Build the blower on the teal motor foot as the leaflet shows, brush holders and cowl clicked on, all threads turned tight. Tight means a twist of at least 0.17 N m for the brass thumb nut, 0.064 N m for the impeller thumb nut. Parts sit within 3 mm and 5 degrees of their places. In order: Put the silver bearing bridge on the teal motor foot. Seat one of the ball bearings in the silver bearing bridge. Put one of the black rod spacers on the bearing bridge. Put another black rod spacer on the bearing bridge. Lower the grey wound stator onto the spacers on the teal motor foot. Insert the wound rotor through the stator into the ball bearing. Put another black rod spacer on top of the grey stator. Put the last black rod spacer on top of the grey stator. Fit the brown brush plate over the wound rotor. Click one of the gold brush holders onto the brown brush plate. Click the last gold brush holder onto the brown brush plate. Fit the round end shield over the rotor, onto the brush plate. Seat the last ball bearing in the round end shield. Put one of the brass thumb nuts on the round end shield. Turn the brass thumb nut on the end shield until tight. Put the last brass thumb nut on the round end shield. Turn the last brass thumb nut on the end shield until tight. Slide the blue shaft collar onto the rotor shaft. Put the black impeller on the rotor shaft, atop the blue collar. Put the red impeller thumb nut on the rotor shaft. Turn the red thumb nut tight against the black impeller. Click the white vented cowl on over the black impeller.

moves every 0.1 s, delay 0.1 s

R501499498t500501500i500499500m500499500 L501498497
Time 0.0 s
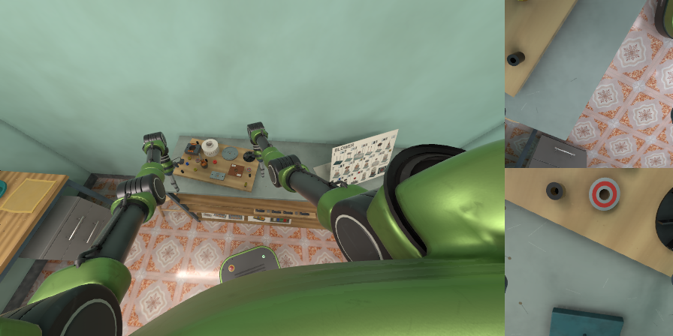C559 R510714386500600500470500595126t500425646i512574647m488574647e529628325 L395703360500600500530500405126t500575645i512426647m488426647e418617300

R496499498501496503500t500509500i500491500m500491500 L494500496501496502500
R489501498503490507500t500512500i500488500m500488500 L484503492503489505500
R480503497506482511500t500511500i500489500m500489500 L470506488506480508500
R472504495508475515500t500510499i500490499m500490499 L459508482507472511500
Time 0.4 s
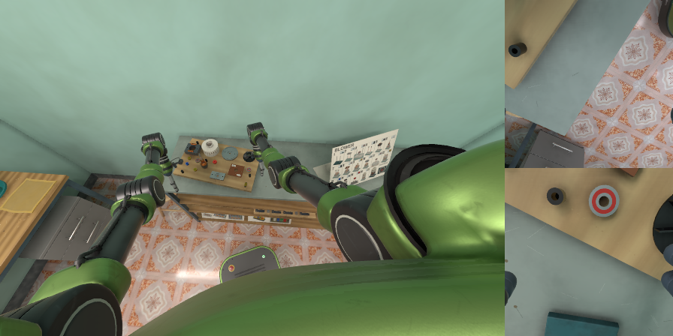C559 R508714386496600502465497594112t500435646i512564647m488564647e528629323 L392704359497600501536502407126t500575645i512426647m488426647e417618298

R468503492509470517500t500511500i500489500m500489500 L451508478508467513500
R466502490510467518500t500511500i500489500m500489500 L449507474508464514500
R467500487510465518500t500512500i500488500m500488500 L451506470508463513500
R470498485510464517500t500511500i500489500m500489500 L454504466508462513500
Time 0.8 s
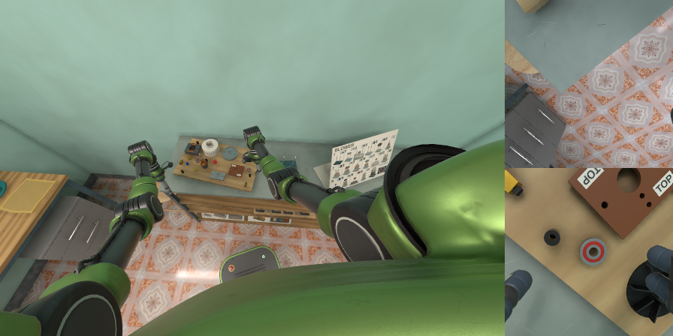C559 R497715384476597507439480576087t500447646i512551647m488551647e529635316 L377707353482598506565516426126t500575645i512426647m488426647e414627289

R473496482510463515500t500503500i500498500m500498500 L458502462508462511500
R475494479510463513500t500515498i500489499m500489499 L461500459507461511500
R478493477510462512500t500502500i500498500m500498500 L465499456507461509500
R481492474510462510500t500515498i500488499m500488499 L469497454507461508500
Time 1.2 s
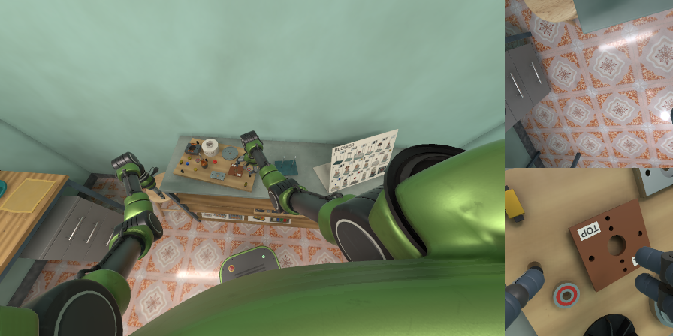C559 R487714379458591503419461543065t500459645i512542647m488542647e530641307 L362708341468595503587531461126t500575645i512426647m488426647e413636276

R485491473510462509500t500497500i500501500m500501500 L474496452507461507500
R488490471510461507500t500497500 L478494450507460506500
R491490470510461506500 L483493449506460505500
R495490470511461505500 L487491448507460504500
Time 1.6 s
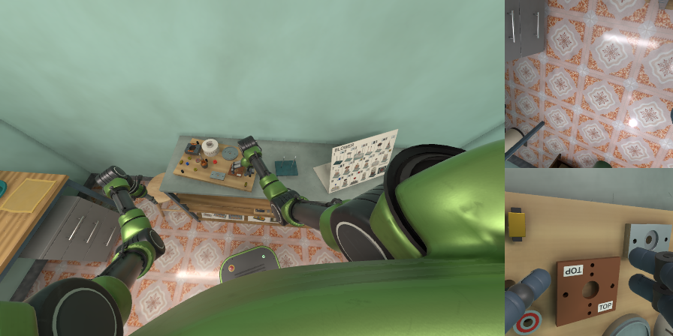C559 R482711370451587493413451501063t500460645i512540646m488540646e531646298 L353707326461592494592539504126t500575645i512426647m488426647e414643264

R498489469511461503500 L492490448507461502500
R501488470511461502500 L497488448508461501500
R504487470512461500500 L502487448508460500500
R507487471512461499500 L506486450508460499500
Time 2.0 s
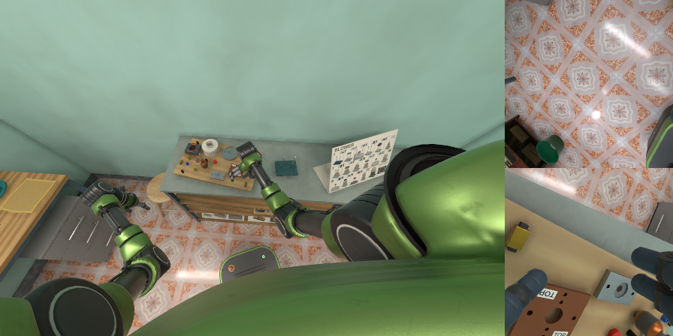C559 R481708361453587482424450459066t500458645i512541646m488541646e534650288 L350703310464592485580539546126t500575645i512426647m488426647e419649252

R510486472513462498500 L510484451509460498500
R513486474513462496500 L513482453509461498500
R516484476514463495500 L517480455510461497500
R518483478515463493500 L521479458511462496500
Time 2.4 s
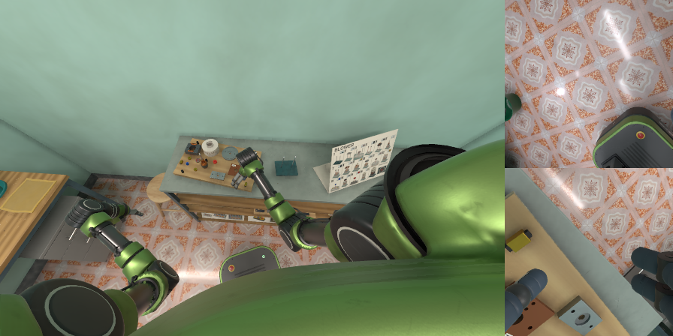C559 R484704352465591477448461424066t500458645i512541646m488541646e539653279 L353699294474595481552531580126t500575645i512426647m488426647e427653242

R519481480515463492500 L525477461512462494500
R521480482516464491500 L528475464513462493500
R522478484516465490500 L529472467513463493500
R522476486516467489500 L530470471514464493500
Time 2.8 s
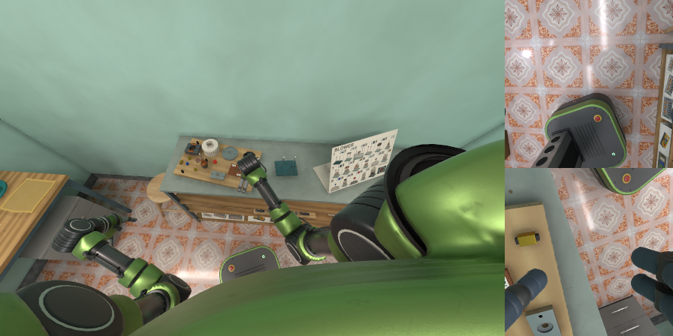C559 R490698346482597483481479404066t500458645i512541646m488541646e544654270 L361691282488598486515516598126t500575645i512426647m488426647e437654233

R521477489515471489500 L529471476513469493500
R518479492513475490500 L526475481511474494500
R513485495509483493500 L518482488508482495500
R507491498505490496500
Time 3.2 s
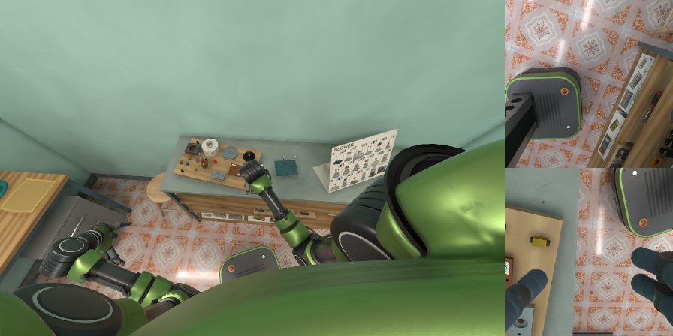C559 R496691343498600496512496401066t500458645i512541646m488541646e549655262 L370683275498600498481502598126t500575645i512426647m488426647e448655228

R503497499 L504496497
L501499499500499500500
L501500499
hold
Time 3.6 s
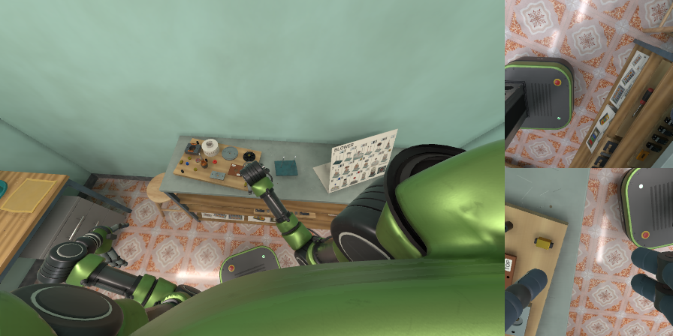C559 R498690343500600498517498402066t500458645i512541646m488541646e550655260 L371681274500600500476500597126t500575645i512426647m488426647e451654227

hold
hold
R502499498 L501499498
L501499498
L501499498
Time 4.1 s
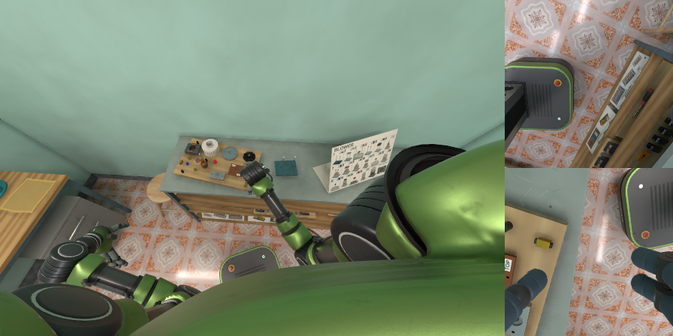C559 R498689343500600498517498402066t500458645i512541646m488541646e550655260 L371681274500600500476500597126t500575645i512426647m488426647e451654226

R501499498
hold
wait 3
B503505497
B507512493
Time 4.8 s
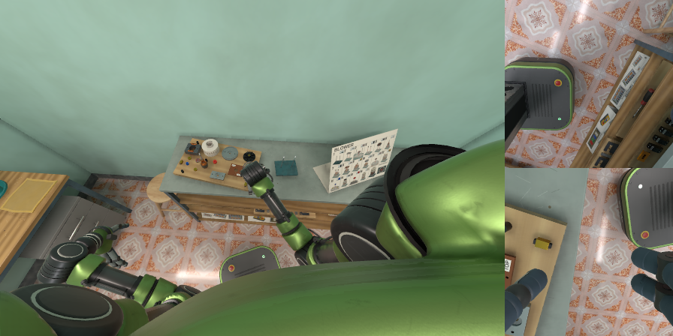C559 R498689343500600498517498402066t500458645i512541646m488541646e551655259 L371681274500600500476500597126t500575645i512426647m488426647e451654226

B512521489
B517529485
B522537480
L496502500 B526543476
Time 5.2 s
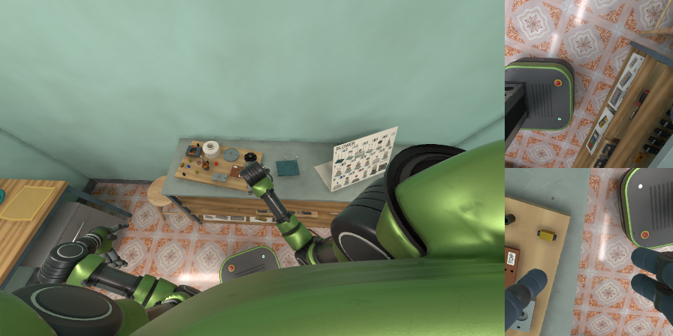C559 R497689343500600498517499402066t500458645i512541646m488541646e551655260 L371680274499600500476500597126t500575645i512426647m488426647e452654226

B529549473
B532554470
B534558467
B536560466
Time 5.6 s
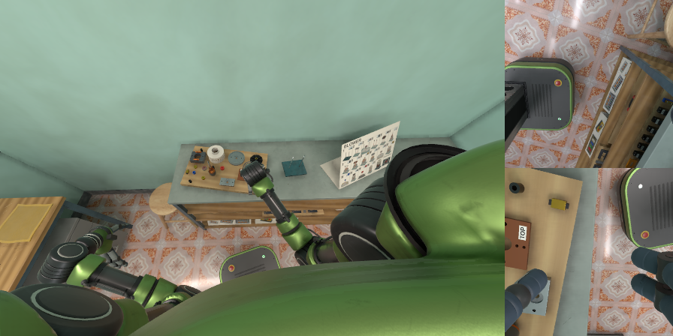C559 R498689343500600498517498402066t500458645i512541646m488541646e553655259 L371681274500600500476500597126t500575645i512426647m488426647e454654225

B537562465
B538563465
B538562466
B536560467
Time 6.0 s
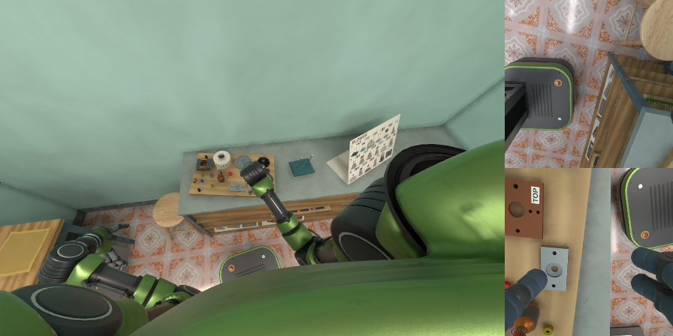C559 R498689343500600498517498402066t500458645i512541646m488541646e554655259 L372681274500600500476500597126t500575645i512426647m488426647e455654225

B534557468
B532553470
B529548473
B525542477
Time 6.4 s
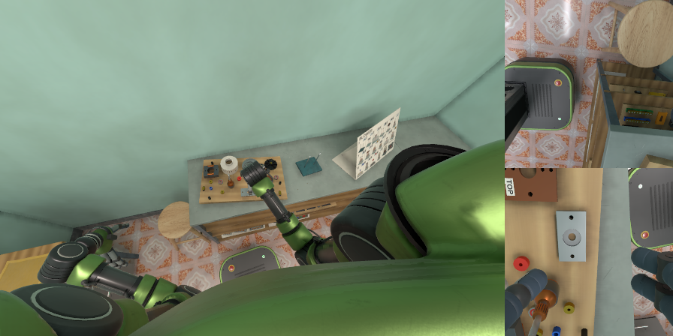C559 R498689343500600498517498402066t500458645i512541646m488541646e554655259 L372681273500600500476500597126t500575645i512426647m488426647e455654225

B520535481
B516527485
B511519489
B506511494
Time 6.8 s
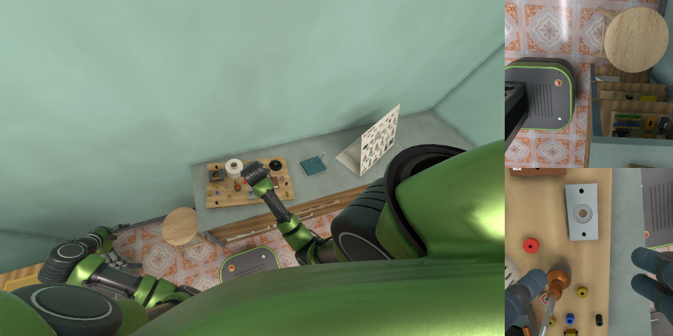C559 R499689342500600498517498402066t500458645i512541646m488541646e554655259 L373681273500600500476500597126t500575645i512426647m488426647e454654225

hold
hold
hold
hold
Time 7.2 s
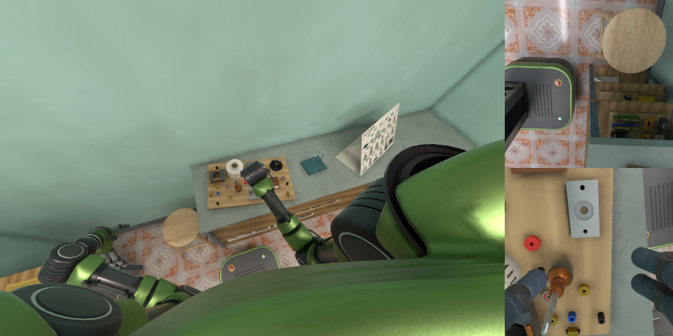C559 R498689342500600498517498402066t500458645i512541646m488541646e551655259 L372681273500600500476500597126t500575645i512426647m488426647e452654226

hold
hold
hold
hold
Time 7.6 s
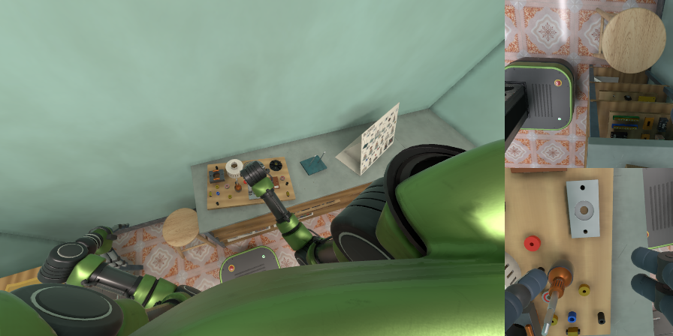C559 R498689343500600498517498402066t500458645i512541646m488541646e551655259 L372681273500600500476500597126t500575645i512426647m488426647e452654226

hold
hold
R501503499e500503500 L501503499e500504500
R500510500e500510500 L500510500e500510500
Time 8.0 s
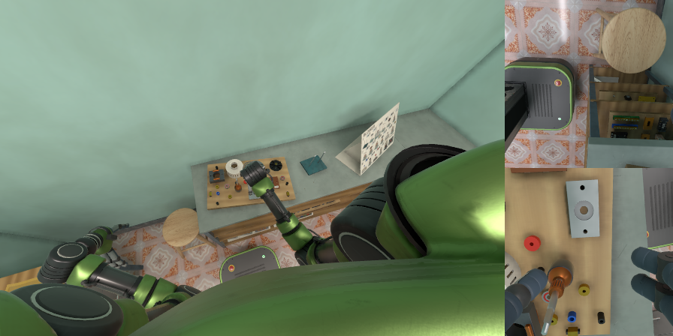C559 R498689343500600498517498402066t500458645i512541646m488541646e551655259 L371681273500600500476500597126t500575645i512426647m488426647e451654226

R500518500e500518500 L500518500e500518500
R500527499e500524500 L501526499e501524500
R501532499e501527499 L501532499e502527499
R501532499e501528499 L501532499e502528499
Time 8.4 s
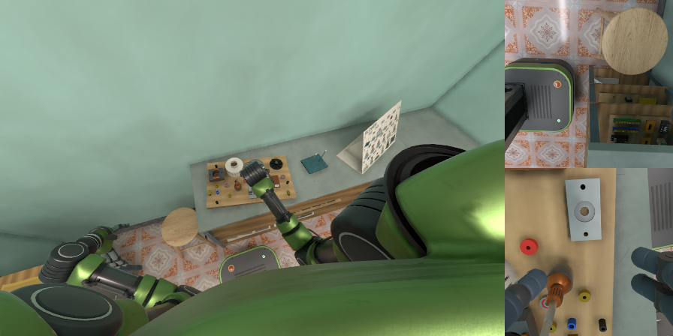C559 R498690343500600498517498402066t500458645i512541646m488541646e551654259 L372682274500600500476500597126t500575645i512426647m488426647e452653226

R501529499e500528499 L501529499e501528500
R501528499e500528500 L501528499e500528500
R501527499e500528500 L501527499e500528500
R501527499e500528500 L501527499e500528500
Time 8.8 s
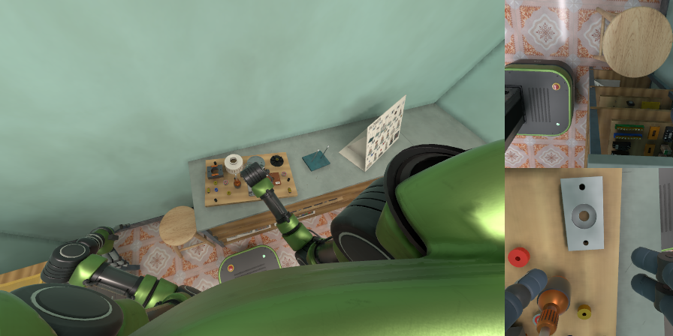C559 R498691343500600498517498402066t500458645i512541646m488541646e551653259 L371683274500600500476500597126t500575645i512426647m488426647e452653226

R501527499e500528500 L501527499e500528500
R501527499e500528500 L501527499e500528500
R501526499e500528500 L501525499e499528500
R501520499e499528501 L501520499e497528501
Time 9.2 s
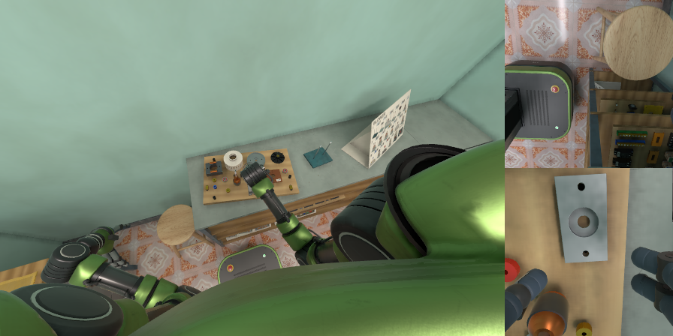C559 R498691343500600498517498402066t500458645i512541646m488541646e551653259 L372683274500600500476500597126t500575645i512426647m488426647e452653226

R501512499 L500512499
hold
hold
hold
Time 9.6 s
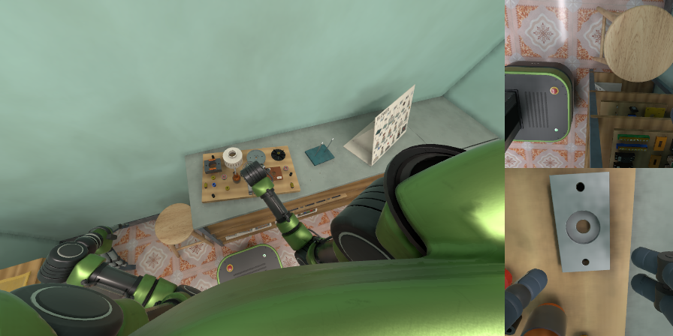C559 R498689343500600498517498402066t500458645i512541646m488541646e551655259 L371681274500600500476500597126t500575645i512426647m488426647e451654226

L501500499
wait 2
R516500502500501500500
R529500504501502500500
R530500504
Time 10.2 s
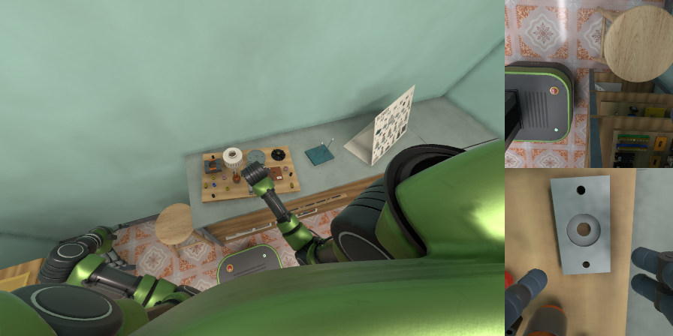C559 R500689343500600498517498401066t500458645i512541646m488541646e551655259 L371681274500600500476500597126t500575645i512426647m488426647e451654226

hold
hold
hold
hold
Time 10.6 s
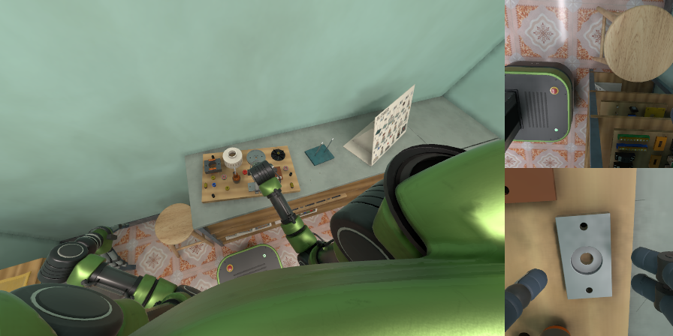C559 R506689344500600499515499401066t500458645i512541646m488541646e552654256 L371681274500600500476500597126t500575645i512426647m488426647e451654227

hold
hold
R500510499
R500521499
R500525499
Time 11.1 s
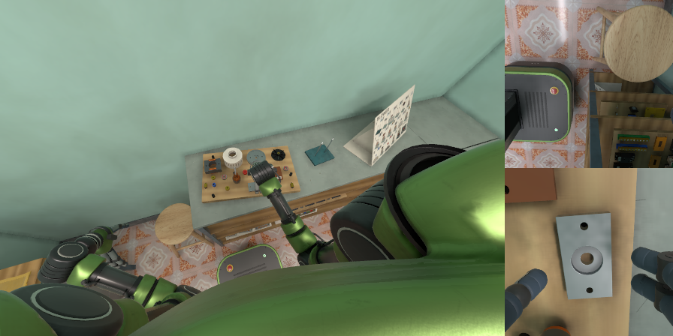C559 R506690344500600499516499401066t500458645i512541646m488541646e552654256 L371681274500600500476500597126t500575645i512426647m488426647e451654226

R500522500
R501514500500501500500
R501508500
hold
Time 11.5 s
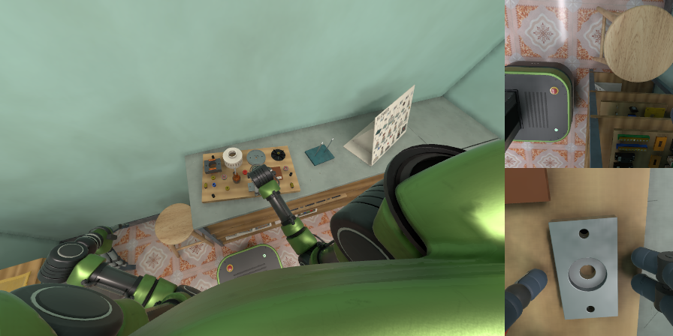C559 R505697344500600499515499401066t500458645i512541646m488541646e553654255 L371681274500600500476500597126t500575645i512426647m488426647e451654226

hold
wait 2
Rt500503500i500498500m500498500
R500500499t500509500i500493500m500493500
Rt500520497i500485498m500485498
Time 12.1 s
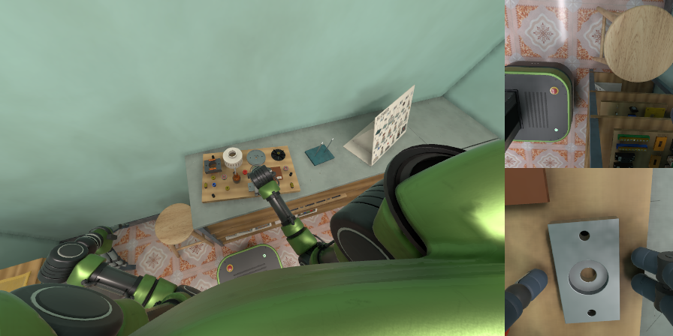C559 R506698345500600499515499401065t500459645i512541646m488541646e553654255 L371681274500600500476500597126t500575645i512426647m488426647e451654227

Rt500531492i500477496m500477496
Rt500531489i500475494m500475494
R501499499t500528490i500475494m500475494
hold
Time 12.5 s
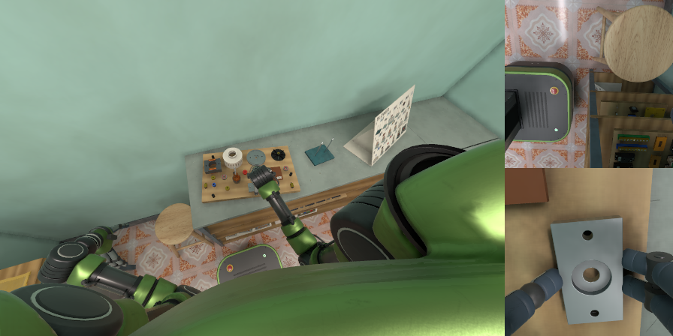C559 R505698344500600499515499401042t500472643i512531646m488531645e553654255 L371681274500600500476500597126t500575645i512426647m488426647e451654226

hold
Ri500475493
Rm500476493
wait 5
R500499500
hold
hold
hold
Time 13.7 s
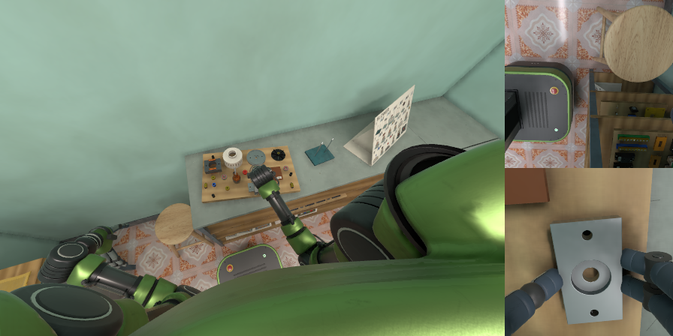C559 R505698344500600499515499401041t500472643i512531646m488531646e553654255 L371681274500600500476500597126t500575645i512426647m488426647e451654226

hold
R501491499
R502484499500502500500
R506480501500510500500
R511482503500520500500
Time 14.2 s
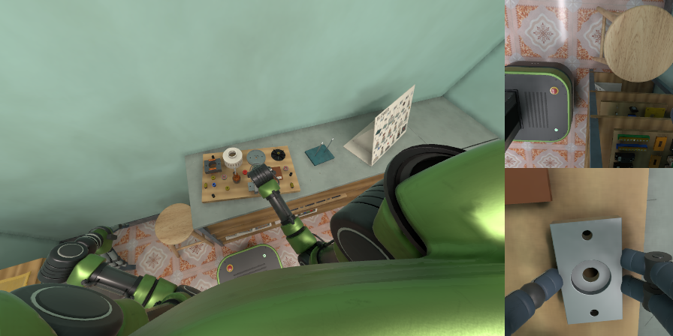C559 R506695344500600499514499401041t500472643i512531646m488531646e553654255 L371681274500600500476500597126t500575645i512426647m488426647e451654226

R516486506500531500500
R521489508500538500500
R523491510500543500500
R525492510500546500500
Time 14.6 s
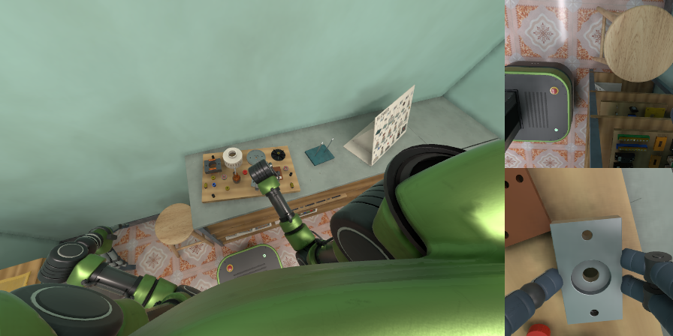C559 R511691347499600499481498402041t500472643i512531646m488531646e551655258 L371681274500600500476500597126t500575645i512426647m488426647e451654226

R525492510500547500500
R525492510500547499500
R525492510500547500500
R525492510501547500500
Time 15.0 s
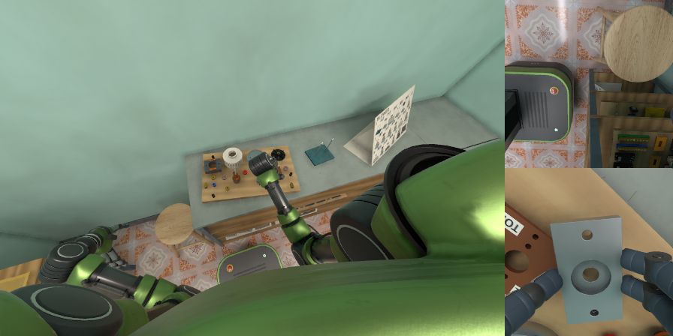C559 R518689350498600499435498424041t500472643i512531646m488531646e548655263 L371681274500600500476500597126t500575645i512426647m488426647e451654226

R525492509505546502500
R524492508509545504500
R524493507514543507500
R524493506517542509500
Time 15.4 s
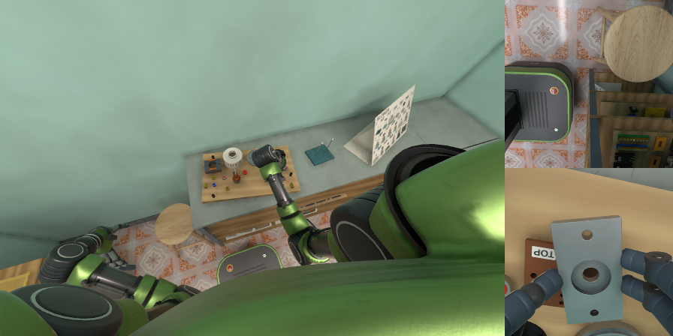C559 R526686353496600506406498467041t500472643i512531646m488531646e546655268 L371681273500600500476500597126t500575645i512426647m488426647e451654226

R523494506520540511500
R522494506521540512500
R522494506522539514500t500526491
R522494506521539516500
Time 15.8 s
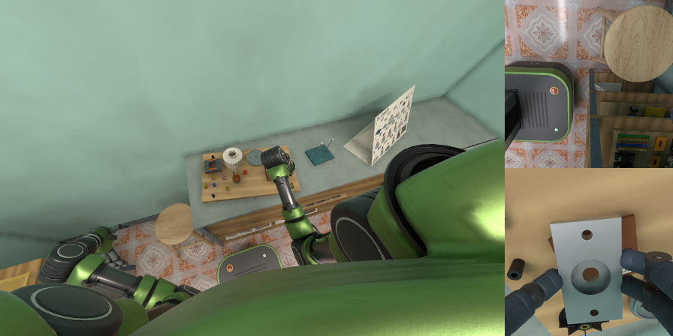C559 R533685356492595531401489510041t500472643i512531646m488531646e548655264 L371681273500600500476500597126t500575645i512426647m488426647e451654226

R523494506520538517500
R524494507518538519500
R524493508516539521500
R524493508514539523500
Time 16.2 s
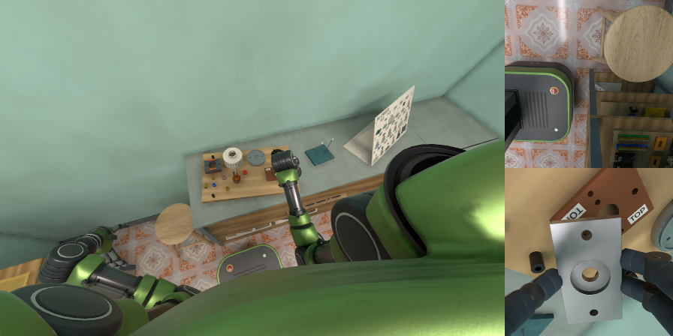C559 R540683359493584554418465544041t500472644i512530646m488530646e549655257 L371681274500600500476500597126t500575645i512426647m488426647e451654226

R525493509512539524500
R525493509511538525500
R526492509509538526500
R526492509507538527500
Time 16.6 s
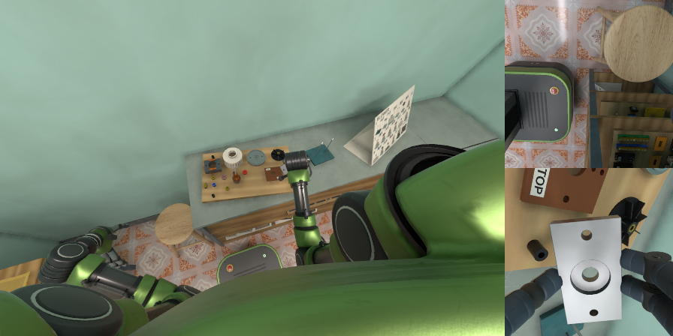C559 R548680363498574567455439566041t500472644i512530646m488530646e549654255 L371681274500600500476500597126t500575645i512426647m488426647e451654226

R526492509506537528500
R526492510505537528500
R526492511504537528500
R527491511503537528500
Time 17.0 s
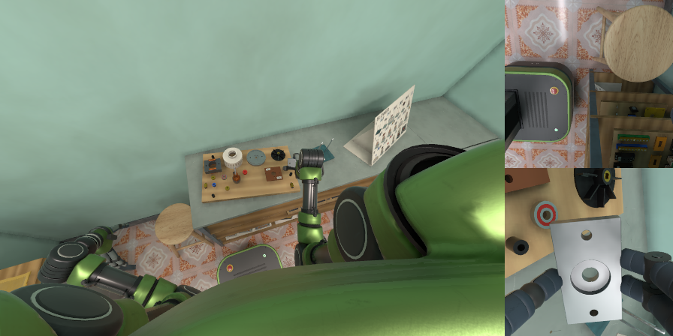C559 R557678366505570572506428569041t500472644i512530646m488530646e548655257 L371681274500600500476500597126t500575645i512426647m488426647e451654226

R527491510501537529500
R527491510500536529500
R526491510498537529500
R526491511496537528500
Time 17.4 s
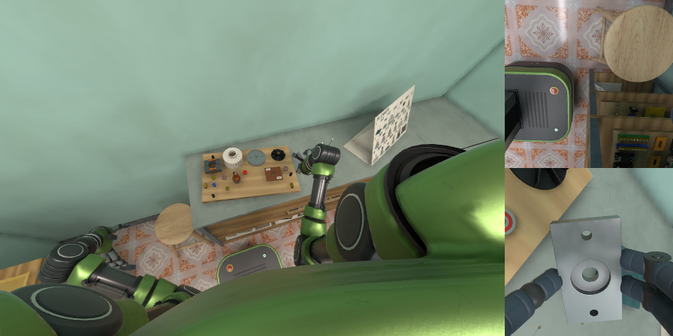C559 R565676370512572569554437556041t500472644i512530646m488530646e548655262 L371681274500600500476500597126t500575645i512426647m488426647e451654226

R525491511494537527500
R525491511491537526500
R525490511488537525500
R524490511485537523500
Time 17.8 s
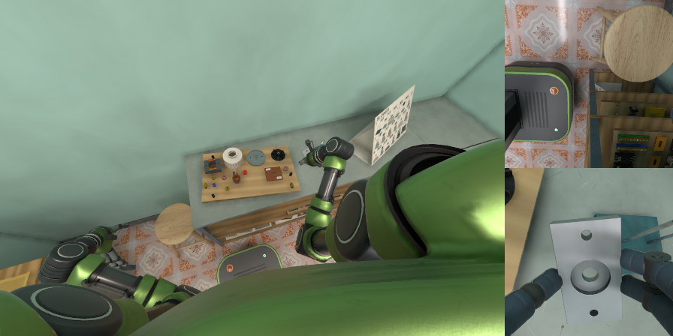C559 R573673373516580557588462529041t500472644i512530646m488530646e551654270 L371681274500600500476500597126t500575645i512426647m488426647e451654226

R524491511482537522500
R523491511480537520500
R523491511478538518500
R522491511478538516500
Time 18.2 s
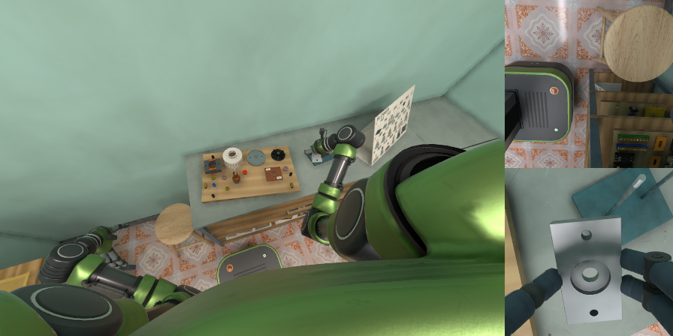C559 R581671376513593534599488494041t500472644i512530646m488530646e557652283 L371681273500600500476500597126t500575645i512426647m488426647e451654226

R523491511479539514500
R523492511481540512500
R524491511485542510500
R525491511490544507500
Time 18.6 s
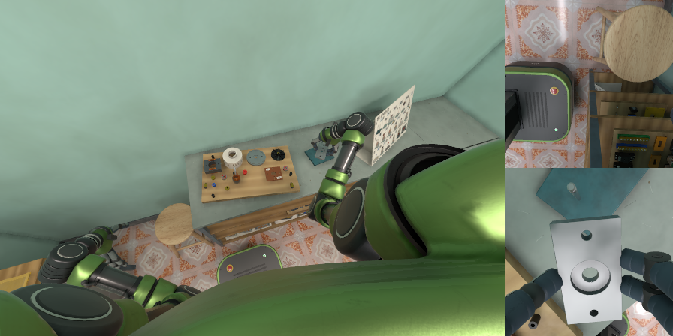C559 R588669380506600507589497454041t500472644i512530646m488530646e564647296 L371681273500600500476500597126t500575645i512426647m488426647e451654226

R525491510495544503500
R523492509498542501500
R519492507500536500500
R515494506501528500500
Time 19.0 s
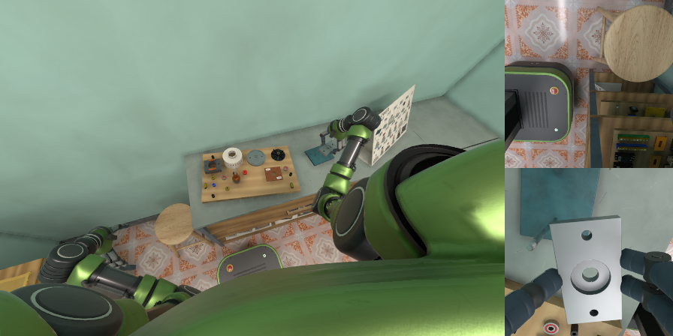C559 R596667383502600497557497418041t500472644i512530646m488530646e568644300 L371681273500600500476500597126t500575645i512426647m488426647e451654226

R510496503501518499500
hold
hold
hold
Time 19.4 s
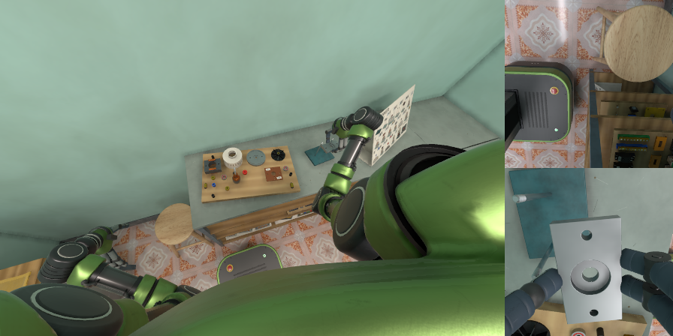C559 R600666384502600497539497408041t500472644i512530646m488530646e568644300 L371681273500600500476500597126t500575645i512426647m488426647e451654226

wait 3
R499498498
hold
hold
R499498499
hold
Rt500526492i500475492m500476492
hold
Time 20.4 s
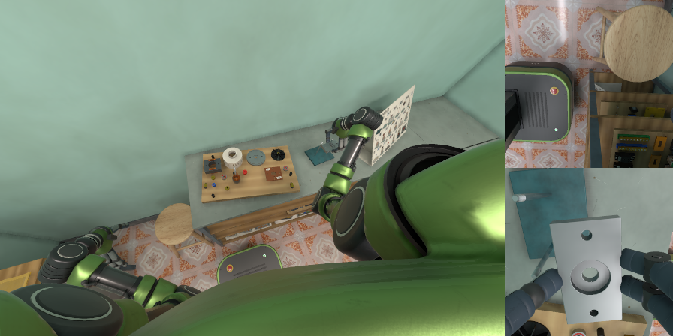C559 R599665384502600498539497408041t500472644i512530646m488530646e568644300 L371681273500600500476500597126t500575645i512426647m488426647e451654226

R500499506
R501499519
R502499532
R502499539500501500500
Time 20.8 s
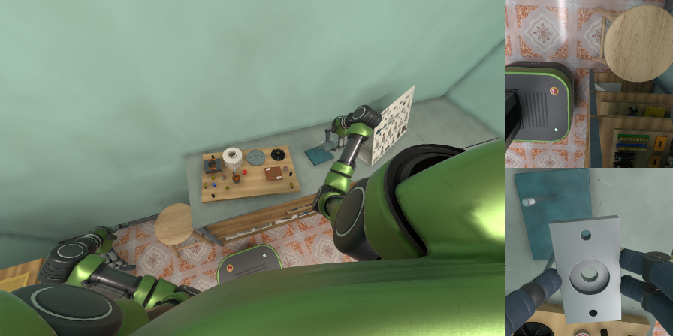C559 R600666388502600498539497408041t500471644i512530646m488529646e568644302 L371681273500600500476500597126t500575645i512426647m488426647e451654226

R502501536
R502503525
R501505513500500500500
R500505505
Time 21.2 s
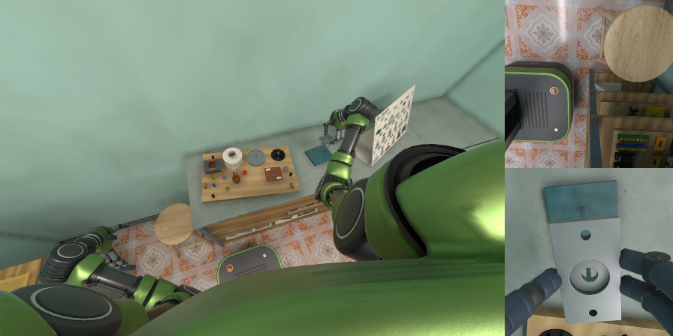C559 R601667398502600497539496408041t500471644i512530646m488529646e571638309 L371681273500600500476500597126t500575645i512426647m488426647e451654226

R499505500
R499505499
R499504499
hold
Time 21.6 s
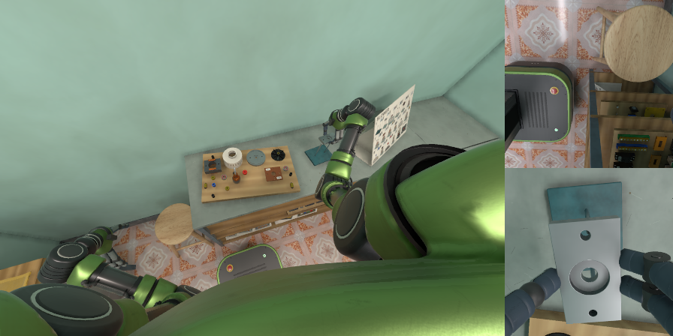C559 R601668400502600497539497408041t500471644i512530646m488529646e571638311 L371681273500600500476500597126t500575645i512426647m488426647e451654226

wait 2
R500501499
R500499498
R500496498
R500495498
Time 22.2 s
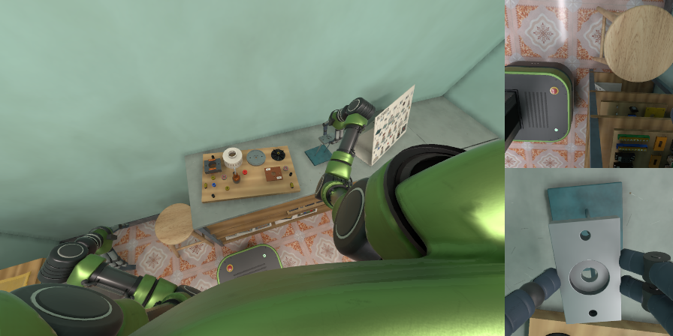C559 R601668400502600497539496408041t500471644i512529646m488529646e571638311 L371681273500600500476500597126t500575645i512426647m488426647e451654226

hold
hold
hold
hold
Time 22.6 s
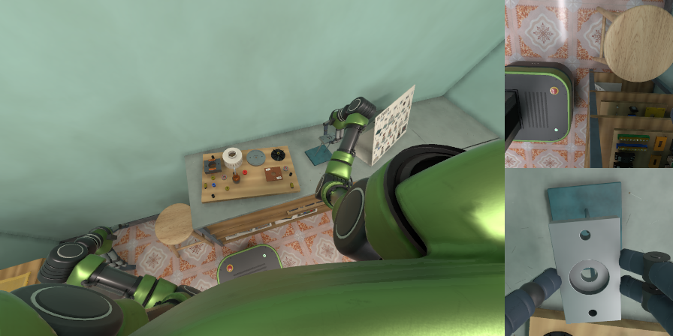C559 R601667399502600497539497408041t500471644i512529646m488529646e571638311 L371681273500600500476500597126t500575645i512426647m488426647e451654226

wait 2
R500499499502500500500
R500501498503499500500
R500502497
R500504497
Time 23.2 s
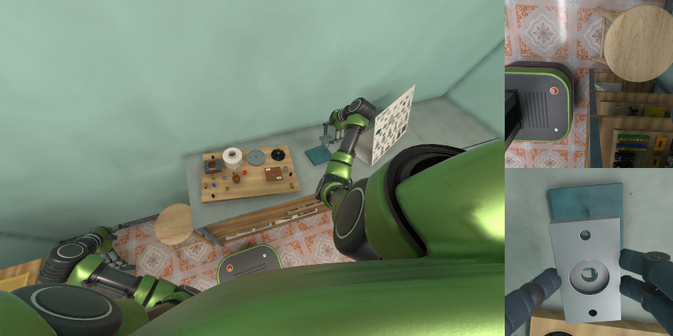C559 R601668399502600499539498408041t500471644i512529646m488529646e571638310 L371681273500600500476500597126t500575645i512426647m488426647e451654226

R500504499
R500504499
R500499499
hold
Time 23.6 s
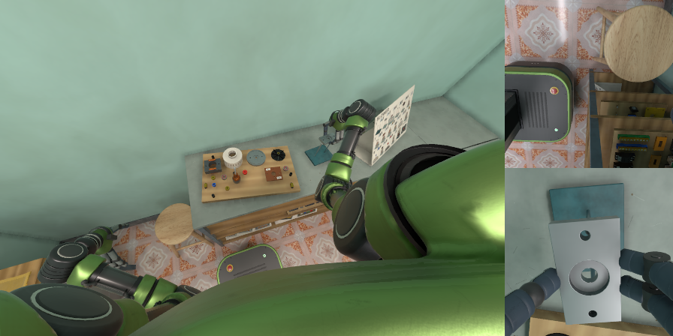C559 R601668400502600500540499408041t500471644i512529646m488529645e571639310 L371681273500600500476500597126t500575645i512426647m488426647e451654226

Rt500528490i500477492m500478493
hold
R499499499
hold
R499498499
R499496499
R500494499
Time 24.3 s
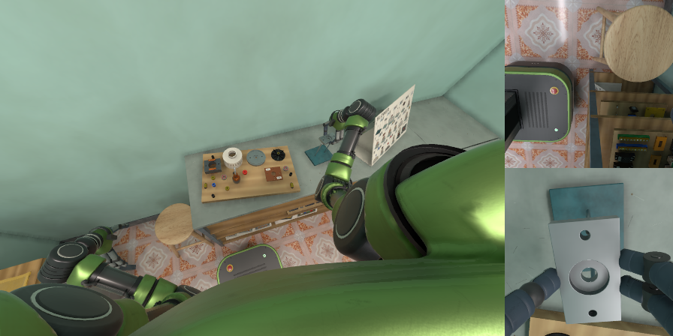C559 R601668399502600499540499408041t500471644i512529646m488529645e571639310 L371681273500600500476500597126t500575645i512426647m488426647e451654226

hold
hold
hold
hold
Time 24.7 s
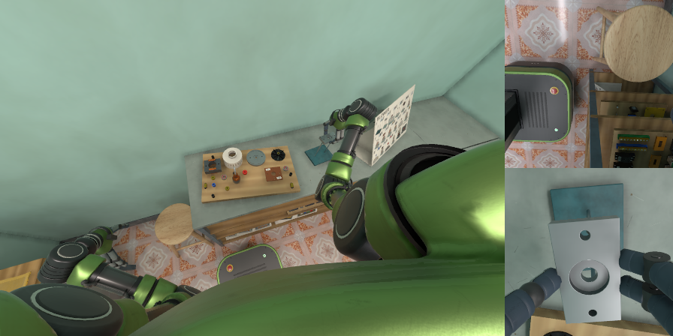C559 R601667399502600500540499408041t500471644i512529646m488529645e571639310 L371681273500600500476500597126t500575645i512426647m488426647e451654226

R499499499501500501500
R499500499
R499502499501500502500
R499503499
R499504499
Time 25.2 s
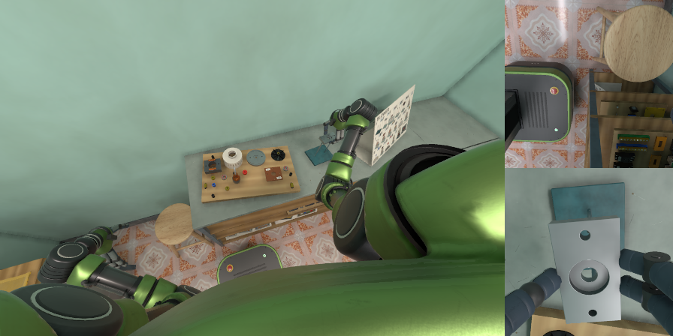C559 R601667399501600500540500408041t500471644i512529646m488529645e571639309 L371681273500600500476500597126t500575645i512426647m488426647e451654226

R500505499
R500505499
R500498499
hold
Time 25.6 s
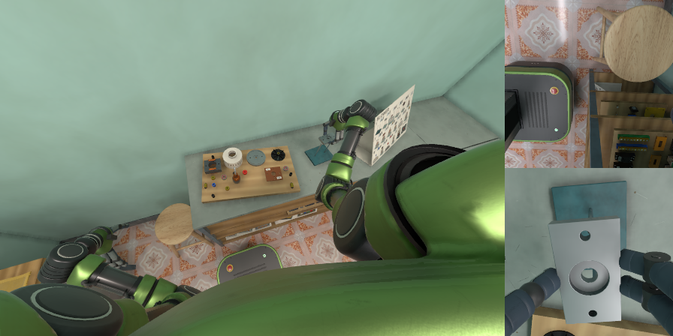C559 R601668400500600501540501408041t500471644i512529645m488529645e571639310 L371681273500600500476500597126t500575645i512426647m488426647e451654226

hold
R500499499
hold
hold
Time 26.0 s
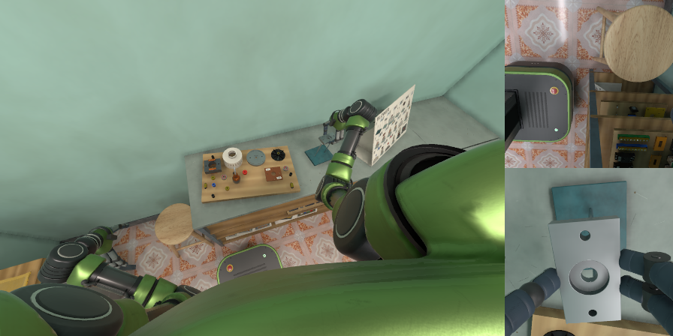C559 R601668399500600500540500408041t500471644i512529645m488529645e571639309 L371681273500600500476500597126t500575645i512426647m488426647e451654226

R499496498
R500494498
R500494499
hold
hold
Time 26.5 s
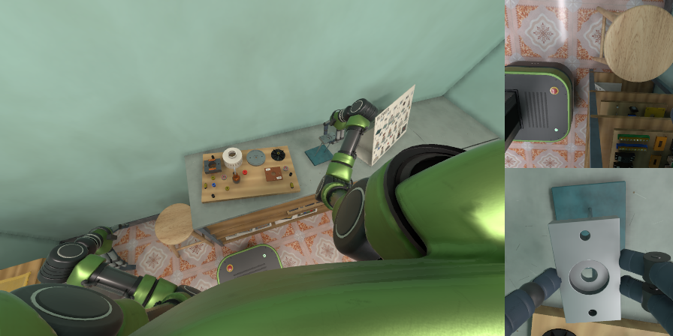C559 R601667399500600500540500408041t500471644i512529645m488529645e571639309 L371681273500600500476500597126t500575645i512426647m488426647e451654226

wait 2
R499500498
R499502498500501501500
R499504498
R500505498
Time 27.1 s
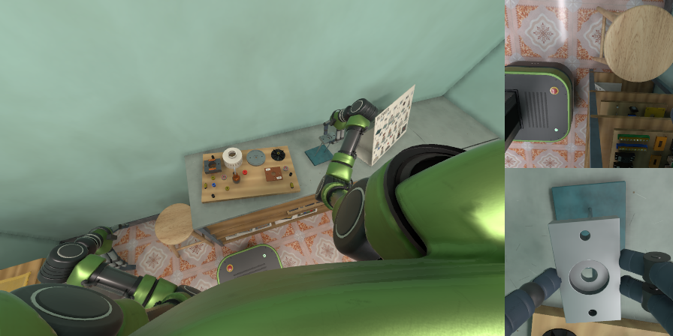C559 R601667399500600500539500408041t500471644i512529645m488529645e571639309 L371681273500600500476500597126t500575645i512426647m488426647e451654226

R500505498
R500498499
hold
hold
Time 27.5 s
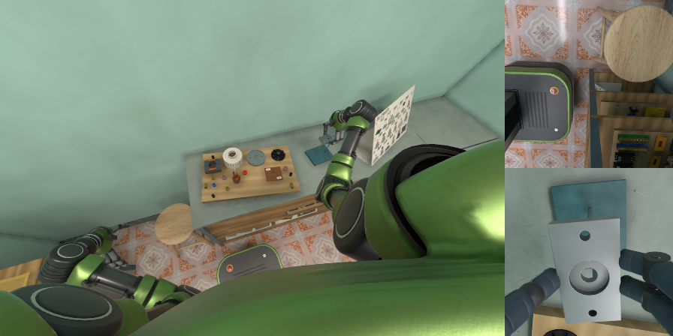C559 R601668399499600501539501408041t500470644i512529645m488529645e571639309 L371681273500600500476500597126t500575645i512426647m488426647e451654226

R500499499
hold
hold
R499496498
R499494498
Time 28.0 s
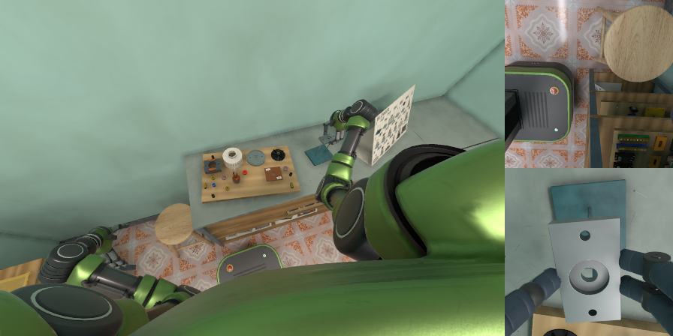C559 R601668399499600500539501408041t500470644i512529645m488529645e571639309 L371681273500600500476500597126t500575645i512426647m488426647e451654226

hold
hold
R500497499
R500498499
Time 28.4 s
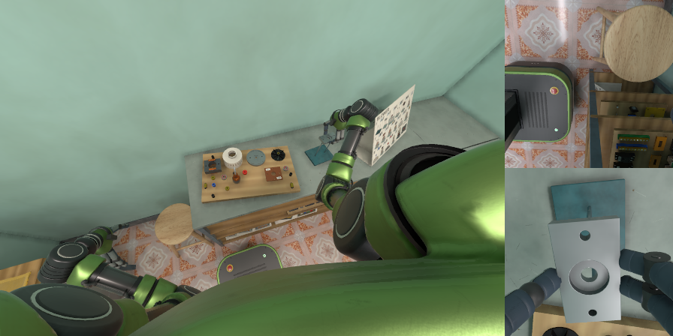C559 R600667399499600500539501408041t500471644i512529645m488529645e571639309 L371681273500600500476500597126t500575645i512426647m488426647e451654226

hold
Ri500478494m500478494
R500499499
R500501500
R501503501
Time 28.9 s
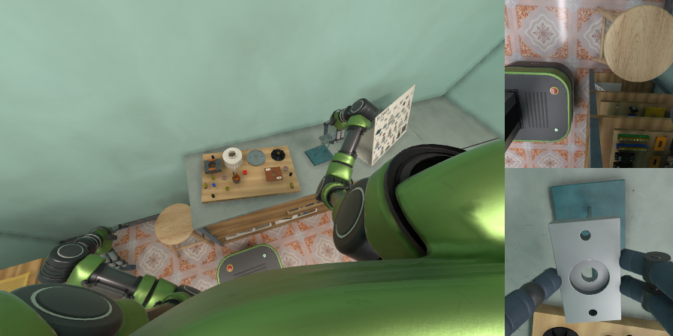C559 R601667399499600500539501408042t500471644i512530646m488529646e571639309 L371681273500600500476500597126t500575645i512426647m488426647e451654226

R500504500
R500505500500499500500
R500505499
R500498499500500500500
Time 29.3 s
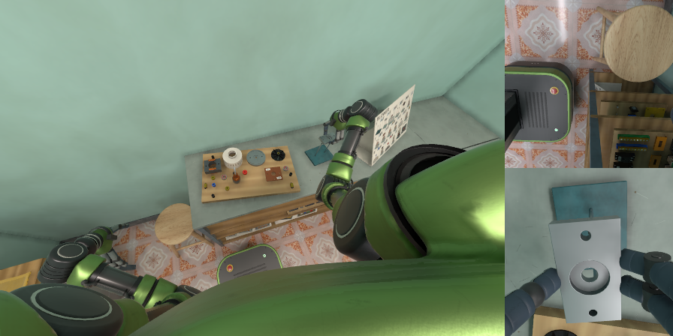C559 R601668400499600500539501408041t500471644i512530646m488530646e571639310 L371681273500600500476500597126t500575645i512426647m488426647e451654226

hold
hold
hold
R499499498
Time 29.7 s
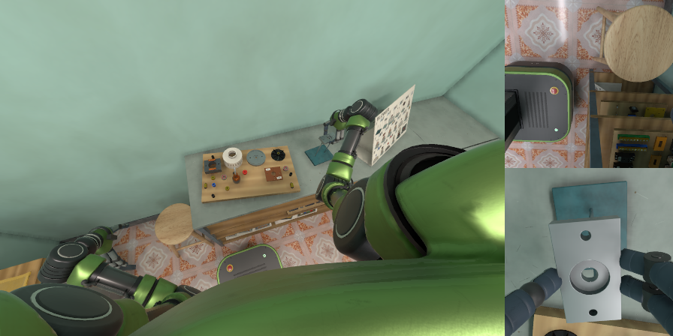C559 R601668400499600500539501408041t500471644i512530646m488530646e571638310 L371681273500600500476500597126t500575645i512426647m488426647e451654226

hold
hold
R499497498
R500495499
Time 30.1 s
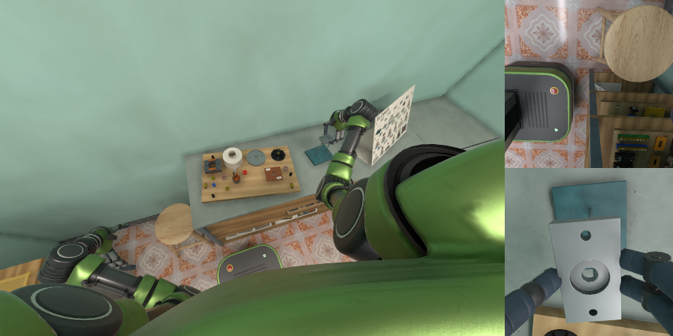C559 R601668400499600500539501408041t500471644i512530646m488530646e571638310 L371681273500600500476500597126t500575645i512426647m488426647e451654226

R500494499
hold
hold
hold
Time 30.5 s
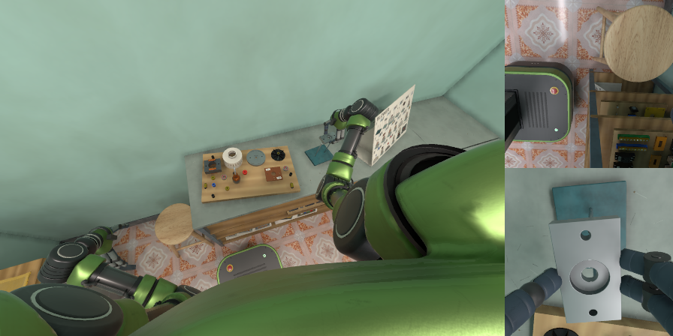C559 R601667400499600500539501408041t500471644i512530646m488530646e572638310 L371681273500600500476500597126t500575645i512426647m488426647e451654226

hold
R499499499
R498500499499499500500
R497502498499499499500
R498504498
R498505498
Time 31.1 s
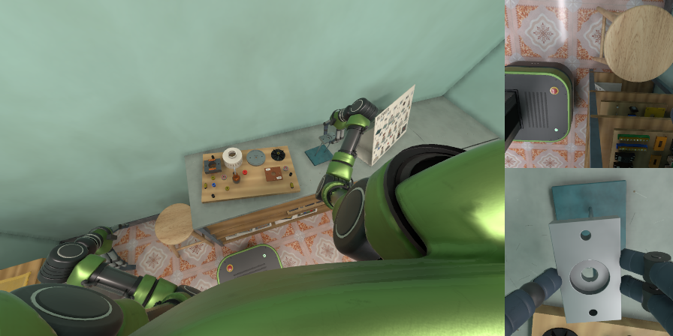C559 R600667400499600499540500408041t500471644i512530646m488530646e571638310 L371681273500600500476500597126t500575645i512426647m488426647e451654226

R499505499
R499505499
R500498499
hold
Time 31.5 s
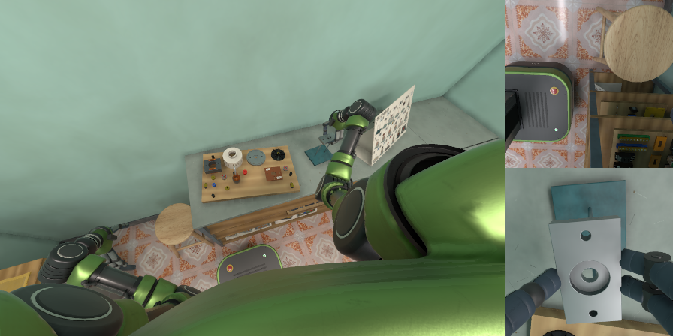C559 R601668400500600500540500408041t500471644i512530646m488530646e571638310 L371681273500600500476500597126t500575645i512426647m488426647e451654226

hold
hold
hold
R499499498
R499498498
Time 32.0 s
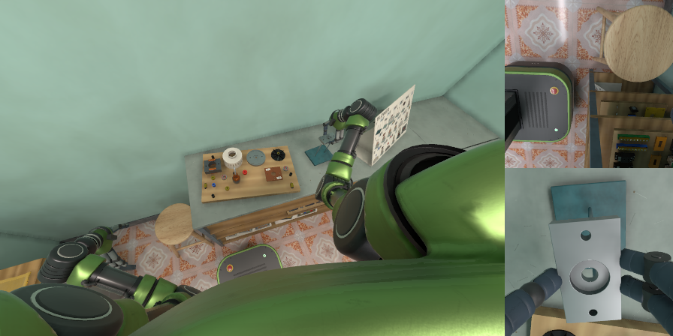C559 R600668399500600499540499408041t500471644i512530646m488530646e571638310 L371681273500600500476500597126t500575645i512426647m488426647e451654226

R499496499
R499494499
hold
hold
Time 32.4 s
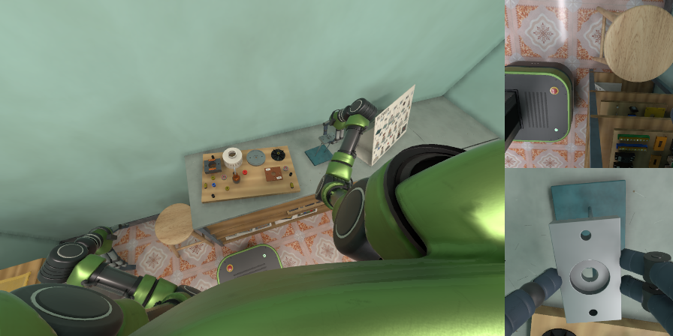C559 R600667399500600499540499408041t500471644i512530646m488530646e571638310 L371681273500600500476500597126t500575645i512426647m488426647e451654226

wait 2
R500499499
R501500498
R502502498
R501504498
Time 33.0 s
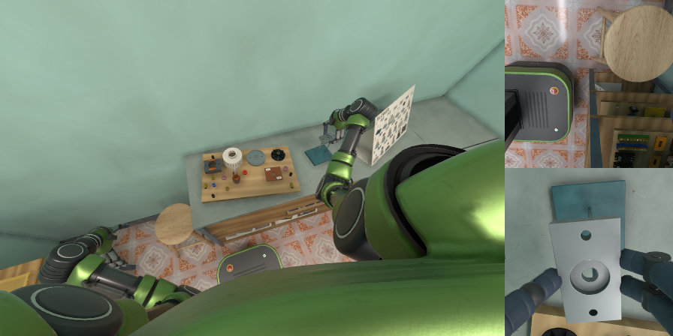C559 R600667399500600499540499408041t500471644i512530646m488530646e571638310 L371681273500600500476500597126t500575645i512426647m488426647e451654226

R501505498
R500505499
R500498499
hold
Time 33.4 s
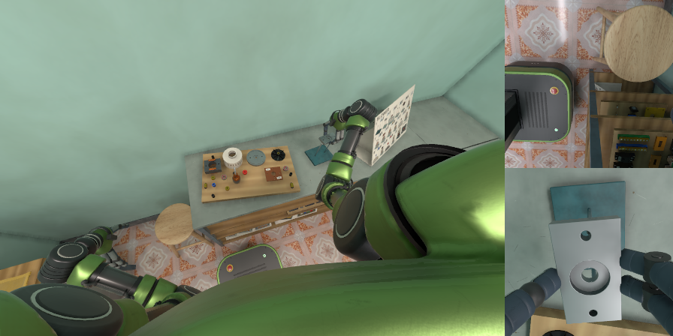C559 R601668400500600500540500408041t500471644i512530646m488530646e571638310 L371681273500600500476500597126t500575645i512426647m488426647e451654226

hold
R500499499
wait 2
R500496498
R500494499
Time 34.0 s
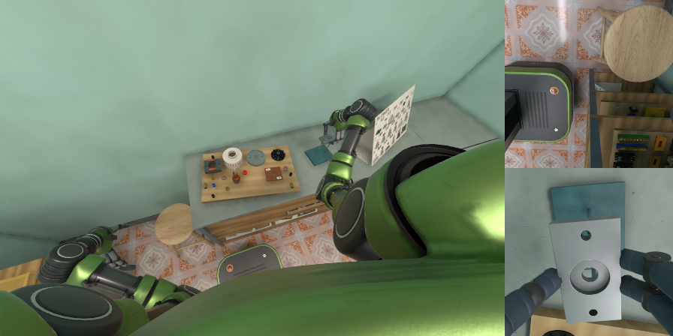C559 R601668399500600499540499408041t500471644i512530646m488530646e571638310 L371681273500600500476500597126t500575645i512426647m488426647e451654226

R500494499
hold
hold
hold
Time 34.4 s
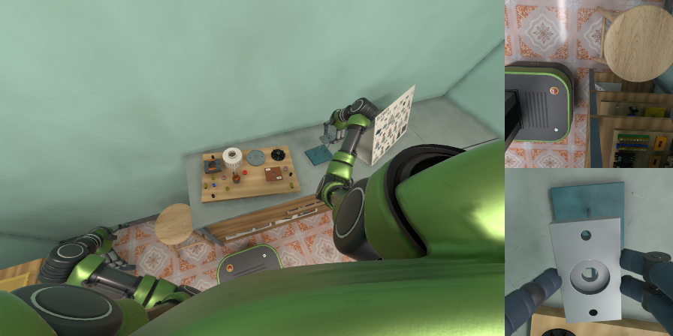C559 R601667399500600499540499408041t500471644i512530646m488530646e572638310 L371681273500600500476500597126t500575645i512426647m488426647e451654226

R499499499
R498501500500501500500
R498503500
R499504500
R499504499
R499505499
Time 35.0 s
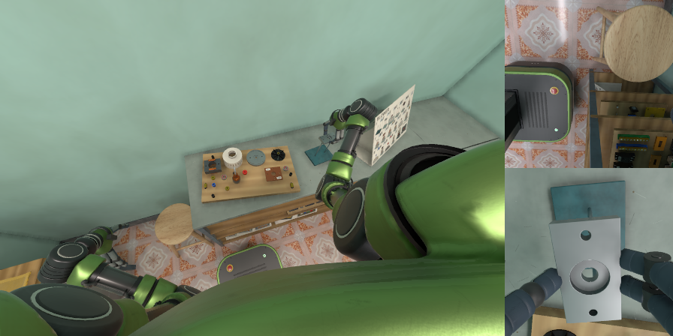C559 R601668400500600499539499408041t500471644i512530646m488530646e571638310 L371681273500600500476500597126t500575645i512426647m488426647e451654226

R500498499
R500498499
hold
hold
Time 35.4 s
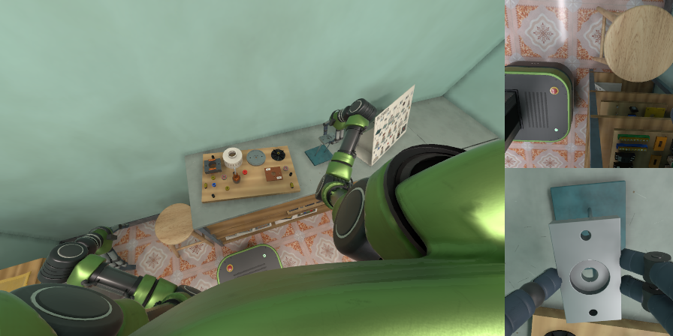C559 R601668400500600499539499408041t500471644i512530646m488530646e571638310 L371681273500600500476500597126t500575645i512426647m488426647e451654226

hold
hold
R499496498
R499494499
hold
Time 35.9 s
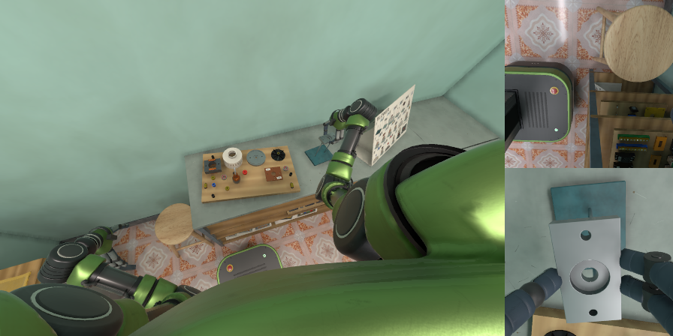C559 R601668400500600499539499408041t500471644i512530646m488530646e571638310 L371681273500600500476500597126t500575645i512426647m488426647e451654226

hold
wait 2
R500499497
R500500496
R500501495
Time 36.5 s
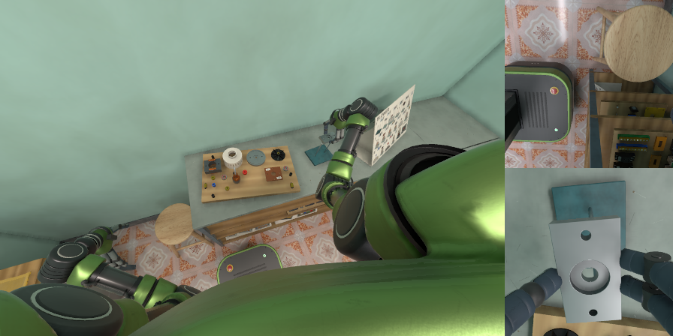C559 R601667400500600499539499408041t500471644i512530646m488530646e571638310 L371681273500600500476500597126t500575645i512426647m488426647e451654226

R500501495
R500502496
R500503497
R500504498
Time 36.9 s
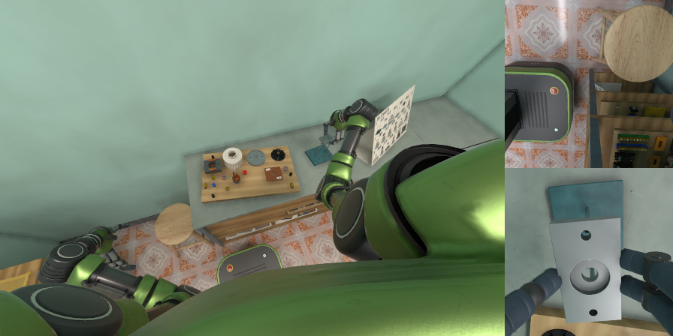C559 R601668399500600499539499408041t500471644i512530646m488530646e571639309 L371681273500600500476500597126t500575645i512426647m488426647e451654226

R500504498
R500503499
hold
hold
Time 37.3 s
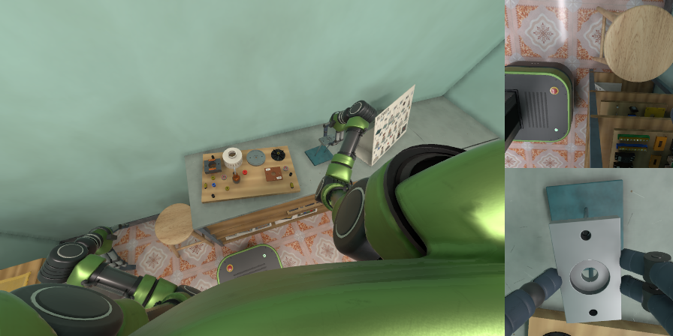C559 R601669398500600499539499408041t500471644i512530646m488530646e571639309 L371681273500600500476500597126t500575645i512426647m488426647e451654226

hold
hold
R499511498
R499523498501500501500
R499534498502500501500
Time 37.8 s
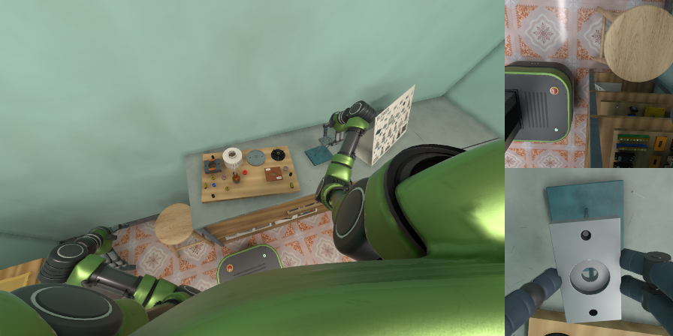C559 R601670399500600499539499408041t500471644i512530646m488530646e571639309 L371681273500600500476500597126t500575645i512426647m488426647e451654226

R500536498
R500537498502500501500
R500537498503500501500
R500538498
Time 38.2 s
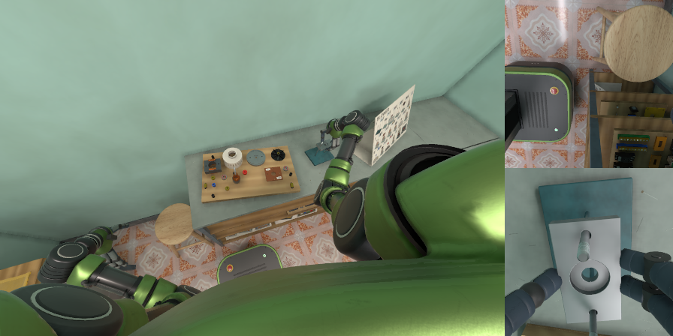C559 R601682398499600501539501408041t500471644i512530646m488530646e570641306 L371681273500600500476500597126t500575645i512426647m488426647e451654226

R500537498503500501500
R500534498
R500530498
R499523498
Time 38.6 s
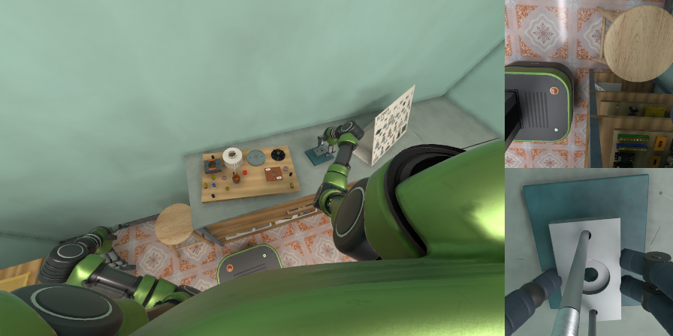C559 R601694398497600503539504408041t500471644i512530646m488530646e569642304 L371681273500600500476500597126t500575645i512426647m488426647e451654226

R499516499501500500500t500521493i500482495m500482495
R499507499t500507498i500494499m500494499
R499501499t500499500i500501500m500501500
R500499499t500498500i500502500m500502500
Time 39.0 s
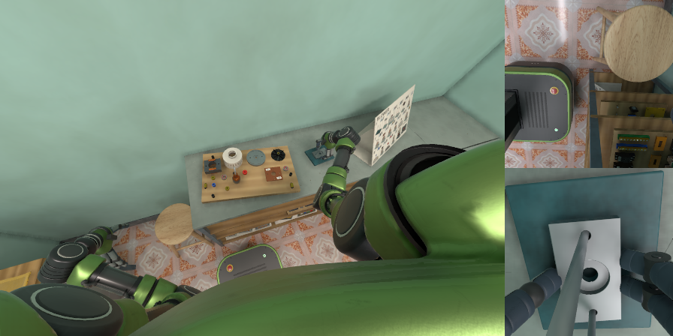C559 R601700398497600504539505408042t500470644i512530646m488530646e569643303 L371681273500600500476500597126t500575645i512426647m488426647e451654226

R500498499t500498500i500504500m500504500
Rt500497500i500504500m500504500
Rt500494501i500506501m500506501
Ri500504501m500504501
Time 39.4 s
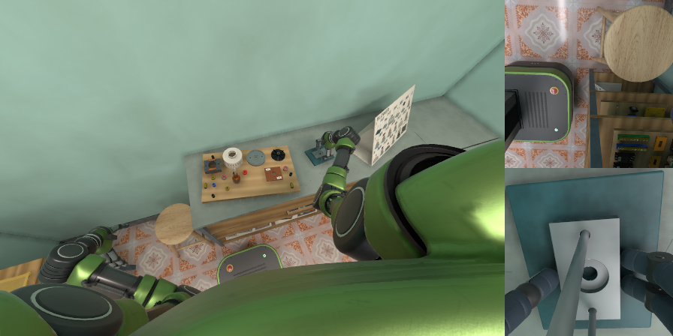C559 R601700398497600504539505408049t500467644i512533646m488533646e569643303 L371681273500600500476500597126t500575645i512426647m488426647e451654226

hold
hold
Ri500501500
R498489499
R496473498500499500500i500501500
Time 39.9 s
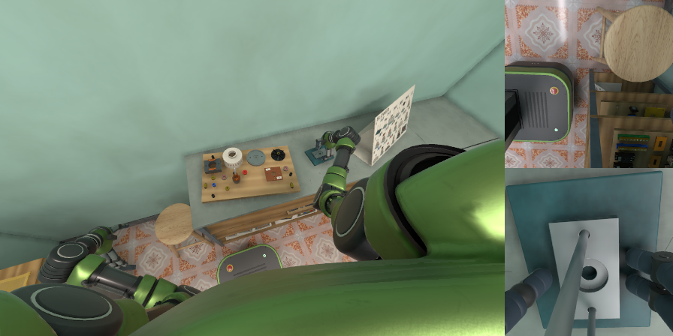C559 R601700398497600504539505408057t500462645i512536647m488536647e569643303 L371681273500600500476500597126t500575645i512426647m488426647e451654226

R484463494500496500500t500505500i500495500m500495500
R465465488500490500500i500495500
R446476482500485500500t500505500i500495500m500495500
R433486479499481500500t500505500i500495500m500495500
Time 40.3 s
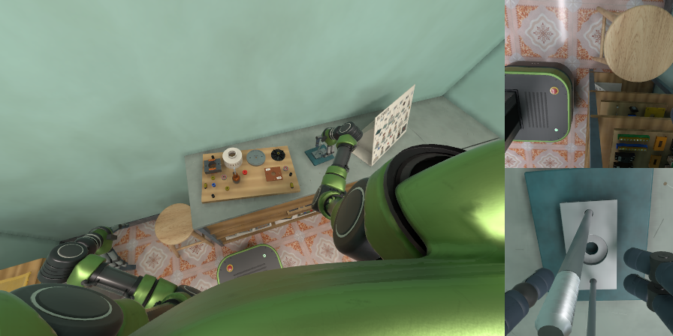C559 R597691397497600504542505410052t500465646i512534647m488534647e567644302 L371681273500600500476500597126t500575645i512426647m488426647e451654226

R427492477499479500500t500505500i500495500m500495500
R424495477499478500500t500504499i500497499m500497499
R424496476499477500500t500512497i500491498m500490498
R424497476499476500500t500504499i500497499m500497499
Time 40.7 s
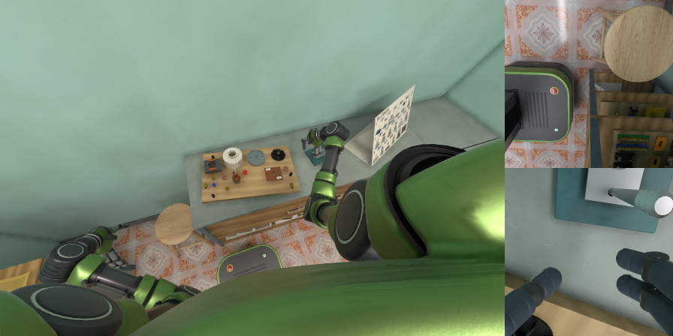C559 R575688391497600503561504421041t500470645i512529646m488529647e559648295 L371681273500600500476500597126t500575645i512426647m488426647e451654226

R424497476499476500500t500509498i500493499m500493499
R424497476499475500500t500495502i500503501m500503501
R424496476499475500500
R424496476499474500500
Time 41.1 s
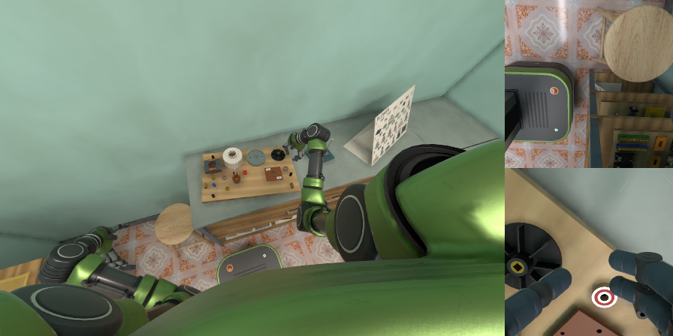C559 R550687384498600502580503440028t500478644i512524645m488523646e552651289 L371681273500600500476500597126t500575645i512426647m488426647e451654226

R425496477500474500500
R425497476500473500500
R425497476500473500500m500501500
R424497476499473500500
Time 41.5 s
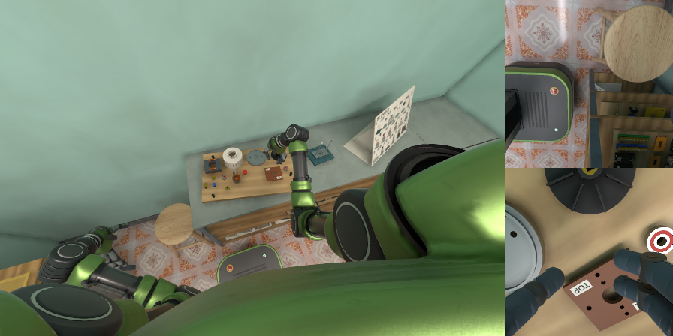C559 R526686376498600501594502465038t500472646i512527646m488527646e547652286 L371681273500600500476500597126t500575645i512426647m488426647e451654226

R424496476499473500500
R424496476500474500500
R425496476500474500500
R425496476500474500500
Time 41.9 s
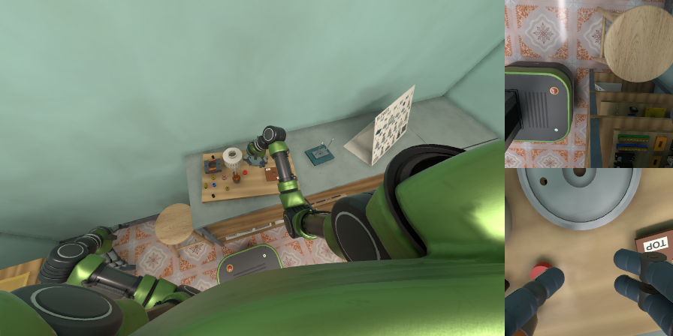C559 R501685369499600500600501495038t500472646i512528646m488527647e541651288 L371681273500600500476500597126t500575645i512426647m488426647e451654226

R425497476500475500500
R425496477500475500500
R433502479500478500500
R447510483500482501500
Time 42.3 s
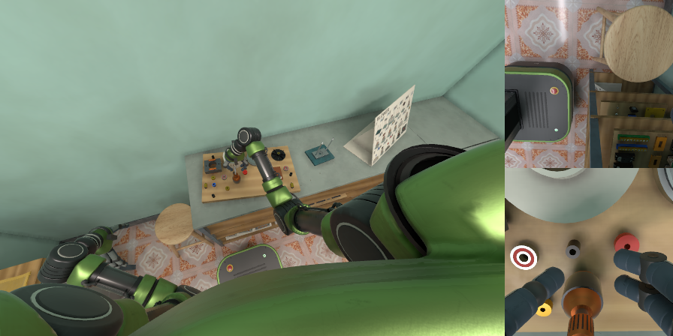C559 R477684362500600500597500523038t500472646i512528646m488527647e533649292 L372681273500600500476500597126t500575645i512426647m488426647e452654226

R465514488500489501500
R482511493500494501500
hold
hold
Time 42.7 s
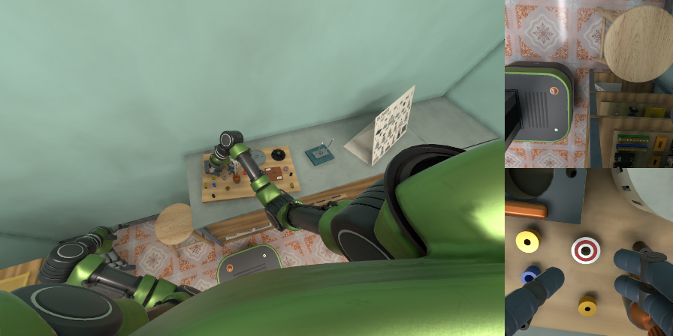C559 R463687358501600500592499539038t500472646i512528646m488527647e527647294 L372681273500600500476500597126t500575645i512426647m488426647e452654226

hold
hold
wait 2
R502499500
R503499500
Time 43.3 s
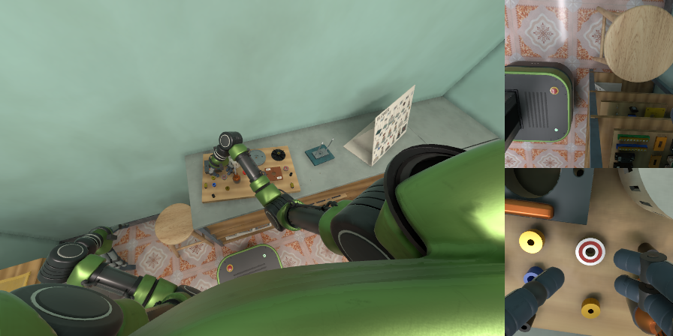C559 R462688358500600500592500539038t500472646i512528646m488527647e526646294 L372681273500600500476500597126t500575645i512426647m488426647e452654226

hold
hold
hold
hold
R500512501
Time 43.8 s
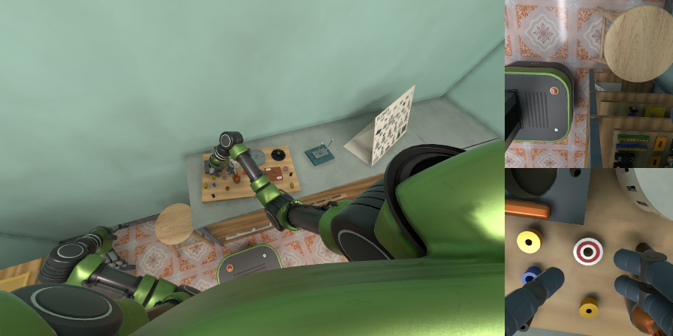C559 R462688358500600500592500539038t500472646i512528646m488527647e527647294 L372681273500600500476500597126t500575645i512426647m488426647e452654226

R500522502
R500527502
R500523501
R501514500
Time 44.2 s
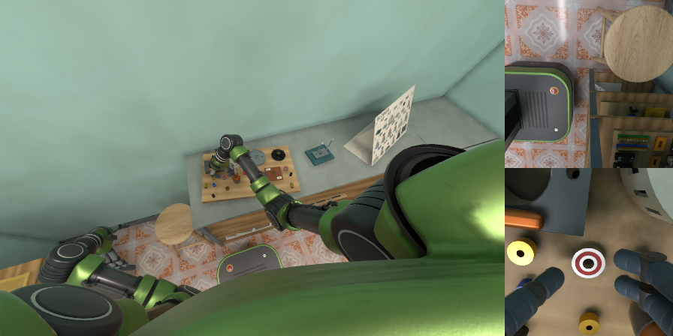C559 R462694358500600500592500539038t500472646i512528646m488527647e527647294 L372681273500600500476500597126t500575645i512426647m488426647e452654226

hold
hold
hold
hold
Rt500509500i500492500m500492500
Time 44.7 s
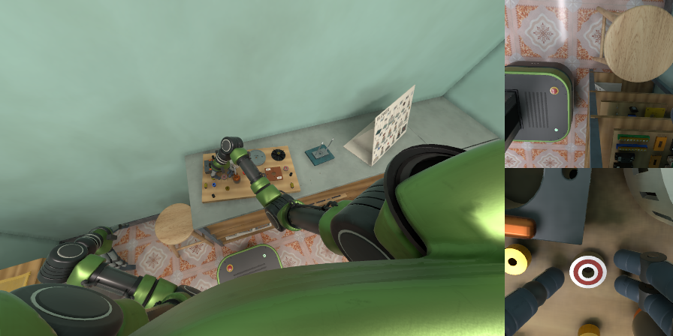C559 R462697359500600500592500539038t500472646i512528646m488527647e527647294 L372681273500600500476500597126t500575645i512426647m488426647e452654226

Rt500512500i500489500m500488500
Rt500513500i500489500m500488500
Rt500506500i500489500m500489500
Rt500501500i500496500m500499500
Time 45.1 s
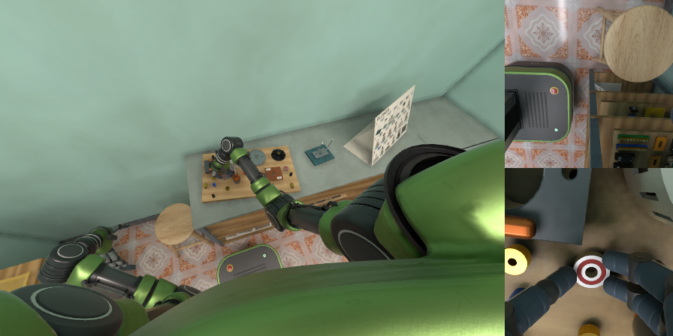C559 R462697358500600500592500539018t500483646i512518646m488518647e527647294 L372681273500600500476500597126t500575645i512426647m488426647e452654226

Rt500507497i500498499m500496498
Rt500508497m500496498
Rt500509497i500498499m500495498
Rt500506499i500497499
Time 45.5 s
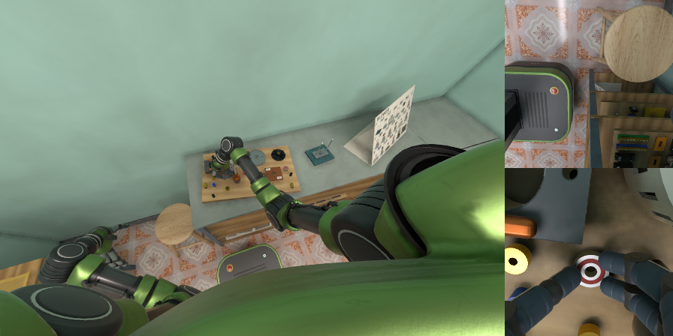C559 R462697359500600500592500539012t500486644i512516646m488516646e527647294 L372681273500600500476500597126t500575645i512426647m488426647e452654226

R501501499t500504499i500496499m500495499
Rt500505499i500495499
Rt500505498m500493498
R501500499t500506498i500494498
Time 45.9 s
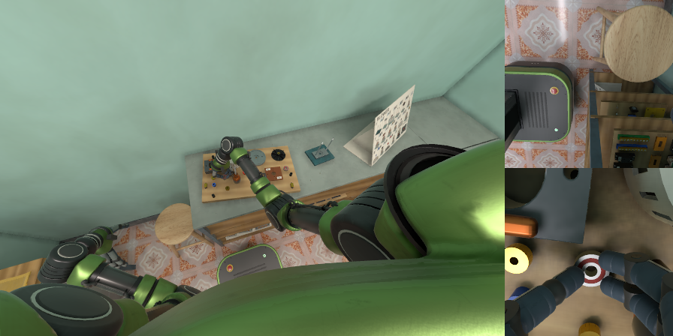C559 R462696359500600500592500539011t500488644i512516646m488516647e527647294 L372681273500600500476500597126t500575645i512426647m488426647e452654226

R501494499t500507497m500492497
R502485499t500508497i500493497
R507470501500502500500t500509496i500492497m500491497
R516460504500505500500
R535462510500510500500t500511495i500491497m500490496
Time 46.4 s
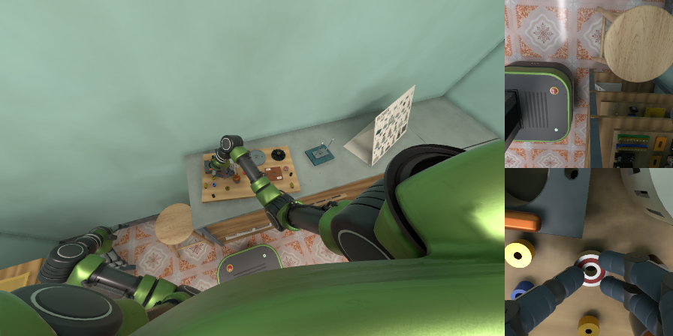C559 R463693358500600500592500539011t500488645i512516646m488516647e527647294 L372681273500600500476500597126t500575645i512426647m488426647e452654226

R553470515500515500500i500490497m500489496
R567479519500519500500t500512494i500490496
R573483521500522500500t500513494i500489496m500488495
R575486521500523500500
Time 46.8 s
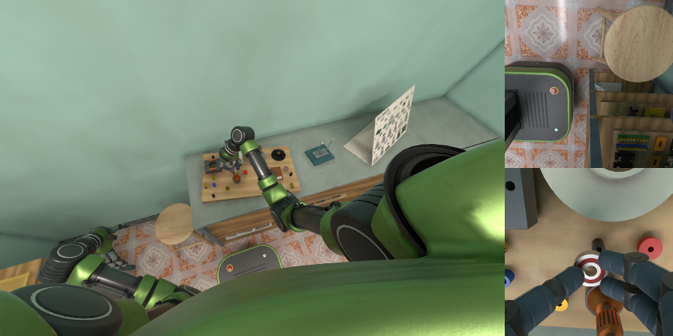C559 R476682363500600500597500526011t500488644i512516646m488516647e532648293 L372681273500600500476500597126t500575645i512426647m488426647e452654226

R574486521500523499500t500515493i500488495m500486494
R574486521500523499500
R574486521500523499500t500516492i500486494m500485494
R574486521500524499500
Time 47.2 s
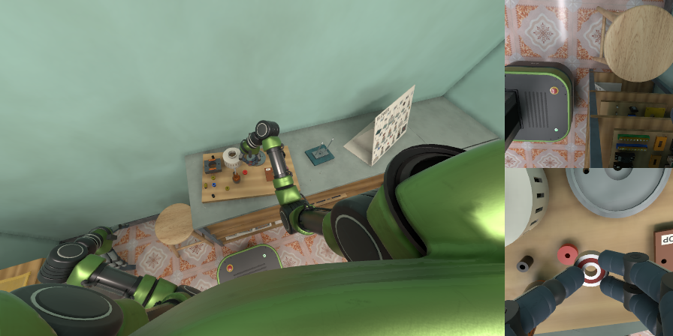C559 R500678370499600500600501500011t500488644i512516646m488516647e540650291 L371681273500600500476500597126t500575645i512426647m488426647e451654226

R574486521500524499500t500518491i500485494m500484493
R574486521500524499500
R575486521500524499500t500519490i500484493m500482492
R575486521500524499500
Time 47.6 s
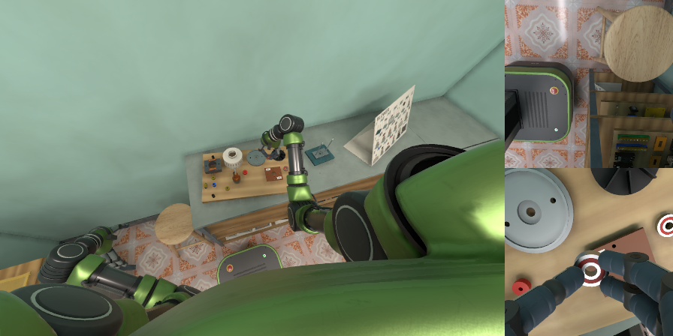C559 R523673377500600500597500474011t500488644i512516646m488516647e546650292 L371681273500600500476500597126t500575645i512426647m488426647e451654226

R574486521500523499500t500521489i500483492m500481492
R574486521500522499500
R574486521500522499500t500522488i500481492m500480491
R574486521501522499500
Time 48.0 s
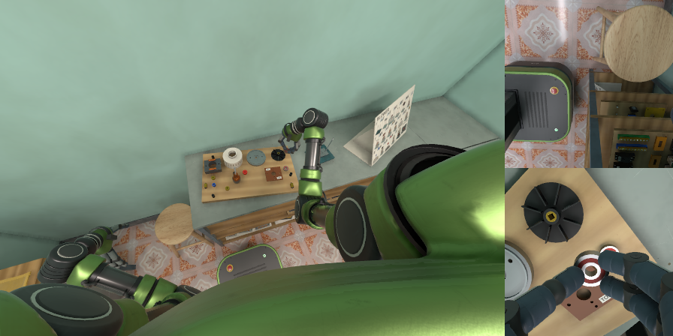C559 R547669383500600499586500450011t500488644i512516646m488516647e552648297 L371681273500600500476500597126t500575645i512426647m488426647e451654226

R574486521501522499500t500523487i500480491m500479490
R574486521500521499500
R574485521500520499500
R573485521500519500500
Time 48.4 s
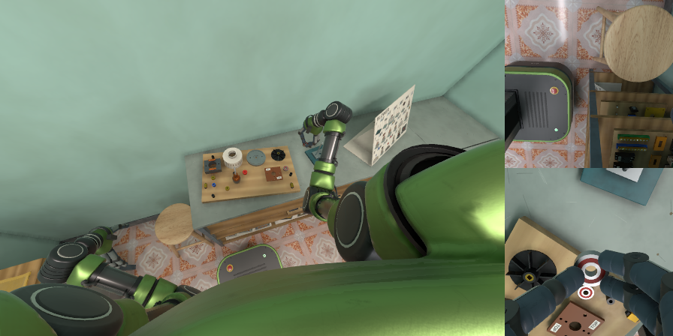C559 R571665390500600500572500430011t500488644i512516646m488516647e561644303 L371681273500600500476500597126t500575645i512426647m488426647e451654226

R571487520501518499500
R559497516501515499500
R545506511501511499500t500524486m500478490
R526509506
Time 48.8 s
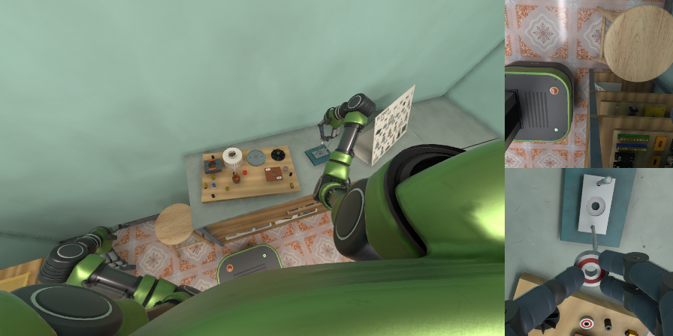C559 R594661397500600499556500417011t500488644i512516646m488516647e570638310 L371681273500600500476500597126t500575645i512426647m488426647e451654226

hold
R503501500500501499500
hold
hold
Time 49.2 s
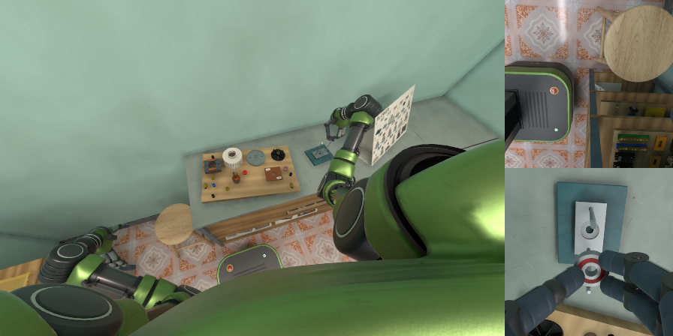C559 R601664399500600500552500414011t500488644i512516646m488516647e573637311 L371681273500600500476500597126t500575645i512426647m488426647e451654226

hold
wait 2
R498499499
hold
hold
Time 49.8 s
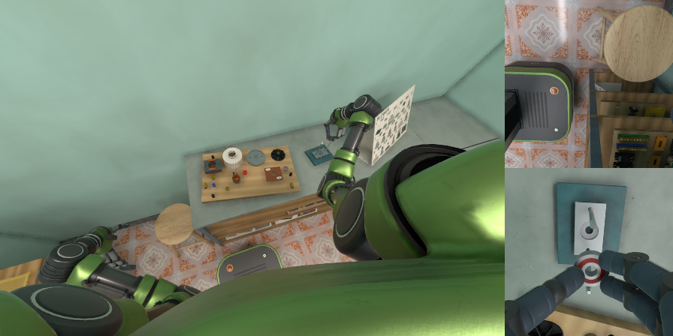C559 R600664399500600499551499414011t500488644i512516646m488516647e573637311 L371681273500600500476500597126t500575645i512426647m488426647e451654226

hold
hold
R500513498
R500528498
R500542498
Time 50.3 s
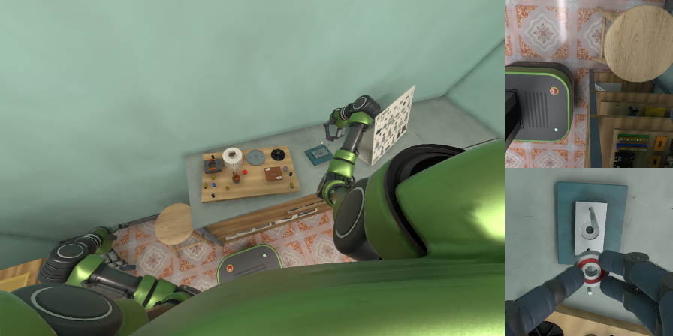C559 R600666399500600499551499414011t500488644i512516646m488516647e572637311 L371681273500600500476500597126t500575645i512426647m488426647e451654226

R500546498
R500548498
R500547498
R500546499500500500500
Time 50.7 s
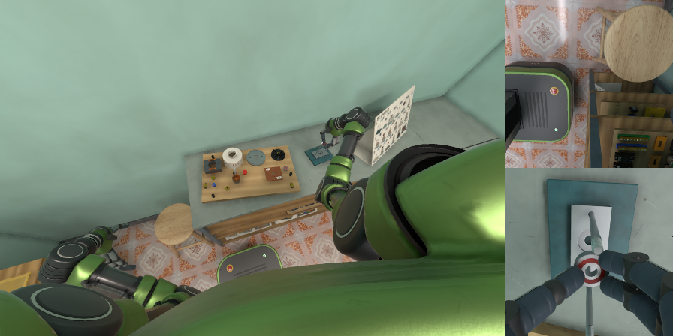C559 R600681399500600499551499414011t500488644i512516646m488516647e571639308 L371681273500600500476500597126t500575645i512426647m488426647e451654226

R499542498
R499530498
hold
hold
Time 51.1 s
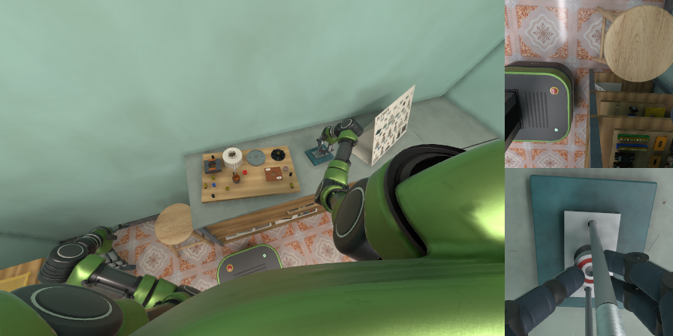C559 R600694398500600498551499414011t500488644i512516646m488516647e570640307 L371681273500600500476500597126t500575645i512426647m488426647e451654226

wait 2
R500499499
R500501500
R500503500
R500504500
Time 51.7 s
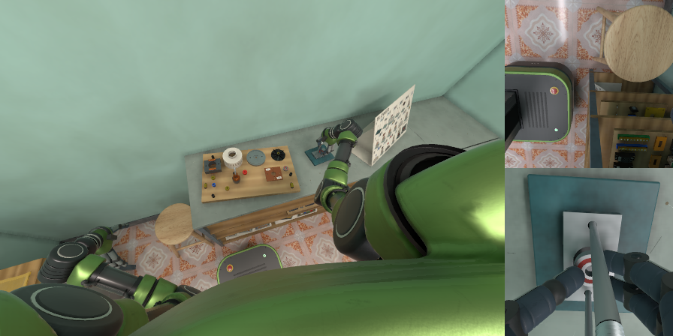C559 R600695399500600499551499414011t500488644i512516646m488516647e570640307 L371681273500600500476500597126t500575645i512426647m488426647e451654226

R500505499
R500505499
R500505499
hold
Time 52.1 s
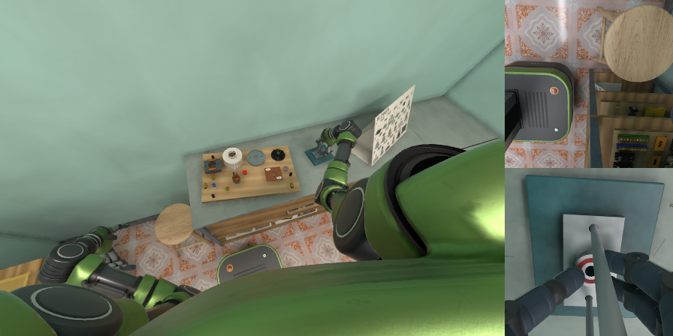C559 R600696399500600499551499414011t500488644i512516646m488516647e570640307 L371681273500600500476500597126t500575645i512426647m488426647e451654226

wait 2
Ri500479491
Rt500516491i500485493m500485493
Rt500501498i500497498m500497498
Rt500489501i500506500m500506500
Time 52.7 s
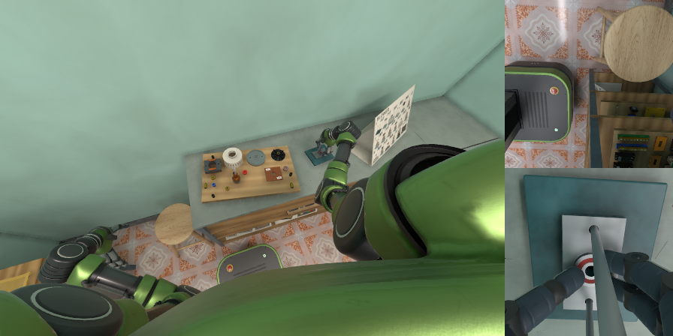C559 R601697399500600499551499414011t500488644i512516646m488516647e571640307 L371681273500600500476500597126t500575645i512426647m488426647e451654226

Rt500488502i500508500m500508500
Rt500487502i500509501m500509500
Rt500494501i500504500m500504500
Rt500499500i500501500
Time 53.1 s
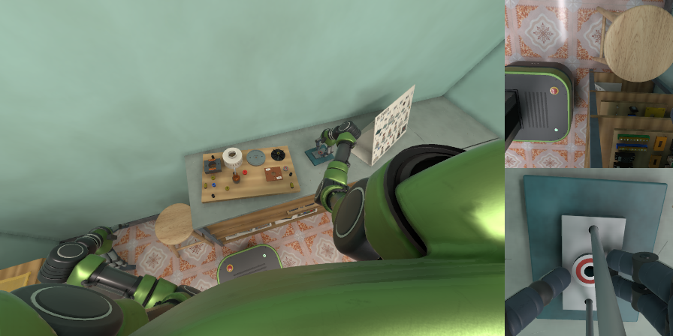C559 R601697399500600499551499414030t500476645i512523646m488523646e570640307 L371681273500600500476500597126t500575645i512426647m488426647e451654226

hold
R499498499
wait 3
R500480499
R500461499
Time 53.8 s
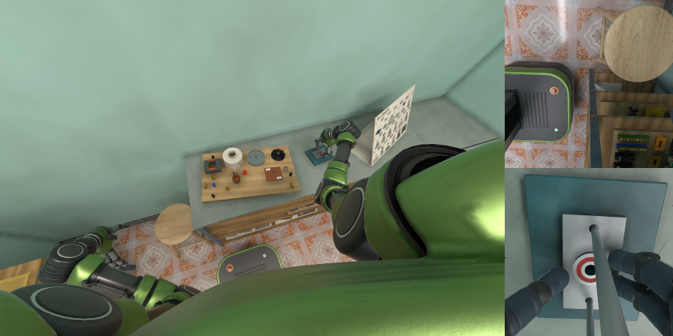C559 R600697399500600499551499414030t500476645i512523646m488523646e570640307 L371681273500600500476500597126t500575645i512426647m488426647e451654226

R500444499
R499439498t500504500i500497500m500496500
R495437496500499500500t500505500i500496500
R488440493499497500500i500496500m500496500
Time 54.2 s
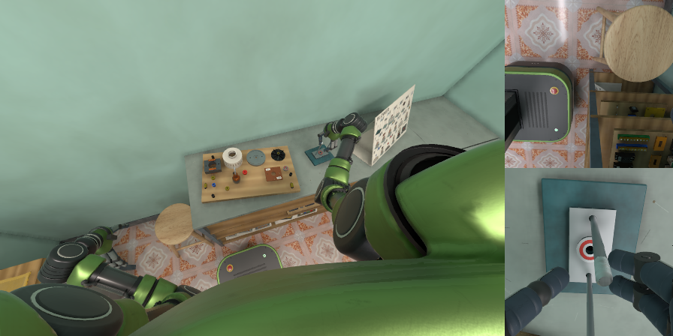C559 R600683399500600499551499414029t500476645i512523646m488523646e571640308 L371681273500600500476500597126t500575645i512426647m488426647e451654226

R470452485500493499500i500498500
R451466477500488498500t500509497i500493498m500493498
R436480469501483498500t500503499i500498500m500498500
R428488466501480498500t500507498i500494499m500495499
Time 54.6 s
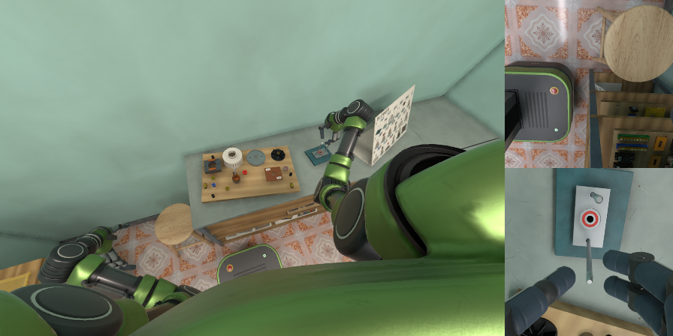C559 R593667395502600500557499418019t500482645i512519646m488518646e568641307 L371681273500600500476500597126t500575645i512426647m488426647e451654226

R426493464501479498500t500496502i500502501m500502501
R425495464501478498500
R425495464501477498500
R425495464502476498500
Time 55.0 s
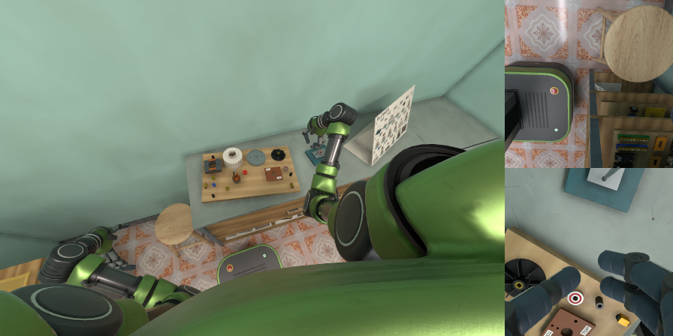C559 R570663385505600502573498432016t500483645i512517646m488516646e559647299 L371681273500600500476500597126t500575645i512426647m488426647e451654226

R425495464502475498500
R425496464502474499500
R425496464502473499500
R425496464502472499500
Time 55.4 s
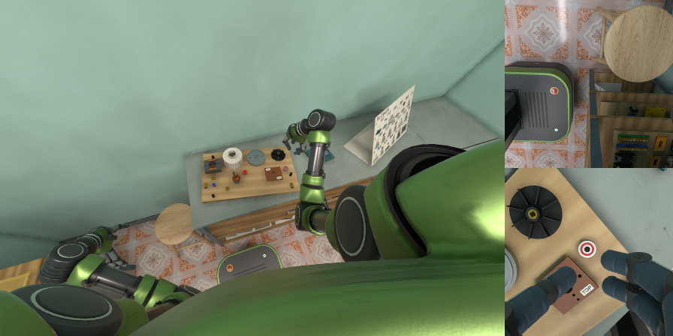C559 R546662374507600506589497454019t500481646i512518646m488517646e551651290 L371681273500600500476500597126t500575645i512426647m488426647e451654226

R426495464502471499500
R426495464502471500500
R426495464502471500500
R425496464503470501500
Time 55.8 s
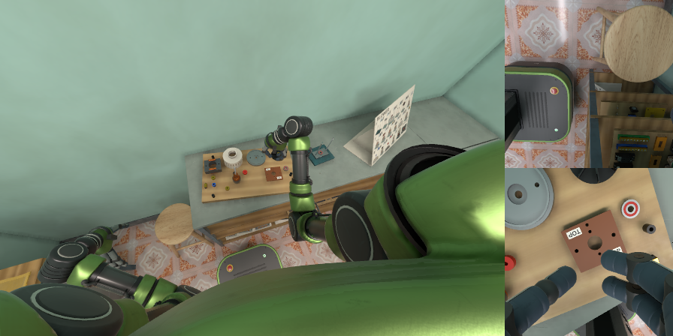C559 R522660363506599511599496483019t500481646i512518646m488517646e545652284 L371681273500600500476500597126t500575645i512426647m488426647e451654226

R425496464503470501500
R425495464503470501500
R426495464504470501500
R426495464504471502500
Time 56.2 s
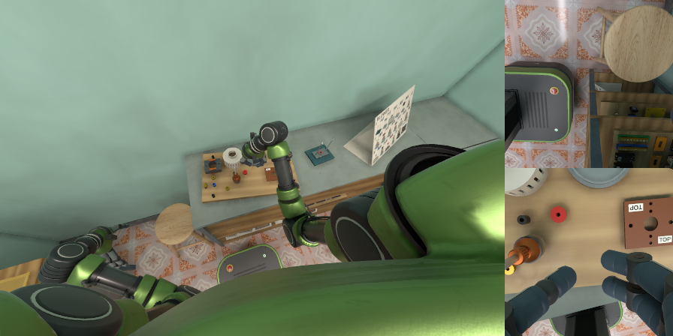C559 R498659353502599515599495516019t500481646i512518646m488517646e541653281 L371681273500600500476500597126t500575645i512426647m488426647e451654226

R426496464504471502500
R425496464503472503500
R425495464503473502500
R427498465501474501500
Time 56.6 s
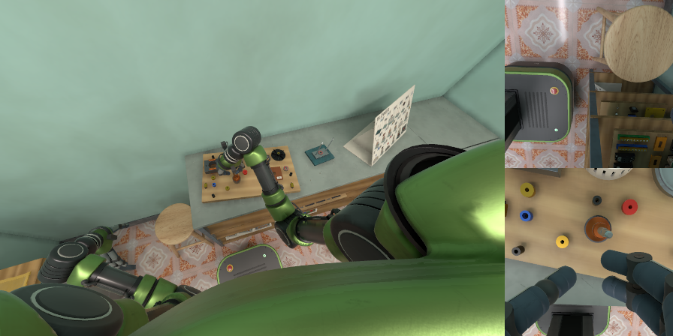C559 R475657342496598520589494546019t500481646i512518646m488517646e534652282 L371681273500600500476500597126t500575645i512426647m488426647e451654226

R438509471499478499500
R453524478497483497500
R471538486495490495500
R485546493495495493500
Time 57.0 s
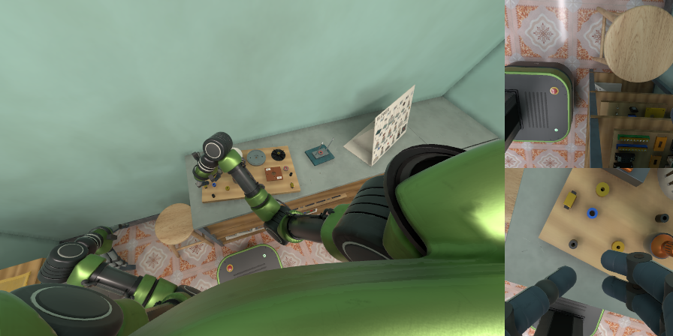C559 R454659332492598518574493567019t500481646i512518646m488517646e525649284 L372681273500600500476500597126t500575645i512426647m488426647e452654226

R495550497494498492500
R499550499494499492500
R500550499494500493500
R500546499495500493500
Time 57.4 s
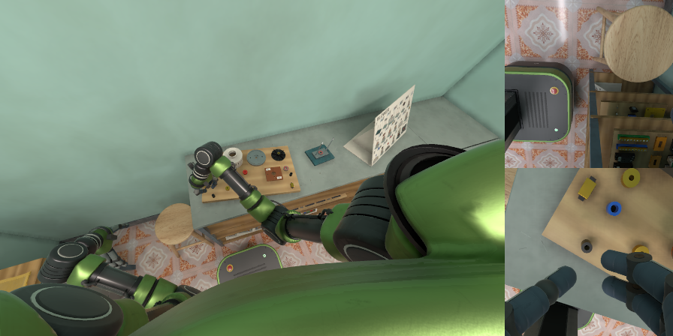C559 R450675331500599512571492570019t500481646i512518646m488517646e523649284 L372681273500600500476500597126t500575645i512426647m488426647e452654226

R500533499
hold
hold
R502501500500500500500
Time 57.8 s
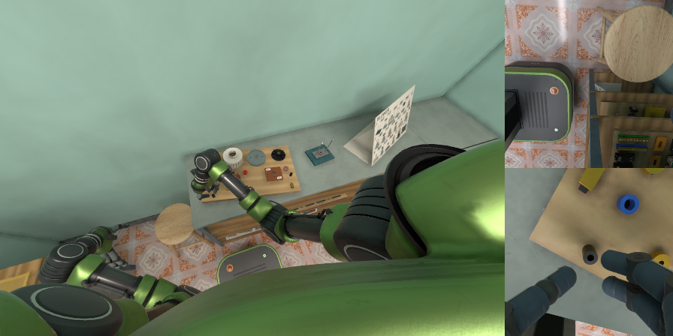C559 R450687330507600507570490571019t500481646i512518646m488517646e523648284 L372681273500600500476500597126t500575645i512426647m488426647e452654226

hold
hold
R501511500
R502523500
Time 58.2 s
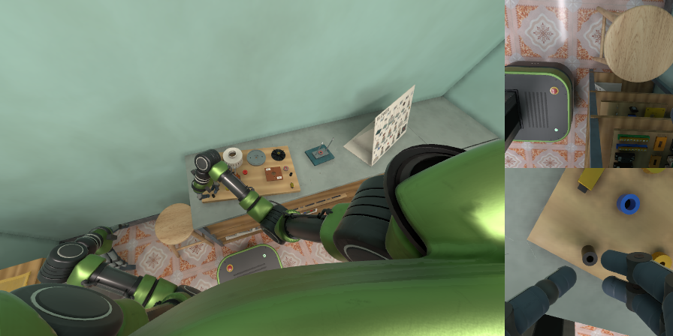C559 R450687331507600507570490571019t500481646i512518646m488517646e523649284 L372681273500600500476500597126t500575645i512426647m488426647e452654226

R502528500
R503524499
R502514499
R502507499
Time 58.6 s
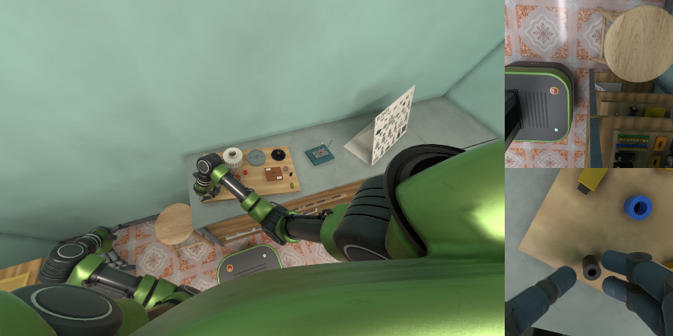C559 R450695331507600507570490571019t500481646i512518646m488517646e524649284 L372681273500600500476500597126t500575645i512426647m488426647e452654226

hold
hold
hold
hold
hold
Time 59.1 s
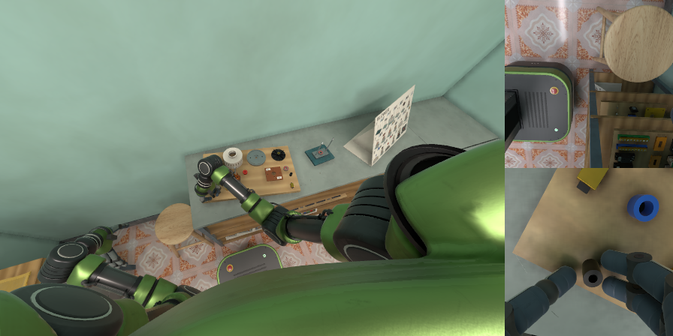C559 R450697331507600507570490571019t500481646i512518646m488517646e524649283 L372681273500600500476500597126t500575645i512426647m488426647e452654226

hold
R502499500
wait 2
Rt500505500i500496500m500496500
hold
Rt500506500i500496500m500496500
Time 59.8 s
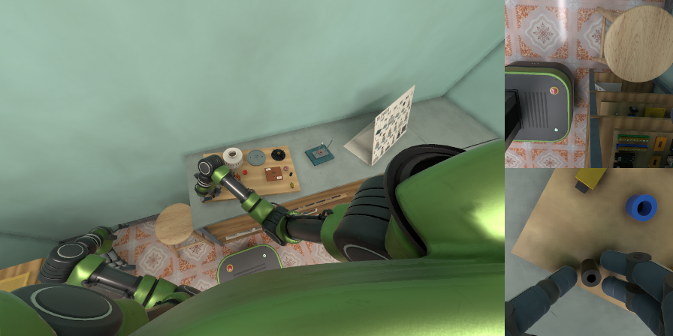C559 R450697331507600507570490571016t500483646i512517646m488516646e524649283 L372681273500600500476500597126t500575645i512426647m488426647e452654226

Rt500506500i500496500m500495500
Rt500506500i500496500
Rt500506500i500496500m500495500
Rt500502499i500499500m500499500
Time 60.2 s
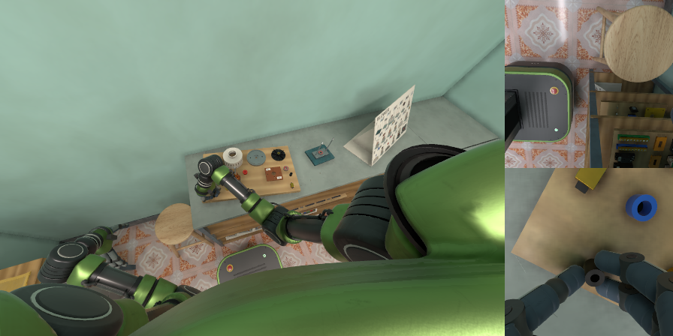C559 R450697331507600507570490571006t500489646i512513647m488512647e524649283 L372681273500600500476500597126t500575645i512426647m488426647e452654226

Rt500504498i500497499m500497499
Rt500507496i500495497m500495497
Rt500509496i500493497m500493497
hold
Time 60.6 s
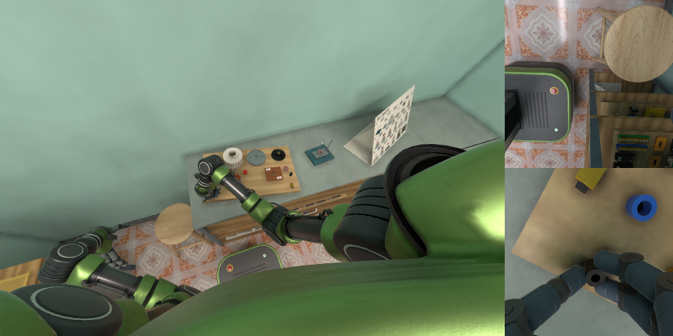C559 R450697331507600507570490571004t500491645i512512646m488511646e524649283 L372681273500600500476500597126t500575645i512426647m488426647e452654226

hold
R502491499500500501500
R502480499501500502500
R502464499503500504500
R501450499504500506500
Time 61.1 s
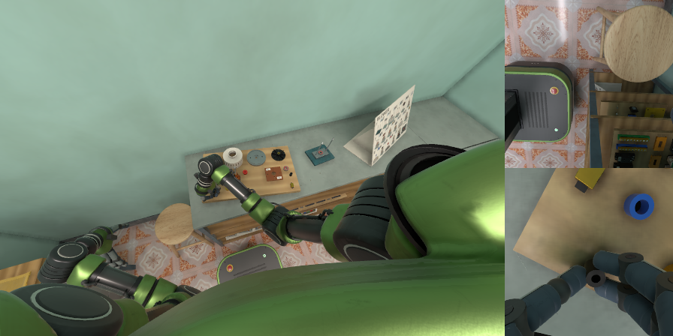C559 R451695331506600507570491571003t500491645i512512646m488511646e524649283 L372681273500600500476500597126t500575645i512426647m488426647e452654226

R502441499505500507500
R502437499505500508500
R505436500506499509500
R509438502508497510500
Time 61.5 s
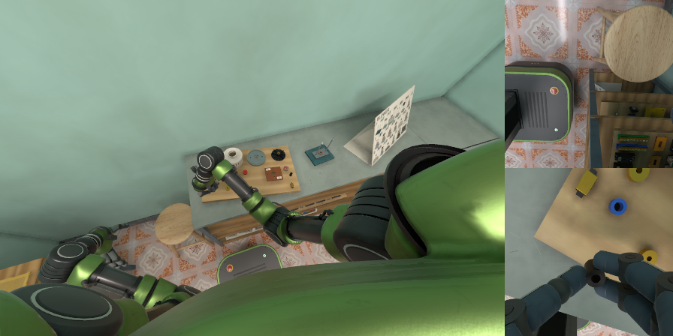C559 R451678331499599512571492570003t500491645i512512646m488511646e525650283 L372681273500600500476500597126t500575645i512426647m488426647e452654226

R520449507512492513500
R532463511516486515500
R547480517522479517500
R558492522528475517500
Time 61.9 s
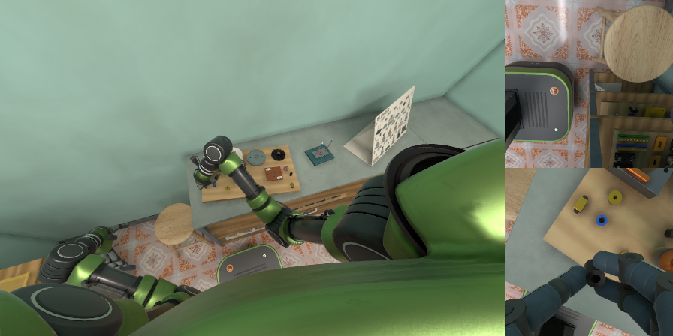C559 R455660333484596523566493574003t500491645i512512646m488511646e529651282 L372681273500600500476500597126t500575645i512426647m488426647e452654226

R565499525533473513500
R568502526537473508500
R570503527539474500500
R572503528540476493500
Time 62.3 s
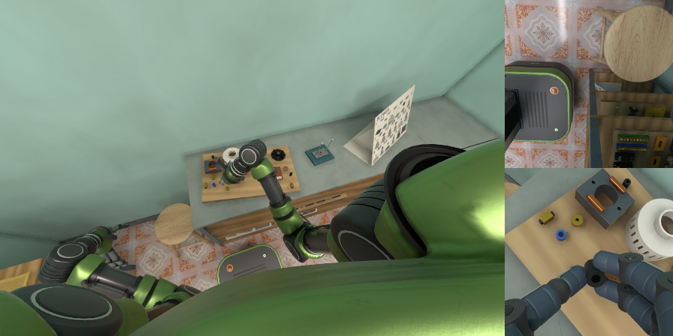C559 R473658341460580545546475585003t500491645i512512646m488511646e543654270 L371681273500600500476500597126t500575645i512426647m488426647e451654226

R573503530539479485500
R575503531536482478500
R575503532532485471500
R576503532528486465500
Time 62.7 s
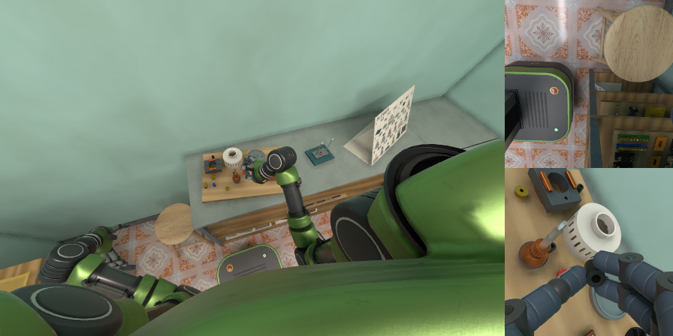C559 R496658351453561564520436574003t500491645i512512646m488511646e550655257 L371681274500600500476500597126t500575645i512426647m488426647e451654227

R575502533523487461500
R575502533518488458500
R575501534512488456500
R575501535506488456500
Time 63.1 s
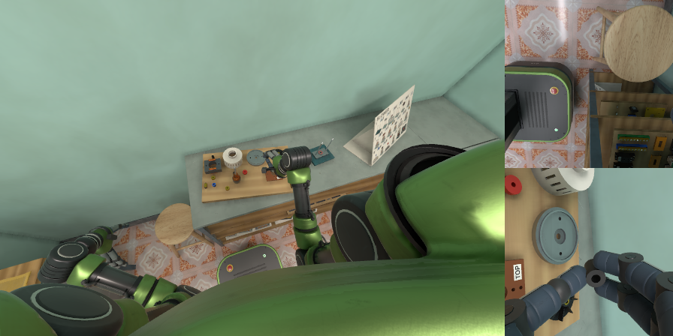C559 R520659362465557574480418553003t500491645i512512646m488511646e549654256 L371681274500600500476500597126t500575645i512426647m488426647e451654227

R576500535499486456500
R575500536492483457500
R574499536485480460500
R573499536479478464500
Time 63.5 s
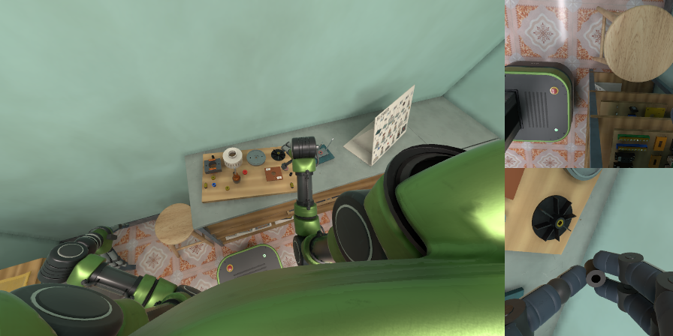C559 R545660373482568571436437544003t500491645i512512646m488511646e548655267 L371681274500600500476500597126t500575645i512426647m488426647e451654226

R570499534474476471500
R567498533470474477500
R565498532467471484500
R564498532466469489500
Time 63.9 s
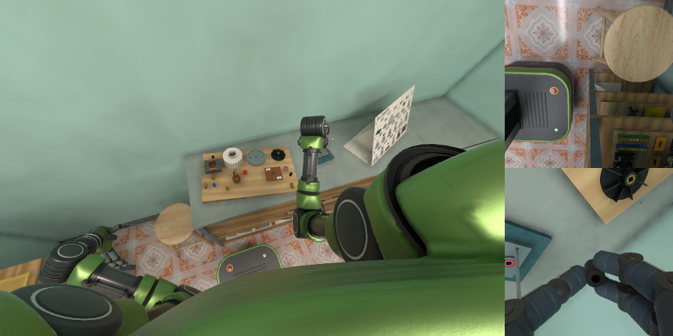C559 R567661383493588548409474534003t500491645i512512646m488511646e550651288 L371681273500600500476500597126t500575645i512426647m488426647e451654226

R566498533468466493500
R568498533472463496500
R570498533480461498500
R569500531488461499500
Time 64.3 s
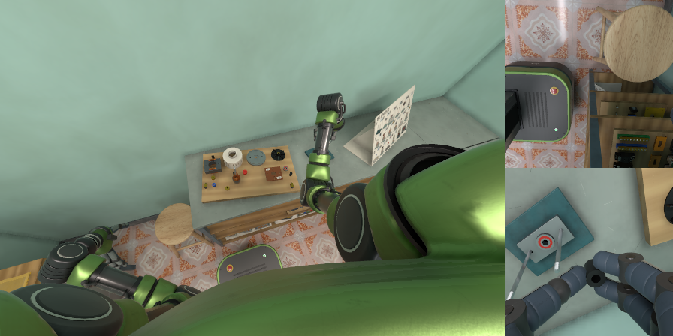C559 R588661392491599510401490504003t500491645i512512646m488511646e559640311 L371681273500600500476500597126t500575645i512426647m488426647e451654226

R558508526496467500500
R543514519500475500500
R524514511
R510508505502493499500
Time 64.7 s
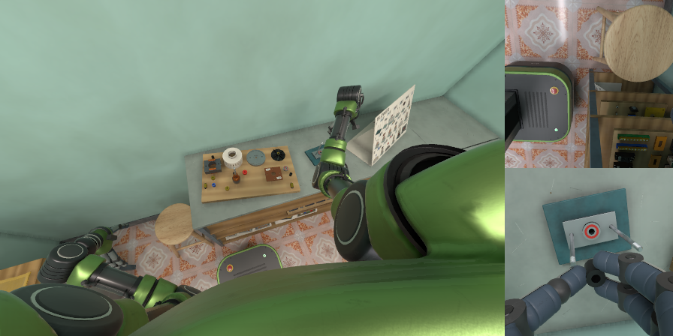C559 R607663400489599495406488468003t500491645i512512646m488511646e569632320 L371681273500600500476500597126t500575645i512426647m488426647e451654226

R502502502
hold
hold
hold
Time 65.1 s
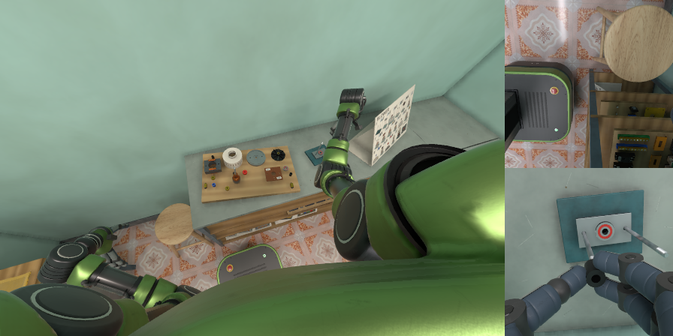C559 R611666402490599495408489462003t500491645i512512646m488511646e570631320 L371681273500600500476500597126t500575645i512426647m488426647e451654226

hold
R499499499
R498499499
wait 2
Rt500507497i500493498m500493497
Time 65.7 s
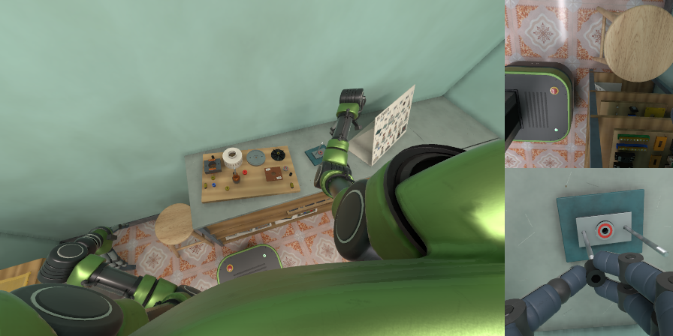C559 R610666402491599496408490462003t500491645i512512646m488511646e570632320 L371681273500600500476500597126t500575645i512426647m488426647e451654226

hold
hold
hold
R499501498500500501500
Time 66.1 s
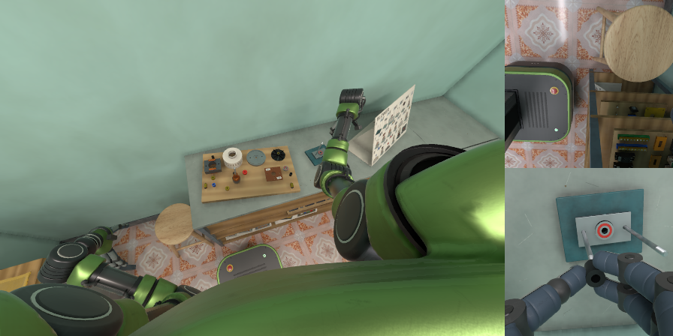C559 R610666402491599496408490462003t500491645i512512646m488511646e570632320 L371681273500600500476500597126t500575645i512426647m488426647e451654226

R499503498
R499505498
R499505498
R499505499
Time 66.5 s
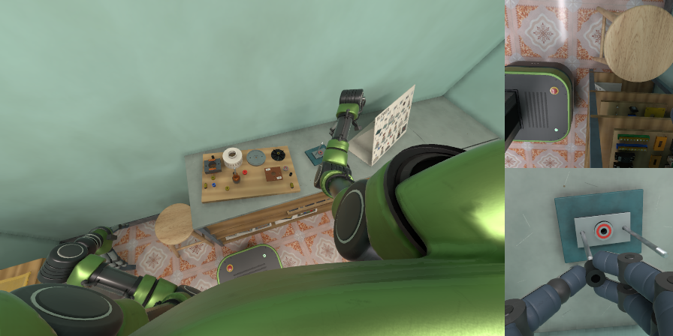C559 R610667402490599496408489462003t500491645i512512646m488511646e570632320 L371681273500600500476500597126t500575645i512426647m488426647e451654226

R499504499
hold
hold
hold
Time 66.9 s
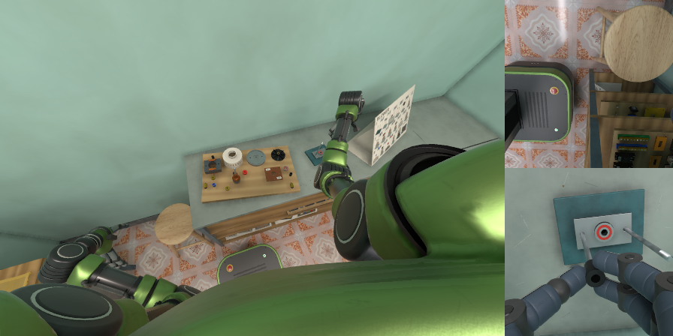C559 R610668402490599495408489462003t500491645i512512646m488511646e570632320 L371681273500600500476500597126t500575645i512426647m488426647e451654226

hold
R500509498504500501500
R500520497508500503500
R501529496511500505500
R501532496513500505500
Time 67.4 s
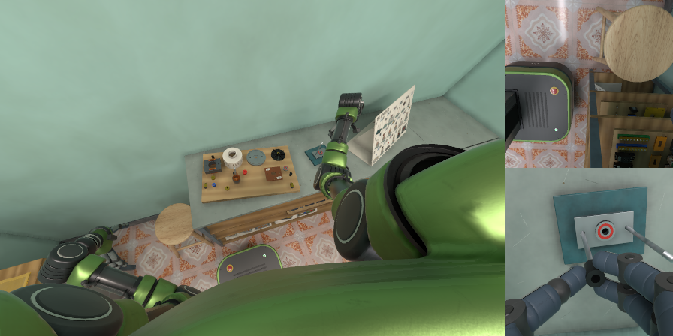C559 R610671402489599499408489462003t500491645i512512646m488511646e569634318 L371681273500600500476500597126t500575645i512426647m488426647e451654226

R501533497513500505500
R500533497513500505500
R500534497512500505500
R500534497510500504500
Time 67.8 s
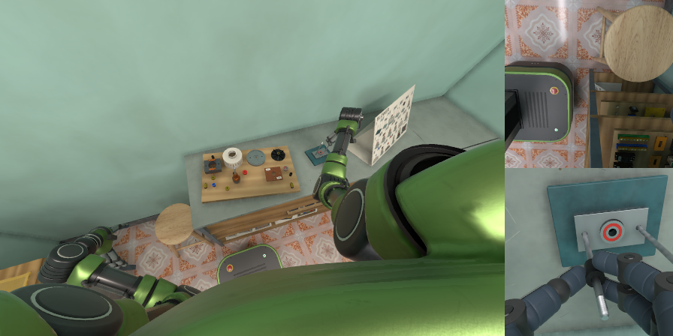C559 R610681402483598512409489460003t500491645i512511646m488511646e569639310 L371681273500600500476500597126t500575645i512426647m488426647e451654226

R500533498
R500529498
R500523499
R499516499501500500500t500506498i500496498m500495498
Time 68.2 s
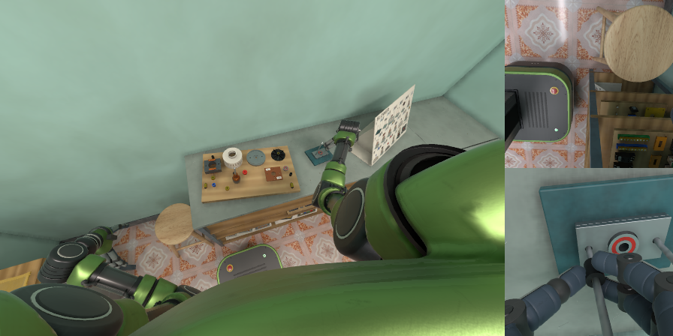C559 R610692402480596520409489459003t500491645i512511646m488511646e568642305 L371681273500600500476500597126t500575645i512426647m488426647e451654226

Rt500502499i500499499m500498499
Rt500499500i500501500m500501500
Rt500498500i500502500m500502500
Rt500497500i500503501m500503500
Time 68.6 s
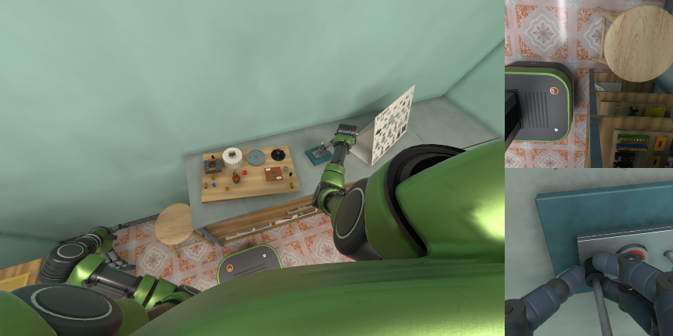C559 R610696402480596521409490459005t500490646i512512646m488511646e568642305 L371681273500600500476500597126t500575645i512426647m488426647e451654226

R500499499t500496500i500504501m500504500
Ri500504500
Rt500496500i500502500m500502500
hold
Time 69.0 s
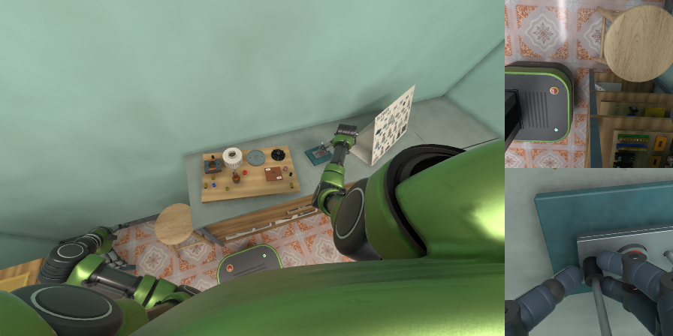C559 R610697402480596521409490459012t500486646i512515646m488515646e568642305 L371681273500600500476500597126t500575645i512426647m488426647e451654226

hold
hold
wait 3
R500481499
R500462499
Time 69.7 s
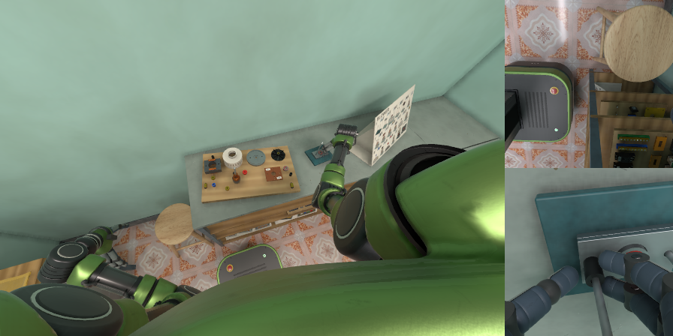C559 R610696402480596521409490459016t500483646i512516646m488516646e568642305 L371681273500600500476500597126t500575645i512426647m488426647e451654226

R500446499
R499440499
R499438499
R498438499t500498500i500502500m500502500
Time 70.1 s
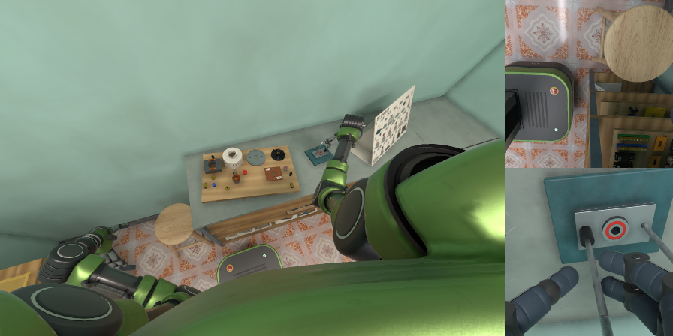C559 R610680402480596521409490459016t500483646i512516646m488516646e568642306 L371681273500600500476500597126t500575645i512426647m488426647e451654226

R495440495499500500500
R488446490498500500500t500498500
R472468479496500499500
R456494469494499498500
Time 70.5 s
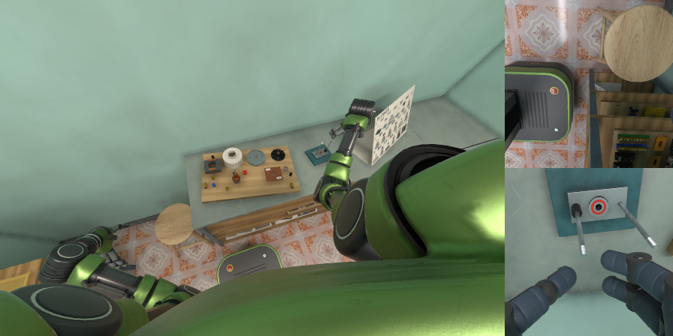C559 R608662400480596520409490459019t500481646i512518646m488518646e569639309 L371681273500600500476500597126t500575645i512426647m488426647e451654226

R445516462493498497500
R441526459493498497500
R441530458492498496500
R441532458492497496500
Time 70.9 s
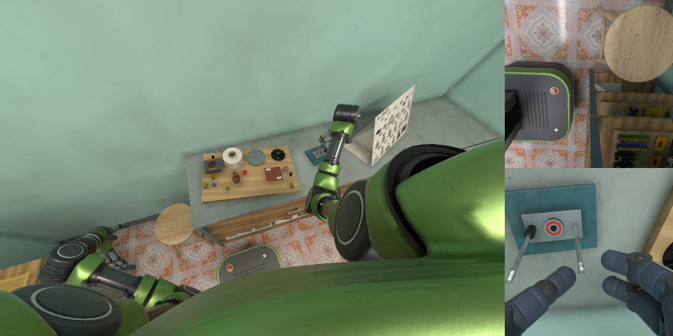C559 R591666389483598513410490459020t500481646i512518646m488518646e562645301 L371681273500600500476500597126t500575645i512426647m488426647e451654226

R441532458492496496500
R441532458492495497500
R441531458493495497500
R443531459493494497500
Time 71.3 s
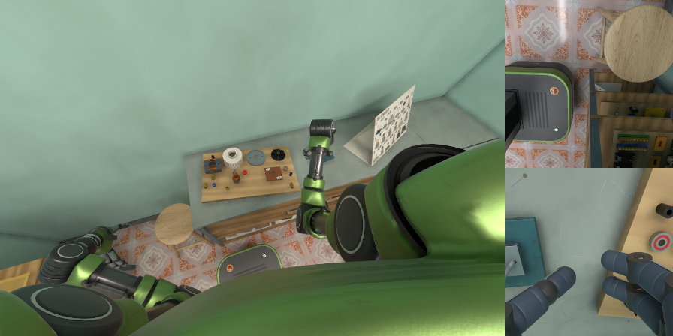C559 R572676376487599504411491455020t500481646i512518646m488518646e552651288 L371681273500600500476500597126t500575645i512426647m488426647e451654226

R447529461493494497500
R454525467494494497500
R469517477
hold
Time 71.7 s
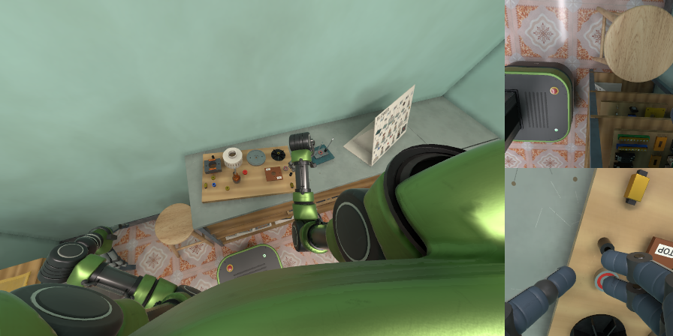C559 R556686364491600496414491451020t500481646i512518646m488518646e548654276 L371681273500600500476500597126t500575645i512426647m488426647e451654226

R495503495499499500500
hold
hold
hold
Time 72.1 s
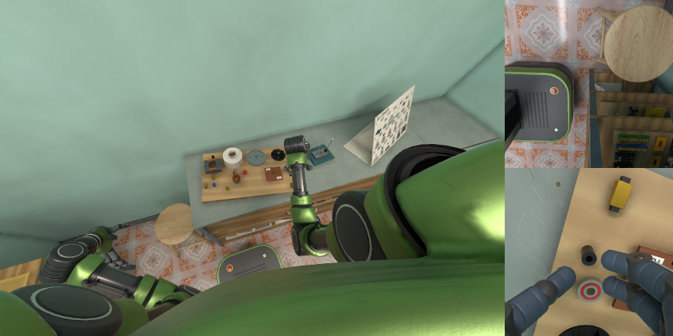C559 R553687362492600495414491449020t500481646i512518646m488518646e547654273 L371681273500600500476500597126t500575645i512426647m488426647e451654226

hold
R500512499
R500523499
R500528499
R500524499
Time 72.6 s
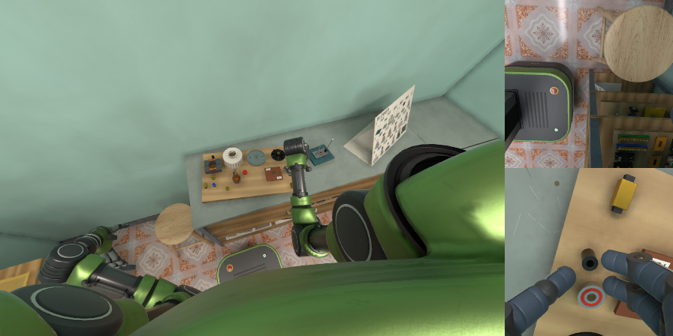C559 R553691362492600495414490449020t500481646i512518646m488518646e547654273 L371681273500600500476500597126t500575645i512426647m488426647e451654226

R500515499
hold
hold
hold
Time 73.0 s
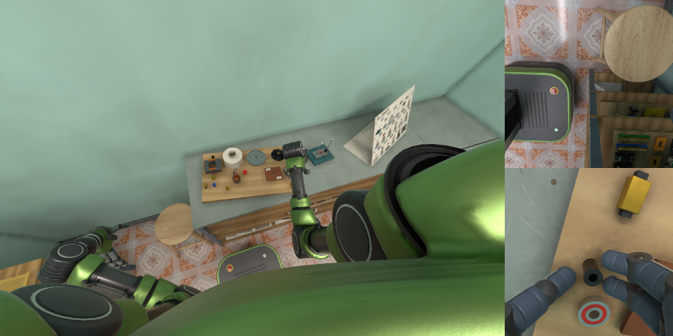C559 R553696362492600495414490449020t500481646i512518646m488518646e547654271 L371681273500600500476500597126t500575645i512426647m488426647e451654226

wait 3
R501500500
hold
hold
R501499499
hold
hold
Rt500505500i500496500m500495500
hold
Rt500505500i500496500
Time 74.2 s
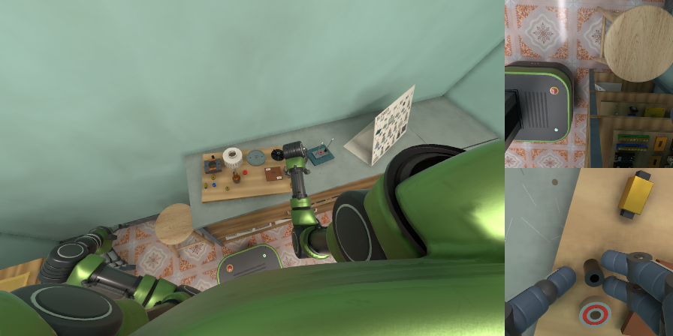C559 R553697362492600495414490449018t500482646i512518646m488517646e547654271 L371681273500600500476500597126t500575645i512426647m488426647e451654226

Rt500505500i500496500m500495500
Rt500505500i500496500m500495500
Rt500505500i500496500m500495500
Rt500501500i500495500m500498500
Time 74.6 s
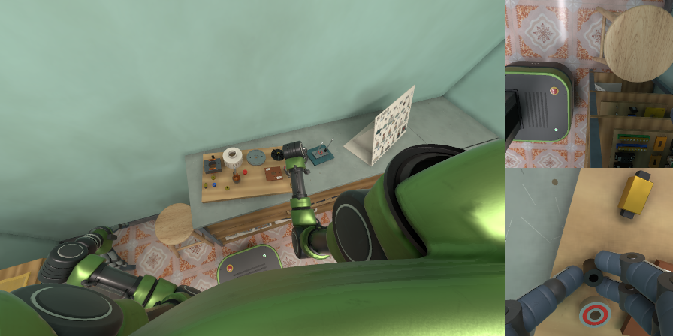C559 R553697362492600495414490449007t500488646i512513646m488511647e547654271 L371681273500600500476500597126t500575645i512426647m488426647e451654226

Rt500502499i500499500
Rt500506497i500497498m500496498
Rt500509496i500496498m500494497
Rt500507497i500496498m500495498
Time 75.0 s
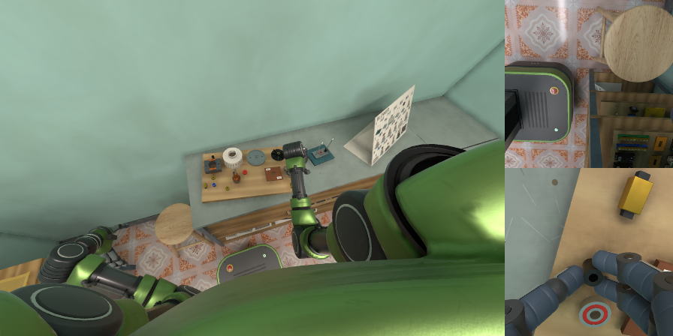C559 R553696362492600495414491449005t500489646i512512647m488510647e547654271 L371681273500600500476500597126t500575645i512426647m488426647e451654226

hold
Rm500495498
hold
hold
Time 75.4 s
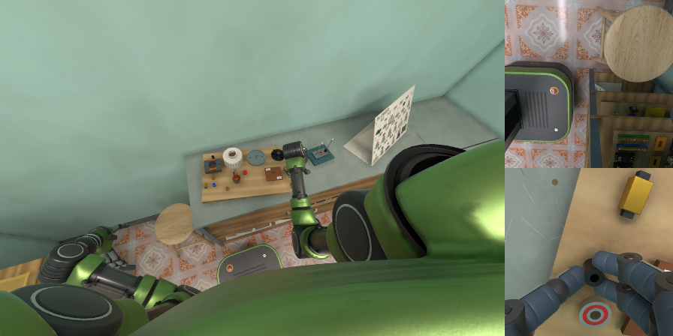C559 R553697362492600495414490449004t500490645i512511646m488510647e547654271 L371681273500600500476500597126t500575645i512426647m488426647e451654226

R501493499t500507498i500495498
R502485501m500494498
R511475509500498501500t500507497
R523468518500495501500
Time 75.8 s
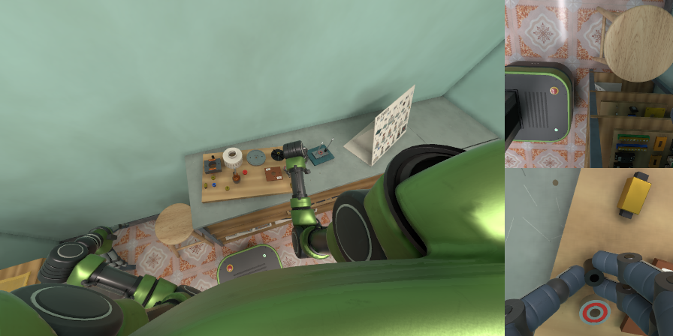C559 R553695362492600495414490449003t500490646i512511646m488510647e547654272 L371681273500600500476500597126t500575645i512426647m488426647e451654226

R535463528500492501500
R543462535500490500500
R548462539500489500500
R550462540500488500500
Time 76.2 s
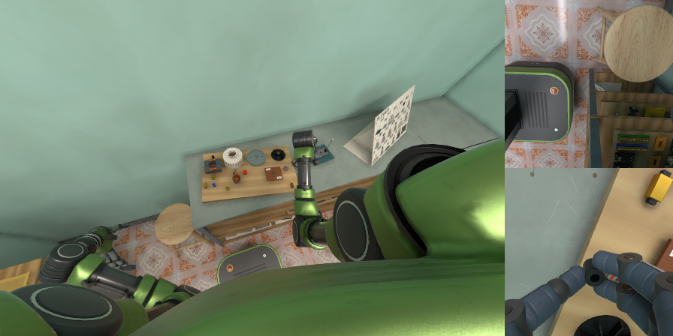C559 R562684370491599494418489444003t500490645i512511646m488510647e549653281 L371681274500600500476500597126t500575645i512426647m488426647e451654226

R550462540500487501500
R549462540500486501500
R549462540500485500500
R548465539500485500500
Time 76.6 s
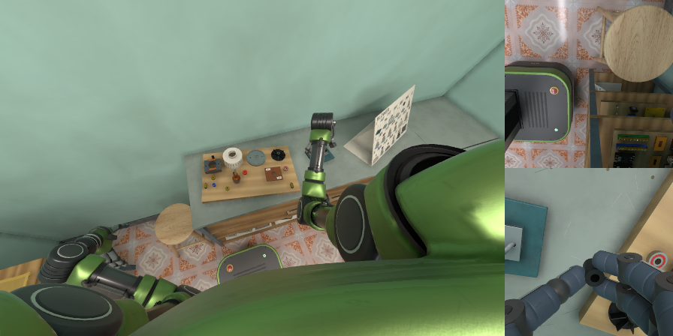C559 R578673383491599492427488433003t500490645i512511646m488510647e555648297 L371681273500600500476500597126t500575645i512426647m488426647e451654226

R541477533501487500500
R531491525501491500500
R518500514501494500500
Rt500507497i500494497m500493497
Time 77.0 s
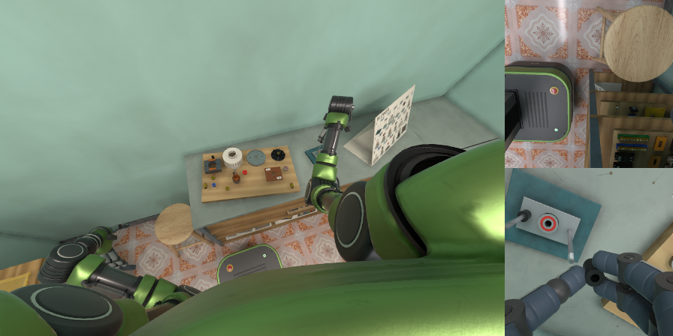C559 R592664394492599491438488423003t500490645i512511646m488510647e562641309 L371681273500600500476500597126t500575645i512426647m488426647e451654226

hold
Ri500494498
hold
hold
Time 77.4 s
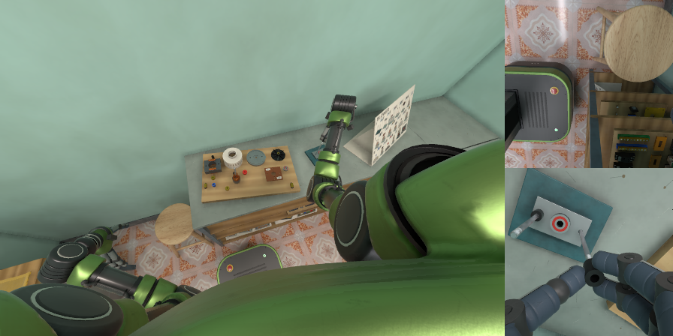C559 R594665396492599491440488421003t500490645i512511646m488510646e563640311 L371681273500600500476500597126t500575645i512426647m488426647e451654226

hold
hold
R500501499
R500503499
R500505500
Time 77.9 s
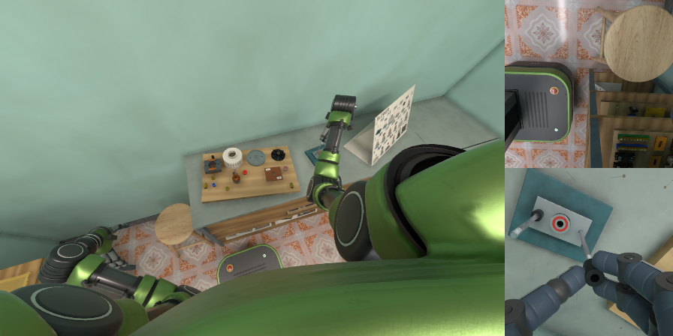C559 R594665396492599491440488421003t500490645i512511646m488510646e563640311 L371681273500600500476500597126t500575645i512426647m488426647e451654226

R500506499
R499507499
R499506499
R499504499
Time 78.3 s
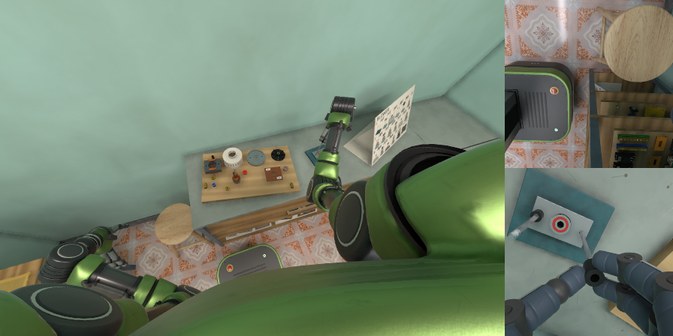C559 R594667396492599491440488421003t500490645i512511646m488510646e563640310 L371681273500600500476500597126t500575645i512426647m488426647e451654226

hold
R500500499
hold
hold
R500509499498500496500
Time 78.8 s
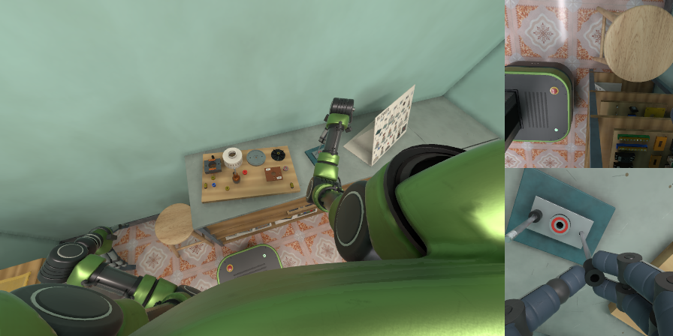C559 R594668396492599491440488421003t500490645i512511646m488510646e563641310 L371681273500600500476500597126t500575645i512426647m488426647e451654226

R499520499495500493500
R498529500493500490500
R498532500492500489500
R498533500492500488500
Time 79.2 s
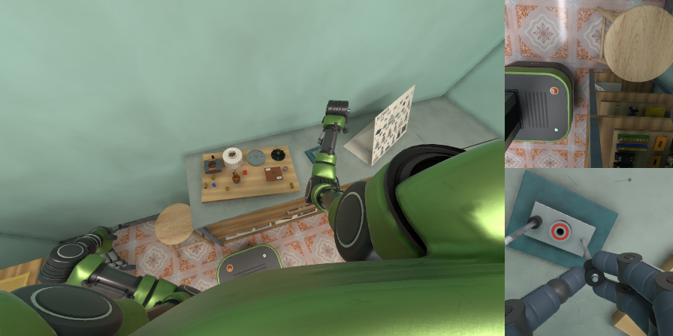C559 R594673396498599487439488421003t500490645i512511646m488510646e561641310 L371681273500600500476500597126t500575645i512426647m488426647e451654226

R498533499492500489500
R499534499493500490500i500493497
R499533499494500492500
R500532499496500494500
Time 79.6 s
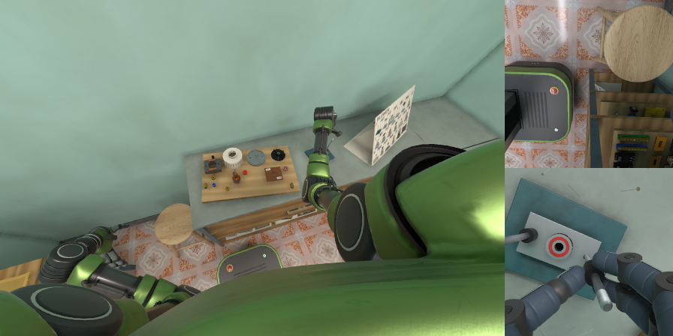C559 R593684396510597478438489423003t500490645i512511646m488510646e559640311 L371681273500600500476500597126t500575645i512426647m488426647e451654226

R500530499
R500524499
R500517498t500505498i500495498m500495498
Rt500502499i500498499m500498499
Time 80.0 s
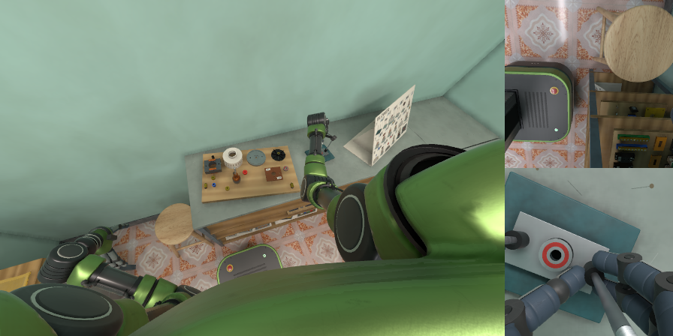C559 R593694396515595474437489423003t500490645i512511646m488509646e558640312 L371681273500600500476500597126t500575645i512426647m488426647e451654226

Rt500499500i500501500m500501500
Rt500498500i500502500m500502500
Rt500497500i500504500m500504500
Rt500496500i500504500m500504500
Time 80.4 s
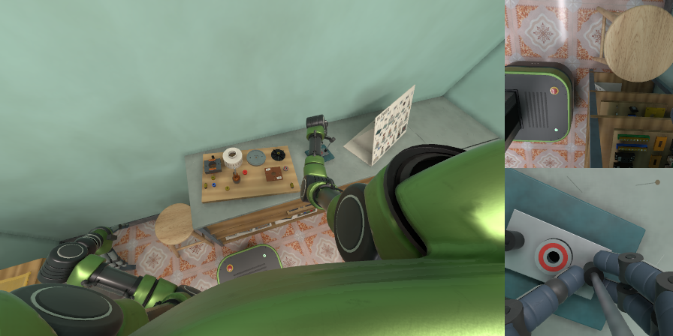C559 R593697396515596474437489423006t500488645i512513647m488511646e558640312 L371681273500600500476500597126t500575645i512426647m488426647e451654226

Rm500504500
Rt500497500i500501500
hold
Rt500498500
R500498500t500498500
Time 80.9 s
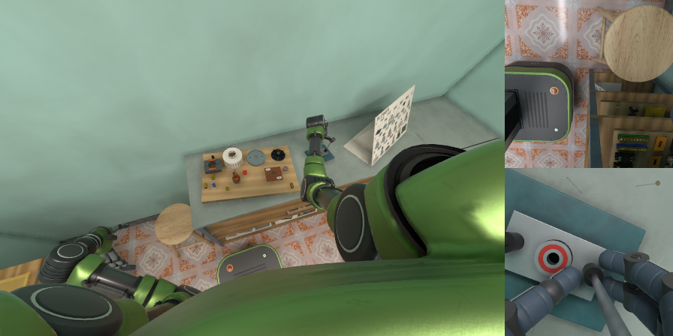C559 R593697396515596474437489423014t500484645i512516647m488515646e558640312 L371681273500600500476500597126t500575645i512426647m488426647e451654226

hold
hold
hold
R500481498
R500463498
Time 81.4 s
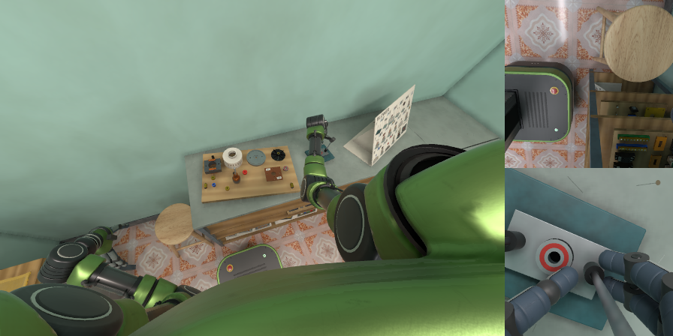C559 R593696396515596474437489423016t500483645i512516647m488515646e558640312 L371681273500600500476500597126t500575645i512426647m488426647e451654226

R500447499m500501501
R499441499t500495500i500505500m500506501
R496439498t500487500i500513500m500514500
R489442497500499501500t500479500i500521500m500521500
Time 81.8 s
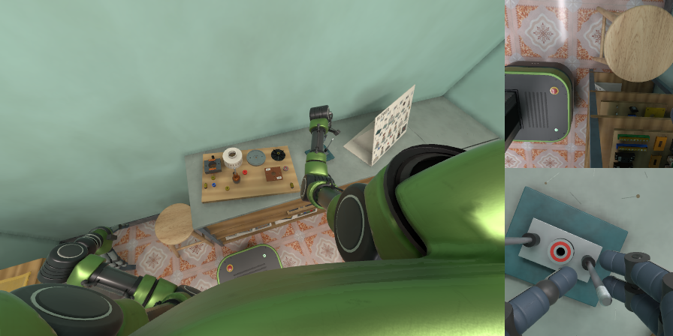C559 R593681396515596475437490423020t500481645i512518646m488518647e558640313 L371681273500600500476500597126t500575645i512426647m488426647e451654226

R471454494501496501500t500474500i500526500m500526500
R451469491502492502500t500475500i500525500m500525500
R434485487502490502500i500518500m500518500
R426494486503488503500
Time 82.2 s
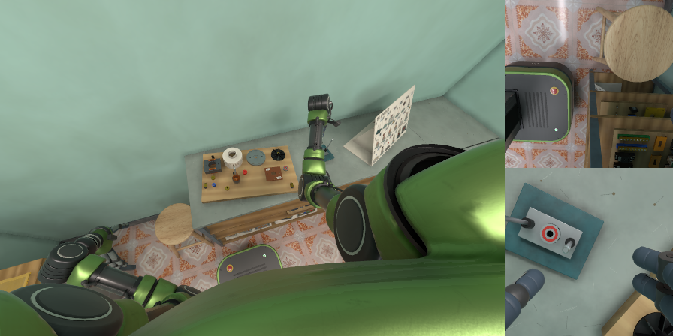C559 R583667395515596477441490420076t500452646i512546647m488546647e555639313 L371681273500600500476500597126t500575645i512426647m488426647e451654226

R423500485503488503500
R422502485503487504500
R423503485502487504500
R423503485502486504500
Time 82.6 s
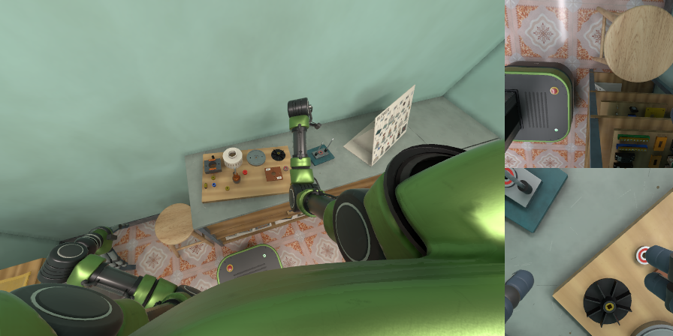C559 R559666391515597483453492412087t500447645i512552647m488552647e547644306 L371681273500600500476500597126t500575645i512426647m488426647e451654226

R423504485502486504500
R422503486503486504500
R422504486503486504500
R423503486503485504500
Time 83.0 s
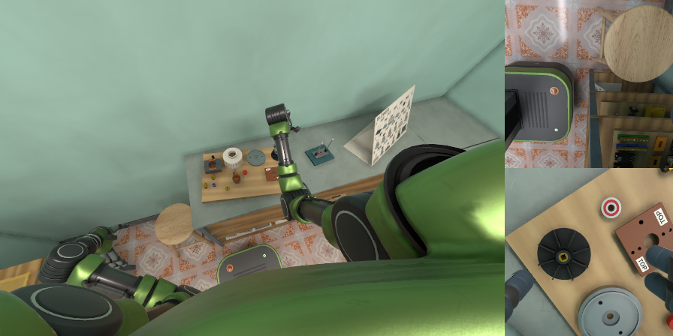C559 R534668387514598488468493406088t500447645i512552647m488552647e540646301 L371681273500600500476500597126t500575645i512426647m488426647e451654226

R423503485502485505500
R423503485502486505500
R423503485501486505500
R423503486502486505500
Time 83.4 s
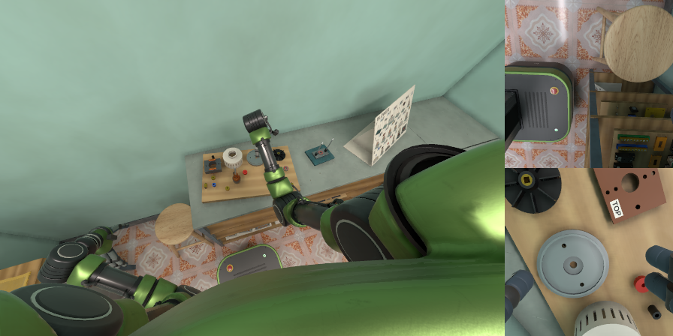C559 R509669383511599492484494401088t500447645i512552647m488552647e533647298 L372681273500600500476500597126t500575645i512426647m488426647e452654226

R424503486502487505500
R424503486502487505500
R424503486501488505500
R423503486501488505500
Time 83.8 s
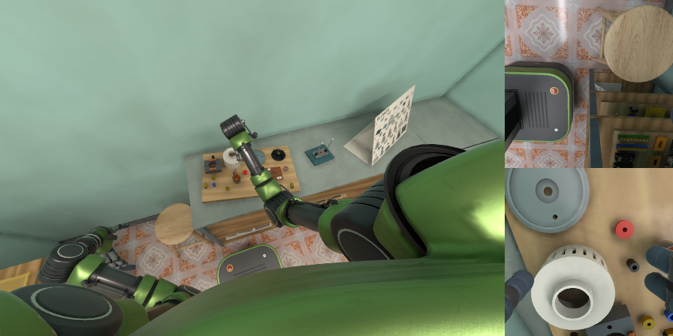C559 R484670379508600496499496400088t500447645i512552647m488552647e526645297 L372681273500600500476500597126t500575645i512426647m488426647e452654226

R423503486501489505500
R425504486501489505500
R432510487501490505500
R444517489501492504500
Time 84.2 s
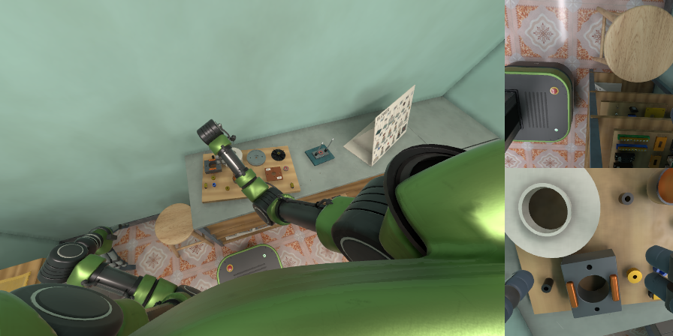C559 R459672375503600497512497401088t500447645i512552647m488552647e516642298 L372681273500600500476500597126t500575645i512426647m488426647e452654226

R463528492
R481534496
R494528498
hold
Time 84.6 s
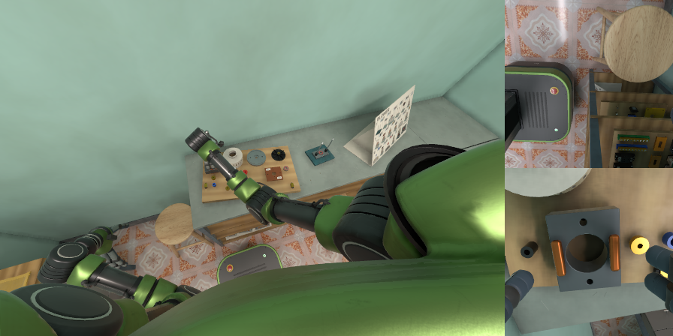C559 R446680373501600498517498402088t500447645i512552647m488552647e511639298 L372681273500600500476500597126t500575645i512426647m488426647e452654226

R502506499
hold
hold
hold
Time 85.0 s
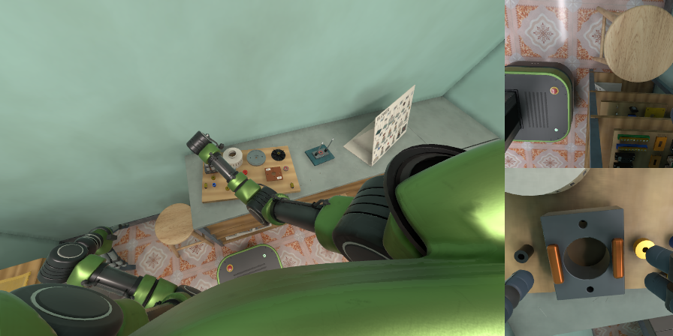C559 R446683373501600498517498402088t500447645i512552647m488552647e511639298 L372681273500600500476500597126t500575645i512426647m488426647e452654226

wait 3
R502499500
hold
hold
R501512499
R501523499
R502528499
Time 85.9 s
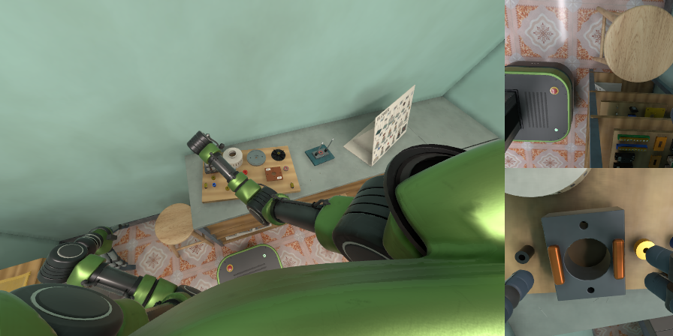C559 R446684373501600498517498402088t500447645i512552647m488552647e511640298 L372681273500600500476500597126t500575645i512426647m488426647e452654226

R502524500500499501500
R502515500
hold
hold
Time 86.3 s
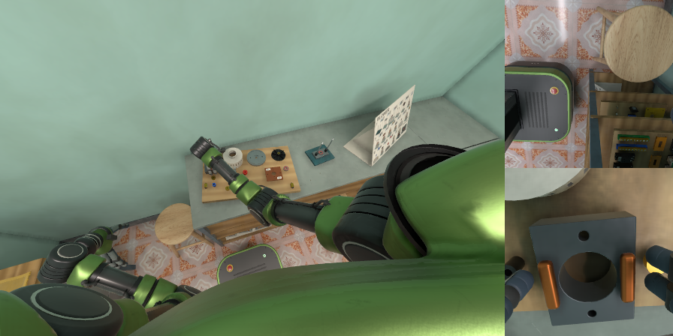C559 R447692373500600498518498402088t500447645i512552647m488552647e512640297 L372681273500600500476500597126t500575645i512426647m488426647e452654226

hold
hold
Rt500509500i500492500m500492500
Rt500512500i500489500m500489500
R501499499t500512500i500489500m500489500
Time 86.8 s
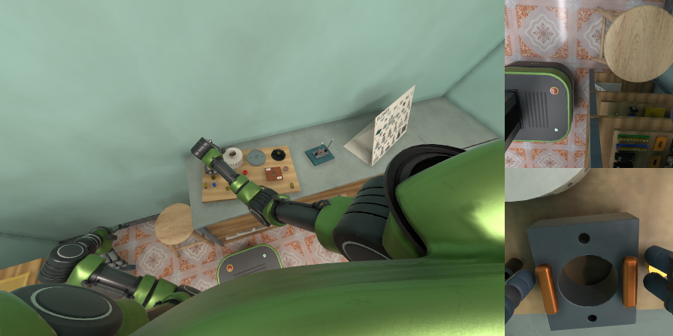C559 R447693373500600498518498402081t500451645i512549647m488549647e512640297 L372681273500600500476500597126t500575645i512426647m488426647e452654226

Rt500506500i500489500m500489500
Rt500507500i500496500m500496500
Rt500519497i500488499m500488499
Rt500531492i500479496m500479496
Rt500533492i500477496m500477496
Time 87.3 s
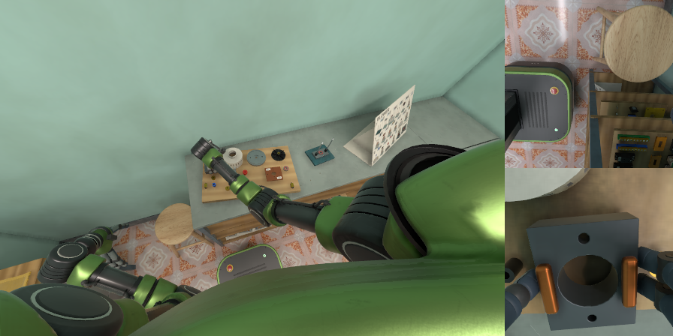C559 R447693373500600498518498402067t500457645i512542647m488541647e512640297 L372681273500600500476500597126t500575645i512426647m488426647e452654226

Rt500534491i500474495m500474495
Ri500473495
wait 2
R501490499
R501479499
R501461500500501500500
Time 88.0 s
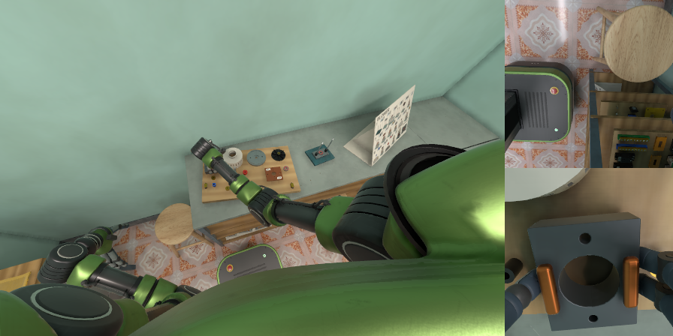C559 R447693373500600498518498402065t500459645i512541647m488541647e512640297 L372681273500600500476500597126t500575645i512426647m488426647e452654226

R501446501501502500500
R507439502500509500500
R515445503500517500500
R525460506500528500500
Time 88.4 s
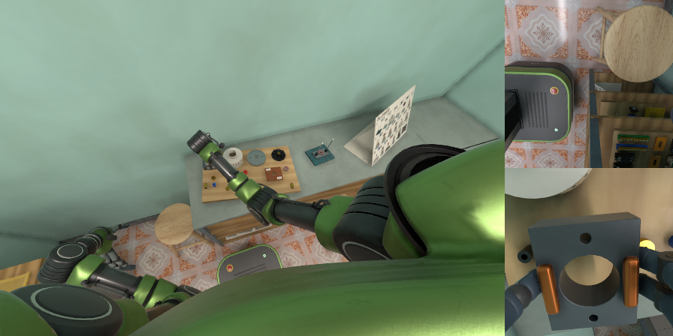C559 R447680373500600498516498401065t500459645i512541647m488541647e511639298 L372681273500600500476500597126t500575645i512426647m488426647e452654226

R532476509500537500500
R537488510500543500500
R539492511500547500500
R540494511500548500500
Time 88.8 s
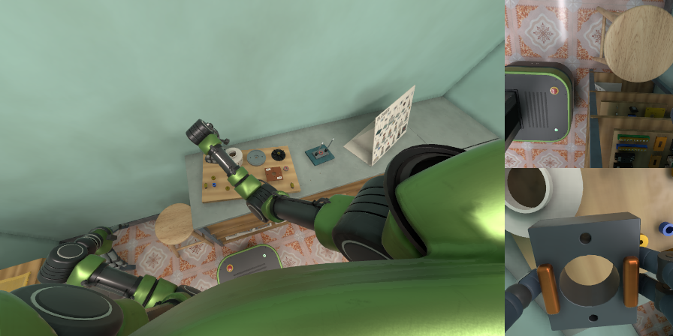C559 R456670375499600498480498402065t500459645i512541647m488541647e511638300 L372681273500600500476500597126t500575645i512426647m488426647e452654226

R540494511500548500500
R541494511501548501500
R540493510504547503500
R538493509509545508500
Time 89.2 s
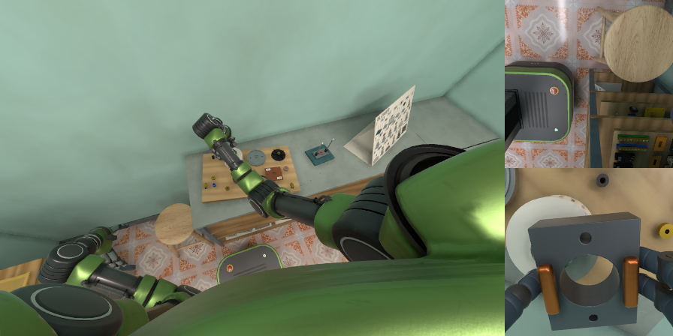C559 R468670379497600498433497426065t500459645i512541647m488541647e512637303 L372681273500600500476500597126t500575645i512426647m488426647e452654226

R536494507515541514500
R535495506520538518500
R534495504521536521500
R534495504521536522500
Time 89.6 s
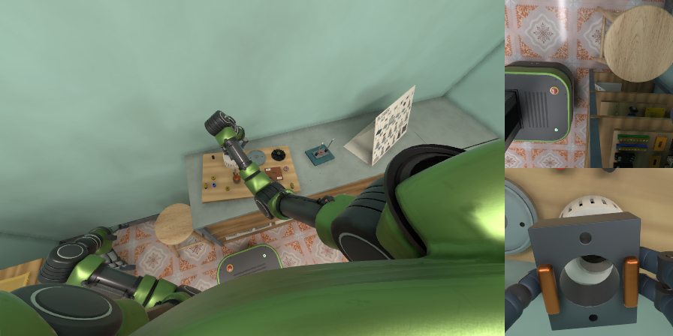C559 R479669382487598516407493464065t500459645i512541647m488541647e519641301 L372681273500600500476500597126t500575645i512426647m488426647e452654226

R534495505519537523500
R534496506516538525500
R535496507514538526500
R536496507511538527500
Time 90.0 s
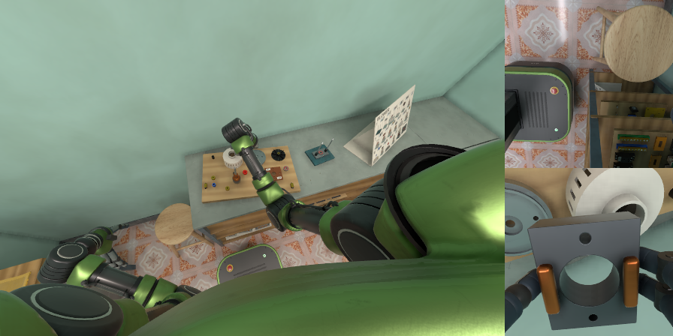C559 R489668385476586544404473500065t500459645i512541647m488541647e529647293 L372681273500600500476500597126t500575645i512426647m488426647e452654226

R537495507509537528500
R538495508506537529500
R539495508503537530500
R540495509501537530500
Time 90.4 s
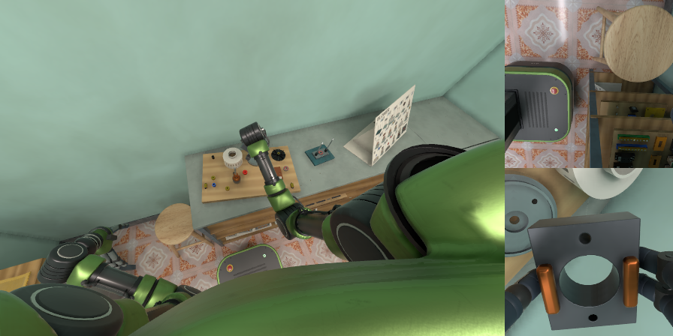C559 R500667388474572564424444533065t500459645i512541647m488541647e536651287 L372681273500600500476500597126t500575645i512426647m488426647e452654226

R540495509499537530500
R540494510497537530500
R540494509495537531500
R540494509494536530500
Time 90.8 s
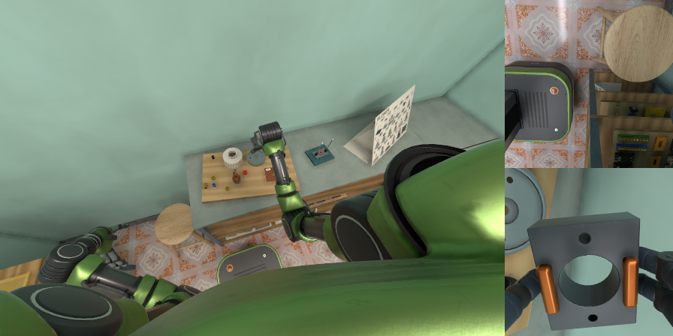C559 R513666392480565574466425556065t500458645i512541647m488541647e541652285 L371681273500600500476500597126t500575645i512426647m488426647e451654226

R540493509493536530500
R540493510491536529500
R539493510490537529500
R539493511488537527500
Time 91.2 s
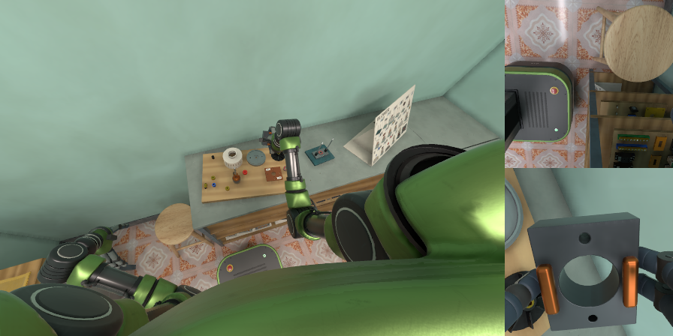C559 R526665396488565575517427566065t500458645i512541647m488541647e545651287 L371681273500600500476500597126t500575645i512426647m488426647e451654226

R538492511486537526500
R537492510483537524500
R536492510481537523500
R535492510479537521500
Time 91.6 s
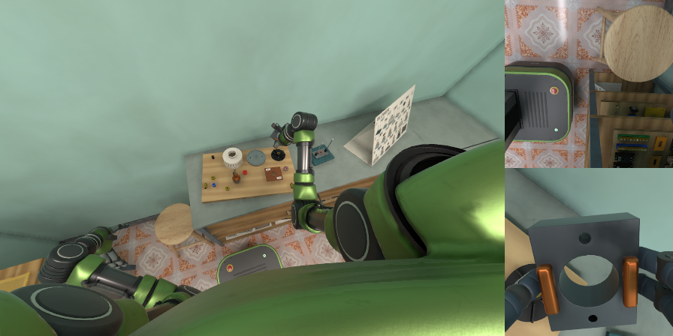C559 R539664399498574567563449558065t500459645i512541647m488541647e549649293 L371681273500600500476500597126t500575645i512426647m488426647e451654226

R534492510478537519500
R532492510476537516500
R531492510474537514500
R531492510473537512500
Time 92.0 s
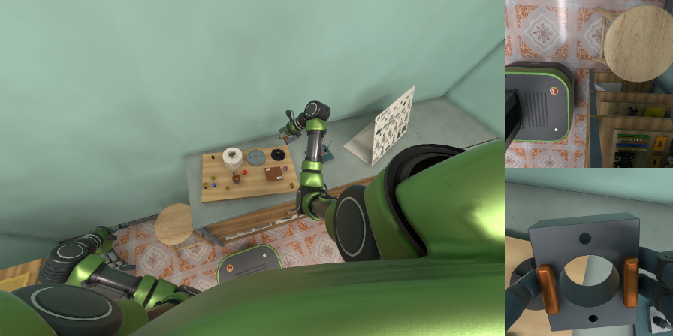C559 R550664403503588547591478535065t500459645i512541647m488541647e553645304 L371681273500600500476500597126t500575645i512426647m488426647e451654226

R531492510473537510500
R532492510475539508500
R533492510478541507500
R535492511485543505500
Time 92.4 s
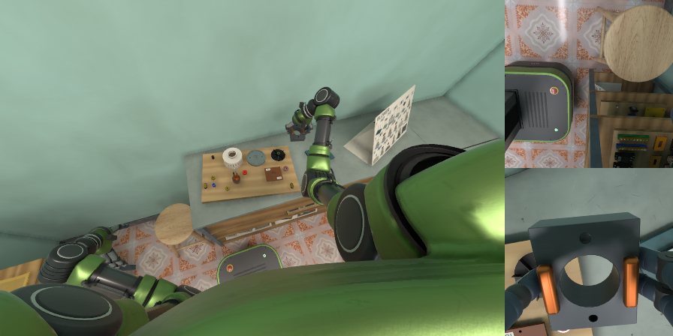C559 R560663406505599516600496498065t500459645i512541647m488541647e559636317 L371681273500600500476500597126t500575645i512426647m488426647e451654225

R537492510491545504500
R538492510496547502500
R538492510499547501500
R537492510500546500500
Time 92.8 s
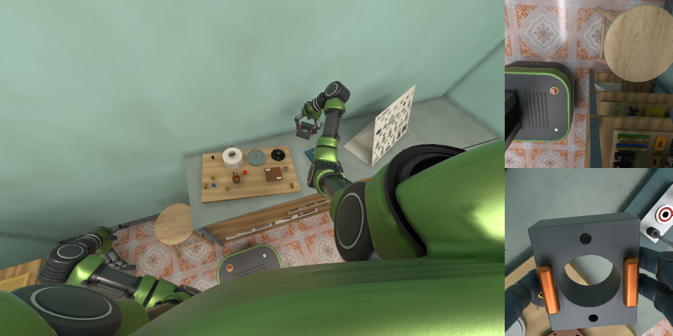C559 R572662409502600499587498451065t500459645i512541647m488541647e564632321 L371681273500600500476500597126t500575645i512426647m488426647e451654225

R535492509501543499500
R530492508501537499500
R523493506501529499500
R515494503501518499500
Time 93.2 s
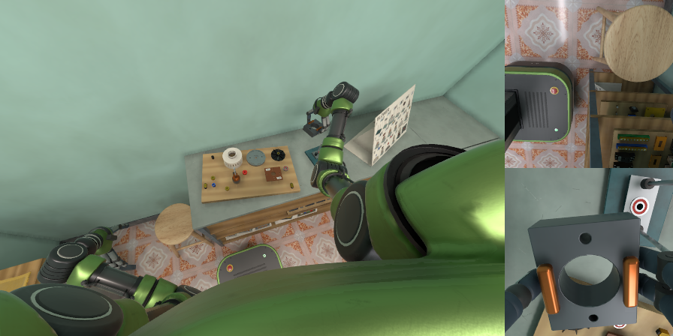C559 R583661413501600497554497416065t500459645i512541647m488541647e567631321 L371681273500600500476500597126t500575645i512426647m488426647e451654225

hold
hold
R499495498
hold
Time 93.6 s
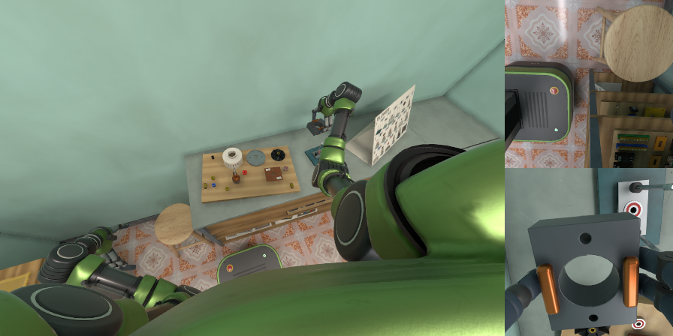C559 R587661414501600498539498408065t500459645i512541647m488541647e567631321 L371681273500600500476500597126t500575645i512426647m488426647e451654225

R499495498500500500500
hold
R504495492
R514495482500501500500
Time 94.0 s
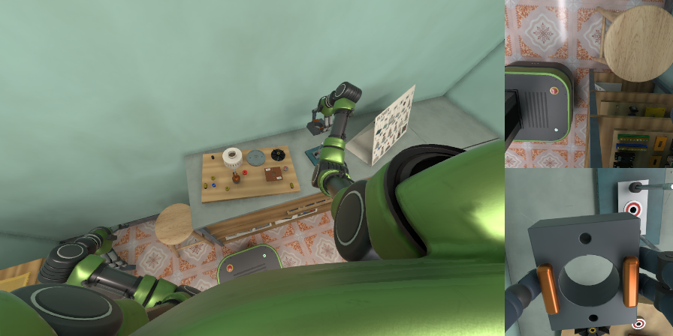C559 R587661414501600498539497408065t500459645i512541647m488541647e567631321 L371681273500600500476500597126t500575645i512426647m488426647e451654225

R523496471
R530496464
R530497463
R526498467
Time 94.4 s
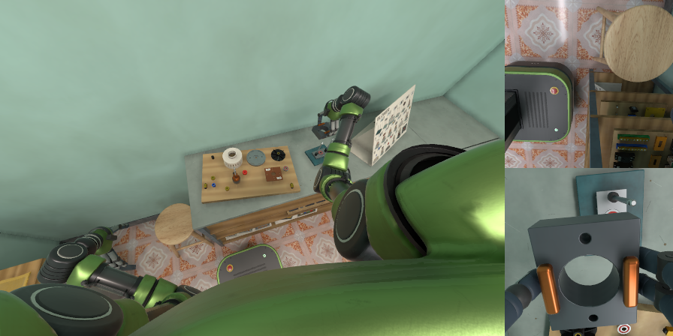C559 R595661405501600498539498408065t500459645i512541647m488541647e569634316 L371681273500600500476500597126t500575645i512426647m488426647e451654225

R518501476
R510504485
R505505493
R501505497
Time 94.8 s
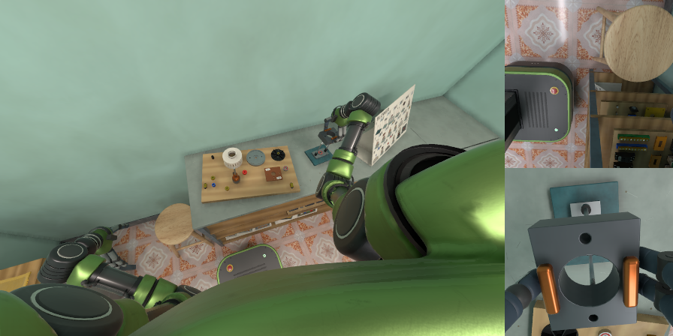C559 R601662398501600498539498408065t500459645i512541647m488541647e571637311 L371681273500600500476500597126t500575645i512426647m488426647e451654226

R500504498
R499503498
R499502498
hold
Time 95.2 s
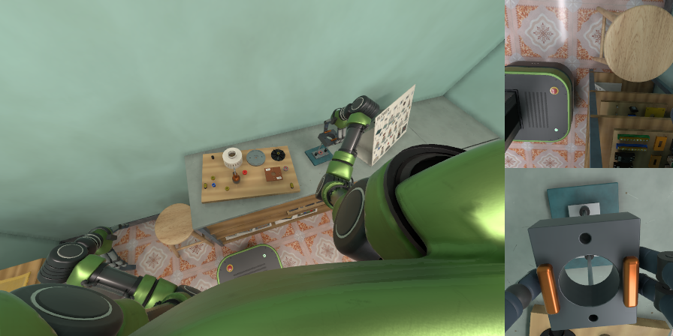C559 R601665398501600498539497408065t500459645i512541647m488541647e571638310 L371681273500600500476500597126t500575645i512426647m488426647e451654226

hold
hold
hold
hold
hold
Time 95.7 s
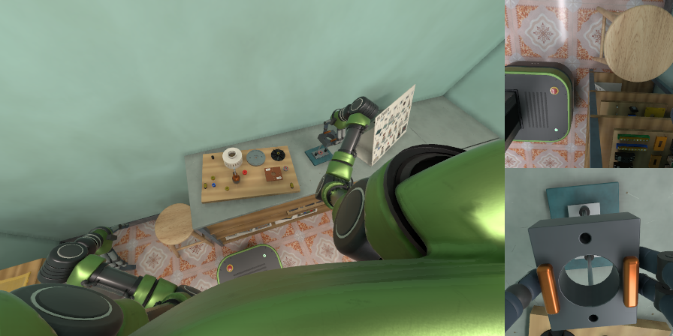C559 R601666398501600498539497408065t500459645i512541647m488541647e571638310 L371681273500600500476500597126t500575645i512426647m488426647e451654226

R499495498
R498494497
R497494497
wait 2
R498497498
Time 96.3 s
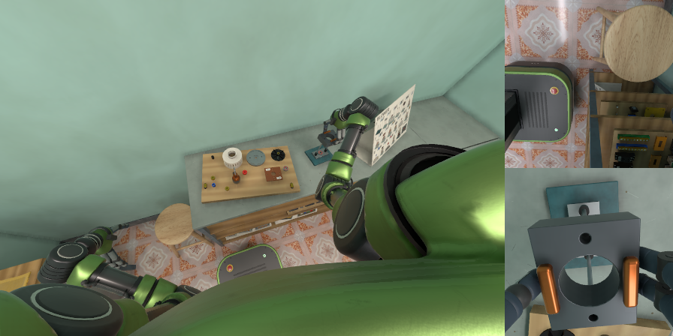C559 R600666398501600498539497408065t500459645i512541647m488541647e571638310 L371681273500600500476500597126t500575645i512426647m488426647e451654226

R499507498
R499519498
R499528498
R499532498
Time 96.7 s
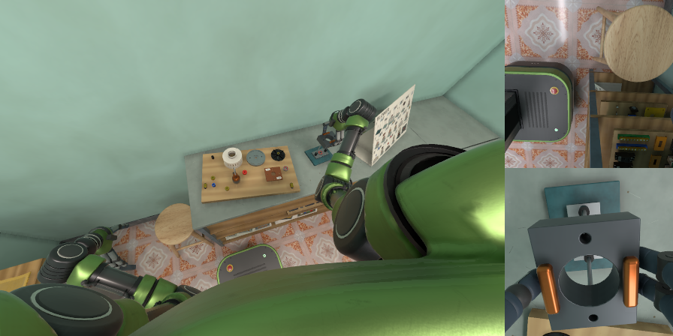C559 R601670398501600498539497408065t500459645i512541647m488541647e570639309 L371681273500600500476500597126t500575645i512426647m488426647e451654226

R499533498
R499533498
R499530499
R499526499
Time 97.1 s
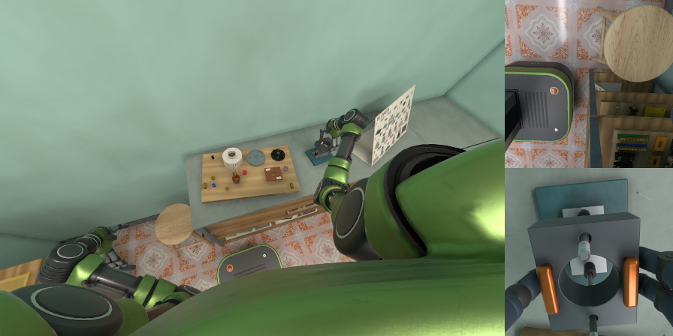C559 R601681398501600497539497408065t500459645i512541647m488541647e569640307 L371681273500600500476500597126t500575645i512426647m488426647e451654226

R499518499
R499514498t500526495i500480496m500480496
Rt500509499i500493499m500493499
Rt500499500i500501500m500501500
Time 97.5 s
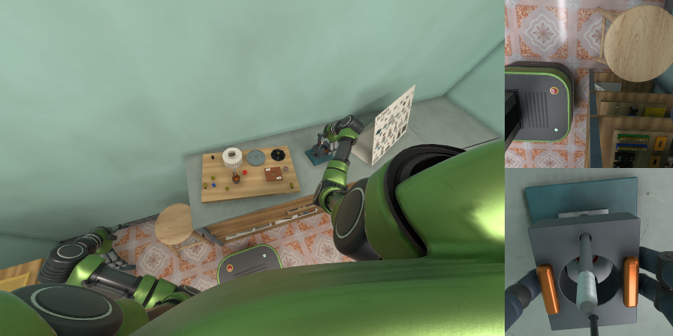C559 R601689398501600497539497408066t500459645i512542647m488541647e569641306 L371681273500600500476500597126t500575645i512426647m488426647e451654226

Rt500498500i500502500m500502500
Rt500497500i500503500m500503500
Rt500496500i500504500m500504500
R499500499t500492500i500507500m500507500
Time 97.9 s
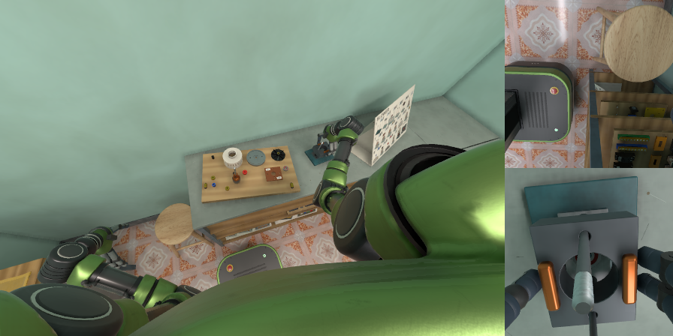C559 R601689398501600498539498408072t500455645i512544647m488544647e569641306 L371681273500600500476500597126t500575645i512426647m488426647e451654226

Ri500505500m500505500
Rt500496501
hold
hold
hold
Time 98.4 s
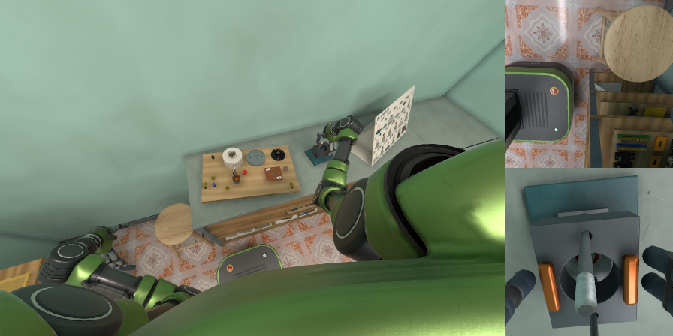C559 R601689398501600498539497408084t500449646i512550647m488550647e569641306 L371681273500600500476500597126t500575645i512426647m488426647e451654226

R500498499
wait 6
R491485496t500507500i500492500m500492500
R480472492500499500500t500511500i500489500m500489500
R461467484500498500500i500489500m500489500
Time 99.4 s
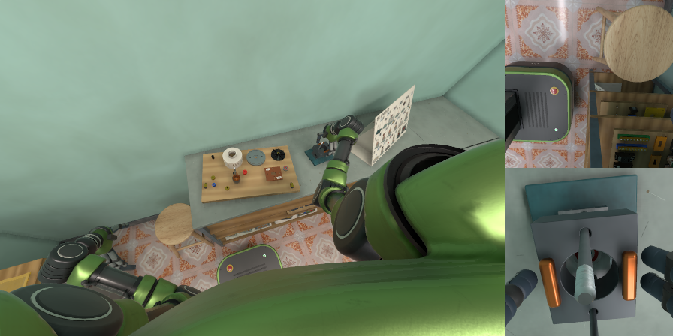C559 R600687398501600498539497408077t500452646i512547647m488546647e569641306 L371681273500600500476500597126t500575645i512426647m488426647e451654226

R444472477499496500500t500511500i500488500m500488500
R431479472499495500500t500512500i500488500m500488500
R426482470499495500500t500512500i500488500m500488500
R425483470499494500500t500504499i500497499m500497499
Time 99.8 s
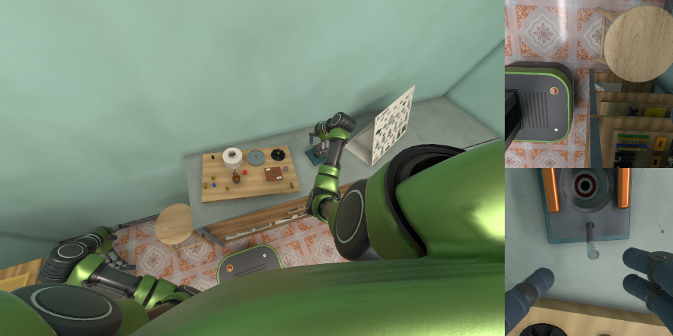C559 R582678392502600498542497409050t500466646i512533647m488532647e562646300 L371681273500600500476500597126t500575645i512426647m488426647e451654226

R425484470499494500500t500514496i500488497m500489497
R425484470499492500500t500505499i500497499m500497499
R425484470499492500500t500515496i500489498m500489498
R424484470499491500500t500498501i500501501m500501501
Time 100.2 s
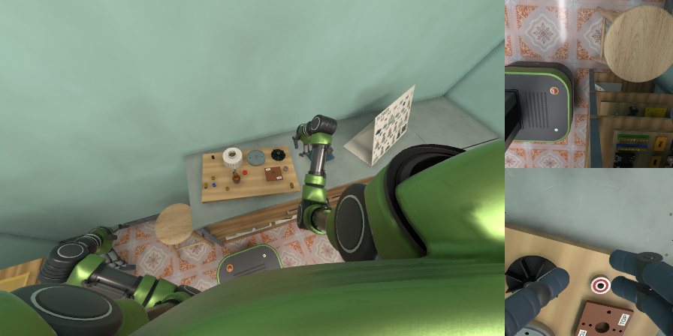C559 R558673383503600497549496413031t500476644i512524645m488524645e553650291 L371681273500600500476500597126t500575645i512426647m488426647e451654226

R424484470499490500500t500505499i500496500m500496500
R425484470498489501500t500493503i500504502m500504502
R425484470499489501500
R426484470499489501500i500503501m500503501
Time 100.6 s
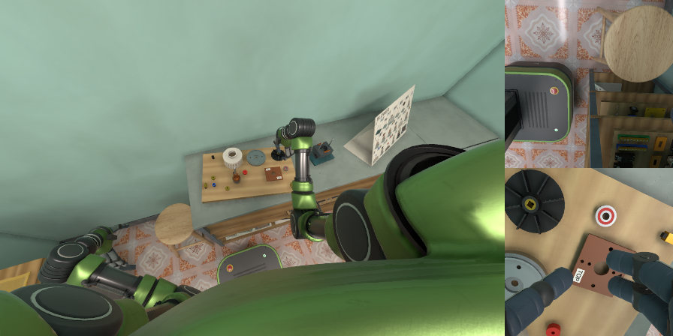C559 R534668373503600496558495419028t500477645i512523646m488523646e547652285 L371681273500600500476500597126t500575645i512426647m488426647e451654226

R425484470499488500500t500498500
R425484470499488500500
R425483470499488500500
R425483470499488500500
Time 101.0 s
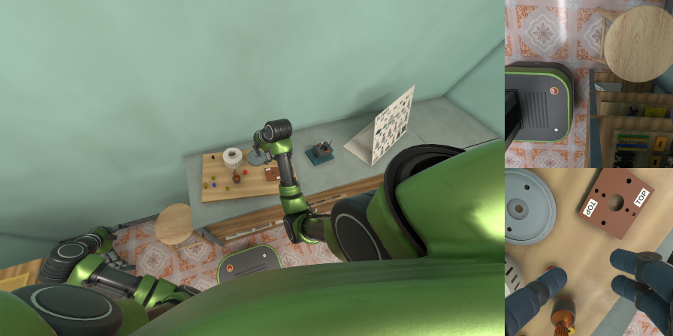C559 R509663364505600496568494427034t500474645i512525647m488525647e542652284 L371681273500600500476500597126t500575645i512426647m488426647e451654226

R426483470499488500500
R432485472499489500500
R441487476499491501500
R460491483499494501500
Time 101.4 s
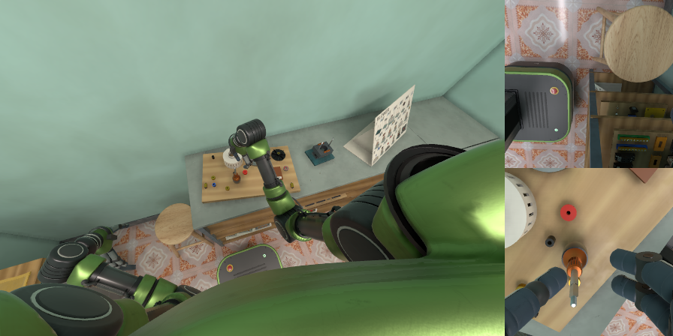C559 R486658355506600496577493437034t500474645i512525647m488525647e535651286 L372681273500600500476500597126t500575645i512426647m488426647e452654226

hold
hold
hold
hold
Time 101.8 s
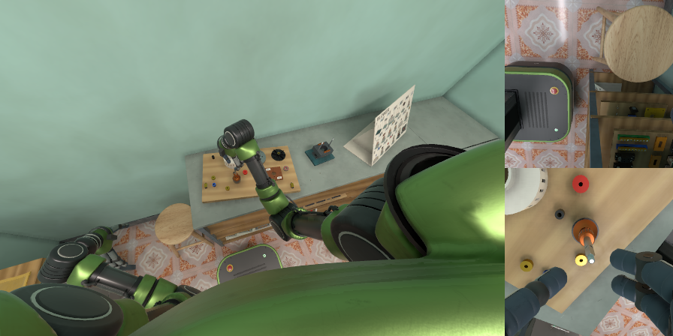C559 R478657352506600496579493440034t500474645i512525647m488525647e531650287 L372681273500600500476500597126t500575645i512426647m488426647e452654226

hold
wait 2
R502500500
hold
hold
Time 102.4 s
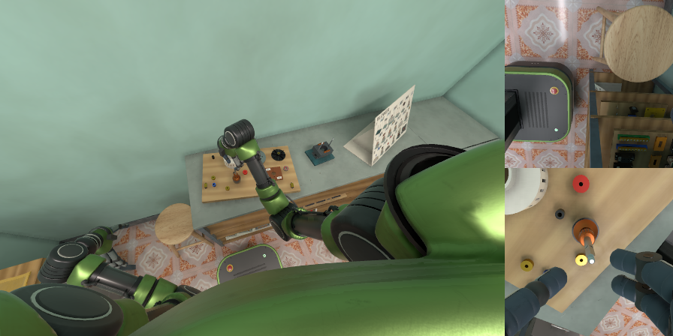C559 R478657352505600495579493440034t500474645i512525647m488525647e531650287 L372681273500600500476500597126t500575645i512426647m488426647e452654226

hold
hold
R501513499
R501527498
R502539498
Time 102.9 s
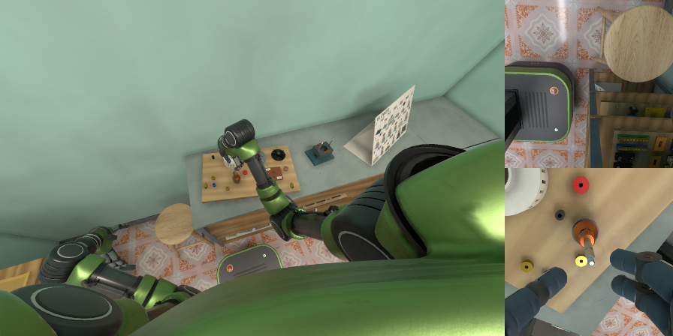C559 R479657353505600496579493440034t500474645i512525647m488525647e531650287 L372681273500600500476500597126t500575645i512426647m488426647e452654226

R502543498
R502543499
R502541499
R502534499501500500500
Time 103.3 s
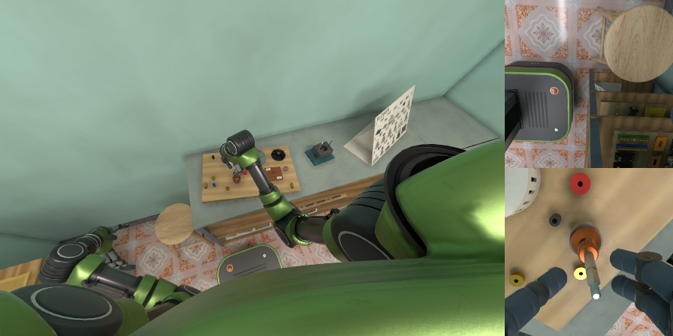C559 R479670352505600495579493440034t500474645i512525647m488525647e535652281 L372681273500600500476500597126t500575645i512426647m488426647e451654226

R501526499
R501516499
hold
R501502499
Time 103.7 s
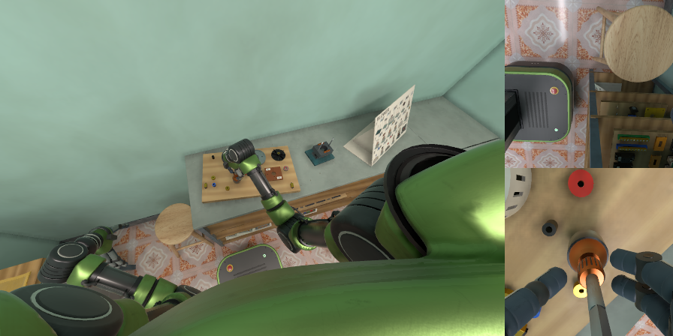C559 R479680352506600496579493440034t500474645i512525647m488525647e537653278 L372681273500600500476500597126t500575645i512426647m488426647e452654226

hold
hold
Rt500504500i500495500m500495500
hold
Rt500504500i500494500m500495500
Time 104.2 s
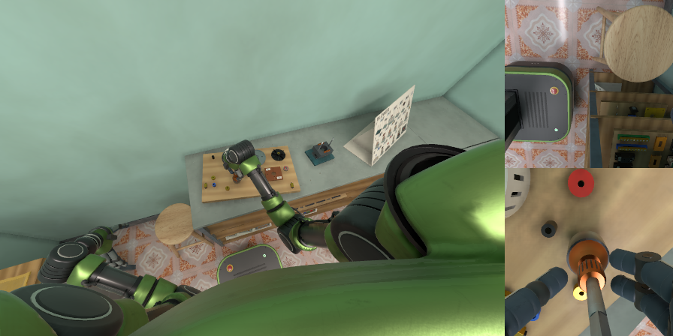C559 R479681352505600496579493440030t500476645i512523647m488523647e537653278 L372681273500600500476500597126t500575645i512426647m488426647e452654226

Rt500504500i500494500m500495500
Rt500504500i500494500m500495500
Rt500504500i500494500m500495500
Rt500504500i500494500m500495500
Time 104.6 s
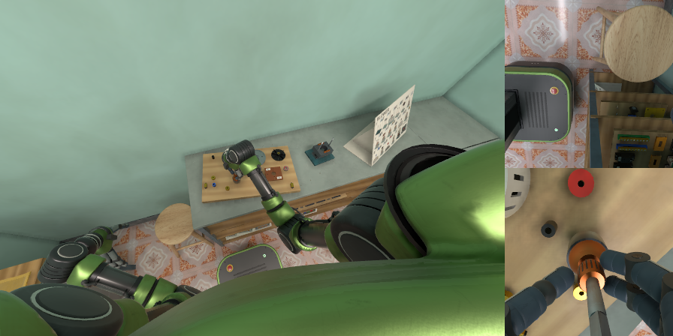C559 R479681352505600496579493440019t500480645i512516647m488517647e537653278 L372681273500600500476500597126t500575645i512426647m488426647e452654226

Rt500504500i500494500m500495500
Rt500504501i500500499m500495500
Rt500501500i500498499m500499500
Rt500511495i500489495m500491496
Rt500521489i500480492m500483492
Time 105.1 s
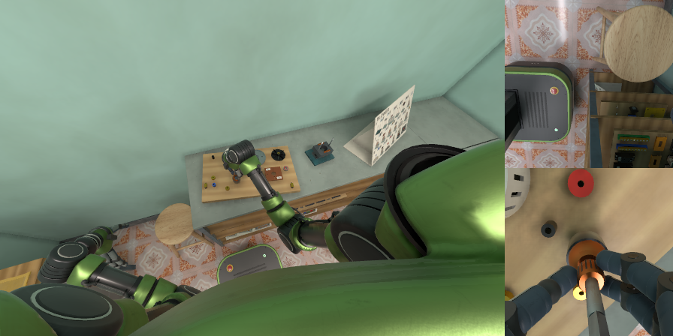C559 R479681352505600496579493440014t500483646i512514647m488514647e537653278 L371681273500600500476500597126t500575645i512426647m488426647e451654226

hold
Rm500483493
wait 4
R500498499
hold
hold
R500490500
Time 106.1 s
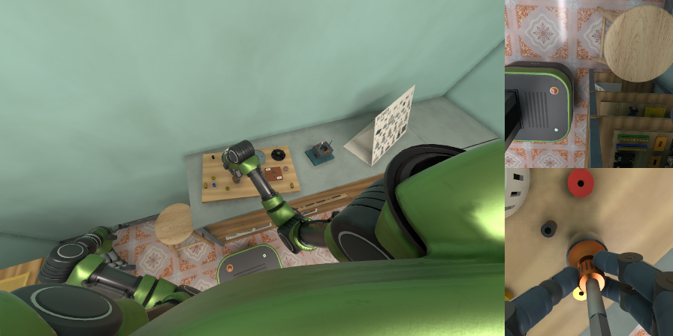C559 R479681352506600496579493440010t500485644i512512646m488512646e537653278 L372681273500600500476500597126t500575645i512426647m488426647e451654226

R503481500
R515470505t500520490i500482492m500482492
R531465511t500523488i500479490m500480490
R549466519500501500500t500525486i500477489m500478489
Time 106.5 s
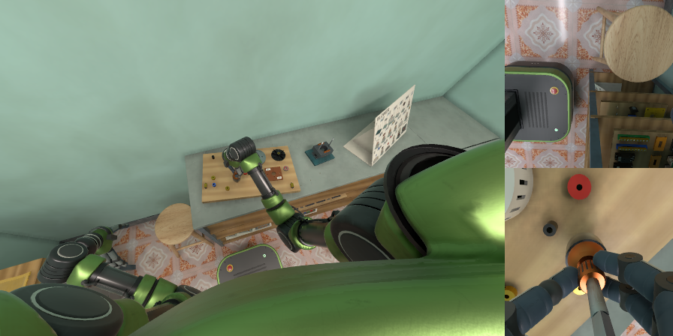C559 R481676353505600496579493440010t500485644i512512647m488512647e537653279 L372681273500600500476500597126t500575645i512426647m488426647e452654226

R563471524500502500500t500526485i500476488m500477488
R571477526500503500500
R574480527t500526486
R575480527500503499500
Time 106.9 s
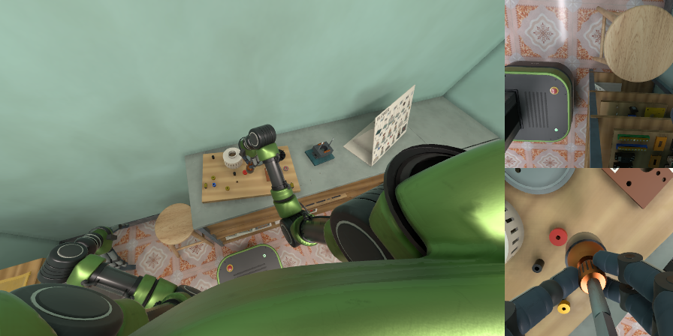C559 R500667360505600496578494438009t500486644i512512647m488512646e539652282 L372681273500600500476500597126t500575645i512426647m488426647e451654226

R574480528500503499500
R574480528500503499500
R574480528
R575480528500502500500
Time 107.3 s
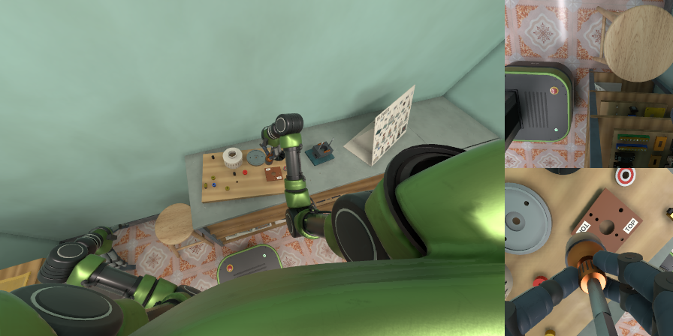C559 R524661370505600496576493435009t500486644i512512647m488512646e544651288 L371681273500600500476500597126t500575645i512426647m488426647e451654226

R575480527
R574480527
R574480527
R574479527500500499500
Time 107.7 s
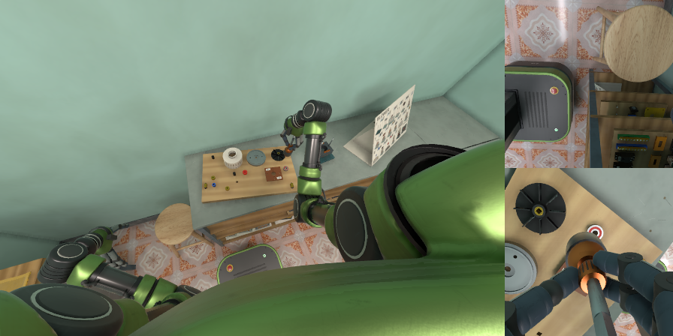C559 R548655379504600495575494434009t500486644i512512647m488512646e550648297 L371681273500600500476500597126t500575645i512426647m488426647e451654226

R574479527
R574479527501498499500
R573479527
R573479527501497499500
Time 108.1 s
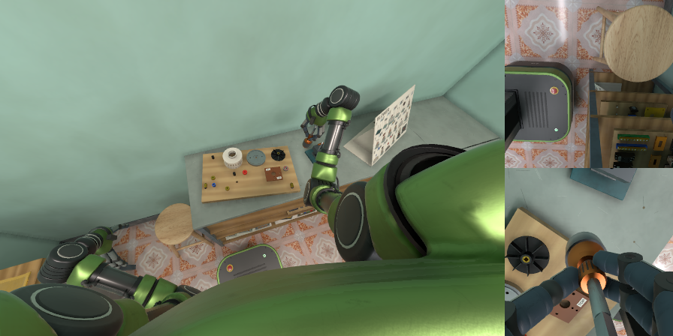C559 R571650388505600495576493435009t500486644i512512647m488512646e560642308 L371681273500600500476500597126t500575645i512426647m488426647e451654226

R572480527501496499500
R564486523500496500500
R553492519500496500500
R534496511
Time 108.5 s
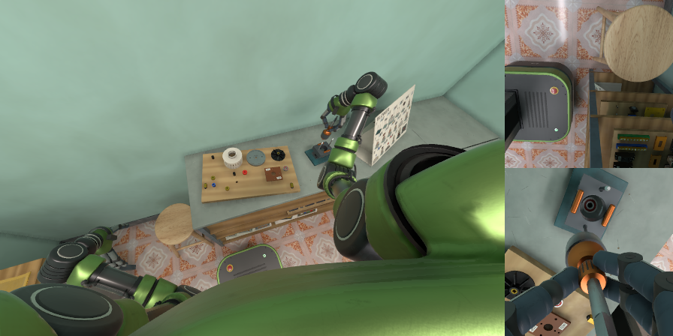C559 R594645396505600496578493438009t500486644i512512647m488512646e572632318 L371681273500600500476500597126t500575645i512426647m488426647e451654226

R517497505
hold
R500497499500500499500
hold
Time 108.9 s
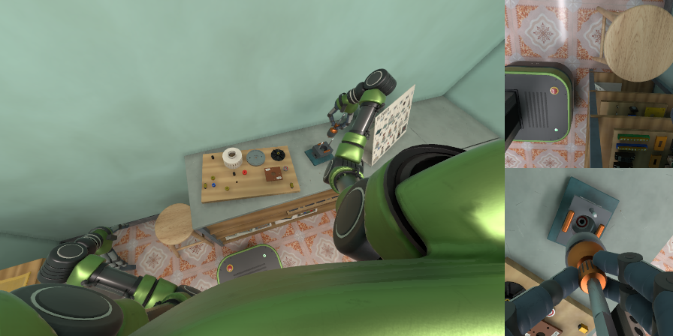C559 R600645398505600496579493440009t500486644i512512647m488512646e577627321 L371681273500600500476500597126t500575645i512426647m488426647e451654226

hold
hold
hold
Rt500525487m500476487
R497497498
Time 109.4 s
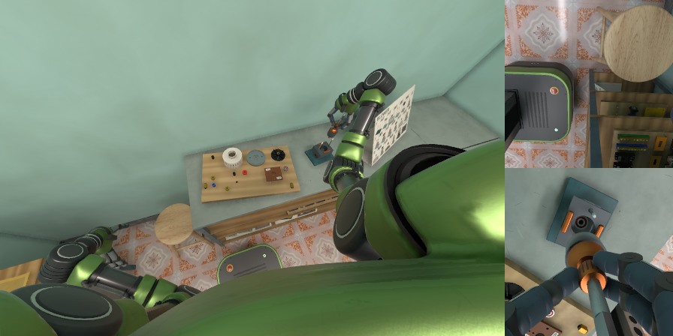C559 R601645399505600495579493440009t500486644i512512647m488512646e577627321 L371681273500600500476500597126t500575645i512426647m488426647e451654226

hold
hold
R499497498
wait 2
R499512498
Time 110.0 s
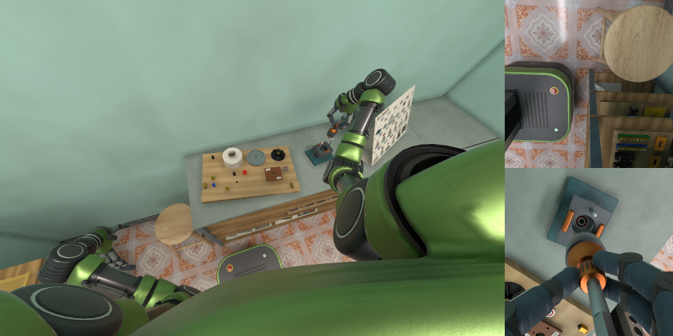C559 R600645398506600495579493440009t500486644i512512647m488512646e577627321 L371681273500600500476500597126t500575645i512426647m488426647e451654226

R499527498500500499500
R499541498
R499546498500500498500
R500546498
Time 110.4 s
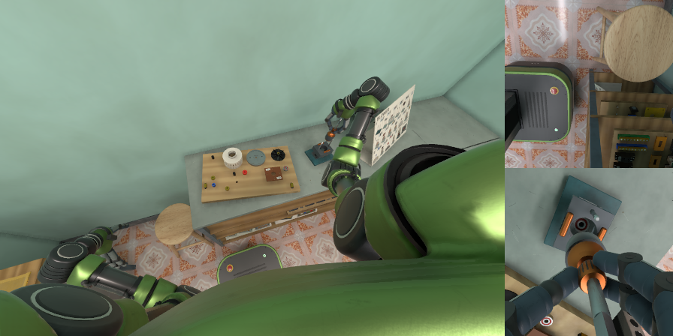C559 R600654398506600495579492440009t500486644i512512647m488512646e576630319 L371681273500600500476500597126t500575645i512426647m488426647e451654226

R500542498
R499529498
R499514498500500499500
hold
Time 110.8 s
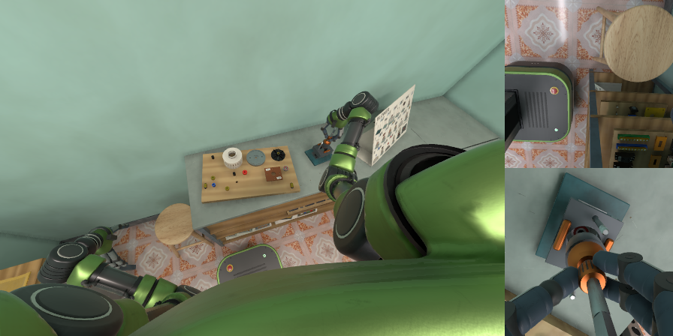C559 R600667398507600495579491440009t500486644i512512647m488512646e574633316 L371681273500600500476500597126t500575645i512426647m488426647e451654226

hold
hold
R499498499
R498501499500500498500
R498503499
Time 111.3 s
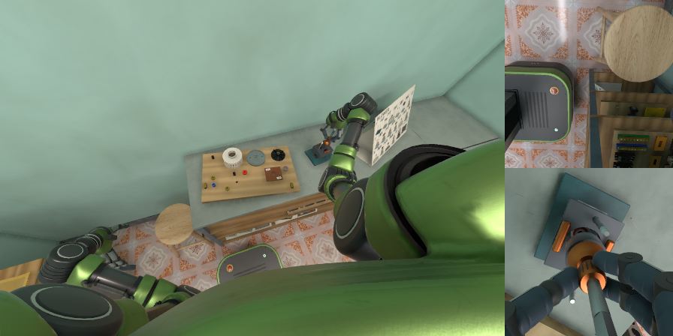C559 R600668398508600495579490440009t500486644i512512647m488512646e574634315 L371681273500600500476500597126t500575645i512426647m488426647e451654226

R498504499
R499504499500500499500
R499504499
R499505498
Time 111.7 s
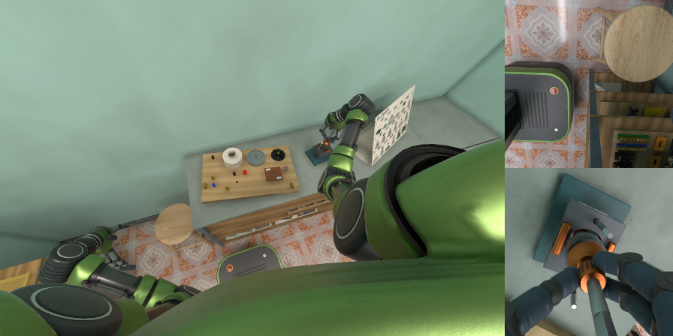C559 R600670398510599495579489440009t500486644i512512647m488512646e573634315 L371681273500600500476500597126t500575645i512426647m488426647e451654226

R499505498
R500505498
R500504499
R500504499
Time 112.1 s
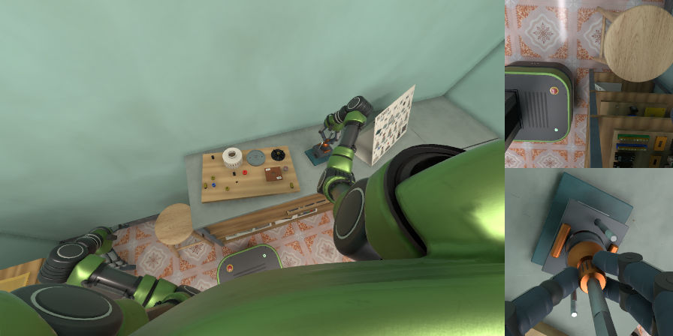C559 R600672398510599494579489440009t500486644i512512647m488512646e572635315 L371681273500600500476500597126t500575645i512426647m488426647e451654226

R499505499
R499505498
R499505498
R499504498
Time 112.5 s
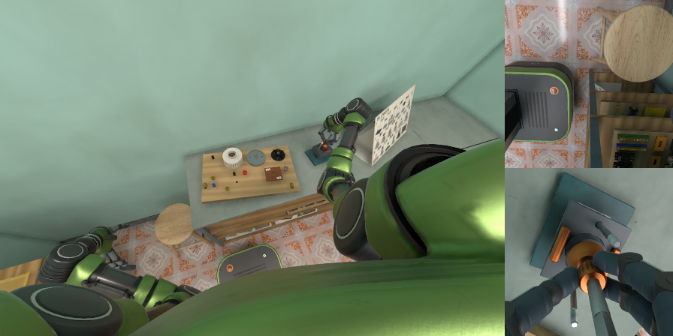C559 R600675398510599494579489440009t500486644i512512647m488512646e572635314 L371681273500600500476500597126t500575645i512426647m488426647e451654226

R499504499
R499504499
R499505499
R499505499
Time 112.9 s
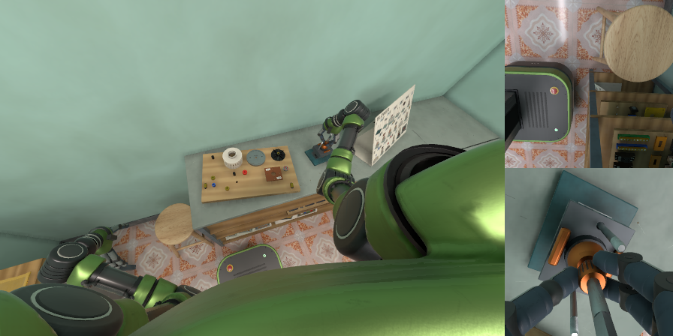C559 R600677398510599494579489440009t500486644i512512647m488512646e572635314 L371681273500600500476500597126t500575645i512426647m488426647e451654226

R499505499
R499503499
hold
hold
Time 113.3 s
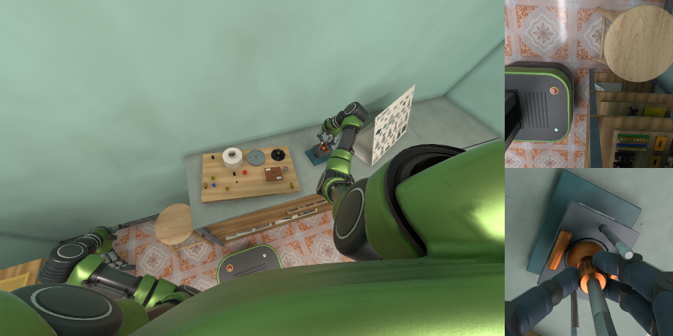C559 R600680398510599494579489440009t500486644i512512647m488512646e572635314 L371681273500600500476500597126t500575645i512426647m488426647e451654226

hold
R500499498t500519492i500481492m500481491
Rt500507498i500493498m500493498
R500498498t500499500i500501500m500501500
Rt500498500i500502500m500502500
Rt500497499i500503499m500503499
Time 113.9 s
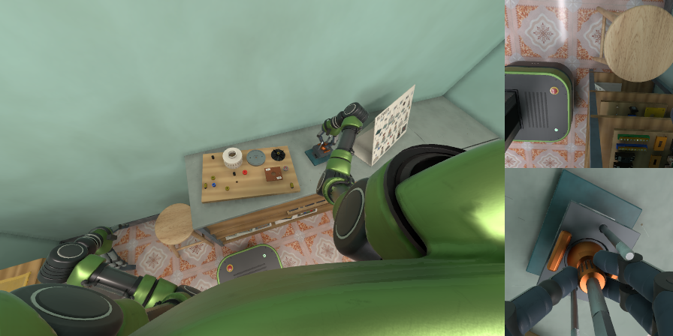C559 R600680399510599495579489440011t500484645i512513647m488513647e572636314 L371681273500600500476500597126t500575645i512426647m488426647e451654226

Rt500497499i500504499m500504499
Rt500491500i500511499m500510499
Ri500510500m500509500
Rt500495501i500507500
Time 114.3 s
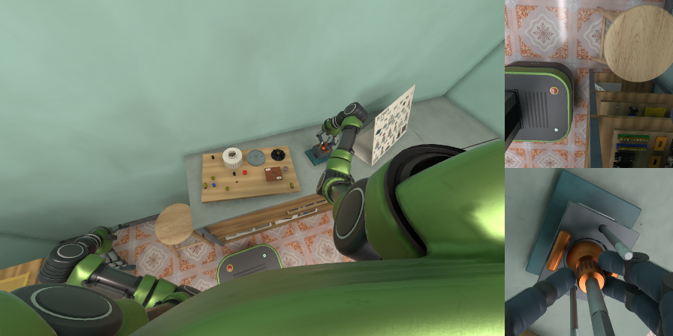C559 R600680399510599494579489440021t500480644i512517646m488518646e572636314 L371681273500600500476500597126t500575645i512426647m488426647e451654226

Rt500499501m500502501
hold
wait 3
R499480499
R499461499
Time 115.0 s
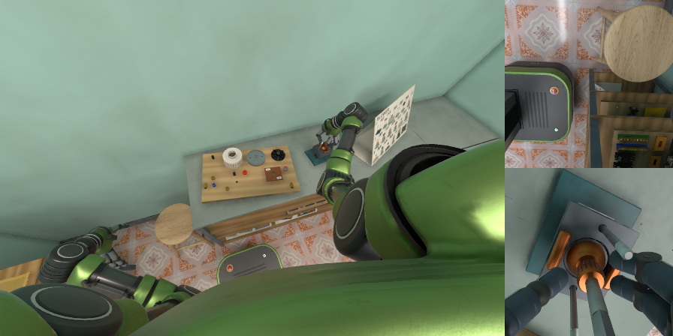C559 R600680399510599494579489440032t500475645i512524646m488524647e572635314 L371681273500600500476500597126t500575645i512426647m488426647e451654226

R499444499
R496440497t500504500i500497500m500495500
R483447493t500505500i500496500
R467458489t500505500i500496500m500495500
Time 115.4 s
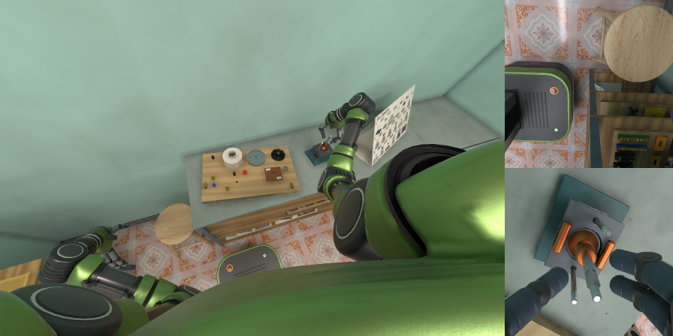C559 R600666399510599495579489440031t500476645i512524646m488523647e573634316 L371681273500600500476500597126t500575645i512426647m488426647e451654226

R448480484499501500500i500496500
R435498480t500503499i500498500m500497499
R427512477499501501500t500507498i500495499m500494498
R424517477t500500501i500499500m500499500
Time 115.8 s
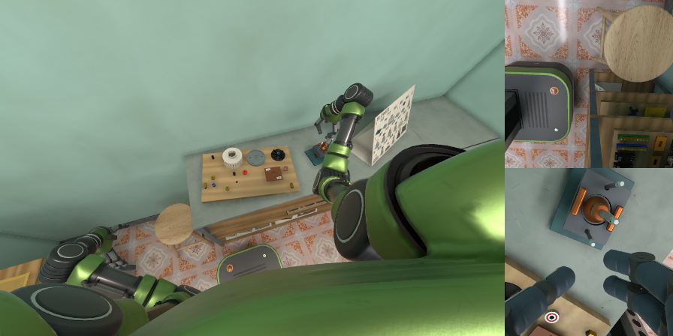C559 R586657395510599495579489439021t500481645i512519646m488518647e567637314 L371681273500600500476500597126t500575645i512426647m488426647e451654226

R424519477500499501500t500499501m500501501
R424519477t500497501m500503501
R424519476500498501500
R424519476500498501500
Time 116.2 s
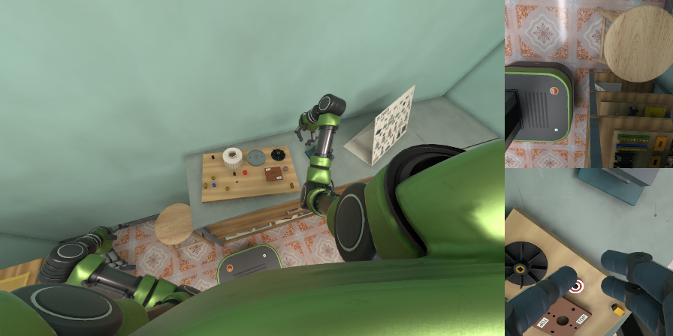C559 R562663388510599494579489439019t500482646i512518646m488517647e556644305 L371681273500600500476500597126t500575645i512426647m488426647e451654226

R424519476500497501500
R424519477500496501500
R425519477500496501500
R425519477500496501500
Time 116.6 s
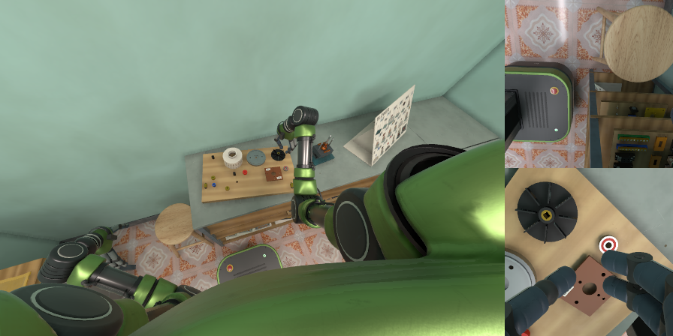C559 R538669381510599494581489442020t500481645i512518646m488518647e548649296 L371681273500600500476500597126t500575645i512426647m488426647e451654226

R425519476500496501500
R425519476500496501500
R425519476500496501500
R425519477500496501500
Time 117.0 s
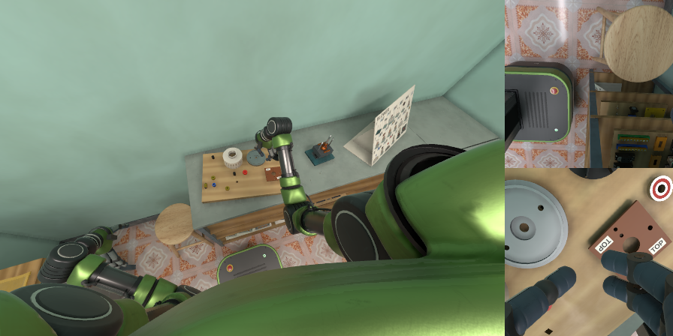C559 R513675374509599495583489446020t500481645i512518646m488518647e541650290 L371681273500600500476500597126t500575645i512426647m488426647e451654226

R424519477500496501500
R426520477500496501500
R435521480
R447521483500498502500
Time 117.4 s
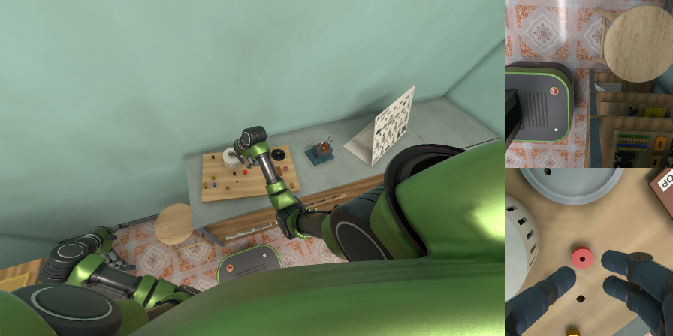C559 R489682367510599495585489449020t500481645i512518646m488518647e535650288 L372681273500600500476500597126t500575645i512426647m488426647e452654226

R467515489
R484509494
hold
R500500499
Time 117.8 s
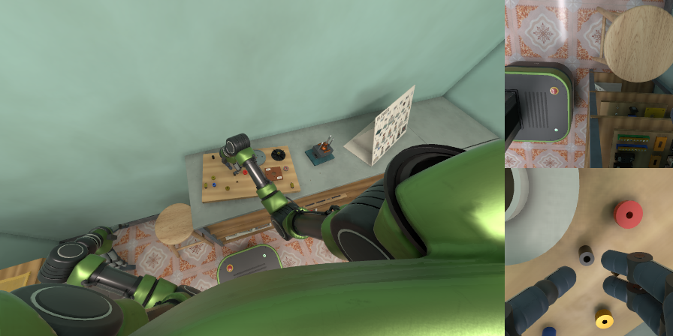C559 R475687363509599495586490451020t500481645i512518646m488518647e532650287 L372681273500600500476500597126t500575645i512426647m488426647e452654226

hold
R501499499
hold
hold
R502500500
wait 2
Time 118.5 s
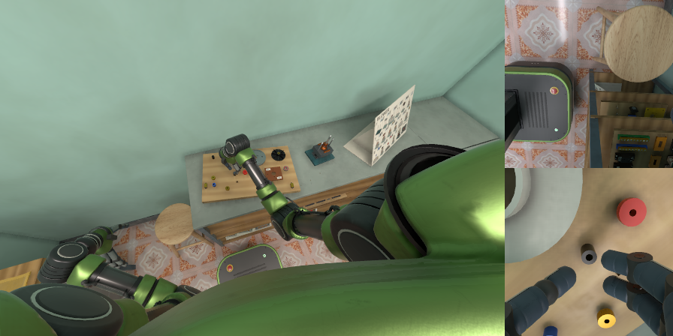C559 R475687363508600495587490451020t500481645i512518646m488518647e532650287 L372681273500600500476500597126t500575645i512426647m488426647e452654226

hold
hold
R501511499
R501522499
R502527499
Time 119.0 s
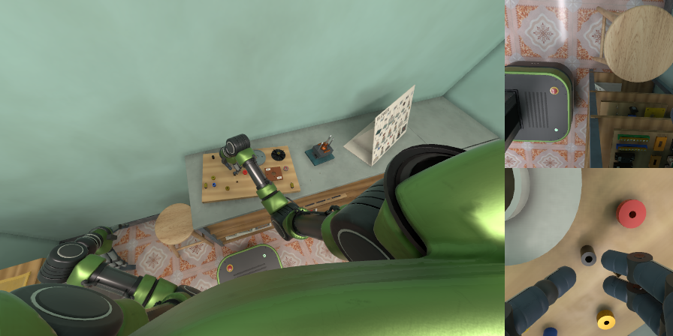C559 R475688363508600495587491451020t500481645i512518646m488518647e532650287 L372681273500600500476500597126t500575645i512426647m488426647e452654226

R501523500501500500500
R501514500
hold
hold
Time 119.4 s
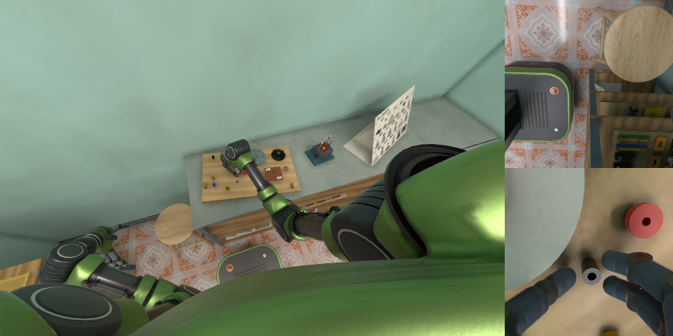C559 R475696363508600495586490451020t500481645i512518646m488518647e533650286 L372681273500600500476500597126t500575645i512426647m488426647e452654226

hold
hold
Rt500505500i500496500m500495500
hold
Rt500505500m500495500
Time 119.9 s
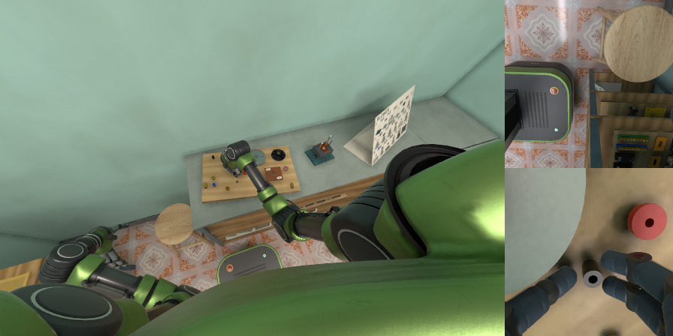C559 R475697363508600495586491451016t500483645i512517646m488516647e533651286 L372681273500600500476500597126t500575645i512426647m488426647e452654226

Rt500505500i500496500m500495500
Rt500505500i500496500m500495500
Rt500505500m500495500
Rt500499500i500496501m500500499
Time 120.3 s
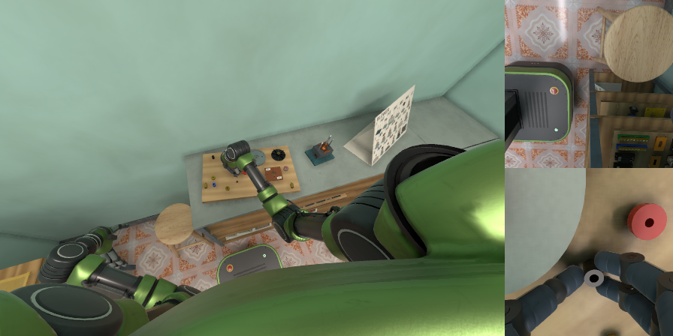C559 R475697363508600495586491451007t500488646i512513646m488512647e533651286 L372681273500600500476500597126t500575645i512426647m488426647e452654226

Rt500503499i500499500m500497499
Rt500506497i500496498m500495498
Rt500509496m500494498
Rt500506497
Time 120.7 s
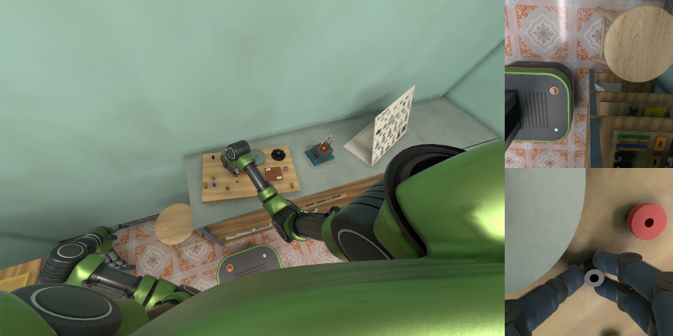C559 R475697363508600495586491451005t500489645i512512646m488511647e533651286 L372681273500600500476500597126t500575645i512426647m488426647e452654226

Rt500506498
hold
Ri500496499m500495498
hold
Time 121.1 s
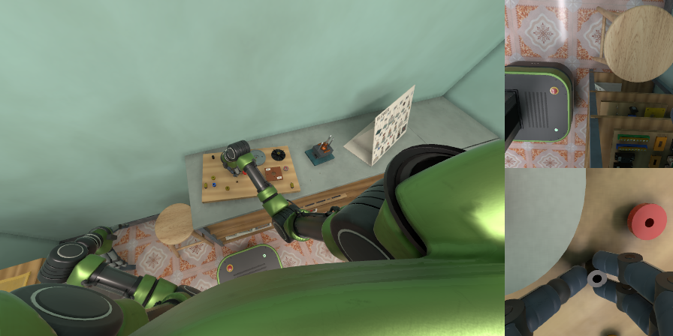C559 R475697363508600495586491451002t500491645i512512646m488510646e533651286 L372681273500600500476500597126t500575645i512426647m488426647e452654226

hold
R501491499t500505498m500495498
R503482500i500496498
R512470503t500505498
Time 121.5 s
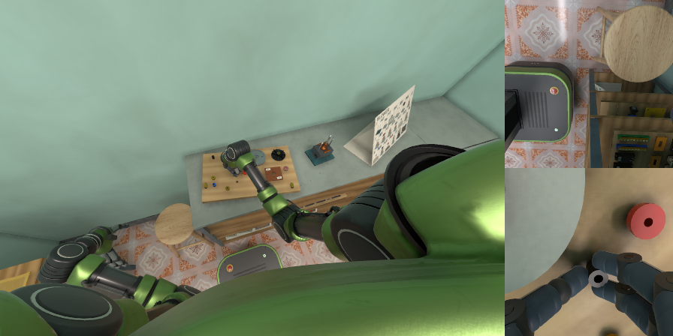C559 R475696363508600495586491451001t500492644i512511646m488509646e533651286 L372681273500600500476500597126t500575645i512426647m488426647e452654226

R525463507500501500500m500495499
R544465513500503499500t500505498i500496499
R560471518499505499500m500495498
R570476521499506499500t500506498i500495499m500495498
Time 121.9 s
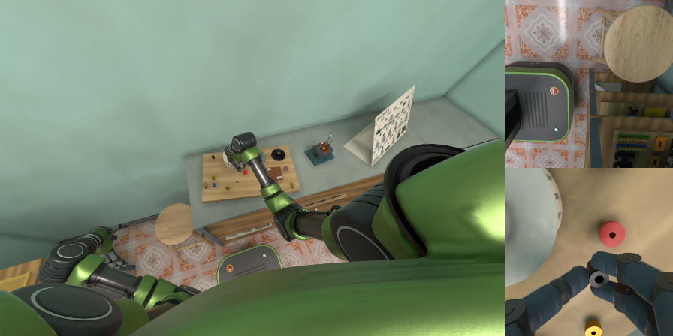C559 R484685366508600496586491449000t500493644i512511646m488508646e534650287 L372681273500600500476500597126t500575645i512426647m488426647e452654226

R575479522499506500500t500506497i500495498
R575479522499507500500m500495498
R576480521499507499500i500494498
R575479522500507499500
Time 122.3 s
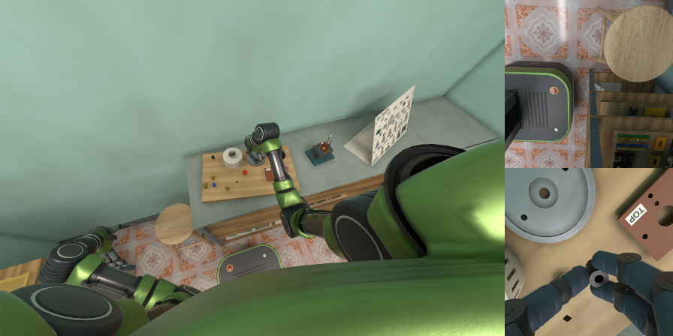C559 R507678373508600494582490443000t500493644i512511646m488508646e540651288 L371681273500600500476500597126t500575645i512426647m488426647e451654226

R575480522500507499500
R575479522500507499500
R575480522499507499500
R575479522499506499500
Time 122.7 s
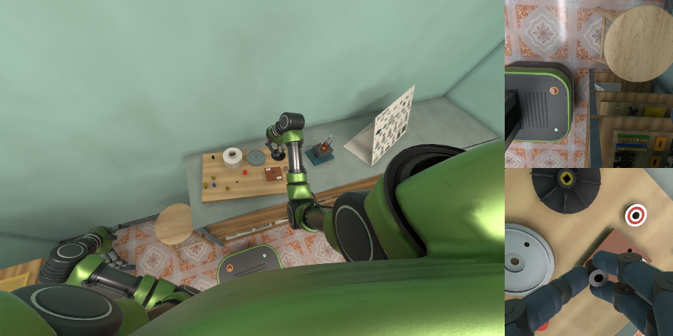C559 R531672380507599493577490437000t500493644i512512647m488507646e545649293 L371681273500600500476500597126t500575645i512426647m488426647e451654226

R575480522499506499500
R575479522500505499500
R575479522500505499500
R575479522500504499500
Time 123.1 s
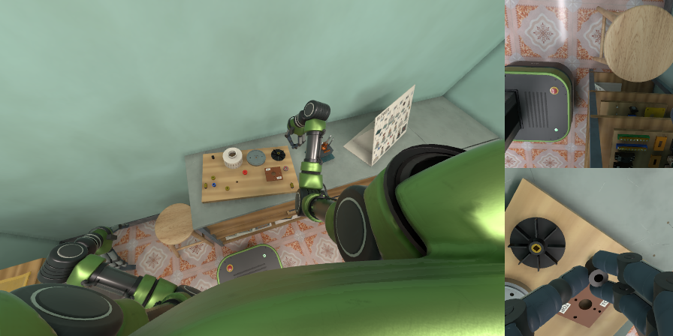C559 R555665387507599492573489432000t500493644i512512647m488507646e552646302 L371681273500600500476500597126t500575645i512426647m488426647e451654226

R575479521500504499500
R575479521500503499500
R575479521500503499500
R575479522
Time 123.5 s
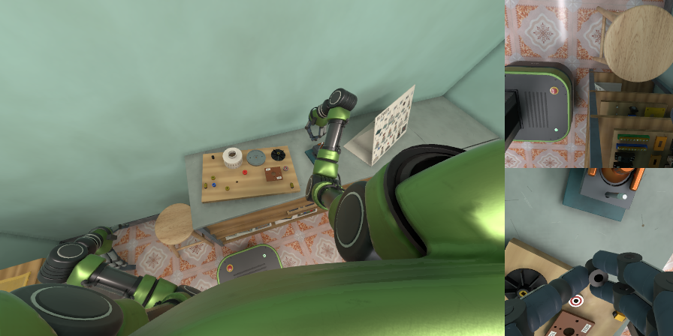C559 R579659395507599491570488429000t500493644i512512647m488507646e562639312 L371681273500600500476500597126t500575645i512426647m488426647e451654226

R572481521
R563493518
R551508514500500499500
R532525508
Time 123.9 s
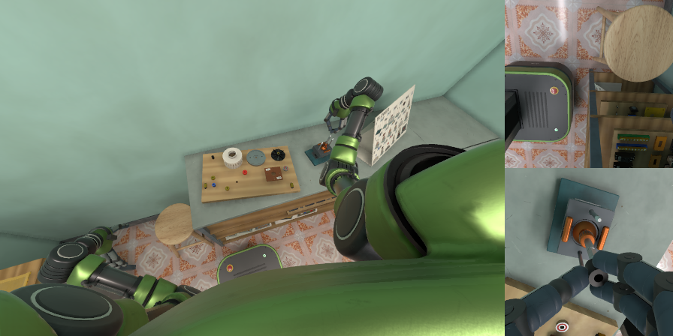C559 R602655401507599490569488428000t500493644i512512647m488507646e574629321 L371681273500600500476500597126t500575645i512426647m488426647e451654226

R516533504
R504528500
hold
hold
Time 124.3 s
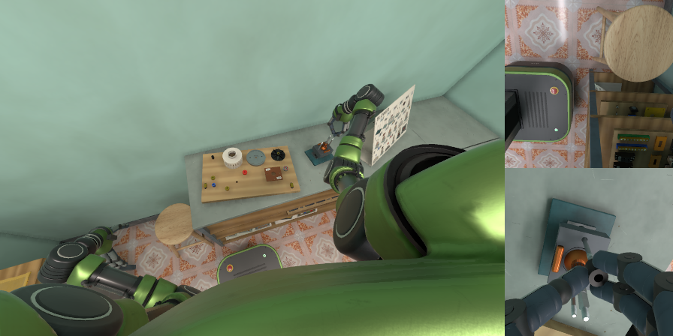C559 R608664403508599490569487429000t500493644i512512647m488507646e578627321 L371681273500600500476500597126t500575645i512426647m488426647e451654226

hold
R500499499
hold
R500500499499500499500
R499501499498500498500
R498502498498500497500
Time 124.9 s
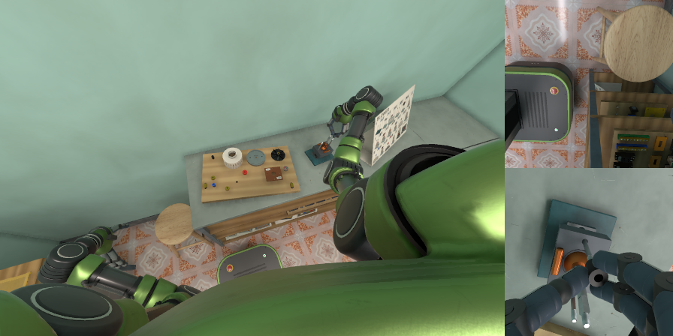C559 R608665403508599490569487428000t500493644i512512647m488507646e577628321 L371681273500600500476500597126t500575645i512426647m488426647e451654226

R498503498
R498504498
R499505499
R499505499
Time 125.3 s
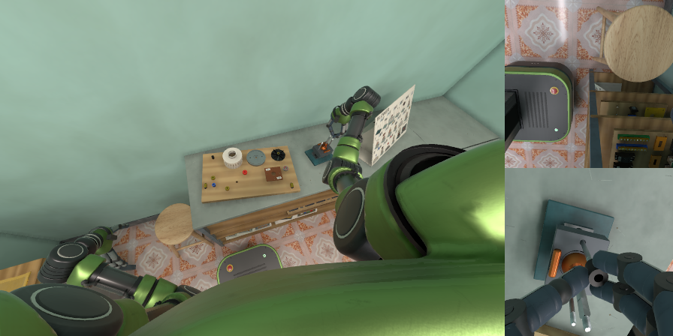C559 R608666403511599488568484429000t500493644i512512647m488507646e577628321 L371681273500600500476500597126t500575645i512426647m488426647e451654226

R500505499
R499504499
hold
hold
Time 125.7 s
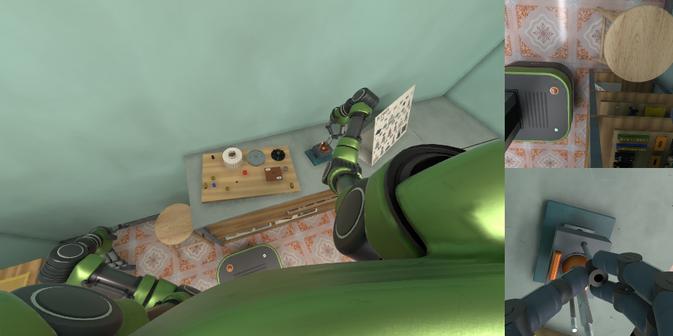C559 R608668403511599488568484429000t500493644i512512647m488507646e576628321 L371681273500600500476500597126t500575645i512426647m488426647e451654226

hold
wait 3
R499498498
hold
hold
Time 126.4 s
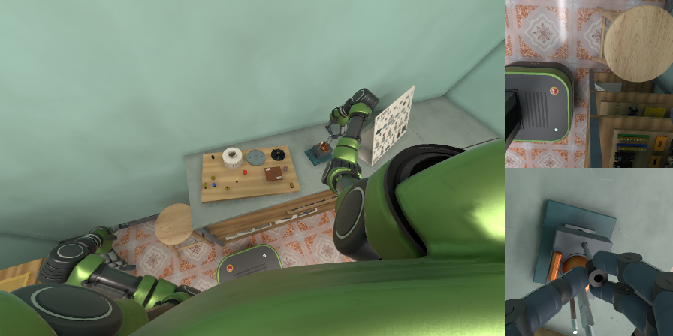C559 R607668403511599488568484429000t500493644i512512647m488507646e576628321 L371681273500600500476500597126t500575645i512426647m488426647e451654226

hold
R499513499
R499527499
R499538498499500500500
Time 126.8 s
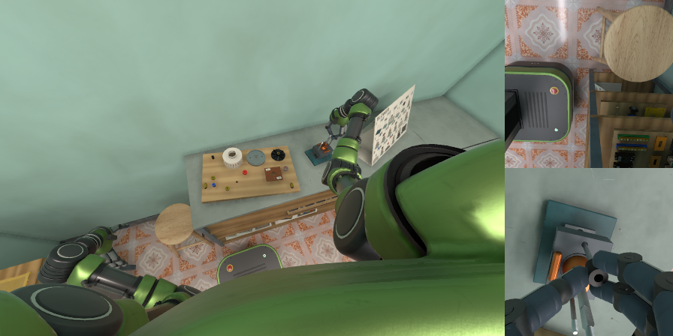C559 R607670403511599488568484429000t500493644i512512647m488507646e576629321 L371681273500600500476500597126t500575645i512426647m488426647e451654226

R499539498
R500531498
R500521499t500505499i500494498m500497499
R500510499t500502499i500498499m500499499
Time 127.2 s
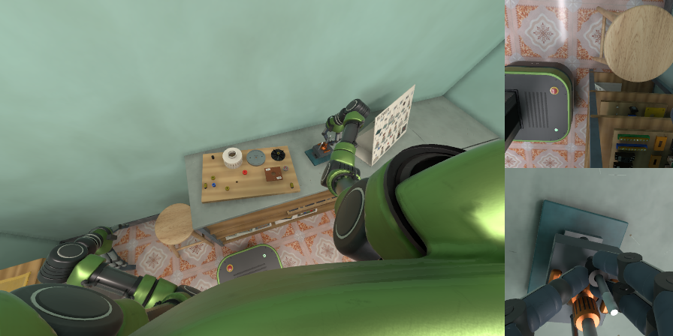C559 R607682403511599487568483429000t500493644i512512647m488507646e576630320 L371681273500600500476500597126t500575645i512426647m488426647e451654226

Rt500499500i500501500m500501500
Rt500498500i500502500m500502500
Rt500497500i500503500m500504501
Rt500496500i500504500m500506501
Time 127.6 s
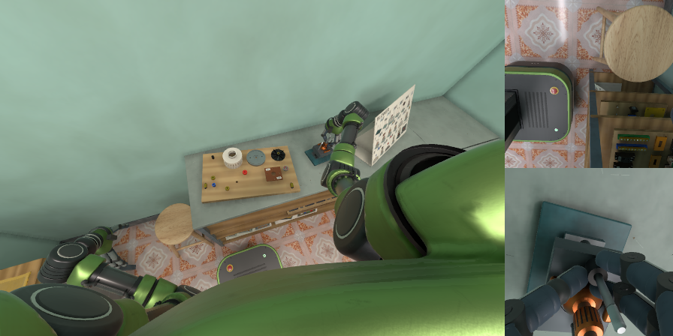C559 R607684403511599487568483429003t500491645i512515647m488507645e576630320 L371681273500600500476500597126t500575645i512426647m488426647e451654226

Rt500494500i500503499m500509501
Ri500503499m500510501
Rt500496501m500508501
Rt500497501i500499500m500503500
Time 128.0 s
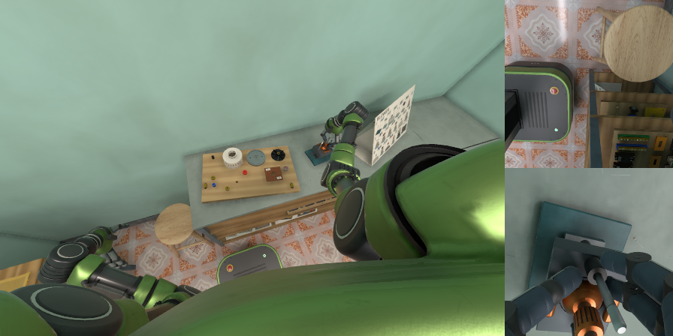C559 R607684403511599487568483429014t500486644i512518646m488516647e575630320 L371681273500600500476500597126t500575645i512426647m488426647e451654226

R499499499t500497501i500498500m500499500
Rt500497501
R499499499t500497501
Rt500496501
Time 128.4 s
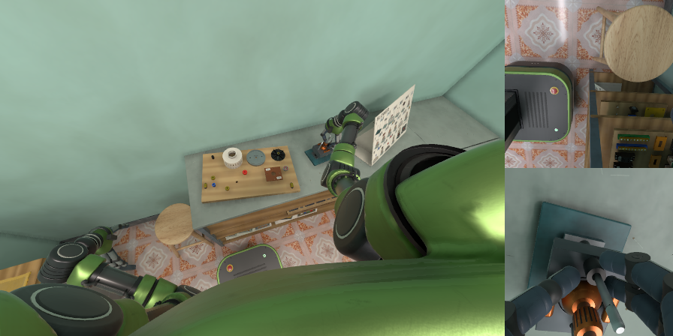C559 R607684403511599487568483429015t500484645i512517646m488517647e575630320 L371681273500600500476500597126t500575645i512426647m488426647e451654226

hold
hold
R499481499
R499462499
R499445500t500497501
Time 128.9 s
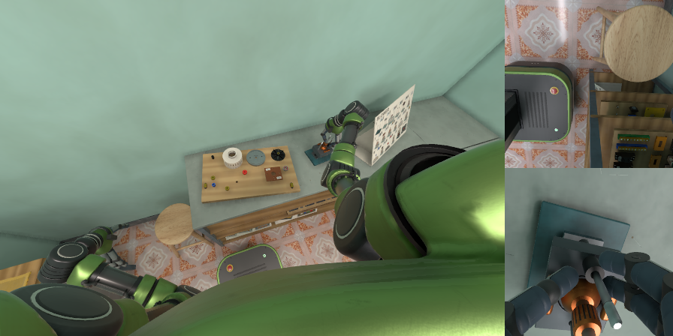C559 R607682403511599487568483429017t500482646i512516646m488516647e575630320 L371681273500600500476500597126t500575645i512426647m488426647e451654226

R498439499t500499500i500502500m500502500
R491440497
R480445496
R460463495
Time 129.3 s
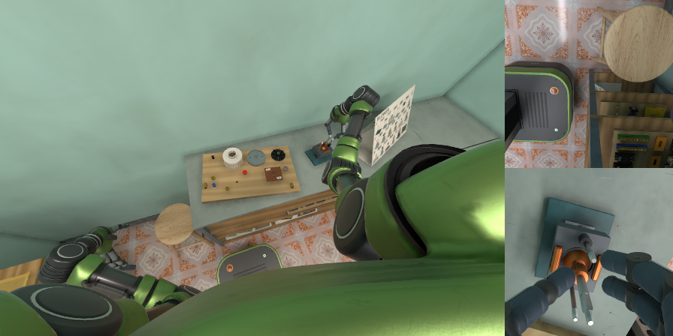C559 R606663403511599488568483429020t500481646i512518646m488518647e576628321 L371681273500600500476500597126t500575645i512426647m488426647e451654226

R442482494500499501500
R427499493
R422506493501498501500
R421509492501498501500
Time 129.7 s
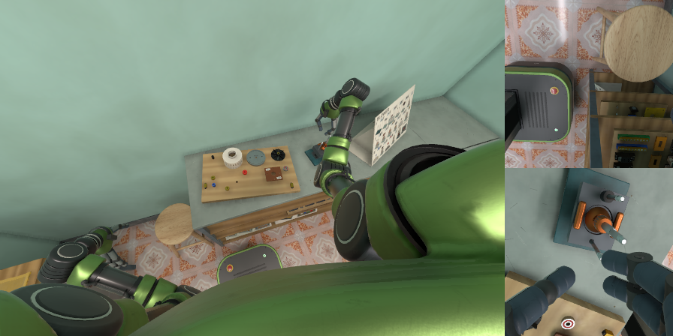C559 R588657401511599488569484429020t500481646i512518646m488518647e569631321 L371681273500600500476500597126t500575645i512426647m488426647e451654226

R421509492501497501500
R421510492501497501500
R421509492501497501500
R421510492501496501500
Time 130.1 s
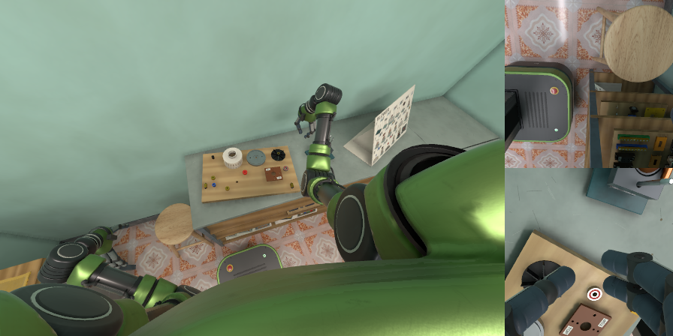C559 R563660400510599490571485431020t500480646i512518646m488518647e558637316 L371681273500600500476500597126t500575645i512426647m488426647e451654226

R421509492500496501500
R421510493500496501500
R422510492501496501500
R422510492501496501500
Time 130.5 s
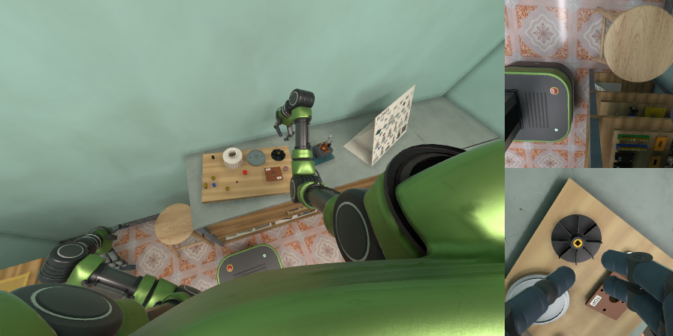C559 R537664398511599490574486435020t500480646i512518646m488518647e548640313 L371681273500600500476500597126t500575645i512426647m488426647e451654226

R422509492501496501500
R421509493501497501500
R421509493501497502500
R421509493501497502500
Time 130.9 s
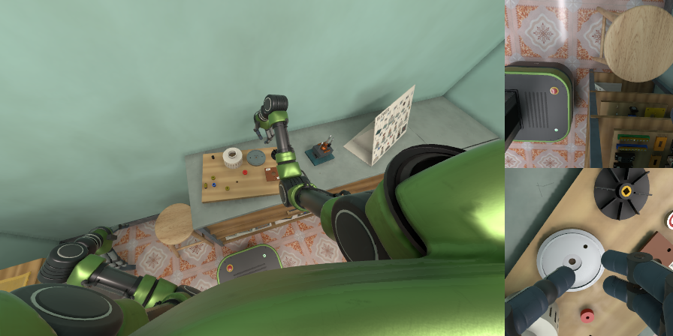C559 R512667396510599492577487437020t500480646i512518646m488518647e538641311 L371681273500600500476500597126t500575645i512426647m488426647e451654226

R422509492
R422510492501498501500
R422510492501498501500
R422509492
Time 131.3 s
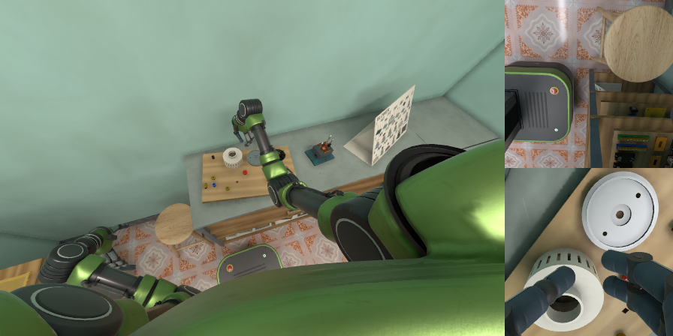C559 R487670394510599492579488439020t500480646i512518646m488518647e529638312 L372681273500600500476500597126t500575645i512426647m488426647e452654226

R422509492501499501500
R422509492
R424510493502500502500
R432515493
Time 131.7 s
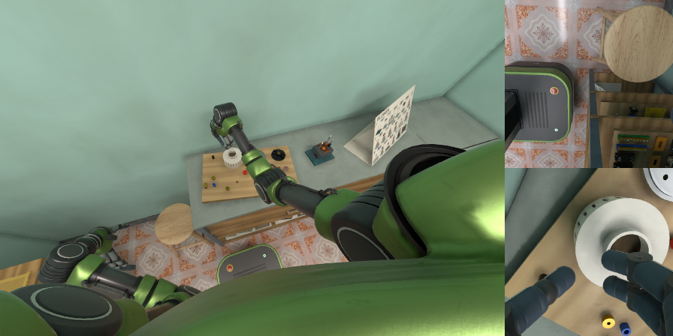C559 R461674392509599493579488440020t500480646i512518646m488518647e517633314 L372681273500600500476500597126t500575645i512426647m488426647e452654226

R443522494
R463531496
R481536498
R495529499
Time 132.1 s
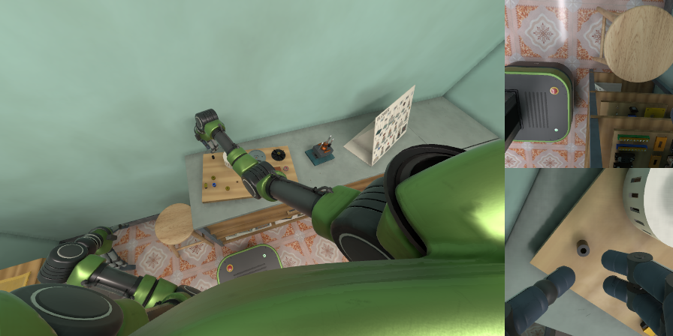C559 R443681391509599494579489440020t500480646i512518646m488518647e507626316 L372681273500600500476500597126t500575645i512426647m488426647e452654226

R500517499
hold
hold
hold
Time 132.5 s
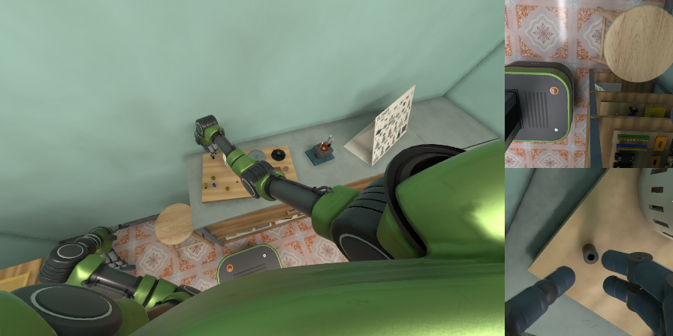C559 R442687391508600494579490440020t500480646i512518646m488518647e506625316 L372681273500600500476500597126t500575645i512426647m488426647e452654226

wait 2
R502499500
R503499500
R503499500
hold
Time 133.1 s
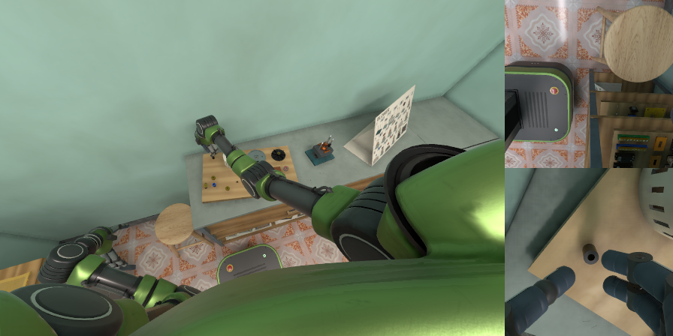C559 R442687391508600494580490440020t500480646i512518646m488518647e506625316 L372681273500600500476500597126t500575645i512426647m488426647e452654226

hold
hold
R502511499
R503522499
R503527499
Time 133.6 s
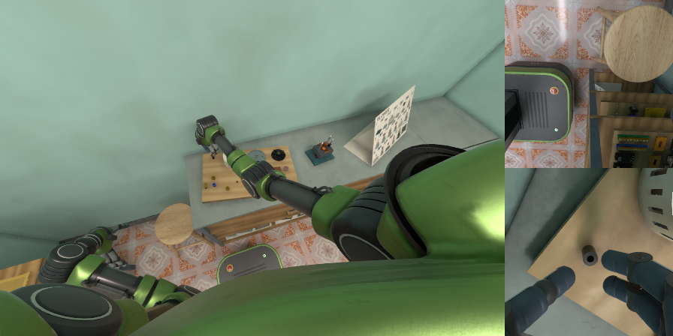C559 R443688391508600494580490440020t500480646i512518646m488518647e506626316 L372681273500600500476500597126t500575645i512426647m488426647e452654226

R502523499
R502514499
hold
hold
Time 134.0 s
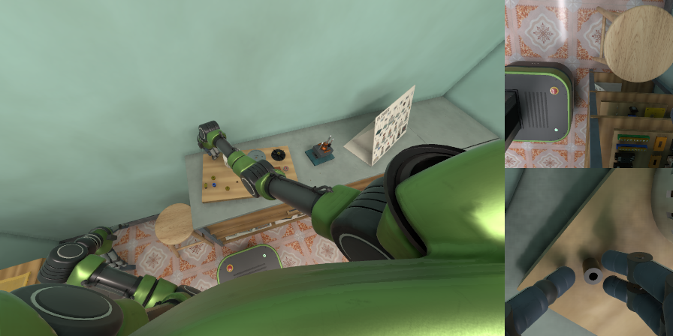C559 R443696391508600494580490440020t500480646i512518646m488518647e506625316 L372681273500600500476500597126t500575645i512426647m488426647e452654226

hold
hold
R501499499t500505500i500497500m500496500
Rt500506500i500496500m500495500
Ri500496500m500495500
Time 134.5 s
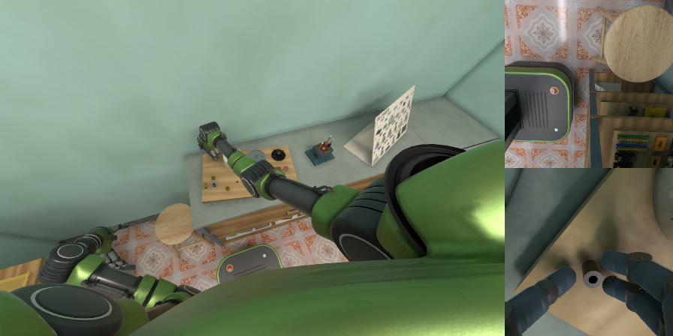C559 R443696391508600494580490440017t500482646i512517646m488517647e506625316 L372681273500600500476500597126t500575645i512426647m488426647e452654226

Rt500506500i500496500m500495500
Rt500506500i500496500m500495500
Rt500506500i500496500m500495500
Rt500501500i500496501m500499500
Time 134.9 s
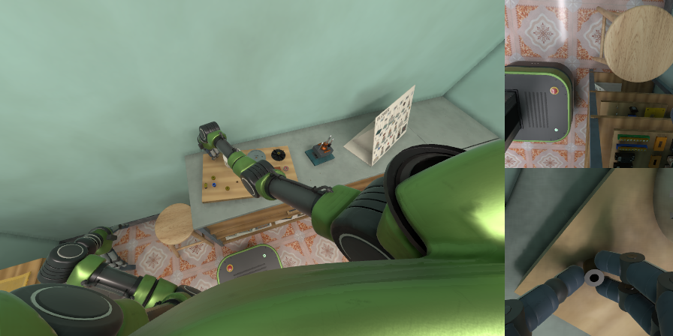C559 R443696391508600494580490440006t500489646i512513646m488512647e506625316 L372681273500600500476500597126t500575645i512426647m488426647e452654226

Rt500503499i500499500m500498499
Rt500506497i500497498m500495498
Rt500509496i500495497m500493497
Rt500510495i500494497m500492497
Rt500509496
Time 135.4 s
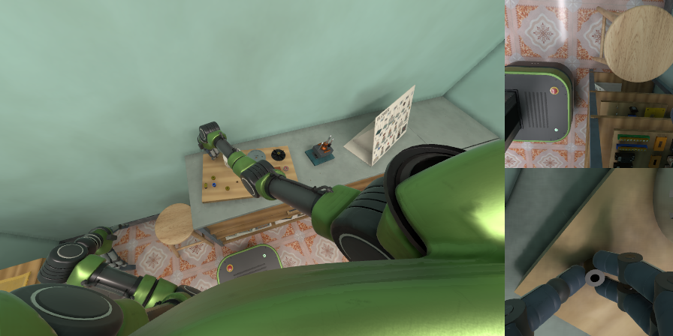C559 R443696391508600494580490440004t500490646i512512646m488511647e506625316 L372681273500600500476500597126t500575645i512426647m488426647e452654226

hold
Rm500492497
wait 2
R501491499
R501481499
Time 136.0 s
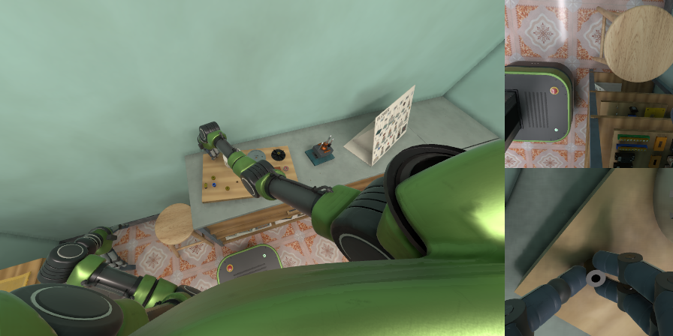C559 R443696391508600494580490440003t500491645i512512646m488511647e506625316 L372681273500600500476500597126t500575645i512426647m488426647e452654226

R501464499
R504451499
R517446500
R533450501
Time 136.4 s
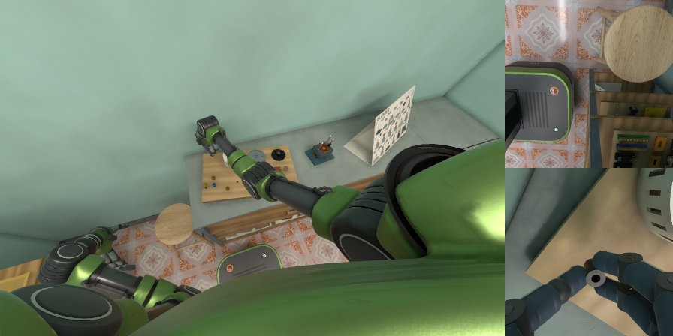C559 R443685391508600495580491440003t500491645i512512646m488511647e507626315 L372681273500600500476500597126t500575645i512426647m488426647e452654226

R554465502
R569478503499499500500
R579489502
R583493502
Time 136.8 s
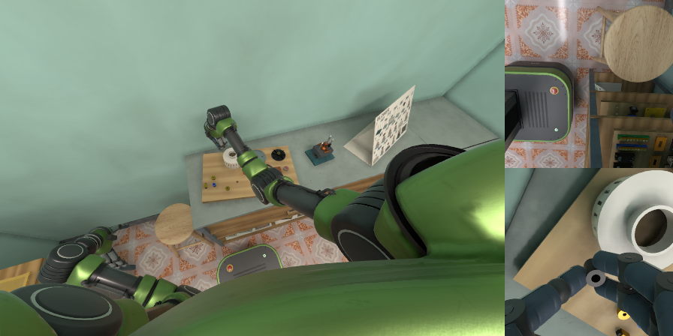C559 R460674392507600495580491440003t500491645i512512646m488511647e514632313 L372681273500600500476500597126t500575645i512426647m488426647e452654226

R584494502499500499500
R584494503499501499500
R583494503499502499500
R583494503
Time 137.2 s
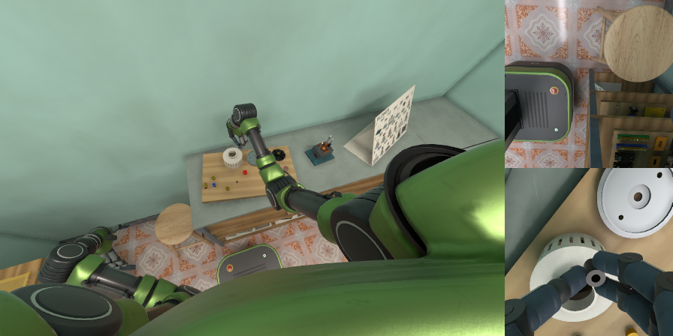C559 R486672393507600494580491440003t500491645i512512646m488511647e527639309 L372681273500600500476500597126t500575645i512426647m488426647e452654226

R583494502500503499500
R583494502500503499500
R583494502500504499500
R583494502499504499500
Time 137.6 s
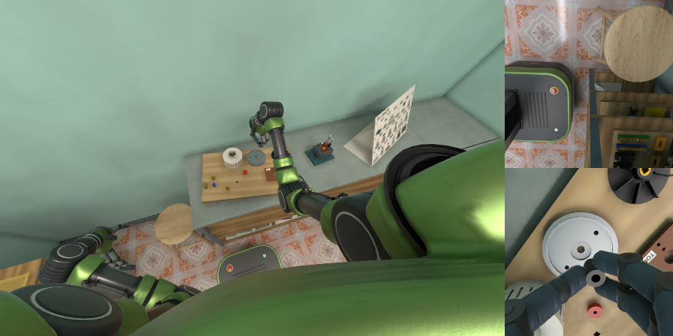C559 R512670393508600494578490438003t500491645i512512646m488511647e537643307 L372681273500600500476500597126t500575645i512426647m488426647e451654226

R582494502499504499500
R582494503499504499500t500507497i500494497
R582494503499504499500
R582494503500505499500
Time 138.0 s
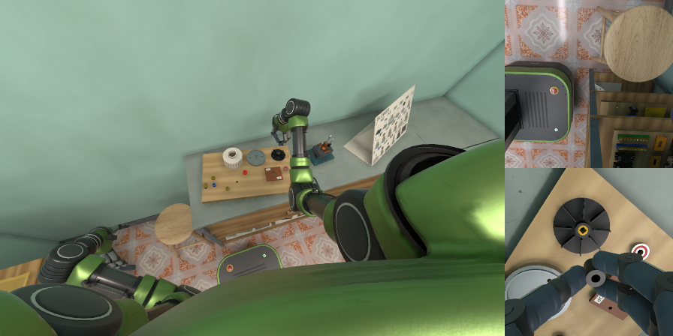C559 R539669394508599493575489434003t500491645i512511646m488511647e547644307 L371681273500600500476500597126t500575645i512426647m488426647e451654226

R582494502500505500500
R582493502500504500500
R582493502500504500500
R581493502500503499500
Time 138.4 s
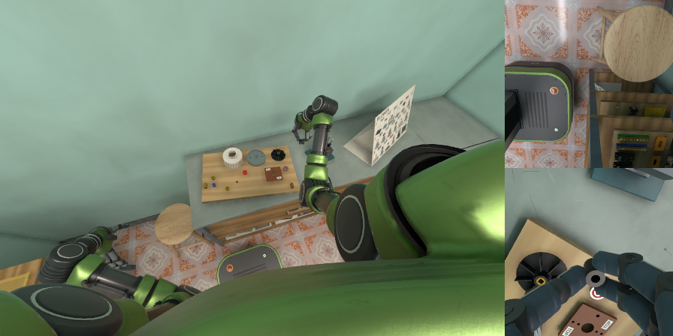C559 R565667395507599492571489431003t500491645i512511646m488511647e556642309 L371681273500600500476500597126t500575645i512426647m488426647e451654226

R576494501500503499500
R566495501500503499500
R544496500
R523497500
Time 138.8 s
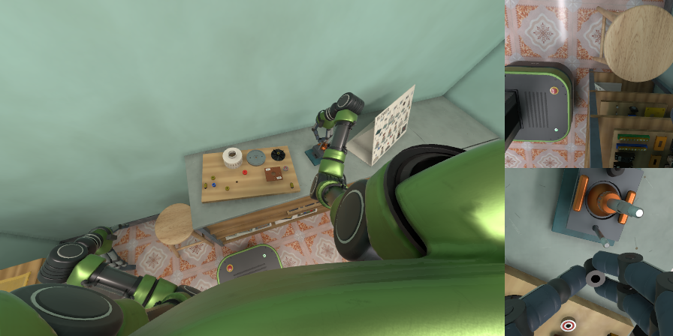C559 R589665396507599492569489428003t500491645i512511646m488511647e566638312 L371681273500600500476500597126t500575645i512426647m488426647e451654226

hold
R501498499
Ri500494498m500491496
hold
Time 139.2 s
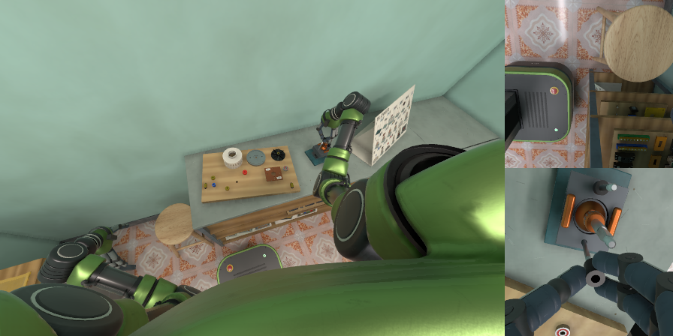C559 R593665396508599492568489428003t500491645i512511646m488511647e569637313 L371681273500600500476500597126t500575645i512426647m488426647e451654226

hold
hold
R498499498
hold
hold
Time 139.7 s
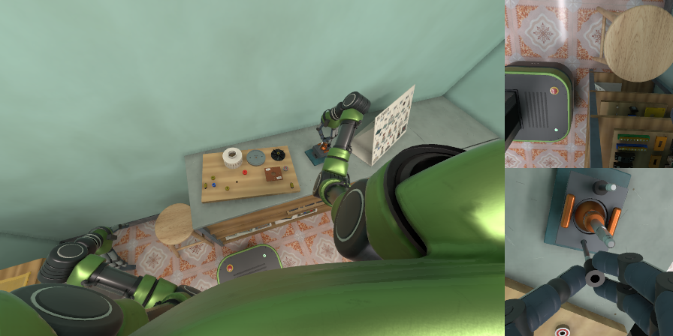C559 R592665396508599492568489428003t500491645i512511646m488510646e569637313 L371681273500600500476500597126t500575645i512426647m488426647e451654226

hold
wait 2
R500501499500500501500
R500503499500500502500
R500505499
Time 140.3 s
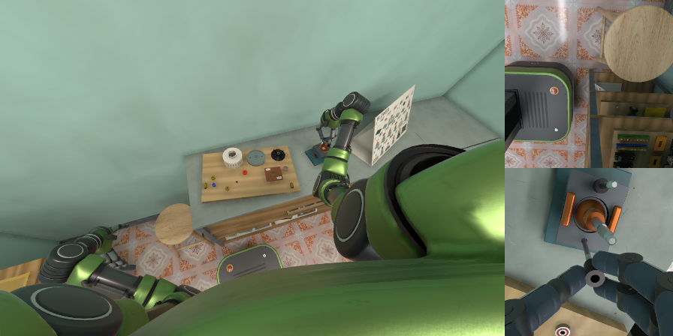C559 R592665396507599492568489428003t500491645i512511646m488510646e569637313 L371681273500600500476500597126t500575645i512426647m488426647e451654226

R500506499
R500506498
R500506498
hold
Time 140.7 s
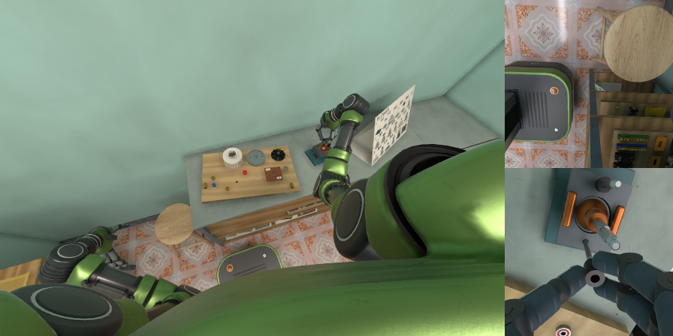C559 R592667396506599491569490428003t500491645i512511646m488510646e569637313 L371681273500600500476500597126t500575645i512426647m488426647e451654226

hold
hold
hold
R500514499
R500527499
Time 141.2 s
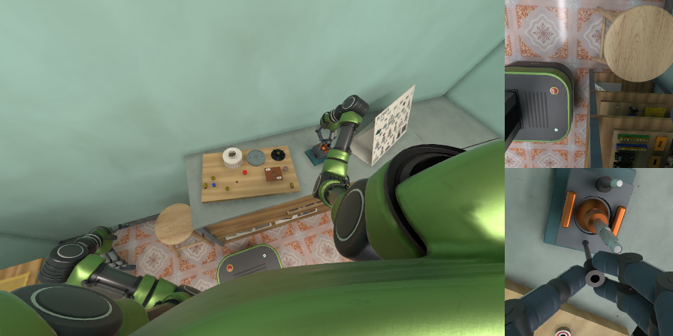C559 R592668396506599491569490428003t500491645i512511646m488510646e569638312 L371681273500600500476500597126t500575645i512426647m488426647e451654226

R499538499
R499539499
R499531499
R500521499t500505498i500496499m500494498
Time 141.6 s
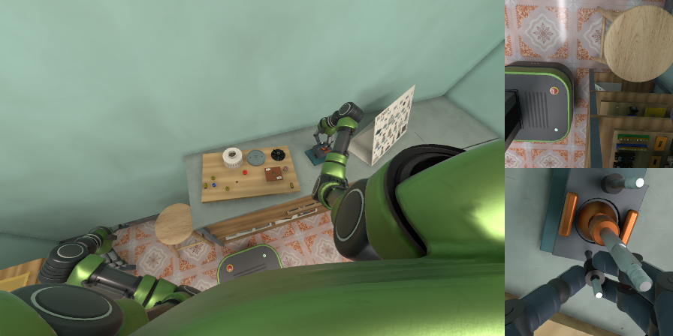C559 R592678396506599491569490428003t500491645i512511646m488510646e568639310 L371681273500600500476500597126t500575645i512426647m488426647e451654226

R500511499t500502499i500499499m500498499
Rt500499500i500501500m500501500
Rt500498500i500502500m500502500
Rt500497500i500504501m500503500
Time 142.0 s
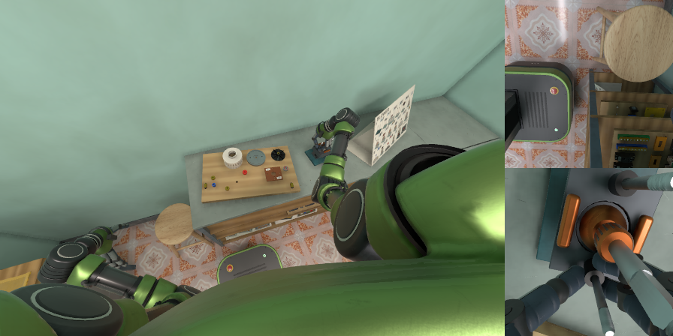C559 R592684396506599491569490428005t500490645i512512645m488511647e568640309 L371681273500600500476500597126t500575645i512426647m488426647e451654226

Rt500497500i500505501m500504500
Rt500497500
Ri500505501
Ri500505501
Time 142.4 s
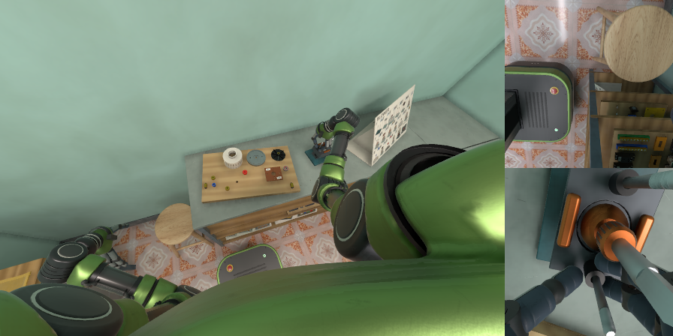C559 R592684396506599491569490428011t500486645i512514645m488515647e568640309 L371681273500600500476500597126t500575645i512426647m488426647e451654226

Ri500505501
Ri500505501
R500499499i500505501
hold
Ri500504501
hold
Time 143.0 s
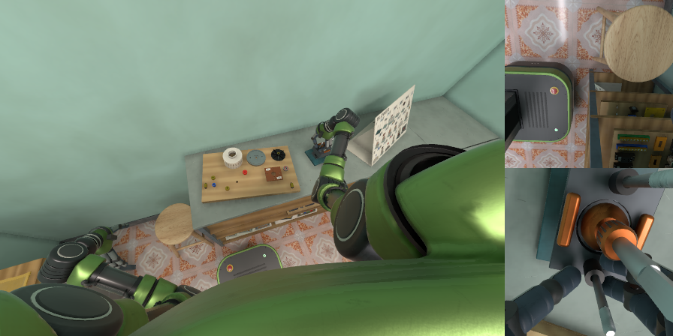C559 R592684396506599491569490428014t500485645i512518646m488516647e568640309 L371681273500600500476500597126t500575645i512426647m488426647e451654226

hold
R500497499i500501501 L500498499
R500491499i500500501e500491501 L500491499e500492500
R500481499i500499500e500482501 L500482499e499483500
R500472499t500498500i500496500e500474501 L500472499e499475500
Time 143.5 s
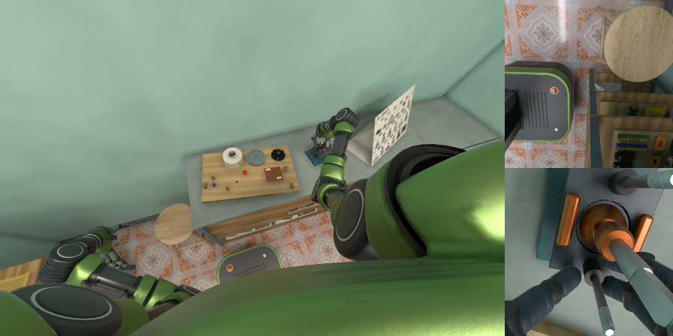C559 R592684396506599491569490428015t500485645i512520647m488516647e568640309 L371681273500600500476500597126t500575645i512426647m488426647e451654226

R500465498i500496500e500471501 L500467499e497472501
R500466498e500471501 L499467498e498472501
R500468499e500471501 L499469499e498472501
R500471499e500471501 L499472499e499472500
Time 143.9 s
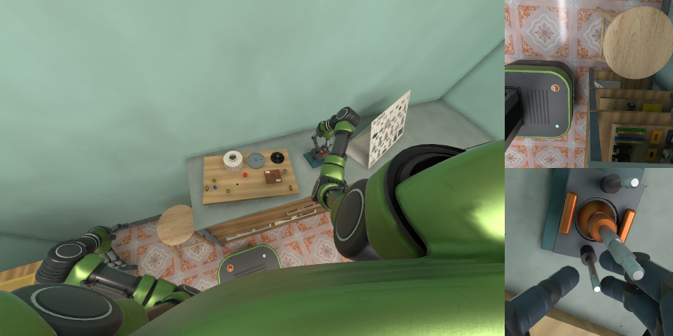C559 R592682396506599491569490428015t500483645i512516647m488516647e568640309 L371679273500600500476500597126t500575645i512426647m488426647e451654226

R500475499e500472500 L500476499e501472499
R500483499e499477500 L500484499e502477499
hold
hold
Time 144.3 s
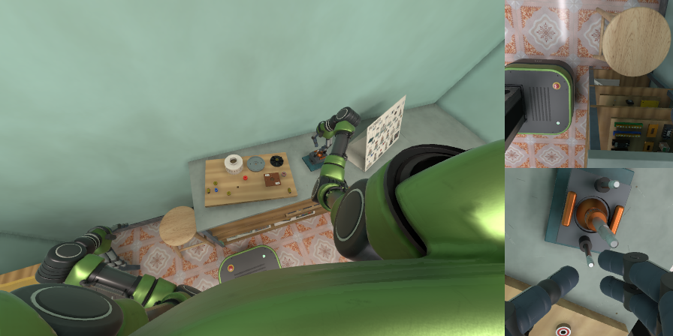C559 R592683396506599492569490428015t500483646i512516647m488516647e568640309 L371680273500600500476500597126t500575645i512426647m488426647e451654226

hold
hold
R495495497500492500500t500494500i500506500m500506500
R490493494500483500500t500486500i500514500m500514500
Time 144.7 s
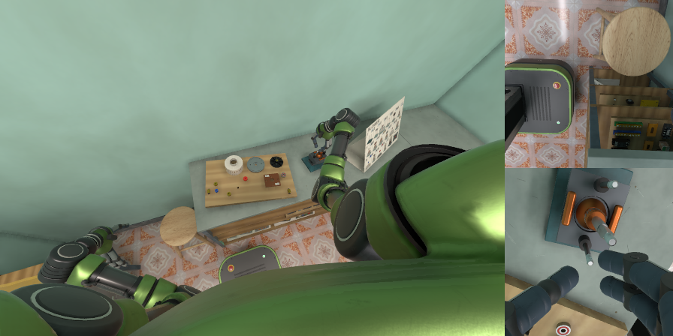C559 R592684396506599491569490428015t500483646i512516647m488516647e568640309 L371681273500600500476500597126t500575645i512426647m488426647e451654226

R483495491501471500500t500478500i500522500m500522500
R478499488501463500500t500479500i500522500m500522500
R475503486502457500500
R474505486505455499500
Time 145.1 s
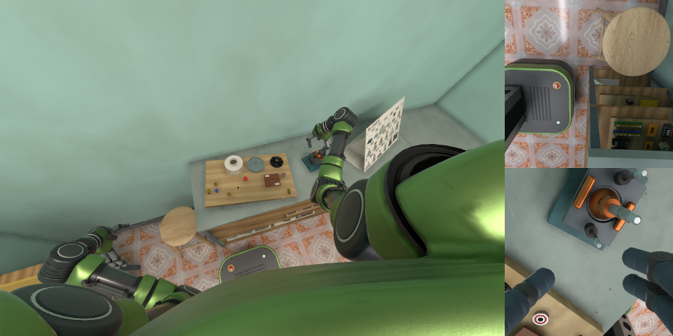C559 R587683393509599494587490453058t500461646i512537647m488537647e567640309 L371681273500600500476500597126t500575645i512426647m488426647e451654226

R474506485510455496500
R474506485515456493500i500501500m500501500
R475506485519457491500
R476506485520458489500
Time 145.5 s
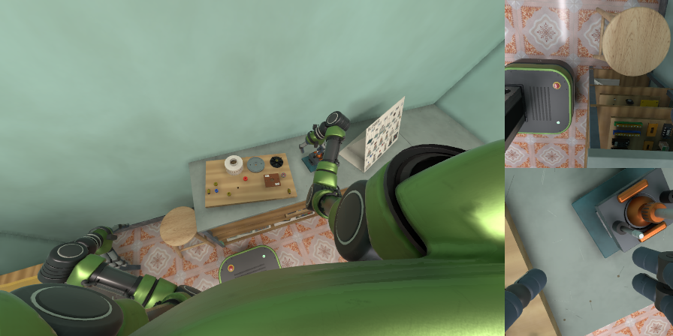C559 R579685389513598511599487499067t500457646i512542647m488542647e562644304 L371681273500600500476500597126t500575645i512426647m488426647e451654226

R476506485520459487500
R476506485519459485500
R475507485517459484500
R475507485514458482500
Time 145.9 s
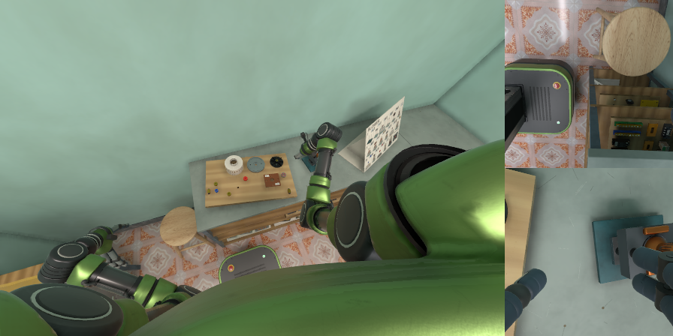C559 R572687386515591539587468538067t500457646i512542647m488542647e556650291 L371681273500600500476500597126t500575645i512426647m488426647e451654226

R475507485510458481500
R475507485507458479500
R474507486505458479500
R474507486503458478500
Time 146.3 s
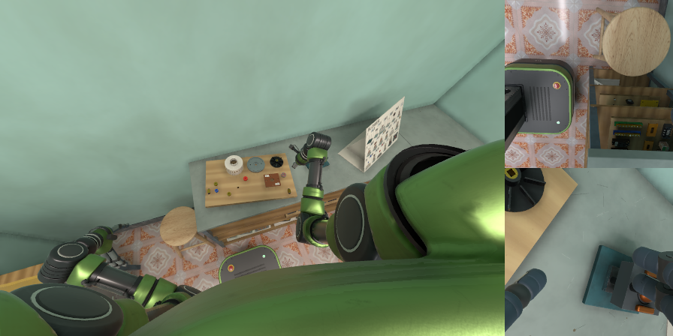C559 R563689382512582556552447567067t500457646i512542647m488542647e551653281 L371681274500600500476500597126t500575645i512426647m488426647e451654226

R474506486501458477500
R474507486499458477500
R475506487497458477500
R475506487495458478500
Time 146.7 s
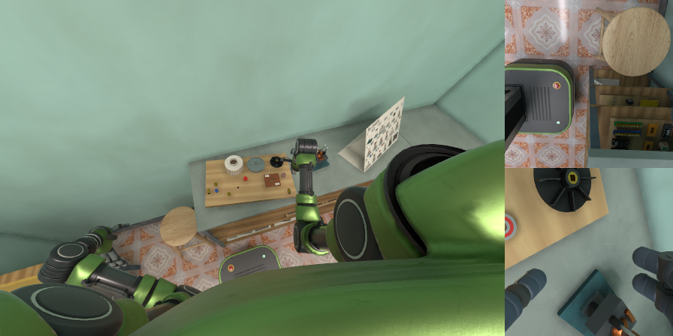C559 R555692378504579561502439579067t500457646i512542647m488542647e549654274 L371681274500600500476500597126t500575645i512426647m488426647e451654226

R475506487493458478500
R475506487492458478500
R475506487490458479500
R476506488488458480500
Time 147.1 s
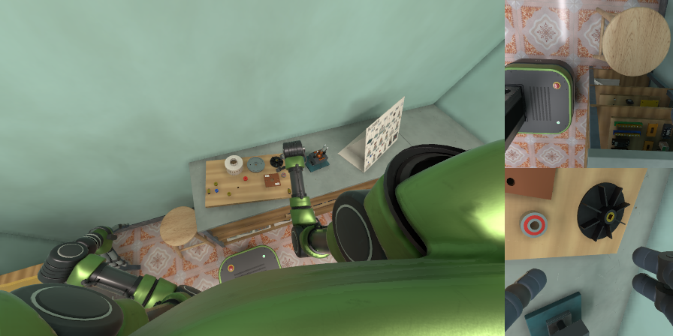C559 R546694374497584555451451572067t500457646i512542647m488542647e547654272 L371681274500600500476500597126t500575645i512426647m488426647e451654226

R476505489486459482500
R477505490483459483500
R478505490481459485500
R478504491479459487500
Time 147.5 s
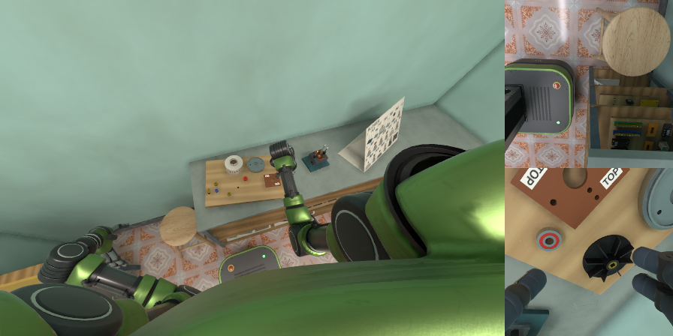C559 R539696371493592538415475547067t500457646i512542647m488542647e546654274 L371681274500600500476500597126t500575645i512426647m488426647e451654226

R478505491478459488500
R478504491478459490500
R478505490481458491500
R477505489486456493500
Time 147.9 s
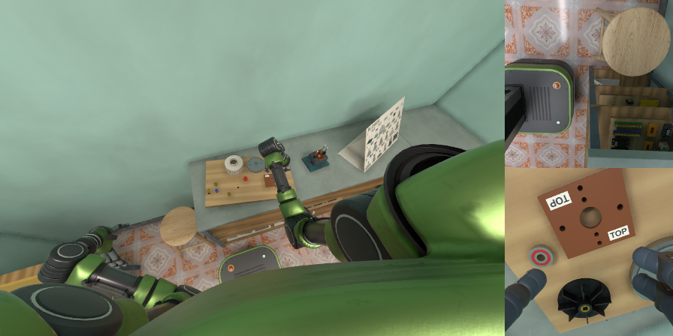C559 R531698367495599511400494507067t500457646i512542647m488542647e543653280 L371681273500600500476500597126t500575645i512426647m488426647e451654226

R476506488492454495500
R476506487496453497500
R476506487499452499500
R476506487500452500500
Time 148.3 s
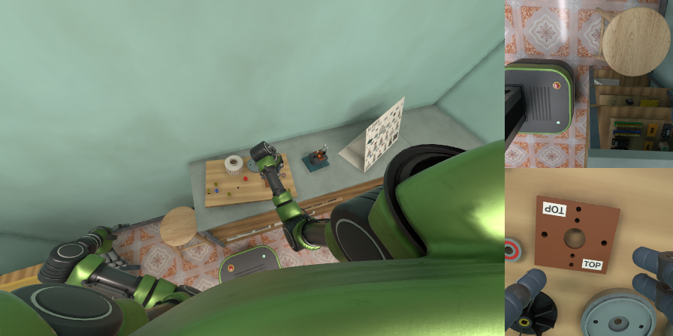C559 R524700363498600499409498458067t500457646i512542647m488542647e542653278 L371681273500600500476500597126t500575645i512426647m488426647e451654226

R476506487501452500500
R475506487501453500500
R476506487501453500500
R476507487501453500500
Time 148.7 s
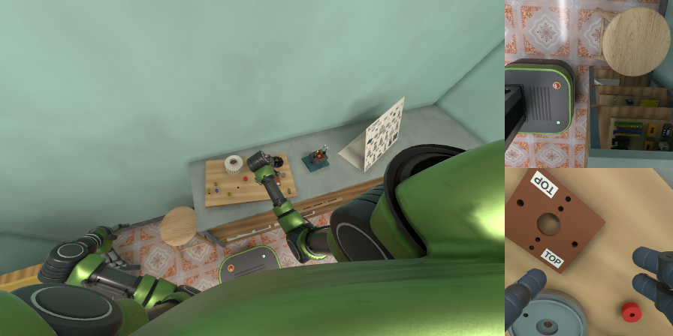C559 R515702360500600498444499417067t500457646i512542647m488542647e544654270 L371681274500600500476500597126t500575645i512426647m488426647e451654226

R477506488501454501500
R478506488501456501500
R482504490501463501500
R486503492501471501500
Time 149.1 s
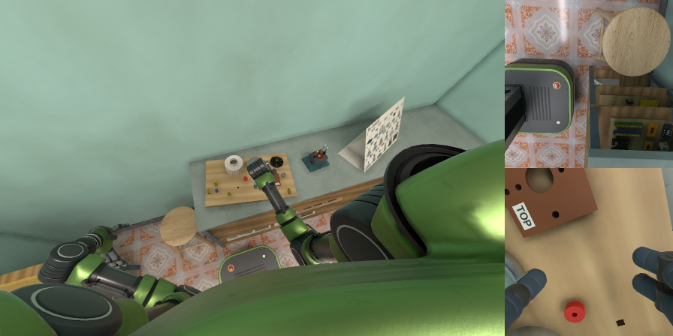C559 R508704356501600499491499400067t500457646i512542647m488542647e547655264 L371681274500600500476500597126t500575645i512426647m488426647e451654226

R491502495501482501500
hold
hold
hold
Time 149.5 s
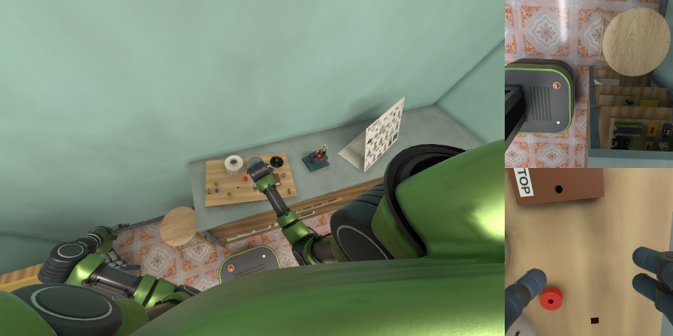C559 R505705355501600500512500401067t500457646i512542647m488542647e548655262 L371681274500600500476500597126t500575645i512426647m488426647e451654226

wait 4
R502500499
hold
hold
hold
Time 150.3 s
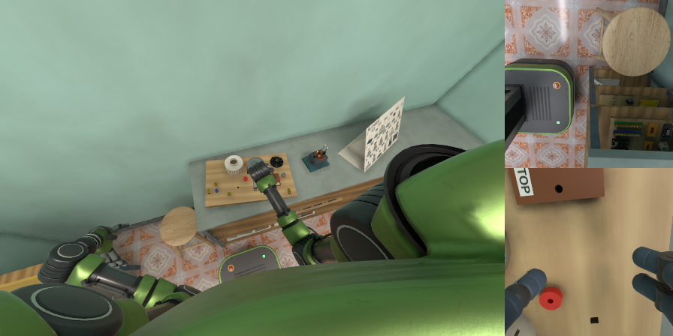C559 R505705355500600500512500401067t500457646i512542647m488542647e549655262 L371681274500600500476500597126t500575645i512426647m488426647e451654226

B500499500
B500491500
L501499499 B500476500
B500460500
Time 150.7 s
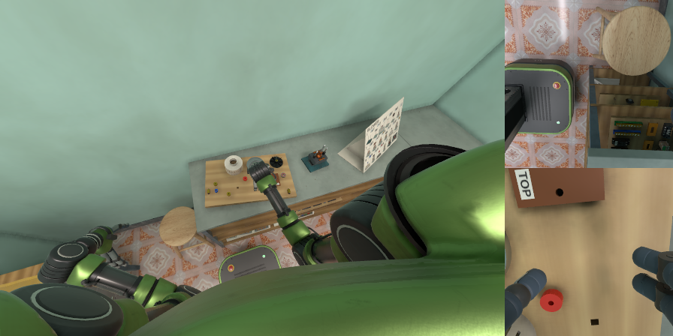C559 R506705355501600500512500401067t500457646i512542647m488542647e549655262 L372682274500600500476500597126t500575645i512426647m488426647e452654227

B500451500
B500451500
B500460500
B500477500
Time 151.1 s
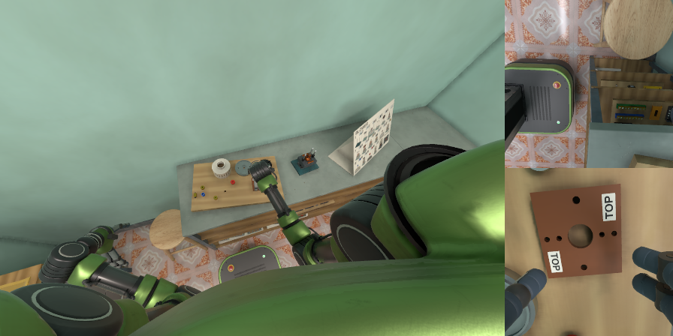C559 R504706355499600500512500401067t500457646i512542647m488542647e544655260 L371680273499600500476500597126t500575645i512426647m488426647e448654225

hold
hold
hold
hold
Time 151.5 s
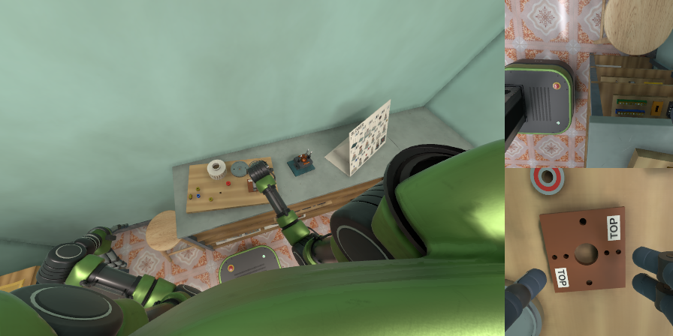C559 R504705355500600500512500401067t500457646i512542647m488542647e549655262 L371681273500600500476500597126t500575645i512426647m488426647e451654227

hold
hold
hold
hold
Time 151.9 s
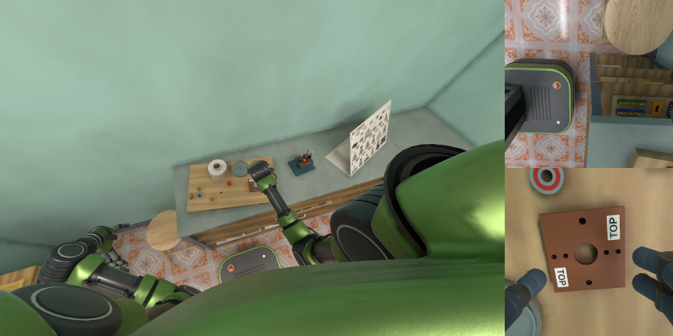C559 R505705355500600500512500401067t500457646i512542647m488542647e548655261 L371681273500600500476500597126t500575645i512426647m488426647e451654226

hold
R498499499
hold
hold
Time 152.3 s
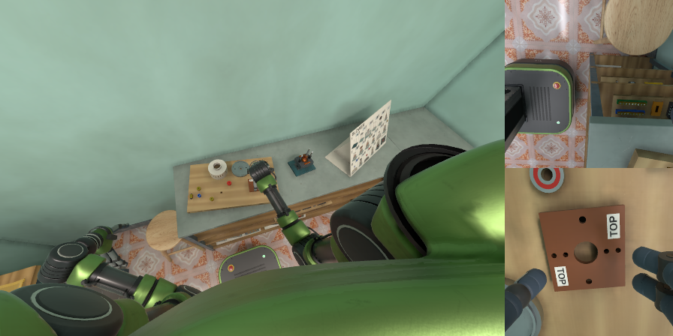C559 R505705355500600500512500401067t500457646i512542647m488542647e549655262 L372681274500600500476500597126t500575645i512426647m488426647e452654227

hold
R503512500
R503523501
R503528500
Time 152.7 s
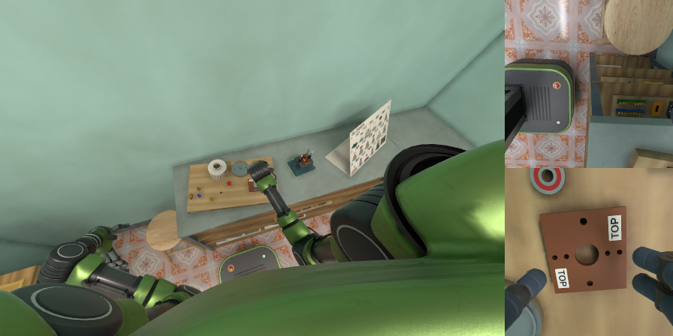C559 R505707355500600500512500401067t500457646i512542647m488542647e548655262 L371681274500600500476500597126t500575645i512426647m488426647e451654226

R502523500
R501514499
hold
hold
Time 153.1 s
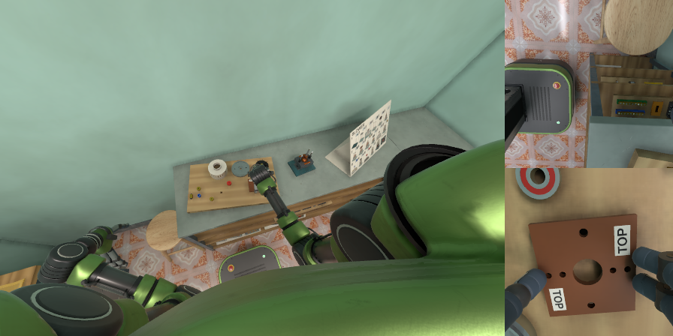C559 R506714355500600500512500401067t500457646i512542647m488542647e549655262 L371681274500600500476500597126t500575645i512426647m488426647e451654226

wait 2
R500501499
R500502499t500507499i500494499m500494499
Rt500519497i500486498m500486498
Rt500530493i500477496m500477496
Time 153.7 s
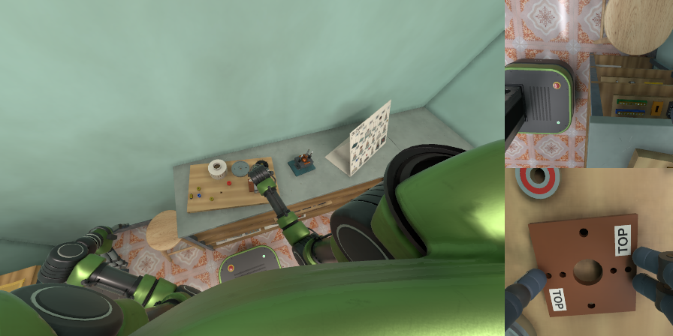C559 R505714355500600500512500401066t500458645i512542647m488542647e549655262 L371681274500600500476500597126t500575645i512426647m488426647e451654226

Rt500531491i500474495m500474495
hold
hold
R501494499
R501486499500502501500
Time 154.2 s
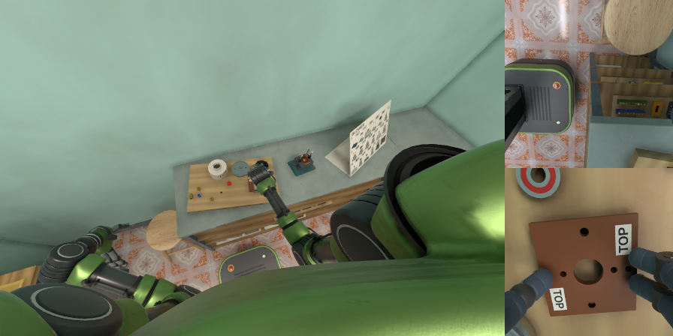C559 R505714355500600500512500401059t500463645i512539646m488539646e548655262 L371681274500600500476500597126t500575645i512426647m488426647e451654227

R504481500500510501500
R508481501500520500500
R513485502500531500500
R516487504500538500500
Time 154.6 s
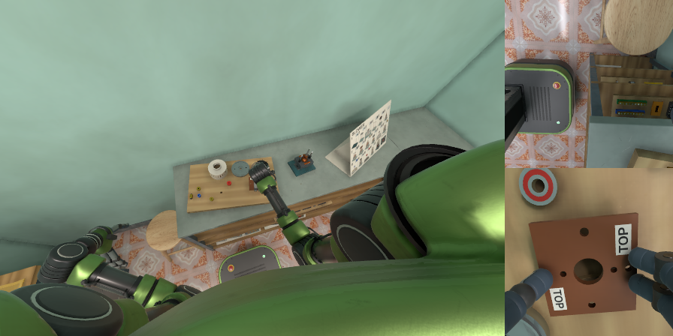C559 R507709355499600500499500400059t500463645i512539646m488539646e548655262 L371681274500600500476500597126t500575645i512426647m488426647e451654226

R519489505500543500500
R520489506500546499500
R520490505500547499500
R519489505500547499500
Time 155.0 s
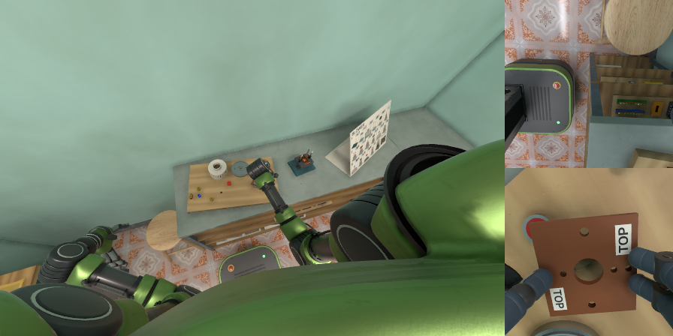C559 R512706357499600500454499411059t500463645i512539646m488539646e547655265 L371681274500600500476500597126t500575645i512426647m488426647e451654226

R519490505500547499500
R519489505500547499500
R519490505500547500500
R520490505502546501500
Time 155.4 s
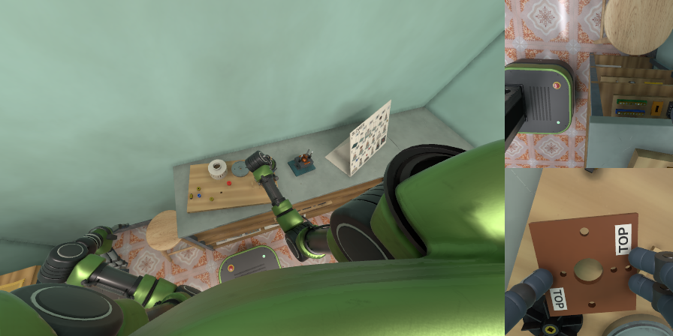C559 R519703359499600500415499447059t500463645i512539646m488539646e543654272 L371681273500600500476500597126t500575645i512426647m488426647e451654226

R519491504506545504500
R519491503512543506500
R518491501517541509500
R518491501521539511500
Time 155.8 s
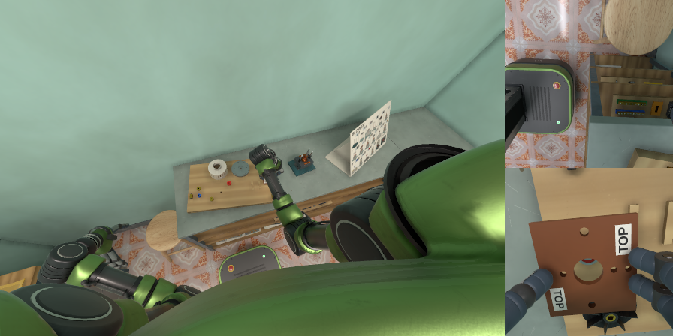C559 R524700360496599509400497494059t500463645i512539646m488539646e542654275 L372681273500600500476500597126t500575645i512426647m488426647e451654226

R518491501521539513500
R518492501521539514500
R518492502519539516500
R518492502517539518500
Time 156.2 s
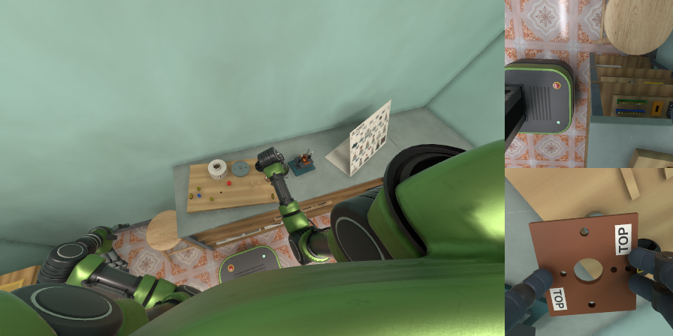C559 R530697362492593535408480534059t500463645i512539646m488539646e546655269 L371681273500600500476500597126t500575645i512426647m488426647e451654226

R518491503515539520500
R519491503512540522500
R519491503510540523500
R519491503508539524500
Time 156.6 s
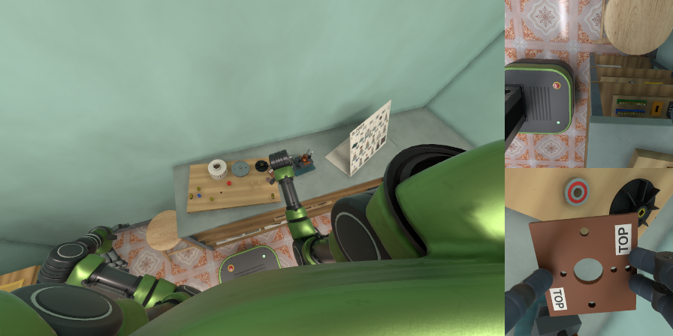C559 R535694363492584554438454563059t500463645i512539646m488539646e548655262 L371681274500600500476500597126t500575645i512426647m488426647e451654226

R519491504506539525500
R520490504505538525500
R520490504503539526500
R520490504501538526500
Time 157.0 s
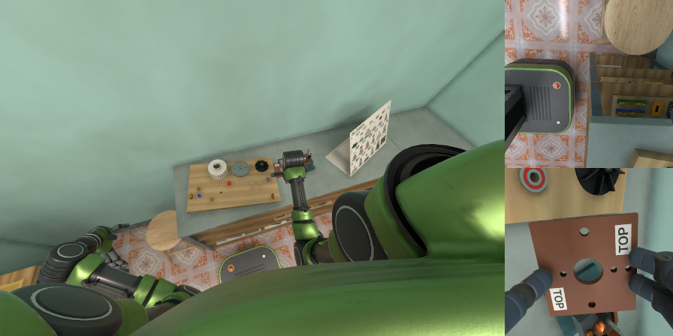C559 R541691365495578562484438577059t500463645i512539646m488539646e548655260 L371681274500600500476500597126t500575645i512426647m488426647e451654226

R520490505499538526500
R520489505497538526500
R520489505495538526500
R519489505493539526500
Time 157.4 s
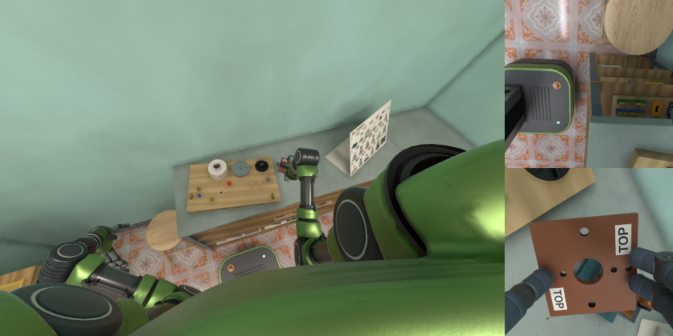C559 R548688367500578563535441573059t500463645i512539646m488539646e548655261 L371681274500600500476500597126t500575645i512426647m488426647e451654226

R519489505492539525500
R519489505490539523500
R519490505487539522500
R519489506484539520500
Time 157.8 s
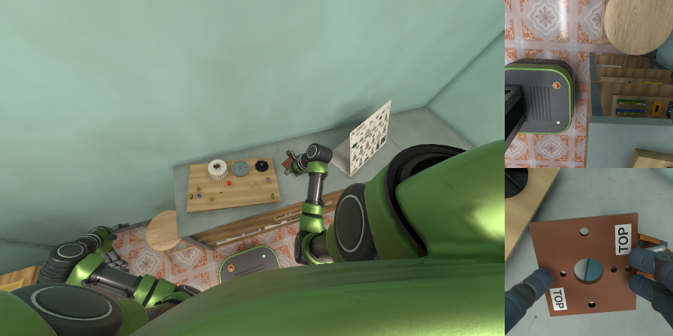C559 R554685369503584555577463552059t500463645i512539646m488539646e548655265 L371681274500600500476500597126t500575645i512426647m488426647e451654226

R518490506482538518500
R517490506479538516500
R517490506477538514500
R517490506476538512500
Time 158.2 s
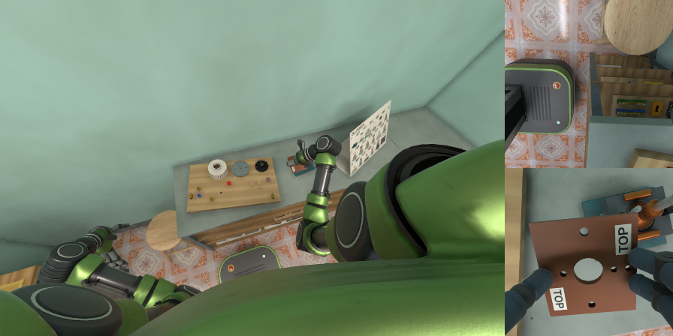C559 R560682370504594534597488519059t500463645i512539646m488539646e551654274 L371681274500600500476500597126t500575645i512426647m488426647e451654226

R517490506476538510500
R517490506478539508500
R517490506483542507500
R518490505490544505500
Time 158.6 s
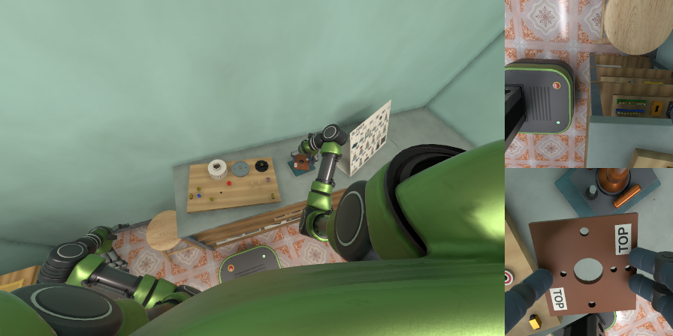C559 R565680372502600507597500478059t500463645i512539646m488539646e555652285 L371681273500600500476500597126t500575645i512426647m488426647e451654226

R519490504495546503500
R519489504498546501500
R518490504500545500500
R517490504500542499500
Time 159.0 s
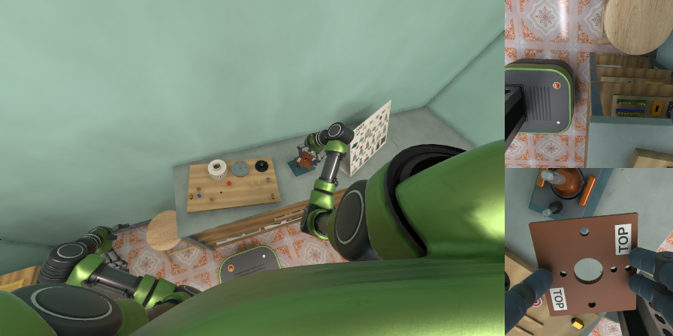C559 R571677373499600499574500433059t500463645i512539646m488539646e557651286 L371681273500600500476500597126t500575645i512426647m488426647e451654226

R514492503501536499500
R511493502501528499500
R507496501501518500500
R504497500
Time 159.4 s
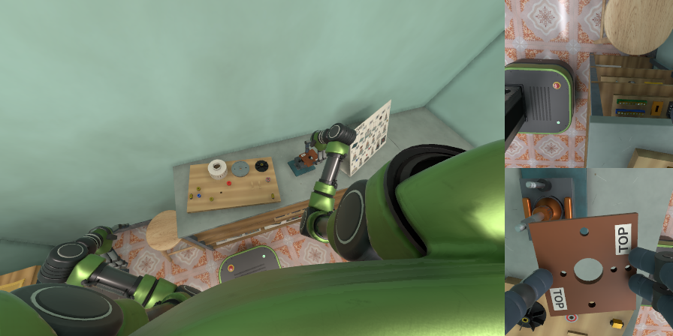C559 R576674375500600500543500410059t500463645i512539646m488539646e556652284 L371681273500600500476500597126t500575645i512426647m488426647e451654226

R502498499500503500500
hold
R500499499
hold
hold
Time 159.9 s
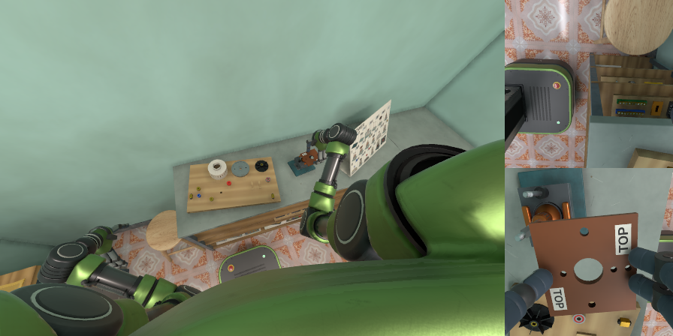C559 R576674375500600500539500408059t500463645i512539646m488539646e556652284 L371681273500600500476500597126t500575645i512426647m488426647e451654226

hold
R499499499
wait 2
R501500515
R503501531499500500500
R504503544499500499500
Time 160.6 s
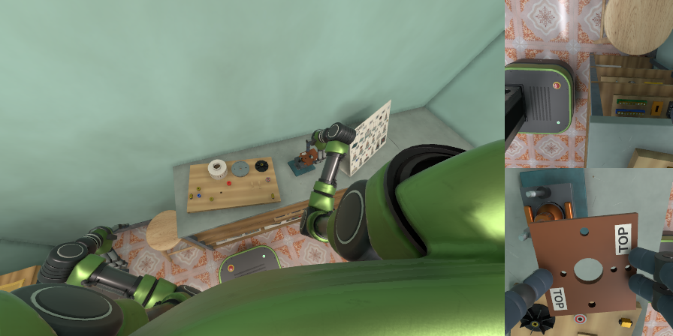C559 R576674377500600500539500408059t500463645i512539646m488539646e556652285 L371681274500600500476500597126t500575645i512426647m488426647e451654226

R504508545
R503520533
R501530517
R501530504
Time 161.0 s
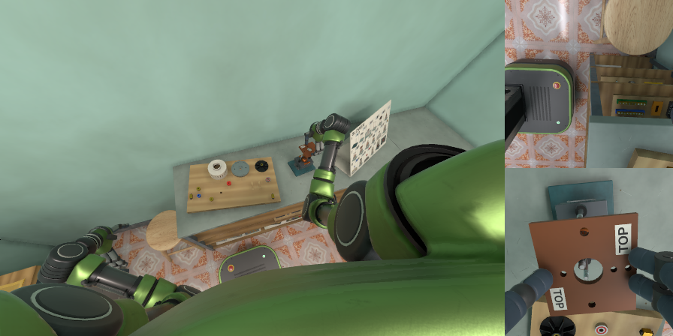C559 R577678390501600498539498408059t500463645i512539646m488539646e559648296 L371681273500600500476500597126t500575645i512426647m488426647e451654226

R500522499
R500514498
R500509499
R499506499
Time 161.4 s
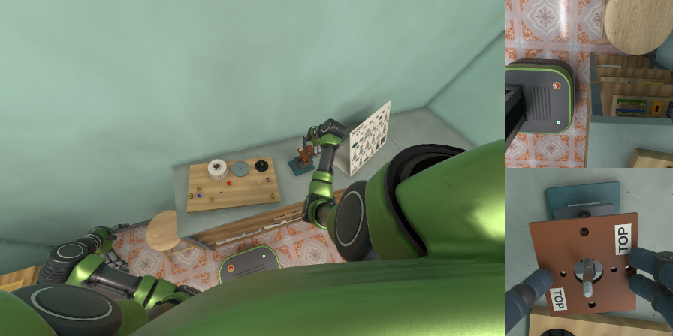C559 R578686391501600499539499408059t500463645i512539646m488539646e558648295 L371681273500600500476500597126t500575645i512426647m488426647e451654226

hold
hold
hold
hold
hold
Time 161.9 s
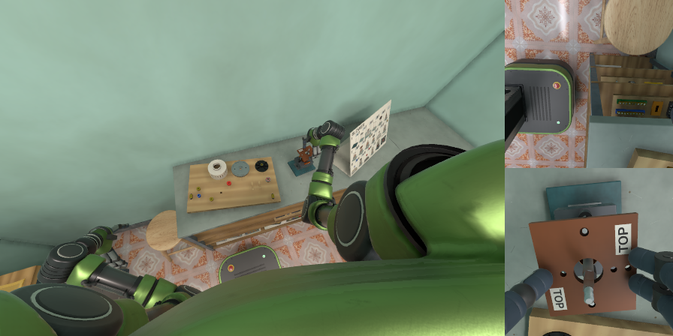C559 R577687391501600499539499408059t500463645i512539646m488539646e558648295 L371681273500600500476500597126t500575645i512426647m488426647e451654226

R500510499
R500520499
R500527499
R501525499
R501519499
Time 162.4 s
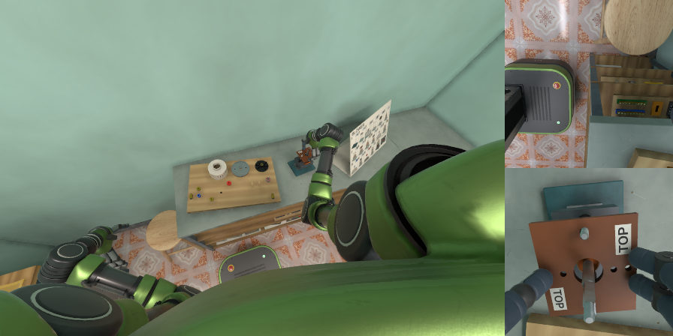C559 R578692391501600499539499408059t500463645i512539646m488539646e558649294 L371681273500600500476500597126t500575645i512426647m488426647e451654226

R500513498500500500500
R500507498t500522495i500481497m500481497
Rt500505500i500495500m500495500
R500500499t500493501i500505500m500505500
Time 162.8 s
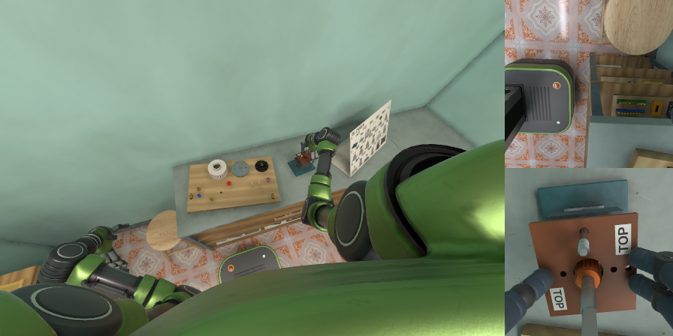C559 R578698391501600499539498408059t500463645i512539647m488539646e558649293 L371681273500600500476500597126t500575645i512426647m488426647e451654226

Rt500491501i500507500m500507500
Rt500489501i500508500m500508500
Rt500493500i500504500m500504500
Rt500498500
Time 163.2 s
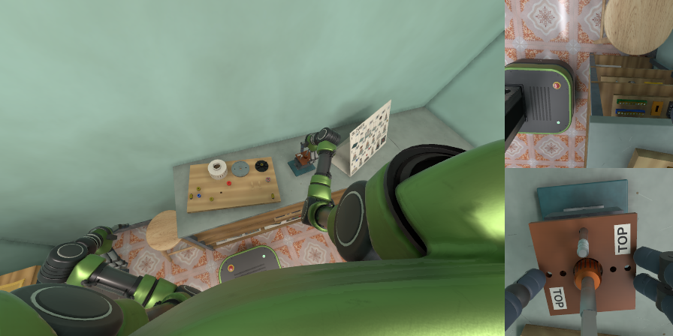C559 R578698391501600499539499408072t500455646i512544647m488544647e558649294 L371681273500600500476500597126t500575645i512426647m488426647e451654226

Rt500501500
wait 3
R493488492500496500500t500507500i500492500m500492500
R485480483500491500500t500511500i500488500m500488500
R471484468499481500500t500511500i500488500m500488500
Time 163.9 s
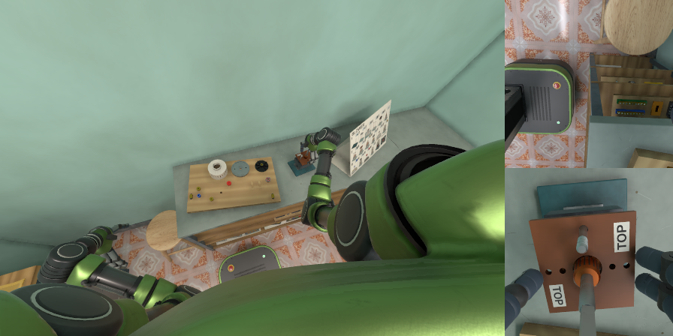C559 R577696390501600499540498408068t500456646i512542647m488542647e558649293 L371681273500600500476500597126t500575645i512426647m488426647e451654226

R460496455499473499500t500512500i500488500m500488500
R451508446498467499500t500512500i500488500m500488500
R447514442498464499500t500513500i500488500m500488500
R446516441498462499500t500509498i500493499m500493499
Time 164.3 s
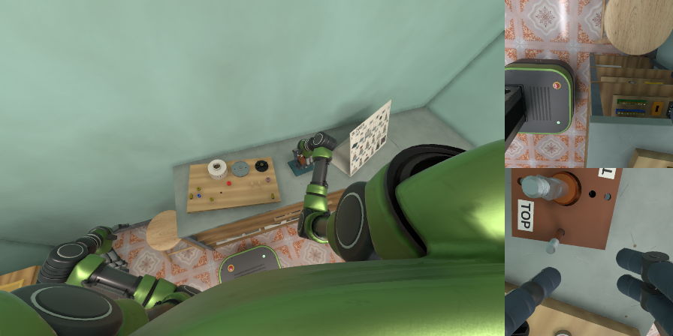C559 R564695377503600498565497424039t500471646i512528647m488528647e554652284 L371681273500600500476500597126t500575645i512426647m488426647e451654226

R446516441499460500500t500504500i500497500m500497500
R446517441499459500500t500508498i500495499m500495499
R447517441499458500500t500516494i500488496m500488496
R448516442499458499500t500504499i500497499m500497499
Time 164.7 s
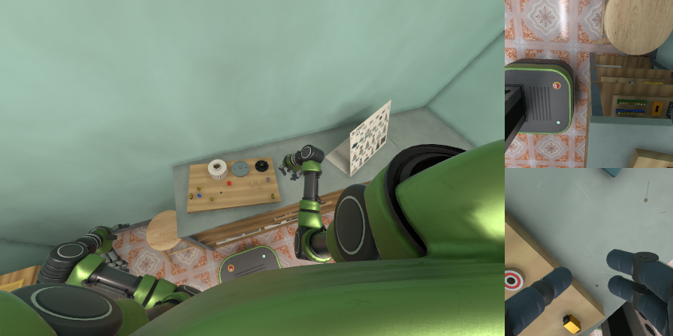C559 R547700358505600499591495459024t500480645i512521646m488521646e549655269 L371681273500600500476500597126t500575645i512426647m488426647e451654226

R452515445499459499500t500495502i500502501m500502501
R459513454499464499500
R468510464499471500500
R480506477499482500500
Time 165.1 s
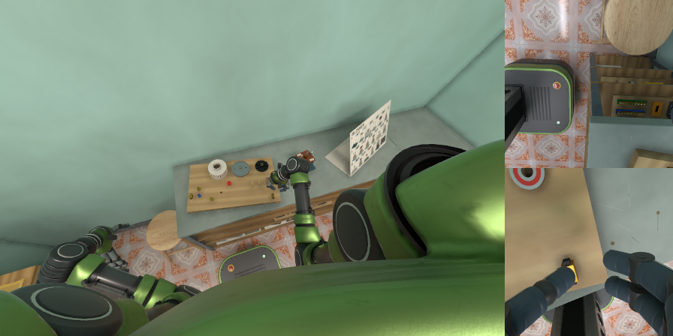C559 R532705342507600501600493501023t500480645i512520646m488520646e548655257 L371681274500600500476500597126t500575645i512426647m488426647e451654227

R490503488t500499500
hold
hold
hold
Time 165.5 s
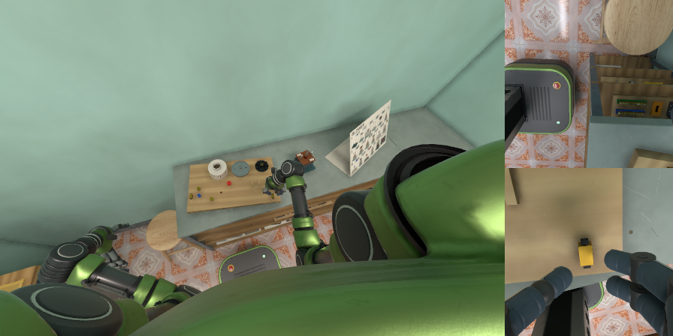C559 R528706338507600501599493513025t500478646i512521646m488521646e549654254 L371681274500600500476500597126t500575645i512426647m488426647e451654226

hold
R501512499
R501524499
R501529499
R501524499
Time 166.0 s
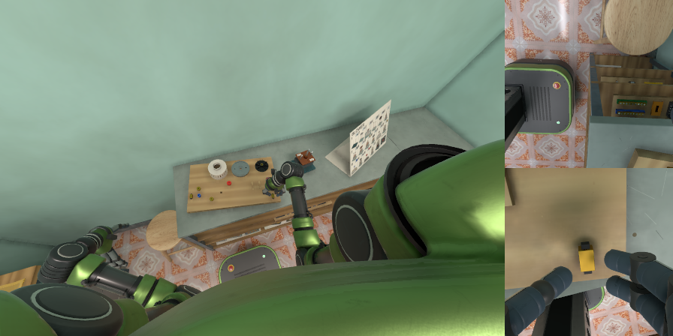C559 R528711338507600501599493513025t500478646i512521646m488521646e549654254 L371681274500600500476500597126t500575645i512426647m488426647e451654226

R501514499
hold
R500502499
hold
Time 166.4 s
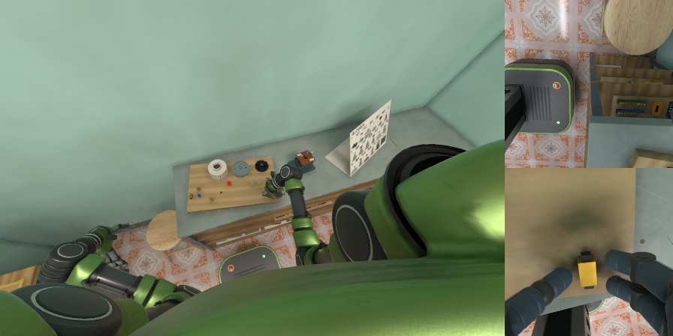C559 R528715338507600501599493512025t500478646i512521646m488521646e549654254 L371681274500600500476500597126t500575645i512426647m488426647e451654226

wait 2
Rt500505500i500495500m500495500
hold
Rt500505500i500495500
Rt500505500i500495500m500495500
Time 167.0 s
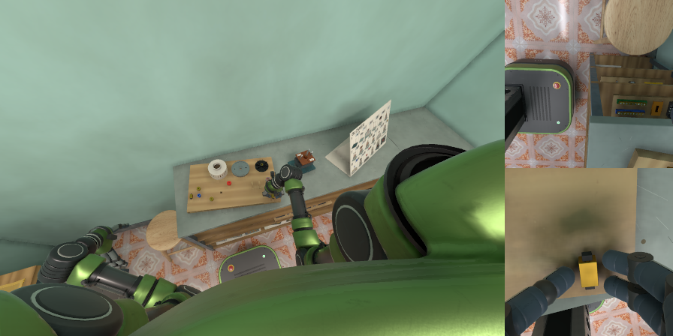C559 R528716338507600501599493512019t500481646i512518647m488518647e549654254 L371681274500600500476500597126t500575645i512426647m488426647e451654226

Rt500505500i500495500m500495500
Rt500505500i500495500m500495500
Rt500501500i500499500m500499500
Rt500506497i500496498m500496498
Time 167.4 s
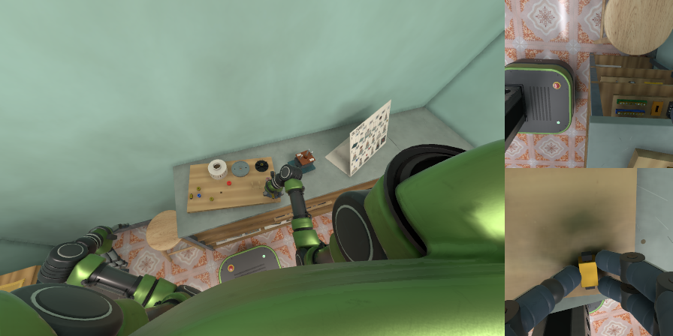C559 R528716338507600501599493512011t500486646i512514647m488514647e549654254 L371681274500600500476500597126t500575645i512426647m488426647e451654226

Rt500512494i500491496m500492496
Rt500515493i500488495m500488495
hold
hold
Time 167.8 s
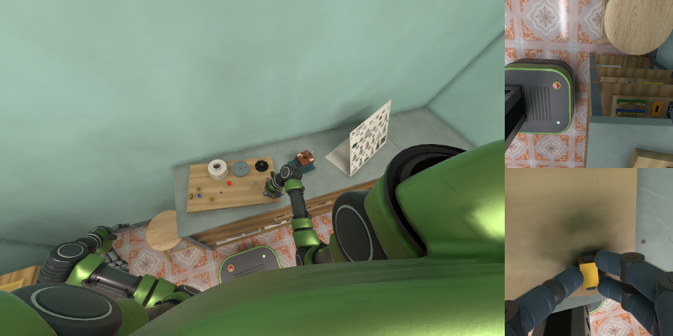C559 R528716338507600501599493512009t500487645i512513646m488513646e549654254 L371681274500600500476500597126t500575645i512426647m488426647e451654226

R501491500500499501500
R502483501500497501500
R506478506501490501500
R511478512502481500500
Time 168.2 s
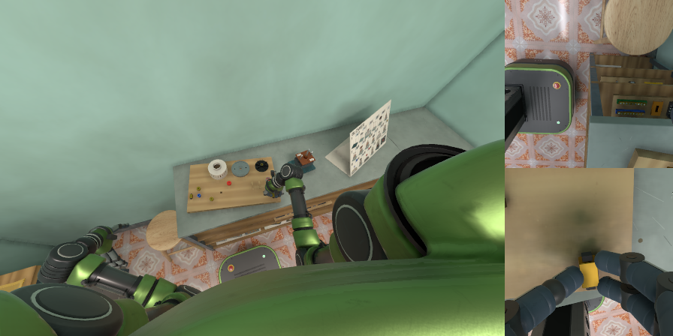C559 R528713338506600501599494514009t500487645i512513646m488513646e549654254 L371681274500600500476500597126t500575645i512426647m488426647e451654226

R516479518508471499500
R519481522514465499500
R520483522520462499500
R520484522525463498500
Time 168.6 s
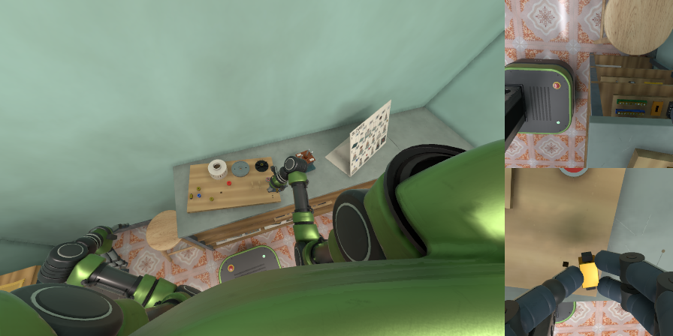C559 R533706344505599513590490543009t500487645i512513646m488513646e548655258 L371681274500600500476500597126t500575645i512426647m488426647e451654226

R520484521527463496500
R520484521527463493500
R520484522525461489500
R520484524522461486500
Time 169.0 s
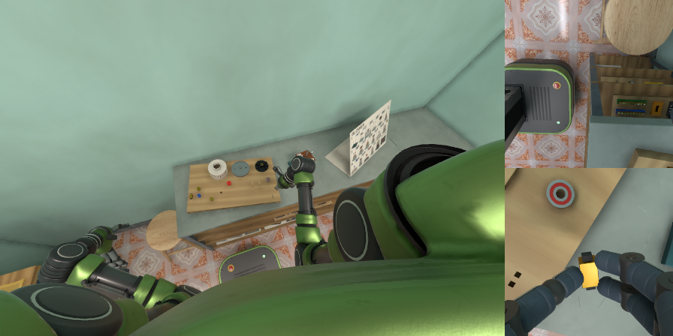C559 R539701352498591541565470570009t500487645i512513646m488513646e548655256 L371681274500600500476500597126t500575645i512426647m488426647e451654227

R521484526519460482500
R522483527516461480500
R522482527513461477500
R521482526510461476500
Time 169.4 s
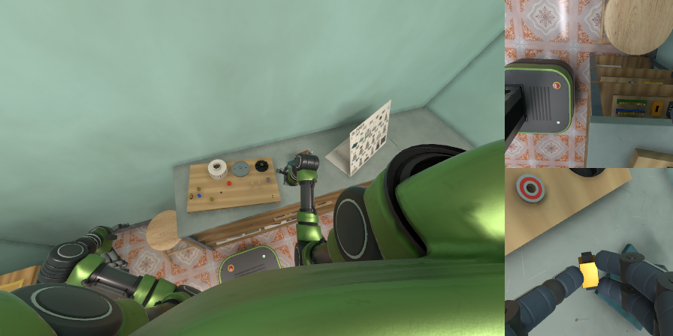C559 R546696361493581558522445580009t500487645i512513646m488513646e548655258 L371681274500600500476500597126t500575645i512426647m488426647e451654226

R521481527507461474500
R521482527504461474500
R522481528500461474500
R522481528496461474500
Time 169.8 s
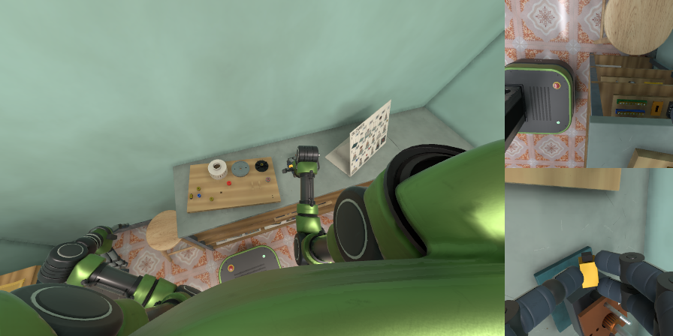C559 R553690370489579560471440574009t500487645i512513646m488513646e548655265 L371681274500600500476500597126t500575645i512426647m488426647e451654226

R521481528492462475500
R521481527488462476500
R520482527483462479500
R519482526480462481500
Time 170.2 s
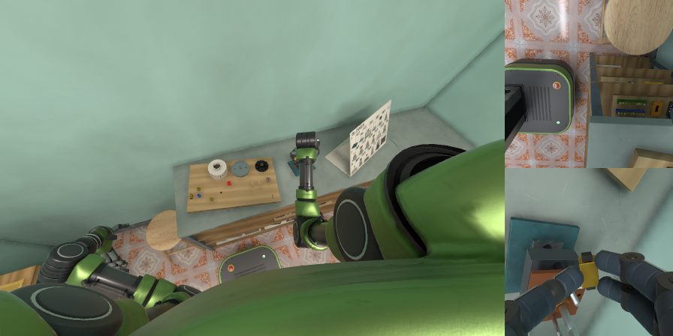C559 R560684379488587547428460557009t500487645i512513646m488513646e549653278 L371681273500600500476500597126t500575645i512426647m488426647e451654226

R518483526476463485500
R518483525473463489500
R517484524471464493500
R517484524470464495500
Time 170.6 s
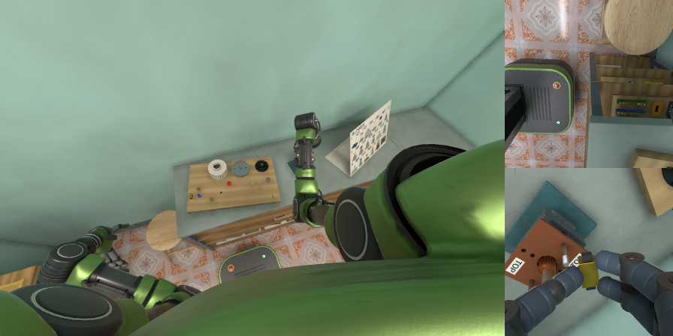C559 R566680387489598517405485528009t500487645i512513646m488513646e550648297 L371681273500600500476500597126t500575645i512426647m488426647e451654226

R517484524473463496500
R517485524478462497500
R516493521485464498500
R514503518492468499500
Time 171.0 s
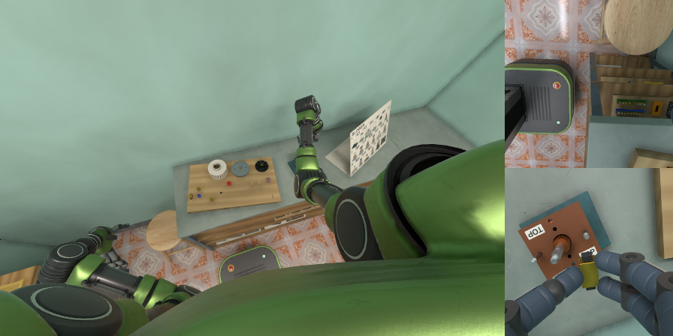C559 R571675394493598483401492491009t500487645i512513646m488513646e551638316 L371681273500600500476500597126t500575645i512426647m488426647e451654226

R510520512497476499500t500512495i500488495m500488495
R506534507500485499500
R502544502
R500545500
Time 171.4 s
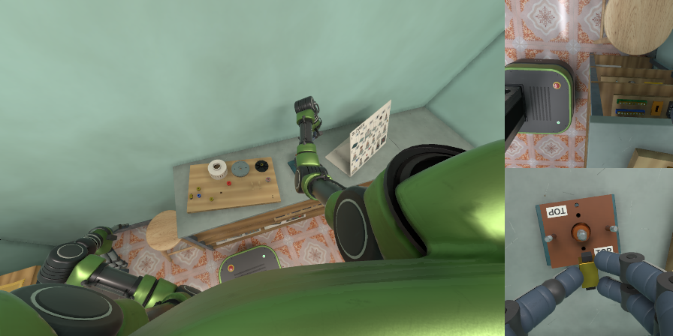C559 R575682399500597477406492466008t500487645i512513646m488513646e552635320 L371681273500600500476500597126t500575645i512426647m488426647e451654226

R499533499
R500518499
R500506499
hold
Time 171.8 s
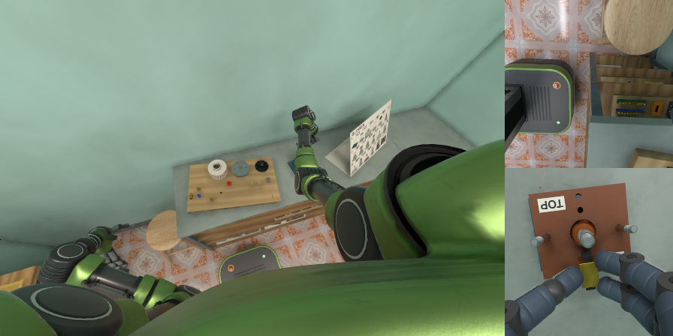C559 R575692399500597477407492465008t500487645i512513646m488513646e552636319 L371681273500600500476500597126t500575645i512426647m488426647e451654226

hold
hold
R500503498500500502500
R500507498
R500509498
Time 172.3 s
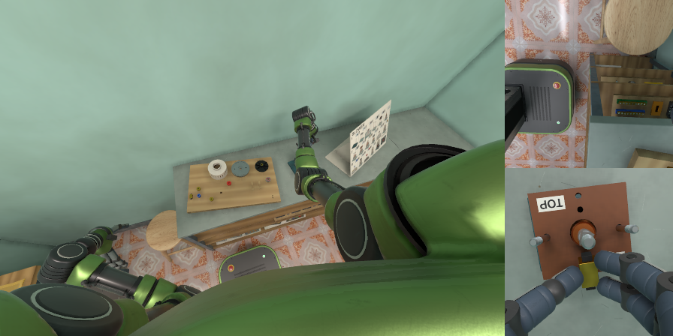C559 R575693399499598478407491465008t500487645i512513646m488513646e552636319 L371681273500600500476500597126t500575645i512426647m488426647e451654226

R500509498500500501500
R500508498
R500507498
hold
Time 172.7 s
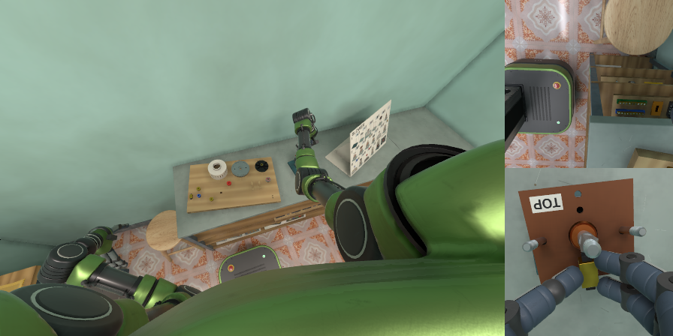C559 R575696398498597478407490465008t500487645i512513646m488513646e552636318 L371681273500600500476500597126t500575645i512426647m488426647e451654226

hold
hold
R500504498t500515493i500486494m500486494
R501507498t500523488i500479490m500479490
R501509497t500524487i500478489
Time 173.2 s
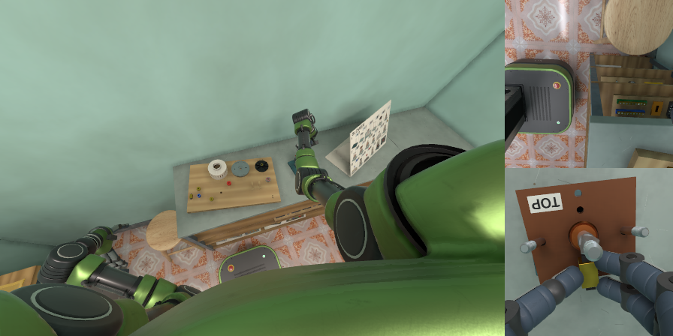C559 R575697399498597478407490465008t500487645i512513646m488513646e552636319 L371681273500600500476500597126t500575645i512426647m488426647e451654226

R501510496
Rm500478490
hold
hold
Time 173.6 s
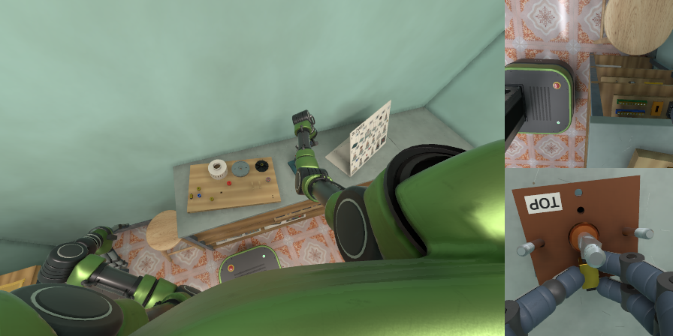C559 R575698399498598478407490465007t500488644i512512646m488513646e553636319 L372681273500600500476500597126t500575645i512426647m488426647e452654226

R500505497
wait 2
R500502498500500501500
R500498498501500501500
R501496497506500503500
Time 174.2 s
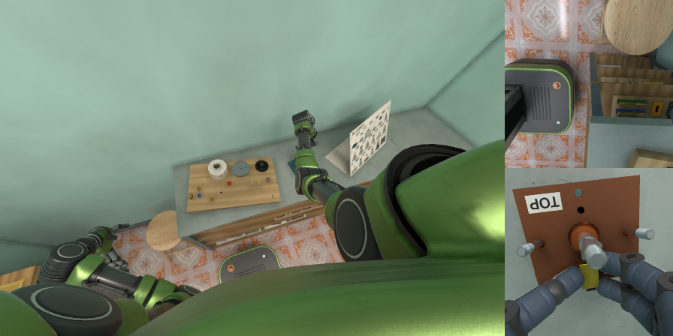C559 R575698399498598478407490465007t500488644i512512646m488513646e553636319 L371681274500600500476500597126t500575645i512426647m488426647e451654226

R501495496510500505500
R502494495514500506500
R502493494514500506500t500518492i500483493m500483493
R501494495511500505500t500506498i500494498m500494498
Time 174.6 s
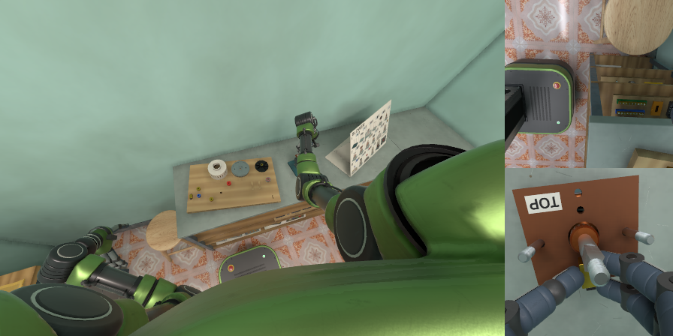C559 R575697398494599486407489464007t500488644i512512646m488513646e553640312 L371681273500600500476500597126t500575645i512426647m488426647e451654226

Rt500499500i500501500m500501500
Rt500498500i500502500m500502500
Rt500498500i500503500m500503500
hold
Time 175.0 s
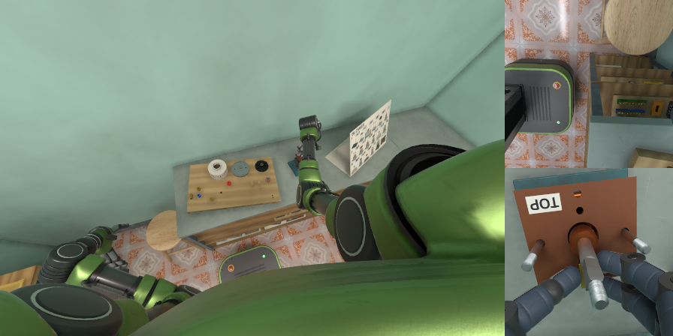C559 R575696397490599496408489463012t500485645i512514646m488514646e554643307 L371681273500600500476500597126t500575645i512426647m488426647e451654226

hold
Rm500501500
Rt500498500i500501500m500501500
Rt500497500i500502500m500501500
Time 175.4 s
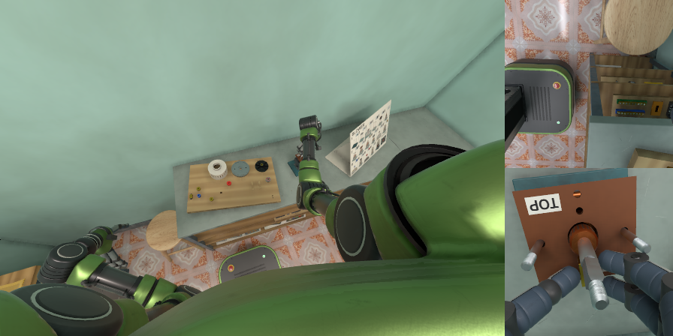C559 R575696397489599496408489463014t500484645i512516646m488516646e554643307 L371681273500600500476500597126t500575645i512426647m488426647e451654226

R500499499m500501500
Rm500501500
hold
hold
R500480499
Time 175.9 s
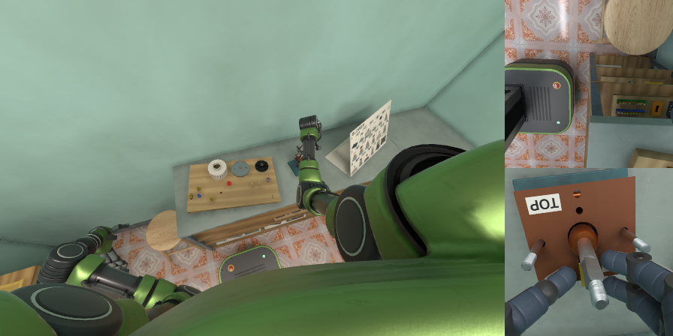C559 R575696397489599496408489463019t500481645i512518646m488518646e554643307 L371681273500600500476500597126t500575645i512426647m488426647e451654226

R499463499500501500500t500496500i500503500m500503500
R492451496500506500500
R481453491500512500500
R464469484502523500500
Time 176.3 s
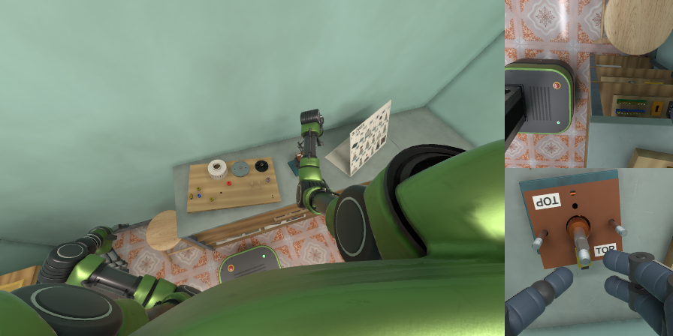C559 R574685397489599497407489466024t500478645i512520646m488520646e553643308 L371681273500600500476500597126t500575645i512426647m488426647e451654226

R449487479504531501500m500501500
R439502474509538502500
R436509473514540504500
R436511472519540507500
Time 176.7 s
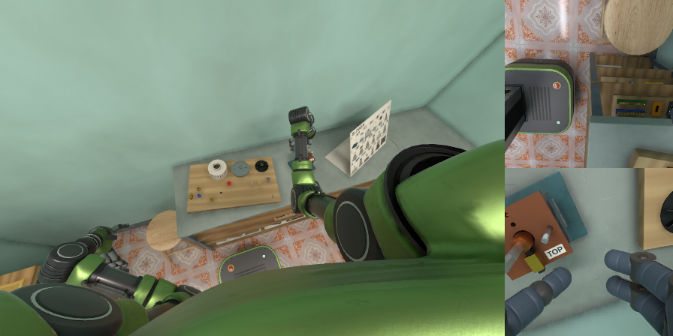C559 R558681391489599507401489498026t500478645i512521646m488521646e548645305 L371681273500600500476500597126t500575645i512426647m488426647e451654226

R437512472522538511500
R438512471523537515500
R438512471522535519500
R436513471518535523500
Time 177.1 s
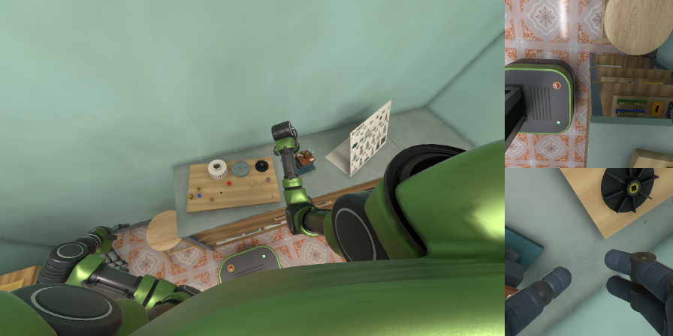C559 R537685383487592536410473535026t500477645i512521646m488521646e544651290 L372681273500600500476500597126t500575645i512426647m488426647e451654226

R434513472513535527500
R431513471505535530500
R429513471499534531500
R428513471492534530500
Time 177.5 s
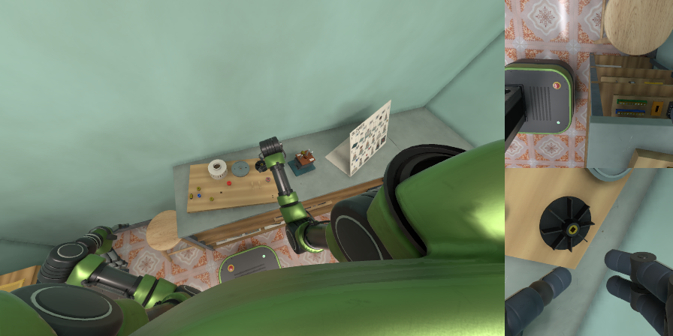C559 R516688375480581555441445559026t500477645i512521646m488521646e544654276 L371681274500600500476500597126t500575645i512426647m488426647e451654226

R428513472486534528500
R428513472481534525500
R429512473477534521500
R430511475474534514500
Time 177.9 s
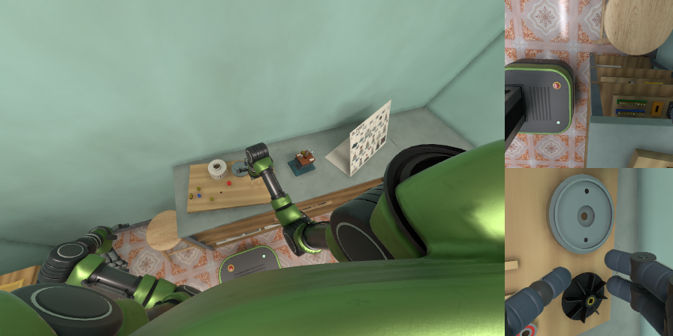C559 R493693367478582553485444581026t500477645i512521646m488521646e542654276 L371681274500600500476500597126t500575645i512426647m488426647e451654226

R433510477471534508500
R436509479469534500500
R440508480469533494500
R439507480471534491500
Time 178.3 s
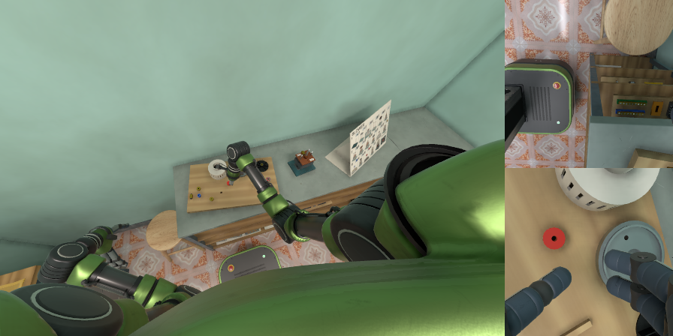C559 R472697359488594532523471593026t500477645i512521646m488521646e533651285 L371681273500600500476500597126t500575645i512426647m488426647e451654226

R437508478475537491500
R433509475483541495500
R431510473491544498500
R429511472496545501500
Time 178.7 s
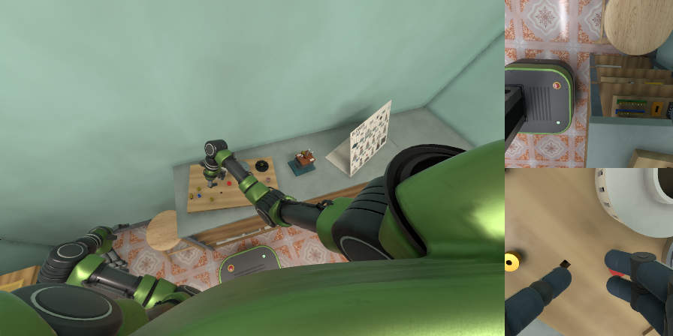C559 R452700352505600508558490581026t500477645i512521646m488521646e518643297 L372681273500600500476500597126t500575645i512426647m488426647e452654226

R429511472499546502500
R432511474500545502500
R437510476501543502500
R447509480501536502500
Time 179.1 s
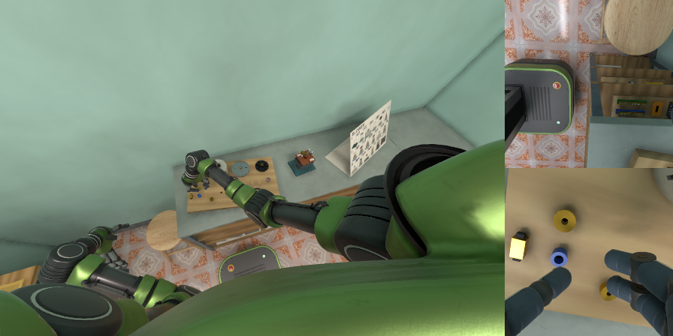C559 R429704343508600502590491543026t500477645i512521646m488521646e509639296 L372681273500600500476500597126t500575645i512426647m488426647e452654226

R458507484501528503500
R474503490501518502500
R487501495
hold
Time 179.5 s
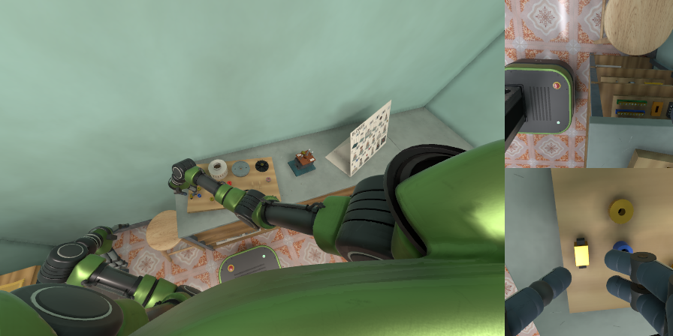C559 R416706338508600500599492514026t500477645i512521646m488521646e501636294 L372681273500600500476500597126t500575645i512426647m488426647e452654226

R500499500501501501500
hold
hold
R502512500
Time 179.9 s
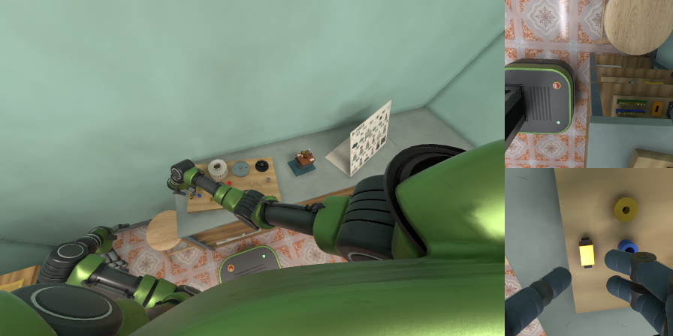C559 R415706338507600501599493512026t500477645i512521646m488521646e501636293 L372681273500600500476500597126t500575645i512426647m488426647e452654226

R503523501
R503528501
R503523501
R502514499
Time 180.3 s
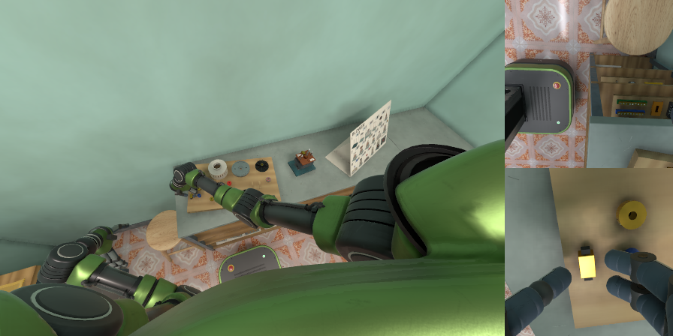C559 R416713339507600501599493512026t500477645i512521646m488521646e500635294 L372681273500600500476500597126t500575645i512426647m488426647e452654226

hold
hold
hold
hold
hold
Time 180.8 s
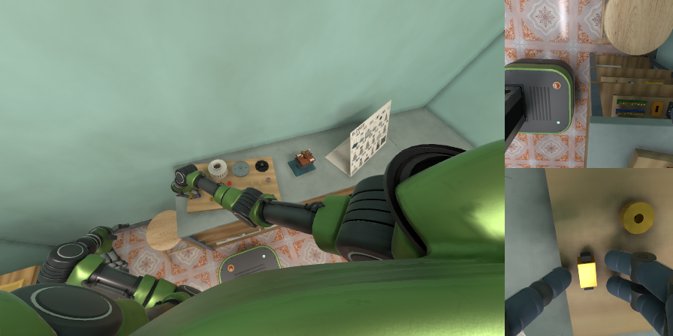C559 R416716338507600501599493512026t500477645i512521646m488521646e499634295 L372681273500600500476500597126t500575645i512426647m488426647e452654226

hold
R502499500
hold
R502499500
hold
hold
Rt500504500i500495500m500495500
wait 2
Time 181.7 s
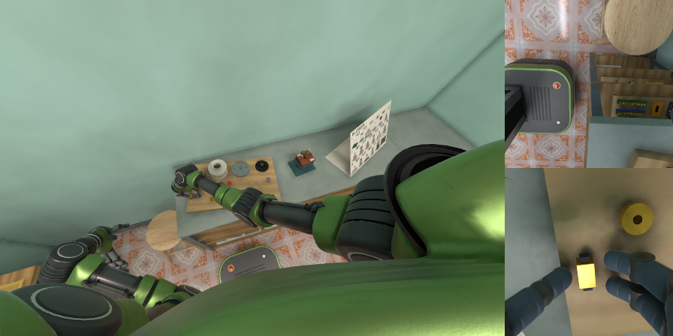C559 R416716339507600501599493512023t500479645i512519646m488519646e499634295 L372681273500600500476500597126t500575645i512426647m488426647e452654226

Rt500504500i500495500m500495500
Rt500504500i500495500m500495500
Ri500495500
Rt500504500i500495500m500495500
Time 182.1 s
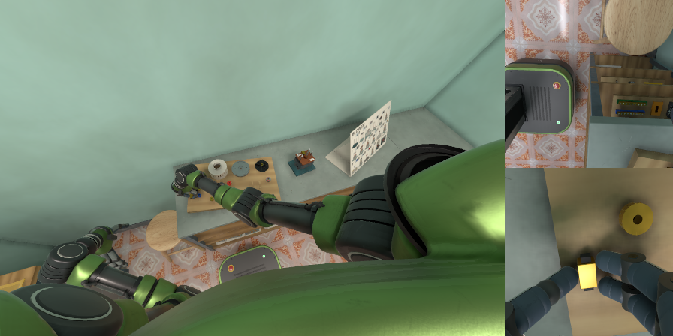C559 R416716339507600501599493512013t500484645i512513647m488514647e499634295 L372681273500600500476500597126t500575645i512426647m488426647e452654226

Rt500499500i500499500m500495500
Rt500504498i500496498m500496498
Rt500510496i500492497m500493497
Rt500516493i500489495m500491495
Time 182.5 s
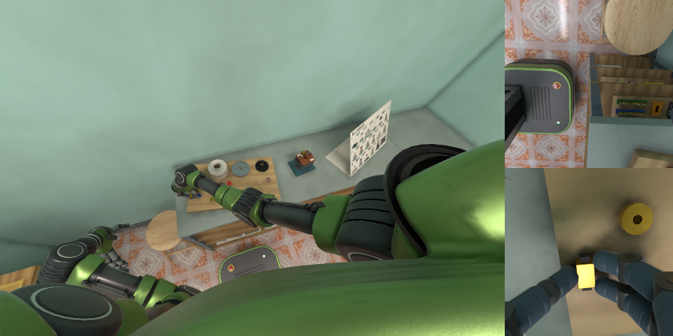C559 R416716339507600501599493512010t500484645i512512646m488511647e499634295 L372681273500600500476500597126t500575645i512426647m488426647e452654226

hold
Rm500490496
Rt500513495i500489495
hold
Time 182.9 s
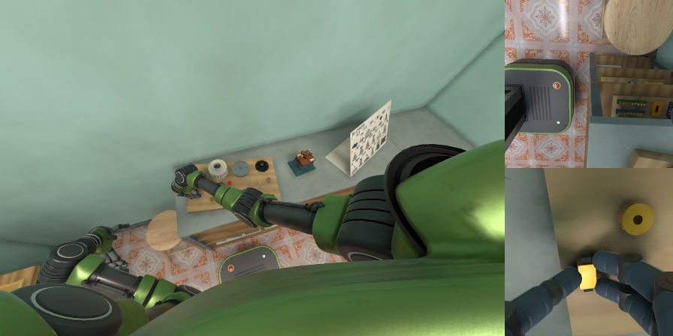C559 R416716339507600501599493512008t500486644i512512646m488511646e499634295 L372681273500600500476500597126t500575645i512426647m488426647e452654226

hold
R501491500
R503482500500499500500
R513475503500492500500
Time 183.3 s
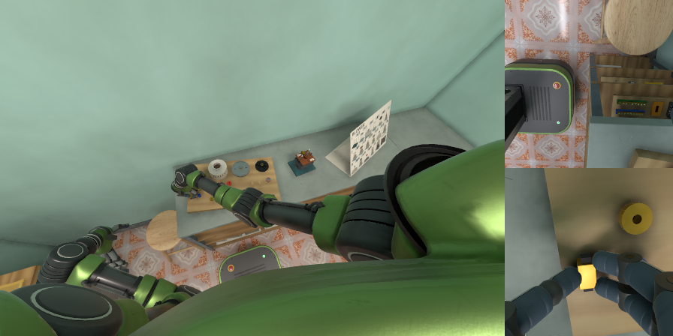C559 R416715339507600501599493512008t500486644i512511646m488511646e499634295 L372681273500600500476500597126t500575645i512426647m488426647e452654226

R528474506499483500500
R545478511499471499500
R558482515498463499500
R566486517498456498500
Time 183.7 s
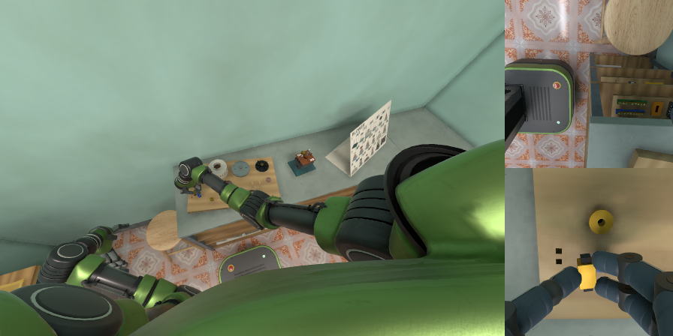C559 R425707341507600502595493532008t500486644i512511646m488511646e505638294 L372681273500600500476500597126t500575645i512426647m488426647e452654226

R571488519498454498500
R573489519501453499500
R574489519504453500500
R573490517510455502500
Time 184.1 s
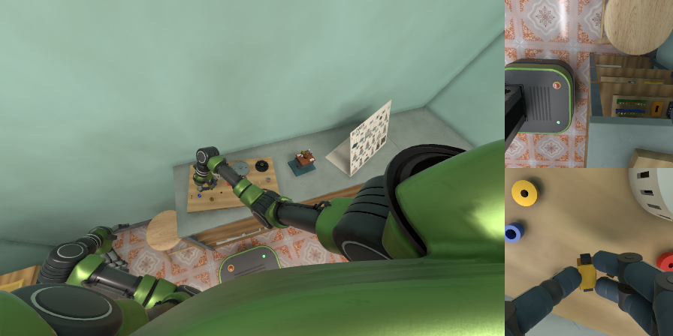C559 R447703347506600506568492573008t500486644i512511646m488511646e515642295 L372681273500600500476500597126t500575645i512426647m488426647e452654226

R571490516517457504500
R568491514524461505500
R565492513528464505500
R566492513530465501500
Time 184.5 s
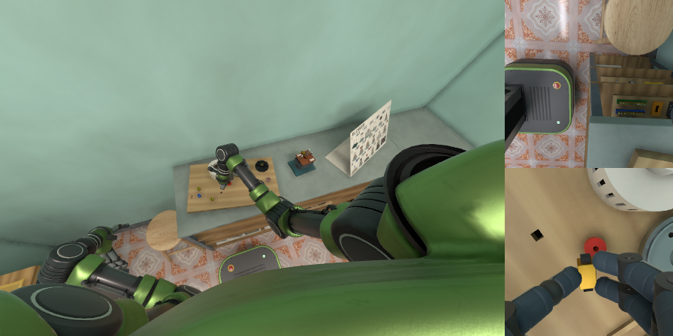C559 R468700353494597526529477593008t500486644i512511646m488511646e527649289 L372681273500600500476500597126t500575645i512426647m488426647e452654226

R568491514530465496500
R572490516528465488500
R574490518525465481500
R576489519520466474500
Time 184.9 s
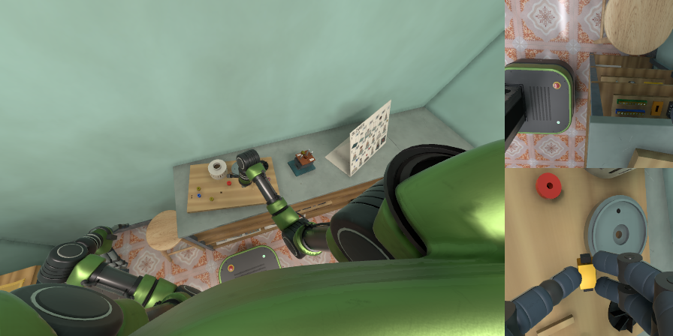C559 R490697359483585551492448585008t500486644i512511646m488511646e541654274 L371681273500600500476500597126t500575645i512426647m488426647e451654226

R576489520515466470500
R576488520508466468500
R576489520501466468500
R574488521493465469500
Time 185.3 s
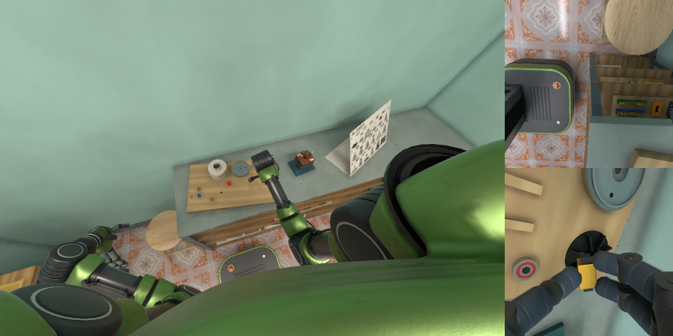C559 R514693365487581558445446564008t500486644i512511646m488511646e546655267 L371681274500600500476500597126t500575645i512426647m488426647e451654226

R573488521486465472500
R570488521480464477500
R570489521477464481500
R572488521479462486500
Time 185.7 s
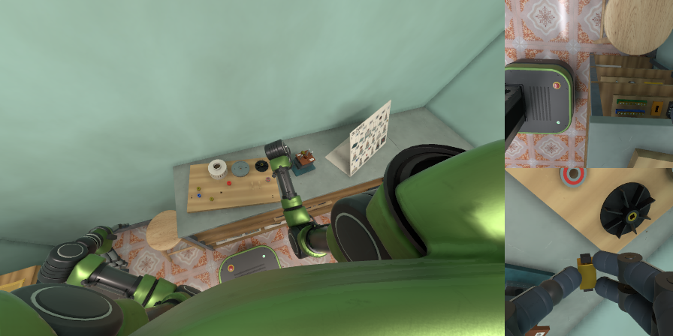C559 R536690371491591540412474541008t500486644i512512646m488511646e545654273 L371681274500600500476500597126t500575645i512426647m488426647e451654226

R575488521483459489500
R579488521490456493500
R580489521496455495500
R575491519501458497500
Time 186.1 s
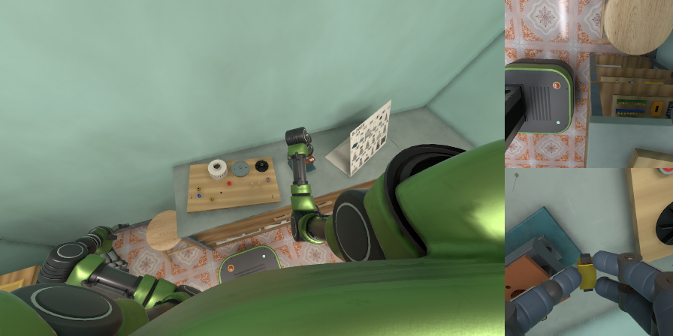C559 R560687377488598518401488500008t500486644i512512646m488511646e547652283 L371681273500600500476500597126t500575645i512426647m488426647e451654226

R565497517503463499500
R547512512503473499500
R529525508502483499500
R514525503
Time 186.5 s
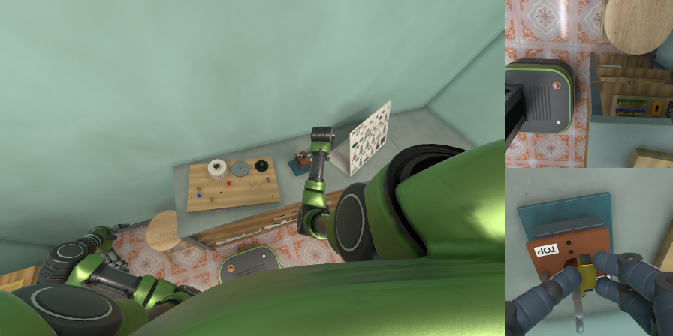C559 R579687383482597514408489463008t500486644i512512646m488511646e553651287 L371681273500600500476500597126t500575645i512426647m488426647e451654226

hold
hold
R500501499501500500500
hold
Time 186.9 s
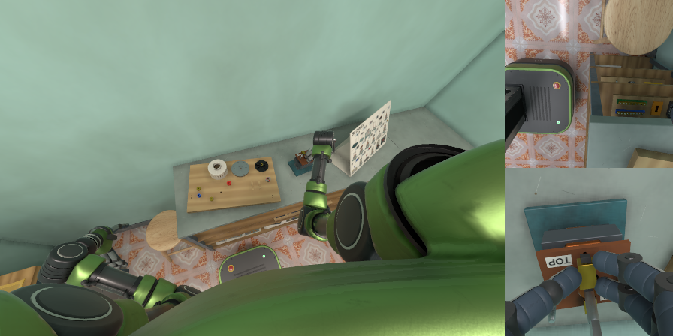C559 R581692383482597514410490458008t500486644i512512646m488511646e554652286 L371681273500600500476500597126t500575645i512426647m488426647e451654226

Rt500512495i500488495m500489495
R500502499
R499505499
R498508499501500500500
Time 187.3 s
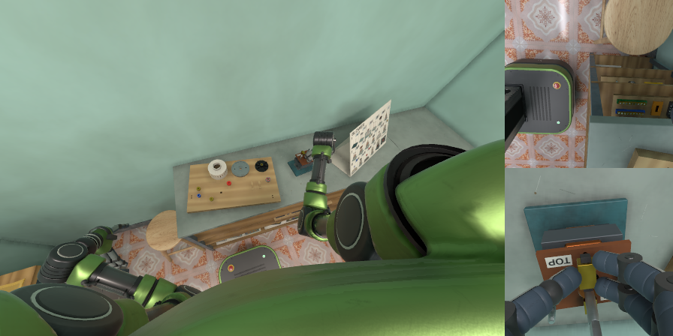C559 R581693383482597514410490458008t500486644i512511646m488511646e554652286 L371681273500600500476500597126t500575645i512426647m488426647e451654226

R499509499
R499509499
R500508500
R500506500
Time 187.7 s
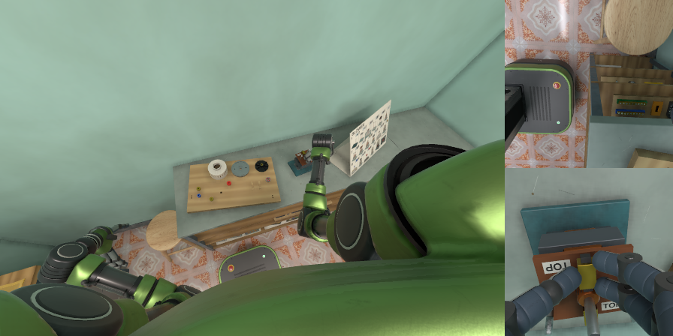C559 R580696383482597515410490458008t500486644i512511646m488511646e554652285 L371681273500600500476500597126t500575645i512426647m488426647e451654226

R500504500
hold
hold
R500504500t500515494i500486494m500487494
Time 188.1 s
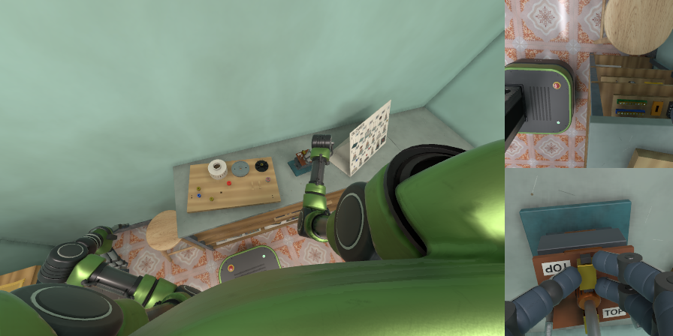C559 R581697384482597515410490458008t500486644i512511646m488511646e554652285 L371681274500600500476500597126t500575645i512426647m488426647e451654226

R499507500t500523489i500480491m500480491
R499509501t500524488i500479490m500480490
R499510501m500479490
R499510501
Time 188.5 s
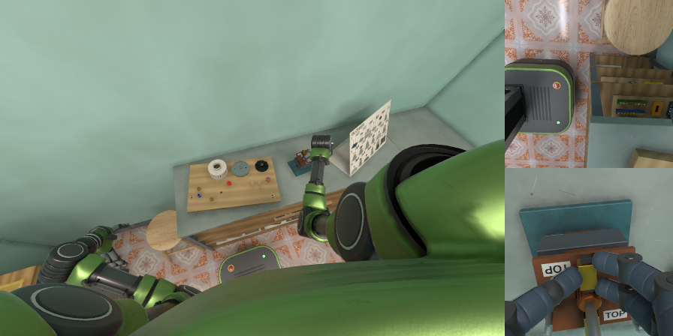C559 R581698384482597515410490458007t500487644i512511646m488511646e554652286 L371681274500600500476500597126t500575645i512426647m488426647e451654227

hold
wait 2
R500503500499500500500
R500499499497500499500
R499497500493500497500
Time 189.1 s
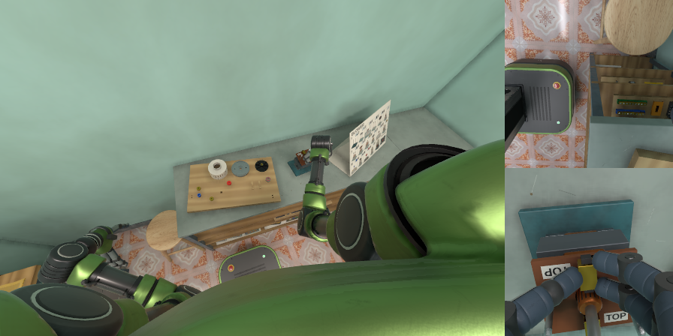C559 R581698385483597515410490458007t500487644i512511646m488511646e554652286 L371681274500600500476500597126t500575645i512426647m488426647e451654227

R499495502489500496500
R498494503486500494500
R498493503486500494500t500518492i500483493m500484493
R498494502489500495500t500506498i500494498m500494498
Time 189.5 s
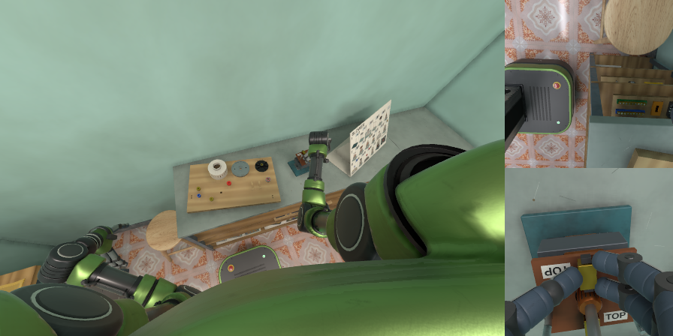C559 R580697384486599506409490459007t500487644i512511646m488511646e554650290 L371681274500600500476500597126t500575645i512426647m488426647e451654226

Rt500499500i500501500m500501500
Rt500498500i500502500m500502500
Rt500498500i500503500m500503500
Rt500499499
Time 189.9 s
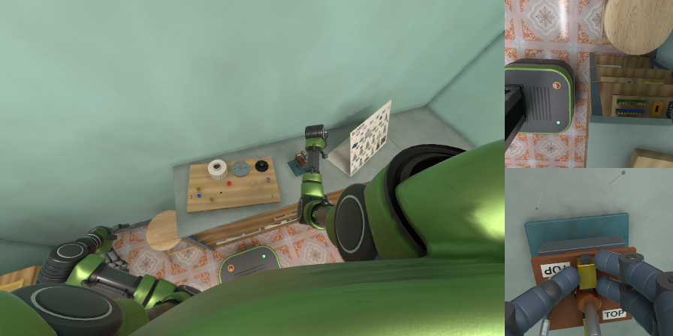C559 R580696384490599496409490460011t500484644i512513646m488513646e554649295 L371681273500600500476500597126t500575645i512426647m488426647e451654226

hold
Ri500502500m500502500
Rt500500501i500503500m500503500
Rt500499501
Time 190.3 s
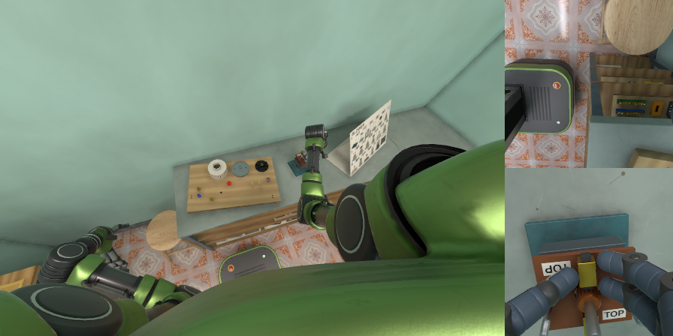C559 R580696385490599496409490460015t500483644i512515646m488515646e554649295 L371681273500600500476500597126t500575645i512426647m488426647e451654226

Rt500498501
Rt500498501
Rm500501500
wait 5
R500499498
hold
hold
hold
R500480499
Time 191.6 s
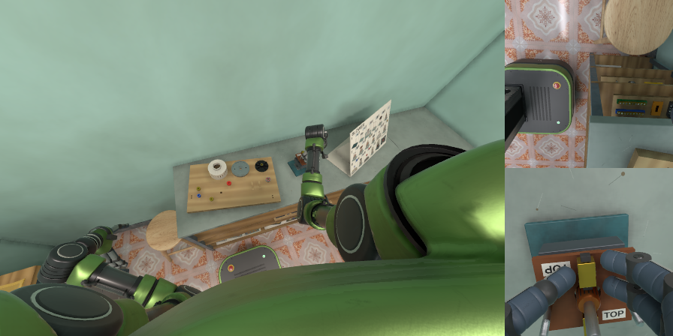C559 R580696384490599496409490460020t500481645i512518646m488518646e554649295 L371681273500600500476500597126t500575645i512426647m488426647e451654226

R499461499
R497444499
R492442499t500495500i500505500m500505500
R474456498500502500500t500487500i500513500m500513500
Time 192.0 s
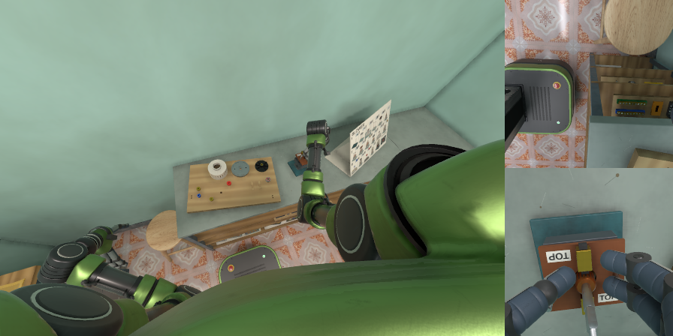C559 R580687384491599496409490460020t500481645i512518646m488518646e554648296 L371681273500600500476500597126t500575645i512426647m488426647e451654226

R453477497500503499500t500479500i500521500m500521500
R435500497500505498500t500475500i500526500m500526500
R426516497500505498500t500473500i500528500m500528500
R423524497501506498500t500472500i500529500m500528500
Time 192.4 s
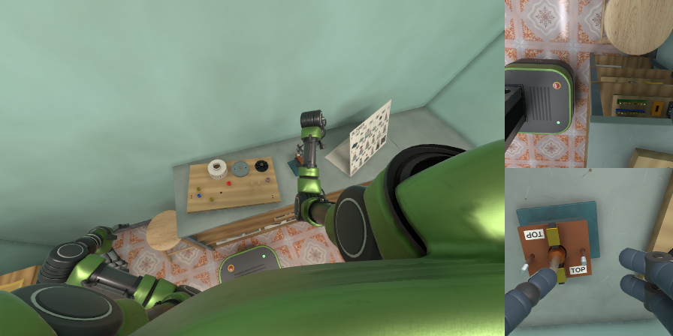C559 R568677384492600497408491463057t500462646i512536647m488536647e550648298 L371681273500600500476500597126t500575645i512426647m488426647e451654226

R422528496501506498500t500476500i500523500m500524500
R422528496501506498500i500516499
R422529496501505498500
R422528497501505498500
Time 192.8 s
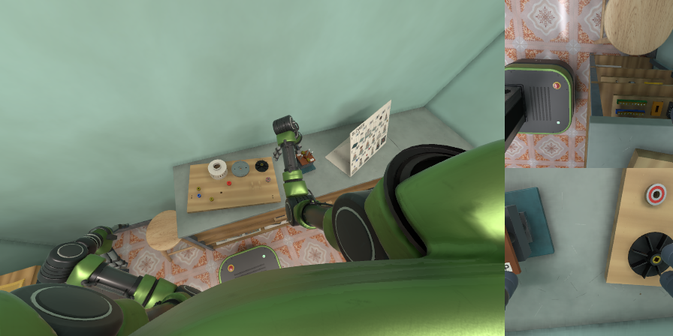C559 R543685384494600498405494469117t500432646i512566647m488567647e543648296 L371681273500600500476500597126t500575645i512426647m488426647e451654226

R422529497501505499500
R422528497500506499500
R423528497500507499500
R423528496500507498500
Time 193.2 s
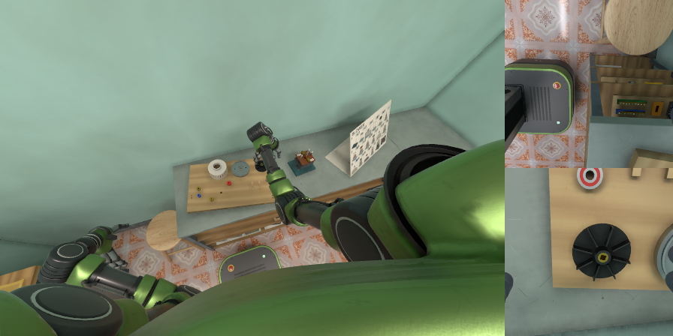C559 R518695383497600499403497474122t500430646i512569646m488569647e534646299 L371681273500600500476500597126t500575645i512426647m488426647e451654226

R424528496501507498500
R429526496501507498500
R438522497501506499500
R459514497
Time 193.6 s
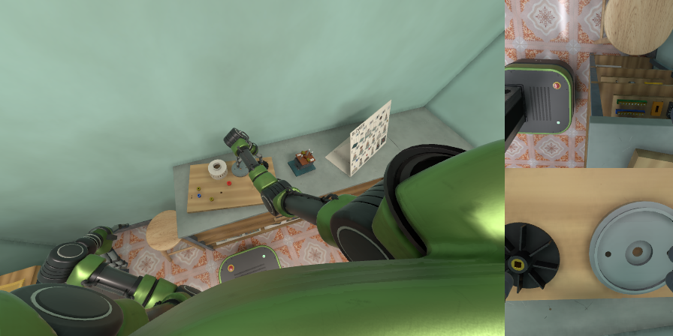C559 R493704383500600500402500482122t500430646i512569646m488569647e521639306 L372681273500600500476500597126t500575645i512426647m488426647e452654226

R479506498
R494501499500501501500
hold
hold
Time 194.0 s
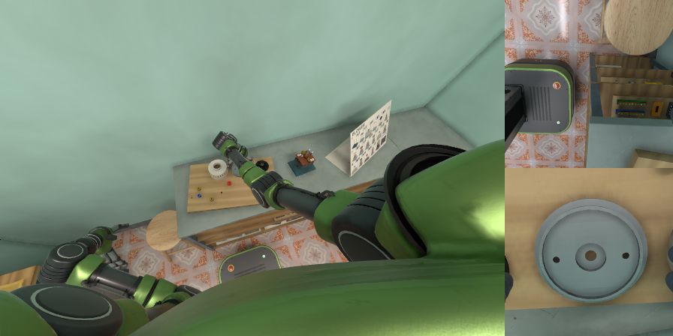C559 R483708382500600500401500486122t500430646i512569646m488569647e515634310 L372681273500600500476500597126t500575645i512426647m488426647e452654226

hold
R501512500
R502523500
R502528499
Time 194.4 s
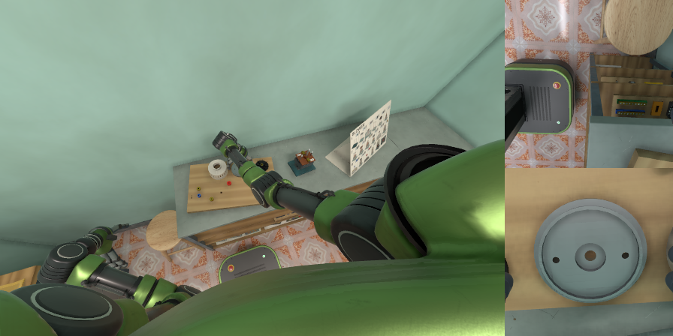C559 R483708383500600500401500486122t500430646i512569646m488569647e514634311 L372681273500600500476500597126t500575645i512426647m488426647e452654226

R502523499
R501514499
hold
hold
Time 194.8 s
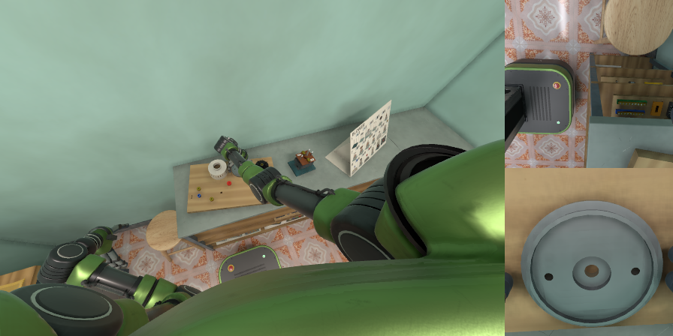C559 R483716383500600500401500486122t500430646i512569646m488569647e512631313 L372681273500600500476500597126t500575645i512426647m488426647e452654226

hold
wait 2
R502499499
hold
R503499499
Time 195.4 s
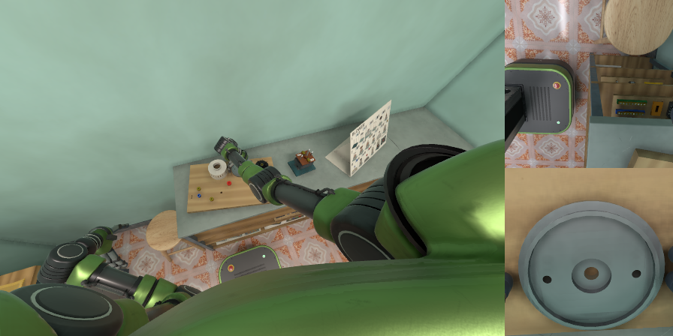C559 R483717383500600500401500486122t500430646i512569646m488569647e512631314 L372681273500600500476500597126t500575645i512426647m488426647e452654226

hold
hold
hold
R500499499t500501500i500499500
R499499499t500505501i500495501m500496501
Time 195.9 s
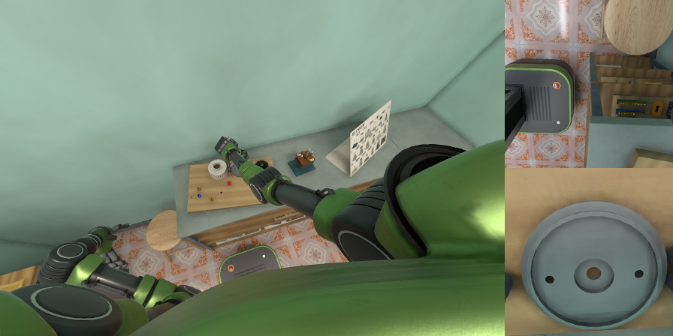C559 R483717383500600500401500486122t500430646i512569646m488569647e513631313 L372681273500600500476500597126t500575645i512426647m488426647e452654226

R498499499t500503500i500496500m500497500
Rt500510500i500489500m500489500
Rt500510499m500490499
Ri500496499
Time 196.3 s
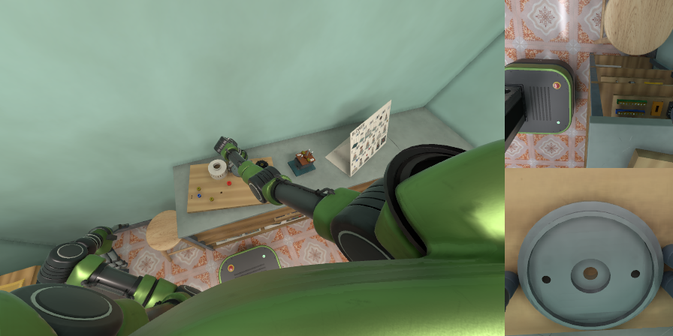C559 R483717383500600500401500486108t500437646i512561647m488562647e512631314 L372681273500600500476500597126t500575645i512426647m488426647e452654226

Rt500503501i500496501m500498501
Rt500516502i500486502m500488502
Rt500523502i500480502m500482502
Rt500530501i500475502m500476502
Rt500533500i500472501m500474501
Rt500534499i500470500m500472501
hold
Rt500533499i500471500
hold
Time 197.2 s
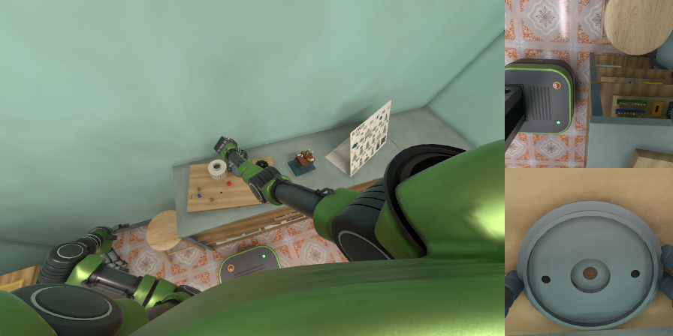C559 R483717383499600500401499486102t500441646i512560647m488560647e512631314 L372681273500600500476500597126t500575645i512426647m488426647e452654226

Rt500531499i500472500m500474500
R501495499t500530500m500474501
R501488499i500473501m500475501
R504475499t500529500m500476501
R510462500500499499500t500527500i500476501m500478501
R524454501500497500500
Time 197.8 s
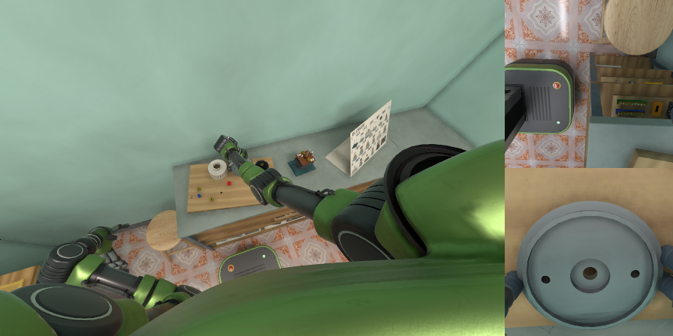C559 R483713382499600500401500486102t500441646i512560647m488560647e513632312 L372681273500600500476500597126t500575645i512426647m488426647e452654226

R543455503500495500500i500475501m500477501
R558459504500494500500
R568464505500493500500
R571466506500493500500
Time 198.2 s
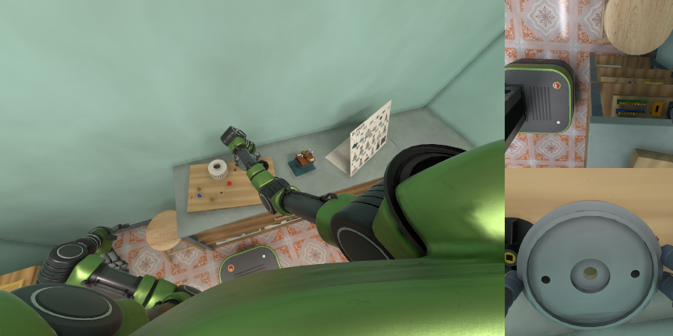C559 R496699384499600500402499481102t500441645i512560647m488560647e521639306 L372681273500600500476500597126t500575645i512426647m488426647e452654226

R572467506500493500500
R571468506500493499500
R572468505500493499500
R572468505500493499500t500526501i500476501m500478501
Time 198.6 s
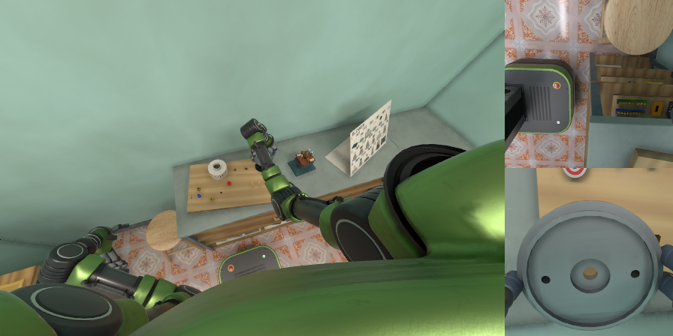C559 R518689386499600500404499473102t500441645i512560647m488560647e532645301 L372681273500600500476500597126t500575645i512426647m488426647e451654226

R572467506500493500500
R571467506500493500500
R571467506501494499500
R568469505501494499500
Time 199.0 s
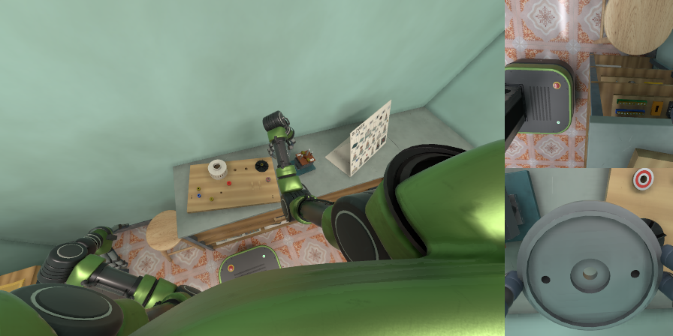C559 R541679388499600500406499465102t500441645i512560647m488560647e540646300 L371681273500600500476500597126t500575645i512426647m488426647e451654226

R562472504500494499500
R548478503
R529486502
hold
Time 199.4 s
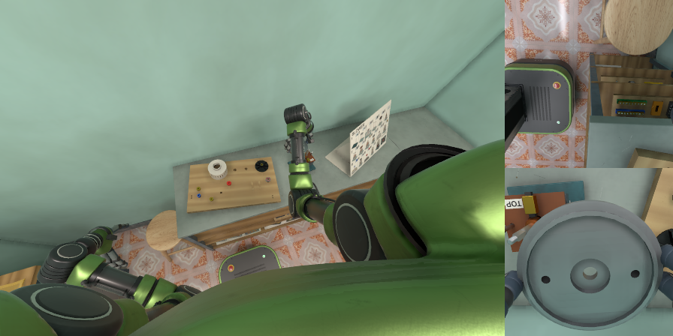C559 R560671389499600500408499460102t500441645i512560647m488560647e546646302 L371681273500600500476500597126t500575645i512426647m488426647e451654226

hold
hold
R499498498
R502498498
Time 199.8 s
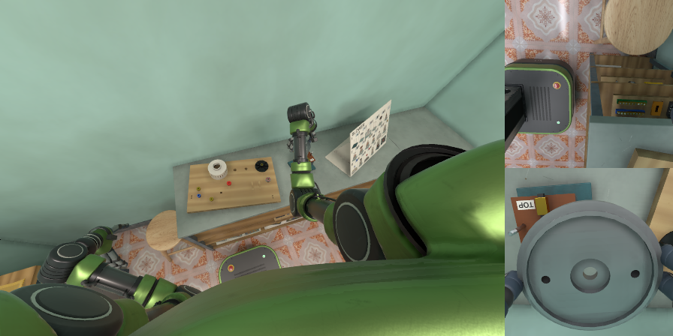C559 R562670390500600500408500460102t500441645i512560647m488560647e547646302 L371681273500600500476500597126t500575645i512426647m488426647e451654226

R515498500
R530499502
R542501503
R545504503
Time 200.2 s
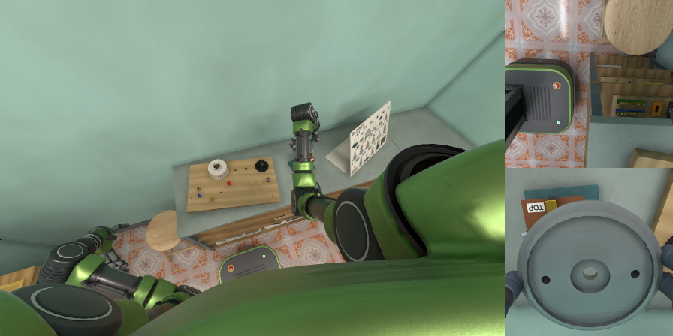C559 R567670390500600500408500460102t500441645i512560647m488560647e549646303 L372681273500600500476500597126t500575645i512426647m488426647e451654226

R534512502
R519519501
R507519499
R501514499
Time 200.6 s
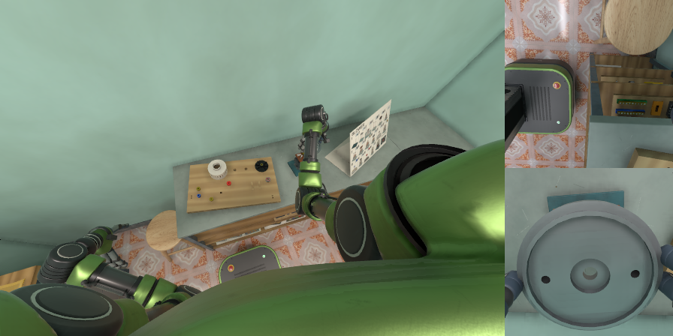C559 R577674391499600499408499460102t500441645i512560647m488560647e552645303 L371681273500600500476500597126t500575645i512426647m488426647e451654226

R500508499
R500505499
R500503499
hold
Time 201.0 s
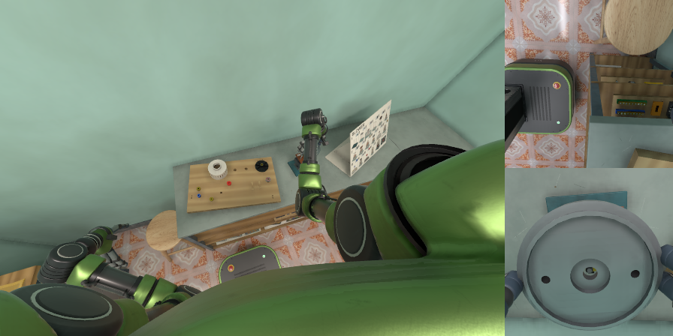C559 R578678391500600499408500460102t500441645i512560647m488560647e552646302 L371681273500600500476500597126t500575645i512426647m488426647e451654226

hold
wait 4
R499498498
hold
hold
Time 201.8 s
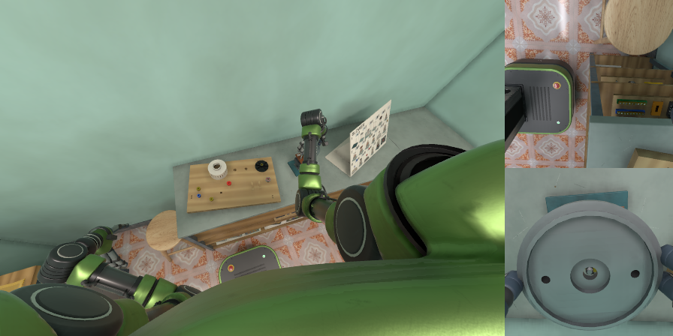C559 R577678391500600500408500460102t500441645i512560647m488560647e552646301 L371681273500600500476500597126t500575645i512426647m488426647e451654226

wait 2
R500500499
R500502499
R500503499
R500504499
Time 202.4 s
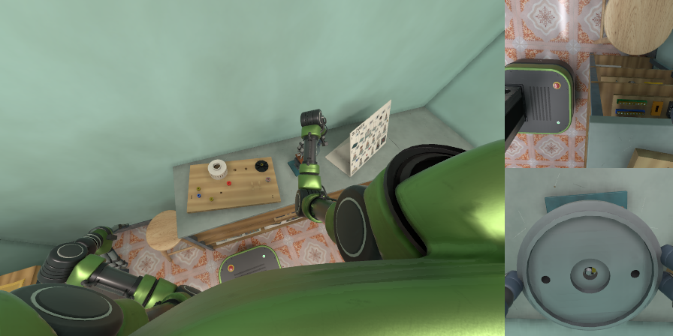C559 R577679391500600500408500460102t500441645i512560647m488560647e552646301 L371681273500600500476500597126t500575645i512426647m488426647e451654226

R500505499
R500505499
R500505499
R500504499
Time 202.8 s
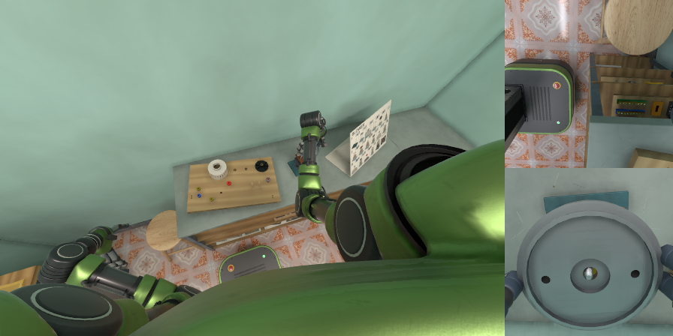C559 R577681391500600499408500460102t500441645i512560647m488560647e552646301 L371681273500600500476500597126t500575645i512426647m488426647e451654226

R500504498
R500504498
R500503498
hold
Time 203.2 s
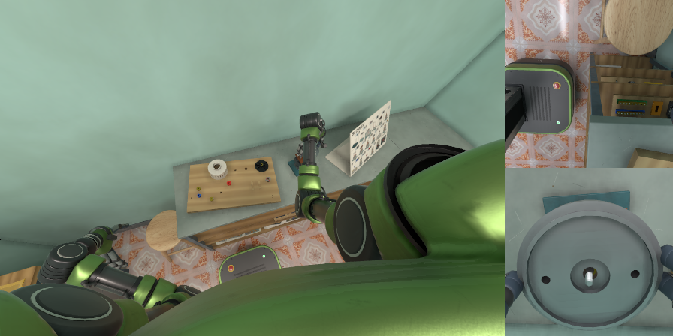C559 R577683391500600500408500460102t500441645i512560647m488560647e552647300 L371681273500600500476500597126t500575645i512426647m488426647e451654226

hold
hold
R499509499500499501500
R500518499
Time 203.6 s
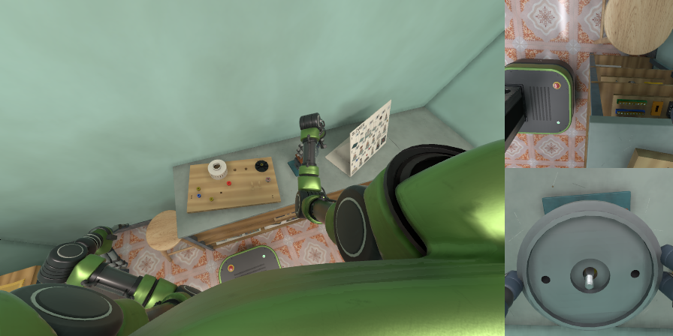C559 R577684391500600500408500460102t500441645i512560647m488560647e552647300 L371681273500600500476500597126t500575645i512426647m488426647e451654226

R500522499
R500519498
R499514499t500527501i500477501
R499511498t500520501i500483501m500484501
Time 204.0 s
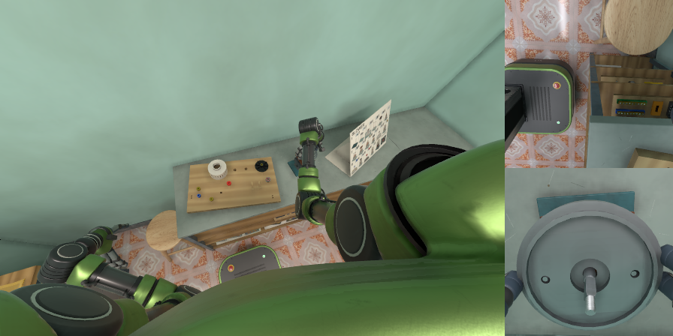C559 R577690391499600499409499459102t500440645i512560647m488560647e552647299 L371681273500600500476500597126t500575645i512426647m488426647e451654226

R499506499t500507501i500494501m500495501
Rt500499500i500501500m500501500
Rt500498500i500502500m500502500
Rt500497500i500503500m500503500
Rt500497500i500504500m500504500
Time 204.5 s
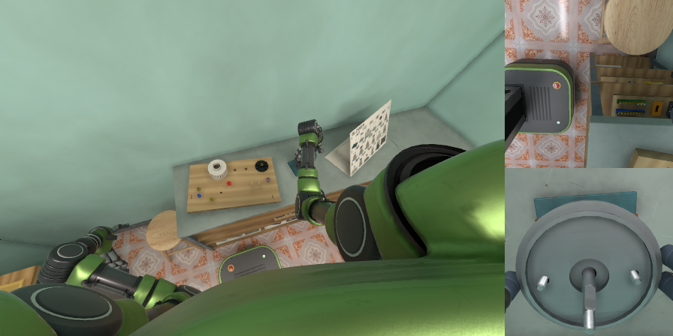C559 R577693391499600500409499459107t500437645i512562647m488561647e552647299 L371681273500600500476500597126t500575645i512426647m488426647e451654226

Rt500492500i500507500m500507500
hold
Rt500496500
hold
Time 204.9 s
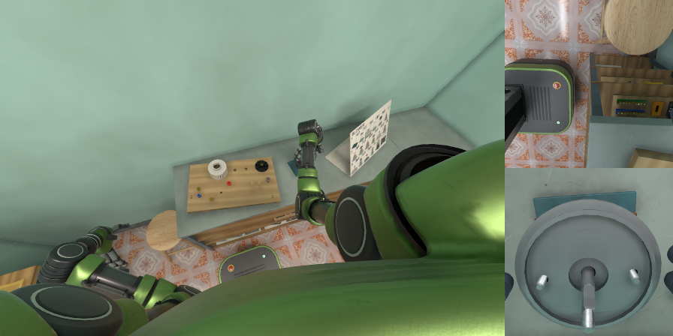C559 R577693391499600500409499459122t500429645i512569646m488569647e552647299 L371681273500600500476500597126t500575645i512426647m488426647e451654226

hold
hold
R501498499
hold
hold
R500499499
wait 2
R500481499
R499463498500501500500t500505500i500495500m500496500
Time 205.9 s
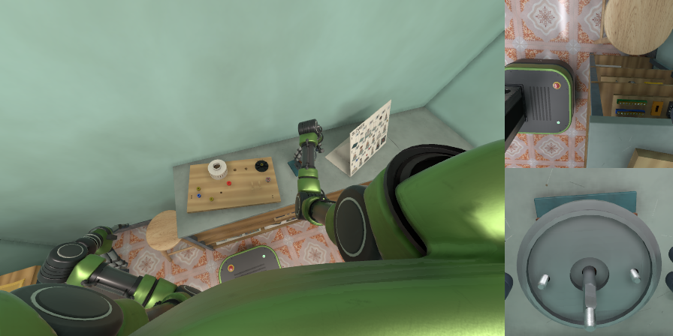C559 R577692391499600500409499459122t500430645i512569646m488569647e552647299 L371681273500600500476500597126t500575645i512426647m488426647e451654226

R496451497500506500500t500513500i500488500m500488500
R492454494500513500500t500513500i500488500
R486471492501524500500t500513500i500488500m500489500
R481490489502533500500t500513500i500488500m500489500
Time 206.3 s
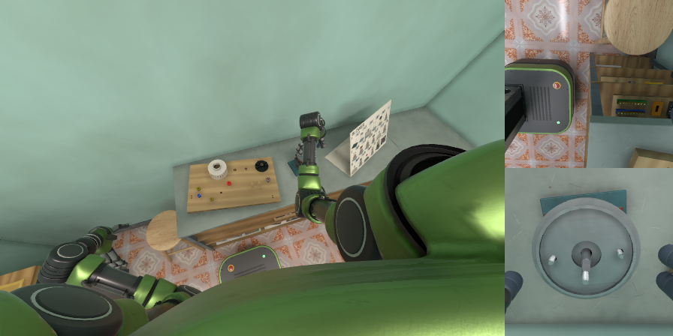C559 R576680391499600500407499464102t500440645i512559647m488559647e552646301 L371681273500600500476500597126t500575645i512426647m488426647e451654226

R477505487504540501500t500513500i500488500m500488500
R475512485508542501500t500513500i500488500m500489500
R476514485514542503500t500512500i500488500m500488500
R477513484520540504500t500512500i500488500m500488500
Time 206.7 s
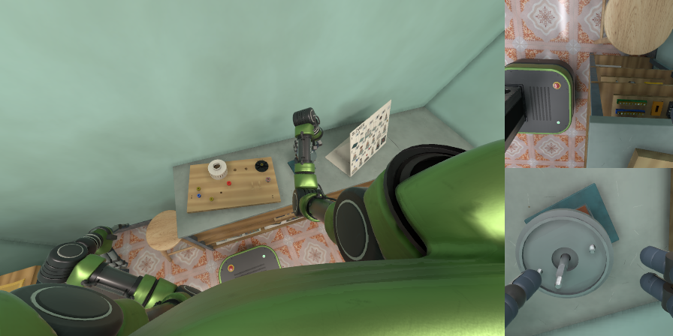C559 R570679387499600505400499503074t500455645i512546647m488547647e549646302 L371681273500600500476500597126t500575645i512426647m488426647e451654226

R478513485525538506500t500512500i500488500m500488500
R479513485527536508500t500505500i500488500m500488500
R479513485527535511500t500505500i500495500m500495500
R478514485525535514500t500503500i500495500m500495500
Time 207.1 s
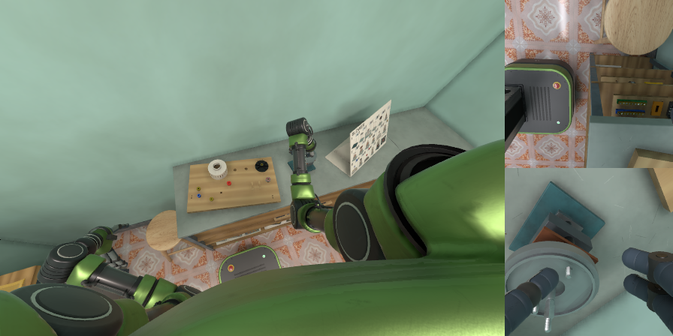C559 R562683383501595530411488543047t500468645i512532647m488533647e547650291 L371681273500600500476500597126t500575645i512426647m488426647e451654226

R477514485522536518500t500504499m500498499
R476515485518536522500t500510497i500492498m500492498
R475515485513537525500t500503499i500498499m500497499
R475515485509536528500t500507499i500494499m500494499
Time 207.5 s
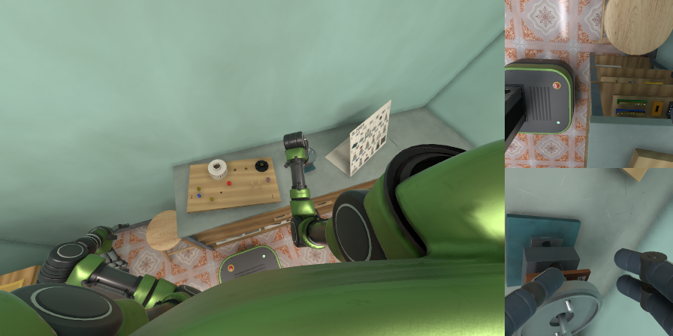C559 R555688380502585553438460567037t500473644i512527646m488528646e547653278 L371681273500600500476500597126t500575645i512426647m488426647e451654226

R475515485505536529500t500495502i500503501m500502501
R475516485501536530500m500502501
R474515486497536530500
R474515486493535530500
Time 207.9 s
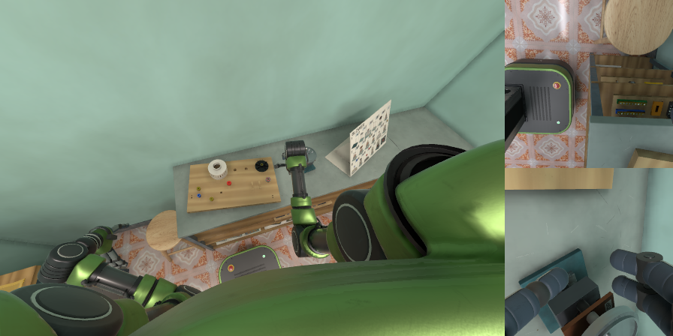C559 R546693376500580560484441579035t500474645i512526646m488526646e548654272 L371681273500600500476500597126t500575645i512426647m488426647e451654226

R474514486489535528500
R475514487486535526500
R476513488482536522500
R476513489478536519500
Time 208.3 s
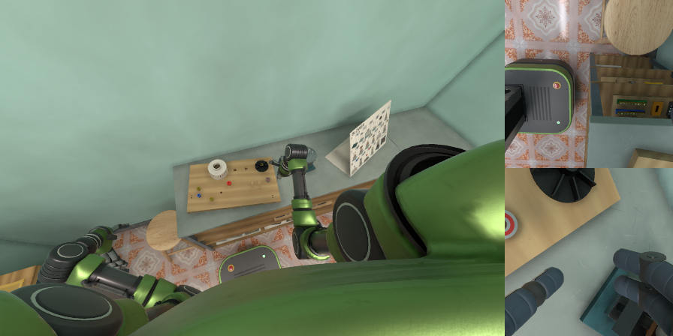C559 R537698371496585553534451581039t500471645i512527646m488527646e548654271 L371681274500600500476500597126t500575645i512426647m488426647e451654226

R477513489475536515500
R477513489473535511500
R478511490473534507500
R480510491474532504500
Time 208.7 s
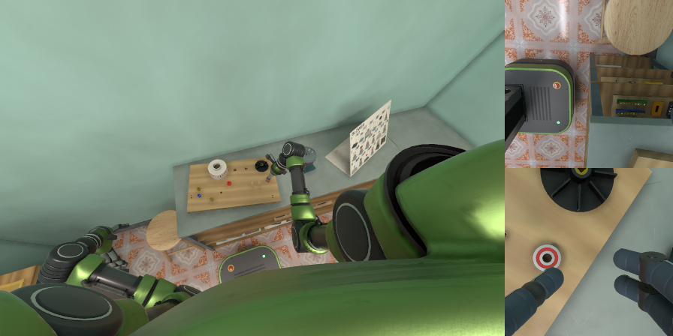C559 R530703368497595531571480568039t500471645i512527646m488527646e547654276 L371681274500600500476500597126t500575645i512426647m488426647e451654226

R483508493477527501500
R487506494482521500500
R492504496488513500500
hold
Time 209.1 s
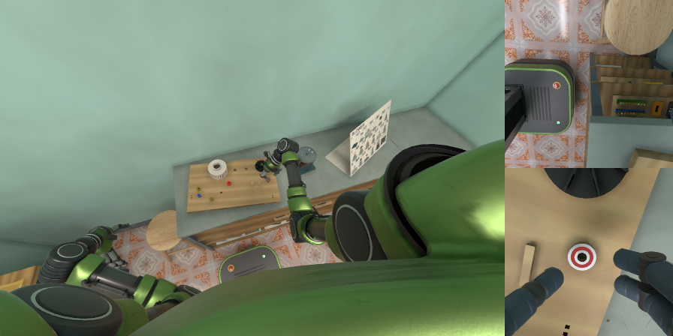C559 R524706365500600505590498544039t500471645i512527646m488527646e546652283 L371681273500600500476500597126t500575645i512426647m488426647e451654226

hold
hold
hold
hold
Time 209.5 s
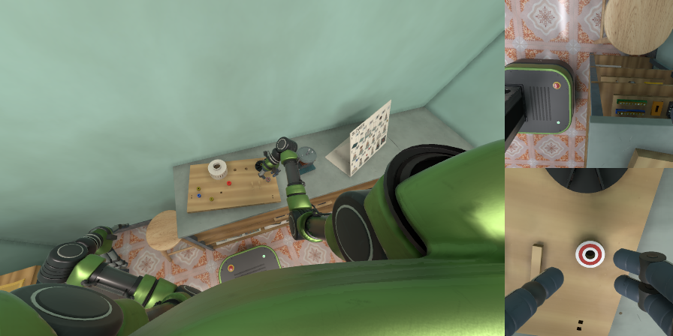C559 R523707364500600500592500539039t500471645i512527646m488527646e546652285 L371681273500600500476500597126t500575645i512426647m488426647e451654226

hold
R501500499
R501500500
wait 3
R501511499
R501522498
R501527498
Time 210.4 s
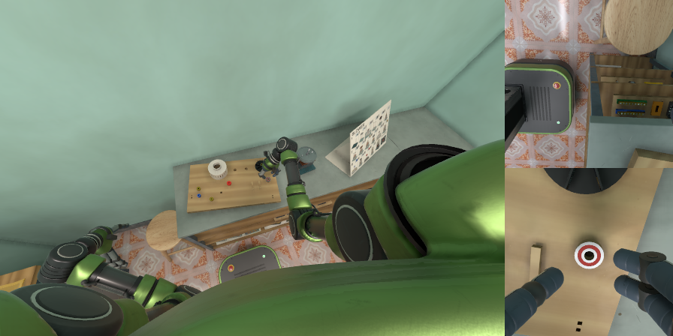C559 R523707364500600500592500539039t500471645i512527646m488527646e546652285 L371681273500600500476500597126t500575645i512426647m488426647e451654226

R501523499
R501514499
hold
hold
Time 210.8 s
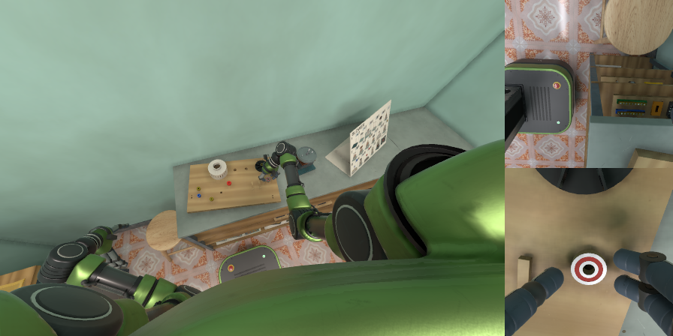C559 R523715364500600500592500539039t500471645i512527646m488527646e546652285 L371681273500600500476500597126t500575645i512426647m488426647e451654226

hold
hold
Rt500508500i500492500m500492500
Rt500512500i500488500m500488500
Rt500512500i500488500m500488500
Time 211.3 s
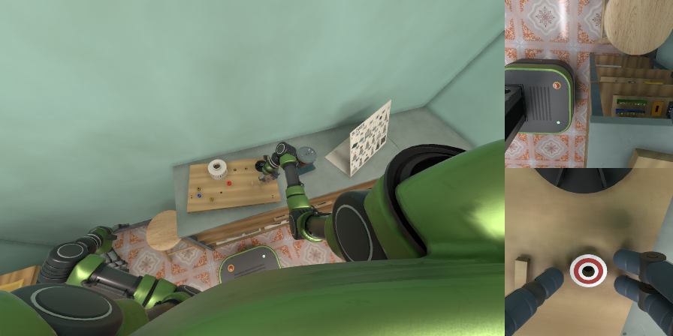C559 R523716364500600500592500539037t500472646i512526647m488526646e546652285 L371681273500600500476500597126t500575645i512426647m488426647e451654226

Rt500509500i500492500m500492500
Rt500505498i500496499m500497499
hold
Rt500507497i500494498m500495498
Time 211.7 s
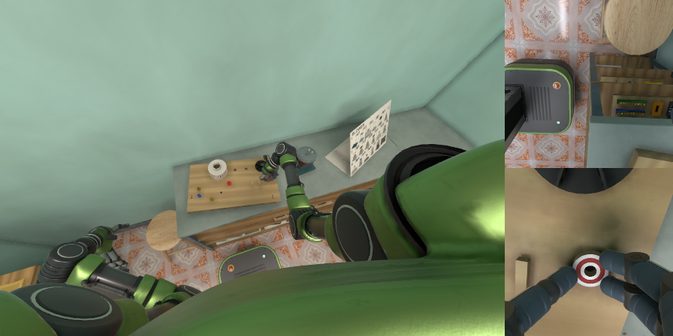C559 R523715364500600500592500539015t500484645i512516647m488516646e546652285 L371681273500600500476500597126t500575645i512426647m488426647e451654226

Rt500505499
Rt500505499
Rt500505499m500495499
Ri500494498m500494498
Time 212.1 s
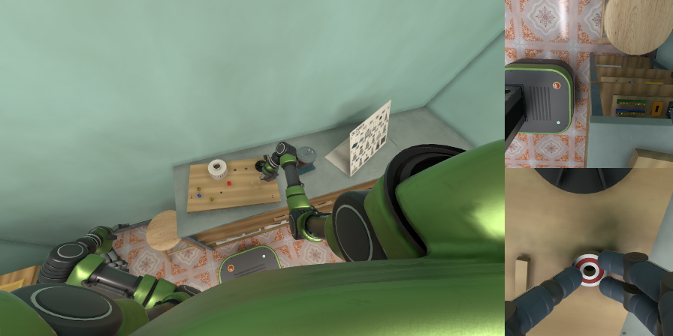C559 R523715364500600500592500539012t500486644i512516646m488515646e546652285 L371681273500600500476500597126t500575645i512426647m488426647e451654226

Rt500506498i500493498
R500500499
R500494499t500508497i500492497m500492497
R502487500500501500500
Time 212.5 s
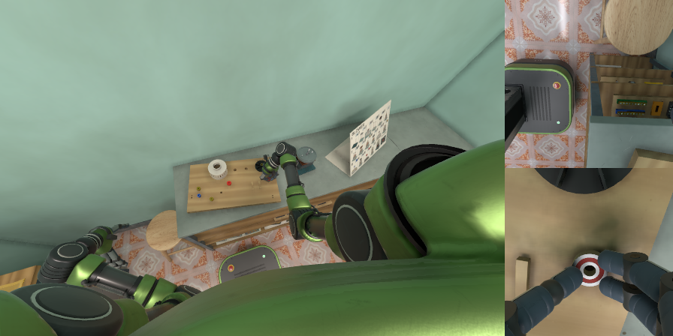C559 R523715364500600500592500539012t500486644i512516647m488515646e546652285 L371681273500600500476500597126t500575645i512426647m488426647e451654226

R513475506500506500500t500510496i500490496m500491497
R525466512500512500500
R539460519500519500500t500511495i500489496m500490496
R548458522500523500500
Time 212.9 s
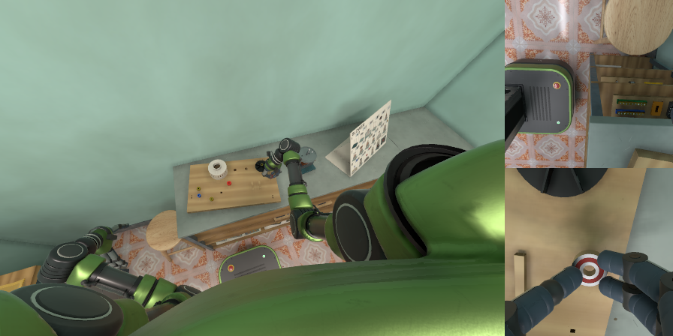C559 R528708366500600500595500532011t500486644i512515647m488515646e547652285 L371681273500600500476500597126t500575645i512426647m488426647e451654226

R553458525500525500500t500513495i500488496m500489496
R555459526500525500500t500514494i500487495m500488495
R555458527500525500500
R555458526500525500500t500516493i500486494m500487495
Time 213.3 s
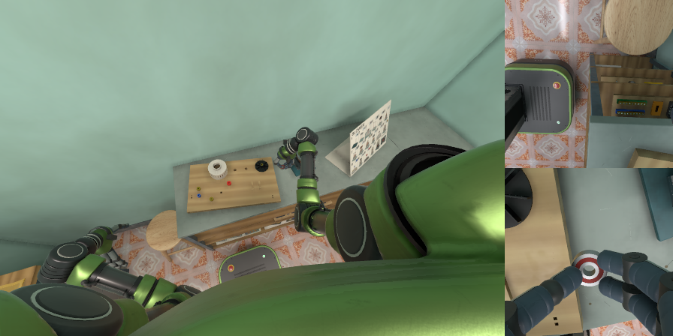C559 R544694374499600500600501506011t500486644i512515647m488515646e551651290 L371681273500600500476500597126t500575645i512426647m488426647e451654226

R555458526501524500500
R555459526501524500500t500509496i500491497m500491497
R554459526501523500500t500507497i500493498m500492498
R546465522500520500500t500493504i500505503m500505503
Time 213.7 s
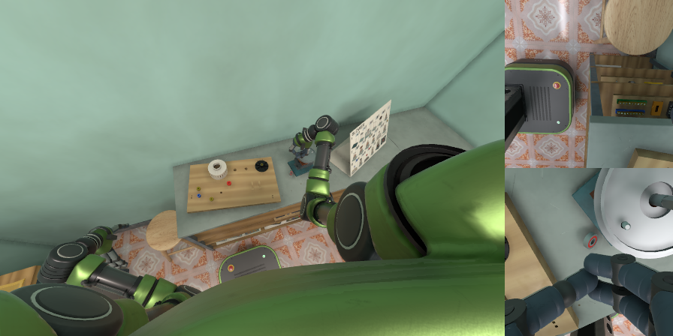C559 R562681383499600501598501478000t500498640i512505643m488505643e557648297 L371681273500600500476500597126t500575645i512426647m488426647e451654226

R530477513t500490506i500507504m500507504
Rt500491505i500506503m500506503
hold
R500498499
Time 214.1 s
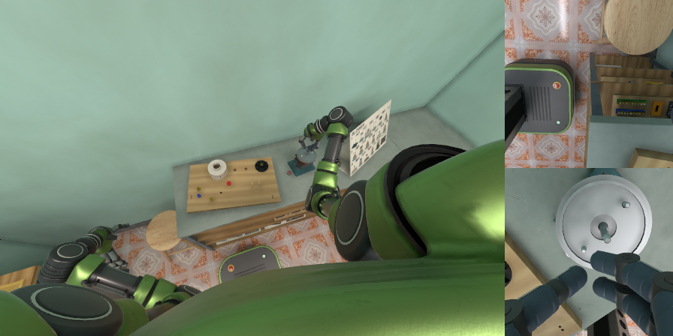C559 R571674388499600501594501465004t500489645i512510646m488510646e562644303 L371681273500600500476500597126t500575645i512426647m488426647e451654226

hold
Rt500498500i500502500m500502500
R499495498502497499500t500490500i500510500m500510500
R498488497506492498500t500485500i500515500m500515500
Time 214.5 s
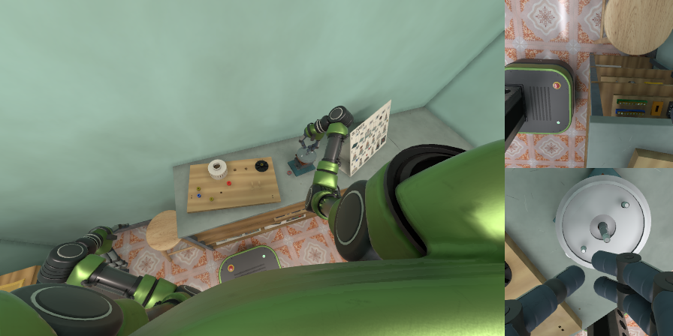C559 R572674388499600501594501465007t500487646i512511646m488511647e562644303 L371681273500600500476500597126t500575645i512426647m488426647e451654226

R496489495511483495500
R495496494517475492500
R493505493520468488500
R492511492522465484500
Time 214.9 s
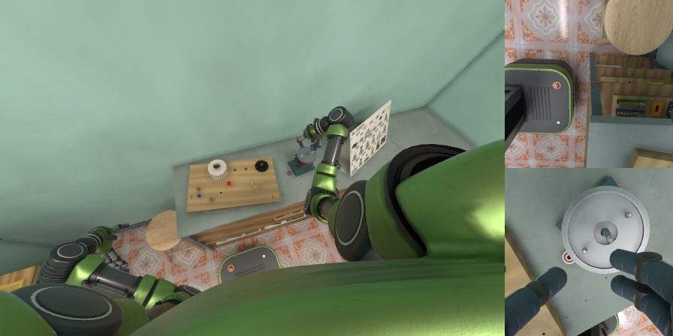C559 R571672387504599514599499483034t500474646i512525646m488525647e561646301 L371681273500600500476500597126t500575645i512426647m488426647e451654226

R491513492521463481500
R491514491519463478500
R491515492516463476500
R491515492513463473500
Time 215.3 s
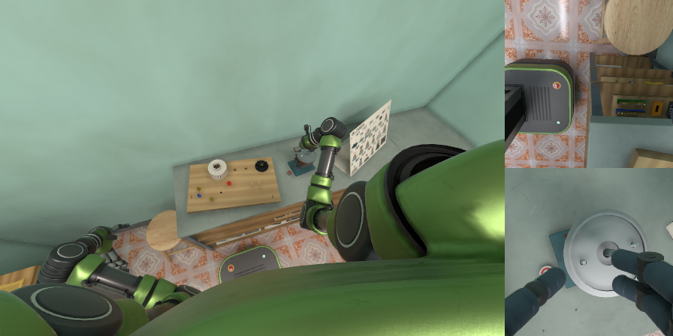C559 R568676386513591539595477521035t500473646i512526646m488526647e556650291 L371681273500600500476500597126t500575645i512426647m488426647e451654226

R491516493509464471500
R491515492505464470500
R491516493501464469500
R491515493498464469500
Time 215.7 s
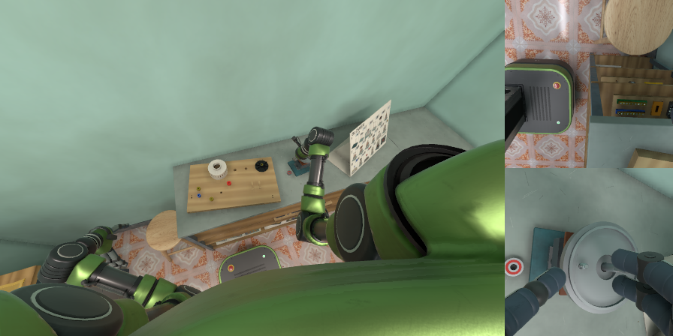C559 R566681384522581555568447551035t500473646i512526646m488526647e552653282 L371681273500600500476500597126t500575645i512426647m488426647e451654226

R490516493496464469500
R491516493494464470500
R491515493491464471500
R492515493489463472500
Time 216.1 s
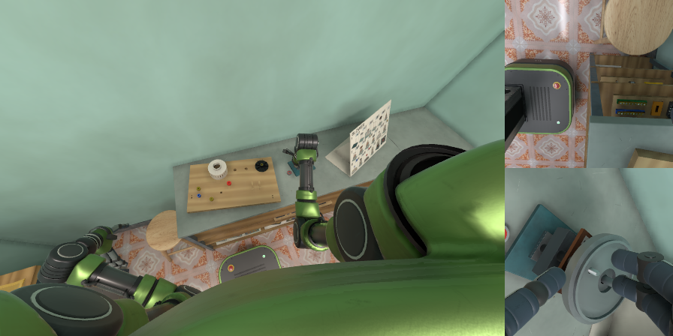C559 R563686382525575561521434572035t500473646i512526646m488526647e549654278 L371681273500600500476500597126t500575645i512426647m488426647e451654226

R492514494487462475500
R492514495485461477500
R493514495482461481500
R494513495479461484500
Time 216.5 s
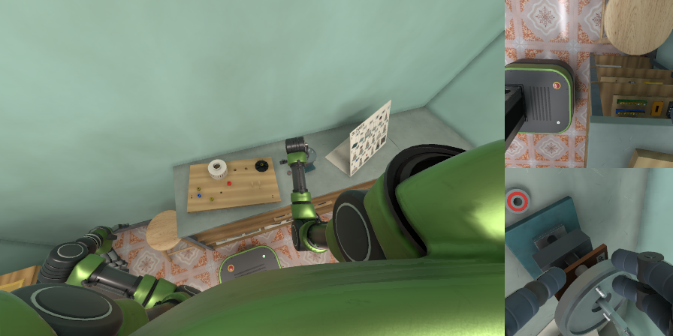C559 R560691381520578560471446579035t500473646i512526646m488526647e548654276 L371681273500600500476500597126t500575645i512426647m488426647e451654226

R494513496477461488500
R494513496475462492500
R495516497475468496500
R497520498475475498500
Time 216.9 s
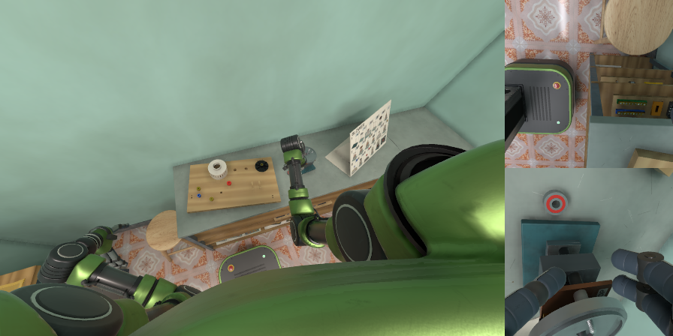C559 R558696379508589544433472568035t500473646i512526646m488526647e547653280 L371681273500600500476500597126t500575645i512426647m488426647e451654226

R499526499475484500500
R499531500475491501500
R500534501476496502500
R500534502477498502500
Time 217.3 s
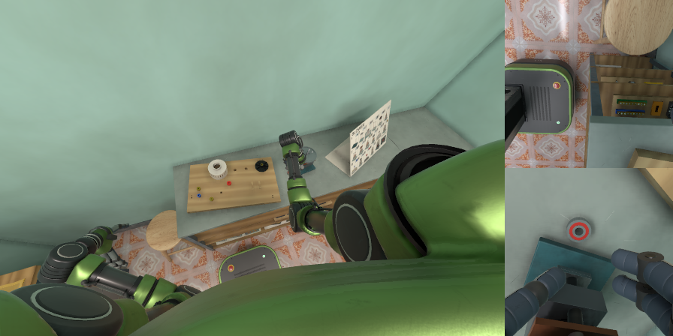C559 R557705379502598519421490560035t500473646i512526646m488526647e546650291 L371681273500600500476500597126t500575645i512426647m488426647e451654226

R500525501483499501500
R500514500490500501500
hold
hold
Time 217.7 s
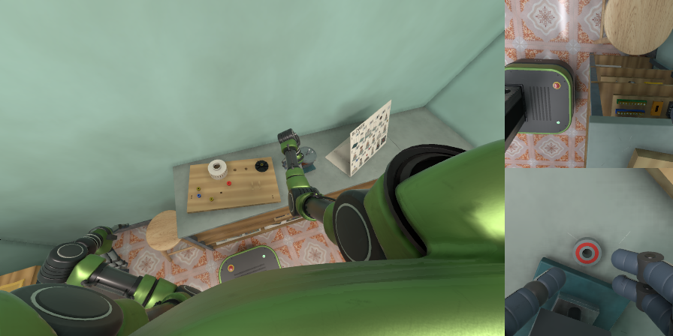C559 R557713379500600501420500560035t500473646i512526646m488526647e546645303 L371681273500600500476500597126t500575645i512426647m488426647e451654226

hold
hold
R500512499
R500523500
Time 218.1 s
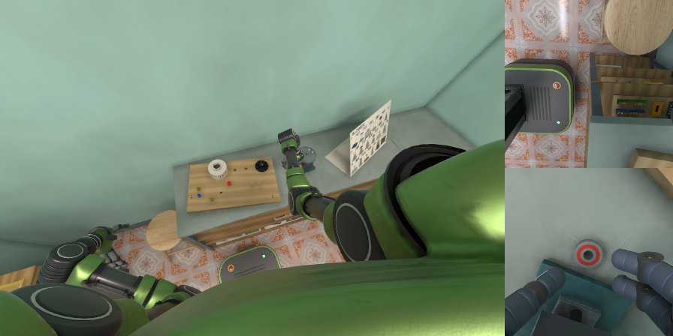C559 R557713379500600500420500560035t500473646i512526646m488526647e546645304 L371681273500600500476500597126t500575645i512426647m488426647e451654226

R500527499
R500522500
R500513499
hold
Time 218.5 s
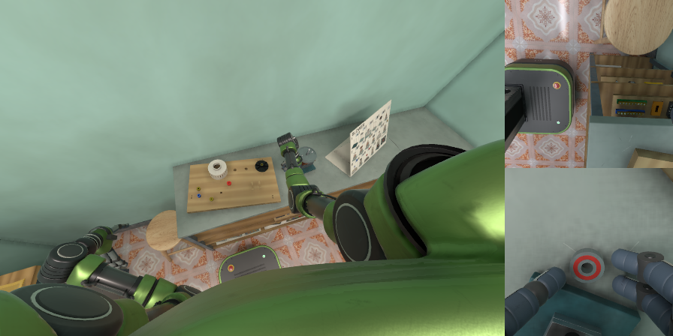C559 R557721379500600500420500560035t500473646i512526646m488526647e546644305 L371681273500600500476500597126t500575645i512426647m488426647e451654226

hold
hold
R501500498t500501500
Rt500505499i500496499m500496499
Rt500504500i500497500m500496500
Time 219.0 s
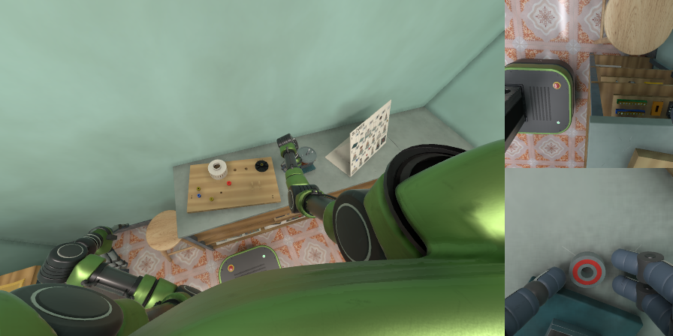C559 R557722379500600500420500560035t500473646i512526646m488526647e546644306 L371681273500600500476500597126t500575645i512426647m488426647e451654226

Rt500511500i500489500m500489500
Rt500511500i500489500m500489500
Rt500510500i500489500m500490500
Rt500505498i500497499m500496499
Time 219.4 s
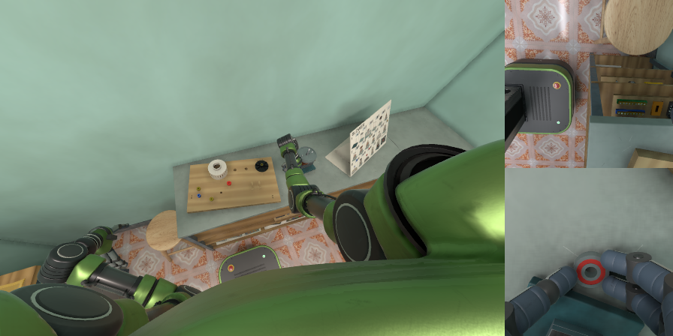C559 R557722379500600500420500560016t500483646i512516646m488517647e546644305 L371681273500600500476500597126t500575645i512426647m488426647e451654226

R501500499
Rt500507497i500495498m500494498
hold
Rt500505499m500493498
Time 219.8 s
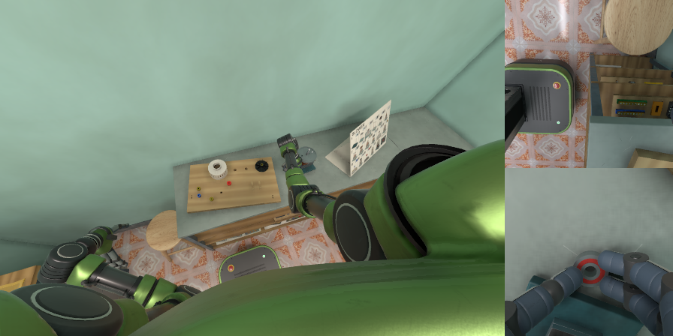C559 R557722379500600500420500560011t500487644i512516646m488515647e546644305 L371681273500600500476500597126t500575645i512426647m488426647e451654226

hold
Rt500506498i500493498m500492497
Rt500507498
R500497498501500500500t500508497i500492497m500491497
R500489498503500500500
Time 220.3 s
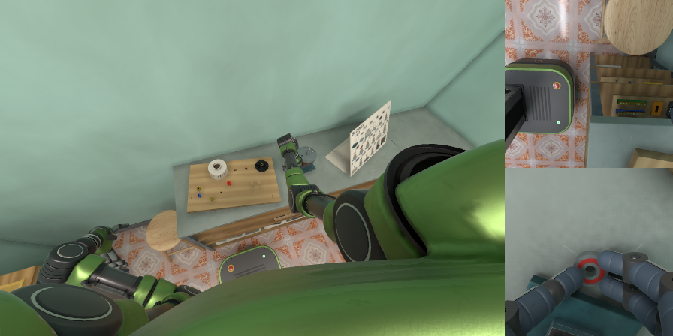C559 R557722379500600500420500560011t500487644i512515647m488515647e546644306 L371681273500600500476500597126t500575645i512426647m488426647e451654226

R500476498508500499500t500510496i500491496m500490496
R500460498514500499500
R500449497520500498500t500512495i500490496m500489496
R500442496523501498500
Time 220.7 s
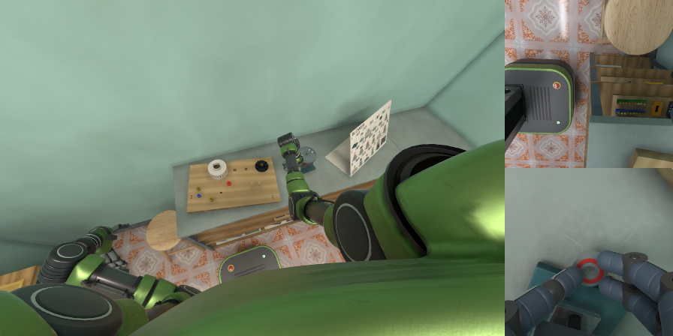C559 R557714378501600510420495560011t500487645i512515646m488515647e546647299 L371681273500600500476500597126t500575645i512426647m488426647e451654226

R501443496524503498500t500513494i500488496m500487495
R502449497523506499500
R503459499523512500500t500515493i500487495m500486494
R504469501524520501500
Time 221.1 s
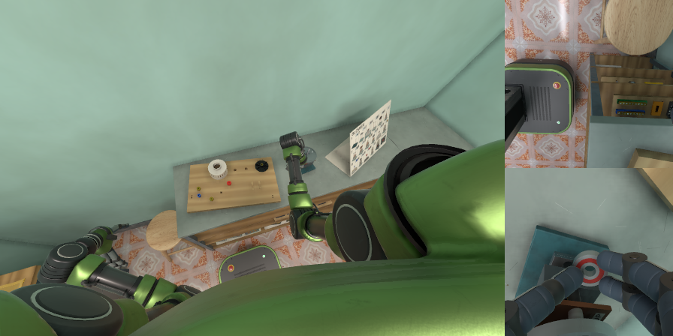C559 R557696379504594535422481560011t500487645i512515646m488515647e547652286 L371681273500600500476500597126t500575645i512426647m488426647e451654226

R506477502525528503500t500517492i500486494m500485494
R507482503525533505500i500485494m500484494
R508484503523536509500t500518491m500484493
R509485504522537512500t500519491i500484494m500483493
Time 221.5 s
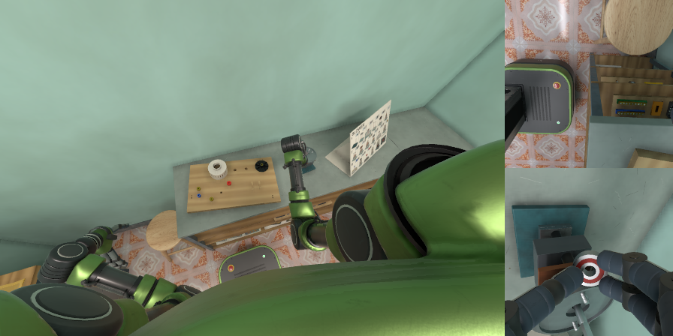C559 R559688380515581556443461572011t500487645i512515646m488515647e547654278 L371681273500600500476500597126t500575645i512426647m488426647e451654226

R510484504520537516500
R510484505518537520500t500520490i500483493m500482492
R510484505516536523500t500521489i500482492m500481491
R510483506515535525500
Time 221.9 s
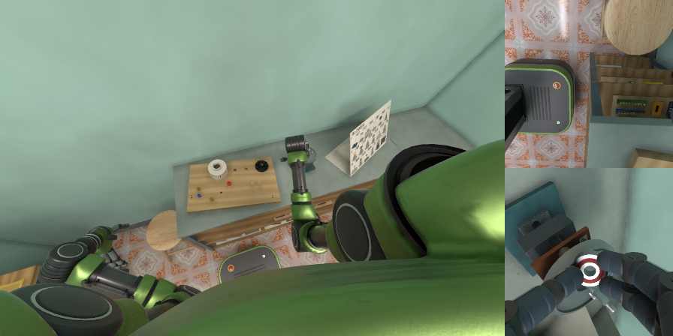C559 R562683382527572564484437576011t500487645i512515647m488515647e547654276 L371681273500600500476500597126t500575645i512426647m488426647e451654226

R511483506513534527500
R512482506511533529500
R512482506509533531500
R512482506507532532500
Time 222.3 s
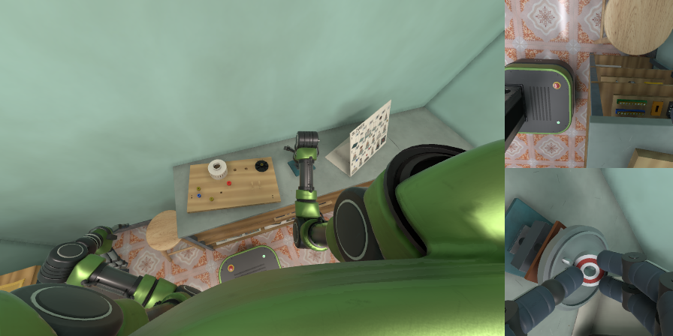C559 R566678384530571564532429563011t500487645i512515647m488515647e549654278 L371681273500600500476500597126t500575645i512426647m488426647e451654226

R512482506505532532500
R512481507502532532500
R512481506499532532500
R512481507495532531500
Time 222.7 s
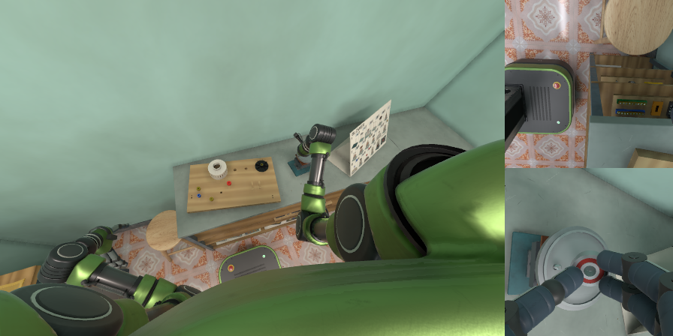C559 R569672386526578557574446540011t500487645i512515647m488515647e552653282 L371681273500600500476500597126t500575645i512426647m488426647e451654226

R511482507492533530500
R511483507488533528500
R511483507484534525500
R511483507481534523500
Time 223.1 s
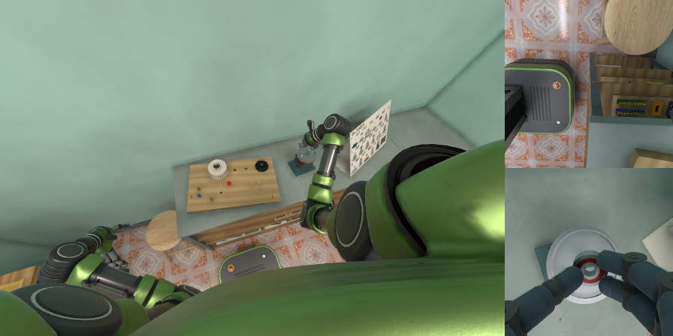C559 R573667388516589542597477511011t500487645i512515647m488515647e556650291 L371681273500600500476500597126t500575645i512426647m488426647e451654226

R510484507479534519500
R509486506478534517500
R508494505479531513500
R507506504482526510500
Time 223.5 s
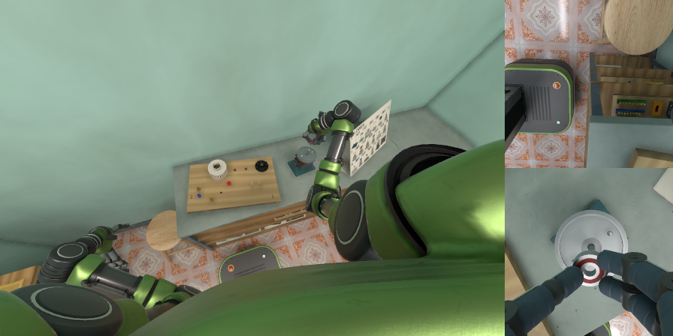C559 R576663390506599515597497477011t500487645i512515647m488515647e562644303 L371681273500600500476500597126t500575645i512426647m488426647e451654226

R505520503487518507500
R502533501
R501533499
R500523498
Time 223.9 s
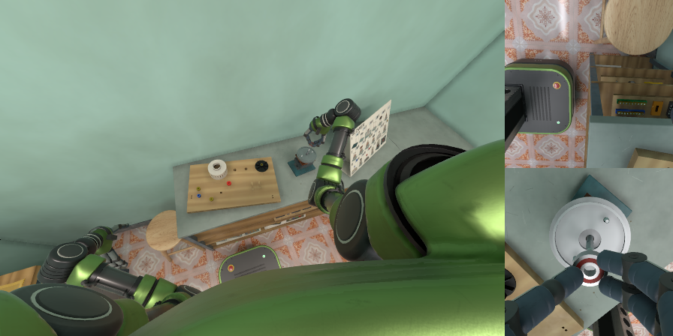C559 R577670391500600500591500458011t500487645i512515647m488515647e565641308 L371681273500600500476500597126t500575645i512426647m488426647e451654226

hold
hold
hold
hold
hold
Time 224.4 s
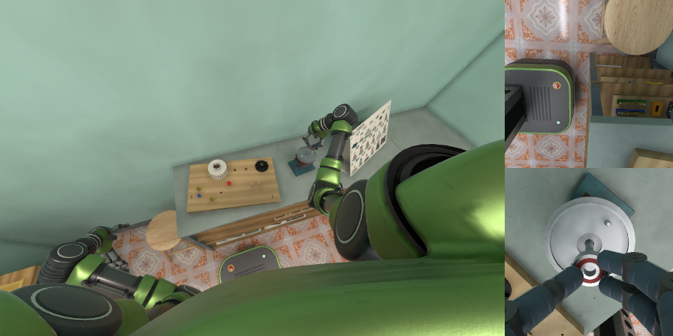C559 R577674391500600500591500458011t500487645i512515647m488515647e564642306 L371681273500600500476500597126t500575645i512426647m488426647e451654226

hold
R499498498
R499498498500501500500
hold
R499499499
hold
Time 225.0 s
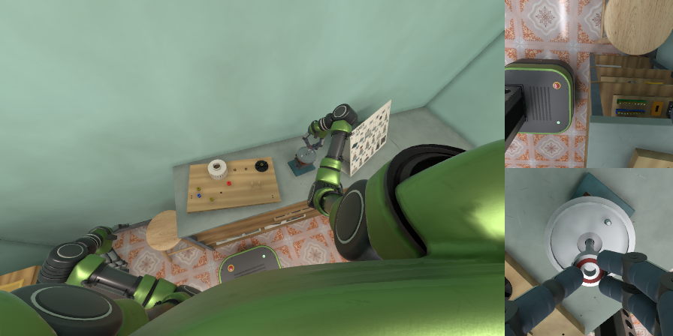C559 R577674391500600500590500457011t500487645i512515647m488515647e564642306 L371681273500600500476500597126t500575645i512426647m488426647e451654226

hold
R500500499
R501502499
R501505499500500501500
R501506499
R500507498
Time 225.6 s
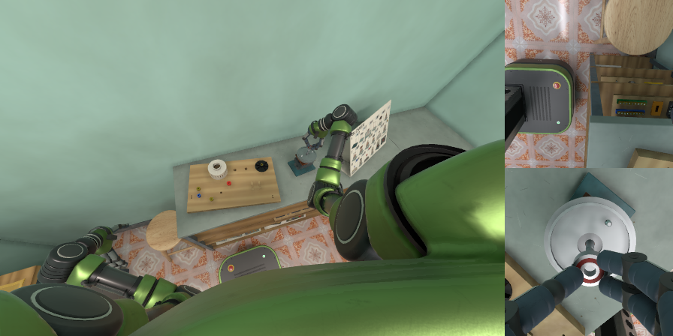C559 R577674391500600500590500457011t500487645i512515647m488515647e564642306 L371681273500600500476500597126t500575645i512426647m488426647e451654226

R500506498
R500506498
R500506499
R500507499
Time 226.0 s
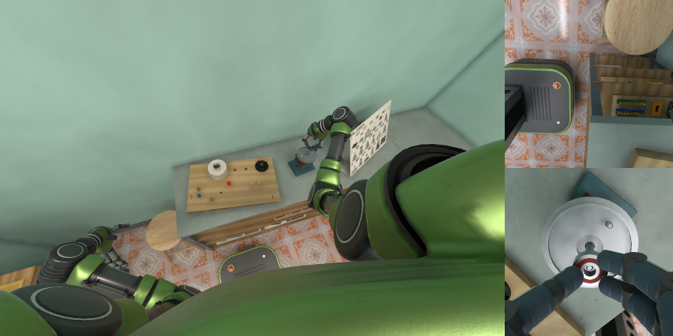C559 R577677391499600500590501457011t500487645i512515647m488515647e564643305 L371681273500600500476500597126t500575645i512426647m488426647e451654226

R500507499
R500507499
R500506499
R499506499
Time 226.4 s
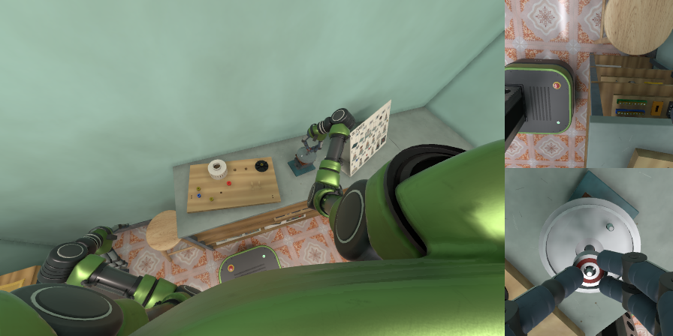C559 R577679391499600500590501457011t500487645i512515647m488515647e564643305 L371681273500600500476500597126t500575645i512426647m488426647e451654226

R499506498
R499506498
R500506499
R500506499
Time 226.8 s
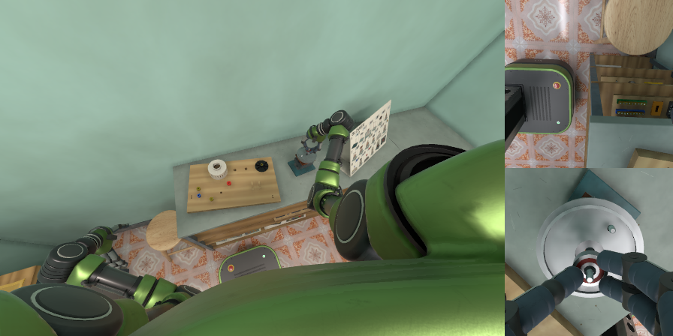C559 R577682391499600500590501457011t500487645i512515647m488515647e564643304 L371681273500600500476500597126t500575645i512426647m488426647e451654226

R500507499
R500507499
R500507499
R500506499
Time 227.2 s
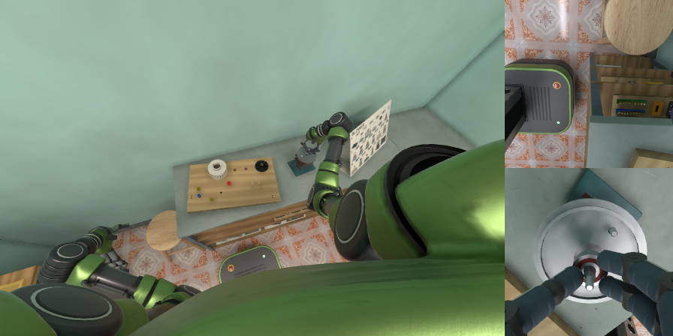C559 R577684391499600500590501457011t500487645i512515647m488515647e564644304 L371681273500600500476500597126t500575645i512426647m488426647e451654226

R500506499
R500506499
R500506499
R500506499
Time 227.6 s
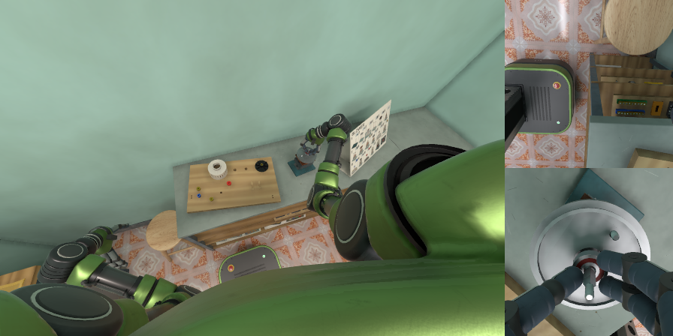C559 R577687391499600500590501457011t500487645i512515647m488515647e564644304 L371681273500600500476500597126t500575645i512426647m488426647e451654226

R500506498
R500505498
hold
R500501499
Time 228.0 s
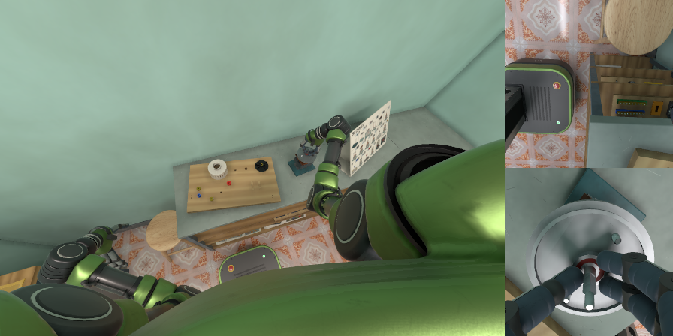C559 R577689391499600500590501457010t500487645i512515647m488515647e563644303 L371681273500600500476500597126t500575645i512426647m488426647e451654226

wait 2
Rt500519491i500484493m500483493
Rt500507496i500493496m500493496
Rt500494500i500504499m500504499
Rt500489501i500508500m500508500
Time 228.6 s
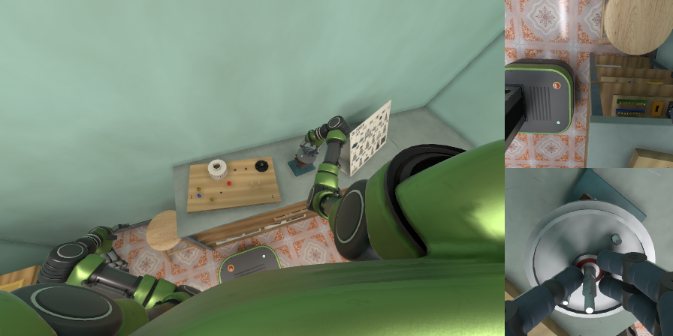C559 R577689391499600500590501457011t500487645i512515647m488515647e563644303 L371681273500600500476500597126t500575645i512426647m488426647e451654226

Rt500488502i500510501m500510501
Rt500492501i500507501m500507501
Rt500497500i500503500m500503500
hold
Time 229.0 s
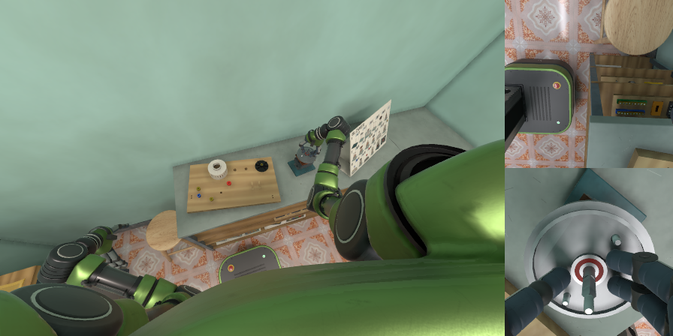C559 R577689391499600500590501457030t500476646i512523646m488523647e563644303 L371681273500600500476500597126t500575645i512426647m488426647e451654226

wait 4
R499480499
R497462498t500504500i500497500m500496500
R488450494i500496500m500495500
R474455488t500504500
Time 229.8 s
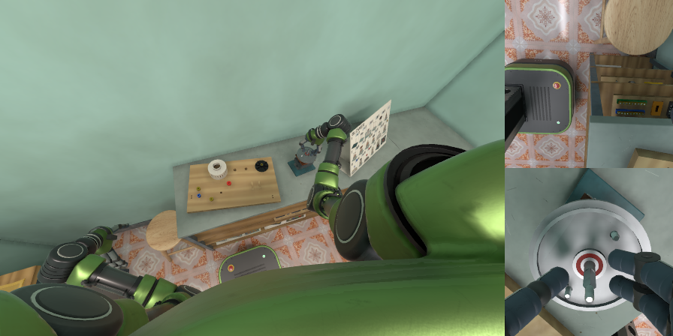C559 R577685391499600500590501457030t500476645i512523646m488523647e563644304 L371681273500600500476500597126t500575645i512426647m488426647e451654226

R456474479500501500500i500499500m500498500
R441494473500502500500t500510497i500493498m500493498
R431510468t500502500i500499500m500498500
R427516467t500508497i500494498m500493498
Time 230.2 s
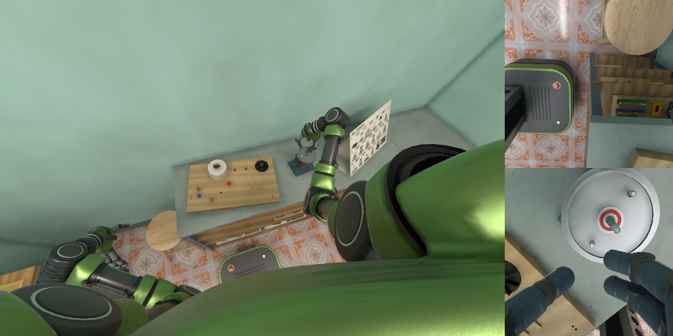C559 R566674386499600500590501456020t500481645i512519646m488518646e559646300 L371681273500600500476500597126t500575645i512426647m488426647e451654226

R427518466t500496502i500501501m500502501
R427518466m500503501
R427518467500499500500t500495502
R427518467500498500500
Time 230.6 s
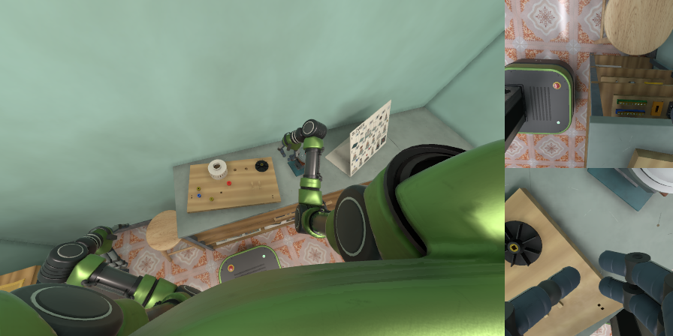C559 R542680376500600500589500455016t500483645i512517646m488516646e550651287 L371681273500600500476500597126t500575645i512426647m488426647e451654226

R427518467500497500500
R427518467500497501500
R427518467500497501500
R427519466500497501500
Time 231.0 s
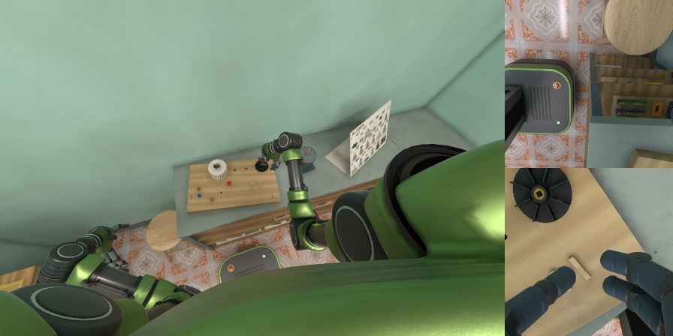C559 R519686366500600500591500458020t500481646i512518646m488518647e546654277 L371681273500600500476500597126t500575645i512426647m488426647e451654226

R428519466500497500500
R428519466500497500500
R428518467500497501500
R427518467500497501500
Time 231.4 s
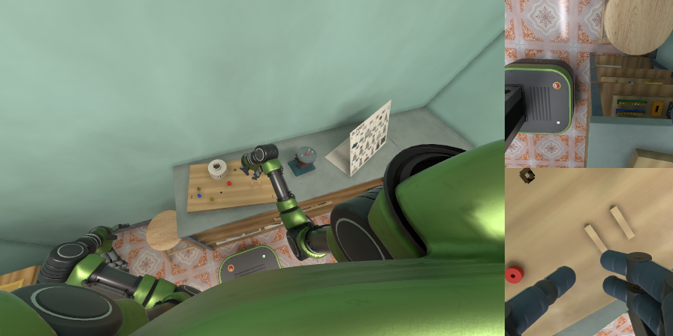C559 R495692356501600500592499461020t500481646i512518646m488518647e544654272 L371681273500600500476500597126t500575645i512426647m488426647e451654226

R427518467
R427518467
R427518467
R428517468
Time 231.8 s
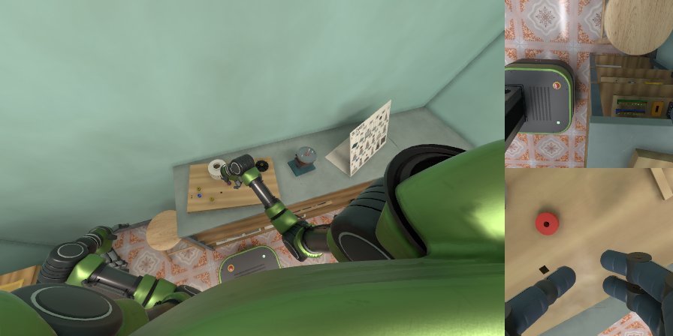C559 R471698346501600500593499463020t500481646i512518646m488518647e540654273 L371681274500600500476500597126t500575645i512426647m488426647e451654226

R433516470
R442514474
R461509482500501501500
R480504490
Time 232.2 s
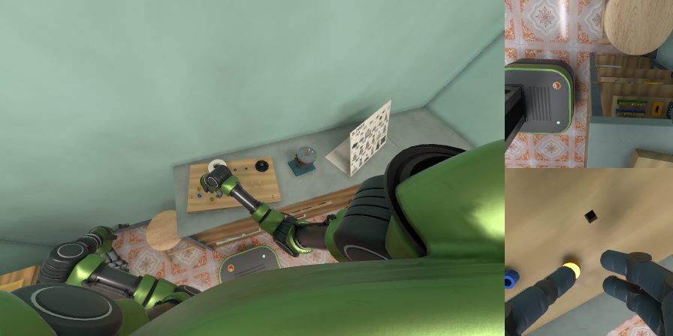C559 R449704336501600500593499463020t500481646i512518646m488518647e532652276 L372681273500600500476500597126t500575645i512426647m488426647e452654226

hold
hold
hold
hold
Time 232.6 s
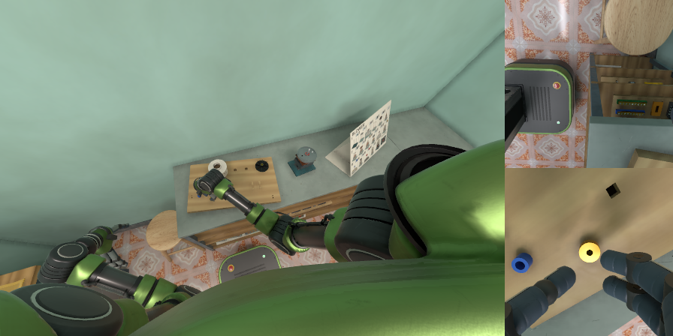C559 R444705334500600500593499462020t500481646i512518646m488518647e530652276 L372681273500600500476500597126t500575645i512426647m488426647e452654226

hold
hold
R502500500
hold
hold
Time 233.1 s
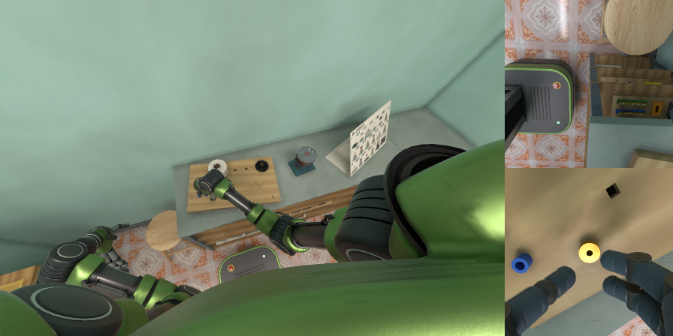C559 R444705334500600500593500462020t500481646i512518646m488518647e530652276 L372681273500600500476500597126t500575645i512426647m488426647e452654226

hold
hold
R501511500
R501521500
R501526500
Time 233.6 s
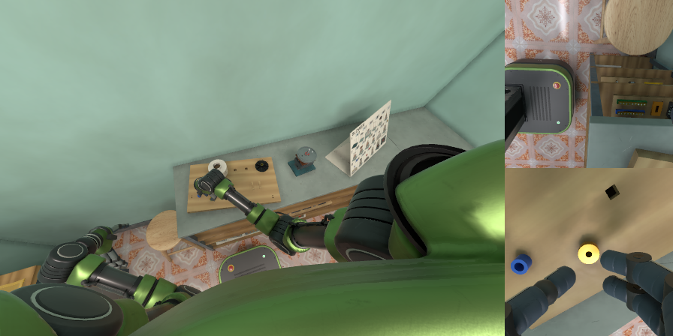C559 R444706334500600500593500462020t500481646i512518646m488518647e530652276 L372681273500600500476500597126t500575645i512426647m488426647e452654226

R501521500
R501513500
hold
hold
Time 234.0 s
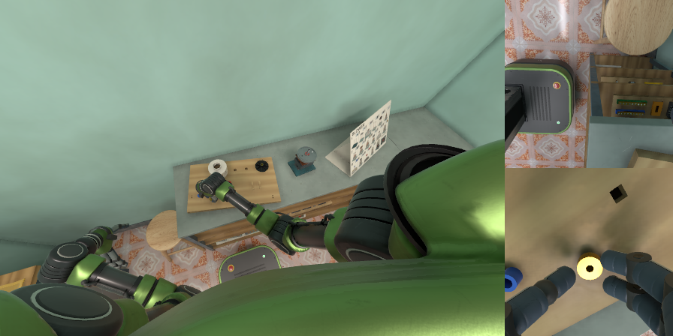C559 R444713334500600499593500462020t500481646i512518646m488518647e529652277 L372681273500600500476500597126t500575645i512426647m488426647e452654226

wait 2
Rt500505500i500496500m500495500
hold
Rt500505500i500496500m500495500
Rt500505500i500496500m500494500
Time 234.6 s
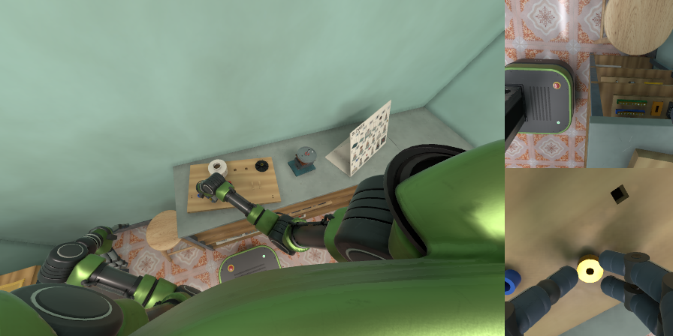C559 R444714335500600500593500462014t500484646i512515646m488515647e529652277 L372681273500600500476500597126t500575645i512426647m488426647e452654226

Rt500505500i500496500m500495500
Rt500505500i500496500m500494500
Rt500505500i500496500m500497500
Rt500506500i500496500m500499499
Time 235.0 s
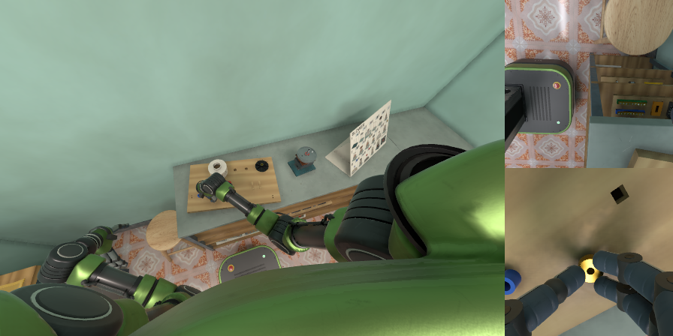C559 R444714335500600500593500462005t500489646i512511646m488511647e529652277 L372681273500600500476500597126t500575645i512426647m488426647e452654226

Ri500495500
Rt500506497i500496498m500493497
Rt500516490i500487493m500484493
Rt500526482i500479488m500476488
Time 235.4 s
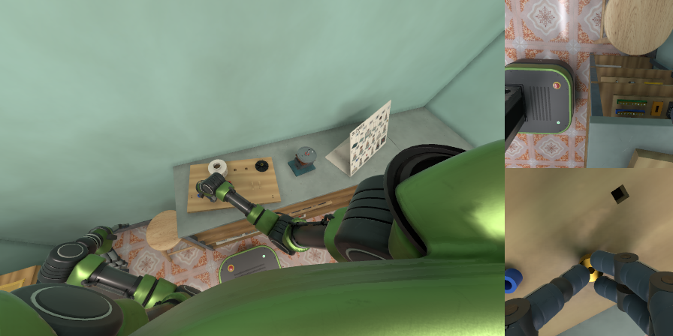C559 R444713335500600500593500462001t500492646i512510647m488511647e529652277 L372681274500600500476500597126t500575645i512426647m488426647e452654226

Rt500528481i500477487m500474486
Rm500474487
hold
hold
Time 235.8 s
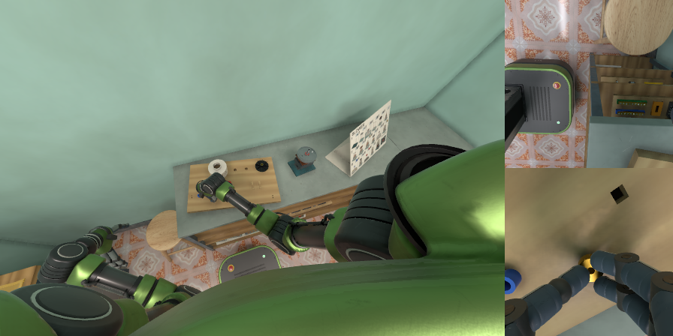C559 R444714335500600500593500462001t500492645i512510647m488511647e529652277 L372681274500600500476500597126t500575645i512426647m488426647e452654226

R502493499
R505485501
R520477508501499500500
R537474516
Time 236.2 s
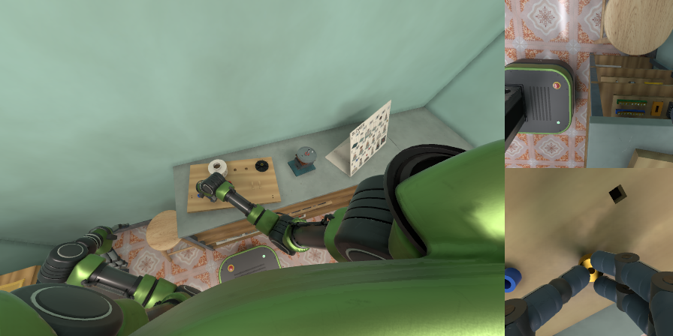C559 R444712334500600500593500462001t500492645i512510647m488511647e530652276 L372681273500600500476500597126t500575645i512426647m488426647e452654226

R555475523500498500500
R565477527
R570478529
R571479530
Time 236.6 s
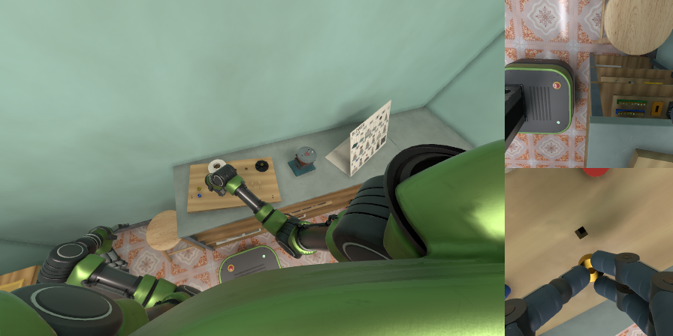C559 R459704341500600500593500464001t500492645i512510647m488511648e537653274 L372681273500600500476500597126t500575645i512426647m488426647e452654226

R571479530
R571479530500500499500
R572479530
R572479530500501499500
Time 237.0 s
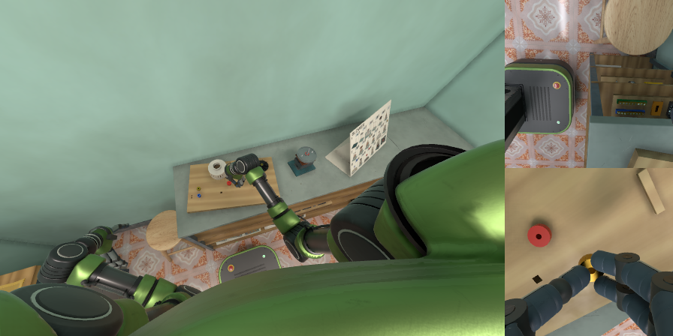C559 R481698350500600500593500464001t500492645i512510647m488511648e543654271 L371681273500600500476500597126t500575645i512426647m488426647e451654226

R572479530500502499500
R571479530
R571479531500502499500
R571479531500502499500
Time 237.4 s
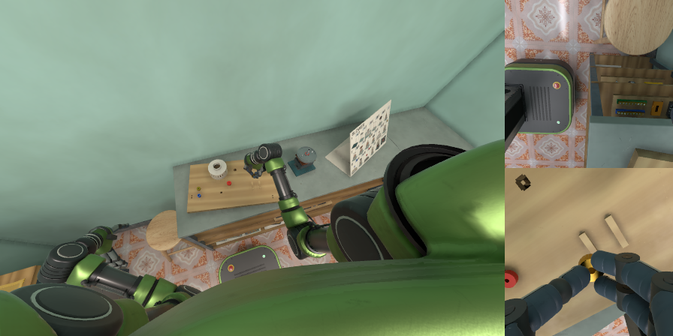C559 R504691360500600500593500463001t500492645i512510647m488511648e545654273 L371681273500600500476500597126t500575645i512426647m488426647e451654226

R572479531
R572479531499502499500
R572479530
R572479530
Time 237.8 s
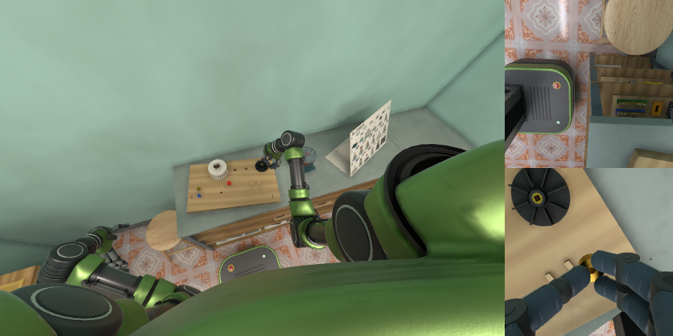C559 R527685370500600500592500461001t500492645i512510647m488511648e547653281 L371681273500600500476500597126t500575645i512426647m488426647e451654226

R571479530500500499500
R571479530500499499500
R571479530500498499500
R571479530500497499500
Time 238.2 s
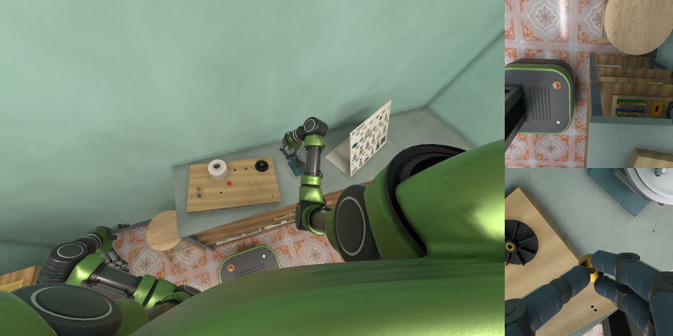C559 R549678380500600499592499460001t500492645i512510647m488511648e553650292 L371681273500600500476500597126t500575645i512426647m488426647e451654226

R571479530500497499500
R569481529500497499500
R560493525500497499500
R548507519500497499500
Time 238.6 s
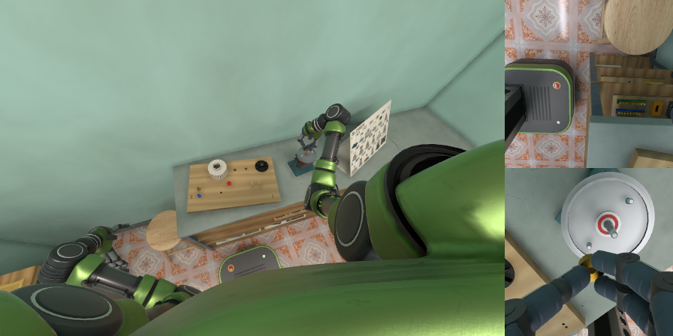C559 R572672390501600499593499463001t500492645i512510647m488511648e562643306 L371681273500600500476500597126t500575645i512426647m488426647e451654226

R530524511
R515533505
R505528501
hold
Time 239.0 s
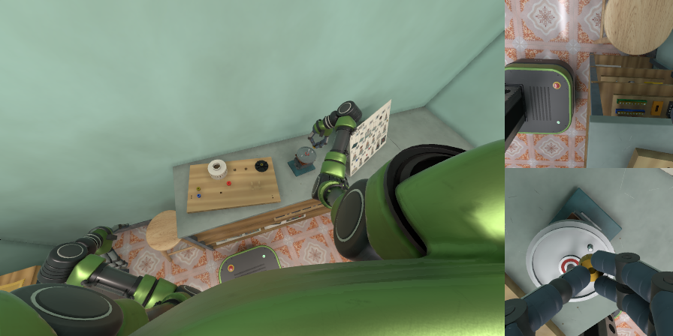C559 R585677395501600498594498466001t500492645i512510647m488511648e568638311 L371681273500600500476500597126t500575645i512426647m488426647e451654226

hold
hold
hold
hold
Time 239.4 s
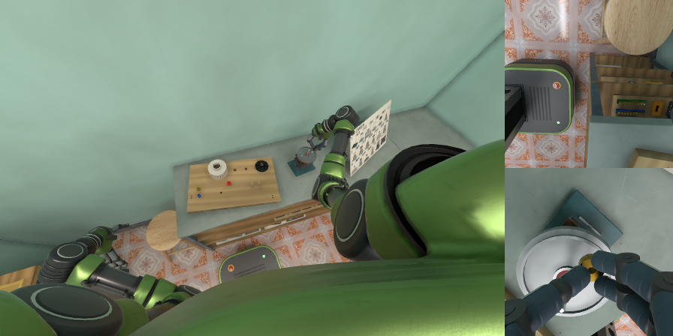C559 R585681395502600499594498466001t500492645i512510647m488511648e568639311 L371681273500600500476500597126t500575645i512426647m488426647e451654226

hold
R499499498
R498499498
hold
R498498498
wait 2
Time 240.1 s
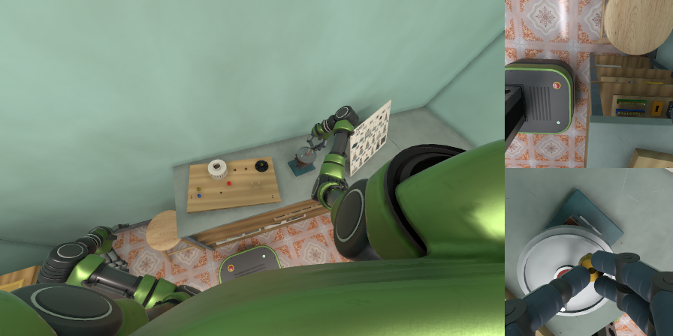C559 R585682395502600499594498466001t500492645i512510647m488511648e568639311 L371681273500600500476500597126t500575645i512426647m488426647e451654226

hold
R500499499
R500501499
R500503499
R500505499
R500505498
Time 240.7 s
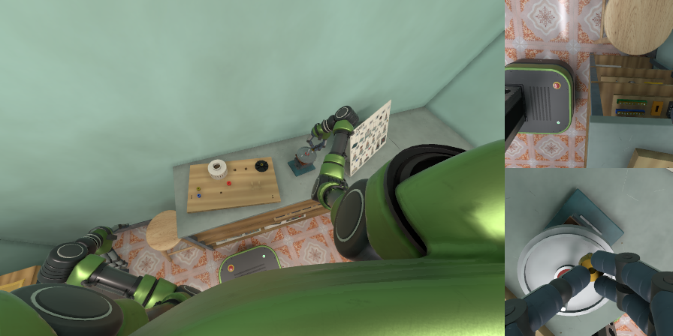C559 R585682395502600499594498466001t500492645i512510647m488511648e568639310 L371681273500600500476500597126t500575645i512426647m488426647e451654226

R500505498
R500505498
R500506499
R500505499
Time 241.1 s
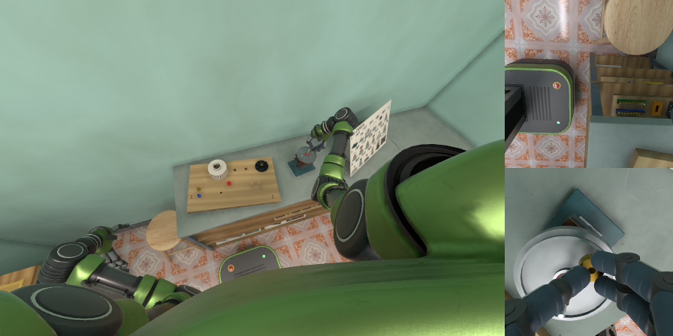C559 R585684394502600499594498466001t500492645i512510647m488511648e568639310 L371681273500600500476500597126t500575645i512426647m488426647e451654226

R499503499
R500501499500500499500
hold
hold
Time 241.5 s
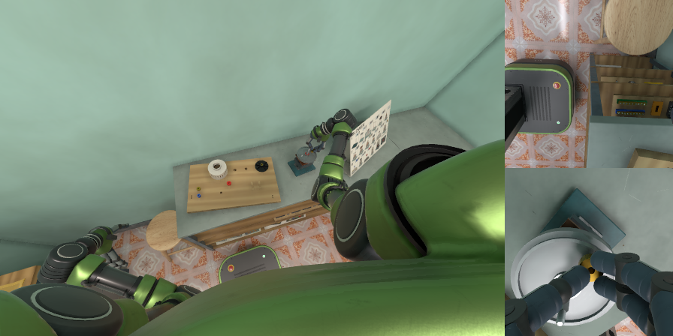C559 R585685394502600498594497466001t500492645i512510647m488511648e568639310 L371681273500600500476500597126t500575645i512426647m488426647e451654226

hold
R500500499500518500500i500476487m500473485
R501501499500536500500t500529481m500472485
R501501499500551500500
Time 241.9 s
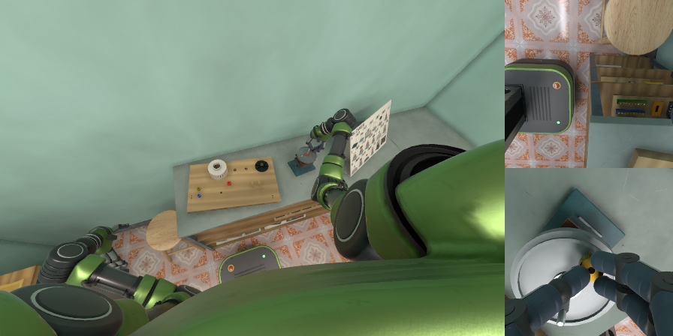C559 R585685395503600498593497463001t500492645i512510647m488511648e567639310 L371681273500600500476500597126t500575645i512426647m488426647e451654226

R501501499501557500500
R501501499501559500500
R501501499501559500500
R501501499501559500500t500522487i500481490m500479489
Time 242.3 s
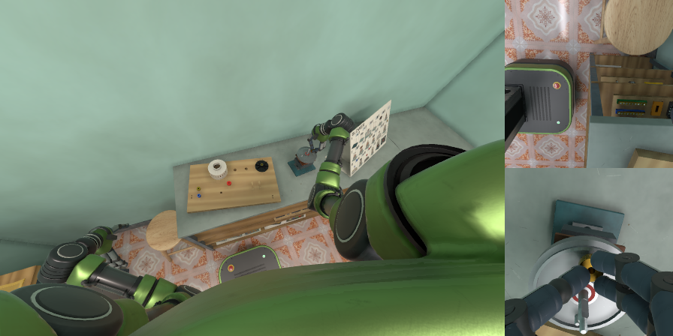C559 R585685395501600497557497418001t500492645i512510647m488511648e564644303 L371681273500600500476500597126t500575645i512426647m488426647e451654226

R501501499501556500500t500507496i500493496m500491495
R501501499501541500500t500496500i500501499m500500498
Rt500494501i500502500m500502499
R500497499501509499500t500494501i500503500
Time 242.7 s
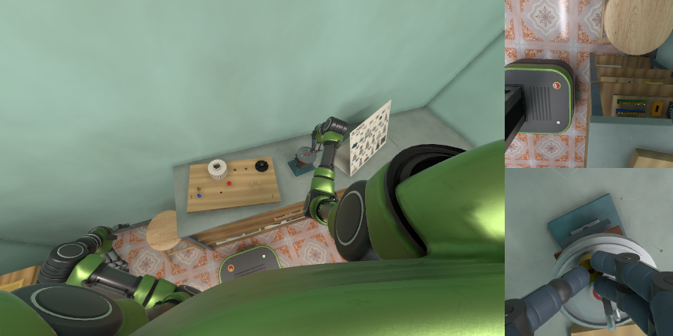C559 R585685395499600497500497400002t500492644i512510646m488511647e560647299 L371681273500600500476500597126t500575645i512426647m488426647e451654226

R499494499500499499500t500494502
R499494498500477499500t500498500i500501500
R498496498500453499500
R499498498500433499500t500501500
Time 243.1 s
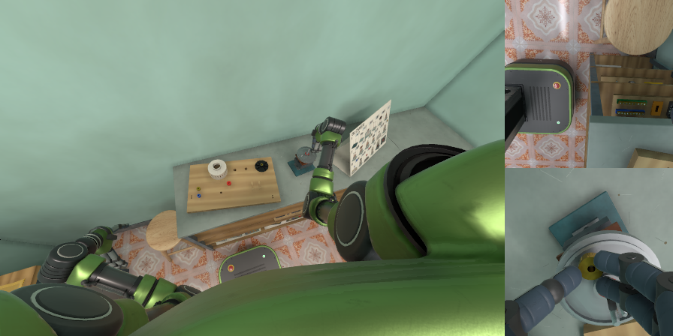C559 R585685395499600497498497400010t500485646i512513646m488512647e559647298 L371681273500600500476500597126t500575645i512426647m488426647e451654226

R499498499501425500500
R500499500501422501500
R499501499501425502500
R499505499501445502500
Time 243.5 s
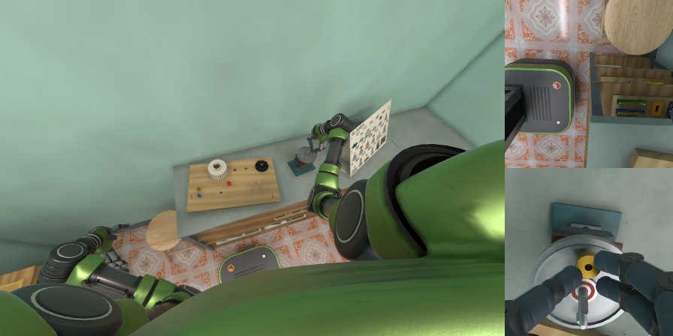C559 R585684394503600498567496426009t500486646i512513646m488512647e564644304 L371681273500600500476500597126t500575645i512426647m488426647e451654226

R499510499500473502500
R499509499500512501500
R500506499499544500500
R501505499499566500500
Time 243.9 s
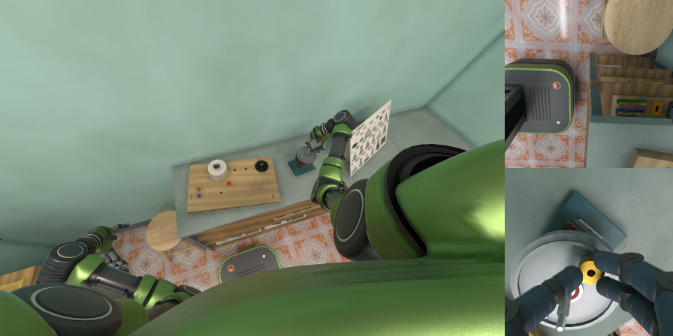C559 R585686395502600500592498460009t500486646i512513646m488513646e567640309 L371681273500600500476500597126t500575645i512426647m488426647e451654226

R501505499500576500500m500499500
R501504500500579500500
R501502499501576500500t500502499i500500501m500498500
R501495500502556500500t500504499
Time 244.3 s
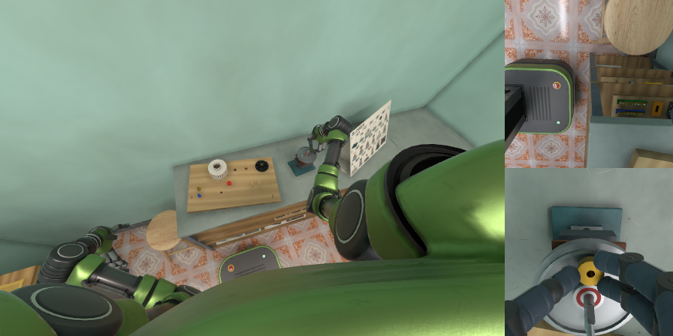C559 R585687395501600496540496408011t500484646i512512646m488513647e562645301 L371681273500600500476500597126t500575645i512426647m488426647e451654226

R500489499502528499500
R500488499501489499500t500505499
R499491498501456500500
R499496499500435500500t500501500
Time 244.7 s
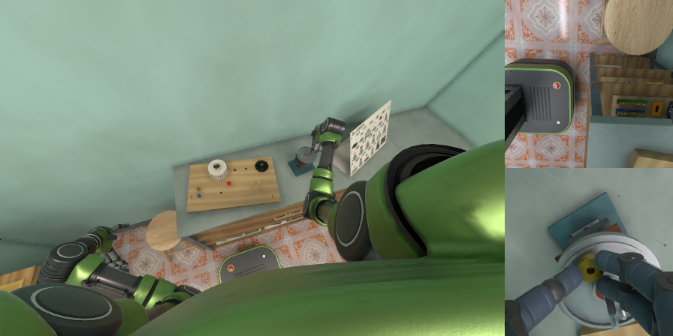C559 R585685395500600497499497400008t500487646i512513647m488512647e559647298 L371681273500600500476500597126t500575645i512426647m488426647e451654226

R499498499501425501500t500499500m500501500
R499499500501422501500
R499500500501425501500
R499505500501446501500t500499500
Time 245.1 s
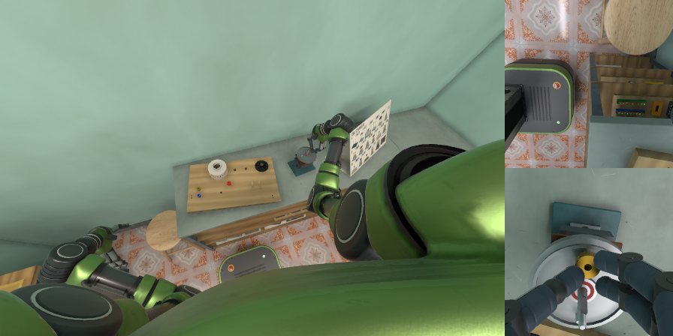C559 R585685394503600497568496426008t500488645i512512647m488512647e564644304 L371681273500600500476500597126t500575645i512426647m488426647e451654226

R499510499501473501500
R499510499500512501500
R500506499500544501500
R501505499499566500500m500499500
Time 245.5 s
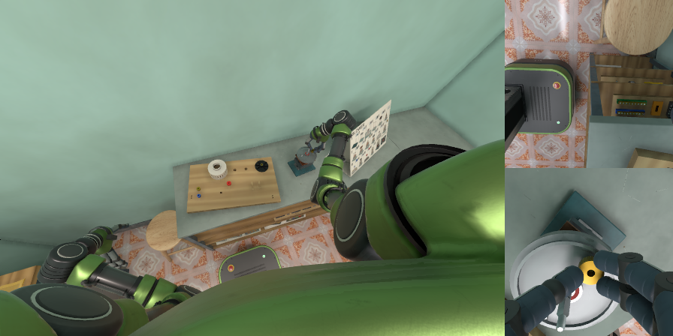C559 R585686395503600500592497460008t500487645i512512647m488513647e567640308 L371681273500600500476500597126t500575645i512426647m488426647e451654226

R501505499500576500500
R501505499500579500500
R501503499501576500500
R501497499501556500500i500500499m500498500
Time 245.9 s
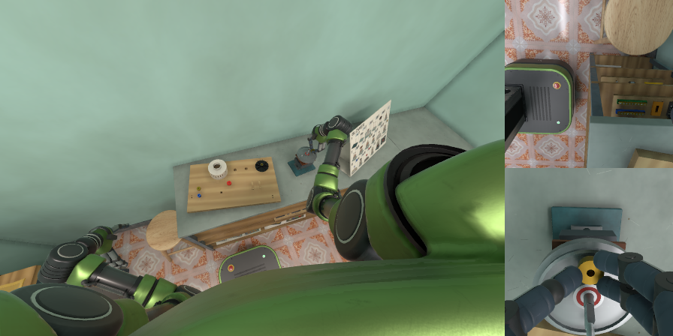C559 R585687395501600497540496408009t500486645i512512647m488513647e562645301 L371681274500600500476500597126t500575645i512426647m488426647e451654226

R500491499502528500500
R500491499501489500500
R499493499501457500500t500502500m500500499
R499496499500435500500t500501500m500501500
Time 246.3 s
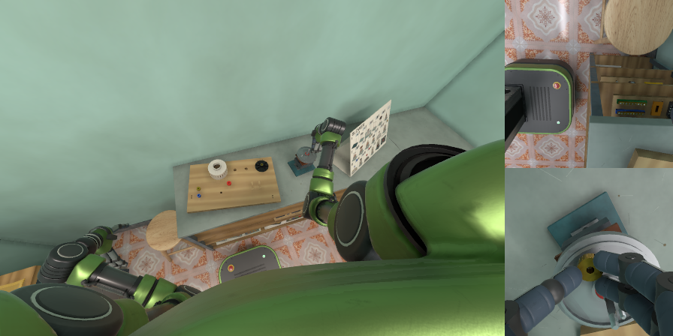C559 R585685395500600497499497400008t500486645i512512646m488511647e559647298 L371681273500600500476500597126t500575645i512426647m488426647e451654226

R499498499501425500500i500500501
R500498500501422500500
R499500500501425501500
R499505500501445502500
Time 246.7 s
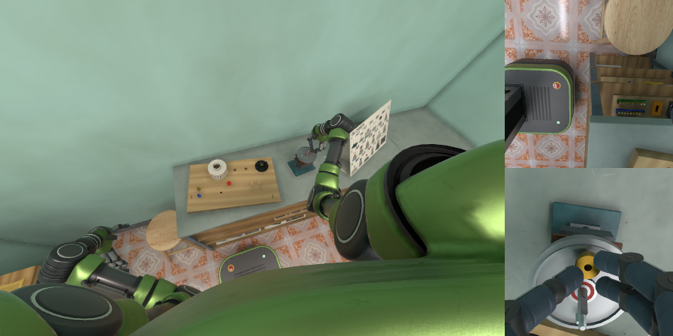C559 R585685394503600497568496426008t500487645i512512647m488512647e564644304 L371681273500600500476500597126t500575645i512426647m488426647e451654226

R499510499501473502500
R500509499500512501500
R500506499500545500500t500499500
R500506499499567500500
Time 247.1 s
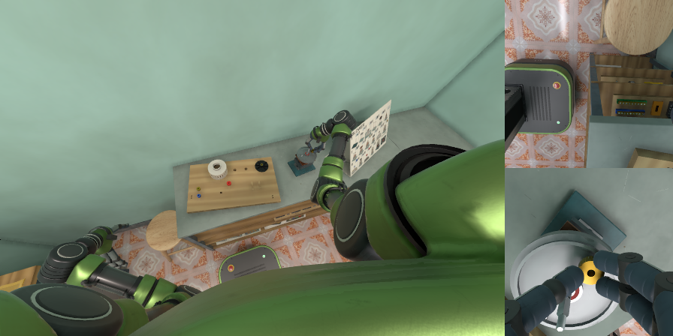C559 R585686395502600500592498461008t500487645i512512647m488512646e567640309 L371681273500600500476500597126t500575645i512426647m488426647e451654226

R501506499500576500500
R501505499500579500500
R501504499501575500500
R500498499501555500500t500500501i500501500m500499500
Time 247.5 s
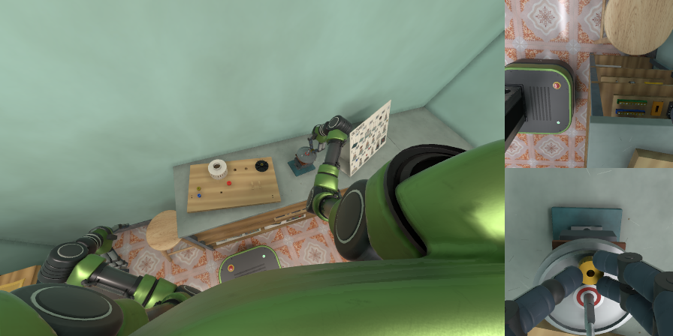C559 R586687395501600497540496408009t500486645i512512647m488513646e562645301 L371681274500600500476500597126t500575645i512426647m488426647e451654227

R500492499502528500500
R500491499501489500500
R500493499501457500500
R499496499500435500500
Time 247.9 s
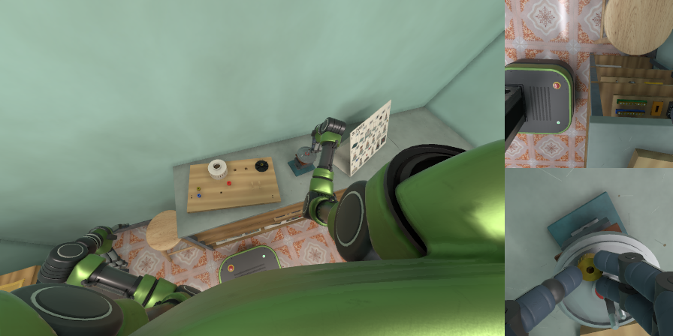C559 R585685395500600497499497400009t500486646i512512647m488512646e560647298 L371681273500600500476500597126t500575645i512426647m488426647e451654226

R499498499501426500500
R499498500501422500500
R499500499501425501500
R499505499501445501500
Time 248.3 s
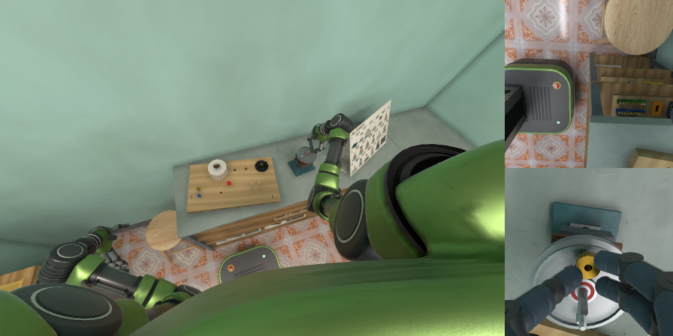C559 R585685394503600497567496426009t500486646i512513647m488512646e564644304 L371681273500600500476500597126t500575645i512426647m488426647e451654226

R499510499501473502500
R500510499500512501500
R500506500500545500500
R501505499499567500500
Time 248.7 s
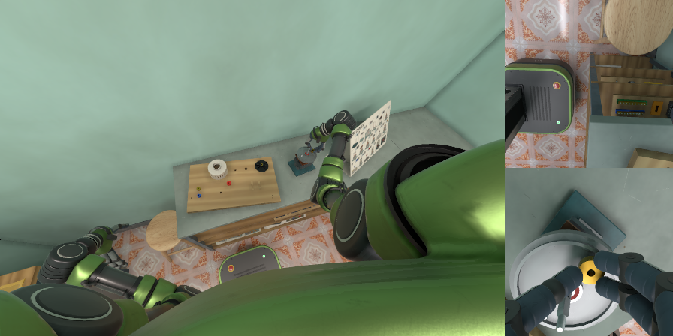C559 R585687394502600500592498461009t500486646i512513647m488512646e567640308 L371681273500600500476500597126t500575645i512426647m488426647e451654226

R501505499500576500500t500501500
R501505499500579501500
R501503499501575500500
R501497499501555500500i500499500
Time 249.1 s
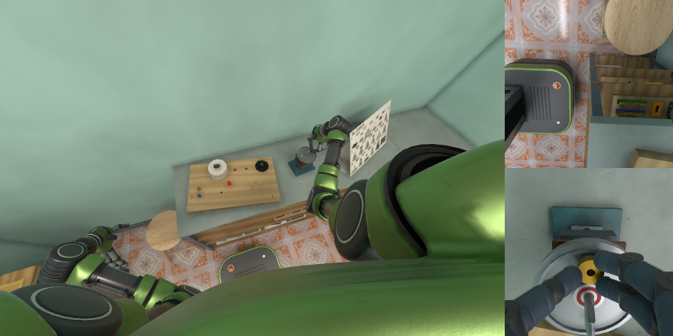C559 R585687395501600497540497408009t500486646i512512647m488512646e562645301 L371681274500600500476500597126t500575645i512426647m488426647e451654226

R501492499501532500500
R500491499t500501499
hold
hold
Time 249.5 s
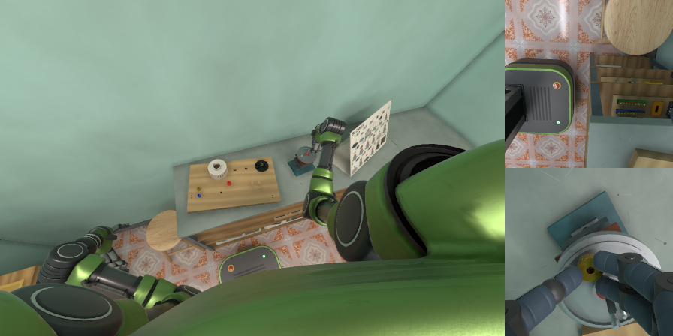C559 R585685395499600497493497400008t500487646i512512647m488512646e559647298 L371681273500600500476500597126t500575645i512426647m488426647e451654226

Ri500501500
Rt500500501
hold
R500499499500487499500
R500499499500464499500
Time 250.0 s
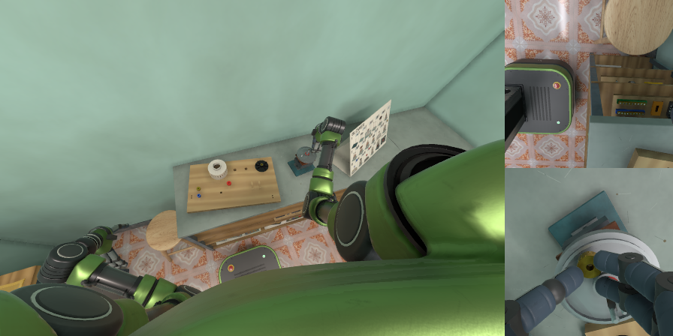C559 R585684395499600497492497400008t500487645i512512647m488512646e559647298 L371681273500600500476500597126t500575645i512426647m488426647e451654226

R499499499500442500500
R499499499501428500500
R499499500501423501500
R500500499501422501500
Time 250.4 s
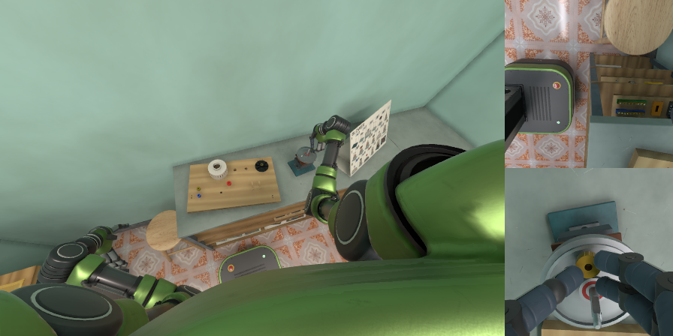C559 R585685394502600496541496409008t500487646i512513647m488512646e562645301 L371681273500600500476500597126t500575645i512426647m488426647e451654226

R499502500501434501500
R499508499501458502500
R499510499500493501500
R500508499500530501500
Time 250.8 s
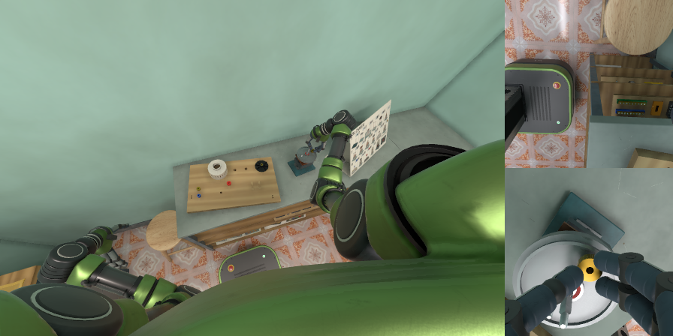C559 R585686394503600500592497461008t500487646i512513647m488512647e567640308 L371681273500600500476500597126t500575645i512426647m488426647e451654226

R501506499500557500500
R501505499500572500500t500499500
R501504499500578500500
R501504499500579500500
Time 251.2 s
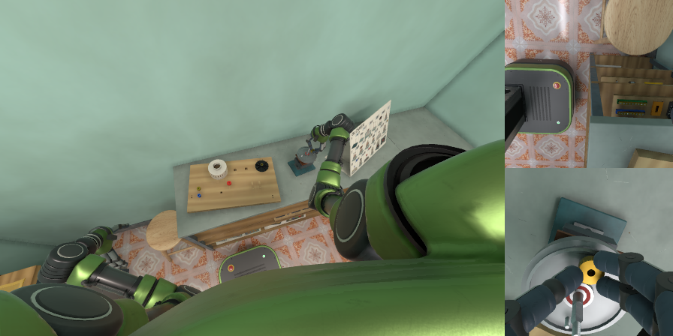C559 R585687395502600498567497425009t500487646i512512646m488513647e565644304 L372681274500600500476500597126t500575645i512426647m488426647e451654227

R501500500501566500500
R501493500502543500500t500501500
R500490499502508500500
R500491499501472500500t500502500
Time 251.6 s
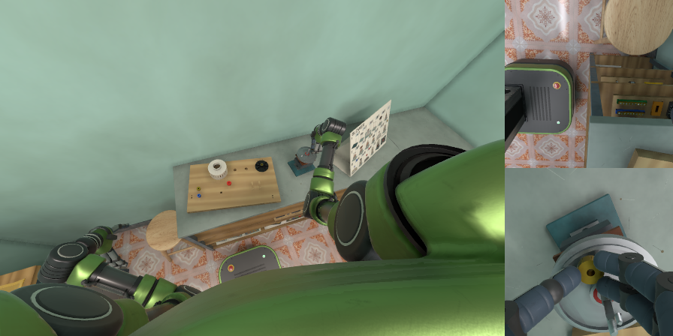C559 R585686395500600497499497400010t500485646i512512646m488513647e560647299 L371681273500600500476500597126t500575645i512426647m488426647e451654226

R499494498500444500500t500501500
R499497499500429500500
R499498499501424500500
R499499500501422501500
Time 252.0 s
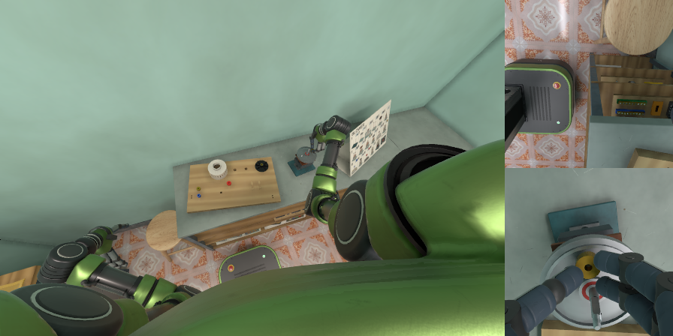C559 R585685394502600496541496409008t500487646i512513646m488512647e562645301 L371681273500600500476500597126t500575645i512426647m488426647e451654226

R499502500501434501500
R499508500501457502500
R499510499500493501500
R500508499500530501500
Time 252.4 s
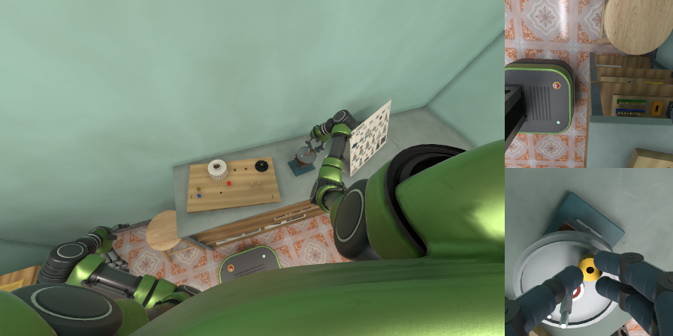C559 R585686394503600499592497461008t500487646i512513646m488512647e567640308 L371681273500600500476500597126t500575645i512426647m488426647e451654226

R500506499500557500500
R501506500500572500500m500500501
R501504500500578500500
R502504499501579500500
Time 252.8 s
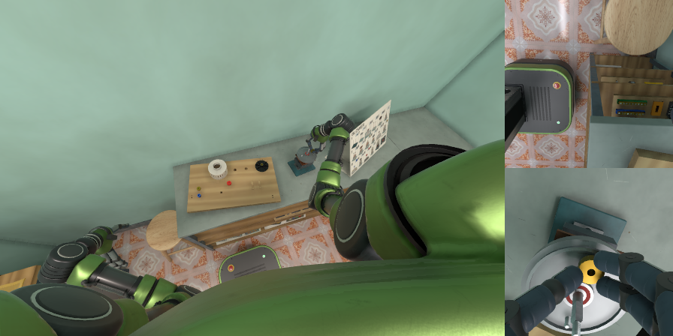C559 R585687395502600498567497426009t500487645i512513646m488513647e564644304 L371681274500600500476500597126t500575645i512426647m488426647e451654227

R501500499501567500500
R501493499502543500500
R500490499501508500500i500500501
R500491499501472500500
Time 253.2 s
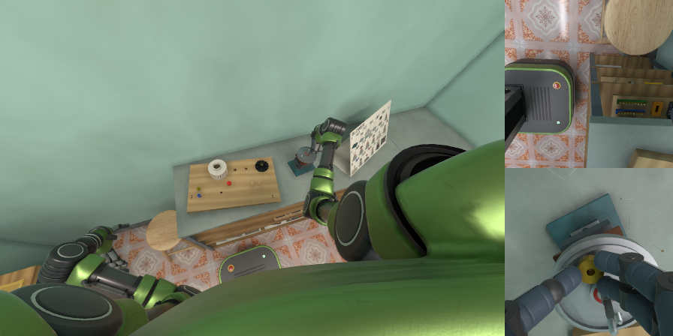C559 R585686395500600497499497400010t500486646i512513646m488513647e560647299 L371681273500600500476500597126t500575645i512426647m488426647e451654226

R499494499500444500500i500499500
R499497499501429500500
R499498499501423500500
R499499499501422501500
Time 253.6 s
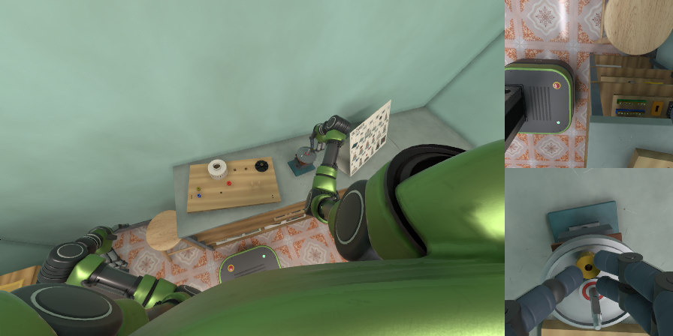C559 R585685394502600496541496409008t500487646i512512647m488512647e562645301 L371681273500600500476500597126t500575645i512426647m488426647e451654226

R499503500501434501500
R499508500501458502500
R500510499500493501500
R500508499500530500500
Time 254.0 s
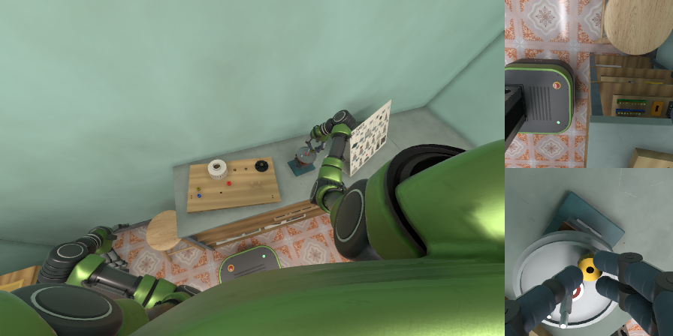C559 R585686394503600499592497461008t500487646i512512647m488512647e567640308 L371681273500600500476500597126t500575645i512426647m488426647e451654226

R500506499500557500500
R501506499500572500500
R501505500500578500500
R502505499501579500500i500501500
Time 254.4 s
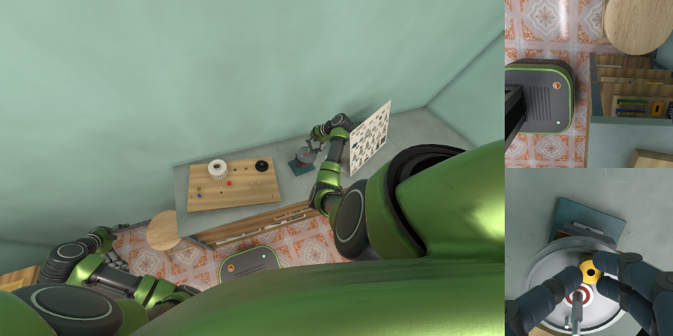C559 R585687395503600498567497426008t500487645i512512646m488513647e565644304 L371681274500600500476500597126t500575645i512426647m488426647e451654227

R501501499501567500500m500499499
R501494499502543500500
R500491499501508500500
R500491499501472500500
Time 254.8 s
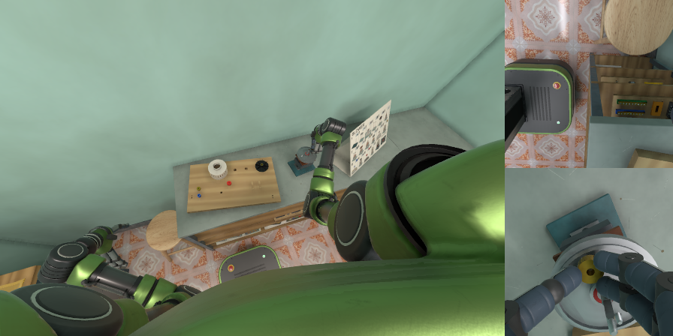C559 R585686395500600497498497400009t500486646i512512646m488512646e560647299 L371681274500600500476500597126t500575645i512426647m488426647e451654226

R499494499500444500500
R499497499501429500500
R499498499501423500500
R499499499501422501500
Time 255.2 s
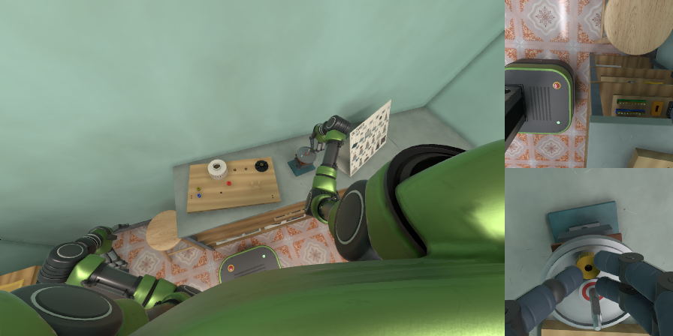C559 R585685394502600496541496409008t500487646i512512646m488512646e562645301 L371681273500600500476500597126t500575645i512426647m488426647e451654226

R499502500501434501500
R499508500501458502500
R499510500500493501500
R500508499500530501500
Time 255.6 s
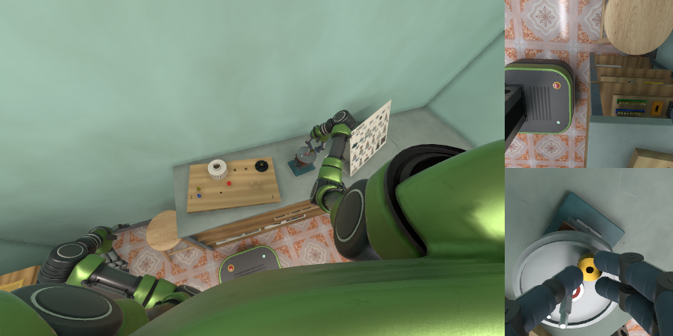C559 R585686394503600499592497461008t500487646i512512646m488512646e567640308 L371681273500600500476500597126t500575645i512426647m488426647e451654226

R501506499500557500500m500500501
R501506499500572500500m500500501
R501505499500578500500
R501505499500579500500
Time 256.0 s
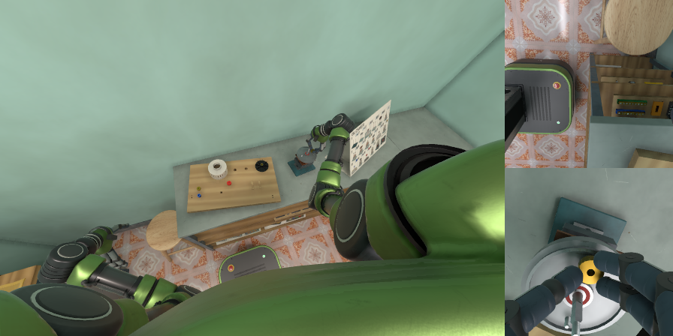C559 R585687395502600498567497426009t500487645i512512646m488513646e565644304 L371681274500600500476500597126t500575645i512426647m488426647e451654227

R501500500501567500500
R501494499502543500500i500499500
R500490499502508500500
R500491498501472500500
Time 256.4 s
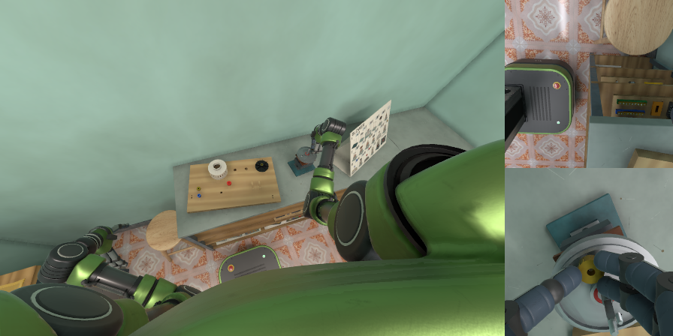C559 R585686395500600497498497400010t500486646i512513646m488513647e560647298 L371681273500600500476500597126t500575645i512426647m488426647e451654226

R499494499500444499500
R499497499500429500500
R499498500501423500500
R500499500501422501500i500501500
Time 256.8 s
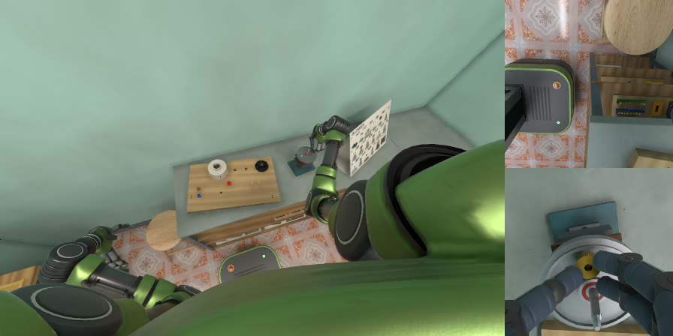C559 R585685394502600496541496409008t500487646i512512646m488512647e562645301 L371681273500600500476500597126t500575645i512426647m488426647e451654226

R499503500501434501500
R499508499501457502500
R499510499500493501500
R500507499500530501500
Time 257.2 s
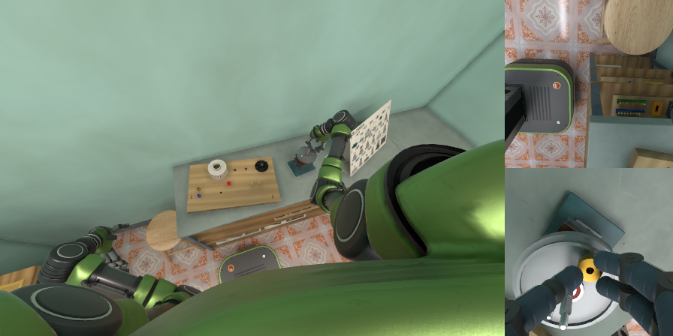C559 R585686394503600499592497461008t500487646i512512646m488512647e567640308 L371681273500600500476500597126t500575645i512426647m488426647e451654226

R501506499500557500500
R501505499500572500500
R501505499500578500500
R502505499500580500500i500500501
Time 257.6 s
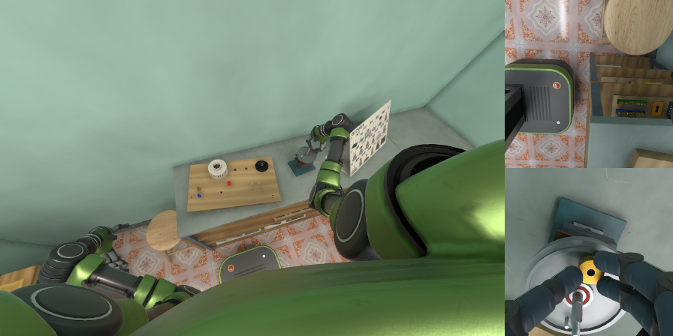C559 R585687395502600498567497426009t500486645i512512646m488513647e565644304 L372681274500600500476500597126t500575645i512426647m488426647e451654227

R502500500501567500500
R501494499502543500500m500498500
R500490499
R500491499501508499500i500499500m500498499
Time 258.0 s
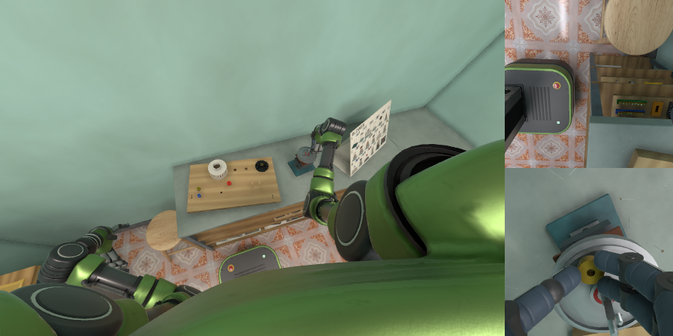C559 R586687395500600497498497400010t500485646i512513647m488513647e560647298 L371681273500600500476500597126t500575645i512426647m488426647e451654226

hold
Rm500501500
hold
hold
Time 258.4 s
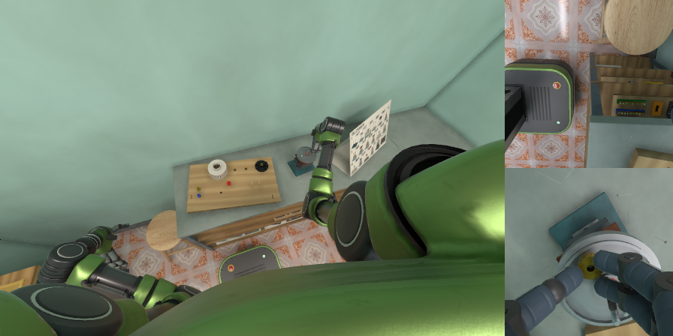C559 R585685395500600497492497400008t500487646i512512647m488511646e559647298 L371681273500600500476500597126t500575645i512426647m488426647e451654226

R500499499500476500500
R499499498500451500500
R499499498500431501500
R499499499501424501500
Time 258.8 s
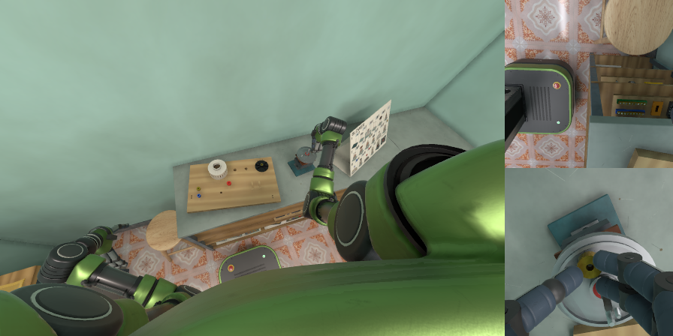C559 R585685395501600497511496401008t500487646i512512647m488512647e560647299 L371681273500600500476500597126t500575645i512426647m488426647e451654226

R499499500501422501500
R499500500501425501500
R499505499501445502500
R499510499500473502500
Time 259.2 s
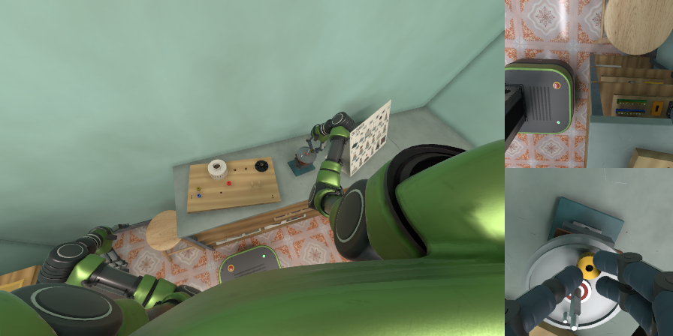C559 R585685394504600498582496442008t500487646i512512647m488512647e565642306 L371681273500600500476500597126t500575645i512426647m488426647e451654226

R500510499500512501500
R500506499500545500500
R501505499499566500500
R501505499500576501500i500501500m500499500
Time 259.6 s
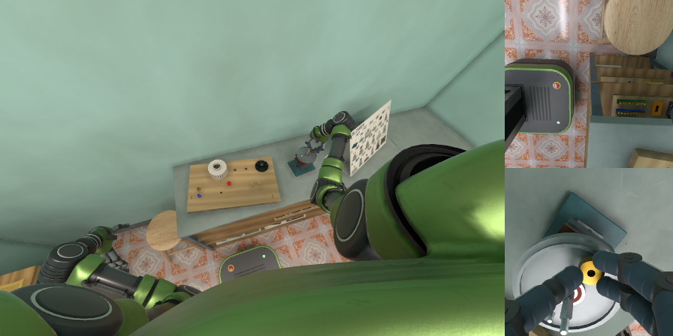C559 R585687395503600499586497448008t500487645i512512647m488513646e566641307 L371681273500600500476500597126t500575645i512426647m488426647e451654226

R501505499500579501500
R501504499501576500500
R500498499501556500500i500501500
R500492499502528500500i500501500
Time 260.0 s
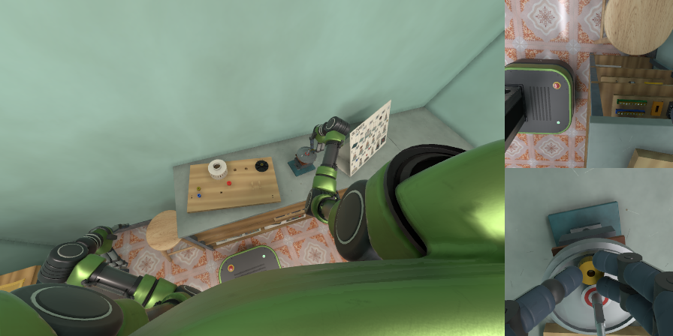C559 R586687395500600496519496402009t500486645i512512647m488513646e561646300 L371681274500600500476500597126t500575645i512426647m488426647e451654226

R499492499501489500500
R499493499501457499500
R499496499500435499500
R499497499501425500500
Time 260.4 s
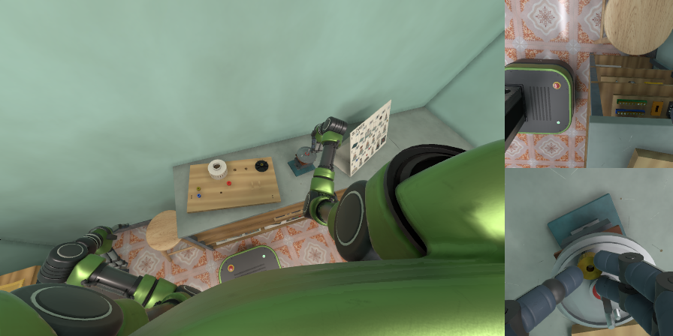C559 R585685395500600497512497401008t500487646i512513647m488512646e560646299 L371681273500600500476500597126t500575645i512426647m488426647e451654226

R499498499501422501500
R499500499501425501500
R499505499501445501500
R499510500500473501500
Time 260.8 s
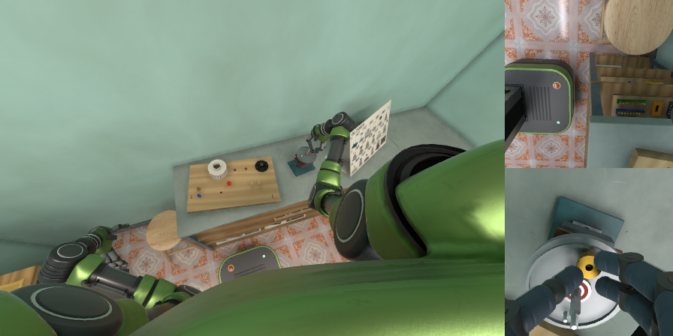C559 R585685394503600498581496442008t500487646i512513647m488512646e565642306 L371681273500600500476500597126t500575645i512426647m488426647e451654226

R500510499500512501500
R501506499500545501500
R501505499500566500500
R501505499500576500500
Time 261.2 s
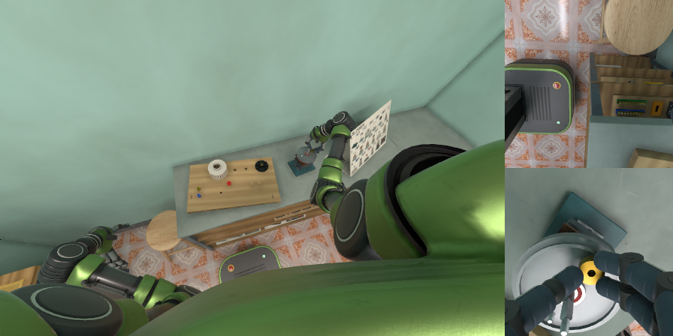C559 R585687395503600499586497448008t500487645i512513646m488512646e566642307 L371681273500600500476500597126t500575645i512426647m488426647e451654226

R501504500500579500500
R501503499501576500500
R501497499501555500500
R500491499502528500500i500499500
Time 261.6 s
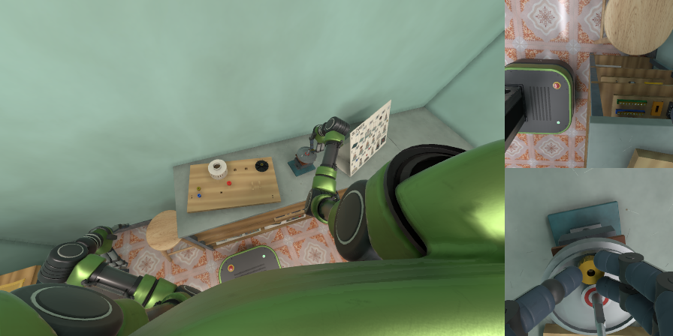C559 R585687395501600496519496402009t500486645i512513646m488512647e561646300 L371681274500600500476500597126t500575645i512426647m488426647e451654226

R500491499501489500500
R500493499501457500500
R500496499500435500500
R499498499501425500500
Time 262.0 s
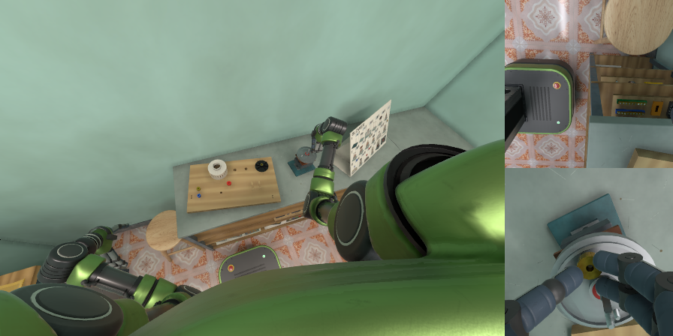C559 R585685395500600497512497401008t500487646i512512646m488512647e560647299 L371681273500600500476500597126t500575645i512426647m488426647e451654226

R499498500501422500500
R498500499501425501500i500501500
R499505499501445501500
R499510499500473502500
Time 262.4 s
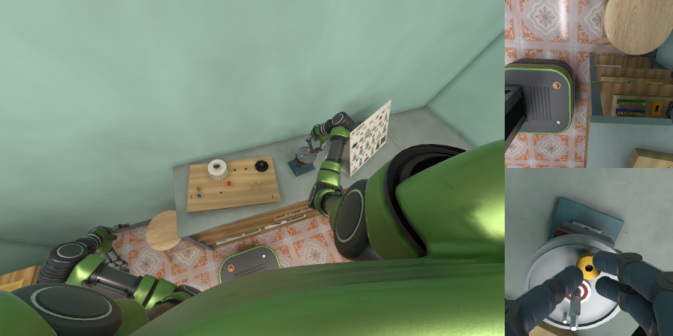C559 R585685394504600498581496442008t500487646i512512646m488512647e565642306 L371681273500600500476500597126t500575645i512426647m488426647e451654226

R500510499500512501500
R500506500500545500500
R501505499500566500500
R501504500500576500500
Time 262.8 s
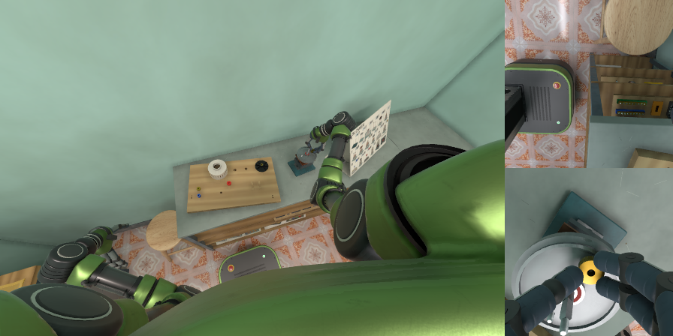C559 R585687395503600499586497448008t500487645i512512646m488512646e566641307 L371681273500600500476500597126t500575645i512426647m488426647e451654226

R502504500500579501500
R502503500501576500500
R501497499502556500500i500499500
R500491499502528499500i500499501
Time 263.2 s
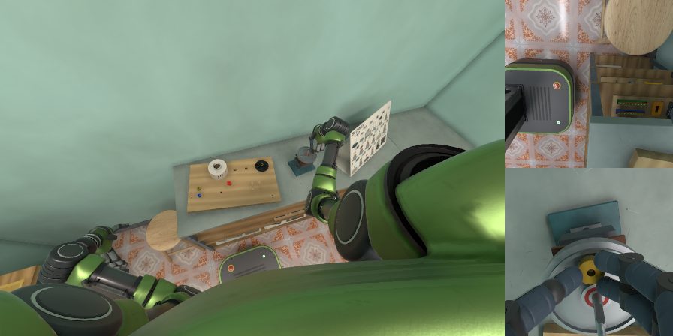C559 R585687395500600496519496402009t500486645i512513646m488513647e561646300 L371681274500600500476500597126t500575645i512426647m488426647e451654226

R500491499501489500500
R500492499500457500500
R500496499500435500500
R499497499501425500500i500500499
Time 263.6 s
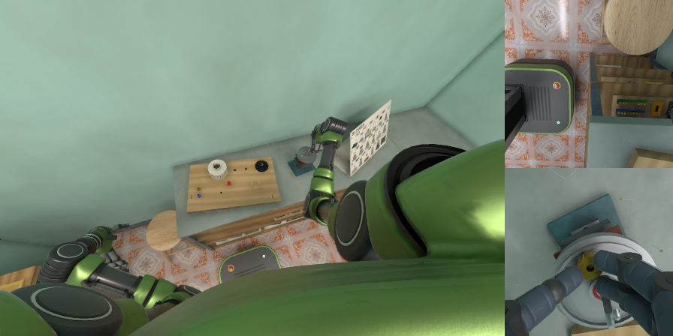C559 R585685395500600497512497401008t500487646i512512647m488512647e560646299 L371681273500600500476500597126t500575645i512426647m488426647e451654226

R499499499501422501500
R498500499501425501500
R499505499501445501500
R499510500501473501500
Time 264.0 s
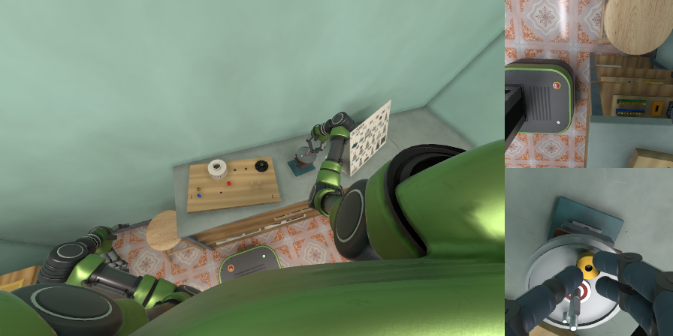C559 R585685394503600498581496442008t500487646i512512646m488512647e565642306 L371681273500600500476500597126t500575645i512426647m488426647e451654226

R500510499500512501500
R500506499500545501500
R501506499499566500500
R501505500500576500500
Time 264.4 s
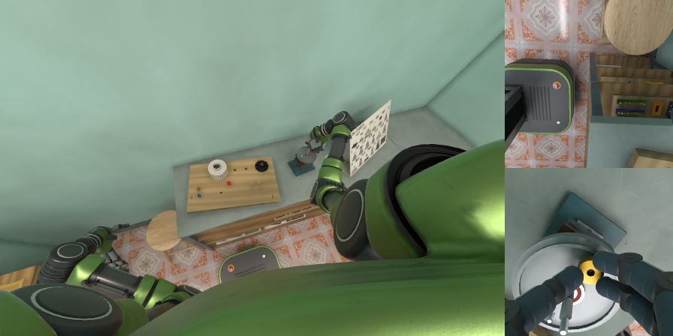C559 R585687395503600499586497448008t500487645i512512646m488512646e566641307 L371681273500600500476500597126t500575645i512426647m488426647e451654226

R501505500500579500500i500501501
R501503499501576500500
R501497499502555500500
R501491499502528500500
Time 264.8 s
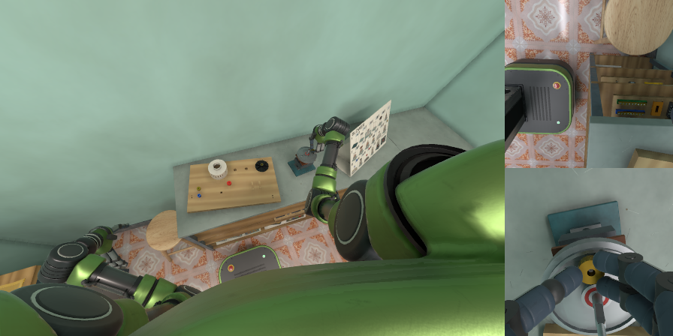C559 R585687395501600496519496402009t500486645i512512646m488513647e561646300 L371681274500600500476500597126t500575645i512426647m488426647e451654226

R500491499501489500500
R499492499500457500500
R499496499500435500500
R499498499501425500500
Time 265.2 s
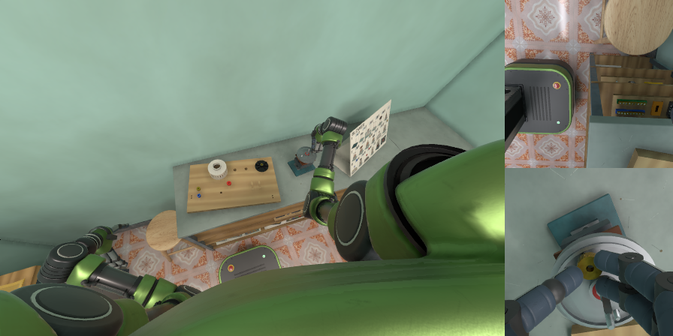C559 R585685395500600497512497401008t500487646i512513647m488512647e560646299 L371681273500600500476500597126t500575645i512426647m488426647e451654226

R499499499502422501500
R499500499501425501500
R499505500501446501500
R499510500500473501500
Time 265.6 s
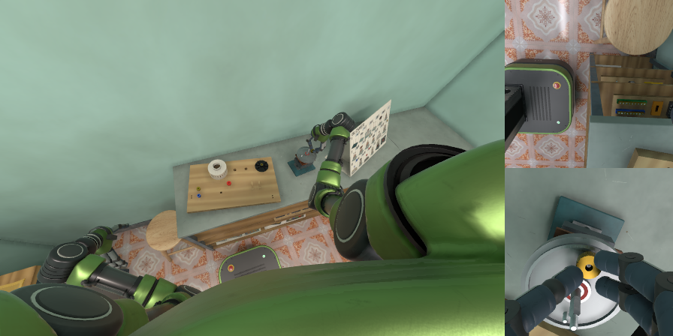C559 R585685394503600498582496442008t500487646i512513647m488512647e565642306 L371681273500600500476500597126t500575645i512426647m488426647e451654226

R500510499500512501500
R500506499500544500500
R501506499500566500500
R501506499500576500500m500500501
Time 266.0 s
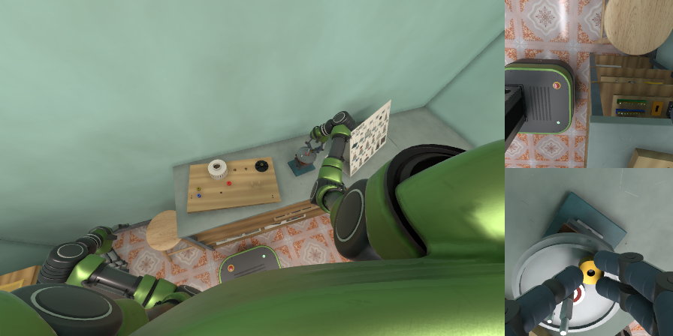C559 R585687395503600499586497448008t500487645i512513647m488512646e566641307 L371681273500600500476500597126t500575645i512426647m488426647e451654226

R501505499500579501500
R501504499501576500500i500499499
R501497500502556500500
R501491499
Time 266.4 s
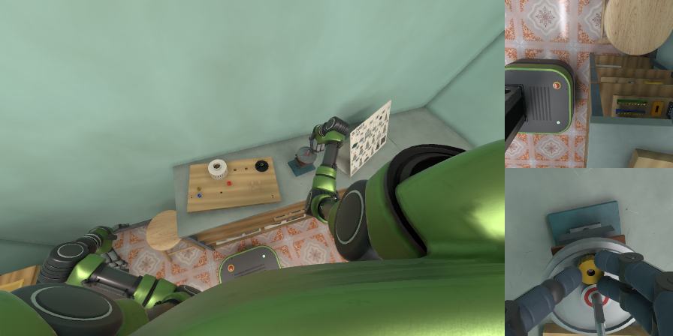C559 R585687395500600496520496402010t500486645i512513647m488513647e561646300 L371681274500600500476500597126t500575645i512426647m488426647e451654226

R500490499m500499499
hold
hold
R500498499500501500500
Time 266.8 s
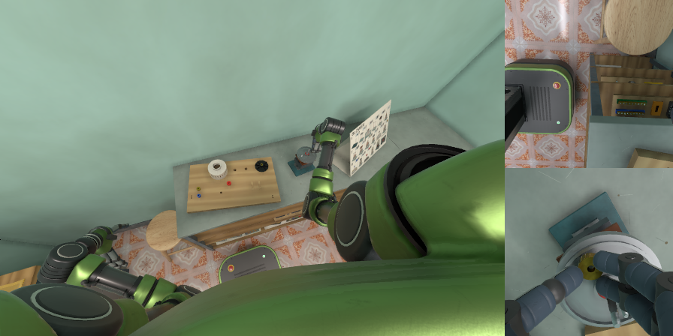C559 R585685395500600498492498400008t500487646i512512646m488512647e559647298 L371681273500600500476500597126t500575645i512426647m488426647e451654226

R500499499
hold
hold
hold
R500499499500476500500
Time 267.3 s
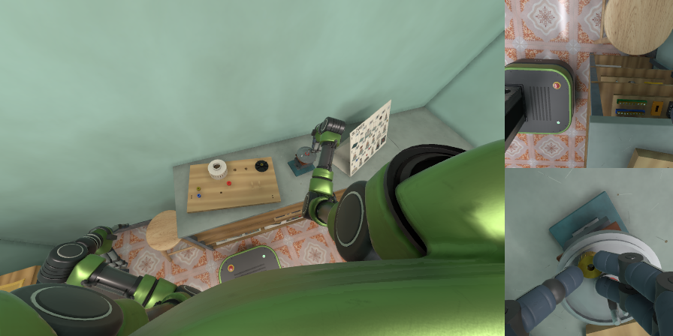C559 R585685395500600498491498400008t500487646i512512646m488512646e559647298 L371681273500600500476500597126t500575645i512426647m488426647e451654226

R499499498500451500500
R499499499500431500500
R499499499501424500500
R499499500501422501500
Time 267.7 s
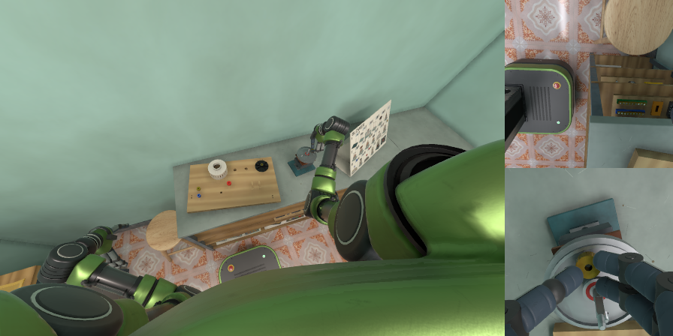C559 R585685394501600497531496405008t500487646i512512646m488512646e561646300 L371681273500600500476500597126t500575645i512426647m488426647e451654226

R499501499501425501500
R499505499500445502500
R499510499500473502500
R499509499500512501500
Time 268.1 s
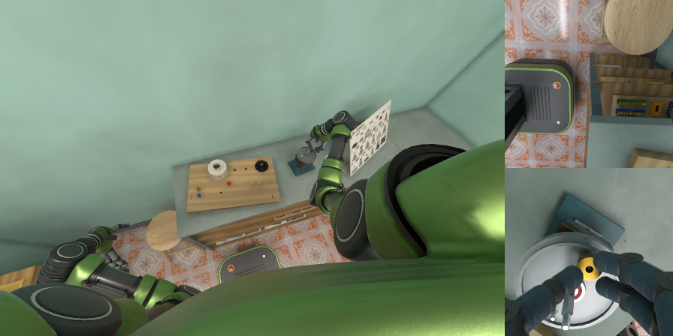C559 R585686394503600499590497457008t500487646i512512646m488512646e566641308 L371681273500600500476500597126t500575645i512426647m488426647e451654226

R500506499500545500500
R501505499500566500500
R501505499500576500500i500500501
R501505499500579500500
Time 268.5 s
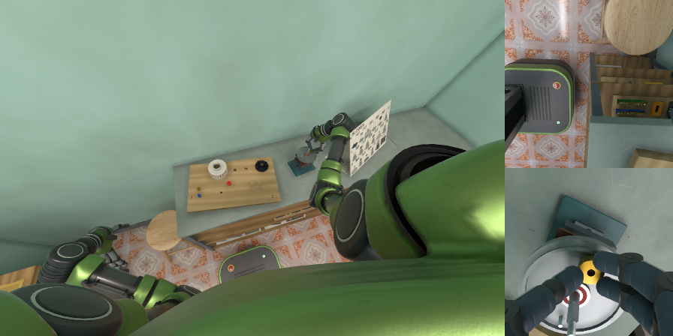C559 R585687395502600498574497433008t500487645i512512646m488513646e565643305 L371681274500600500476500597126t500575645i512426647m488426647e451654227

R501504499501576500500i500501501m500499501
R500498499501555500500
R500493499502528500500
R499492499501489500500
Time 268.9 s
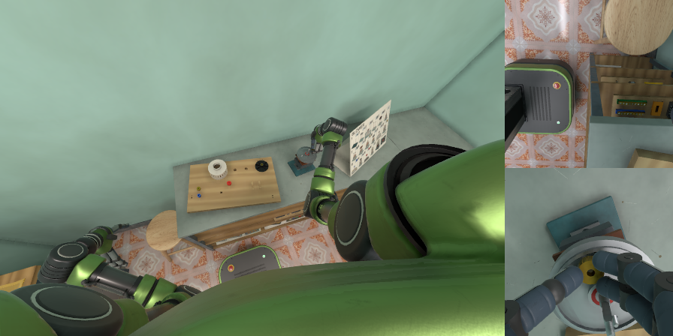C559 R586687395500600497503497400008t500487645i512512647m488512647e560647299 L371681274500600500476500597126t500575645i512426647m488426647e451654226

R499493499500457500500
R499495499500435500500
R499497499501425500500
R500499499501422501500
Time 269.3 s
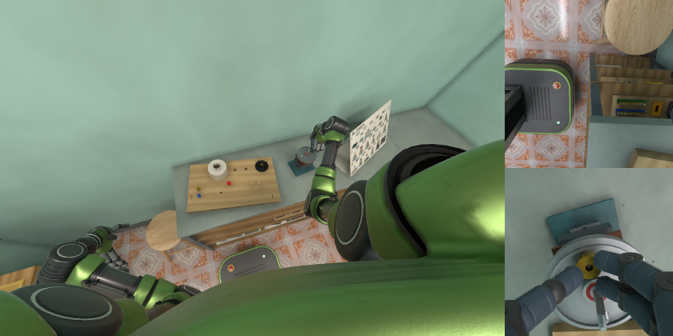C559 R585685394501600496531496405008t500487646i512512647m488512647e561646300 L371681273500600500476500597126t500575645i512426647m488426647e451654226

R499501499501425501500
R499505499501446502500
R499510500501473502500
R500509499500512501500
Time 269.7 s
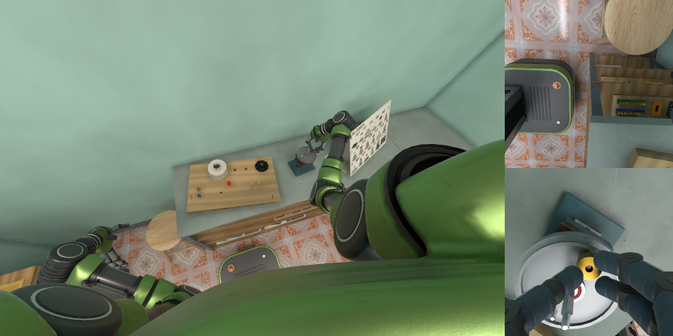C559 R585686394503600499590497457008t500487646i512512647m488512647e566641308 L371681273500600500476500597126t500575645i512426647m488426647e451654226

R500506499500544500500
R501505499499566500500m500500499
R501505500500576500500
R501505500500579500500m500500499
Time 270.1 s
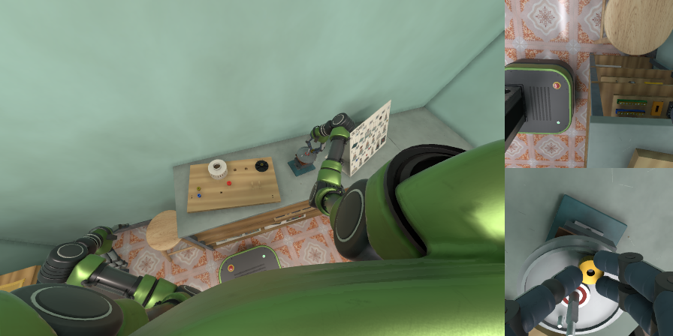C559 R585687395502600498574497433009t500486645i512512647m488512647e565643305 L371681274500600500476500597126t500575645i512426647m488426647e451654227

R501503499501576500500
R501497499501556500500i500499499
R500491499502528500500m500499500
R500491499501489499500
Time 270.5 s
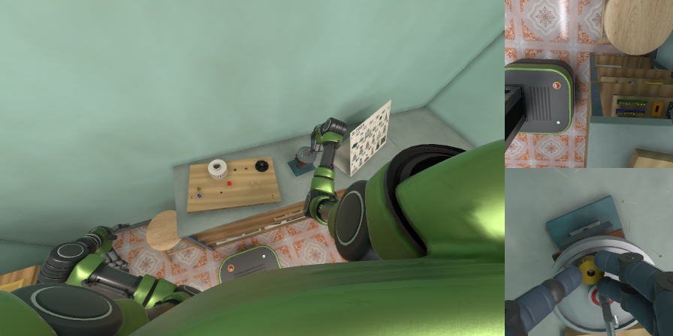C559 R585687395500600497503497400009t500486645i512513647m488513646e560647299 L371681274500600500476500597126t500575645i512426647m488426647e451654226

R499493499501457499500
R499495499500435500500
R499497499501425500500i500500501
R500498499501422501500
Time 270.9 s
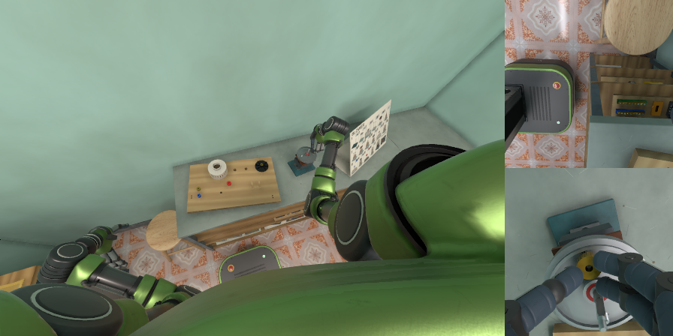C559 R585685394501600497531496405008t500487646i512512646m488512646e561646300 L371681273500600500476500597126t500575645i512426647m488426647e451654226

R499501499501425501500
R499506499501445502500
R499510500500473501500
R500509499500512501500
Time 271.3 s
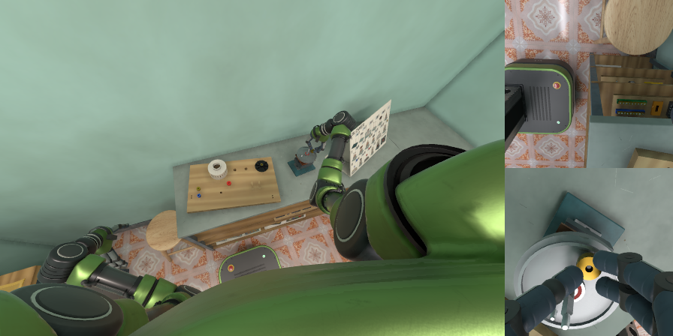C559 R585686394503600499590497457008t500487646i512512647m488512646e566641308 L371681273500600500476500597126t500575645i512426647m488426647e451654226

R500506499500545500500
R501506499500566500500m500500501
R501505500500576500500i500501500
R501505499500579500500
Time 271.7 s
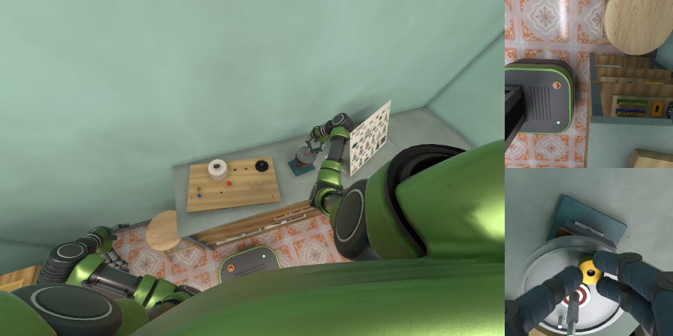C559 R585687395503600498574497433008t500487645i512512647m488513646e565643305 L371681274500600500476500597126t500575645i512426647m488426647e451654227

R501503499501576500500
R501497499501555500500i500501500
R501492499502528500500m500499500
R500491499501489500500
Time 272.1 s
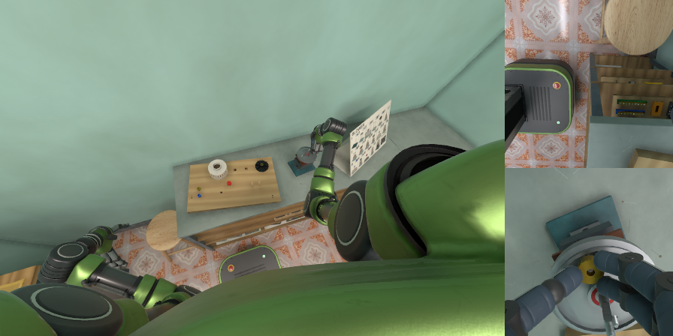C559 R585687395500600497503497400009t500486645i512513647m488513647e560647299 L371681274500600500476500597126t500575645i512426647m488426647e451654226

R499493499501457500500
R499495499500435500500i500499500
R499497499501425500500
R499498500501422501500
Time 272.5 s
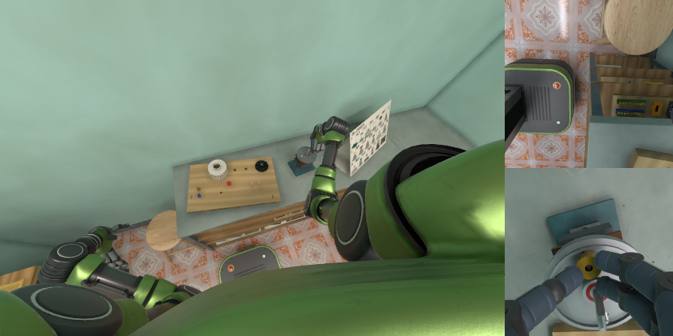C559 R585685394501600496531496405008t500487646i512513647m488512647e561646300 L371681273500600500476500597126t500575645i512426647m488426647e451654226

R499501500501425501500
R499505499501446501500
R499510499500473501500
R500509499500512501500
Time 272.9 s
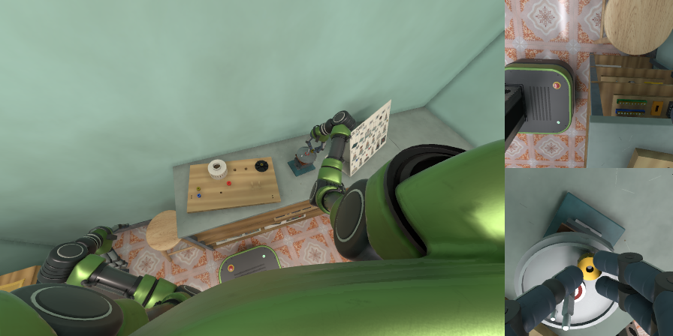C559 R585686394503600499590497457008t500487646i512512647m488512647e566641308 L371681273500600500476500597126t500575645i512426647m488426647e451654226

R501506499500544500500
R501506499500566500500
R501506500500576500500i500501500
R501505500500579500500
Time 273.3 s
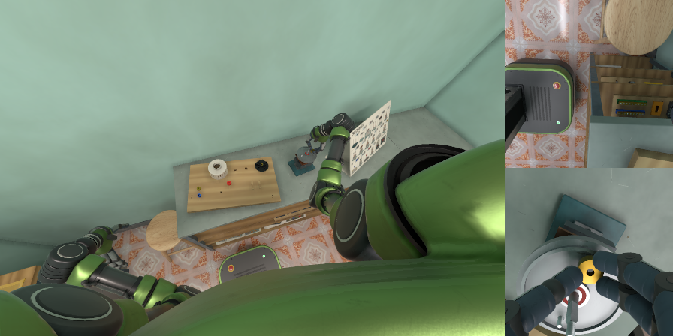C559 R585687395503600498574497433008t500486645i512512647m488512647e565643305 L371681274500600500476500597126t500575645i512426647m488426647e451654227

R502503499501576500500m500500499
R501497499502556500500
R500491499502528500500m500499499
R500491499501489500500
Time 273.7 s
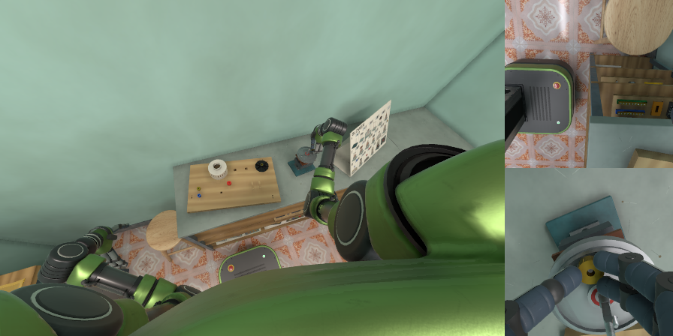C559 R586687395500600496503496400010t500486646i512512646m488513647e560647299 L371681273500600500476500597126t500575645i512426647m488426647e451654226

R500492499500457500500
R499496499500435500500
R499498499501425500500
R499499500502422501500
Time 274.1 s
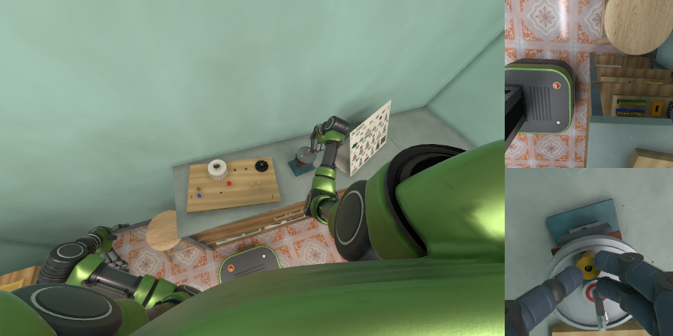C559 R585685394501600496531496405008t500487646i512513646m488512646e561646300 L371681273500600500476500597126t500575645i512426647m488426647e451654226

R499500500501425501500
R499505499501446502500
R499510499500473501500
R500510499500512501500
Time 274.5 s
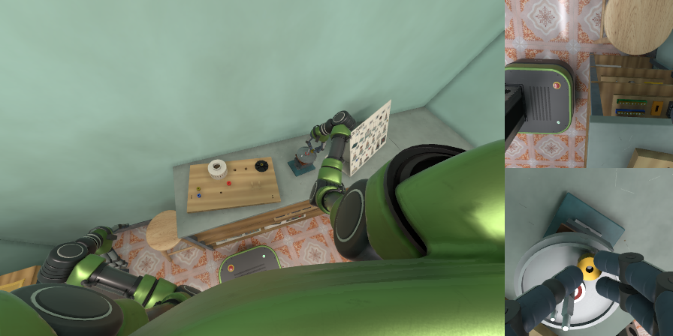C559 R585686395503600499590497457008t500487646i512513646m488512646e566641308 L371681273500600500476500597126t500575645i512426647m488426647e451654226

R500506499500544500500
R501505499500566500500m500500501
R501505499500576500500
R501505499500579500500
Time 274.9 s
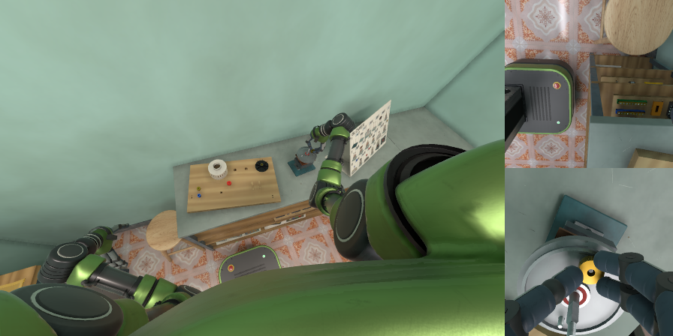C559 R585687395503600498574497433009t500487645i512512646m488513646e565643305 L372681274500600500476500597126t500575645i512426647m488426647e451654227

R501504499501576500500
R501498499501556500500m500499500
R501492499i500499500m500498500
R501491499
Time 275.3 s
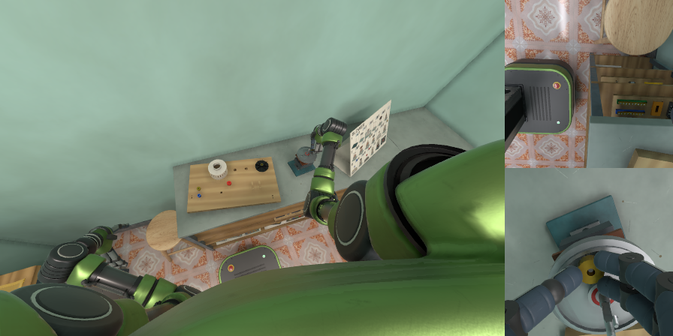C559 R585687395500600497503497400010t500486645i512513646m488513647e560647299 L371681274500600500476500597126t500575645i512426647m488426647e451654226

Rm500499500
hold
hold
R499498499
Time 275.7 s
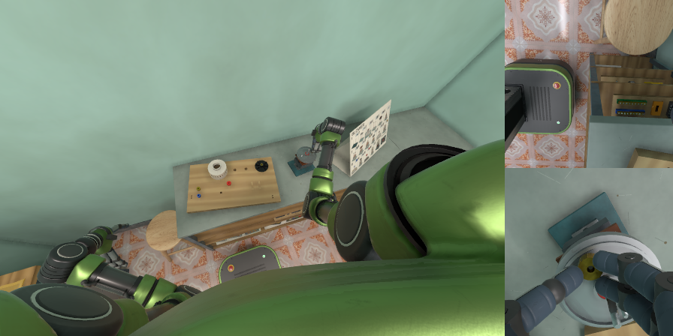C559 R585685395500600497492497400008t500487646i512512646m488512647e559647298 L371681273500600500476500597126t500575645i512426647m488426647e451654226

hold
R499499499500488500500
R499499499500464500500
R499499499500442500500
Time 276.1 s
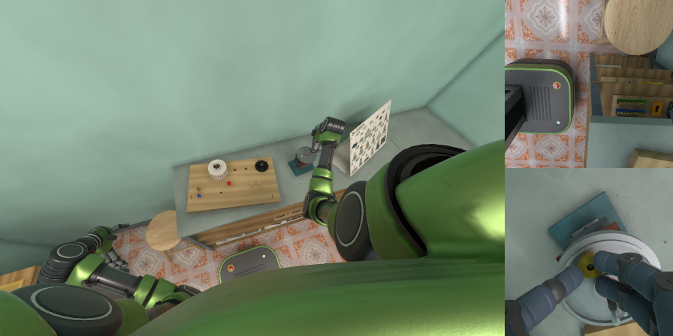C559 R585685395500600497494497400008t500487646i512512646m488512647e559647298 L371681273500600500476500597126t500575645i512426647m488426647e451654226

R500499499501428500500
R499499499501423501500
R499500499501422501500
R499502499501435502500
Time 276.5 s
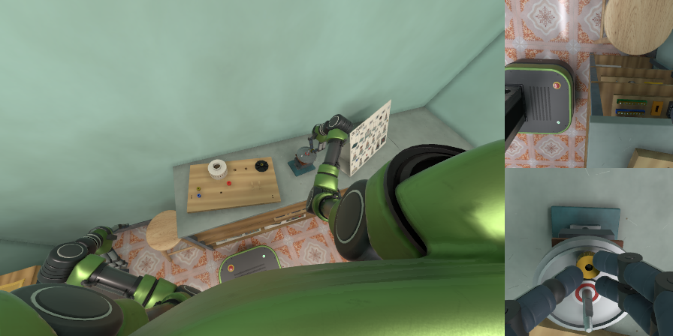C559 R585685394503600497559496419008t500487646i512512646m488512647e563644303 L371681273500600500476500597126t500575645i512426647m488426647e451654226

R499508499501458502500
R499510499500493501500
R500508499500529500500
R500506499500557500500m500501500
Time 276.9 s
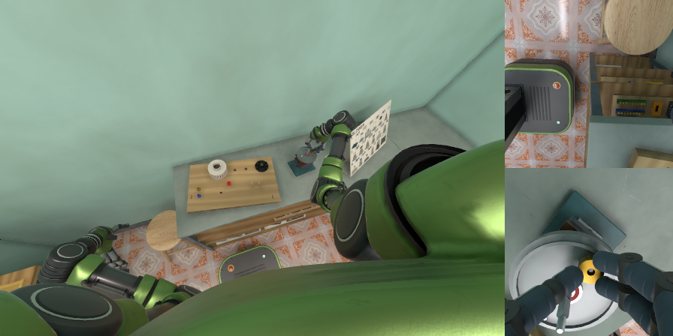C559 R585687394503600500593497462007t500487645i512512646m488512647e567640309 L371681273500600500476500597126t500575645i512426647m488426647e451654226

R501505500500572500500i500501500
R501505500500578501500
R501505499500579501500
R501501499501567500500i500501501
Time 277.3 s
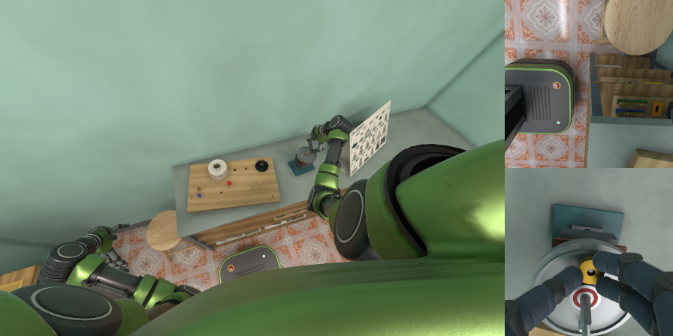C559 R585687395502600497549496413008t500487645i512512646m488512646e563645302 L371681274500600500476500597126t500575645i512426647m488426647e451654227

R500494499502543500500
R499491499502508499500
R499492499501472500500
R499494498500445500500
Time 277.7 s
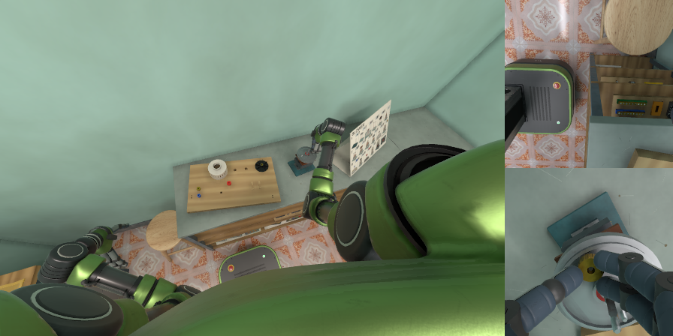C559 R585686395500600497496497400009t500487646i512513647m488513647e559647298 L371681273500600500476500597126t500575645i512426647m488426647e451654226

R500497498500429500500
R499498499501423500500
R500499500501421501500
R499503500501434501500
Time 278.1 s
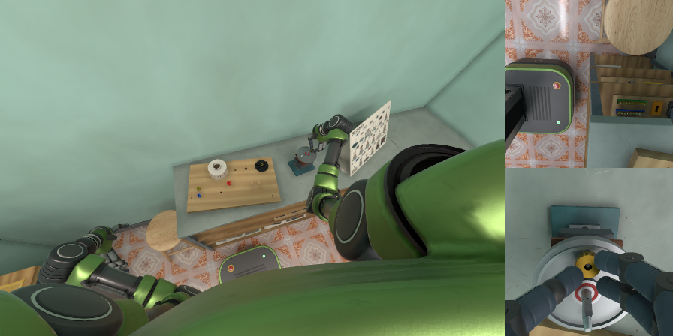C559 R585685394503600497559496419009t500487646i512513647m488513647e563644303 L371681273500600500476500597126t500575645i512426647m488426647e451654226

R499508500501458501500
R499510499500493501500
R500507499500530501500
R501505499500557500500m500499500
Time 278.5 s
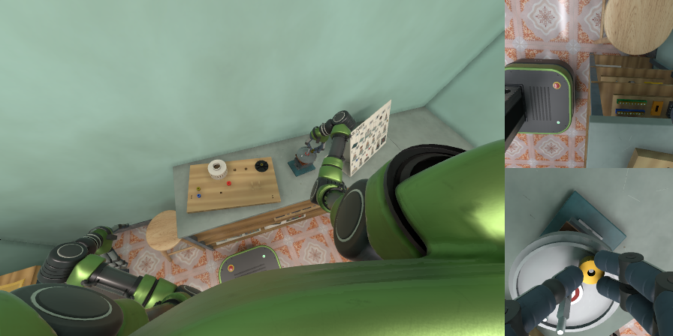C559 R585687394503600500593497463009t500487645i512513647m488513647e567640308 L371681273500600500476500597126t500575645i512426647m488426647e451654226

R501504499500572500500i500499499
R501504499500578500500
R501504499501579500500
R501500500501566500500
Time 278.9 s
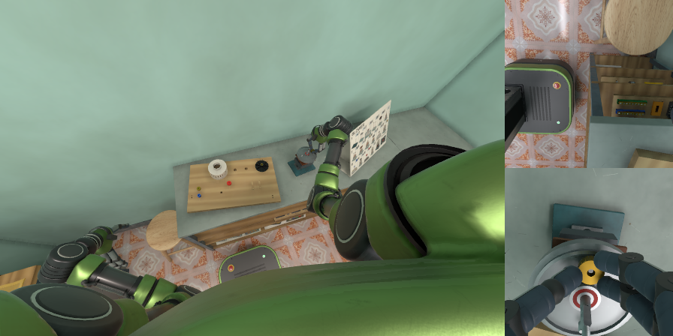C559 R585687395502600497549496413009t500486646i512512646m488513647e563645302 L371681274500600500476500597126t500575645i512426647m488426647e451654227

R500493499502543500500m500498500
R500490499501508500500
R500491499501472500500i500499500m500498499
R500494499500444500500m500500499
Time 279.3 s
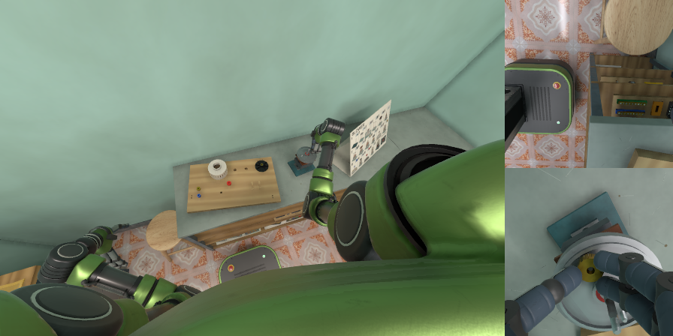C559 R585686395500600497496497400009t500486646i512512646m488512647e559647298 L371681273500600500476500597126t500575645i512426647m488426647e451654226

R499497499501429500500m500501500
R499498499501424500500
R499499499501422501500
R499502500501434501500i500501500
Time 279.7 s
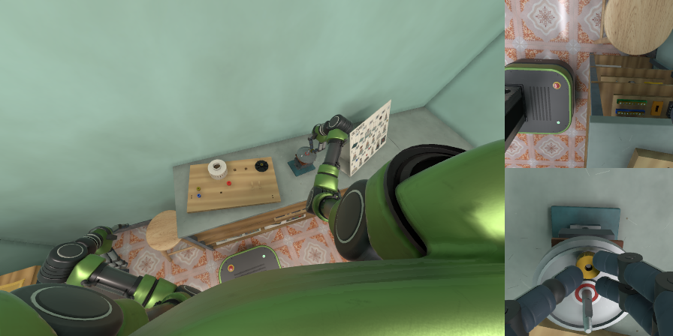C559 R585685394503600497559496419008t500487646i512512646m488512646e563644303 L371681273500600500476500597126t500575645i512426647m488426647e451654226

R499508500501457502500
R499510500500493501500
R500508499500530500500
R500506499500557500500
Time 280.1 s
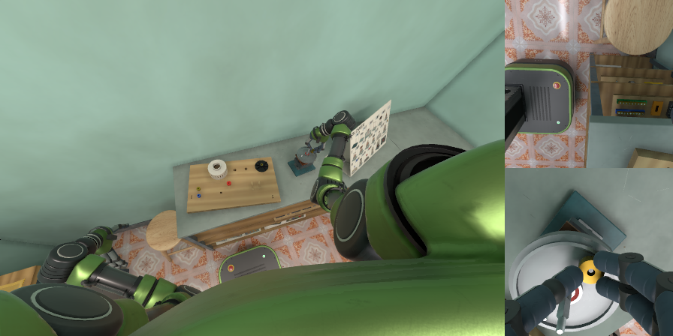C559 R585687395503600500593497463008t500487646i512512646m488512646e567640309 L371681273500600500476500597126t500575645i512426647m488426647e451654226

R501505499500572500500
R501504500500578501500m500499500
R502504499501579500500i500500501
R501500499501567500500
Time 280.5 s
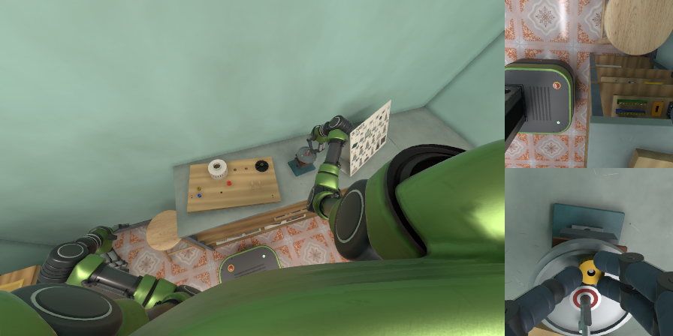C559 R585687395502600497549496413009t500486645i512512646m488513647e563645302 L371681274500600500476500597126t500575645i512426647m488426647e451654226

R501493499502543500500
R500490499501508500500
R500491499501472500500
R499494499500444499500
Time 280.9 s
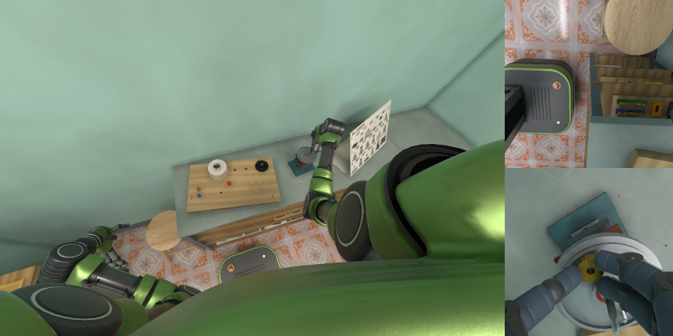C559 R585686395499600497496497400009t500486646i512513647m488512647e559647298 L371681273500600500476500597126t500575645i512426647m488426647e451654226

R499497499501429500500
R499498499501423500500
R499499500501422501500
R499502500501434501500
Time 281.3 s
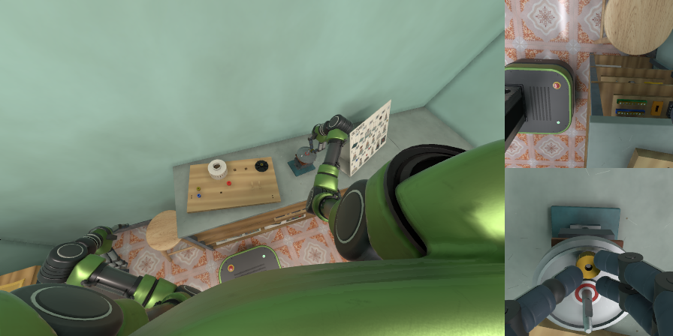C559 R585685394503600497559496419008t500487646i512513647m488512647e563644303 L371681273500600500476500597126t500575645i512426647m488426647e451654226

R499508500501458502500
R499510499500493501500
R500508499500530501500
R500506499500557500500
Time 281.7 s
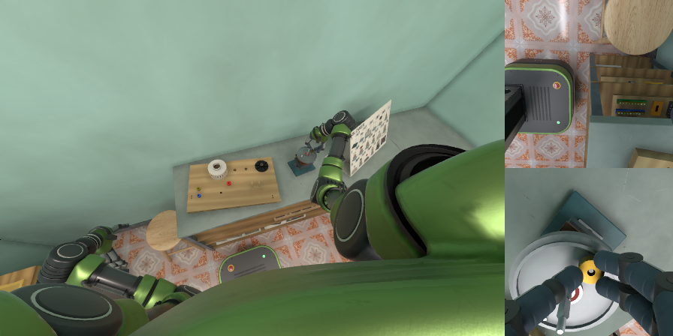C559 R585687395503600500593497463008t500487646i512513647m488512646e567640309 L371681273500600500476500597126t500575645i512426647m488426647e451654226

R501506499500572500500
R501505500500578500500
R501504499500579500500i500499499
R501500499501567500500
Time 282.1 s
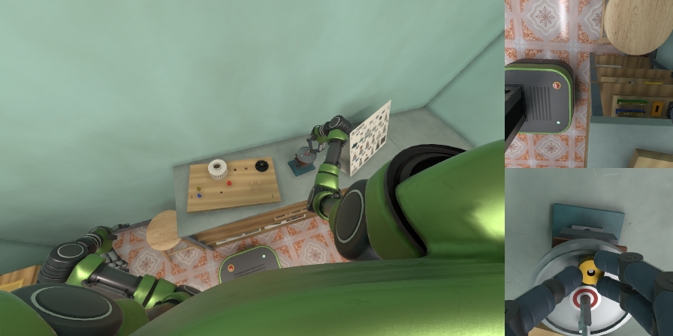C559 R585687395502600497549496413009t500486645i512513647m488513647e563645302 L371681274500600500476500597126t500575645i512426647m488426647e451654227

R501494499502543500500
R500490499502508500500
R500491499501472500500
R499494499500444500500
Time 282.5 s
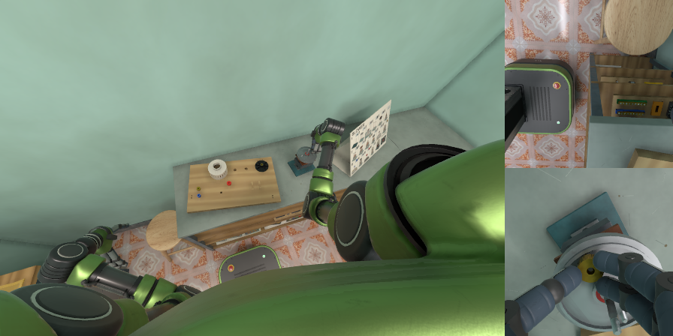C559 R585686395500600497496497400009t500486646i512512646m488512647e559647298 L371681273500600500476500597126t500575645i512426647m488426647e451654226

R499497499501429500500
R499498499501423500500
R499499499501422501500
R499502500501434501500
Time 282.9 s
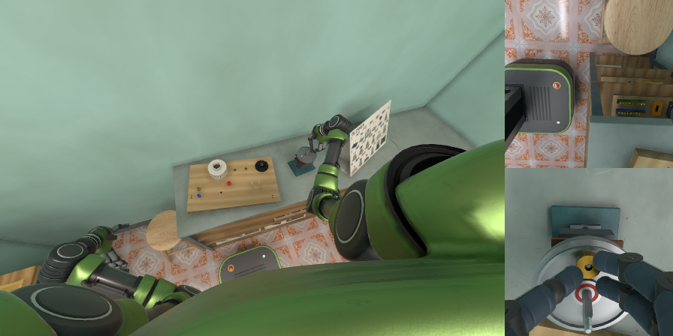C559 R585685394502600497559496419008t500487646i512512646m488512647e563644303 L371681273500600500476500597126t500575645i512426647m488426647e451654226

R499508500501458502500
R499510500500493501500
R500508499500530500500
R500506499500557500500
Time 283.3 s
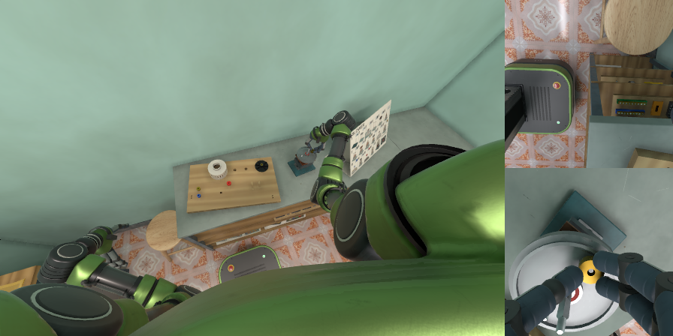C559 R585687395503600500593497462008t500487645i512512646m488512646e567640309 L371681273500600500476500597126t500575645i512426647m488426647e451654226

R501506499500572500500
R501505499500578501500i500501501
R501505499500579500500
R500501499501566500500
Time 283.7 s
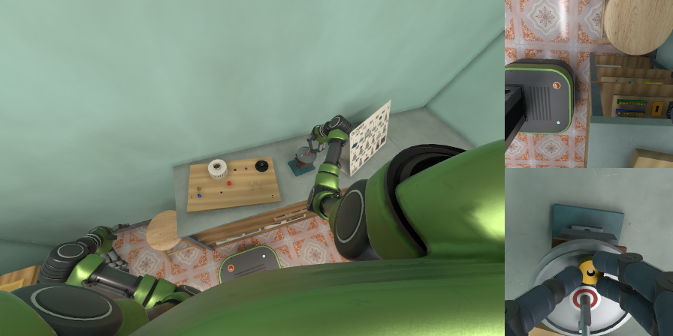C559 R585687395502600497549496413008t500486645i512511646m488512646e563645302 L371681274500600500476500597126t500575645i512426647m488426647e451654227

R500495499502543500500
R500491499
hold
hold
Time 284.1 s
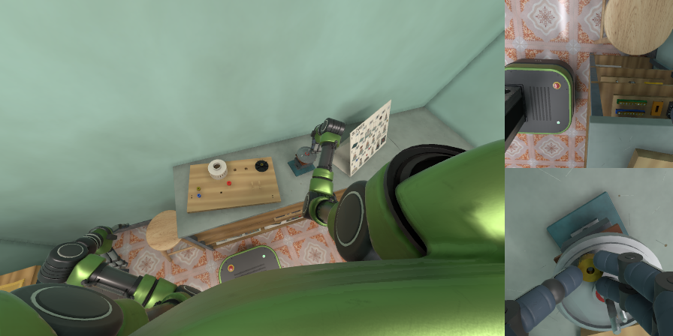C559 R585686395499600497494497400008t500486646i512512647m488512647e559647298 L371681273500600500476500597126t500575645i512426647m488426647e451654226

hold
hold
hold
R499499499500476500500
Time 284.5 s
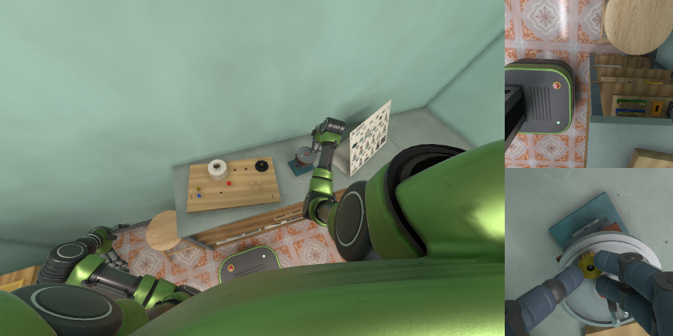C559 R585685395500600498492498400008t500487646i512512647m488512647e559647298 L371681273500600500476500597126t500575645i512426647m488426647e451654226

R498499499499452499500
R499499499500432500500
R499499499500425500500
R500499500501422501500
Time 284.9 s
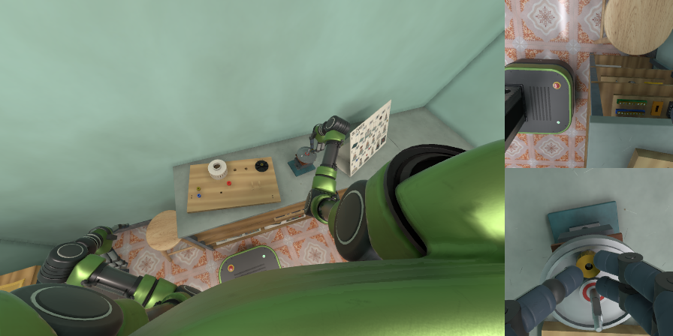C559 R585685394502600496540496409008t500487646i512512647m488512647e561646300 L371681273500600500476500597126t500575645i512426647m488426647e451654226

R499500499501425501500
R499505499501445502500
R499510499500473502500
R499510499500512501500
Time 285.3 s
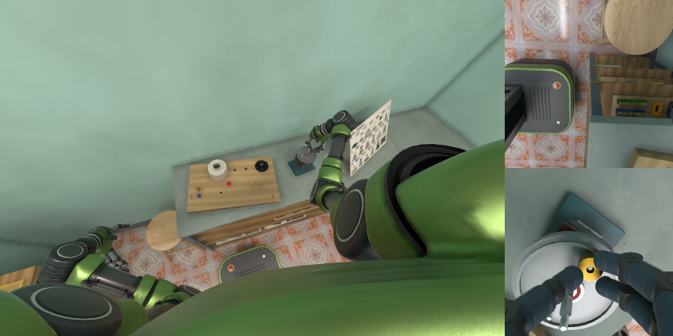C559 R585686394503600499592497461008t500487646i512512647m488512647e566641308 L371681273500600500476500597126t500575645i512426647m488426647e451654226

R500506499500545500500
R501505499500566500500
R501505499500576500500
R501505499500579500500
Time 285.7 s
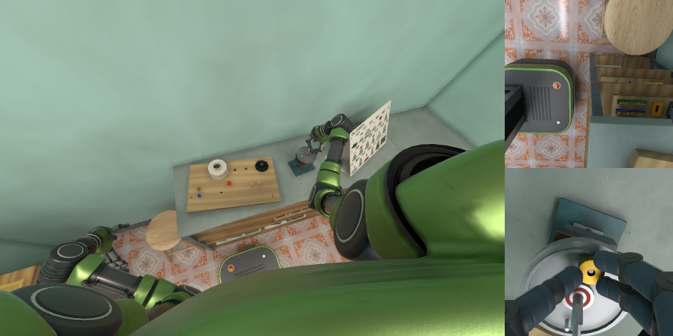C559 R585687395502600498567497425008t500487645i512512647m488512646e565643305 L371681274500600500476500597126t500575645i512426647m488426647e451654227

R501503499501576500500i500500499
R500497499502555500500
R500491499502528500500
R499491499501489500500
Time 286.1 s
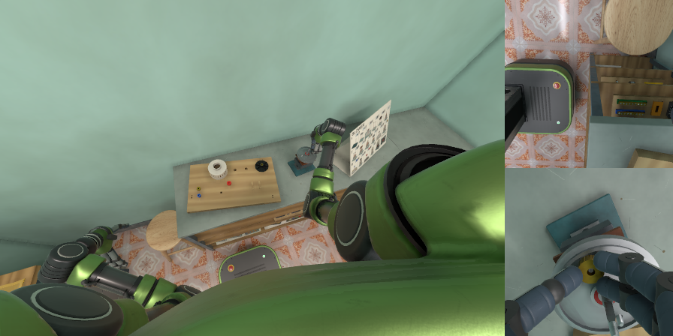C559 R585687395500600497498497400009t500486646i512512646m488513647e560647299 L371681273500600500476500597126t500575645i512426647m488426647e451654226

R499493499500457500500i500500501
R499496499500435500500
R500498499501425500500
R500498500501422501500
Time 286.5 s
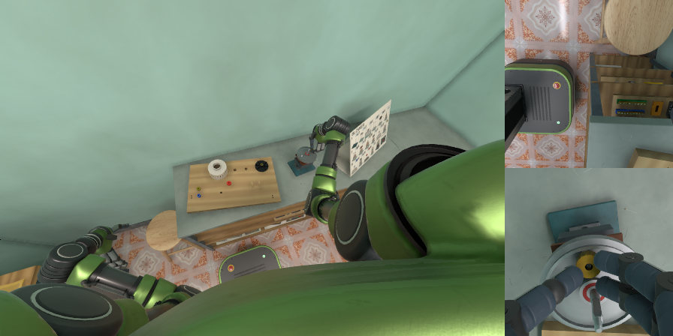C559 R585685394502600496540496409008t500487646i512513647m488512647e561646300 L371681273500600500476500597126t500575645i512426647m488426647e451654226

R499500499501425501500
R499505499501445501500
R499510499501473501500
R500510499500512501500
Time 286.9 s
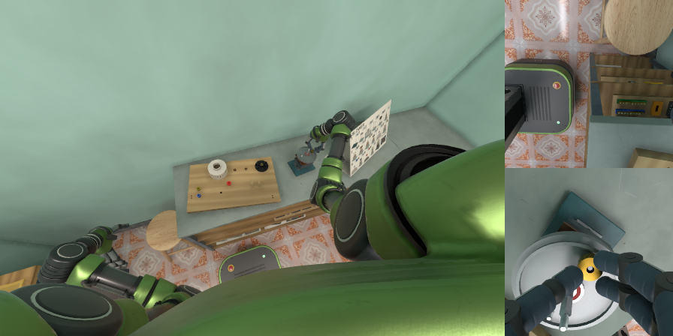C559 R585686394503600499592497461008t500487646i512512647m488512647e566641308 L371681273500600500476500597126t500575645i512426647m488426647e451654226

R500506499500545500500
R501505499499567500500
R501504500500576500500
R501504500501579501500
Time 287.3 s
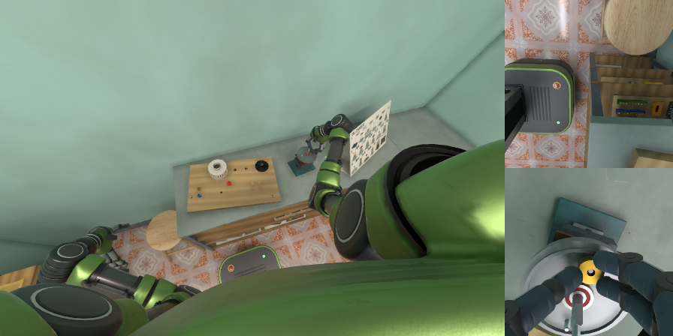C559 R585687395503600497566496425009t500486645i512512647m488513647e565643305 L372681274500600500476500597126t500575645i512426647m488426647e451654227

R501503499501575500500
R501497499502555500500
R500491499502528500500
R500491499501489500500
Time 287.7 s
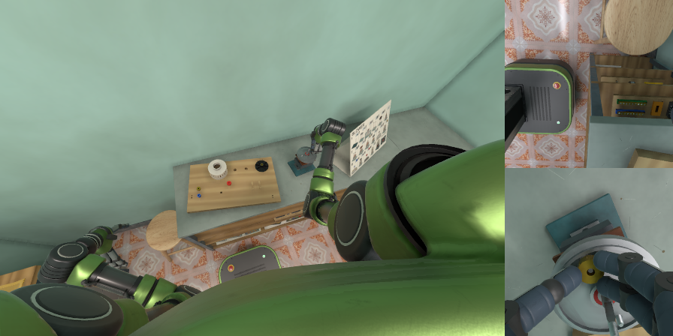C559 R585687395500600497499497400010t500486646i512512647m488513647e560647299 L371681273500600500476500597126t500575645i512426647m488426647e451654226

R499492499500457500500
R499495499500435500500
R499497499501426500500
R499499500501422501500
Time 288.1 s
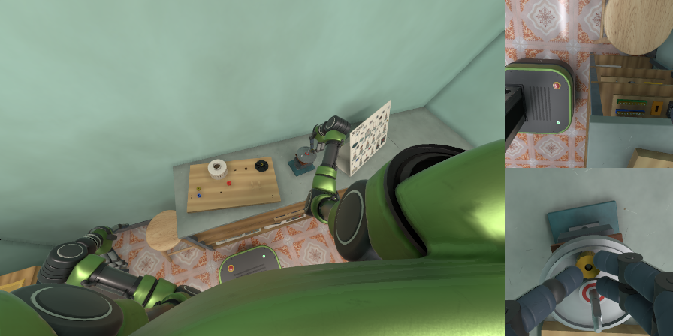C559 R585685394502600496540496409008t500487646i512512647m488512647e561646300 L371681273500600500476500597126t500575645i512426647m488426647e451654226

R499501500501425501500
R499505500501445501500
R499510499501473501500
R500509499500512501500
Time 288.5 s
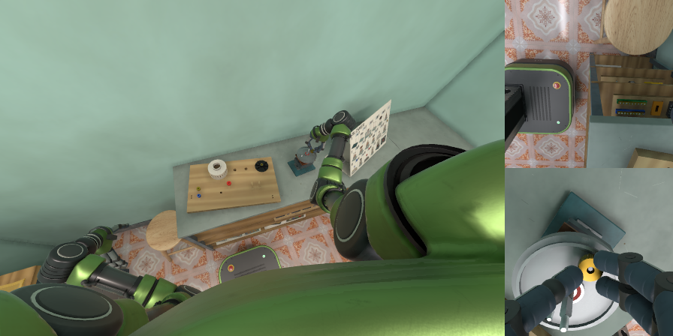C559 R585686394503600499592497461008t500487646i512512647m488512647e566641308 L371681273500600500476500597126t500575645i512426647m488426647e451654226

R500506499500545500500
R500506499500566500500
R501505500500576500500
R501504499501579501500
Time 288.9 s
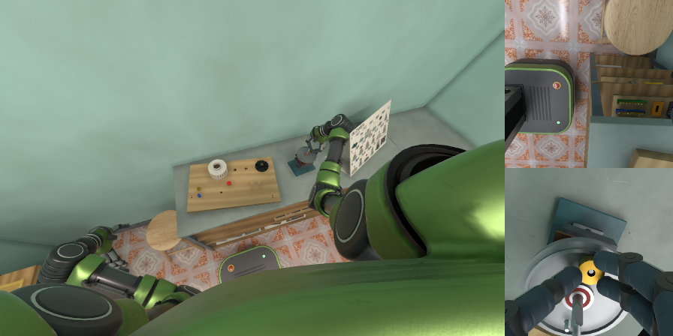C559 R585688395503600498567496425010t500486646i512512647m488513647e565643305 L371681274500600500476500597126t500575645i512426647m488426647e451654227

R501502499501576500500
R500496499502556500500
R500490499t500503499i500501500
R500489499m500498499
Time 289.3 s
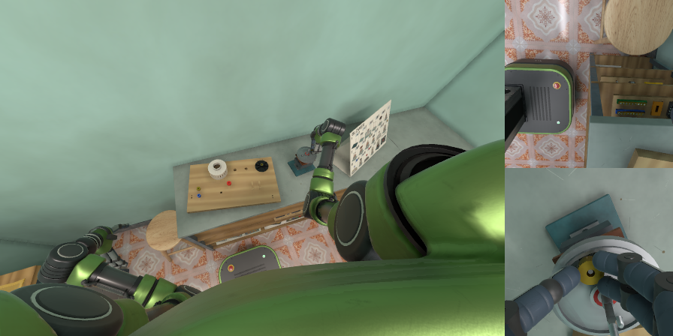C559 R585687395500600497498497400011t500484646i512512647m488514647e560647299 L371681273500600500476500597126t500575645i512426647m488426647e451654226

Rt500504499
Rt500501500
hold
Rt500499500
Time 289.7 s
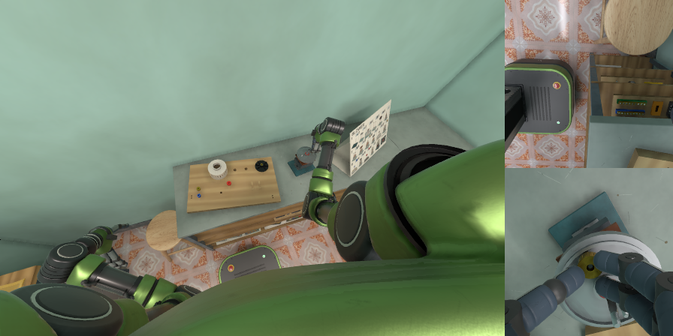C559 R585685395500600498492498400007t500488645i512512646m488512646e559647298 L371681273500600500476500597126t500575645i512426647m488426647e451654226

Rt500499500
R499500499500487500500t500496500i500503500m500503500
R499502499500464500500
R499503499500442500500
R499502499500429500500i500501500
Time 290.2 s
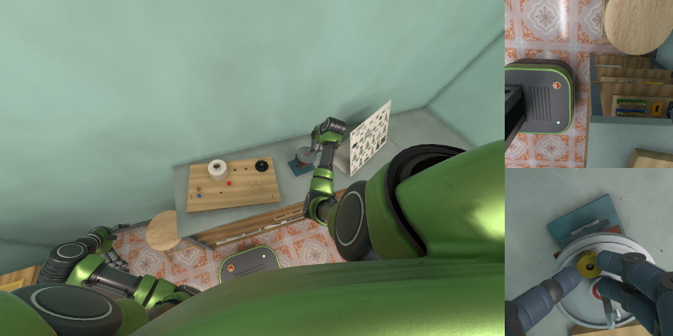C559 R585686395501600497512497401013t500484645i512515646m488514646e560647298 L371681273500600500476500597126t500575645i512426647m488426647e451654226

R499501499501424501500
R499501499501422501500
R499500500501434502500t500505500i500495500m500496500
R499499500500457502500
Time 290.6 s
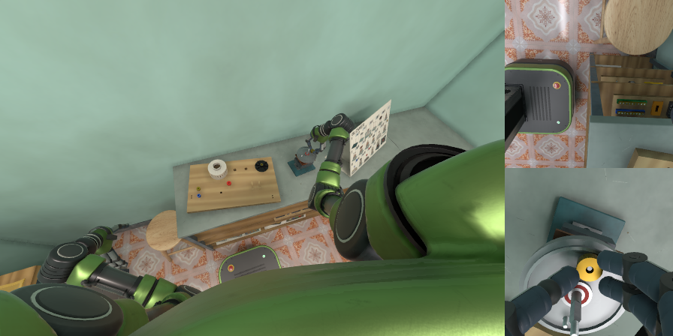C559 R585687394504600498581496442014t500484645i512515646m488515646e564643304 L371681273500600500476500597126t500575645i512426647m488426647e451654226

Rt500505500
Rt500505500i500495500m500501500
Rt500505500i500495500
Rt500505500i500499500
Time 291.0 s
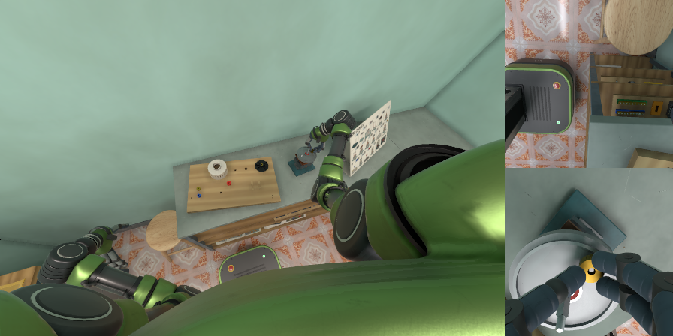C559 R585687395502600499594497466005t500489646i512511647m488513647e567640309 L371681273500600500476500597126t500575645i512426647m488426647e451654226

Rt500505498i500494498m500496499
Rt500516491i500485493m500486495
Rt500525483i500476487m500478490
Rt500528480i500474485m500475487
R500501498m500476488
R500503498
R500503499501506500500t500526483i500476487m500478489
R500504499501517500500t500529481i500474486m500476488
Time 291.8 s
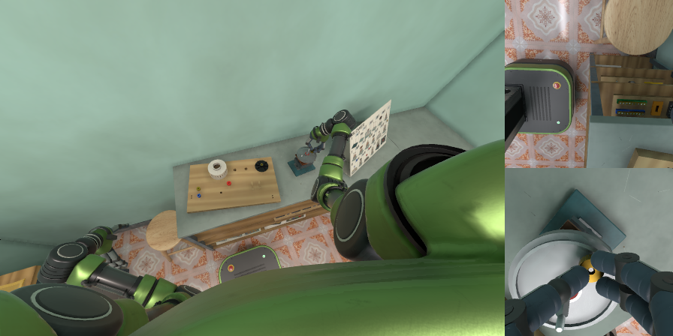C559 R585687395503600499594497466002t500491645i512510647m488512646e567640310 L371681273500600500476500597126t500575645i512426647m488426647e451654226

R500504499500528500500
R500504499500535500500
R500503499500531500500
hold
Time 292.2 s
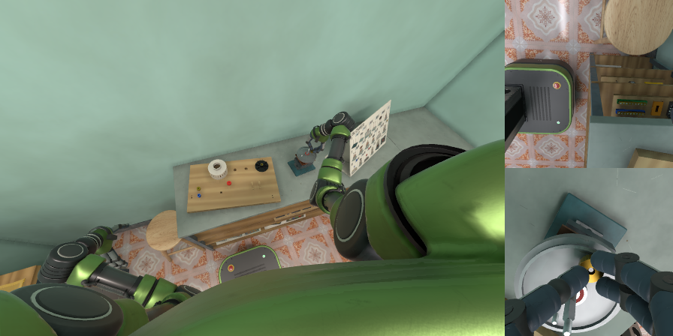C559 R585687395503600499583497445002t500491645i512510647m488512646e566642307 L371681274500600500476500597126t500575645i512426647m488426647e451654227

R499503499500510501500
hold
hold
hold
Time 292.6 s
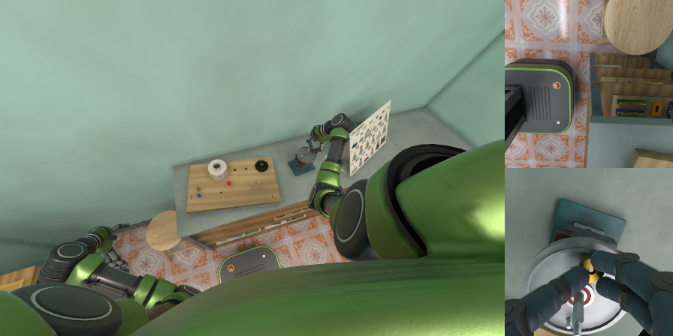C559 R585687395502600498572497431002t500492645i512510647m488512646e565643305 L371681274500600500476500597126t500575645i512426647m488426647e451654226

R500504499500512500500
R500504499500524500500
R500504499501533500500
R500504499501535500500
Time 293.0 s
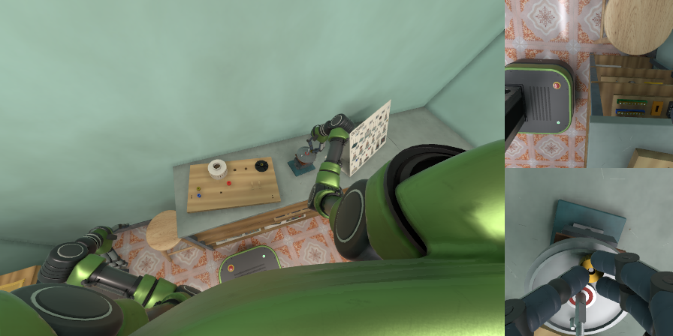C559 R585687395502600498565497424002t500492645i512510647m488512646e564644304 L371681274500600500476500597126t500575645i512426647m488426647e451654227

R500503499501526500500
hold
hold
hold
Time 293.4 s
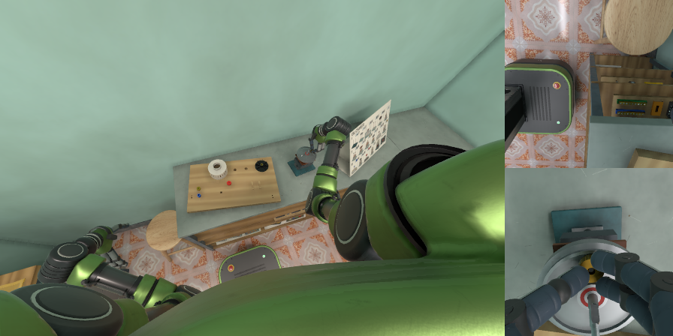C559 R585687395502600498540497408002t500492645i512510647m488512646e562646301 L371681274500600500476500597126t500575645i512426647m488426647e451654227

hold
R499504499500510501500
R500504499500519501500
R500504499500526501500
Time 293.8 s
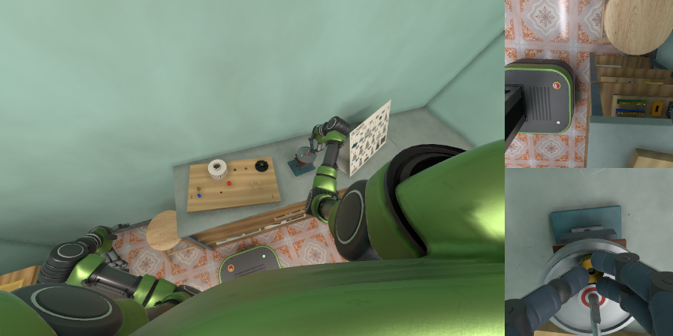C559 R585687395502600498537497407002t500492645i512510647m488512646e562646301 L371681274500600500476500597126t500575645i512426647m488426647e451654227

R500504499500527500500
R499503499501520500500
hold
hold
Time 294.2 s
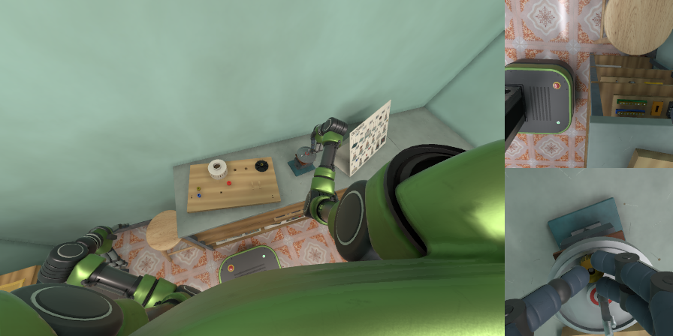C559 R585687395501600497512497401002t500492645i512510647m488512646e560647299 L371681274500600500476500597126t500575645i512426647m488426647e451654227

hold
hold
R499504499500510500500
R500504499500517500500
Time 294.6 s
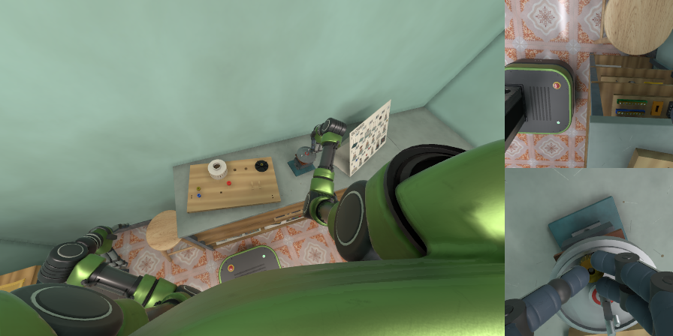C559 R585687395501600498508498400002t500492645i512510647m488512646e560647299 L371681274500600500476500597126t500575645i512426647m488426647e451654227

R500503499500517501500
hold
hold
hold
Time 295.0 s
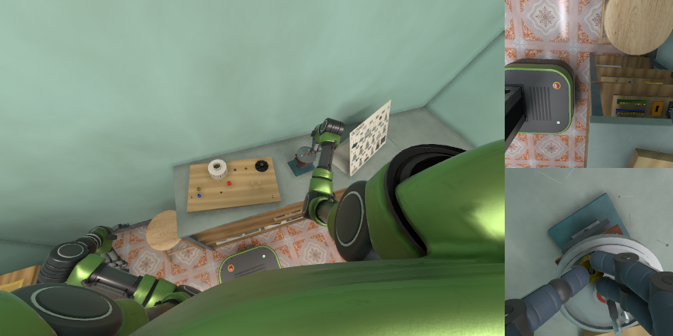C559 R586687395500600497493497400002t500492645i512510647m488513646e559647299 L371681274500600500476500597126t500575645i512426647m488426647e451654227

R499503500500502500500
hold
hold
hold
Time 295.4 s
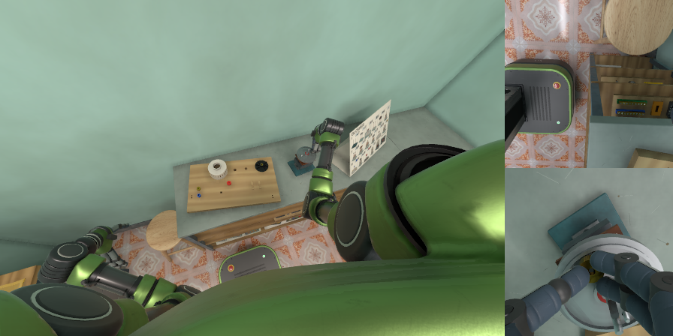C559 R586687395500600497492497400002t500492645i512510647m488513646e559647299 L371681274500600500476500597126t500575645i512426647m488426647e451654227

R500500500500500500500
hold
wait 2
R500499499500500500500
hold
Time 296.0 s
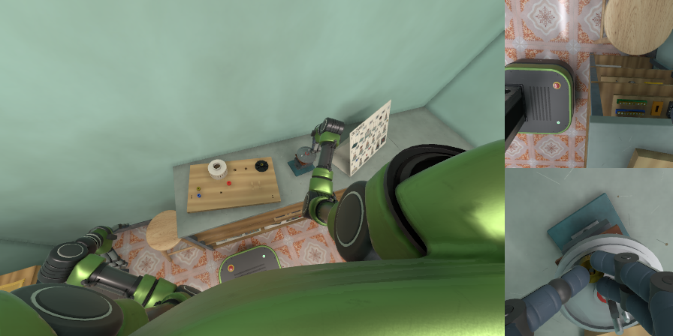C559 R586687395500600497492497400002t500492645i512510647m488513646e559647299 L371681274500600500476500597126t500575645i512426647m488426647e451654226

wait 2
Rt500528482i500475486m500476488
Rt500519489i500483491m500482492
Rt500504497i500496497m500494498
Rt500493501i500504499m500502500
Rt500492501i500506499m500503500
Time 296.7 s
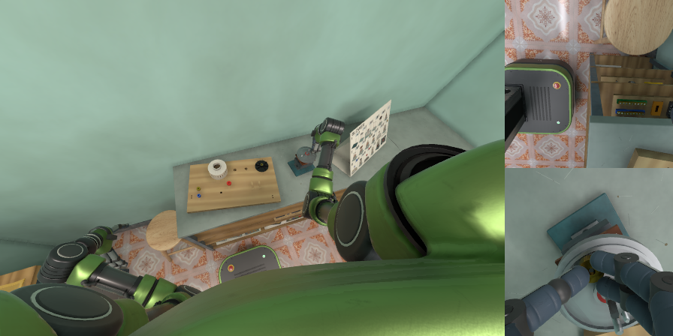C559 R586687395500600496493496400002t500492644i512510647m488513646e559647299 L371681273500600500476500597126t500575645i512426647m488426647e451654226

Rt500491502i500506500
Rt500496501
Ri500501500
R500499499501495500500
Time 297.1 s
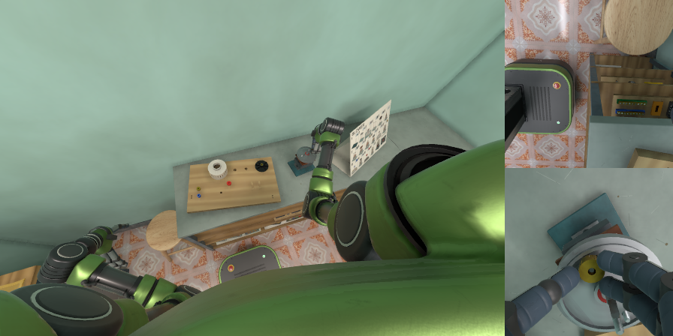C559 R586686395500600496492496400014t500483646i512515646m488515646e559647298 L371681273500600500476500597126t500575645i512426647m488426647e451654226

R499499498501475500500
R498498498501451500500
R498497498500433500500
R498498499500425501500
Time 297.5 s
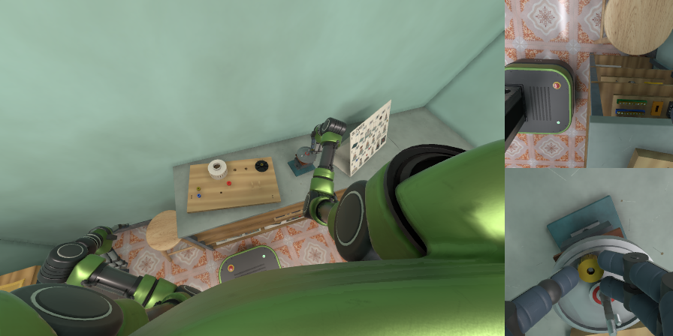C559 R585686395501600497513497401015t500484646i512515646m488515646e560647299 L371681273500600500476500597126t500575645i512426647m488426647e451654226

R499499500501422501500
R499501500501427502500t500506500i500496500m500495500
R499500499501448502500
R499499499500471502500
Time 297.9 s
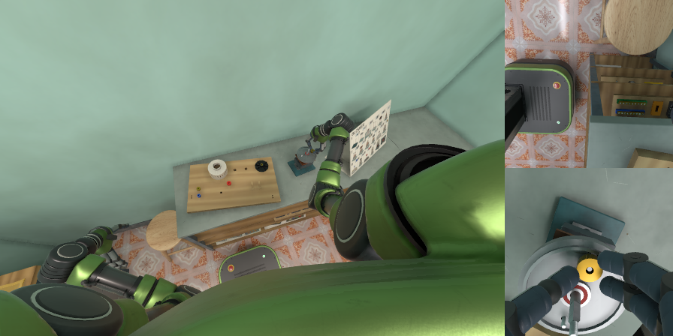C559 R585687395504600498582496443013t500484646i512515646m488515646e565642306 L371681273500600500476500597126t500575645i512426647m488426647e451654226

R499499498t500499499i500496500m500495500
Ri500496501m500499500
Rt500498500
Rt500501500i500501500m500498499
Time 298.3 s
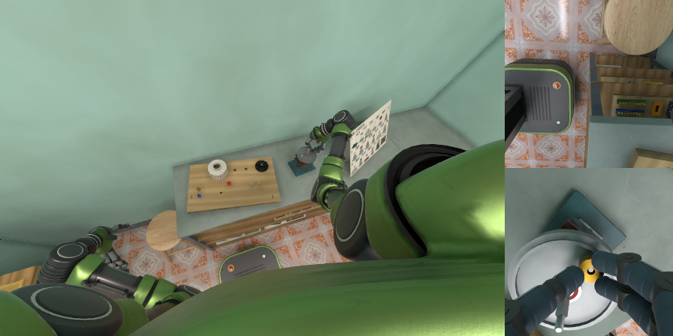C559 R585687394502600499594497466006t500487645i512510647m488511647e567640309 L371681273500600500476500597126t500575645i512426647m488426647e451654226

Rt500513495i500491496m500489496
Rt500524487i500482490m500480491
Rt500524485i500480489m500478489
Rt500521488i500481490m500479490
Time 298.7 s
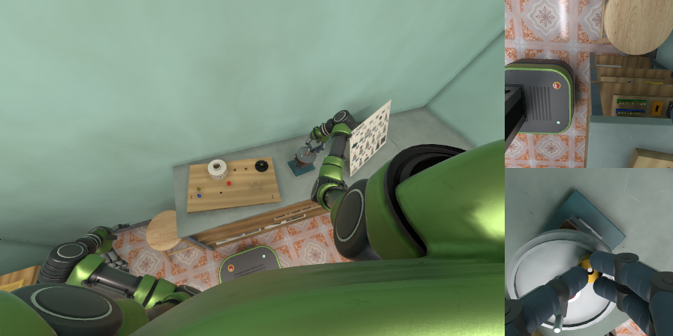C559 R585687394502600499594497466002t500491644i512509647m488510647e567640310 L371681273500600500476500597126t500575645i512426647m488426647e451654226

R499501499t500522487m500478489
R499502499500503500500t500525485i500478488m500476488
R499503499500515500500t500526483i500477487m500475486
R499503500500525500500
R499502500501524500500
hold
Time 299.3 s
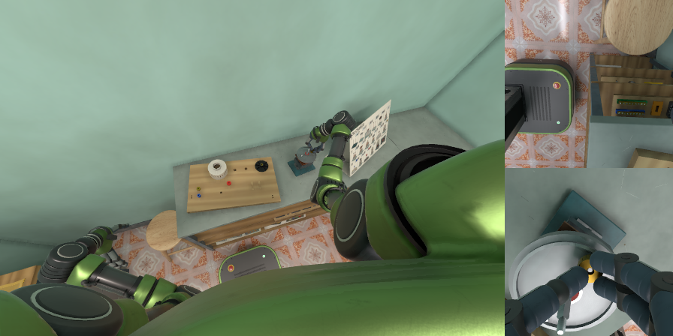C559 R585687395503600499590497456002t500491644i512509647m488510647e567641309 L371681274500600500476500597126t500575645i512426647m488426647e451654226

hold
hold
hold
R499501499500496501500t500525484m500475487
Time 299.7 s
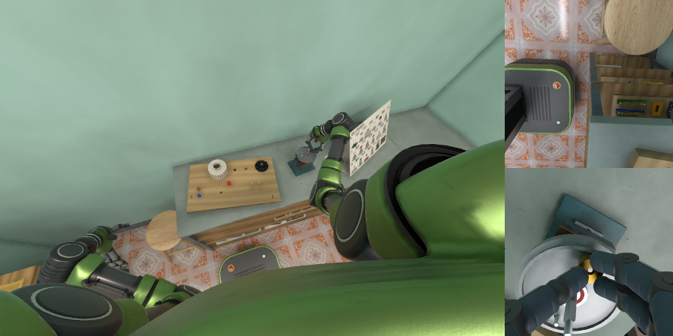C559 R585687395503600499583497445002t500491644i512510647m488510647e566642307 L371681274500600500476500597126t500575645i512426647m488426647e451654227

R499500499500492501500t500518490i500484492m500483492
R499498499500492501500t500503498i500497497m500496497
R499497499t500494502i500505500m500504500
Rt500492502i500506500m500505500
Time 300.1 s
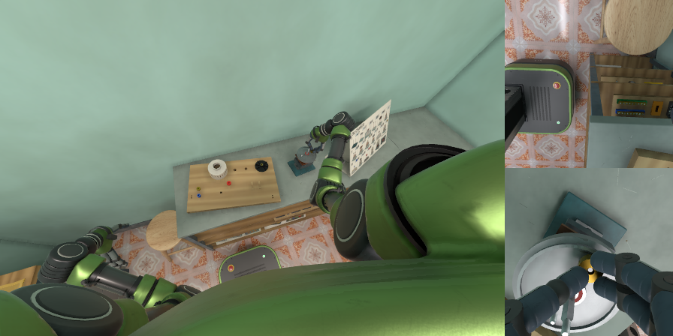C559 R585687395502600498587497451002t500491643i512510646m488511646e566641308 L371681274500600500476500597126t500575645i512426647m488426647e451654226

Rt500491503m500505501
Rt500496501m500503500
Ri500501500m500501500
hold
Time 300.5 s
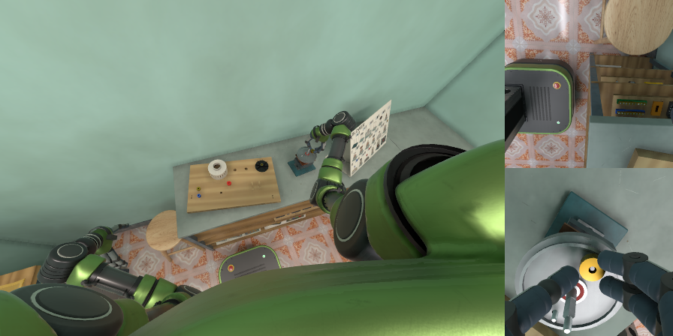C559 R585686395502600499588498452015t500483646i512516646m488515647e566641308 L371681273500600500476500597126t500575645i512426647m488426647e451654226

R500499499i500499500
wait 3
R500481499
R497464498t500497500i500503500m500503500
R485456495
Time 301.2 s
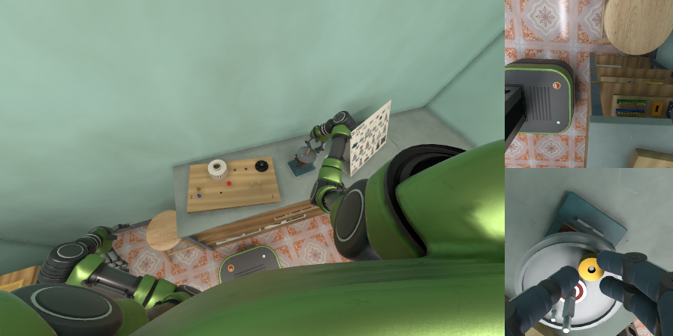C559 R585685394502600499587498452014t500484646i512515646m488515647e566641308 L371681273500600500476500597126t500575645i512426647m488426647e451654226

R468462490
R450480484m500501500
R436497480
R429509478500499500500
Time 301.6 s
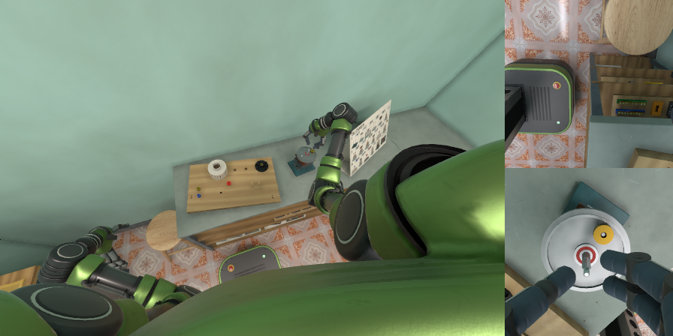C559 R577673393502600499587498452020t500481646i512518646m488518647e563642307 L371681273500600500476500597126t500575645i512426647m488426647e451654226

R426514477
R425515477500498501500
R425516477500497501500
R426516478500497501500
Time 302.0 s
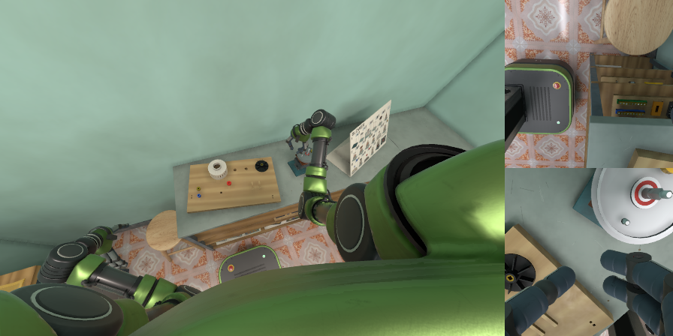C559 R554677386503600499588497452020t500481646i512518647m488518647e554648297 L371681273500600500476500597126t500575645i512426647m488426647e451654226

R426516478501496501500
R426516477501496501500
R426515477500496501500
R426515477500496501500
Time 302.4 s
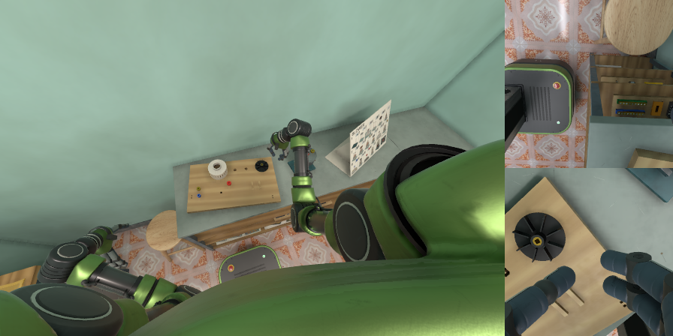C559 R530682380502600499590498456020t500481646i512518647m488518647e547651289 L371681273500600500476500597126t500575645i512426647m488426647e451654226

R426515478500496501500
R426516477500496501500
R426516477500496501500
R426516477501497501500
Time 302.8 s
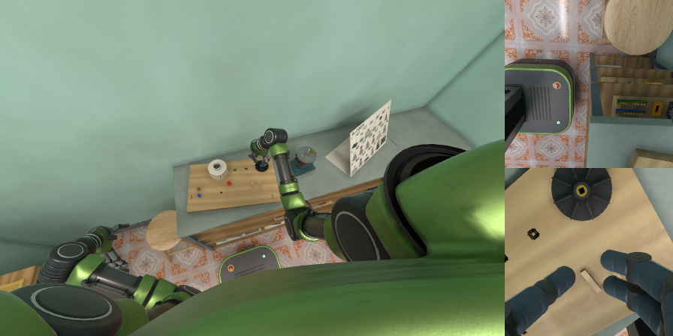C559 R506687373502600499592498460020t500481646i512518647m488518647e542652285 L371681273500600500476500597126t500575645i512426647m488426647e451654226

R426515478501497501500
R426515478
R426515478500498501500
R426515477
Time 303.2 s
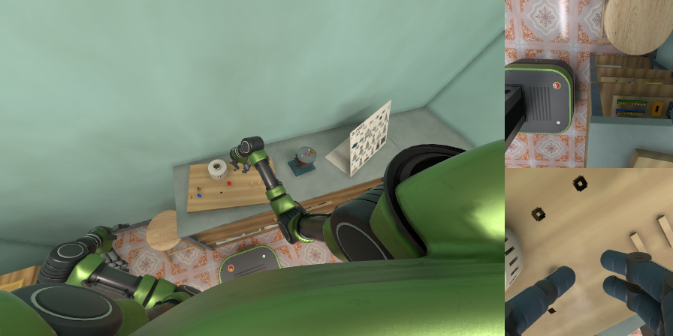C559 R482693366502600500593498463020t500481646i512518647m488518647e536651285 L371681273500600500476500597126t500575645i512426647m488426647e451654226

R426515477
R426515477
R426515478501500502500
R426515478
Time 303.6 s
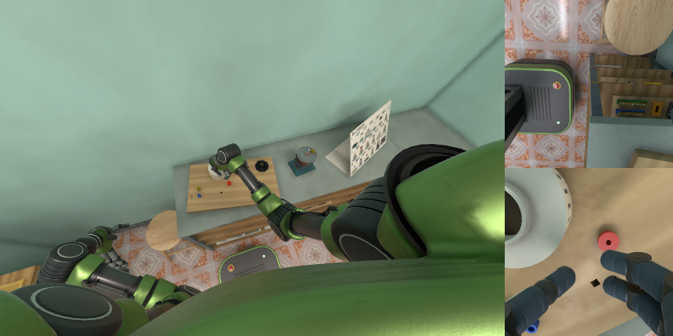C559 R458698359502600499593498464020t500481646i512518647m488518647e528649287 L372681273500600500476500597126t500575645i512426647m488426647e452654226

R428515478501501502500
R433513479
R442511482500502501500
R461507488
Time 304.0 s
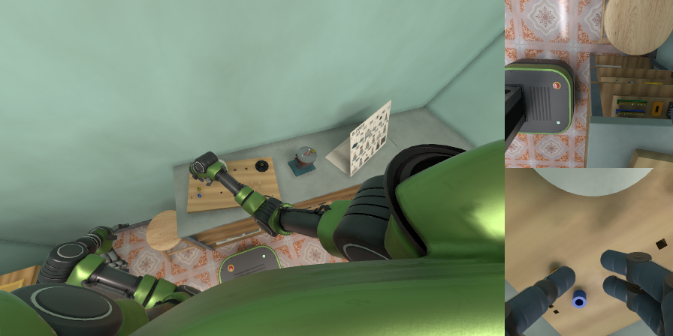C559 R434703353501600500593499464020t500481646i512518647m488518647e516644290 L372681273500600500476500597126t500575645i512426647m488426647e452654226

hold
hold
hold
hold
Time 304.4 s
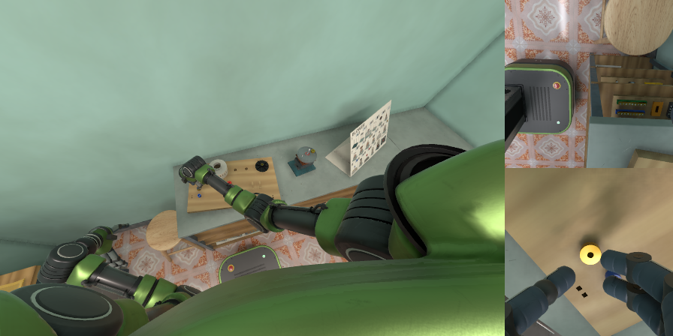C559 R424705350501600500593499462020t500481646i512518647m488518647e509641292 L372681273500600500476500597126t500575645i512426647m488426647e452654226

R501499499
hold
hold
R502500500
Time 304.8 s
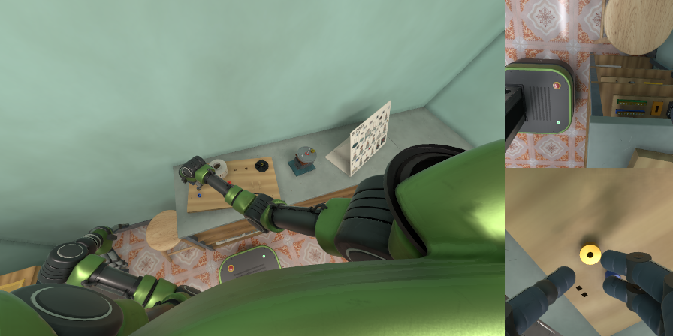C559 R424705350500600500593500462020t500481646i512518647m488518647e509641292 L372681273500600500476500597126t500575645i512426647m488426647e452654226

hold
hold
hold
hold
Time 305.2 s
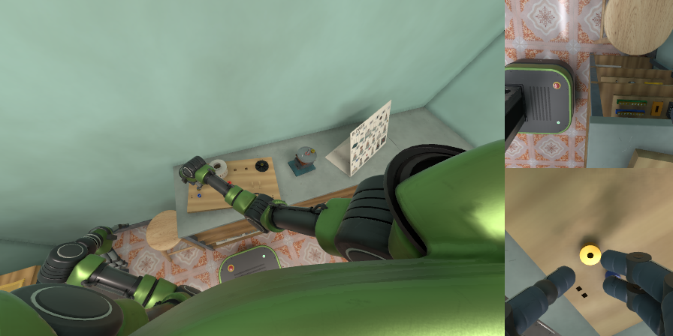C559 R424705350500600500593500462020t500481646i512518647m488518647e509641292 L372681273500600500476500597126t500575645i512426647m488426647e452654226

R501510499
R501520498
R501525498
R502521499
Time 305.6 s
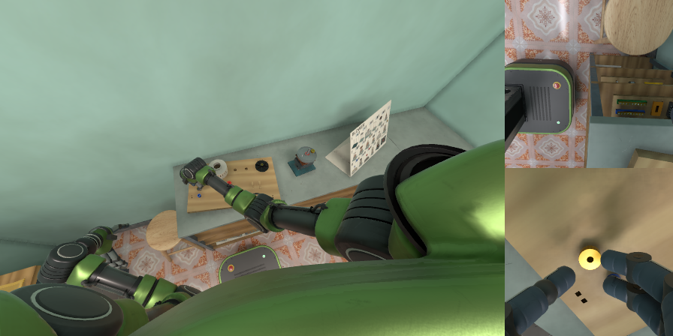C559 R424709350500600500593499462020t500481646i512518647m488518647e509641292 L372681273500600500476500597126t500575645i512426647m488426647e452654226

R502513499
hold
hold
hold
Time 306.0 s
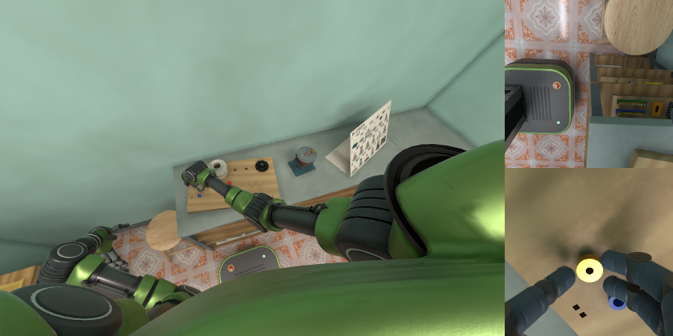C559 R424714350500600500593500462020t500481646i512518647m488518647e508640292 L372681273500600500476500597126t500575645i512426647m488426647e452654226

hold
Rt500505500i500496500m500496500
Rt500506500i500495500m500495500
Rm500495500
Rt500506500i500495500m500495500
Rt500506500i500495500m500495500
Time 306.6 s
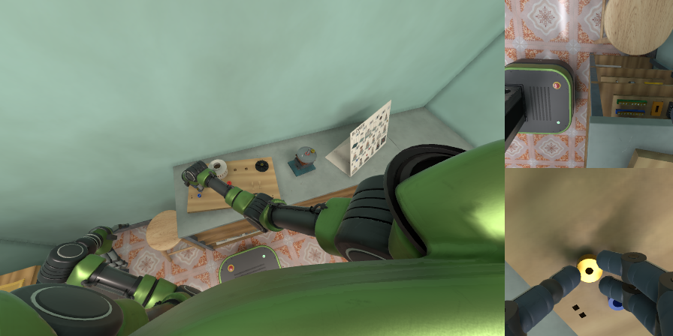C559 R424714350500600500593500462011t500485646i512514647m488514647e508640292 L372681273500600500476500597126t500575645i512426647m488426647e452654226

Rt500506500i500495500m500495500
Rt500506500i500500499m500495500
Rt500506497i500495498m500495498
Rt500516491i500487494m500487494
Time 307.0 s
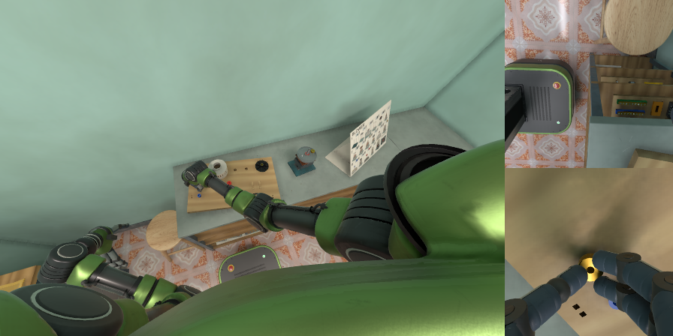C559 R424713350500600500593500462002t500491646i512511647m488510647e508640293 L372681273500600500476500597126t500575645i512426647m488426647e452654226

Rt500525484i500478490m500479489
Rt500528482i500476488m500476487
hold
hold
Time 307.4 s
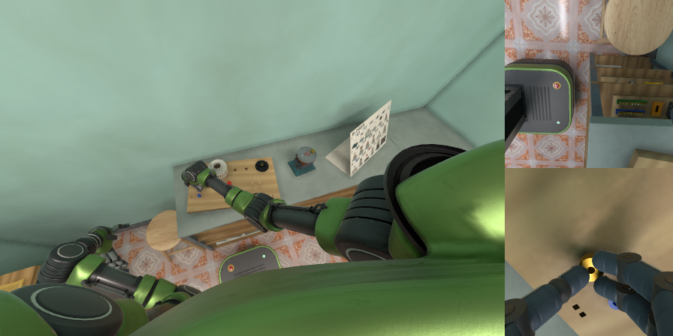C559 R424714350500600500593500462002t500492645i512511647m488511647e508640292 L372681273500600500476500597126t500575645i512426647m488426647e452654226

R501492500
R505484501
R522478506
R543477511
R563480515
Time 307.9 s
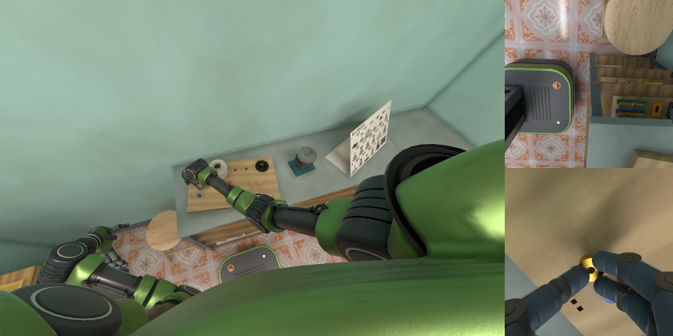C559 R427709351500600500593500462002t500492645i512511647m488511647e510641292 L372681273500600500476500597126t500575645i512426647m488426647e452654226

R573482519500501500500
R578484520
R579484520500502499500
R579485520500503499500
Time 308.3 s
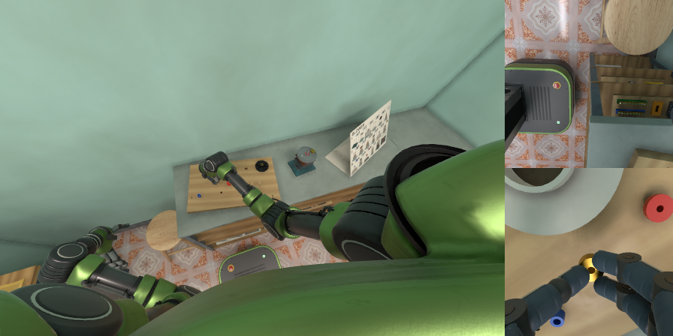C559 R449703357500600500592500462002t500492645i512511647m488511647e523648287 L372681273500600500476500597126t500575645i512426647m488426647e452654226

R578485520500503499500
R578485520500504499500
R578485520500505499500
R579485520500505499500
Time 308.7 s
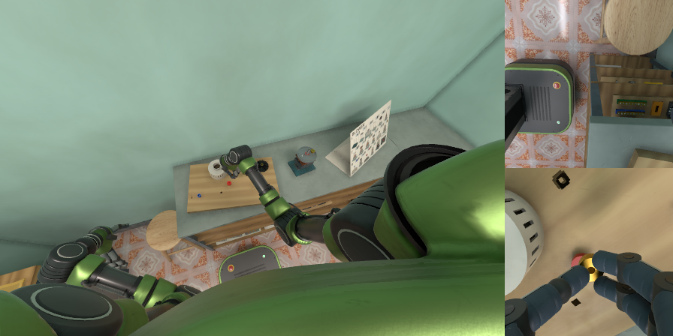C559 R475699363500600500591500458002t500492645i512511647m488511647e535651283 L372681273500600500476500597126t500575645i512426647m488426647e452654226

R579486521500506499500
R579486521500506499500
R579485521500507499500
R579485520500507499500
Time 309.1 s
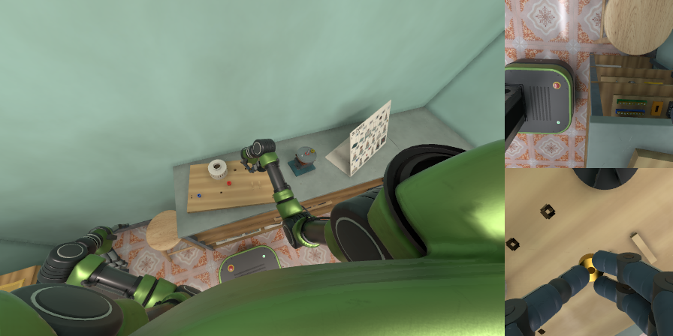C559 R500694370500600500588500452002t500492645i512511647m488511647e541653281 L371681273500600500476500597126t500575645i512426647m488426647e451654226

R578485520500507499500
R578485520500507499500
R578485520500507499500
R578485520499507499500
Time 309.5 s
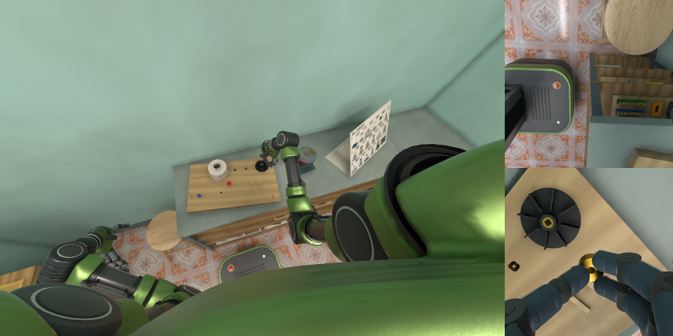C559 R525690376500600500584500445002t500492645i512511647m488511647e546653282 L371681273500600500476500597126t500575645i512426647m488426647e451654226

R578485520499507499500
R578485520500506499500
R577485520500506499500
R572486518500505499500
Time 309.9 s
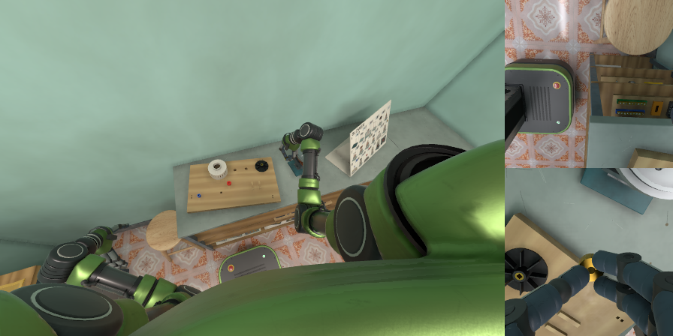C559 R550685383501600500580499439002t500492645i512511647m488511647e551651289 L371681273500600500476500597126t500575645i512426647m488426647e451654226

R563487515500504499500
R542491510
R523495505
hold
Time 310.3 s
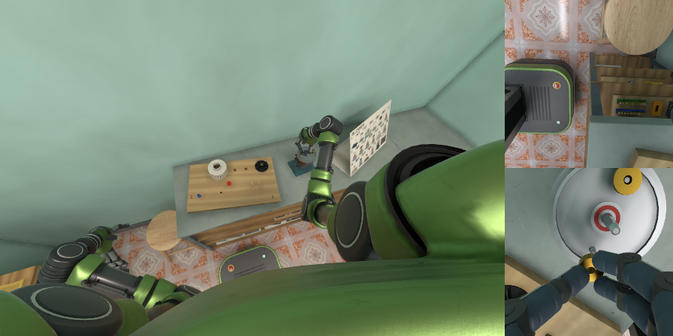C559 R568682388501600499577499436002t500492645i512511647m488511647e557648296 L371681273500600500476500597126t500575645i512426647m488426647e451654226

hold
hold
hold
hold
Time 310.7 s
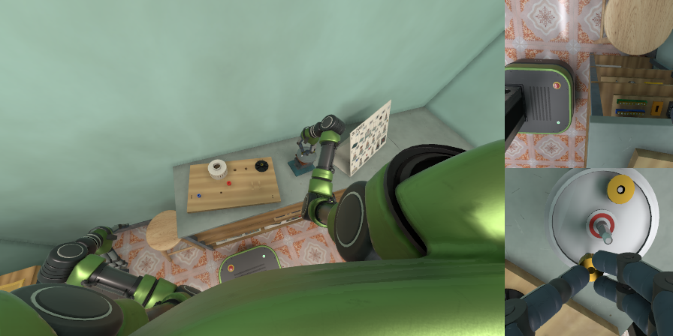C559 R570681388502600499577498436002t500492645i512511647m488511647e558647297 L371681273500600500476500597126t500575645i512426647m488426647e451654226

hold
R499501499
R498503499
R498504499
R499505499
R500505499500501500500
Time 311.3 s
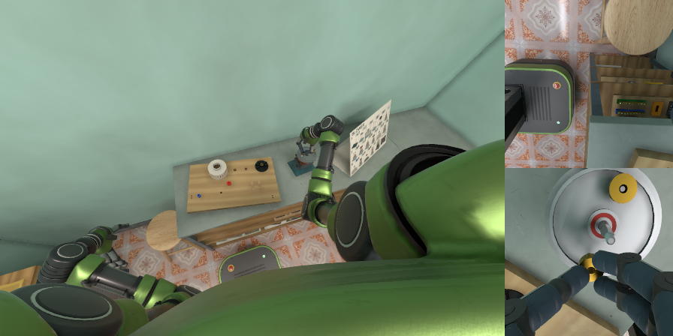C559 R569682388502600499577498436002t500492645i512511647m488511647e558648297 L371681273500600500476500597126t500575645i512426647m488426647e451654226

R500506499
R500506499
R500506499
hold
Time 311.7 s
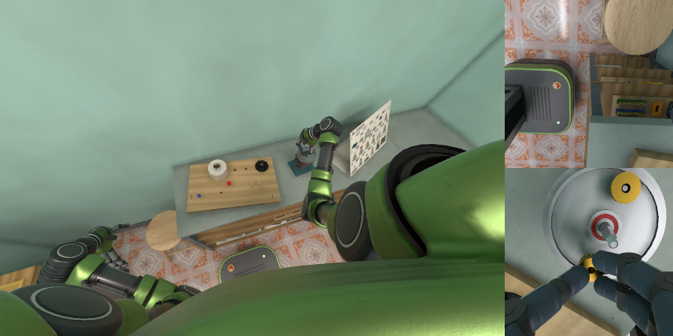C559 R569684388502600499576498435002t500492645i512511647m488511647e558648297 L371681273500600500476500597126t500575645i512426647m488426647e451654226

hold
hold
hold
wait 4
R500500499500516500500
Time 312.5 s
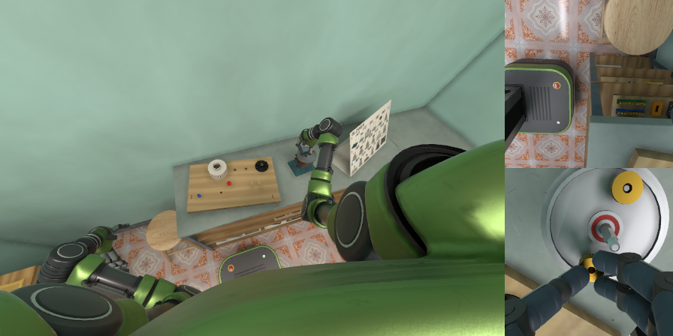C559 R569685388502600499576498435002t500492645i512511647m488511647e558648296 L371681273500600500476500597126t500575645i512426647m488426647e451654226

R501501499500532500500t500528481i500475487m500475486
R501501499500545500500
R501501499500550500500
R501501499500552500500t500522487i500481491m500481490
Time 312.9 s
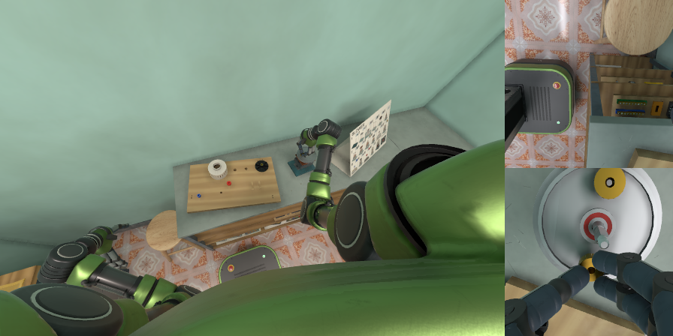C559 R569685388501600498557498418002t500492645i512511647m488511647e557649294 L371681273500600500476500597126t500575645i512426647m488426647e451654226

R501501499500550500500t500507496i500492497m500492496
R500501499501537500500t500497500i500500499m500501499
Rt500495501i500501500m500502499
R500498499t500495501i500502500
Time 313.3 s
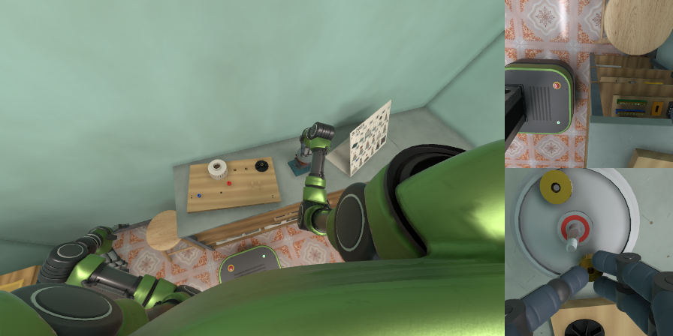C559 R570686388500600498507498400003t500491645i512511647m488510647e554650290 L371681273500600500476500597126t500575645i512426647m488426647e451654226

R500495500500498500500t500494501
R500494500499476500500t500495501
R499495499499453500500t500499500
R499498498500434500500t500501500
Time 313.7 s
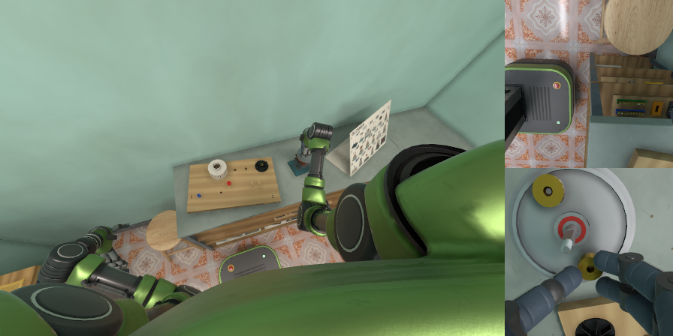C559 R570685388500600498506498400010t500485645i512513647m488512646e554650290 L371681273500600500476500597126t500575645i512426647m488426647e451654226

R499501499501429500500
R499506500501446501500
R500510500501473501500t500501500
R500510500500512501500
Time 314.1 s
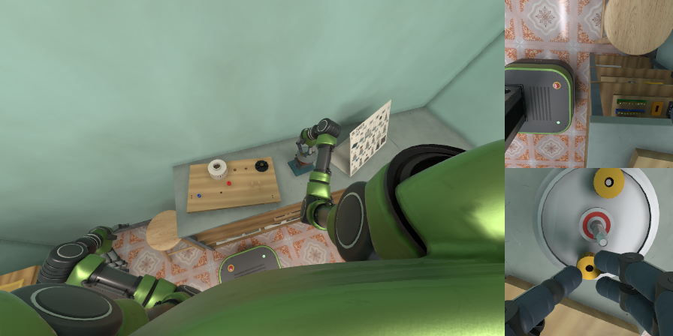C559 R569685388503600498569497428009t500486645i512513647m488512646e557648295 L371681273500600500476500597126t500575645i512426647m488426647e451654226

R501506499500544500500
R501505498499566500500i500499500
R501503499500572500500m500501501
R501498499501555500500t500504499i500498500m500498500
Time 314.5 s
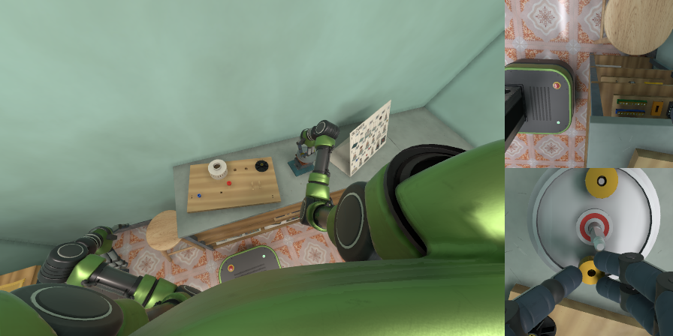C559 R570687389502600497547497412009t500486645i512512646m488512646e556649294 L371681274500600500476500597126t500575645i512426647m488426647e451654227

R500492499501528500500t500506498i500498499m500497499
R500491499501489500500i500497499
R499493498500457500500t500505498i500496499m500497499
R499496499501435500500t500497501i500501500m500501501
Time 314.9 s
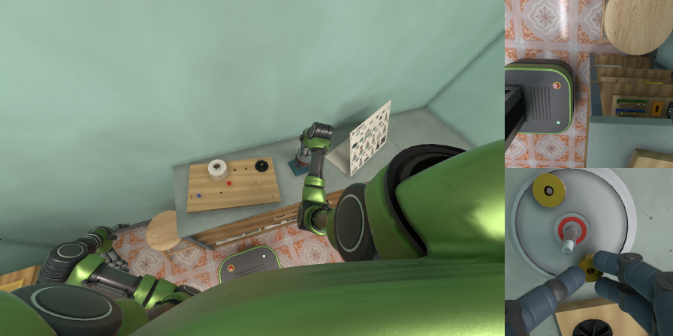C559 R569685388500600497507497400004t500490644i512511646m488511646e554650290 L371681273500600500476500597126t500575645i512426647m488426647e451654226

R499500499501429501500i500502501m500502501
R499505500502446501500
R500510500501473501500t500498501
R500510500500512501500
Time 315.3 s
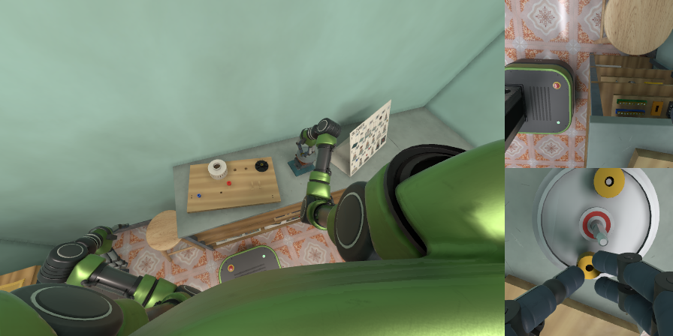C559 R569685388502600498569497428007t500487645i512512646m488512646e557648296 L371681273500600500476500597126t500575645i512426647m488426647e451654226

R501507499500545500500
R501506499500566500500
R501504499500572500500m500501501
R501498499501554500500
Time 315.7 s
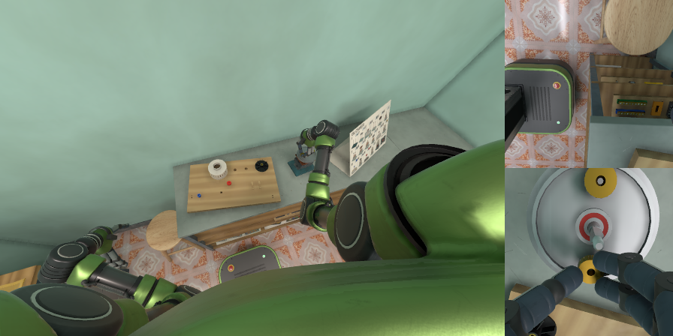C559 R570686389502600497546497411008t500486645i512512646m488511646e556649294 L371681274500600500476500597126t500575645i512426647m488426647e451654227

R500493499501528500500
R500492499501489500500i500501500m500501501
R499493499500457500500
R500496499501435500500
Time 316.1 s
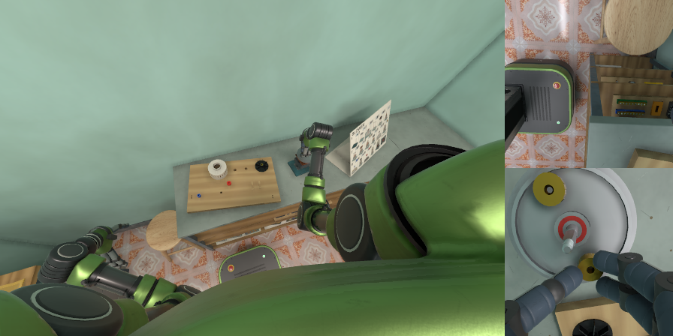C559 R569685388500600497507497400009t500486646i512512647m488512647e554650290 L371681273500600500476500597126t500575645i512426647m488426647e451654226

R500500499501429501500
R500506500501446501500
R500510500501473501500
R500510500500512501500
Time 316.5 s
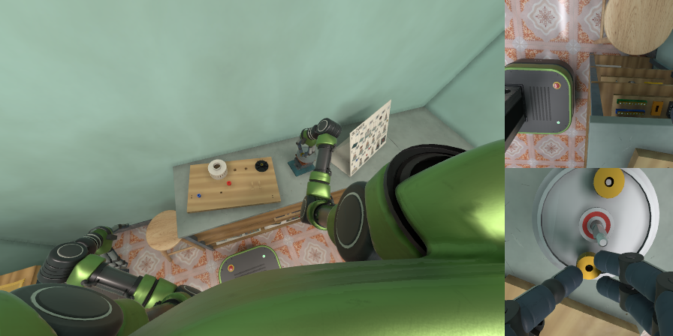C559 R569685388502600498570497428009t500486646i512513646m488513647e557648296 L371681273500600500476500597126t500575645i512426647m488426647e451654226

R501506499500545500500
R501505498500567500500m500499500
R501504499500572500500i500500501
R501498499501554500500t500501500m500499500
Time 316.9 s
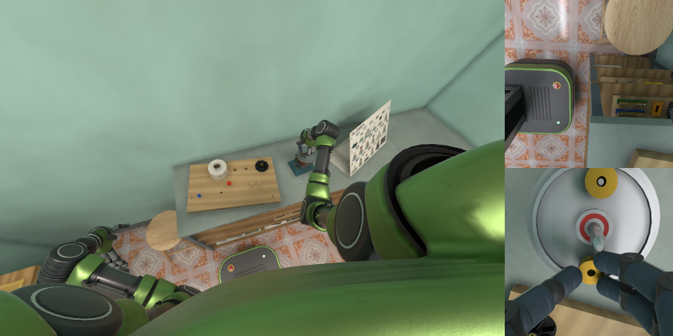C559 R570686389501600497546497411009t500486645i512512646m488513647e556649294 L371681274500600500476500597126t500575645i512426647m488426647e451654227

R500492499501527500500
R499492499501489500500
R499493498500457500500
R499496499501435500500
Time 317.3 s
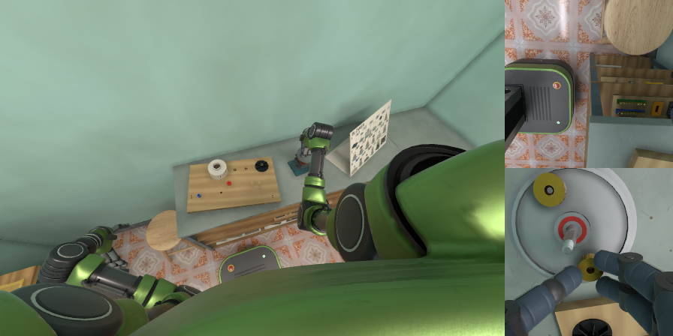C559 R569685388500600497508497400009t500486646i512512647m488512647e554650290 L371681273500600500476500597126t500575645i512426647m488426647e451654226

R500500499501430500500
R500506500502447501500
R500510500501473501500
R500510500500512501500
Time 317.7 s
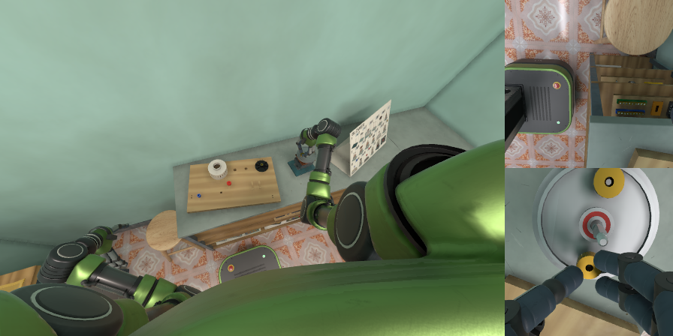C559 R569685388502600498569497428008t500487645i512512647m488512647e557648296 L371681273500600500476500597126t500575645i512426647m488426647e451654226

R501507499499544500500
R501506499499566500500
R501504499500572500500
R501498499501555500500i500501500
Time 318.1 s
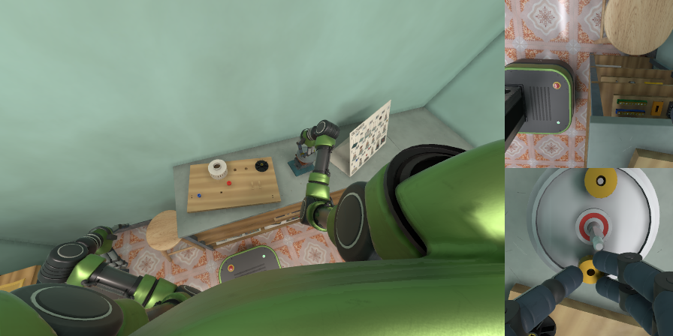C559 R570686389501600497547497412008t500487645i512512647m488512646e556649294 L371681274500600500476500597126t500575645i512426647m488426647e451654227

R500493499502528500500
R500492499501489500500
R500493499500457500500
R500496499500435500500
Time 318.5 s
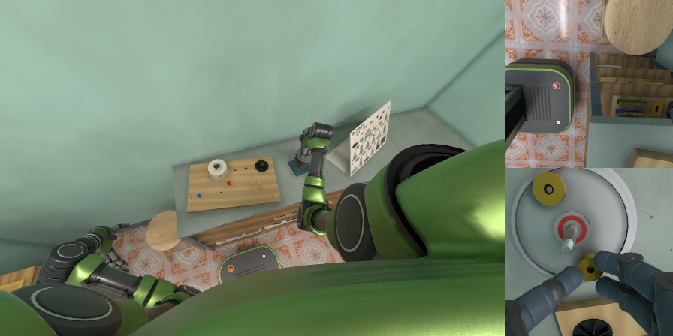C559 R569685388500600497507497400008t500487645i512512647m488512647e554650290 L371681273500600500476500597126t500575645i512426647m488426647e451654226

R499500499501429500500
R499505500502446501500
R500510500502473501500
R501510500501512501500
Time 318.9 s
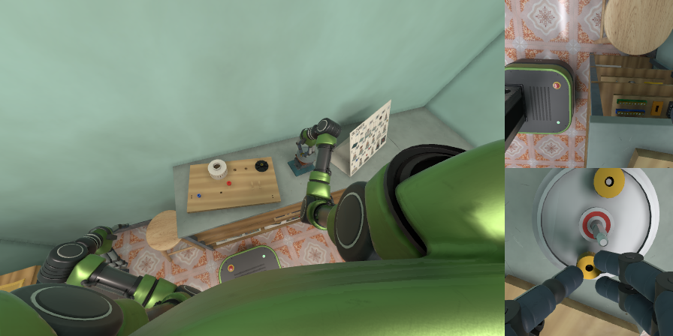C559 R569685388502600498570497428008t500487645i512513647m488512647e557648296 L371681273500600500476500597126t500575645i512426647m488426647e451654226

R501507499500545500500
R501505499499566500500
R501503499500572500500
R501497499501554500500
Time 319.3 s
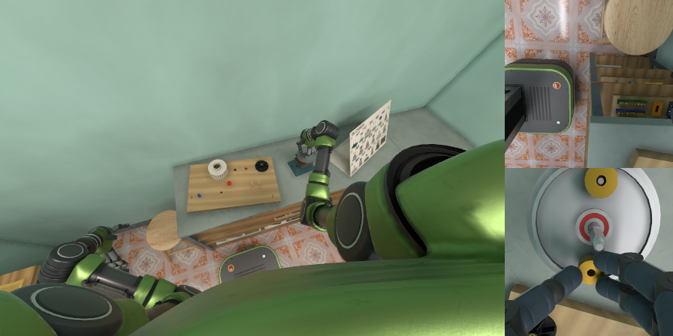C559 R570687389501600497546497411009t500486646i512512646m488512646e556649293 L371681274500600500476500597126t500575645i512426647m488426647e451654227

R501492499501532500500
R500491499
hold
R500495499
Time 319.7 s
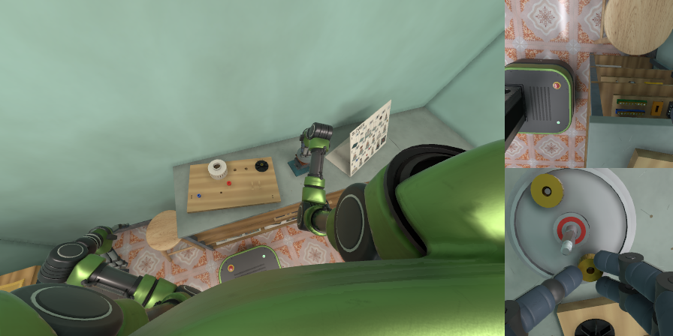C559 R570685388499600497501497400009t500486646i512512646m488512647e554650290 L371681273500600500476500597126t500575645i512426647m488426647e451654226

hold
hold
hold
R500500499500476500500
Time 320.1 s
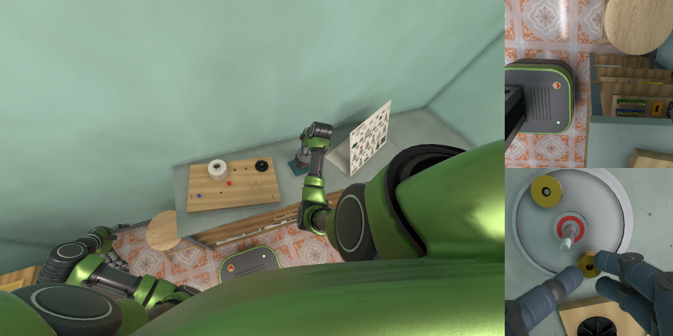C559 R569684388500600497500497400008t500487646i512513646m488512647e553650290 L371681273500600500476500597126t500575645i512426647m488426647e451654226

R500500499500452500500
R500500499500431500500
R499501500501428501500
R499506500502446501500
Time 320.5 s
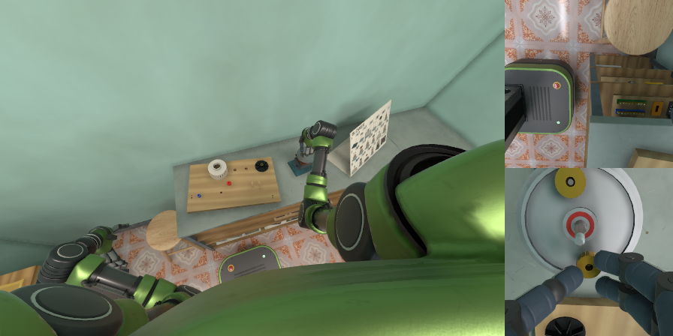C559 R570685388502600496538496408008t500487646i512513646m488512647e555650293 L371681273500600500476500597126t500575645i512426647m488426647e451654226

R499510500501473501500
R500510499501512501500
R501506499500544500500
R501505499500566500500
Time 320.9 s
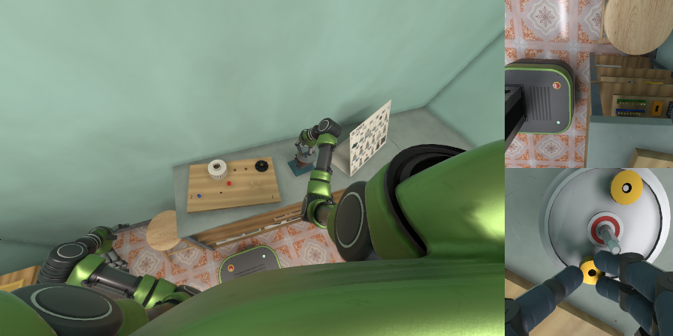C559 R569686388502600498572497431008t500487645i512513646m488512646e557648296 L371681273500600500476500597126t500575645i512426647m488426647e451654226

R501503499500572500500
R501498499501555500500
R501492499501528500500
R500491499501489500500
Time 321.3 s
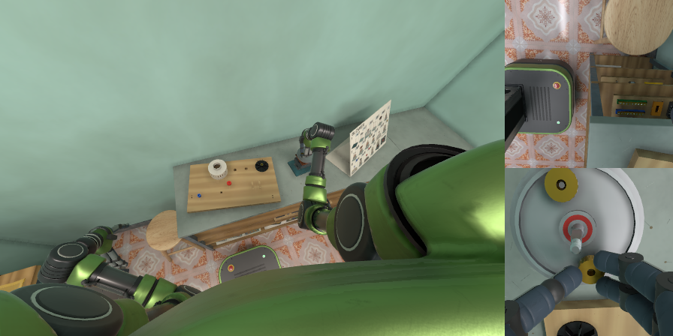C559 R570687389500600497511497401009t500486646i512512646m488512647e554650291 L371681274500600500476500597126t500575645i512426647m488426647e451654226

R499493499500457500500
R499496499500435500500
R499500499501429501500
R500505500501446501500
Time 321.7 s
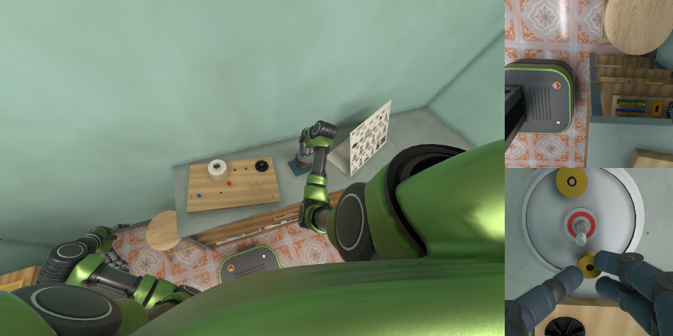C559 R569685388502600496539496408008t500487646i512512646m488512647e555650292 L371681273500600500476500597126t500575645i512426647m488426647e451654226

R500510500501473501500
R500510500501512501500
R501507499500545500500
R501506498500566500500
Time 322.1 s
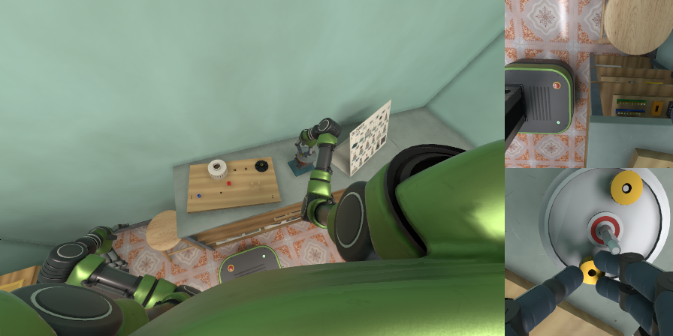C559 R569686388502600498572497431008t500487645i512512646m488512646e557648296 L371681273500600500476500597126t500575645i512426647m488426647e451654226

R501504499500572500500
R501498499501554500500
R500492499501528500500
R500491499501489500500
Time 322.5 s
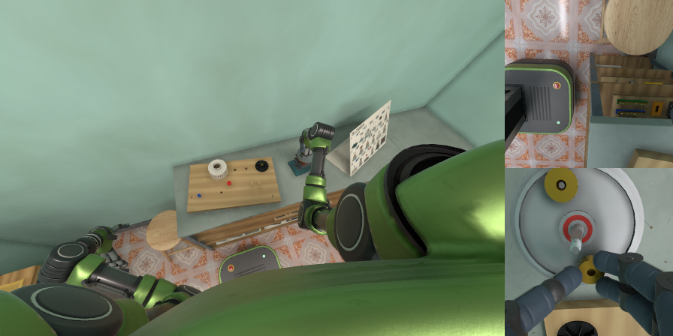C559 R570687389500600497511497401009t500486645i512512646m488512646e554650291 L371681274500600500476500597126t500575645i512426647m488426647e451654227

R499493499500457500500
R500496499501435500500
R499500499501429500500
R500505500501446501500
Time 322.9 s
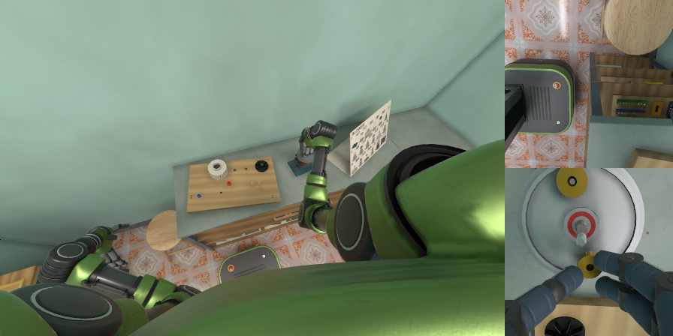C559 R569685388501600496539496408008t500487645i512512646m488512647e555649292 L371681273500600500476500597126t500575645i512426647m488426647e451654226

R500510500501473501500
R501510500500512501500
R501507499500545500500
R501506499500566500500
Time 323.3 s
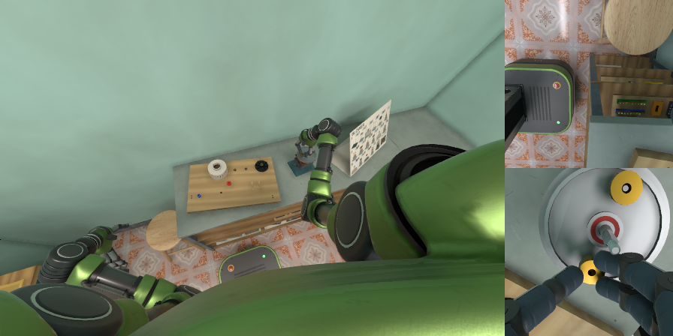C559 R569686388502600498573497431008t500487645i512512646m488512646e557648296 L371681273500600500476500597126t500575645i512426647m488426647e451654226

R501504499500572500500
R501499499501554500500m500501501
R500493499501528500500
R500492499501489500500
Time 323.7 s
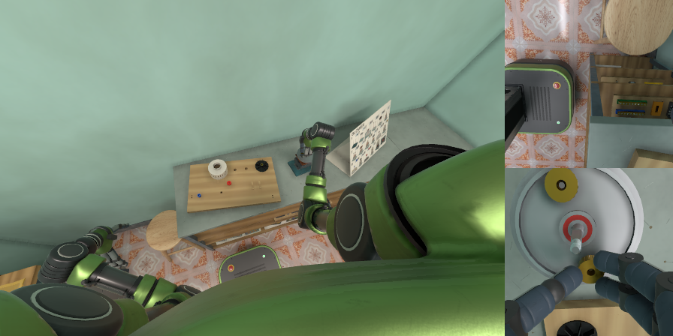C559 R570686389500600496512496401009t500486645i512512646m488512646e554650291 L371681274500600500476500597126t500575645i512426647m488426647e451654227

R499493498501457500500
R500496499501435500500
R499500499501430500500
R499505500501447500500
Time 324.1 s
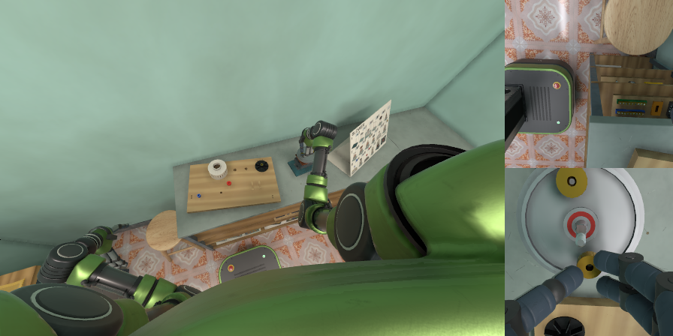C559 R569685388501600497539496408008t500487645i512512646m488513647e555650292 L371681273500600500476500597126t500575645i512426647m488426647e451654226

R500510500501473501500
R501510500500512501500
R501507499500544501500
R501506499500566500500m500499500
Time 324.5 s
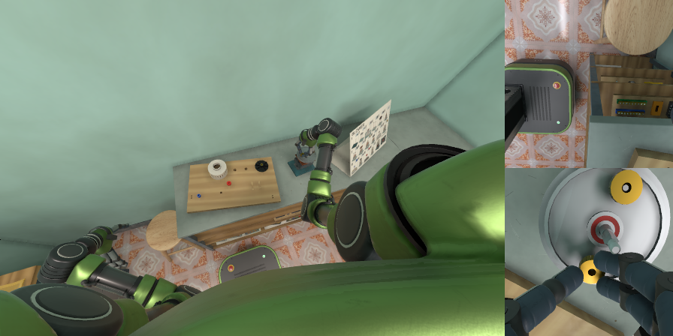C559 R569686388502600498572497431008t500487645i512512646m488513647e557648296 L371681273500600500476500597126t500575645i512426647m488426647e451654226

R501504499500572500500
R501499499501555500500
R500493499501528500500i500501501
R500492499501489500500
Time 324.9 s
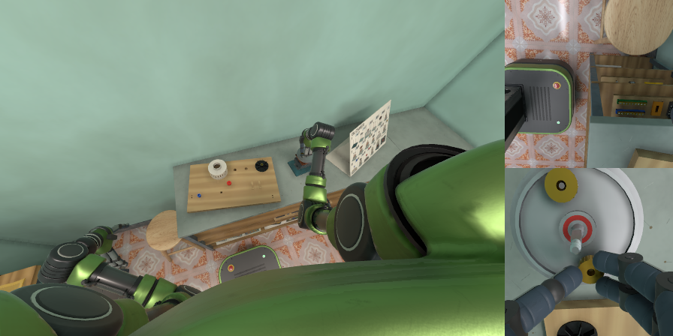C559 R570686389500600497511497401009t500486646i512512646m488512646e554650291 L371681274500600500476500597126t500575645i512426647m488426647e451654227

R499493499500457500500
R500496499501435500500
R499500499501429500500
R500505500502446501500
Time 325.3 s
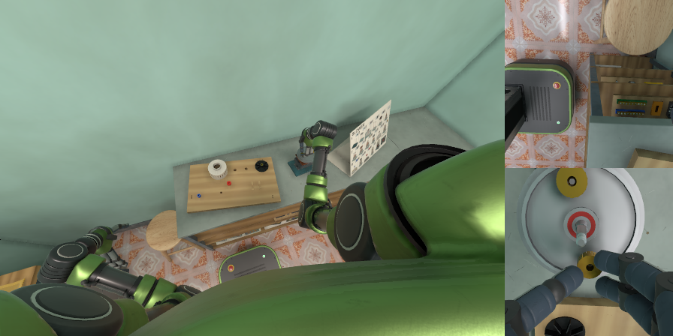C559 R569685388501600496539496408008t500487645i512513647m488512647e555649292 L371681273500600500476500597126t500575645i512426647m488426647e451654226

R500510500501473501500
R500510500500512501500
R501507499500545500500
R501507499500566500500
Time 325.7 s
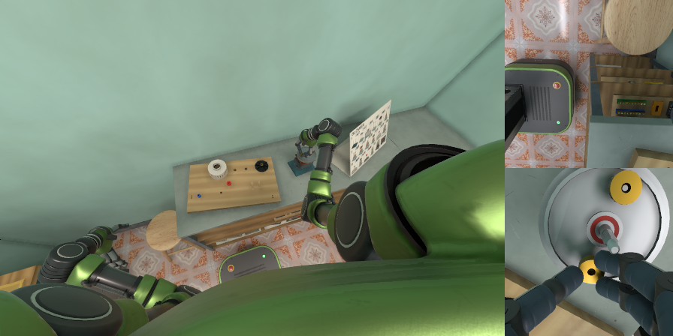C559 R569686388502600498573497431008t500487645i512513647m488512646e558648296 L371681273500600500476500597126t500575645i512426647m488426647e451654226

R501504499500572500500
R501498499501554500500i500499500
R501492499501528500500
R500491499501489500500
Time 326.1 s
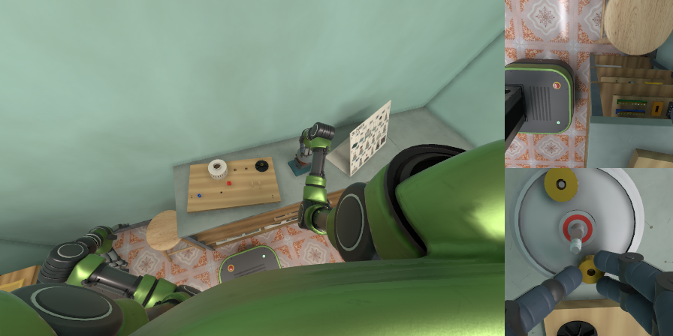C559 R570687389500600497512497401009t500486645i512512647m488513647e554650291 L371681274500600500476500597126t500575645i512426647m488426647e451654226

R500493499500457500500
R499496499501435500500
R499500499501429500500
R499505500502446501500i500501500
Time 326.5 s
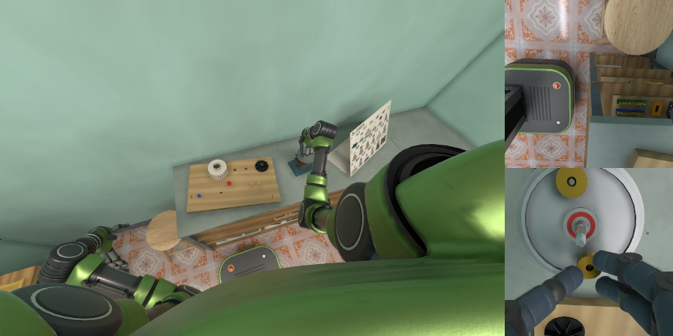C559 R569685388501600496539496408008t500487645i512512647m488512647e555649293 L371681273500600500476500597126t500575645i512426647m488426647e451654226

R500510500501473501500
R501510500500513501500
R501506499500545500500
R501505499500566500500
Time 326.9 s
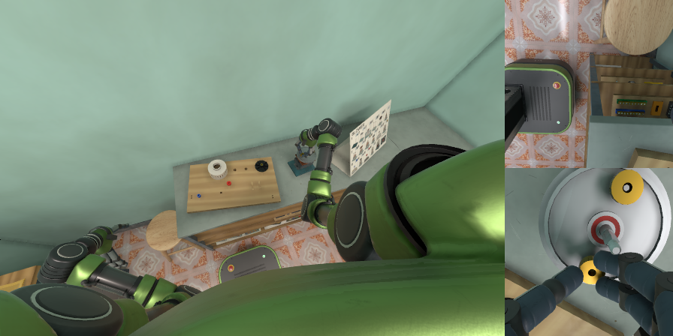C559 R569687388502600498573497431008t500487645i512512646m488512646e557648296 L371681273500600500476500597126t500575645i512426647m488426647e451654226

R501503499500571500500
R501498500501554500500
R501492499501532500500
R501491499
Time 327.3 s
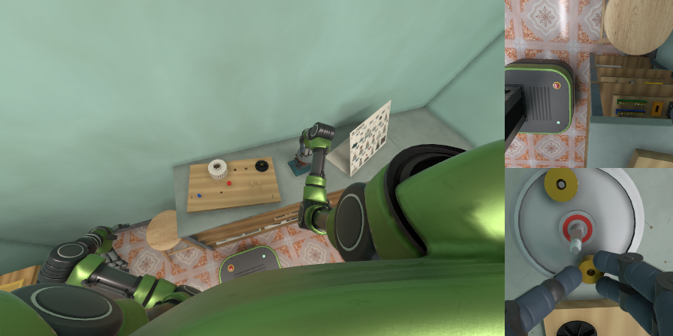C559 R570687389500600497512497401009t500486646i512512646m488512647e554650291 L371681274500600500476500597126t500575645i512426647m488426647e451654226

hold
R500495499
hold
hold
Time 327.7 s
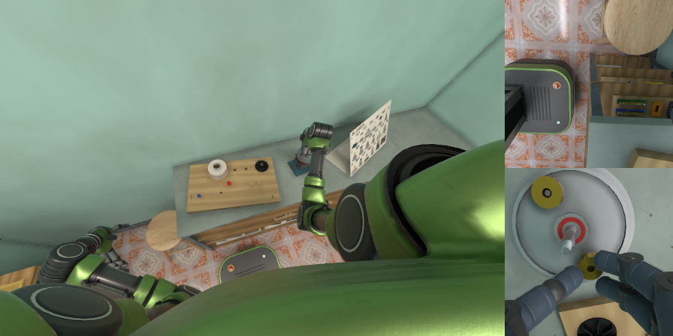C559 R570685388500600497500497400008t500487645i512513647m488512647e553650290 L371681273500600500476500597126t500575645i512426647m488426647e451654226

hold
R500500499500476500500
R499500499500452500500
R499500499500431500500
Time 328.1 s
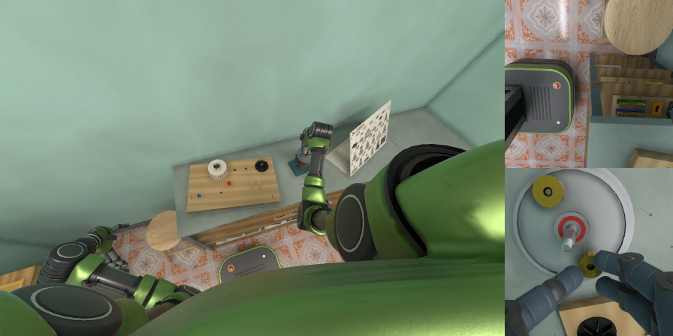C559 R569684388500600497504497400008t500487645i512513647m488512647e554650290 L371681273500600500476500597126t500575645i512426647m488426647e451654226

R499501499501428500500
R499506500501446501500
R500511500501473501500
R500510500500512501500
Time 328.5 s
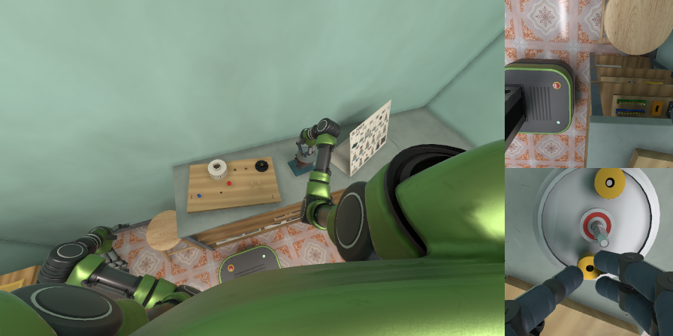C559 R569685388503600498569496428008t500487645i512513647m488512647e557648296 L371681273500600500476500597126t500575645i512426647m488426647e451654226

R501506499500545500500
R501505499500566500500
R501504499501572500500
R501498499501554500500
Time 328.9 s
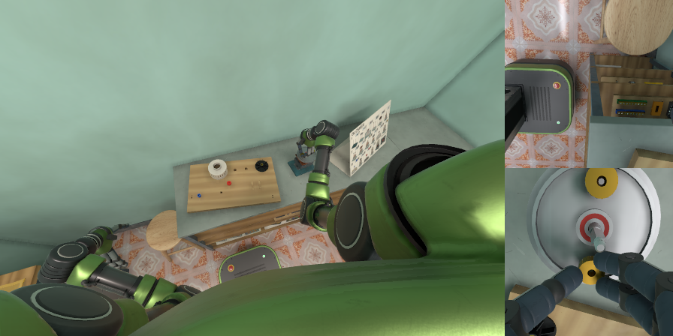C559 R570687389502600497546496411009t500486646i512512646m488512646e556649294 L371681274500600500476500597126t500575645i512426647m488426647e451654227

R500492499501528500500
R500491499501489500500
R499493499501457500500
R500496499501435500500
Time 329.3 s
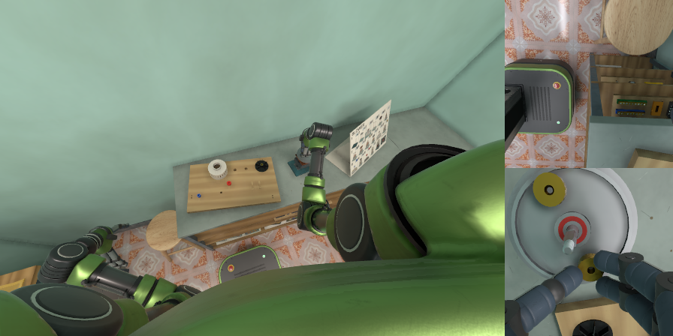C559 R569685388500600497507497400009t500486646i512513647m488512647e554650290 L371681273500600500476500597126t500575645i512426647m488426647e451654226

R499500499501429500500
R500505500501446501500
R500510500501473501500
R500510500500512501500
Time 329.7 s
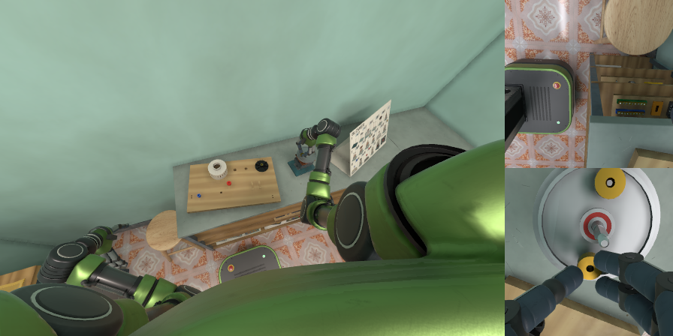C559 R569685388503600498570497428008t500487646i512513647m488512647e557648296 L371681273500600500476500597126t500575645i512426647m488426647e451654226

R501507499500545500500
R501506499500567500500
R501504499500572500500
R501498499501554500500
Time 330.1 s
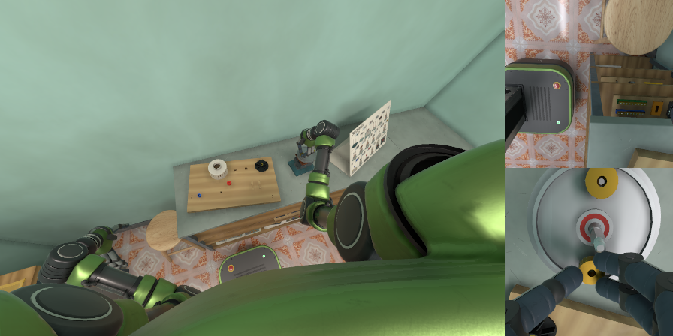C559 R570687389502600497546497411008t500486645i512512646m488512646e556649294 L371681274500600500476500597126t500575645i512426647m488426647e451654227

R500492499501527500500m500500501
R500491499501489500500
R499493498500457500500
R500496499501435500500
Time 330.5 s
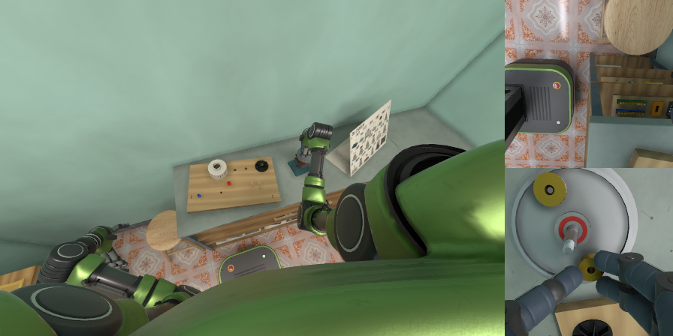C559 R569685388500600497508497400009t500487646i512512647m488512647e554650290 L371681273500600500476500597126t500575645i512426647m488426647e451654226

R499500499501429500500
R500505500502446501500
R500510500501473501500
R500510500500513501500
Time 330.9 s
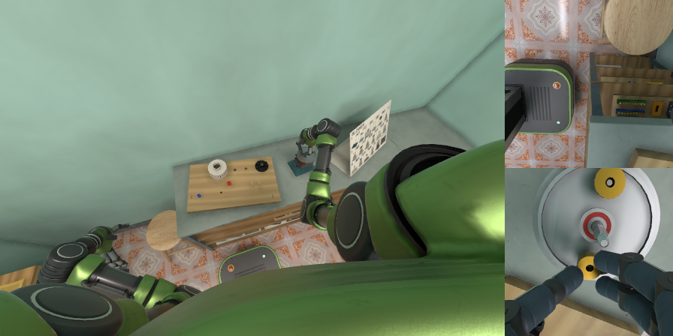C559 R569685388503600498570497428008t500487645i512512647m488512647e557648296 L371681273500600500476500597126t500575645i512426647m488426647e451654226

R501507499500545500500
R501506499500567500500
R501504499500572500500
R501498500501554500500
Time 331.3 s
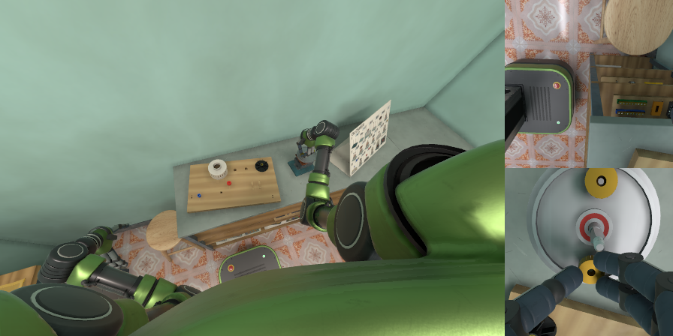C559 R570687389502600497546497411008t500486645i512512646m488512647e556649294 L371681274500600500476500597126t500575645i512426647m488426647e451654227

R500493500501527500500m500500499
R500492499501489500500
R499493498500457500500m500500499
R500496498500435500500
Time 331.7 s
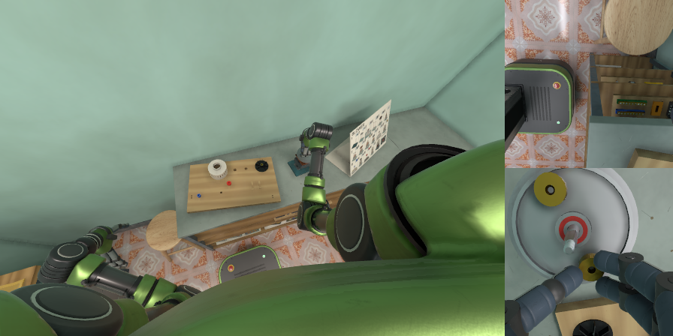C559 R569686388500600497508497400008t500487645i512512647m488512646e554650290 L371681273500600500476500597126t500575645i512426647m488426647e451654226

R500500499501429500500m500500501
R500505500502446501500
R500510501501473501500
R500510500500513501500
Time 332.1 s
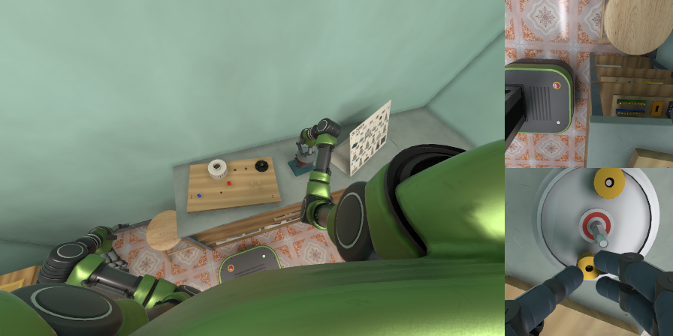C559 R569685388503600498570497428008t500487645i512512647m488512647e557648296 L371681273500600500476500597126t500575645i512426647m488426647e451654226

R501507499500545500500
R501506499500566500500
R501505499500571500500
R501499500501554500500
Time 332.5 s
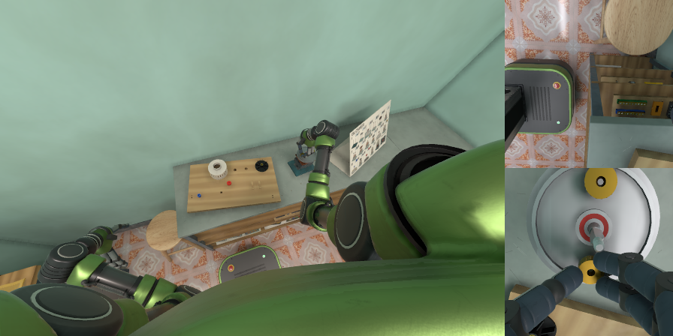C559 R570687389502600497546497411008t500487645i512512646m488512646e556649294 L371681274500600500476500597126t500575645i512426647m488426647e451654227

R500493499501528500500
R500492499501489500500
R499493498501457500500
R499496499501435500500
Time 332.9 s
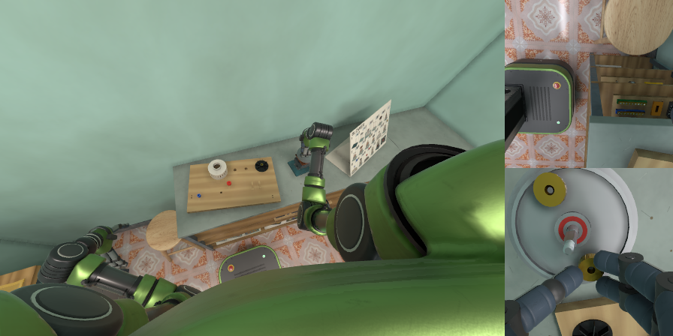C559 R569686388500600497508497400008t500487645i512512647m488512647e554650291 L371681273500600500476500597126t500575645i512426647m488426647e451654226

R499500499501430500500
R500505500501447501500
R500510500501473501500
R501510500500512501500
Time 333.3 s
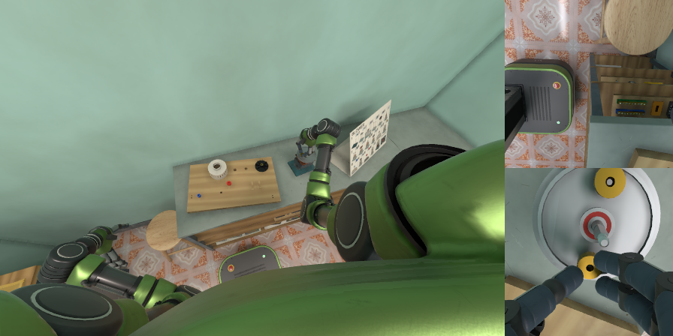C559 R569685388503600498569497428008t500487645i512512647m488512647e557648296 L371681273500600500476500597126t500575645i512426647m488426647e451654226

R501507499500544500500
R501507499500566500500
R501504500501572500500
R501498500501555500500
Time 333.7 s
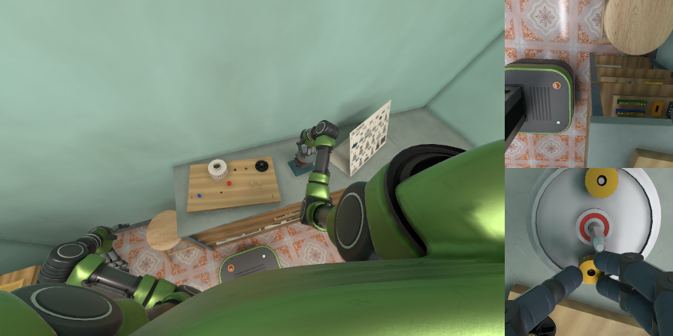C559 R570687389501600497547497412009t500486645i512512646m488513647e556649294 L371681274500600500476500597126t500575645i512426647m488426647e451654227

R501492499501528500500
R500491499501489500500
R500493499500457500500i500499500
R499496499501435500500
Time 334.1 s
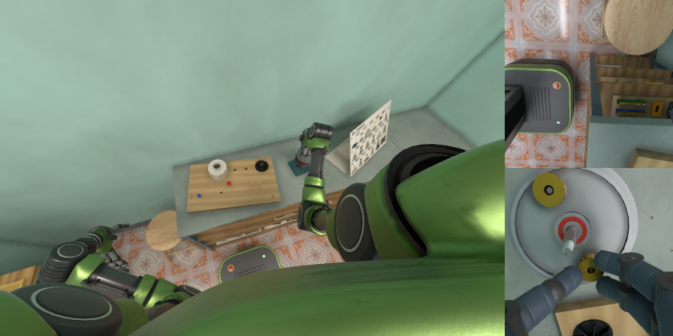C559 R569686388500600497507497400009t500487646i512513647m488512647e554650290 L371681273500600500476500597126t500575645i512426647m488426647e451654226

R499500499501429500500
R499505500502446501500
R500510500501473501500
R501510500500512501500
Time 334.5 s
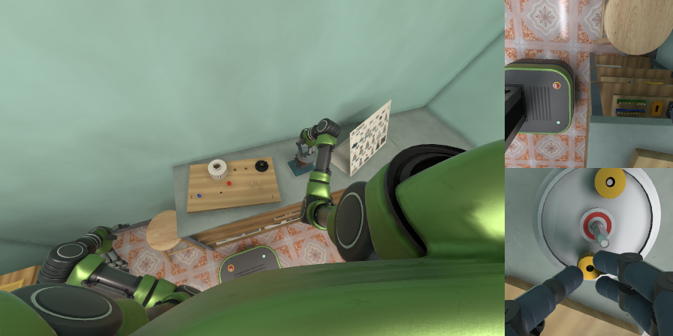C559 R569686388502600498570497428008t500487645i512512646m488512647e557648296 L371681273500600500476500597126t500575645i512426647m488426647e451654226

R501506499500545500500
R501505499500566500500i500501500
R501504499500572500500
R501498500501554500500i500502501
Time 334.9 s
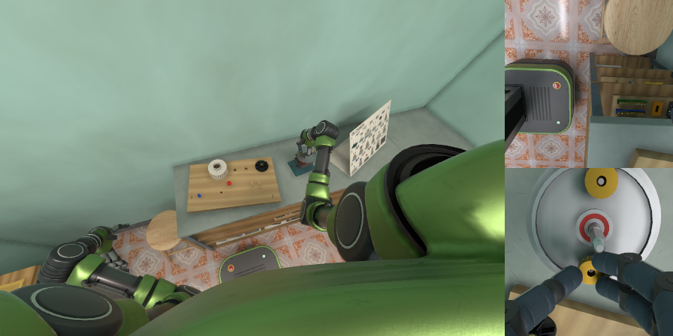C559 R570687389502600497546497411008t500486646i512511646m488512647e556649294 L371681274500600500476500597126t500575645i512426647m488426647e451654227

R500492500501532500500
R500491499
hold
hold
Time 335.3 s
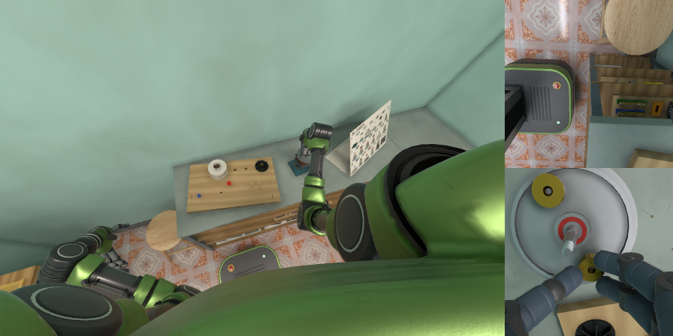C559 R569686388500600497501497400009t500487646i512513647m488512647e553650290 L371681273500600500476500597126t500575645i512426647m488426647e451654226

hold
Ri500499500
hold
R500499499500487500500
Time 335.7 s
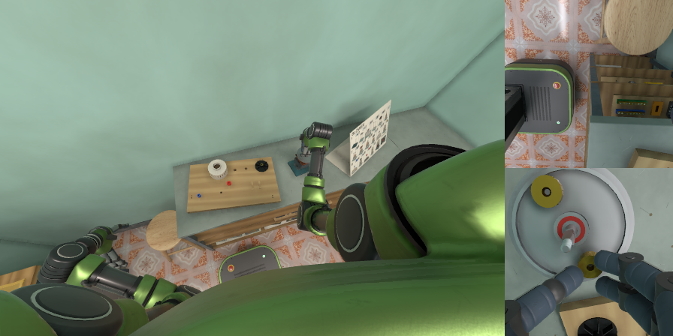C559 R570685388500600497500497400008t500487645i512513647m488512647e553650290 L371681273500600500476500597126t500575645i512426647m488426647e451654226

R500499499500464500500
R500499499500442500500
R500500499500428500500
R499503499501436501500
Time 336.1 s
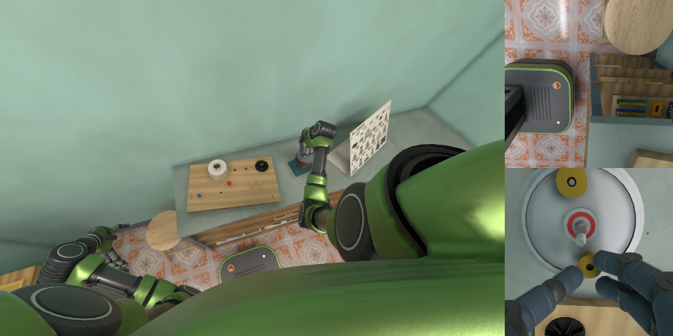C559 R569685388502600497539496408008t500487645i512512647m488512647e555650292 L371681273500600500476500597126t500575645i512426647m488426647e451654226

R500508500501458501500
R500511500501493501500
R501508500500529500500
R501505499500557500500
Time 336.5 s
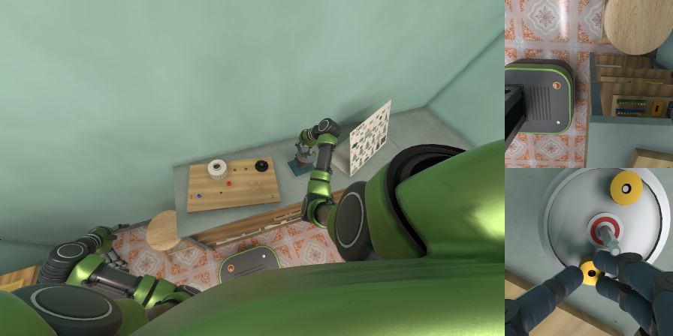C559 R569687388502600498572497431008t500487645i512512647m488512647e557648296 L371681273500600500476500597126t500575645i512426647m488426647e451654226

R501505499500572500500
R501501499501565500500i500501500
R501494499501543500500
R500491499501508500500
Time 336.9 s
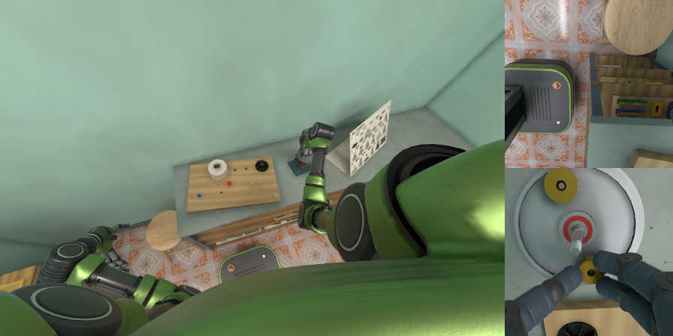C559 R570687389500600497511496401009t500486645i512512647m488512647e555650292 L371681274500600500476500597126t500575645i512426647m488426647e451654227

R499492499501471500500
R499495499501444500500
R499498499501429500500
R499502499501437501500
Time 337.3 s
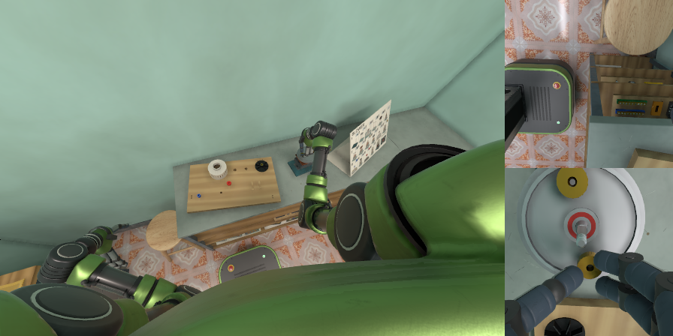C559 R569685388502600497539496408008t500487645i512513647m488512647e555650292 L371681273500600500476500597126t500575645i512426647m488426647e451654226

R500508500501458501500
R500511500500493501500
R501508500500529500500
R501505499500557500500
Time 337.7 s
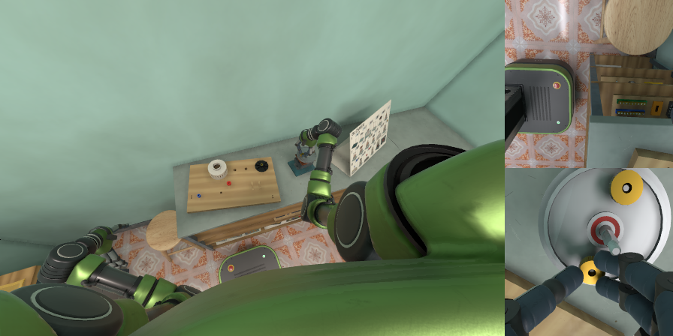C559 R569687388502600498572497431008t500487645i512513647m488512647e558648296 L371681273500600500476500597126t500575645i512426647m488426647e451654226

R502505499500572500500
R501501500501565500500
R501494500501543500500
R500491499501508500500
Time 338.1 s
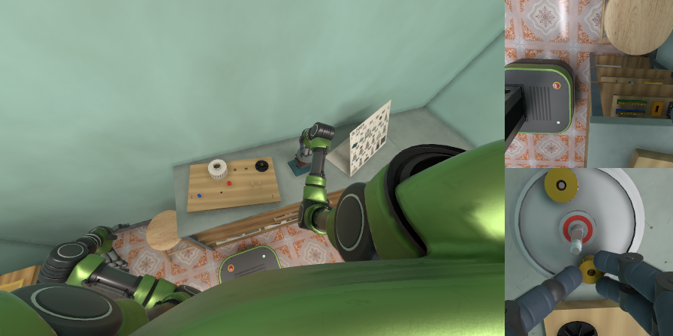C559 R570687389500600497512497401009t500486645i512512646m488512647e555650292 L371681274500600500476500597126t500575645i512426647m488426647e451654227

R500492499501472500500
R499495498501444500500
R499498498501429500500
R499502499501436500500
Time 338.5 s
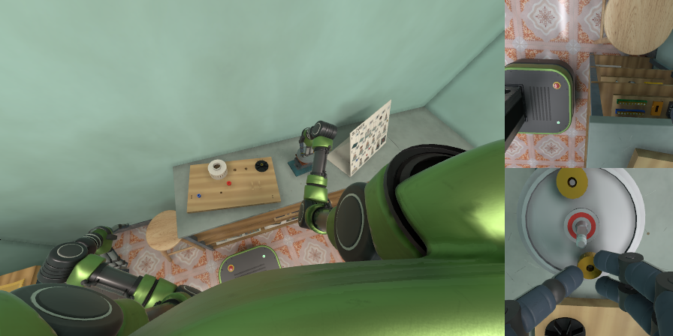C559 R569685388501600497539496408008t500487645i512512647m488512647e555650292 L371681273500600500476500597126t500575645i512426647m488426647e451654226

R500508501501458501500
R500511501500493501500
R501508500500530501500
R501506499500557500500
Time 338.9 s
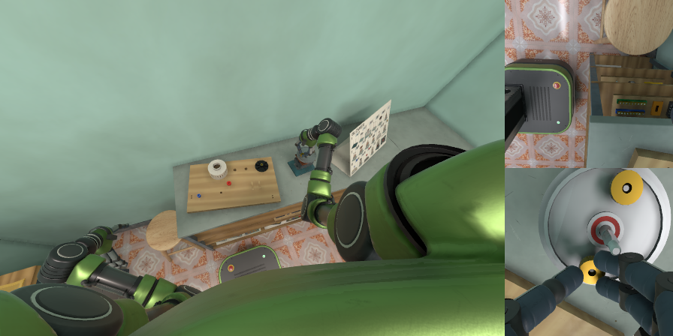C559 R569687389502600498572497431008t500487645i512512647m488512646e558648296 L371681273500600500476500597126t500575645i512426647m488426647e451654226

R501506499500572500500
R501501500501564500500
R501495499501543500500
R500492499501508500500m500501500
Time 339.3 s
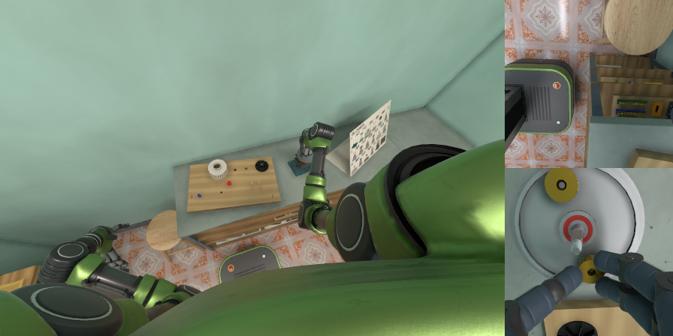C559 R570687389500600497512497401008t500486645i512512646m488512646e555650292 L371681274500600500476500597126t500575645i512426647m488426647e451654227

R499492499501472500500
R499494498501444499500
R500497498501429500500
R500503499501436500500
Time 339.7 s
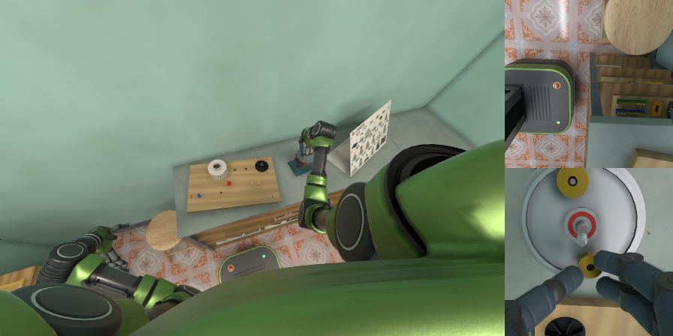C559 R569685388502600497539496408008t500487645i512513647m488513646e555650292 L371681273500600500476500597126t500575645i512426647m488426647e451654226

R500508501501458501500
R500511501501493501500
R501508500500530501500
R501506499500557500500
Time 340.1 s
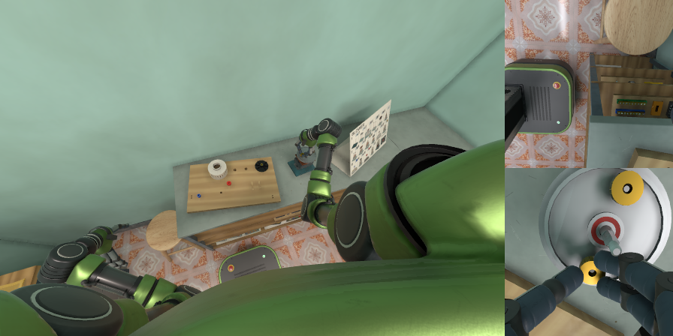C559 R569687388502600499572497431009t500487645i512513647m488513646e558648296 L371681273500600500476500597126t500575645i512426647m488426647e451654226

R501505499500572500500m500499501
R501501499501564500500m500499501
R501494499501543500500m500499501
R500492499501508500500
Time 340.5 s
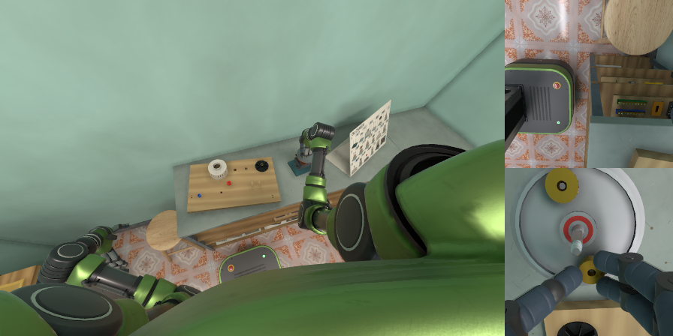C559 R570687389500600497512497401009t500486645i512512646m488513646e554650292 L371681274500600500476500597126t500575645i512426647m488426647e451654227

R499492499500472500500
R499495498500444500500
R499498499501429500500
R500503499501436501500
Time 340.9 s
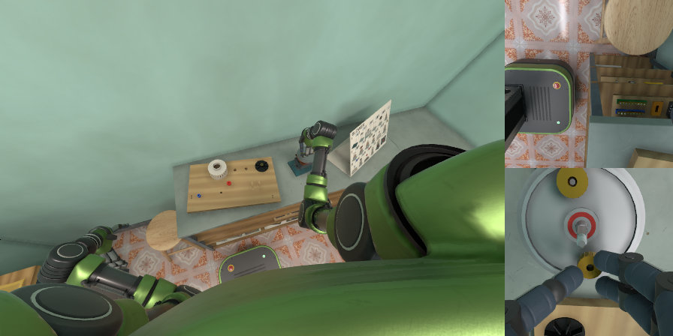C559 R569685388502600496539496408008t500487645i512512647m488512647e555650292 L371681273500600500476500597126t500575645i512426647m488426647e451654226

R500508501502458501500
R500510500501493501500
R500508500500530500500
R501507499500557500500
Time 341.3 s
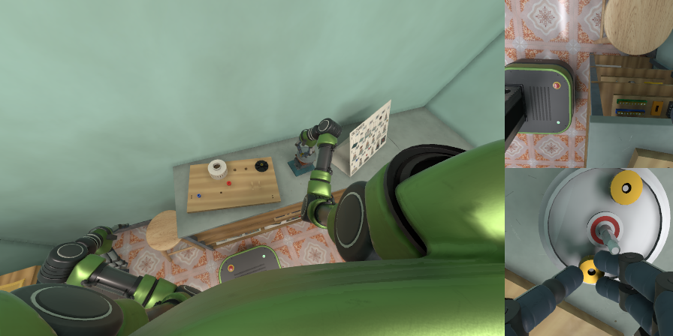C559 R569687389502600499572498431008t500487645i512512647m488512646e558648296 L371681273500600500476500597126t500575645i512426647m488426647e451654226

R501506499500572500500
R501501500501565500500
R501494500501543500500
R501491499501508500500
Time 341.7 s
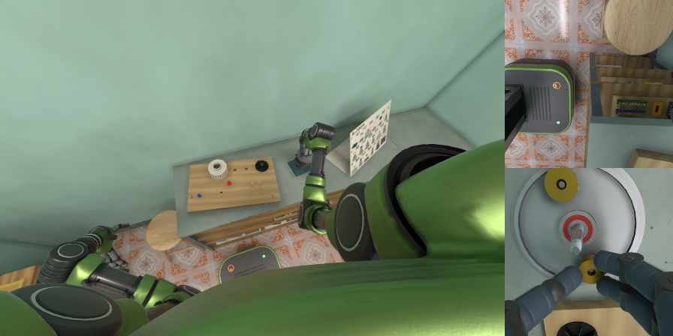C559 R570687389500600497512497401009t500486645i512513646m488513647e555650291 L371681274500600500476500597126t500575645i512426647m488426647e451654226

R500491499501472500500i500499500m500499499
R499494498500444500500
R499498499501429500500
R499503499501436500500
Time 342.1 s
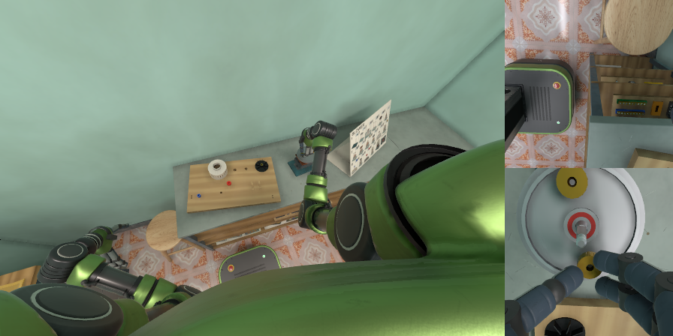C559 R569685388502600496539496408008t500487645i512512647m488512646e555650292 L371681273500600500476500597126t500575645i512426647m488426647e451654226

R500508501501458501500
R500511500501493501500
R501508500500530501500
R501505499500557500500i500501500
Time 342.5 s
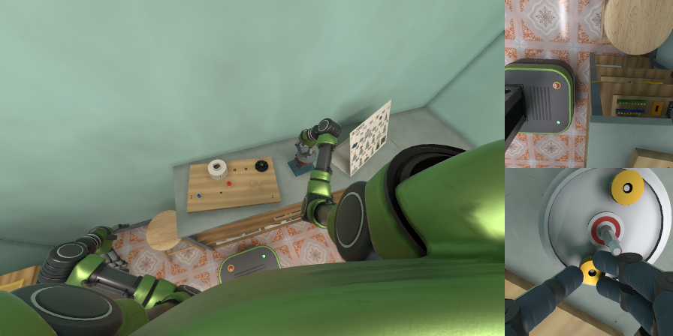C559 R569687388502600498572497431008t500487645i512512646m488513646e558648296 L371681273500600500476500597126t500575645i512426647m488426647e451654226

R501505499500572500500
R501501499501564500500m500500501
R501494499501543500500i500502501
R500491499
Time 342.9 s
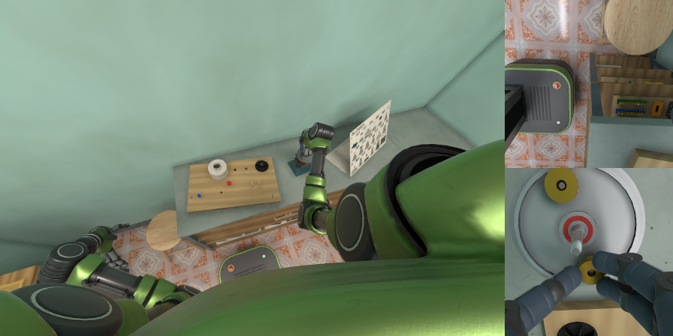C559 R570687389500600497512497401009t500486646i512511646m488513646e554650291 L371681274500600500476500597126t500575645i512426647m488426647e451654226

R500491499i500502501m500499500
Ri500500501
Ri500499500
Ri500499500
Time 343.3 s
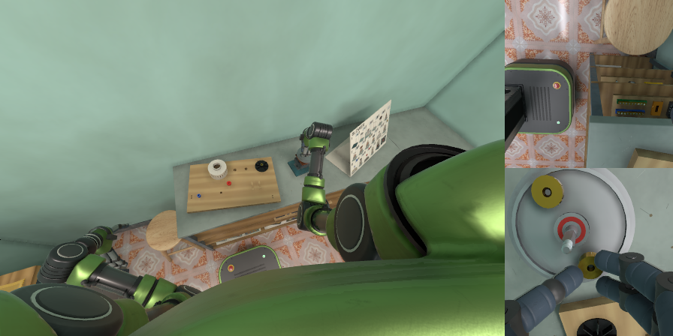C559 R570685388500600497500497400009t500487646i512513647m488512647e553650290 L371681273500600500476500597126t500575645i512426647m488426647e451654226

hold
R500499500501496500500
R500499499500476500500
R500500499500453500500
R499500499500434500500
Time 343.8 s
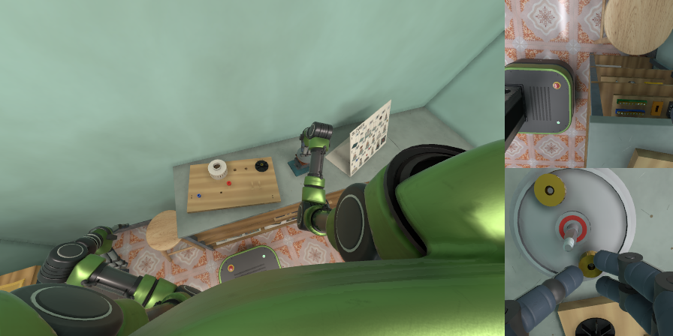C559 R570685388500600497506497400008t500487646i512512647m488512647e554650290 L371681273500600500476500597126t500575645i512426647m488426647e451654226

R499501499501429501500
R499506500501446501500
R500510500501473501500
R500510500500512501500
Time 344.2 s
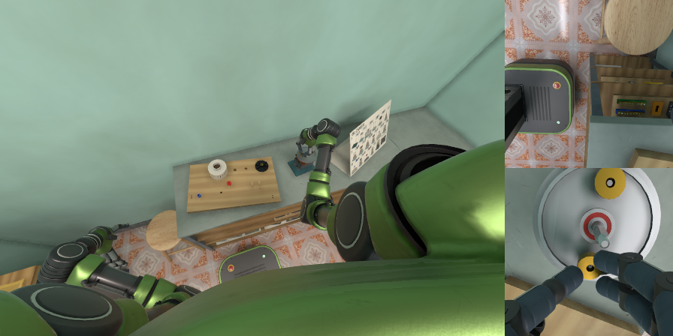C559 R569686388503600498569497428008t500487646i512512647m488512647e557648296 L371681273500600500476500597126t500575645i512426647m488426647e451654226

R501506499500545500500
R501505499500566500500
R501504499501572500500
R501498499501554500500
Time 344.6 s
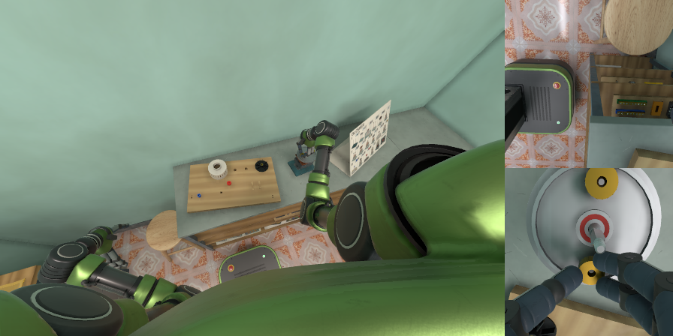C559 R570687389502600497546497411009t500486646i512512647m488512646e556649294 L371681274500600500476500597126t500575645i512426647m488426647e451654227

R500492499501528500500
R500491499501489500500
R499493499500457500500
R499496499500435500500
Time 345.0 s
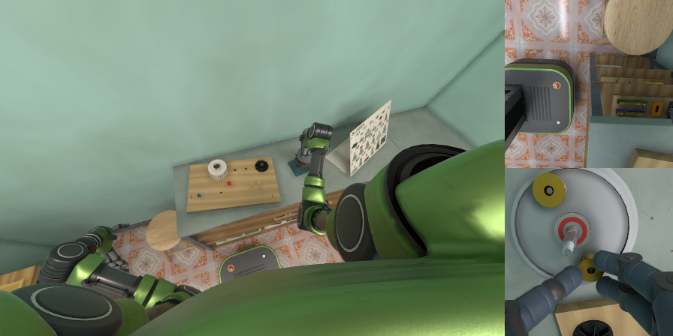C559 R569686388500600497507497400008t500486646i512512647m488512647e554650290 L371681273500600500476500597126t500575645i512426647m488426647e451654226

R499500499501429500500
R500505500502446501500
R500510500501473501500
R501509500500512501500
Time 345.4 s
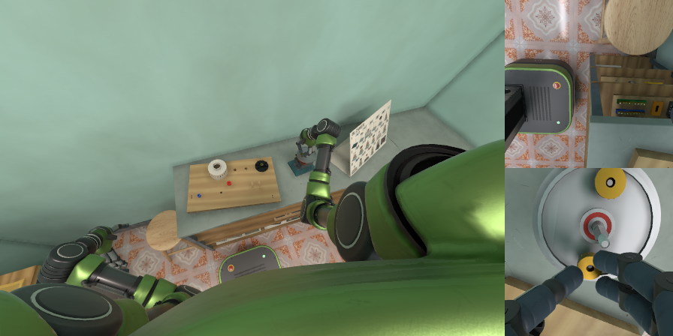C559 R569686388503600498569497428008t500487646i512512647m488512647e557648296 L371681273500600500476500597126t500575645i512426647m488426647e451654226

R501506499500545500500
R501506499500566500500
R501504499501572500500
R501498499501554500500
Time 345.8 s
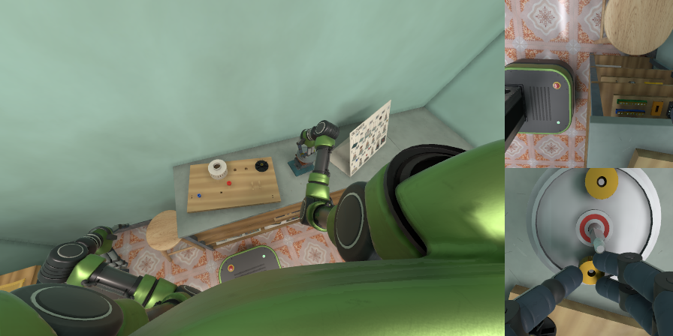C559 R570687389502600497546497411008t500486645i512512647m488512646e556649294 L371681274500600500476500597126t500575645i512426647m488426647e451654227

R500492499501528500500i500501500
R500491499501489500500
R499493499500457500500
R499496499500435500500
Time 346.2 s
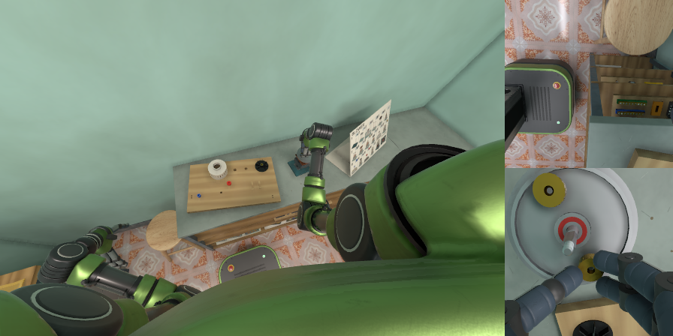C559 R569686388500600497507497400008t500487646i512512647m488512647e554650290 L371681273500600500476500597126t500575645i512426647m488426647e451654226

R499500499501429500500
R500505500502446501500
R500510500501473501500
R501510500500512501500
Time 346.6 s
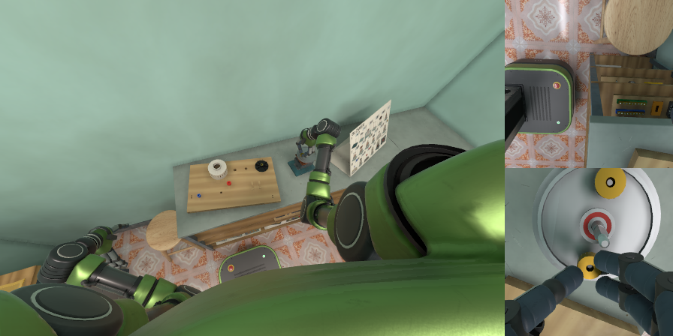C559 R569686388503600498570497428008t500487645i512513647m488512647e557648296 L371681273500600500476500597126t500575645i512426647m488426647e451654226

R501507499500545500500
R501506499500567500500
R501504499501572500500
R501498500501554500500
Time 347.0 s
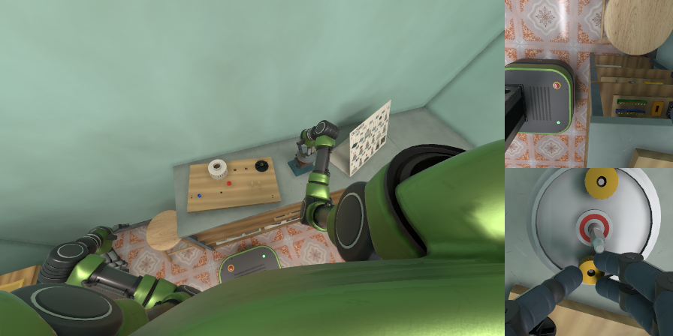C559 R570687389502600497546497411009t500486645i512512647m488512646e556649294 L371681274500600500476500597126t500575645i512426647m488426647e451654227

R500492500501527500500
R500492499501489500500
R499493498500457500500
R500497498500435500500
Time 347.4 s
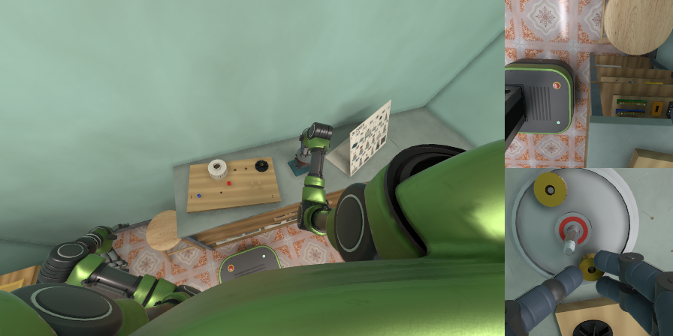C559 R569686388500600497508497400008t500487645i512513647m488512647e554650290 L371681273500600500476500597126t500575645i512426647m488426647e451654226

R499499499501430500500
R500505500502446501500
R500510500501473501500
R500510500500512501500
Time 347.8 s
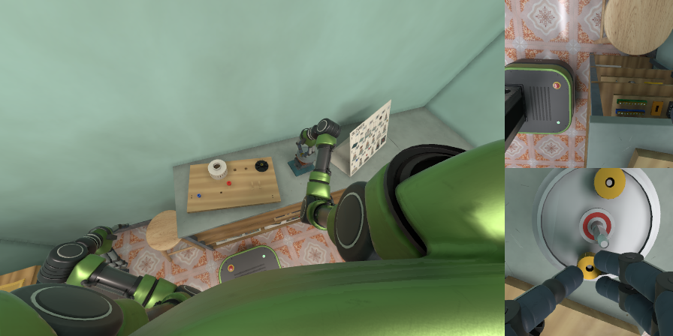C559 R569686388503600498569497428008t500487645i512513647m488512647e557648296 L371681273500600500476500597126t500575645i512426647m488426647e451654226

R501507499500545500500
R501506499500567500500
R501505500501572500500
R501498500501554500500i500499500
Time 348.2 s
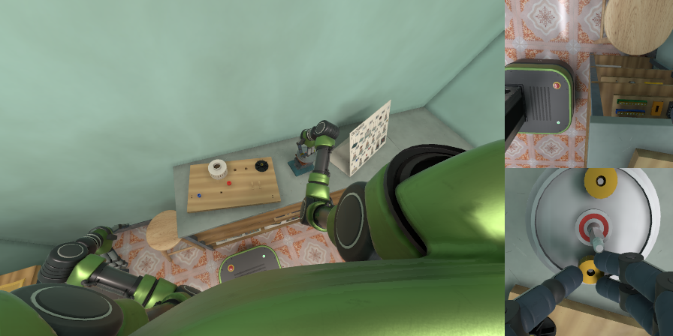C559 R570687389502600497546497411009t500486645i512513647m488513647e556649294 L371681274500600500476500597126t500575645i512426647m488426647e451654227

R501492500501527500500
R500491499501489500500
R500492499501457500500
R499496498501435500500
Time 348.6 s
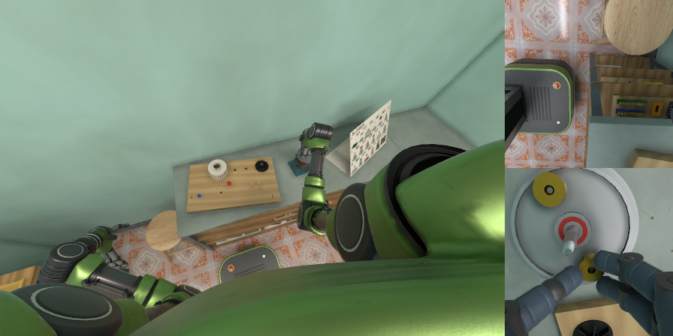C559 R569686388500600497507497400008t500487646i512512647m488512647e554650290 L371681273500600500476500597126t500575645i512426647m488426647e451654226

R499500499501429500500
R499505500501446500500
R500510500501473501500
R501510500500512501500
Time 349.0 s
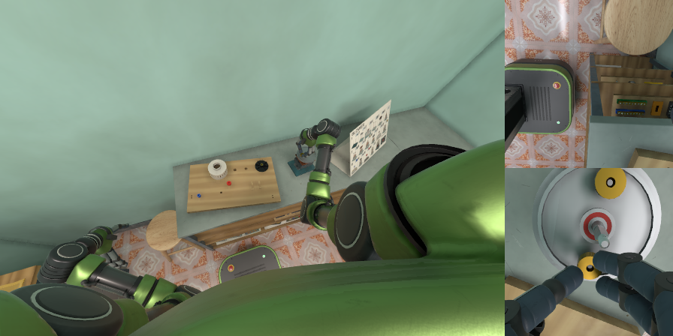C559 R569686388503600498570497428008t500487645i512512647m488512647e557648296 L371681273500600500476500597126t500575645i512426647m488426647e451654226

R501506499500545500500
R501505499500567500500i500501500
R501503499500572500500
R501498500501554500500i500502501
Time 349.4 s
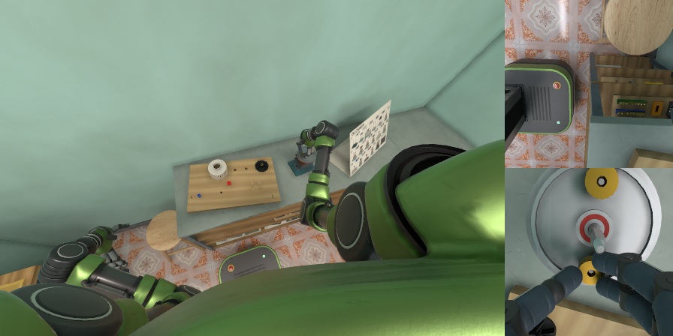C559 R570687389502600497546497411008t500486646i512511646m488512647e556649293 L371681274500600500476500597126t500575645i512426647m488426647e451654227

R500492500501527500500
R500491499501489500500
R499492499501457500500
R500496498501435500500
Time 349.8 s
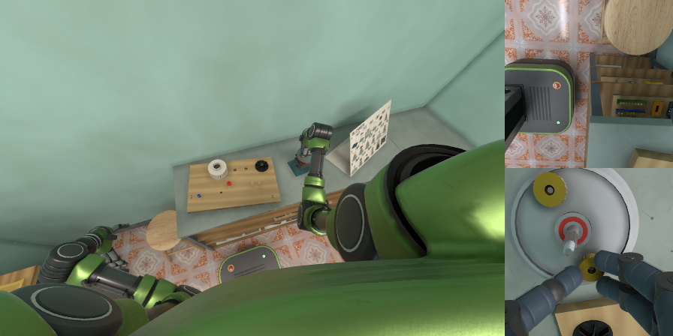C559 R569686388500600497508497400009t500487646i512513647m488512647e554650290 L371681273500600500476500597126t500575645i512426647m488426647e451654226

R500500499501429500500
R500505500501446501500
R500510501501473501500
R500510500500513501500
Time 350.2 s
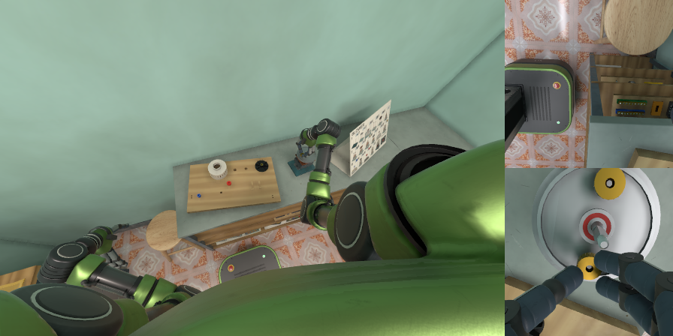C559 R569686388503600498570497428008t500487646i512513647m488512647e557648296 L371681273500600500476500597126t500575645i512426647m488426647e451654226

R501507499500545500500
R501505499500567500500i500499500
R501503499501572500500
R501497499501554500500
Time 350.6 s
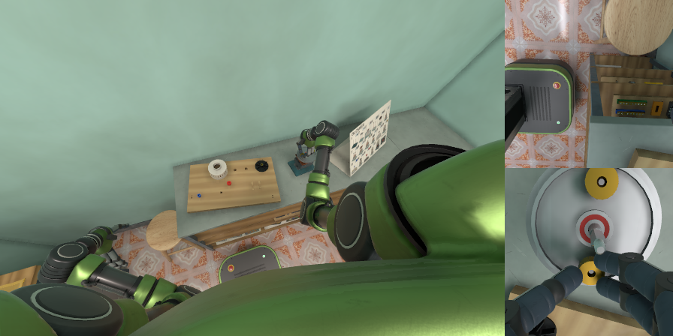C559 R570687389502600497546497411009t500486645i512513647m488513647e556649294 L371681274500600500476500597126t500575645i512426647m488426647e451654227

R500492500501531500500
R500491500501513500500
hold
R500495499
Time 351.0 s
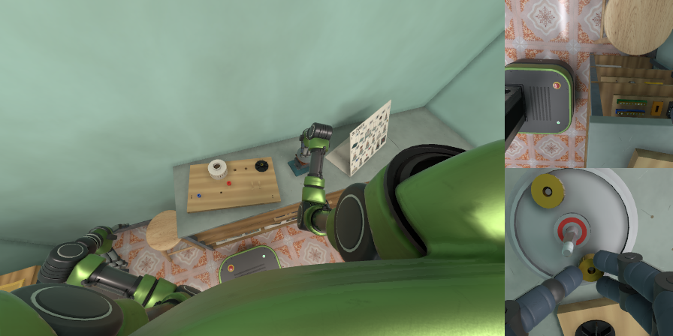C559 R570686388500600497501497400009t500486646i512512647m488512647e553650290 L371681273500600500476500597126t500575645i512426647m488426647e451654226

hold
hold
hold
R500500499500476500500
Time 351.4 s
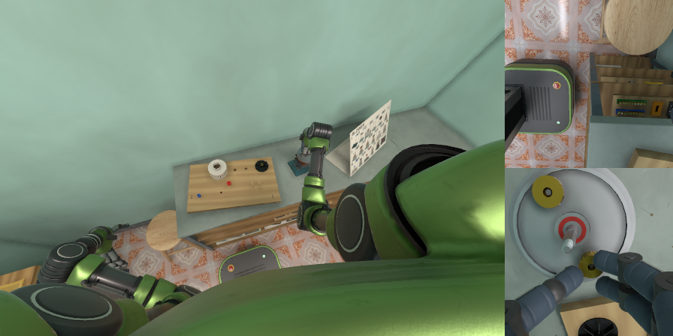C559 R570685389500600498500498400008t500487646i512512647m488512647e553650290 L371681273500600500476500597126t500575645i512426647m488426647e451654226

R500500498500451500500
R500500498500431500500
R499501499501428500500
R499505500501446501500
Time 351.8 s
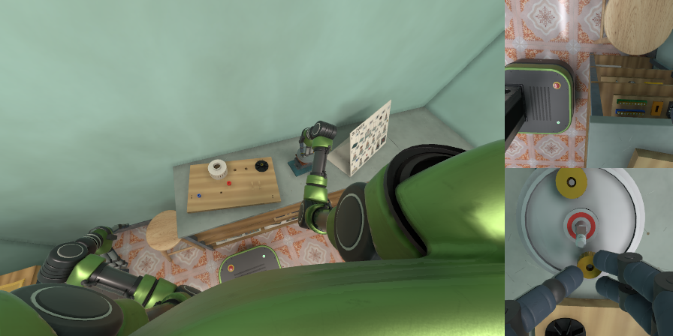C559 R570685388502600497539496408008t500487646i512512647m488512647e555650292 L371681273500600500476500597126t500575645i512426647m488426647e451654226

R499510500501473501500
R500510500500512501500
R501507499500545500500
R501506499500566500500
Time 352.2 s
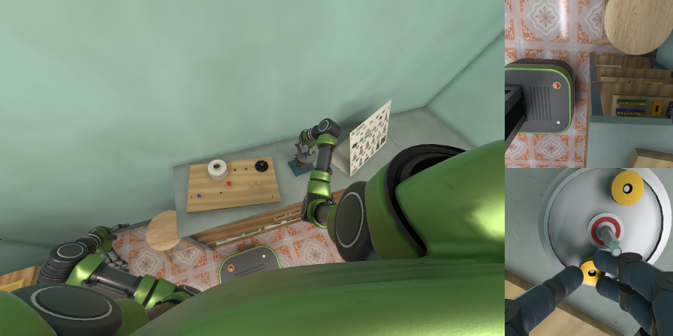C559 R569687388502600498572497431008t500487645i512512647m488512647e557648296 L371681273500600500476500597126t500575645i512426647m488426647e451654226

R501504499500572500500i500501500
R501498499501554500500
R500492499501528500500
R500491499501489500500
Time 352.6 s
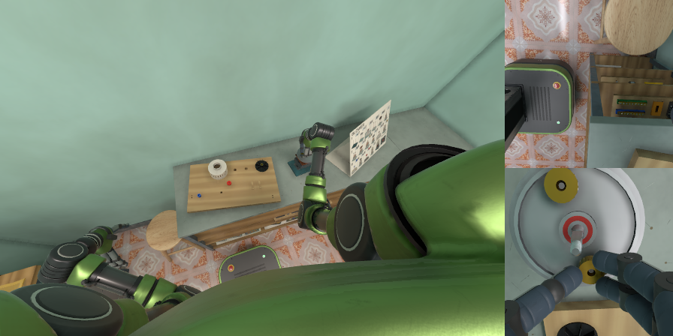C559 R570687389500600496511496401009t500486645i512512647m488512646e554650291 L371681274500600500476500597126t500575645i512426647m488426647e451654227

R499493499501457500500
R499496498501435500500
R499500498501429500500
R500505500501446501500
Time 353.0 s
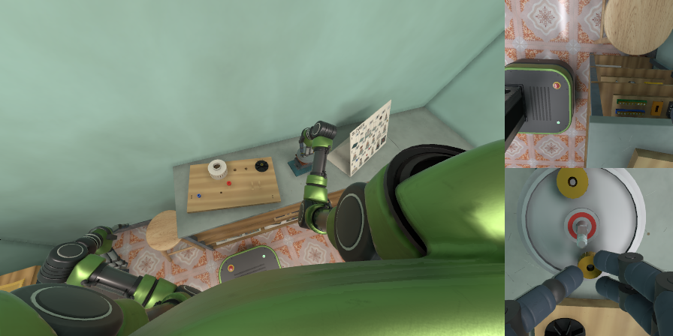C559 R569685388502600497539496408008t500487645i512512647m488512647e555650292 L371681273500600500476500597126t500575645i512426647m488426647e451654226

R500510501501473501500
R500510500500512501500
R501507499500545500500
R501506499500566500500
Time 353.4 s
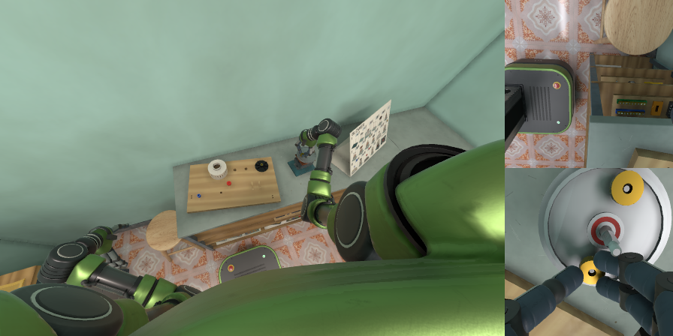C559 R569687388502600498573497431008t500487645i512512647m488513646e557648296 L371681273500600500476500597126t500575645i512426647m488426647e451654226

R501504499500572500500
R501498499501554500500
R500492499501528500500
R500492499501489500500
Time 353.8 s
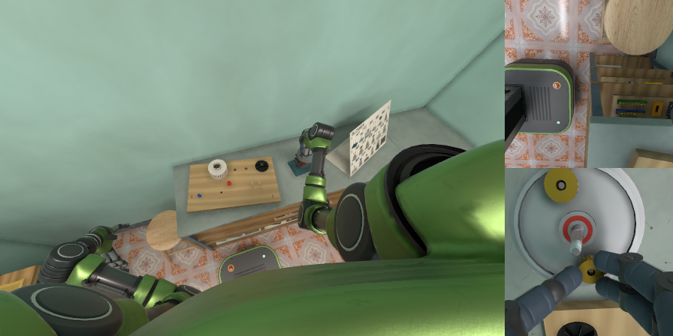C559 R570687389500600497512497401009t500486645i512512646m488512646e554650291 L371681274500600500476500597126t500575645i512426647m488426647e451654227

R499493499500457500500
R500496499500435500500
R499500499501429500500
R500505500502446501500
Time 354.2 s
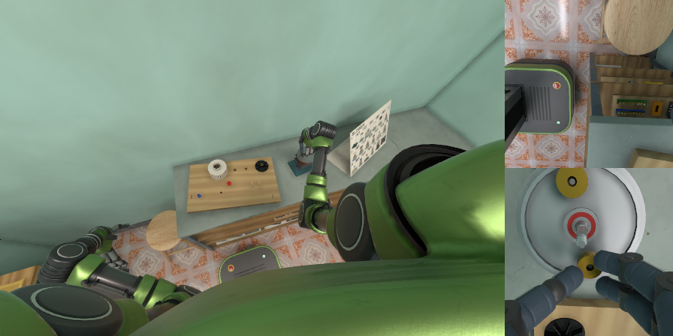C559 R569685388502600496539496408008t500487645i512512647m488512647e555649292 L371681273500600500476500597126t500575645i512426647m488426647e451654226

R500510500501473501500
R500510500500512501500
R501507499500545500500
R501506499500567500500
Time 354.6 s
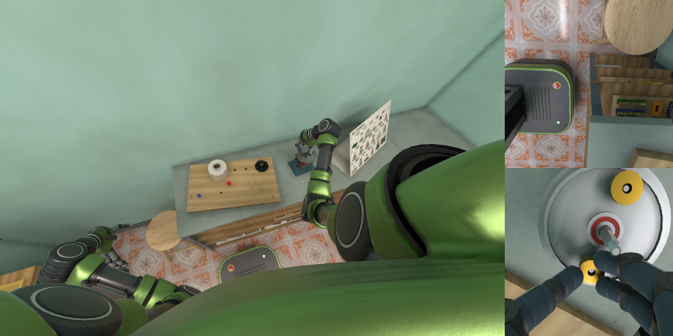C559 R569687388502600498573497431008t500487645i512512647m488512646e557648296 L371681273500600500476500597126t500575645i512426647m488426647e451654226

R501505499501572500500
R501499500501554500500
R501492500502527500500
R500491499501489500500
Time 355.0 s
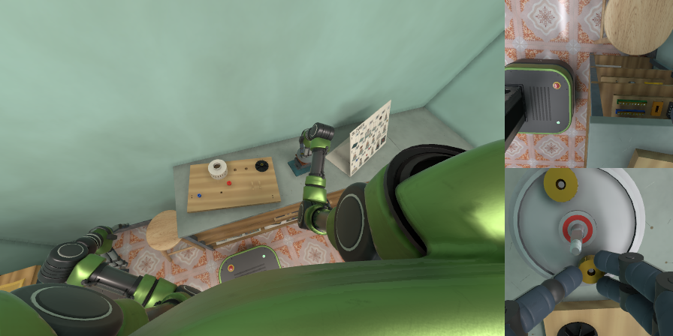C559 R570687389500600497512497401009t500486645i512513647m488513647e554650291 L371681274500600500476500597126t500575645i512426647m488426647e451654226

R500492498501457500500i500499500
R499496498500435500500
R499500499501430500500
R499505500501446501500
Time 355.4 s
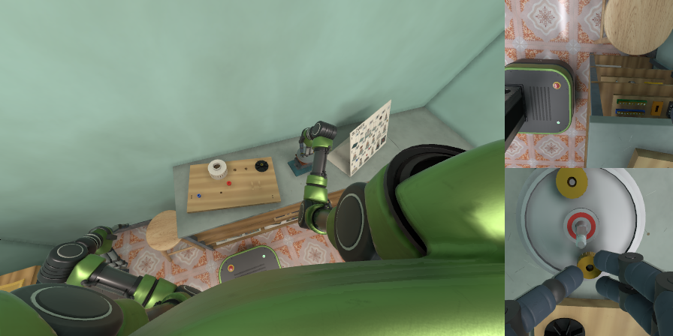C559 R569685388502600497539496408008t500487645i512512647m488512647e555650292 L371681273500600500476500597126t500575645i512426647m488426647e451654226

R500510500501473501500
R501510500500512501500
R501507499500545500500
R501505499500566500500
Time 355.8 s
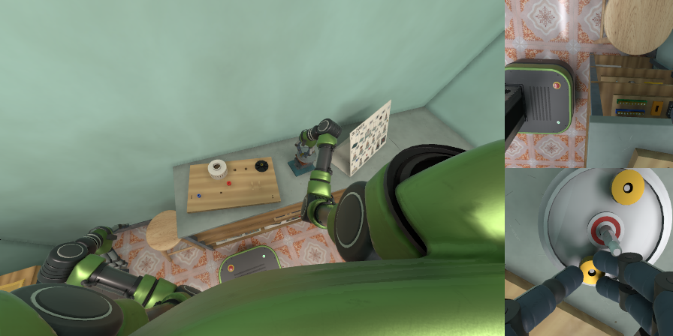C559 R569687388502600498573497431008t500487645i512512647m488512647e557648296 L371681273500600500476500597126t500575645i512426647m488426647e451654226

R501503499500572500500i500501500
R501497500501554500500
R500492500501528500500i500502501
R500491499501489500500
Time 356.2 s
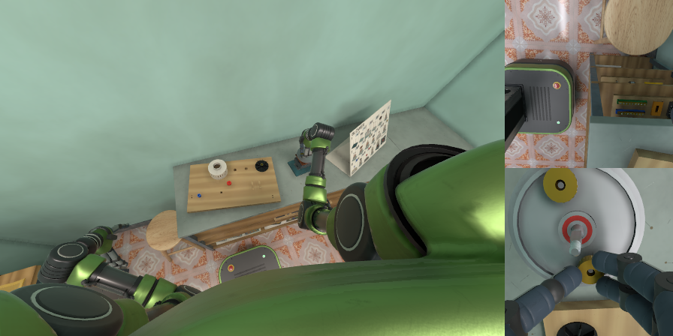C559 R570687389500600496512497401009t500486646i512511646m488513647e554650291 L371681274500600500476500597126t500575645i512426647m488426647e451654226

R500493498501457500500
R500496498501435500500
R499500499501429500500i500499500
R499505500501446500500
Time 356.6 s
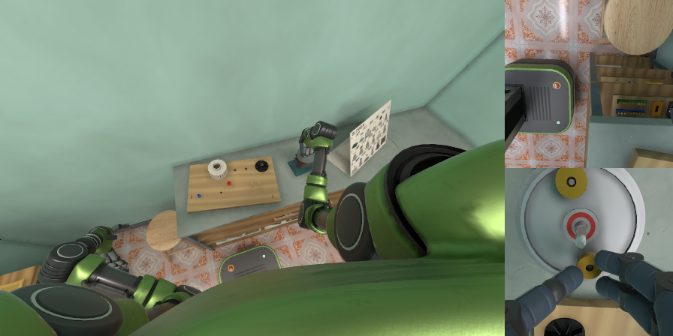C559 R569685388501600497539496408009t500487645i512513647m488512647e555650292 L371681273500600500476500597126t500575645i512426647m488426647e451654226

R499510501501473501500
R500510500500512501500
R501506499500545500500
R502505499500567500500
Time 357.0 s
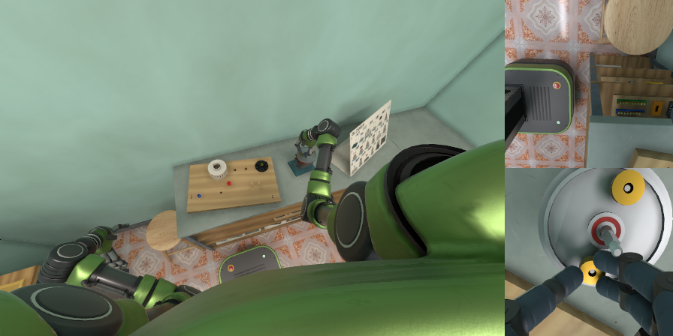C559 R569687388502600498573497431008t500487645i512512647m488513647e557648296 L371681273500600500476500597126t500575645i512426647m488426647e451654226

R502503499500572500500
R501497500501554500500i500501500
R500492500501527500500
R500491499501489500500
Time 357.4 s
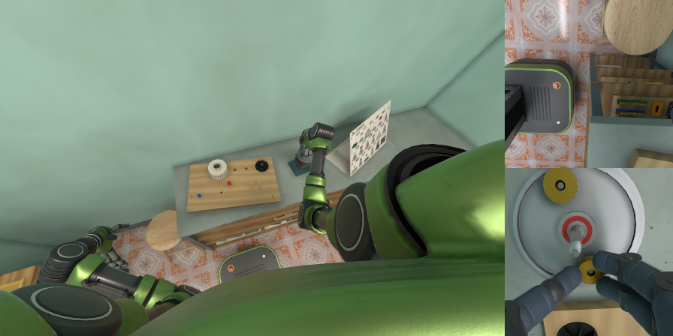C559 R570687389500600496511496401009t500486646i512511647m488513647e554650291 L371681274500600500476500597126t500575645i512426647m488426647e451654227

R499493498501457500500
R499496498501435500500
R499500499501429500500
R500505500501446501500
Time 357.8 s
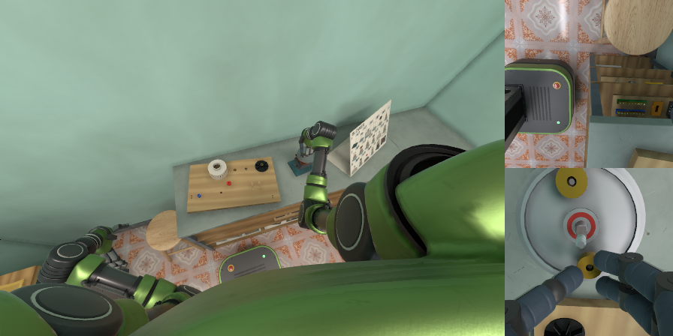C559 R569685388502600497539496408008t500487646i512512647m488512647e555650292 L371681273500600500476500597126t500575645i512426647m488426647e451654226

R500510501501473501500
R501510500500513501500
R501506499500545500500
R501505499500566500500
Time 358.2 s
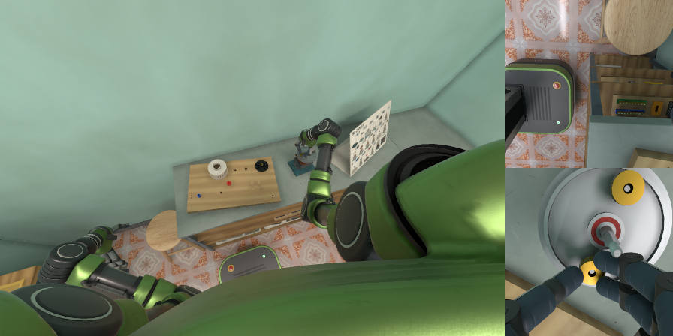C559 R569687388502600498573497431008t500487645i512512647m488513647e557648296 L371681273500600500476500597126t500575645i512426647m488426647e451654226

R501504499500571500500
R501498499501554500500
R501492499501532500500
R500491499
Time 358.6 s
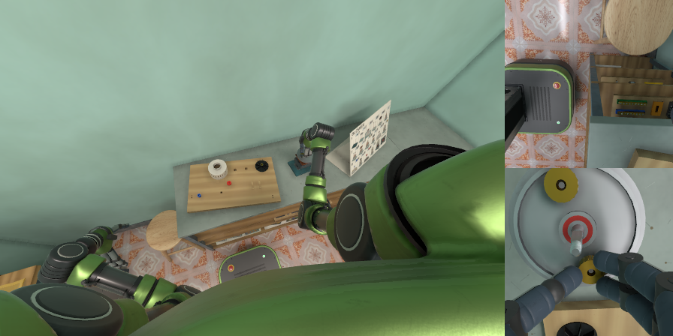C559 R570687389500600497512497401009t500486645i512512646m488513647e554650291 L371681274500600500476500597126t500575645i512426647m488426647e451654227

hold
hold
hold
hold
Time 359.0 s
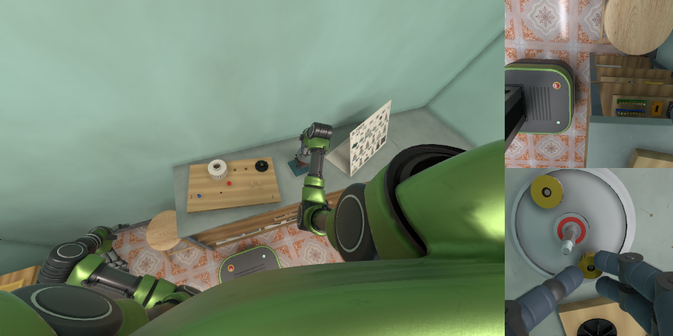C559 R570685388500600497500497400008t500487645i512512646m488512647e553650290 L371681273500600500476500597126t500575645i512426647m488426647e451654226

hold
R500499499500476500500
R500499499500452500500
R500500499500431500500
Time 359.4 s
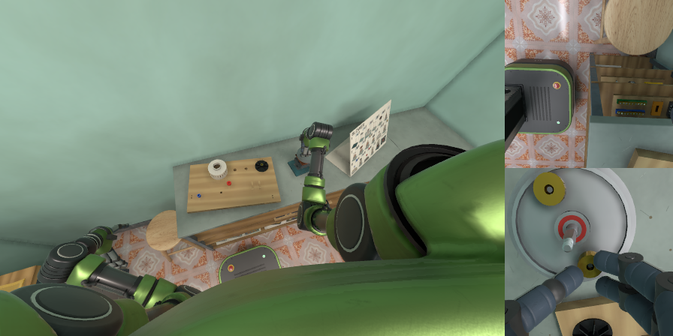C559 R569685388500600497511497401008t500487645i512512646m488512647e554650290 L371681273500600500476500597126t500575645i512426647m488426647e451654226

R499501499501428500500
R499506500501446501500
R499510500501473501500
R500510500501512501500
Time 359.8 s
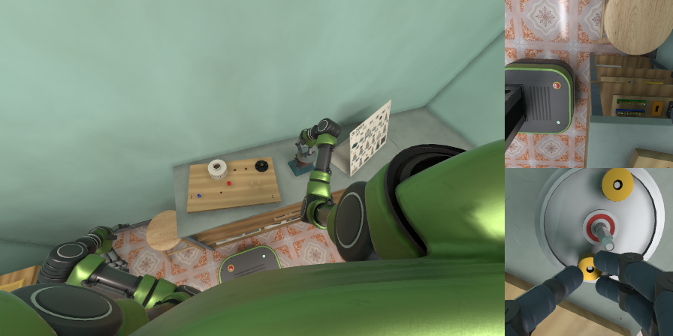C559 R569686388503600498573497431008t500487645i512512646m488512647e557648295 L371681273500600500476500597126t500575645i512426647m488426647e451654226

R501506499500545500500
R502506499500567500500
R501504499500572500500
R501498499501554500500
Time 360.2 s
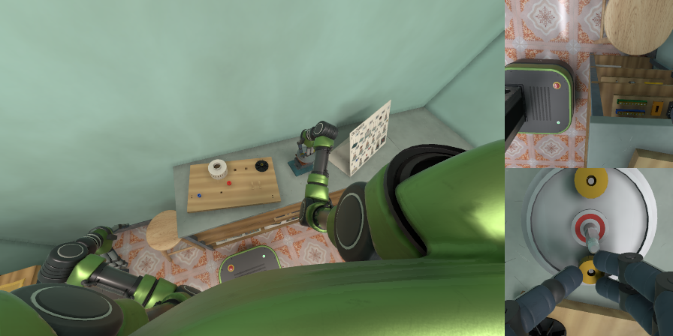C559 R570687389502600497537496407008t500486645i512512646m488512646e556649294 L371681274500600500476500597126t500575645i512426647m488426647e451654227

R500492499502527500500
R500491499501489500500
R499493499501457500500
R499497499500435500500
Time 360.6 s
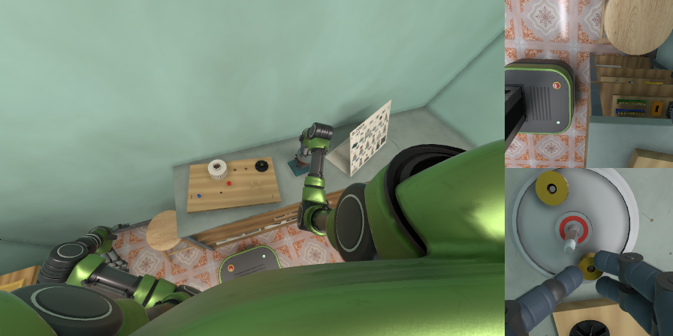C559 R569686388501600497513497401008t500487645i512512646m488512647e554650290 L371681273500600500476500597126t500575645i512426647m488426647e451654226

R499500499501429500500
R500505500501446501500
R500510500501473501500
R501510500500512501500
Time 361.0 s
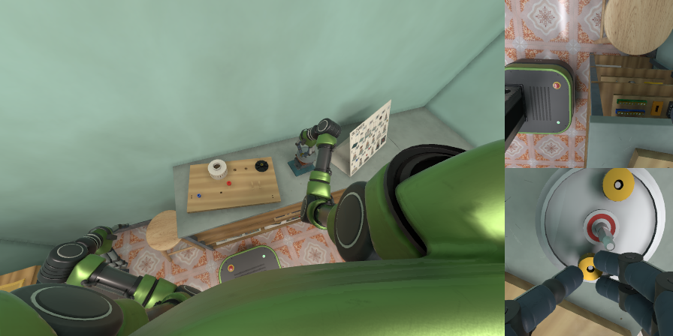C559 R569686388503600498573497432008t500487645i512512646m488512647e557648295 L371681273500600500476500597126t500575645i512426647m488426647e451654226

R501507499500545500500
R501506499500567500500
R501505499501572500500
R501499500501554500500
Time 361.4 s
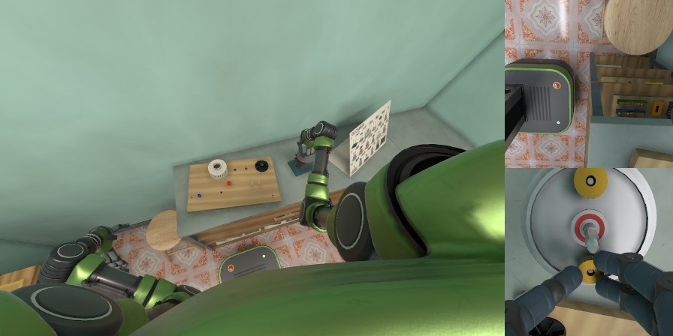C559 R570687389501600497537496407009t500486645i512512646m488512646e556649294 L371681274500600500476500597126t500575645i512426647m488426647e451654227

R501492500502528500500
R500491499501489500500
R499492498501457500500
R499496498500435500500
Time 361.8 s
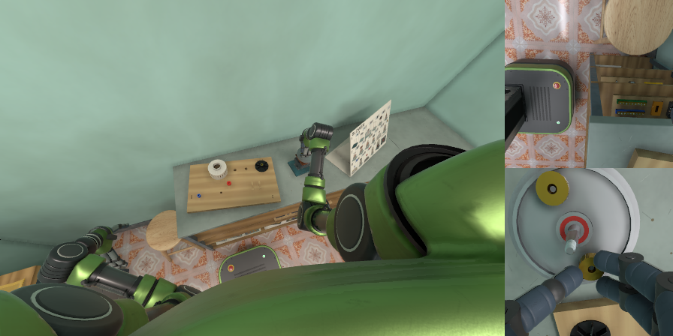C559 R569686388500600497513497401009t500487646i512513647m488512647e554650290 L371681273500600500476500597126t500575645i512426647m488426647e451654226

R499500499501429500500
R500505500501446501500
R500510501501473501500
R501510500500512501500
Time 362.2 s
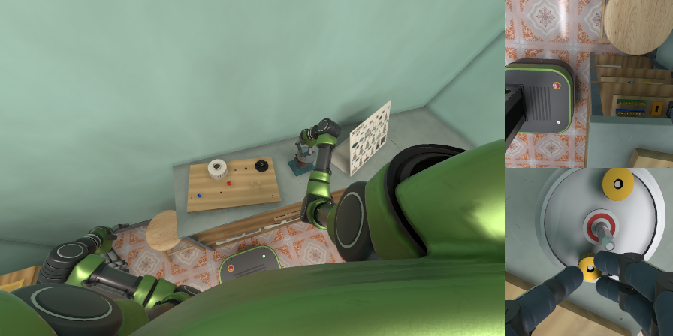C559 R569686388503600498573497432008t500487646i512513647m488512647e557648295 L371681273500600500476500597126t500575645i512426647m488426647e451654226

R501506499500545500500
R501505499500566500500
R501503499501572500500
R501497500501554500500
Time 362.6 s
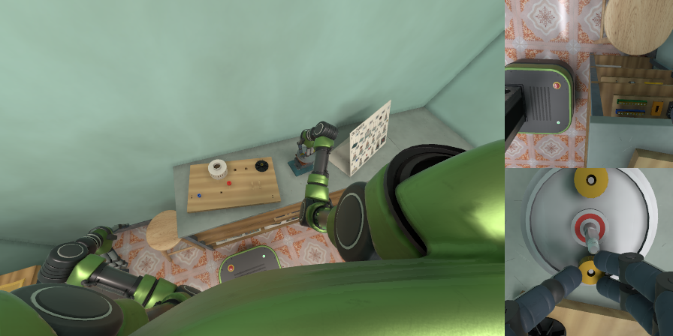C559 R570688389501600497537497407010t500486646i512513646m488513647e556649293 L371681274500600500476500597126t500575645i512426647m488426647e451654227

R501491500501528500500
R500490499501489500500
R500492499500457499500i500499500
R499497498500435500500
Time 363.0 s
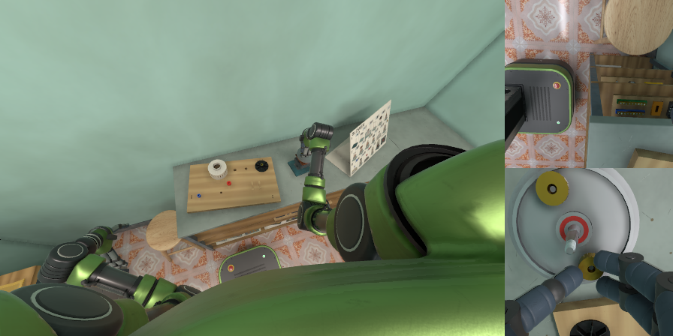C559 R570686388500600497513497401009t500487646i512513647m488512647e554650290 L371681273500600500476500597126t500575645i512426647m488426647e451654226

R499500499501429500500
R499506500501446501500
R500510500501473501500
R501510500500512501500
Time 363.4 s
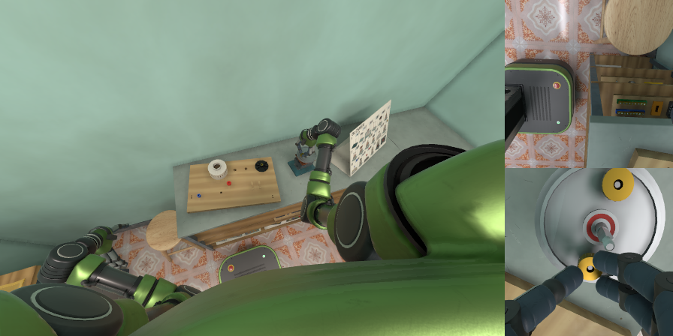C559 R569686388503600498573497432008t500487646i512512647m488512647e557648295 L371681273500600500476500597126t500575645i512426647m488426647e451654226

R501506499500545500500
R501505499500567500500i500501500
R501503499501572500500
R501498500501554500500
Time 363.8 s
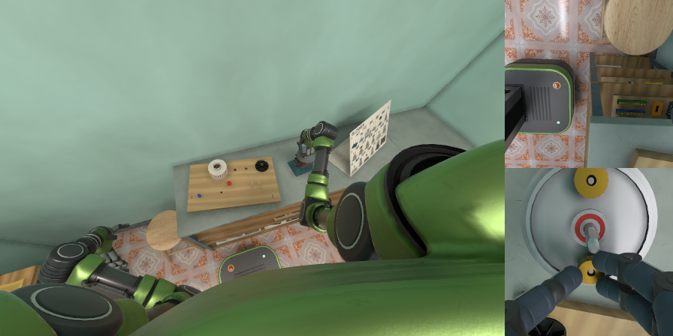C559 R570688389501600497537496407008t500486646i512511646m488512647e556649294 L371681274500600500476500597126t500575645i512426647m488426647e451654227

R501492500502531500500
R500491499501513500500
R500492499i500501501
hold
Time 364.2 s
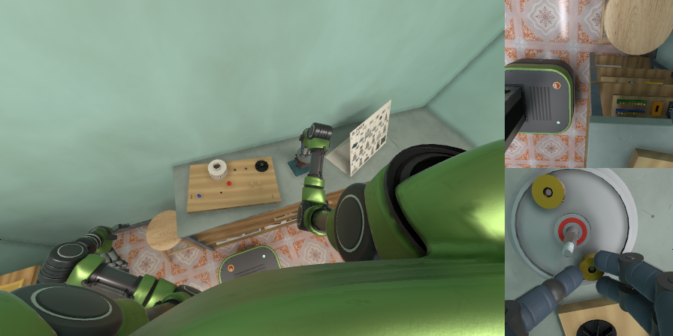C559 R570686388500600497501497400008t500487646i512512646m488512647e553650290 L371681273500600500476500597126t500575645i512426647m488426647e451654226

Ri500499500
Ri500499500
hold
R500500499500487500500t500497500i500502500m500503500
R500502499500464500500
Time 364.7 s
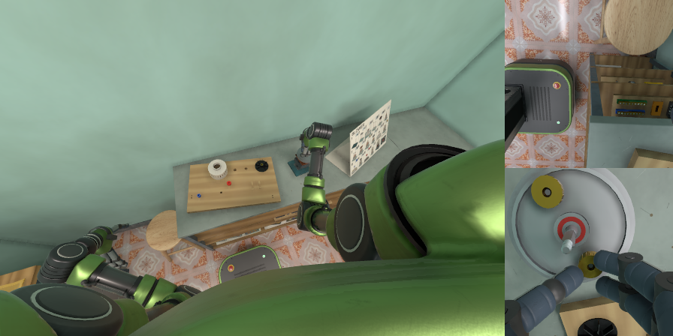C559 R570685388500600497500497400008t500487645i512512647m488512647e553650290 L371681273500600500476500597126t500575645i512426647m488426647e451654226

R500504498500442500500
R499504499500428500500
R499503499501436501500t500505500i500494500m500494500
R499501501502458501500m500494500
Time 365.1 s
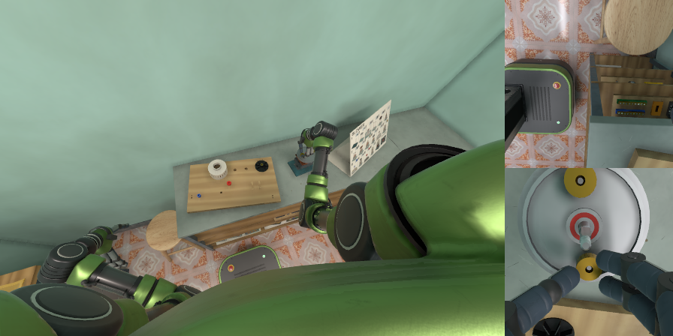C559 R569686388502600497548496412013t500484646i512514647m488515647e556649293 L371681273500600500476500597126t500575645i512426647m488426647e451654226

R500500500501480501500t500505500
Rt500499500m500494500
Rt500506497i500494497m500494497
Rt500518491i500485493m500485493
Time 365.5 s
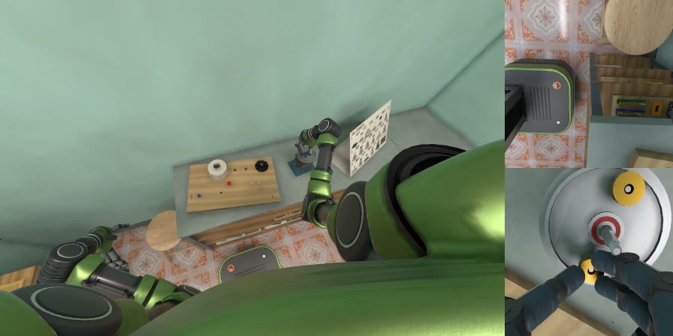C559 R569687388502600499577497436005t500488646i512510648m488511648e558648297 L371681273500600500476500597126t500575645i512426647m488426647e451654226

Rt500528483i500477487m500477487
Rt500528482i500475486m500475486
R499501500
R499502500
R500503500500507500500
R500503500500518500500
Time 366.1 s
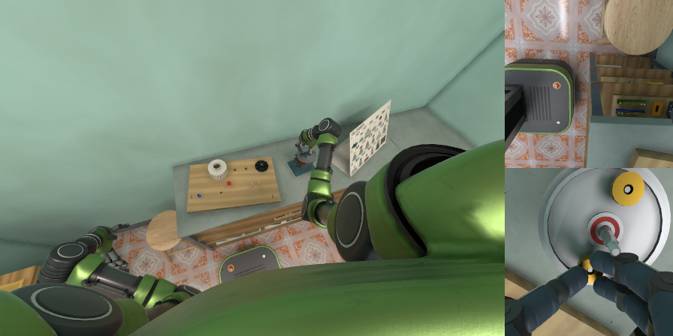C559 R569687388502600498577497436002t500491644i512510647m488510647e558648297 L371681274500600500476500597126t500575645i512426647m488426647e451654226

R500503500500528500500
R500503500501535500500
R500503500501531500500
R500503500501521500500
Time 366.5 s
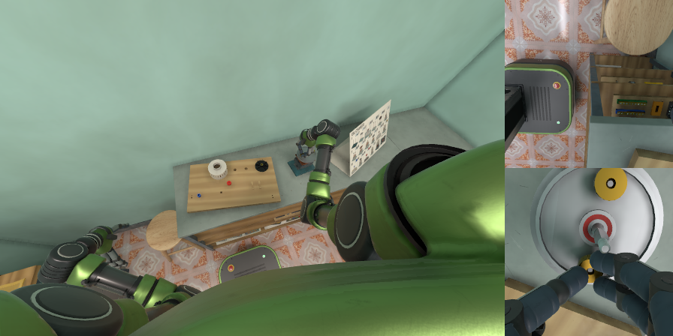C559 R570687389502600498560497420002t500491644i512510647m488510647e557649295 L371681274500600500476500597126t500575645i512426647m488426647e451654227

hold
hold
hold
hold
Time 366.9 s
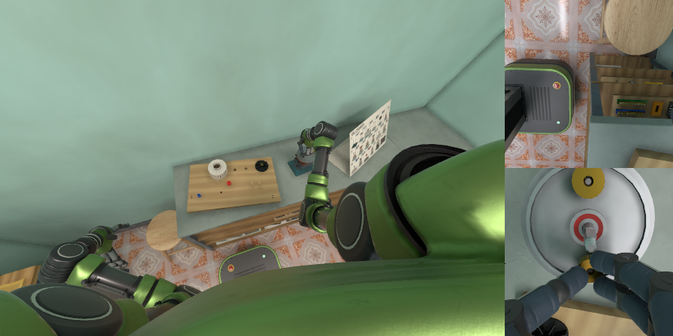C559 R570687389502600498545497410002t500491644i512510647m488510647e556650293 L371681274500600500476500597126t500575645i512426647m488426647e451654227

R500503500500513501500
R500503500500526501500
R500503500501536500500
R500503500501538500500
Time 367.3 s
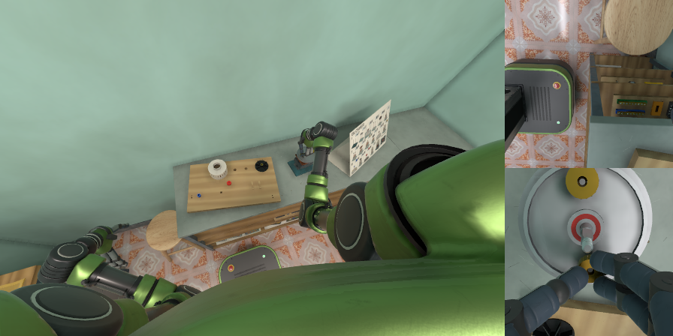C559 R570687389501600497535497406002t500491644i512510647m488510647e555650293 L371681274500600500476500597126t500575645i512426647m488426647e451654227

R500503500501529500500
hold
hold
hold
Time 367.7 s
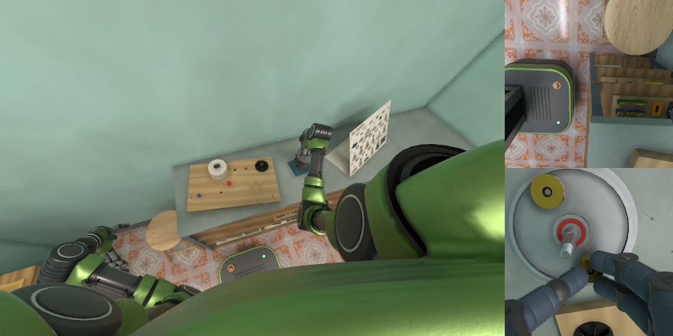C559 R570687389500600497502497400002t500491644i512510647m488510647e554650291 L371681274500600500476500597126t500575645i512426647m488426647e451654227

hold
hold
R500500500500500500500
hold
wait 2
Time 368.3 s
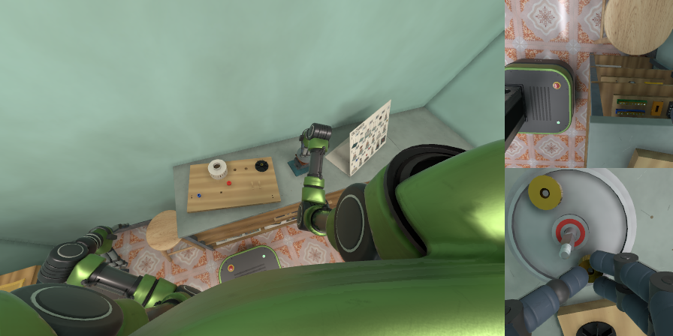C559 R570687389500600497501497400002t500491644i512510647m488510647e553650291 L371681274500600500476500597126t500575645i512426647m488426647e451654227

R500499499500500500500
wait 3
Rt500527483m500476486
Rt500519490i500483491m500483491
Rt500504498i500496497m500496497
Rt500494501i500505499m500504499
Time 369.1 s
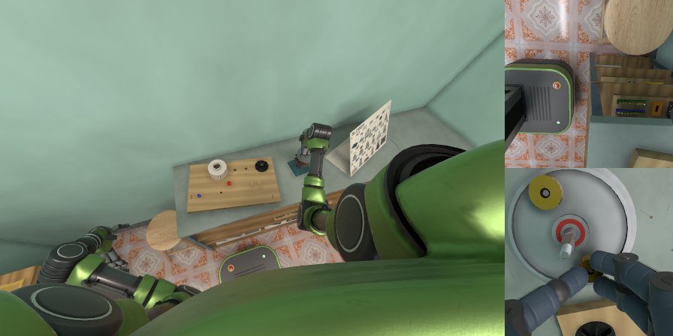C559 R570687388500600496502496400002t500491644i512510647m488510647e553650290 L371681273500600500476500597126t500575645i512426647m488426647e451654226

Rt500492502i500506500m500505500
R500499499t500491502i500506500m500505500
Rt500495501i500503500
Rt500499500i500501500m500501500
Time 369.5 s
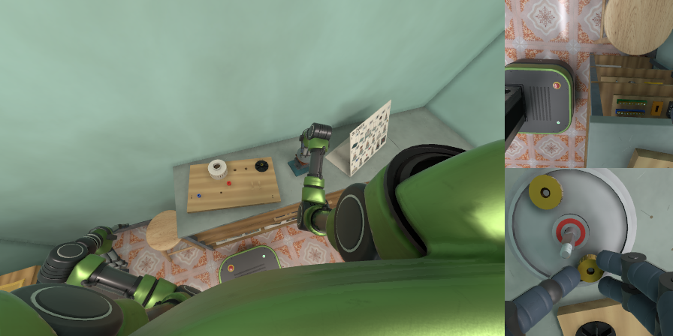C559 R570687388500600496501496400014t500483645i512515647m488515646e553650290 L371681273500600500476500597126t500575645i512426647m488426647e451654226

R500499499501495500500t500501500
R500498499501475500500
R499498499501452500500
R499499499500433500500
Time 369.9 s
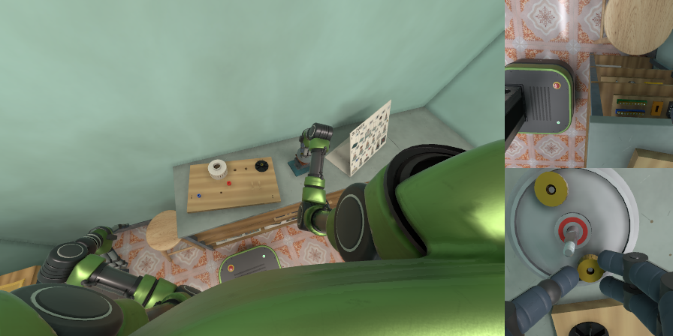C559 R570687388501600497514497401014t500484646i512515646m488515646e554650290 L371681273500600500476500597126t500575645i512426647m488426647e451654226

R499500500501430501500t500505500i500495500m500495500
R499500500501448501500
Rt500505500i500495500
Rt500500499i500495500m500495500
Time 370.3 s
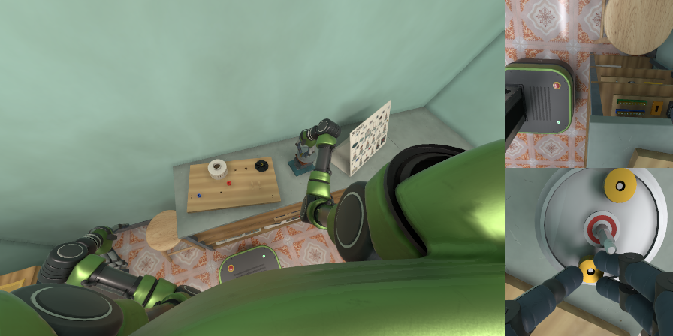C559 R569687388503600499573497432007t500487646i512512647m488512647e557648295 L371681273500600500476500597126t500575645i512426647m488426647e451654226

Rt500499500i500495500m500499500
Rt500501500i500499500
Rt500514494i500491495m500490495
Rt500525486i500482490m500481490
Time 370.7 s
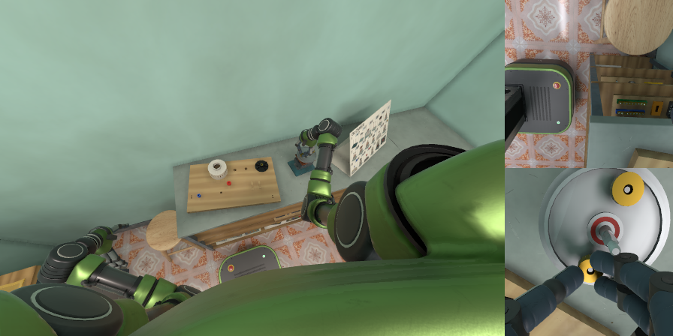C559 R569687388503600499577497436005t500488645i512510647m488511647e558648297 L371681273500600500476500597126t500575645i512426647m488426647e451654226

Rm500481491
R500501499t500520490i500483492m500483492
R500503499500503500500t500521488i500482491m500481491
R500503499500515500500t500524486i500480489m500479489
R500503500500525500500t500526484i500477488m500477488
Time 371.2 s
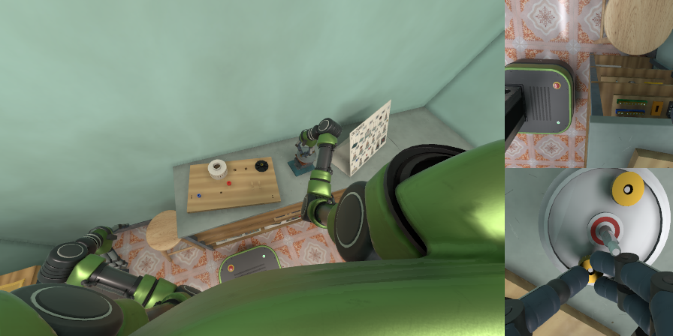C559 R569687388503600499576497435002t500491644i512510647m488511647e558648297 L371681273500600500476500597126t500575645i512426647m488426647e451654226

R500503500500523501500t500527482i500476487m500476487
hold
hold
hold
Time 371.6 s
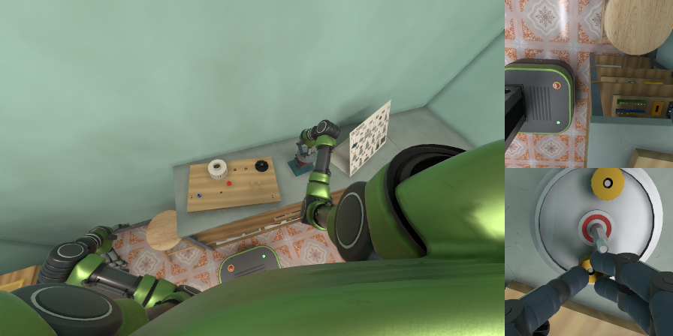C559 R569687389502600498560497420002t500491644i512510647m488511647e557649295 L371681274500600500476500597126t500575645i512426647m488426647e451654227

hold
R500503499500511500500
R500503500500520500500
R500503500501528500500
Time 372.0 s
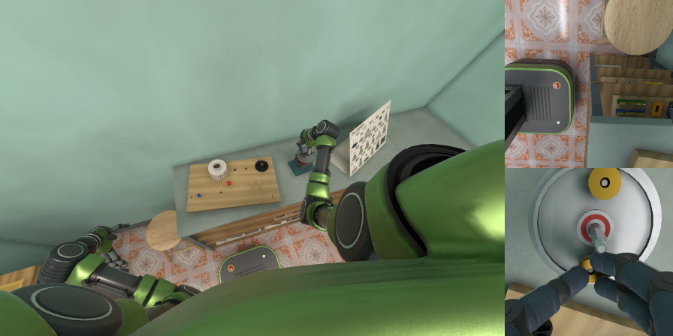C559 R569687389502600498556497417002t500491644i512510647m488511647e557649295 L371681274500600500476500597126t500575645i512426647m488426647e451654227

R500503500501528500500
R500503500501521500500
hold
hold
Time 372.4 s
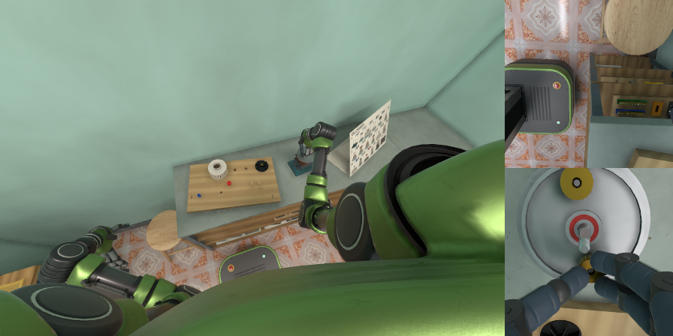C559 R570687389501600498532497405002t500491644i512510647m488511647e555650292 L371681274500600500476500597126t500575645i512426647m488426647e451654227

hold
hold
R500503500501514500500
R500503500501525500500
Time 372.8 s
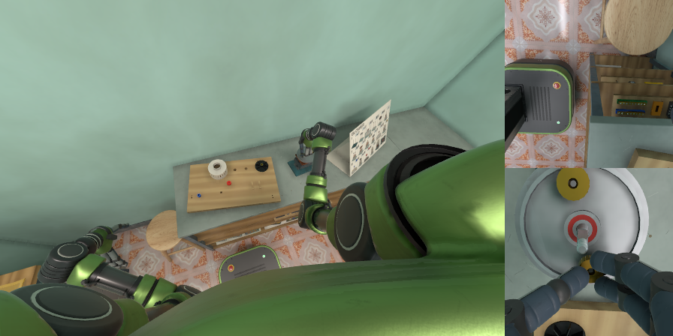C559 R570687389501600497530497405002t500491644i512510647m488511647e555650292 L371681274500600500476500597126t500575645i512426647m488426647e451654227

R500503500501525501500
hold
hold
hold
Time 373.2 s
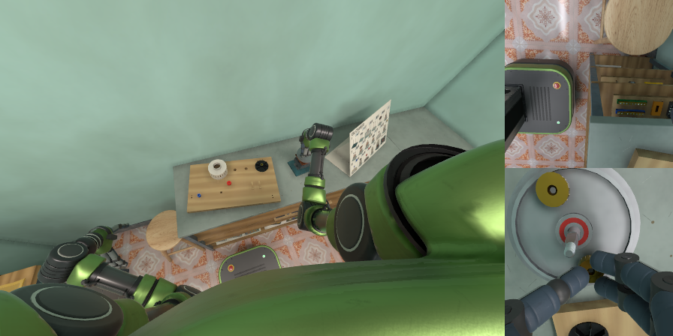C559 R570687389500600498508498400002t500491644i512510647m488511647e554650291 L371681274500600500476500597126t500575645i512426647m488426647e451654227

hold
hold
R499502500500496500500t500525485i500479489m500478489
R499500500500492500500t500513493i500489494m500488494
R499499500500492500500t500498500i500501499m500499499
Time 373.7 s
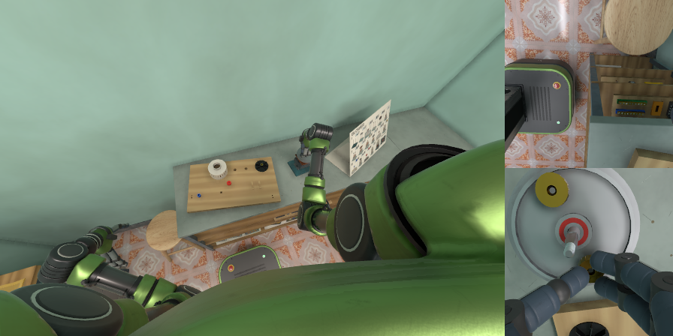C559 R570687389501600497509497400002t500491644i512510647m488511647e554650291 L371681274500600500476500597126t500575645i512426647m488426647e451654227

R499497499t500492502i500505500m500504500
R500497499t500491502i500506500m500504500
Rm500504501
Rt500497500i500502500m500502500
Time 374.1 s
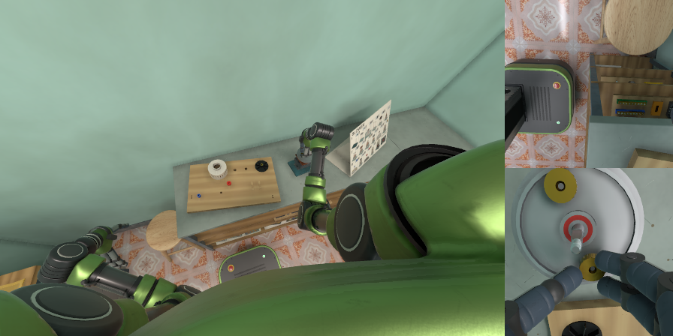C559 R569686388501600497515497401012t500485645i512514646m488514646e554650290 L371681273500600500476500597126t500575645i512426647m488426647e451654226

hold
Rt500501500
hold
R493496497500499500500t500496500i500504500m500505500
R481490493500496500500t500495500
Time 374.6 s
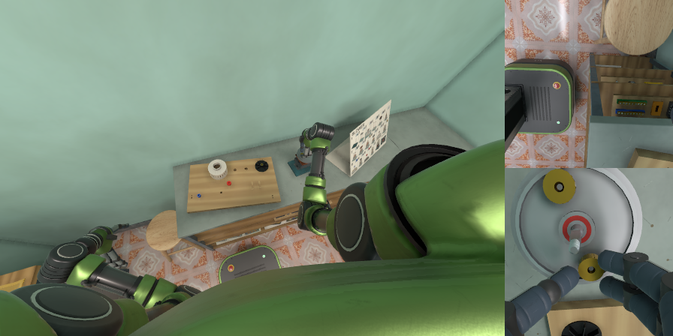C559 R570686388501600497515497401014t500484645i512516646m488515646e554650291 L371681273500600500476500597126t500575645i512426647m488426647e451654226

R463489486500493500500i500504500
R446495480500489500500
R435504476499487500500
R429510474499485500500
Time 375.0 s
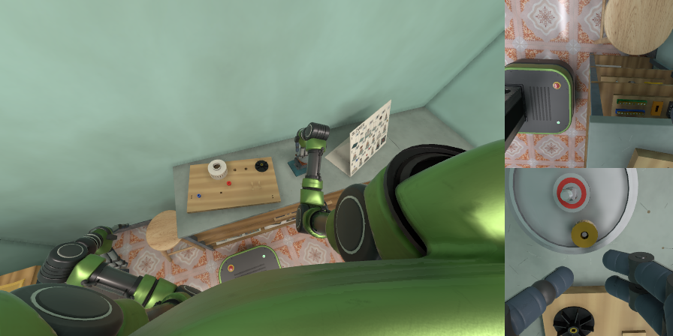C559 R560684385501600498521497402023t500479645i512519646m488520647e551651287 L371681273500600500476500597126t500575645i512426647m488426647e451654226

R428513474499485500500
R428513474499484500500
R428513474499484500500
R428512474499483500500
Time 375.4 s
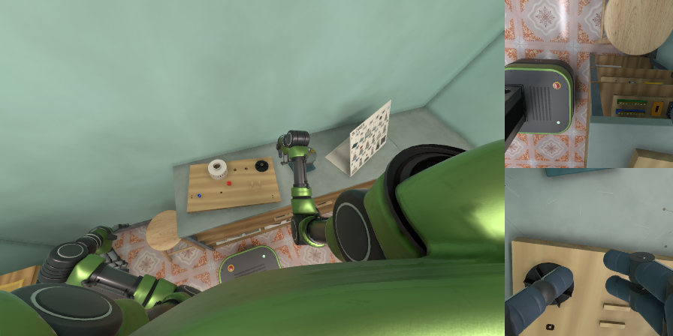C559 R538687378502600497537496407024t500479645i512520646m488520647e547653280 L371681273500600500476500597126t500575645i512426647m488426647e451654226

R427512474499483501500
R427513474499483501500
R428513474499483501500
R428513474499483500500
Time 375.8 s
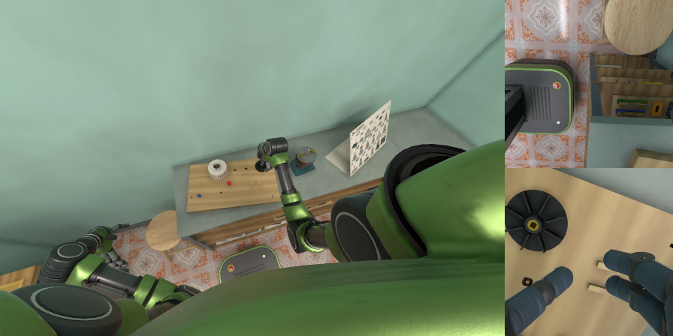C559 R514692370504600496554495416024t500479645i512520646m488520647e544654276 L371681273500600500476500597126t500575645i512426647m488426647e451654226

R428512474499483500500
R428512474499483500500
R428512473499483500500
R428513474499484500500
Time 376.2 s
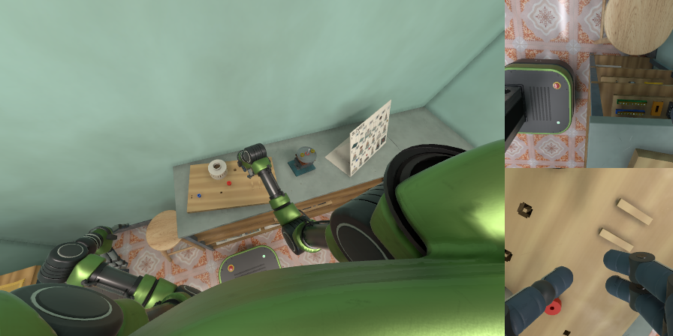C559 R490696362505600496569493428024t500479645i512520646m488520647e540653277 L371681273500600500476500597126t500575645i512426647m488426647e451654226

R427512474500484501500
R428512474499485501500
R428512474499486501500
R428512474499487500500
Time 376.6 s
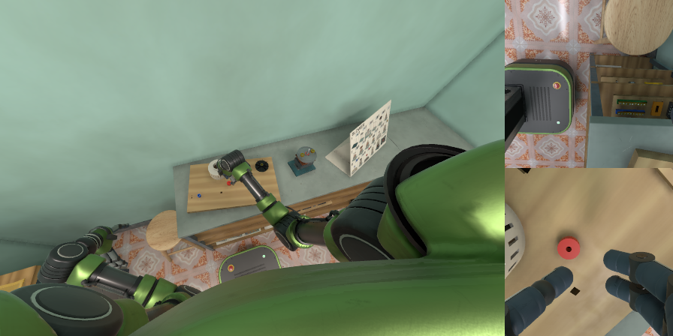C559 R467700354507600496581493441024t500479645i512520646m488520647e533652280 L372681273500600500476500597126t500575645i512426647m488426647e452654226

R428512474500487500500
R428512474500488500500
R432511475500489500500
R438510477500491500500
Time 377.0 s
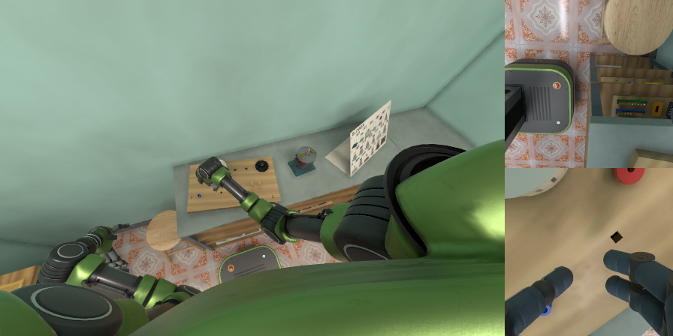C559 R444704346508600497588491454024t500479645i512520646m488520647e521648285 L372681273500600500476500597126t500575645i512426647m488426647e452654226

R453507482500493501500
R472504489
R489501495500498501500
hold
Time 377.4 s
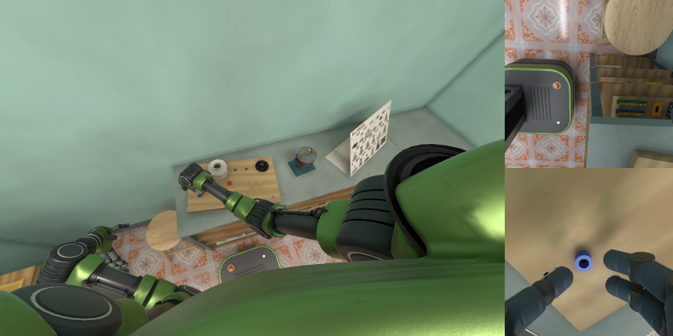C559 R427707340509600497592491462024t500479645i512520646m488520647e510643288 L372681273500600500476500597126t500575645i512426647m488426647e452654226

hold
hold
hold
hold
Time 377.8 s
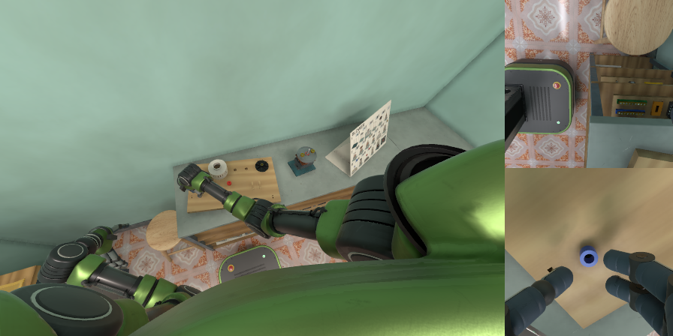C559 R425707340508600497592491462024t500479645i512520646m488520647e509642288 L372681273500600500476500597126t500575645i512426647m488426647e452654226

R501511499
R502522499
R502526499
R502522499
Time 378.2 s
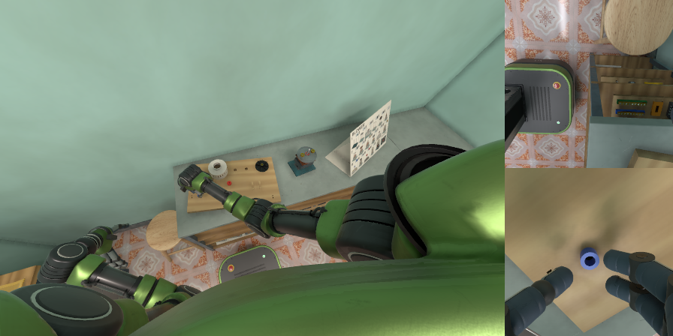C559 R426710340509600497592491462024t500479645i512520646m488520647e509642288 L372681273500600500476500597126t500575645i512426647m488426647e452654226

R501513500
hold
hold
hold
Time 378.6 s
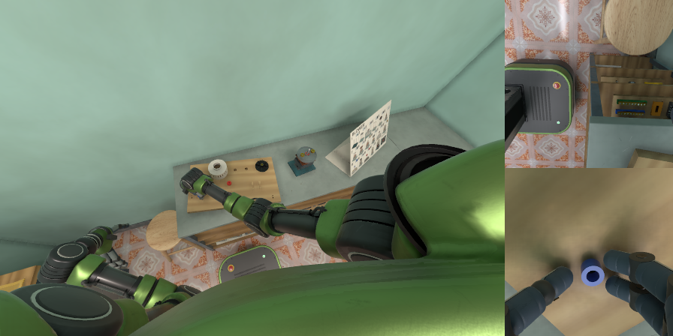C559 R426716340509600497592491462024t500479645i512520646m488520647e508642289 L372681273500600500476500597126t500575645i512426647m488426647e452654226

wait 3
R502500499
hold
hold
Rt500505500i500495500m500495500
hold
Rm500495500
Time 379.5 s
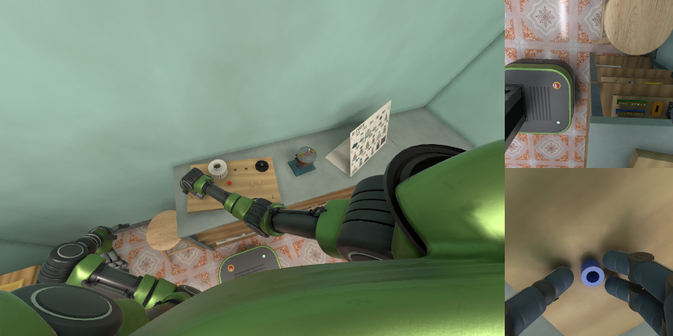C559 R426716340508600497592491462020t500481645i512518646m488518647e508642289 L372681273500600500476500597126t500575645i512426647m488426647e452654226

Rt500505500i500495500m500495500
Rt500505500i500495500m500495500
Rm500495500
Ri500495500m500495500
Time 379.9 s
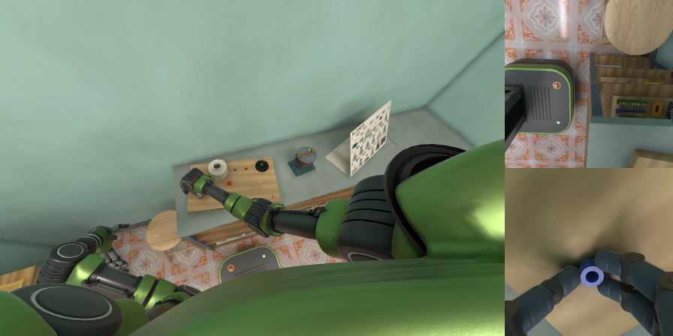C559 R426716340508600497592491462010t500486645i512513647m488513647e508642288 L372681273500600500476500597126t500575645i512426647m488426647e452654226

Rt500502499i500499499m500499499
Rt500505498i500497498m500497498
Rt500509496i500495497m500495497
Ri500494498m500494498
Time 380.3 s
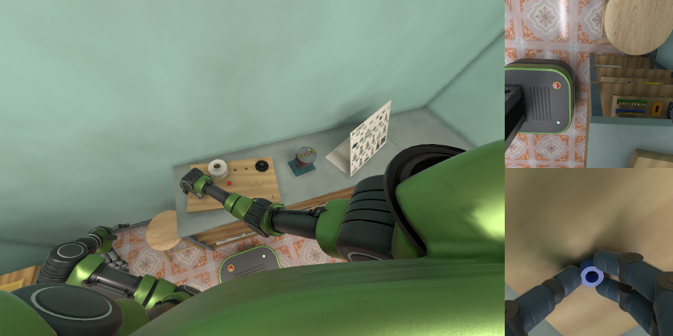C559 R426716340508600497592491462008t500487645i512512646m488512646e508642289 L372681273500600500476500597126t500575645i512426647m488426647e452654226

hold
hold
Ri500493498m500494498
hold
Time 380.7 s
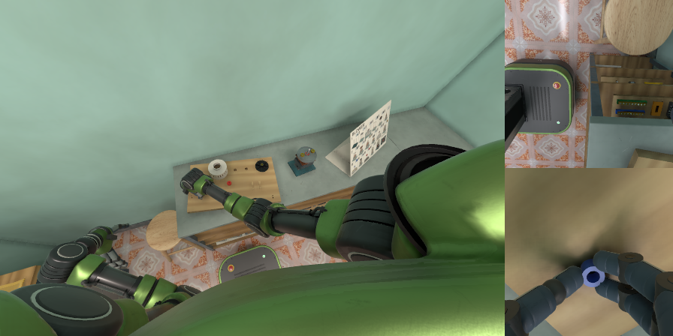C559 R426716340508600497592491462007t500488645i512512646m488512646e508642288 L372681273500600500476500597126t500575645i512426647m488426647e452654226

R501498500
hold
hold
hold
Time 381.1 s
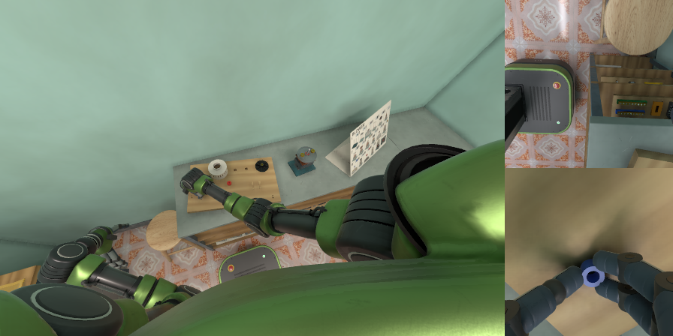C559 R426716340508600497592491462006t500488645i512512647m488511646e508642289 L372681273500600500476500597126t500575645i512426647m488426647e452654226

R502491499
R506483501
R522477507
R542475514499501500500
R560477520499502500500
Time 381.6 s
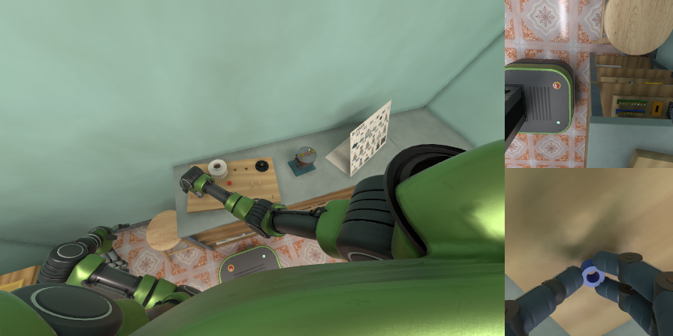C559 R427712341508600497592491462006t500488645i512512647m488511646e511643288 L372681273500600500476500597126t500575645i512426647m488426647e452654226

R570478524499503500500
R575480525500504499500
R576481525500505499500
R576481525500505498500
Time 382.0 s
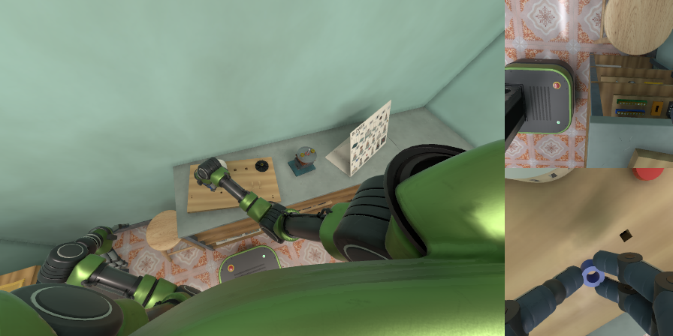C559 R447705348508600496591492460006t500488645i512512647m488511646e523649285 L372681273500600500476500597126t500575645i512426647m488426647e452654226

R576481526500506499500
R576481526500506499500
R577482526500507499500
R577482526499508498500
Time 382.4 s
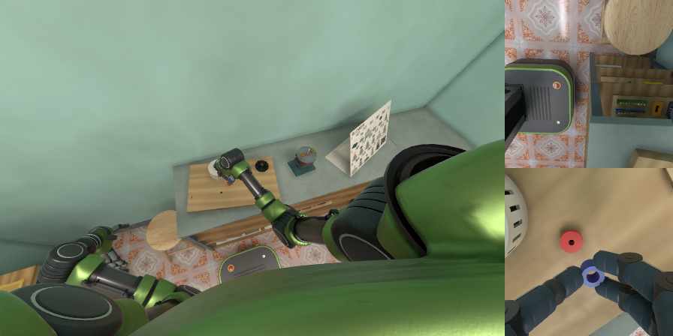C559 R471699356508600496588491454006t500488645i512512647m488511646e534652281 L372681273500600500476500597126t500575645i512426647m488426647e452654226

R576481526499508498500
R576481526499509498500
R576481526500509499500t500506498i500493497
R576481526500509499500
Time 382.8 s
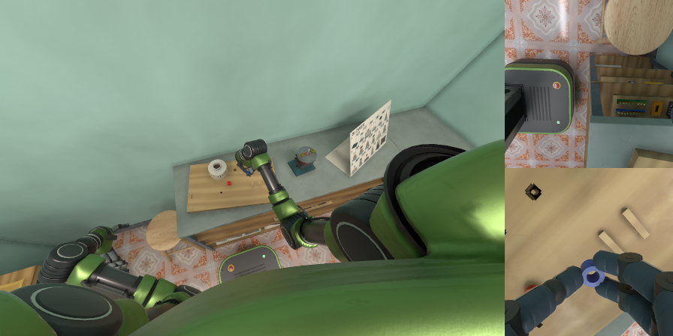C559 R496693364509599494584490447006t500488645i512512647m488511646e540653280 L371681273500600500476500597126t500575645i512426647m488426647e451654226

R576481526500509499500
R576480526500509499500
R576481526500509498500
R576481525500509498500
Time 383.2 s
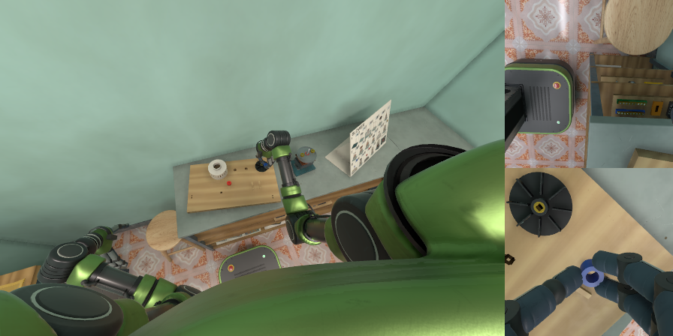C559 R520687373508599493578490438006t500487645i512511646m488511646e544652283 L371681273500600500476500597126t500575645i512426647m488426647e451654226

R576481526500508498500
R576481525500508499500
R576480526500507499500
R576480525500507499500
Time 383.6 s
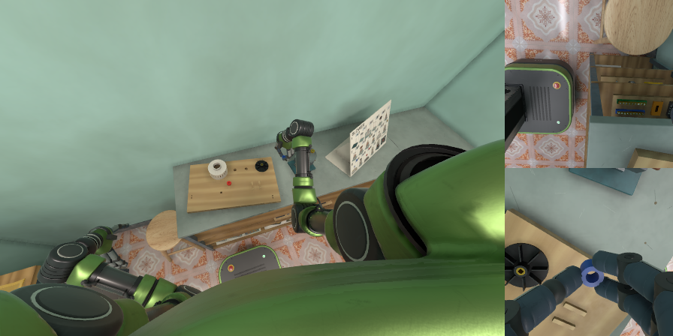C559 R544681381509599492572489431006t500487645i512511646m488511646e549650291 L371681273500600500476500597126t500575645i512426647m488426647e451654226

R574481525500506499500
R566487522500505499500
R555493518500504499500
R536498511
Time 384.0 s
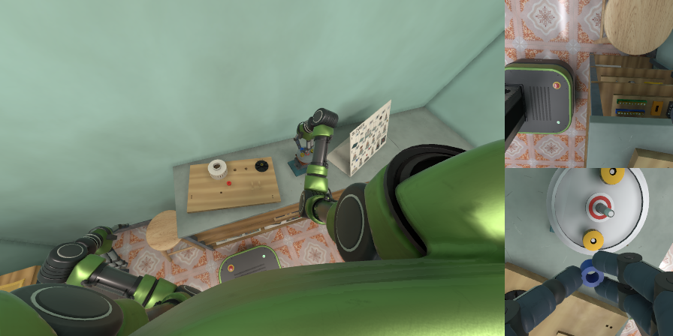C559 R568676389508599492567488426006t500487645i512511646m488511646e557646301 L371681273500600500476500597126t500575645i512426647m488426647e451654226

hold
hold
hold
hold
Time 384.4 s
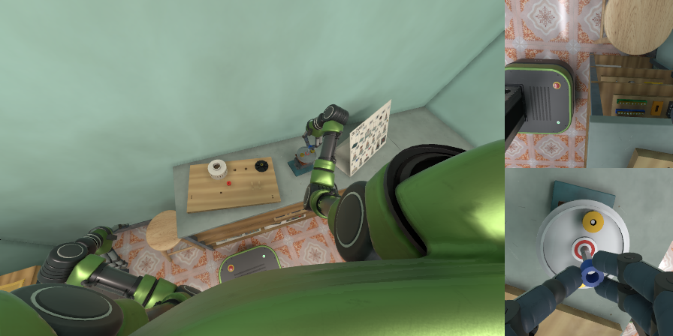C559 R577675392509599491565488425006t500487645i512511646m488511646e560644305 L371681273500600500476500597126t500575645i512426647m488426647e451654226

R500499499
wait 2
R500501498501500501500
R499503497502500502500
R499505497
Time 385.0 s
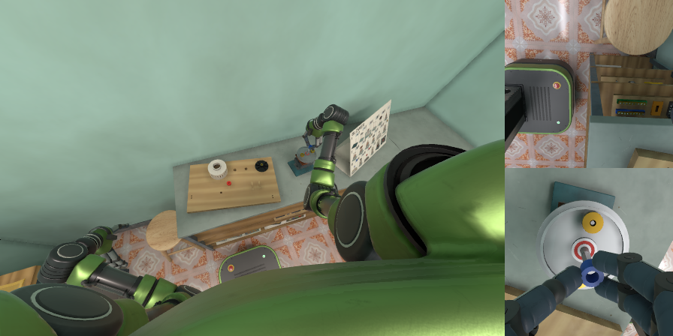C559 R577675392509599491565488425006t500487645i512511646m488511646e560644304 L371681273500600500476500597126t500575645i512426647m488426647e451654226

R499506498
R500507498
R500507499
R500507499
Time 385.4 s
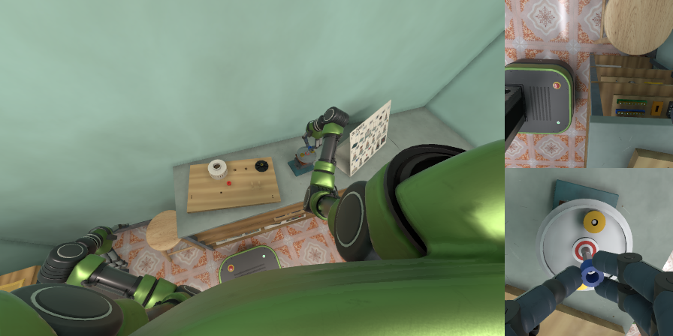C559 R577677392507599493565490425006t500487645i512511646m488511646e560645303 L371681273500600500476500597126t500575645i512426647m488426647e451654226

R500506499
R500506499
R500506499
R500507499
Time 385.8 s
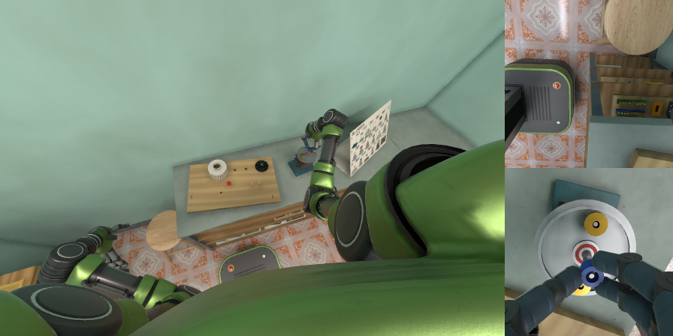C559 R577680392507599493565490425006t500487645i512511646m488511646e560645302 L371681273500600500476500597126t500575645i512426647m488426647e451654226

R500507499
R500507499
R500506499
R500506499
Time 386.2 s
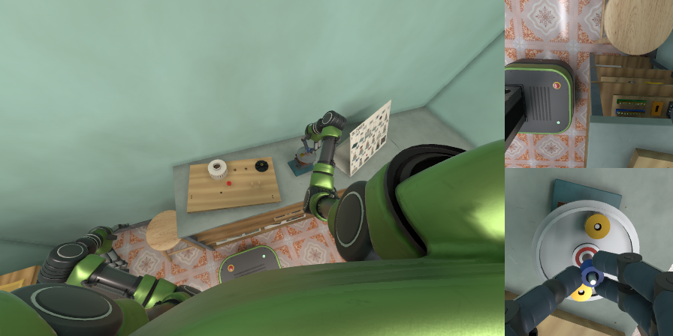C559 R577682392507599493565490425006t500487645i512511646m488511646e560645302 L371681273500600500476500597126t500575645i512426647m488426647e451654226

R500507498
R500507498
R500507499
R500506499
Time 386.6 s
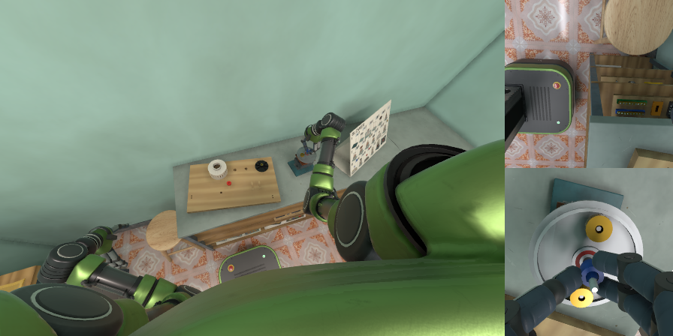C559 R577685392507599493565490425006t500487645i512511646m488511646e560645302 L371681273500600500476500597126t500575645i512426647m488426647e451654226

R500506499
R499507499
R499507499
hold
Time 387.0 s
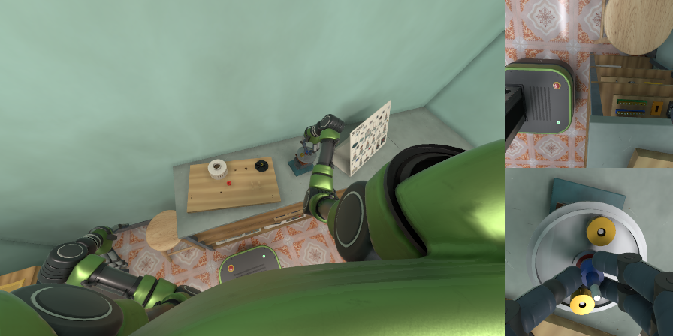C559 R577687392507599493565490425006t500487645i512511646m488511646e560646301 L371681273500600500476500597126t500575645i512426647m488426647e451654226

hold
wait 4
R499500498
hold
hold
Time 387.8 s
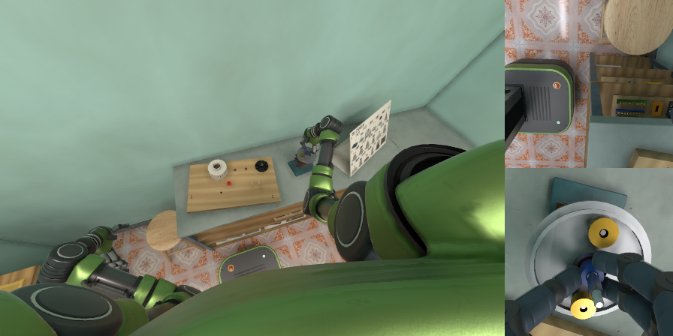C559 R577688392507599493565490425006t500487645i512511646m488511646e560646301 L371681273500600500476500597126t500575645i512426647m488426647e451654226

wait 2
Rt500503499i500497499m500497499
R500499499t500499500i500499500m500499500
Rt500498500i500502500m500502500
Rt500497500i500503500m500503500
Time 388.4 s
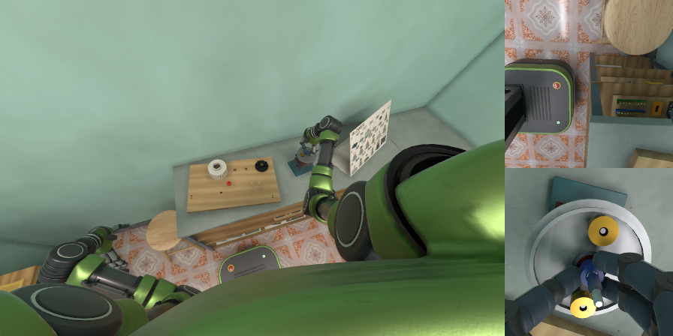C559 R577688392507599493565490425008t500486645i512512646m488511647e559646301 L371681273500600500476500597126t500575645i512426647m488426647e451654226

Rt500497500i500504500m500504500
Rt500497500m500504500
hold
Ri500502500m500502500
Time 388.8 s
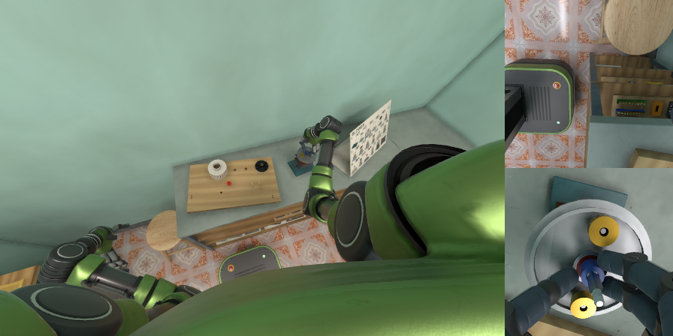C559 R577688392507599493565490425016t500483645i512516646m488516646e559646301 L371681273500600500476500597126t500575645i512426647m488426647e451654226

Rt500499500
Rm500501500
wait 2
R500482499
R499465499t500495500i500505500m500505500
R491454498501499500500t500487500i500513500m500513500
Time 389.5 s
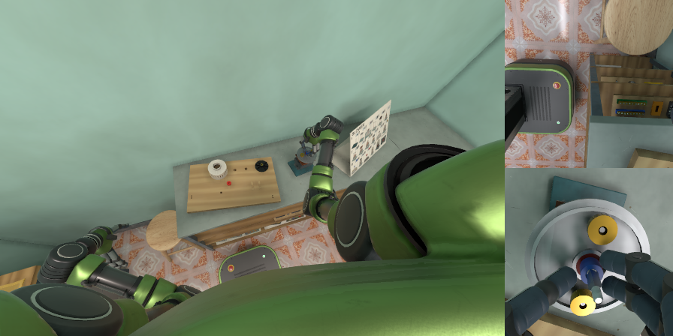C559 R577686392507600493565490425018t500482645i512517646m488517647e559646301 L371681273500600500476500597126t500575645i512426647m488426647e451654226

R479458497501497501500t500479500i500521500m500521500
R461480495501494501500t500482500i500519500m500519500
R447503494501491502500t500488500
R436522492501489502500
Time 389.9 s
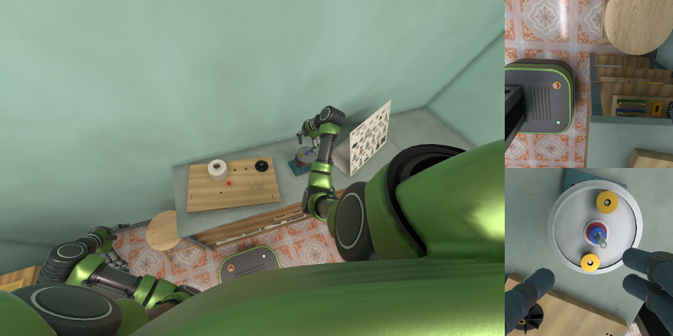C559 R569675391507600495568491427057t500462645i512536647m488536647e558645302 L371681273500600500476500597126t500575645i512426647m488426647e451654226

R433530492501488502500
R432532492501488502500
R433533492501489503500
R433533492502489503500
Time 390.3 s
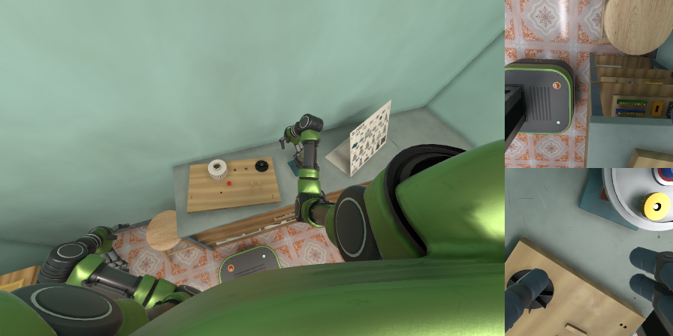C559 R548684389506600496577493437064t500459645i512540647m488540647e552648297 L371681273500600500476500597126t500575645i512426647m488426647e451654226

R434533492502489503500
R436533492502489503500
R442534493501489503500
R456535494
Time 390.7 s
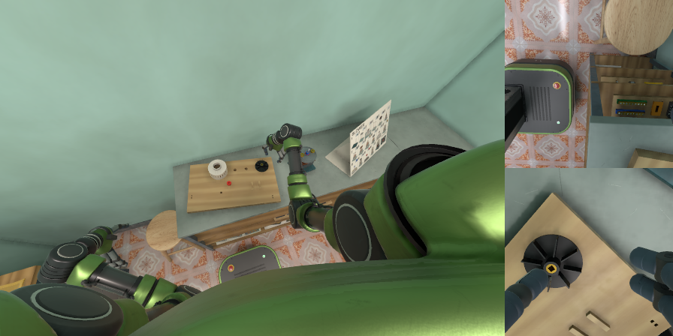C559 R527695387503600498584496446064t500459645i512540646m488540647e546649294 L371681273500600500476500597126t500575645i512426647m488426647e451654226

R472535496501495502500
R487526498
R496515498
hold
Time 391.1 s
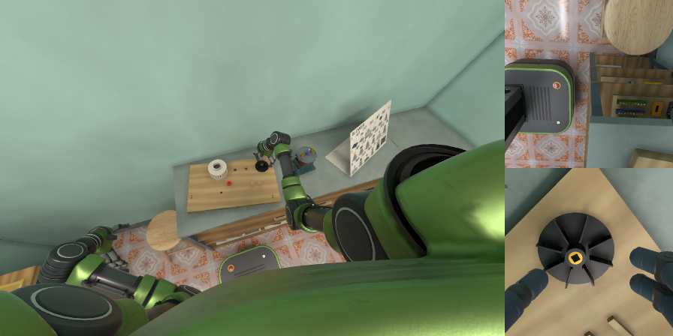C559 R517706386502600499587498451064t500459645i512540646m488540647e544650293 L372681273500600500476500597126t500575645i512426647m488426647e452654226

hold
hold
hold
R500511500
R500522500
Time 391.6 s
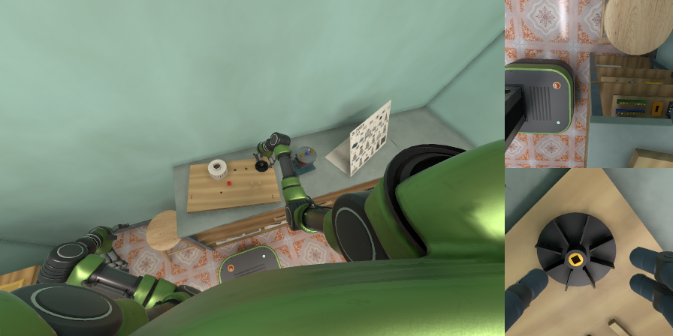C559 R517706386501600499587498452064t500459645i512540646m488540647e544650293 L371681273500600500476500597126t500575645i512426647m488426647e451654226

R501527500
R501523499
R501514499
hold
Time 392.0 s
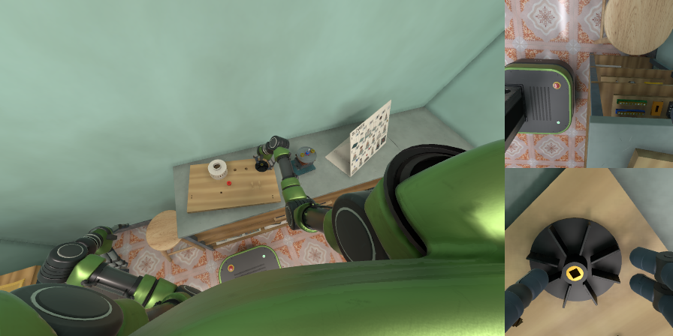C559 R517714386501600499587498451064t500459645i512540646m488540647e544649293 L371681273500600500476500597126t500575645i512426647m488426647e451654226

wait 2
R500499499
hold
Rt500508500i500492500m500492500
Rt500512500i500488500m500488500
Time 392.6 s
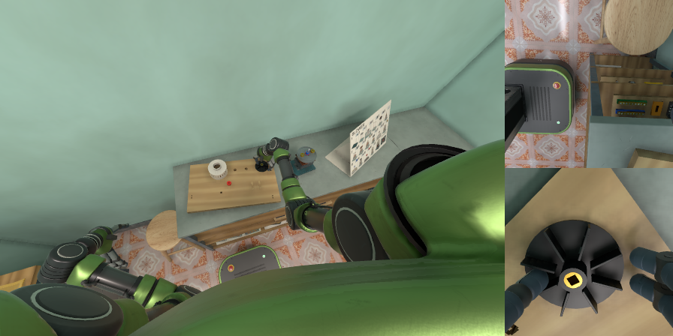C559 R517715386501600499587498451064t500459645i512540646m488540647e544649293 L371681273500600500476500597126t500575645i512426647m488426647e451654226

Rt500512500i500488500m500488500
Rt500501500i500499500m500499500
Rt500506498i500496499m500496499
Rt500513497i500492498m500492498
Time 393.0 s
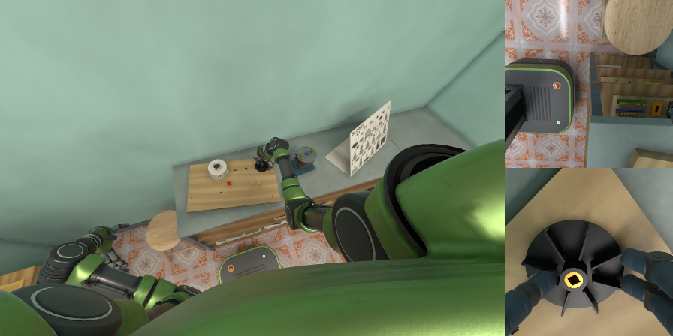C559 R517715386501600499587498452050t500466646i512533647m488533647e544649293 L371681273500600500476500597126t500575645i512426647m488426647e451654226

Rt500516495i500489497m500489497
Rt500517496i500486497m500486497
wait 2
R501491499
R504482500
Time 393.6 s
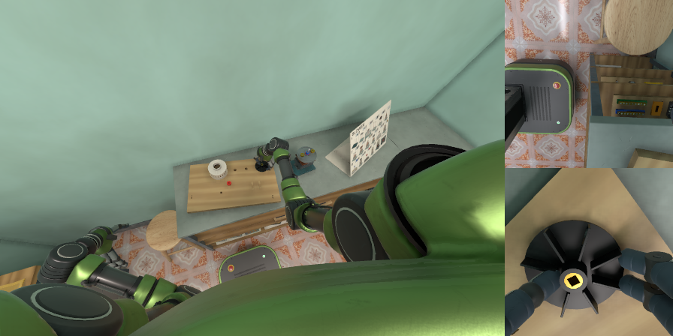C559 R517715386501600499587498452043t500470644i512531646m488531646e544649293 L371681273500600500476500597126t500575645i512426647m488426647e451654226

R518470501501498499500
R534461502502496499500
R550455502502495499500
R560453503503494499500
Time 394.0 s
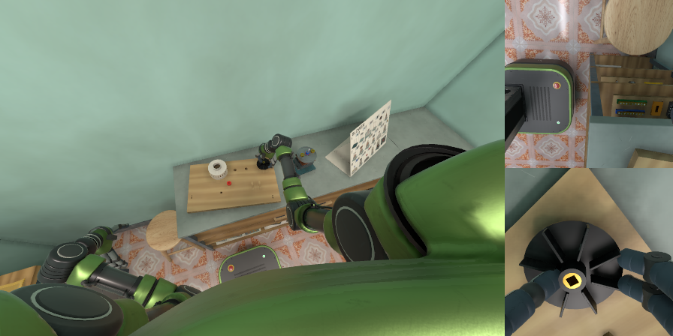C559 R521708387502600500588498453042t500471644i512530646m488530646e545650292 L372681273500600500476500597126t500575645i512426647m488426647e452654226

R565453503503493498500
R566453504503493498500
R566452503503493498500
R567452504503493498500
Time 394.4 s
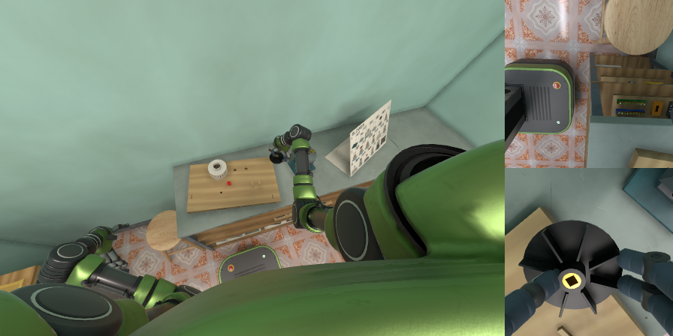C559 R541693388503600504591499459041t500471644i512530646m488530646e550650293 L371681273500600500476500597126t500575645i512426647m488426647e451654226

R567452503503493498500
R567452503502493498500
R566455503502493498500
R562461503500493499500
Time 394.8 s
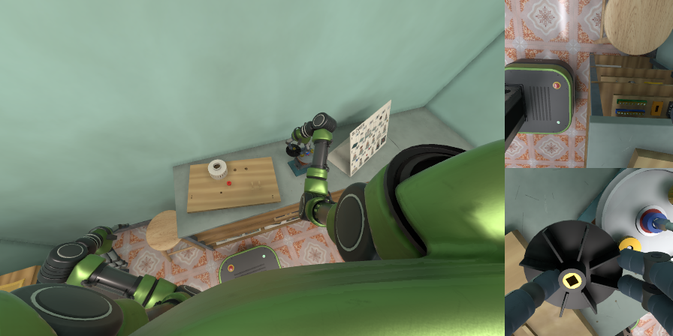C559 R562678389504600508594499466042t500471645i512530646m488530646e557647299 L371681273500600500476500597126t500575645i512426647m488426647e451654226

R547485503495495500500
R530507502490497502500
R514517501490498502500
hold
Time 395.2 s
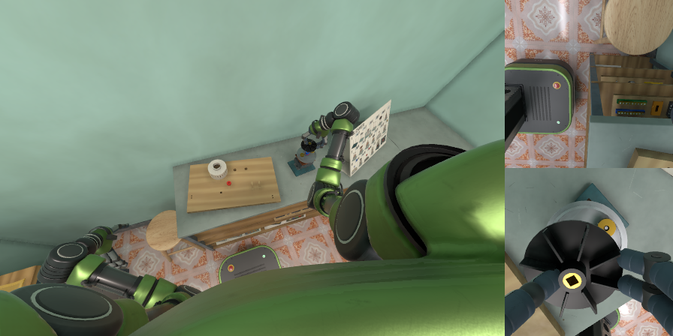C559 R578671390504600505596498472042t500471645i512530646m488530646e564642306 L371681273500600500476500597126t500575645i512426647m488426647e451654226

hold
hold
hold
R500499498
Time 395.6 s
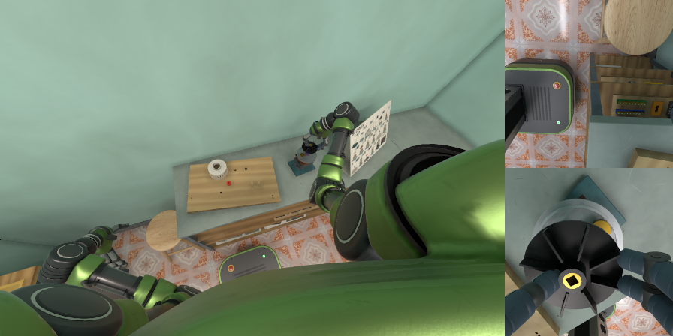C559 R580674390503600499596497474042t500471645i512530646m488530646e566641308 L371681273500600500476500597126t500575645i512426647m488426647e451654226

R501501498501501500500
R501503497
R501505497
R500505498
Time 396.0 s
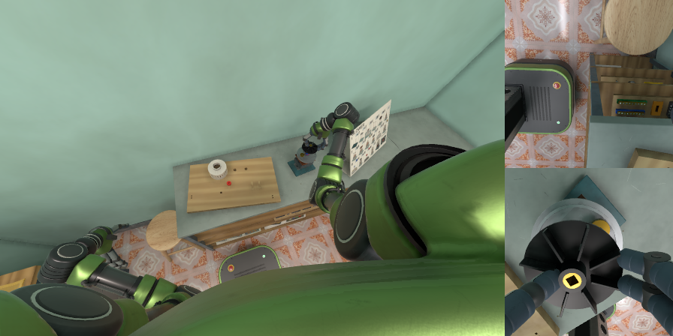C559 R580674390503600500596497473042t500471645i512530646m488530646e566641308 L371681273500600500476500597126t500575645i512426647m488426647e451654226

R500506498
R500506499
R500506498
R500506499
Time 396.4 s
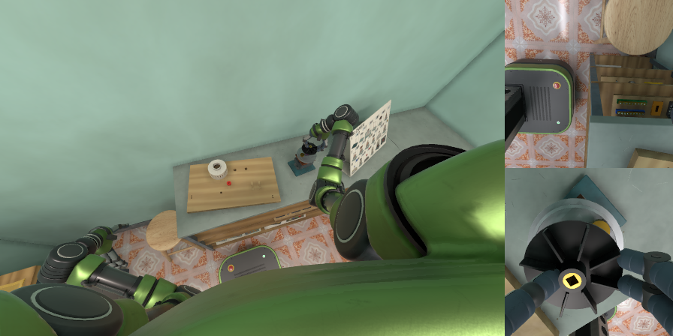C559 R580677390503600500596498473042t500471645i512530646m488530646e565641307 L371681273500600500476500597126t500575645i512426647m488426647e451654226

R500506498
R500506499
R500506499
R500505499
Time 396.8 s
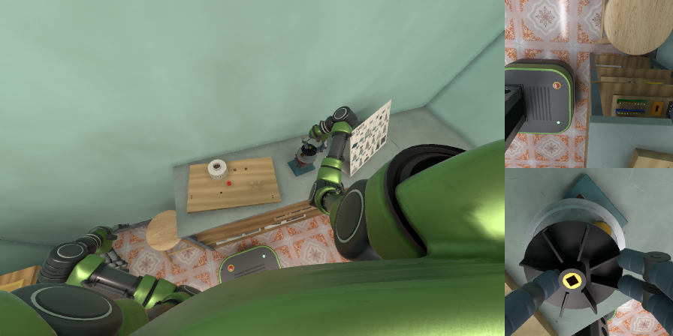C559 R580679390503600500596498473042t500471645i512530646m488530646e565642307 L371681273500600500476500597126t500575645i512426647m488426647e451654226

R499505499
R499506499
R499506499
R500506498
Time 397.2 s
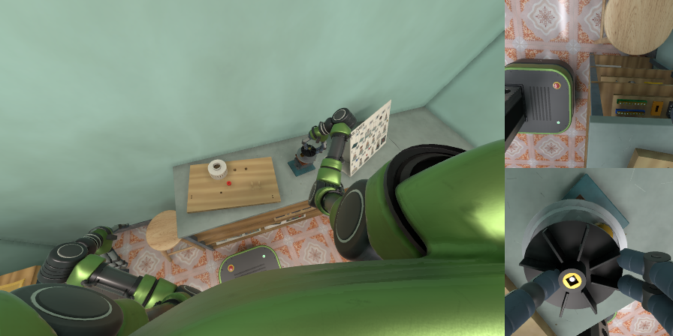C559 R580681390503600500596498473042t500471645i512530646m488530646e565642306 L371681273500600500476500597126t500575645i512426647m488426647e451654226

R500506498
R500505498
R500504499
hold
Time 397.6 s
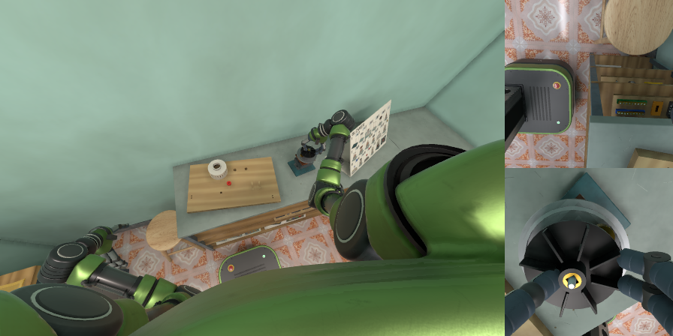C559 R580683390503600500596497473042t500471645i512530646m488530646e565642306 L371681273500600500476500597126t500575645i512426647m488426647e451654226

R500500499
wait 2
Rt500512497i500490498m500490498
Rt500503499i500497499m500497499
Rt500494501i500505500m500505500
Rt500490501i500508500m500508500
Rt500490501i500508500m500508500
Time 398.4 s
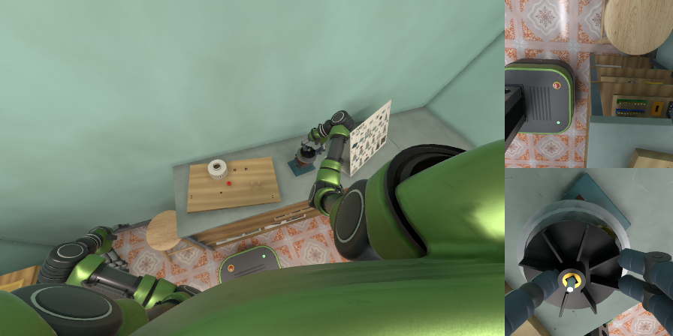C559 R580684390503600500596497473044t500470645i512531646m488531646e565642306 L371681273500600500476500597126t500575645i512426647m488426647e451654226

R500499499500500501500t500490501
R499499499t500490500i500502500m500502500
R498499499t500490500
Rt500490500
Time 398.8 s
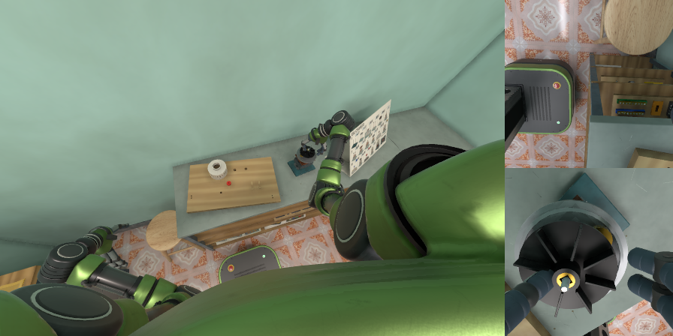C559 R581684390502600500596498473056t500465645i512538646m488538646e565642306 L371681273500600500476500597126t500575645i512426647m488426647e451654226

Rt500490500
Rt500490501
Rt500493500
Rt500503500
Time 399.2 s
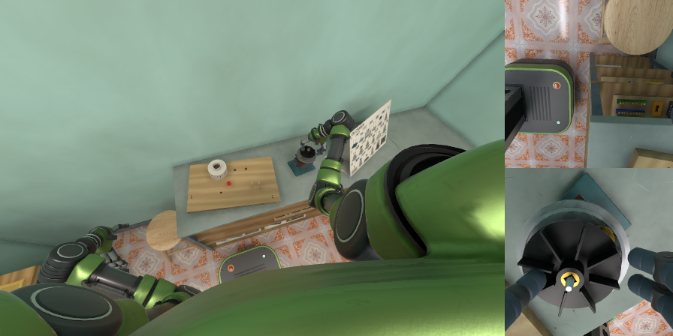C559 R580684390502600500596498473065t500456645i512538646m488538646e565642306 L371681273500600500476500597126t500575645i512426647m488426647e451654226

Rt500506500
hold
Rt500504500
R500498499
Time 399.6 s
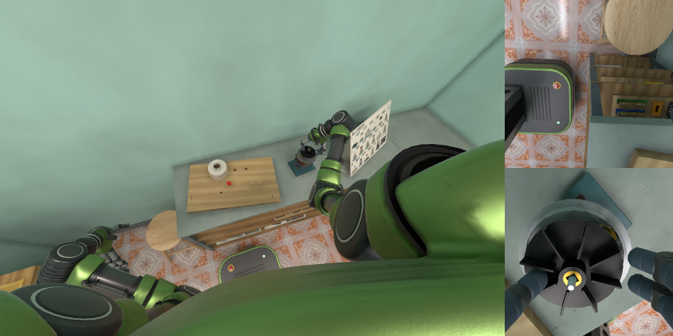C559 R580684390502600500596498473062t500459645i512538646m488538646e565642306 L371681273500600500476500597126t500575645i512426647m488426647e451654226

hold
R499496499
R498482498
R492468497t500504500i500496500m500496500
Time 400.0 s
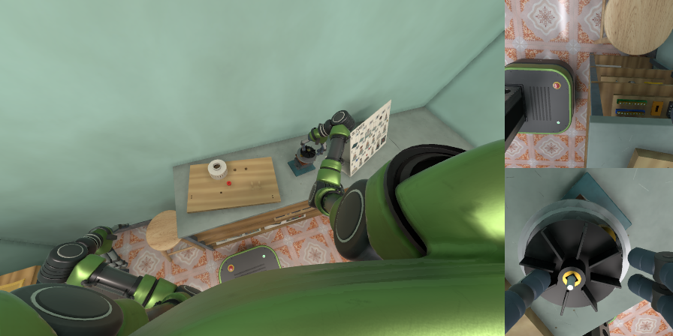C559 R580683390502600500596498473060t500461645i512538646m488538646e565642306 L371681273500600500476500597126t500575645i512426647m488426647e451654226

R475470492500501500500t500512500i500488500m500488500
R455485486500501500500t500512500
R438503480t500512500i500488500m500488500
R430513478500501500500t500503499i500498500m500498500
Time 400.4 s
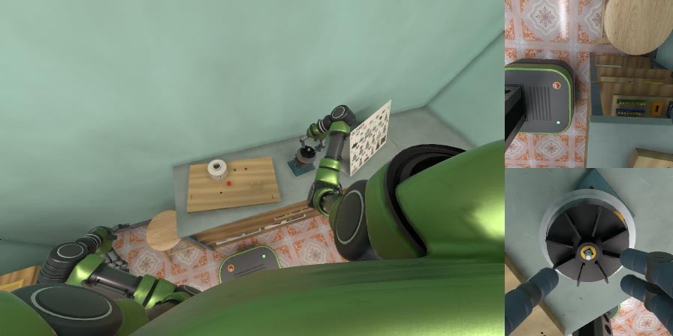C559 R574676388502600500596498472043t500469646i512530646m488530646e562643305 L371681273500600500476500597126t500575645i512426647m488426647e451654226

R427518477t500513496i500490498m500490498
R427519477t500504500i500496500m500496500
R428520478500500501500
R428520478t500505499i500495499m500495499
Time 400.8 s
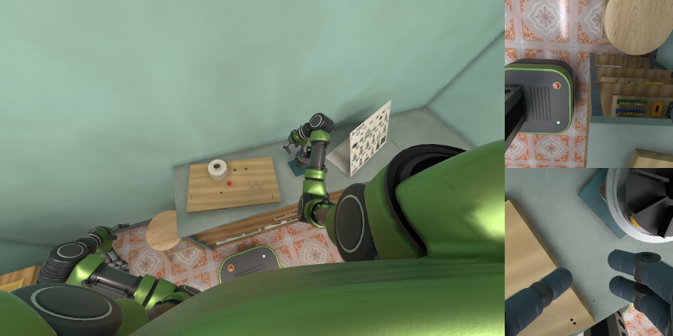C559 R552680382502600500596498471024t500480643i512522645m488522645e554649295 L371681273500600500476500597126t500575645i512426647m488426647e451654226

R429520478500499501500t500517494i500486496m500486496
R428521477500498501500t500502500i500498500m500498500
R428520477t500493503i500504502m500504502
R428520478500498501500
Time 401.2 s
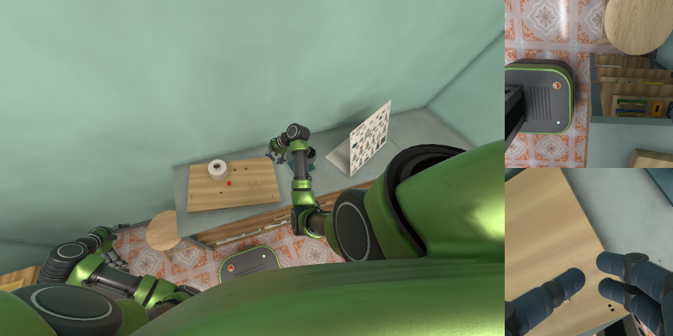C559 R528687375502600500596498472006t500490641i512513644m488513644e547652287 L371681273500600500476500597126t500575645i512426647m488426647e451654226

R428520478t500493502
R429520478500498501500
R429521478
R429520478501499502500
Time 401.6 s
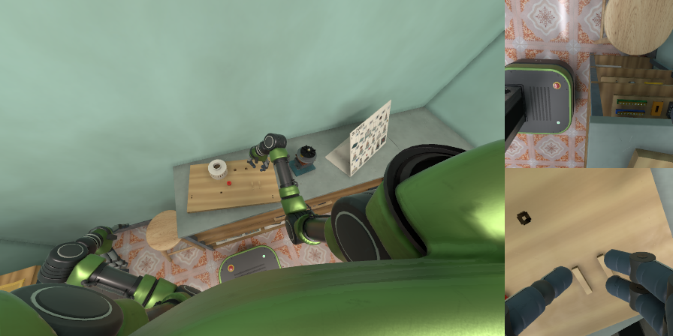C559 R505694369502600500597498474025t500478646i512521647m488521647e543652282 L371681273500600500476500597126t500575645i512426647m488426647e451654226

R428520478
R429519478
R435518479
R444516482500500501500
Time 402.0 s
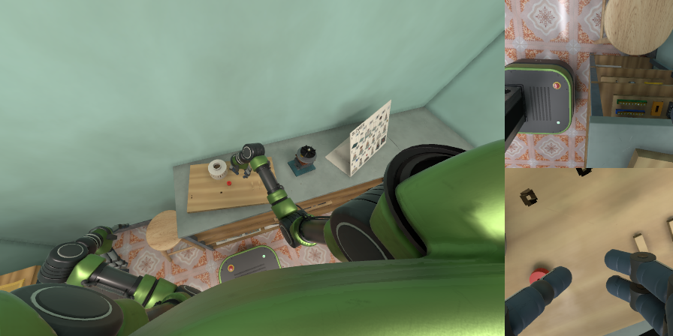C559 R482701362501600500597499475026t500478646i512521647m488521647e538652282 L371681273500600500476500597126t500575645i512426647m488426647e451654226

R462510488
hold
hold
hold
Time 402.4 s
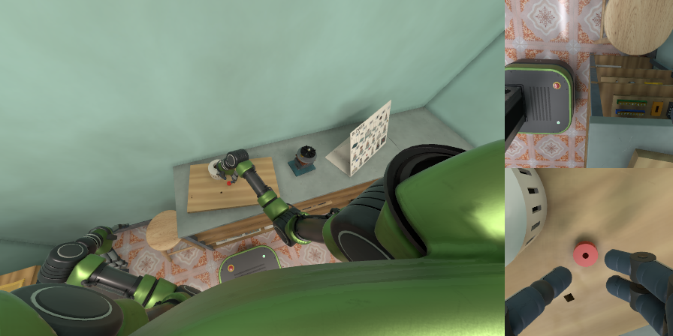C559 R467705358501600500597499475026t500478646i512521647m488521647e534651283 L372681273500600500476500597126t500575645i512426647m488426647e452654226

hold
hold
hold
hold
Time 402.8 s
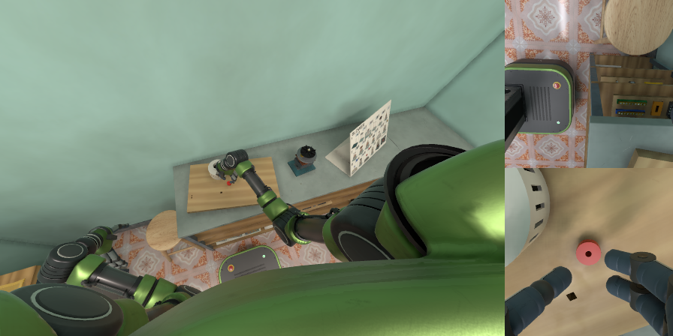C559 R466705358500600500597500475026t500478646i512521647m488521647e534651283 L372681273500600500476500597126t500575645i512426647m488426647e452654226

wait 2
R502512500
R502523499
R502528499
R502523499
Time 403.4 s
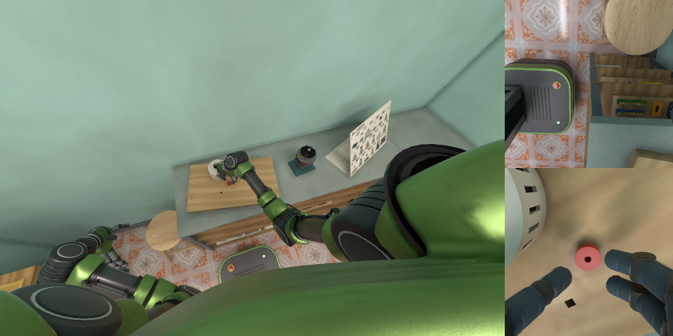C559 R467709358500600500597500475026t500478646i512521647m488521647e534651283 L372681273500600500476500597126t500575645i512426647m488426647e452654226

R501514499
hold
hold
R501500499
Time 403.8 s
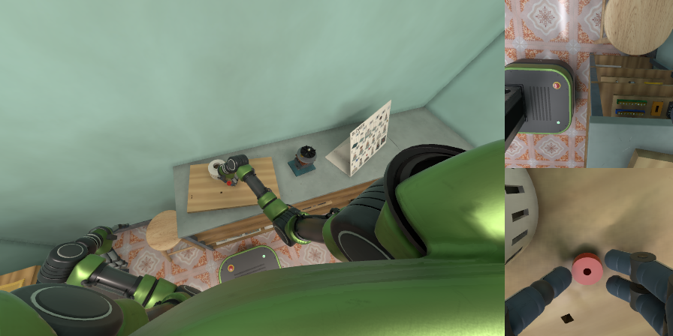C559 R467714358500600500597500475026t500478646i512521647m488521647e534651283 L372681273500600500476500597126t500575645i512426647m488426647e452654226

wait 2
Rt500505500i500495500m500495500
hold
Rt500505500i500495500m500495500
Rt500506500i500495500m500495500
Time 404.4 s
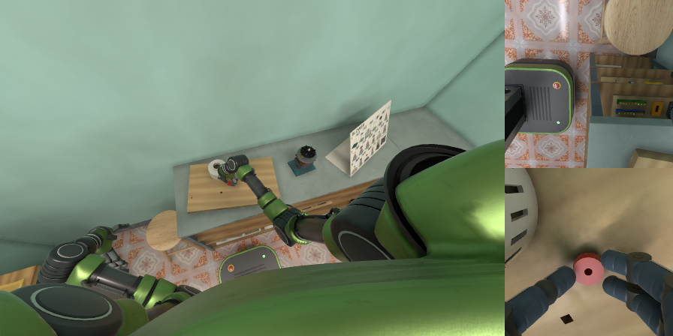C559 R467714358500600500597500475018t500482646i512517647m488517647e534651283 L372681273500600500476500597126t500575645i512426647m488426647e452654226

Rt500505500i500495500m500495500
Rt500506500i500495500m500495500
Rt500500499i500494500m500499500
Ri500494499
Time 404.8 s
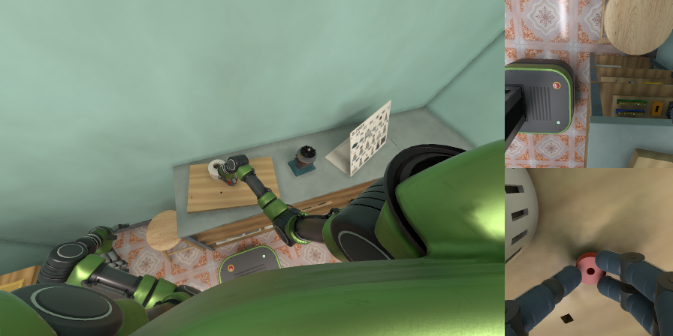C559 R467714358500600500597500475010t500486646i512514647m488513647e534651283 L372681273500600500476500597126t500575645i512426647m488426647e452654226

Rt500507497i500494498m500494498
Rt500518492i500488494m500486494
Rt500520492i500487494m500485494
Rt500516493i500489494m500488495
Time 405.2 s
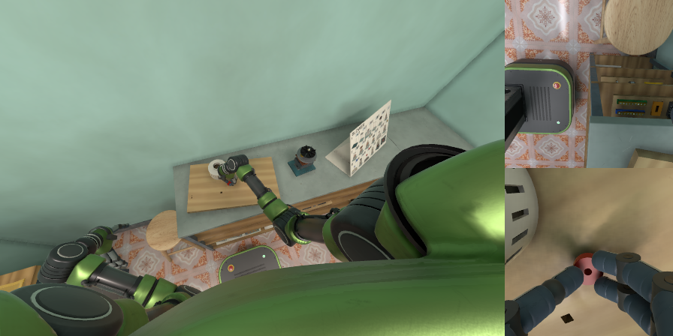C559 R467714358500600500597500475007t500487645i512511647m488511646e534651283 L372681273500600500476500597126t500575645i512426647m488426647e452654226

Rt500519491i500486493m500486494
Rt500521490i500484492m500484493
Rt500524487i500481491m500481491
Rt500527485i500479489m500479489
Rt500529483i500477488m500477488
hold
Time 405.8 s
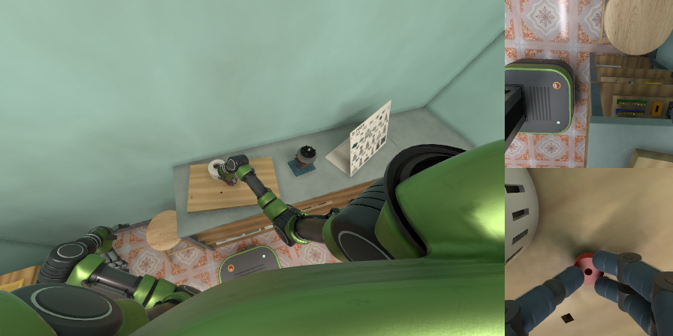C559 R467714358500600500597500475006t500488645i512511647m488511647e534651283 L372681273500600500476500597126t500575645i512426647m488426647e452654226

R501499500 L503499502500501500500
R502492500 L514500514501506500500
R505484501 L527501529502512500500
R520476506 L540502543504518501500
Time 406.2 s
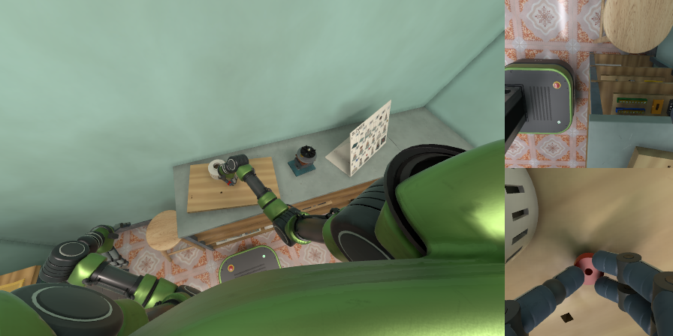C559 R467713358500600500597500475006t500488645i512511647m488511647e534651283 L373681276500600500479500598126t500575645i512426647m488426647e452654226

R538472511 L547502551504521501500
R557472516 L552502554505522500500
R567473519 L553501556505522500500
R572474521 L554502556506522499500
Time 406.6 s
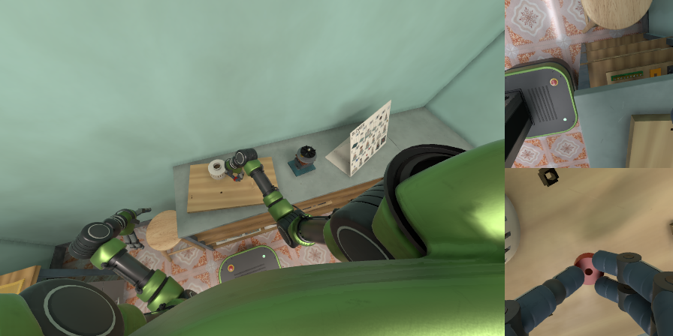C559 R479705362500600500597500475006t500488645i512511647m488511647e537652282 L388682292500600504501496600126t500575645i512426647m488426647e453654222

R573474522499500500500 L555502555506522499500
R573475522 L556503554506521498500
R573474522499501500500 L557502552505521498500
R573474522 L558502550505520498500
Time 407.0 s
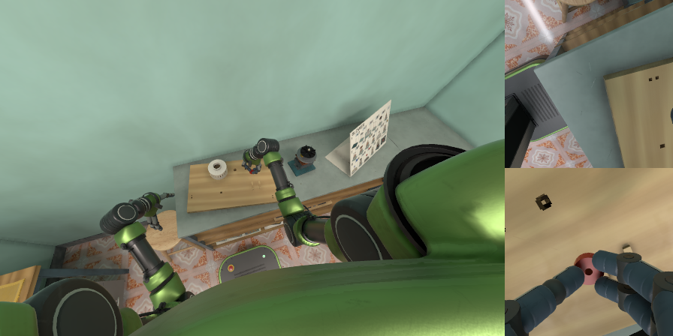C559 R502696369499600500597501475006t500488645i512511647m488511647e542653282 L405683310502600509524491597126t500575645i512426647m488426647e450654221

R574474522500502499500 L560502549505519498500
R573475522 L562502547506518497500
R574474522 L563503545506517497500
R573474521 L564503542506516496500
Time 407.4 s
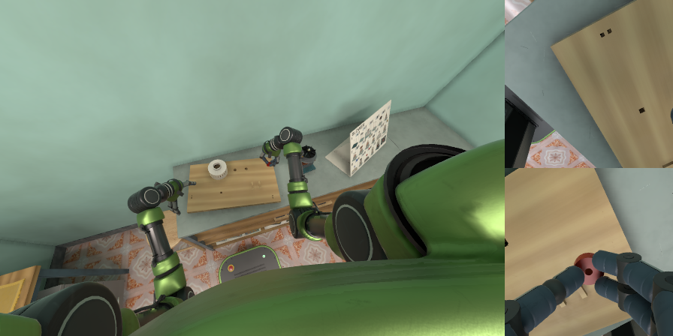C559 R525688376499600500596501473006t500488645i512511647m488511647e546652286 L424684325506599513544486589126t500575645i512426647m488426647e445655224

R573474521 L565503541505515496500
R573474521 L567502539505515496500
R573474522 L568502537505514496500
R573474521499500500500 L569503535505513496500
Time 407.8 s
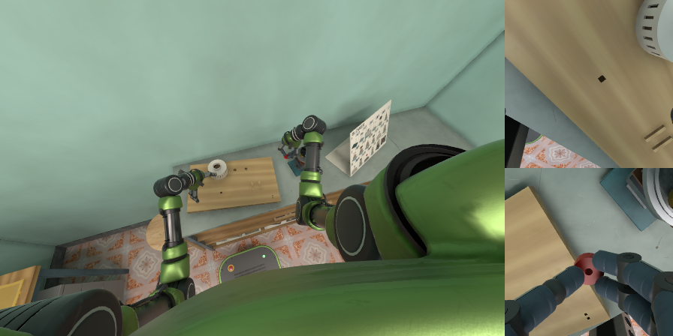C559 R549680383499600500596500473006t500488645i512511647m488511647e552649295 L445685339512598516558480579126t500575645i512426647m488426647e442655231

R571475520499499500500 L568503533505512496500
R564481518 L563502529504511496500
R553488515 L555501524504509496500
R535494509500499499500 L537501516503506497500
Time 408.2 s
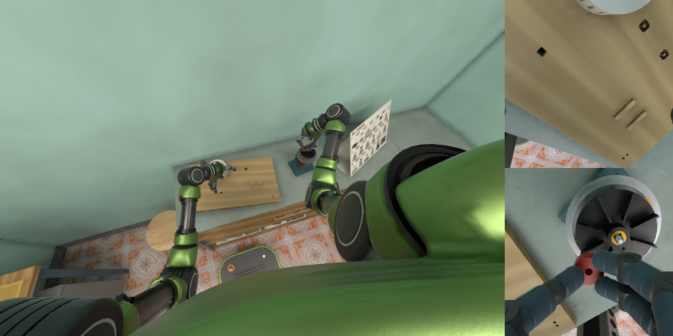C559 R571673389499600499596501474006t500488645i512511647m488511647e561643305 L466686349517597519567475570126t500575645i512426647m488426647e442654240

hold
R505498500 L506499502
hold
hold
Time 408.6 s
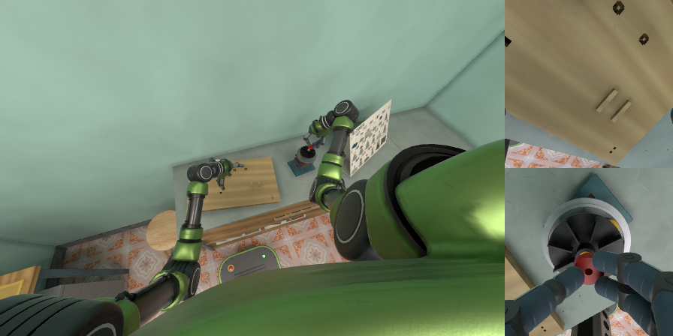C559 R578673391500600499597500474006t500488645i512511647m488511647e565640309 L474686352520596520569472567126t500575645i512426647m488426647e443653244

hold
hold
hold
R498499498 L498500500
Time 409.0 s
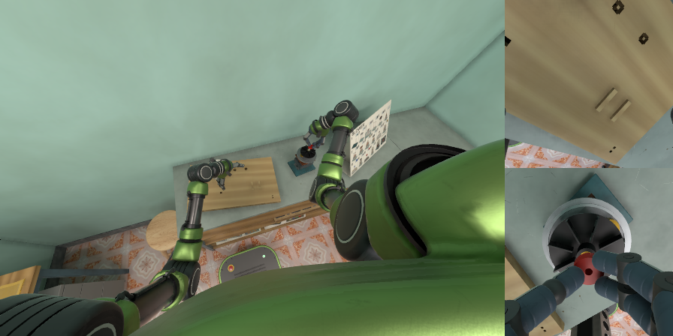C559 R578673391500600499597500474006t500488645i512511647m488511647e566640309 L474686352520596520569472567126t500575645i512426647m488426647e443653244

hold
hold
hold
hold
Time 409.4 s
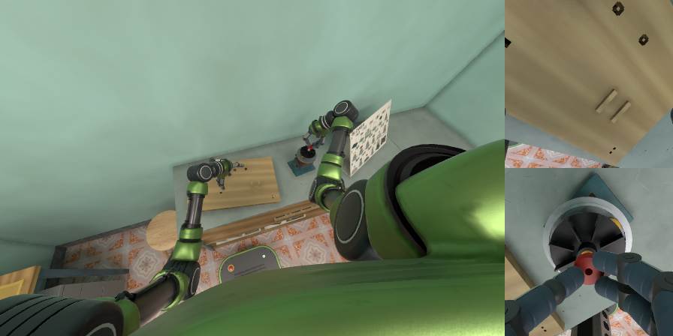C559 R577673391500600499597500474006t500488645i512511647m488511647e565640309 L473687352520596520569472567126t500575645i512426647m488426647e443653244

hold
R500500499
R499502499
R499504499 L499499498
R498506498
R499506498
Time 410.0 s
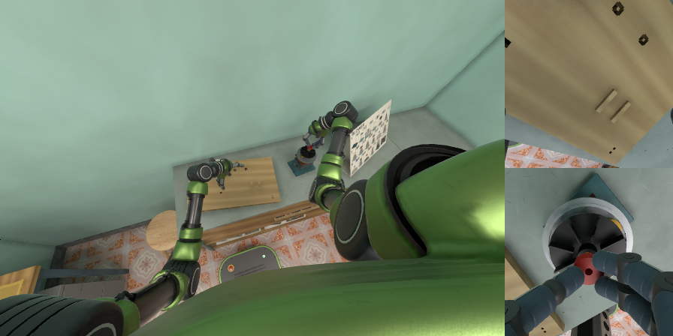C559 R577674391500600499597500474006t500488645i512511647m488511647e565640309 L473686352520596520569472567126t500575645i512426647m488426647e443653244

R499506498
R500504499
hold
hold
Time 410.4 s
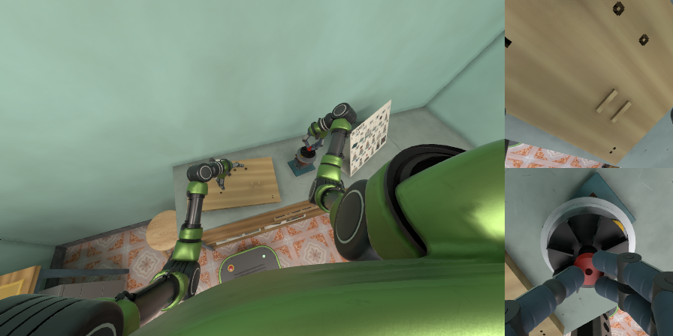C559 R577676391500600499597500474006t500488645i512511647m488511647e565641308 L473686352520596520569472567126t500575645i512426647m488426647e443653244

R499499499
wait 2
R500500498500518500500t500530482i500476487m500476487 L517500504501503499500
R500500498500536500500 L535501509502505498500
R500501498500552500500m500475487 L553502514502507497500
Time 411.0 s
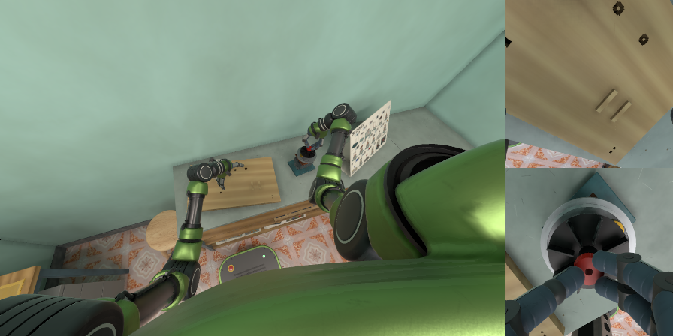C559 R577676391500600499596500471006t500488645i512511647m488512647e565641308 L474687353521596520569471566126t500575645i512426647m488426647e443653245

R500501498500557500500 L562502516503508496500
R500501498500559500500 L567502518503508496500
R500501498500559500500m500476487 L568502518504508496500
R499501498501559499500t500523488i500482491m500482491 L569502518503507496500
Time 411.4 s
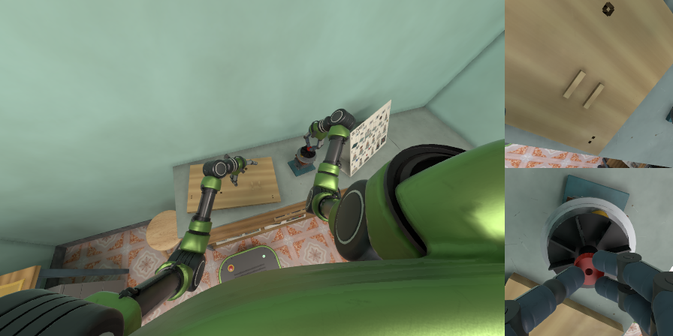C559 R578676391499600498564500423006t500488645i512511647m488512647e562645301 L493687358525595520573467560126t500575645i512426647m488426647e447652252

R499501498501556499500t500509496i500493496m500493496 L569502518503507496500
R499501498501541499500t500498500i500502499m500502499 L569502518503506495500
R499500498t500496501i500503500m500503500 L569502518504506495500
R499497499499509499500t500495501i500503500m500503500 L568502518504505495500
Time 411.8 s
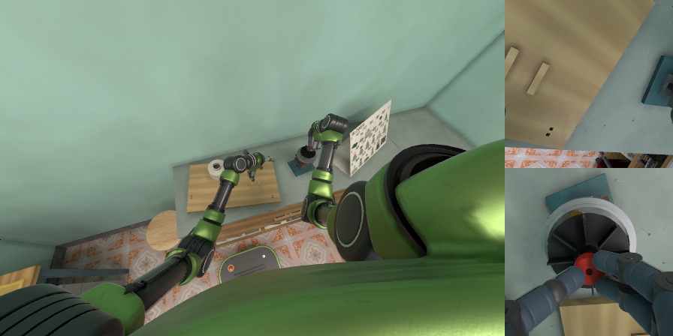C559 R578676391498600500508500400007t500488644i512512646m488512646e557648295 L515688364531593521576463553126t500575645i512426647m488426647e454648262

R498494500497503498500t500495502 L567502518503504495500
R498494501i500501500m500501500 L562501516503503496500
R498495501498496498500t500499501 L553501514503503496500
R498498499499475499500t500501500 L539502511
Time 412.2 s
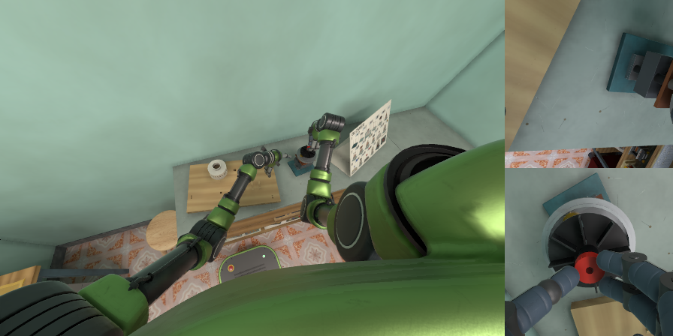C559 R577675391499600498500498400014t500483646i512515646m488515646e556648296 L537689370536590522577457548126t500575645i512426647m488426647e464641272

R498498497500452500500 L527503509
R498498497500433500500 L519504508
R498498498501425501500 L516505508
R499499499501422501500 L515505508
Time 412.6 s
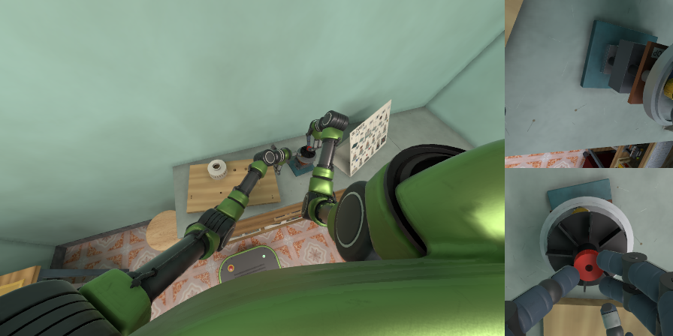C559 R577675391501600497539496408014t500484646i512515646m488515646e559647298 L548691374539589523577455545126t500575645i512426647m488426647e470636278

R499501499501425502500 L514505508
R499505499500445502500 L510503505
R498509499500473501500
R499508499500513500500
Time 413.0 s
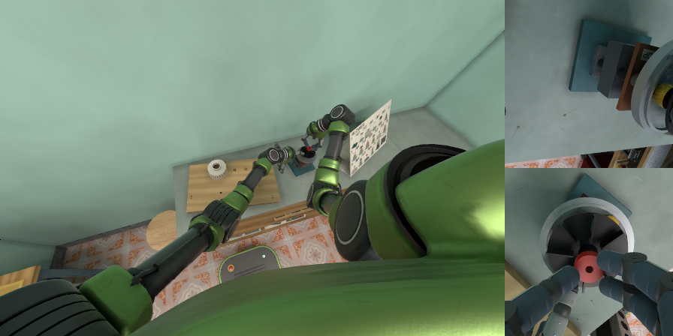C559 R576676391503600499593497465013t500484646i512515646m488515646e563642306 L553693376539589523577455545126t500575645i512426647m488426647e474630283

R499506499500545500500
R500505498499566500500
R500505499500576500500m500499501
R501505500500579500500
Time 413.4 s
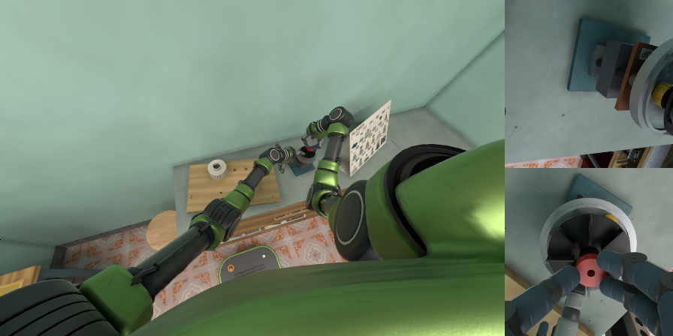C559 R577677391503600498580497440013t500484646i512515646m488515646e562644303 L554693377539589523577455545126t500575645i512426647m488426647e475630284

R500503500501576500500
R500497499502555500500
R499492499502528500500
R499491499501489500500m500498500
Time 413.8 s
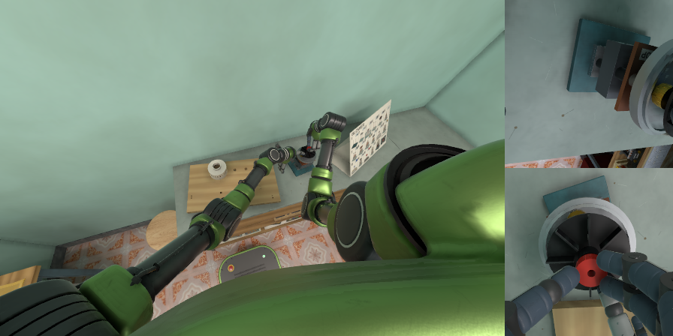C559 R577677391500600496512496401014t500484646i512515646m488515647e557648297 L554693377539589523577455545126t500575645i512426647m488426647e475630284

R498493498501457500500
R498495498501435500500m500499500
R498497498501425500500m500501500
R499498499501422500500m500501500
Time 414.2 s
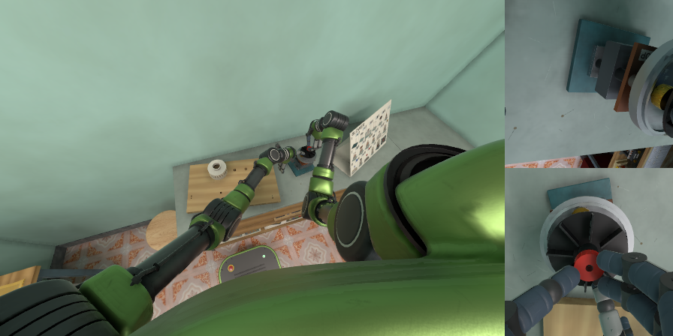C559 R577675391501600497539496408013t500484646i512515646m488514647e558647298 L554693377539589523577455545126t500575645i512426647m488426647e475630283

R499500499501425501500
R499505499501446502500
R498510499500473502500
R499509499500512501500
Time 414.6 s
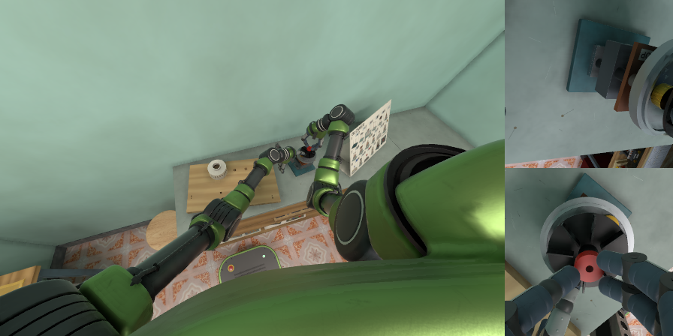C559 R576676391503600499593497465013t500484646i512515646m488515647e563642306 L554693377539589523577455545126t500575645i512426647m488426647e475630283

R500506499499545500500
R500505498499567500500
R500505499500576500500
R501505500500579500500
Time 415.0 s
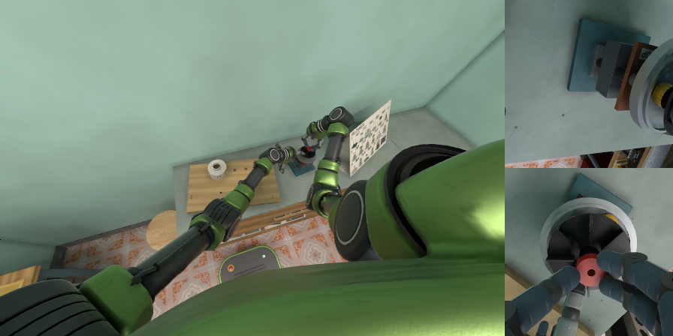C559 R577677391502600498580497439013t500484646i512515646m488515647e562644303 L554693377539589523577455545126t500575645i512426647m488426647e475630284

R501504500501575500500i500500501
R500498500501555500500m500499500
R499492499501528499500
R499492499501489499500
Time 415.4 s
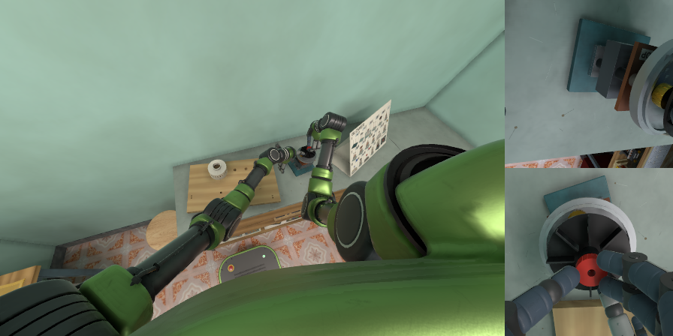C559 R577677391499600496512497401013t500484646i512515647m488515647e557648297 L554693377539589523577455545126t500575645i512426647m488426647e475630284

R498493498501457499500
R498495498501435500500
R498497498501426501500
R499498499501423501500
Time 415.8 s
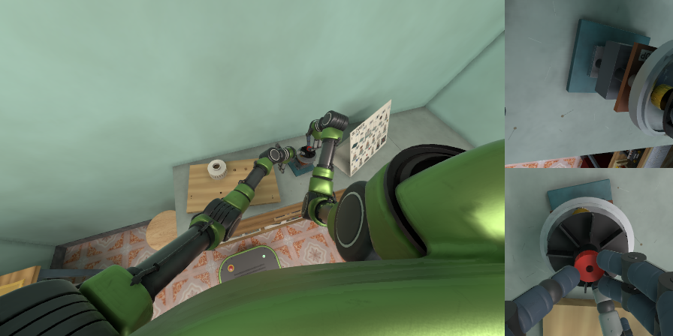C559 R577675391502600497539496408013t500484646i512515647m488514647e558647298 L554693377539589523577455545126t500575645i512426647m488426647e475630283

R499500499501426501500
R499505499501445501500
R498509499500473501500
R499509499500512501500
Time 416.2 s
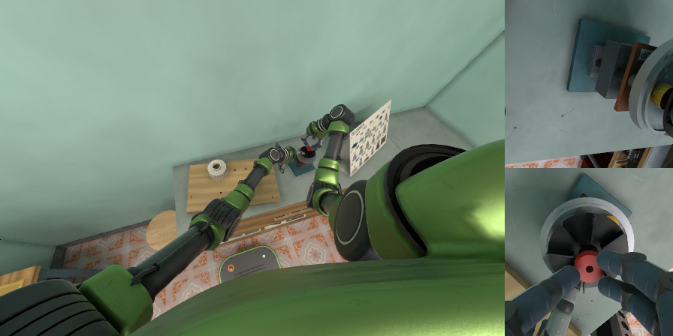C559 R576676391503600499593497464013t500484646i512515647m488514647e563642306 L554693377539589523577455545126t500575645i512426647m488426647e475630283

R500506499499545500500m500501500
R500506498499566500500
R500505499500576500500
R500505500501579500500i500500499m500500501
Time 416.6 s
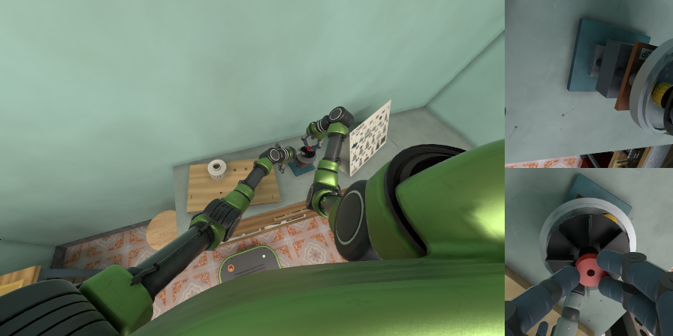C559 R577677391503600498580496440013t500484646i512515647m488515646e562644304 L554693377539589523577455545126t500575645i512426647m488426647e475630284

R500503500501576500500
R500497500502555500500
R500491499502528500500t500501500i500499500
R499491499501489500500
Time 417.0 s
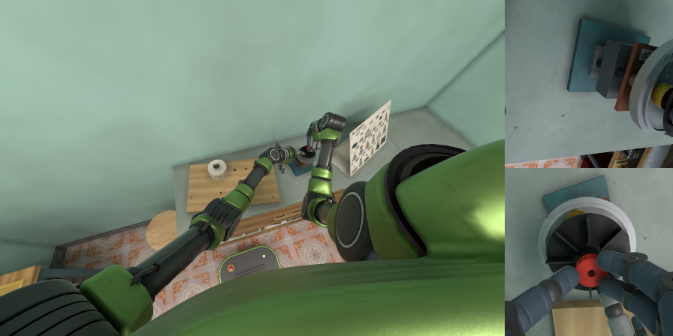C559 R577677391500600496512496401014t500484646i512515646m488515647e557648297 L554693377539589523577455545126t500575645i512426647m488426647e475630284

R499493498501457500500
R498495498501435500500
R498497498501426500500
R498498499501422500500
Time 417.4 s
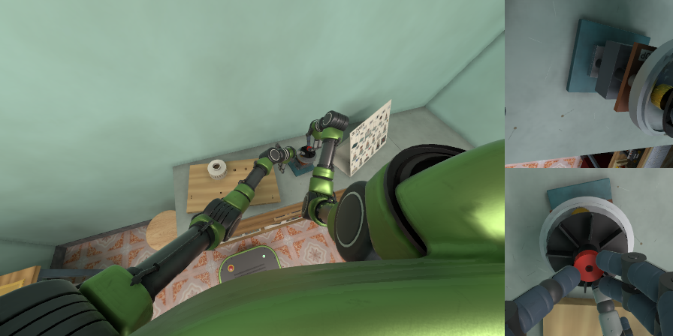C559 R577675391501600496539496408013t500485646i512514646m488515647e559647298 L554693377539589523577455545126t500575645i512426647m488426647e475630283

R499500499501425501500
R499505499501445502500
R499509499500473502500
R499509499500513501500
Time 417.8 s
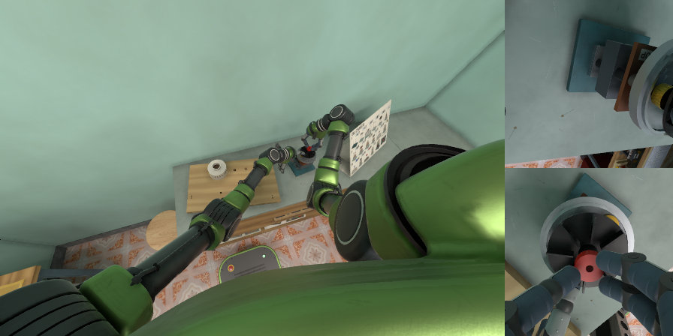C559 R576676391503600499593497465012t500485646i512514646m488515647e563642306 L554693377539589523577455545126t500575645i512426647m488426647e475630283

R500506499500545500500
R500506498499567500500t500499500i500501501
R500506499499576500500m500500499
R500506500500579500500
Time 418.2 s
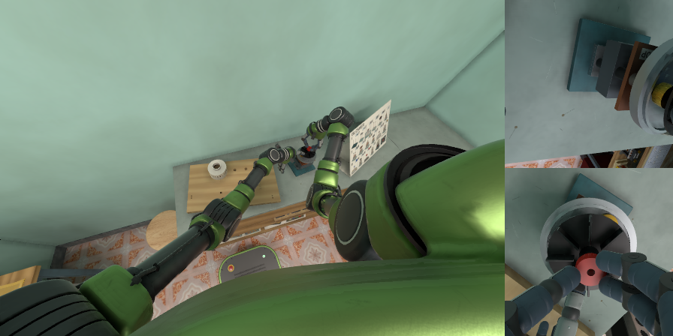C559 R577677391502600498580497439012t500485645i512514646m488515647e562644303 L554693377539589523577455545126t500575645i512426647m488426647e475630284

R500504500501575500500
R500498500501555500500
R499493499501532500500t500501500i500500501m500499500
R499492499t500505498i500497499m500496499
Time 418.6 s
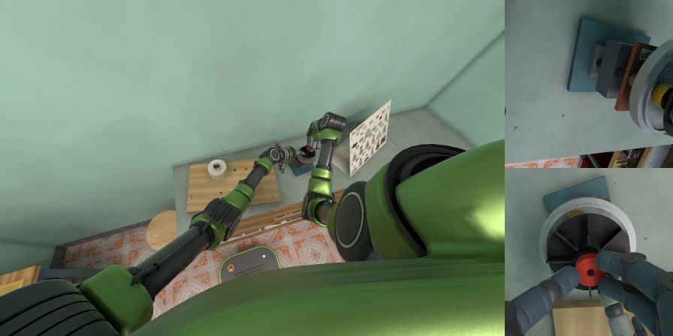C559 R577677391500600496512497401013t500484645i512514646m488515646e557648297 L554693377539589523577455545126t500575645i512426647m488426647e475630284

R499493499
Rt500499501i500501500m500501501 L499498498
Rm500502501
hold
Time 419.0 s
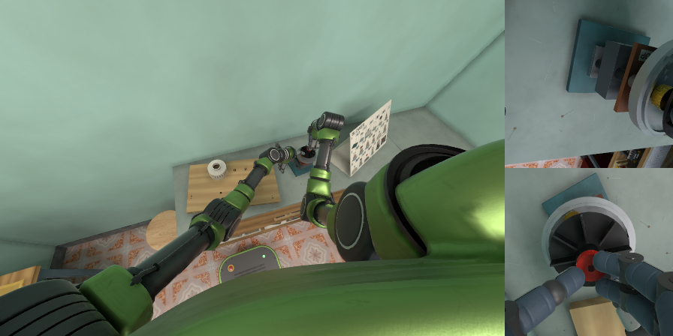C559 R577675391499600497500497400007t500488644i512512646m488512646e556648296 L554693377539589523577455545126t500575645i512426647m488426647e475630283

hold
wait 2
L499498498
hold
hold
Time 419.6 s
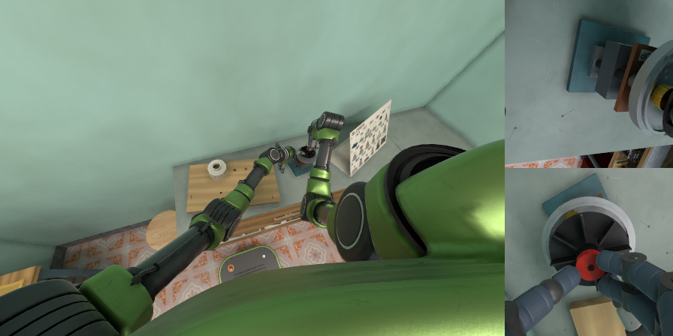C559 R577675391499600497500497400012t500485646i512514646m488514646e556648296 L554693377539589523577455545126t500575645i512426647m488426647e475630283

hold
hold
R499499498500476500500
R499499498500451500500
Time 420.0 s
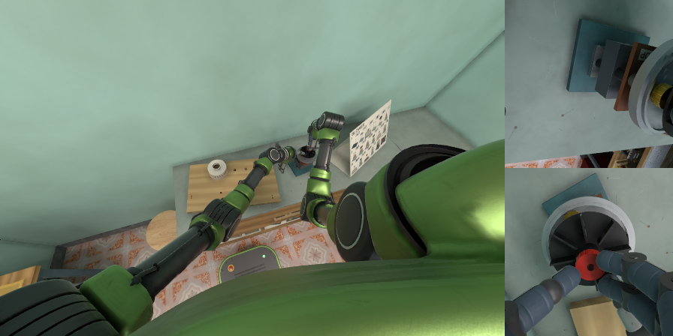C559 R577675391499600497501497400012t500485646i512514646m488514646e556648296 L554693377539589523577455545126t500575645i512426647m488426647e475630283

R499499498501431500500
R499498499501424500500
R498499499501422501500
R498500499501425501500
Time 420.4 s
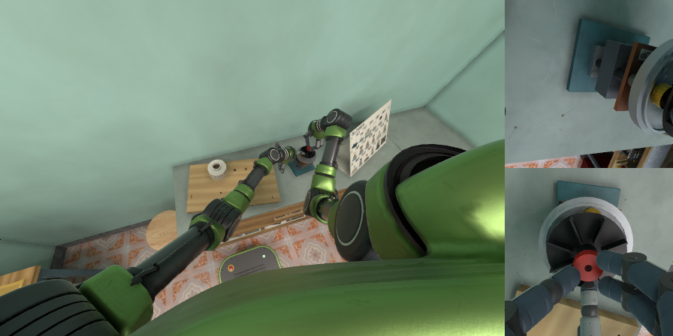C559 R577675391503600497566496425012t500485646i512514646m488514646e560646300 L554693377539589523577455545126t500575645i512426647m488426647e475630283

R498505499501445502500
R498509499500473501500
R499509499500512501500
R500506499500545500500
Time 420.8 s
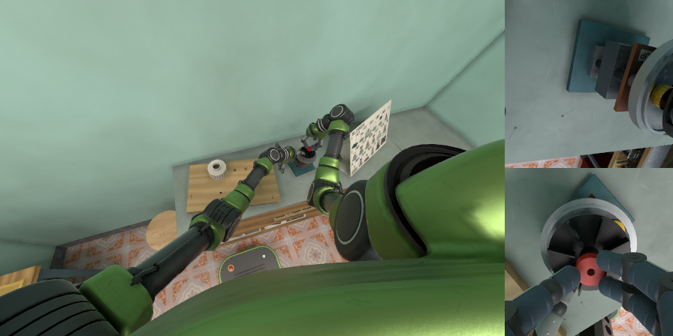C559 R576677391503600500596497471012t500485646i512515646m488514646e563642306 L553693377539589523577455545126t500575645i512426647m488426647e475630283

R501505498500567500500
R500505499500576500500
R500505499500579500500
R500503500501575500500
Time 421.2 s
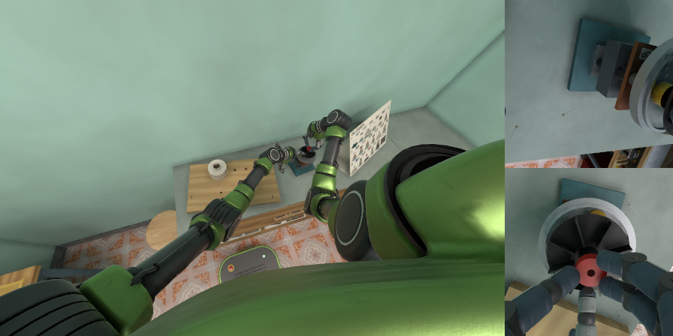C559 R577677392502600497556496418013t500484646i512514646m488515646e561645301 L554693377539589523577455545126t500575645i512426647m488426647e475630284

R500497499501555500500
R500492499502528500500
R499491499501489500500
R498493498501457500500t500501499
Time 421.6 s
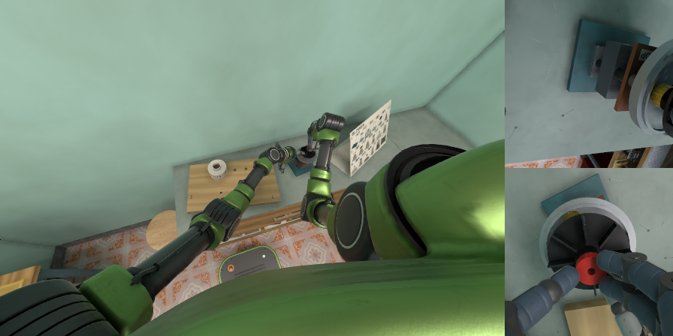C559 R577676391500600497505497400014t500484646i512515646m488515647e557648296 L554693377539589523577455545126t500575645i512426647m488426647e475630284

R498495498501435500500
R498497498501426500500
R499498499501422500500
R499500499501425501500
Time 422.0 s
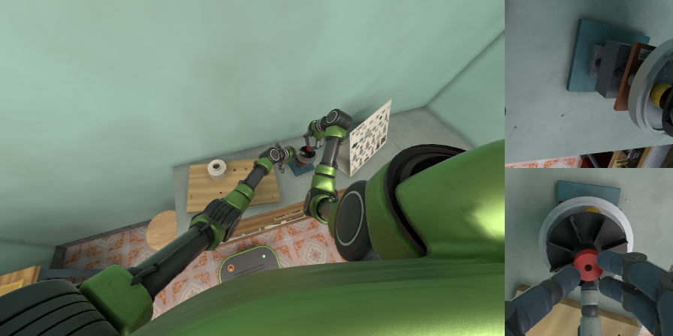C559 R576675391503600497566496425013t500485645i512515647m488514646e560646300 L554693377539589523577455545126t500575645i512426647m488426647e475630283

R498505499500445502500
R498509499500473502500
R499509499500513501500
R500506499500545500500t500499501
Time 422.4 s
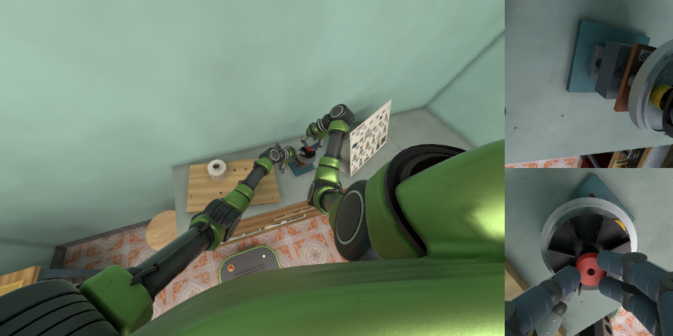C559 R576677391502600499596498471012t500485645i512515646m488514646e563642306 L553693377539589523577455545126t500575645i512426647m488426647e475630283

R501505499499567500500
R500505499500576500500
R501505500500579500500
R500504500501575500500
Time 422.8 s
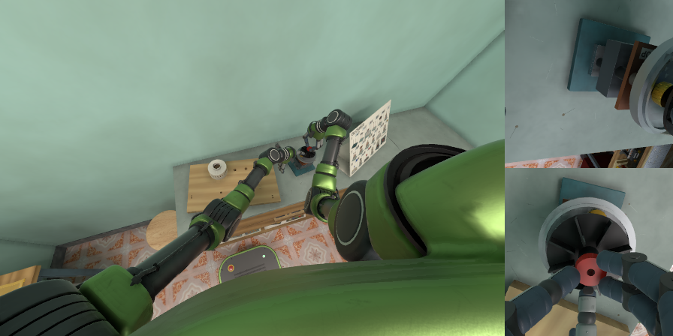C559 R577677392502600497556497418013t500484645i512515646m488514646e561645301 L554693377539589523577455545126t500575645i512426647m488426647e475630284

R500498500501555500500i500500501
R499493499501528499500
R499492499501489499500
R498493498501457499500t500500501
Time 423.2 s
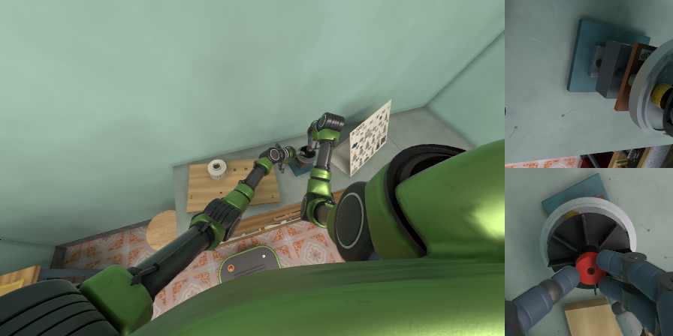C559 R577676391500600497505497400013t500484646i512515647m488515647e557648296 L554693377539589523577455545126t500575645i512426647m488426647e475630284

R499495498501435500500
R498497498501426501500t500500499
R499498498501423501500t500500499i500500499
R498500499501425501500
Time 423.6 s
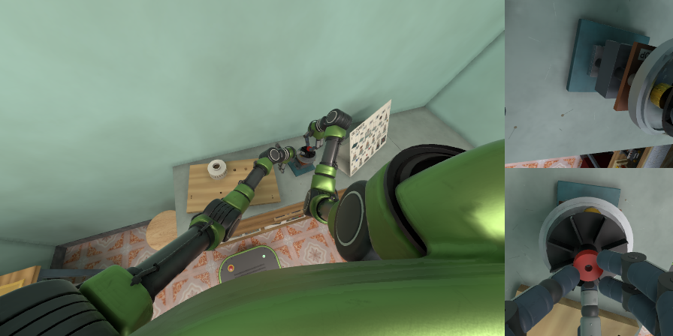C559 R576675391503600497566496425013t500484646i512515647m488514646e560646300 L554693377539589523577455545126t500575645i512426647m488426647e475630283

R498505499501445501500
R498510499500473501500
R499509499500512501500
R501505499499545500500
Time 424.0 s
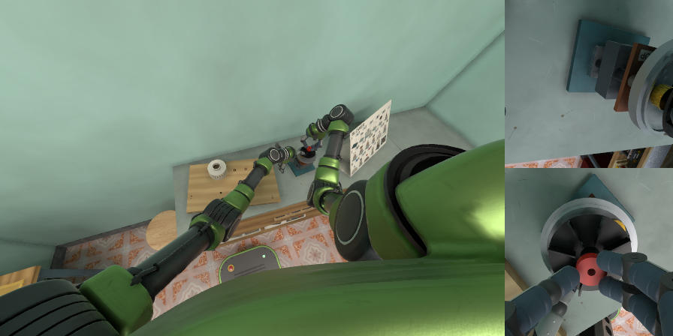C559 R576677391503600500596497471013t500484645i512514646m488514646e563642306 L553693377539589523577455545126t500575645i512426647m488426647e475630283

R501504499499566500500i500500501
R501504499500576500500
R500504500501579500500t500501500
R500503500501576500500
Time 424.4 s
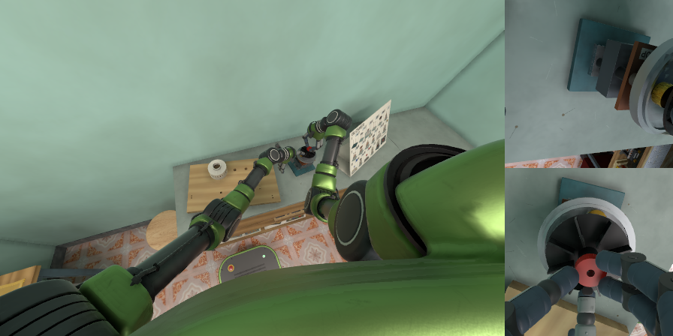C559 R577677391502600496557496418013t500484645i512514646m488514646e561645301 L554693377539589523577455545126t500575645i512426647m488426647e475630284

R500497500502556500500i500501501
R499491499502528500500t500502501
R499491499501489500500m500500501
R498493498501457500500
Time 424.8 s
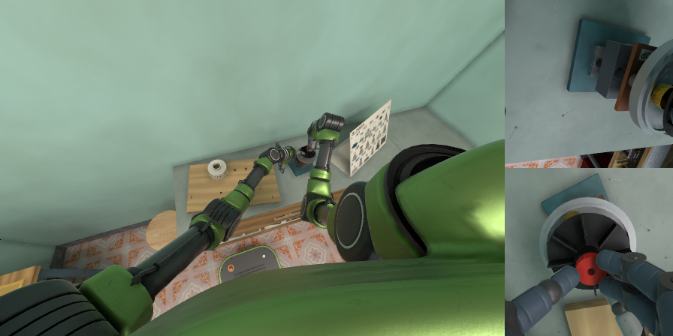C559 R577676391500600497504497400013t500484646i512515647m488515647e557648296 L554693377539589523577455545126t500575645i512426647m488426647e475630284

R499495498501435500500t500500499
R499497498501425500500t500499499
R499498499501422500500m500500499
R498500499501425501500
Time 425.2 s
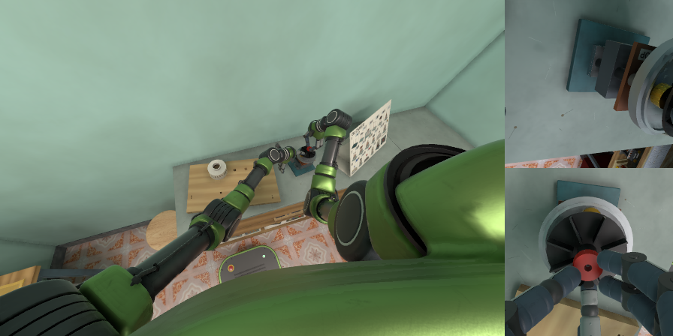C559 R577675390503600497566496425013t500485645i512515647m488515647e560646300 L554693377539589523577455545126t500575645i512426647m488426647e475630283

R498505500501445502500
R498509499500473502500
R499509499500513501500
R500506499500545500500i500499499
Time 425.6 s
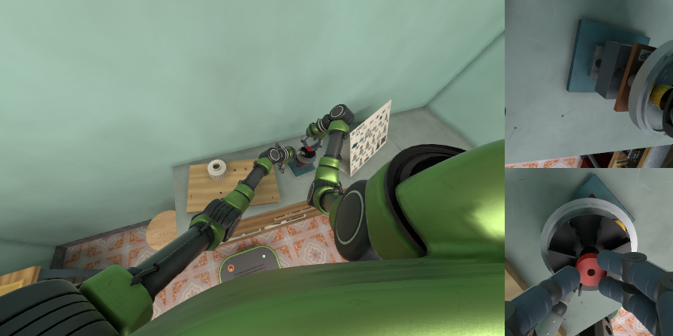C559 R576677391502600500596498471013t500484645i512515647m488514646e563642306 L553693377539589523577455545126t500575645i512426647m488426647e475630283

R501505499499567500500m500500501
R500505499500576500500t500500501
R501505499500579500500
R500504500501575500500
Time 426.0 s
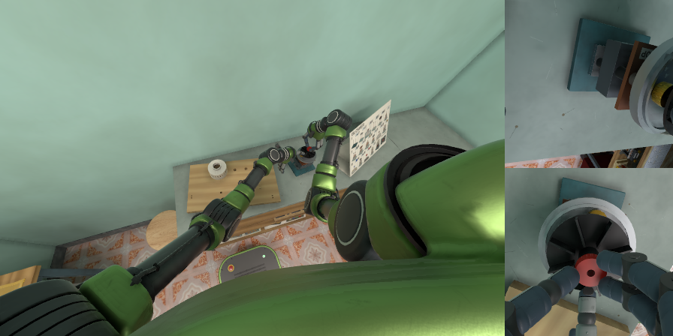C559 R577677392502600497556496418013t500484645i512515646m488514646e561645301 L554693377539589523577455545126t500575645i512426647m488426647e475630284

R500498500501555500500
R499492499501528499500
R499492499501489499500
R498493498501457499500t500501500
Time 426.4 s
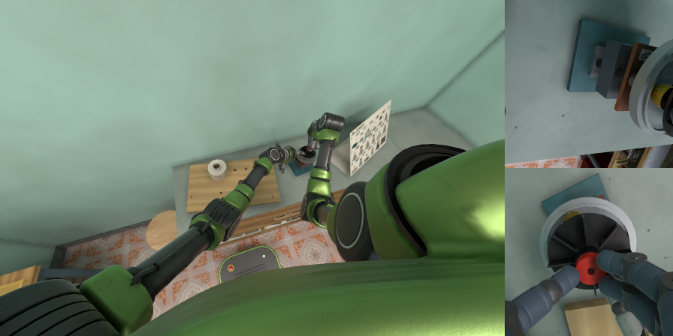C559 R577676391500600497505497400013t500484646i512514646m488515647e557648296 L554693377539589523577455545126t500575645i512426647m488426647e475630284

R499495498501435500500
R498497498501426501500
R499498499501423501500
R498500499501425501500
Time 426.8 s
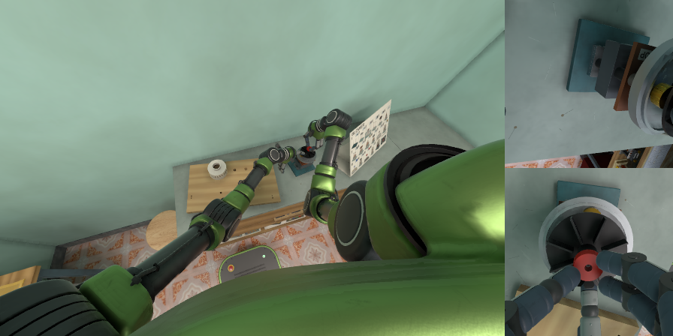C559 R576675391503600497566496425012t500485646i512514646m488515647e560646300 L554693377539589523577455545126t500575645i512426647m488426647e475630283

R498505499501445501500
R498510499500473501500
R499509499500512501500
R501505499499545500500
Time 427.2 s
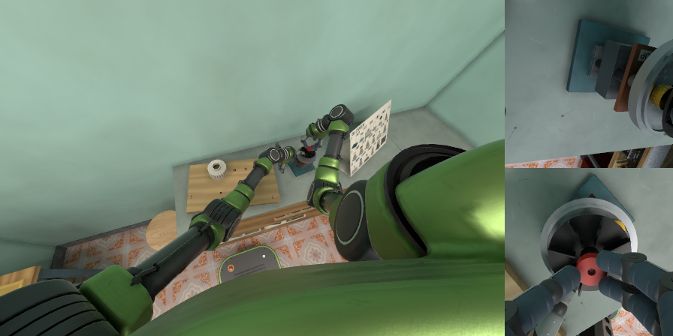C559 R576677391503600500596497471012t500485646i512514646m488514647e563642306 L553693377539589523577455545126t500575645i512426647m488426647e475630283

R501505499499566500500t500499500
R501505499500576500500i500501501
R501505500501579500500
R500503500501576500500
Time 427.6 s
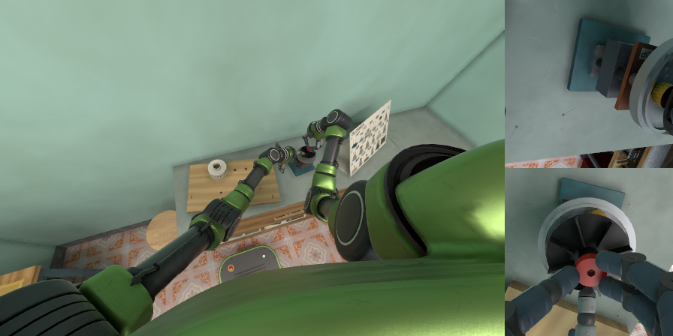C559 R577677391502600497557496418013t500484645i512514646m488515647e561645301 L554693377539589523577455545126t500575645i512426647m488426647e475630284

R500497500502556500500
R499492499t500501500
R499491499
hold
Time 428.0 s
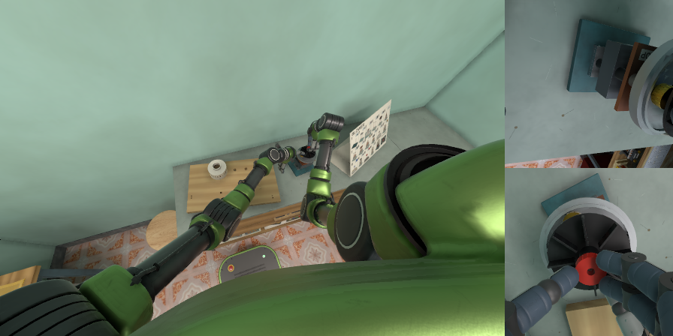C559 R577677391500600497503497400014t500484646i512515647m488515647e557648296 L554693377539589523577455545126t500575645i512426647m488426647e475630284

hold
hold
hold
hold
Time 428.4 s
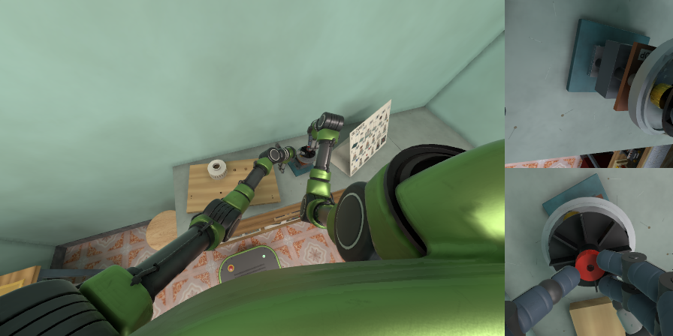C559 R577675391500600498501498400013t500484646i512515647m488515647e556648296 L554693377539589523577455545126t500575645i512426647m488426647e475630283

R500499499500476500500
R499499499499452500500
R499498499500432500500
R498498499501425501500
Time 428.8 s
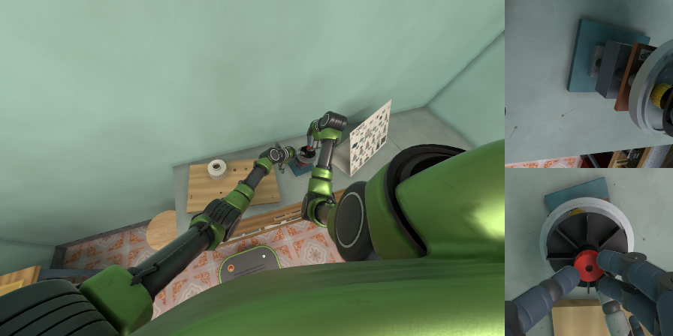C559 R577676391501600496529496404013t500484646i512515647m488515647e557647297 L554693377539589523577455545126t500575645i512426647m488426647e475630283

R498499499501422501500
R498500498501425501500
R498505499500445501500
R499509499500473502500
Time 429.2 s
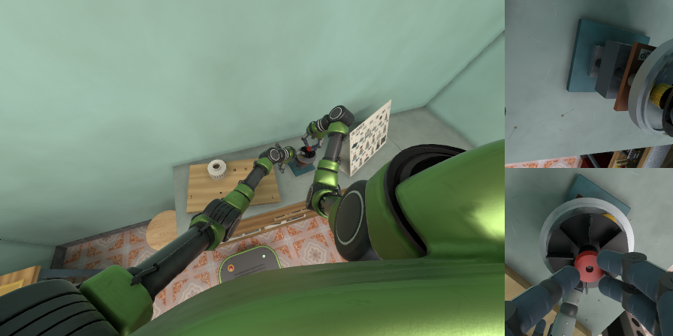C559 R576676391504600499591496458013t500484646i512515647m488514647e562643304 L553693377539589523577455545126t500575645i512426647m488426647e475630283

R499509499500513501500
R500506499500545500500
R500505498499567500500
R500505499500576500500
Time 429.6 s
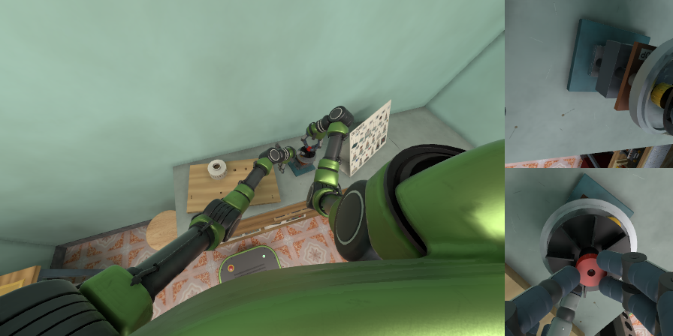C559 R577677391503600499585497448013t500484645i512515647m488515647e563643305 L554693377539589523577455545126t500575645i512426647m488426647e475630284

R501505499500579500500
R500504500501575500500
R500498499502555500500i500499500
R499492499502528500500
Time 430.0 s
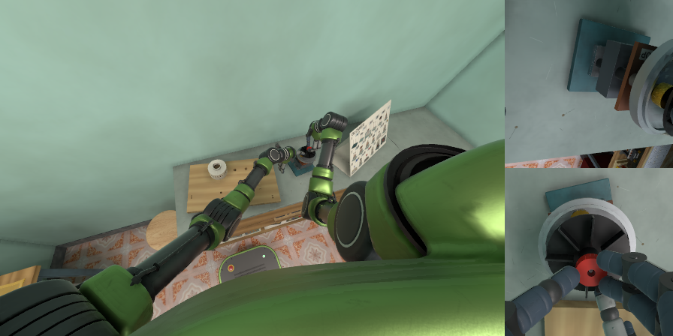C559 R577677391500600496518496402013t500484645i512515647m488515647e558647298 L554693377539589523577455545126t500575645i512426647m488426647e475630284

R499492499501489500500
R499493499500457500500
R499495498501435500500
R498497498501426500500
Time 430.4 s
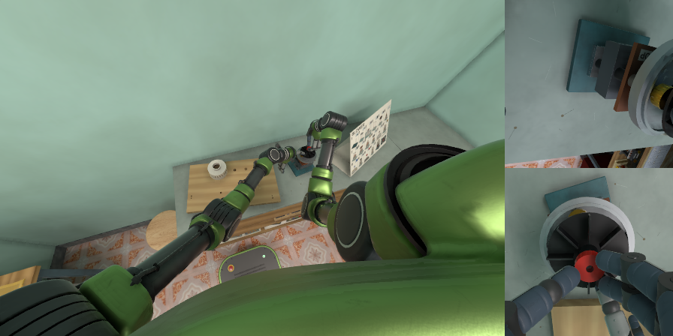C559 R577676391501600496530496405013t500484646i512514647m488515647e557647297 L554693377539589523577455545126t500575645i512426647m488426647e475630283

R498498498501422501500i500501500
R498500499501425501500
R498505499501445501500
R499510499501473501500
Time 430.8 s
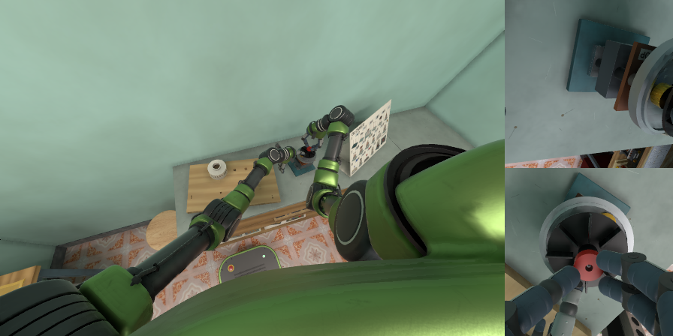C559 R576676391503600499591496458013t500484646i512515647m488515647e562643304 L553693377539589523577455545126t500575645i512426647m488426647e475630283

R499509499500513501500
R500505499500545500500
R501504499499567500500
R501504499500576500500
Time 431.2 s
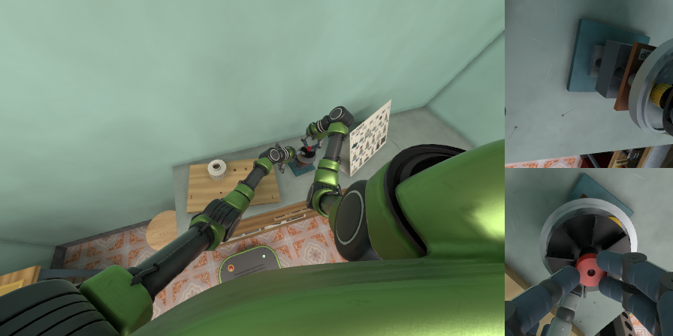C559 R577677391503600498585497448013t500484645i512514646m488514647e563643305 L554693377539589523577455545126t500575645i512426647m488426647e475630284

R501504500500579500500
R500503500501575500500
R500497500502555500500
R499492499502528499500
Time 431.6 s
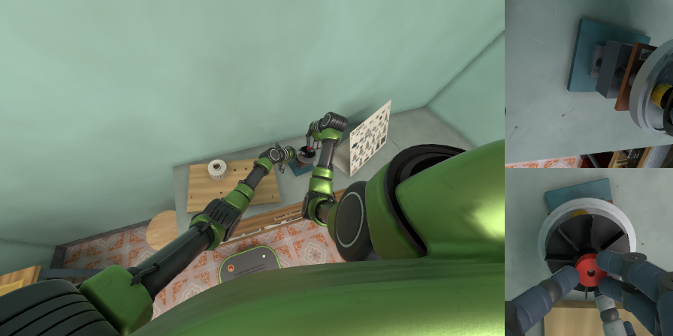C559 R577678391500600496519496402013t500484645i512514646m488515647e558647298 L554693377539589523577455545126t500575645i512426647m488426647e475630284

R499491499501489499500t500501500
R498492498501457500500
R499495498501435500500
R499497498501426501500
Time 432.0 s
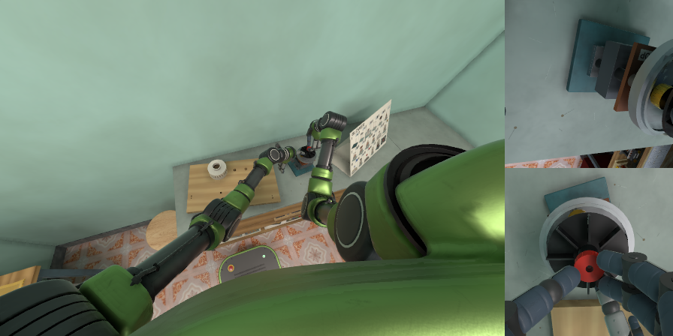C559 R577676391501600496530496405013t500485646i512515647m488515647e557647297 L554693377539589523577455545126t500575645i512426647m488426647e475630283

R499498499501422501500
R498500499501425501500
R498505499501445501500
R498510499500473501500
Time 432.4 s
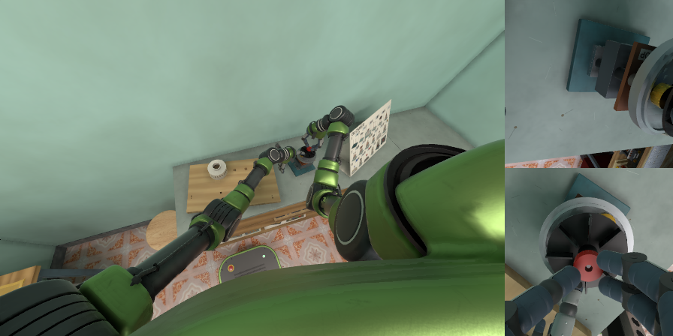C559 R576676391503600499591496458013t500485646i512515647m488515647e562643304 L553693377539589523577455545126t500575645i512426647m488426647e475630283

R499509499500513501500
R500506499499545500500t500499500
R501505499499567500500
R501505499500576500500
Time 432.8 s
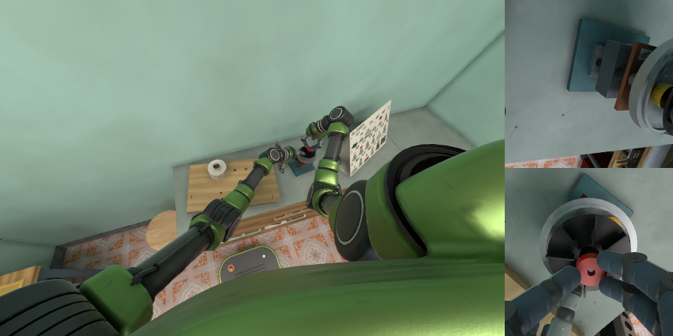C559 R577677391503600498585497448013t500485645i512515646m488515647e563643305 L554693377539589523577455545126t500575645i512426647m488426647e475630284

R501505500501579500500
R500504500501575500500
R500498500501555500500
R499492499501528500500t500499501
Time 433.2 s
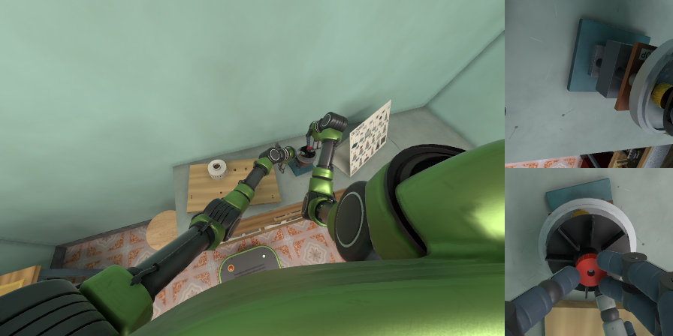C559 R577677391500600496519496402013t500484645i512515646m488515647e558647298 L554693377539589523577455545126t500575645i512426647m488426647e475630284

R499492499501489499500
R498493498501457499500t500500501
R498495498501435500500t500501500
R498497498501426501500
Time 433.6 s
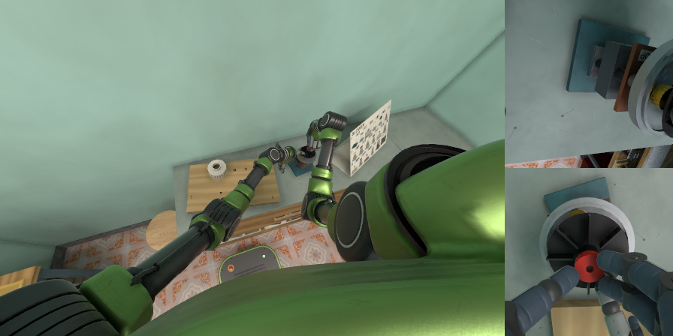C559 R577676391501600496530496405014t500484646i512515647m488515647e557647297 L554693377539589523577455545126t500575645i512426647m488426647e475630283

R499498499501422501500
R499500499501425501500
R499505499501445501500
R499509499500473501500
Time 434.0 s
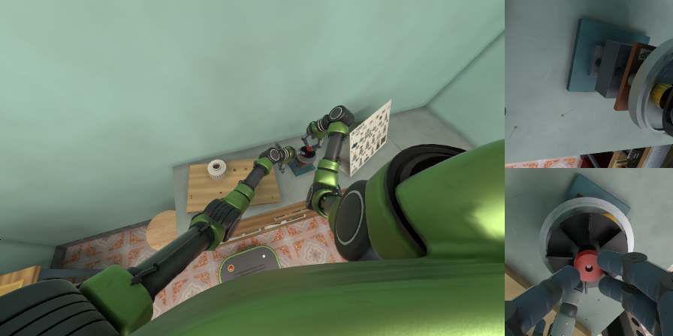C559 R576676391504600499591496458013t500484646i512515647m488515647e562643304 L553693377539589523577455545126t500575645i512426647m488426647e475630283

R499509499500513501500
R500505499500545500500
R500505499500567500500
R500504499500576500500i500499500
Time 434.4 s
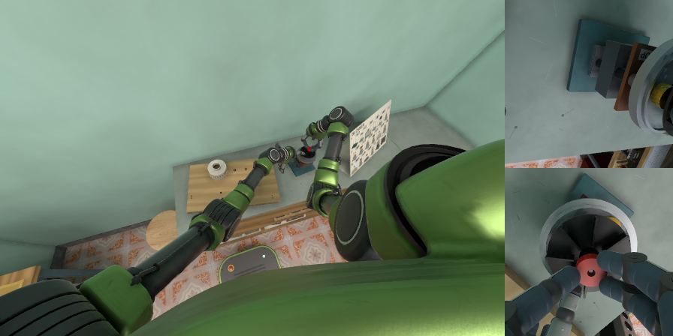C559 R577678391503600499585497448013t500485645i512515647m488515647e563643305 L554693377539589523577455545126t500575645i512426647m488426647e475630284

R501504500500579500500
R500503500501575500500
R500497500502555500500
R499492499502528500500m500499500
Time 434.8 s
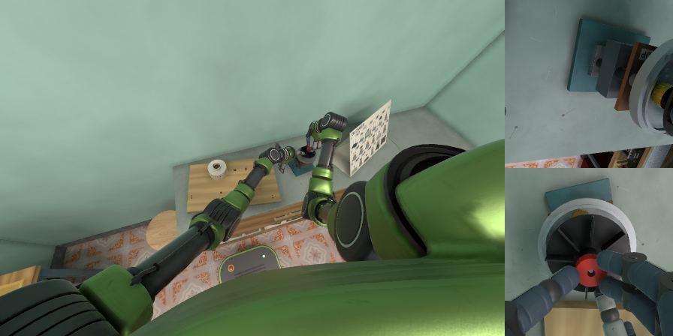C559 R577678391500600496519496402013t500484645i512515646m488515647e558647298 L554693377539589523577455545126t500575645i512426647m488426647e475630284

R499491499501489500500
R499493498500457500500
R499495498501435500500
R498497498501426500500
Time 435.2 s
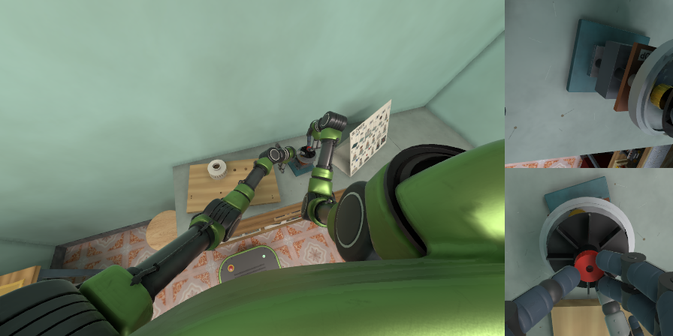C559 R577676391501600496530496405012t500484646i512514647m488514647e557647297 L554693377539589523577455545126t500575645i512426647m488426647e475630283

R498498499501422501500
R498500499501425501500
R499505499501445502500
R499509499501473501500
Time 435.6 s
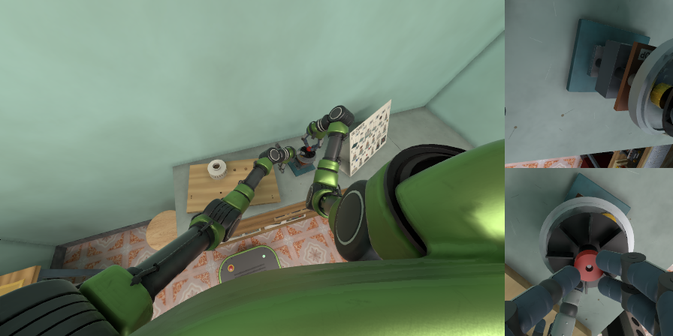C559 R576676391503600499591496458012t500484646i512514647m488514647e562643304 L553693377539589523577455545126t500575645i512426647m488426647e475630283

R499509499500513501500
R500506499499545500500i500501500m500501500
R500506499499567500500
R500506499500576500500
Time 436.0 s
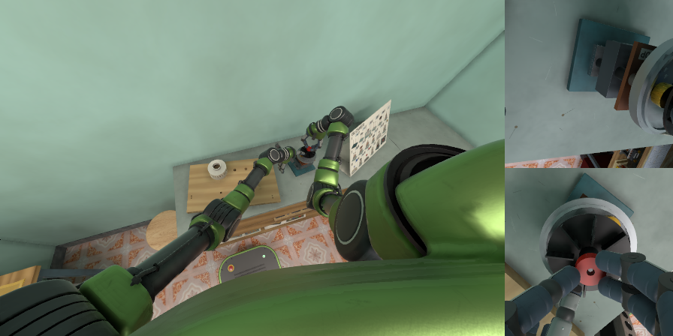C559 R577677391503600498585497448012t500484645i512514646m488514646e563643305 L554693377539589523577455545126t500575645i512426647m488426647e475630284

R501505500501579500500
R500504500501575500500i500501501
R500498500501555500500
R499493499501532499500m500500501
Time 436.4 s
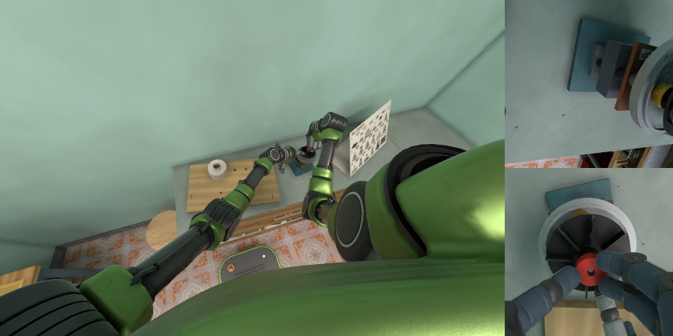C559 R577677391500600496519496402013t500485645i512514646m488515646e558647298 L554693377539589523577455545126t500575645i512426647m488426647e475630284

R500492499
R499493499501505499500
hold
R499497498
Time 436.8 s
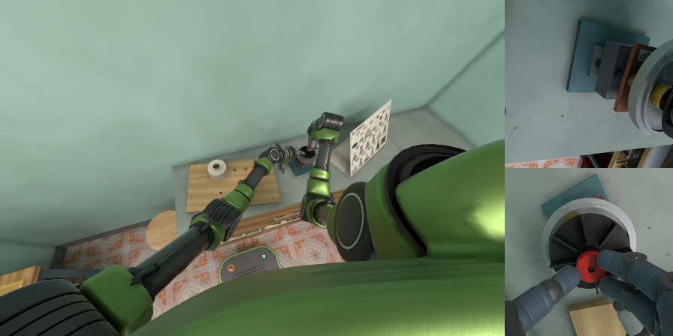C559 R577676391500600497500497400013t500484646i512515647m488515647e556648296 L554693377539589523577455545126t500575645i512426647m488426647e475630283

Ri500499500
hold
R499499499500487500500
R499499498500464500500
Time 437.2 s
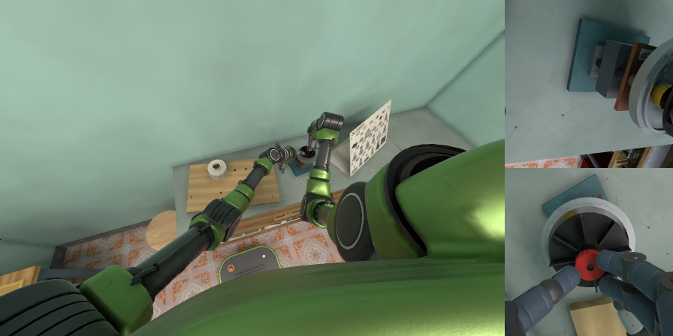C559 R577675391500600497500497400013t500484646i512514647m488515647e556648296 L554693377539589523577455545126t500575645i512426647m488426647e475630283

R499499498500442500500
R498499498501428501500
R499498499501423501500
R498499499501421501500
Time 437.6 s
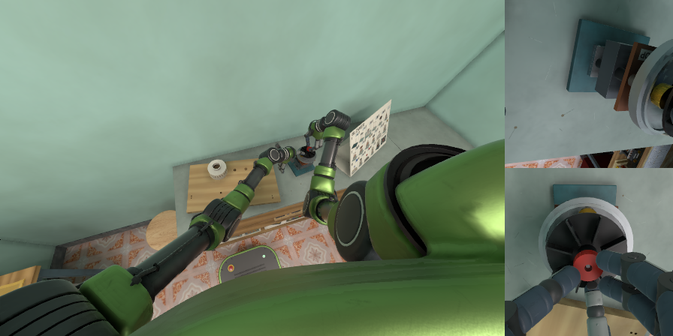C559 R577676391502600497557496418013t500484646i512514647m488515647e559646299 L554693377539589523577455545126t500575645i512426647m488426647e475630283

R498502499501434501500
R498508499500457502500
R499510499500493501500
R500507499500530501500
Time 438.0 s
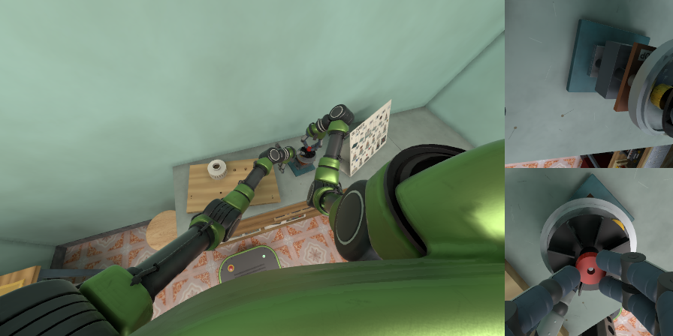C559 R576677391503600500596497471013t500485646i512514647m488515647e563642306 L553693377539589523577455545126t500575645i512426647m488426647e475630283

R500505498500557500500
R500504499499572500500
R500504499500578500500i500501500
R500504500500580500500
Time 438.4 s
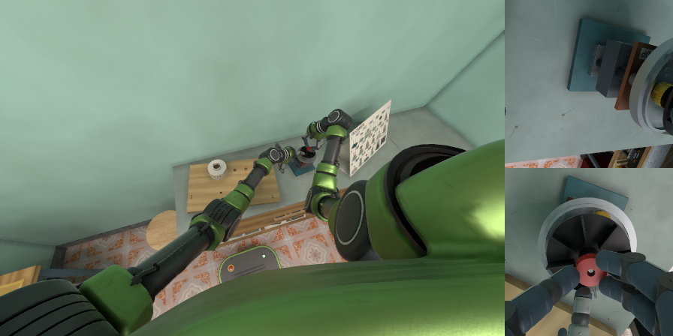C559 R577678391502600497565496424013t500484646i512514647m488515647e561645302 L554693377539589523577455545126t500575645i512426647m488426647e475630284

R500501500501567500500
R500494499502543500500m500499499
R500491499
R499491499501508499500
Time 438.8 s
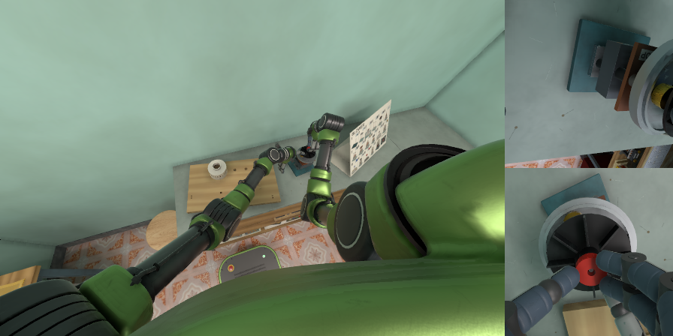C559 R577677391500600497504497400013t500484646i512514646m488515647e557648296 L554693377539589523577455545126t500575645i512426647m488426647e475630284

hold
Rm500500501
R499498498m500501501
hold
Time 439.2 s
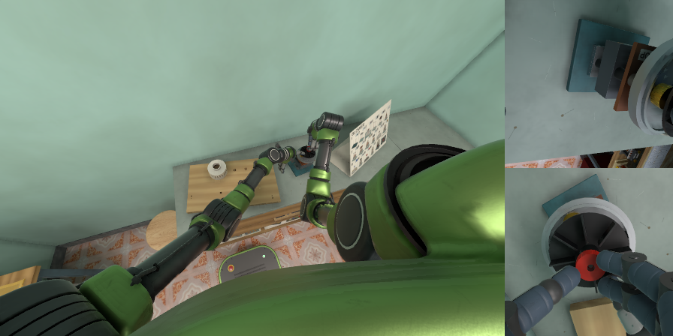C559 R577675391500600497500497400013t500484646i512515647m488514646e556648296 L554693377539589523577455545126t500575645i512426647m488426647e475630283

hold
hold
R499501499500476500500t500497500i500503500m500503500
R499503498500452501500
R499502498500431501500
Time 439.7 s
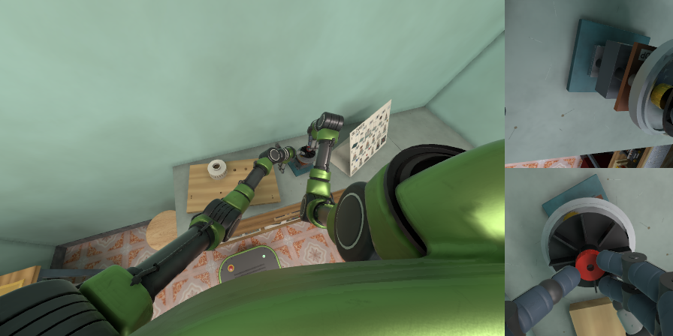C559 R577676391500600497504497400014t500484646i512515647m488515647e556648296 L554693377539589523577455545126t500575645i512426647m488426647e475630283

R499500499501424501500i500501500
R498500499501422501500
R498501499501425501500t500505500i500496500m500495500
R498500499501445502500i500495500
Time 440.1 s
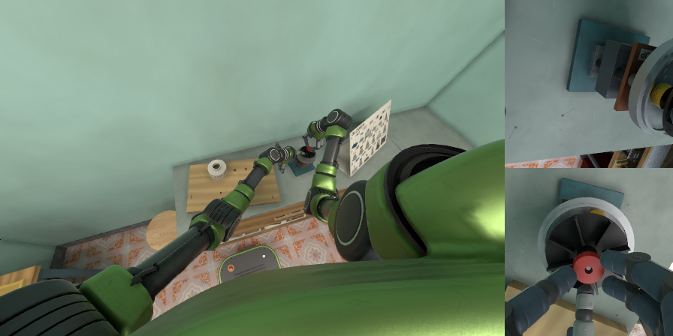C559 R577677391503600497573496432018t500482646i512517647m488517647e561645302 L554693377539589523577455545126t500575645i512426647m488426647e475630283

R498499499t500505500i500495500m500494500
R499499498500488501500t500499500i500495500m500494500
Ri500499499m500493499
Rm500492499
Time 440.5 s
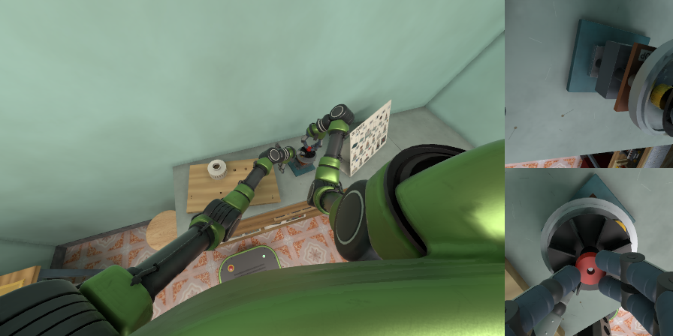C559 R576677391502600500596498474012t500485646i512513647m488514648e563642307 L553693377539589523577455545126t500575645i512426647m488426647e475630283

R499500499i500501500m500492499
hold
Rt500514494i500492497m500490495
Rt500525488i500482493m500481490
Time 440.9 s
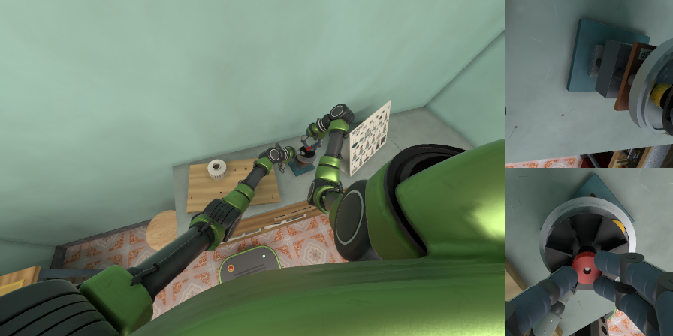C559 R576677391503600499597497475012t500482646i512513647m488510648e563641307 L553693377539589523577455545126t500575645i512426647m488426647e475630283

Rt500532482i500476488m500474485
R499502499t500529483
R499503499500502500500
R499504499500513500500
R499504499500524500500
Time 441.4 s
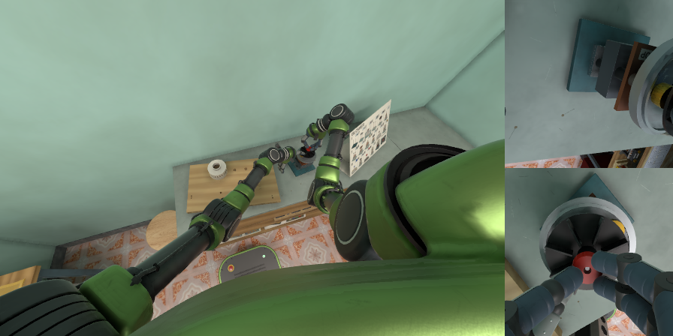C559 R576677391503600499597497474006t500487644i512511646m488510648e563641308 L553693377539589523577455545126t500575645i512426647m488426647e475630284

R499504500500523500500
hold
hold
hold
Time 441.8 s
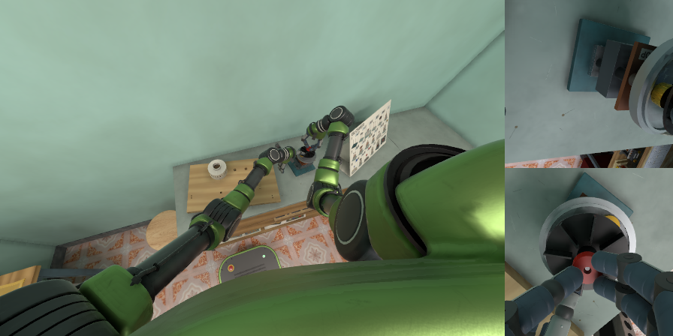C559 R577677391503600499589497455006t500487644i512511646m488510648e563643306 L554693377539589523577455545126t500575645i512426647m488426647e475630284

hold
hold
hold
R499504499500511500500
R499504500500520500500
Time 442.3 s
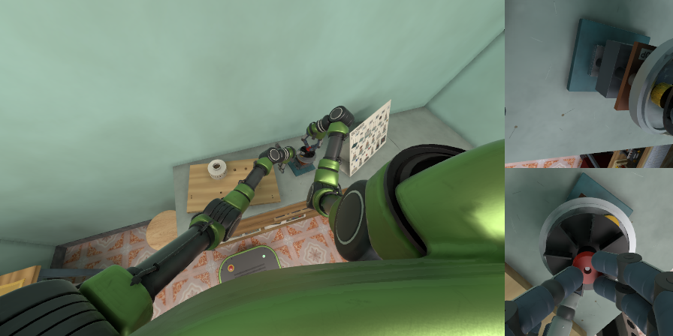C559 R577677391503600499589497454006t500487644i512511646m488510648e563643306 L554693377539589523577455545126t500575645i512426647m488426647e475630284

R499504500500520500500
hold
R499503499501506500500
hold
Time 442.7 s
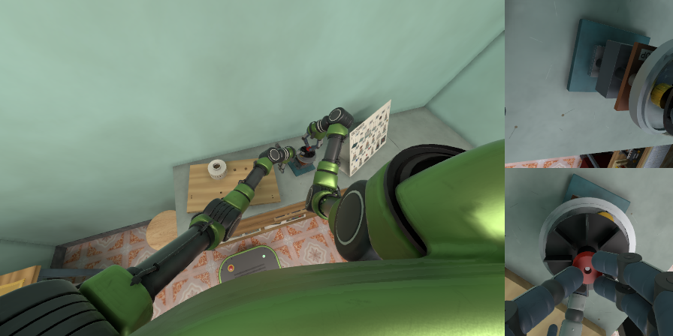C559 R577677391502600498579497439006t500487644i512511646m488510648e562644304 L554693377539589523577455546126t500575645i512426647m488426647e475630284

hold
hold
R498504500500508501500
R498504500500514501500
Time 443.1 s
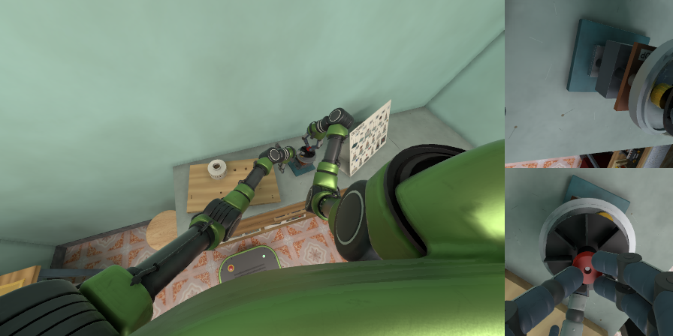C559 R577677391502600499578497438006t500487644i512511646m488510648e562644303 L554693377539589523577455546126t500575645i512426647m488426647e475630284

R498503500500514500500
hold
hold
hold
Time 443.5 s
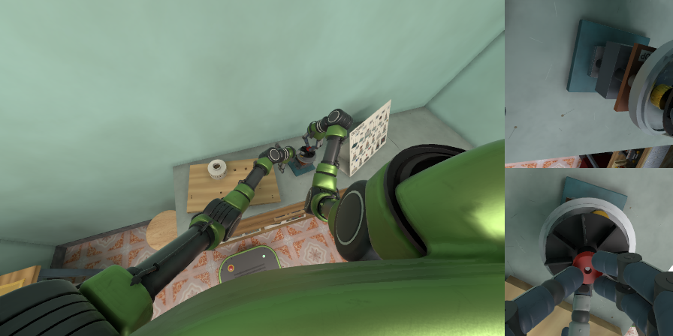C559 R577677391502600498570497429006t500487644i512511646m488510648e561645302 L553693377539589523576455546126t500575646i512426647m488426647e475630284

hold
R500499499500500500500
hold
hold
hold
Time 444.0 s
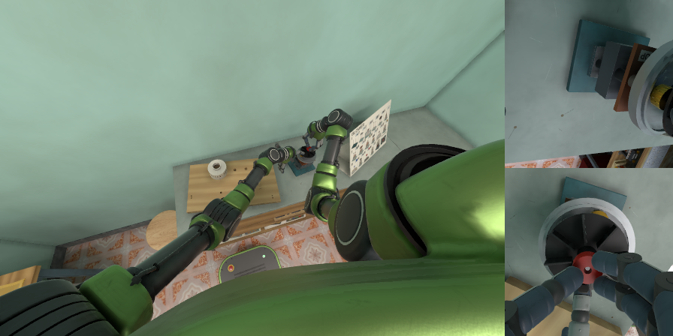C559 R577677391502600498570497429006t500487644i512511646m488510648e561645301 L553693377539589523576454546126t500575646i512426647m488426647e475630284

R499499498500500500500
hold
hold
hold
hold
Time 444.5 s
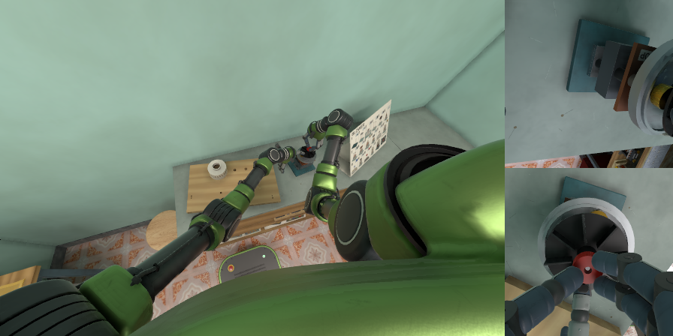C559 R577677391502600497570497429006t500487644i512511646m488510648e561645301 L553693377539589523576454546126t500575646i512426647m488426647e475630283

Rt500526486i500480490m500476487
Rt500514493i500490495m500488493
Rt500500499i500502500m500502498
Rt500495502i500506501m500507499
Rt500493502i500507501m500507499
hold
Ri500502500m500502500
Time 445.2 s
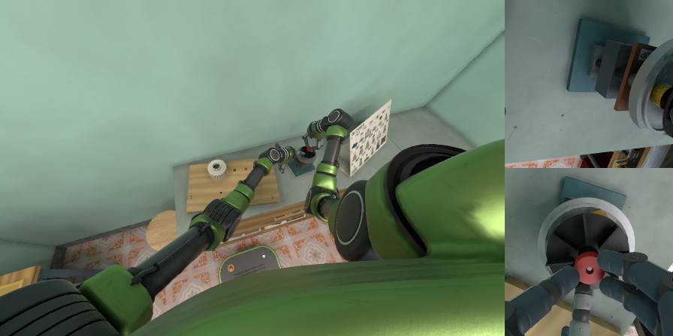C559 R577677391502600497570497429016t500483645i512516647m488516646e561645301 L554693377539589523577455545126t500575646i512426647m488426647e475630283

Rt500499500 Lt500501500
R499498499501493500500t500501500
R499497499501479501500
R498498499501465501500
R498500499500456501500
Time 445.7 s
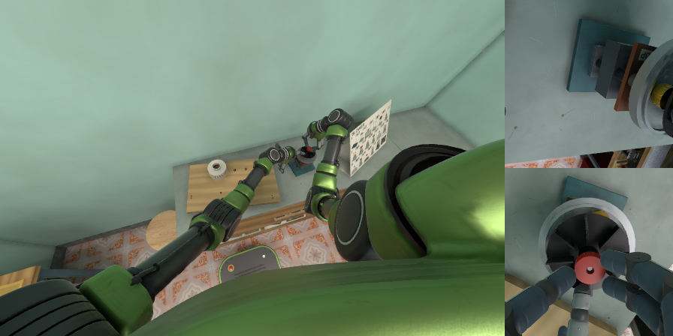C559 R577677391502600498575497434019t500481646i512517647m488517646e561645301 L554693377539589523577455545126t500576646i512426647m488426647e475630283

R499501499500460500500t500505500i500495500m500496500
R499500499500474500500 Lt500500499
Rt500506500i500495500m500495500
Rt500501500i500495500m500495500
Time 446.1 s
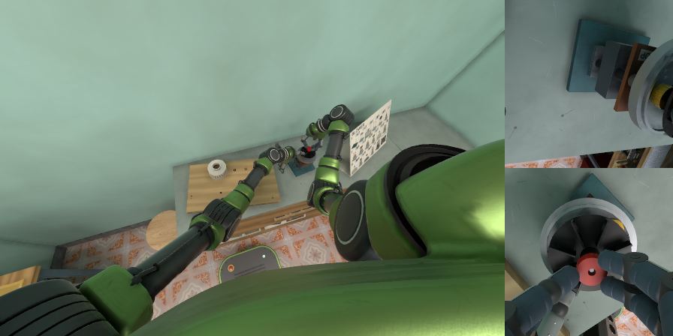C559 R576677391503600499596497471013t500485646i512515647m488515646e563642307 L553693377539589523577455545126t500576646i512426647m488426647e475630283

Ri500495500m500499500
Ri500494500
Rt500508497i500495498m500495498 Lt500500501
Rt500509497i500495497m500494498
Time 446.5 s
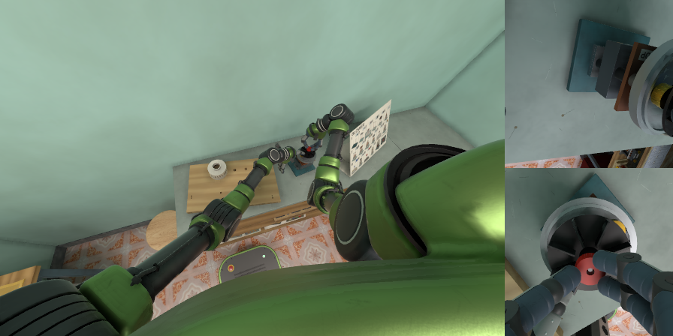C559 R576677391503600499597497474010t500485646i512511647m488514647e563641307 L553693377539589523577455545126t500575645i512426647m488426647e475630283

R499501498t500509497i500495497m500493498
R499503498t500507497i500494497
R499504498500504500500t500508497m500492497
R500504498500511500500i500493497
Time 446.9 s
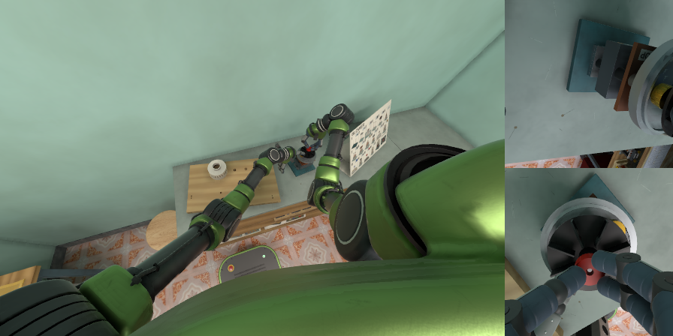C559 R576677391503600499596497474006t500489645i512511647m488513647e564641307 L553693377539589523577455545126t500575646i512426647m488426647e475630283

R500503499500514500500t500509496i500492496m500491496 Lt500500499
Rt500510496i500491496m500490496
R499503499m500489496 Lt500500499
Rt500511495i500489496
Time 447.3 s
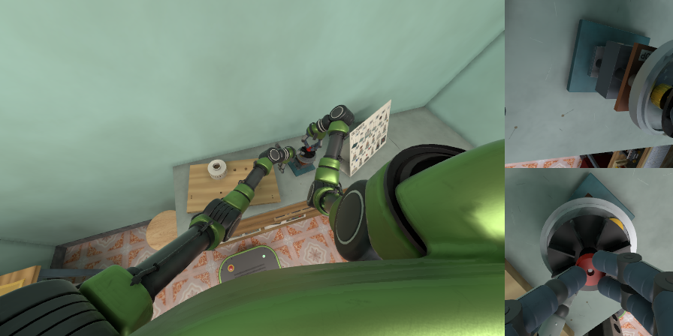C559 R577677391502600499593498463006t500490644i512511647m488514647e563642306 L553693377539589523577455546126t500575645i512426647m488426647e475630284

Rt500512494m500488495
hold
Rt500513494i500488495m500487495
R499502498500496500500t500508496i500492496m500491496 Lt500500501
R499500498500492500500t500499500i500500499m500498499
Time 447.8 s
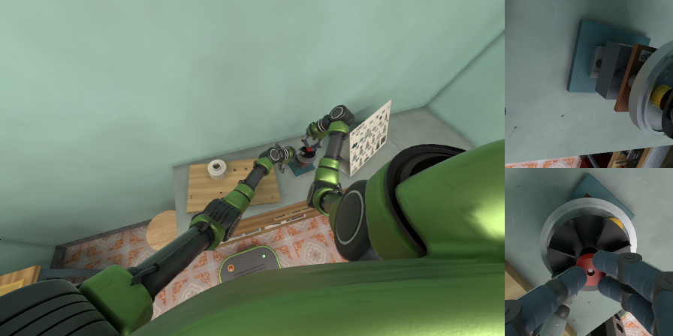C559 R577677391503600499593497462006t500490644i512511647m488514647e563642306 L553693377539589523576455546126t500575645i512426647m488426647e475630284

R499499498500492500500t500493501i500505500m500503500
R499497499t500491502i500506500m500504500
R499497499500498500500t500490502i500506501
hold
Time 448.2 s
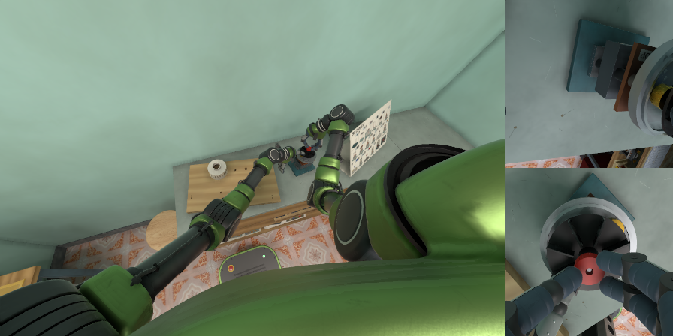C559 R576677391503600499595497469015t500484645i512516646m488516647e563642306 L554693377539589523577455545126t500575646i512426647m488426647e475630283

Rt500498500i500501500
Rt500501500
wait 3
R486492497t500496500i500505500m500504500 L488494491
R471487495t500488500i500513500m500513500 L475490484
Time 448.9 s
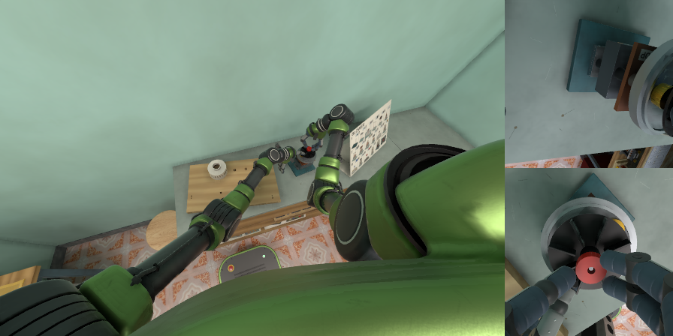C559 R576677391503600499595497470019t500481646i512517646m488518647e563642307 L553693377539589523577455545126t500575646i512426647m488426647e475630283

R450491493t500480500i500521500m500520500 L460489477499500501500
R435499491t500483500m500518500 L450489473499499502500
R426507490 L440492470498498503500
R423510490 L432494466497497504500
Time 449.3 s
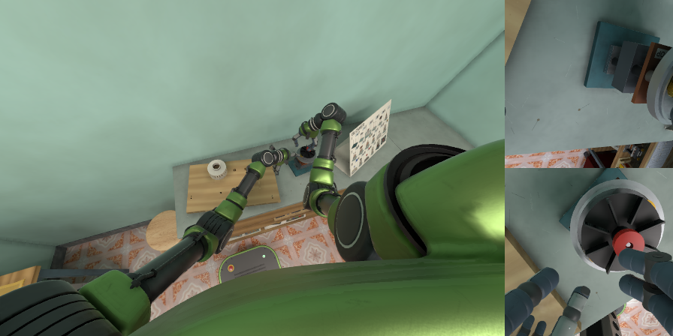C559 R564674389503600499595497470052t500465646i512534647m488534647e558644304 L543690371538590523577455546126t500575646i512426647m488426647e467639274

R423512490t500498500 L427496465497496504500
R423512490 L425496463496496505500
R423512490 L424496463496495505500
R422511489 L424495463496495505500
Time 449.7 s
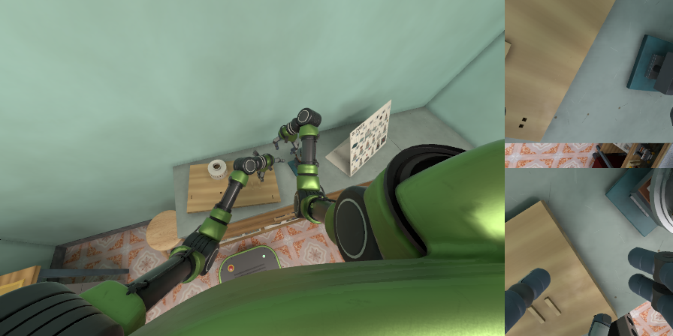C559 R540678387503600499595497470061t500460646i512538646m488539647e550647300 L522688361534592522577460550126t500575646i512426647m488426647e455648260

R422511489 L423496463496494505500
R422511489 L424496463496493505500
R423512490 L424496463496492505500
R423512490501501501500 L424496463496491505500
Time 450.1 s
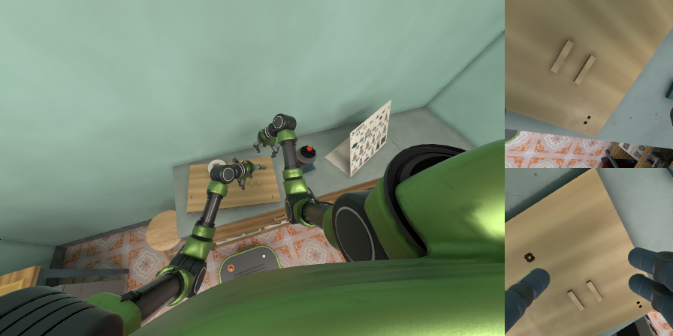C559 R515682385503600499595497470061t500460646i512539646m488539647e542648297 L497687350527594520575466556126t500575646i512426647m488426647e447653246

R423512490 L424496463496490505500
R423512490501502501500 L424496463496489505500
R423511490500502501500 L424496463495487505500
R423512490500503501500 L424496464495486505500
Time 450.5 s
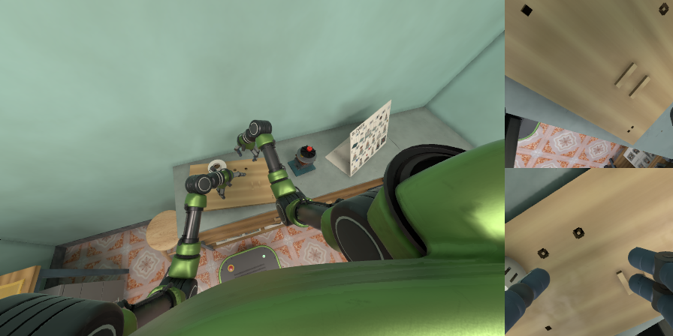C559 R490686382503600499595497469061t500460646i512539646m488539647e535647297 L473686338521596519570472565126t500575646i512426647m488426647e443655232

R423511490500503501500 L424497464495485504500
R424511490501504501500 L424497464495484504500
R430510491501504500500 L424497463495482504500
R440509492 L424496463495481504500
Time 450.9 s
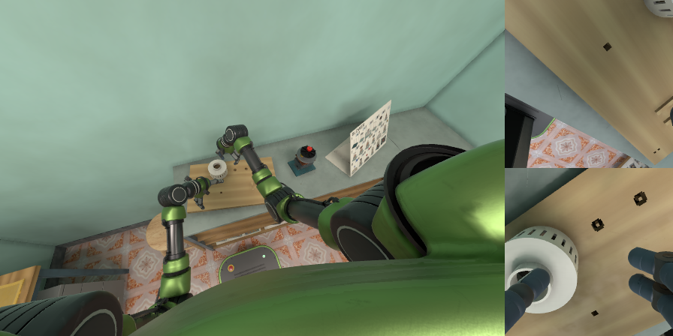C559 R465690380503600499594497466061t500460646i512539646m488539647e525643301 L448685327514598517560478577126t500575646i512426647m488426647e444654221

R460506494501502501500 L424496464495479504500
R479502496 L425496465494479504500
L431497468494479503500
L441497472495482503500
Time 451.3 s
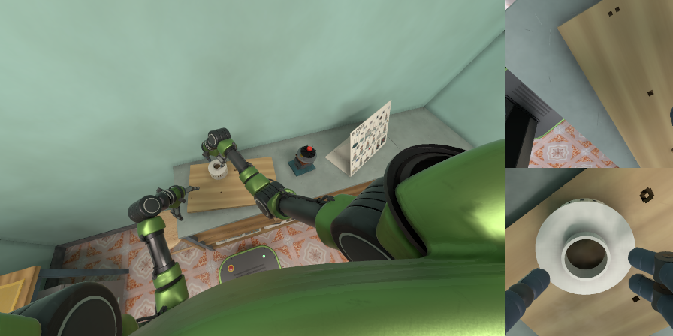C559 R450693378503600499593497463061t500460646i512539646m488539647e517640303 L424683316507599514542484589126t500575646i512426647m488426647e449654217

R501500500500500500500 L461498481497488502500
L479499490
L492500496499498501500
R501499499
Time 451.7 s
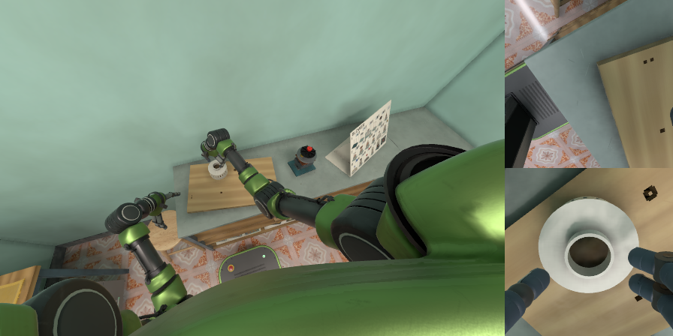C559 R449693378502600499593498463061t500460646i512539646m488539647e517639303 L408683308504599511528488595126t500575646i512426647m488426647e451654219

hold
hold
hold
hold
R502499499 L502500500
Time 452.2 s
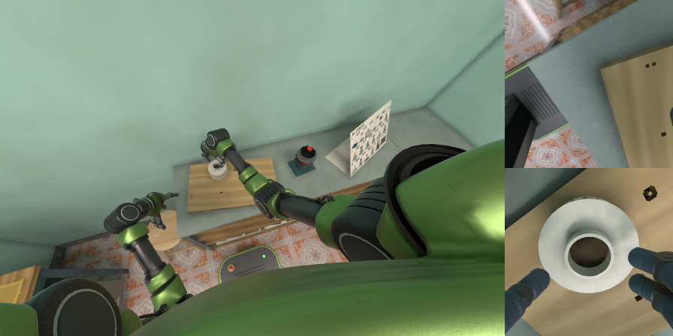C559 R449693378503600499593497463061t500460646i512539646m488539647e517639303 L407683308503599510527489596126t500575646i512426647m488426647e450654219

hold
R503499500
hold
hold
R501499499
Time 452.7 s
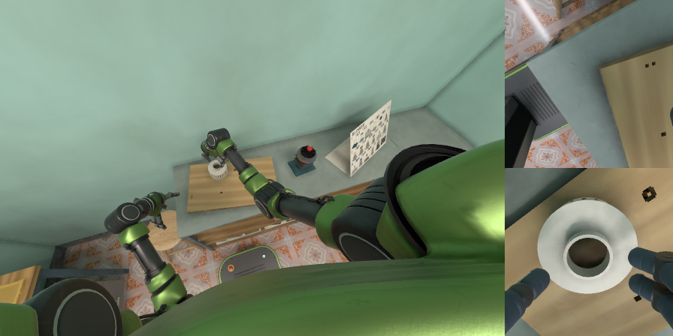C559 R450693378502600499593497463061t500460646i512539646m488539647e517640303 L407683308503599510527489596126t500575646i512426647m488426647e451654219

hold
R500506499
R500518499
R500526499
R501525499 L501499500
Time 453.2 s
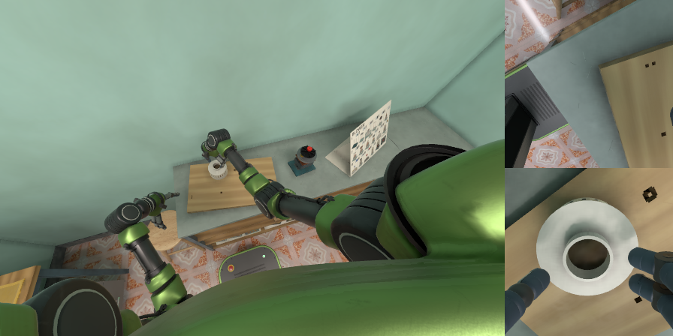C559 R449694378503600499593497463061t500460646i512539646m488539647e517640303 L407683308503599510527489596126t500575646i512426647m488426647e451654219

R501518499
R501510499
L501499499
hold
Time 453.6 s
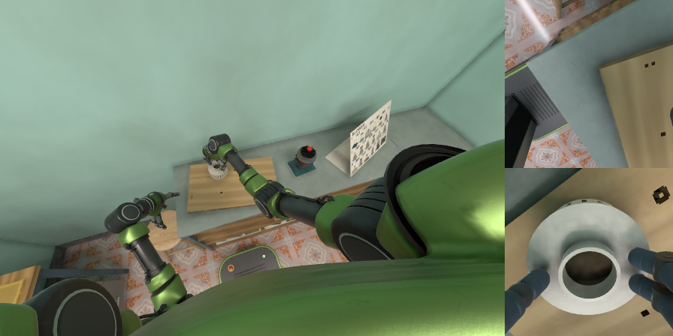C559 R449701378503600499593497463061t500460646i512539646m488539647e517639303 L408683309503599510527489596126t500575646i512426647m488426647e450654219

hold
Rt500504500i500496500m500496500
Rt500512500i500488500m500488500
Rm500488500
Rt500512500i500488500m500488500
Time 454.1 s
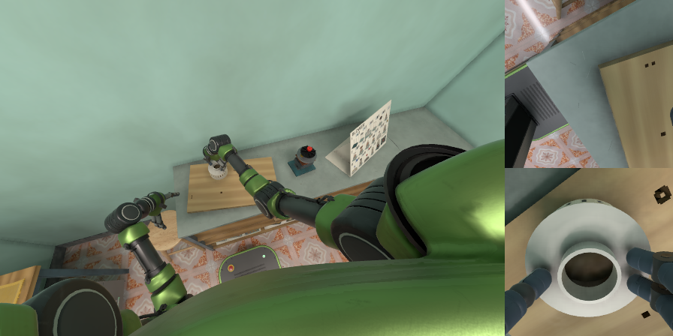C559 R449702378502600499593497463055t500463646i512535646m488536647e517639303 L408683309503599510527489596126t500575646i512426647m488426647e450654219

Rt500504499i500497500m500497500
Rt500515495i500490497m500490497
Rt500526490i500481494m500482494
Rt500530487i500477492m500477492
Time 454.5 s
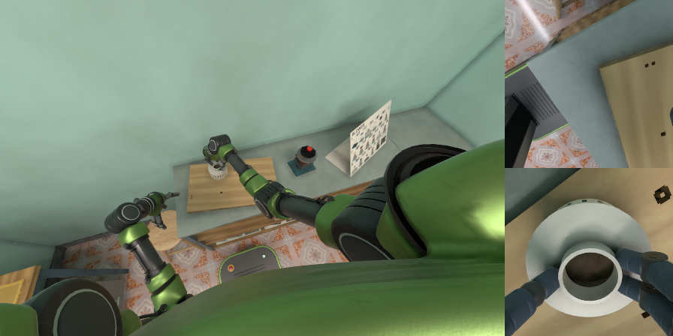C559 R449702378503600499593497463040t500471645i512529647m488528647e517639303 L408683309503599510527489596126t500575646i512426647m488426647e450654219

Rt500528488
Rt500529488i500474492m500475492
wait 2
R501490500
R505482500
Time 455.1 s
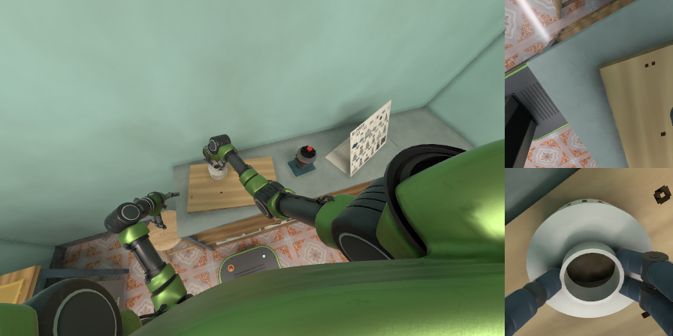C559 R449702378503600499593497463038t500473644i512529646m488528646e517639303 L408683309503599510527489596126t500575646i512426647m488426647e450654219

R523474502
R544471503
R563470506
R573470507
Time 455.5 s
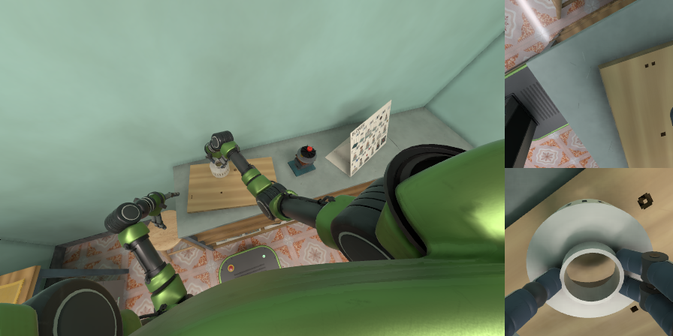C559 R455696378502600500593498463038t500473644i512529646m488528646e520641302 L408683308503599510527489596126t500575646i512426647m488426647e451654219

R578471508
R579472508
R579472508499501499500
R579473507499502499500
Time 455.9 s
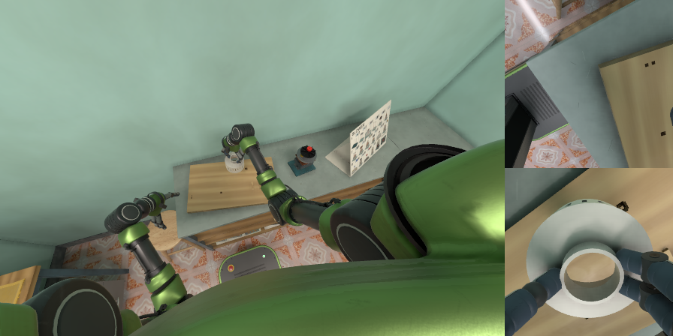C559 R478686381502600500593498463038t500473644i512529646m488528646e530646298 L407683308503599510527489596126t500575646i512426647m488426647e450654219

R579472508499503499500
R580473507499503499500
R580472508499503499500
R580472508499503499500
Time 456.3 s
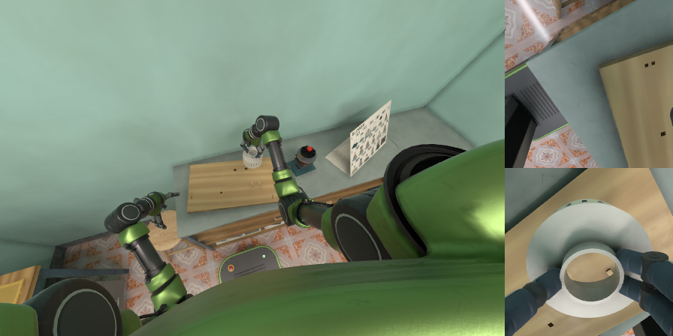C559 R503678384502600499592498460038t500473644i512529646m488528646e539648297 L407683309503599510527489596126t500575646i512426647m488426647e450654219

R579472508500504499500
R579472508500504499500
R579472508500504499500
R579472508500504499500
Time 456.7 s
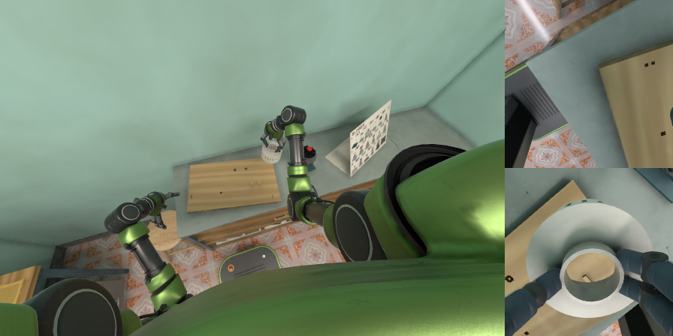C559 R528669386502600499590497457038t500473644i512529646m488528646e546647300 L407683309503599510527489596126t500575646i512426647m488426647e450654219

R579472508499504499500
R579472507499504499500
R578473507499503499500
R574477506500503499500
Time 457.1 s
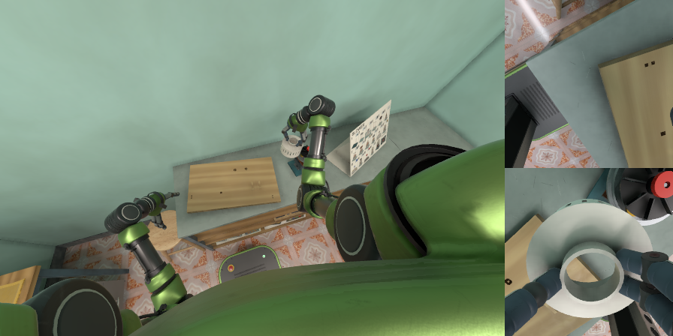C559 R554660389503600498588497453038t500473644i512529646m488528646e555644306 L407683309503599510527489596126t500575646i512426647m488426647e450654219

R559492505
R542507503
R522513501500501500500t500528489i500473491m500475491
hold
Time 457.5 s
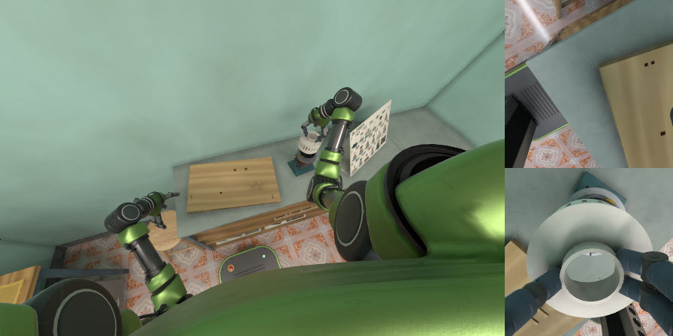C559 R574657391503600498587496451038t500473644i512529646m488528646e564640310 L407683308503599510527489596126t500575646i512426647m488426647e450654219

R502503499
R500500498500500499500
hold
hold
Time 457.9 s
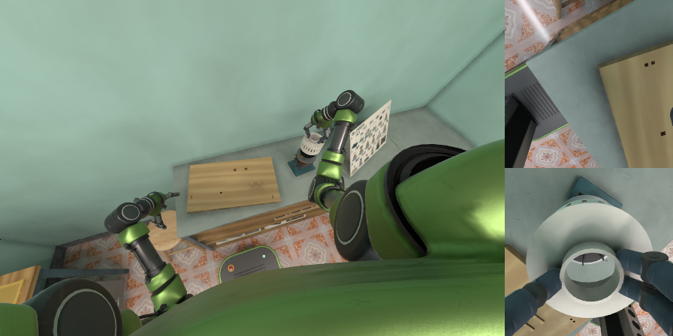C559 R577659391503600498587496450038t500473644i512529646m488528646e565640310 L407683309503599510527489596126t500575646i512426647m488426647e450654219

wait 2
R499498499
R498498499
R497498499
hold
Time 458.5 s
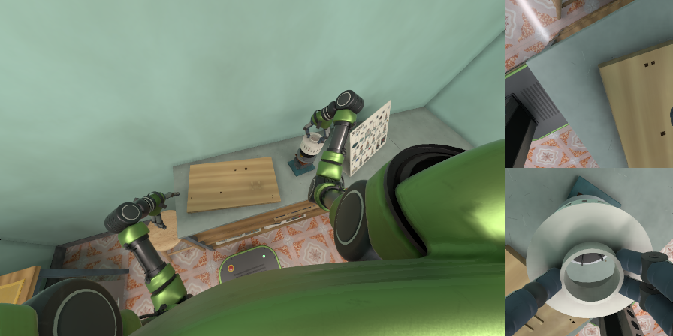C559 R577659391504600498587496450038t500473644i512529646m488528646e564640310 L407683309503599510527489596126t500575646i512426647m488426647e450654219

hold
hold
hold
R500514498
R500529498
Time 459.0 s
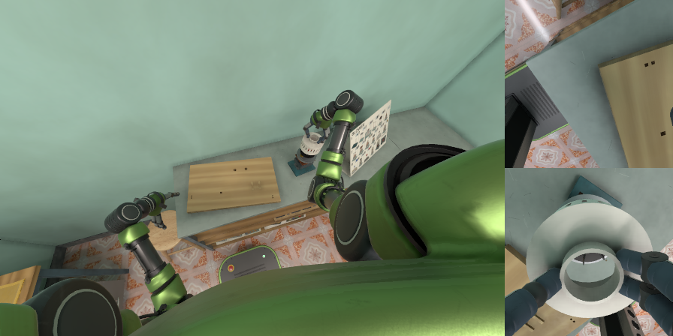C559 R576659391504600498587496450038t500473644i512529646m488528646e564640310 L407683309503599510527489596126t500575646i512426647m488426647e450654219

R500537498
R500533499
R500523499
R500514499
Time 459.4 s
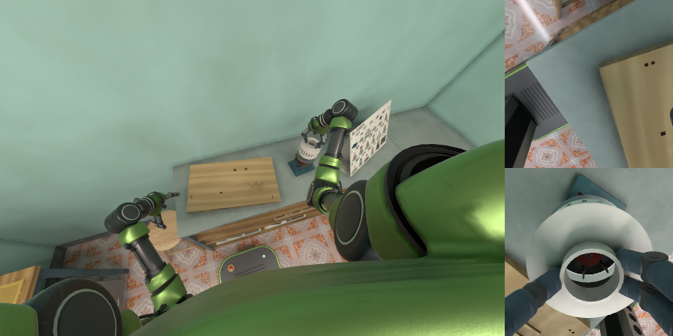C559 R577670391504600497587496450038t500473644i512529646m488528646e563642307 L407683309503599510527489596126t500575646i512426647m488426647e450654219

R499506499
R499502498501500500500
hold
hold
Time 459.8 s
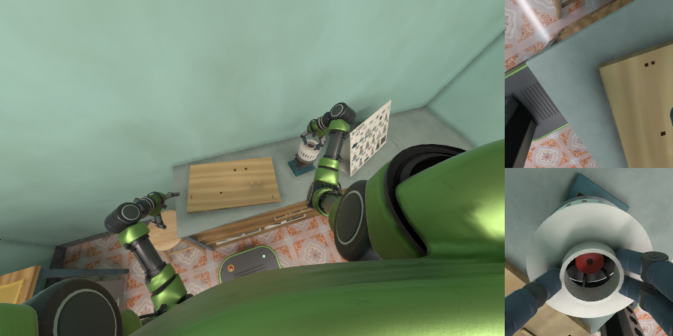C559 R577673391504600498587496450038t500473644i512529646m488528646e563643306 L407683309503599510527489596126t500575646i512426647m488426647e450654219

Rt500527490i500473490
hold
R500500499
R500503499
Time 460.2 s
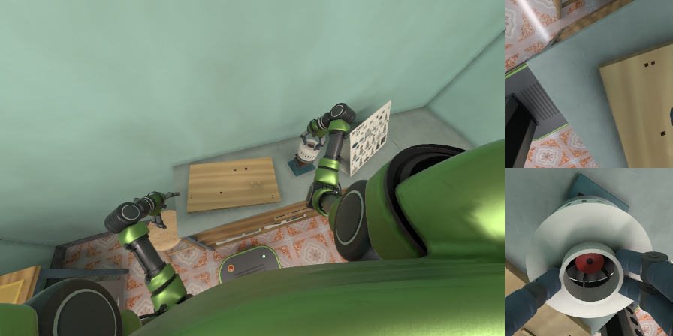C559 R577673391504600498587496450038t500473645i512528646m488528646e563643305 L407683309503599510527489596126t500575646i512426647m488426647e450654219

R500506499
R500509499
R499512499
R499513499
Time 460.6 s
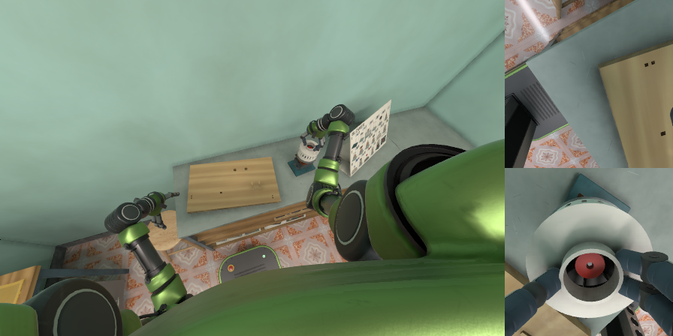C559 R577675391504600499587496450038t500473644i512528646m488528646e563643305 L407683309503599510527489596126t500575646i512426647m488426647e450654219

R499516498
hold
Rt500529488i500476493m500476493
hold
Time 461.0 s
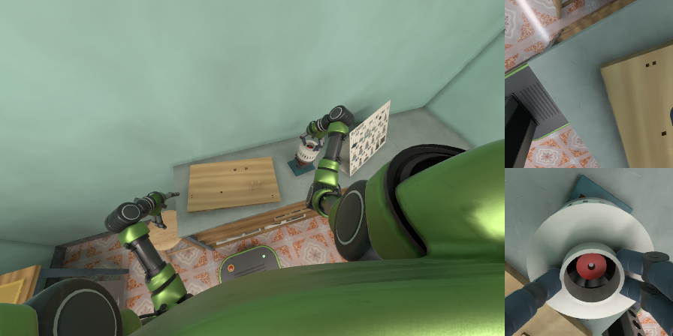C559 R577675393503600500587497450038t500473644i512529646m488528646e563643306 L407683309503599511527489596126t500575646i512426647m488426647e450654221

hold
R501509499
R501504499
R501499499
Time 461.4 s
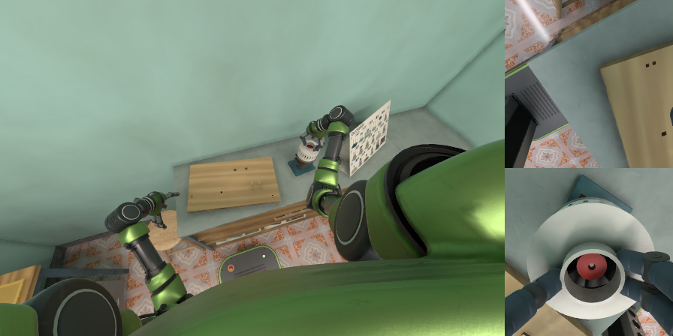C559 R577675392503600500587497450038t500473644i512529646m488528646e563643306 L407683309503599510527489596126t500575646i512426647m488426647e450654221

R500494499
R500493498
hold
R500494498
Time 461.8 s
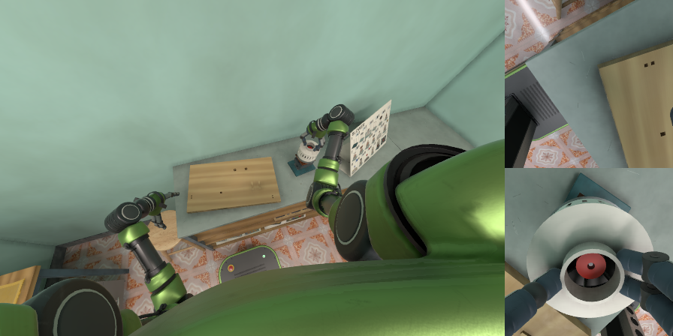C559 R576675391504600498586496450038t500473644i512529646m488528646e563643305 L407683309503599510527489596126t500575646i512426647m488426647e450654219

hold
hold
hold
R499498498
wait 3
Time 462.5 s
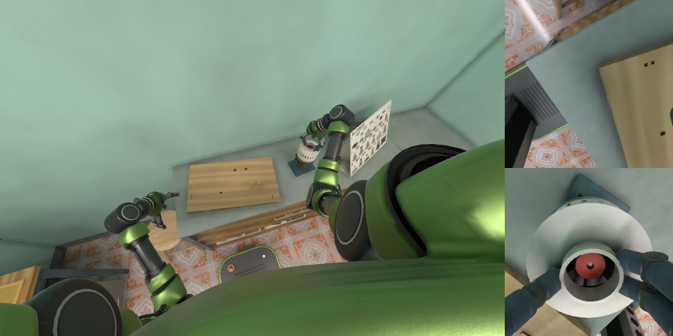C559 R577675391504600498586496450038t500473644i512528646m488528646e562643304 L407683308503599510527489596126t500575646i512426647m488426647e450654219

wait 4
R499498498
hold
hold
hold
Rt500524491i500480494m500481494
R500496499t500510498i500492499m500492499
R500494499t500499500i500501500m500501500
Rt500498500i500502500m500502500
Rt500497500i500503500m500503500
Rt500497500i500504500m500503500
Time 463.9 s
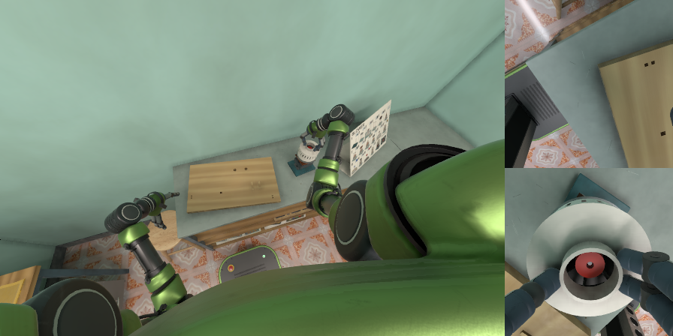C559 R577674391504600498587496450043t500470645i512530647m488530647e563643305 L407683308503599510527489596126t500575646i512426647m488426647e450654219

Rt500494501i500505500m500506500
Rm500505500
hold
Rt500498500
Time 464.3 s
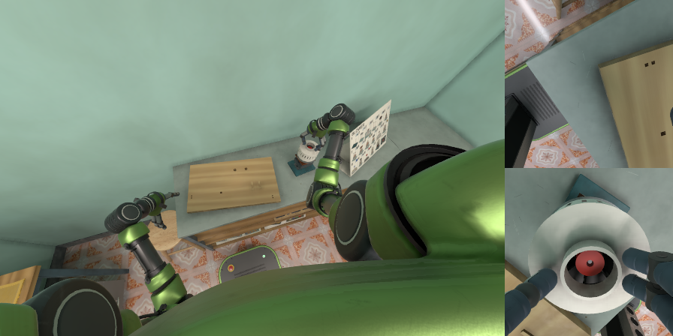C559 R577674391504600498587496450052t500465645i512535647m488535647e563643305 L407683309503599510527489596126t500575646i512426647m488426647e450654219

hold
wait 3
R494485496500499500500t500493500i500507500m500507500
R486474493501497500500
R469470487502494499500
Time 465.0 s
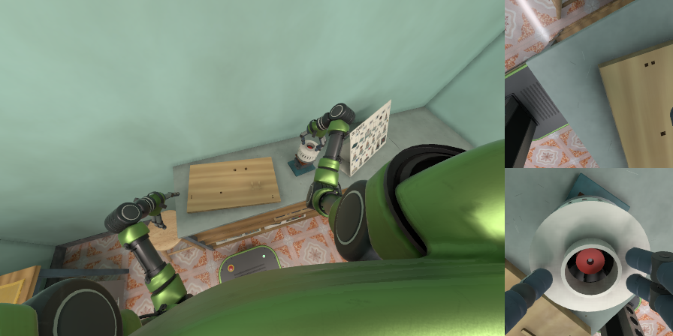C559 R576672391504600498587496450061t500461645i512538647m488539647e563643305 L407683309503599510527489596126t500575646i512426647m488426647e450654219

R454476480503490499500t500497500i500503500
R442483475504488499500
R437486473504486500500
R435488472504485500500
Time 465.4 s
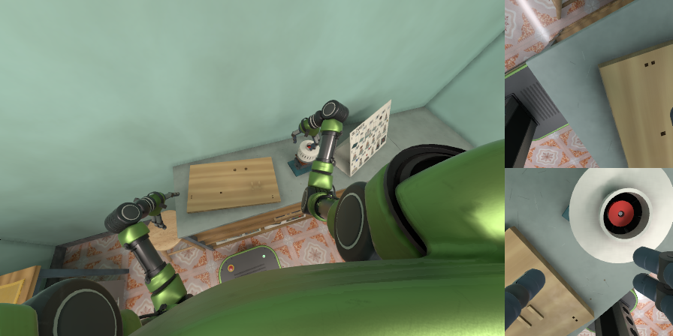C559 R562664385505600503591497460069t500456645i512542647m488543647e558645302 L407683309503599510527489596126t500575646i512426647m488426647e450654219

R436489473504485501500
R436489473504484501500
R437490473504484501500
R442490475503485501500
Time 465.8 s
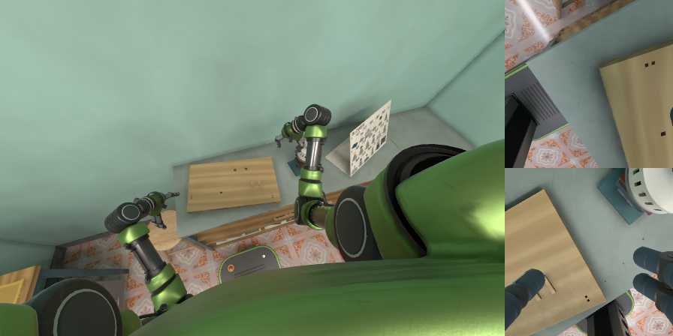C559 R541661377504600508597498476069t500456645i512542647m488543647e551649295 L407683309503599510527489596126t500575646i512426647m488426647e450654219

R451492478503487501500
R467494485502491501500
hold
hold
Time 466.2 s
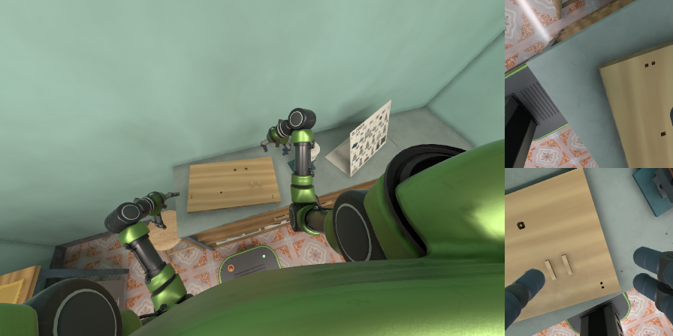C559 R526659371502599512599499489069t500456645i512542647m488543647e547650291 L407683309503599510527489596126t500575646i512426647m488426647e450654219

hold
hold
hold
hold
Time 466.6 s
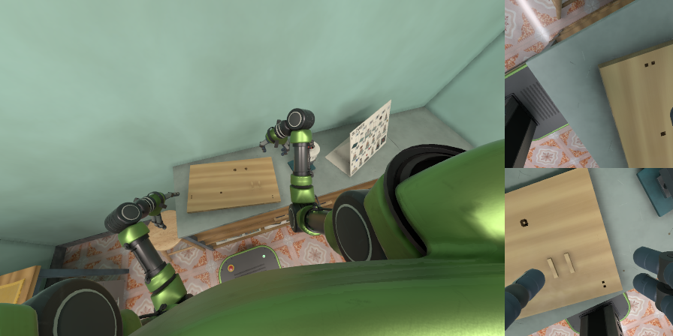C559 R525658371502599512599500490069t500456645i512542647m488543647e546650291 L407683309503599510527489596126t500575646i512426647m488426647e450654219

hold
R501499499
hold
hold
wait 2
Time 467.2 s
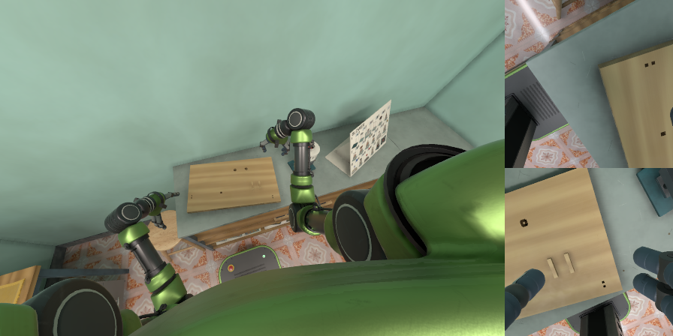C559 R525658371502599512599500490069t500456645i512542647m488543647e546650291 L407683309503599510527489596126t500575646i512426647m488426647e450654219

hold
hold
hold
hold
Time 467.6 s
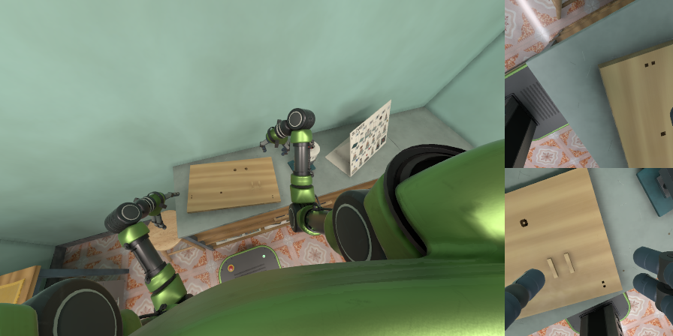C559 R525658371502599512599500490069t500456645i512542647m488543647e546650291 L407683309503599510527489596126t500575646i512426647m488426647e450654219

hold
hold
hold
hold
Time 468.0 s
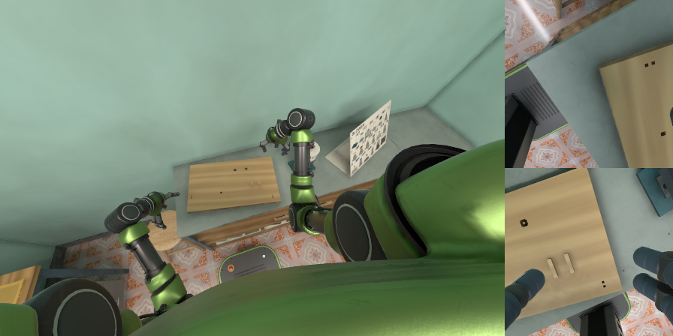C559 R525658371502599512599500490069t500456645i512542647m488543647e546650291 L407683309503599510527489596126t500575646i512426647m488426647e450654219

done
